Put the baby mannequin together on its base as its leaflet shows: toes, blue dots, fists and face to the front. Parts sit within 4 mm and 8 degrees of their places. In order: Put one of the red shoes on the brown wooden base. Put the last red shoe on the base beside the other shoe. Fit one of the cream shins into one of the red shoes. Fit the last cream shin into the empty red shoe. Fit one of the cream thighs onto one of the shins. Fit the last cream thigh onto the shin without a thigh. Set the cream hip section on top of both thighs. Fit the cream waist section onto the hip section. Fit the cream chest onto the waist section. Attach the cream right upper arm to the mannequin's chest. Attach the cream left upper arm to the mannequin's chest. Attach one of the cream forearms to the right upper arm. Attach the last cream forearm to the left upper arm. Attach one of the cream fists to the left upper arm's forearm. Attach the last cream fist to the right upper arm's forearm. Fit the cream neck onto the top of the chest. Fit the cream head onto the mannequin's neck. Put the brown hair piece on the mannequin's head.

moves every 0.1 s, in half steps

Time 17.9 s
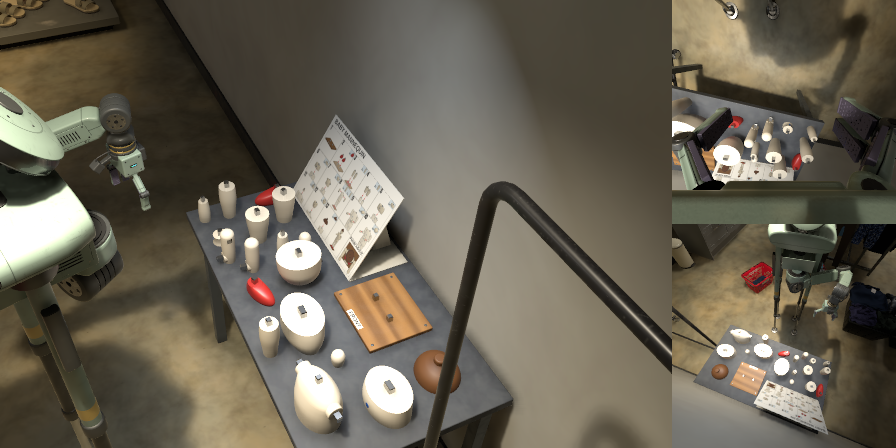C543 R378796588500600500436500577120e298766558

hold
R500496500
R500486500e500488500
R500482500e500480500
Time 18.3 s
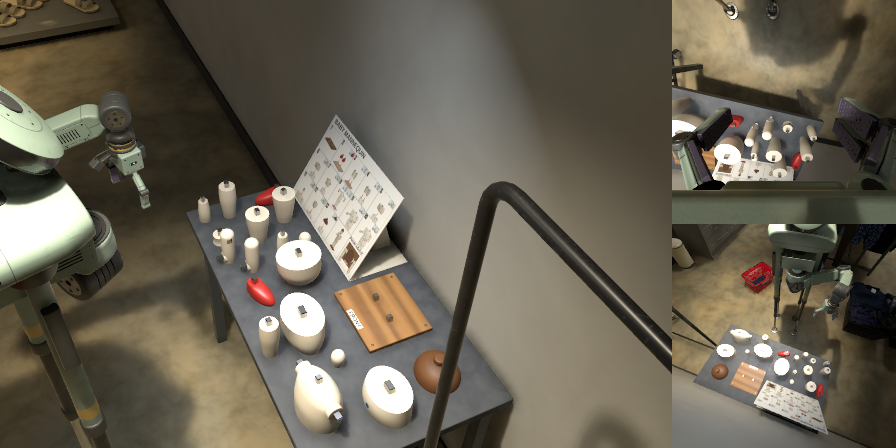C543 R378794588500600500436500577120e299765558

R500488500
hold
hold
hold
hold
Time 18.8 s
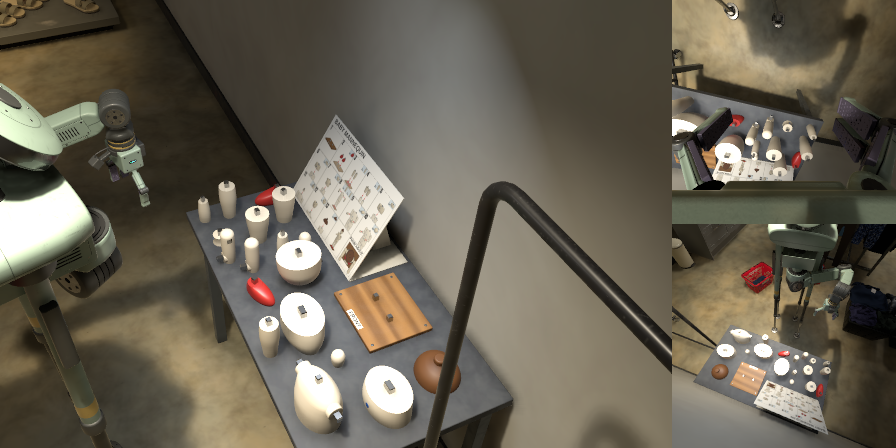C543 R378793588500600500436500577120e298763558

B502502498
B506508493
B511516486
B516523479
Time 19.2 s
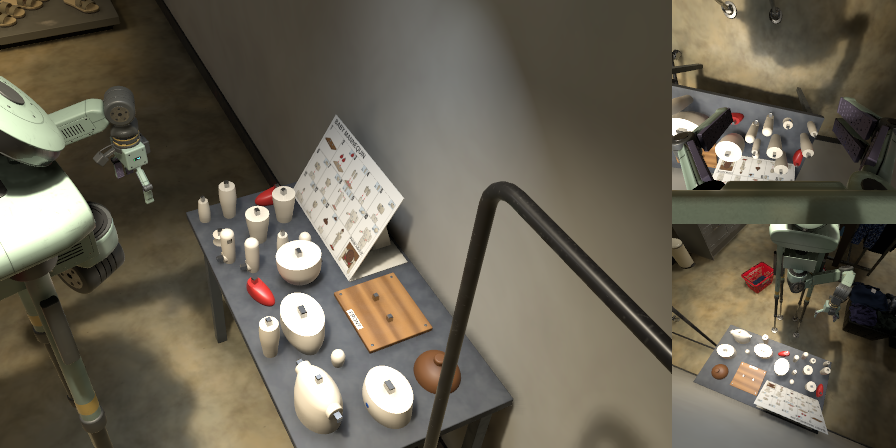C543 R381793592500600500438500579120e300763563

B521529474
B525533471
B527536468
B527536467
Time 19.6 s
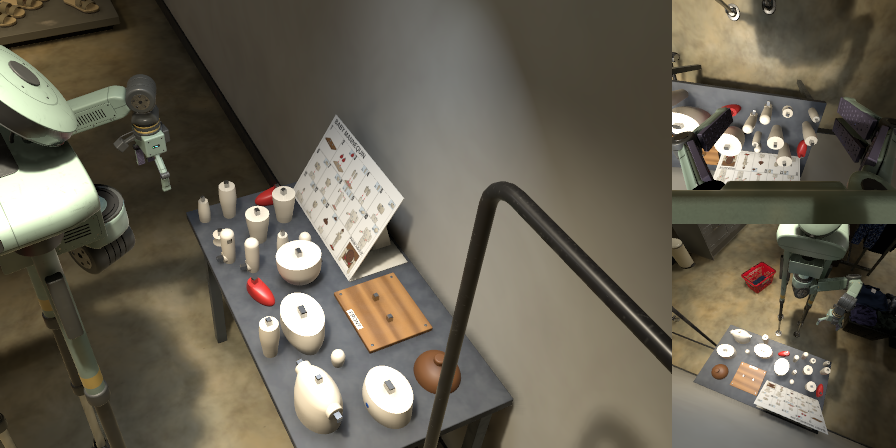C543 R391793606500600500446500584120e307763583

B527536466
B525533470
B522530473
B518525477
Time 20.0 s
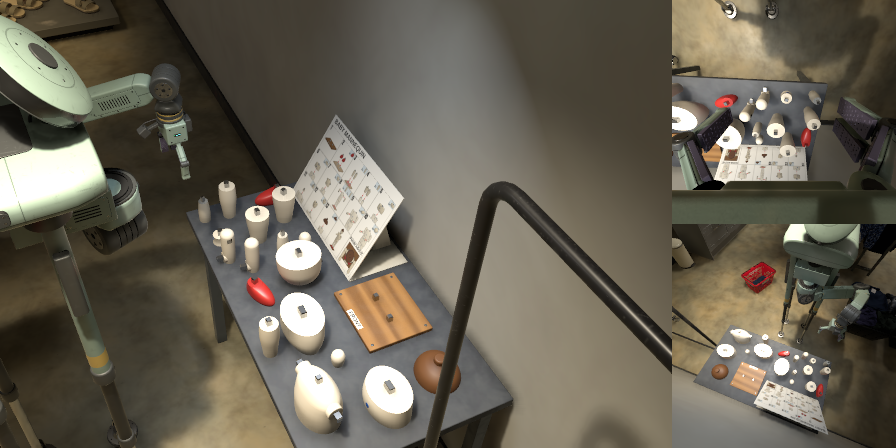C543 R401793616500600500453500588120e317763603

B513519483
B508512490
hold
hold
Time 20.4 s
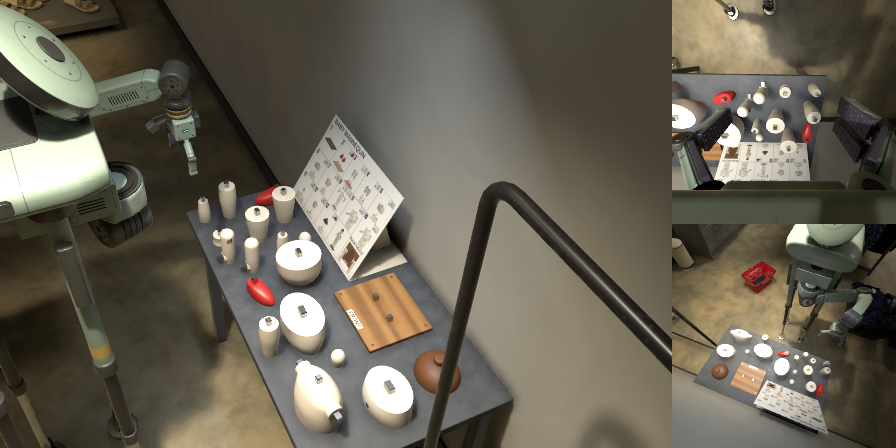C543 R406793621500600500456500590120e321763611

hold
hold
hold
hold
hold
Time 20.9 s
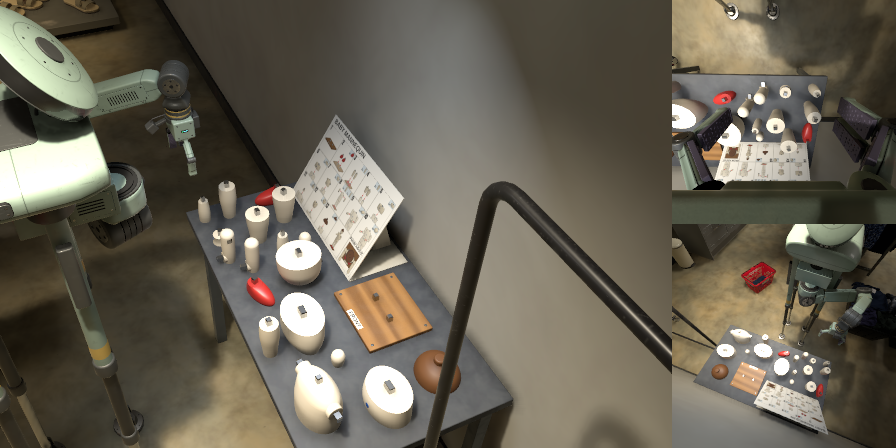C543 R406793621500600500456500590120e321763611

E504490
E511468
E520444
E523435
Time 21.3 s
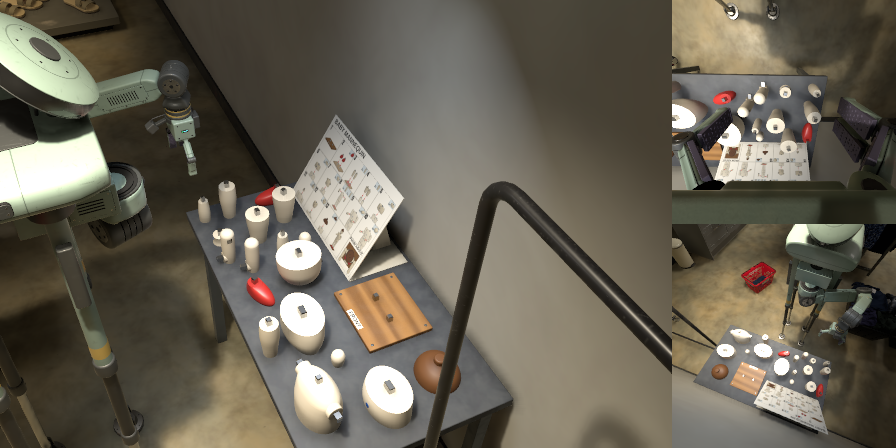C543 R406793621500600500456500590120e321763611

E518448
hold
hold
hold
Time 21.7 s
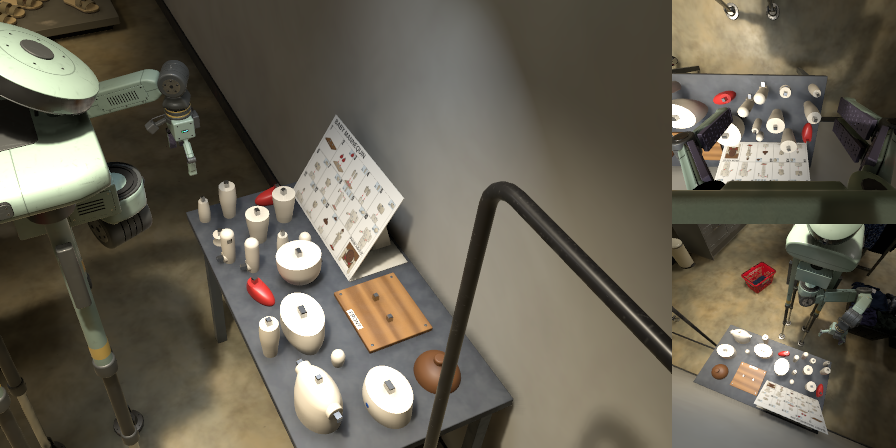C543 R406793621500600500456500590120e321763611

hold
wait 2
R514506512500492500460e508478502
R530514526500484500460e514456503
R542528541502476501460e528464516
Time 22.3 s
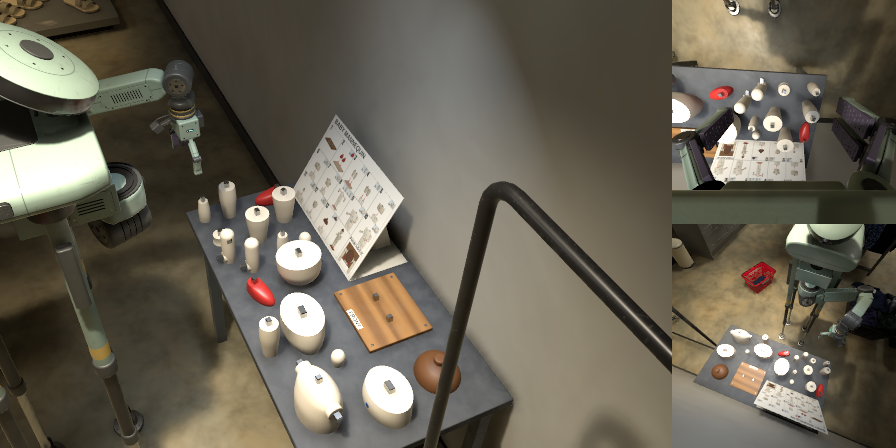C543 R409795623500600500451500587115e323758611

R551540550503468499460
R560554559503460499460
R562562564504452500460
R557562561504450500460
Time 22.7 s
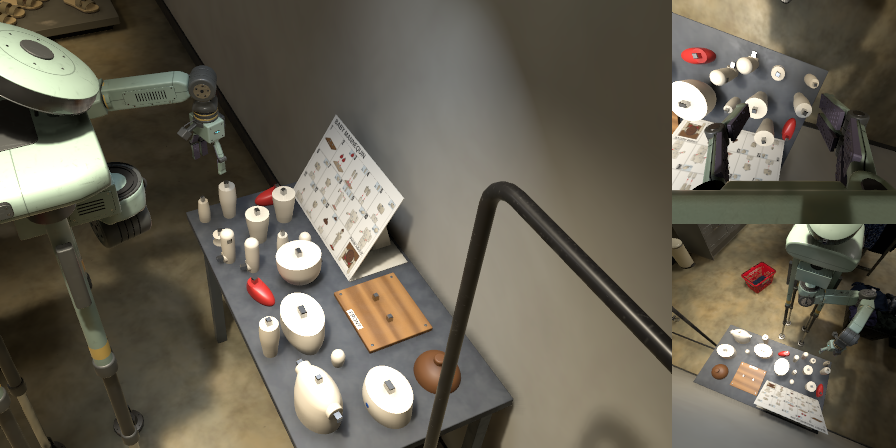C543 R421806636499600501427499569081e334757619

R554562562505448498460
R552560563504448497468
R548560561504448497500
R547560559504450497500
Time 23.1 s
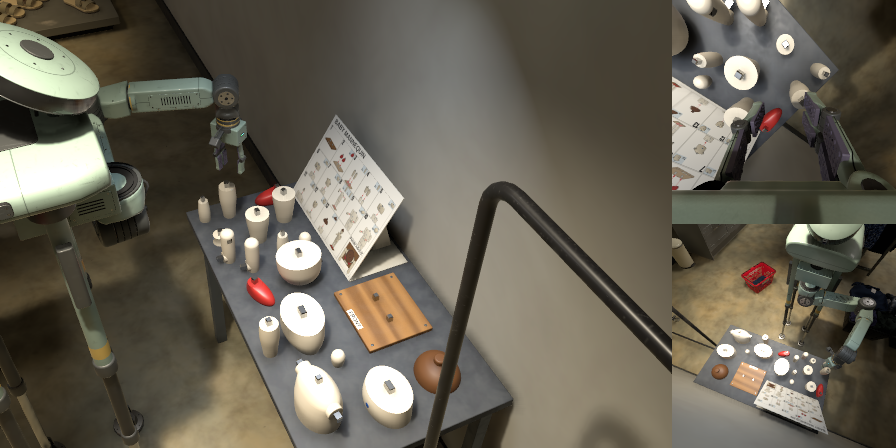C543 R431817647498600502409498541049e345761626

R549560560504450497500
R551560560502452496500
R552558561499454497500
R558556564499454497500
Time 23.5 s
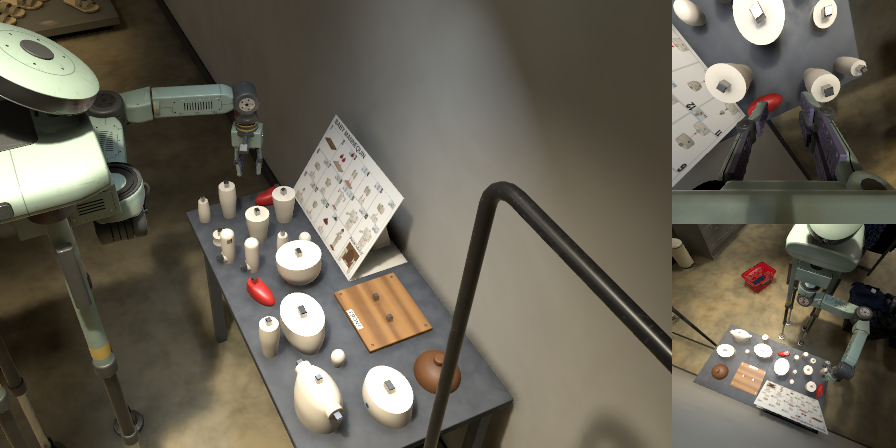C543 R443832662499600501400499500040e359767632

R564556565501456498500
R562552559501462498500
R552546548501470498500
R541538535501476498500
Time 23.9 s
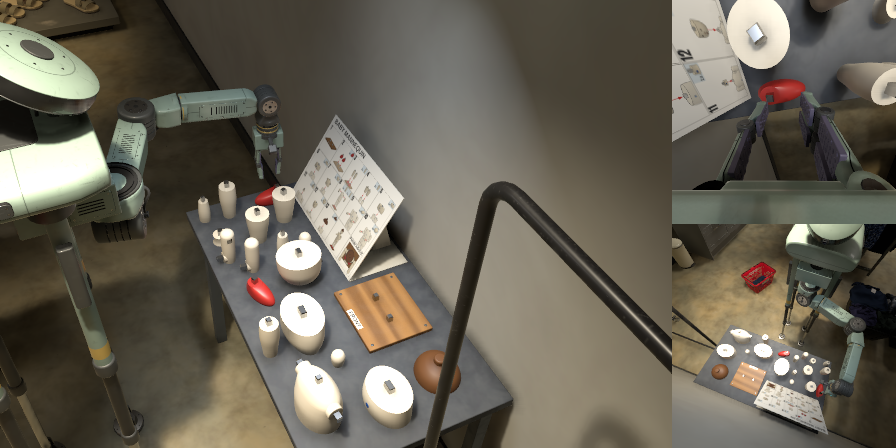C543 R455842674499600500403499474040e376774635

R527534522501484498500
R514524512501492498500
R505514503503496499500
R502506501
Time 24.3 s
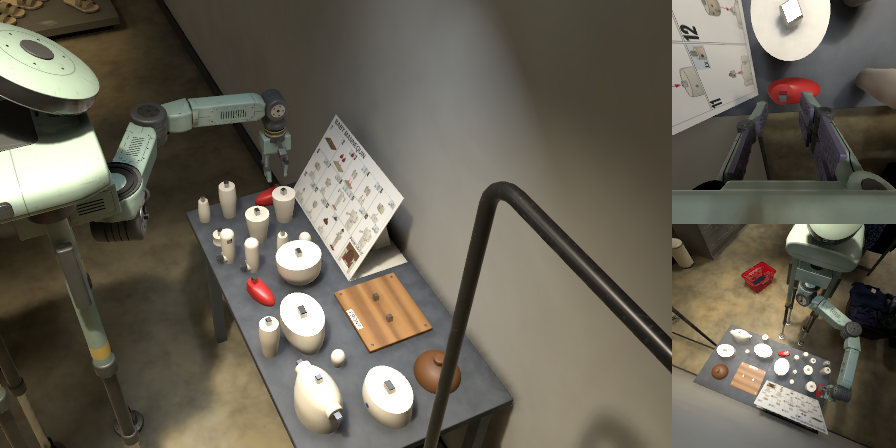C543 R460849678500600499407499464040e381777636

hold
hold
R500514500
R502530501
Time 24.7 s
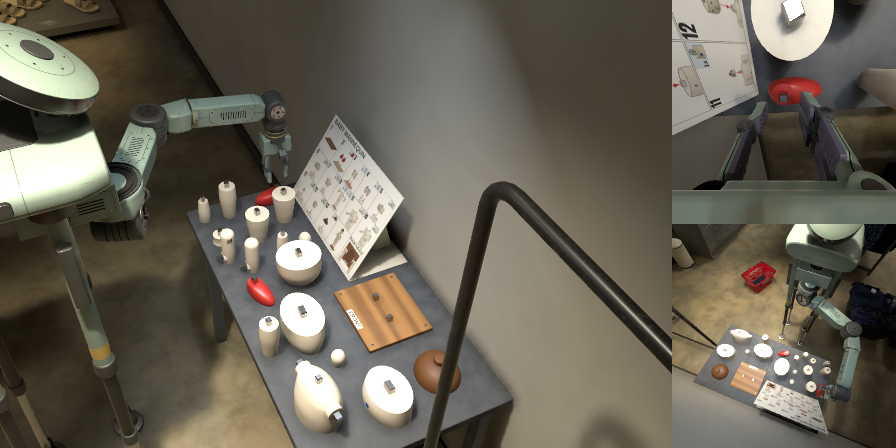C543 R460850678500600500407500463040e381778636

R502540501
R500540500
R500536500
R500530500
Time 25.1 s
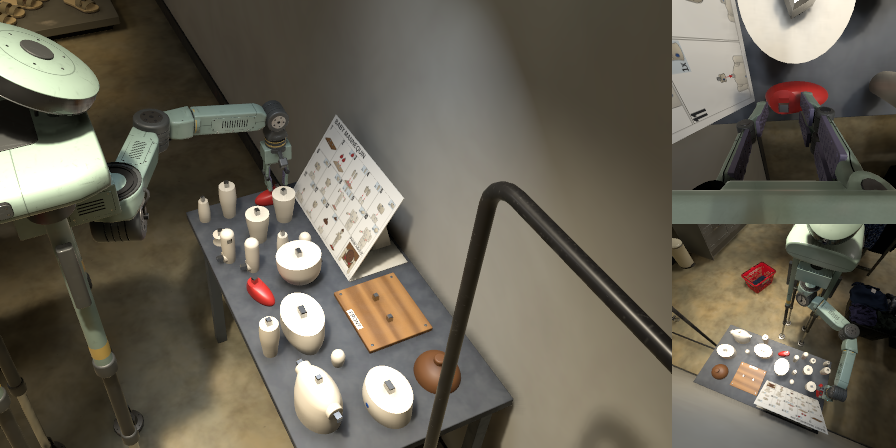C543 R460859678500600500407500464040e382782635

R500522500
R500512500500500500460
hold
hold
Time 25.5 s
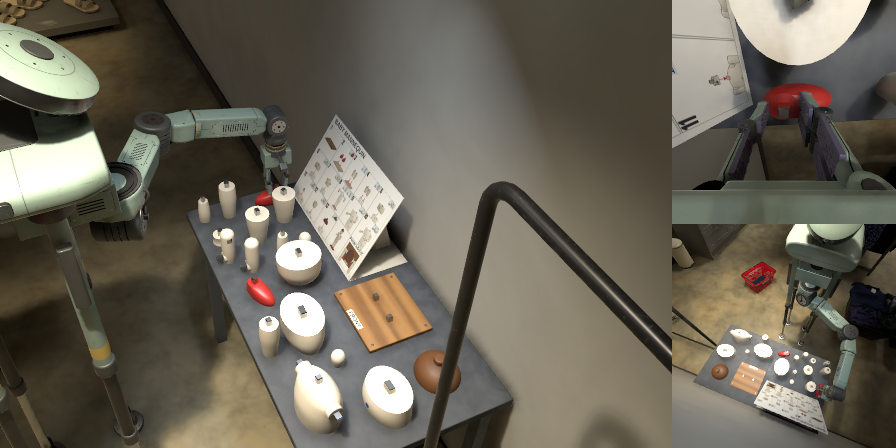C543 R460862678500600500407500464038e383784635

hold
hold
hold
hold
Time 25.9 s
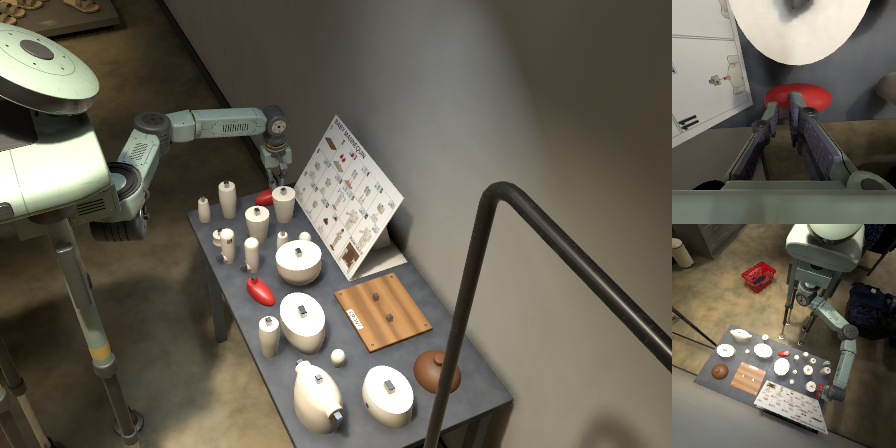C543 R460862678500600500407500464014e383784635

hold
R500496500
R500480500
R500456500
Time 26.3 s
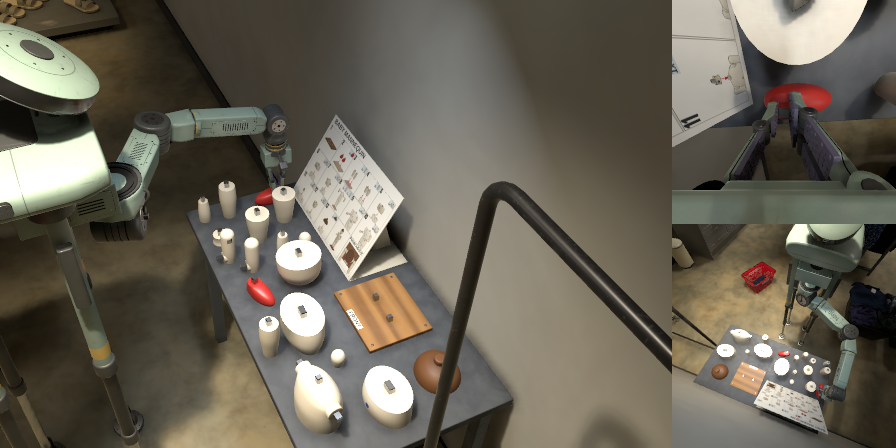C543 R460861678500600500407500464013e382783635

R502432501
R504412502
R511396501501498503500
R518390495500498504500
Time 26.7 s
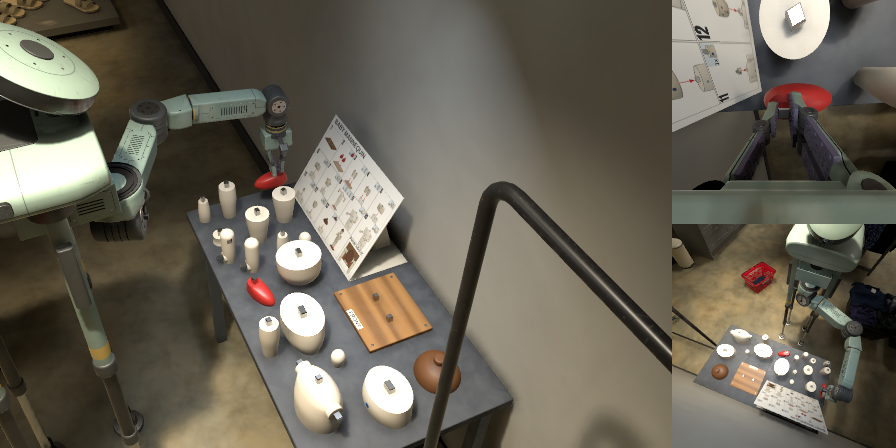C543 R461842679499600501407500463013e382773636

R530400470
R543418443500498504500
R547436423
R547450409
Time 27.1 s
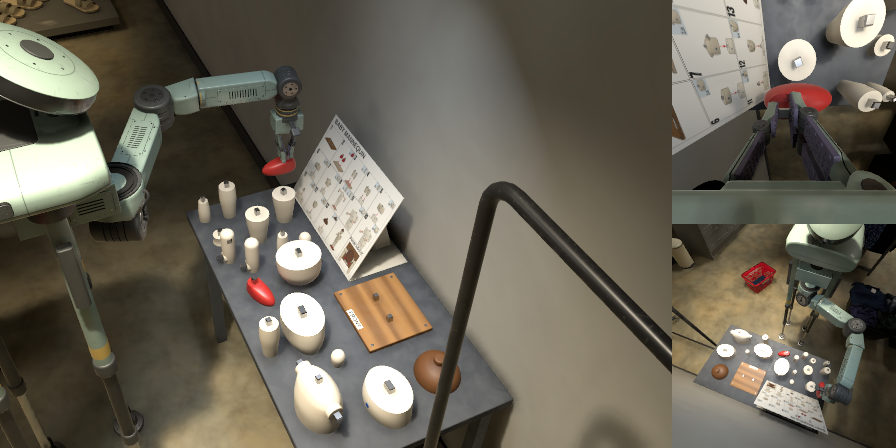C543 R470822667497600501408497462013e387762635

R545460404501498503500
R546468398
R549476395499498502500
R549484395
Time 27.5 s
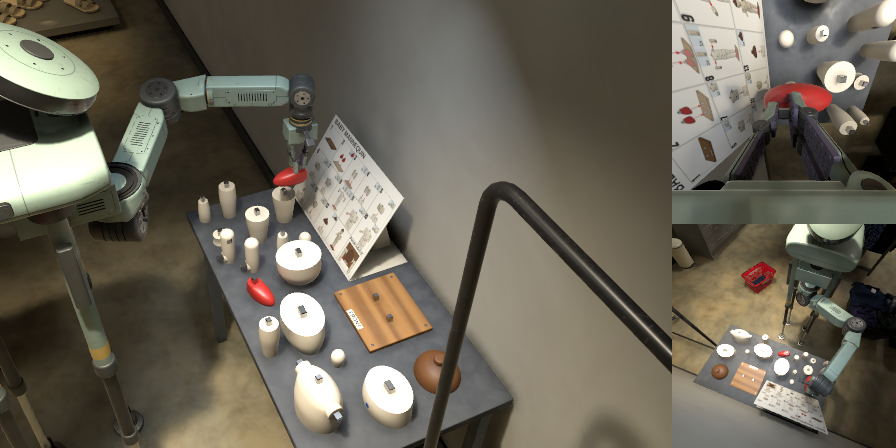C543 R480815645495600502408497461013e393757633

R553490397e551498492
R555498398497498501500
R557508397
R560516400498498499500
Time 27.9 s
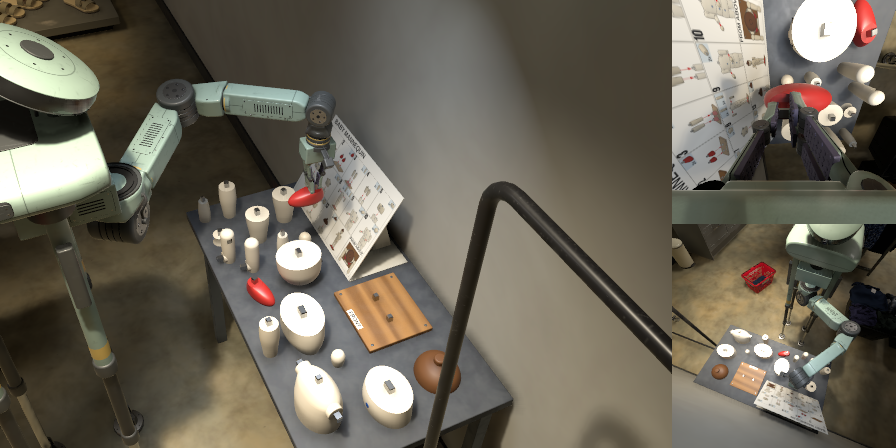C543 R492814622494600501409495460013e406756630

R562526406499498497500
R565534407500498496500
R567542413
R566548421499498497500
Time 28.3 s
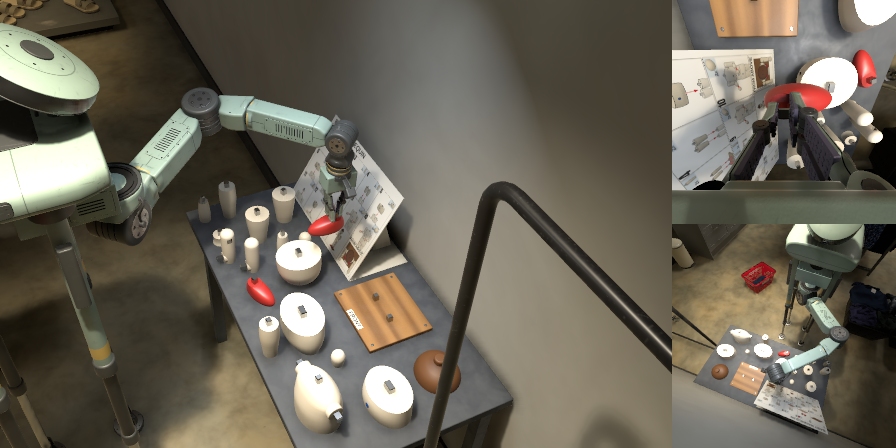C543 R506822602496600501409497458013e422759625

R566554425498498495500
R566560428
R568566429498500495500
R565566436
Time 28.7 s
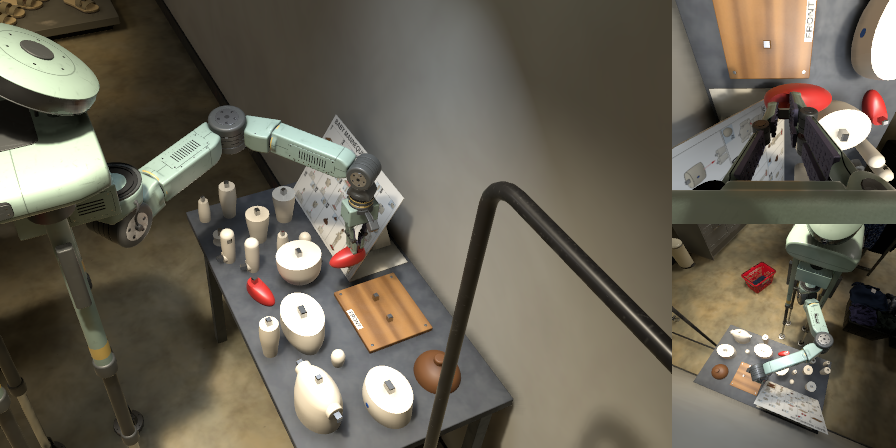C543 R521835585498600500410498457013e438767616

R558564446500500496500
R551558456
R539546470
R528534480
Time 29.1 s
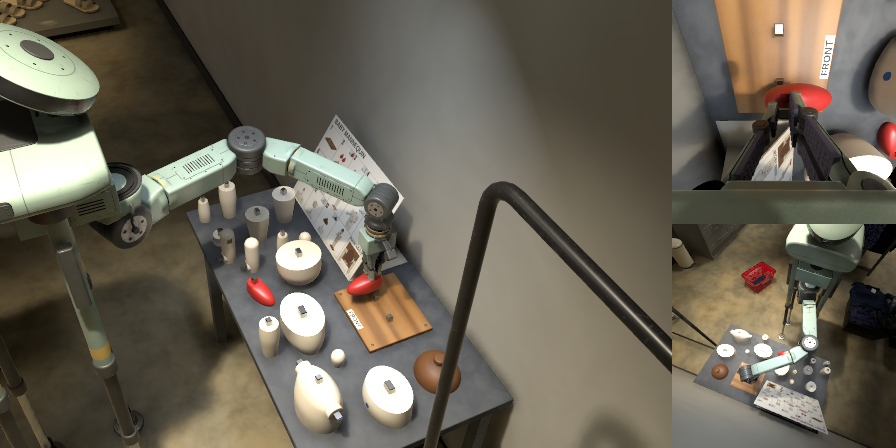C543 R532848575499600500410499457013e449774606

R514522489
R507512495
hold
hold
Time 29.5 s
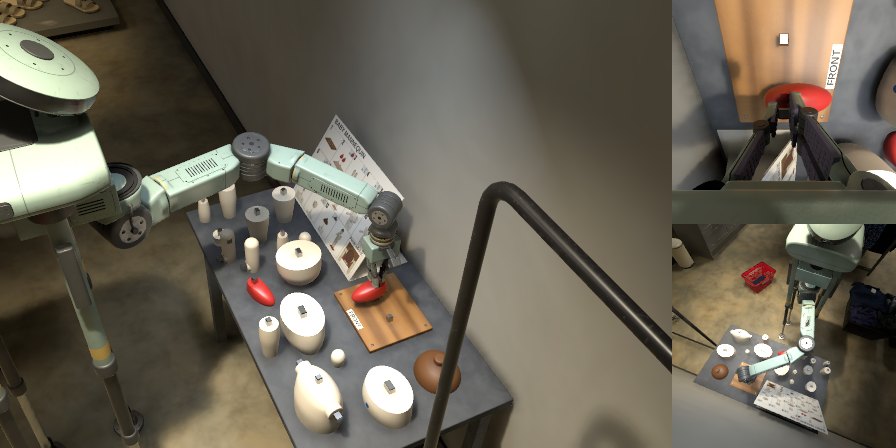C543 R534851573500600500410500457013e451776604

hold
R501506503500498500500
R502514501502498501500
R500514500
R498512499
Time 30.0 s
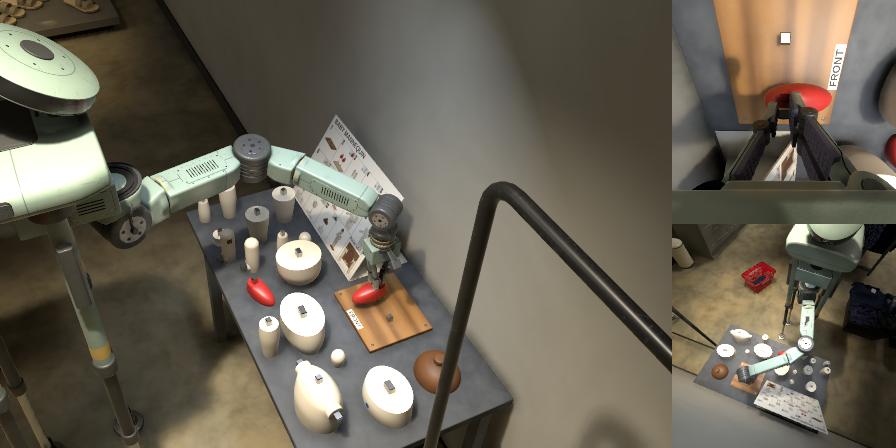C543 R535853573499600501410500457013e451777604

R500512500
R500516500
R499518502
R500516500
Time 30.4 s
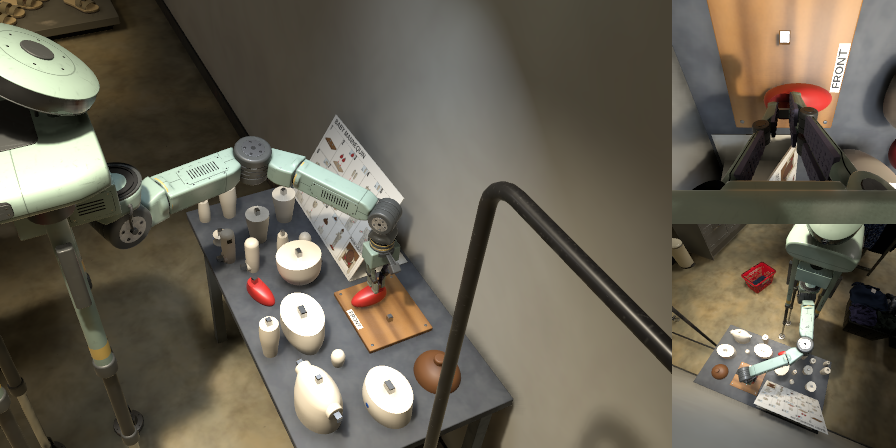C543 R534857573499600501410500457013e451779604

R500512500
R500510500
hold
hold
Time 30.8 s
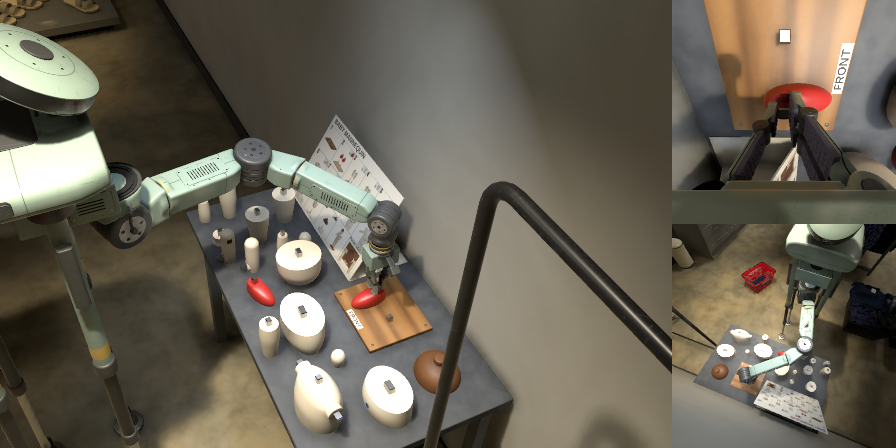C543 R534858573499600501410500457013e451780603

R500504500500500500517
hold
hold
hold
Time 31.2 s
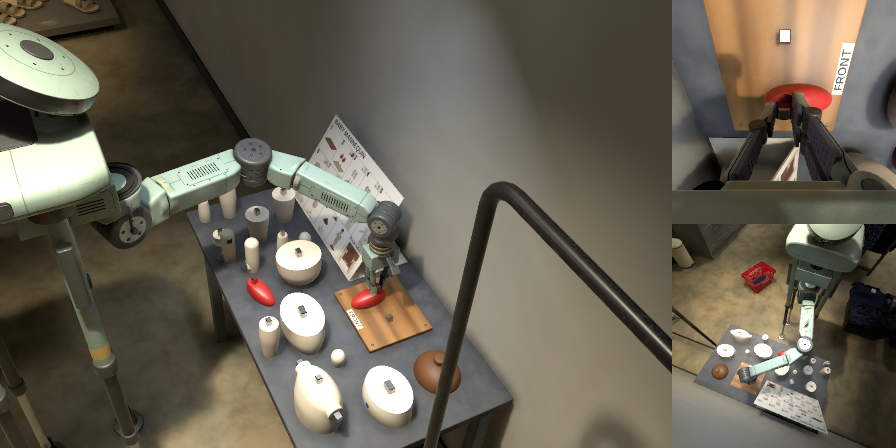C543 R534859573499600501410500457023e451780603

hold
hold
R499492502
R499474502
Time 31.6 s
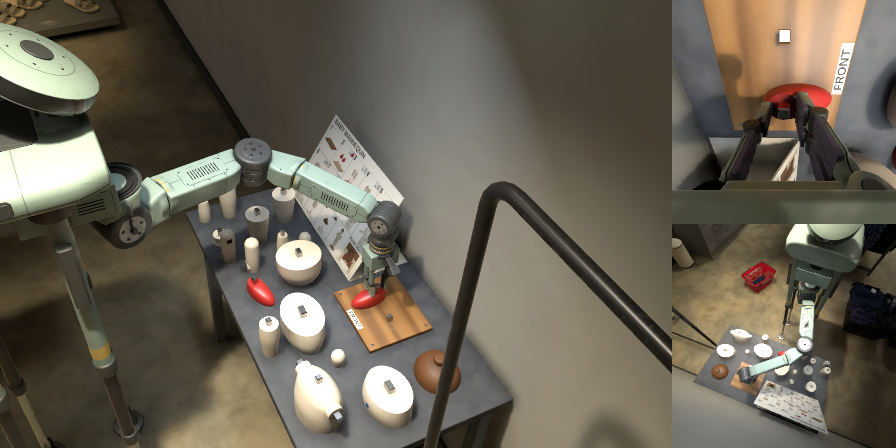C543 R534858573499600501410500457030e451780604

R495448502500498500510
R484430501500496500500
R459426502500494500500
R429436508500492500500
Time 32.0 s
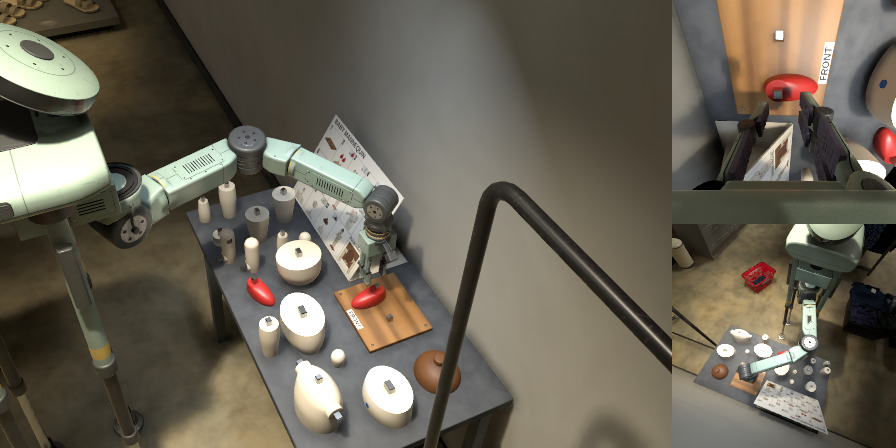C543 R530844574500600501411500454040e447772608

R408450511498490499500
R396464507498488499500
R391474505499486502500
R389482504499486502500e418486549
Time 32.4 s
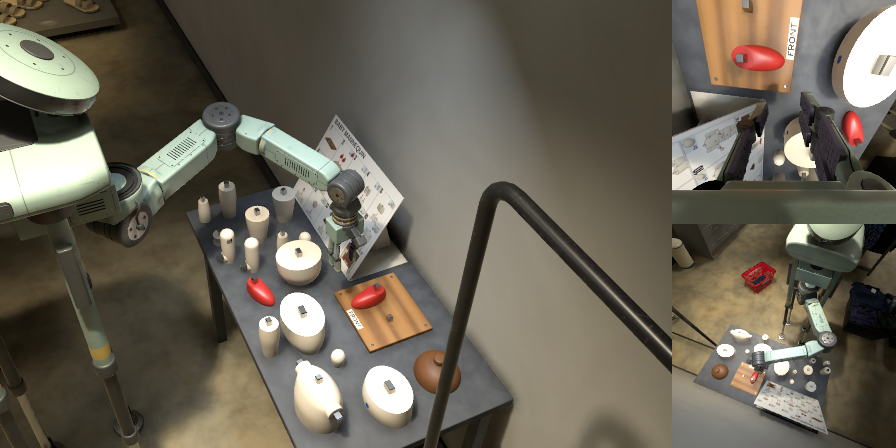C543 R508835575502600501416502446040e430764621

R388492501499486502500
R387500498498486504500
R387506498498484504500
R390512502499484502500
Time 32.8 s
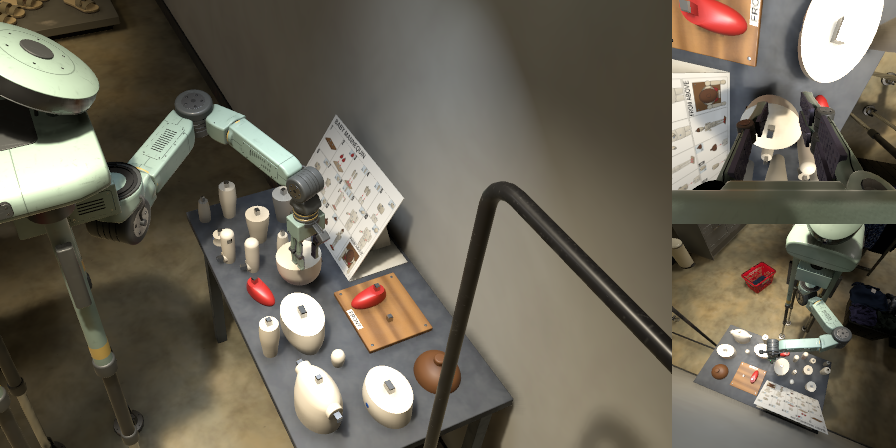C543 R487835575501600501421501439040e412762630

R389520508499486502500
R393526514498488504500
R401532516498488504500
R419536516499490502500
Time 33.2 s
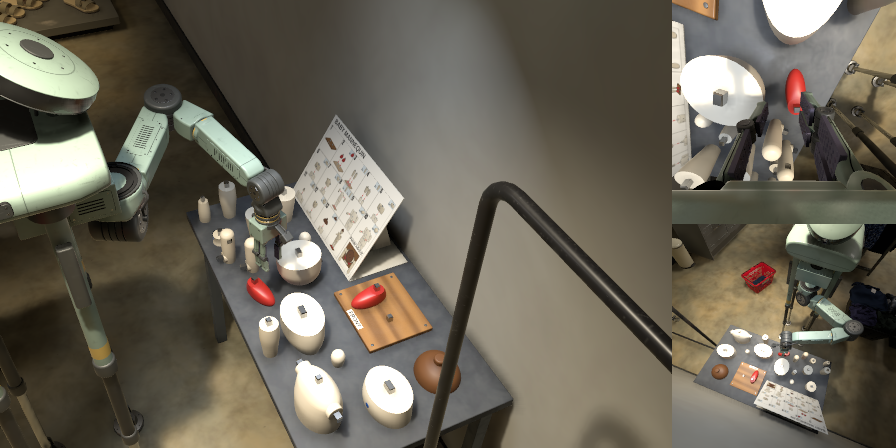C543 R463839578501600500428501431040e391762634

R443538512499494502500
R465538507499496502500
R482532505
R492522503499498502500
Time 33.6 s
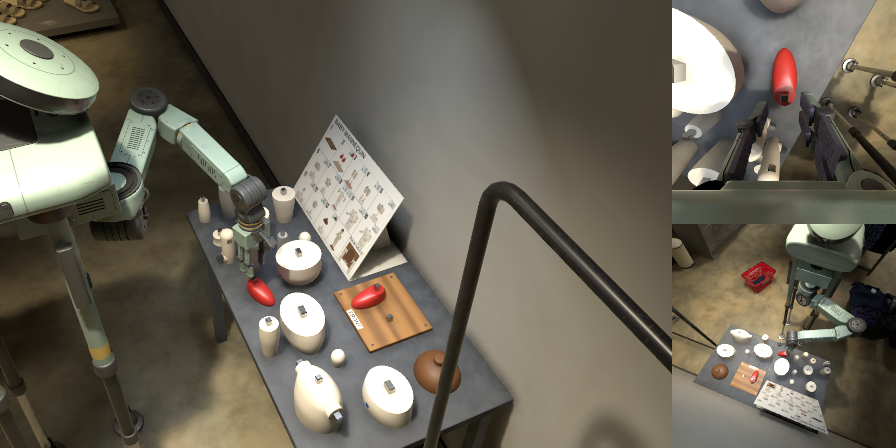C543 R451848580501600500431500427040e382766635

R497510501
hold
hold
hold
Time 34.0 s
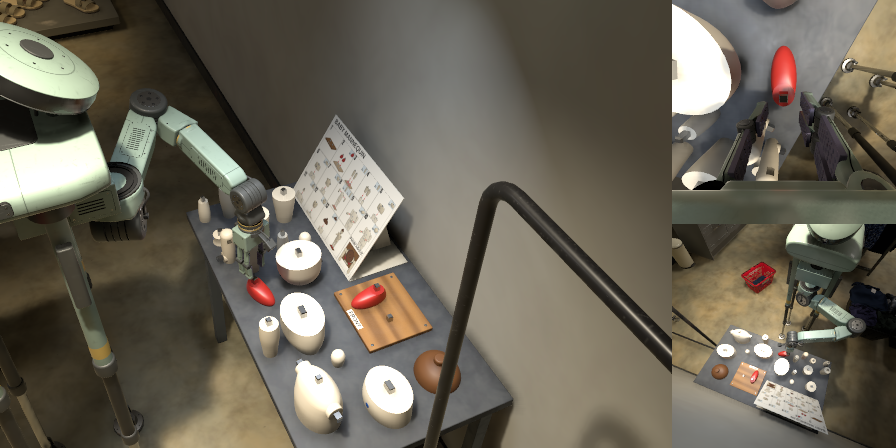C543 R451849580500600500432500427040e382766635

R502514501
R502530501
R500538500
R498538499
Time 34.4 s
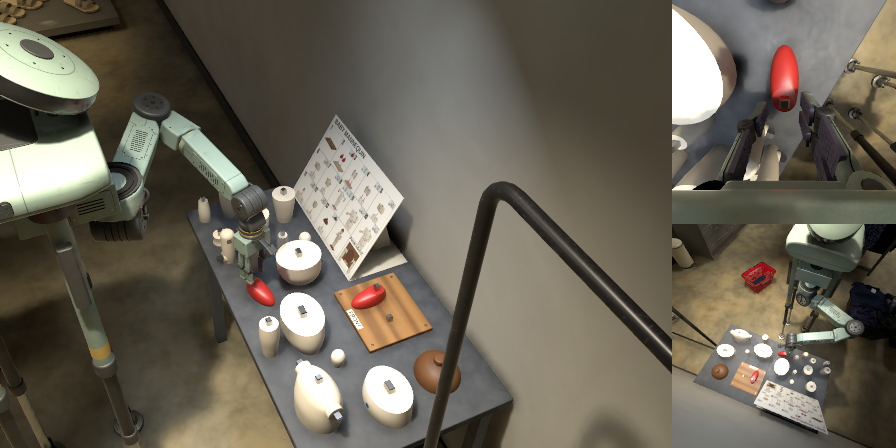C543 R451856580500600500432500427040e383769635

R498536499e507526499
R500530500e504522500
R500518500e503516499
R500510500500500500460
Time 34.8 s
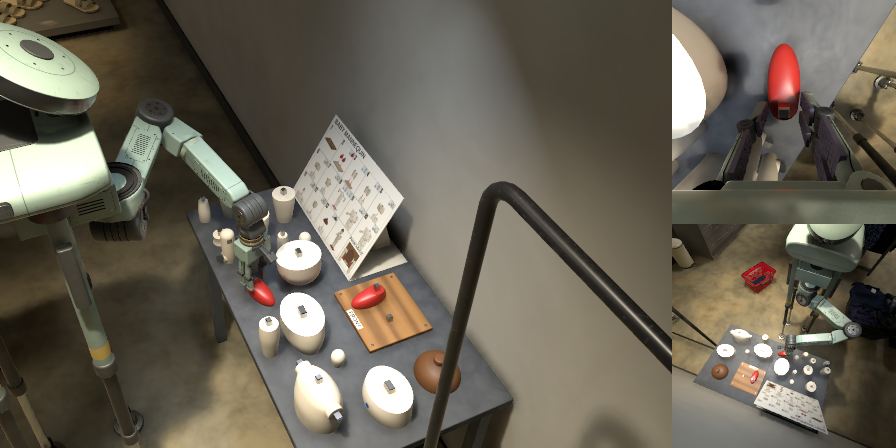C543 R451862580500600500432500427040e384774636

hold
hold
hold
hold
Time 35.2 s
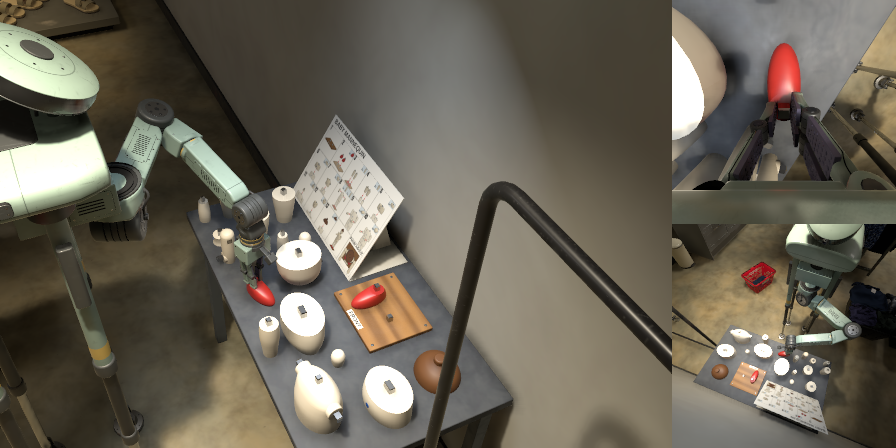C543 R451862580500600500432499427017e384774636

hold
hold
hold
R500496500
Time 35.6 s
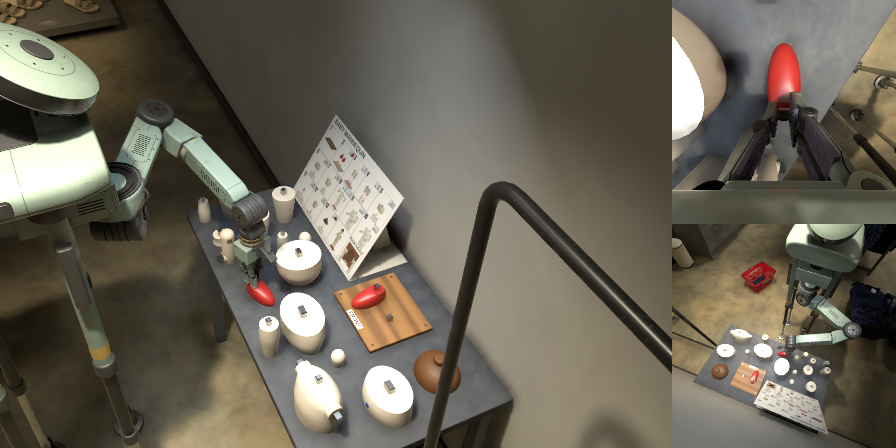C543 R451862580500600500432499427013e384774636

R500480500
R503458499500502500500
R506434496501512498500
R512420493503524499500
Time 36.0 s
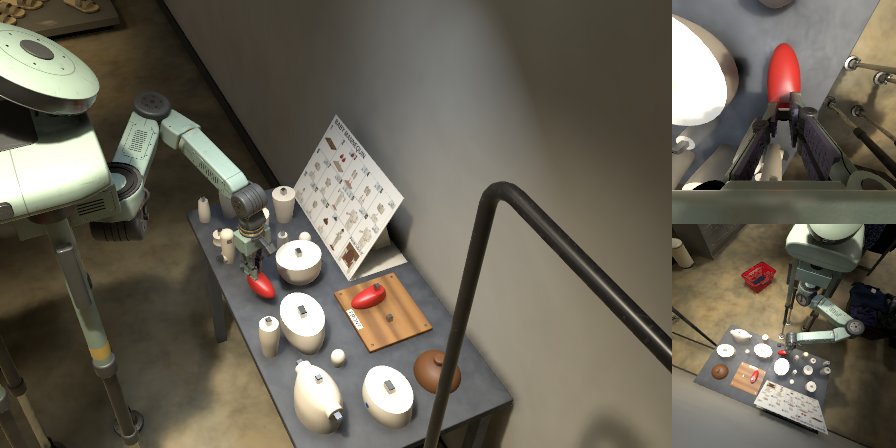C543 R452851580501600500427501431013e384769635

R528410483502536501500
R545408475502544501500
R559422471502548501500
R569436467502550501500
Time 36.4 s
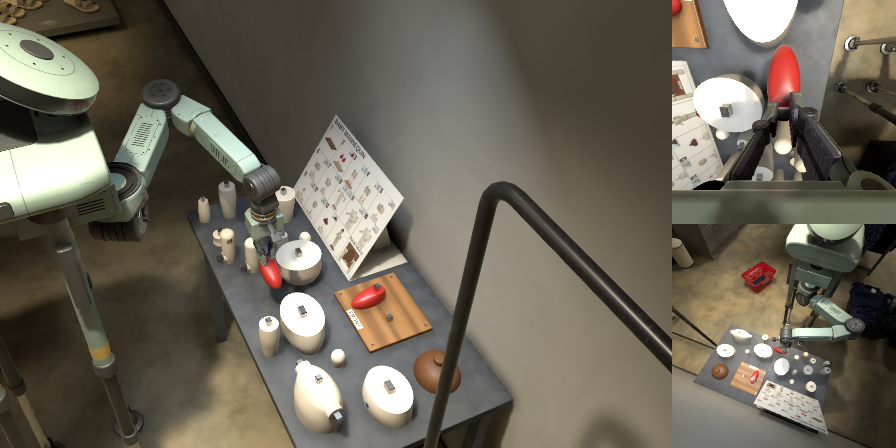C543 R462832574500600502409501460013e393758633

R577454466502550501500
R579470470503548499500
R580484472501548498500
R585492472500550500500
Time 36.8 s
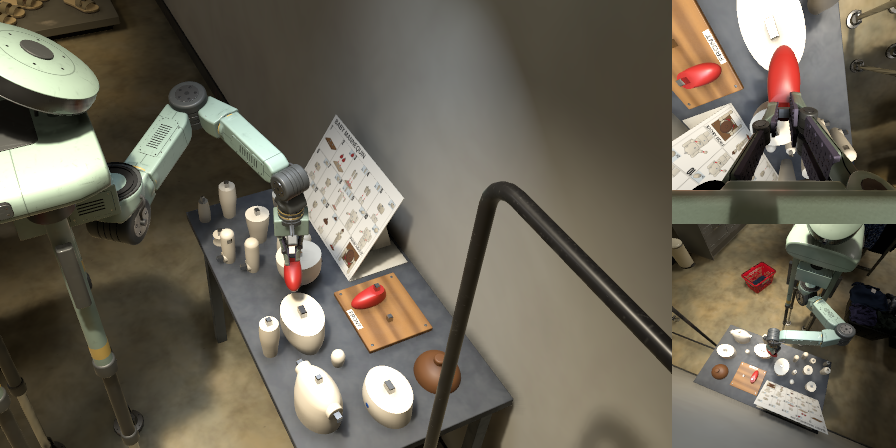C543 R480826568500600503400501496013e412756629

R584502474500550500500
R583508476501548498500
R582512478501546498500
R581518480500548500500
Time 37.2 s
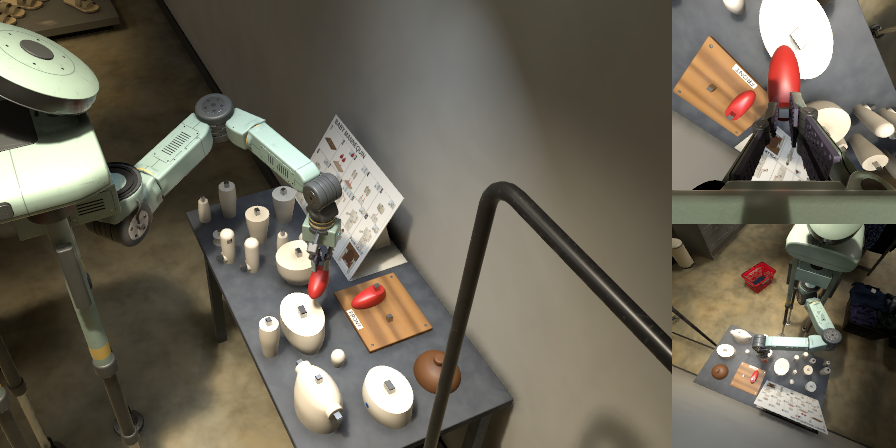C543 R498828562500600502405499533013e429760621

R582524482500548500500
R584528483500548500500
R587532482500546500500
R590536484498546499500
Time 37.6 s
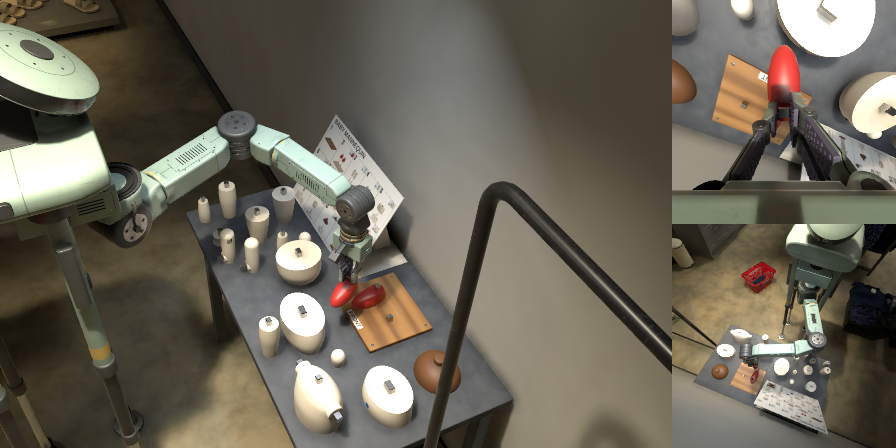C543 R515833559500600502421499561013e443765612

R593544488498546499500
R592548489498546499500
R585548490499540497500
R571546492499530497500
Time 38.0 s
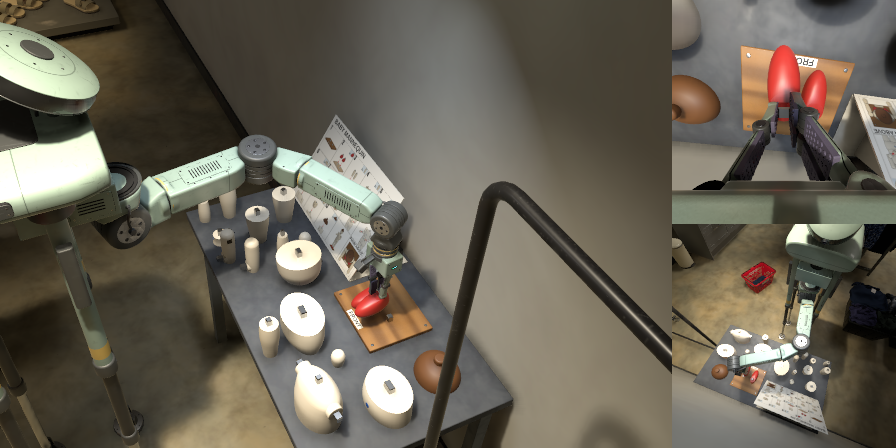C543 R536845556499600500448499585013e456773598

R551540496499522497500
R535534497501516498500
R520522501501508498500
R508512502501504498500
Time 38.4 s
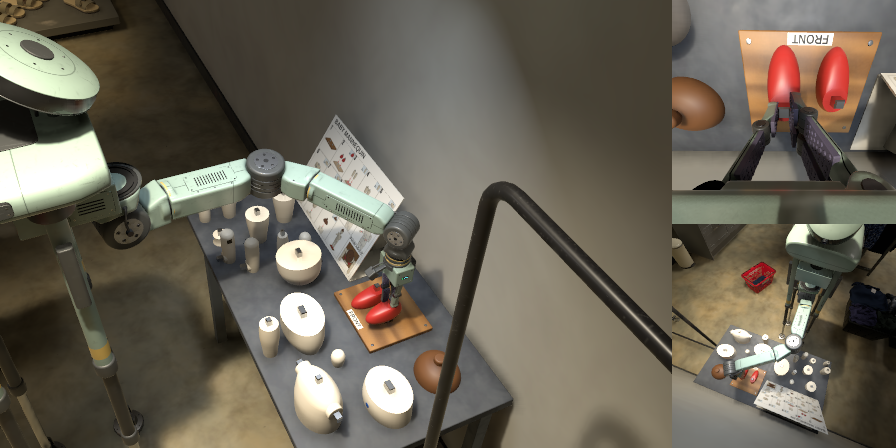C543 R543851555500600500457500590013e461778590

R502506501
hold
hold
hold
R499502502498500504500
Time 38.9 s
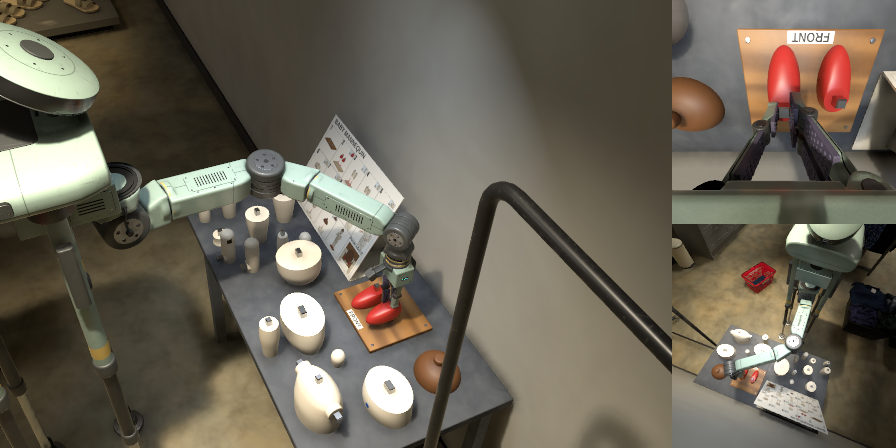C543 R543852555500600500457500590013e461779590

R497508501496500505500
R498510499
R500512500
R500512500
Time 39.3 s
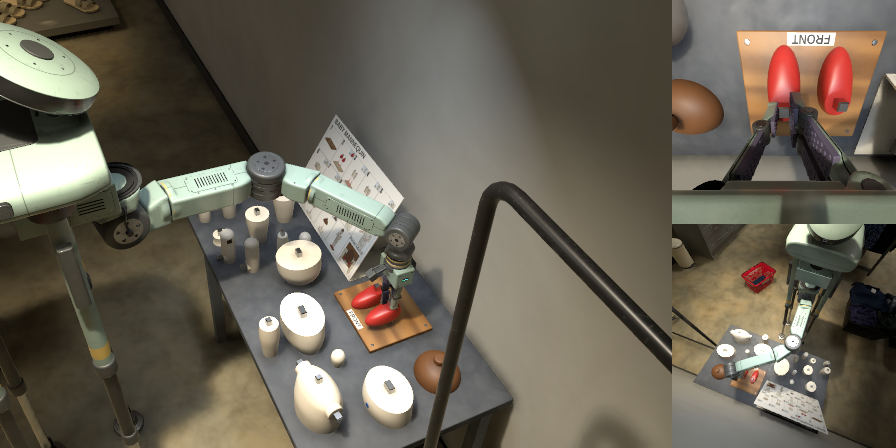C543 R543854555498600498457501590013e461780590

R500514500
R500516500
R500518500
R500514500
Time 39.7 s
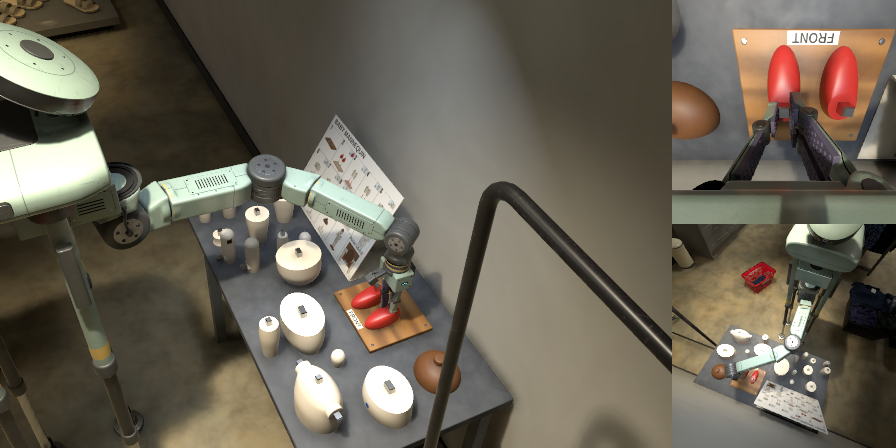C543 R543857555498600498457501590013e461782589

R500510500
hold
hold
R500504500502500501517
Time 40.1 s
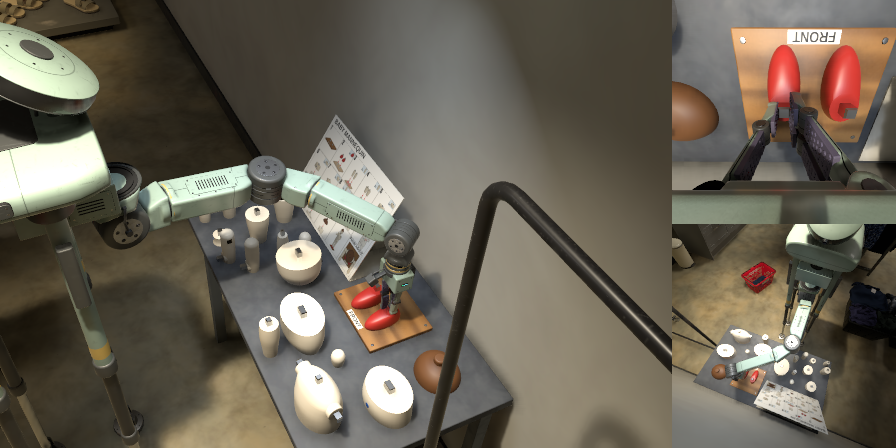C543 R543858555498600498457501590013e461782589

hold
hold
hold
hold
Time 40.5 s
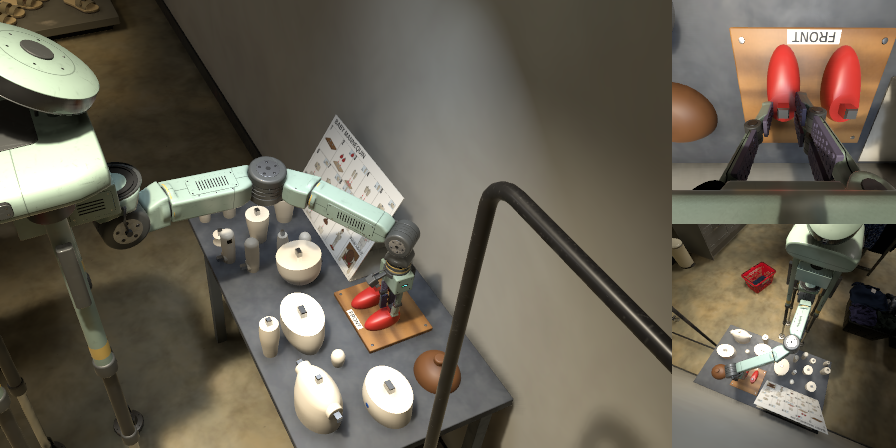C543 R543859555497600499457500590030e461783588

hold
R500498500
R500480500
R498458499500500500510
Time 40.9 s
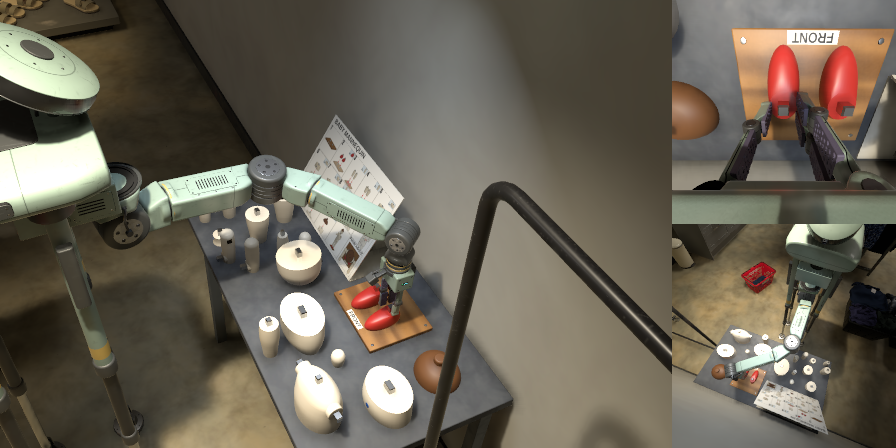C543 R543856555497600499457500590030e461782589

R480442495
R456434490501498498500
R428442483
R408454475500498500500
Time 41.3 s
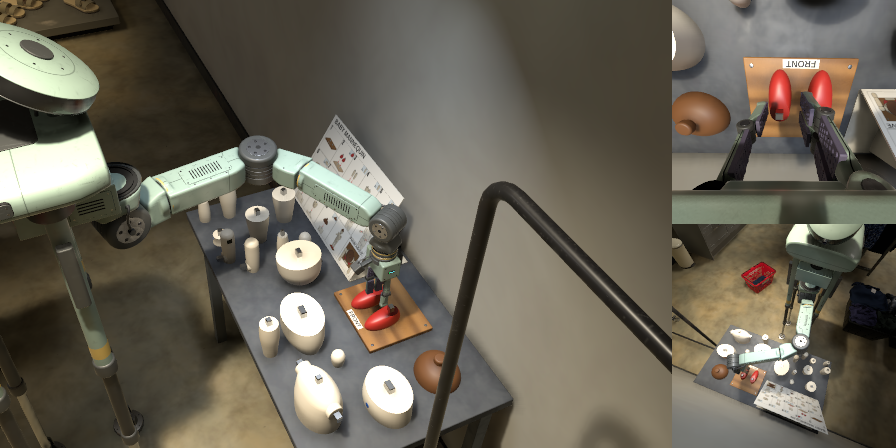C543 R531843552499600499456500590040e456774598

R394466470500496500500
R391476469e455486551
R390486466499496502500
R392492465
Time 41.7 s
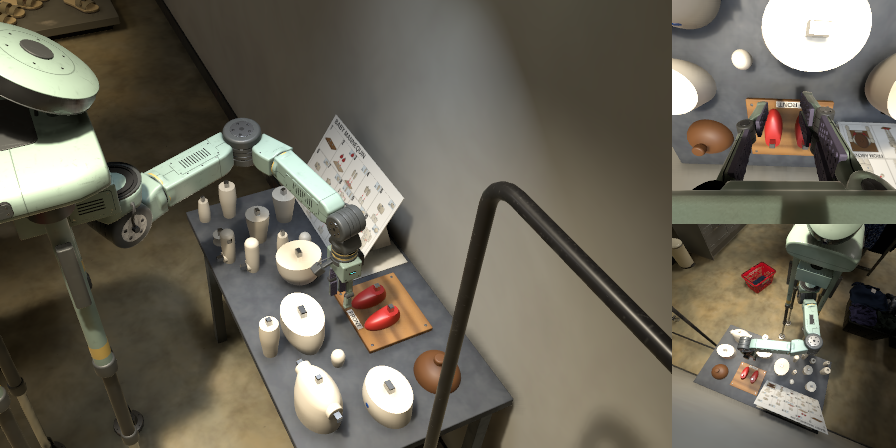C543 R507838545500600500454501589040e446769609

R391494462501496503500
R389492459
R393488459499498502500
R395482460499496502500
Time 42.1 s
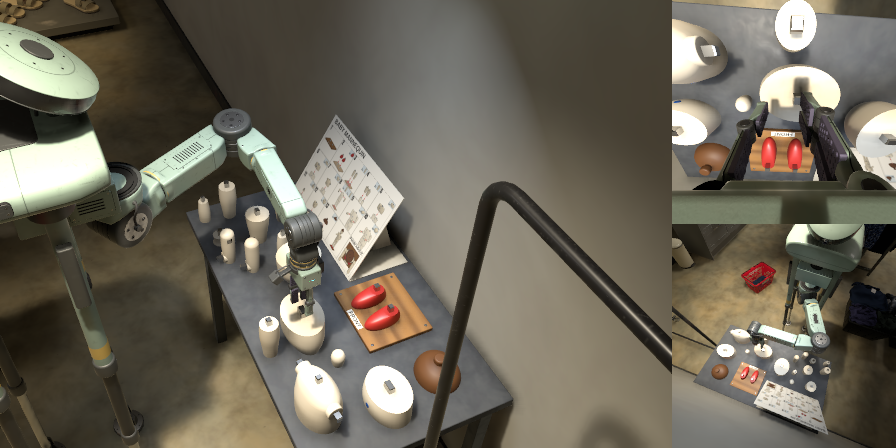C543 R483835536501600500452500588040e440766615

R408476464
R423476471499498502500
R438482476
R457490483
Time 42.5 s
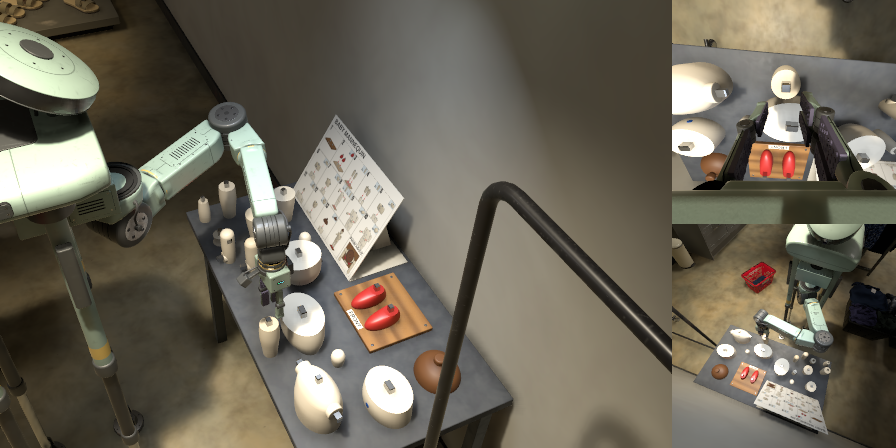C543 R468831530501600500450500587040e437762616

R474496489
R487502494
hold
R498502499
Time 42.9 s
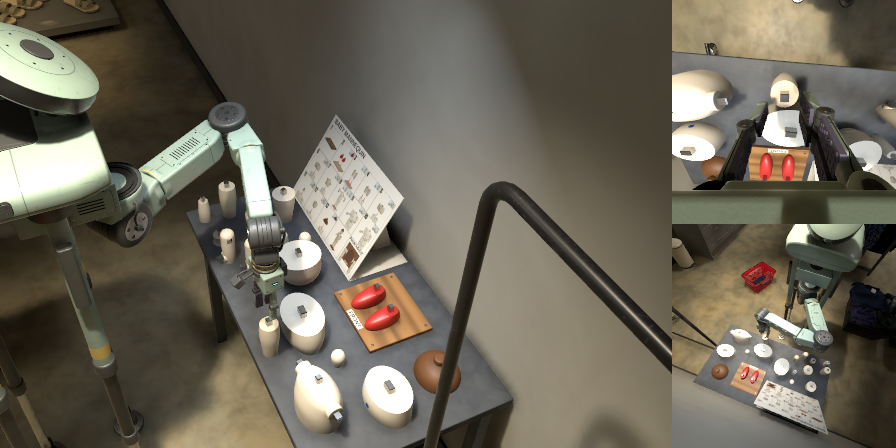C543 R465831529500600500450500587040e438762615

hold
hold
R500514500500502500500
R500528500500504500500
R500538500
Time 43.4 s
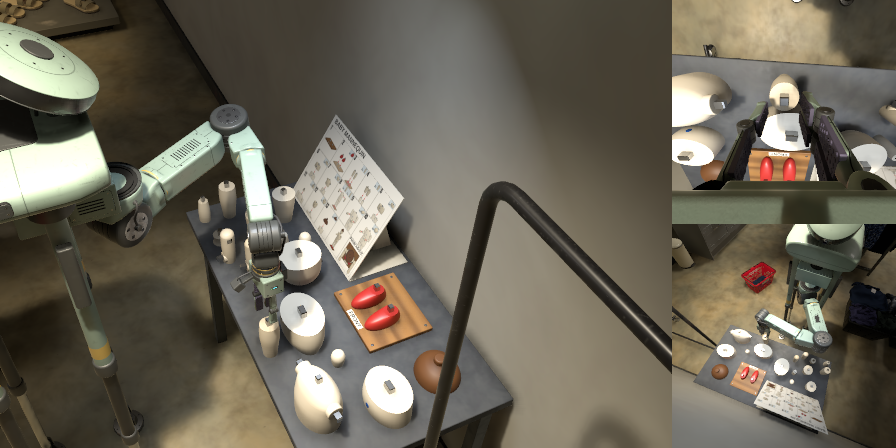C543 R465835529500600500452500588040e438763615

R500540500500502500500
R500536500
R500528500
R500518500e502516501
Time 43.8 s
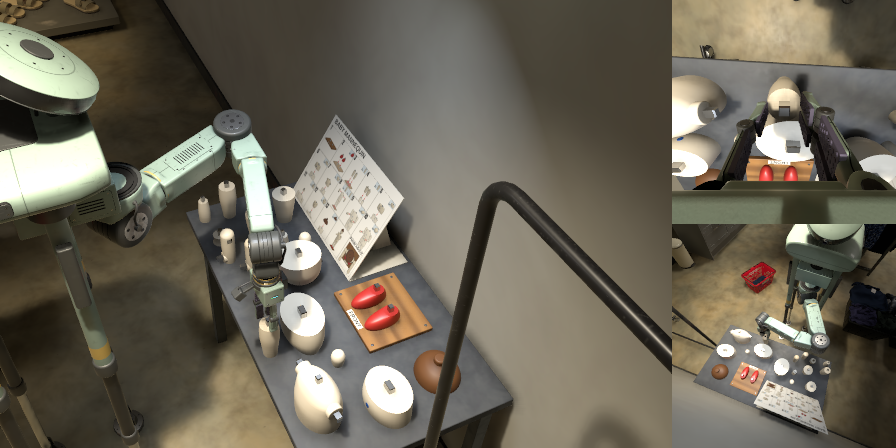C543 R465842529500600500453500588040e439767615

R500510500500500500460
hold
R500502500
hold
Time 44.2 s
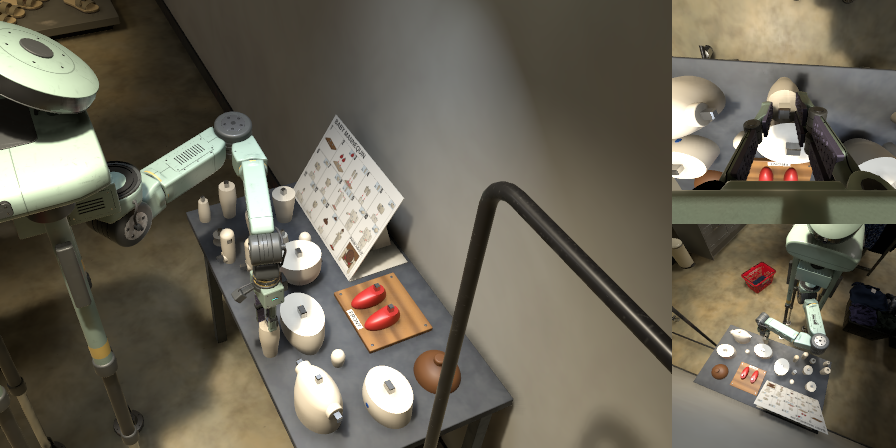C543 R465843529500600500453500588024e439769615

hold
hold
hold
hold
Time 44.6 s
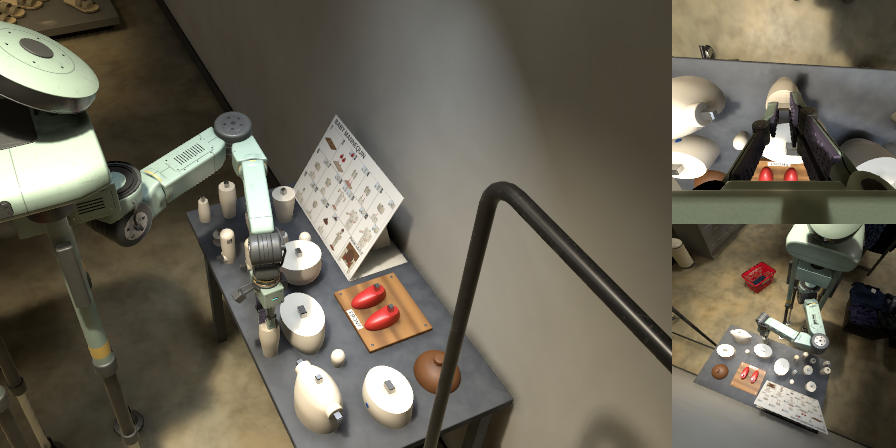C543 R465843529500600500453500588013e439769615

R500496500
R500478500
R500458500
R501436498499490502500
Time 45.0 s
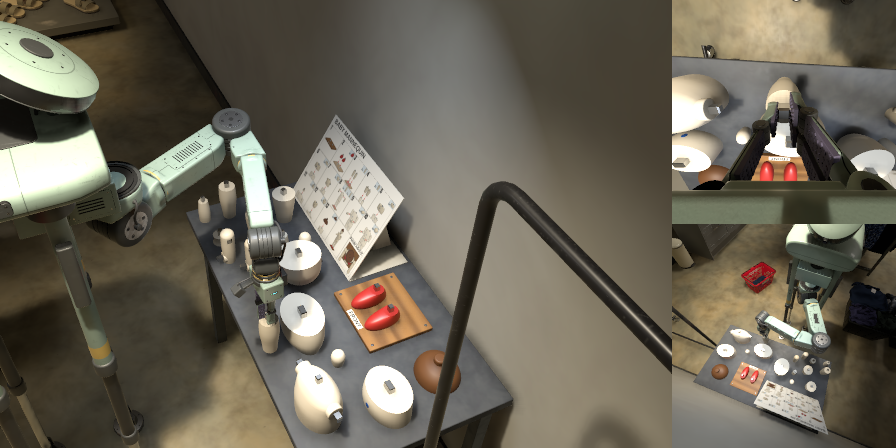C543 R465837529500600500452500588013e439766615

R504416495499478502500
R517402493499468502500
R532400493496462503500
R556414503496456503500
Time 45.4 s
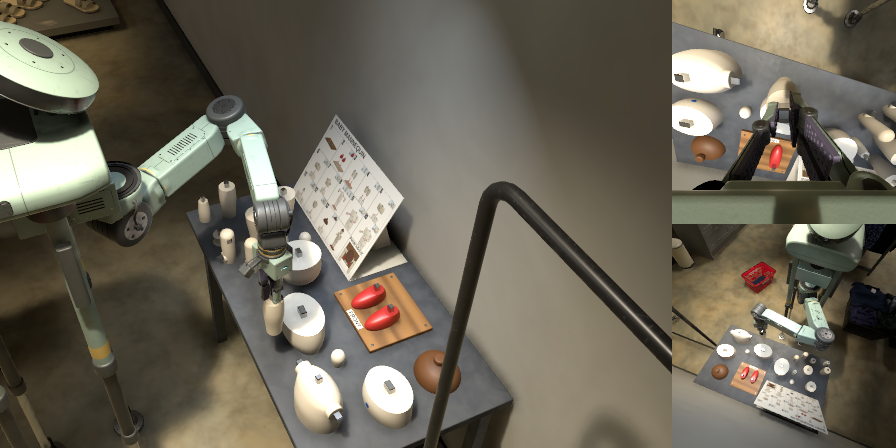C543 R469818528499600498434501575013e438756614

R580434515496452503500
R593454523498450504500
R595474529499452502500
R595486533500452500500
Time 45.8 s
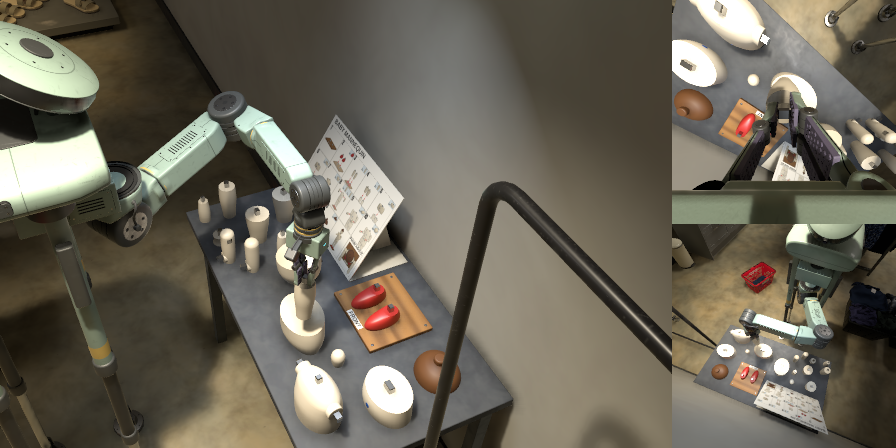C543 R490807534497600495409499542013e440751611

R596494536502450501500
R595502538503452499500
R599508539503450499500
R599514539503452499500
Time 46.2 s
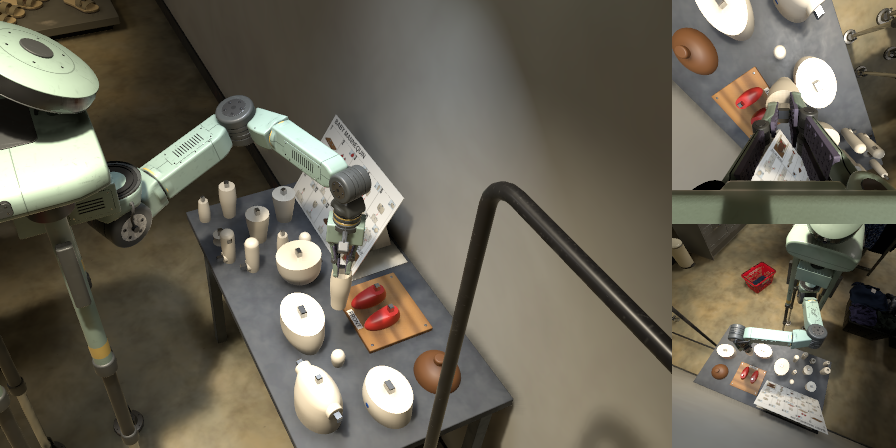C543 R509807541497600495401497510013e445750606

R599520539505452498500
R601528540506452496500
R598536541506456496500
R586540538504462497500
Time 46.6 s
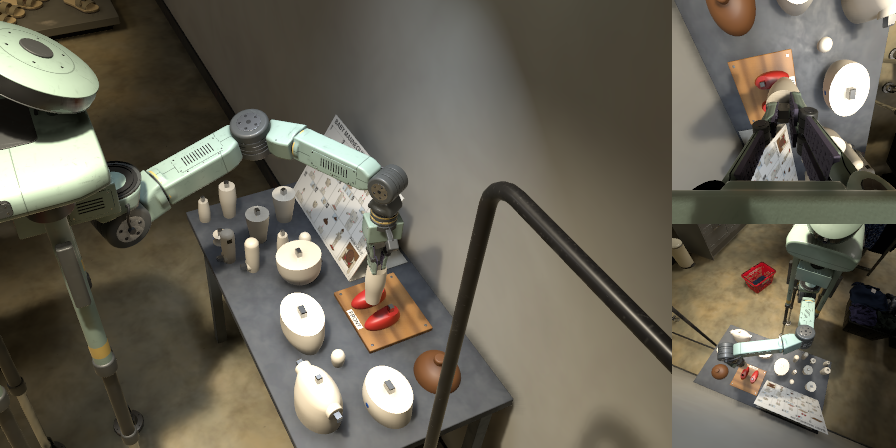C543 R531813550498600498403497475013e454754597

R570542530504472497500
R552540521504480495500
R533534514504486497500
R516524508501492498500
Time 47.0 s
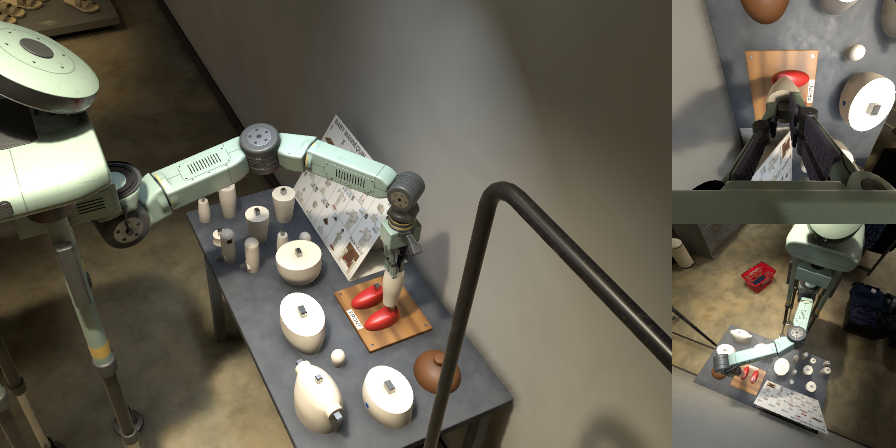C543 R543821555499600499409499458013e459759590

R506516501501496498500
hold
hold
hold
R500506500
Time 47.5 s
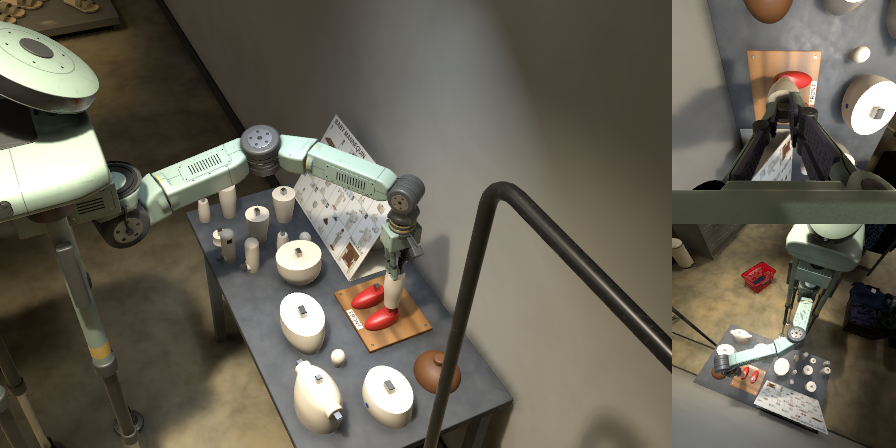C543 R543823555500600500410500457013e460760590

R500512500
R500512500
R500512500
R500514500
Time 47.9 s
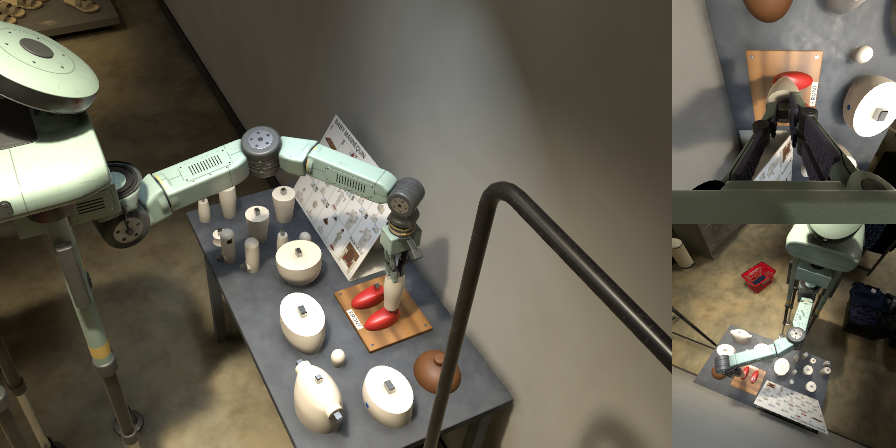C543 R543825555500600500410500457013e460761590

R500514500
R500516500
R500516500
R500514500
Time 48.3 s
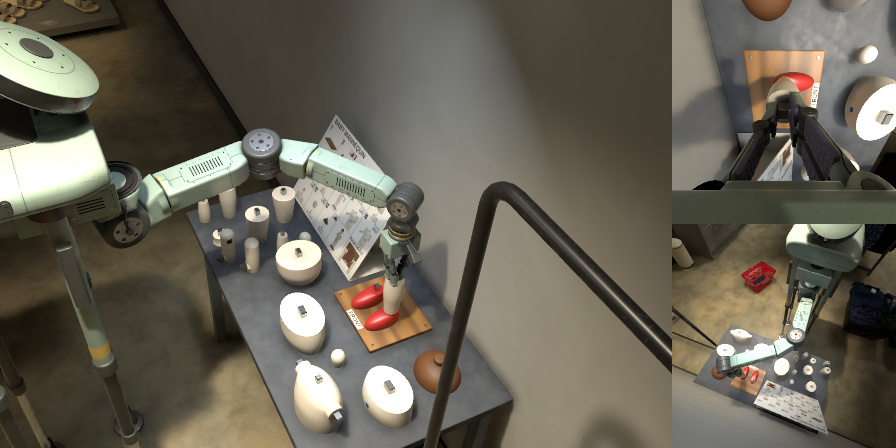C543 R543829555500600500410500457013e460763590

R500510500
hold
R500504500
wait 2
R500504500500500500516
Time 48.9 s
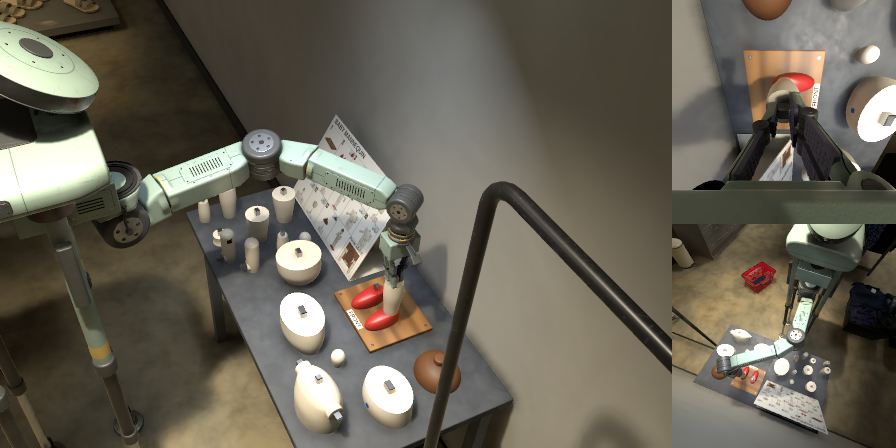C543 R543830555500600500410500457013e460764590

hold
hold
hold
hold
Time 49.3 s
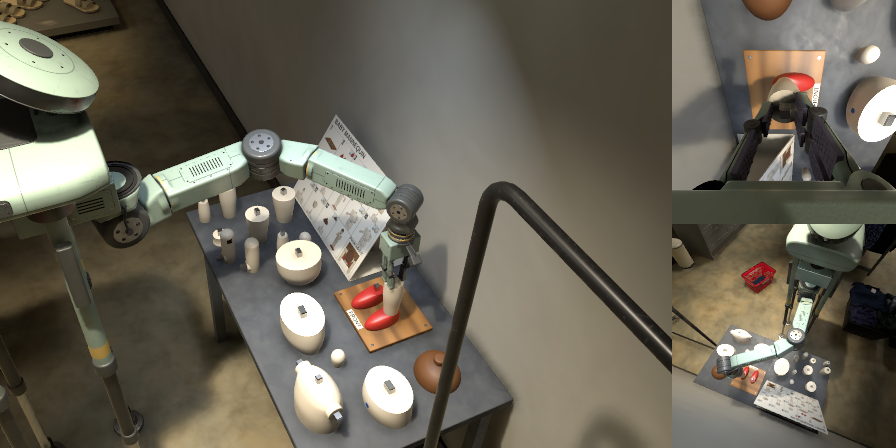C543 R543830555500600500410500457029e460764590

hold
R500494500
R500474500
R491450509500500500510
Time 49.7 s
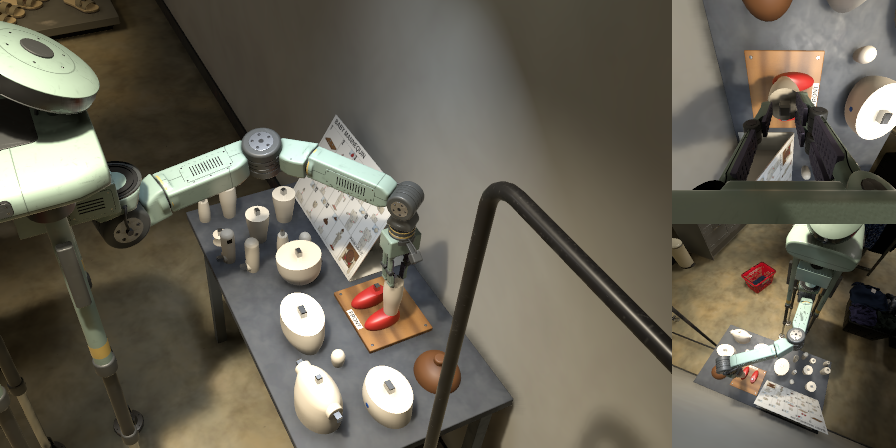C543 R543826555500600500410500457029e460762590

R475434523
R457440543
R438456563500502500500
R423472576
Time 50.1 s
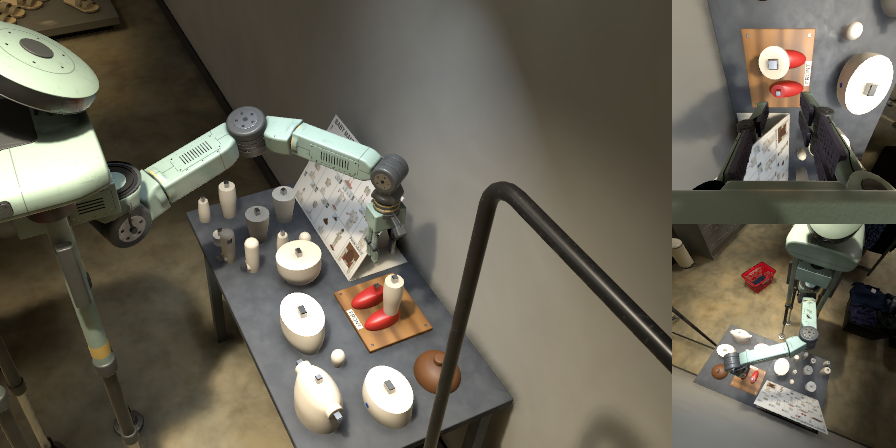C543 R532815566501600500409501458039e451755601

R418484576499502502500
R417492579501502503500
R414498580501502503500
R415504579499504502500
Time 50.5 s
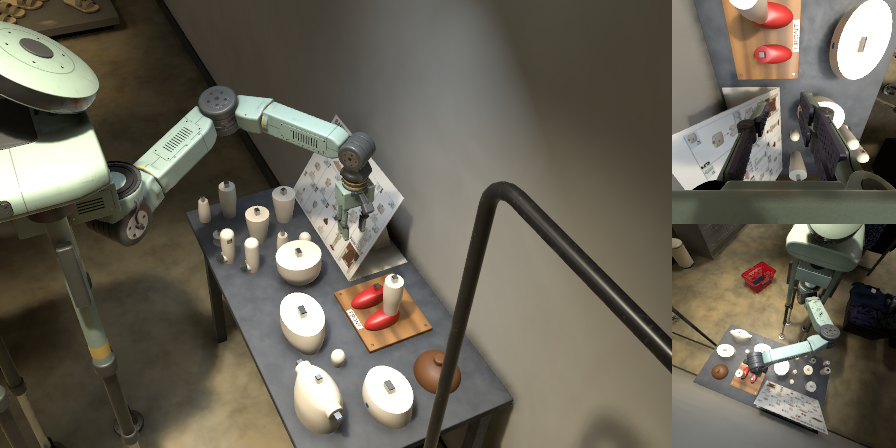C543 R513813583501600501409501459039e433751617

R413508578
R414512576501502503500
R415516574501504503500
R413520573
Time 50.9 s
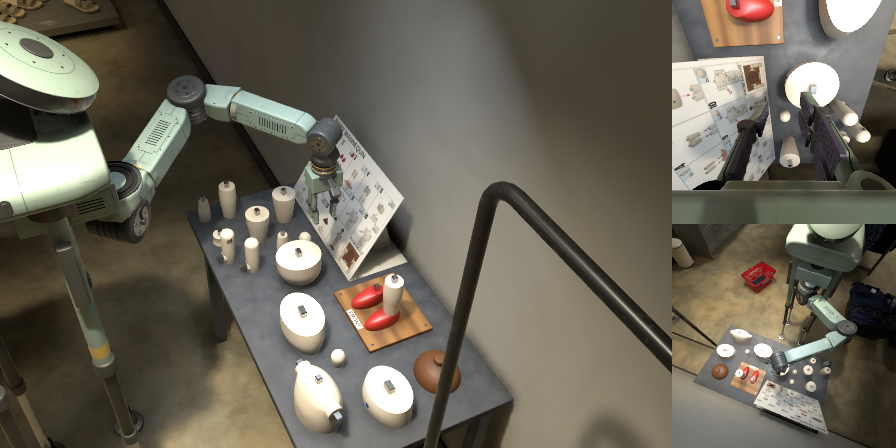C543 R495816600500600501408501462039e411751628

R411522572499504502500
R411524572
R412524571499504502500
R412524571
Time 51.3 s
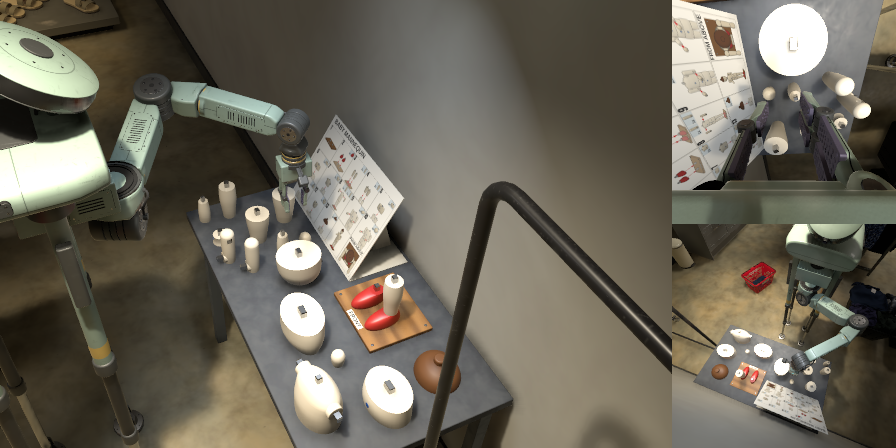C543 R475821616500600501407501464039e389754633

R412522571501504503500
R413520569
R415518570499502502500
R412516575499504502500
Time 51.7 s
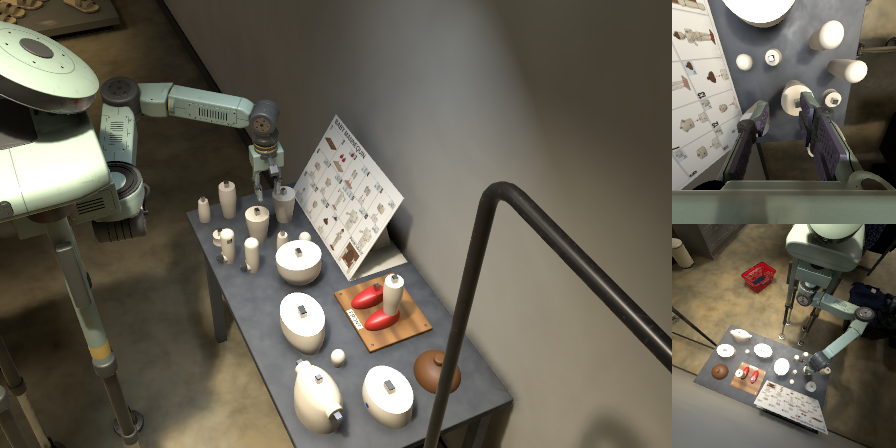C543 R456825631500600500406500467039e368757633

R412512575
R412510575500502500500
R414510576500502500500
R421508570500502500500
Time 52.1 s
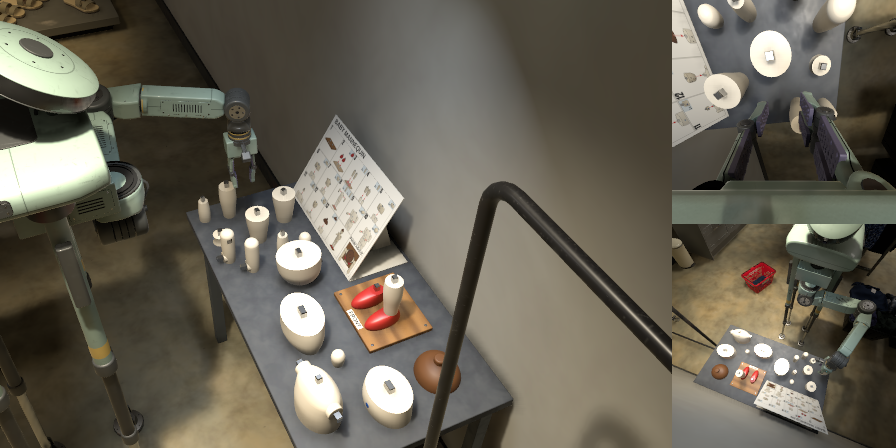C543 R437828648500600500405500469039e350759628

R429508563
R444510551500502500500
R459510538
R473510523
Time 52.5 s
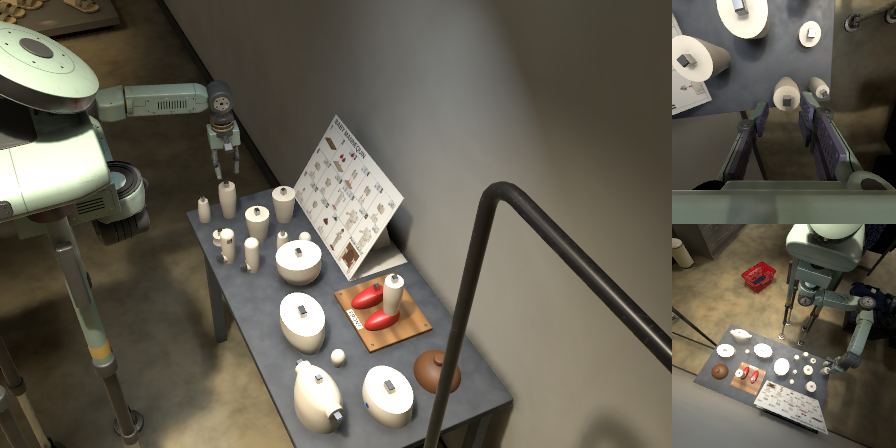C543 R425830658501600500405500470039e341761625

R486510511
R495506506
R499502502
hold
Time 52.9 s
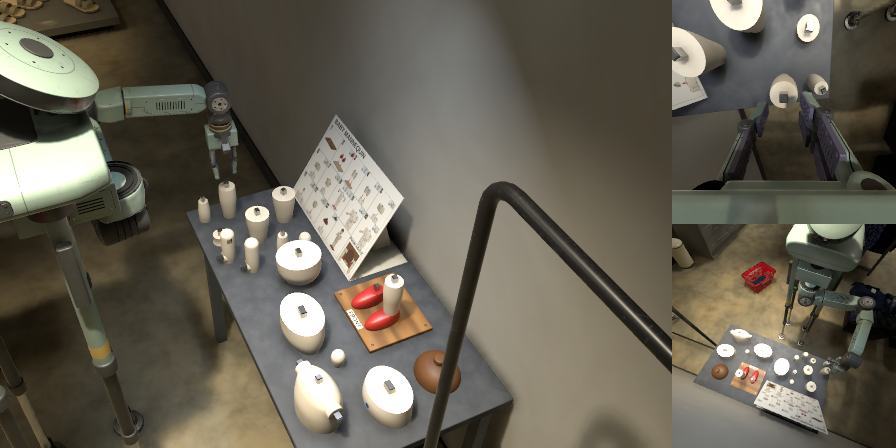C543 R424831659500600500405500470039e341762624

hold
hold
R500514500
R500530500
R500538500
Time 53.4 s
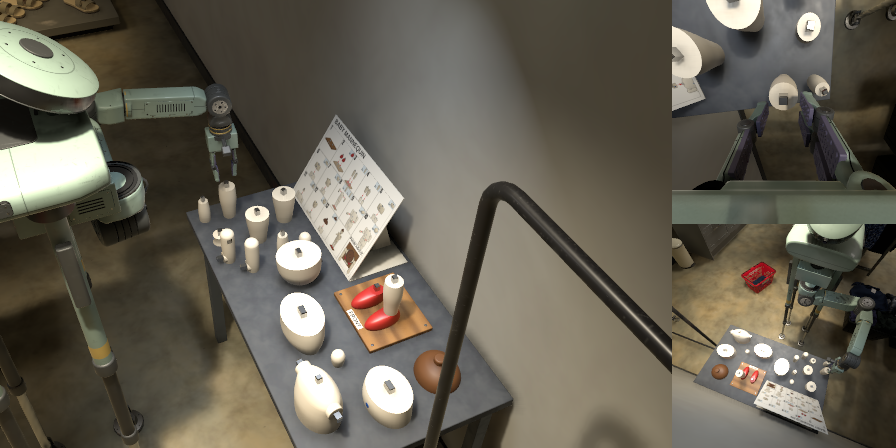C543 R424834659500600500405500470039e341764625

R501540498
R501536498
R500528500
R500520500
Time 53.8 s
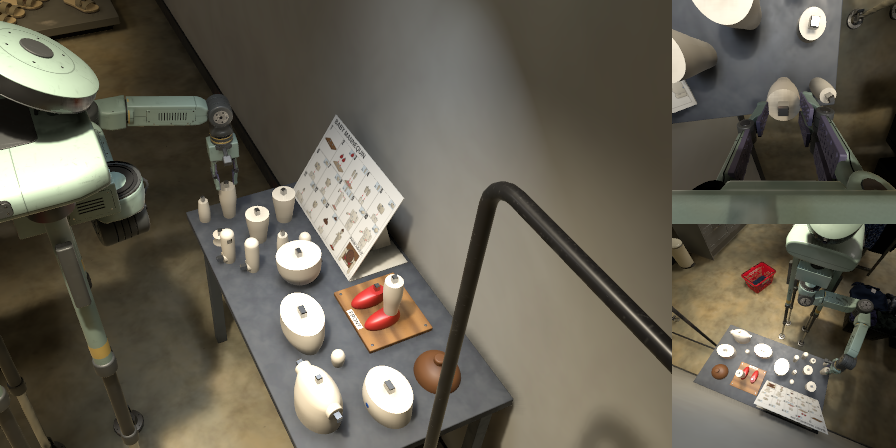C543 R424842659500600500405500470039e341767625

R500512500500500500460
hold
hold
hold
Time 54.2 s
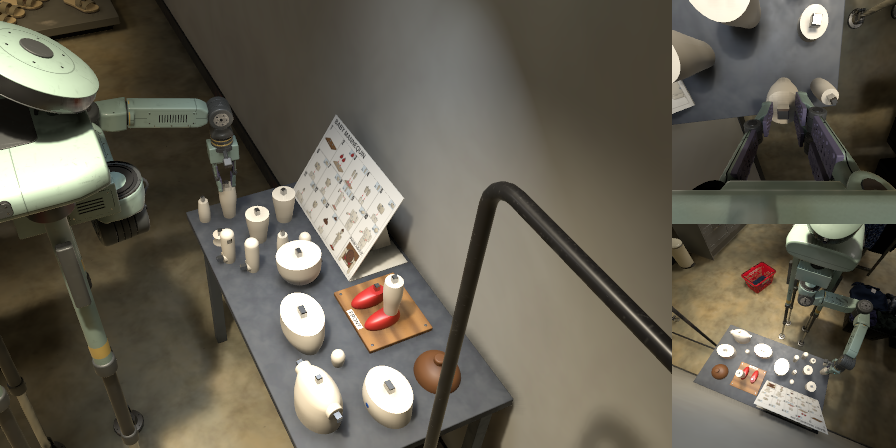C543 R424843659500600500405500470028e341768625

hold
hold
hold
hold
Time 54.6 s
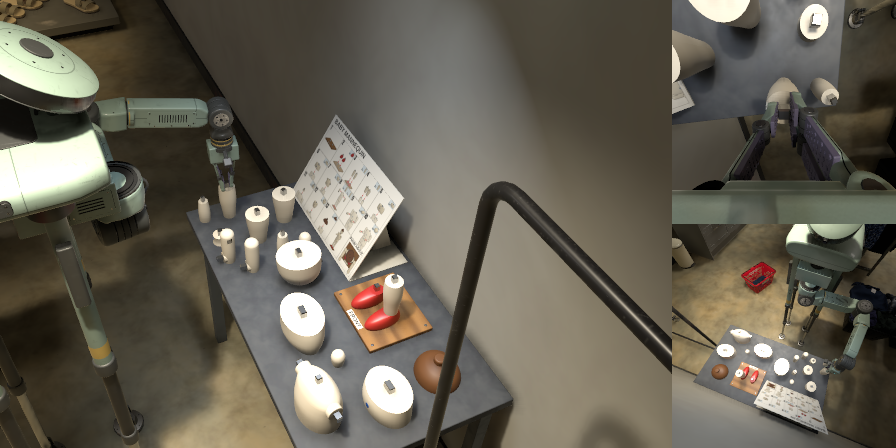C543 R424843659500600500405500470013e341768625

R500496500
R500478500e496498498
R503456499
R509432495
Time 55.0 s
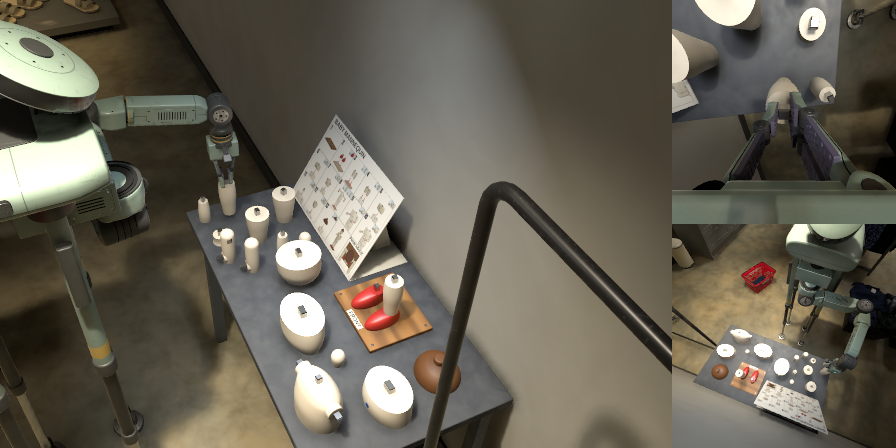C543 R424840659500600500405500470013e341767625

R520416492502498501500
R541408480503496499500
R562410468503496499500
R578426458
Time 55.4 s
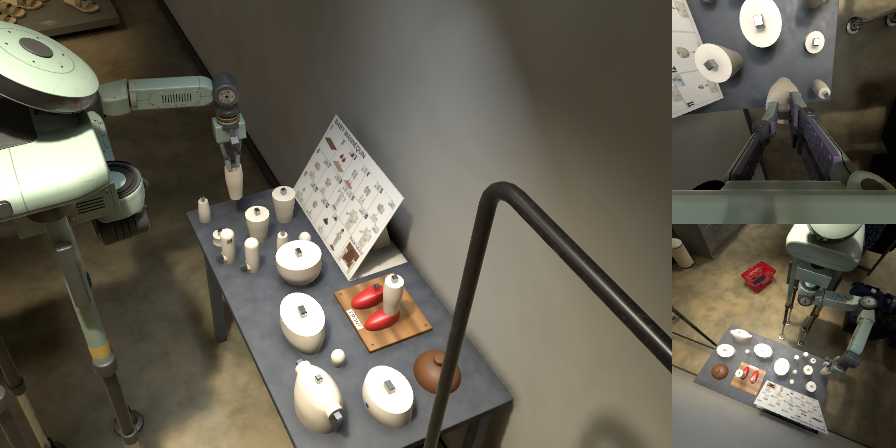C543 R433819654501600502405501467013e346756626

R591438451503496499500
R593452446
R593462441503496499500
R596472436501496498500
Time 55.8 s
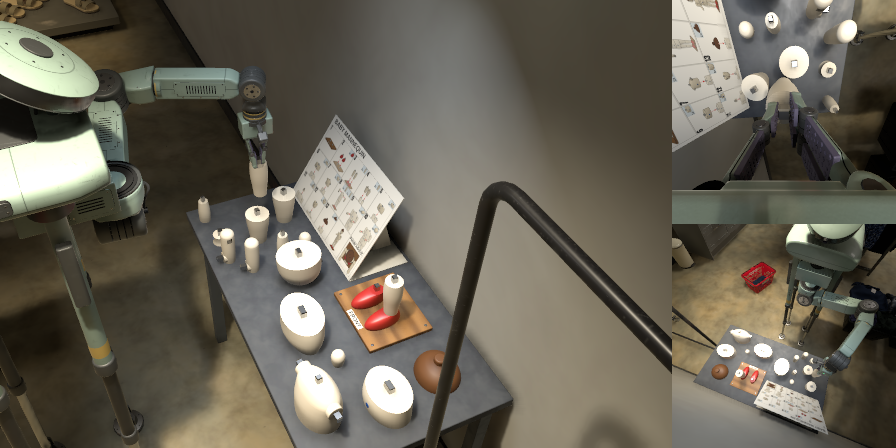C543 R450809644501600503406502465013e363749630

R598480432501496498500
R594488430501496498500
R594494426501496498500
R593500423501496498500
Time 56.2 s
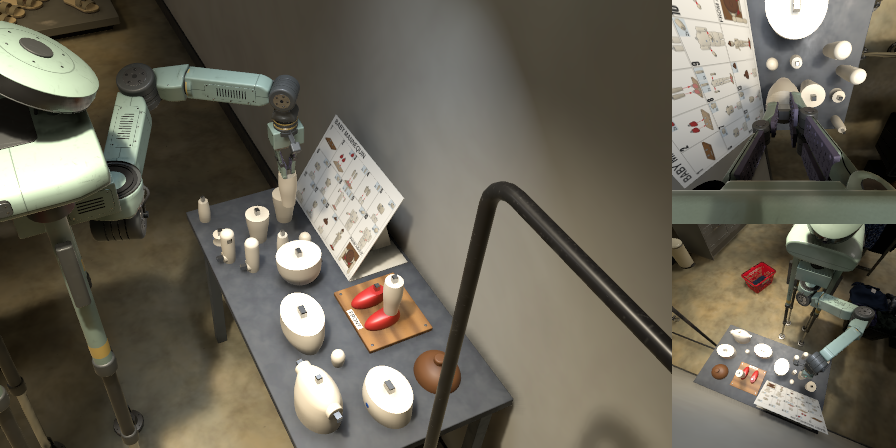C543 R474805627501600504408502462013e384745631

R593504423499496497500
R591508422498496499500
R586512424
R590514421498498499500
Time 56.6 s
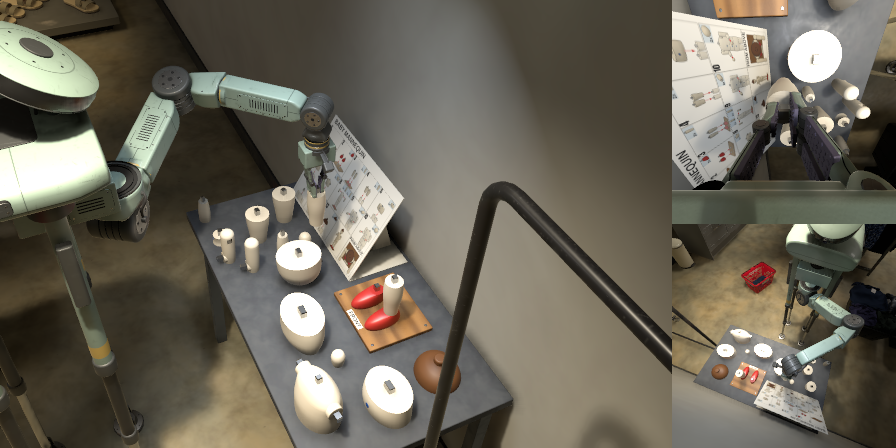C543 R492806612500600504409502459013e406745628

R590518421
R586520424498498499500
R587522422496498498500
R585524421496498498500
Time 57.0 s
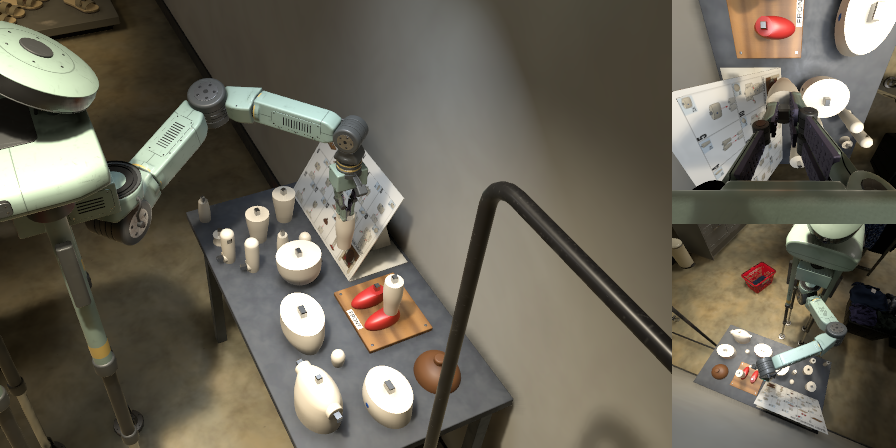C543 R514811592500600501409500458013e428749619

R584530423
R575532432498500499500
R559532447
R541530462
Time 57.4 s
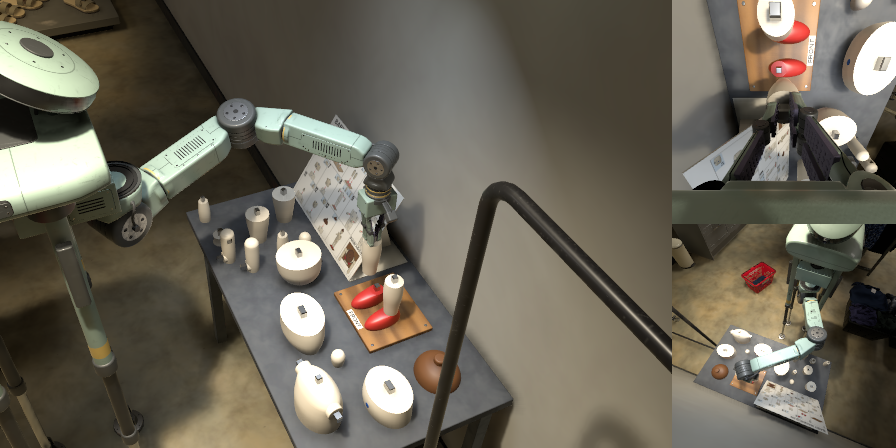C543 R531818577499600500410499457013e446755607

R528528476
R515522487
R506514496
R502506501
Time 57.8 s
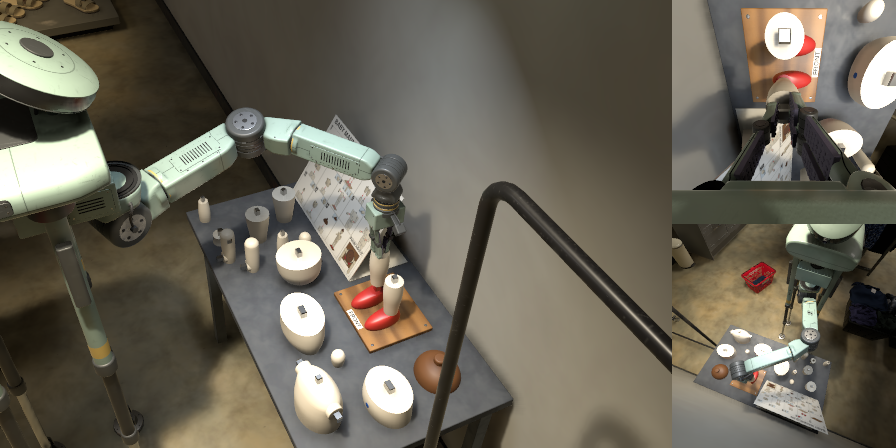C543 R535823573500600500410500457013e449758603

hold
hold
hold
R500504500
R498510499
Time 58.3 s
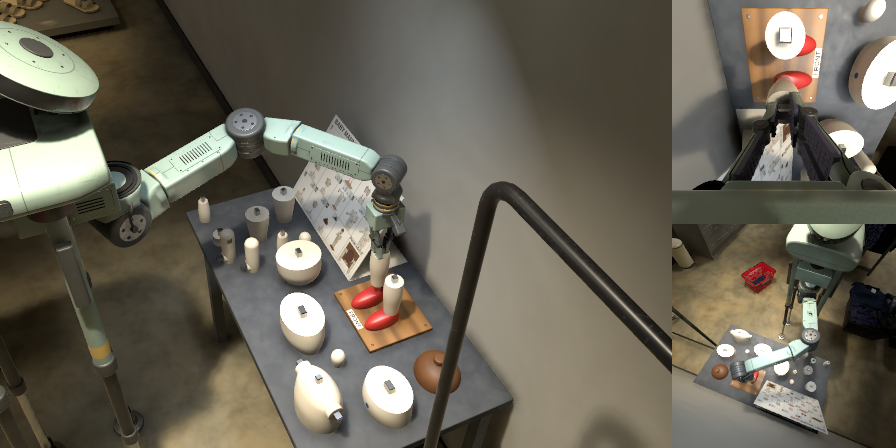C543 R535823573500600500410500457013e449758603

R498512499
R500510500
R500512500
R500516500
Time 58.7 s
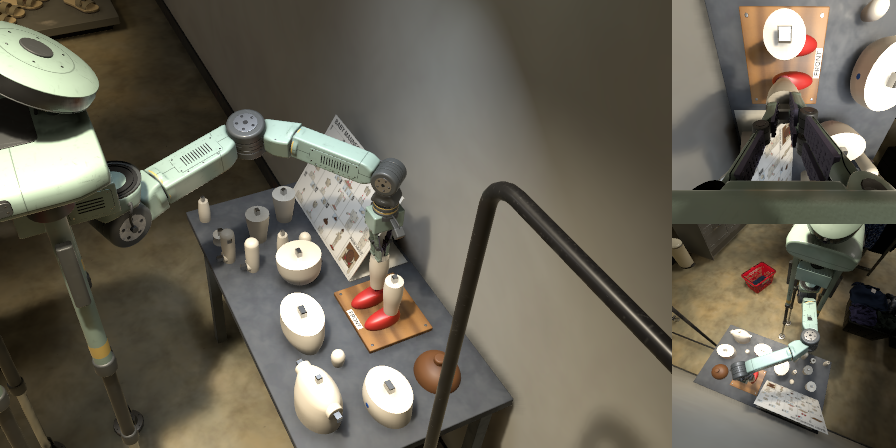C543 R534825573500600500410500457013e450759604

R500518500
R500516500
R500512500
R500510500
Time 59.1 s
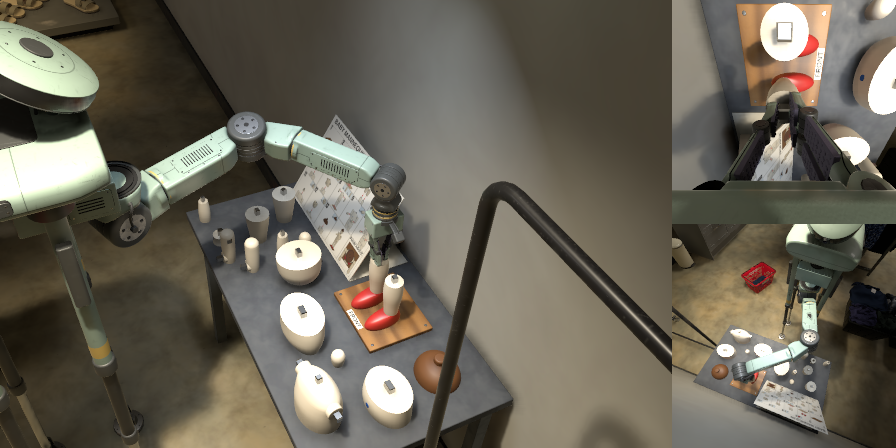C543 R534830573500600500410500457013e450761604

hold
hold
R500504500500500500517
hold
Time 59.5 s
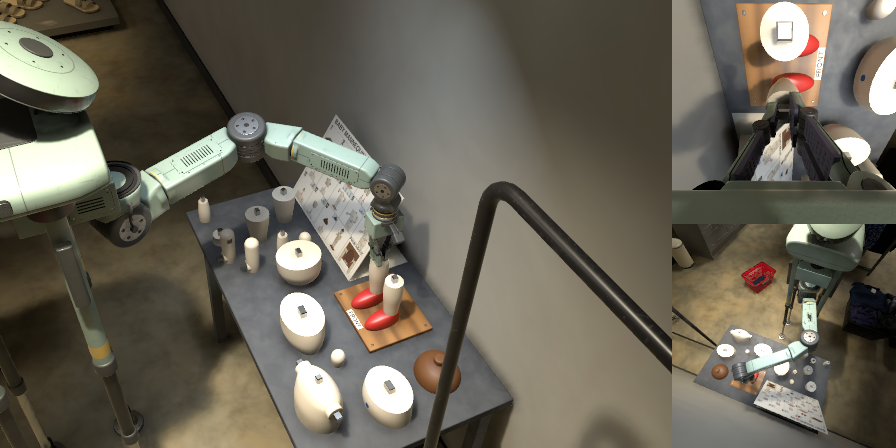C543 R534830573500600500410500457013e450761604

R500502500
hold
hold
hold
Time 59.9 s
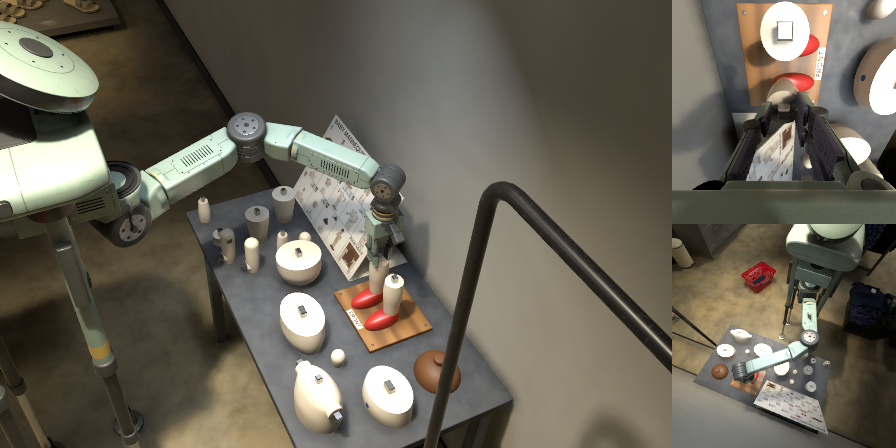C543 R534830573500600500410500457030e450761604

R500492500
R500472500
R493450510500498500509
R479438525500496500500
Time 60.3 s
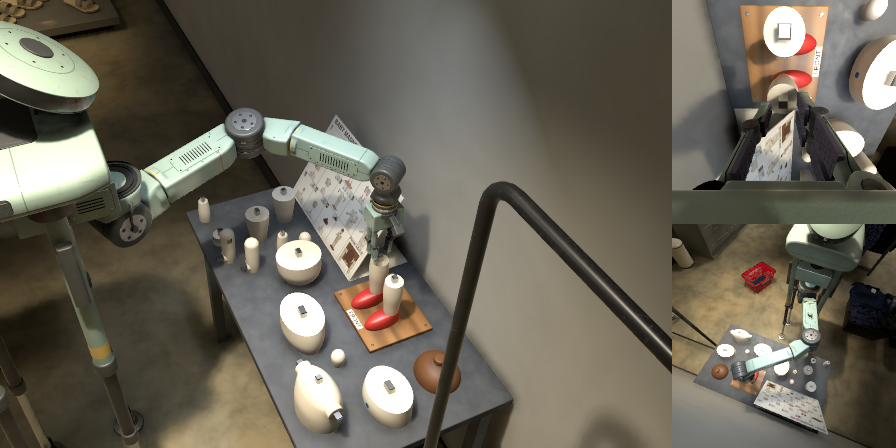C543 R533822574500600500410500456034e449758604

R458446549500494500500
R439466570500490500500
R428486583499488502500
R425500586499488502500
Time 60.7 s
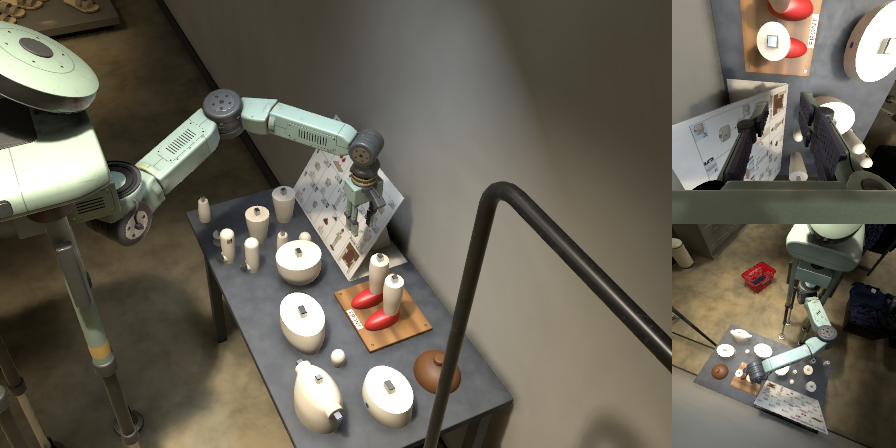C543 R522816588500600500413500451039e435752615

R426510588500486500500
R426514588500486500500
R425518590499486502500
R427520589499484502500
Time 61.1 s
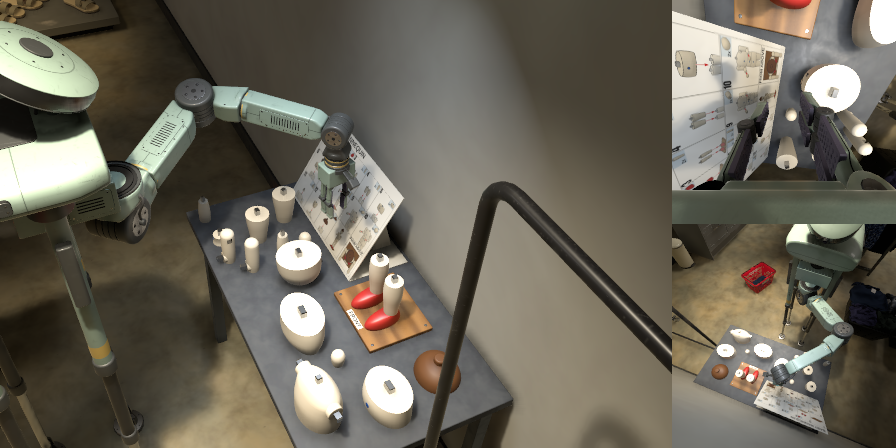C543 R503819610501600500420500440039e416752626

R428522587499484502500
R429522586499486502500
R428522592502486501500
R432520589502486501500
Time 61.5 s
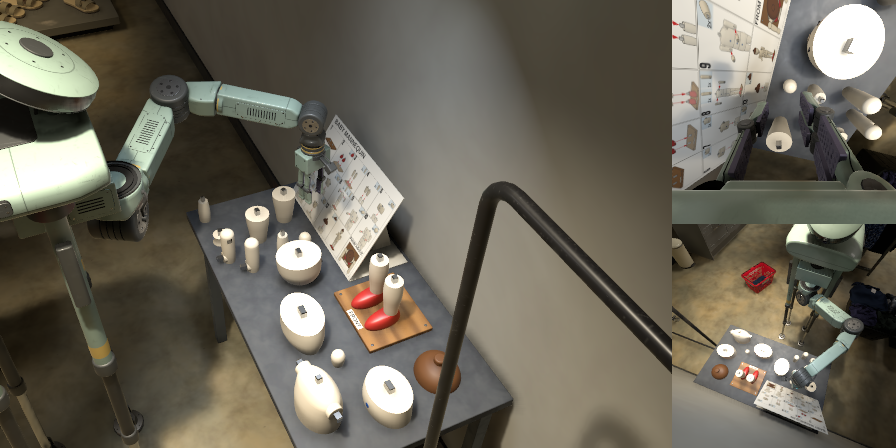C543 R487824629501600500427501432039e399754632

R429520590499486502500
R428520592499486502500
R435520586500490500500
R446522574502492501500
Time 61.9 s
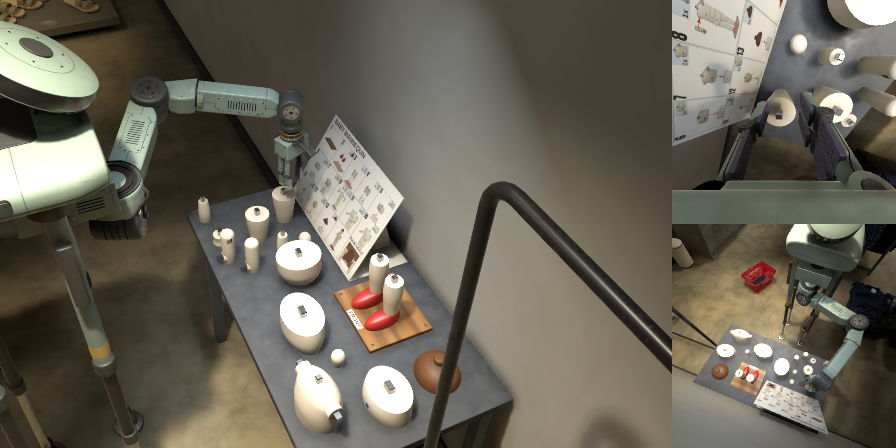C543 R474828647500600499433500426039e385757634

R457524557502494501500
R471526537500496500500
R482524523
R493518510
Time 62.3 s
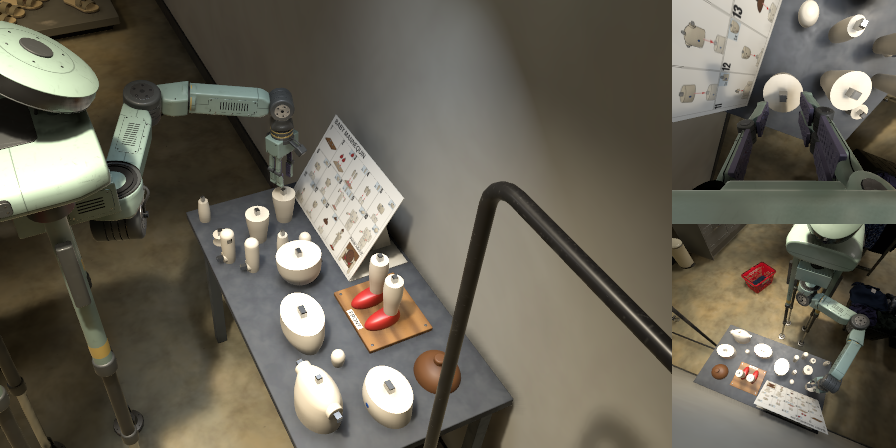C543 R467834656500600499435500424039e380760634

R499510502
hold
hold
hold
R502514501500502500500
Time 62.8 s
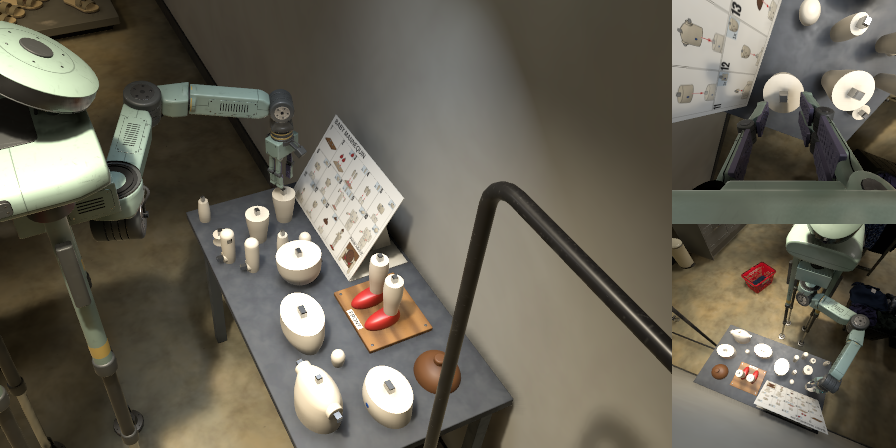C543 R467835656500600500435500424039e380760635

R502530501500504500500
R500540500500504500500
R500540500
R500534500500502500500
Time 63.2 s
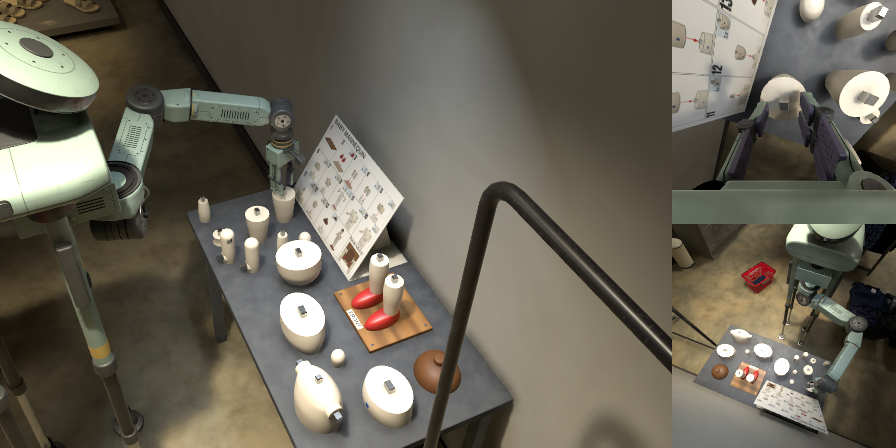C543 R467841656500600500433500425039e381764635

R500528500
R500520500
R500510500503500499460
R500504500
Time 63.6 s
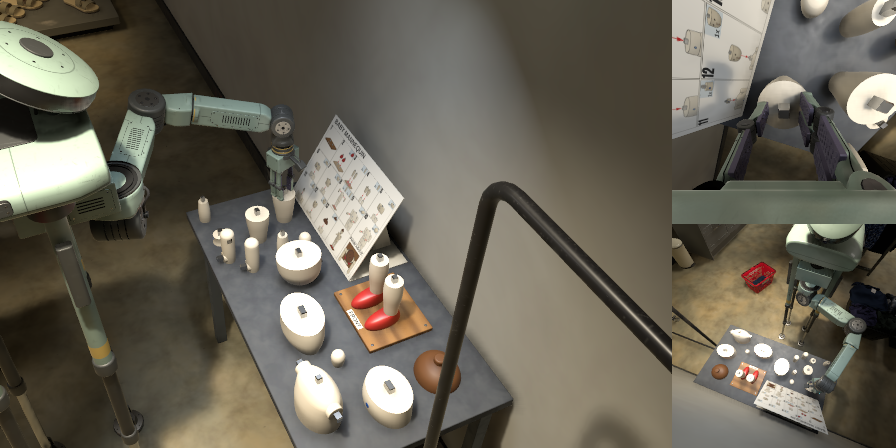C543 R467847656500600500433500426039e381767635

R500500500500500500500
R500500500
hold
hold
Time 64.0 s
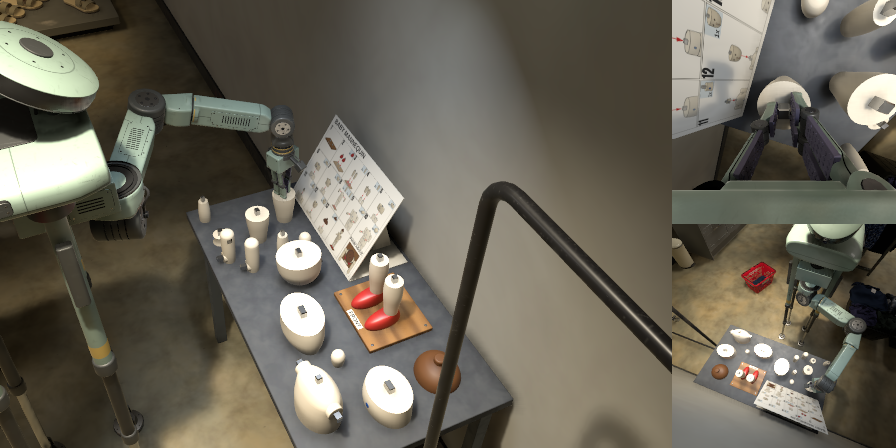C543 R467847656500600500433500426014e381767635

hold
hold
R500496500
R500478500
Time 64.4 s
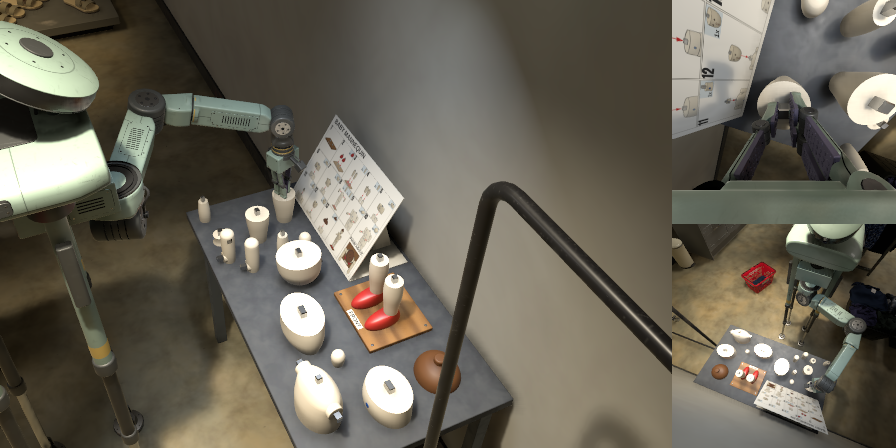C543 R467847656500600500433500426013e381767635

R501456498
R508436488500502500500
R518422473500504500500
R534418452500506500500
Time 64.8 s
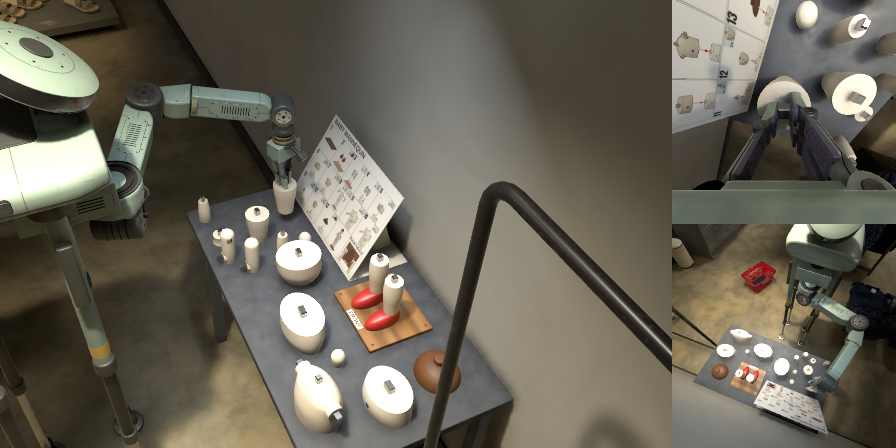C543 R469834654500600500432501427013e381760634

R547420436500508500500
R554430426500510500500
R557436421500510500500
R562438419498510499500
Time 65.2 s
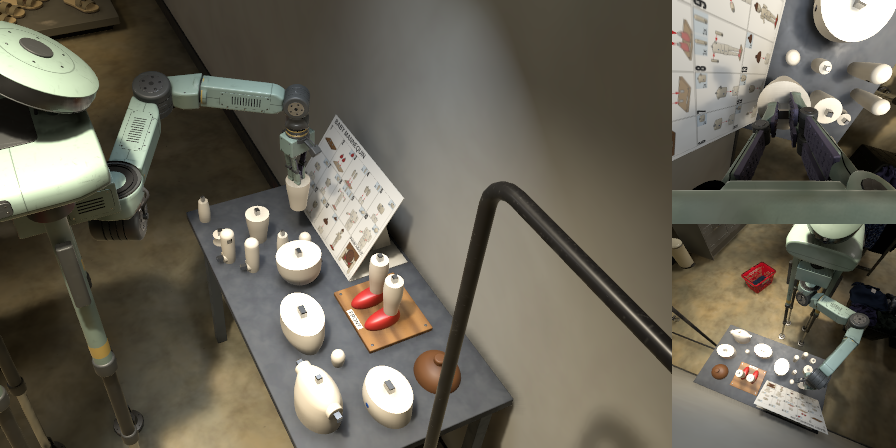C543 R478820640501600501428501431013e390751632

R564440420498512499500
R563444422500512500500
R565444423500512500500
R566446423500512500500
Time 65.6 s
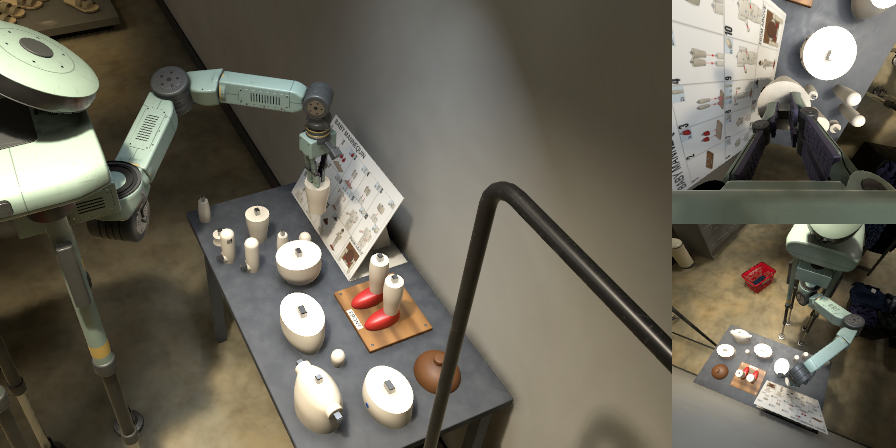C543 R493806622500600500422501438013e404745628

R566450423500512500500
R571450419500512500500
R572454417500512500500
R572464417500512500500
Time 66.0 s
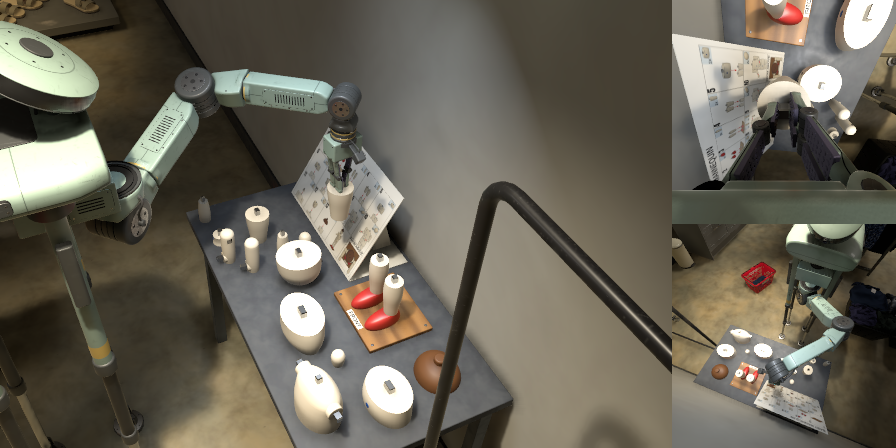C543 R510794602500600500416500446013e421741620

R573472415501512498500
R576480413501510498500
R574490414500510500500
R564508424500508500500
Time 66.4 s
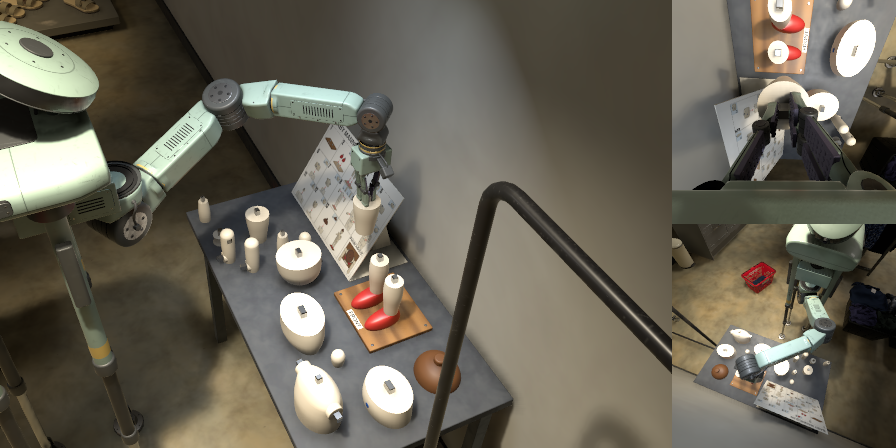C543 R526790583499600500411499453013e440741606

R551522441499506497500
R534532459499504497500
R518534477501504498500
R509526491
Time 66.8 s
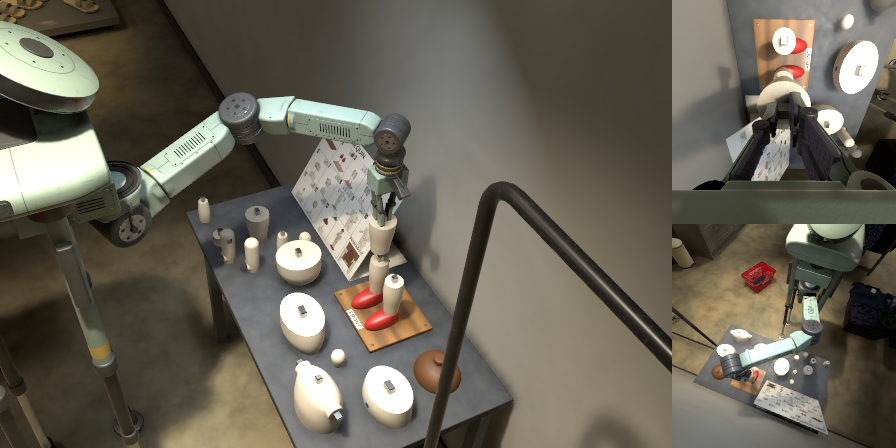C543 R534796573500600500410500457013e448745599

R503514499
R500506500
hold
hold
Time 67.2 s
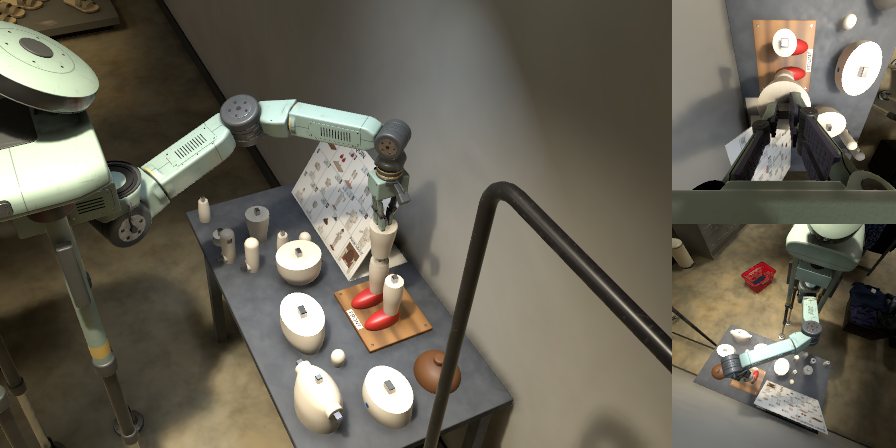C543 R535798573500600500410500457013e449746600

hold
R500502500
R500508500
R500512500
R499512502
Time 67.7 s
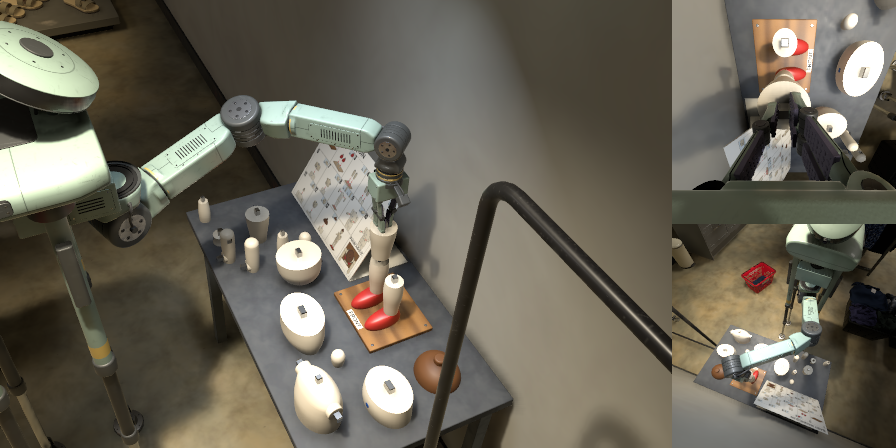C543 R535800573500600500410500457013e449747600

R499512502
R500514500
R500516500
R500516500
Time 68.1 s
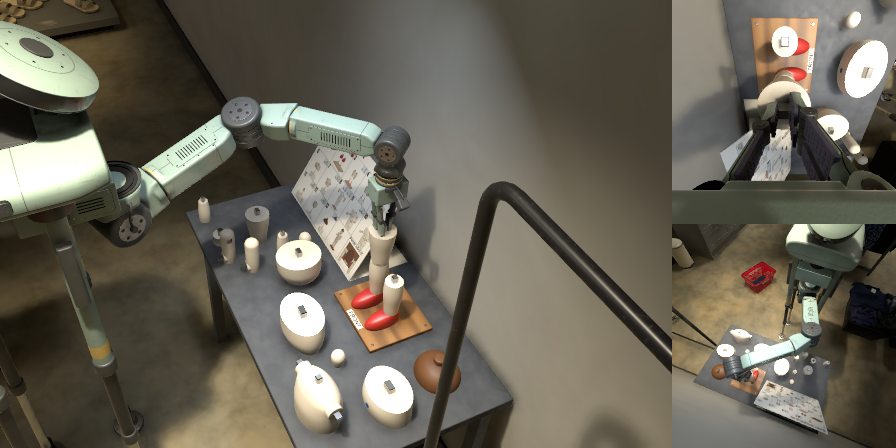C543 R535803573500600500410500457013e449748601

R500514500
R500510500
R500504500
hold
hold
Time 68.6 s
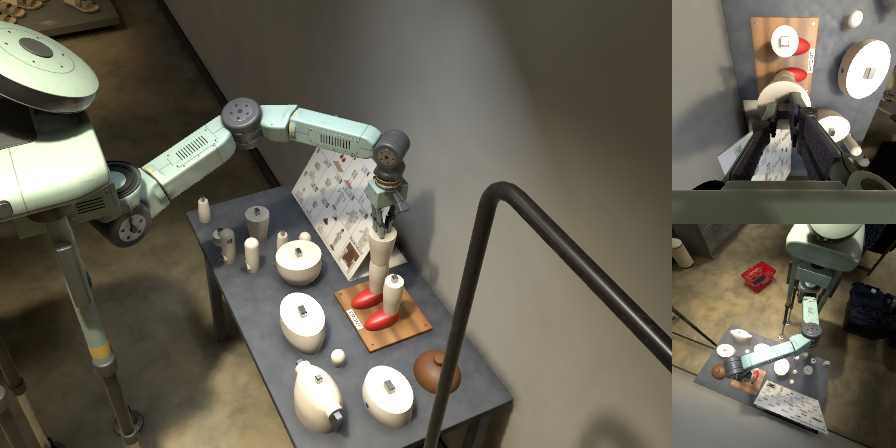C543 R535805573500600500410500457013e449749601

R500504500500500500516
hold
hold
hold
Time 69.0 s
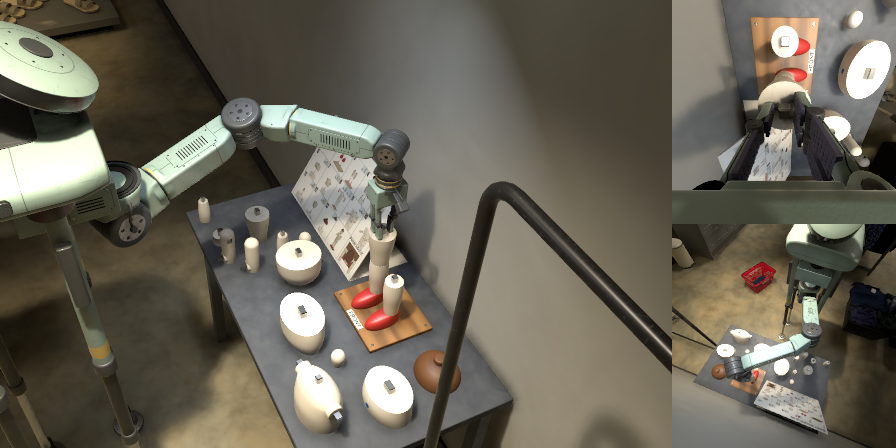C543 R535805573500600500410500457028e449749601

hold
hold
R500492500
R500470500
R491448509500500500510
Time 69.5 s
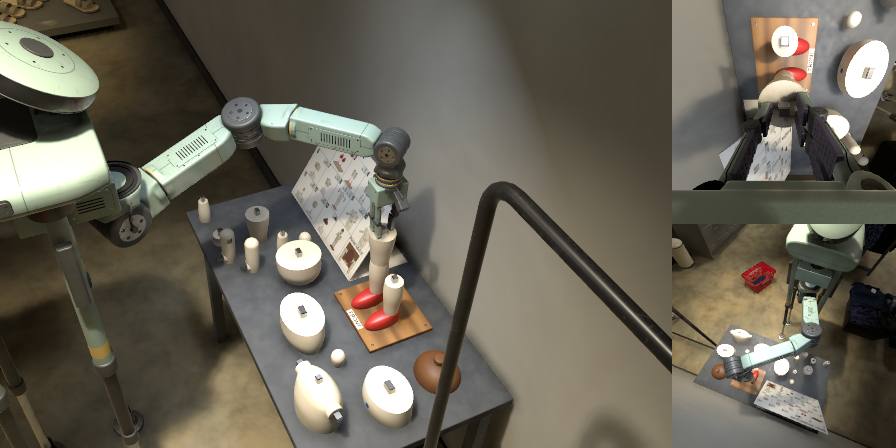C543 R535802573500600500410500457029e449748601

R472436524
R449448546
R428476565499498502500e427474553
R415502579
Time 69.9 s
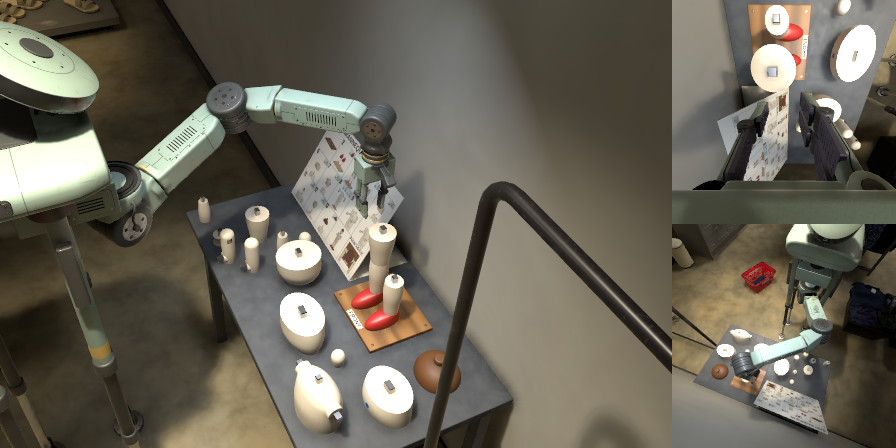C543 R526792580500600500410500457039e438741608

R411520577499498502500
R409532576
R407540572499498502500e409532562
R410546565e412544557
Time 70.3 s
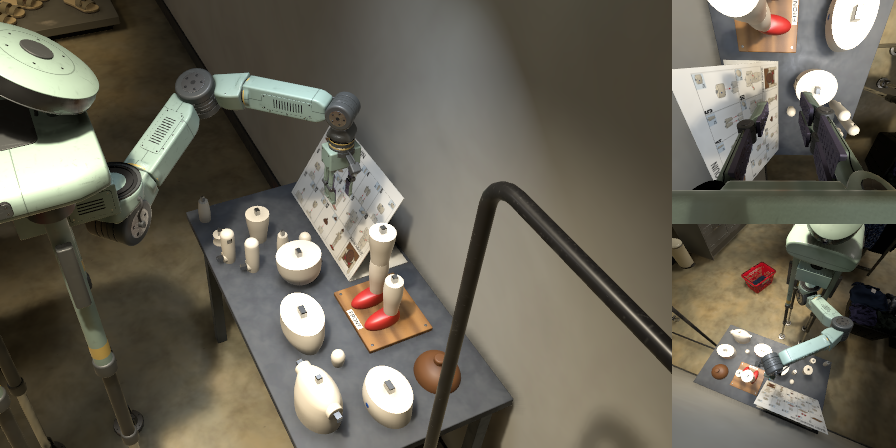C543 R504798599500600500411500455040e417743622

R408554564499498502500e407538548
R411558559
R411560554501498503500
R410560552
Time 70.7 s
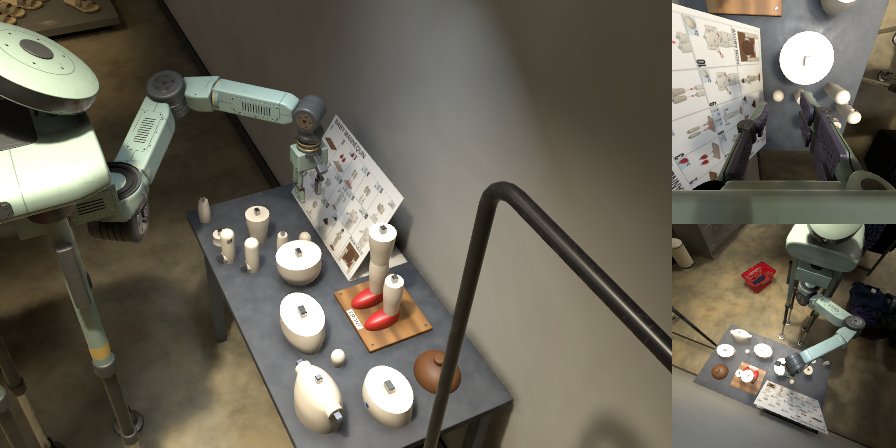C543 R487809611500600500411500454040e396751631

R407560554500498500500
R409554554
R407554554
R413550551
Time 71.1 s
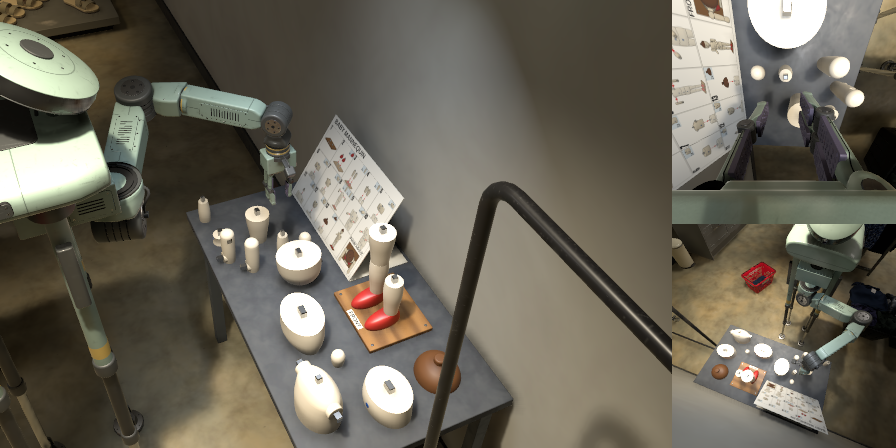C543 R467821623500600500411501453040e374757633

R424544545
R440538535
R459532524
R474526516
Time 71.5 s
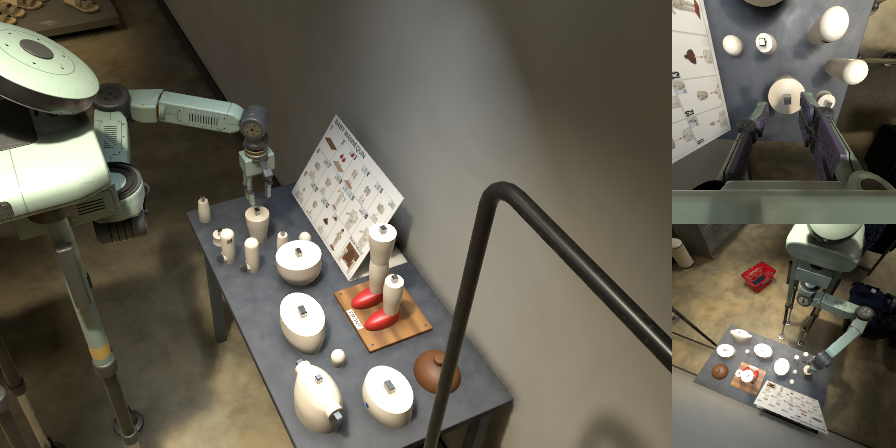C543 R451831632500600500411500453040e360761632

R489520508
R496510503500498500500
hold
R500500500
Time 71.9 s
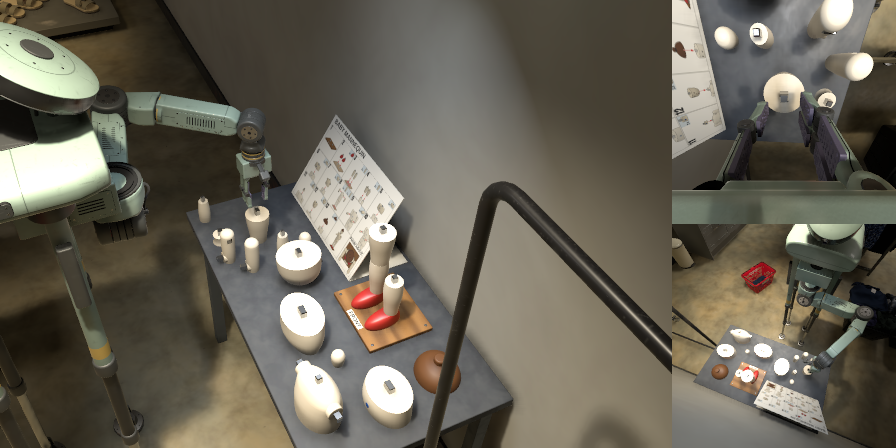C543 R449834633500600500412500453040e359763632

hold
hold
R500514500500498500500
R500530500
R500538500500498500500
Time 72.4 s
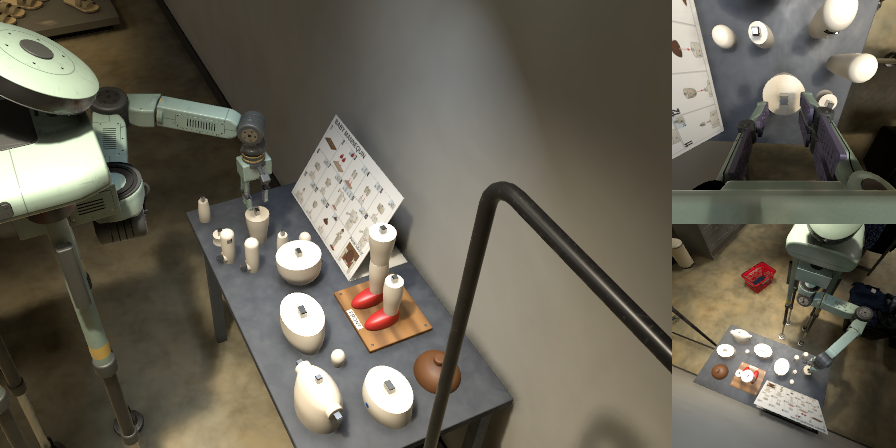C543 R449838633500600500412500452039e359764632

R500540500500496500500
R498536499
R498530499
R500518500
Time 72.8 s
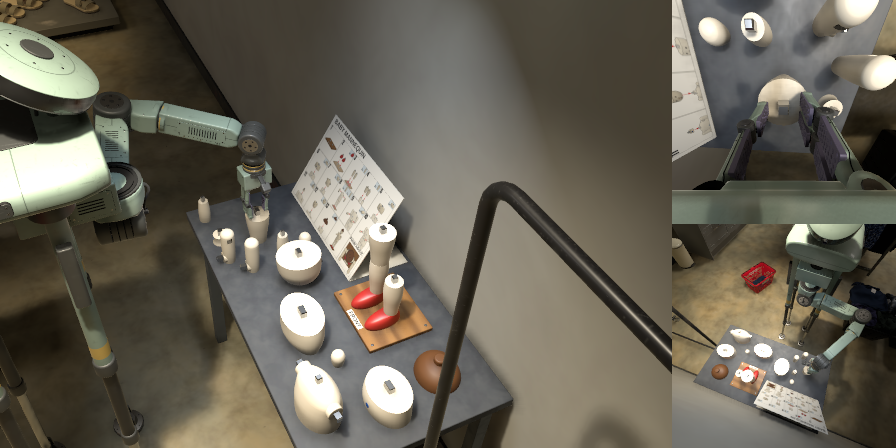C543 R449845633500600500413500450040e360768632

R503510499500500500460
hold
R500502500
hold
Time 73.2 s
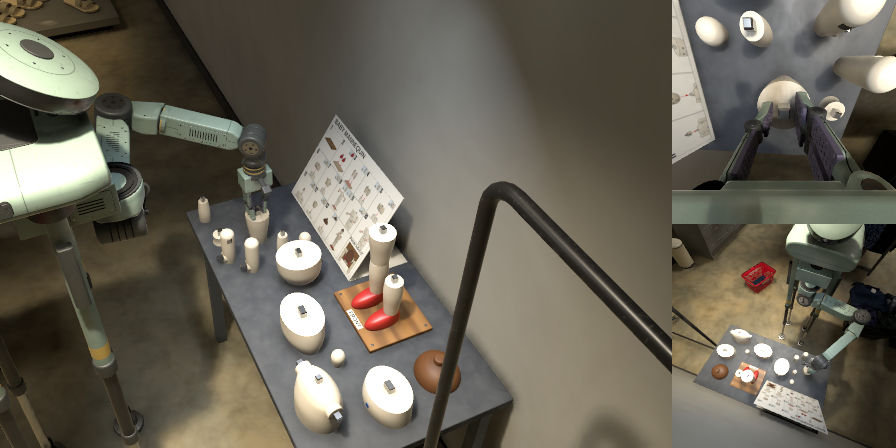C543 R449847633500600500413500450024e360769633

hold
hold
hold
hold
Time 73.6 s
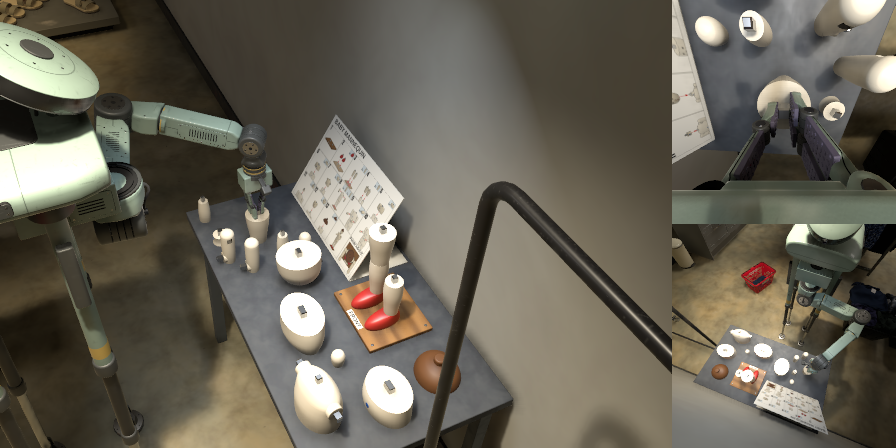C543 R449847633500600500413500450013e360769633

R500496500
R500478500
R500456500
R504430502
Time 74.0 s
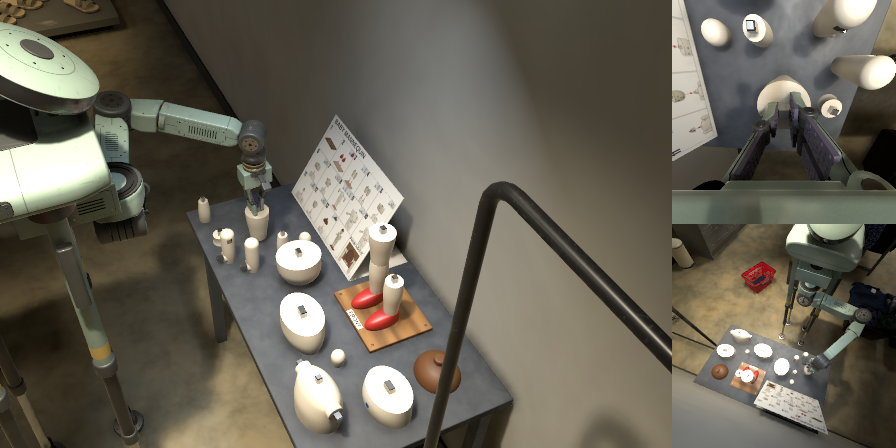C543 R449842633500600500413500450013e360766632

R511412501498500499500
R524402492489500495500
R538398476480498490500
R551408456472498484500
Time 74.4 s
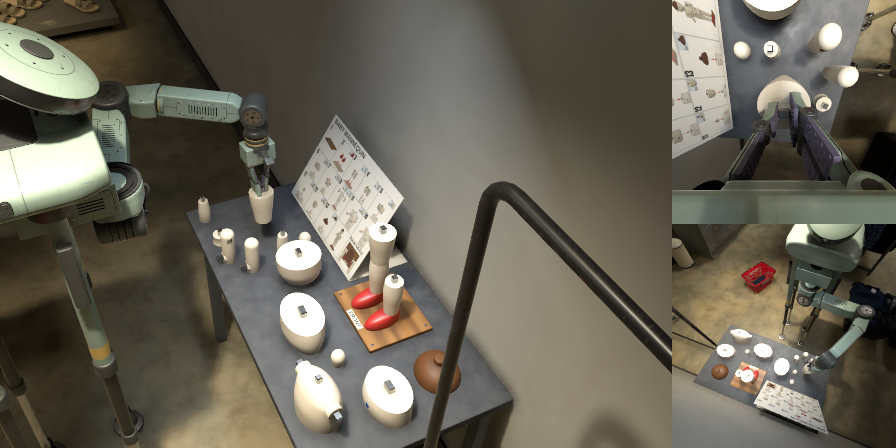C543 R454821631504600493413500450013e361759632

R558422435469498481500
R560436418467498481500
R559446406465498481500
R556456405468498480500
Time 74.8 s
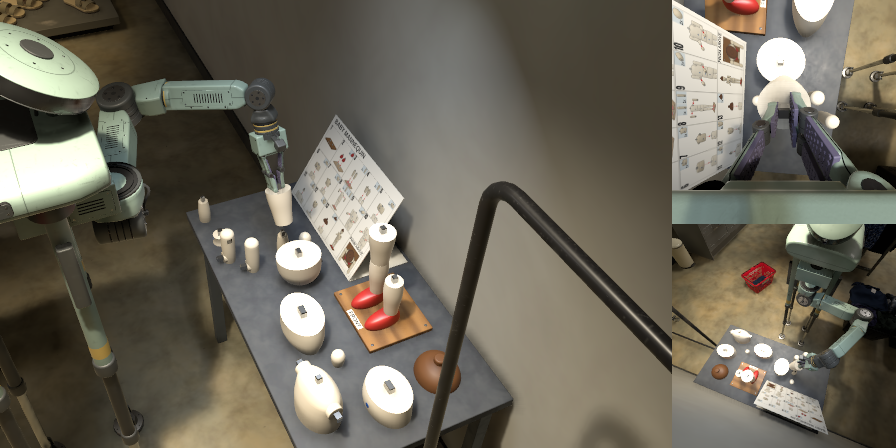C543 R467806614518593469414499449013e366762633

R555458402468498480500
R556460398470498483500
R556462398476498486500
R557466401481500489500
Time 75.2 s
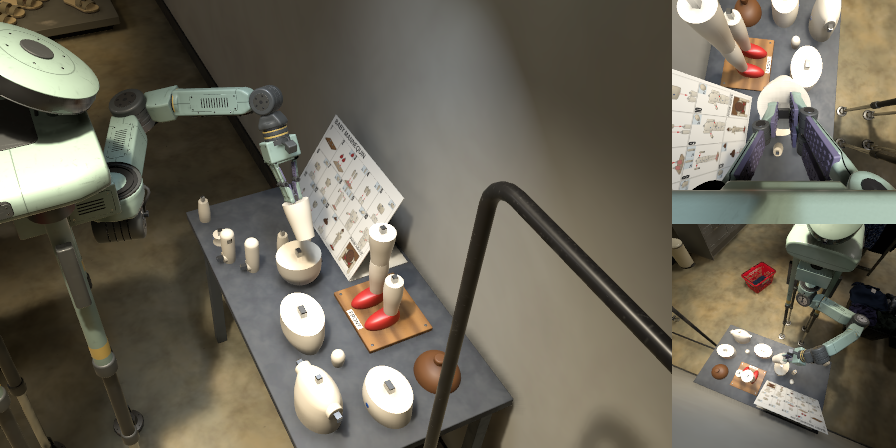C543 R479797592529582451415499448013e374767635

R557468401487500491500
R559470402495500496500
R560472405503502499500
R564472405510502503500
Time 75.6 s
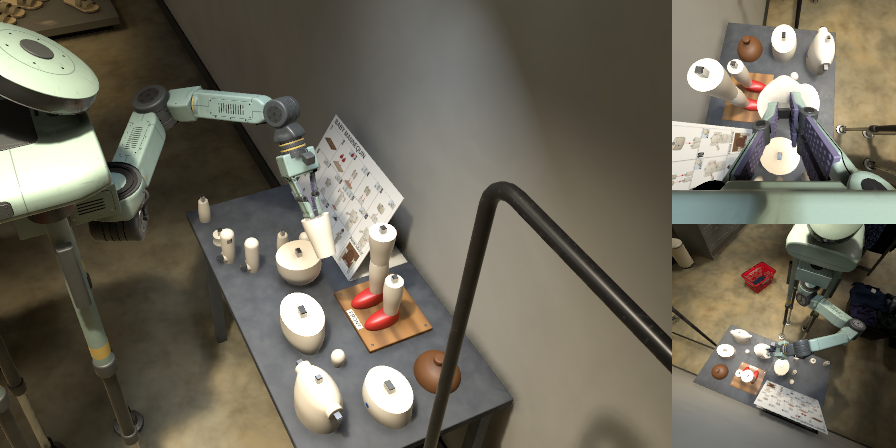C543 R490791573532579447414500448013e391762634

R568476411516502508500
R576478417523504511500
R584480423529504514500
R595486442531504513500e641452411
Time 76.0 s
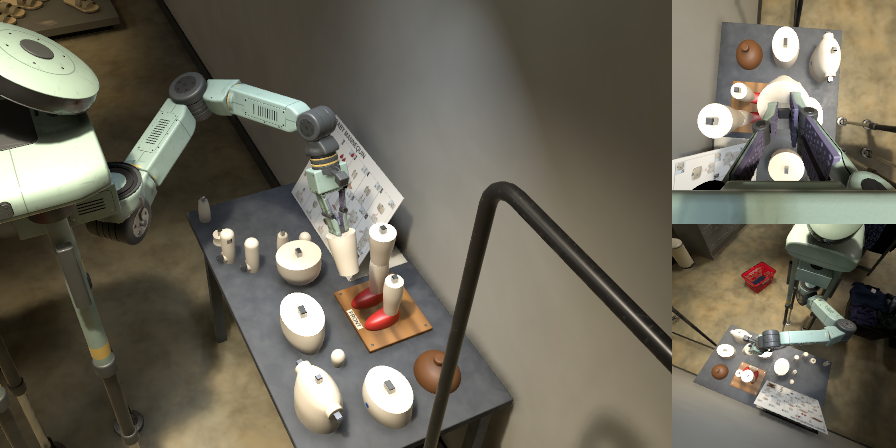C543 R509786552522589461413500451013e419745622

R606494461533504514500e647490400
R612508490534504517500e637508393
R607522517534504517500
R589534532531504513500
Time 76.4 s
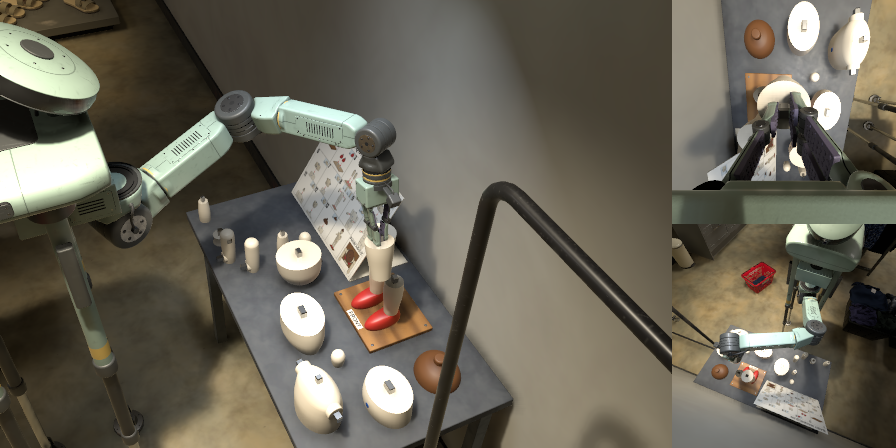C543 R529786547509598481411499455013e448744599

R568542538526504511500
R541542534519502507500
R522540524513500504500
R509528513508500502500
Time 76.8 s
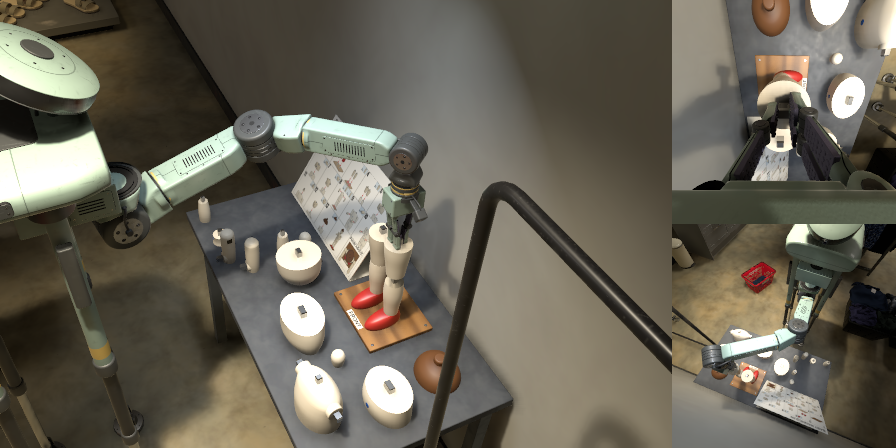C543 R542795554501600498410500456013e458748586

R504518506
R501506503502502501500
R499502502
hold
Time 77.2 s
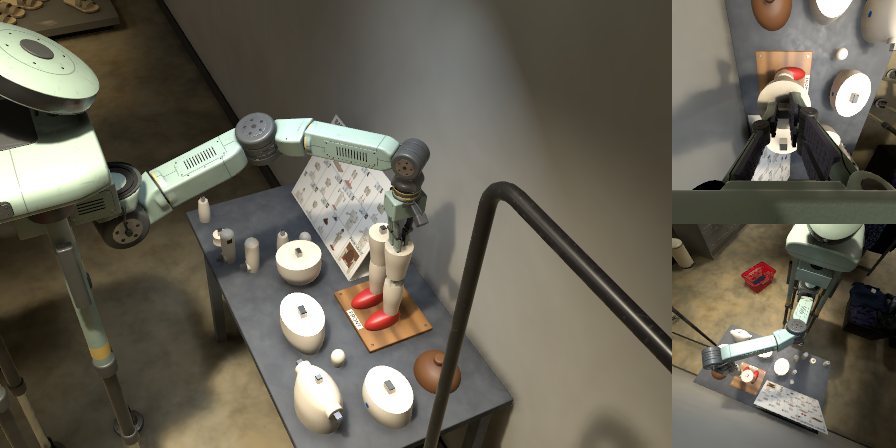C543 R543798555500600500410500457013e459749586

hold
R500504500
R500508500
R500510500502500501500
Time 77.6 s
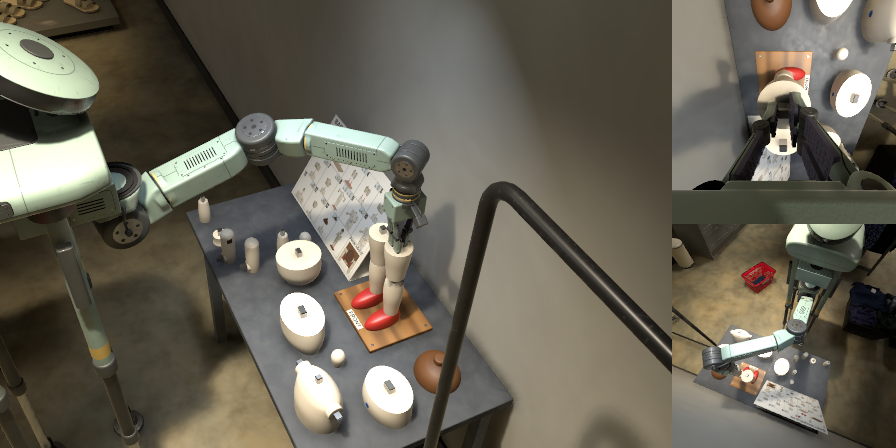C543 R543799555500600500410500457013e459749586

R499510502
R500512500
R500514500
R500516500
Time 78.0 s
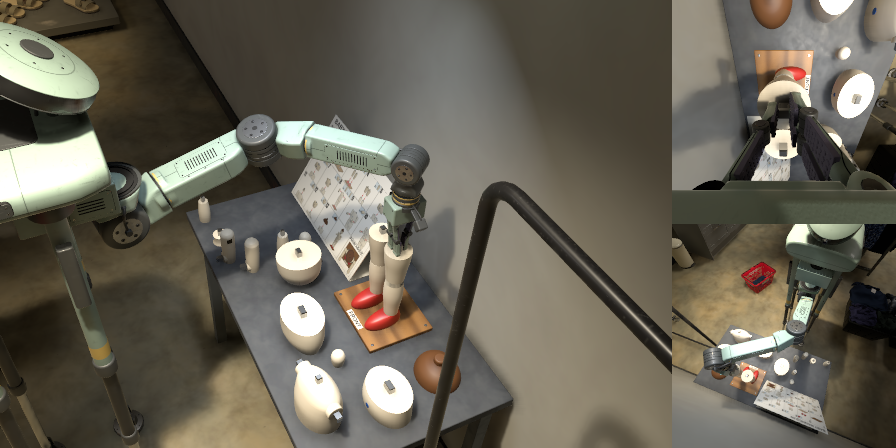C543 R543802555500600501410500457013e459750586

R499516502
R500514500
R500510500
hold
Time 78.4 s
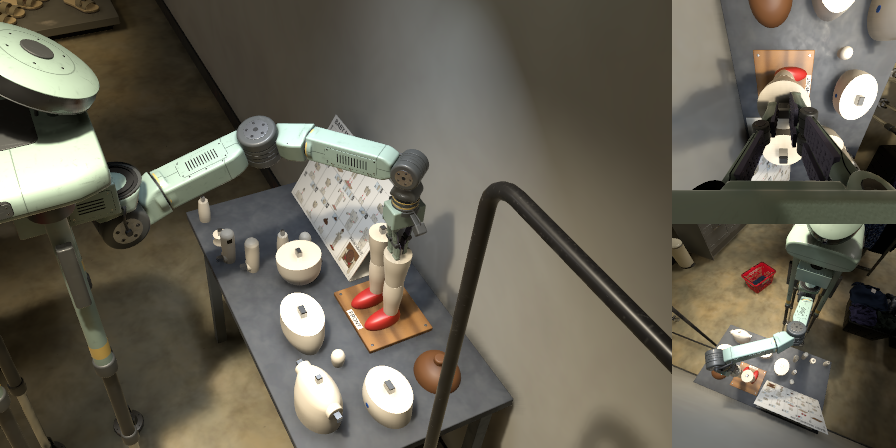C543 R543805555500600501410500457013e459751587

R500502500
hold
hold
R500502500500500500516
hold
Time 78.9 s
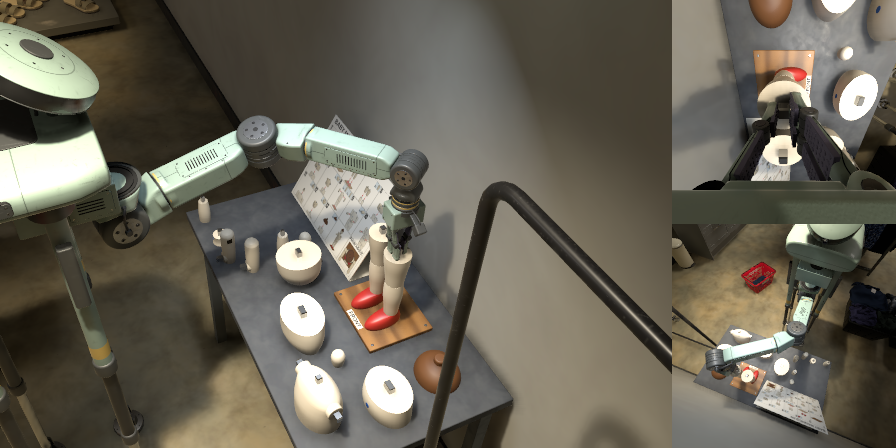C543 R543805555500600501410500457016e459752587

hold
hold
hold
hold
R500492500
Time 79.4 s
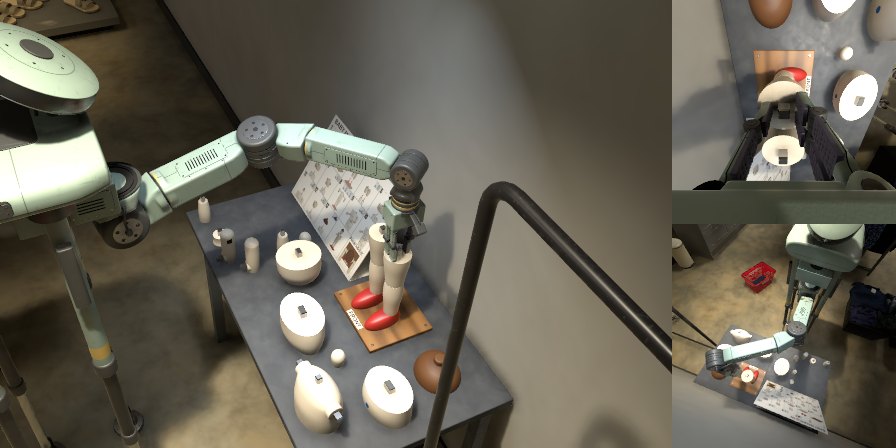C543 R543805555500600501410500457029e459752587

R500472500
R494448499500506500524
R482430496500518500500
R460436491500530500500
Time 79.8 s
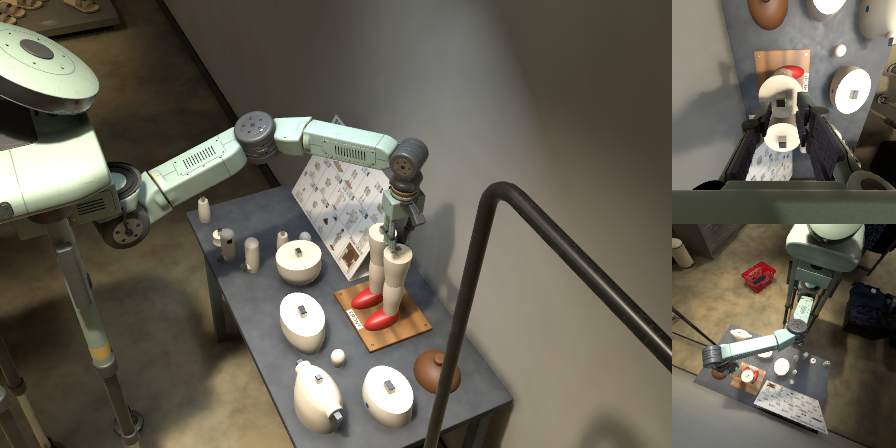C543 R542797555500600501408500461032e458747586

R429456485499540502500
R416486486499546502500
R414512485499548502500
R420530485497548501500
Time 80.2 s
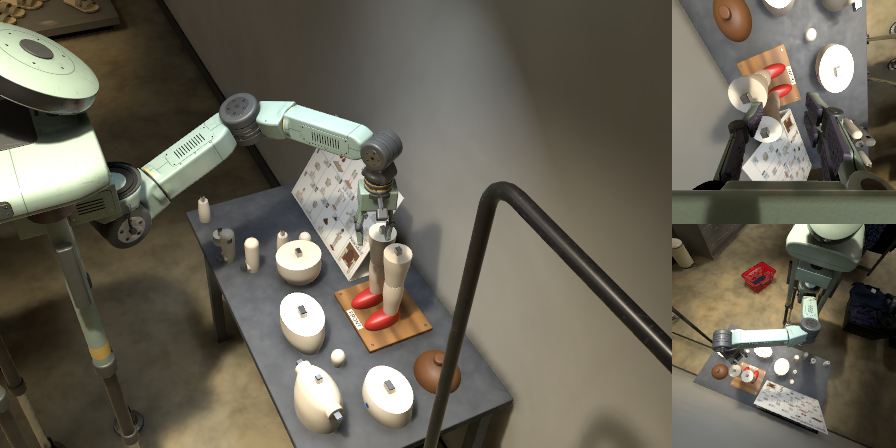C543 R524790551500600501400500495053e448743598

R428542487497548501500
R436550491499548502500
R442556492499546502500
R446560492499548502500
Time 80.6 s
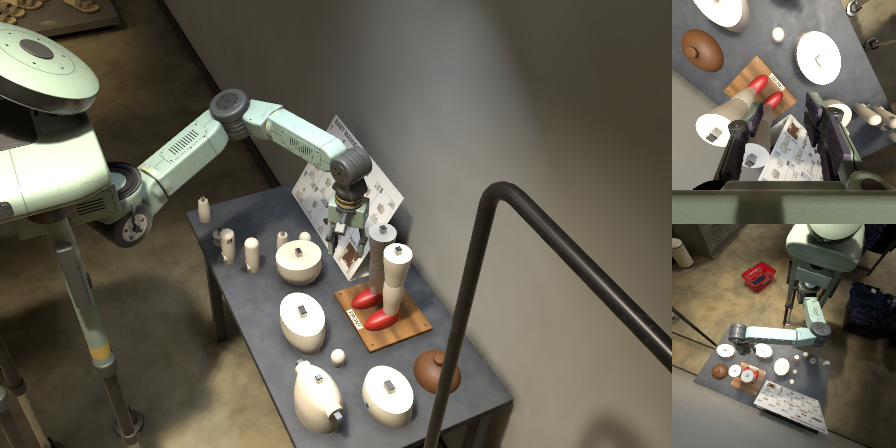C543 R510801549501600500405501532053e441748608

R452560494499546502500
R453564495499546502500
R452566494499546502500
R453570492500546500500
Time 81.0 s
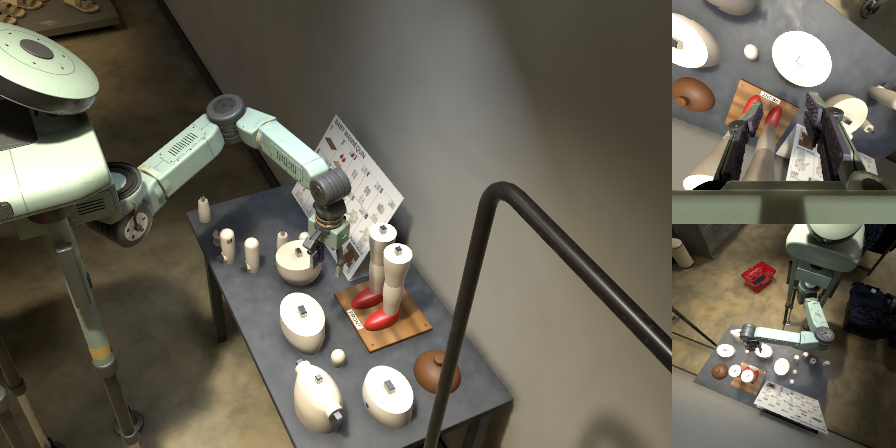C543 R500813548500600500420500560053e437756614

R450574493500546500500
R451572491500544500500
R457568492500538500500
R466558492499530502500
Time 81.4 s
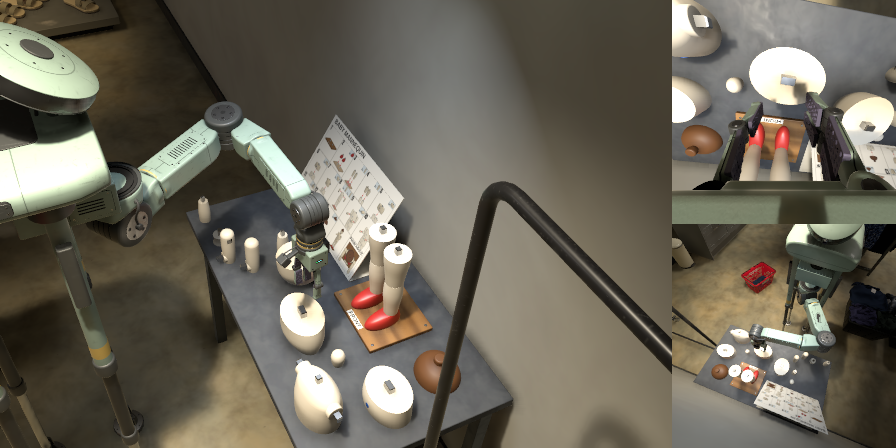C543 R490829546501600500445500583053e434764618

R476548495499522502500
R488532497500514500500
R494520499
R498510499500502500500
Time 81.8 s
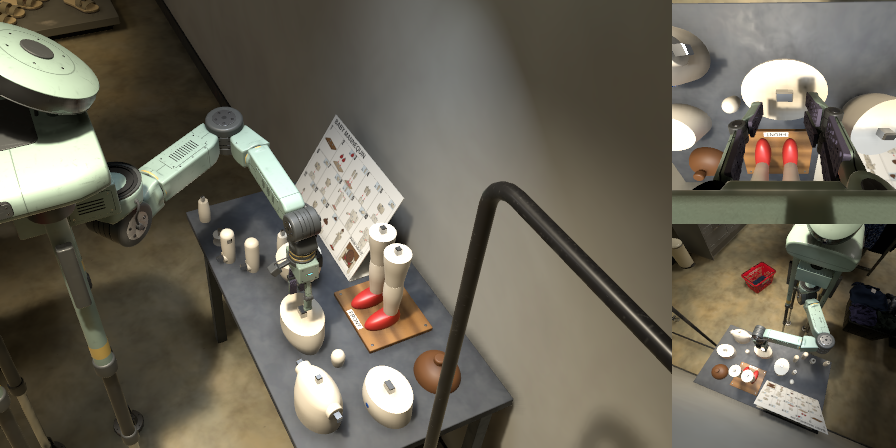C543 R485839545500600500458500591053e434768619

hold
hold
hold
R500514500
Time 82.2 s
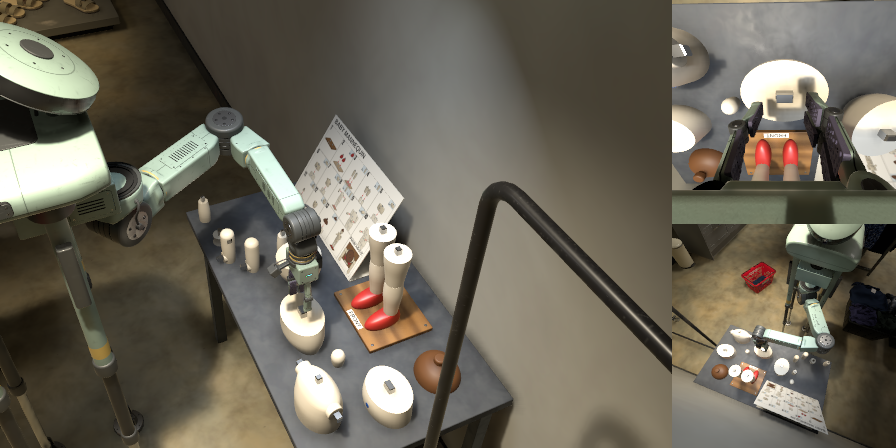C543 R485840545500600500458500591053e434768619

R499530502
R500538500
R500540500
R498536499
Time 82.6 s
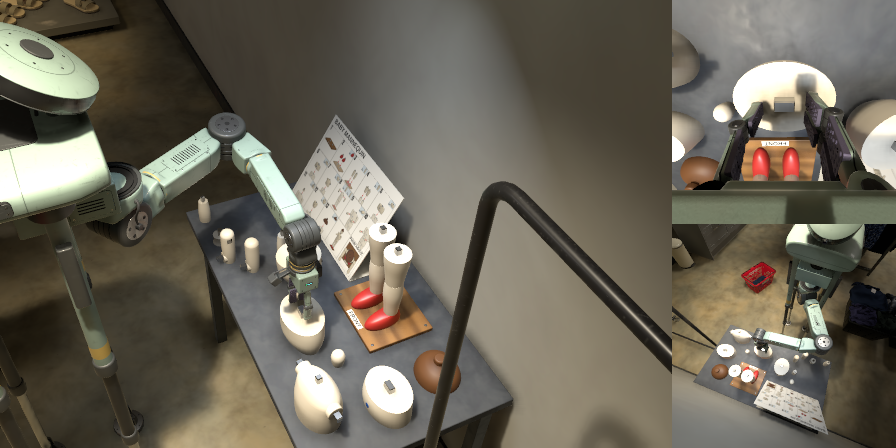C543 R485848545500600500458500591053e434772619

R499528502
R500518500
R500512500500500500460
R500504500500500500460
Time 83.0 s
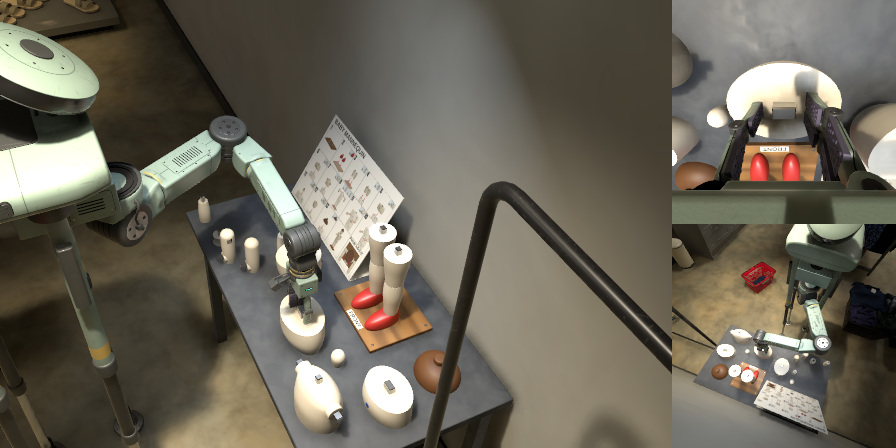C543 R485852545500600500458500591051e435774619

R500500500500500500460
R500500500500500500460
R500500500500500500460
hold
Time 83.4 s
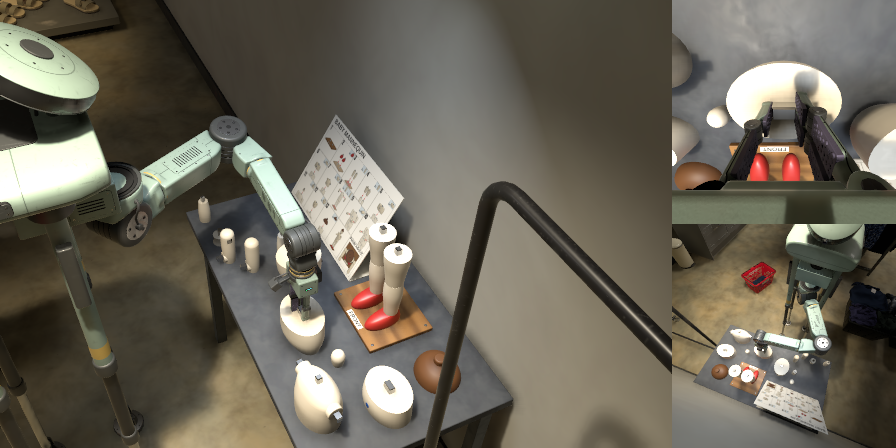C543 R485852545500600500458500591028e435775619

hold
hold
R500496500
R500478500
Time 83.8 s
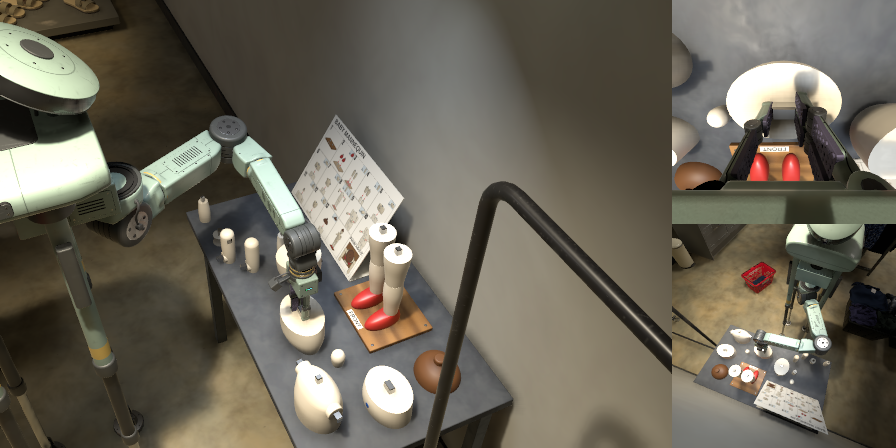C543 R485851545500600500458500591027e435774619

R500456500500496500500
R502434501500482500500
R504422500500466500500
R507420499498456499500
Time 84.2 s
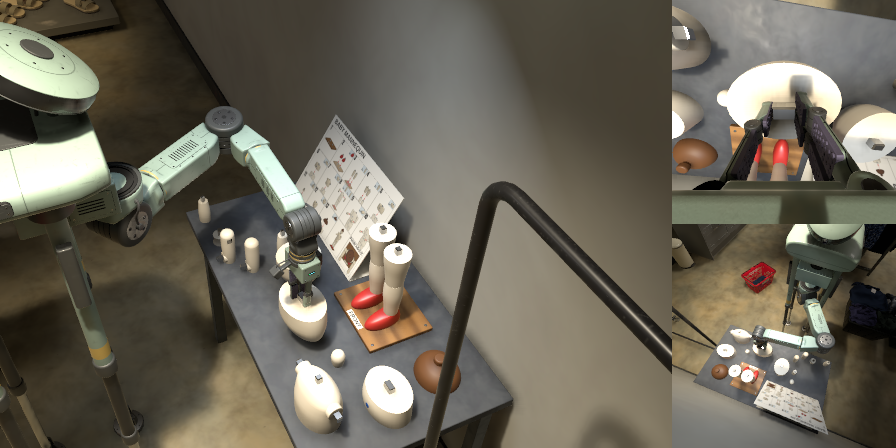C543 R485836545500600500442501582027e434768619

R510422498498450499500
R512428499498448499500
R516430499498448499500
R516434499498448499500
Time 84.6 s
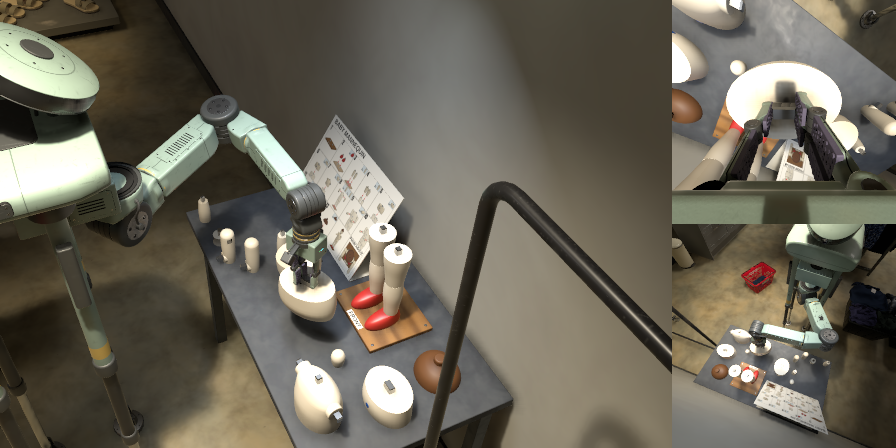C543 R488820545501600498415502553027e433759618

R516438499498448499500
R518442500498450499500
R519442503500448500500
R521444503499448502500
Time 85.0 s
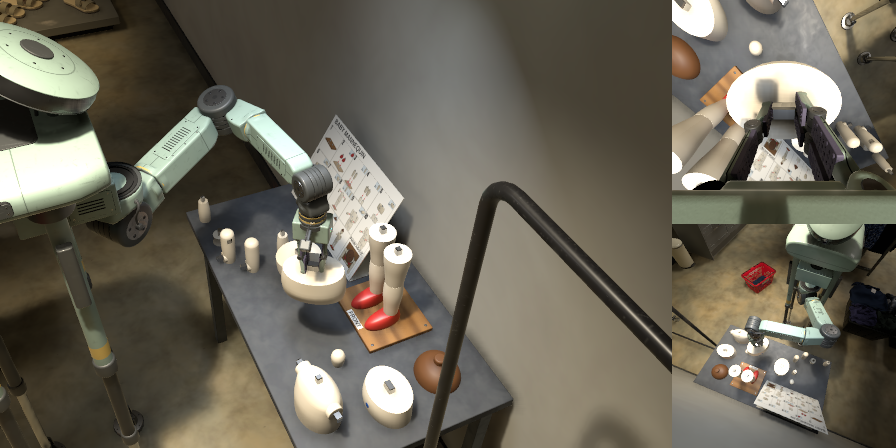C543 R492808545502600498401502515027e433750616

R523446502497448501500
R523450502498450499500
R522450504500450500500e503474486
R524450505500450500500e512498490
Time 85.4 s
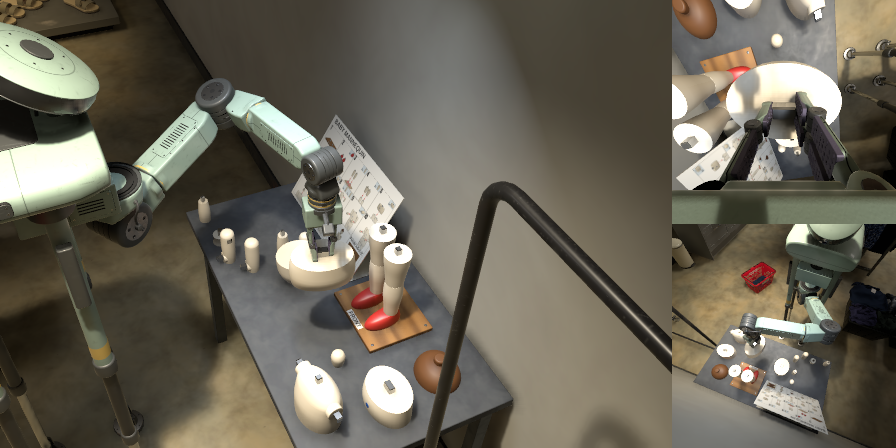C543 R497796546502600498403501476027e433743613

R526452506498450499500e512498490
R528456507497450501500e507482486
R528454507499450502500
R530454508500450500500
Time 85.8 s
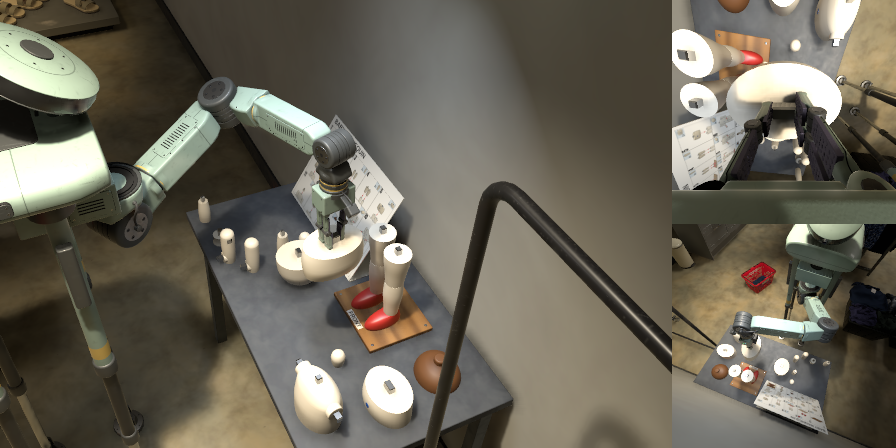C543 R503787547502600497417500445027e436740609

R531456509500450500500e511486481
R533456510500450500500e520500481
R537460511499450502500e519492478
R538460514499448502500e515480474
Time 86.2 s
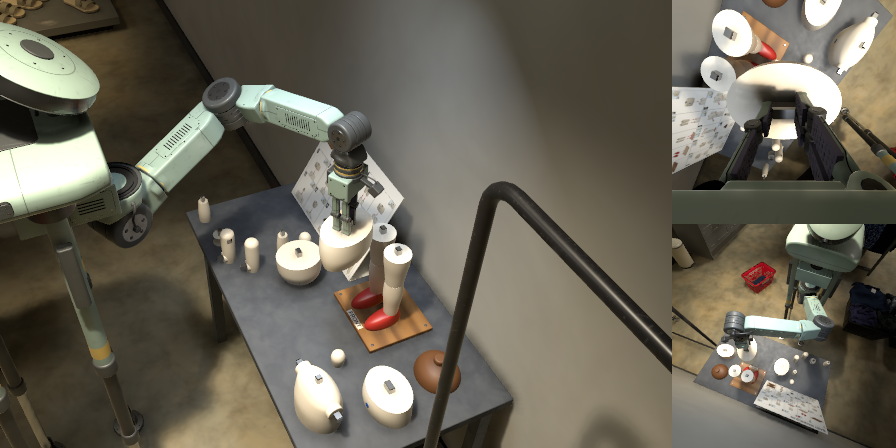C543 R510778549502600498444499417027e439738604

R539462515500450500500
R543466517502452501500
R546468520502452501500
R550472525500450500500
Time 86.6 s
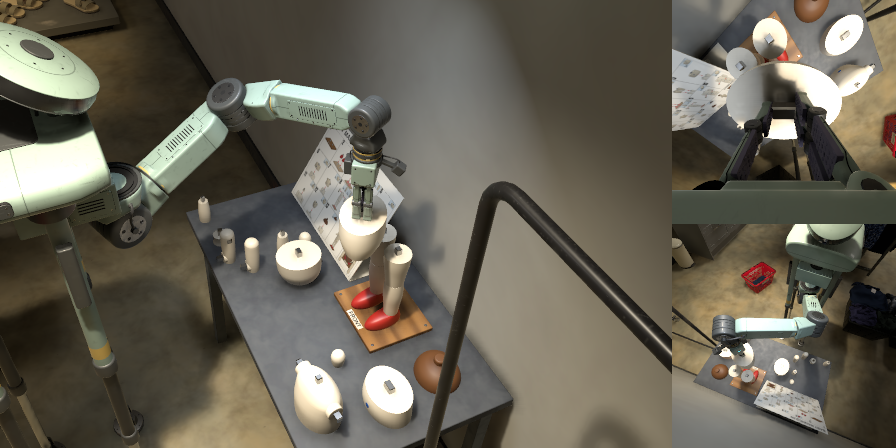C543 R521770554501600498484499401027e443733597

R553480528500450500500
R557492530502450501500
R558504533503450499500
R550518529503458499500
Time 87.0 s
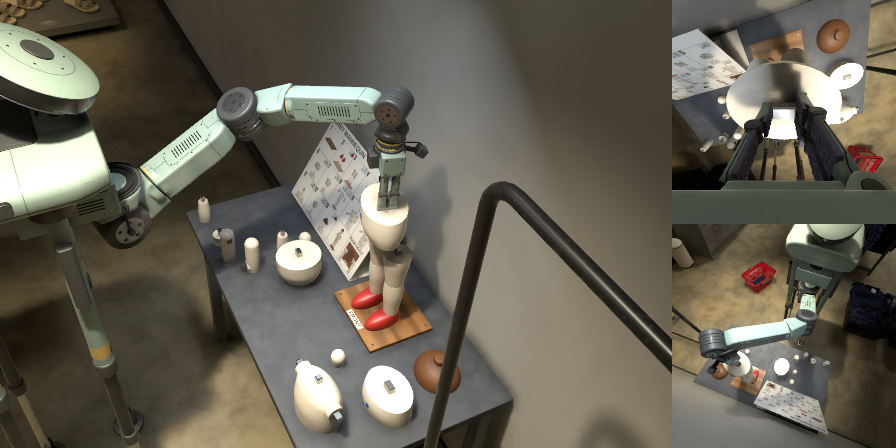C543 R533769561500600499522499402027e450733588

R541528525502464501500
R527534518502472501500
R515534510501480498500
R505524504501488498500
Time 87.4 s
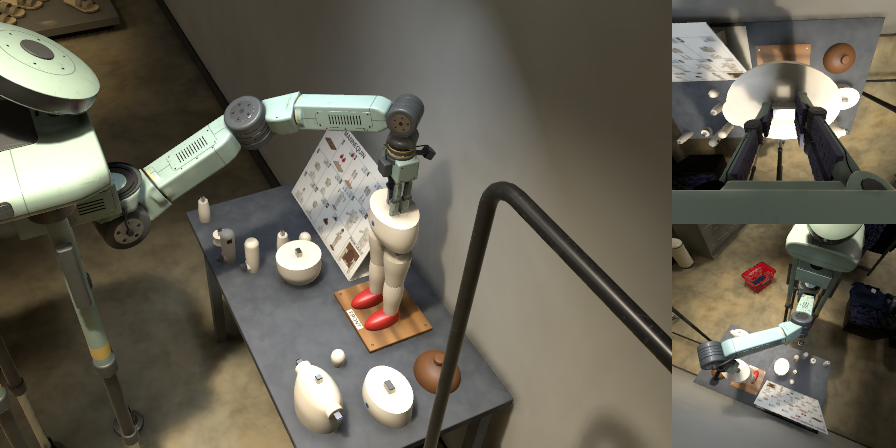C543 R539776564500600500541500409027e454737586

R501512503500494500500
R500504500
hold
hold
hold
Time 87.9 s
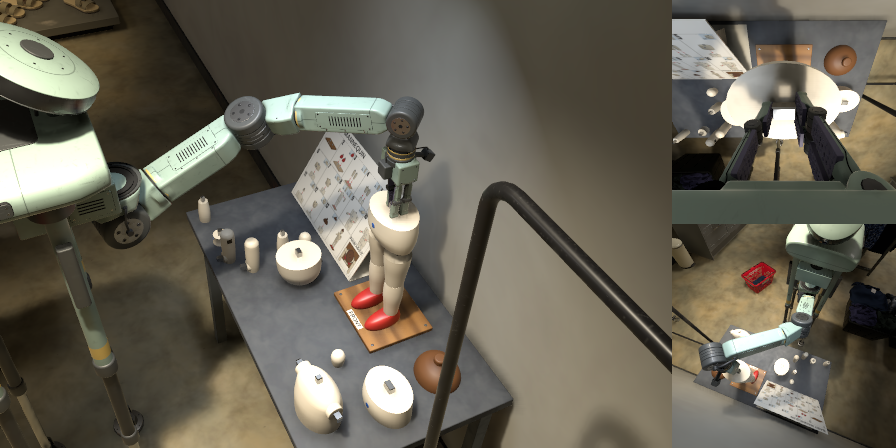C543 R539778564500600500542500409027e454738586

R500504500
R500510500
R500512500
R500510500
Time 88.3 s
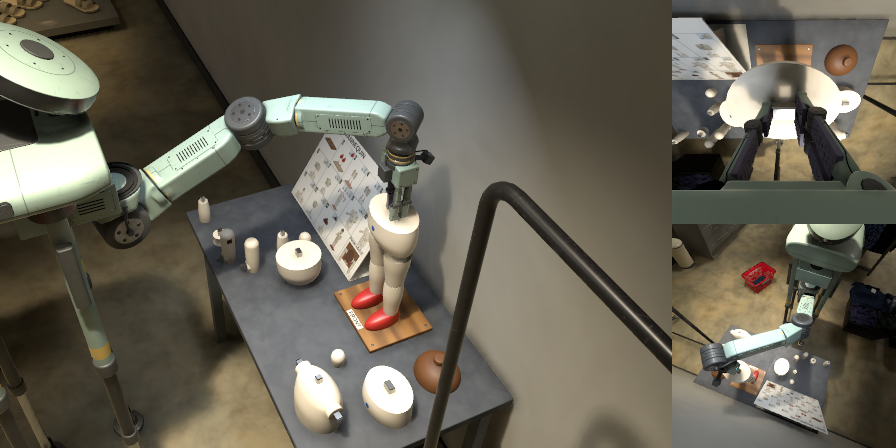C543 R539780564500600500542500409027e454739587

R500510500
R499512502
R497516501
R498516499
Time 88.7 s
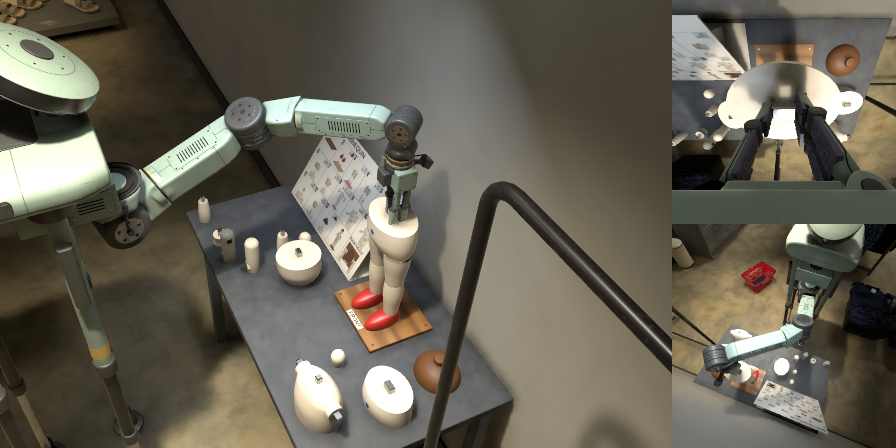C543 R539783564500600500542500409027e453740589

R500512500
R500508500
R500504500
hold
hold
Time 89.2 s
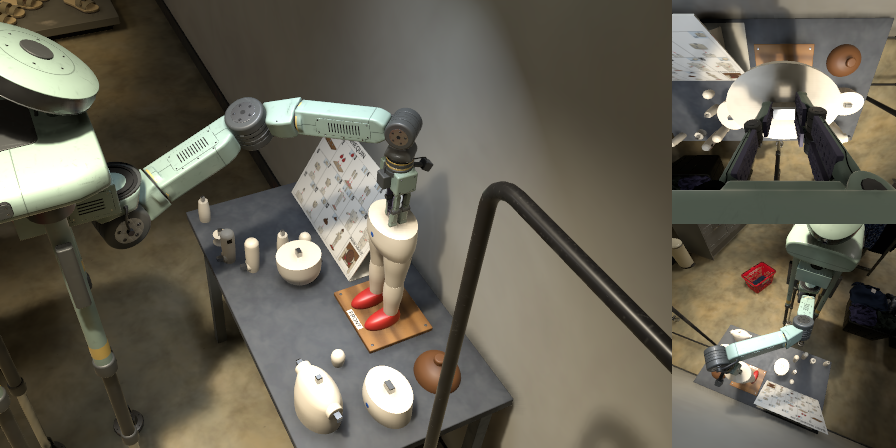C543 R539785564500600500542500409027e453741589

R500504500500500500516
hold
hold
hold
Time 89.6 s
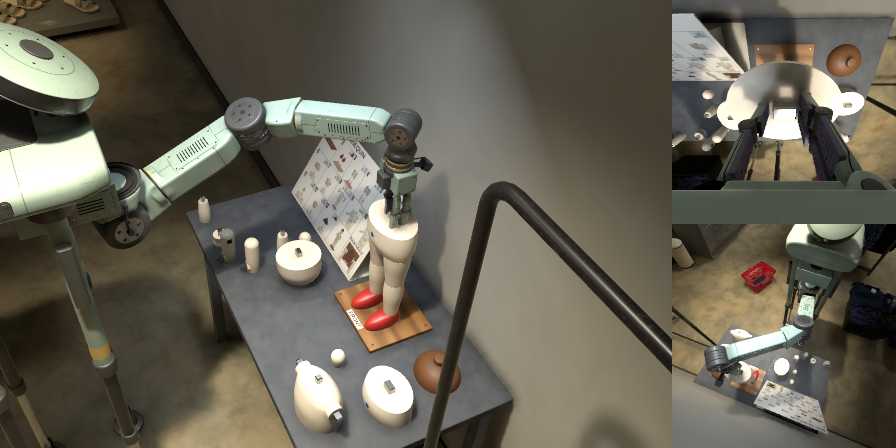C543 R539785564500600500542500409038e453741589

hold
hold
R500490500
R500470500
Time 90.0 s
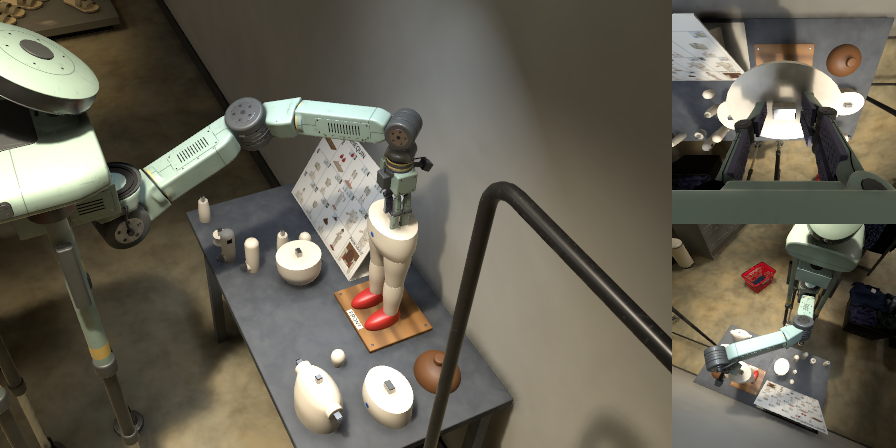C543 R539784564500600500542500409044e453740589

R501446489500506500500
R498428472500516500500
R496436445501524498500
R494466412501532498500
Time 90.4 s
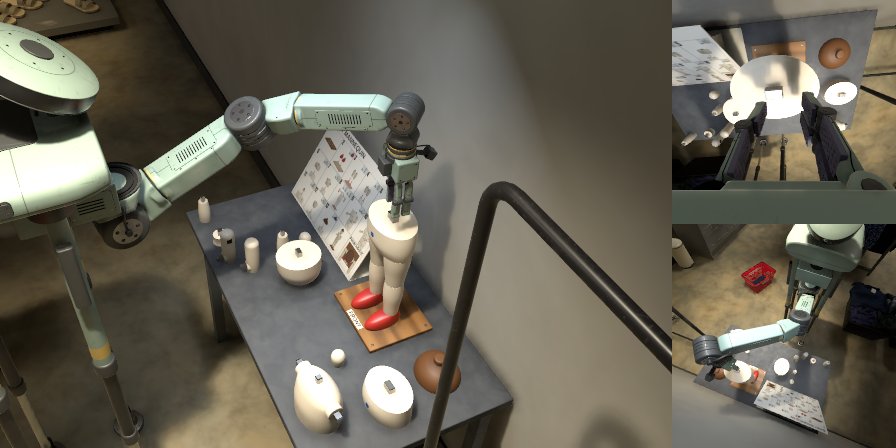C543 R538771558501600500532500405044e455735582

R493500392503542499500
R491534391503546499500
R492560403500546500500
R493578414500548500500
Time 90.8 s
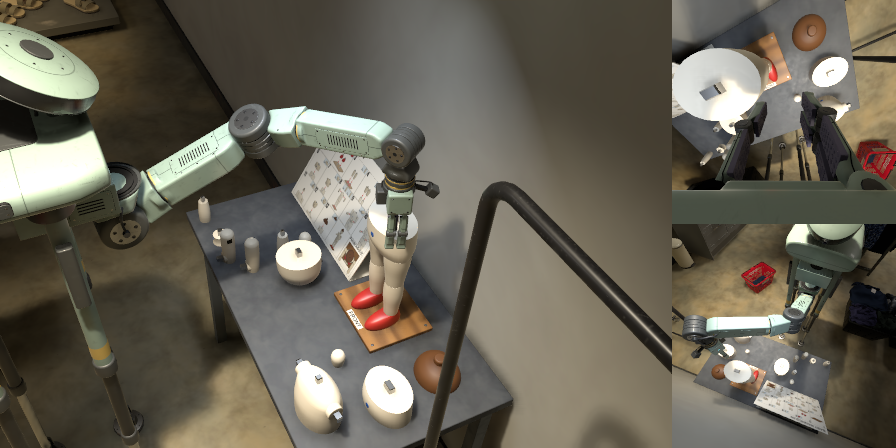C543 R536777535501600501499501400044e458737576

R495588424500550500500
R494594430500552500500
R497598434500552500500
R498600437500550500500
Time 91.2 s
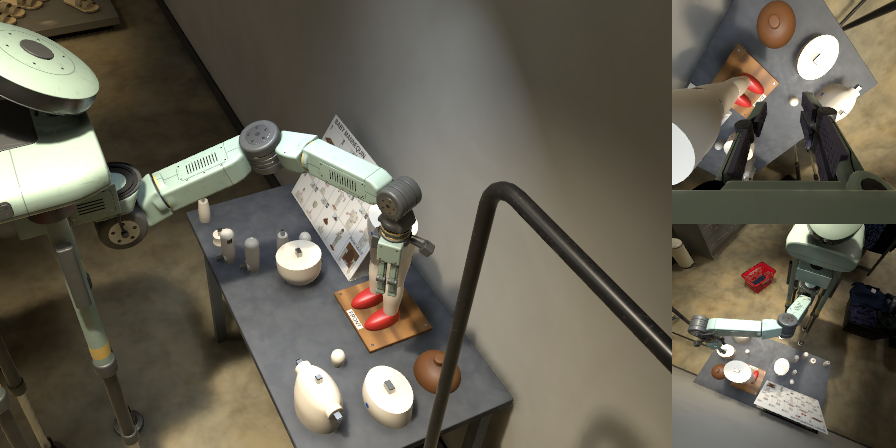C543 R535798519502600501460502408044e463747573

R499600439499548502500
R502600441499548502500
R506600438497546501500
R508598437498542499500
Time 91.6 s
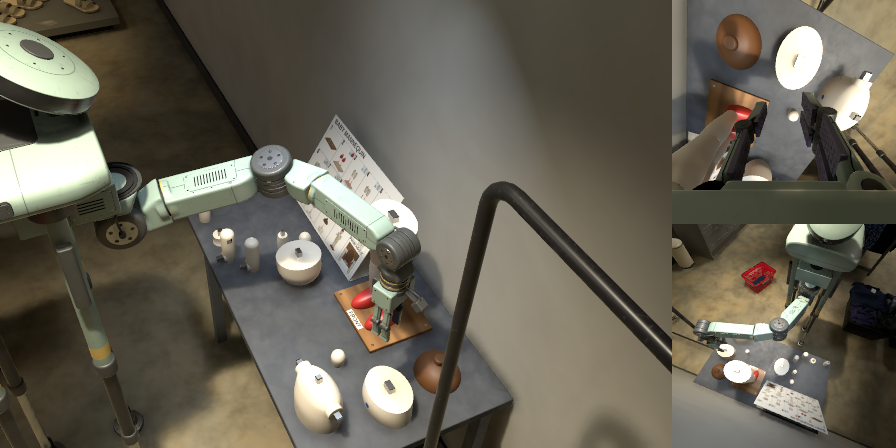C543 R536820505500600501430501429044e469759566

R511594441500540500500
R512582452500532500500
R512570466498522499500
R508554484498514499500
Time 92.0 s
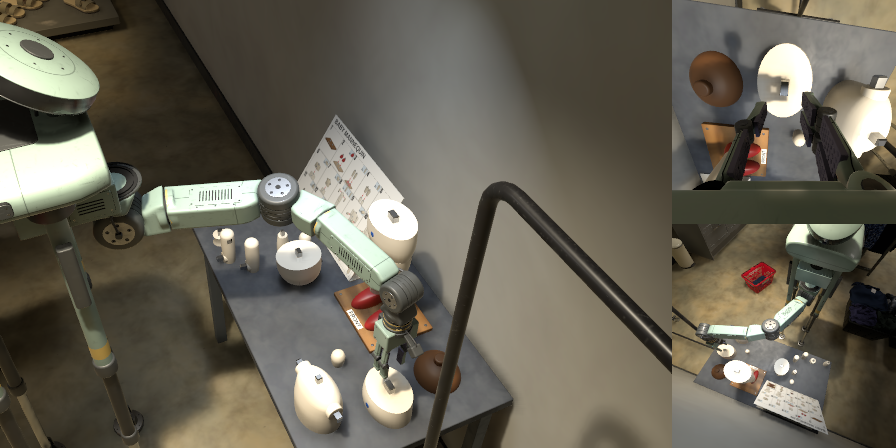C543 R538839494500600500415500448044e472770555

R503538490498510499500
R501520498500506500500
R502510501
hold
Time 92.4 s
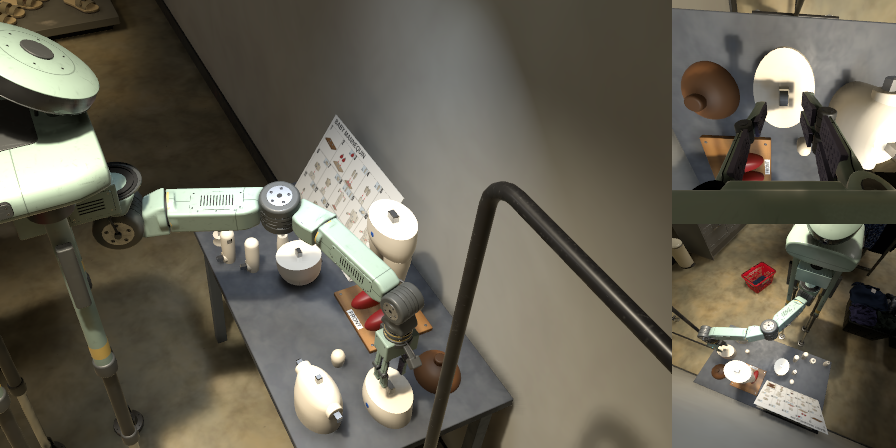C543 R539844493499600500412500453044e472773554

hold
hold
R500514500
R500528500
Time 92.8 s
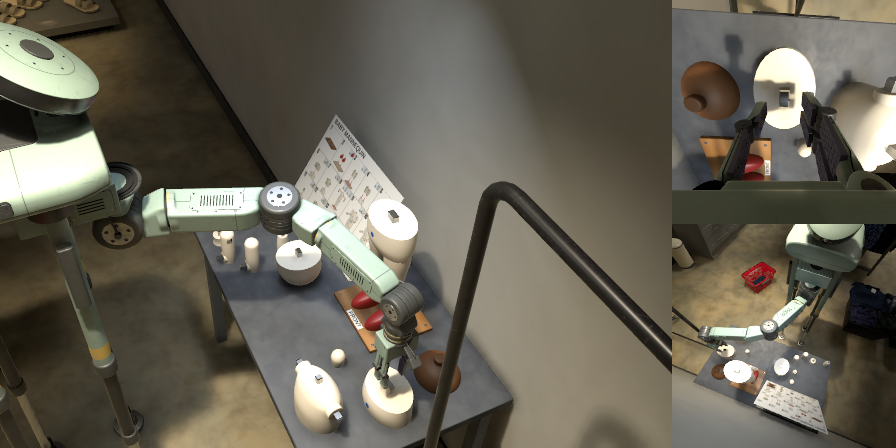C543 R539845493500600500412500453044e472774554

R498538499500502500500
R500540500
R500536500
R500530500
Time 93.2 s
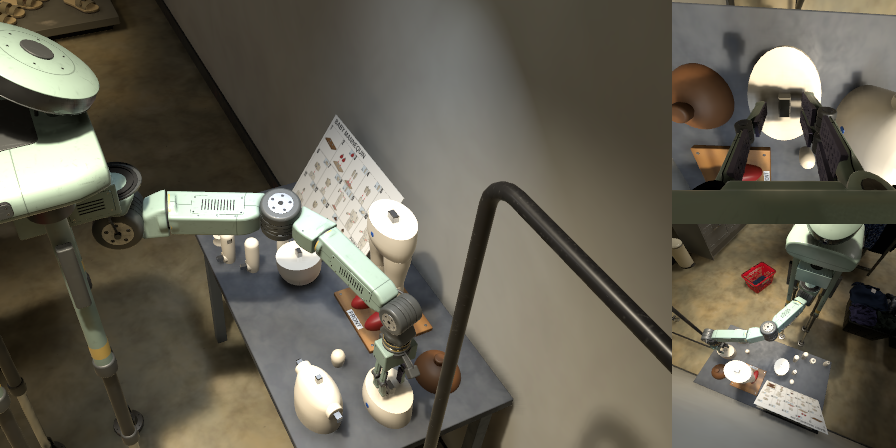C543 R539854493500600500411500453044e472778553

R500520500
R500510500501500498460
R500504500500500500460
R500500500500500500460
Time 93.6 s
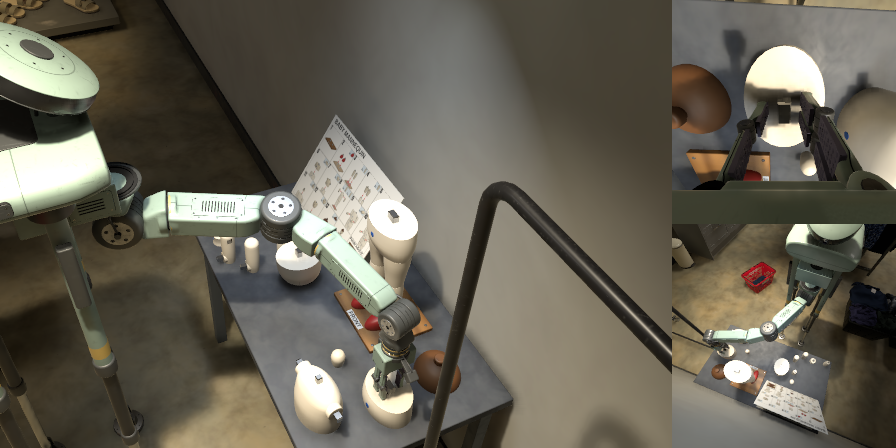C543 R539857493500600500411500453036e472780553

R500500500500500500463
hold
hold
hold
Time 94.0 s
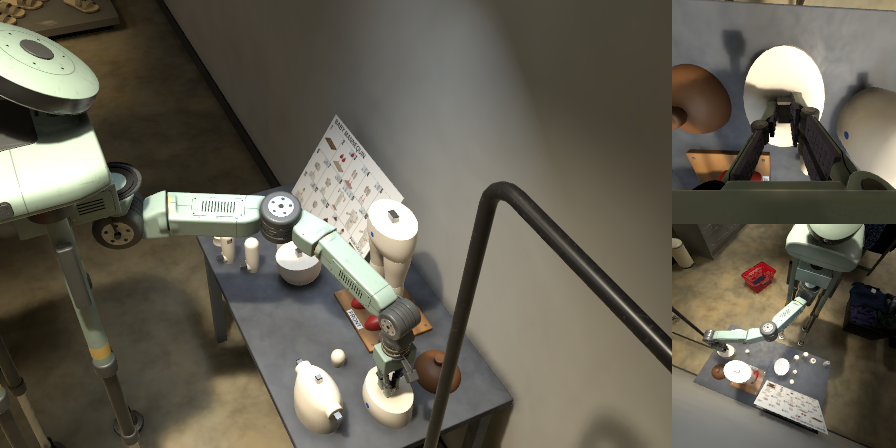C543 R539857493500600500411500453016e472780553

hold
R500496500
R500480500
R500456500
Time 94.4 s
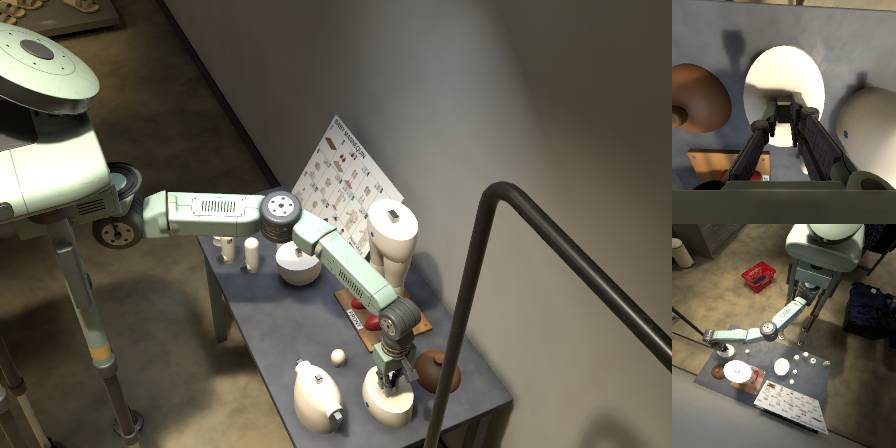C543 R539857493500600500411500454015e472779553

R501428503
R501412507500498500500
R502398510
R504388515
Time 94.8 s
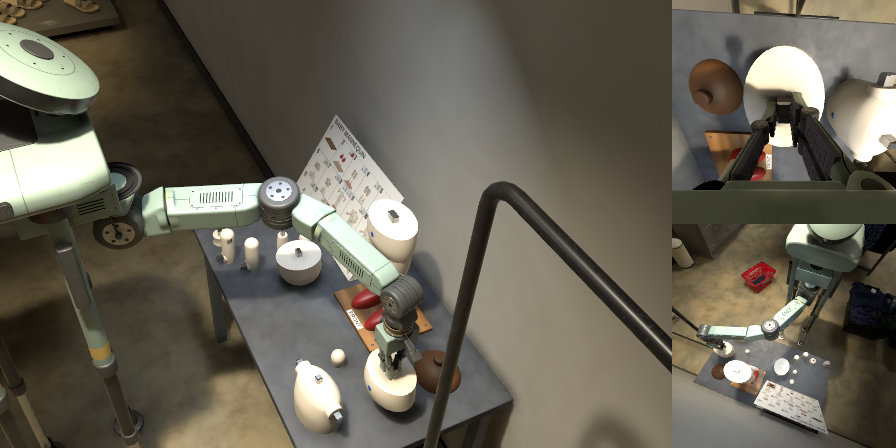C543 R539840494500600500412500453015e472769556

R504386520500498500500
R502386523
R500388527
R498386530
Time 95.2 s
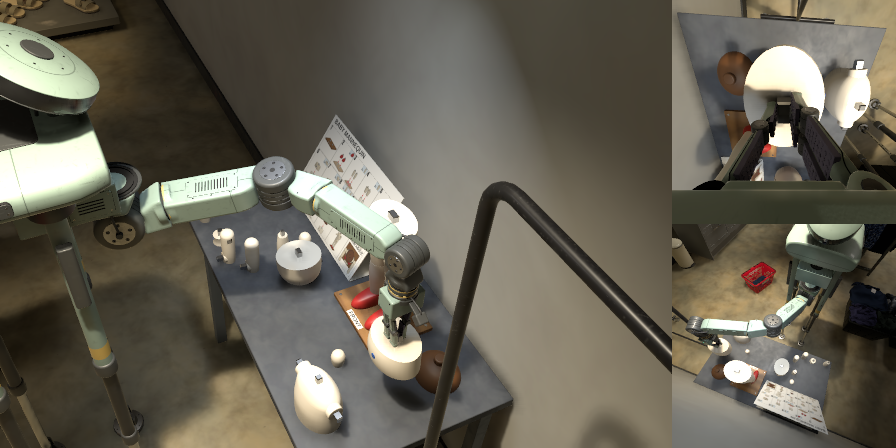C543 R539812500501600500412501452015e470757558

R498390532
R497388538500498500500
R492396543
R491394551500500500500
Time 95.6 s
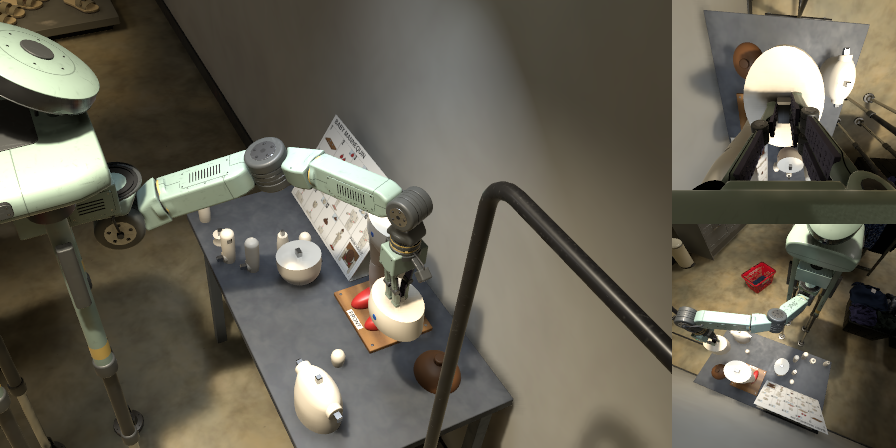C543 R538788508501600500413500451015e466745560

R488402556
R486406565502502501500
R485416571
R489424581500502500500
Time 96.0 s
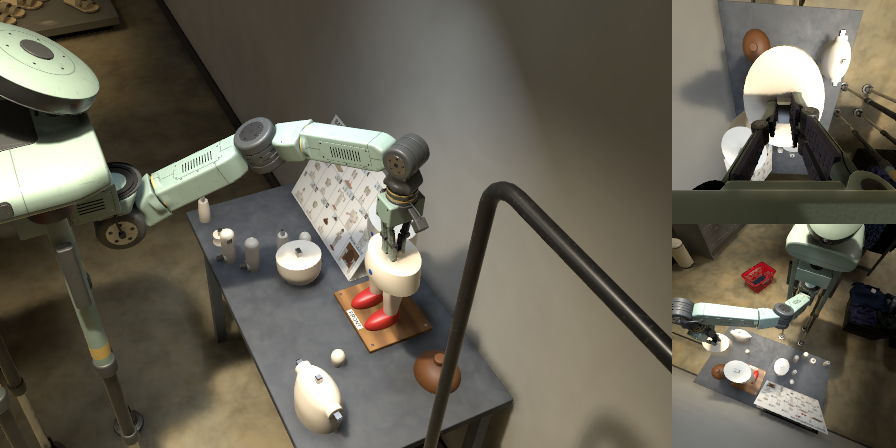C543 R535767522500600500412501452015e461736565

R493436592499504502500
R497448601499504502500
R506468610500504500500
R512488608503504499500
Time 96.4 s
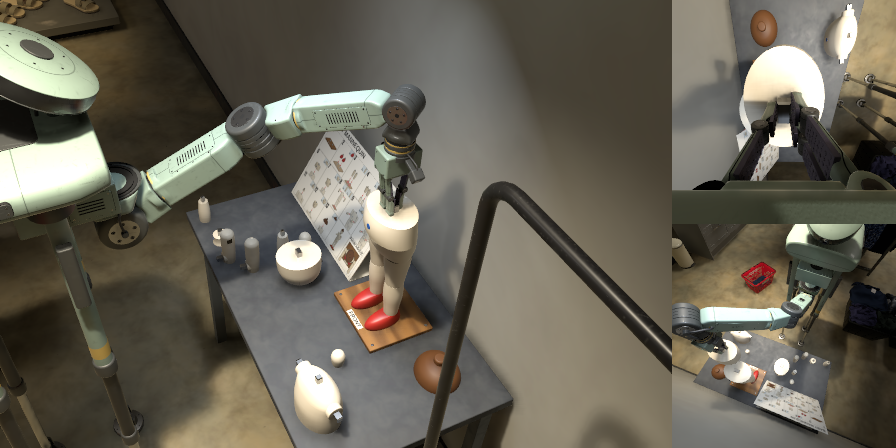C543 R535755545500600499411500455015e457732572

R515506596
R516520577502502501500
R514528554500502500500
R508528533
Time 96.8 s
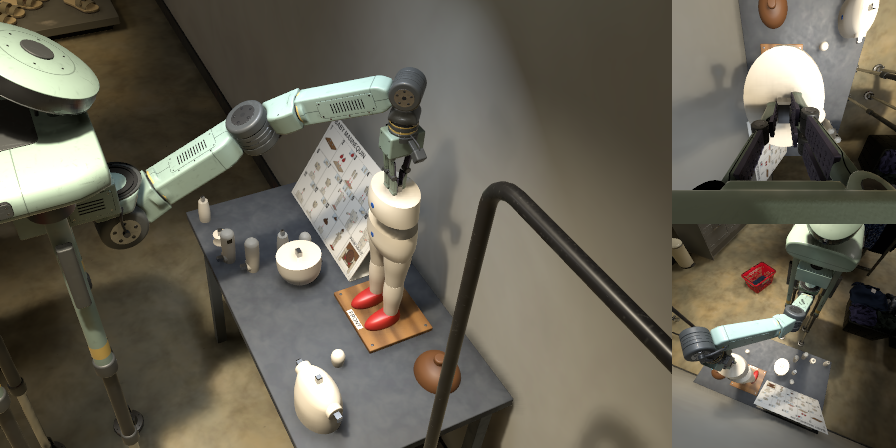C543 R538758561500600500410499457015e457734576

R504522515
R502512505
R500506500
hold
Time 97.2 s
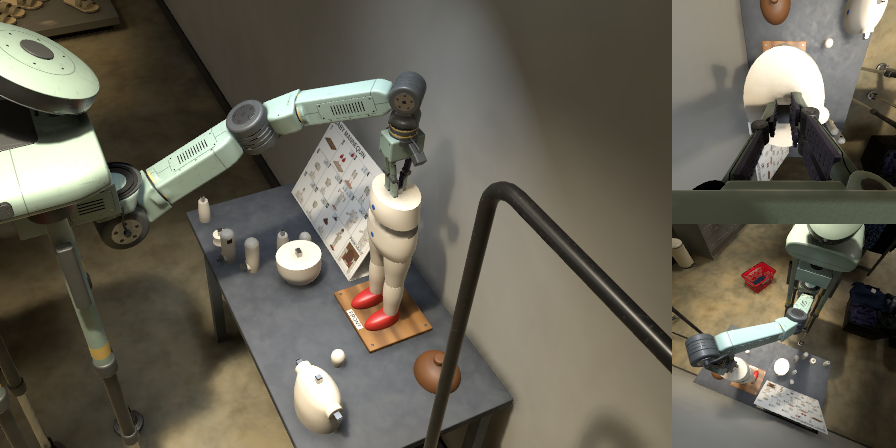C543 R539763564500600500410500457015e456736579

hold
hold
R500502500
R500508500
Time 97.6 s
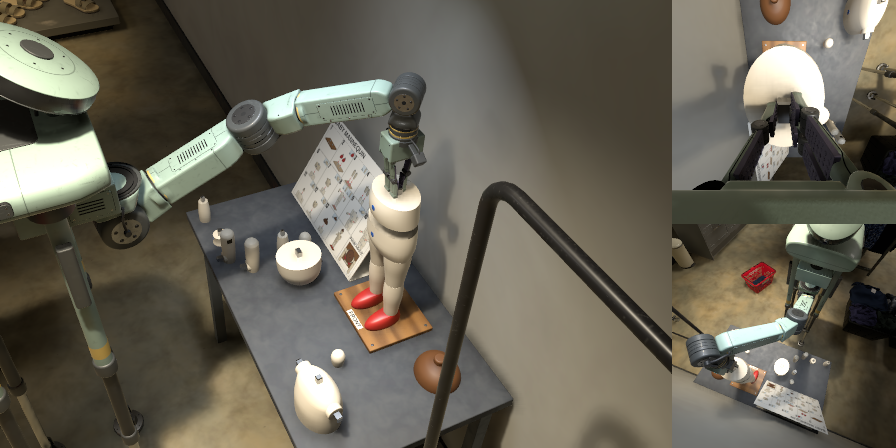C543 R539763564500600500410500457015e456736579

R500510500
R500510500
R500512500
R500514500
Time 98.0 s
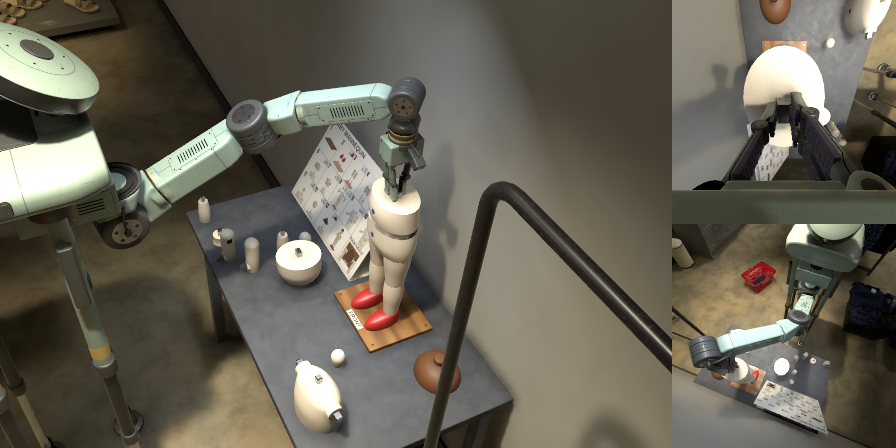C543 R539766564500600500410500457015e456737581

R500516500
R500516500
R500512500
R500508500
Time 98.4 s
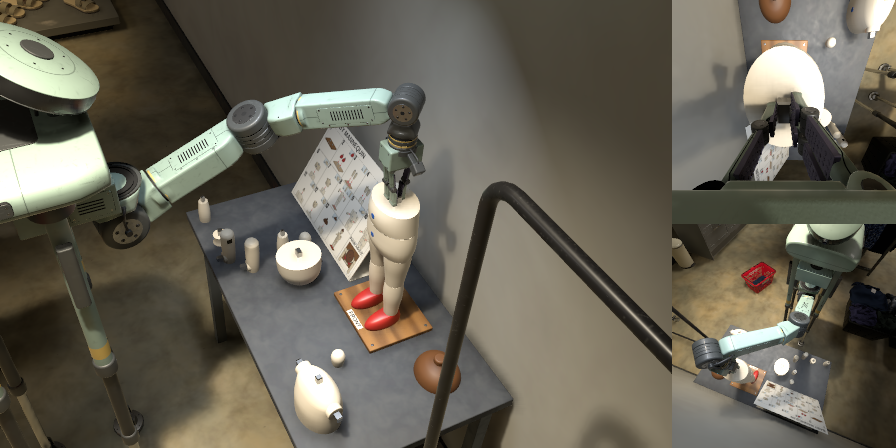C543 R539770564500600500410500457015e456738583

R500504500
hold
R500502500
hold
R500502500500500500516
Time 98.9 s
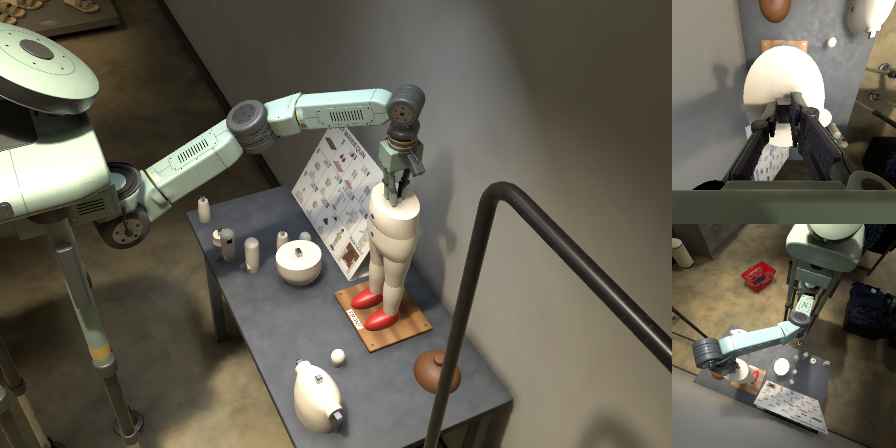C543 R539770564500600500410500457016e456739583

hold
R500502500
hold
hold
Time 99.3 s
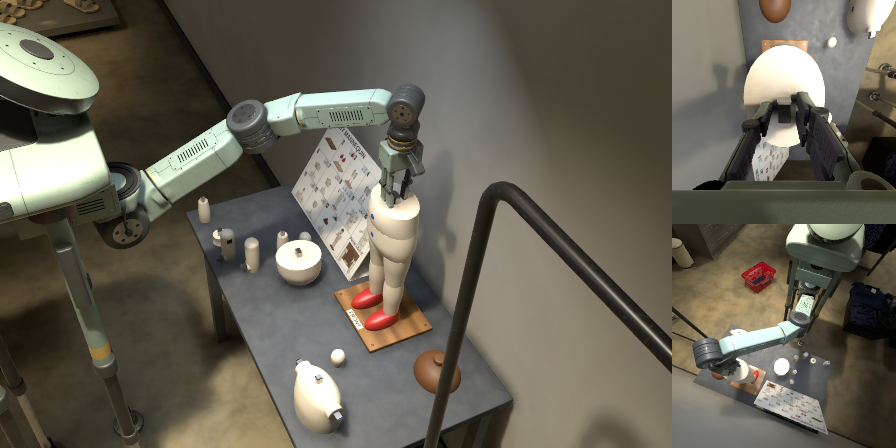C543 R539770564500600500410500457032e456739583

hold
R500498500
R500482500
R499460497500502500508
R494438484500508500500
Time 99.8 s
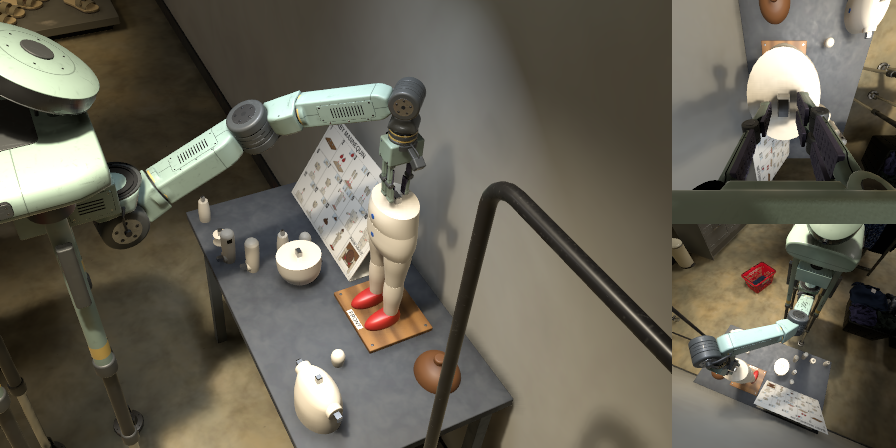C543 R539764564500600500409500458033e456737581

R488430465499516502500
R478448436498526504500
R468476411496532503500
R462508401496536503500
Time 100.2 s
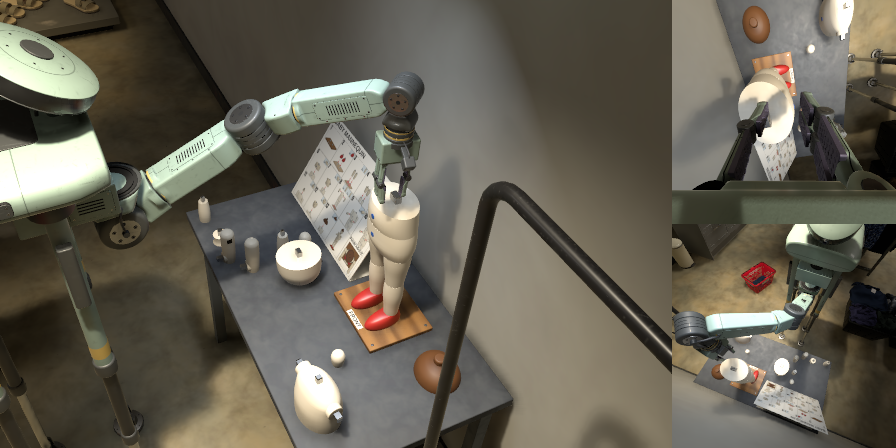C543 R533755548498600498402498478040e456732574

R461536407496536505500
R462558414493540505500
R463570422493542505500
R462580428493544505500
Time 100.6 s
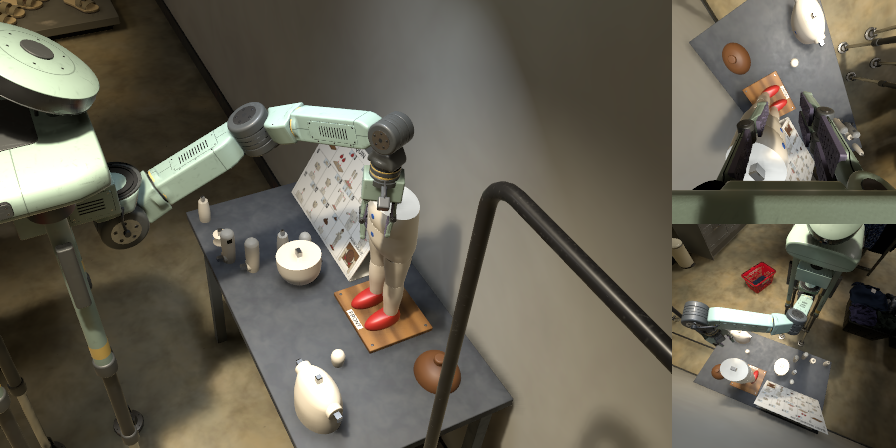C543 R524768529494600496401494509040e457737579

R462586432490544506500
R463588439488544505500
R463590444488544505500
R465592445488542505500
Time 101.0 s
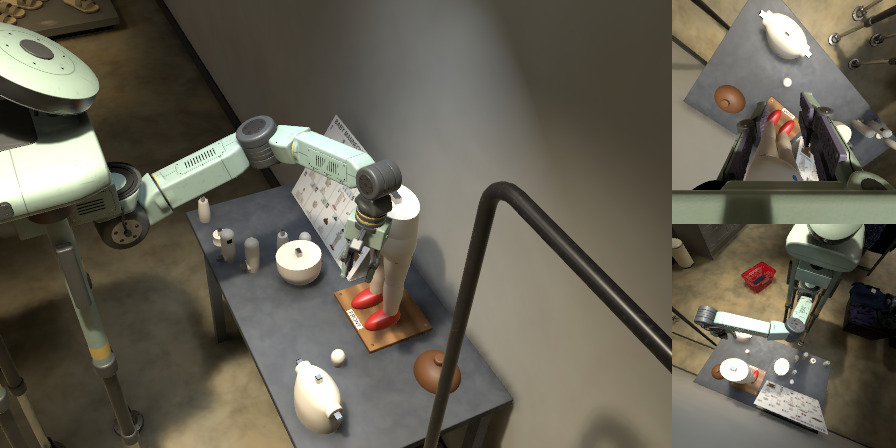C543 R516788516488599492410493542040e460748582

R466592443488542507500
R466588443488540507500
R463588439486540506500
R462586437487538505500
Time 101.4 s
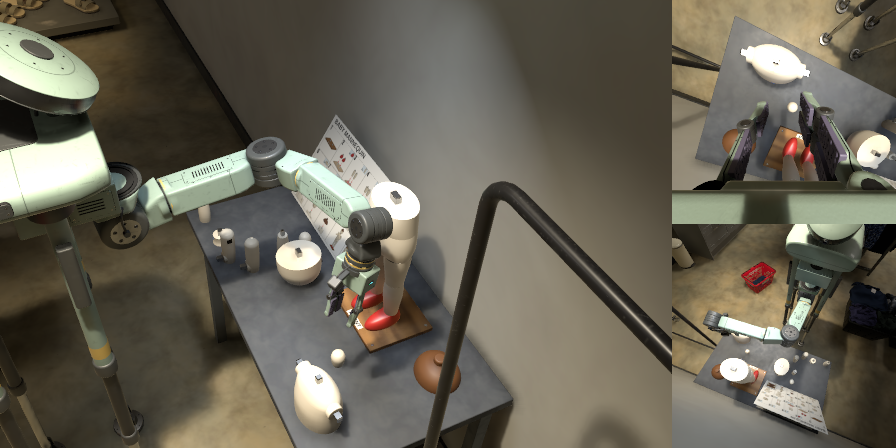C543 R508808503480597487427494569040e464762581

R464582438487534505500
R466574441488528503500
R474562454490522502500
R481552471493516501500
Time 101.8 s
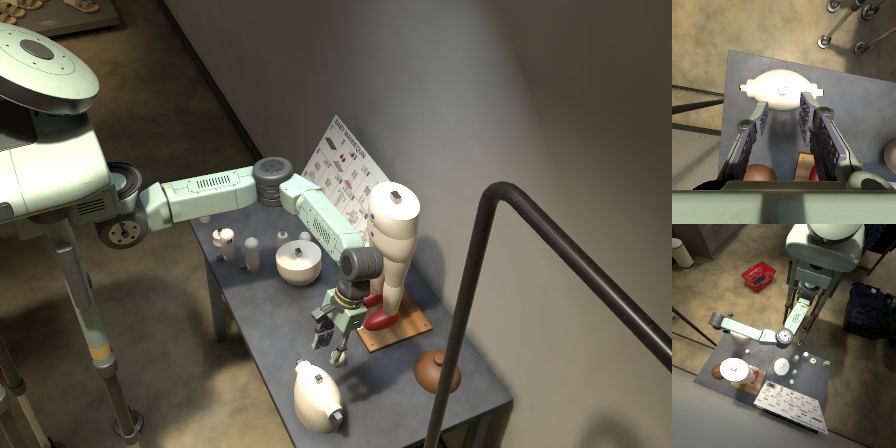C543 R501823491475596484443499582040e467773577

R490544484495510502500
R495526493
R497514496497502501500
R500506500500502500500
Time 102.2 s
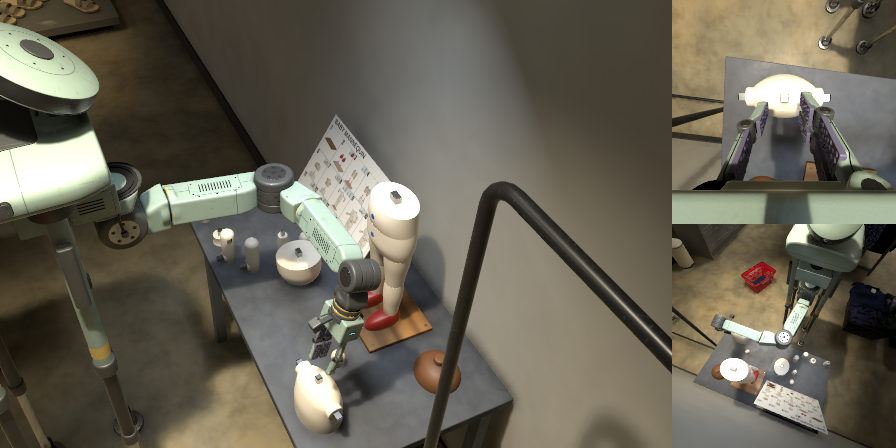C543 R500828490474595483446500584040e467777576

hold
hold
R496514498
R491528496
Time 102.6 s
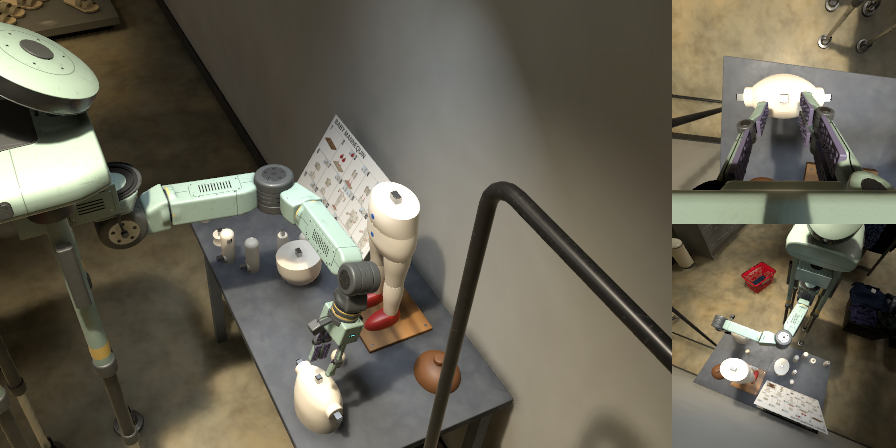C543 R500830490474595484447500584040e467778576

R489536495
R490538493
R492534494
R492528494
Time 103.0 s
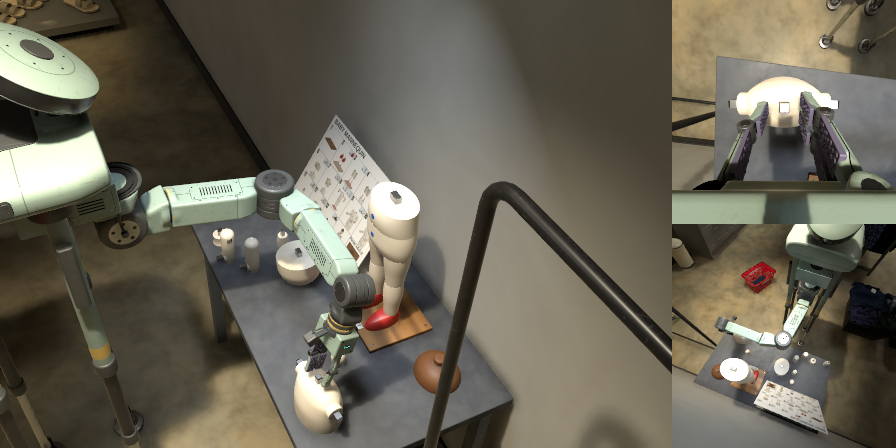C543 R497839488474595484446500584040e467782576

R495518497
R498510499500500500460
R500504500
hold
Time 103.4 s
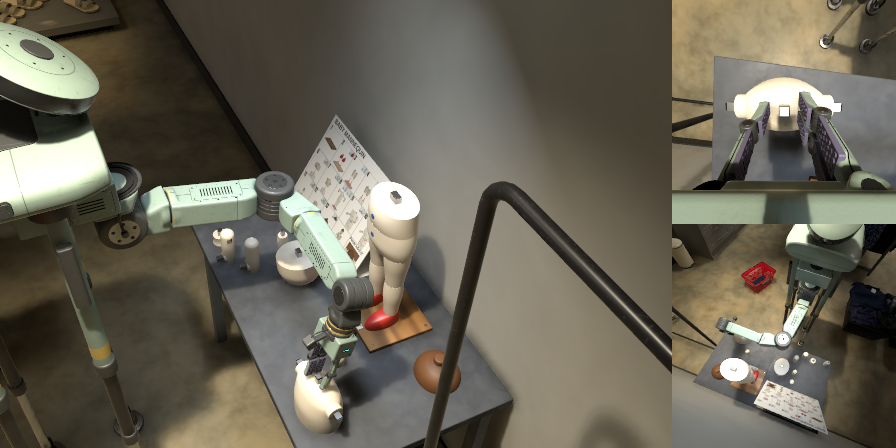C543 R497840488474595484446500584036e467783576

hold
hold
hold
hold
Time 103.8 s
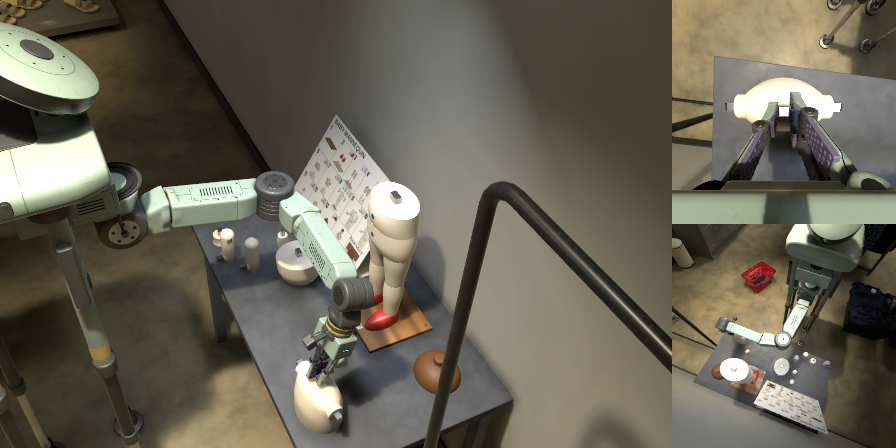C543 R497840488474595484446500584014e467783576

hold
R500498500
R500480500
R499454502501498498500
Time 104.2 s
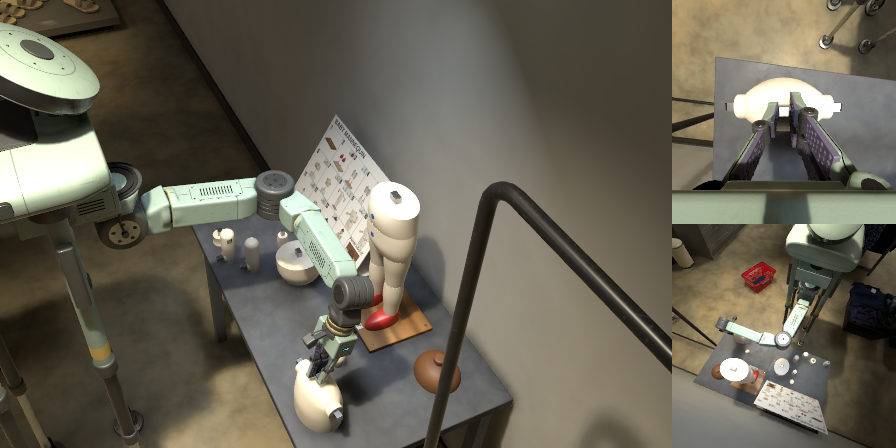C543 R497838488474595484446500584014e467783576

R500426509503486495500
R504408520505472494500
R505404531506464492500
R506400538505458489500
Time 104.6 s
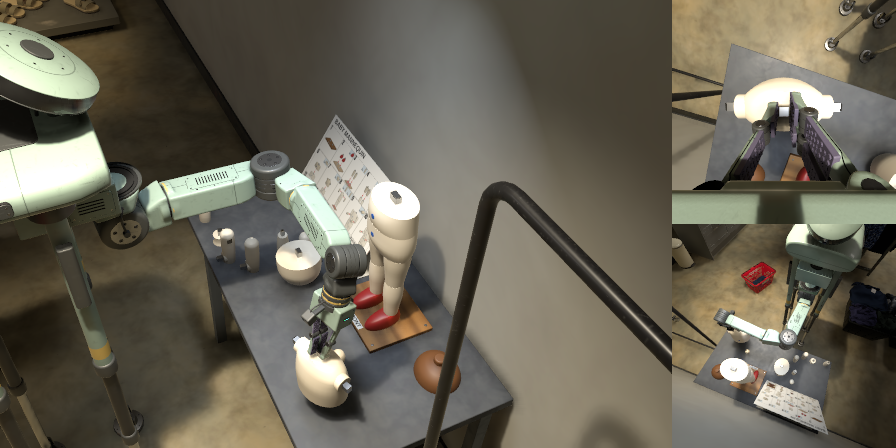C543 R498818493484597483429500570014e465772581

R507404541503454488500
R507410539503452490500
R507420539502454492500
R507422539502454492500
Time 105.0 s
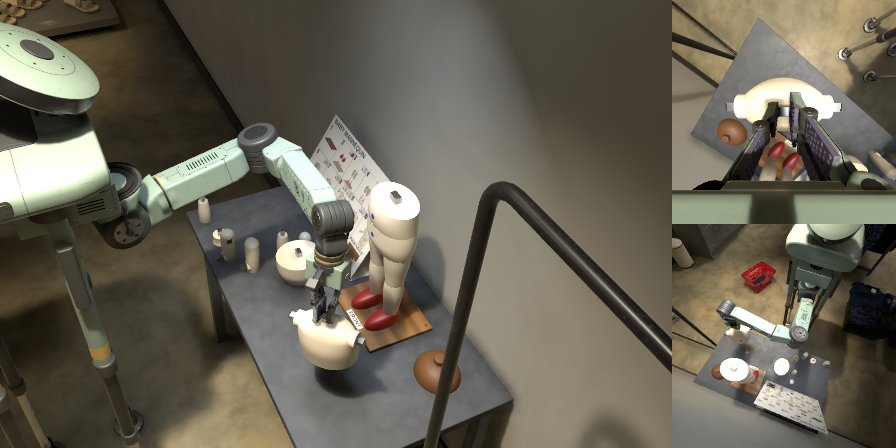C543 R499802501496598482411505545014e459758590

R507424539500452491500
R507426537500452491500
R509428536497452492500
R509430536496452494500
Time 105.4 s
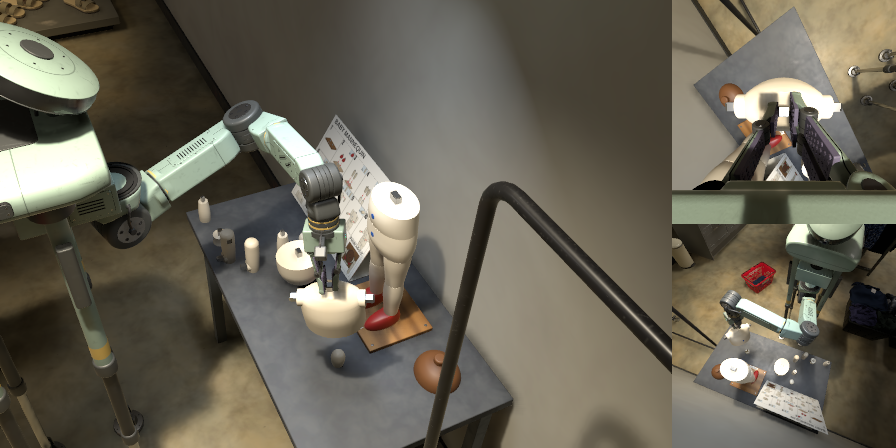C543 R501783510510598482401511504014e451747596

R509430536496452494500
R509430536496452494500e473468514
R510432534495452496500e484486510
R512432535493452496500
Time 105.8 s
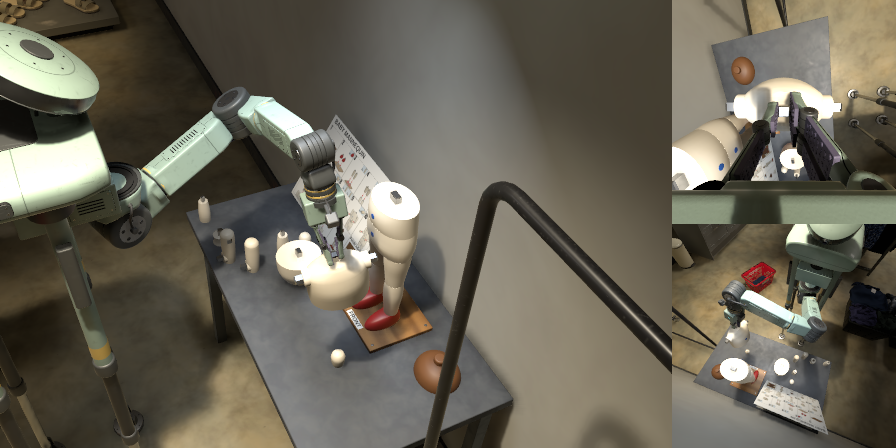C543 R503768518520597484407514467014e446740599

R514432536493452496500
R512432530495452497500e487472496
R515432529494450499500e495482491
R519432529494450499500e493472488
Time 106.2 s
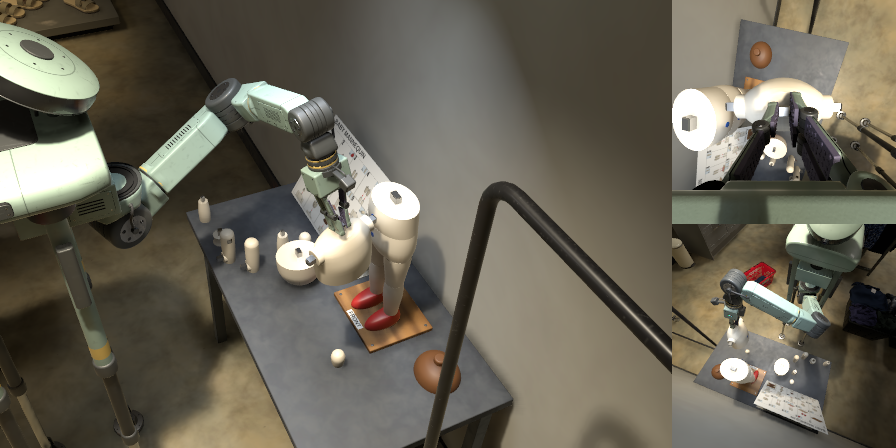C543 R507753525526596488426512434014e442734599

R521432530494450499500
R522434528494452499500
R528434529494450499500e502476472
R534436530494448499500e513482464
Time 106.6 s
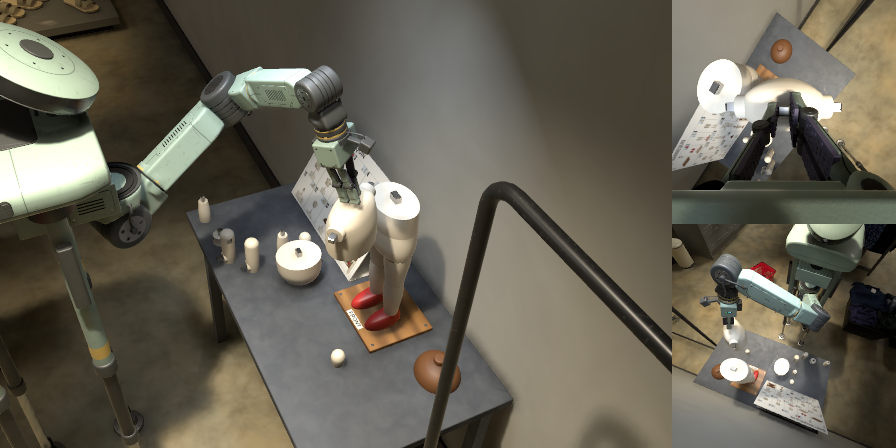C543 R512739532529595494456508410014e441727594

R541444531496450500500
R546446538496450500500
R550454547495450497500e516486459
R554464558496448498500e525500459
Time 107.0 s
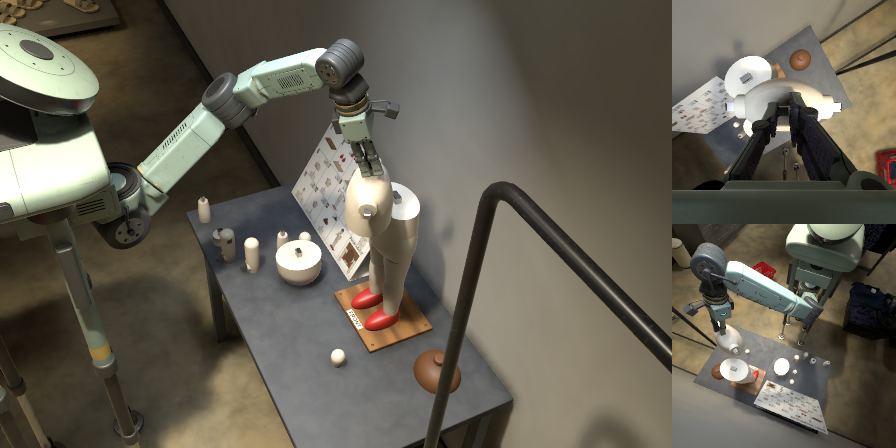C543 R523728541530595502494504400014e444722584

R558478568496448498500e525504463
R555486574497452496500e521502466
R551496578497456496500e517504470
R544508570499462497500e513504478
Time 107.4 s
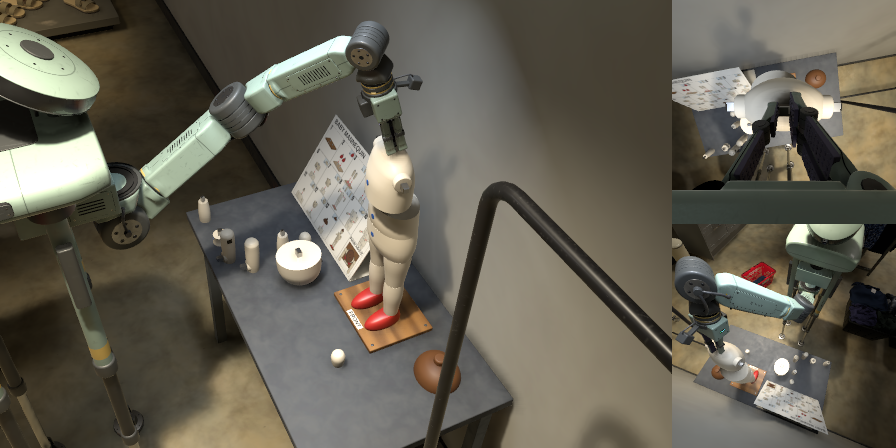C543 R534726557528595509530500404014e449723576

R533518552501472498500
R522524533501480498500
R510520516501488498500
R504512506
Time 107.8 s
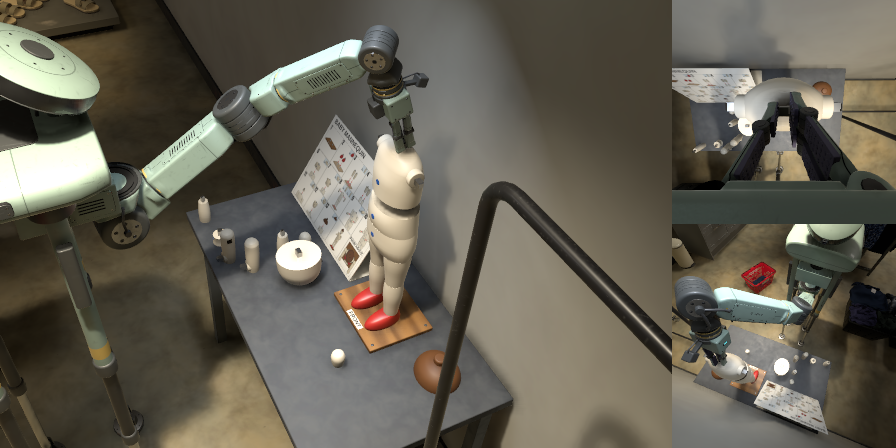C543 R538731564528595513543500410014e450724576

R500506500500498500500
hold
hold
hold
R498502499
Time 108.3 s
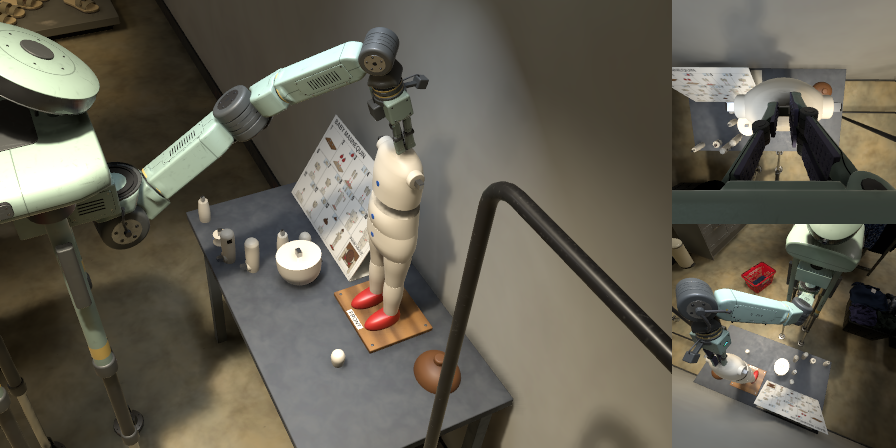C543 R538731564528595514543500410014e451725577

R498506499
R499508502
R500508500
R498510499
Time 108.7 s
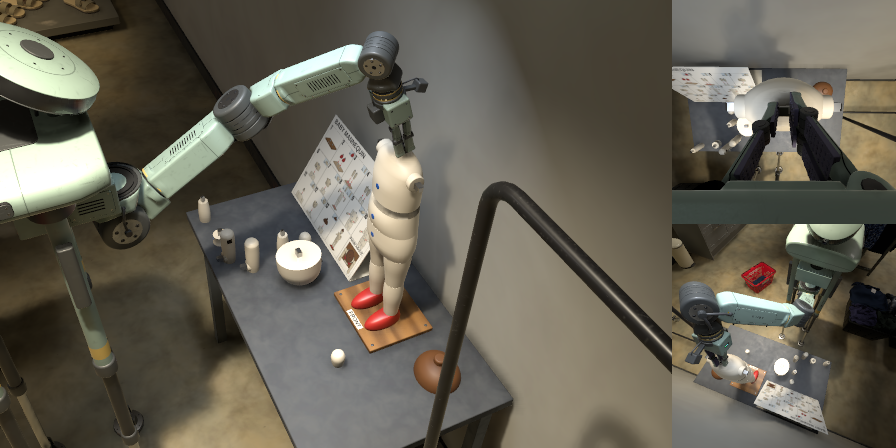C543 R538734564528595514543500410014e450726579

R498512499
R500514500
R500516500
R498514499
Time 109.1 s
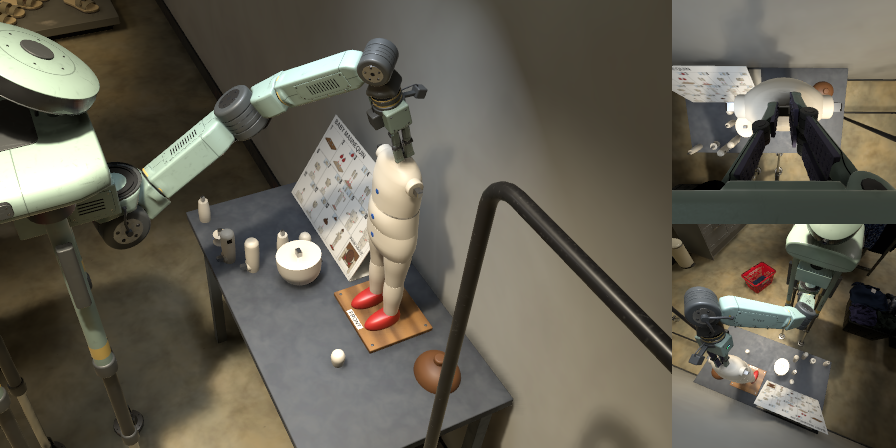C543 R538737564528595514543500410014e450728582

R497508501
R499502502
hold
hold
hold
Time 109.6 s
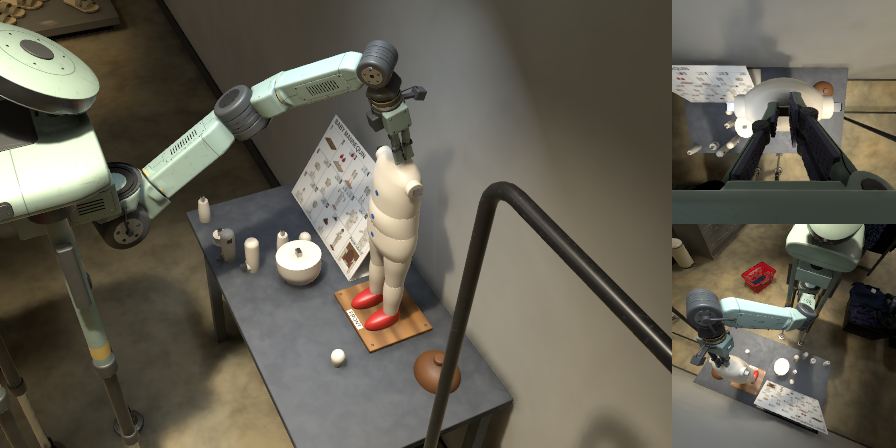C543 R538738564528595513543500410014e450729583

R500500500500500500516
hold
hold
hold
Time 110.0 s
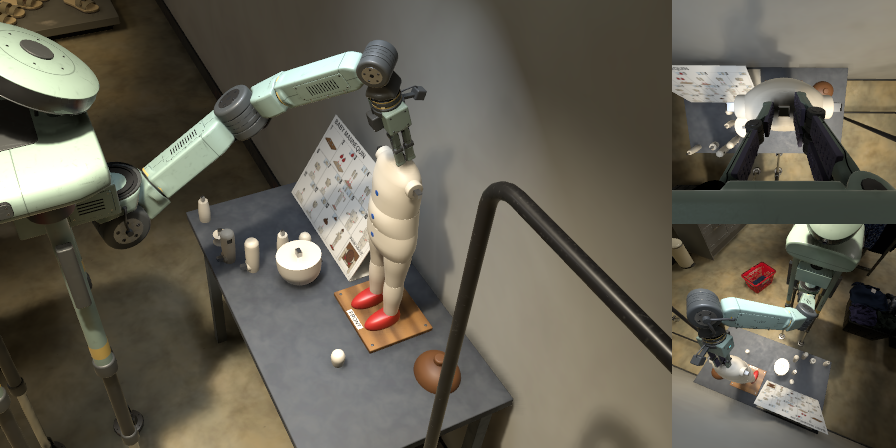C543 R538738564528595513543500410029e450729583

hold
hold
R496490498
R491470496
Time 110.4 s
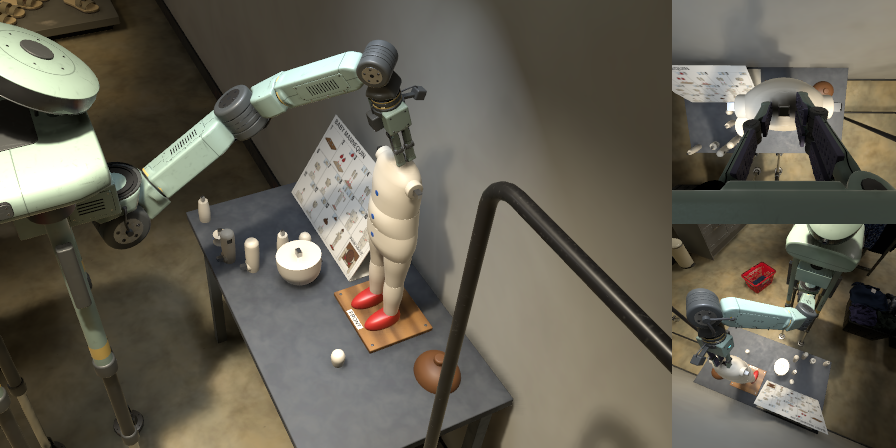C543 R538738564528595513543500410030e450728583

R472458498500502500532
R445458507
R420474523500508504500
R403500535499516511500
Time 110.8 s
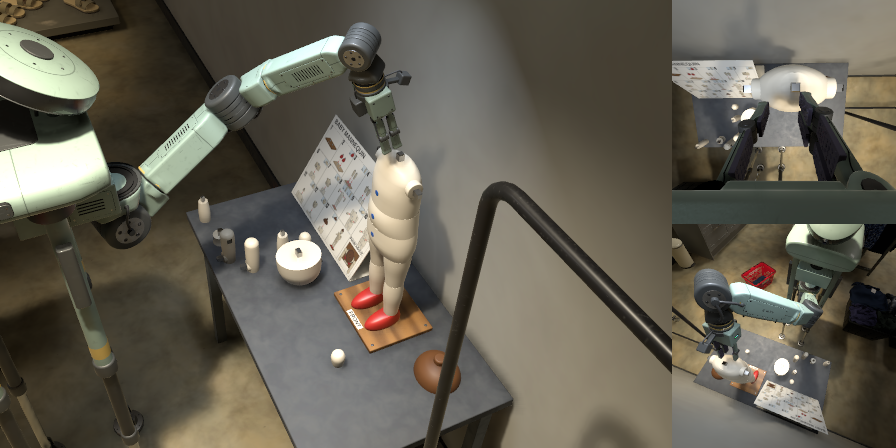C543 R527729566527595513540501408042e443724588

R395526542499524515500e431510591
R396540545498528517500e424512587
R399548546497530519500e426522579
R401558547495534520500e427532576
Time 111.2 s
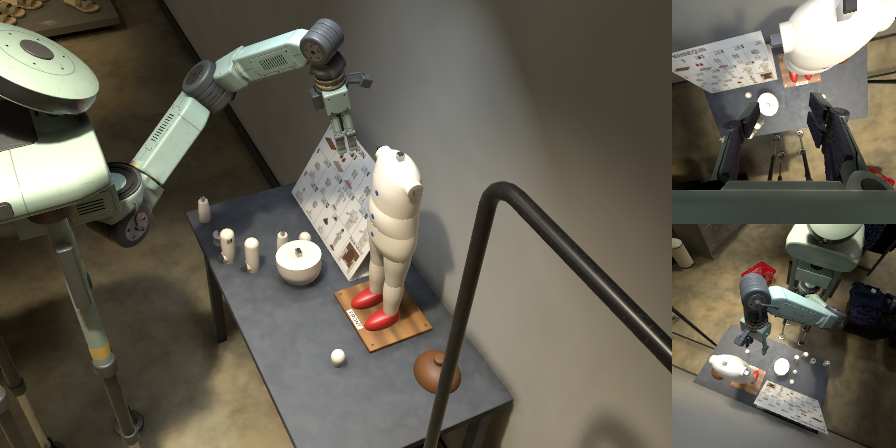C543 R507736574521597509524504403062e427728608

R410564547495536520500e431540569
R412572548496538518500e430546566
R416576548494540517500e419538556
R422580546491540513500e406526546
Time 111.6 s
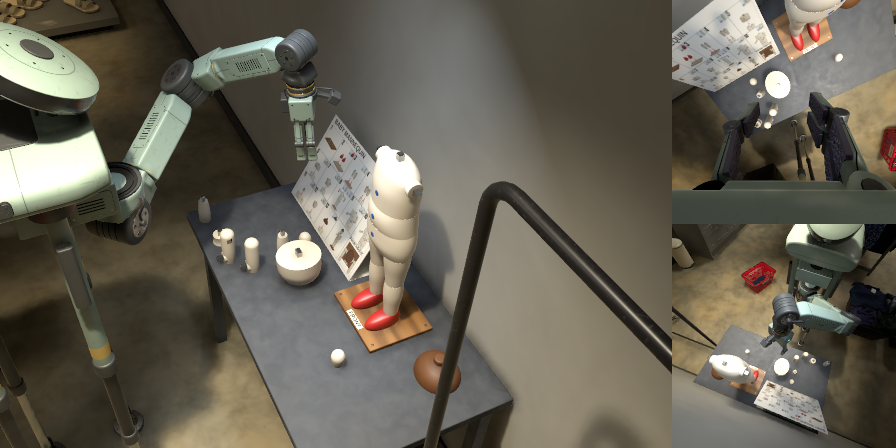C543 R485752586509600501492502400062e410736622

R429584545490540511500e402520537
R431588546491540509500e410532534
R432588544492540507500e413538528
R432592543492540503500e409542522
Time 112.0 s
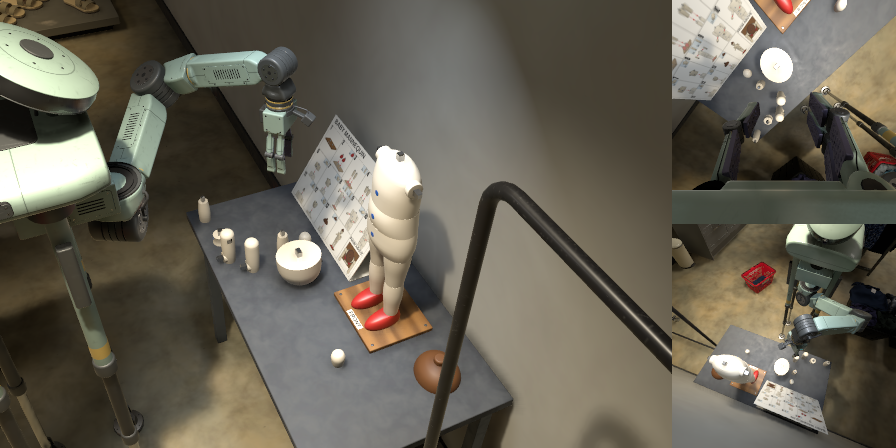C543 R469772596502600493462494408062e389743629

R436590540491538500500e410544516
R438592541490538497500e405536507
R439590539492536494500e409548504
R435594537493536492500e411578505
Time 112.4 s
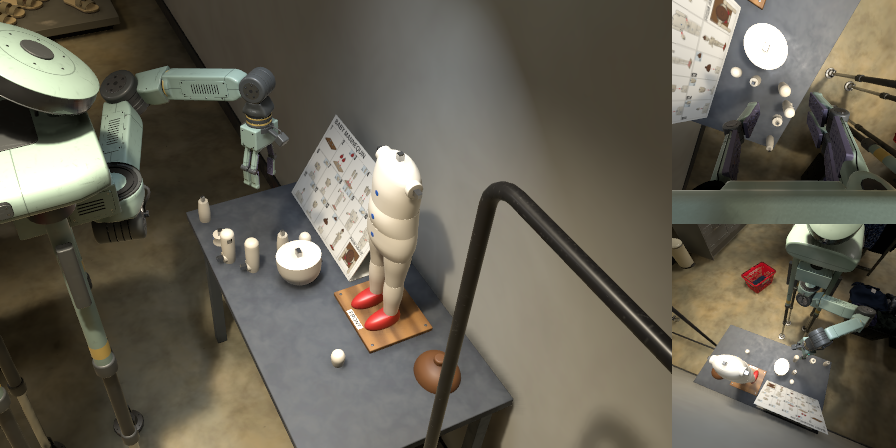C543 R455792605501599486437490423062e368753632

R437592534494532490500e414588498
R436592531495530488500e415592487
R432592529495530488500
R433592527495528488500
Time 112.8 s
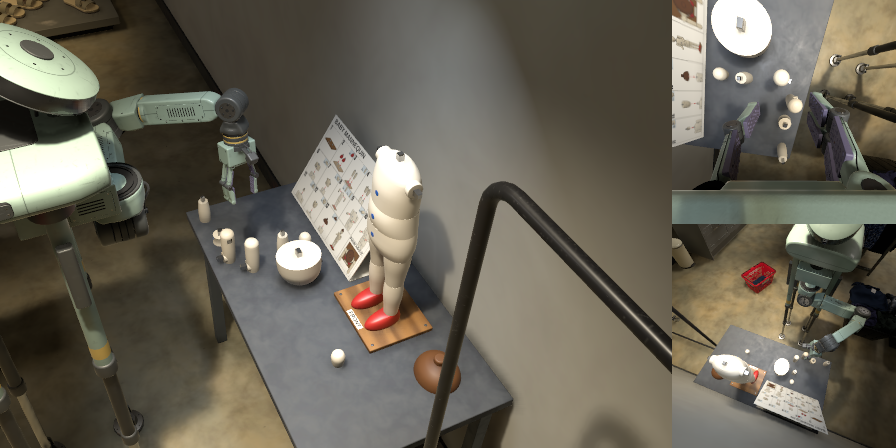C543 R443811611506598481421493439062e349774629

R440586522496522489500
R448578515499518493500
R460566509501514494500
R475550506500510496500
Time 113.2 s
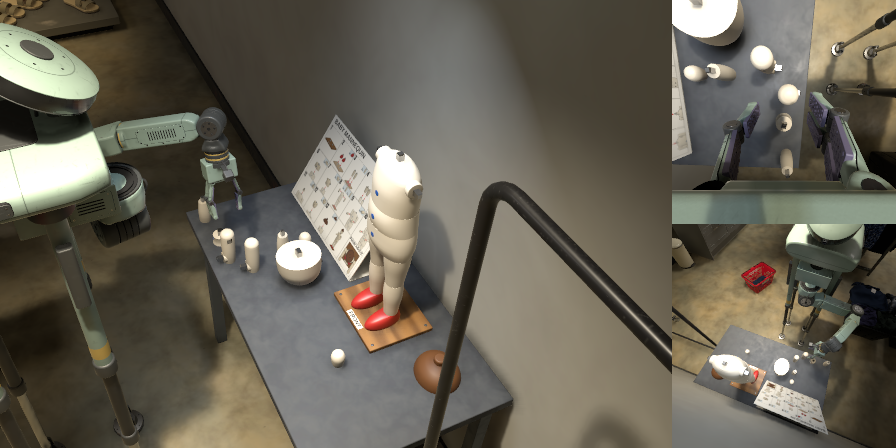C543 R429831615511597478412499453062e334789621

R485536504499506497500
R493522501500504500500
R498510499500502500500
R500504500
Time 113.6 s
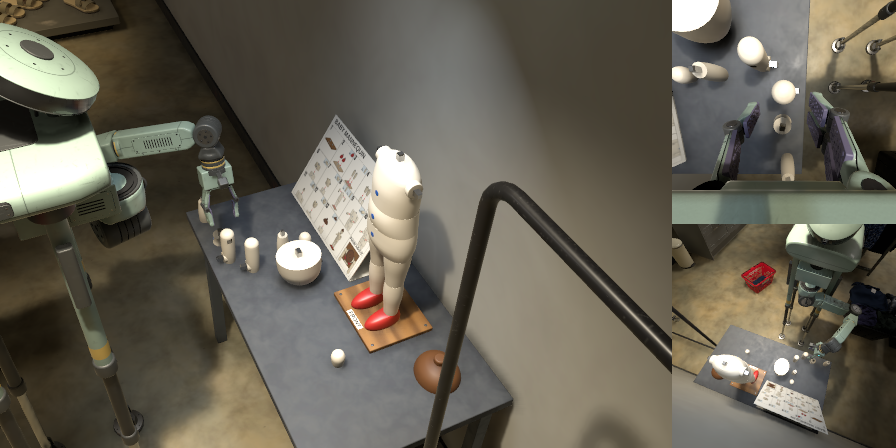C543 R427836615511597477410500457062e332793618

hold
hold
hold
R503518495
R505540489
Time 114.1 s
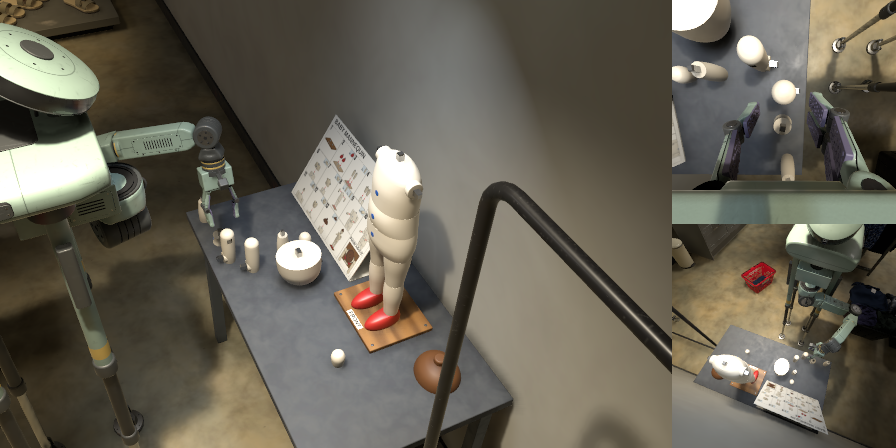C543 R427837615511597477410500457062e332794618

R506552487
R506554487
R505548489
R504538491
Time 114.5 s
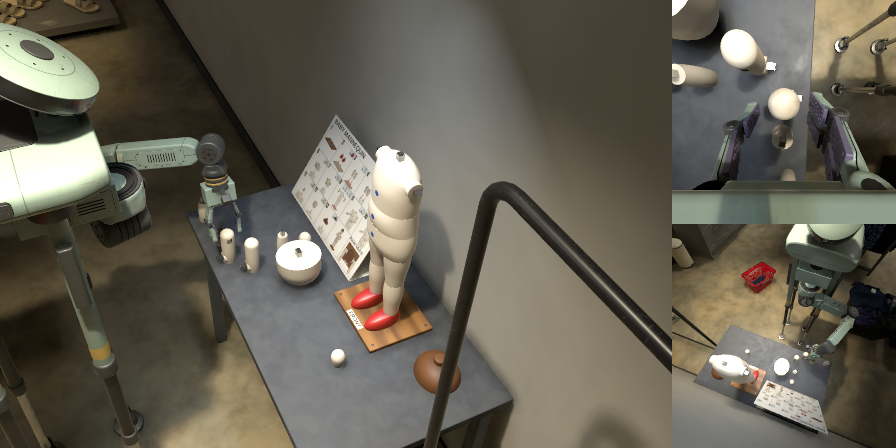C543 R429849612511597476410500457062e332799617

R504526493
R502514496500498500460
R501504498500498500460
R500500500500500500460
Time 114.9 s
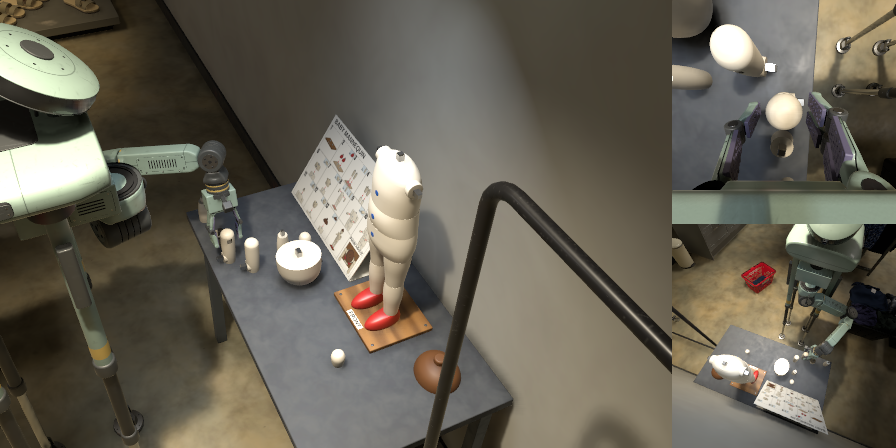C543 R429853611511597476410500456057e333801616

R500500500500500500460
R500500500500500500460
R500500500500500500460
hold
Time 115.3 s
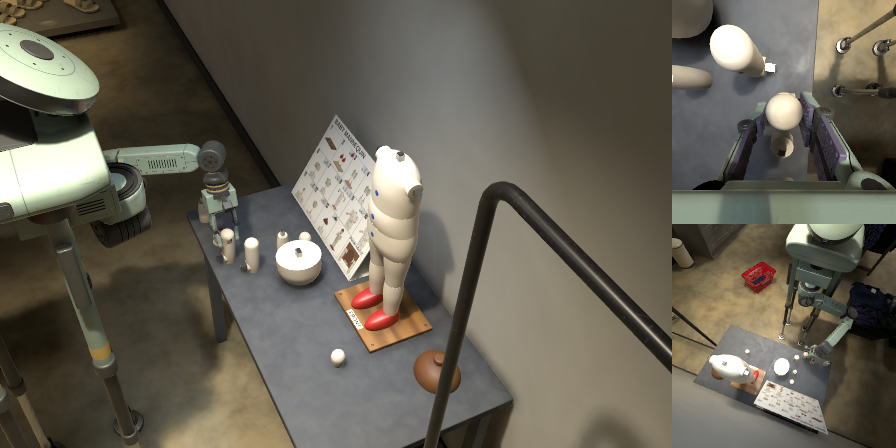C543 R429853611511597476410500456039e333801616

hold
R500496500
R500480500
R500456500
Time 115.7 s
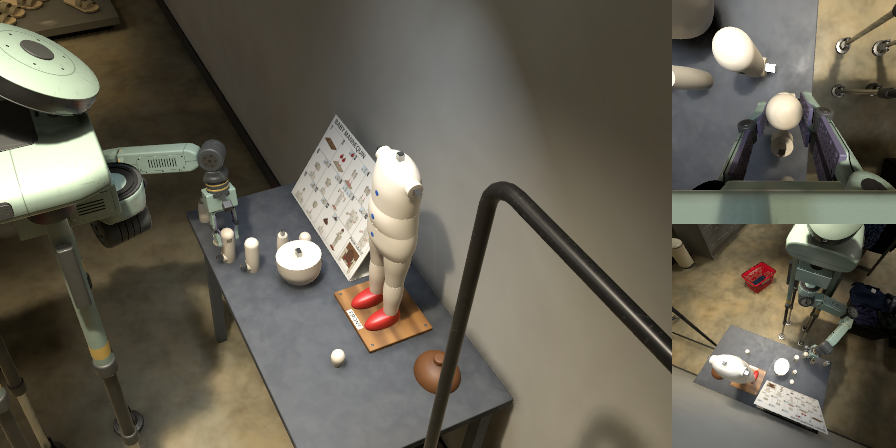C543 R429851611511597476410500456038e333800617

R505432504e511474514
R512416508
R523402511502502501500
R536394513
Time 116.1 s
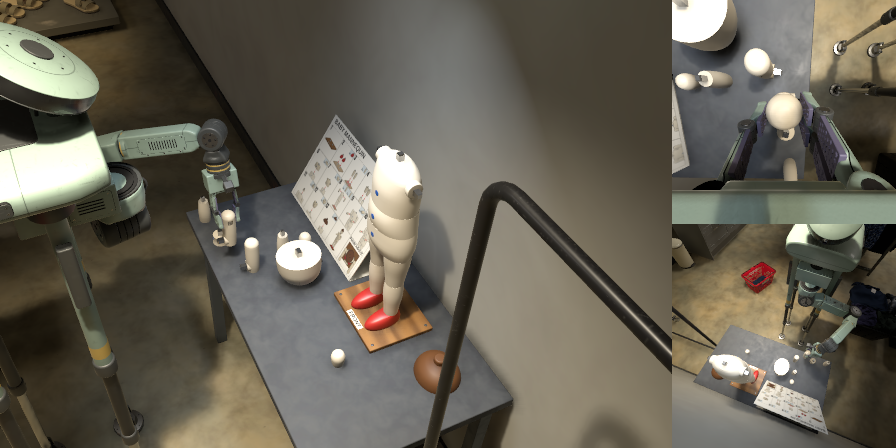C543 R432833613511597477410500456038e336791621

R549394513
R560402509500500500500
R572408502
R579416494502500501500
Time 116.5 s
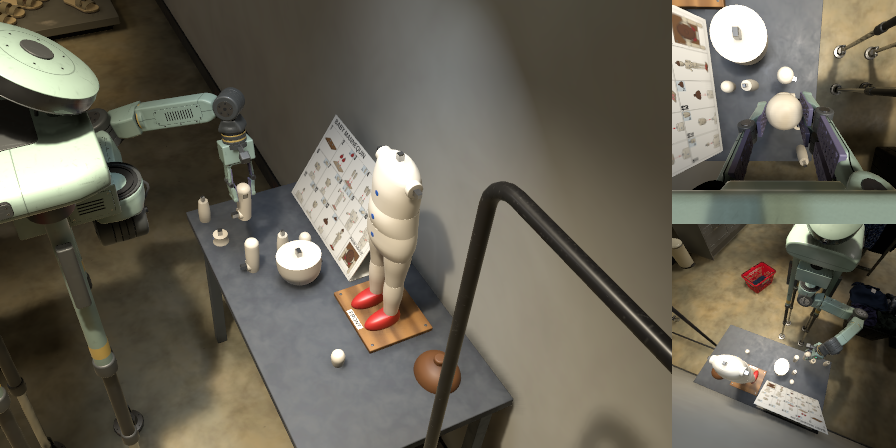C543 R445811615510597478410500457038e351777630

R585422486
R591424482
R592430480
R594432477
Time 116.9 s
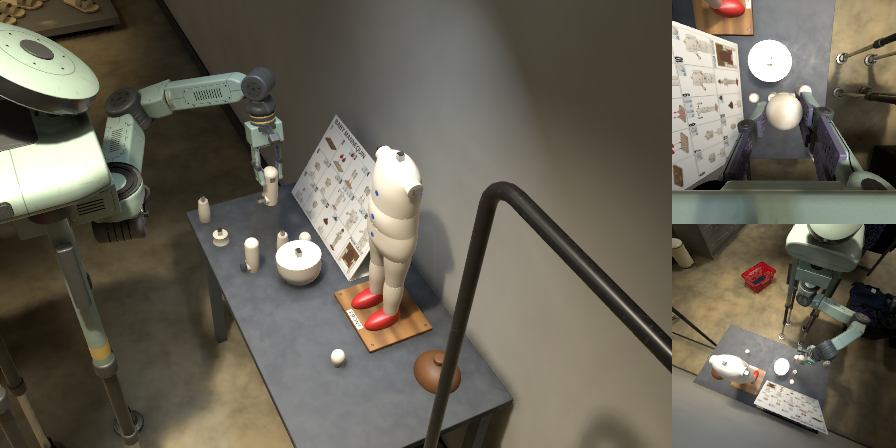C543 R464794611509597478410499457038e373764634

R595436475
R595436473
R595436473
R593436474499500497500
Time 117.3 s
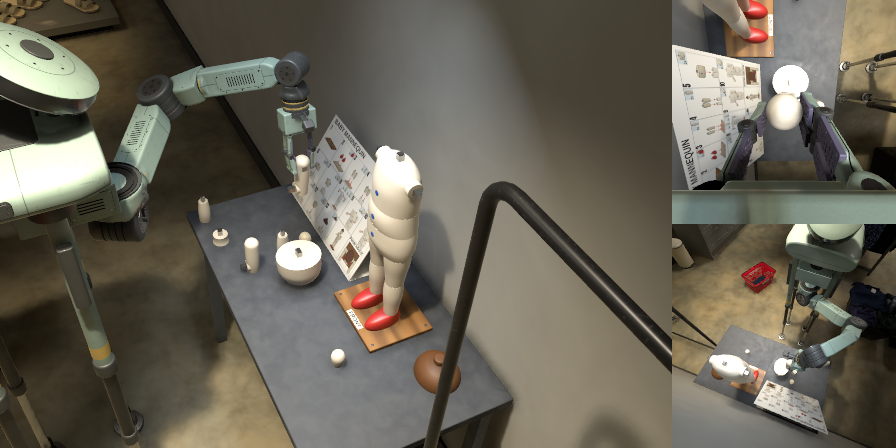C543 R485780606509597478410499457038e396753632

R595436473
R595436475
R595434475
R592436476499500497500
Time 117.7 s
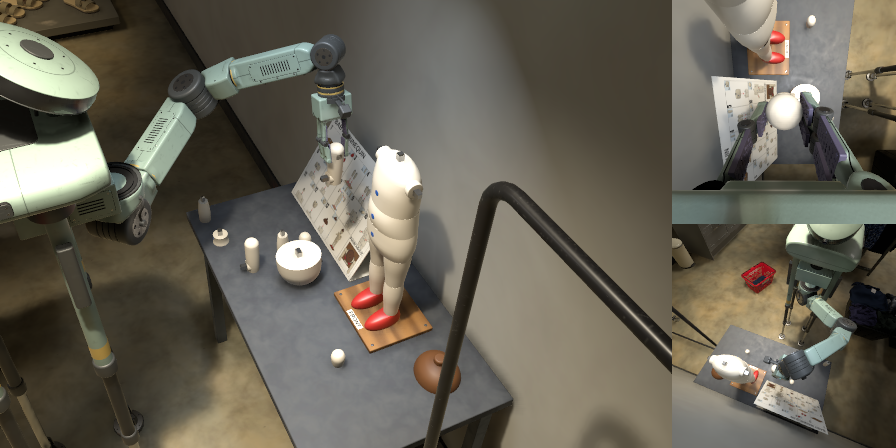C543 R503767600510597477410499457038e418743622

R580446477
R570454481
R554464484
R537474487
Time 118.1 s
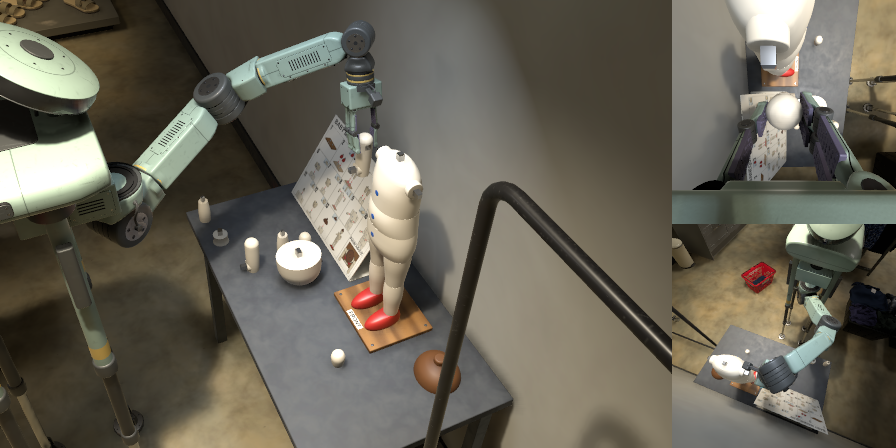C543 R521755595510597476410499457038e435737608

R524486492
R513494495501498498500
hold
hold
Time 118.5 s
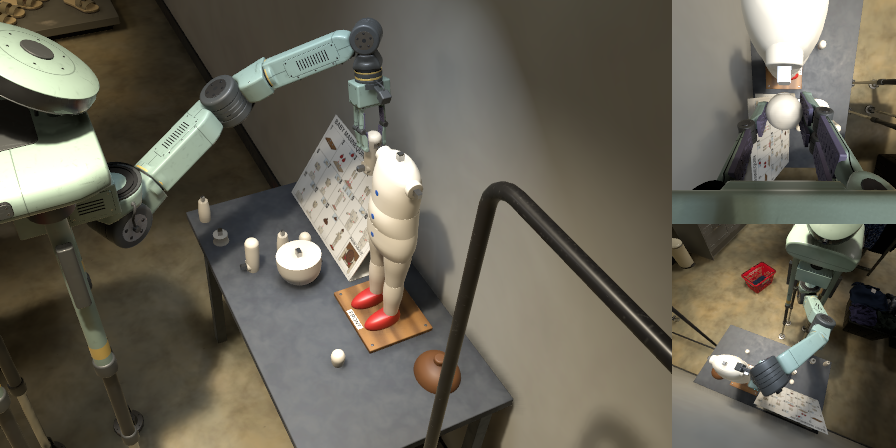C543 R525752593511597477410500457038e438736604

hold
R502500496
R504500493499498497500
R504500491
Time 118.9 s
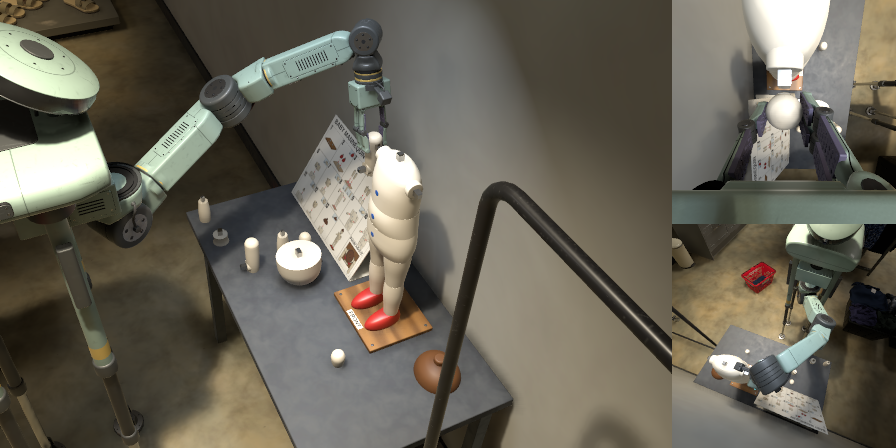C543 R525753592512596477410501456038e438736604

R504498491
R506498487
R507500486
R508500484
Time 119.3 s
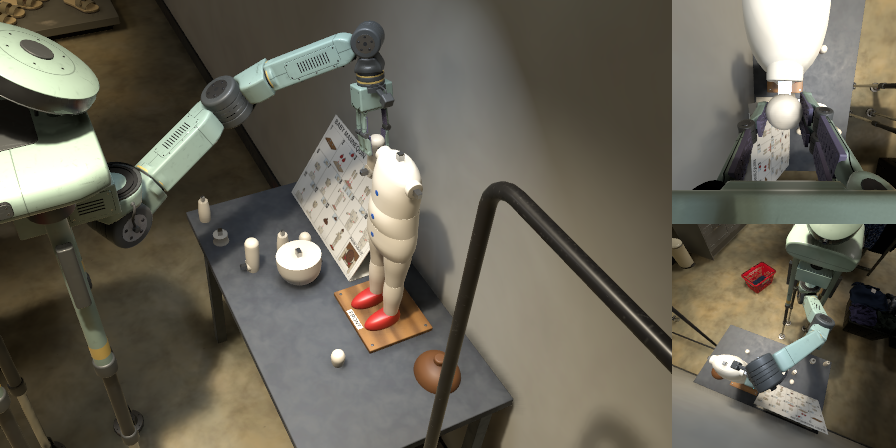C543 R527752589512596477410501456038e439736604

R508500484
R507500486
R506500487
hold
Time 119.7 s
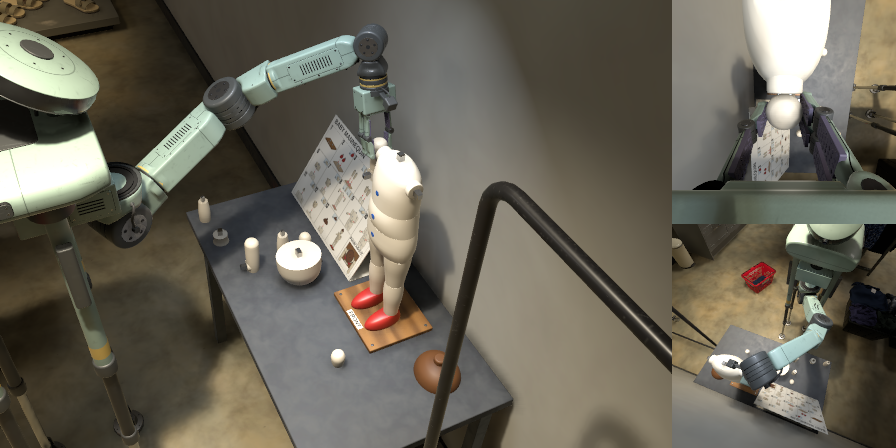C543 R528752587512596477410501456038e441736602

hold
hold
R501500498500500500517
hold
hold
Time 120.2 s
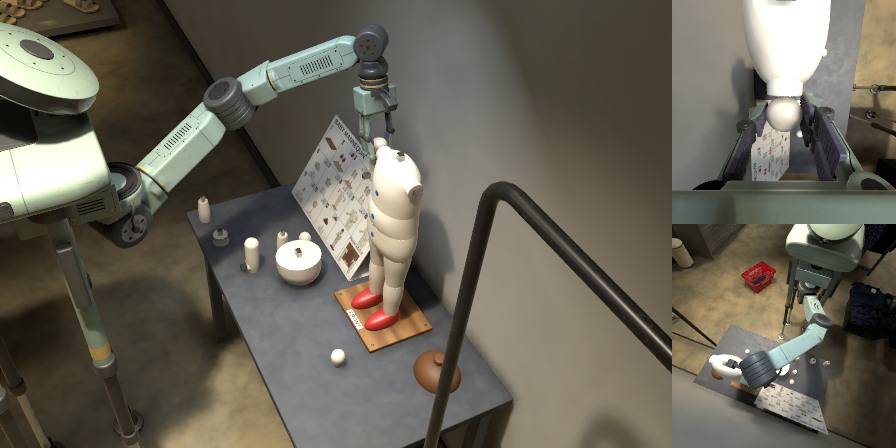C543 R528752586512596477410501456040e441736602

hold
R499500502
hold
R498490504
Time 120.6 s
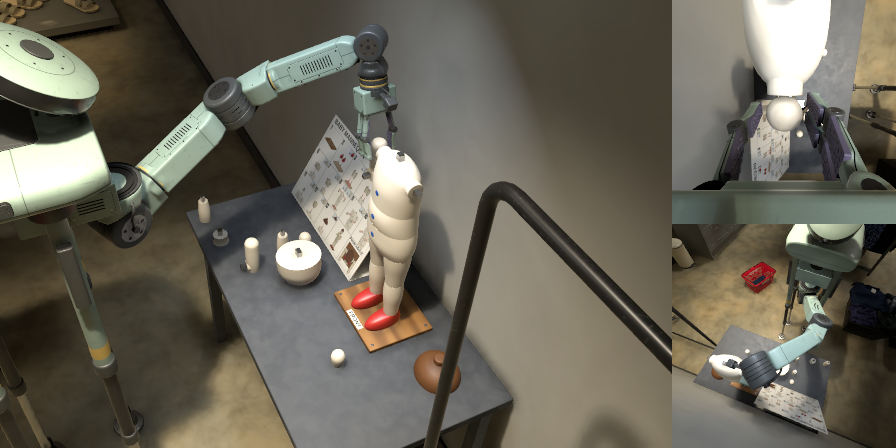C543 R528752586513596477410501456056e441736602

R496470507
R492448512
R486432520
R470436534500500500506
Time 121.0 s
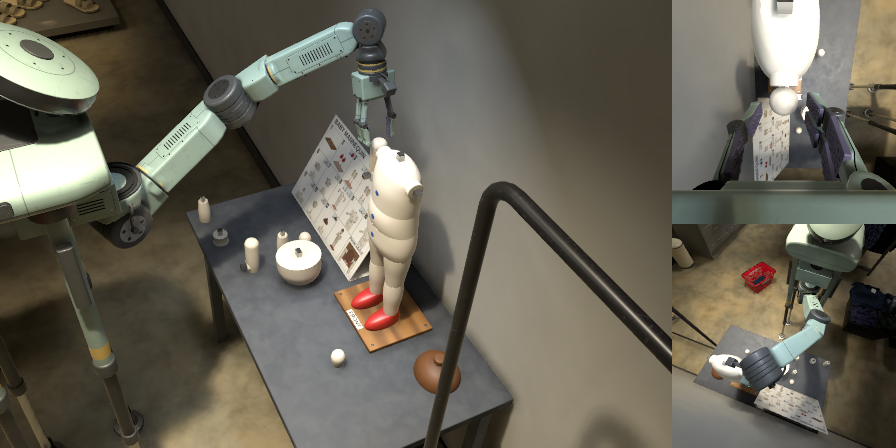C543 R526742589512596476410501456056e442730596

R445456553502500501500
R425488566502502501500e428488561
R416518563
R414542553501502503500
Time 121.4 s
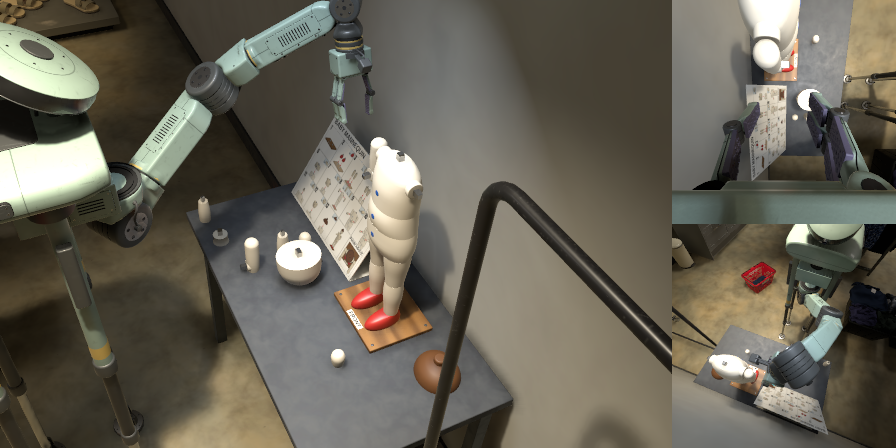C543 R512738602512597477410501457062e428728607

R414556545501504503500
R424556532
R438550521499502502500
R456540512499502502500
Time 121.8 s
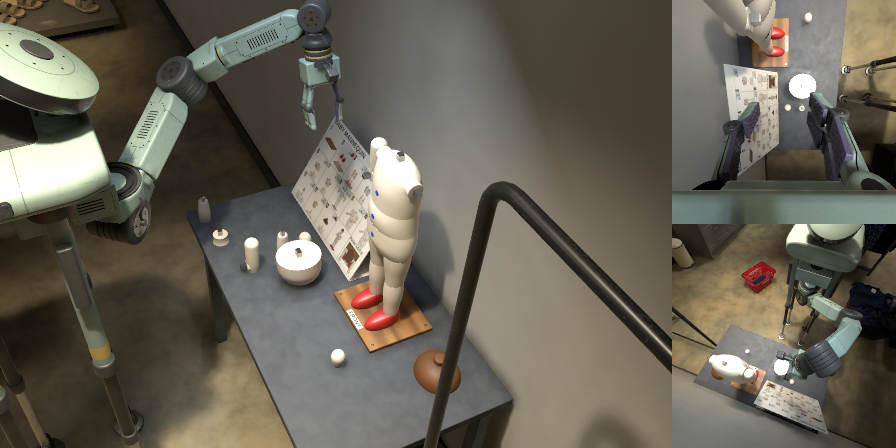C543 R495750610511597478409501458062e409734621

R471528506
R486514502500502500500
R496506500
hold
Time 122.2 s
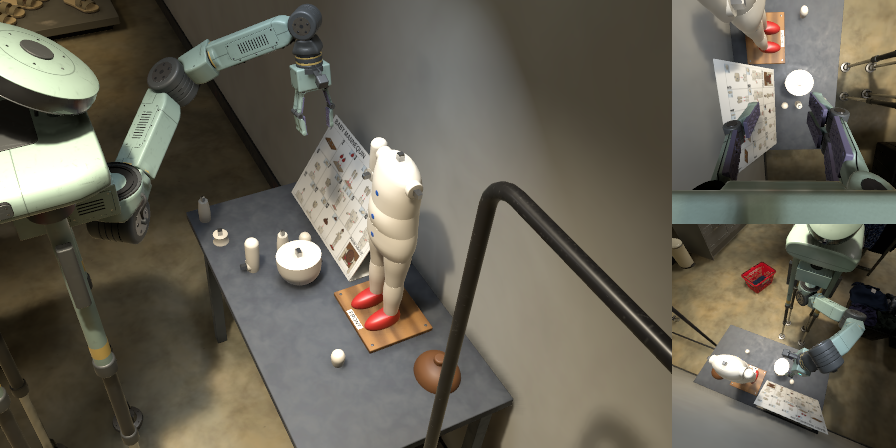C543 R491754610511597478409501459062e404737624

R500500500499500502500
hold
hold
B502497500
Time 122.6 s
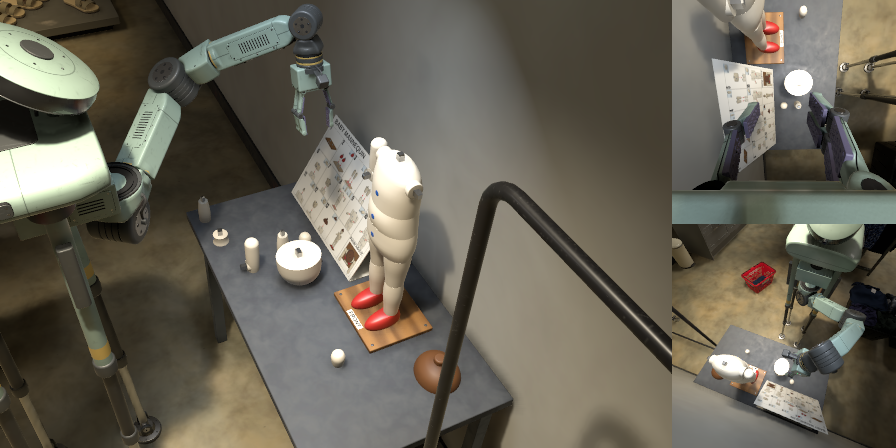C543 R491754610510597478409501459062e405737624

B509489500
B519480500
B525474500
B527472500
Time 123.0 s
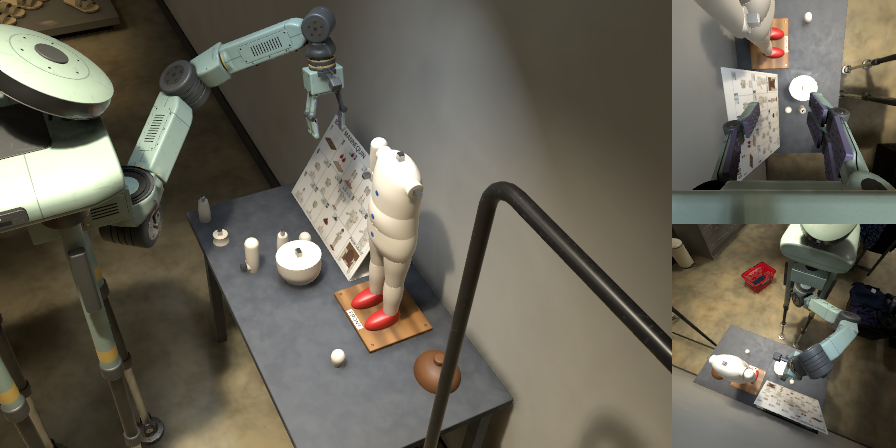C543 R501754607511597478409501459062e414737620

B523476500
B515485500
hold
hold
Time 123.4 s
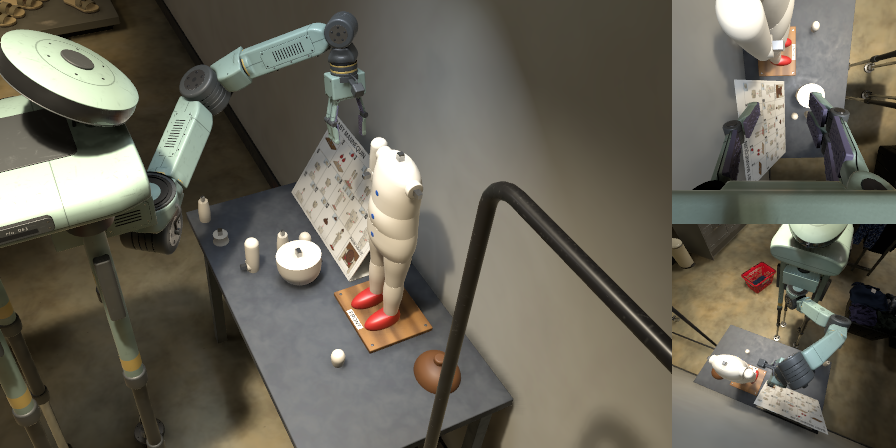C543 R511754603510597478409500459062e424737617

hold
hold
hold
hold
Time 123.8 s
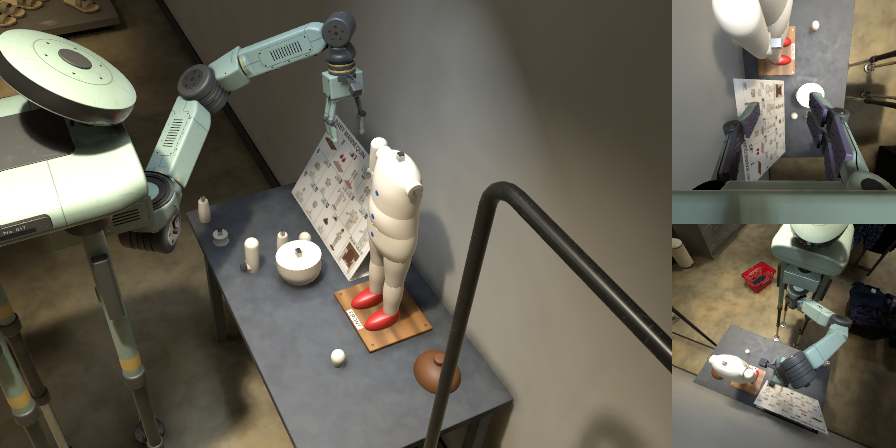C543 R510754603510597478409501459062e423737617

R487512500
R470528501
R458548504
R449562504502502501500
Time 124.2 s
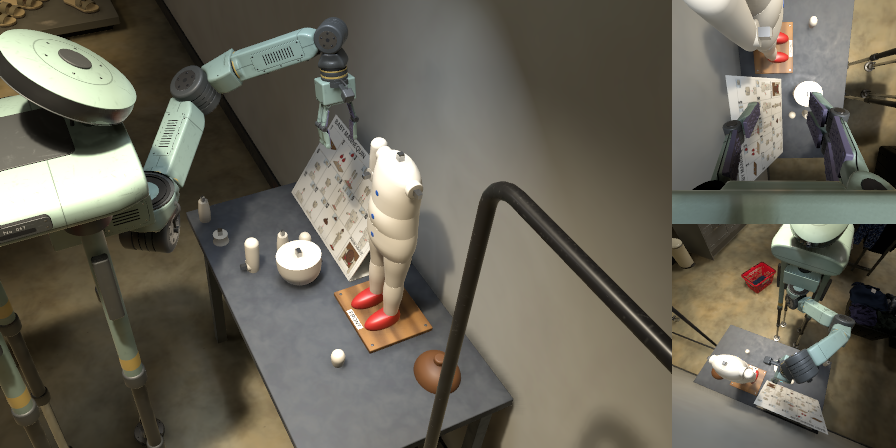C543 R504760604511597478409501459062e417740620

R439578506
R435586506501502503500
R432588507501502503500
R435588506501502503500
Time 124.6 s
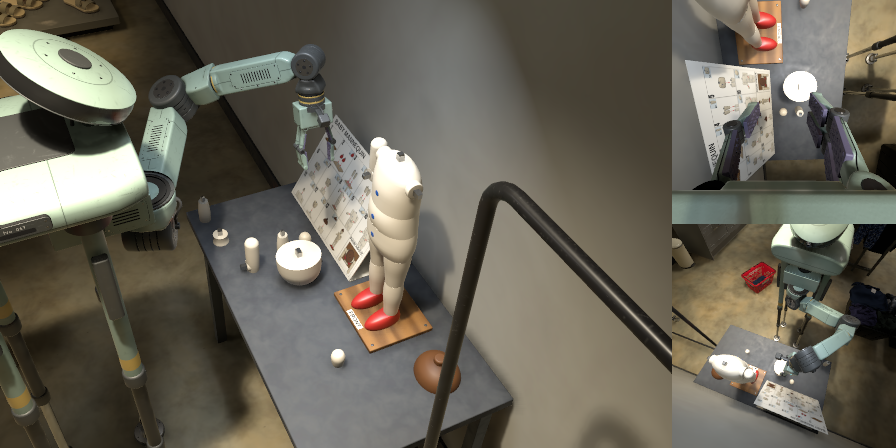C543 R490778605510597480408501461062e400751625

R434590508501504503500
R434588508502504501500
R432588507502504501500
R433586505503504504500
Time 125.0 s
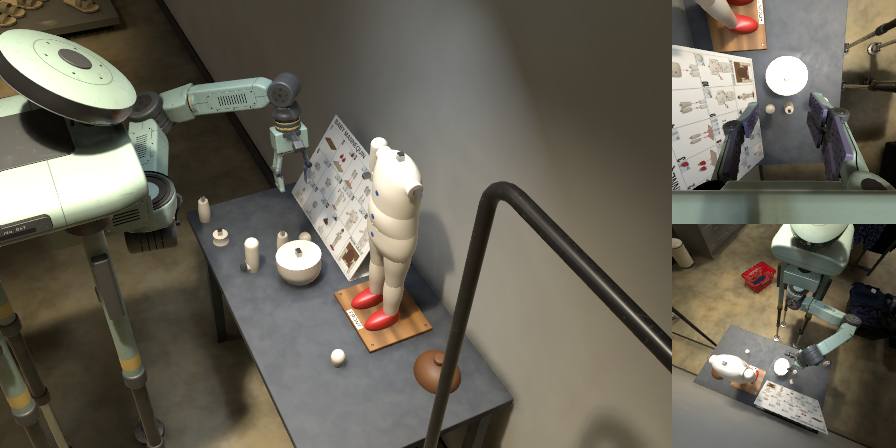C543 R477796606509598481407501463062e384764626

R432588502503504504500
R431586500501504503500e425544481
R430584497502504501500e423544476
R430582493502504501500
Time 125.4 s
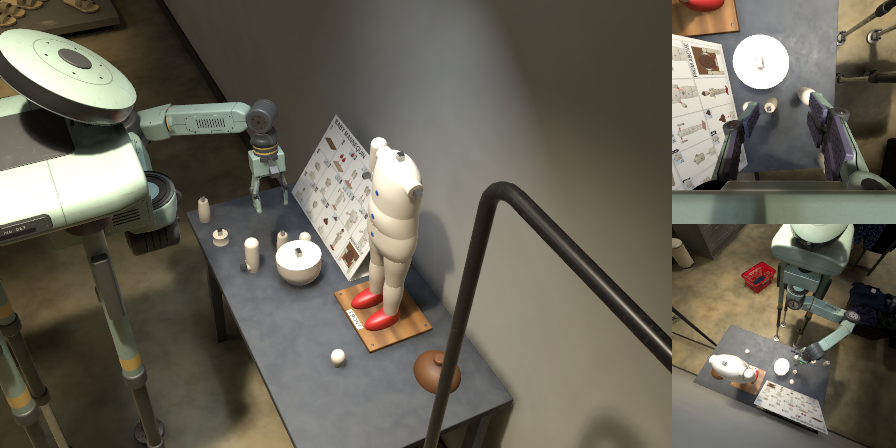C543 R462815607507598482406500466062e367775622

R437574492
R448564492501502503500
R466550492
R477538493502502501500
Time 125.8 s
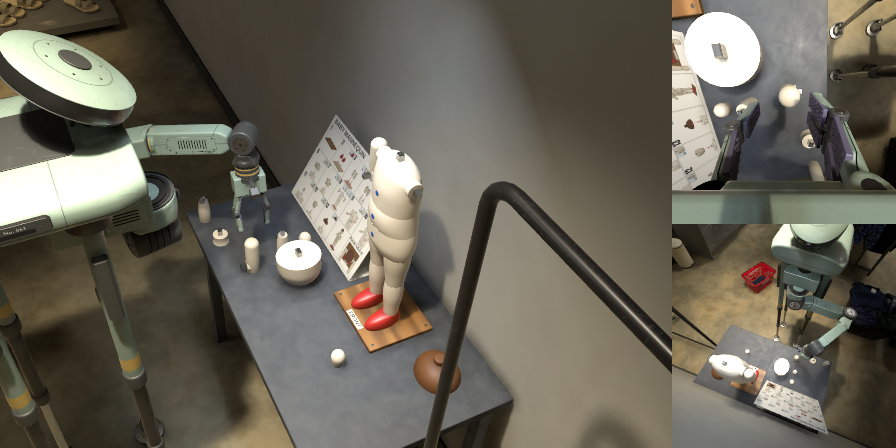C543 R449832604506598483405500468062e355784616

R488524497
R494514499
hold
R500502500
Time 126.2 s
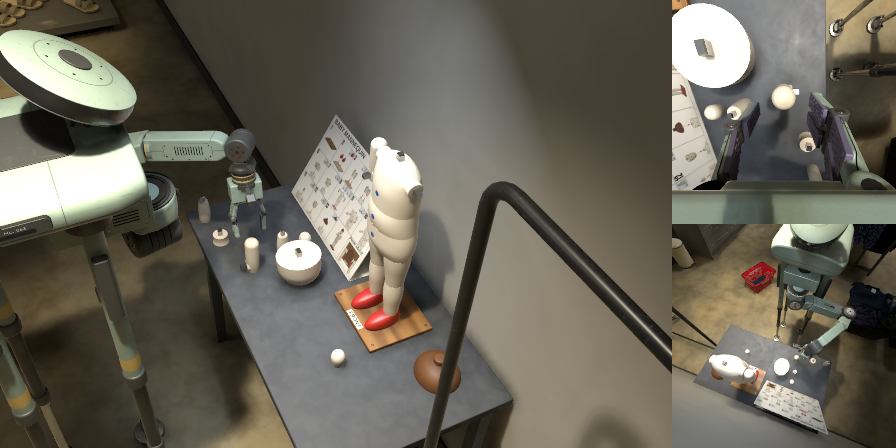C543 R447836604506598484405500468062e353785614

hold
hold
R502520496
R504540493500498500500
R504552491
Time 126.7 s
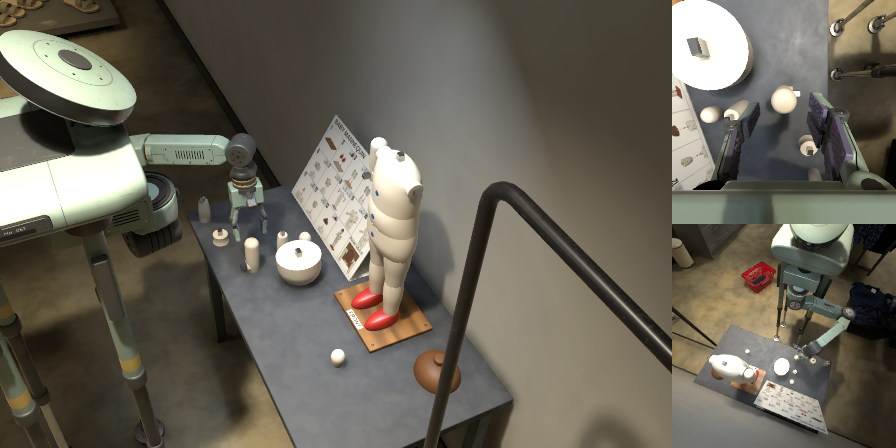C543 R447841603506598483405500468062e354788614

R504554493500498500500
R504548493
R503538495
R500526496e501522494
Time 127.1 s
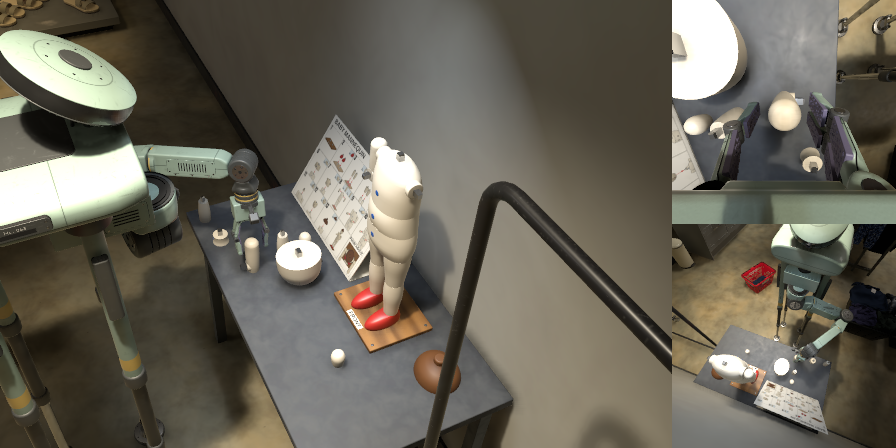C543 R448850602506598483406500467062e354793614

R499514497500500500460e500514496
R501506498500500500460
R500502500502500501460
R500500500500500500460
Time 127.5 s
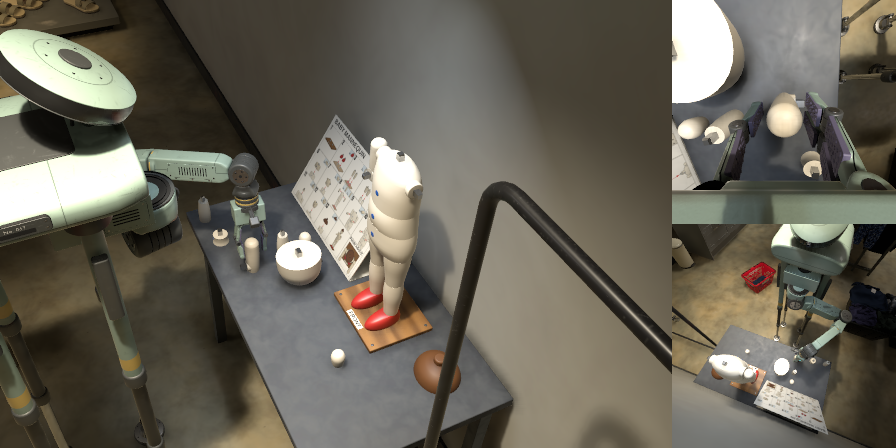C543 R448853601506599484406500467049e354794613

R500500500500500500460
R500500500500500500460
hold
hold
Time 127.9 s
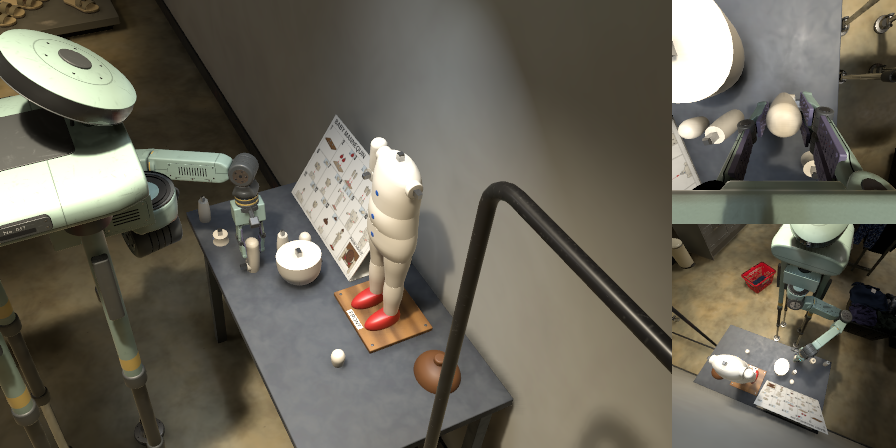C543 R448853601506598484406500467039e354794613

R500496500
R500480500
R501458498
R505434494
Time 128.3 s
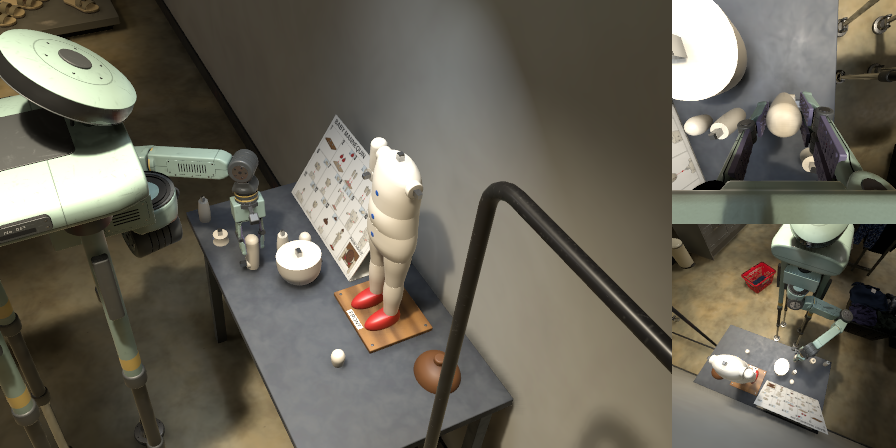C543 R448848601506598484406500467039e354792614

R512418488
R522408477502500496500
R533402465501502494500
R541408453500504491500
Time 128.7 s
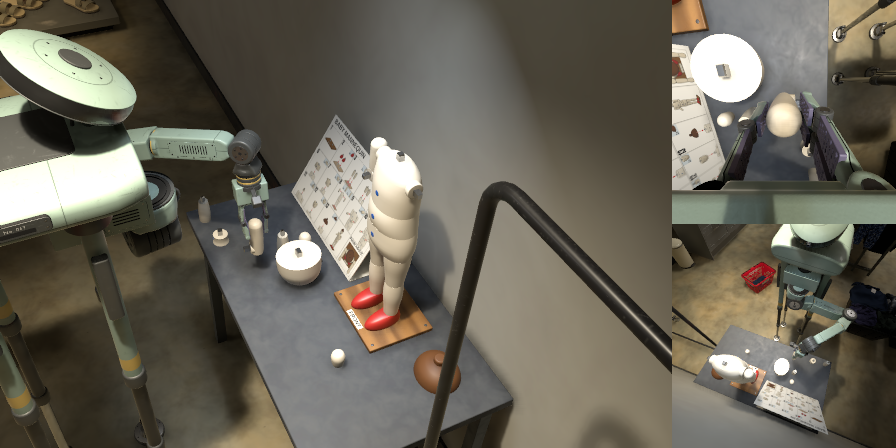C543 R453828596508599485406503467039e359782618

R549412446500504491500
R554420440501502489500
R558426435501502489500
R559434433501504489500
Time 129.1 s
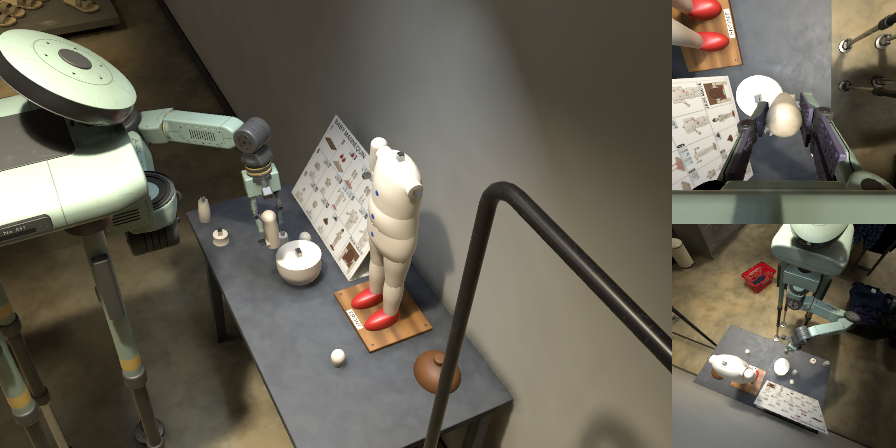C543 R464810583515598486405510469039e373771624

R565436427501504489500
R568440424500502491500
R568444424500502491500
R567450426499500493500
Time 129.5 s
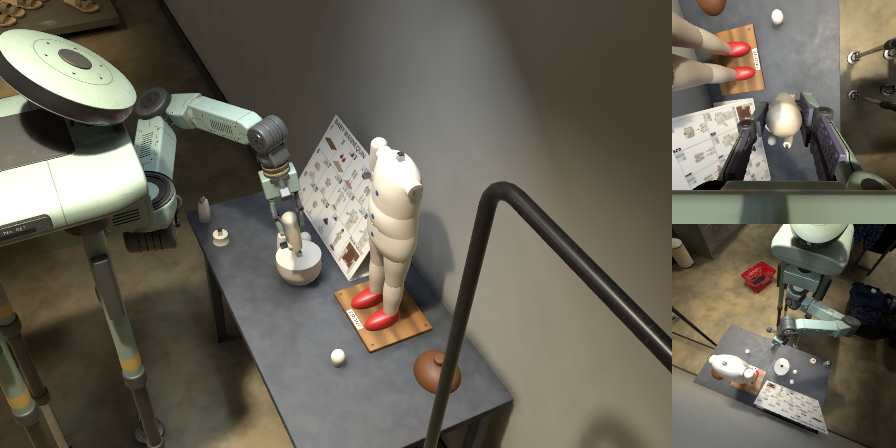C543 R479797567521597487405516472039e395759627

R570452425499500493500
R573454424
R573454424499498497500
R574456427498496499500
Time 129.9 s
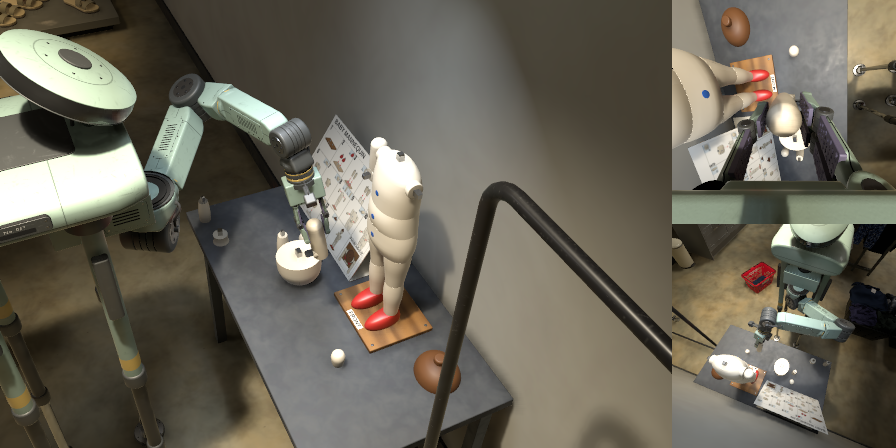C543 R494786550523596487406518471039e419745622

R575456428497496501500e610474458
R578456431498496504500e615492452
R581456435498494504500e615500443
R581456439497492505500e605500436
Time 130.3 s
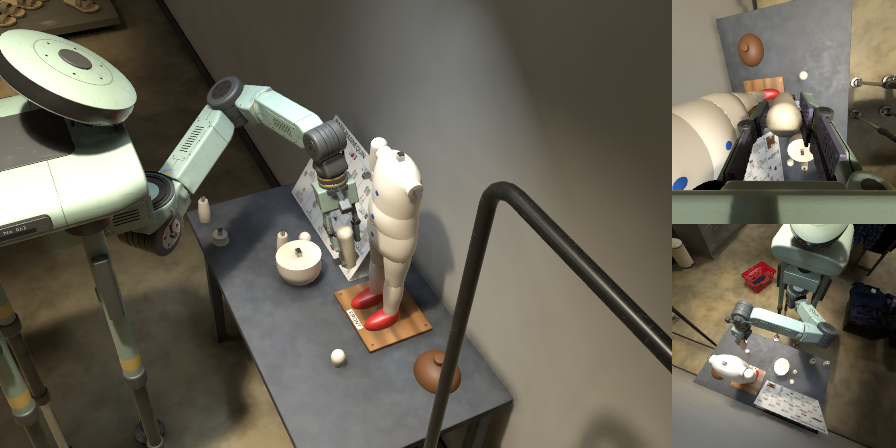C543 R512776534520597486407515467039e444742610

R585454446496492507500e591486429
R590452457498494508500e575476423
R595448469498494508500
R595448493499492506500
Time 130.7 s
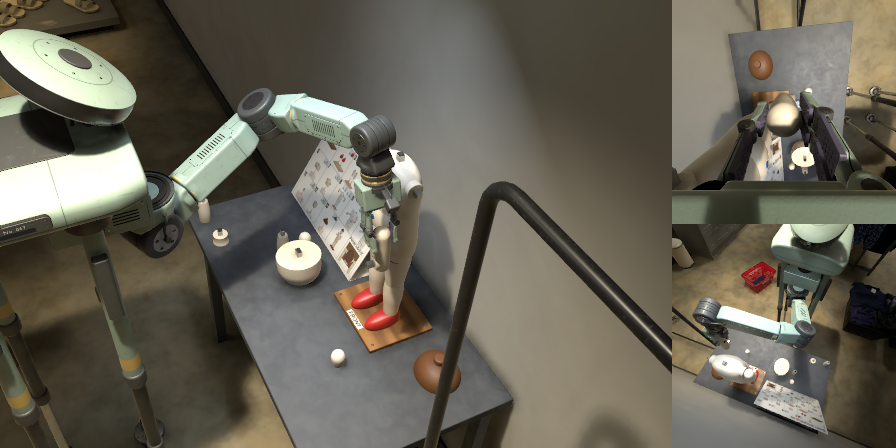C543 R531765524513598485408507463039e463737593

R593446514499492506500
R578454532499494506500
R564462542500494504500
R544474542499496502500
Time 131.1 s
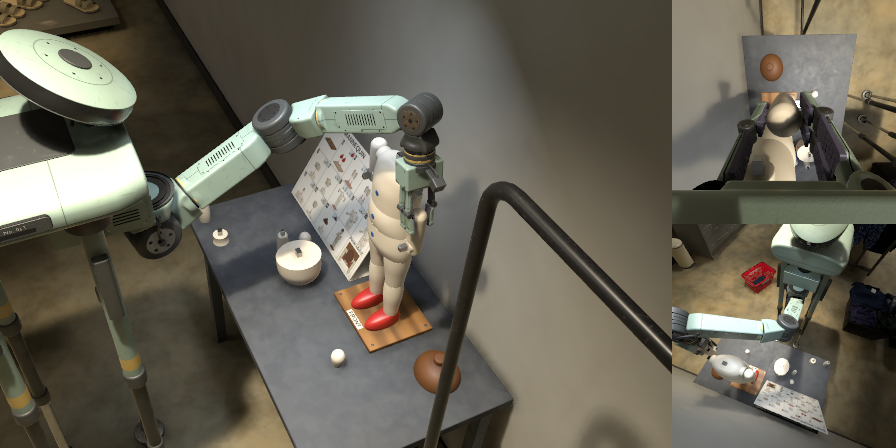C543 R547756528508598484409501459039e472734577

R528482538500498500500
R515490529
R505496518502498501500
R501498507
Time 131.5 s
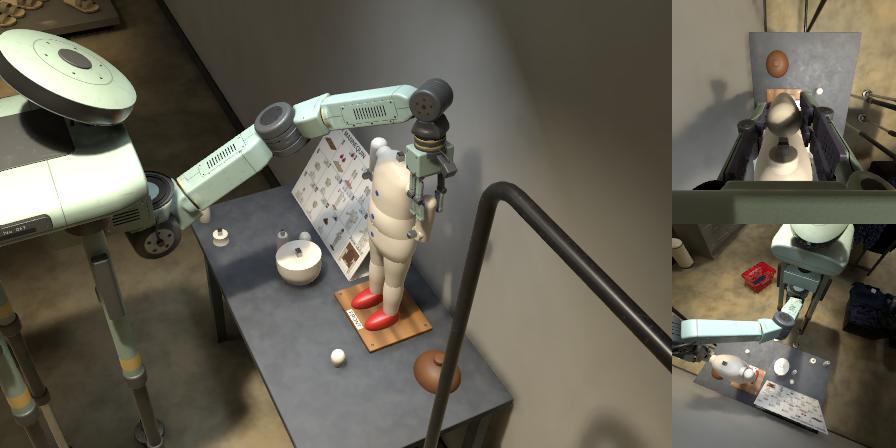C543 R553752535507598484410500457039e473733574

R501500503500500500500
hold
hold
R498498504
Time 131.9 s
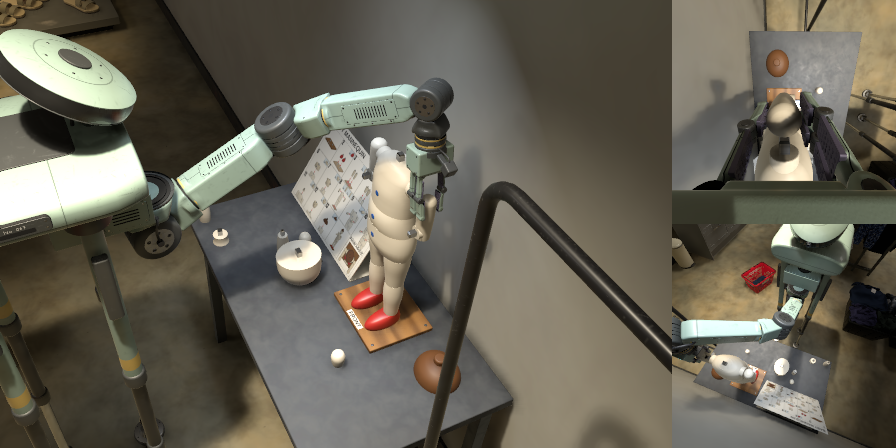C543 R553752535508598484410500457039e473733574

R496498507
R495498511
R494498513
R494500513
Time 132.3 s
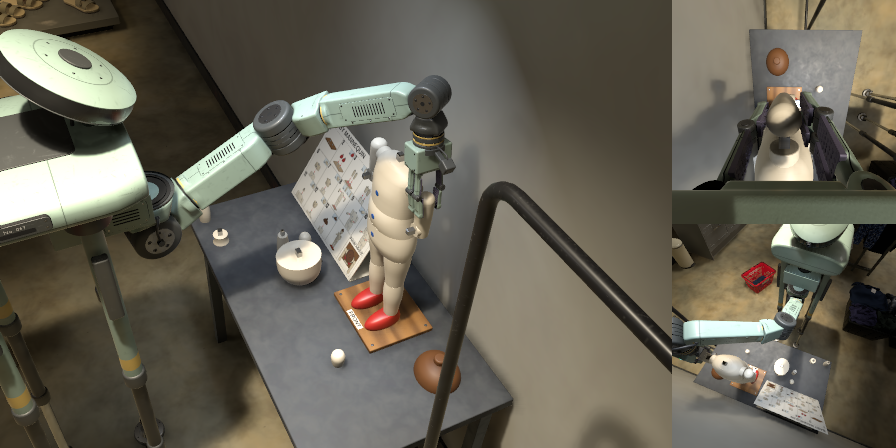C543 R552752537508598484410500457039e472733576

R494500513
R493500514
R492498516
R492498516
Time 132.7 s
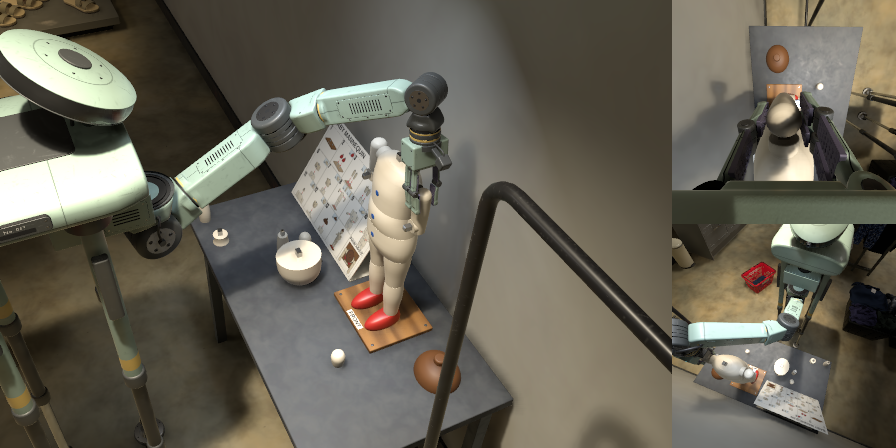C543 R550752540508598484410500457039e470733579

R494498513
R495498506
hold
hold
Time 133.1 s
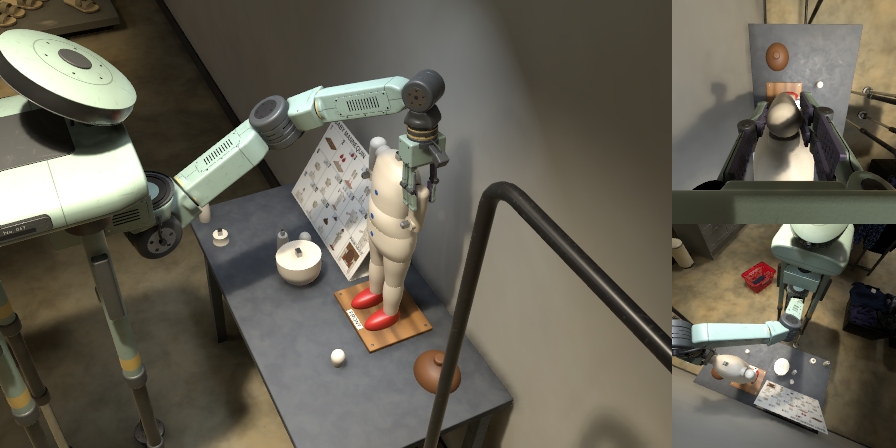C543 R549752542508598484410500457039e469733580

hold
R500500500500498500517
hold
hold
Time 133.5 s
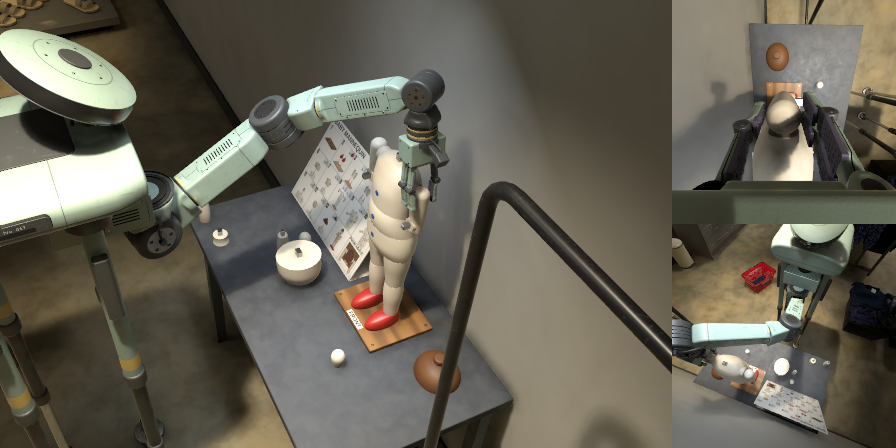C543 R549752542508598484410500456050e469733580

hold
hold
hold
R499492502
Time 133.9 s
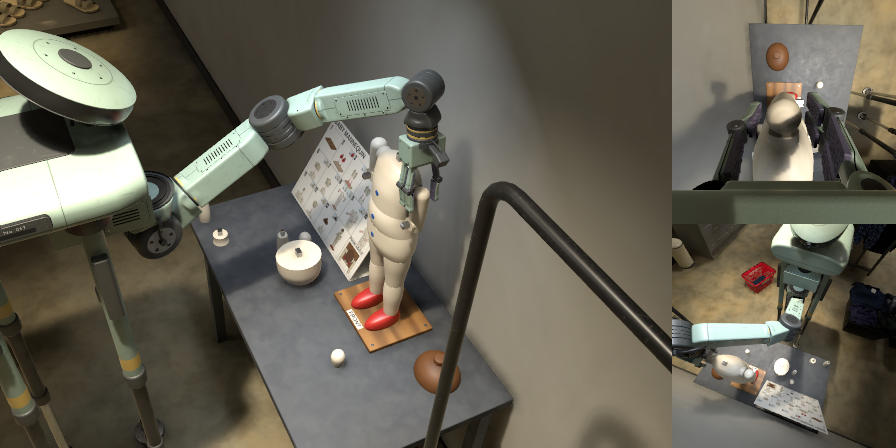C543 R549752542508598484410500456056e469733580

R498480504
R497466505
R496452507
R495446511
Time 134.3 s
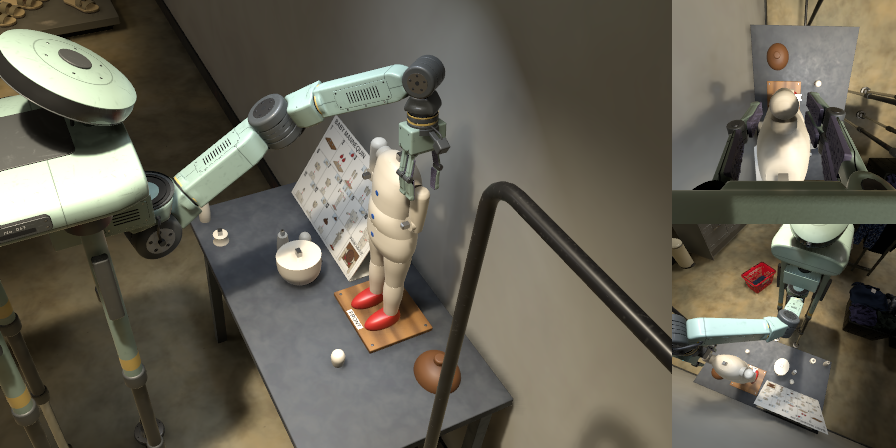C543 R549745544508598484410500456056e469730577

R491452509
R491464509
R492480507
R496492505
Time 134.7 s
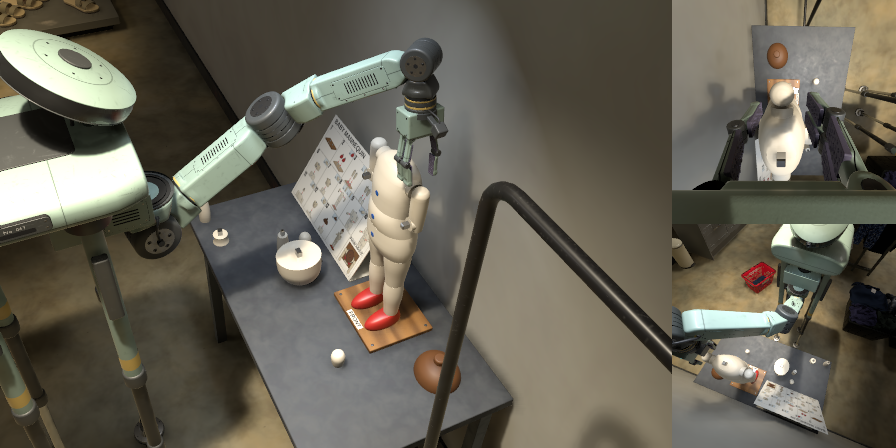C543 R547737546508598484410500456056e468726573

R498496504
hold
hold
hold
B497498500
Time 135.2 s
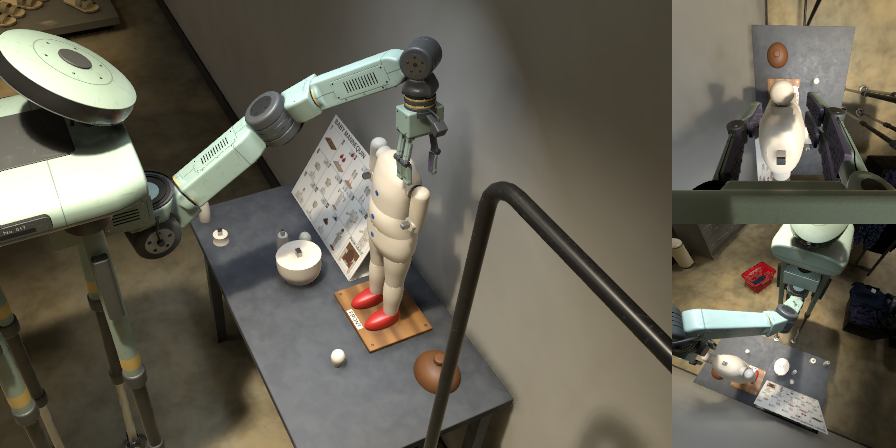C543 R547736546508598484410500456056e468726573

B488492500
B477483500
B466474500
B459469500
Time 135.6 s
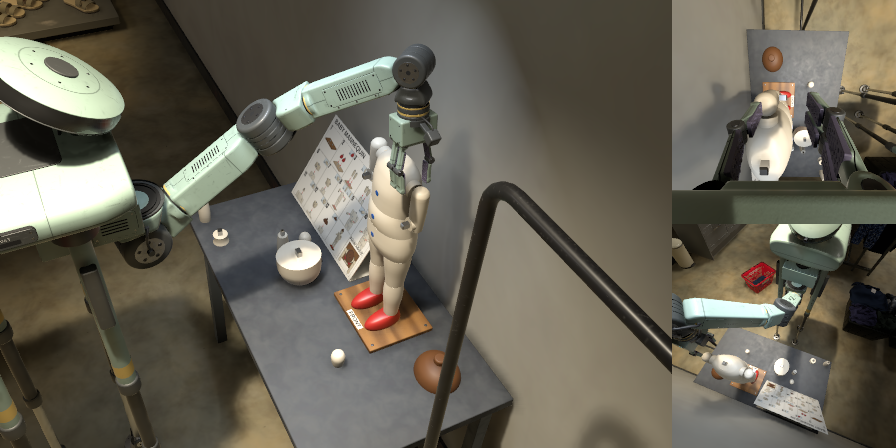C543 R541736536508598484410500456056e463726563

B454466500
R498500499 B453465500
B458469500
B464473500
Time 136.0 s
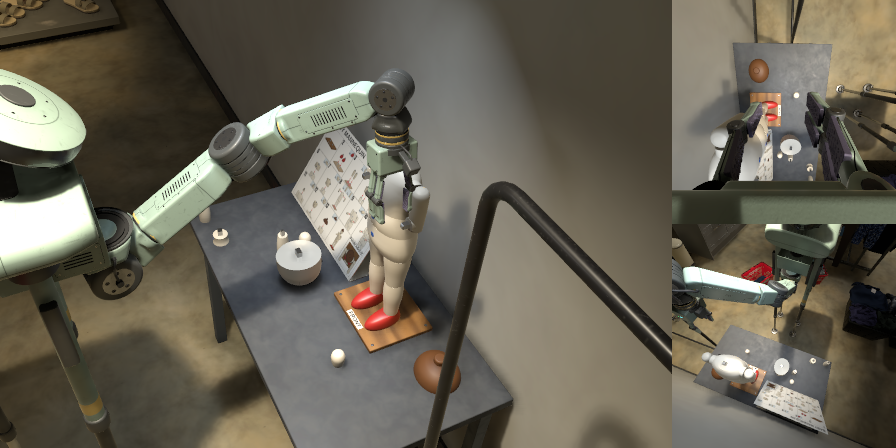C543 R530736513508598484410500456056e452726541

B474481500
B486490500
hold
hold
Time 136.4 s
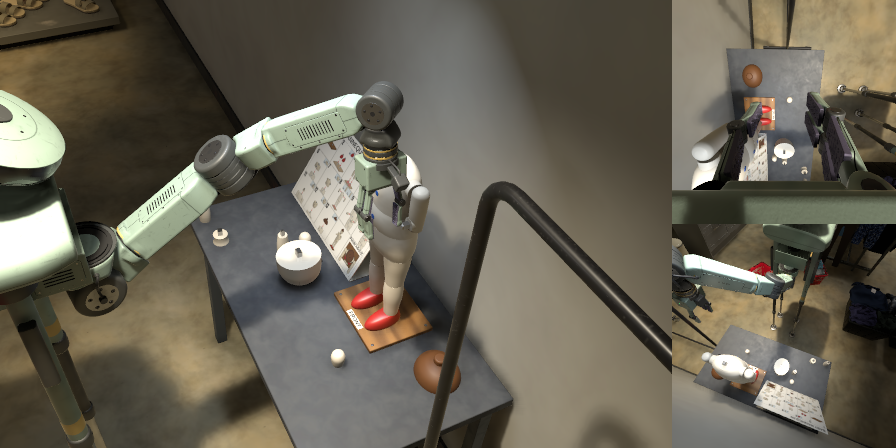C543 R525736505508598484410500456056e447726532

hold
hold
hold
hold
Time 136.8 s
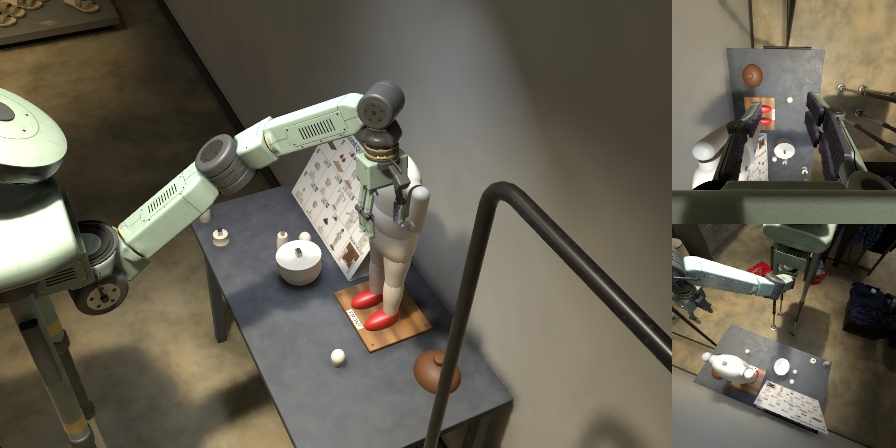C543 R526736506508598484410500456056e447726533

R488508514
R473516532
R462530550
R454544562
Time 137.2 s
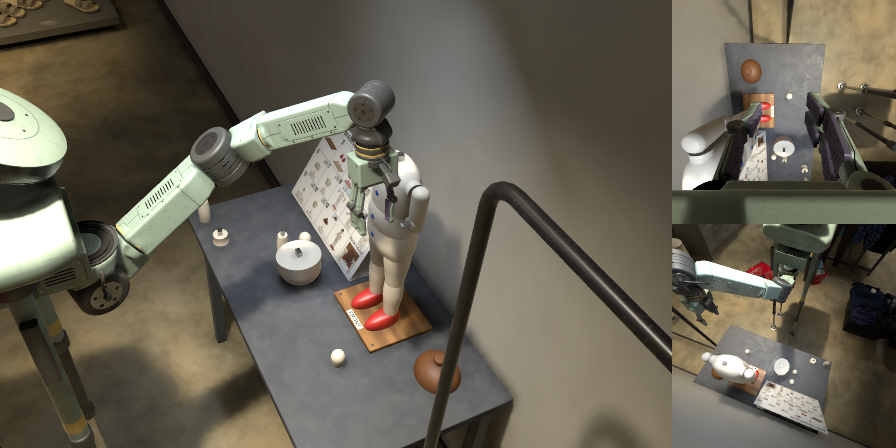C543 R522739510508598485410500456056e442728543

R445556571501498503500
R441562576503496504500
R440564577503492504500
R436568580504490506500
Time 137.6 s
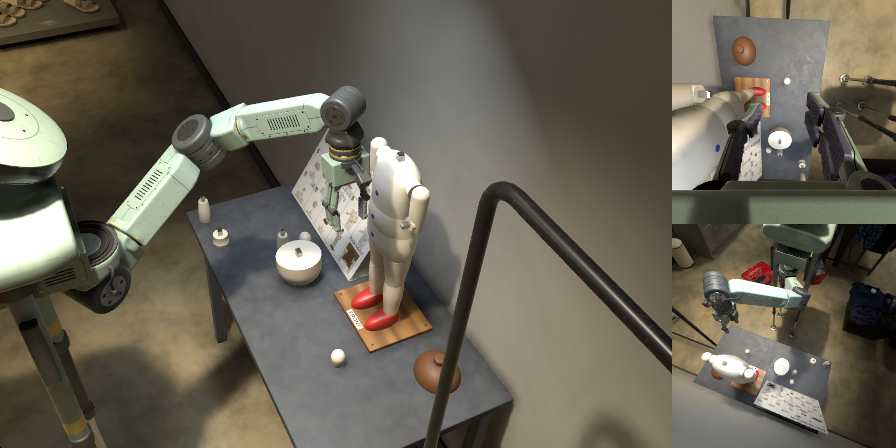C543 R510752526508599486411501454056e428735563

R437566578505488507500
R440566577507488508500
R439566579509486509500
R441564576510486507500
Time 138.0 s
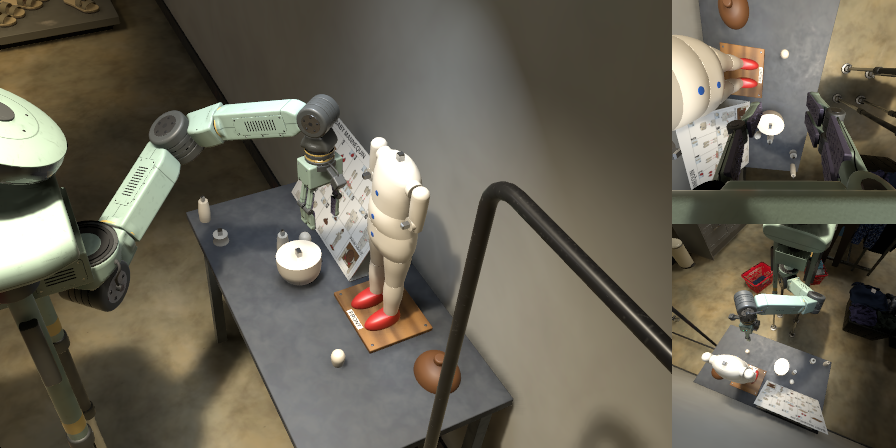C543 R494768545504600493417499444056e412742576

R441566576510484507500
R440568577509484509500
R440566577509484509500e431502518
R440566577508482511500e430490510
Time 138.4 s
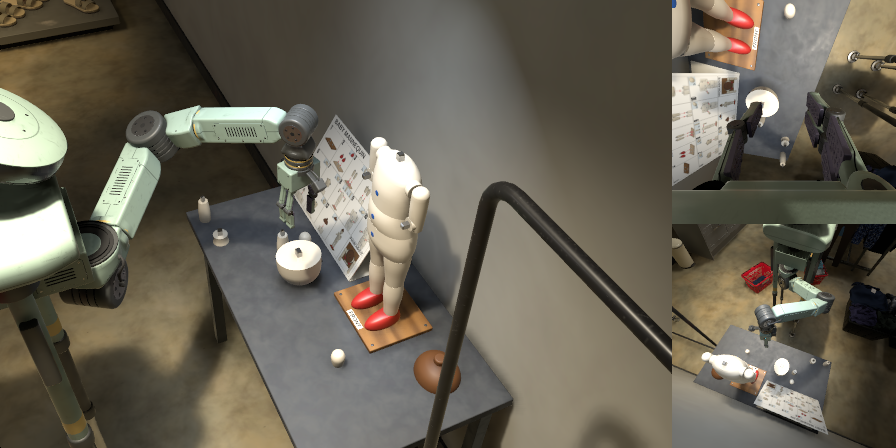C543 R481784562499600500424499435056e396746582

R438564577510482512500
R438566577510482512500
R440564577510482512500
R441562576510482512500
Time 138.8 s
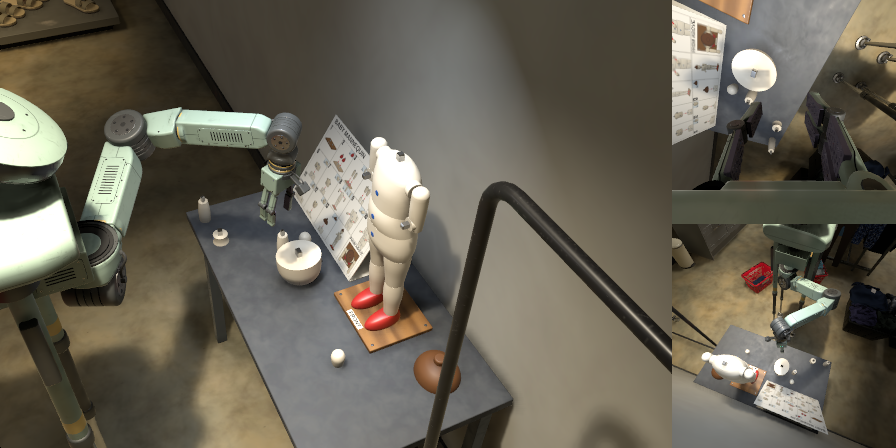C543 R469797578491599506433498426056e384748584

R440564577509480513500
R438564581509480513500
R438562581508482515500
R440560577508482515500
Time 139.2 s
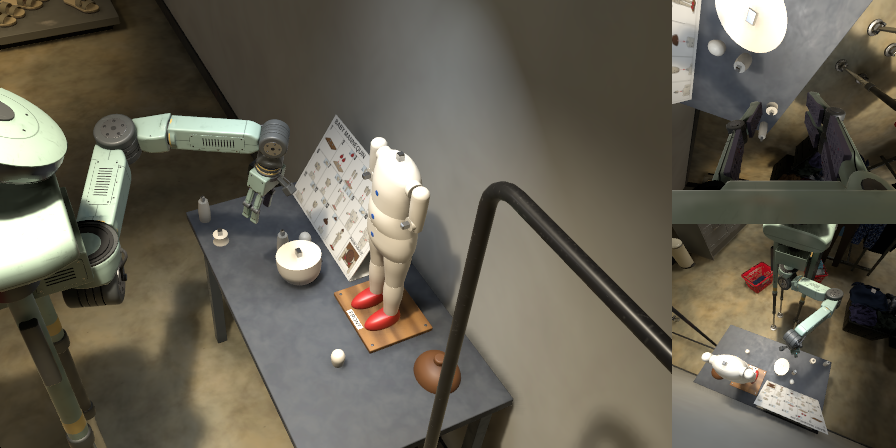C543 R454812597479597510446497416056e377753585

R438562581510482516500
R441560580510484516500
R439560584509484518500
R442556583507484517500
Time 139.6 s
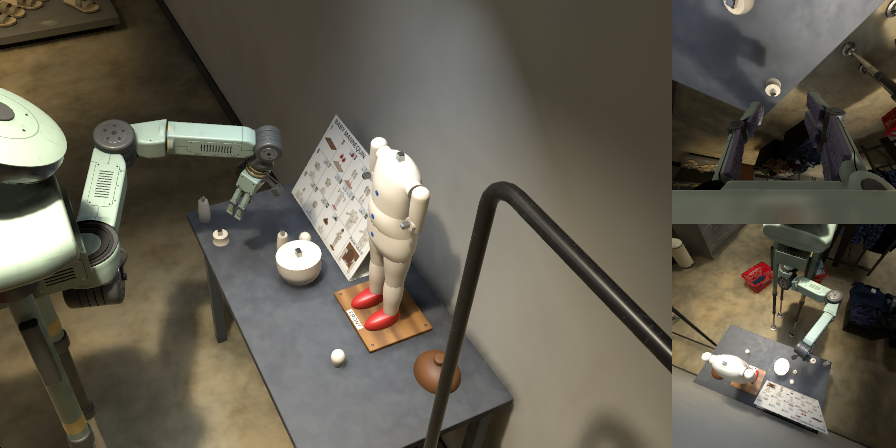C543 R442824613467594512457496410056e374757586

R441558585508484515500
R442558583508486515500
R442558583508488515500
R443556579509488513500
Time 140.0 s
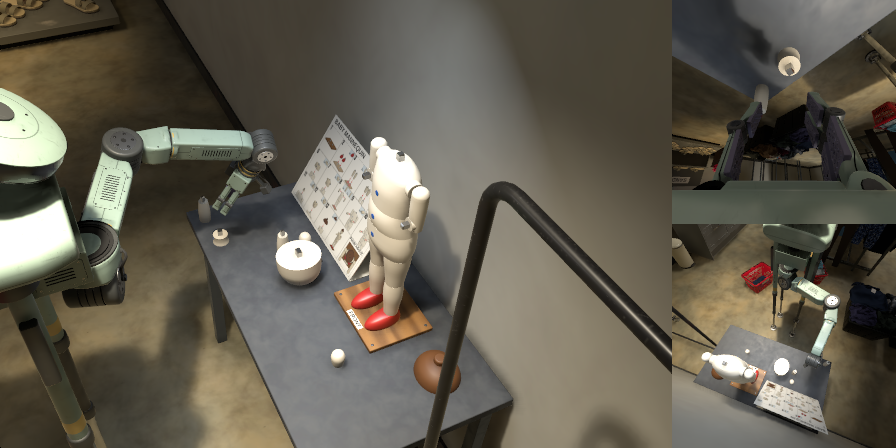C543 R426839634452587512470496405056e377764588

R451552569508490511500
R457546561506494510500
R469538545505496507500
R478530531505498504500
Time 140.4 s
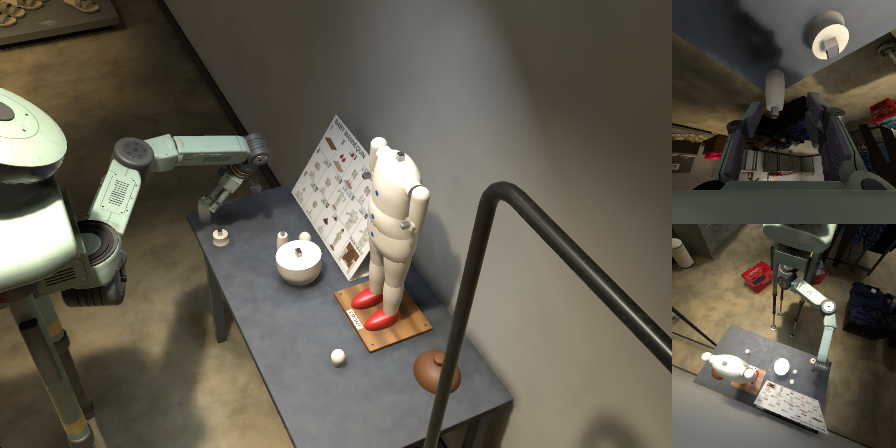C543 R416850647445583512477498403056e381771588

R489520517504500502500
R496512507
R499506502502500501500
hold
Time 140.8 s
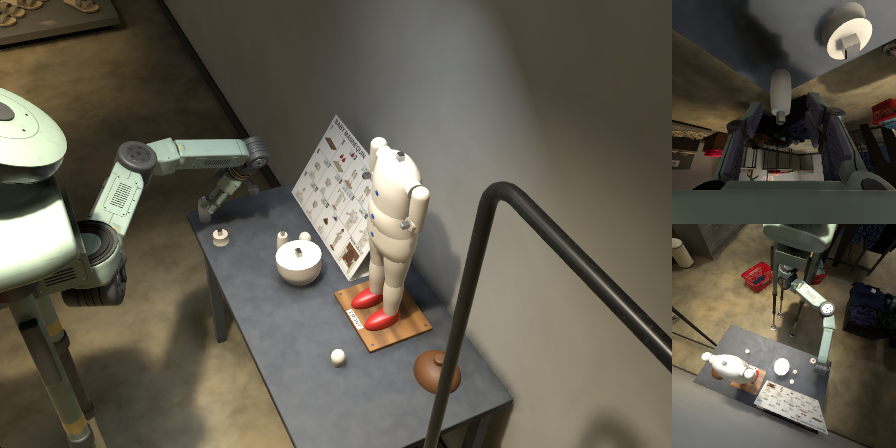C543 R415853650444582513477499403056e382773588

hold
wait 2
R502500501
hold
hold
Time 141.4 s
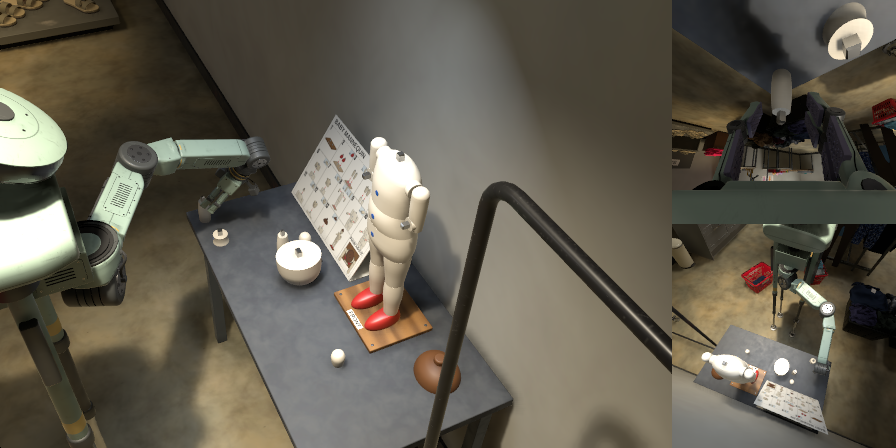C543 R415853650444582513477500403056e382774588

hold
R491514505500498500500
R481530511
R474540512
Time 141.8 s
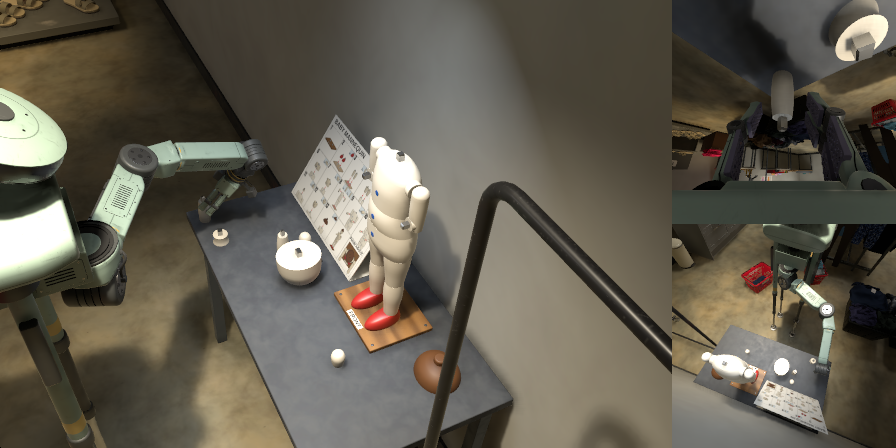C543 R412857651444582512478499402056e382776588

R473542509
R474538507
R479530506
R488520503
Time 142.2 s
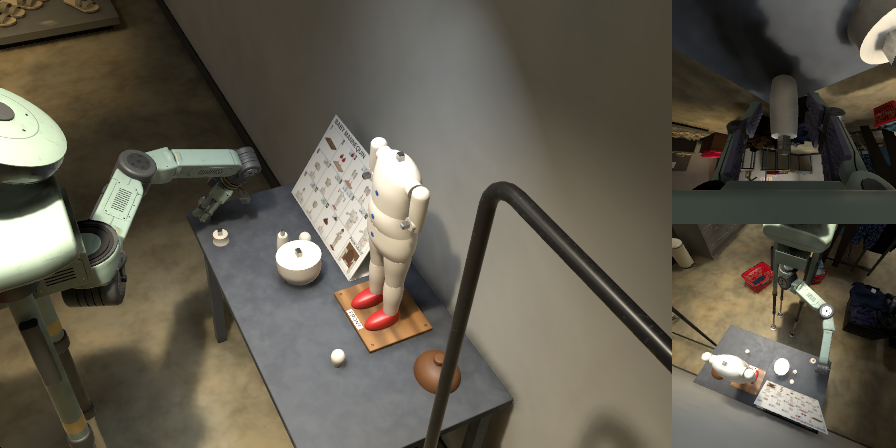C543 R407865653444582512478499402056e380780588

R493510501500498500460
R497504501500498500460
R499502502500500500460
R500500500500502500460
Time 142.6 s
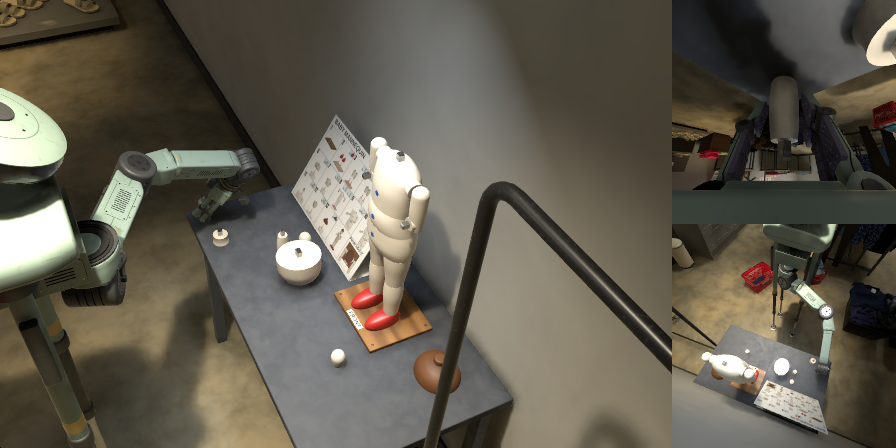C543 R407866653444582512479499402042e380781588

R500500500500500500460
R500500500501500498465
hold
R500500500500500500500
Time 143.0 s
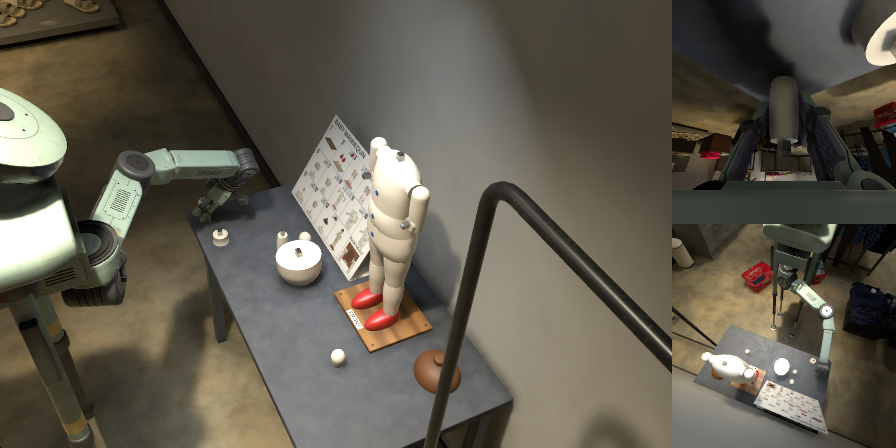C543 R406866653444582512478500402034e380781588

R500496500
R500478500e491496500
R503456499e488480501
R512436488502496492500e473460500
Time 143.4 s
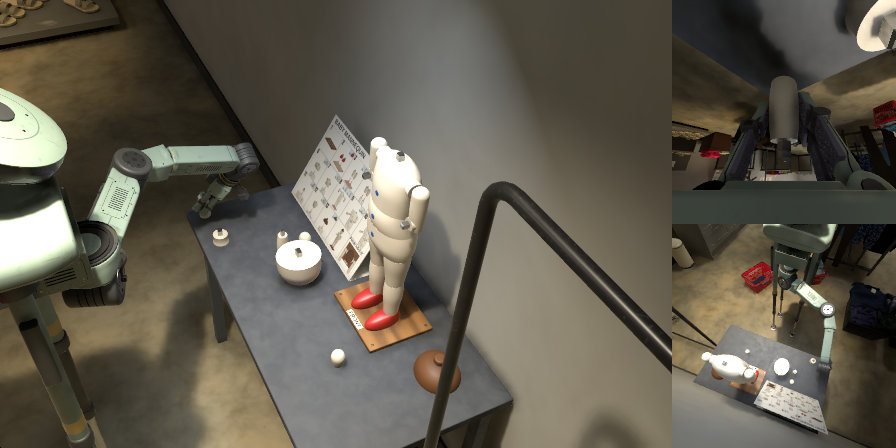C543 R407859652445582512479500402034e378779588

R528424476506492483500
R545418462508490475500
R560422451508488470500
R569424445508486466500
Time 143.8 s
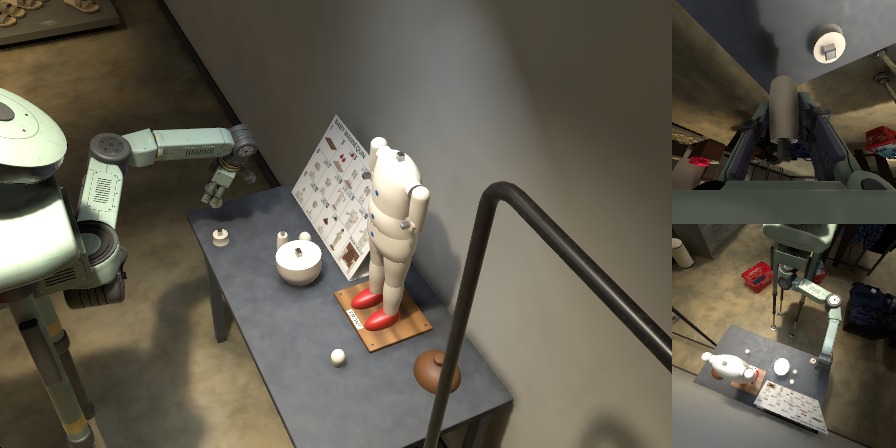C543 R418841643461591515487511401034e368767587

R574426440507484463500
R577430438504482460500
R576436439503480457500
R579434438504478455500
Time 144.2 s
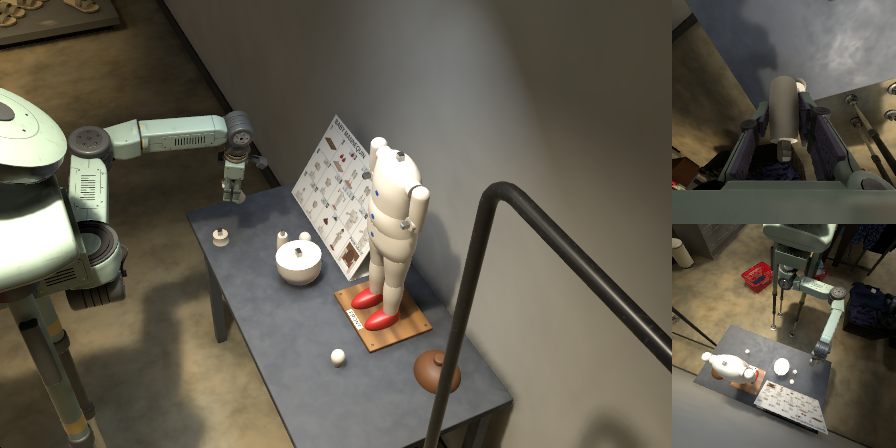C543 R435826630488598516505517402034e360760585

R579436438501480456500
R582436438499480453500
R581440439497478452500
R579440438494480453500
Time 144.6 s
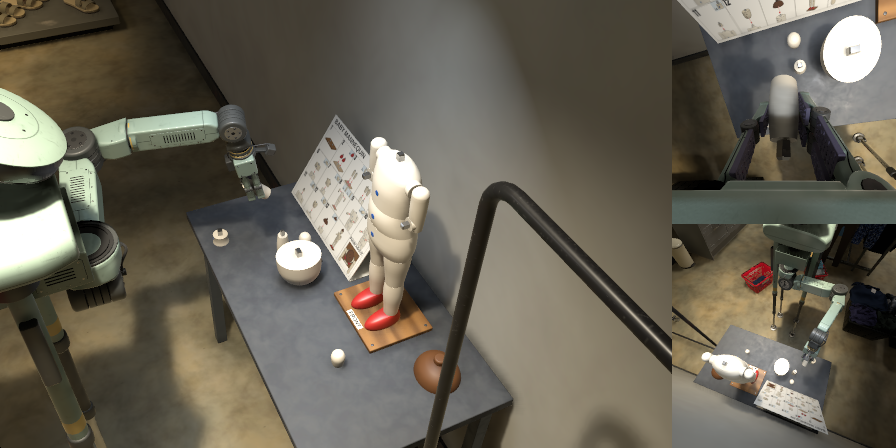C543 R452812616520597517526511404033e353760583

R582438438492480452500e483524498
R583438436490480453500e488530501
R581438435488482452500
R579440434487484454500
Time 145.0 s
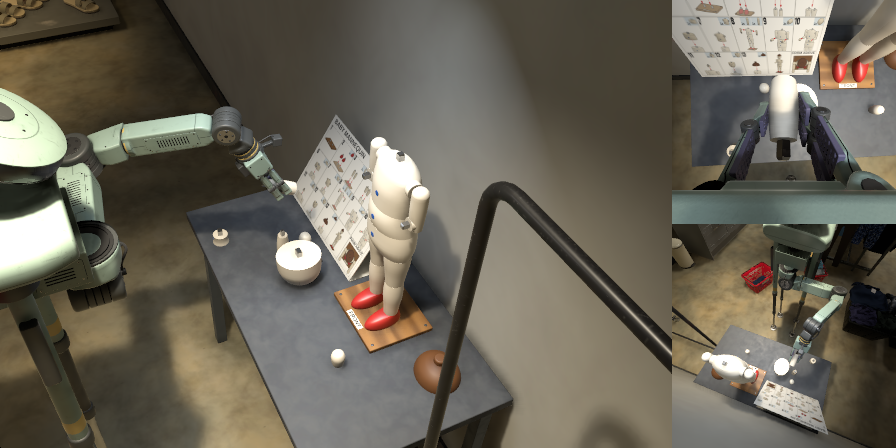C543 R468800604546587516539496408033e351765583

R580438432486484455500
R579438434485486457500
R581436430484488459500
R580438432485490462500
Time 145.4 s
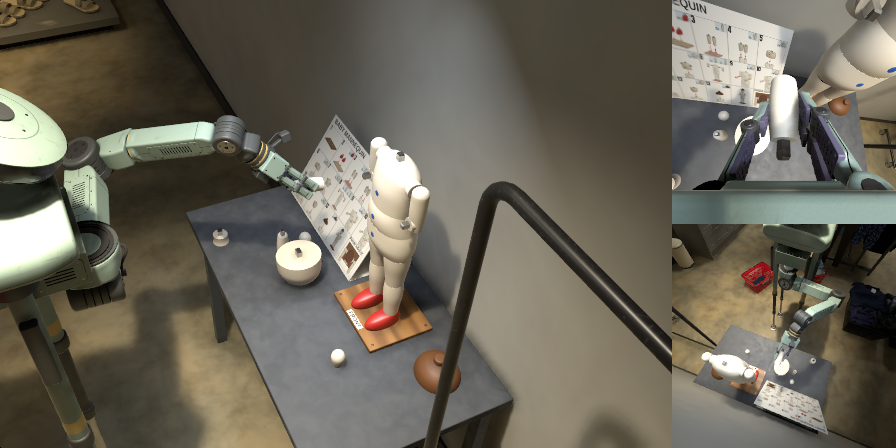C543 R487784587572568513544469416033e355768585

R578440436486492464500
R570448448487494471500
R565456458489496477500
R553470474493498483500
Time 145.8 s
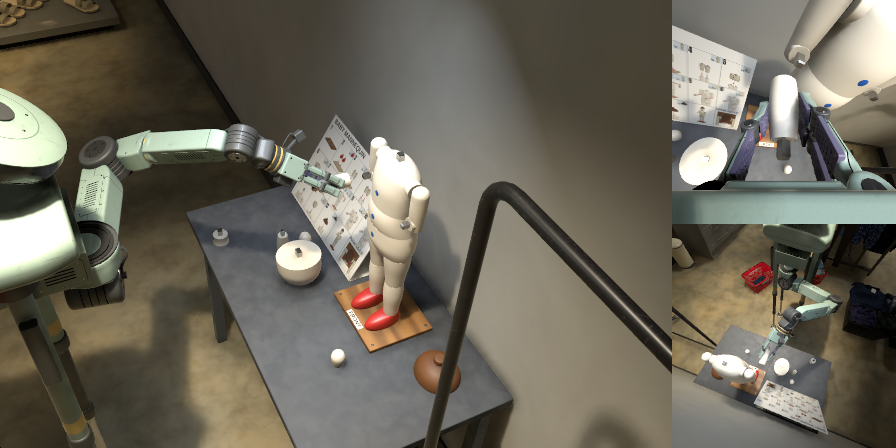C543 R501774577583555511541455421033e366769587

R542480487493498488500
R528490498497498492500
R517496502498500495500
hold
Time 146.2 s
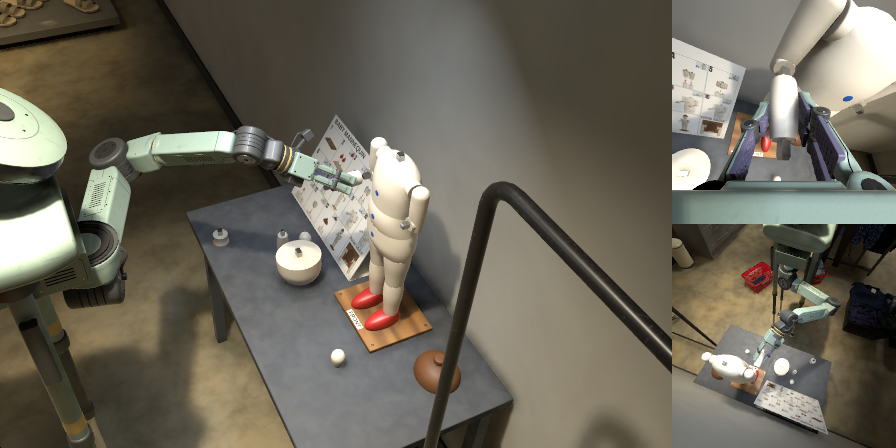C543 R508772576586549510538449423033e371771588

hold
R500500500
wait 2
R500500500492500498500
R500500500484502497500
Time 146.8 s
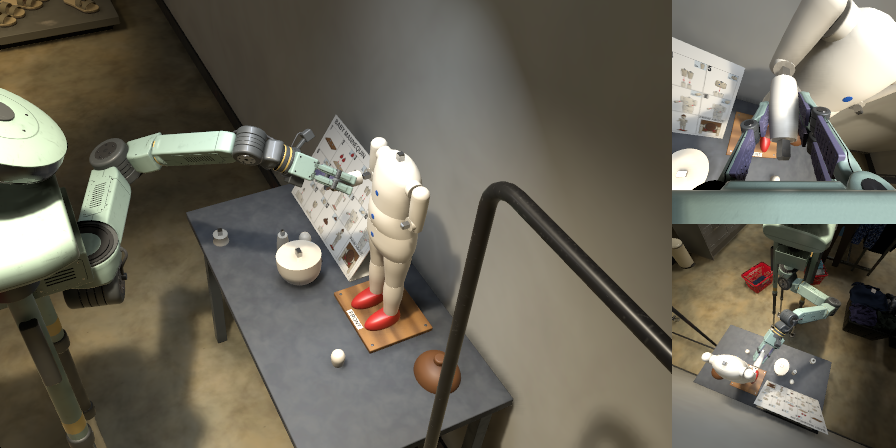C543 R508772576587549509538447424033e372772588

R504500502488502497500
R507500504
R510500503
R511500505
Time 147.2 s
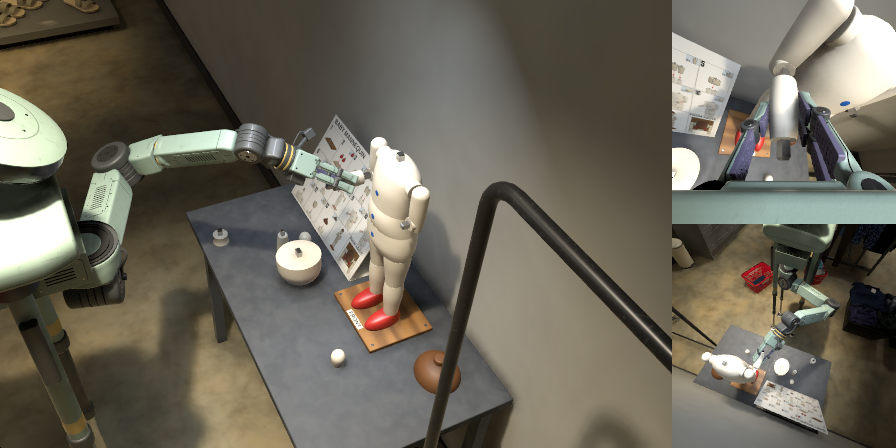C543 R510772576588548506536443426033e372774588

R513500506
R513500506
R514500507
R516500508
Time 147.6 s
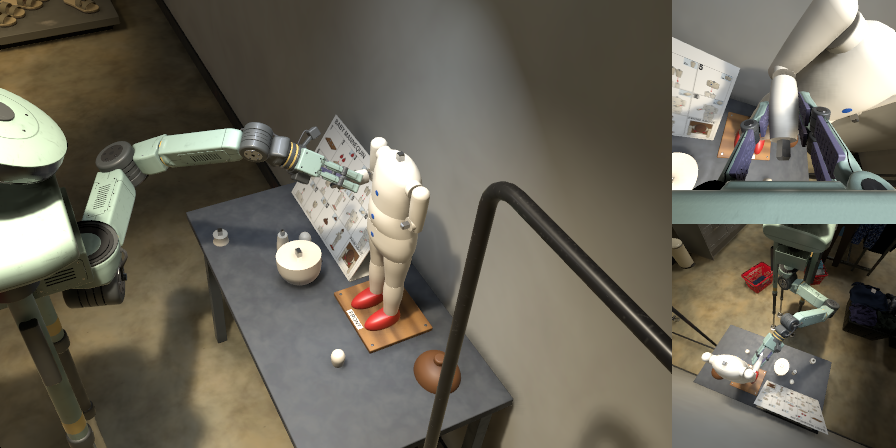C543 R513772578588548506536443426033e375774588

R514500507
R512500508
R508500506
hold
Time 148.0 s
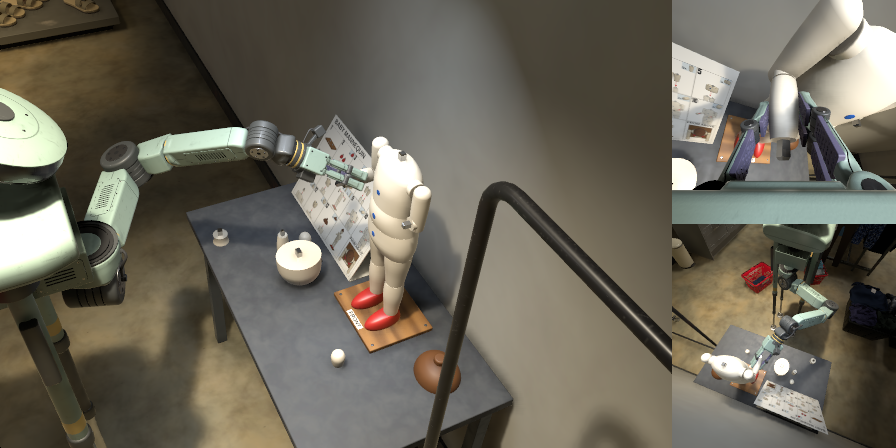C543 R515772579588548506536443426033e377773588

hold
hold
R501500498500500500516
hold
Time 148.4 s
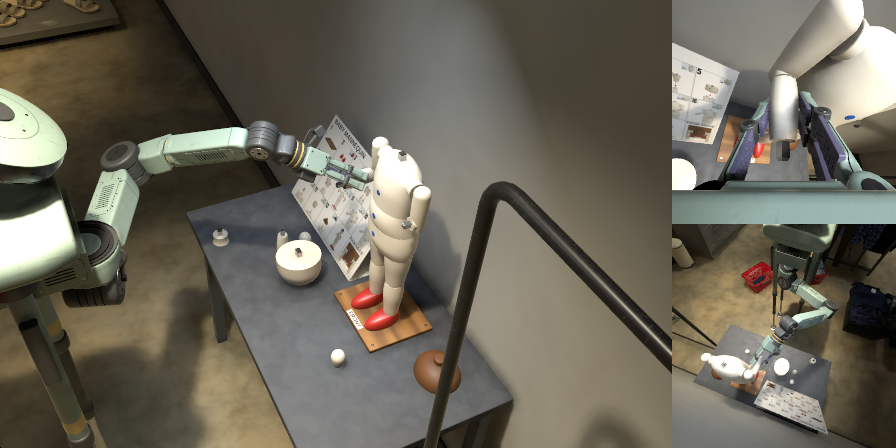C543 R515772579588548506536443426035e378774588

hold
hold
hold
hold
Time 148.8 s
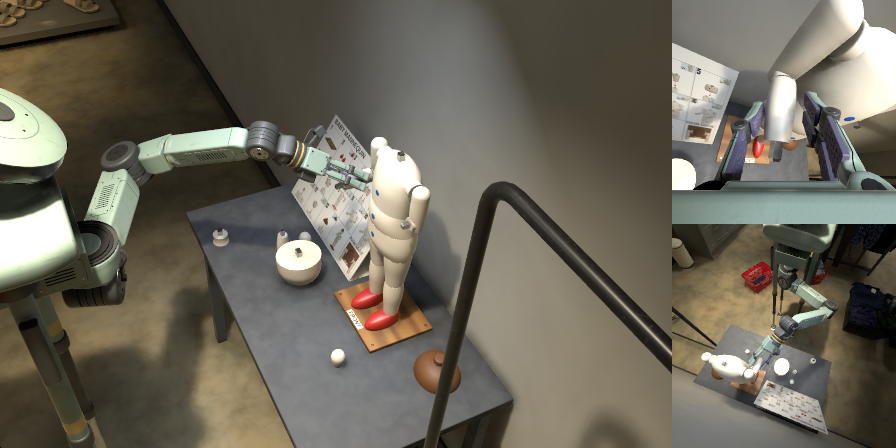C543 R515772579588548506536443426050e378773588

R489494499
R471484499
R450474498497500501500
R432466498492500503500
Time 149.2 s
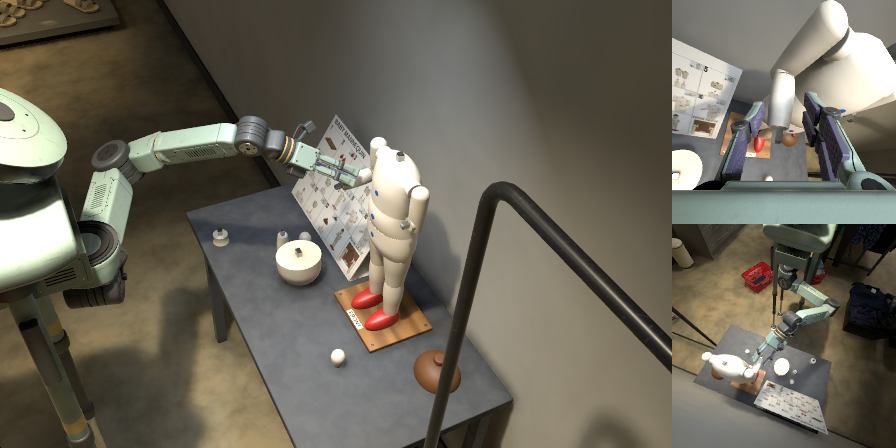C543 R507768579587548505536442427050e373773588

R415472505484498506506
R398492517473494509500
R398516530464492514500
R406538541458492517500
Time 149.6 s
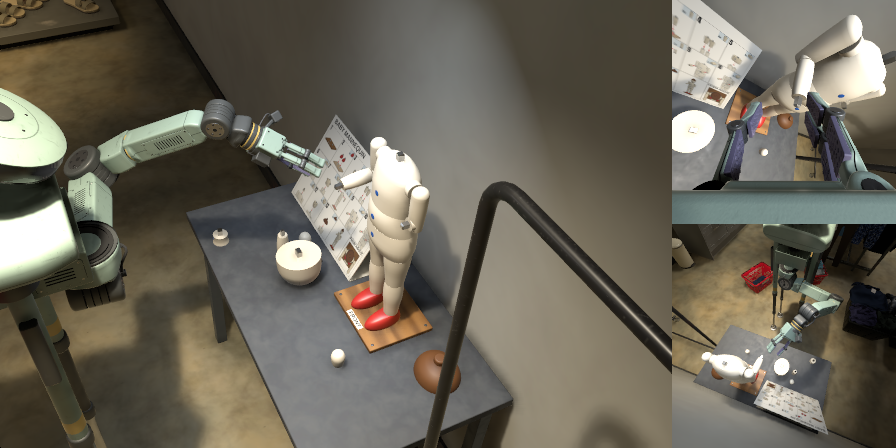C543 R486768583583555498545431443056e357775585

R419558547457490519500
R434568548456488521500
R446574547455486523500
R457576546459486525500
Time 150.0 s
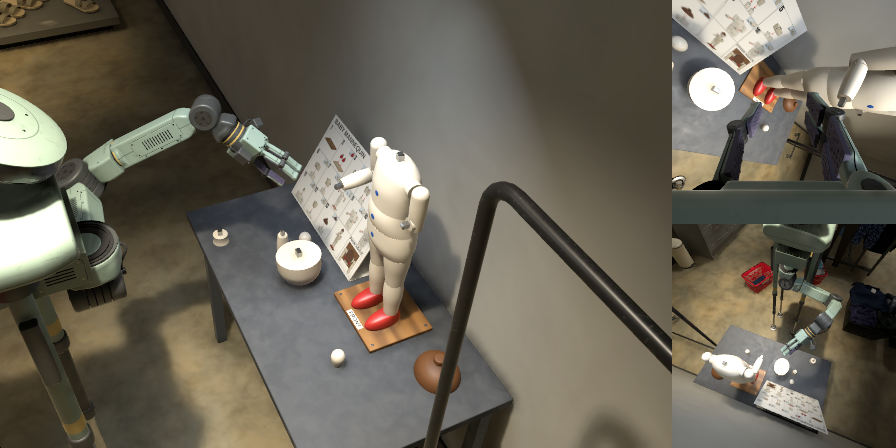C543 R472783594575565486560425473056e348783582

R466578546461484525500
R476580544462484528500
R482580542462482528500
R486582542464480529500
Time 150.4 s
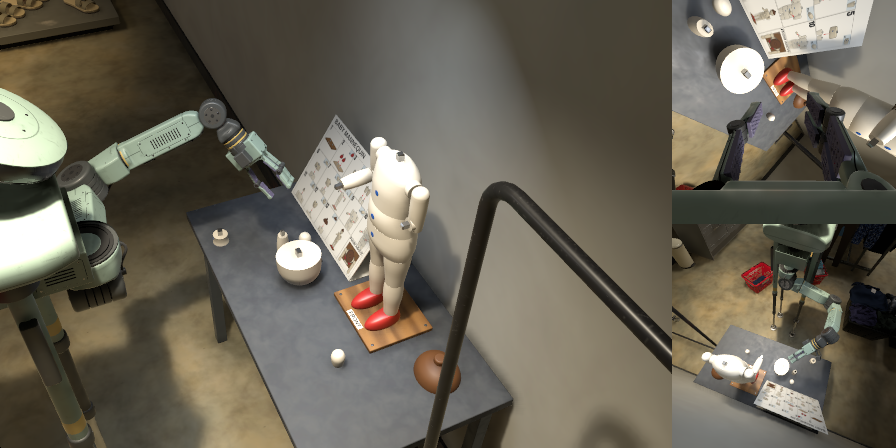C543 R467798602565572475574433500056e350785583

R489584541468482529500
R491584542469482532500
R492588543468480533500
R494590544471478532500
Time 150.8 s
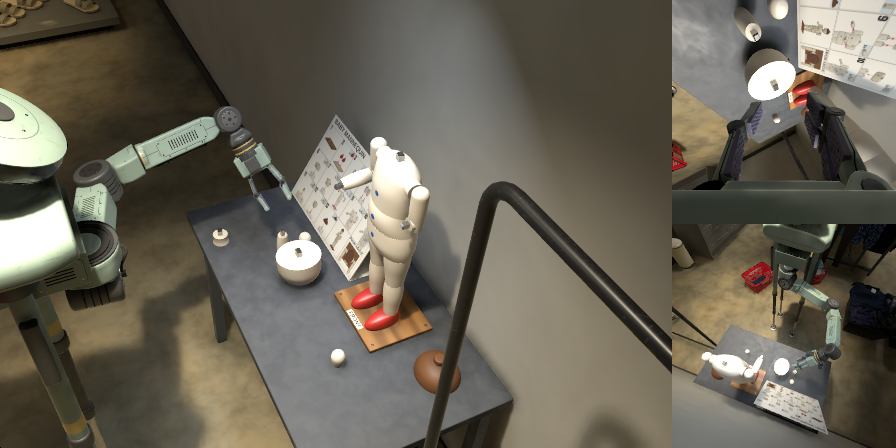C543 R465820613550578463587459529056e359786585

R495594547473478533500
R494600548474478534500
R494594544480482532500
R495584538484486528500
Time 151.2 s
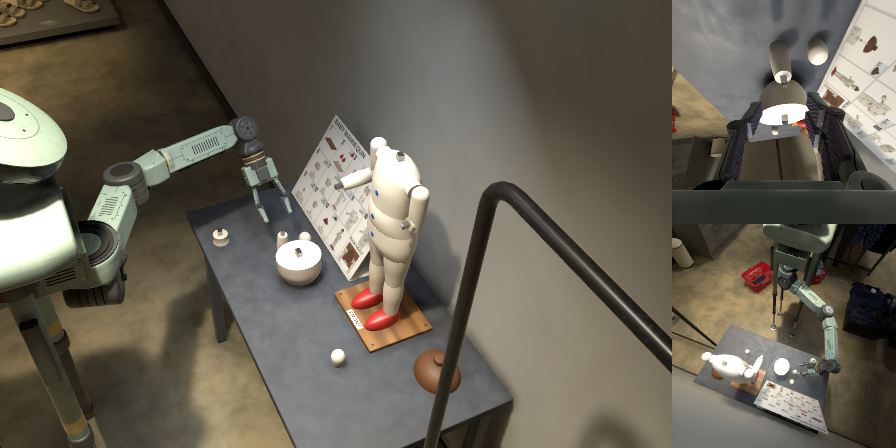C543 R463841623536581453588488547056e375788587

R498570528489488522500
R498554517495490515500
R500538509497494510500
R503522504
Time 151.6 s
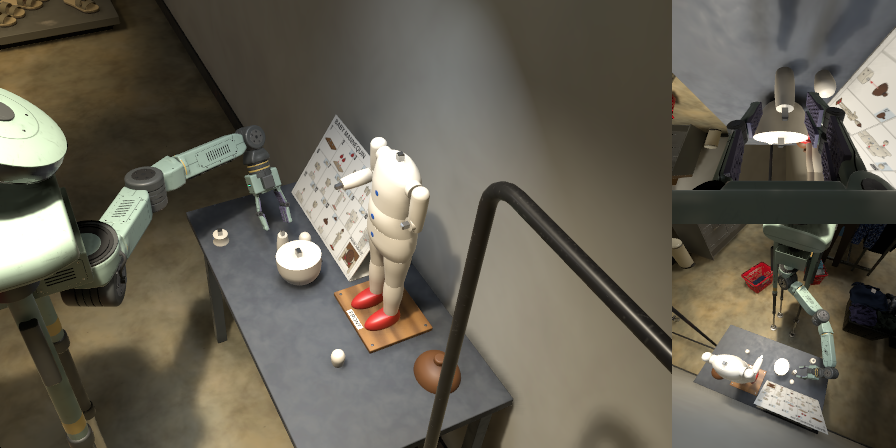C543 R463851626531582451585500552056e387791587

R502510501
R500504500
R500500500500498500500
hold
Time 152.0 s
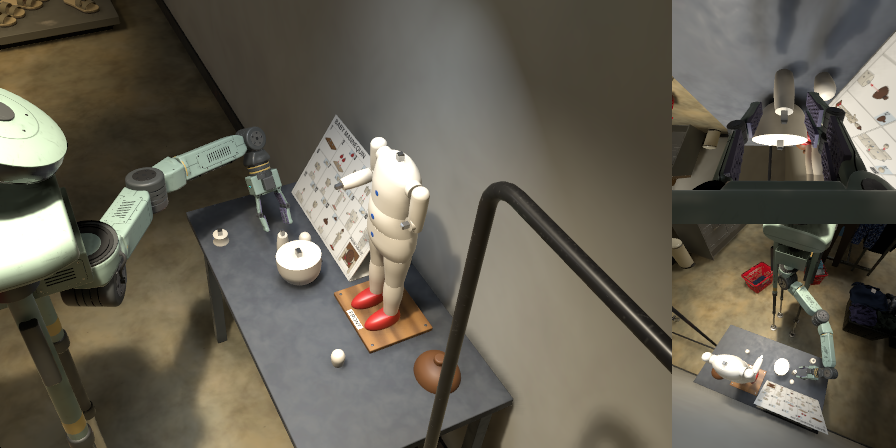C543 R463852626531582451585500553056e387791587

R500500500
R504508495500502500500
R509524487
R515536478500502500500
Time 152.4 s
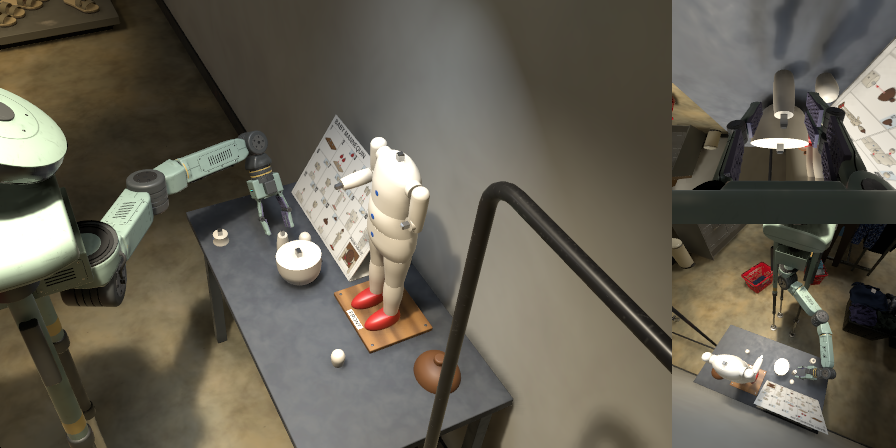C543 R465856624530582451585500552056e388793586

R516542477500502500500
R516540477
R513536478
R508526484500500500500
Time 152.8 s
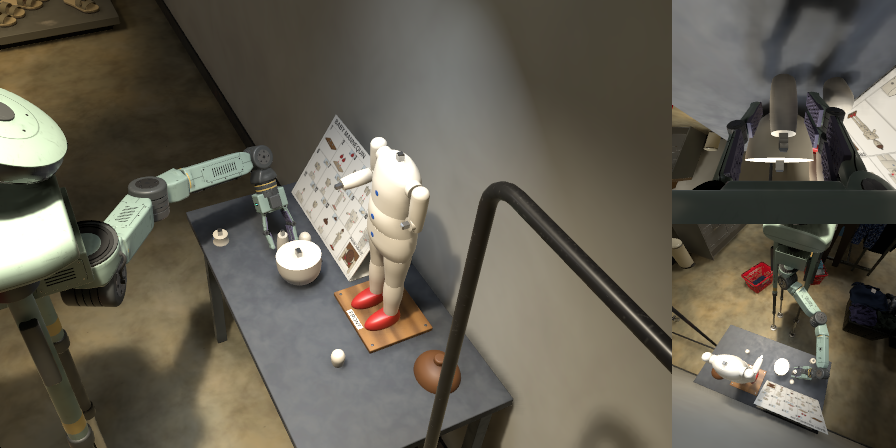C543 R468864619530582451586500551056e388797585

R504514491
R503508495500500500460
R501504498500500500460
R500500500500500500460
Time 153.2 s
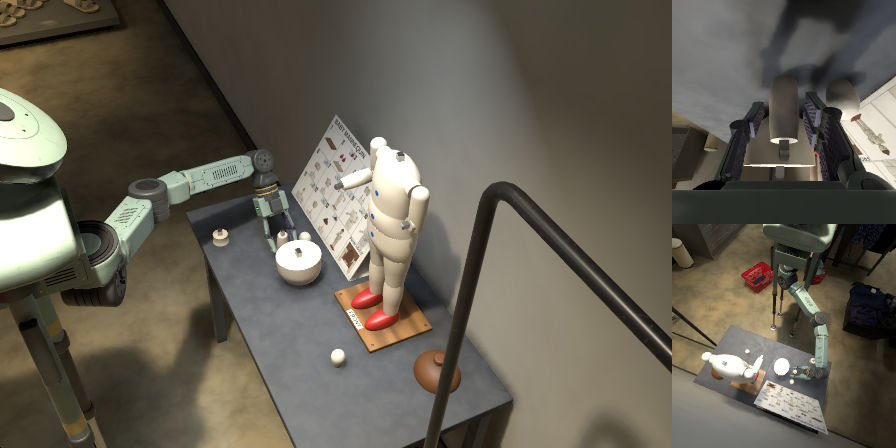C543 R468866618530582451586500551051e388798585

R500498500500500500460
R500500500500500500460
R499500502500500500465
hold
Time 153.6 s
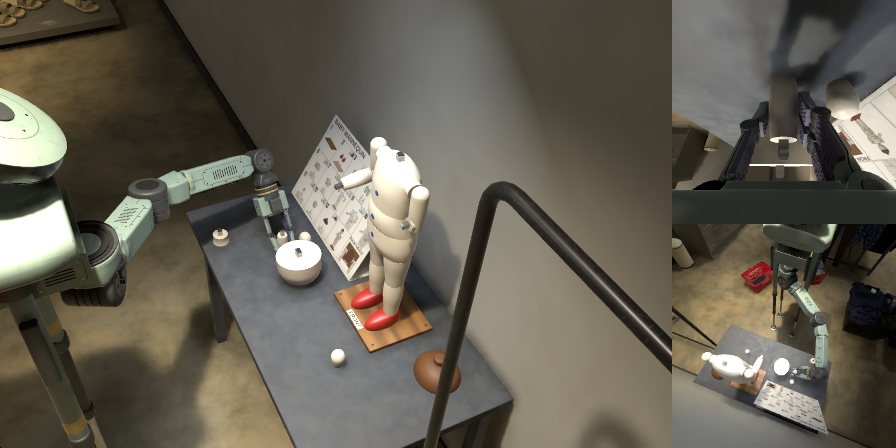C543 R468865618530582451586500551034e388798585

hold
R500490500
R500470500
R502446501504504495500
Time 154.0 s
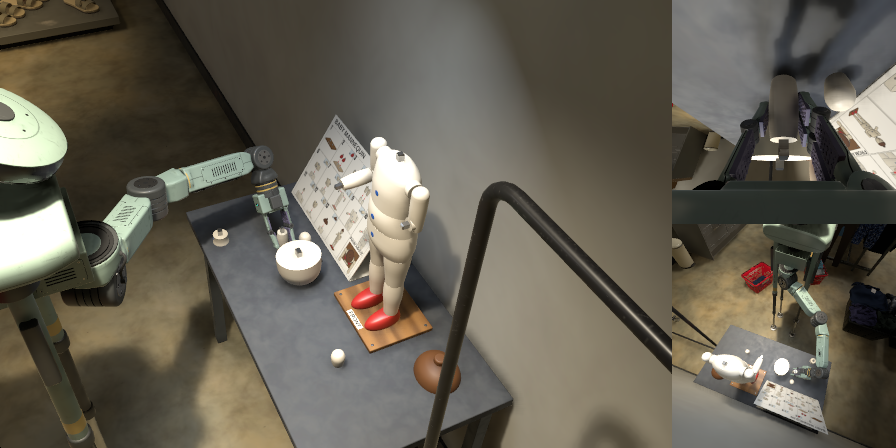C543 R468861618530582451586499551034e387797585

R503424504508510488500
R504406500514516480500
R510396494521522475500
R519394480525526472500
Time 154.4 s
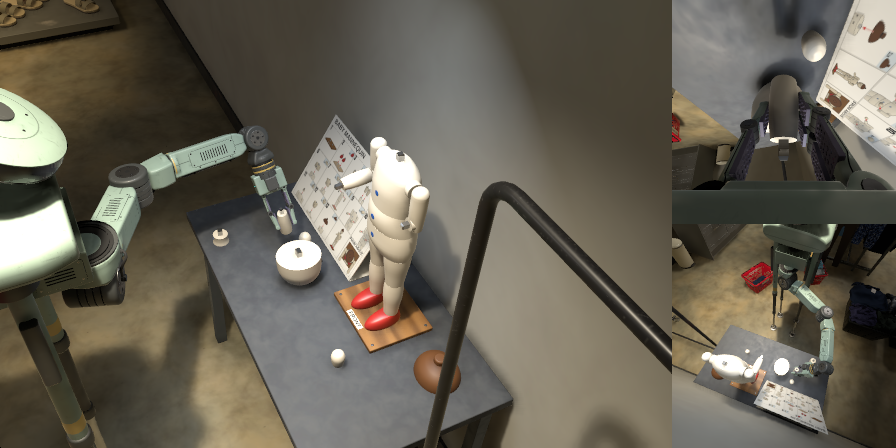C543 R470840618536583458590479537034e378789587

R527400462527528468500e451478500
R531412446531528468500e450488498
R531422437532528471500e456496494
R531430433532528471500e462492495
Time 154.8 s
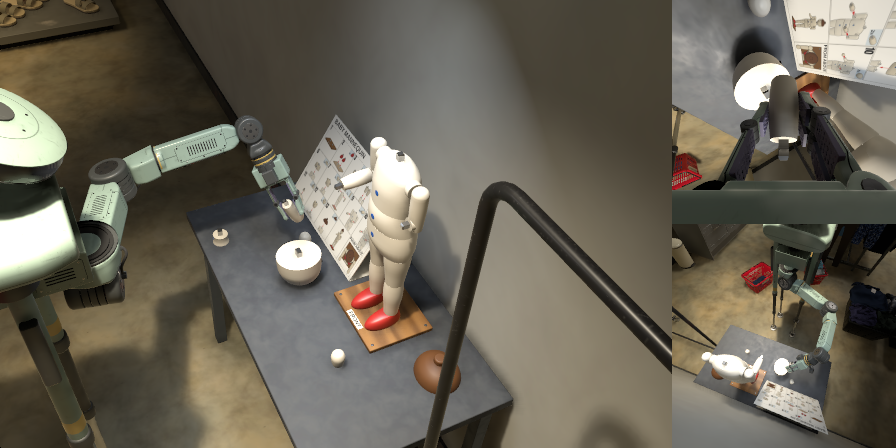C543 R477821605548582469588453509034e368785587

R534438430534528472500e469490496
R533444432534526476500e481492497
R534444430536524477500
R532448429537524478500
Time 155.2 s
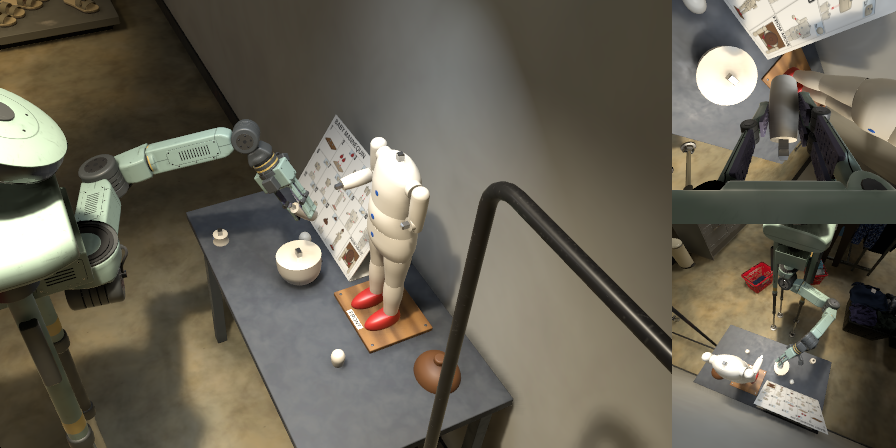C543 R483810592556580480578441482034e363782586

R534450430538522481500
R537452429540522482500
R537452429541520484500
R537454429540518486500
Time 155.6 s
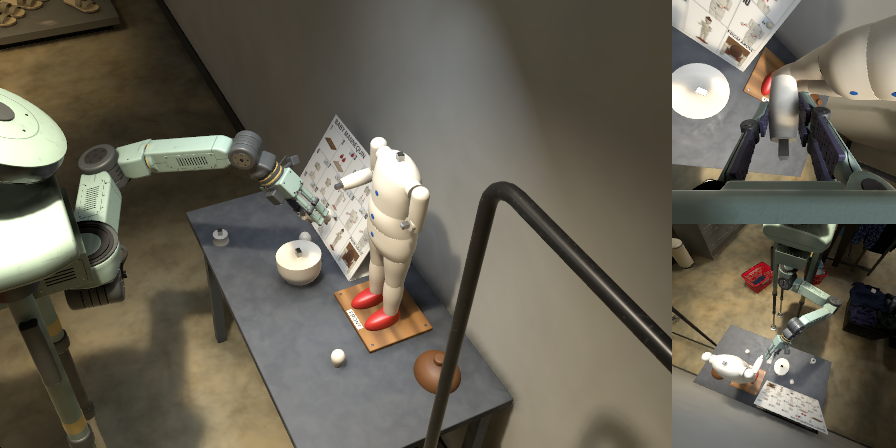C543 R492798574566575497563443448034e364775587

R541452426542518487500
R543454425543516490500
R544456428541514493500
R549454424543514494500
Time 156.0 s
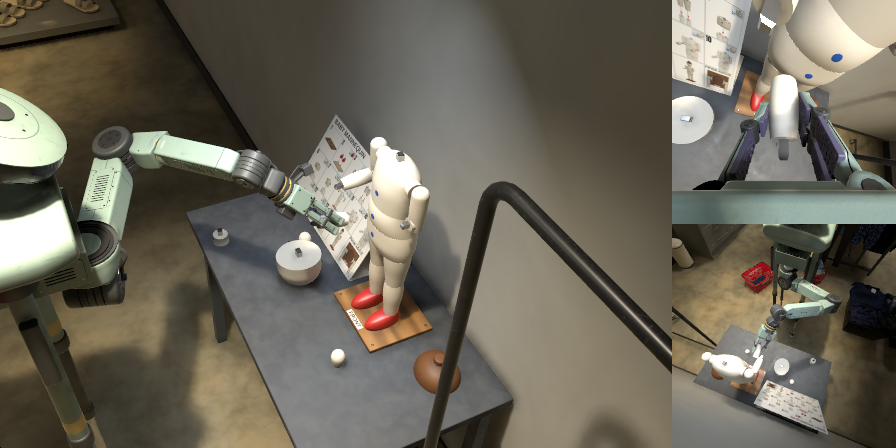C543 R502787558571570512552460425034e375762587

R553454424542512496500
R559452420544510497500
R564452420543508499500
R563456431536508500500e611462463
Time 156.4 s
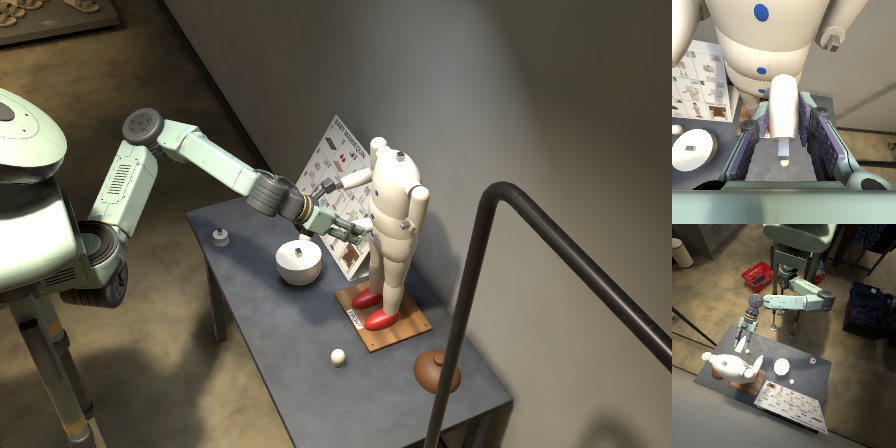C543 R513778542573563527546483413034e397745581

R561464443529506501500e603492468
R557474461522504500500e590508471
R546482478518502500500e562508477
R533490492511502501500e537502484
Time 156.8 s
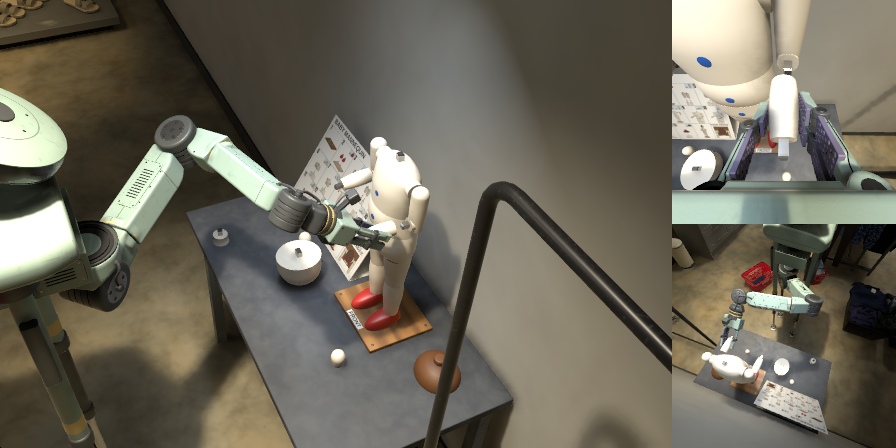C543 R526772533573558536543501410034e416744575

R520496501
R510498503503500499500
hold
hold
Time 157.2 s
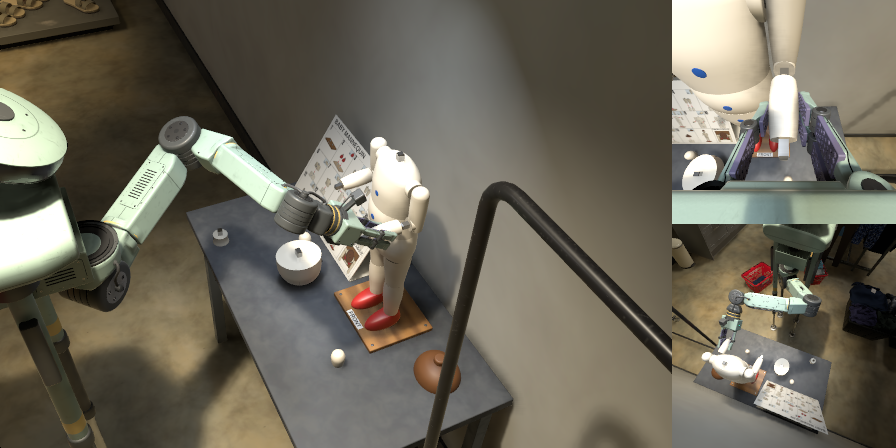C543 R529772533574557537543502410034e419744574

hold
R502502501
R505502503501502503500
R509502504
R511500505
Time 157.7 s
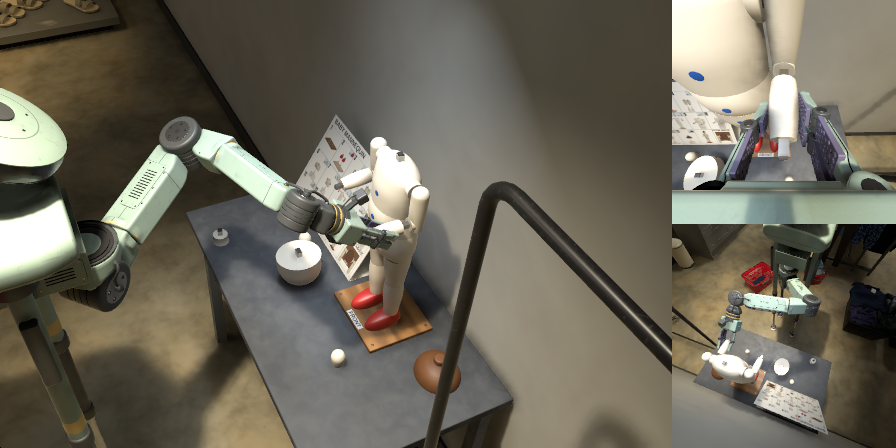C543 R530772534573558536542503409034e419744574

R513500506
R513500506
R514500507
R516500508
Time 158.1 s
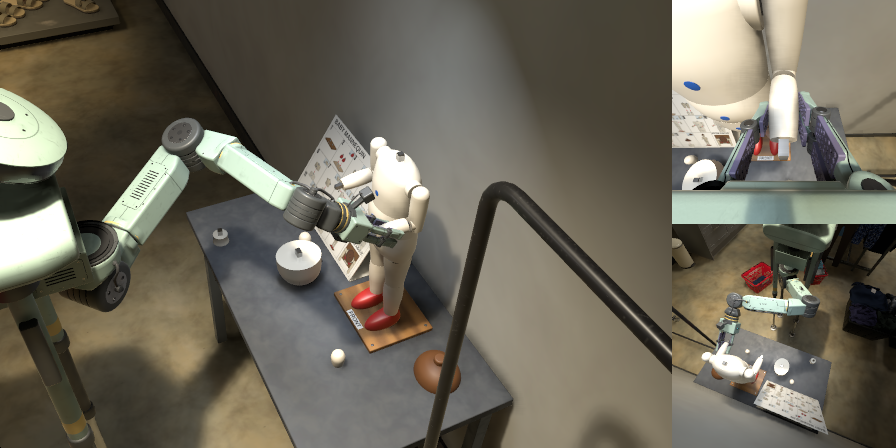C543 R533772536573558536542503409034e420745573

R514500507
R513500506
R507500504
hold
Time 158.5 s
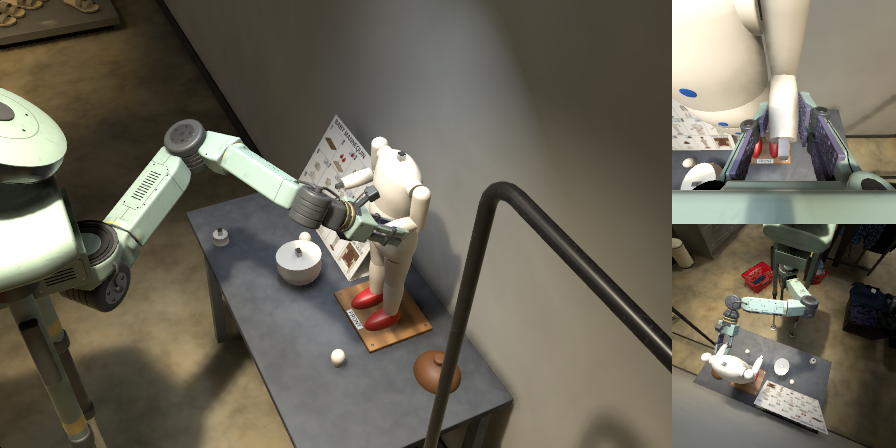C543 R535772537573558536542503409034e422745573

hold
R500500500500500500516
hold
hold
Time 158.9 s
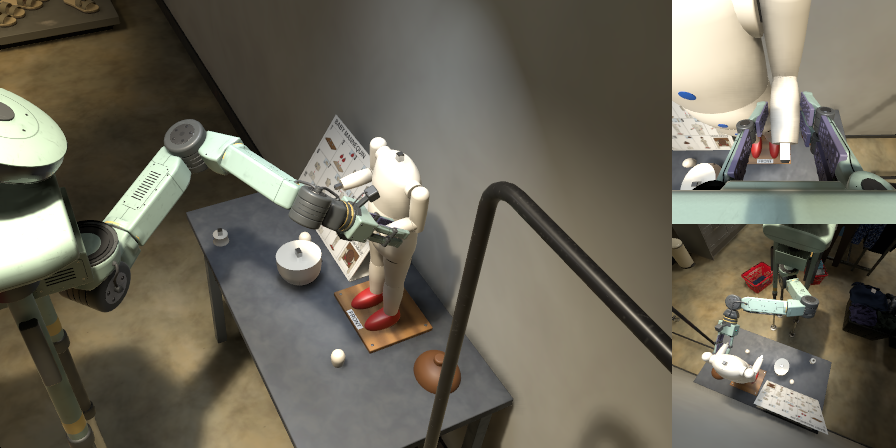C543 R535772537573558536542503409044e422745573

hold
hold
hold
R498498499
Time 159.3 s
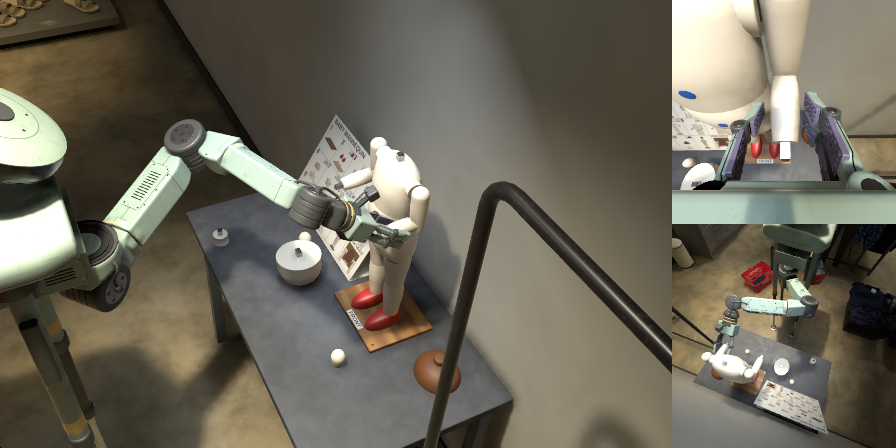C543 R535772537573558536542503409050e422745573

R486488493
R469476485
R450464475502500505500e491500505
R435464468505502512507e495498502
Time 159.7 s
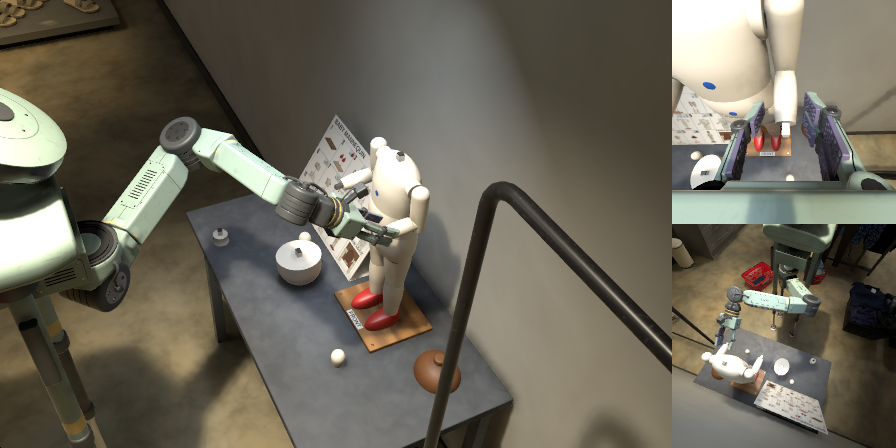C543 R527766532572559536542505409050e420744573

R424492460509506522500
R417524455511508532500
R423556458512510539500
R439580466512512544500
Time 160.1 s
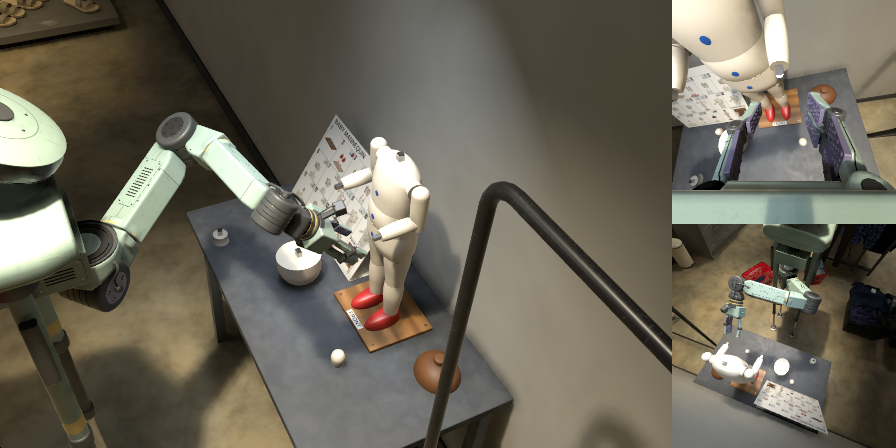C543 R510773523559572537532522408057e419740572

R456592472511516546500
R469594478511518546500
R479594483507518546500
R489590486505518545500
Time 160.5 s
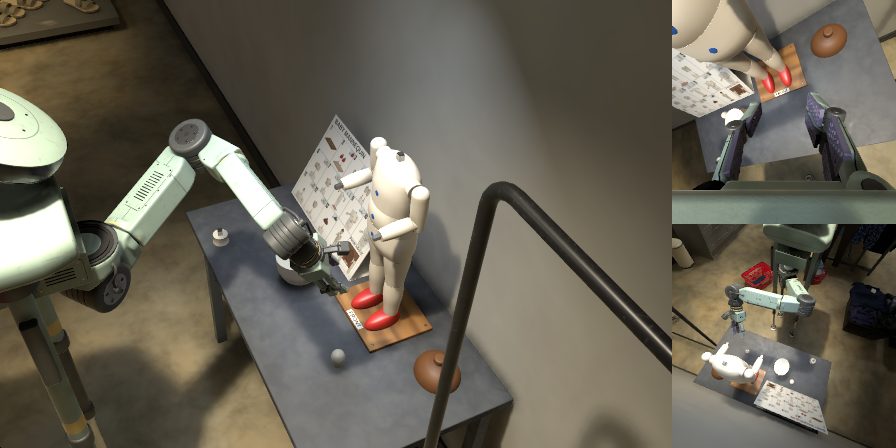C543 R504794519537586537509536407057e425743569

R497594488502520546500
R502590492499522544500
R505590494497522543500e542552487
R511590496496522540500e545556482
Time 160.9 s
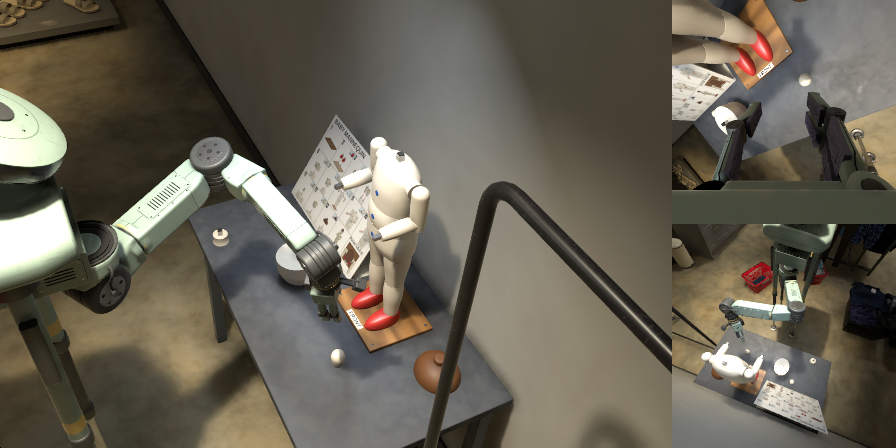C543 R504815517512594532481534408057e436752565

R515592496494524539500e540556482
R517594497490524538500
R520602501488524539500
R523602502488524539500
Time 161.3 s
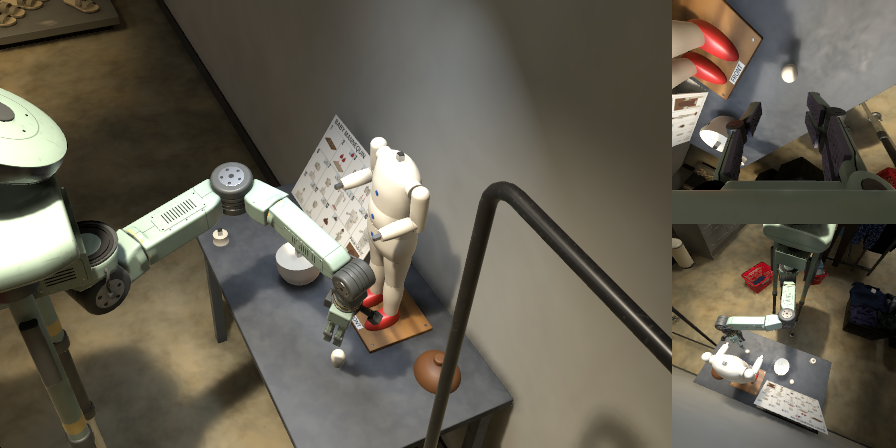C543 R508836517487596525456517412057e445765560

R524592505487522531500
R520578505489516522500
R515560505493512514500
R512544503495508511500
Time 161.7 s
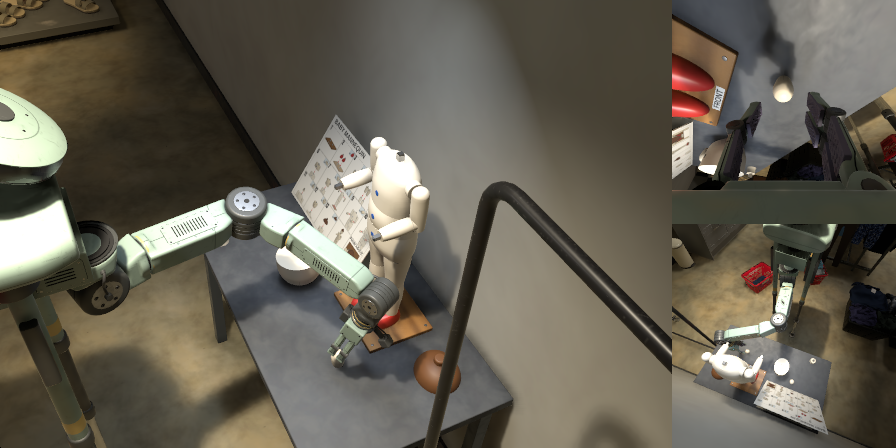C543 R513852518473594520444502417057e452777552

R506526501497504505500
R502514501499502502500
R502506501
hold
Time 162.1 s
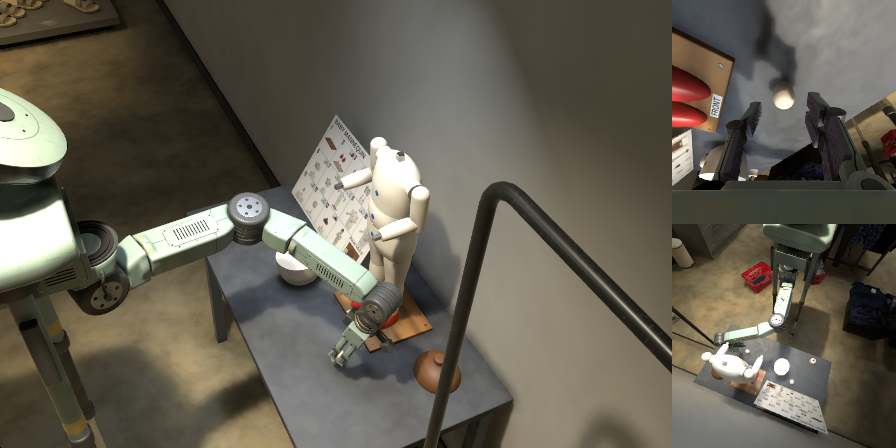C543 R513855518472594520443500418057e454779550

R500500500
hold
R499502502
R496516505
R490530506
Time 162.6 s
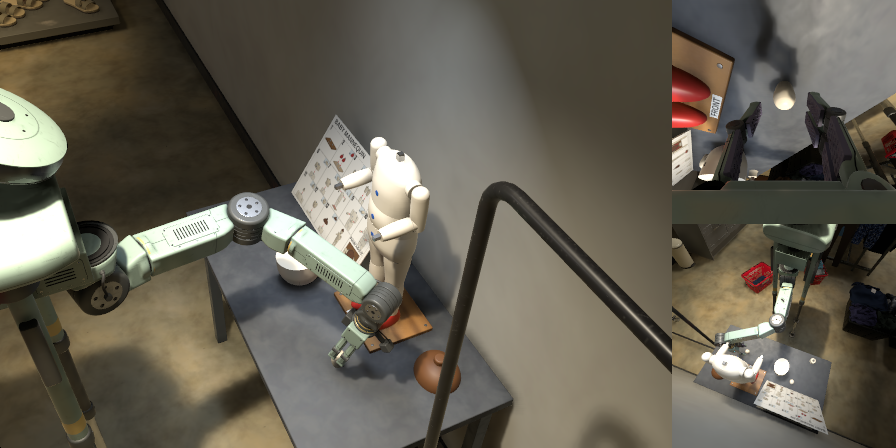C543 R513857519472594520443500418057e453780551

R488540507
R485546508
R487542509
R489534508498500499500
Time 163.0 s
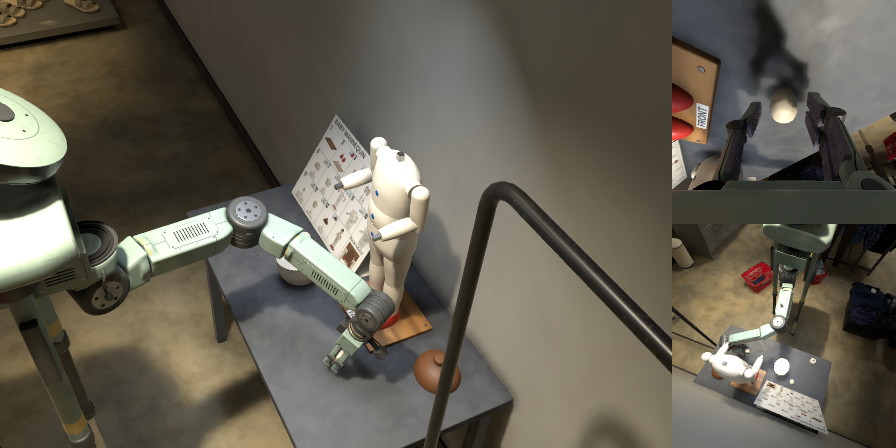C543 R510866521472594520443500418057e452784553

R493520505
R496512503500500500460
R499504502500500500460
R500500500500500500460
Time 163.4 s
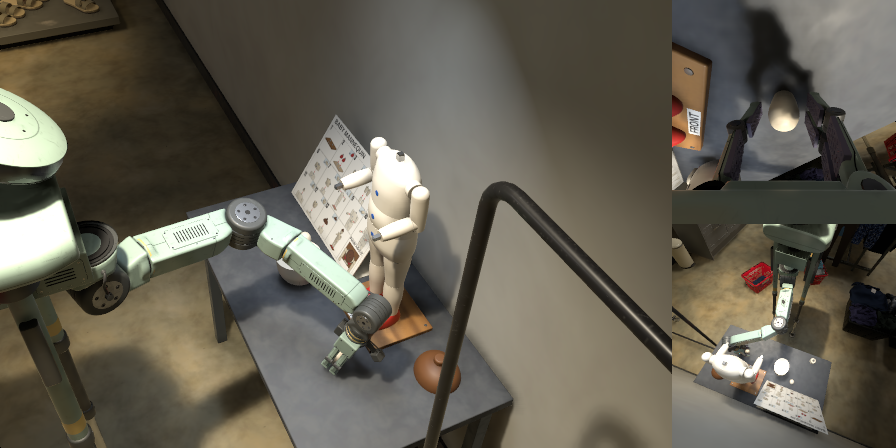C543 R509869521472594519443500418054e451786553

R500500500500500500460
R500500500500500500460
R500500500500500500461
hold
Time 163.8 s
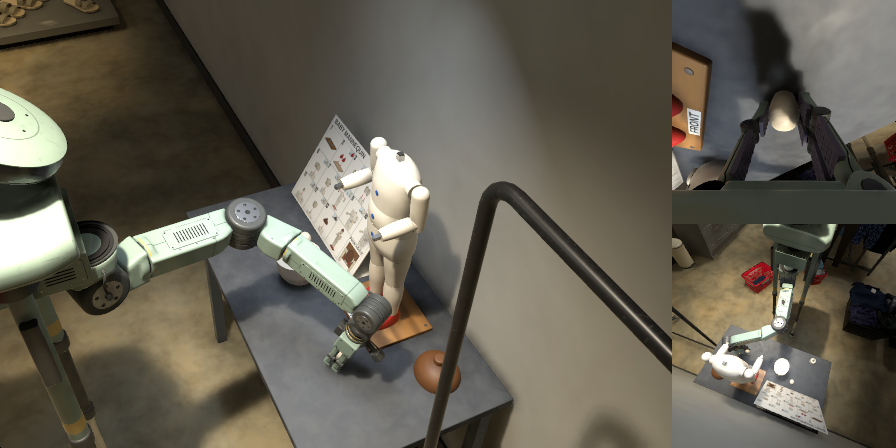C543 R509869521472594519443500418034e451786553

hold
R500496500
R500478500
R496458500497500501500
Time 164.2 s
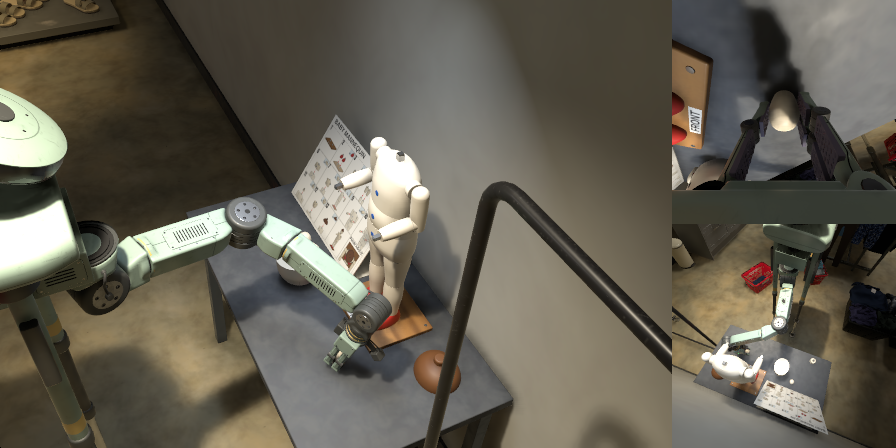C543 R509867521472594519443500418033e451785554

R468448502485498499500
R437450507471494499500e429494577
R412454512460490500500e396514594
R401462512451490500500e377526591
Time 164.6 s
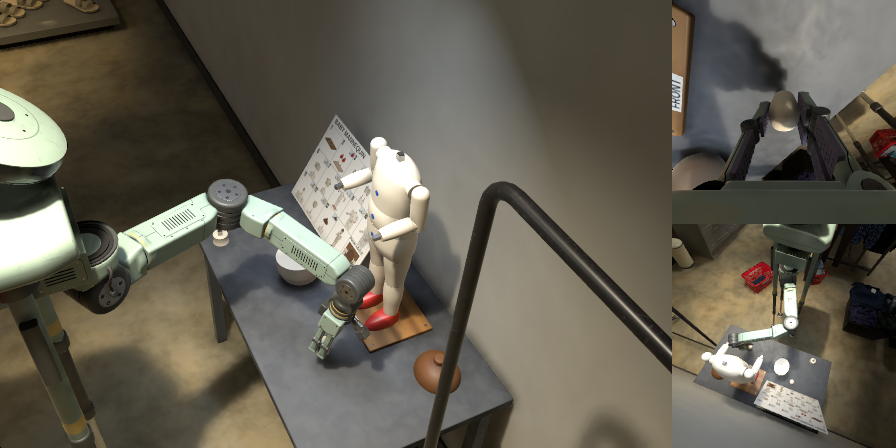C543 R496856523473596500446485417034e436783569

R399468511449490500500
R405470512449490500500
R411472514446488500500
R412474515445488500500
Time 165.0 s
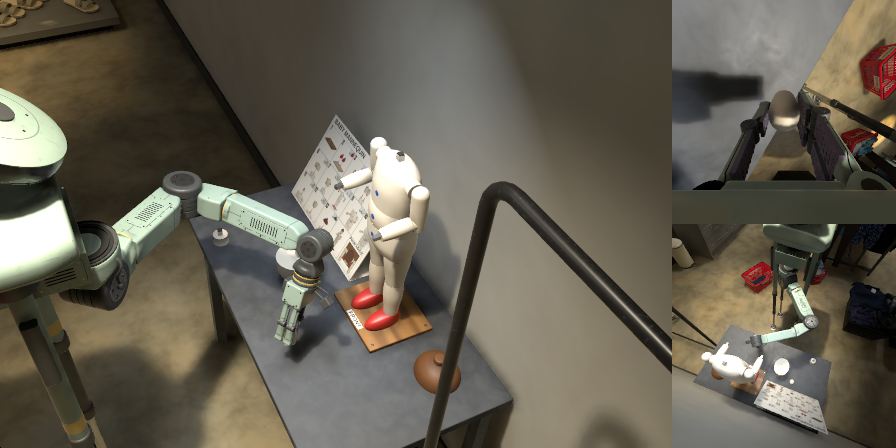C543 R476849526476589462452455424034e406791583

R417474515447490499500
R421472515448490497500
R424472519448490497500
R430472521448488497500
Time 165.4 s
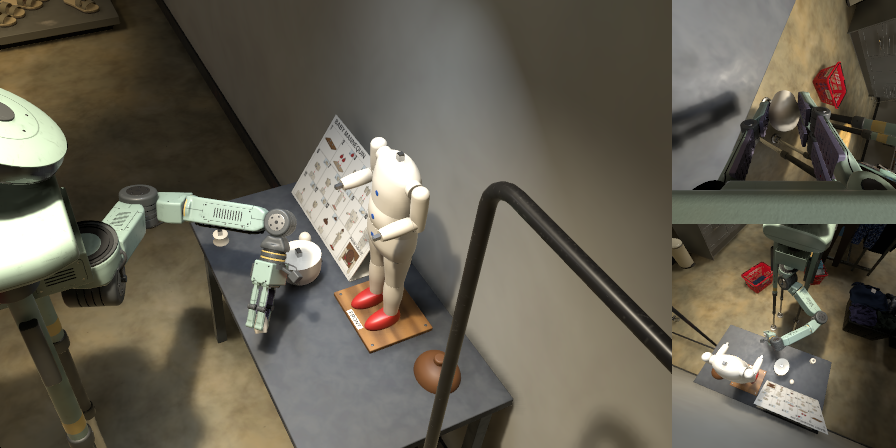C543 R458843529483569429456431443034e378804584

R432468525448488497500
R436466526449490495500
R438464532449488495500
R440460535446488496500
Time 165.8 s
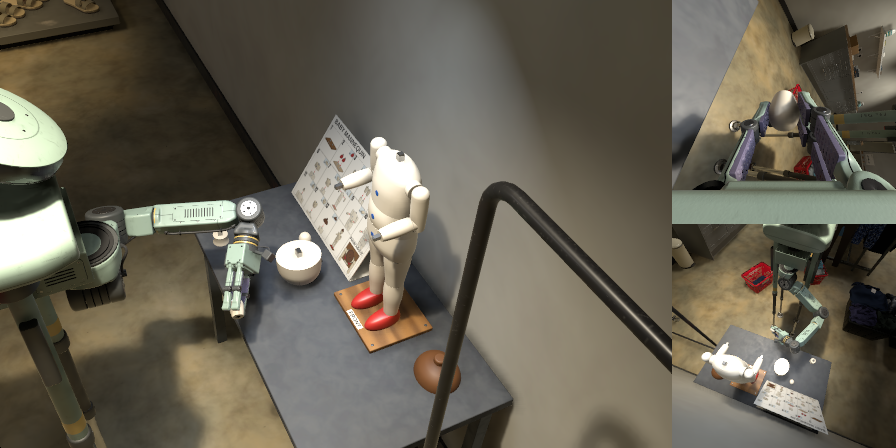C543 R444836535494538408458415468034e358815576

R442456536447488494500e440522468
R441452538449488495500e443510472
R440448542449486495500e446516465
R440446542450486493500
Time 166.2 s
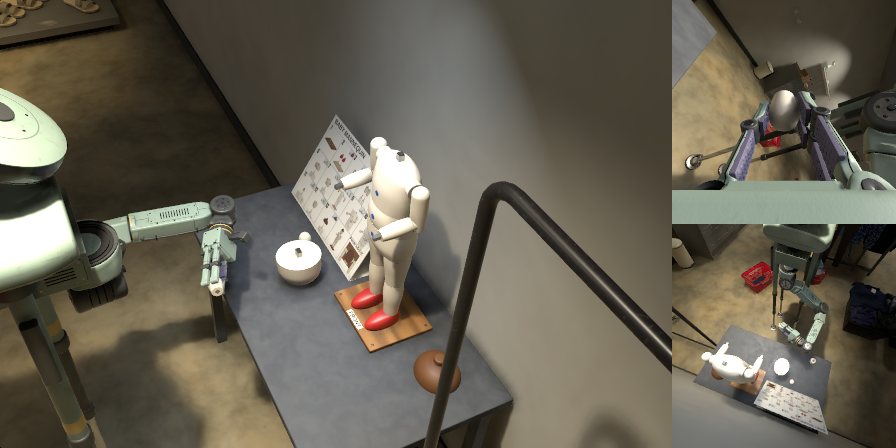C543 R431825544505500400456410498034e345820568

R438440545450486493500
R435436546452488494500
R437440543455488496500
R442448536462490497500
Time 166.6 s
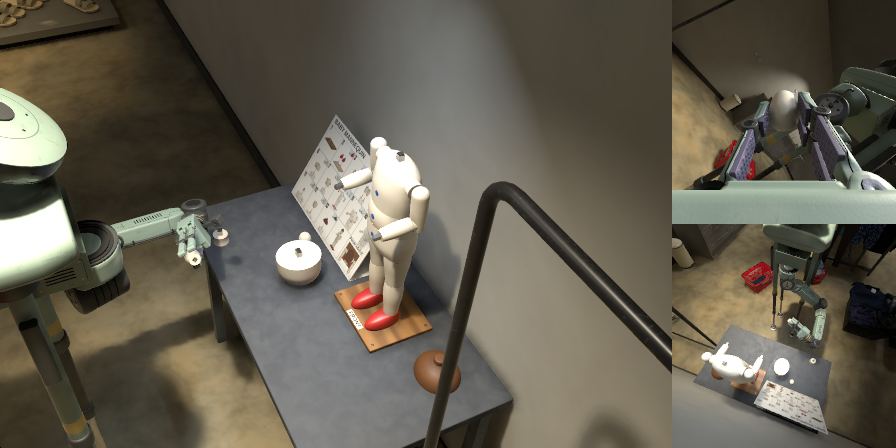C543 R416812554515465408451416524034e334823558

R453458528472494498500
R463470522481496497500
R476482513488496497500
R488490507494498499500
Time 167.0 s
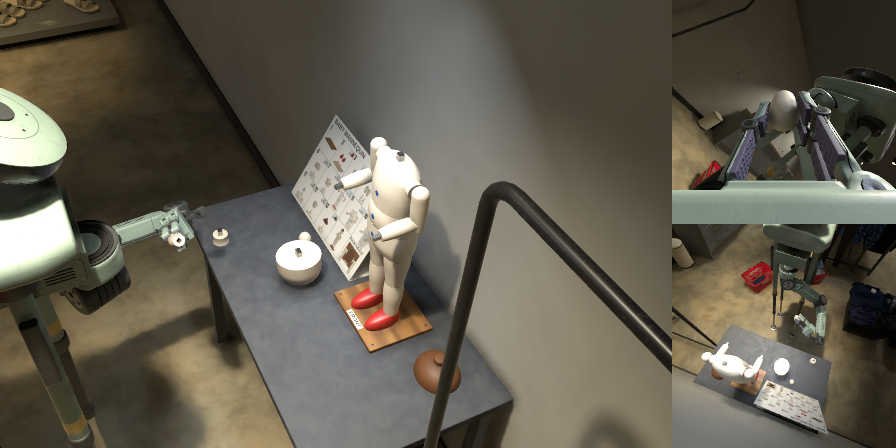C543 R408805558518451415448422534034e328824553

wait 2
R500500500
hold
R502498501
R517490506500496500500
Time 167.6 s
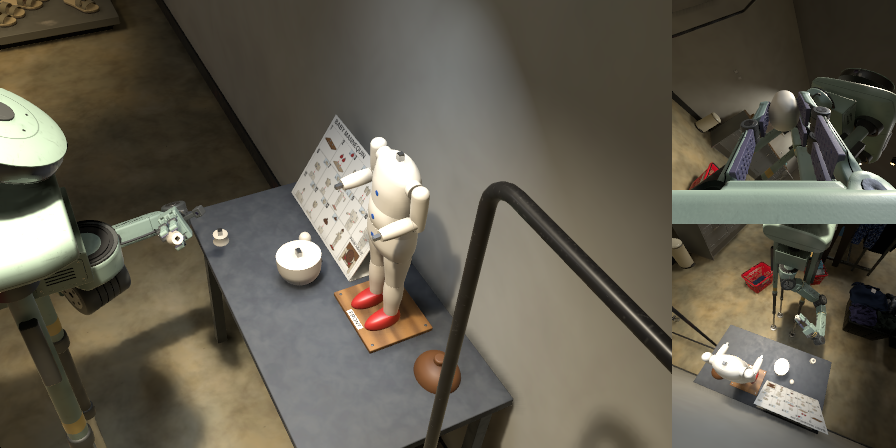C543 R408804559519450415448422535034e327824553

R537480511503492499500e512490521
R564480516506484501500e520490528
R587482518510472503500e523494525
R606488516514462503500e521498517
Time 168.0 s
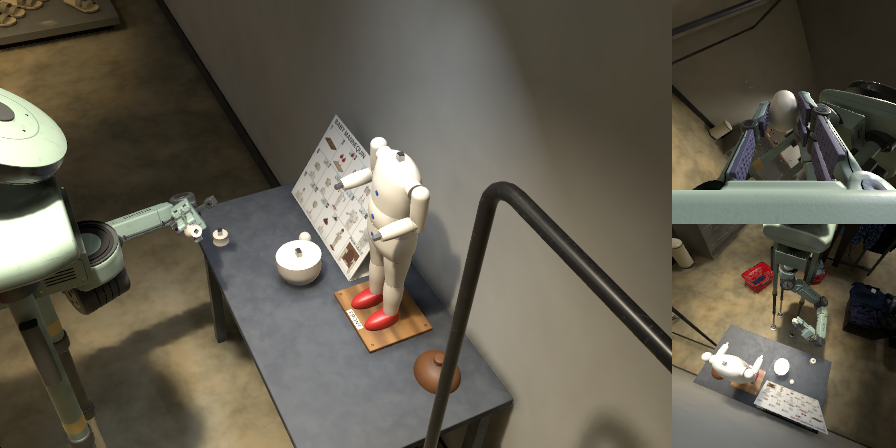C543 R421800562529454416445420524034e332822558

R615492510519456503500e516500512
R614498500521452503500e507504504
R606502492522452504500
R600502487524452505500
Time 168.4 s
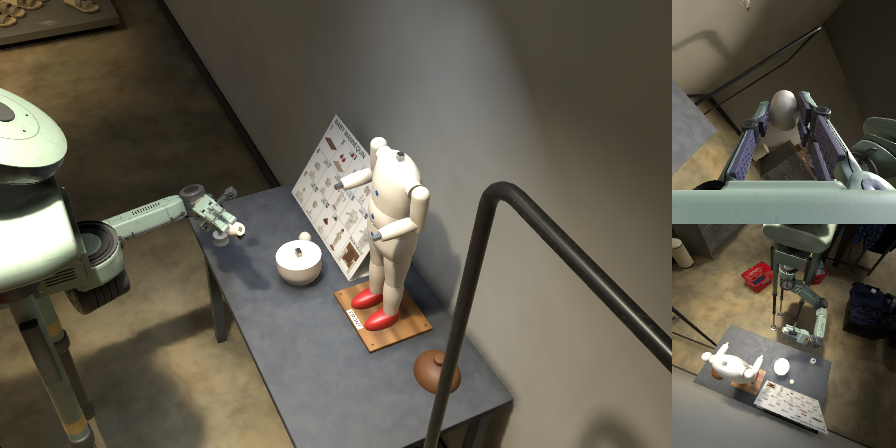C543 R443799563552466422443418497033e335822561

R599504479527452504500
R592506476527454504500
R592506471526454506500
R588506470528456507500
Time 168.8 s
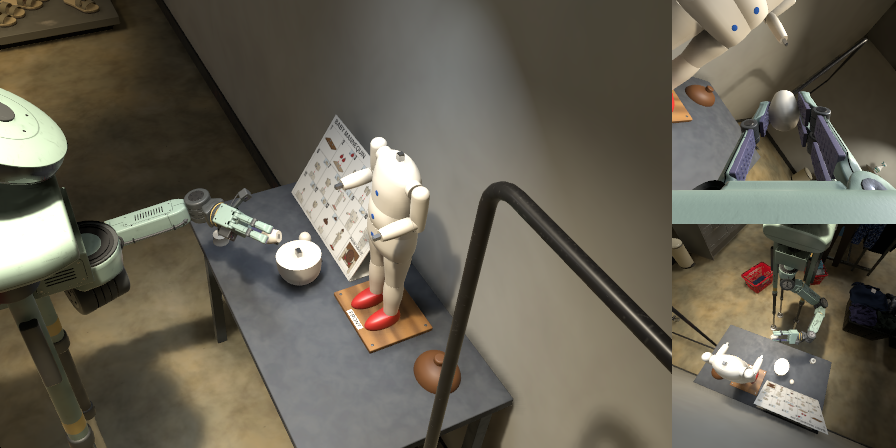C543 R464800558577482439452420463033e334822560

R585504468528458507500
R582500464530456508500
R579498461530458508500
R569492460526462506500
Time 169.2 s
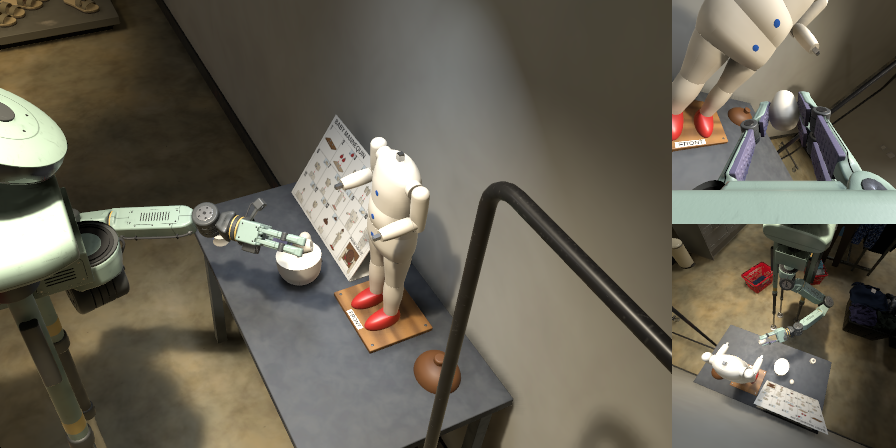C543 R486800549594499467476431432033e337806571

R561490463522466506500e579312583
R558484459522468509500
R559478453525466512500e649314542
R558464446527464513500e672330508
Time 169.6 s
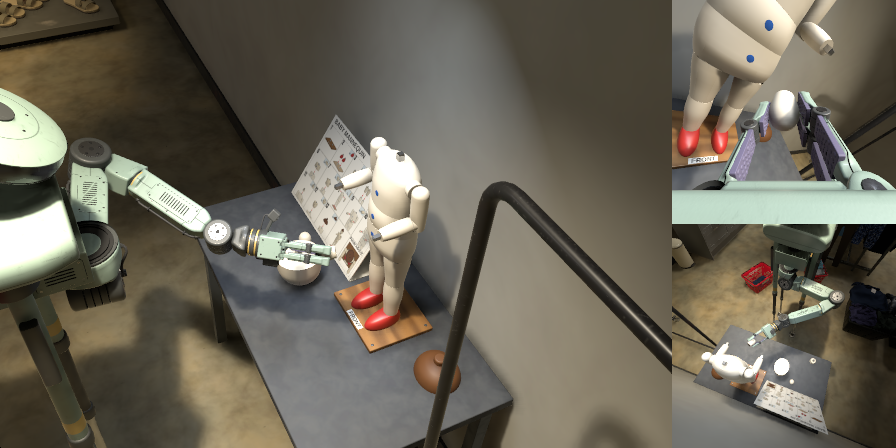C543 R499796540599508492498443418033e361765586

R552444439528460516500e678344482
R541430440528462516500e657392466
R531428451525468517500e622446469
R530434466520474514500e598484477
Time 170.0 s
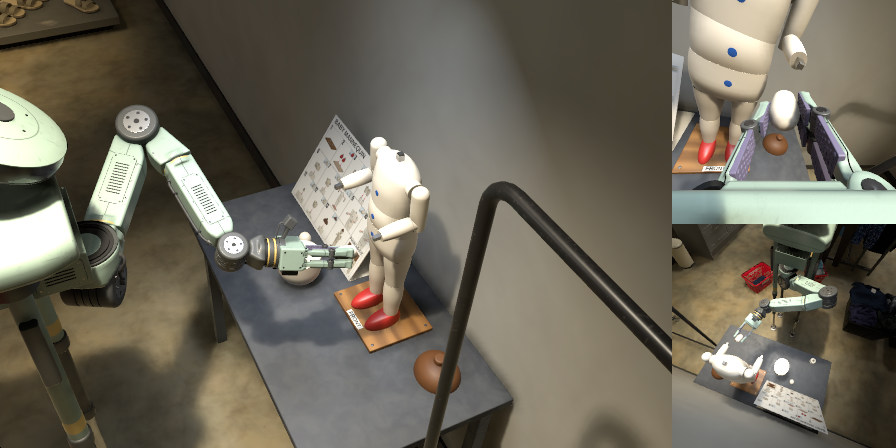C543 R508784529597518517523460411033e394742581

R532452485513482511500e571504486
R531470500508488506500e548514492
R522484506505492503500e530520499
R511496505e514520503
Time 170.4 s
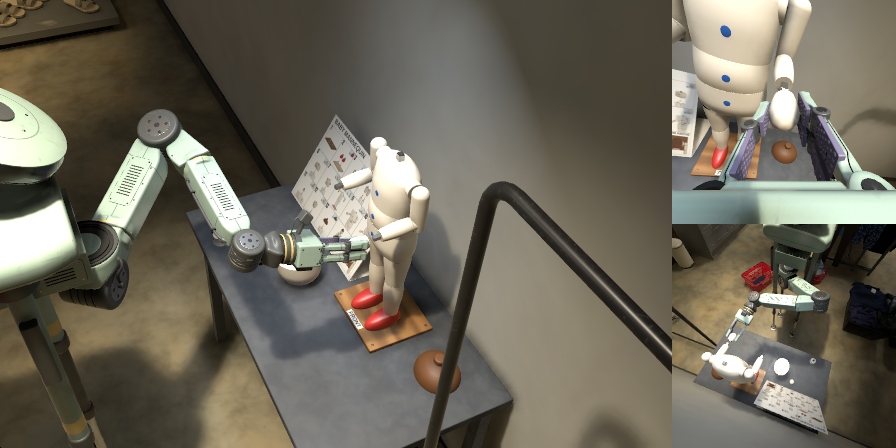C543 R515775527592523532538471412034e406744579

R505498503e505512503
hold
R500500500
hold
R502500501
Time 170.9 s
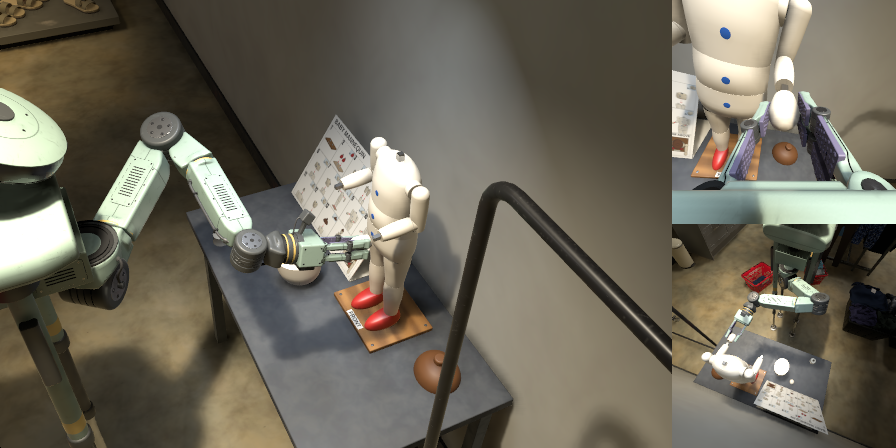C543 R516775527592522532538471412034e407745579

R505498503
R509498504498500499500
R509498504
R511500505
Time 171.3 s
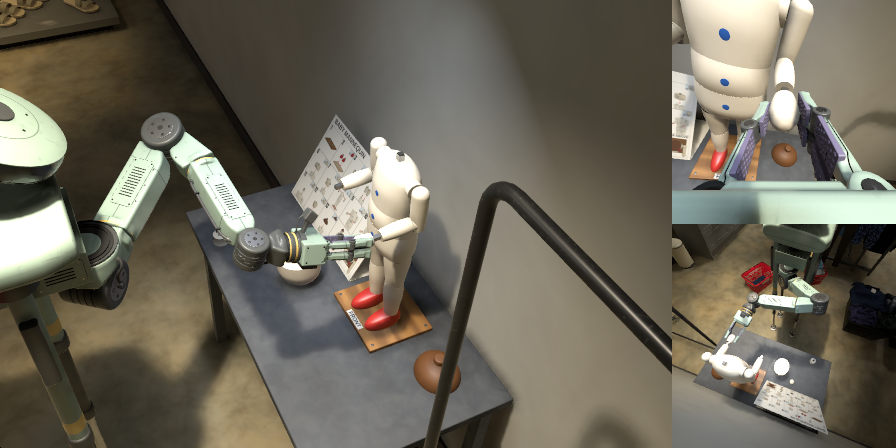C543 R517774528592522532538470412034e407746579

R513500504
R513498506
R513498506
R513498506
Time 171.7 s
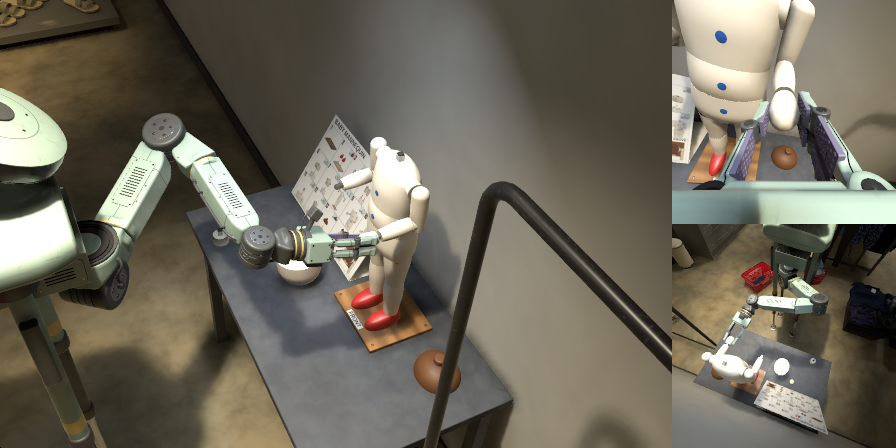C543 R520774529592522532538470412034e408746579

R509498504
R505500503
hold
hold
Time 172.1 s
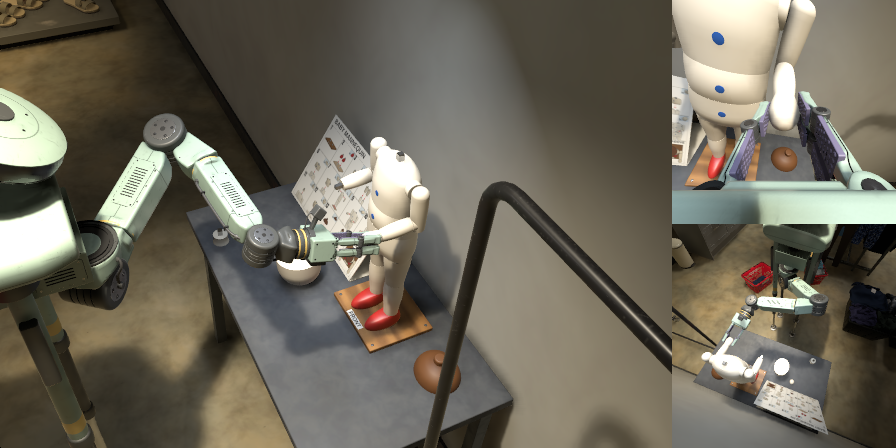C543 R522774530592522532538470412034e408746579

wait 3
R498500499
hold
R498500499
hold
hold
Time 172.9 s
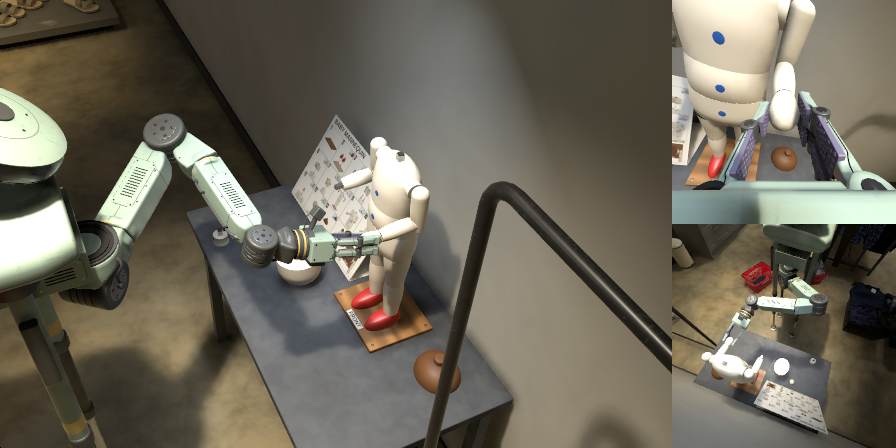C543 R521774530592522532538470412034e408746579

hold
R500500500500500500517
hold
hold
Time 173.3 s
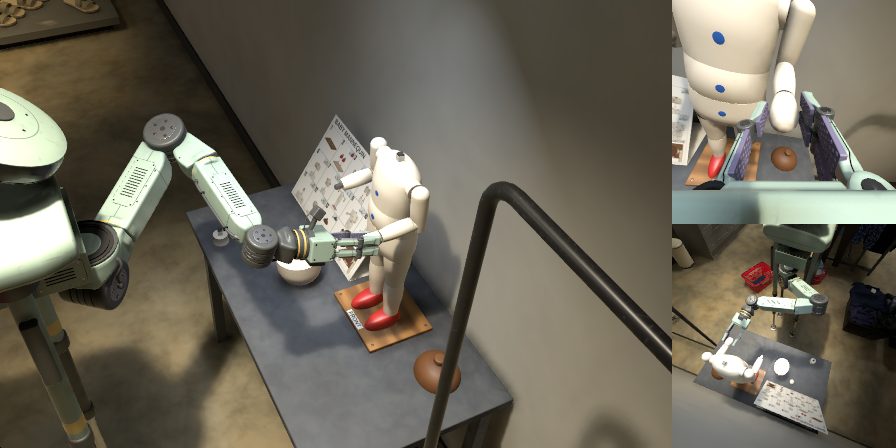C543 R521774530592522532538470412044e408746579

hold
hold
hold
R490498497
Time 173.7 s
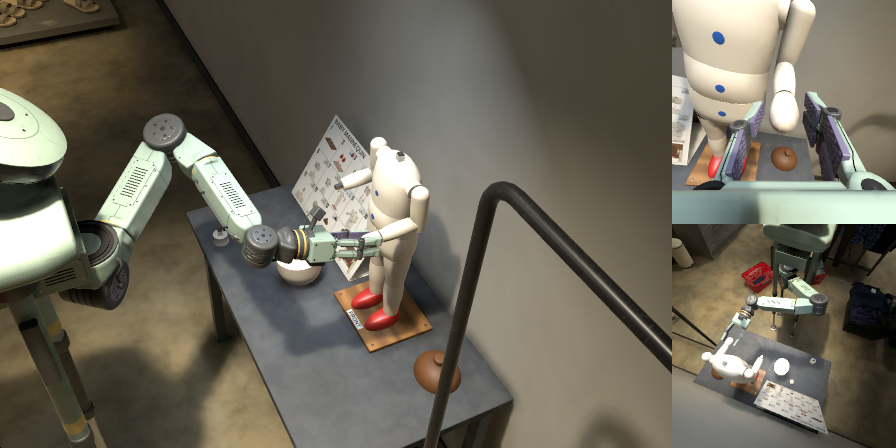C543 R521774530592522532538470412051e408746579

R469492490e487502505
R447488485497500501500e477526515
R424486487490498502500e462528519
R418494513479498506506
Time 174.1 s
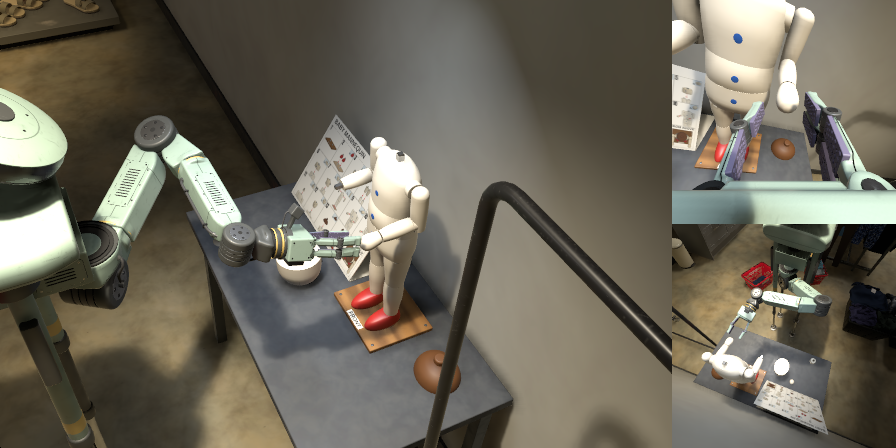C543 R507772527592525531538466414051e402750582

R423508553467496508500
R438524586459494511500
R454534598458492513500
R468540598457490515500
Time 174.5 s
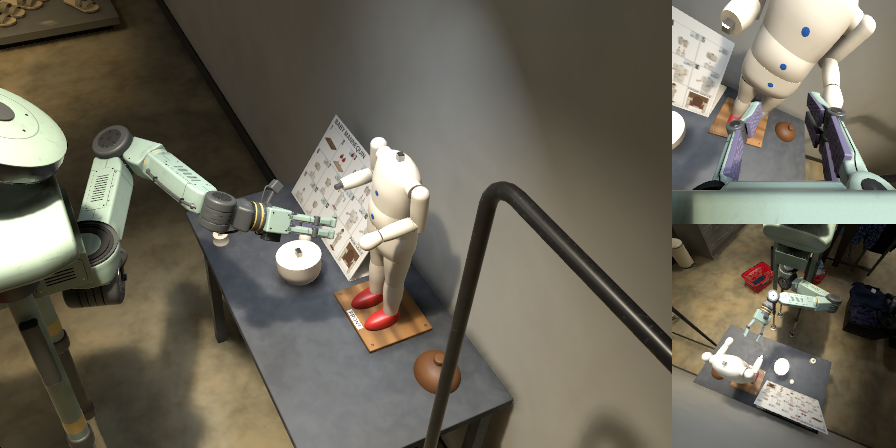C543 R495777546587542526547446430057e375761587

R473544596455488514500
R477546589455486514500
R478548581457484515500
R479552579458480517500
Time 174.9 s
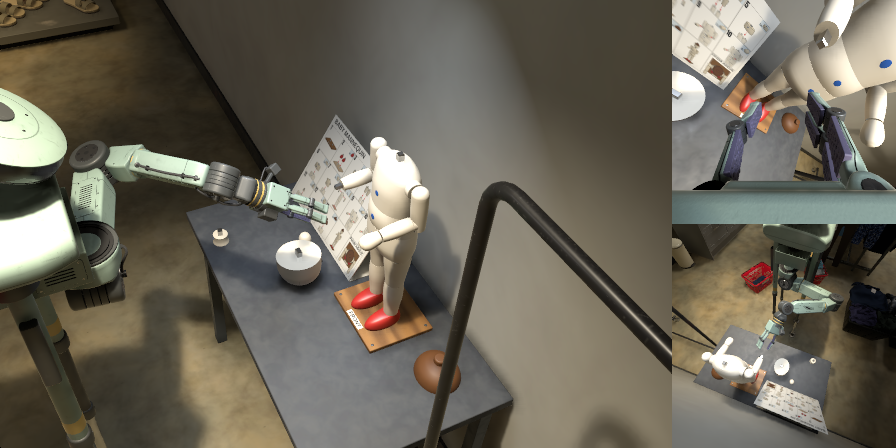C543 R490788565579559518560432457057e360772586

R478554576458478517500e478520496
R481554571459478516500e484518497
R480558573460476518500
R481560571460474518500
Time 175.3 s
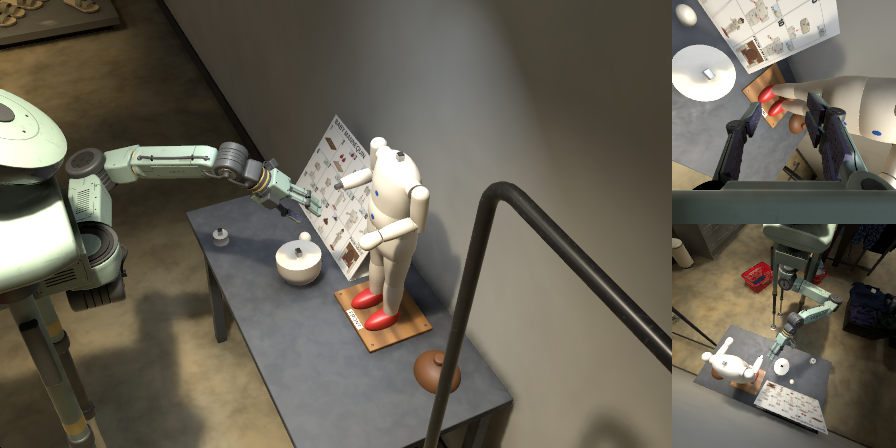C543 R485800581568573510573433490057e356777585

R484558568463472517500
R484562568462470519500
R484564568463470520500e522510504
R486564569465468521500e524506505
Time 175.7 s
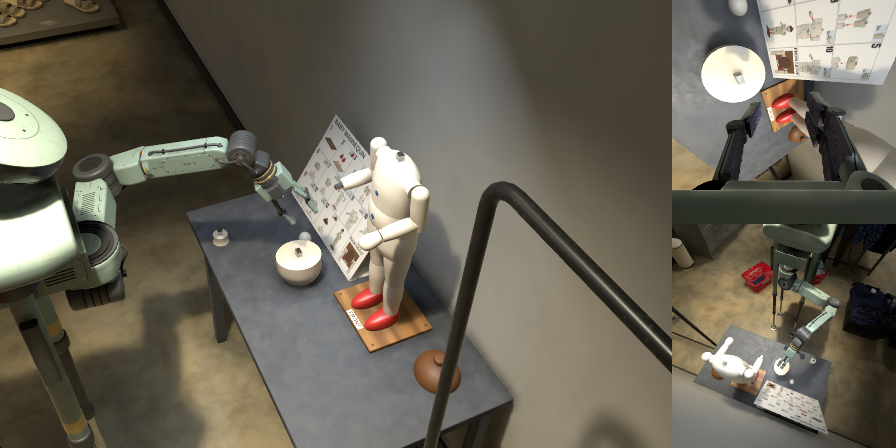C543 R482814596555583501580446526057e359781586

R487568572465466521500e530510506
R489572573465464521500e541512507
R490574575467464522500e544510506
R491580578469464523500
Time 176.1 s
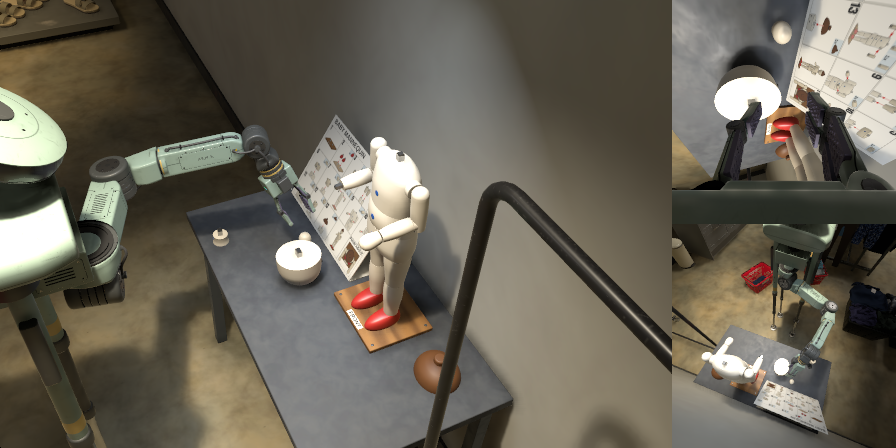C543 R480831613542590490576471559057e368784587

R494582580473464523500
R495580573476466522500
R498576559482472518500
R500566545488478514500
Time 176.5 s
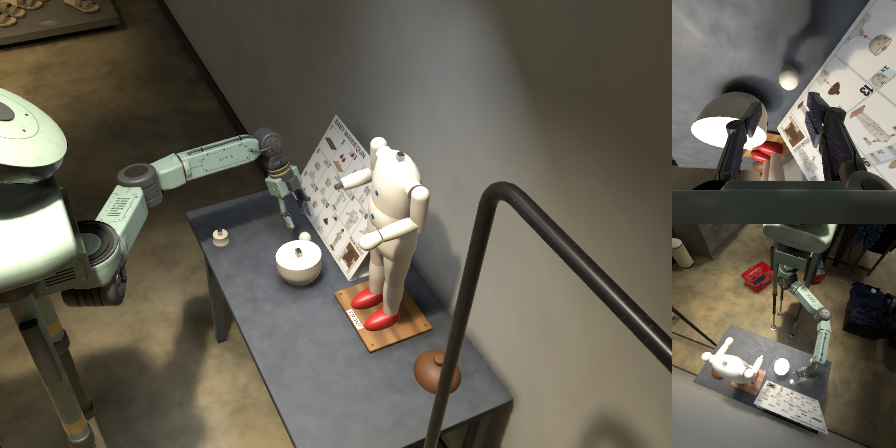C543 R479846626532593482563493577057e383789587

R502552528493486510500e546510496
R503536517496490507500e530502497
R504522506498494504500
R504510502
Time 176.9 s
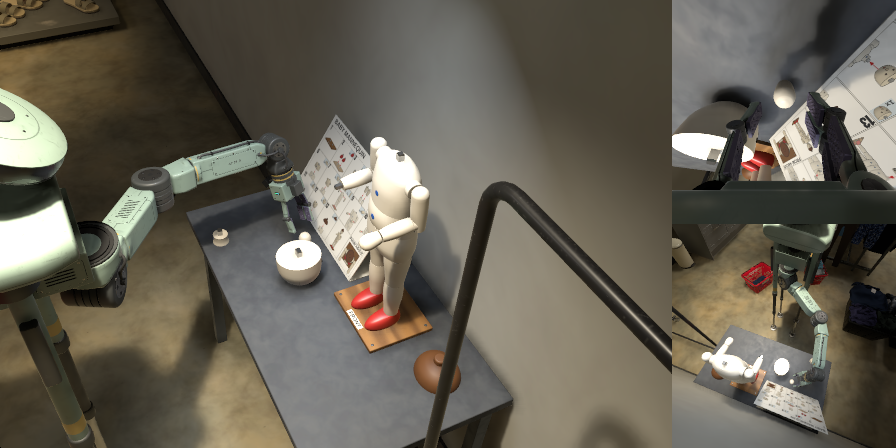C543 R479855630528594480557501582057e391791586

hold
hold
hold
R504516497
R510534494
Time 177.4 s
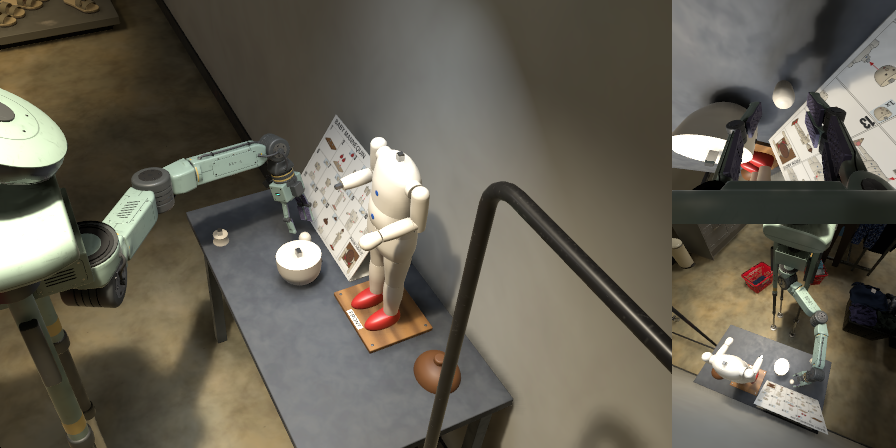C543 R480856630529594480557500582057e392791586

R516546490
R516546490
R512540493
R510532494
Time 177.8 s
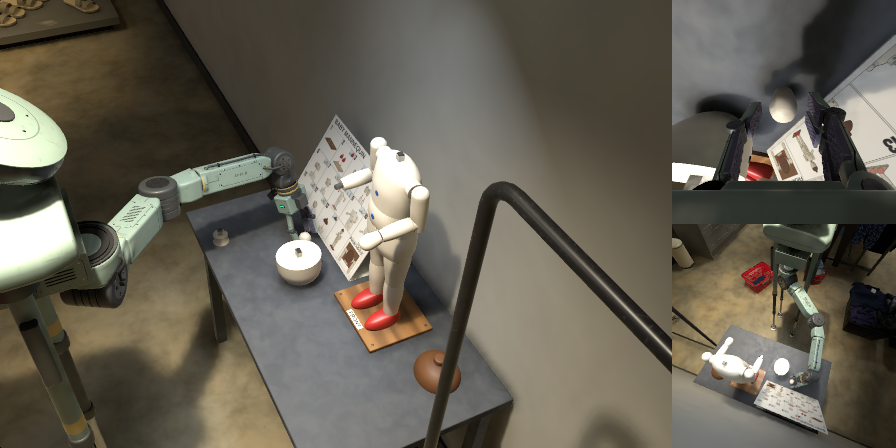C543 R483865628528594480557500582057e395797585

R507520495
R504512497502500501460
R500506500500500500460
R500502500500500500460
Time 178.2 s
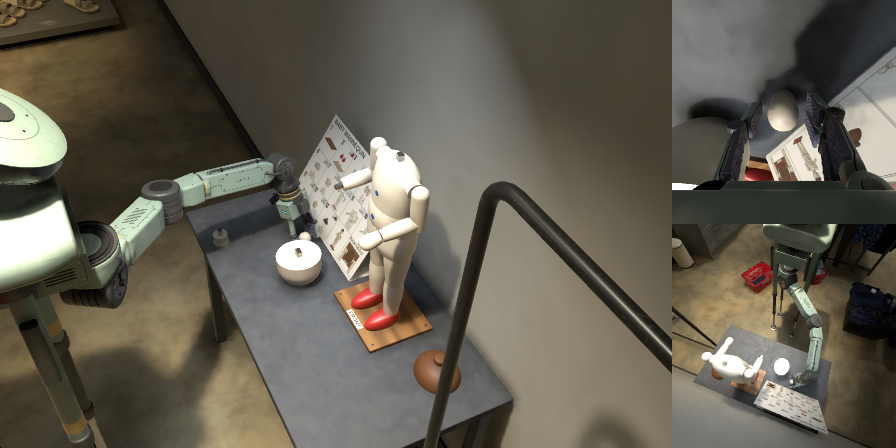C543 R484869627528594480557500582053e396798584

R500500500500500500460
R500498500500500500460
R500498500500500500463
hold
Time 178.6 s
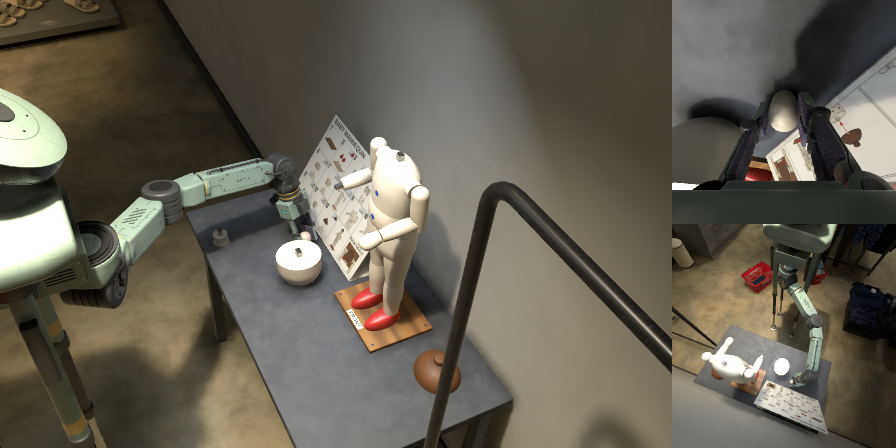C543 R484869627528594480557500582034e396798584

hold
R500498500
R500480500
R497456501498498499500e489474508
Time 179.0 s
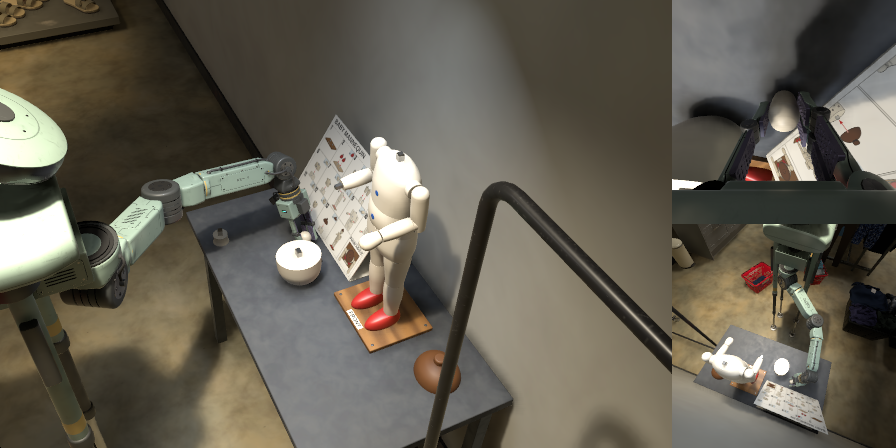C543 R484869627528594480557500582033e396798584

R490432502494494499500e483462512
R480418499485490499500
R468408498478486500500
R455398500473482500500
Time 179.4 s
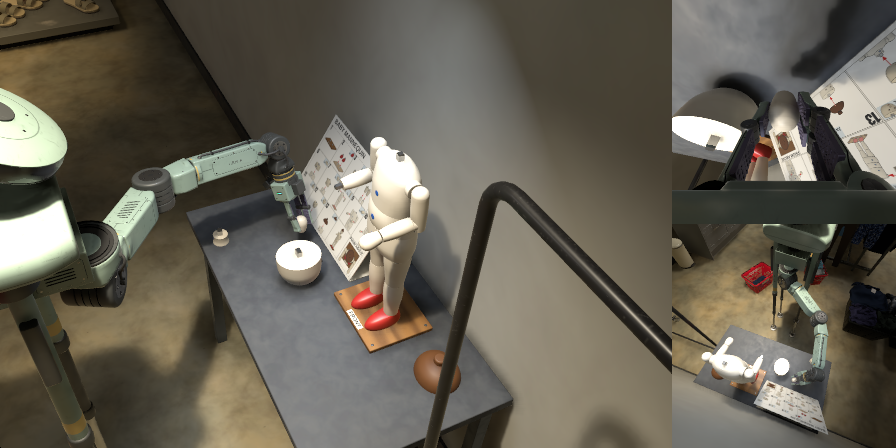C543 R481853627530592476552506585033e391790587

R446396500469478500500e463468507
R441400498465478499500e463464508
R439402497464478500500
R438402499461476503500
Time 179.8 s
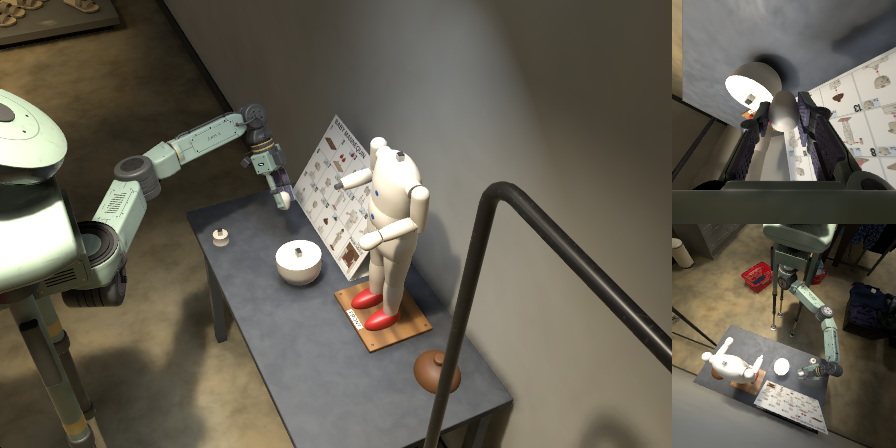C543 R467828627536584459536528589033e382783588

R438400499459476502500
R439402497458476504500
R437402496458476504500e479472503
R440404495458478504500e477474498
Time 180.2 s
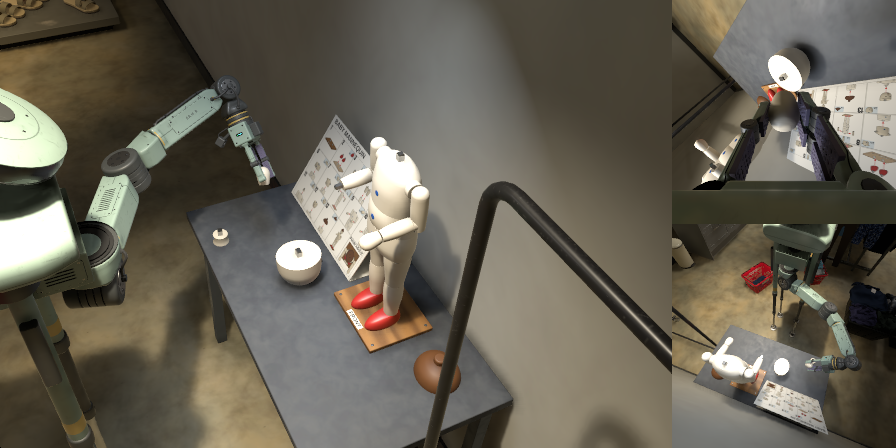C543 R454806627544570443518555582033e376778588

R439404492456478503500e471478499
R439404488456478503500
R438404485456478503500
R441406480456480503500
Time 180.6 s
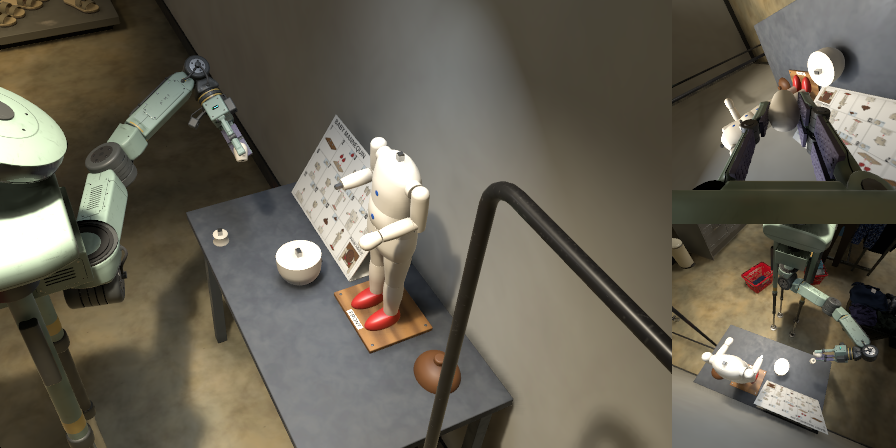C543 R440785624553551433503578562033e367774587

R440406473456484503500
R440406468459486502500
R439406466462486501500
R441410462463488502500
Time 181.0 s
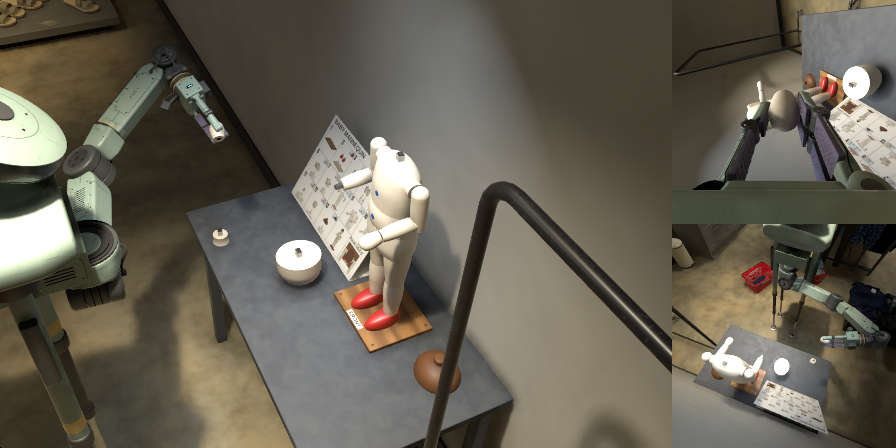C543 R427764618561532427495593536033e354775585

R448418466469492500500
R456430472474494498500
R466446479480496499500
R475462488487498500500
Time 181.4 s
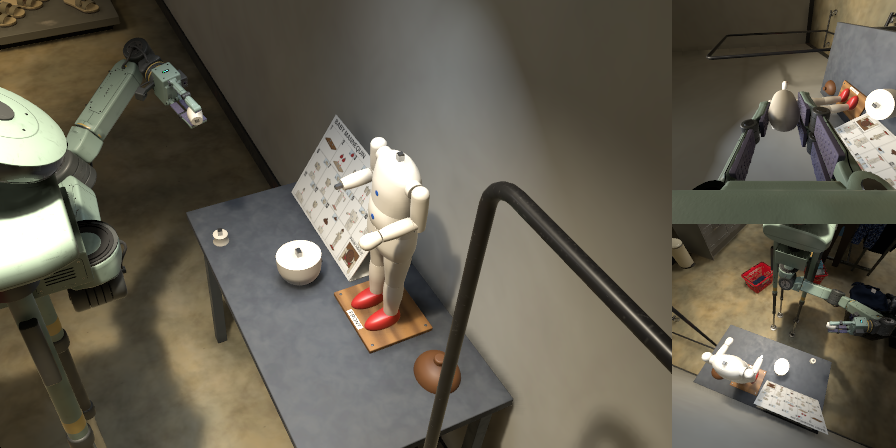C543 R418750612565519426493598519033e344775581

R485476495
R492486498496500500500
R498492499
Re516530508
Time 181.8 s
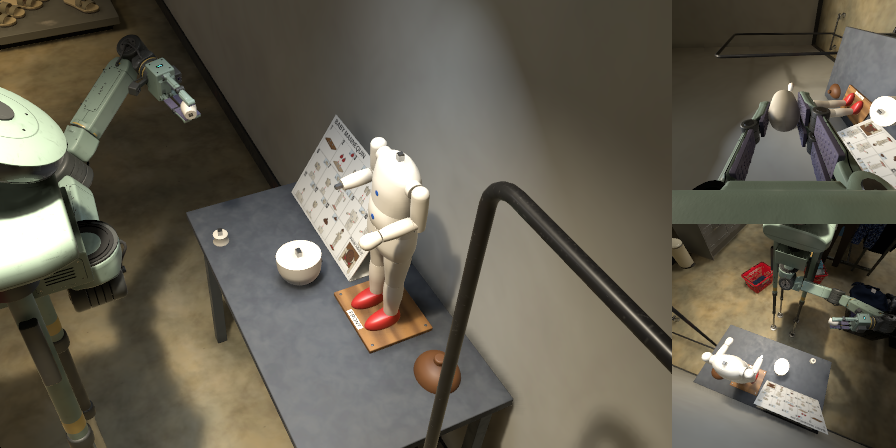C543 R415745610565515426492599513033e343775580

Re516530508
hold
R502500501503500499500
R507498508509500495500
R515496514515502492500e539510517
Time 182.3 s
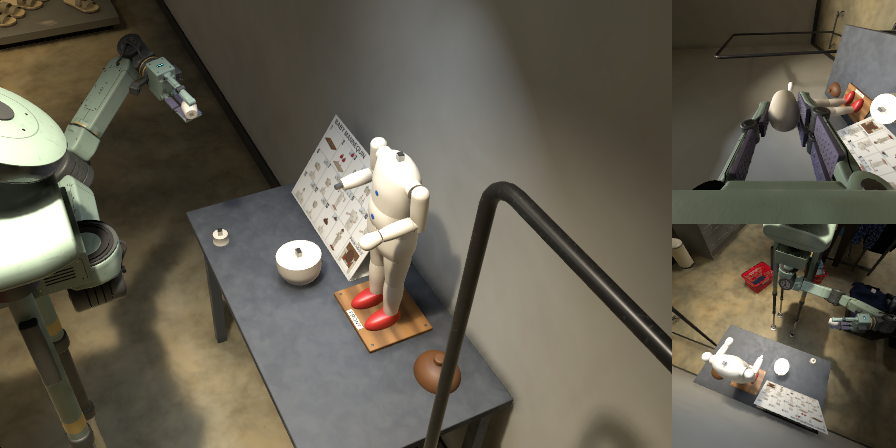C543 R415744611566516426494598516033e344774581

R525502521524504487500e550502520
R535510528532504485500e539472515
R539514530538506481500e526446506
R540518528541508480500e527446504
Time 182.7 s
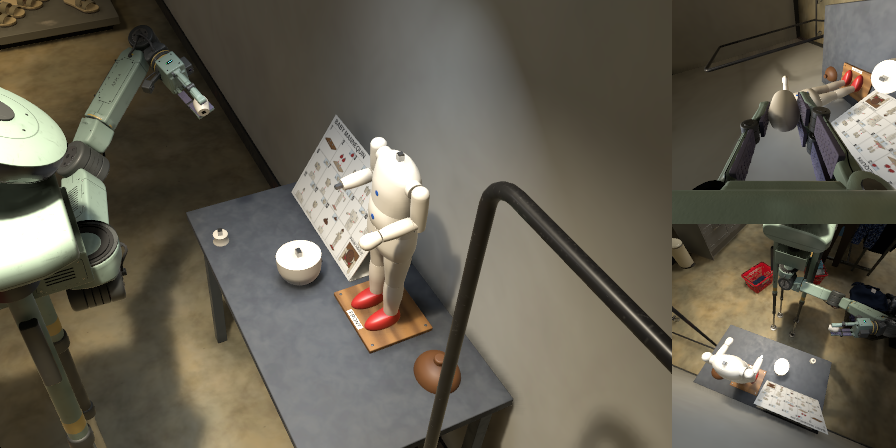C543 R422746617565525428507592538033e354769584

R540520526543508481500e532460507
R540522524544510479500e531474504
R539522521544510479500
R538520518543512481500
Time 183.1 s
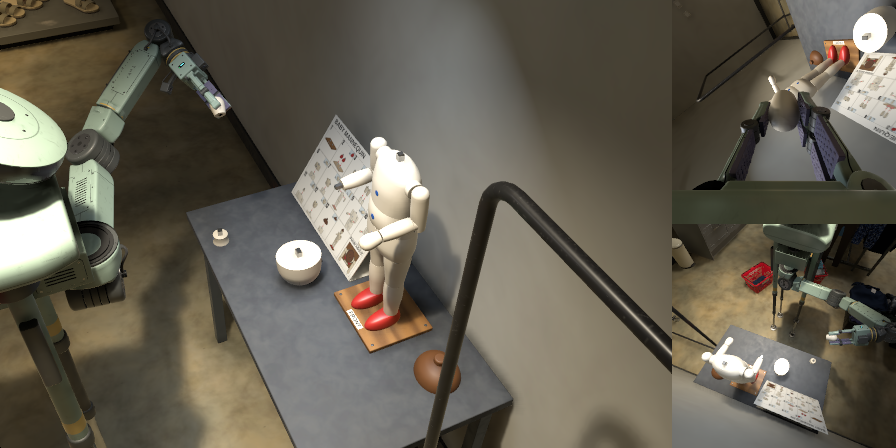C543 R431751622565537433524573564033e361763585

R539522512543514481500
R539522508543514481500
R536522504541516480500
R533522501541516480500
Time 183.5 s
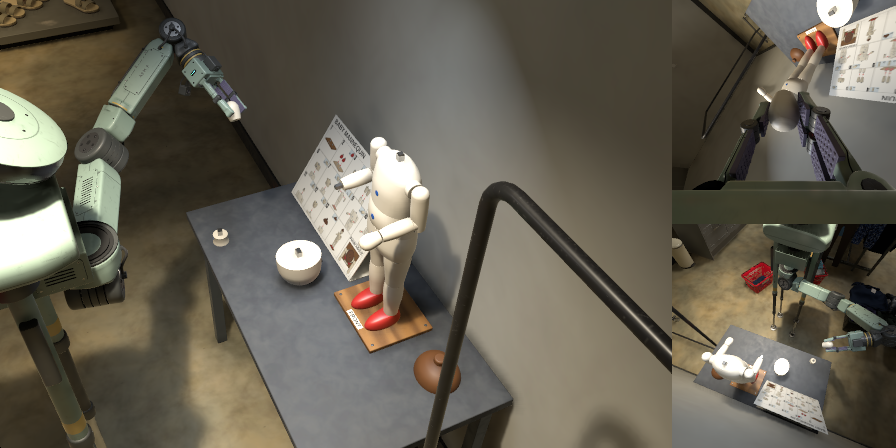C543 R439755624563548440542544579033e366763586

R534522494541518480500e492508498
R531520491540518482500
R530518488540518482500
R529518485539518479500
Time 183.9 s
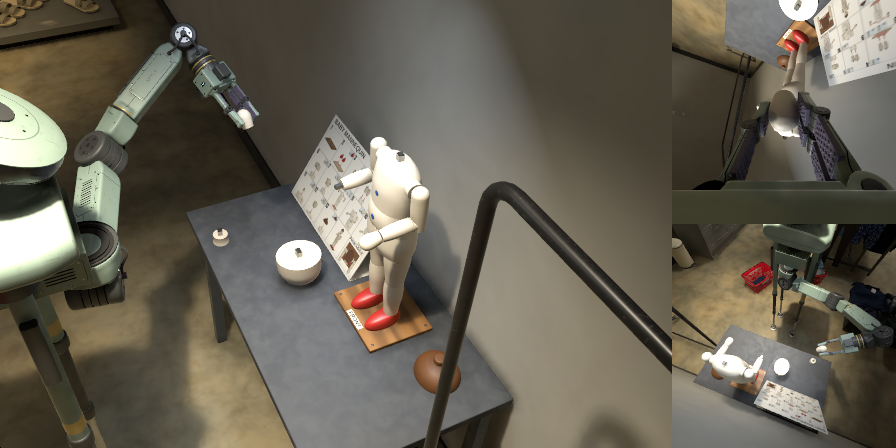C543 R447760622563557447558511581033e364765586

R528518483539518479500
R528516480538520481500
R527514477538520481500e485516499
R526516475538520481500
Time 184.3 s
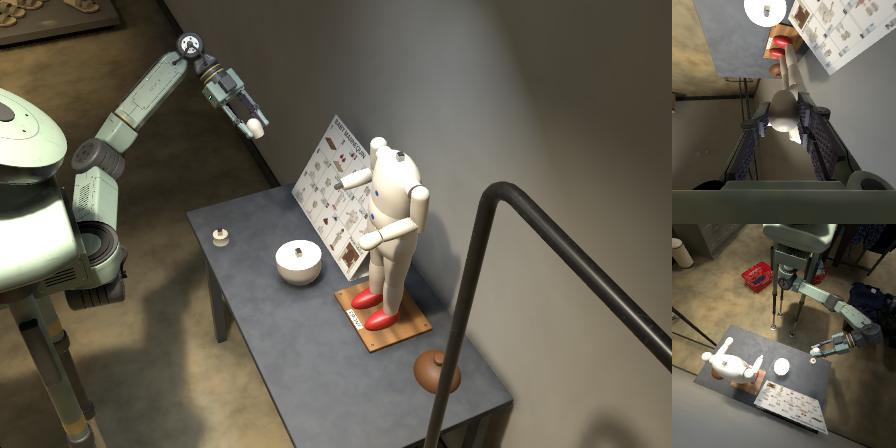C543 R453764618565562455568479570033e361770586

R523516476538518481500
R523514476536518480500
R524512474538520481500
R524510474537518483500
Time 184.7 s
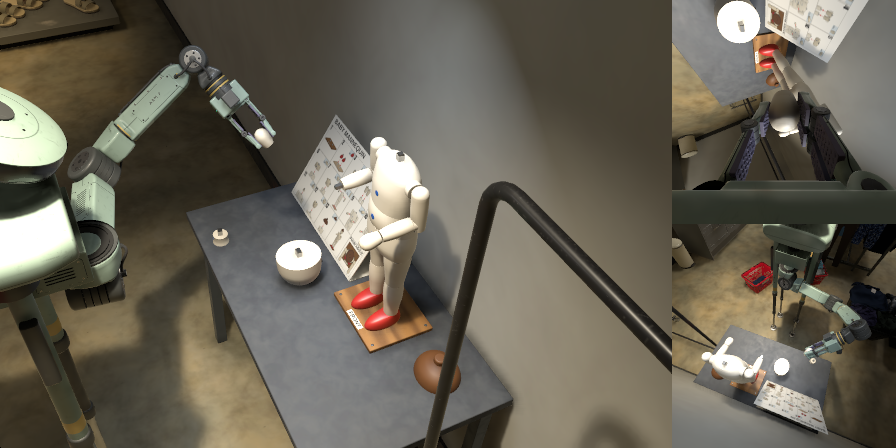C543 R458767612568564464572450549033e358777586

R523510471537518483500e485524495
R521510470538518481500e483526494
R520510472538516481500e487534494
R521508470537516483500e487530494
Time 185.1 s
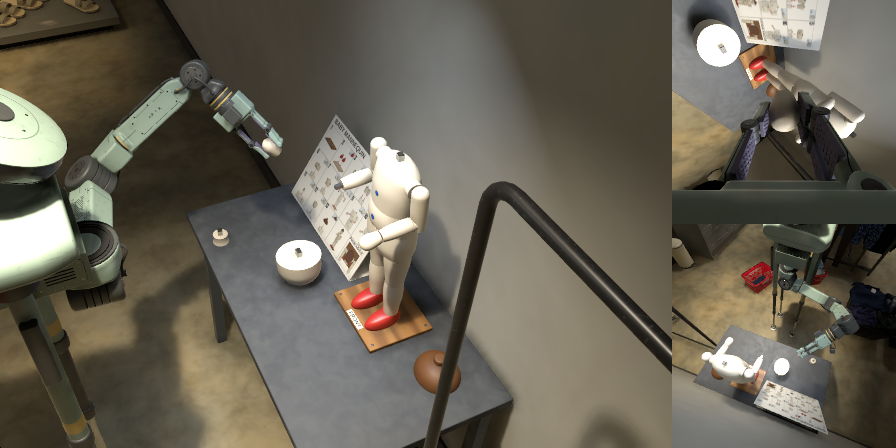C543 R463769606573563474568430521033e355783584

R521508470537516483500
R521508470537514483500
R522508469537512483500
R522508469539512484500
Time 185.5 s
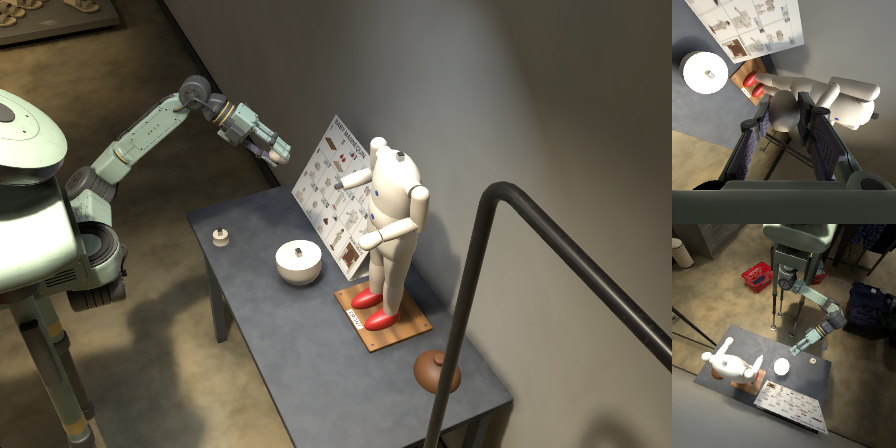C543 R468771599579559484559420492033e353790583

R522508469539512484500e489528490
R522508469539510484500
R520506468540508486500
R521506466540508486500
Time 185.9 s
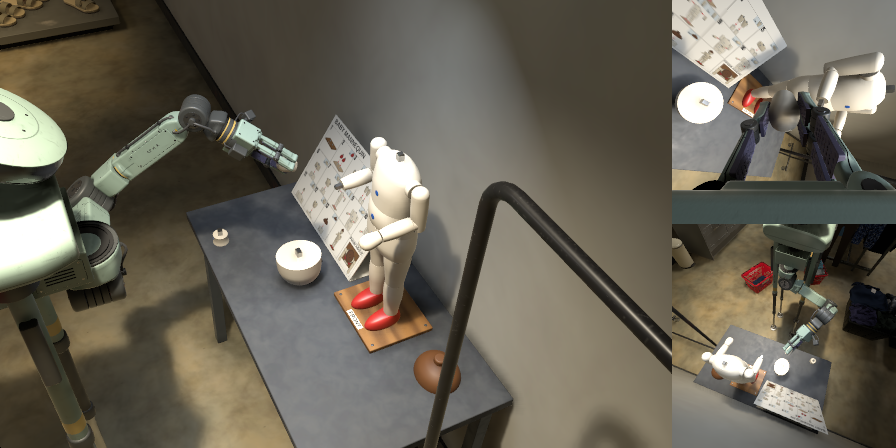C543 R473773592585553495548421462033e352796581

R524506465540506486500
R524506465540504486500
R524506465541502489500e498514495
R526506466542502492500e501508498
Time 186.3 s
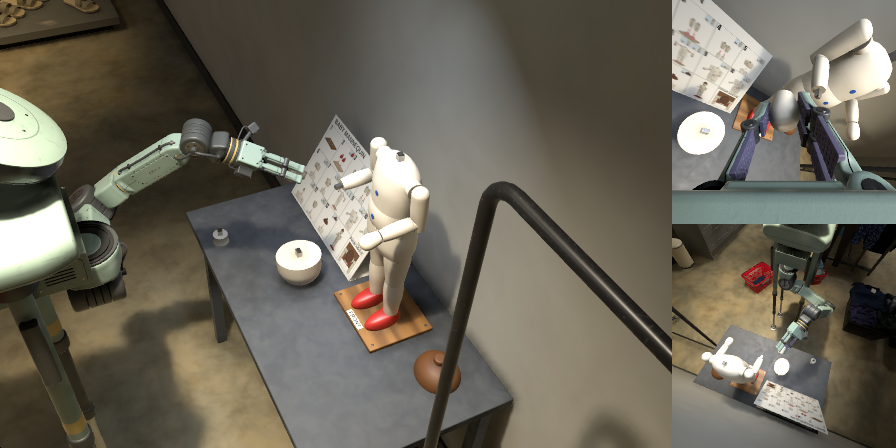C543 R479774584589544508539432437033e351801580

R528506465542502492500e504506500
R529506463542500492500e513508502
R532506462541498493500
R534504463540496495500
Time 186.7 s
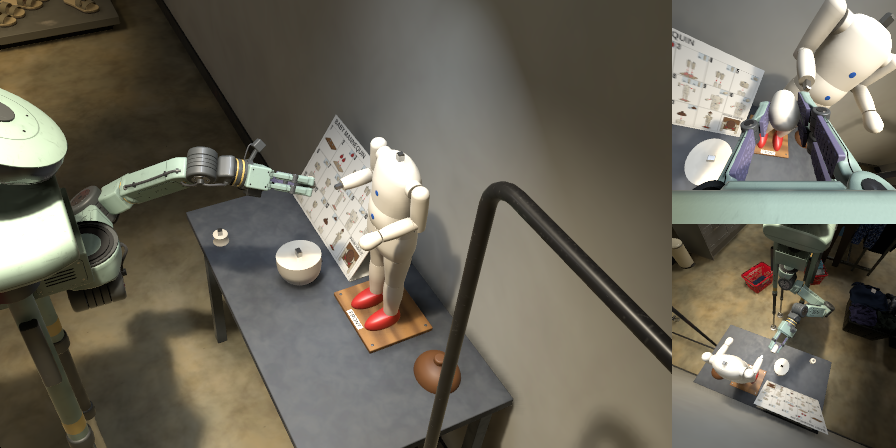C543 R485775576592534521536454419033e354803580

R535504466538496496500
R533502474530496497500
R529500485525496499500
R526498493518496500500
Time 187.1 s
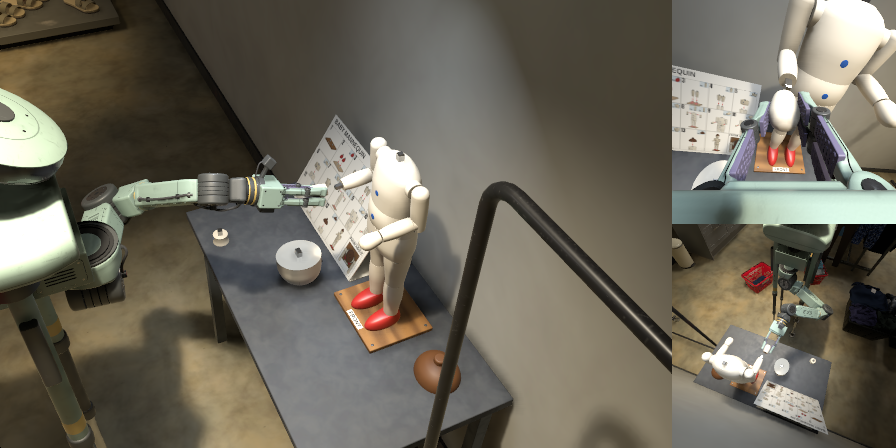C543 R492776571591526531538474411033e363802583

R516498499511498501500
R508498502506500501500
R504500502503500499500
hold
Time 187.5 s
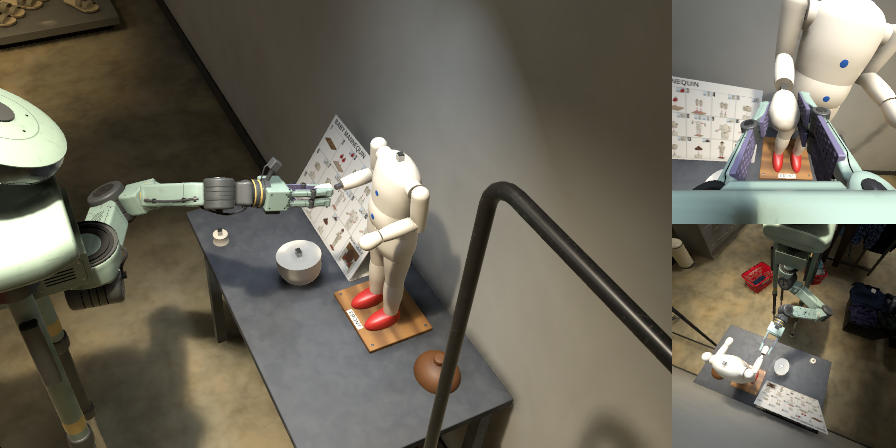C543 R495776570591524533538479410033e365801583

hold
hold
R504500502498500499500
R509500504497500496500
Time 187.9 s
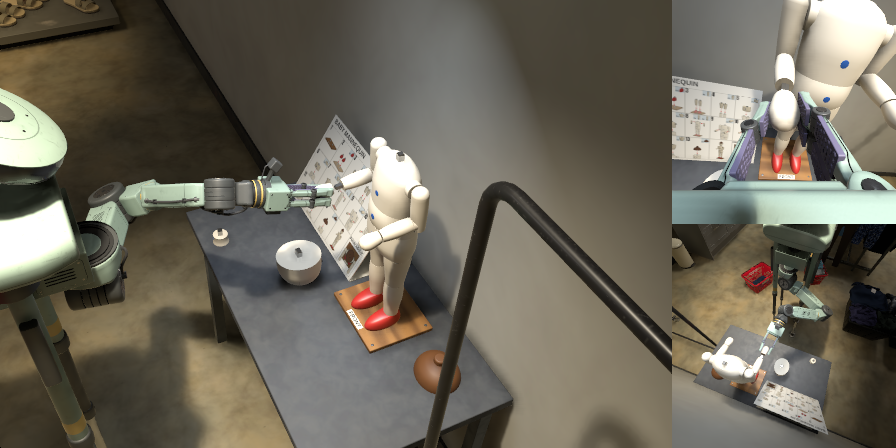C543 R496776571591524533538478410033e365801583

R512498503
R511498505
R513498506
R514498507
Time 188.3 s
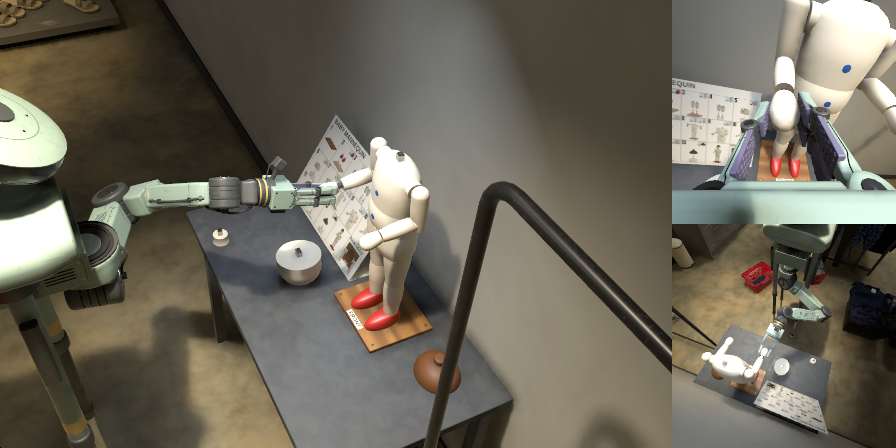C543 R498775572592523533538477410033e368802584

R514498507
R513498506
R509498504
R505498503
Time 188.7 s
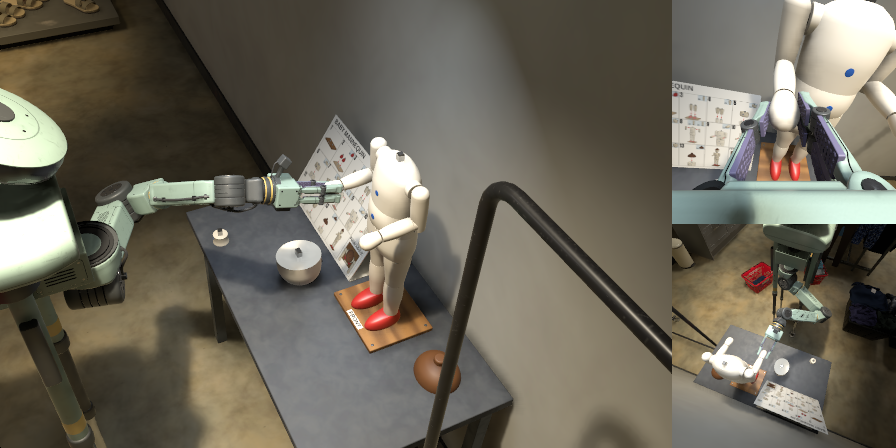C543 R501775573591523533538478410033e370801584

hold
hold
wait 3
R500500500500500500517
hold
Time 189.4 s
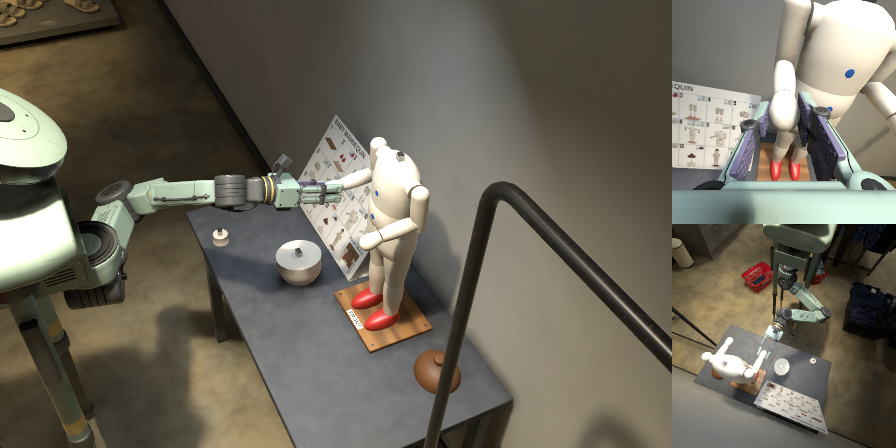C543 R501775573592523533538478410036e370801584

hold
hold
hold
hold
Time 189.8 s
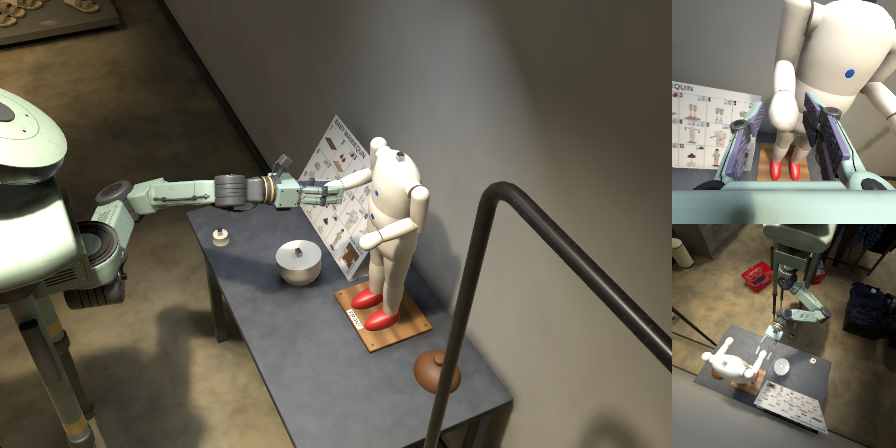C543 R501775573592523533538478410050e370801584

R491498496
R472494489
R448488483496500500500
R426484482484502501500
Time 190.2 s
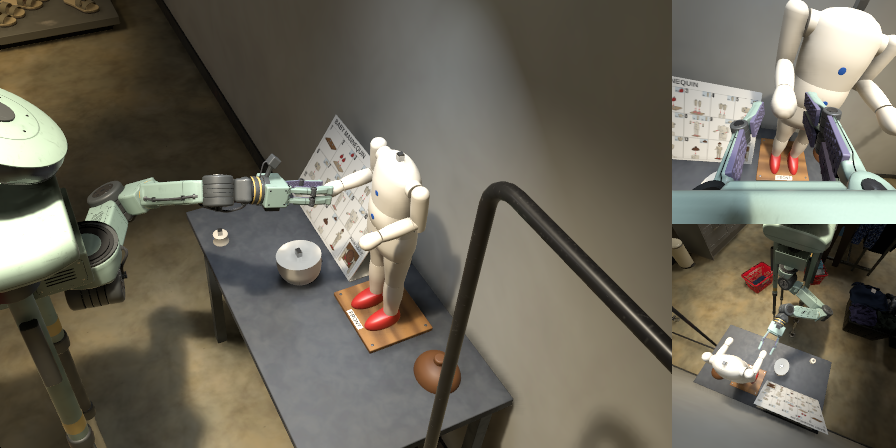C543 R493773570592524532538475411050e365801583

R418488491471506504489
R412496506462506506500
R415504519454506507500
R422510528452504508500
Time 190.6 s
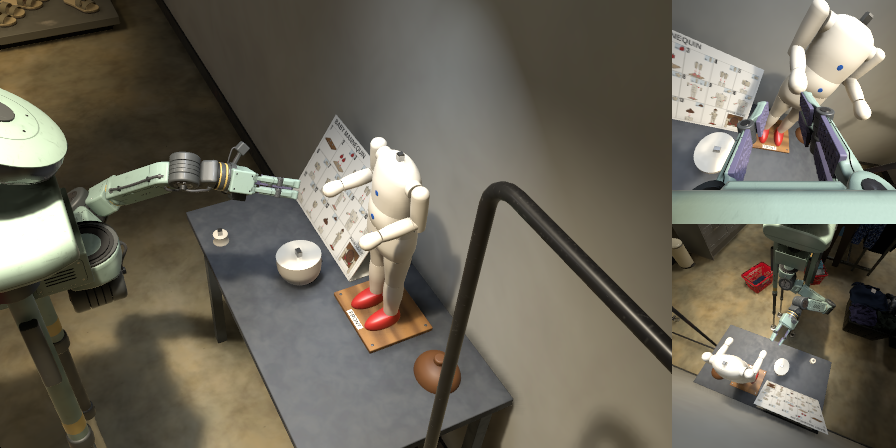C543 R476772572592534521536454419040e347802578

R432514534453502510500
R439516537452502512500
R442516541452500512500
R446520543454496513500
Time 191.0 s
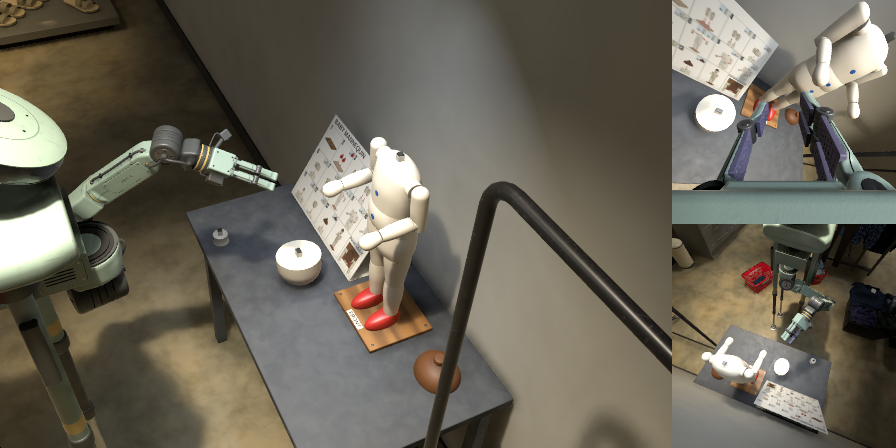C543 R462776580589546506540431440039e337805572

R451522541455494516500
R451522541454490517500e485484495
R454522540457488519500e481476497
R455526542457486519500e483476498
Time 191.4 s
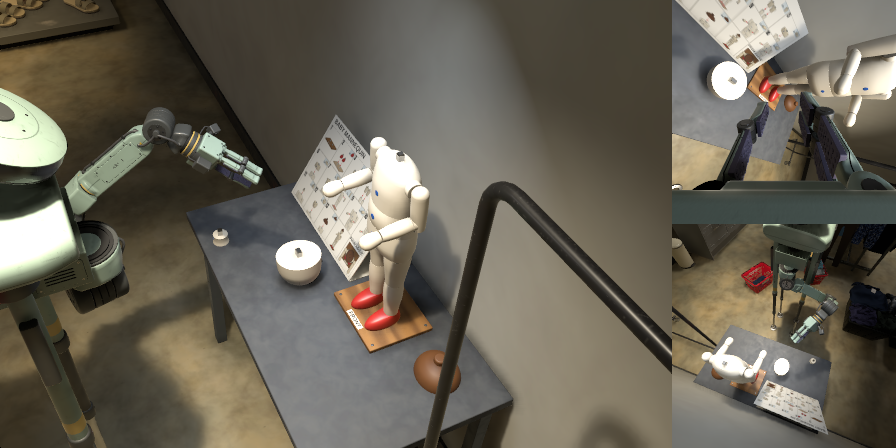C543 R450781590581558493554421473039e334803570

R457528542459482520500
R458530540460480523500
R458532540460476523500
R463534540463474522500
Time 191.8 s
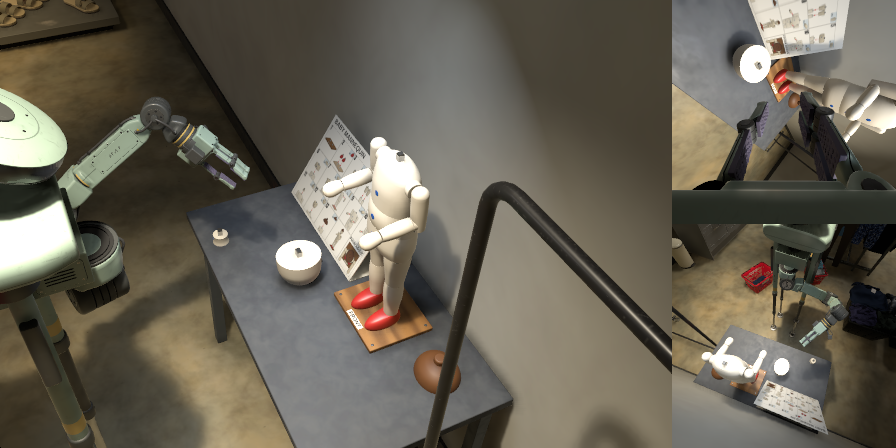C543 R440788599573567486568427507039e331799570

R465538539465470521500e489476499
R465542539465466521500e485478495
R465544539467464522500e487482496
R469546536470462521500e490484497
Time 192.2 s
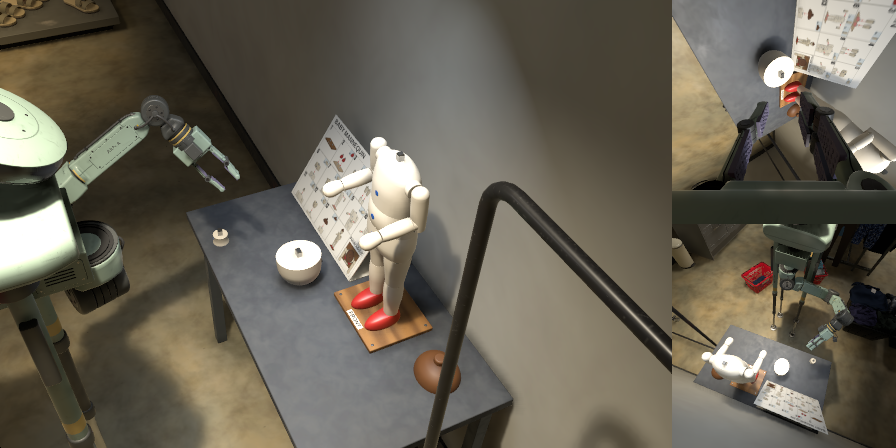C543 R434796606567573485572442539039e328795569

R470550534470458521500e487488494
R472550531472458520500e487492491
R472554531475456519500e488494492
R474558530478454518500e487496491
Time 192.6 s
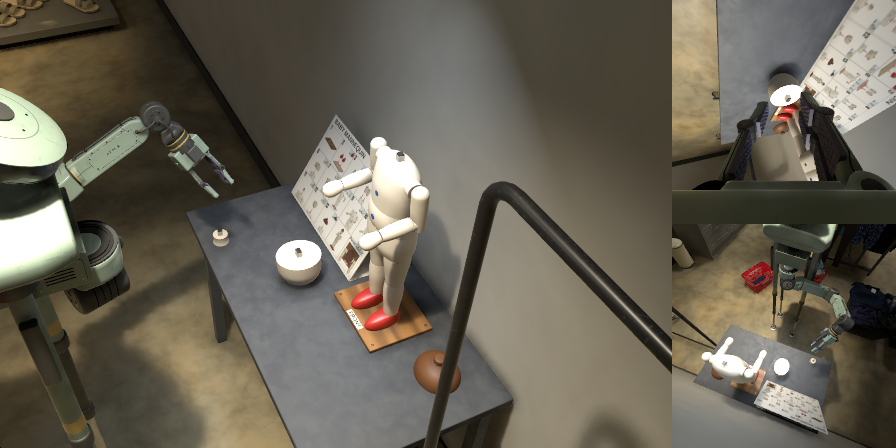C543 R427808613559580489561465571039e326793568

R477560529479450516500e488496492
R478562527480448517500
R478566527481448515500
R479570525483446512500
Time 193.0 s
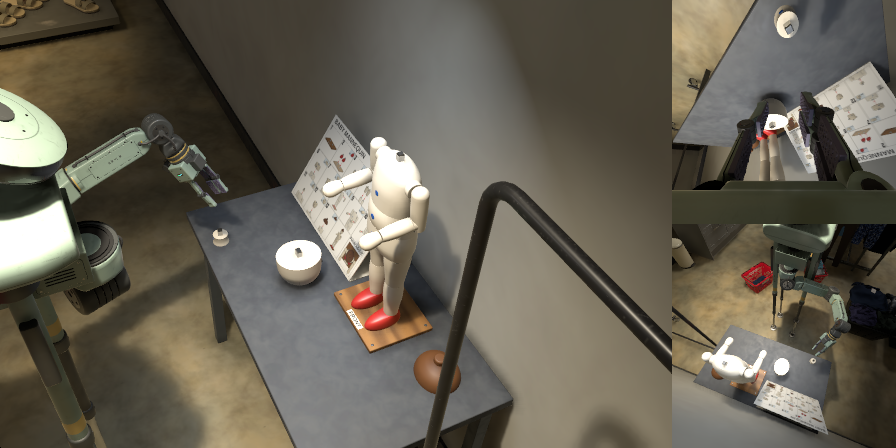C543 R422824620551586498527486595039e323794566

R479572525486446511500e490510488
R477578524486444511500
R481578522488448510500
R484574519490454506500
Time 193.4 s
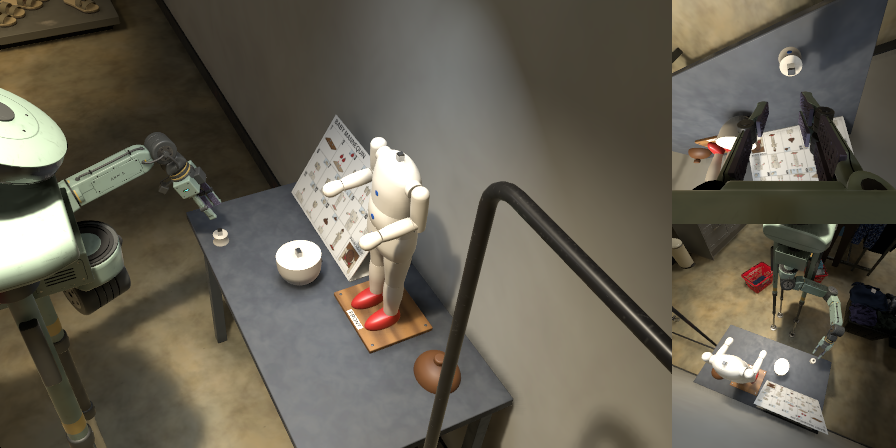C543 R417841625543590508487497599039e322798563

R488562516493462505500e501518494
R492550512496472505500e502512496
R496536507496482503500e503510499
R499522502499490502500
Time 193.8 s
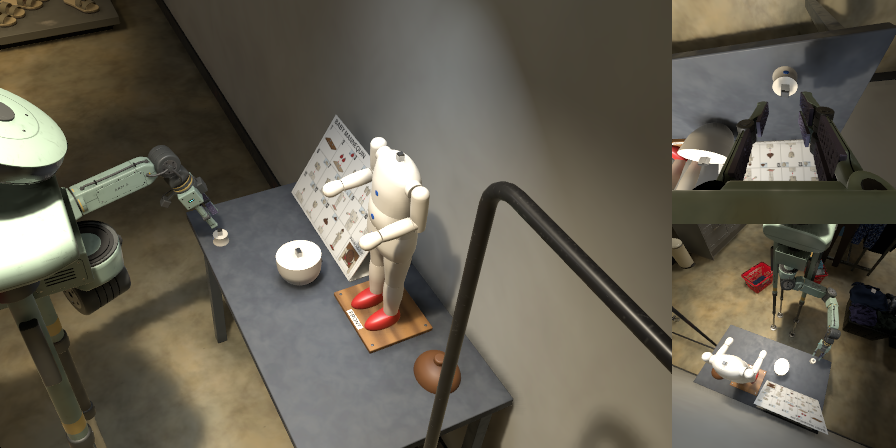C543 R416851628539591513469500595039e322801562

R499510502500494500500
R500502500500498500500
hold
hold
R505512503500508500500
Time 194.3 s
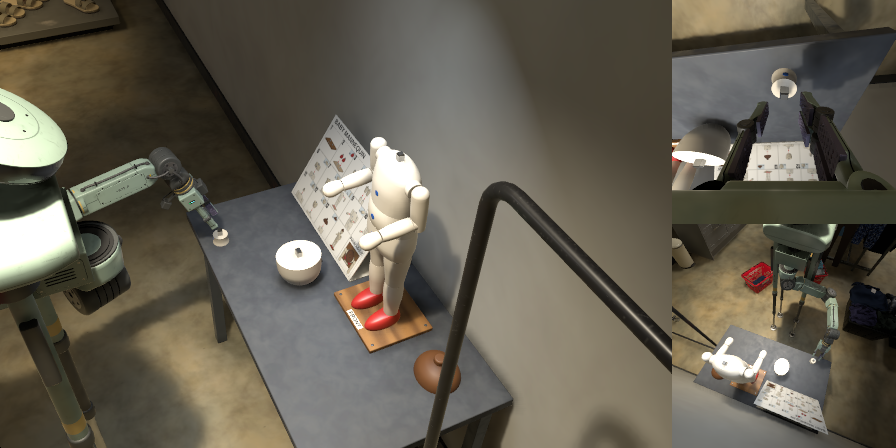C543 R416852628538591513467500594039e322802562

R511526505500514500500
R514536507500512500500
R515536505500508500500
R513532504500506500500
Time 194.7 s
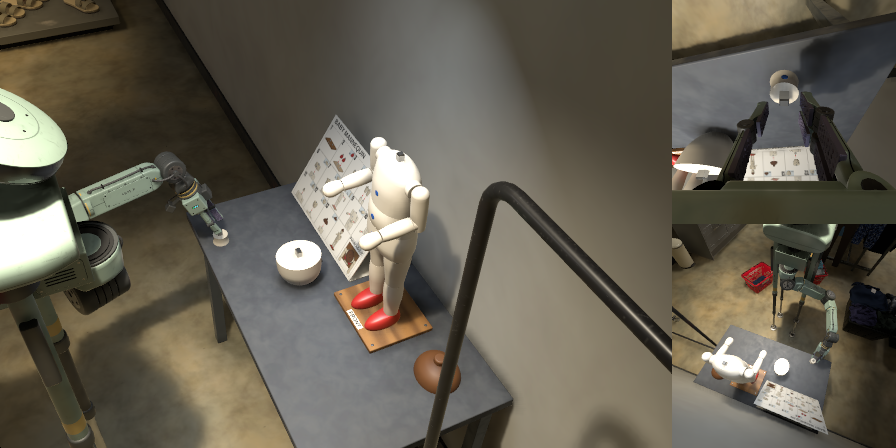C543 R419859629539591510475500597039e326805564

R512526503
R508518502
R504510502500498500460
R501504503
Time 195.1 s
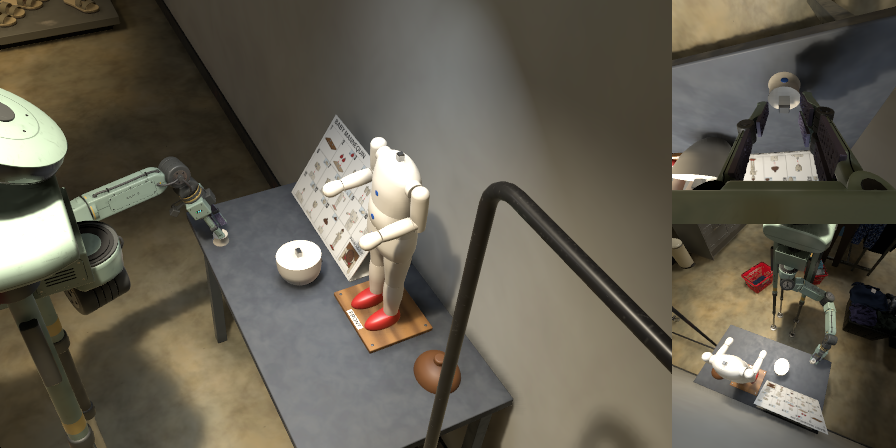C543 R420863630540591509477500597039e328807564

hold
hold
hold
hold
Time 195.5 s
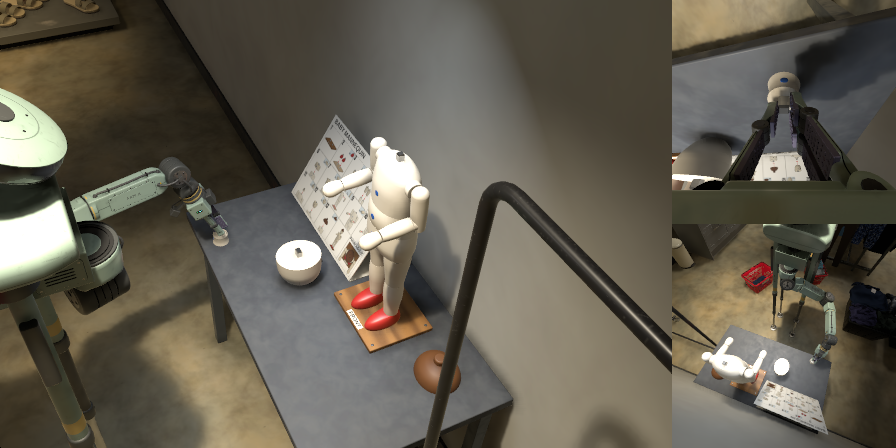C543 R421863630540591509476500597014e328808564

hold
hold
R500496500
R500480500e495484502
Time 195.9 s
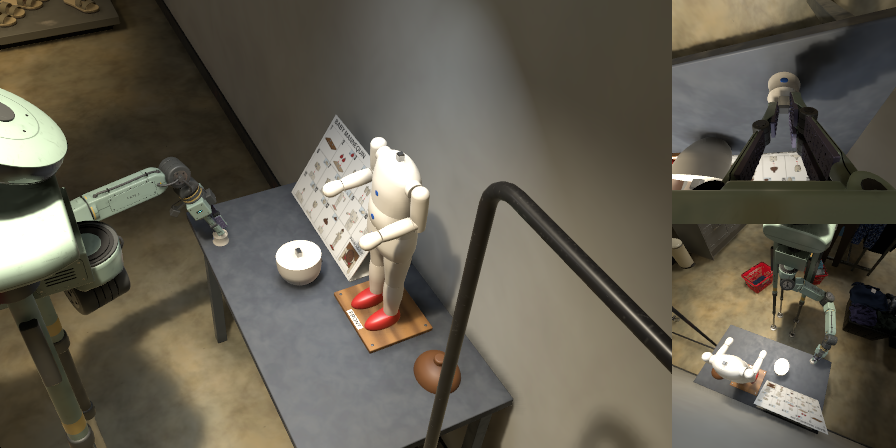C543 R421863630540591509476500597013e328807564

R501458498e493474505
R508436493e494470508
R520418486501500498500e497464512
R531408477500498500500e501458516
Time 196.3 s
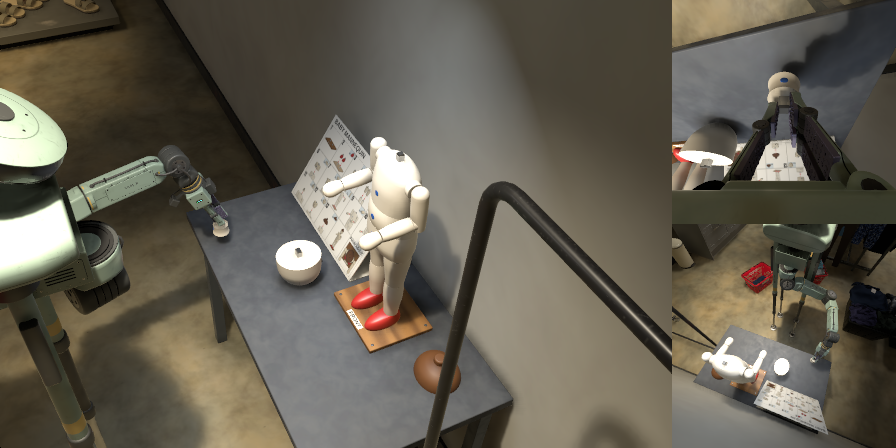C543 R423850628540591510476500597013e327801566

R537404469500496500500e506458519
R536420473e507464517
R529436476e508466515
R519458485500498500500
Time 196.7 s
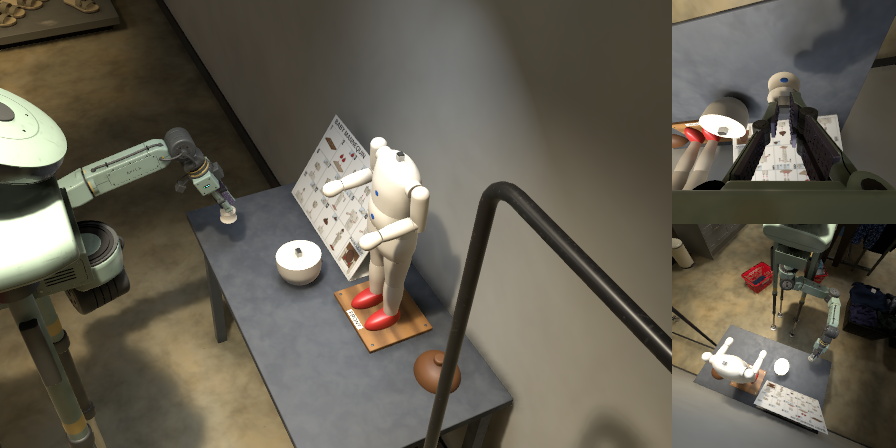C543 R430832622540591511474499596013e329792570

R512476490
R506490496
hold
hold
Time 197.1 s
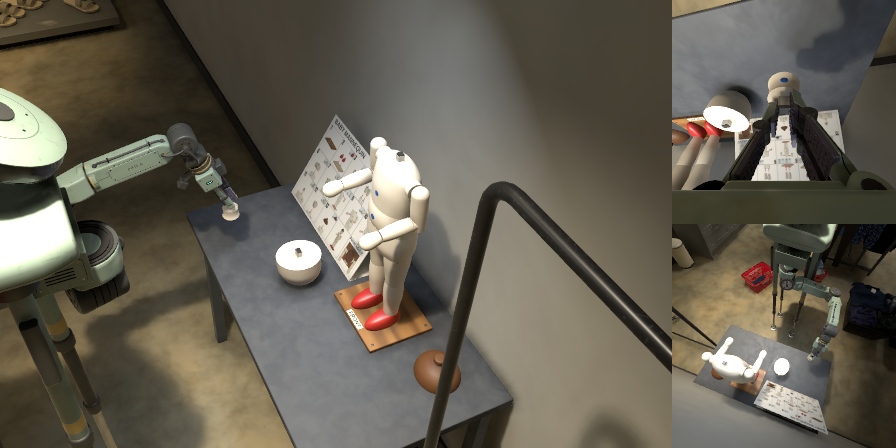C543 R431828621539591512473499596013e329790571

R500500500
B502500500
B510499500
B524497500
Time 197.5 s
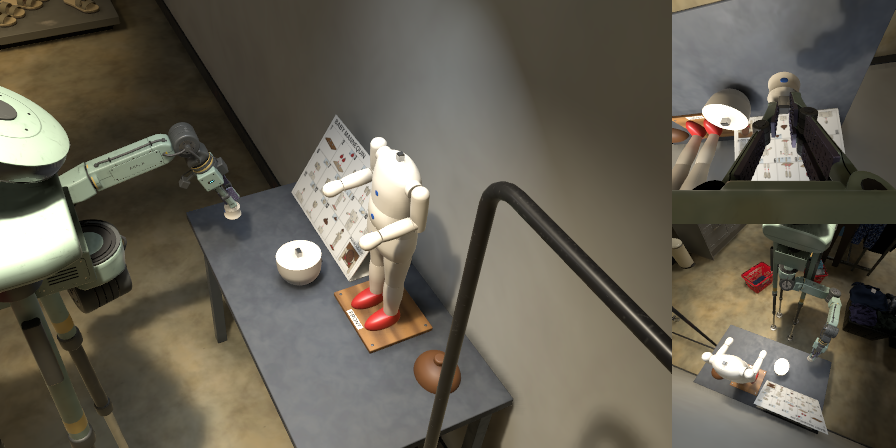C543 R434828622540591512473499596013e331790572

B538495500
B544495500
B541495500
B530496500
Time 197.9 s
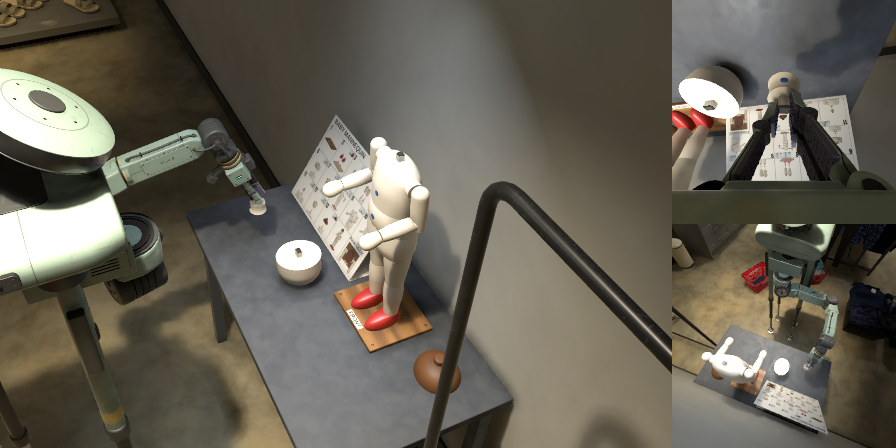C543 R450829628539591512473499596013e348790578

R498498499501500498500 B514498500
R498498499
hold
hold
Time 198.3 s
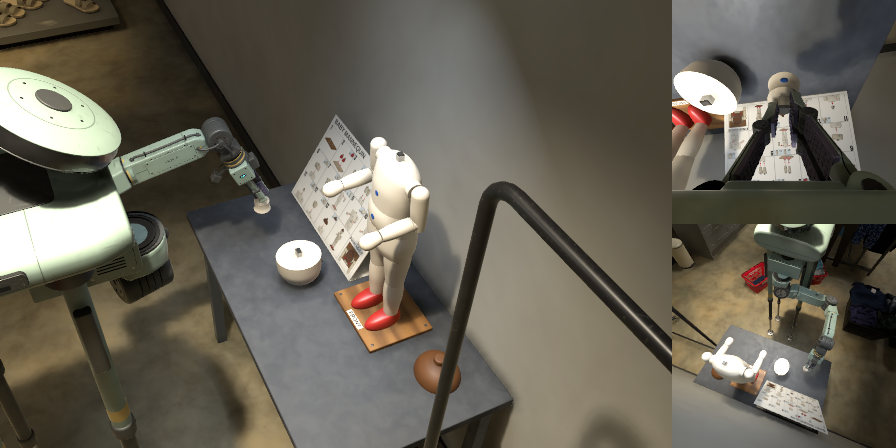C543 R453828629540591512473499596013e351790578

hold
hold
hold
R504480497
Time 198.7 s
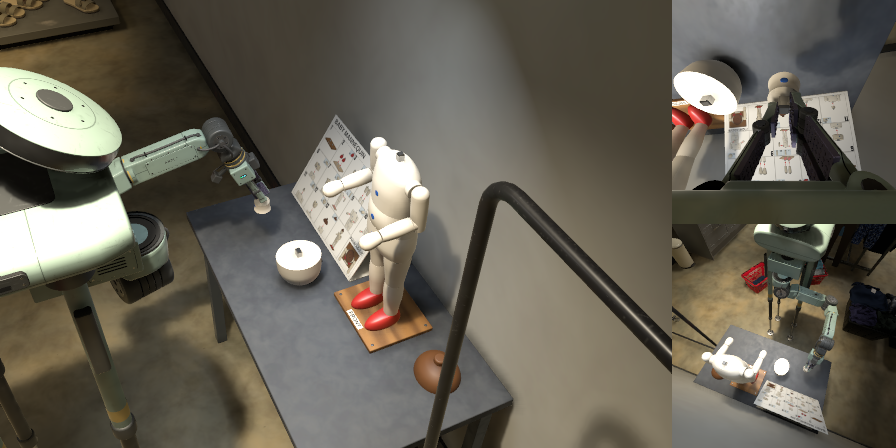C543 R453828628540591512473499596013e351790578

R507458495
R517436488501498498500
R528424483499496497500e516458517
R543414476499496497500e529448523
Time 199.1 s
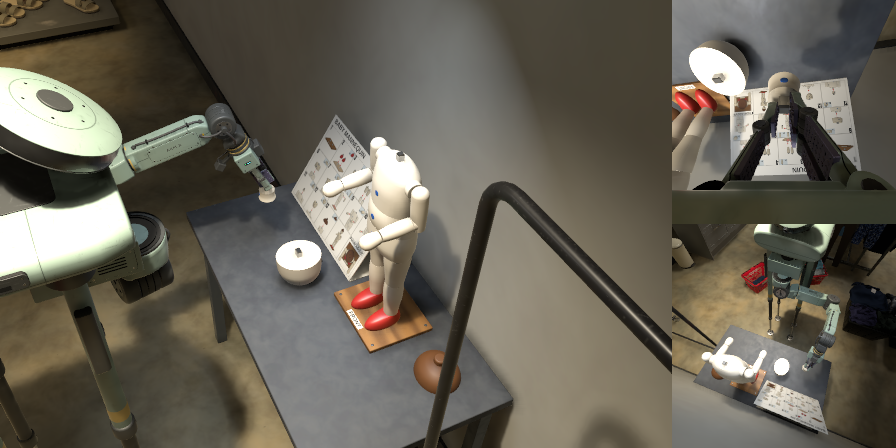C543 R457815626541590513471499596013e353784581

R551410469499496497500e532446525
R555410465499496497500
R559410462500494496500
R561408463500494496500e544440519
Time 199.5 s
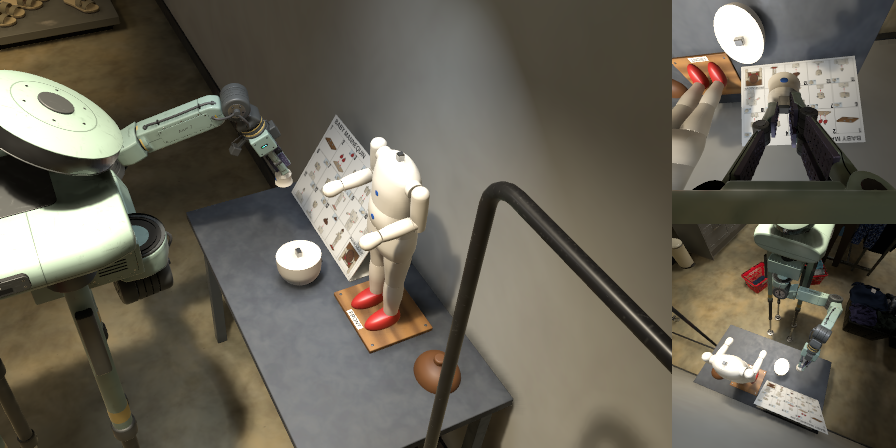C543 R471792617542589515467500594013e362772586

R557412461499496497500e548436517
R557414461499496497500e551440514
R558412459499494497500e556436509
R555412460499494497500e555436505
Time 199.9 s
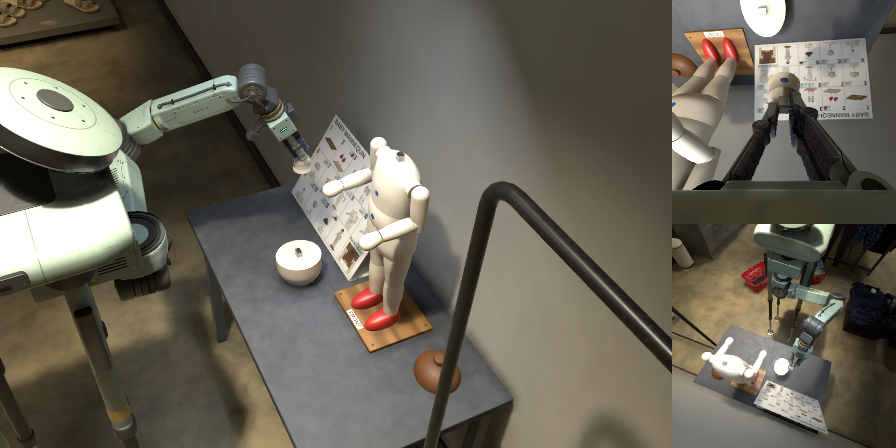C543 R483773609543589516463501593013e373757589

R556406458e560434500
R556408458501496498500e562436497
R556410458e566436492
R553414459500496500500e567434486
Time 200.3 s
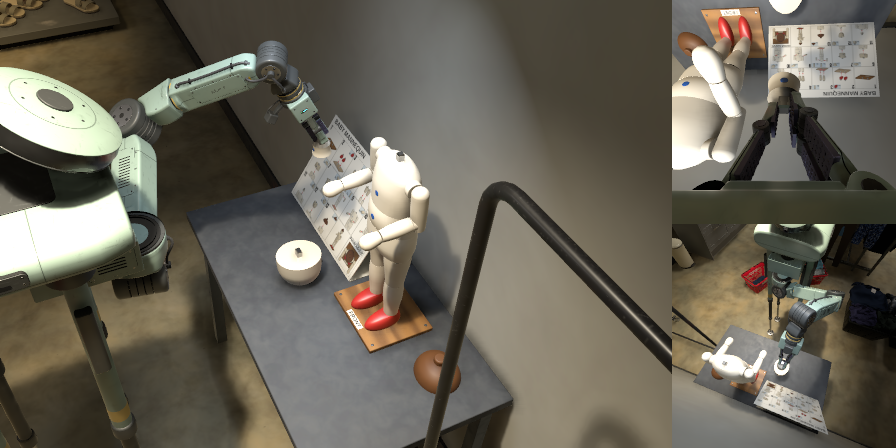C543 R494755601543589517461501592013e387743589

R555410456e580446486
R555414456499498502500e588460485
R556416454501498503500
R560416449501498503500e590450466
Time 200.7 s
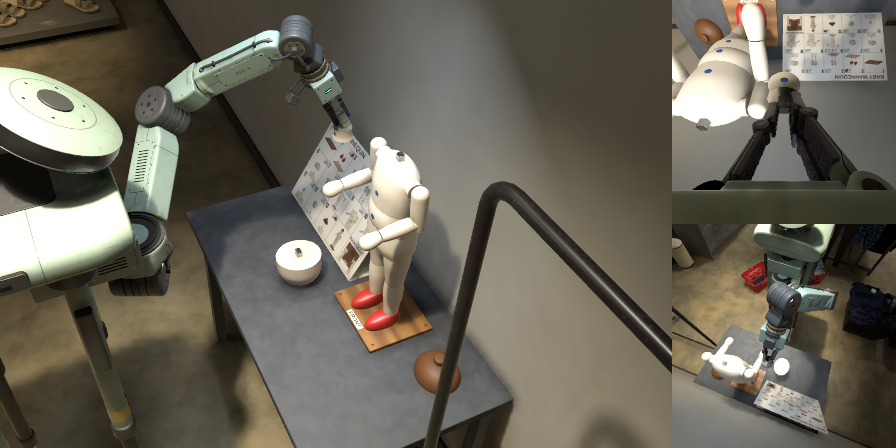C543 R508733589541590517459501591013e406731584

R561420448501498503500e598460463
R567428446501498503500
R573436442501498503500e600462442
R577448438502498501500e608480439
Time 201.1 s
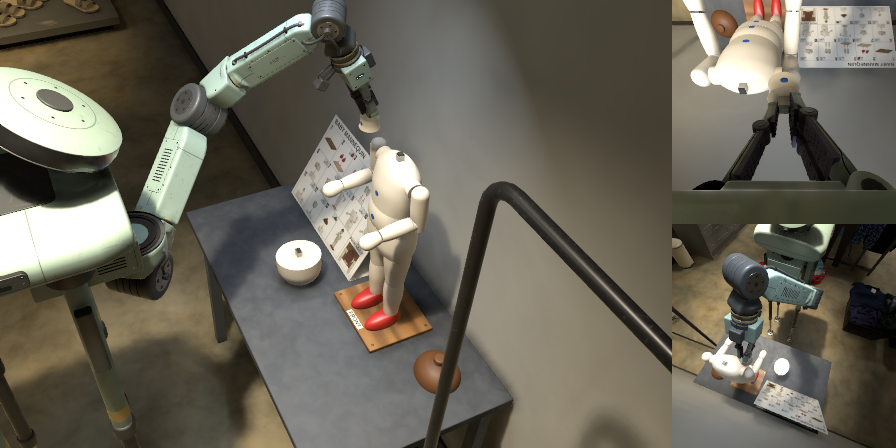C543 R523718576538591517458501591013e429722573

R579468438502498501500e607496441
R572498444e585506455
R558526455502500501500e550512475
R538538472500500500500
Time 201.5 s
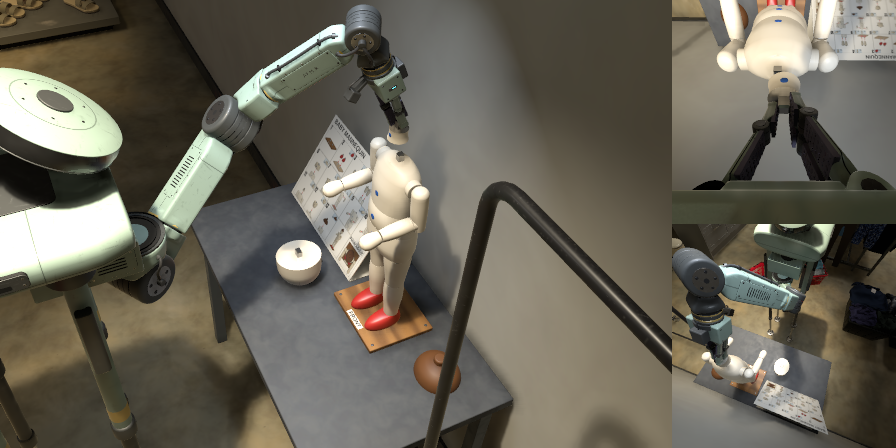C543 R537718565537591518457500590013e447722563

R519538485
R506528496
R500516500
R500506500
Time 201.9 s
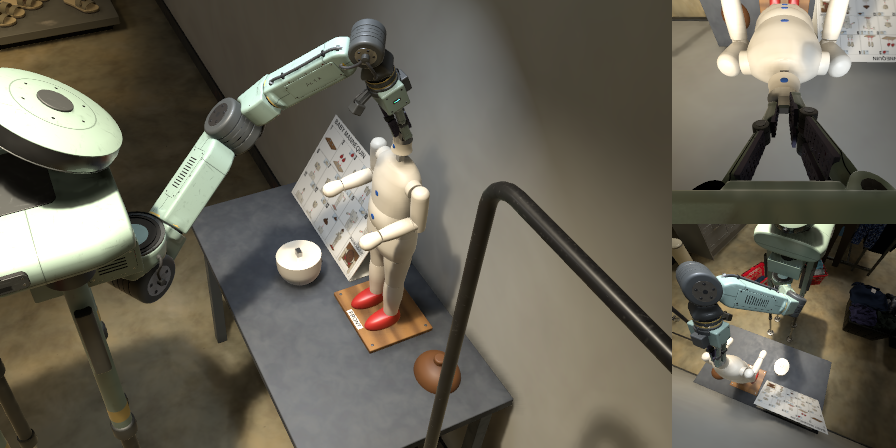C543 R538724564537591518457500590013e447726566

hold
hold
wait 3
R498500499
hold
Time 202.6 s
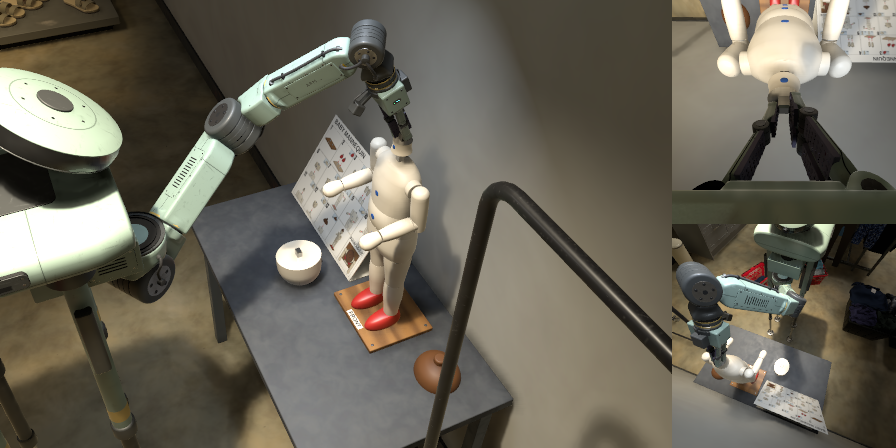C543 R538724564537591517457500590013e447726566

R498500499
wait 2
R500504500
R499510502
R499512502
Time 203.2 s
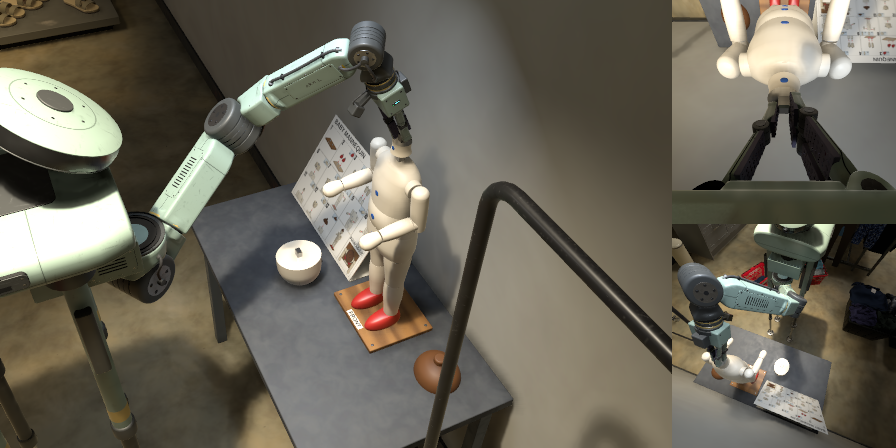C543 R538725564537591518457500590013e447727567

R500510500499500502500
R498512499
R498514499
R500516500
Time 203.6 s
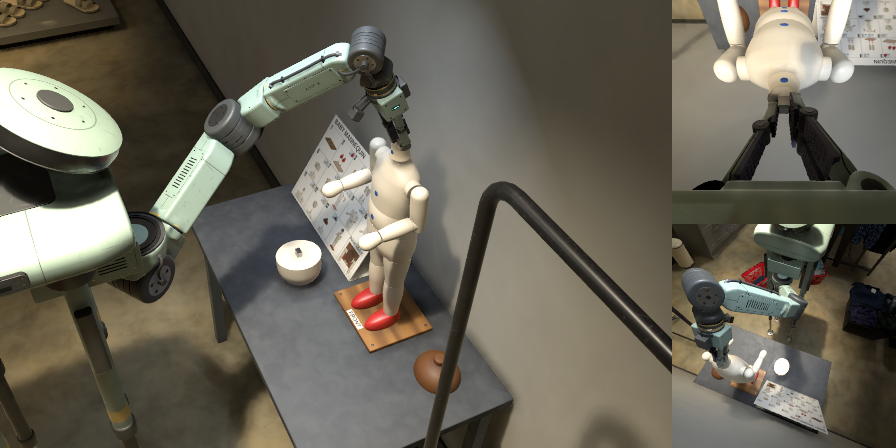C543 R538728564536592517457500590013e447728568

R500518500
R500516500
R500510500
hold
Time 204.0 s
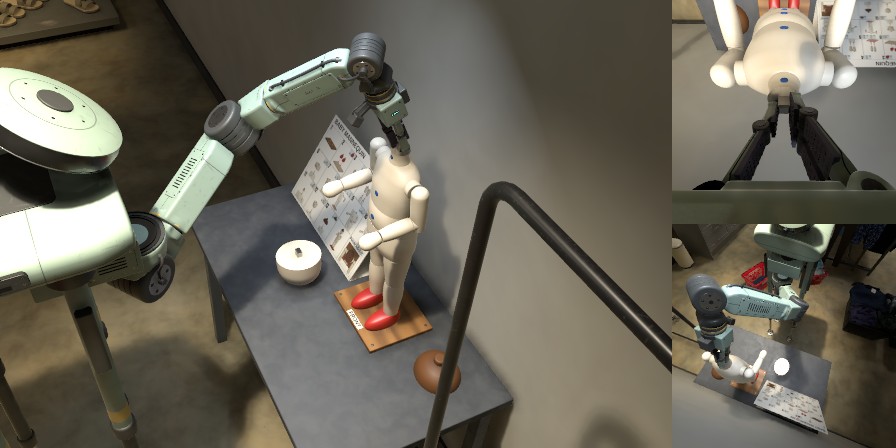C543 R538731564536591517457500590013e446730570

hold
hold
R502502501500500500517
hold
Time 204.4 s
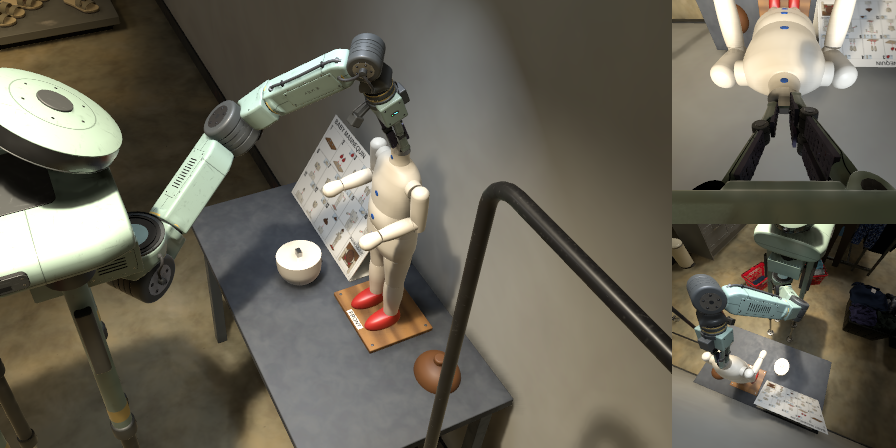C543 R538731564537591517457500590017e446730570

hold
hold
hold
hold
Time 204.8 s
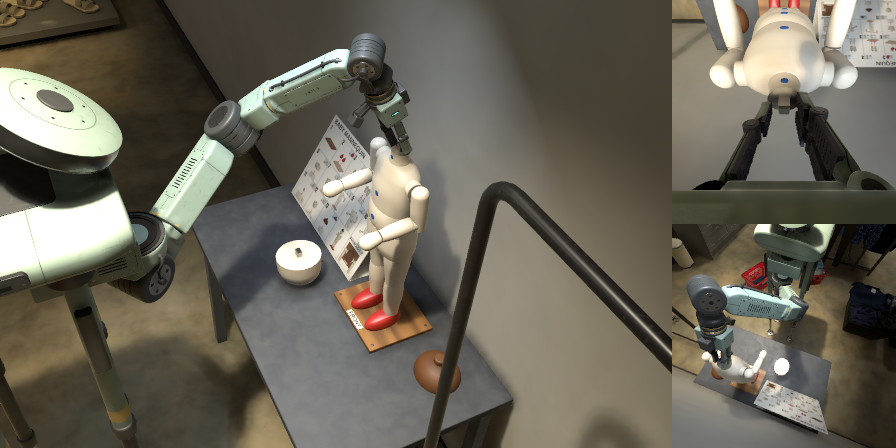C543 R538731564536591517457500590030e446731570

R495490497
R487470494e494478490
R470454497500500500516
R450446507
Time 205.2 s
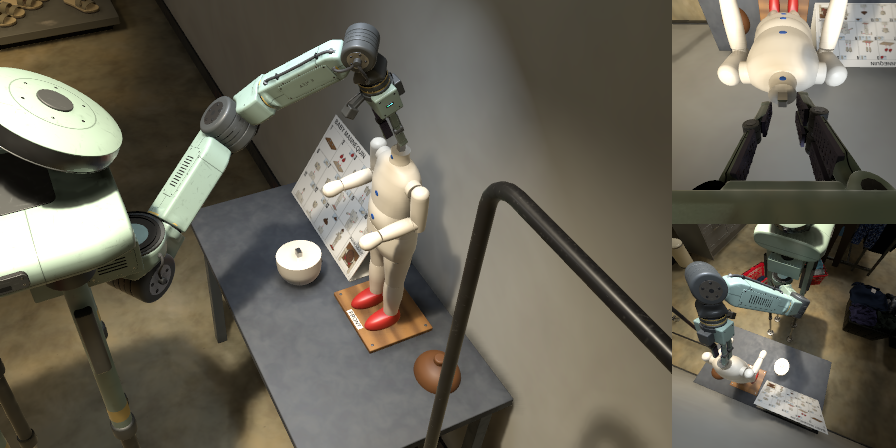C543 R535725563537591517457500590031e445727569

R433468527496500503500
R423512549489500504500
R421550566481500506500e433548565
R429572568476500508500e428550561
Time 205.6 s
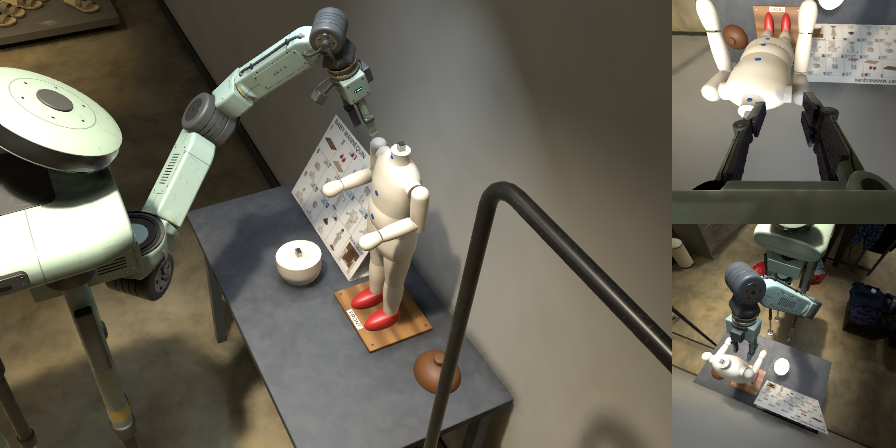C543 R519726573535593511457506590046e433731578

R438584563474500512500e431548551
R444592560473500514500e431542540
R450596556473500514500e439540533
R455598551474500516500e450536525
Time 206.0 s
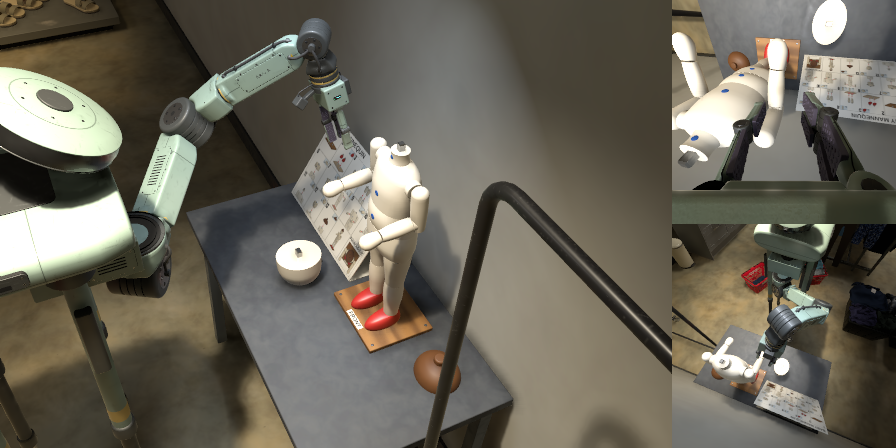C543 R505749587525596490455521587046e418741588

R459604547476500522500e461526516
R465606541480502523500e477524511
R467612540481502526500e489520508
R472610535484504528500e504522506
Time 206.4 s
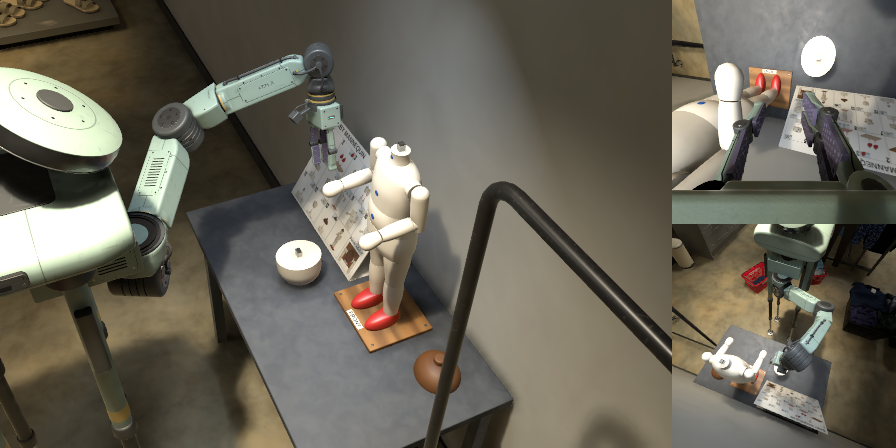C543 R498770595509596475452526584046e412747591

R474610530490506531500e519514503
R480614523494506535500e532510498
R482616518496506536500e544514497
R486616511498508537500e552522494
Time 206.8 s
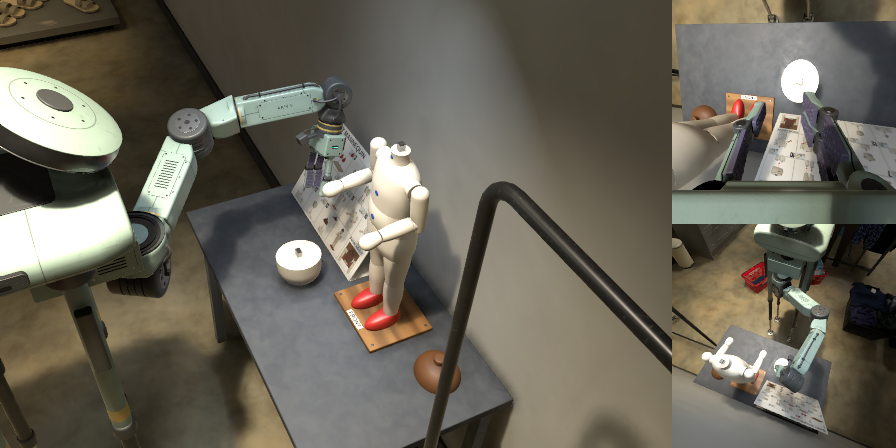C543 R493799601480593468450518585046e418750591

R489618504500510536500e562526492
R494618495503510535500e569522487
R492608489504508533500e562528486
R491592487503508526500e552522485
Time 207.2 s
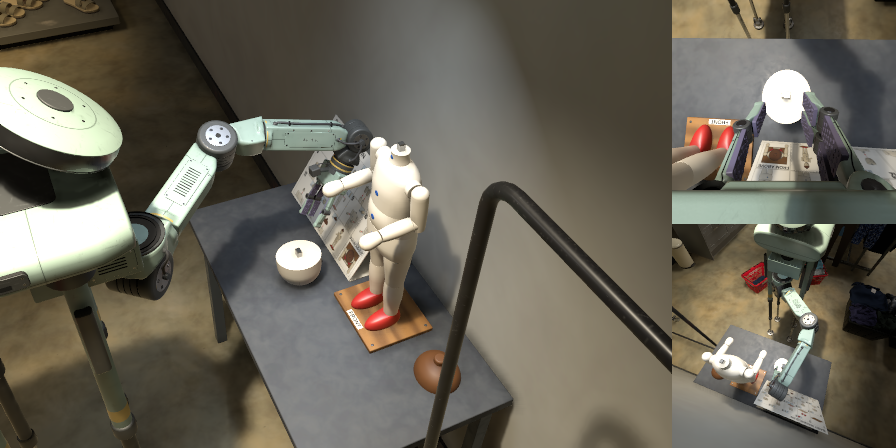C543 R490824600454584471453505588046e433757588

R490576488502506519500e537522489
R491554491503504512500e518524495
R492540494501502507500e507520499
R495522496501502503500e504508500
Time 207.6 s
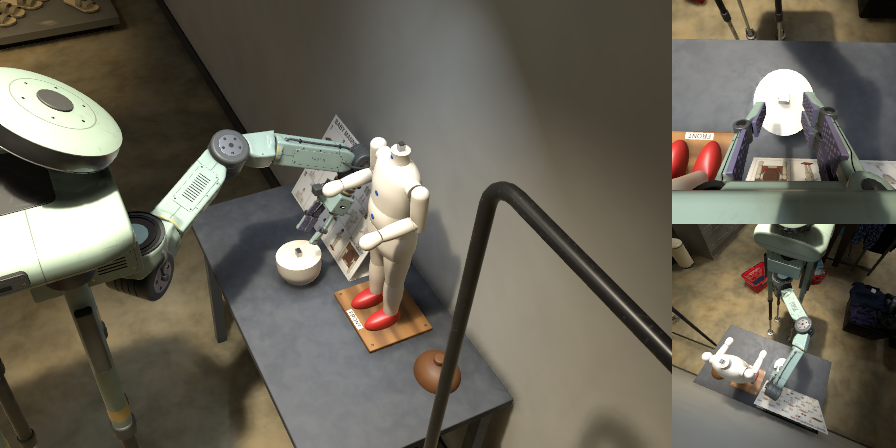C543 R489835598447580473455501589046e439762587

R496510498
hold
hold
hold
R493512496
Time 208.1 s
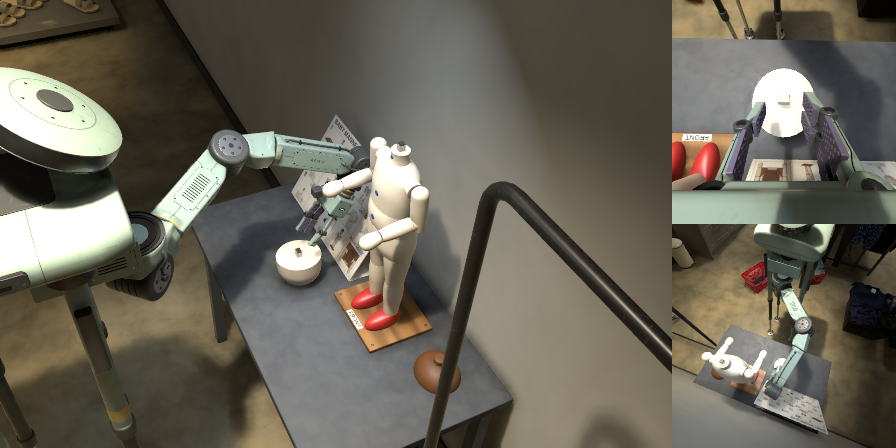C543 R488836598446580473456500590046e438762587

R484524492
R478530489
R478532487
R481528489
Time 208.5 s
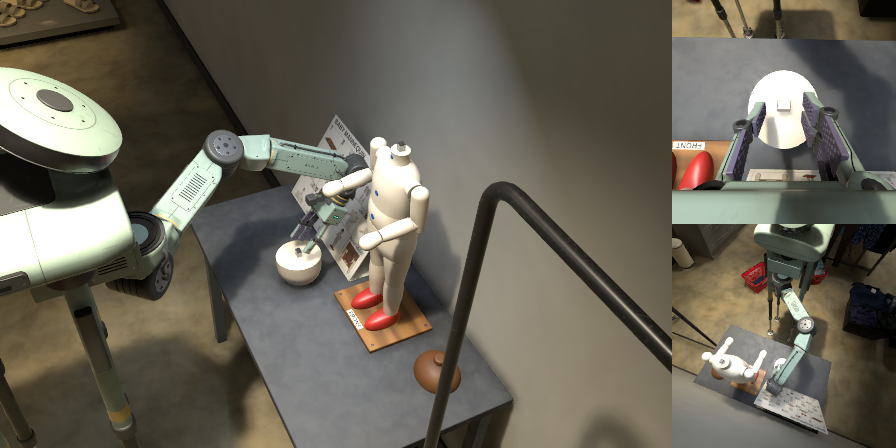C543 R484842596446580474456500590046e434764589

R484522492500502500500
R488514497
R495508497500500500460
R499504497500500500460
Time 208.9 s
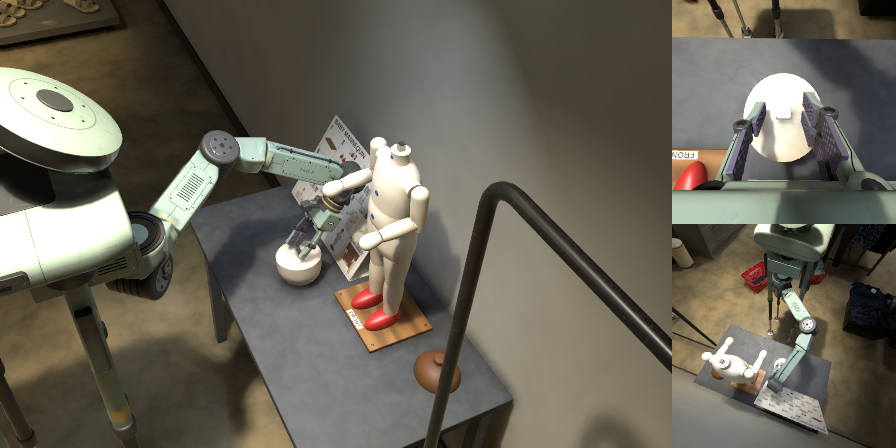C543 R481846595446580474456500590046e432765590

R500502500500500500460
R500500500500500500460
R500500500500500500465
hold
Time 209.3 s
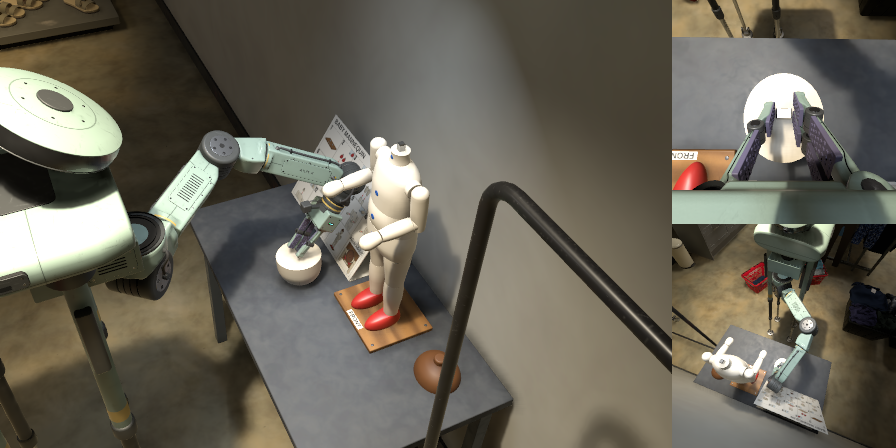C543 R481846594446580474456500590020e432765590

hold
hold
R500496500e503494499
R500478500e501482498
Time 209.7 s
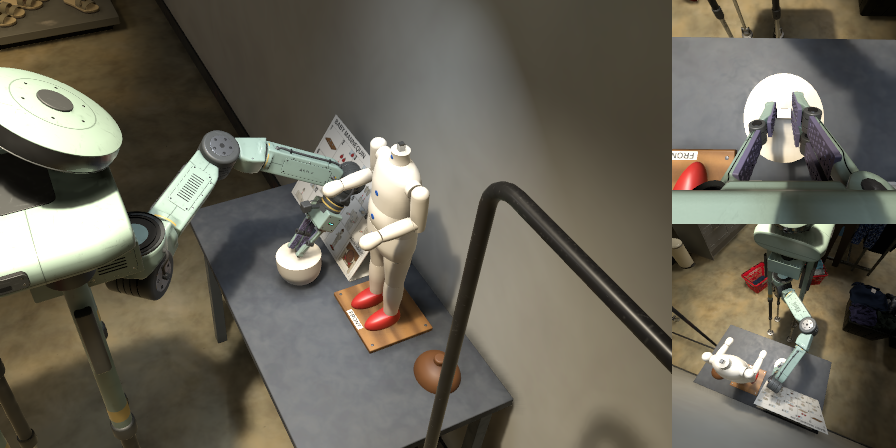C543 R481846594446580474456500590019e432765590

R500454500498502499500e492472498
R490430502493508488500e462452504
R478412500487518476500
R463400502483526467500
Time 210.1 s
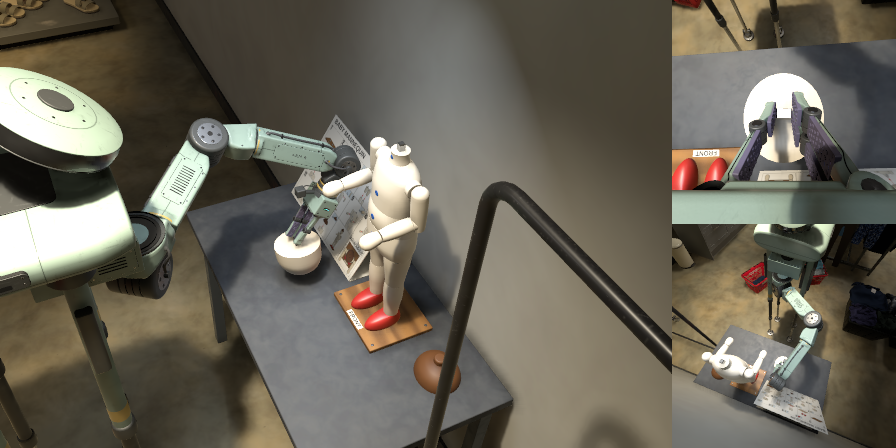C543 R479831595452584474464508593019e424755591

R457398501480532463500e392444503
R458400499481534462500e395450496
R462404497483536463500e400464491
R464406496485538462500e404472487
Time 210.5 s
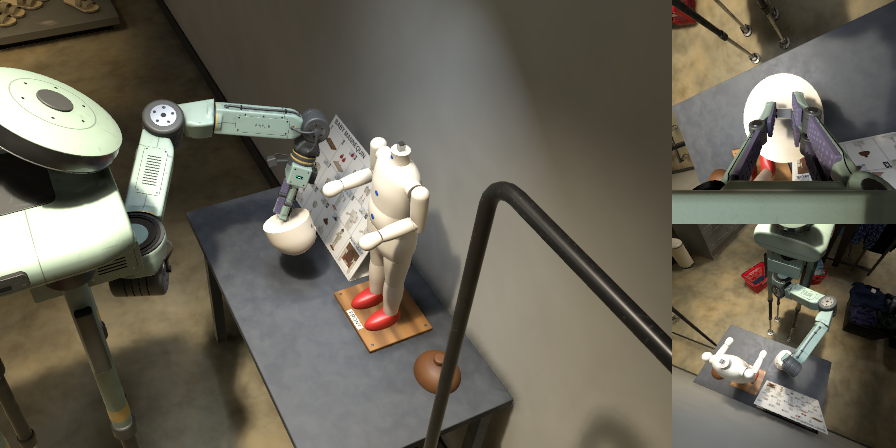C543 R470810594471592472494527596019e400744590

R467408495488538461500e410480485
R470414492490538462500e418490485
R475418492492538461500e427498485
R480416490497540461500e438502485
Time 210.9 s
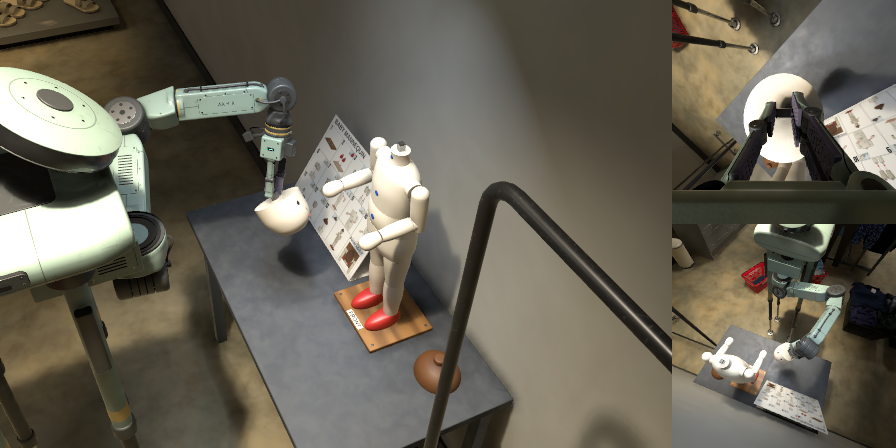C543 R464792593489595472527530591019e381741587

R485418486500540464500e450508489
R491418482502540463500e458510491
R497420483504540464500e468510493
R503420479506542465500e480508495
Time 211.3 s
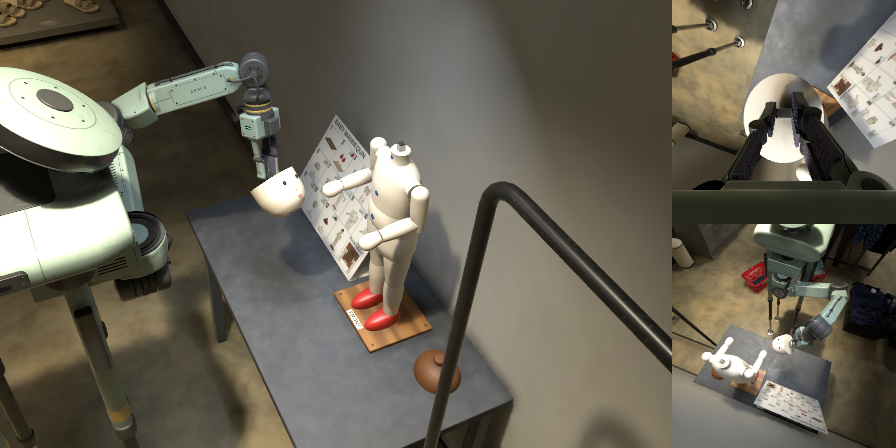C543 R461772589511596474564513575019e372743584

R510422476510540467500e489510499
R518424473513540469500e501504503
R525424472516542468500e509500504
R530428470517540470500e518496504
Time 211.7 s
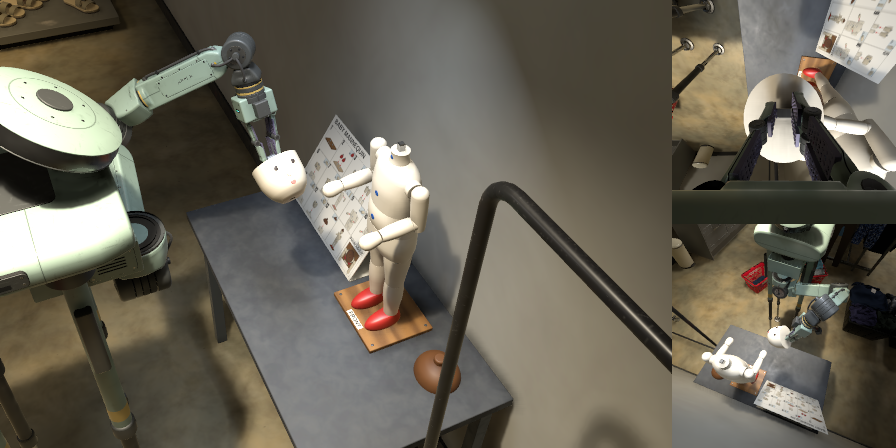C543 R465755583527594477585488551019e371743584

R536428468520540472500e524492505
R540430468524542474500e532488507
R543436467528540476500e536484504
R547438467528538478500e541480502
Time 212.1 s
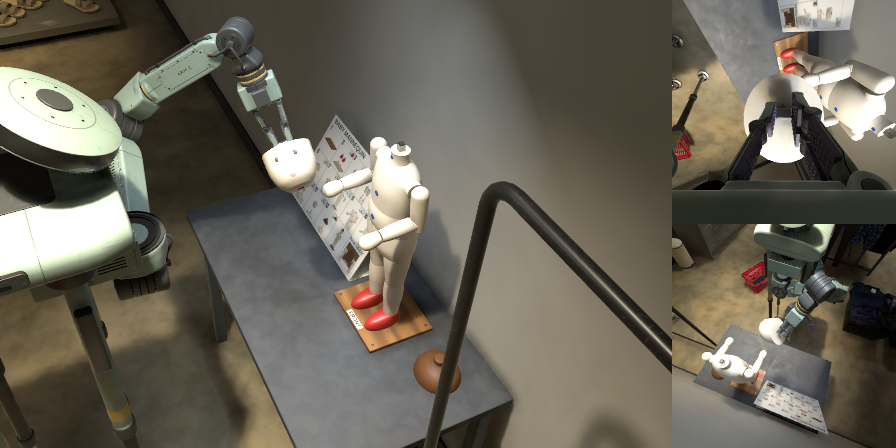C543 R473740576539591484592464518019e378740585

R552436467529538481500e549472500
R553438468530538484500e554466495
R558440468534538485500e555464491
R563440471536538486500e558460486
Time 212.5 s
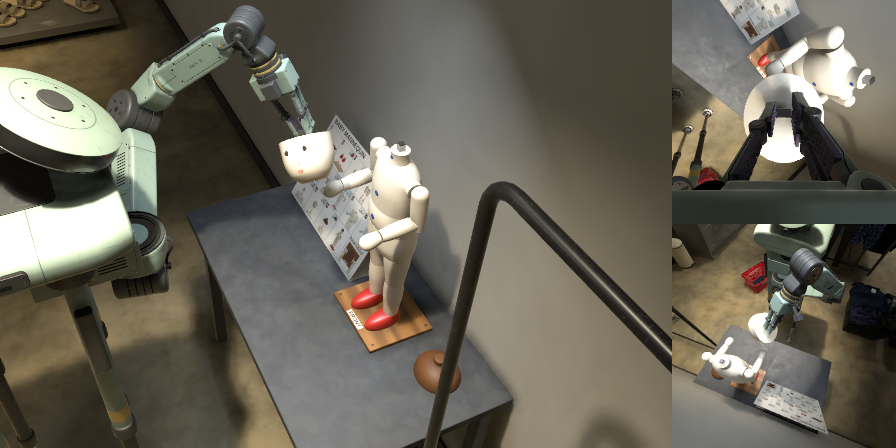C543 R485726569547588494586453480019e391732584

R567440473537536489500
R573440473539536493500
R577440475541536493500e585462472
R582440482540534495500e595470469
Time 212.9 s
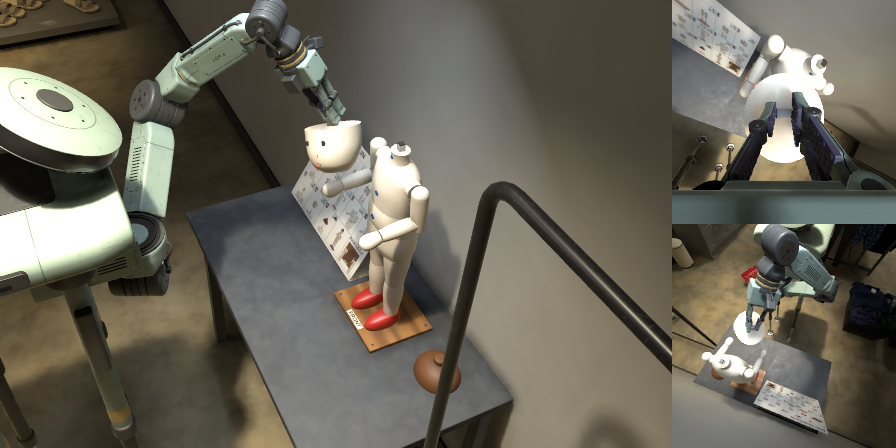C543 R501712563551586506573460444019e408723579

R587442487539532497500e611480465
R595442493540532500500e632492458
R603446499541532502500e641500444
R598460504536526504500e625502436
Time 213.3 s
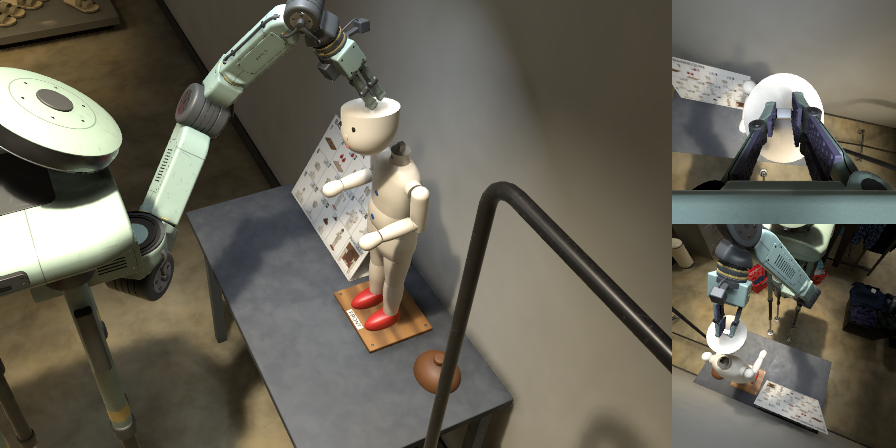C543 R519701562553583516557479421019e435719568

R585476508530520503500e594504439
R564494509522514500500e556508463
R545510509516510499500
R522516509509506500500
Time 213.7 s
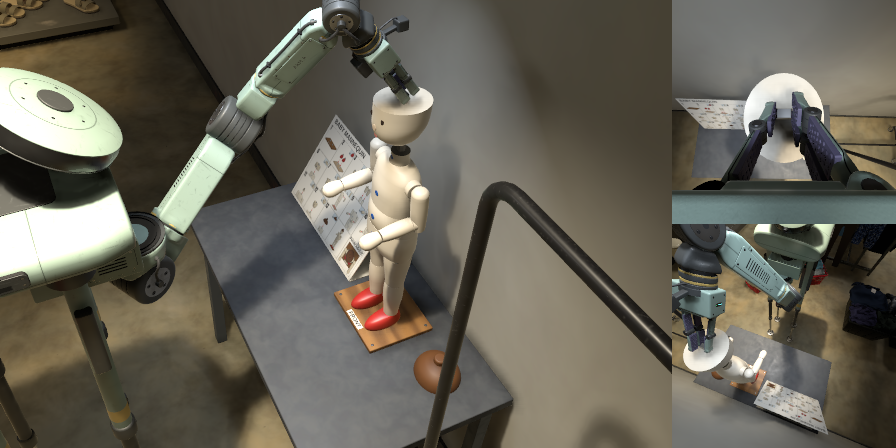C543 R537698563554580525544498410019e450720559

R507512504
R499506502502500501500
hold
R500500500
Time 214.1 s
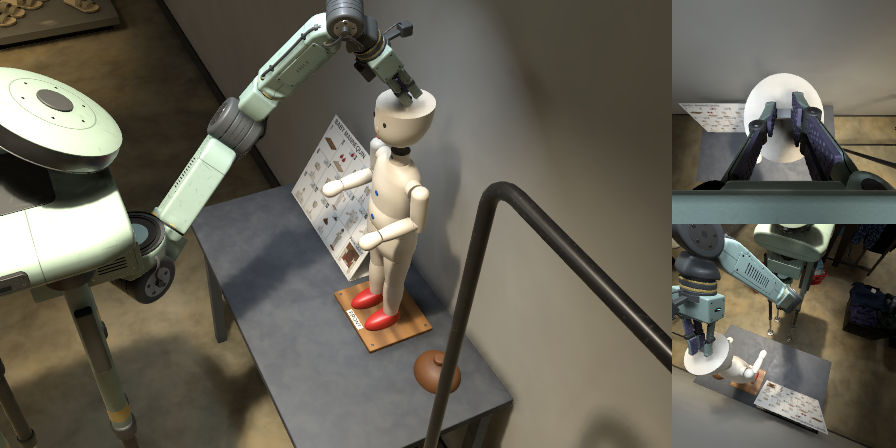C543 R538700564554580526543500410019e450722560

hold
hold
R500504500
R500508500
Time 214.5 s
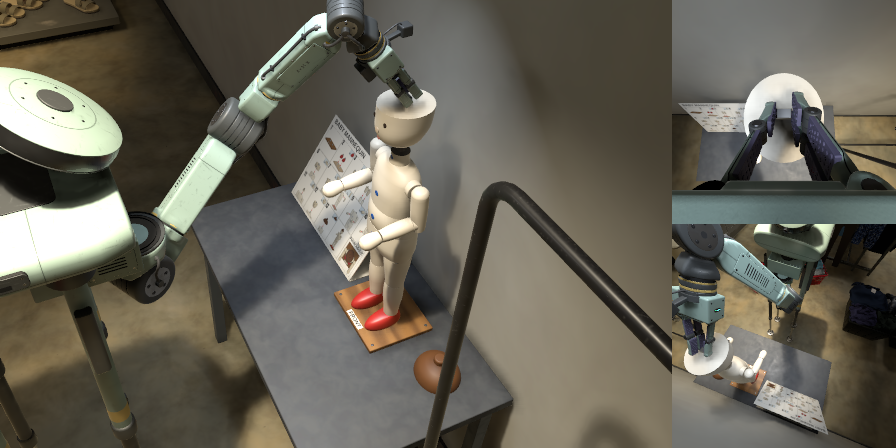C543 R538700564554580526543500410019e450722560

R499510502
R499510502
R500512500
R500514500
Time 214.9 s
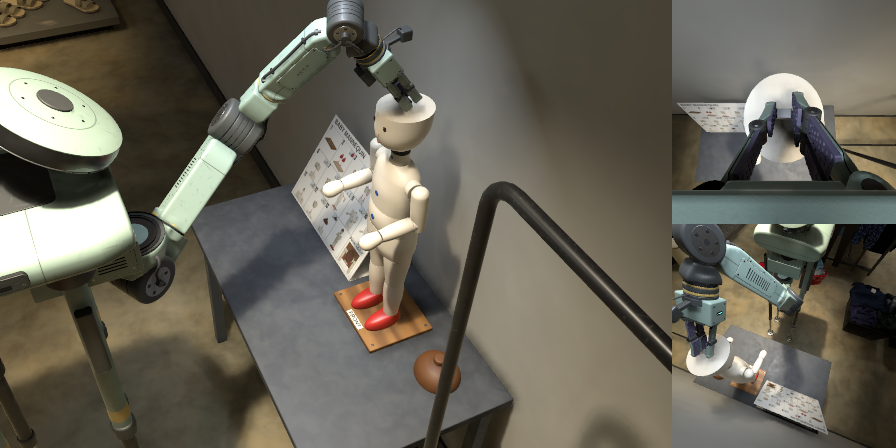C543 R538703564554580526543500410019e450724562

R500516500
R500516500
R498512499
R498510499
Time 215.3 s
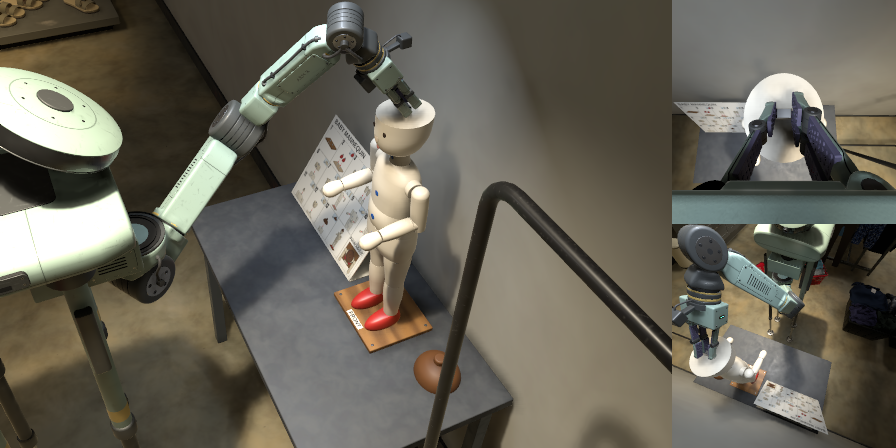C543 R538706564554580526543500410019e449727565

hold
hold
hold
R500502500500500500516
hold
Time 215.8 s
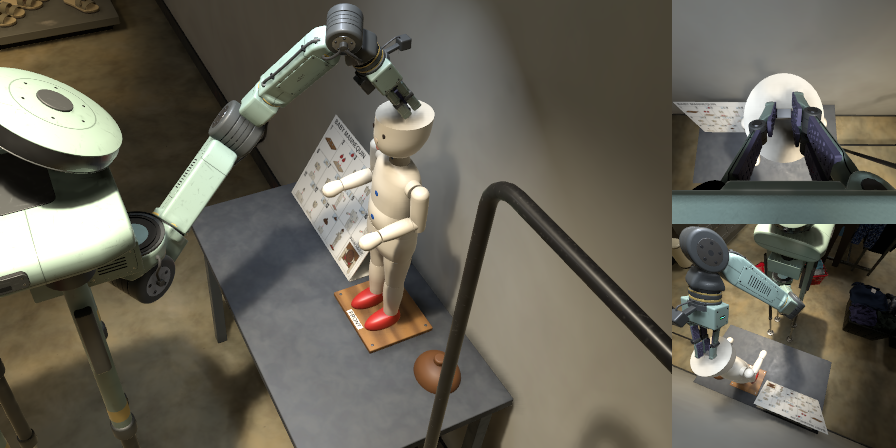C543 R538707564554580526543500410020e449727566

R501502503
hold
hold
hold
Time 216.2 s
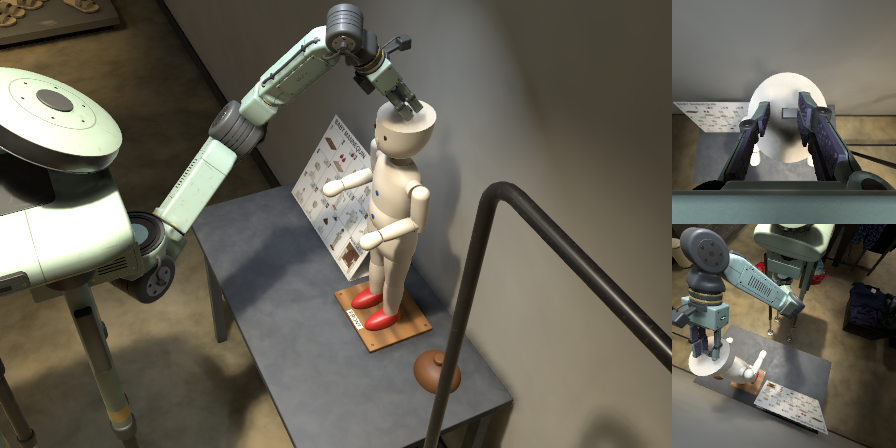C543 R538707564554580526543500410036e449727566

R493492496
R482476491
R468462478500500500518
R454458457499502497500
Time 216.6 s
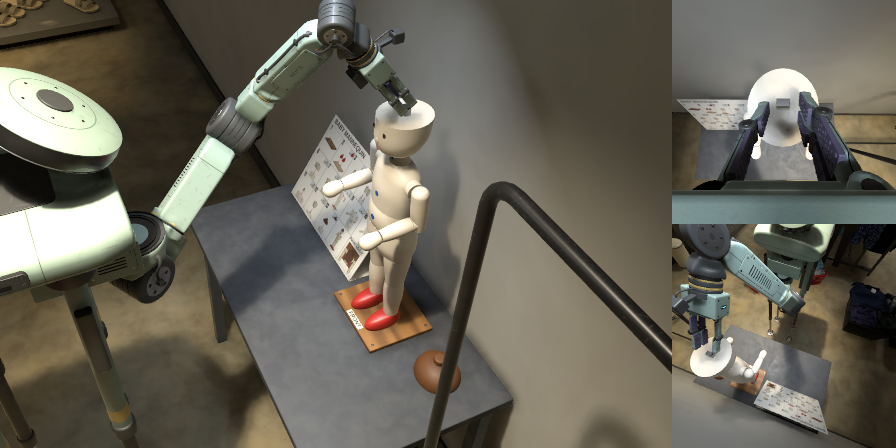C543 R533701560555580526543500410039e448725564

R447476436500504496500e473488509
R448510419501504494500e471502524
R454538406499506493500e479518530
R464558405499506493500e477518529
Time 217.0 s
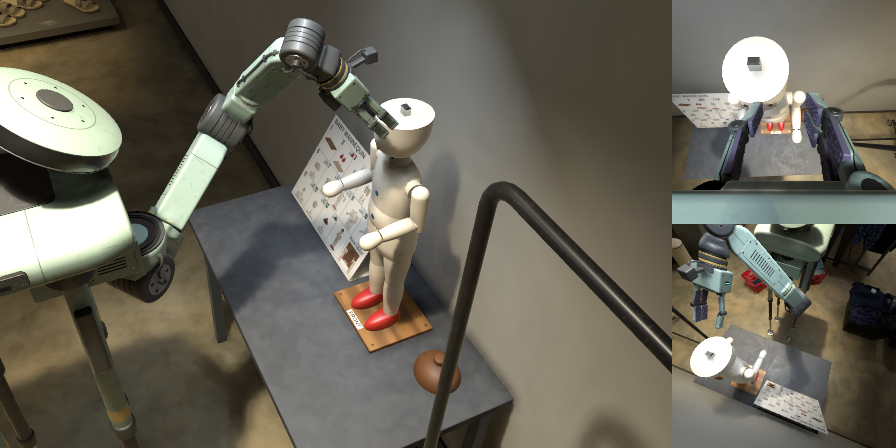C543 R522704542560576524539498408054e443725569

R475572410499506493500e483518525
R483582412499506493500e501530521
R494590417498506495500e517536515
R504594424498506495500e524536510
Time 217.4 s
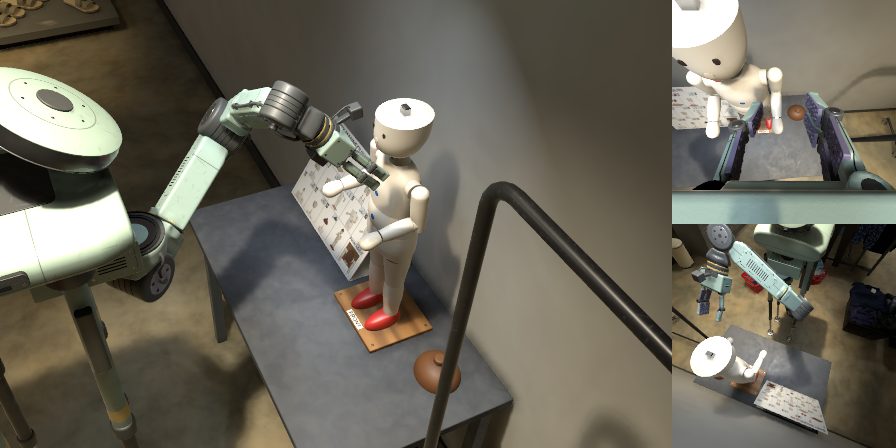C543 R519722523566572523536496407054e442731573

R512594430499504493500
R520598436499502493500
R527602444500502496500
R534602452500500496500
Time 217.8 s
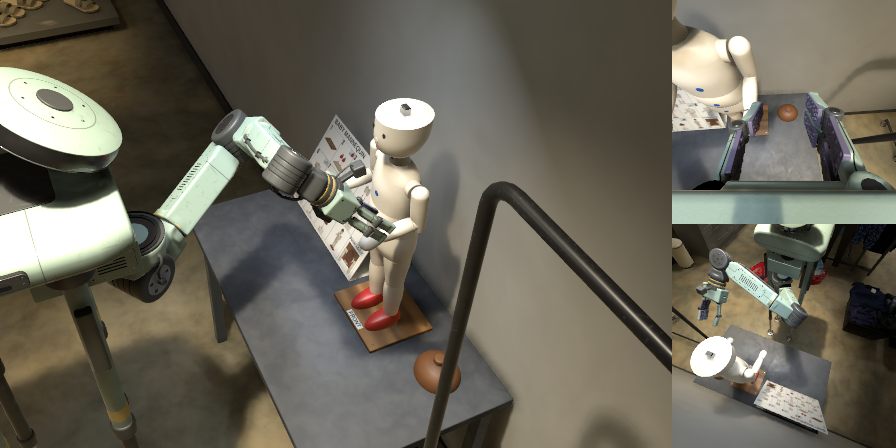C543 R524744510570568522535495406054e449738573

R538600459501496494500e534528490
R543602463501494494500e535524484
R544602468502492496500
R549604473502490496500
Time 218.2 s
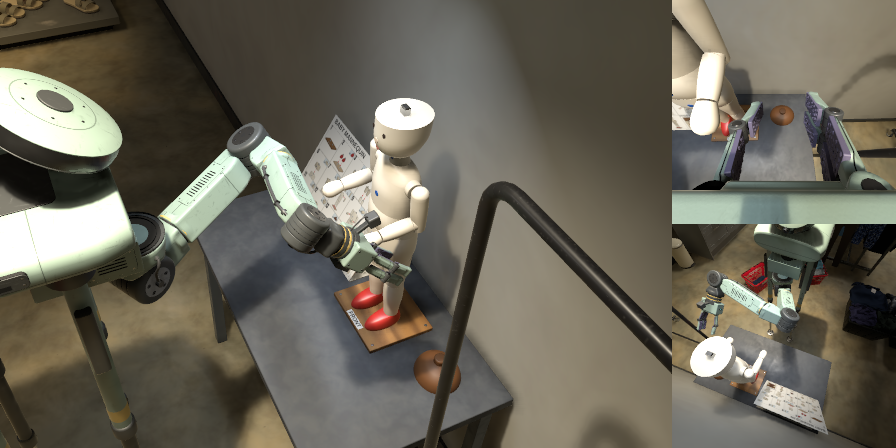C543 R534767502571565528540495409054e458744569

R551606478502488496500
R548604483504486497500
R548606488504484497500
R546606492504482497500
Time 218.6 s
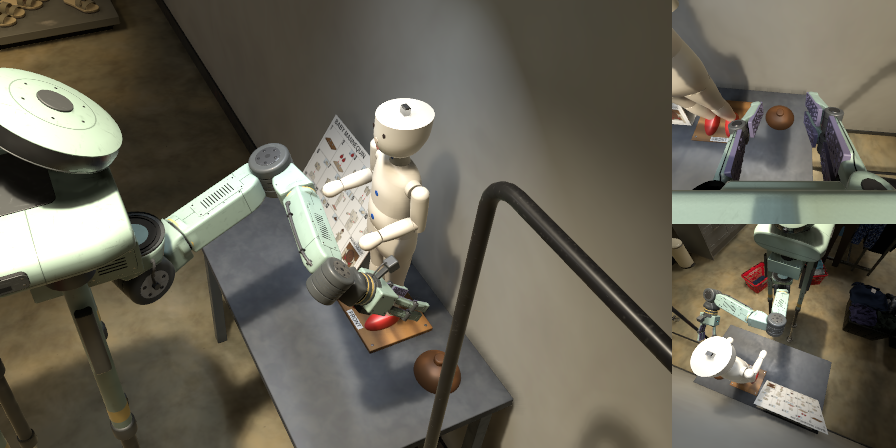C543 R545791499569563537551496414054e469752562

R546610496504480497500
R544610501504480497500e543550457
R538610505504480497500e537548456
R536612509504480500500
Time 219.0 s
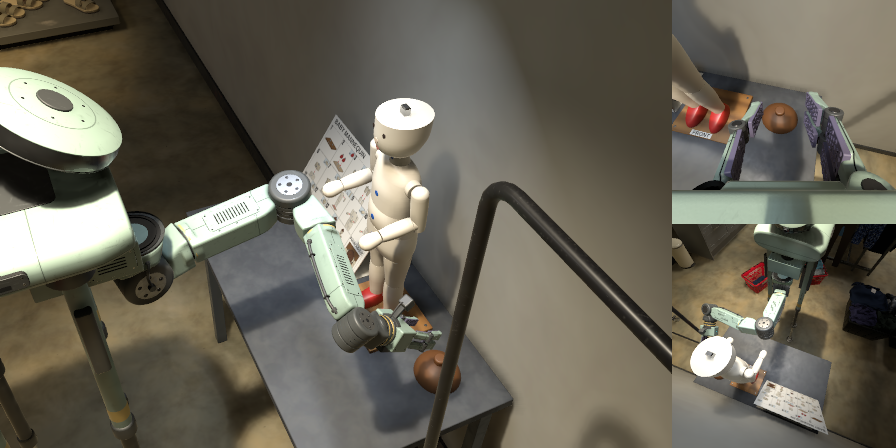C543 R554816499563560549563498423054e479763552

R534612512504480500500
R534610517504480497500
R528602520503484499500
R524588523503488499500
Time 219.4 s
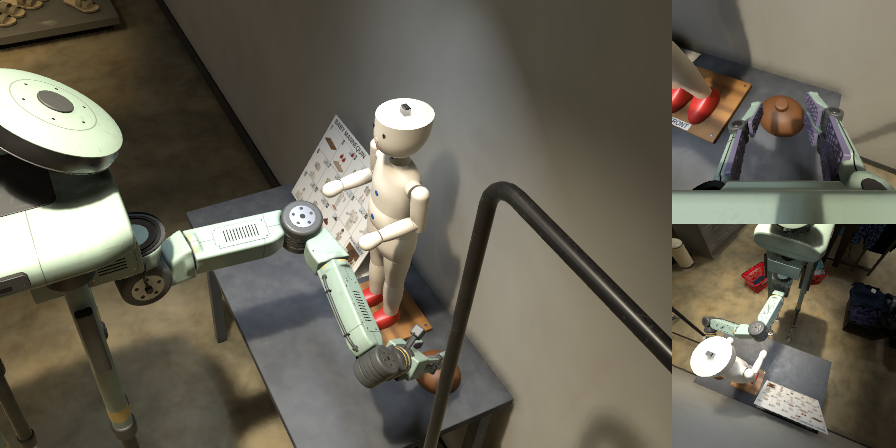C543 R560839502555558559573500432054e484778543

R521572521503490499500
R515554519503492499500e503528486
R509536513e503514490
R506520510500498500500
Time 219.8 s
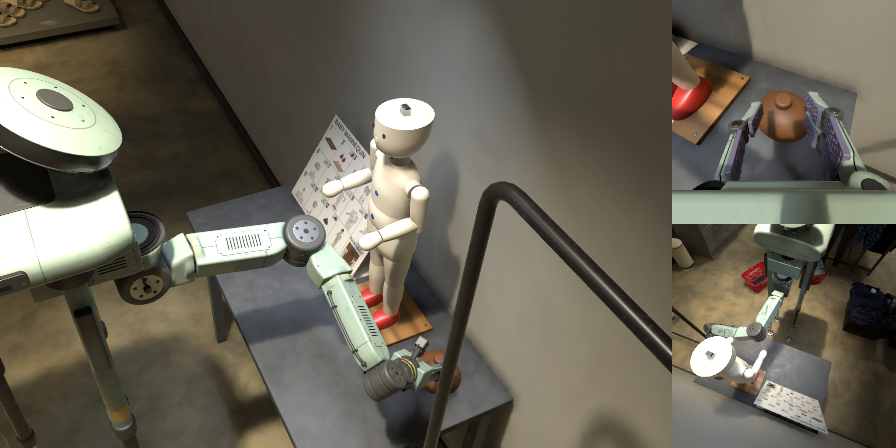C543 R563850506553557563577500436054e485785539

R505510504
hold
hold
hold
R508508511
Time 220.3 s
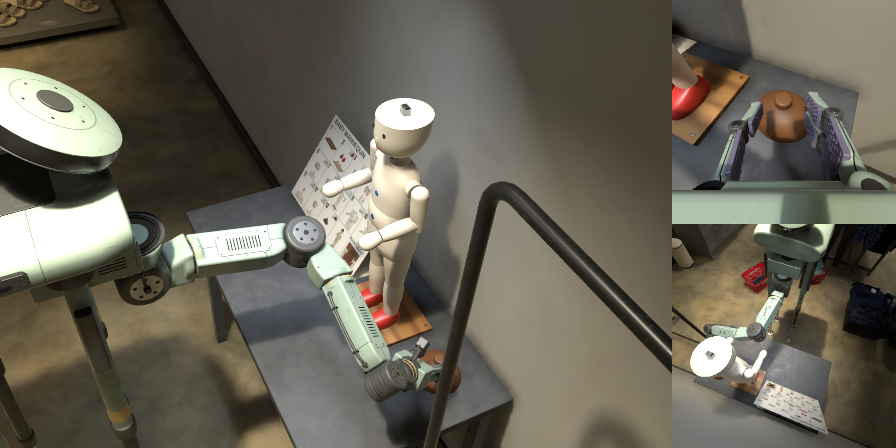C543 R564851506553557563577500436054e485785539

R516518521
R522524528498502499500
R522524528
R519524525500502500500
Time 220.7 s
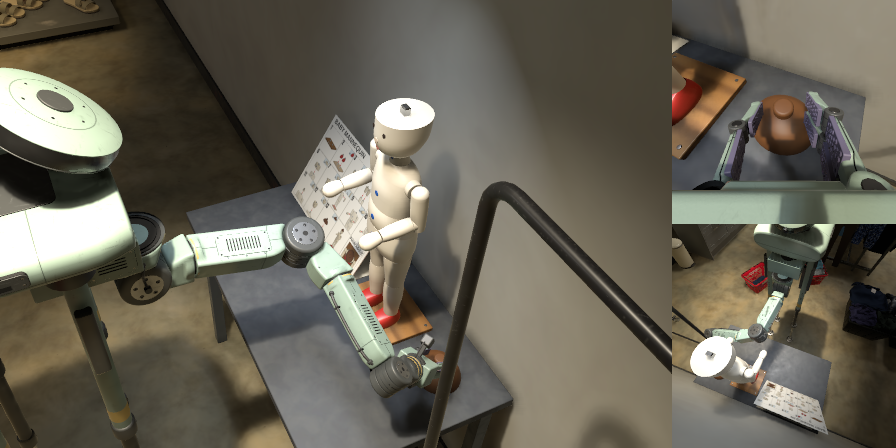C543 R568854511553557562576500435054e484788541

R517520520
R512512512
R505506507500500500460
R503502504500500500460
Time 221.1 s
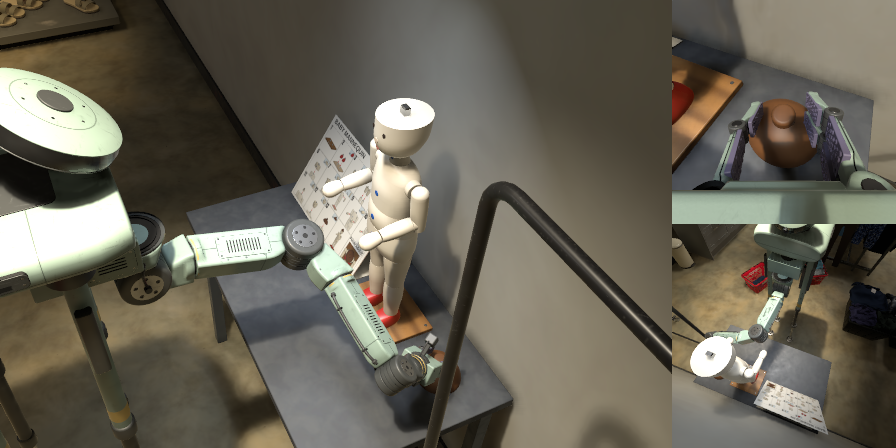C543 R571858514553557562576500435053e484789541

R502500501500500500460
R500500500500500500460
R498500499500500500461
hold
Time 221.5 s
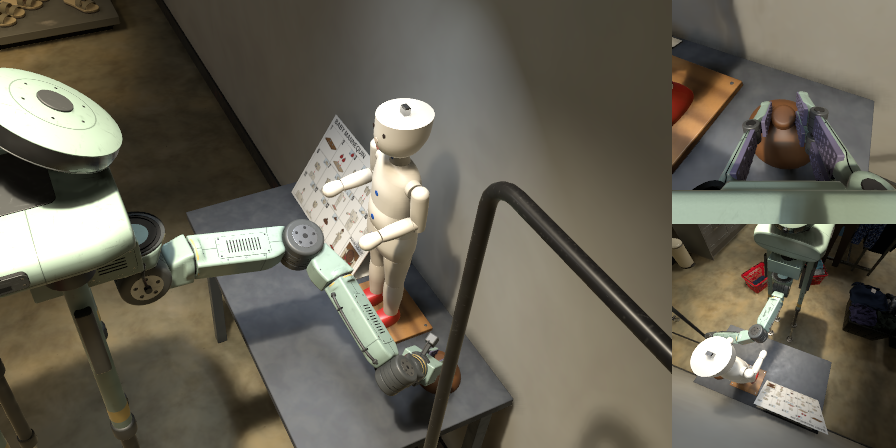C543 R571858515553557562576500435030e484789541

R500500500
hold
R500496500
R499474497498500499500
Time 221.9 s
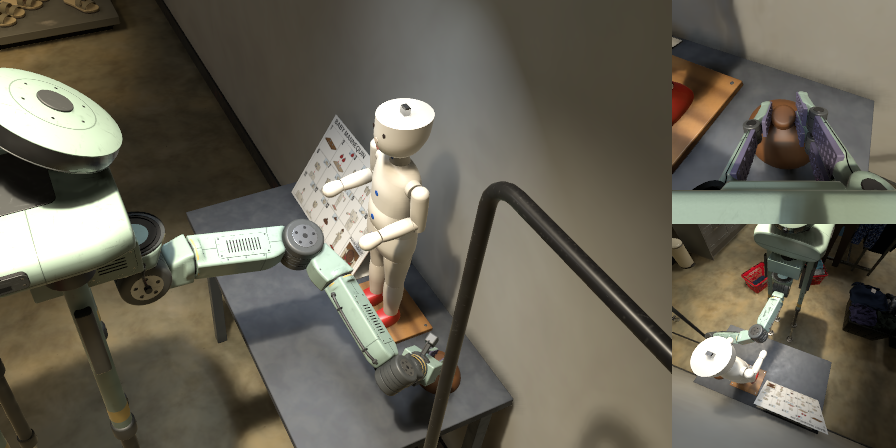C543 R571858515553557562576500435029e484789541

R494450490494496495500
R476440462486488484500e499478506
R457438432476480472500e504486497
R446436420468474466500
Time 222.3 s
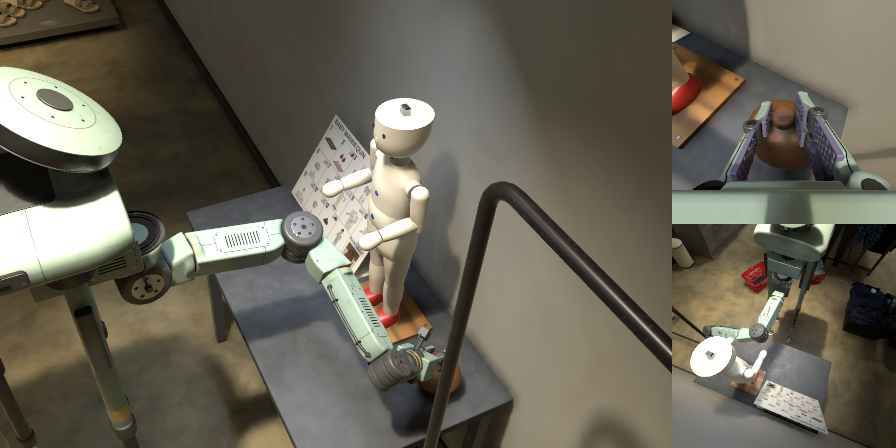C543 R565846506555558560580483442029e484785542

R445432422462470464500
R445426431459468460500
R450426442460468463500e504492493
R454422453459468465500e507456495
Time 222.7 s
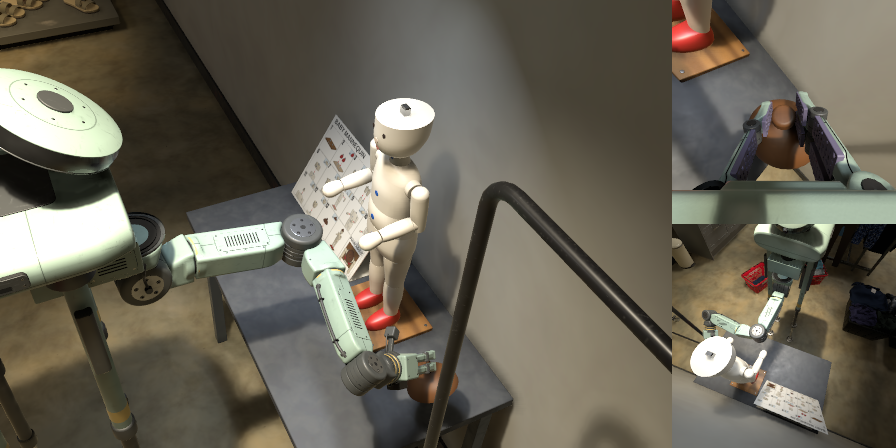C543 R554830491559559555580447471029e484786541

R457416461458468464500e507434495
R461418470457470465500
R465416476455468465500e496424507
R467418486454468466500e490396511
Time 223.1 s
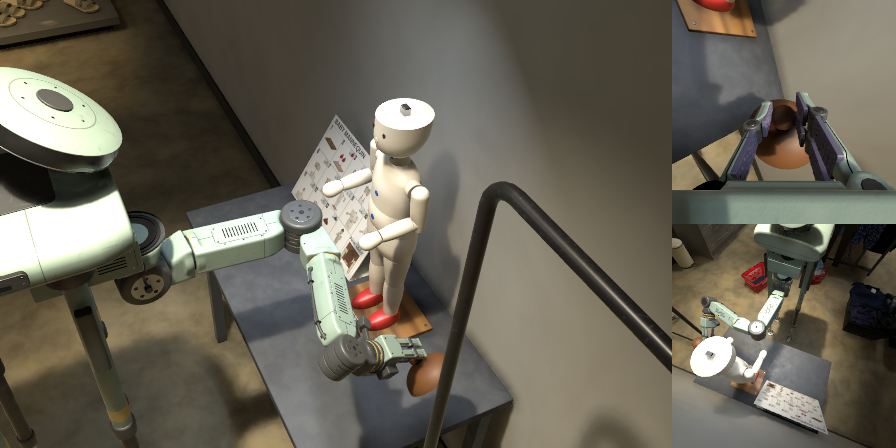C543 R545812484563560549564424510029e485772542

R470416492455468469500e484402510
R473418496452468470500e476412517
R476416499452468470500e469412523
R476418504451470472500e468434524
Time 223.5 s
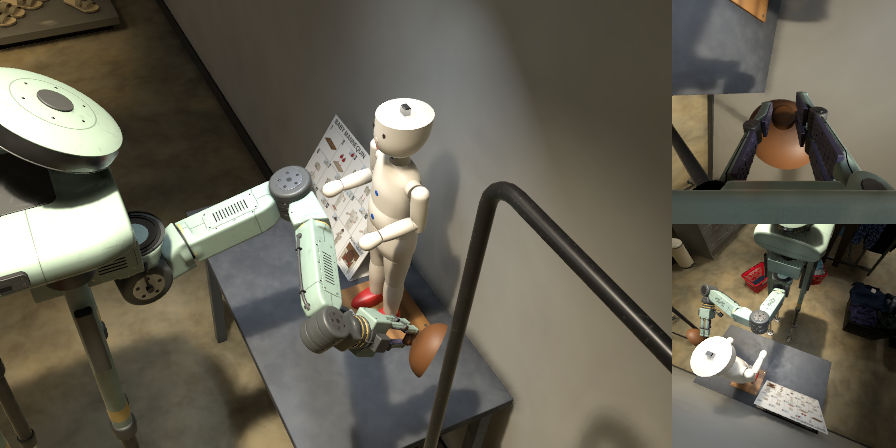C543 R539794483567561543538422550029e480752545

R479418506449470473500e471460528
R482422509448468475500e468462529
R481422511450468475500e470472530
R480422513450470475500e476492531
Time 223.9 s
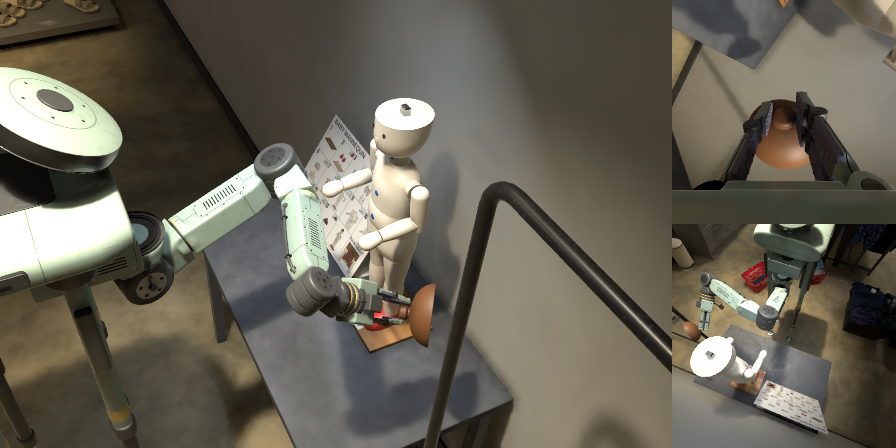C543 R534776485569563535509444582029e473744552

R483422516447470476500e478500531
R487424518447468481500e469482532
R489426519448470483500e469482527
R489426519446470483500e478500527
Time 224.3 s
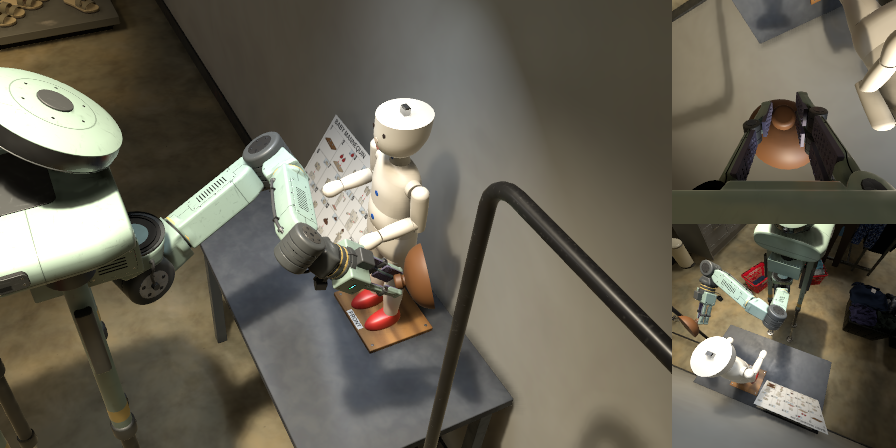C543 R530759489572564526482482597029e467741559

R489428523445470484500e473494529
R489428526445470484500e464482529
R488426525446470487500e472492524
R489426528444470491500e487508518
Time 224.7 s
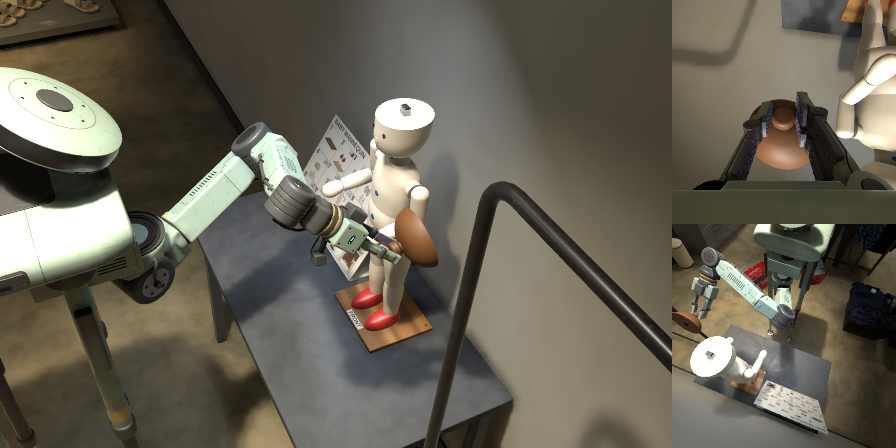C543 R528743494574565515460526588029e461740565

R493430532444470492500e487508518
R494430535444470492500e469490523
R494428535443470494500e467486522
R494428539441470498500e479498516
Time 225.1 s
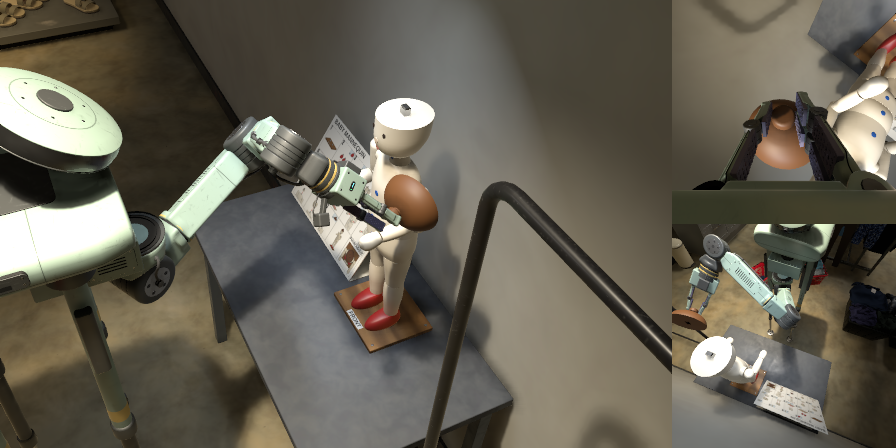C543 R526727501575566503445561557029e455739569

R495430542442472501500e489506513
R500432547444472501500e493506510
R501432552441470502500e492502507
R501436556442470505500
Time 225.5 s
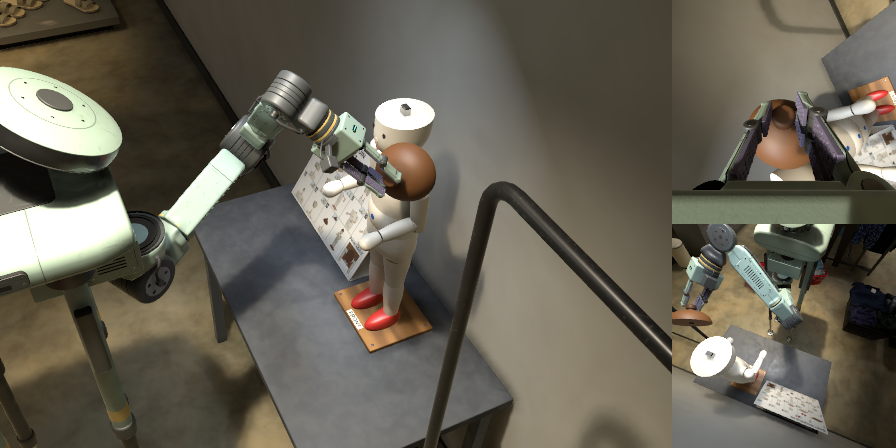C543 R526712512575566490435575511029e454740571

R506438561443472508500
R508440566442472509500
R511446572444472510500
R515448579443472512500
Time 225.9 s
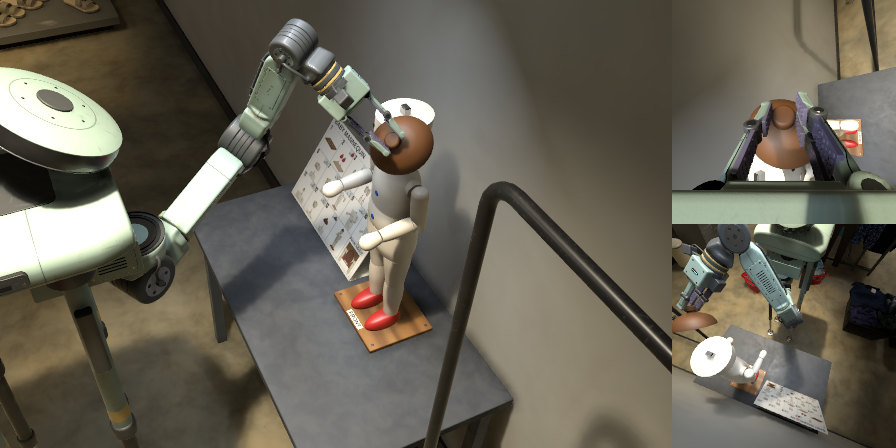C543 R527699526573564476432564465029e453739571

R519452585444474515500
R521456593442474518500e489474495
R525462599444474519500
R526472597451476518500
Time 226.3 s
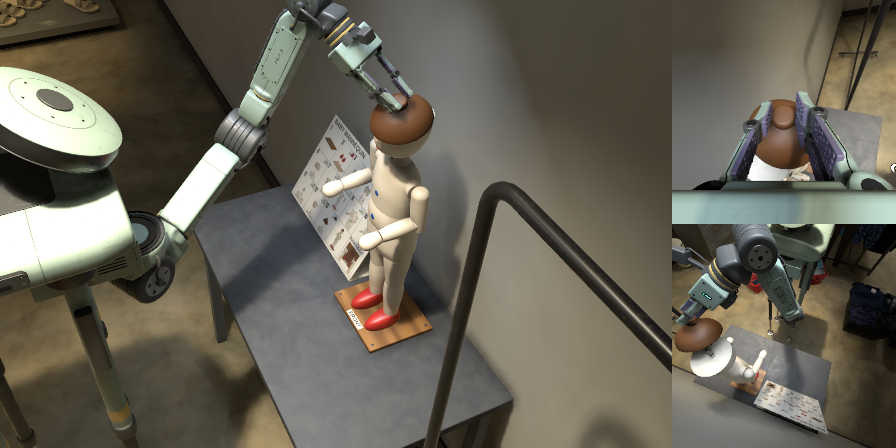C543 R532689547570561462435530430029e451734569

R528484589459480516500
R523494571471484513500
R517500553480490510500
R511504532488492507500
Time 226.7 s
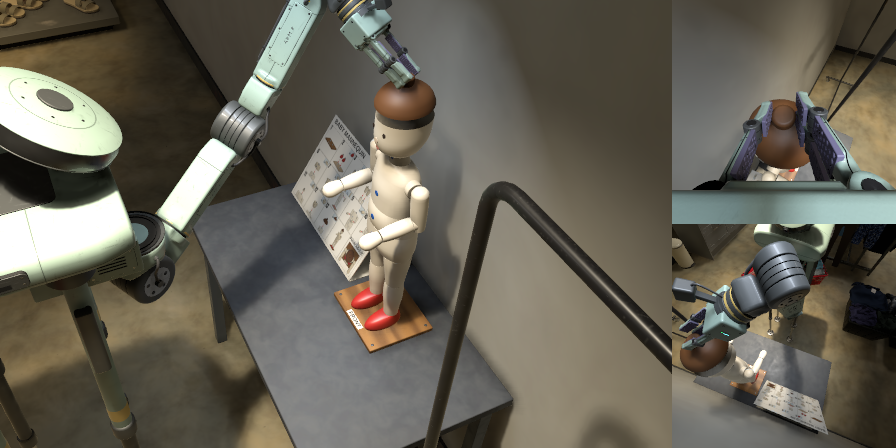C543 R537687563567558454442503419029e451725563

R506508514494496504500
R505506504
hold
hold
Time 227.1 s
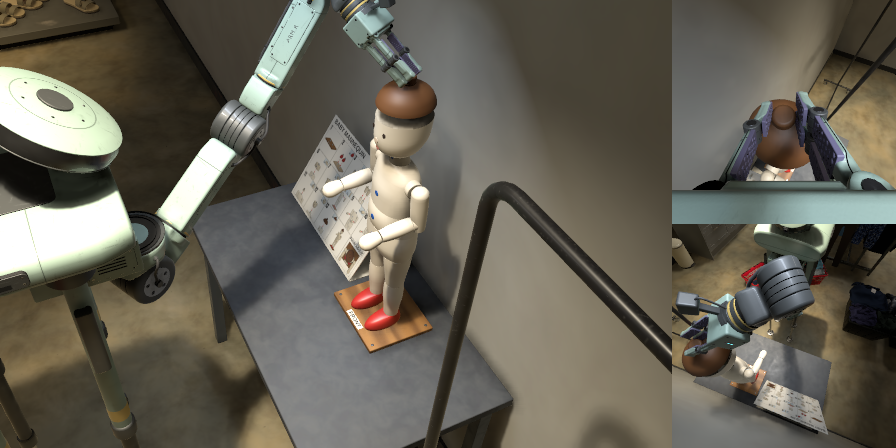C543 R538688565567557453443500418029e451725563

R498498499500498500500
hold
hold
R500506500
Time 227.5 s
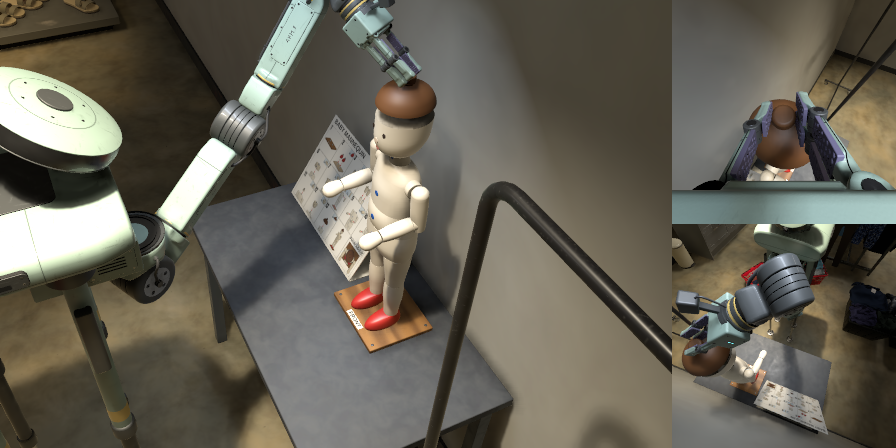C543 R537688565568557454444500417029e451725563

R501510498498500499500
R501510498
R498512499
R498512499
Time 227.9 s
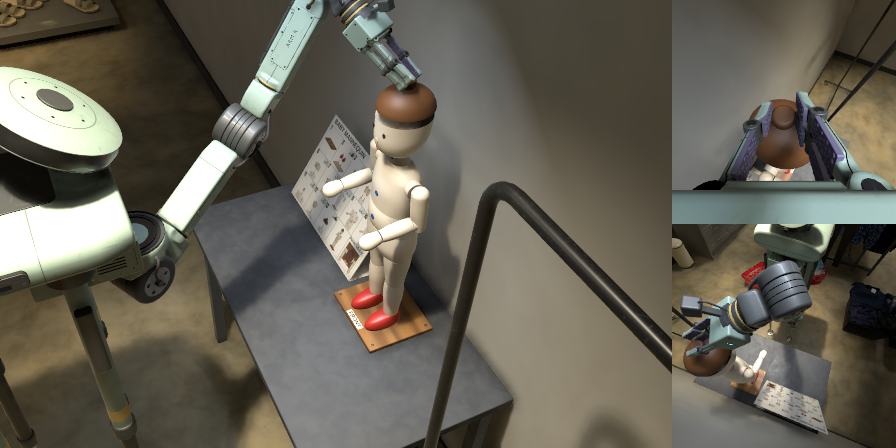C543 R538690565568557454444500417029e451730566

R500514500
R500516500
R498518499
R500514500
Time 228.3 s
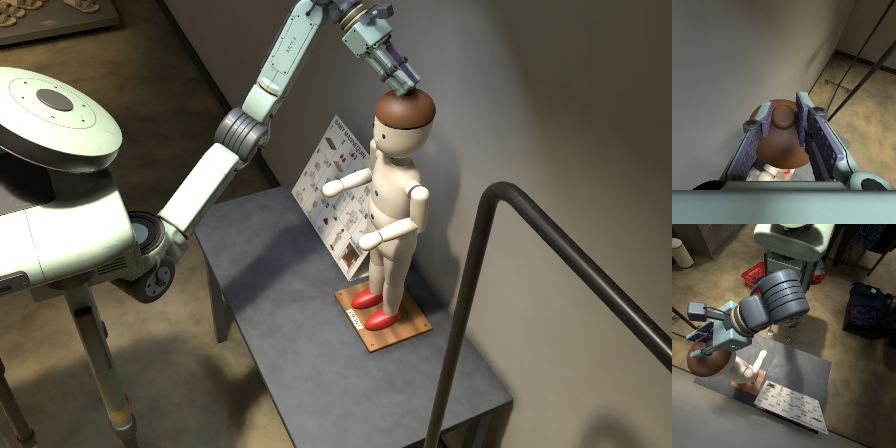C543 R537694565568557454444500417029e451735569

R499510502
hold
R500502500
hold
hold
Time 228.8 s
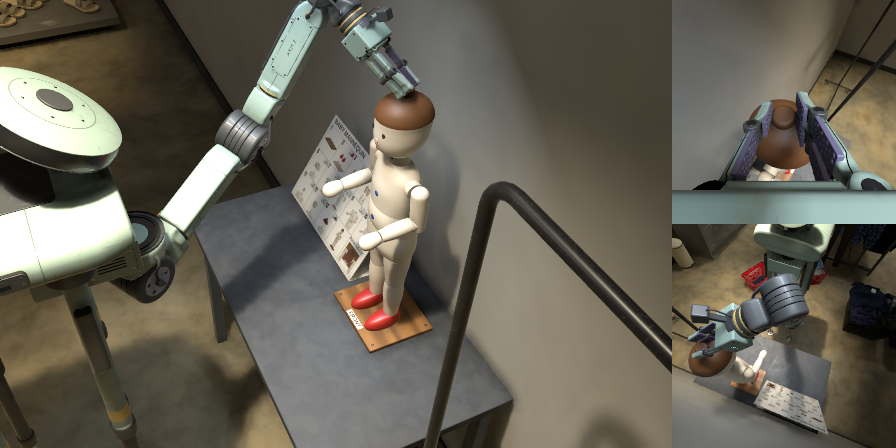C543 R537695565568557454444500417029e452736570

R500502500500500500516
hold
hold
R500500500
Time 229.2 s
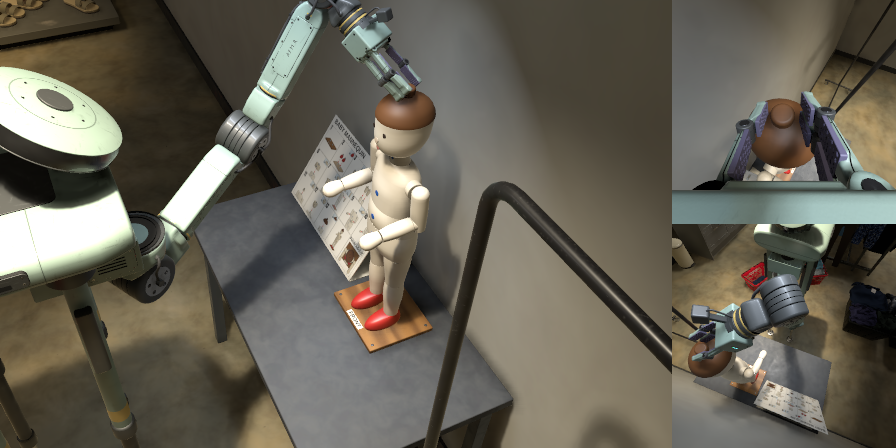C543 R537696565568557454444500417041e452736570

R497498501
R487490509
R472478520500500500535
R454472531
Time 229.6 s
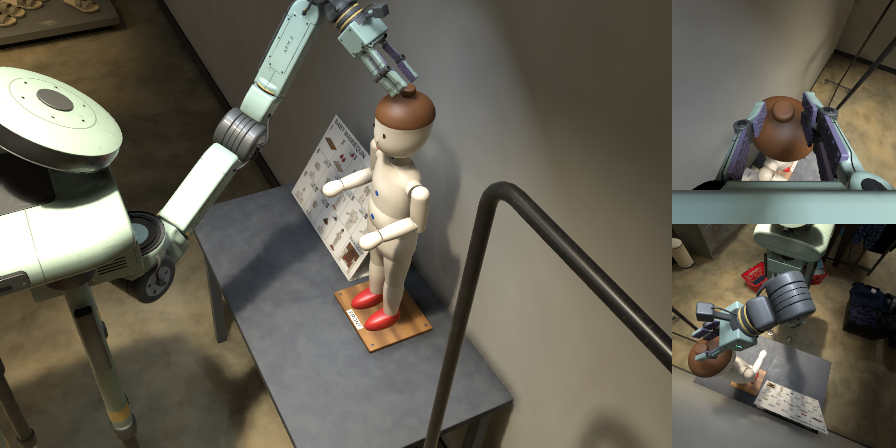C543 R534693567568557454444500417045e450734570

R439474539
R433484545e457486519
R435494546
R447500536
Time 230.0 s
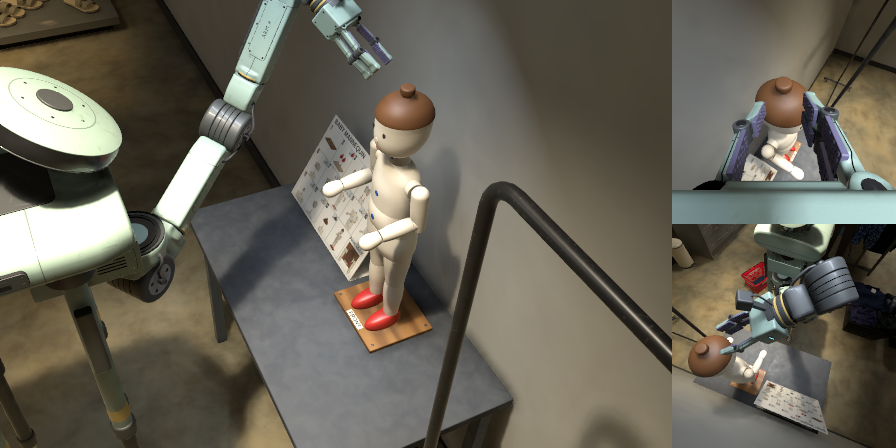C543 R520690576568557454444500417049e441731574

R461502525
R477502515
R487500509
hold
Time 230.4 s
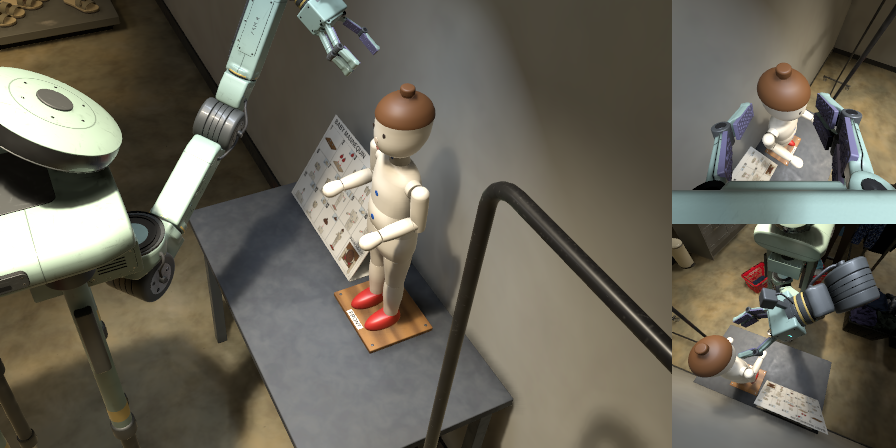C543 R514690580568556454444500417080e438732576

R499500502
hold
hold
hold
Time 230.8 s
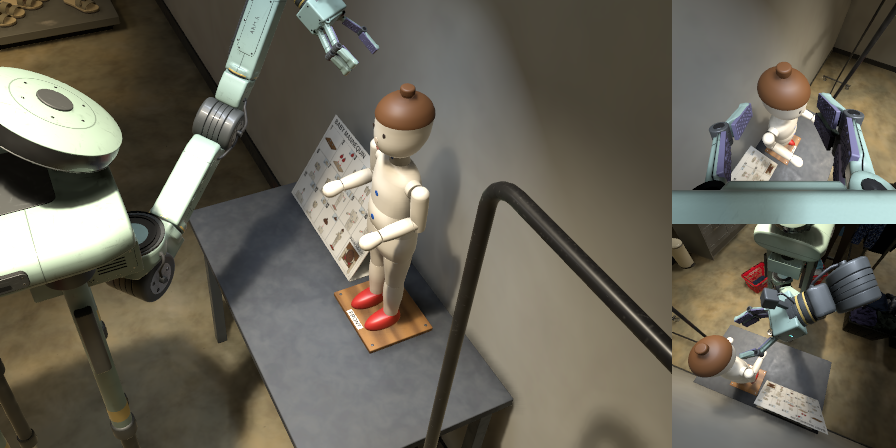C543 R514690581568557454444500417080e438732576

hold
hold
hold
hold
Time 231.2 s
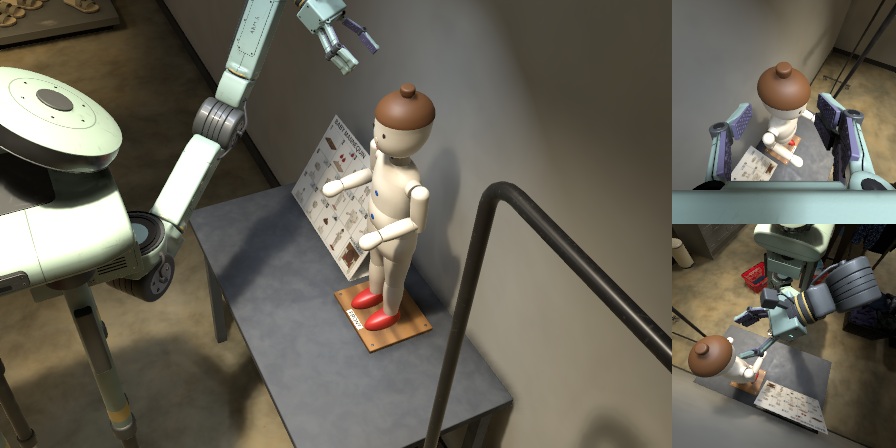C543 R514690581568557454444500417080e438732576

hold
hold
hold
hold
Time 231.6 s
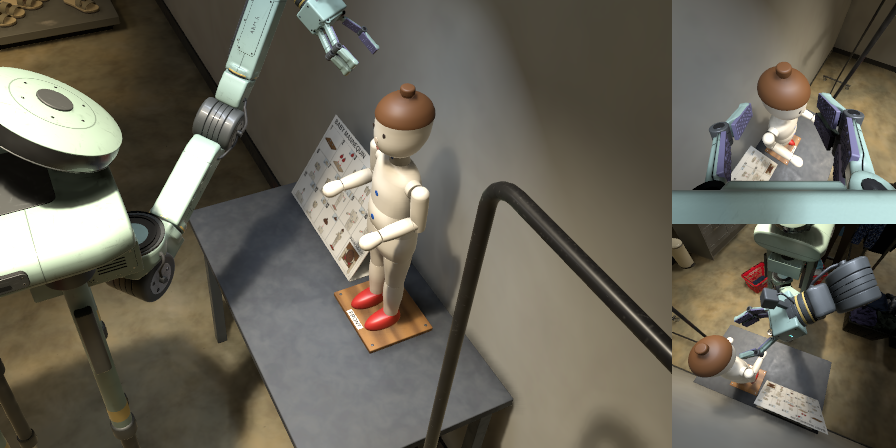C543 R514690581568557454444500417080e438732576

done
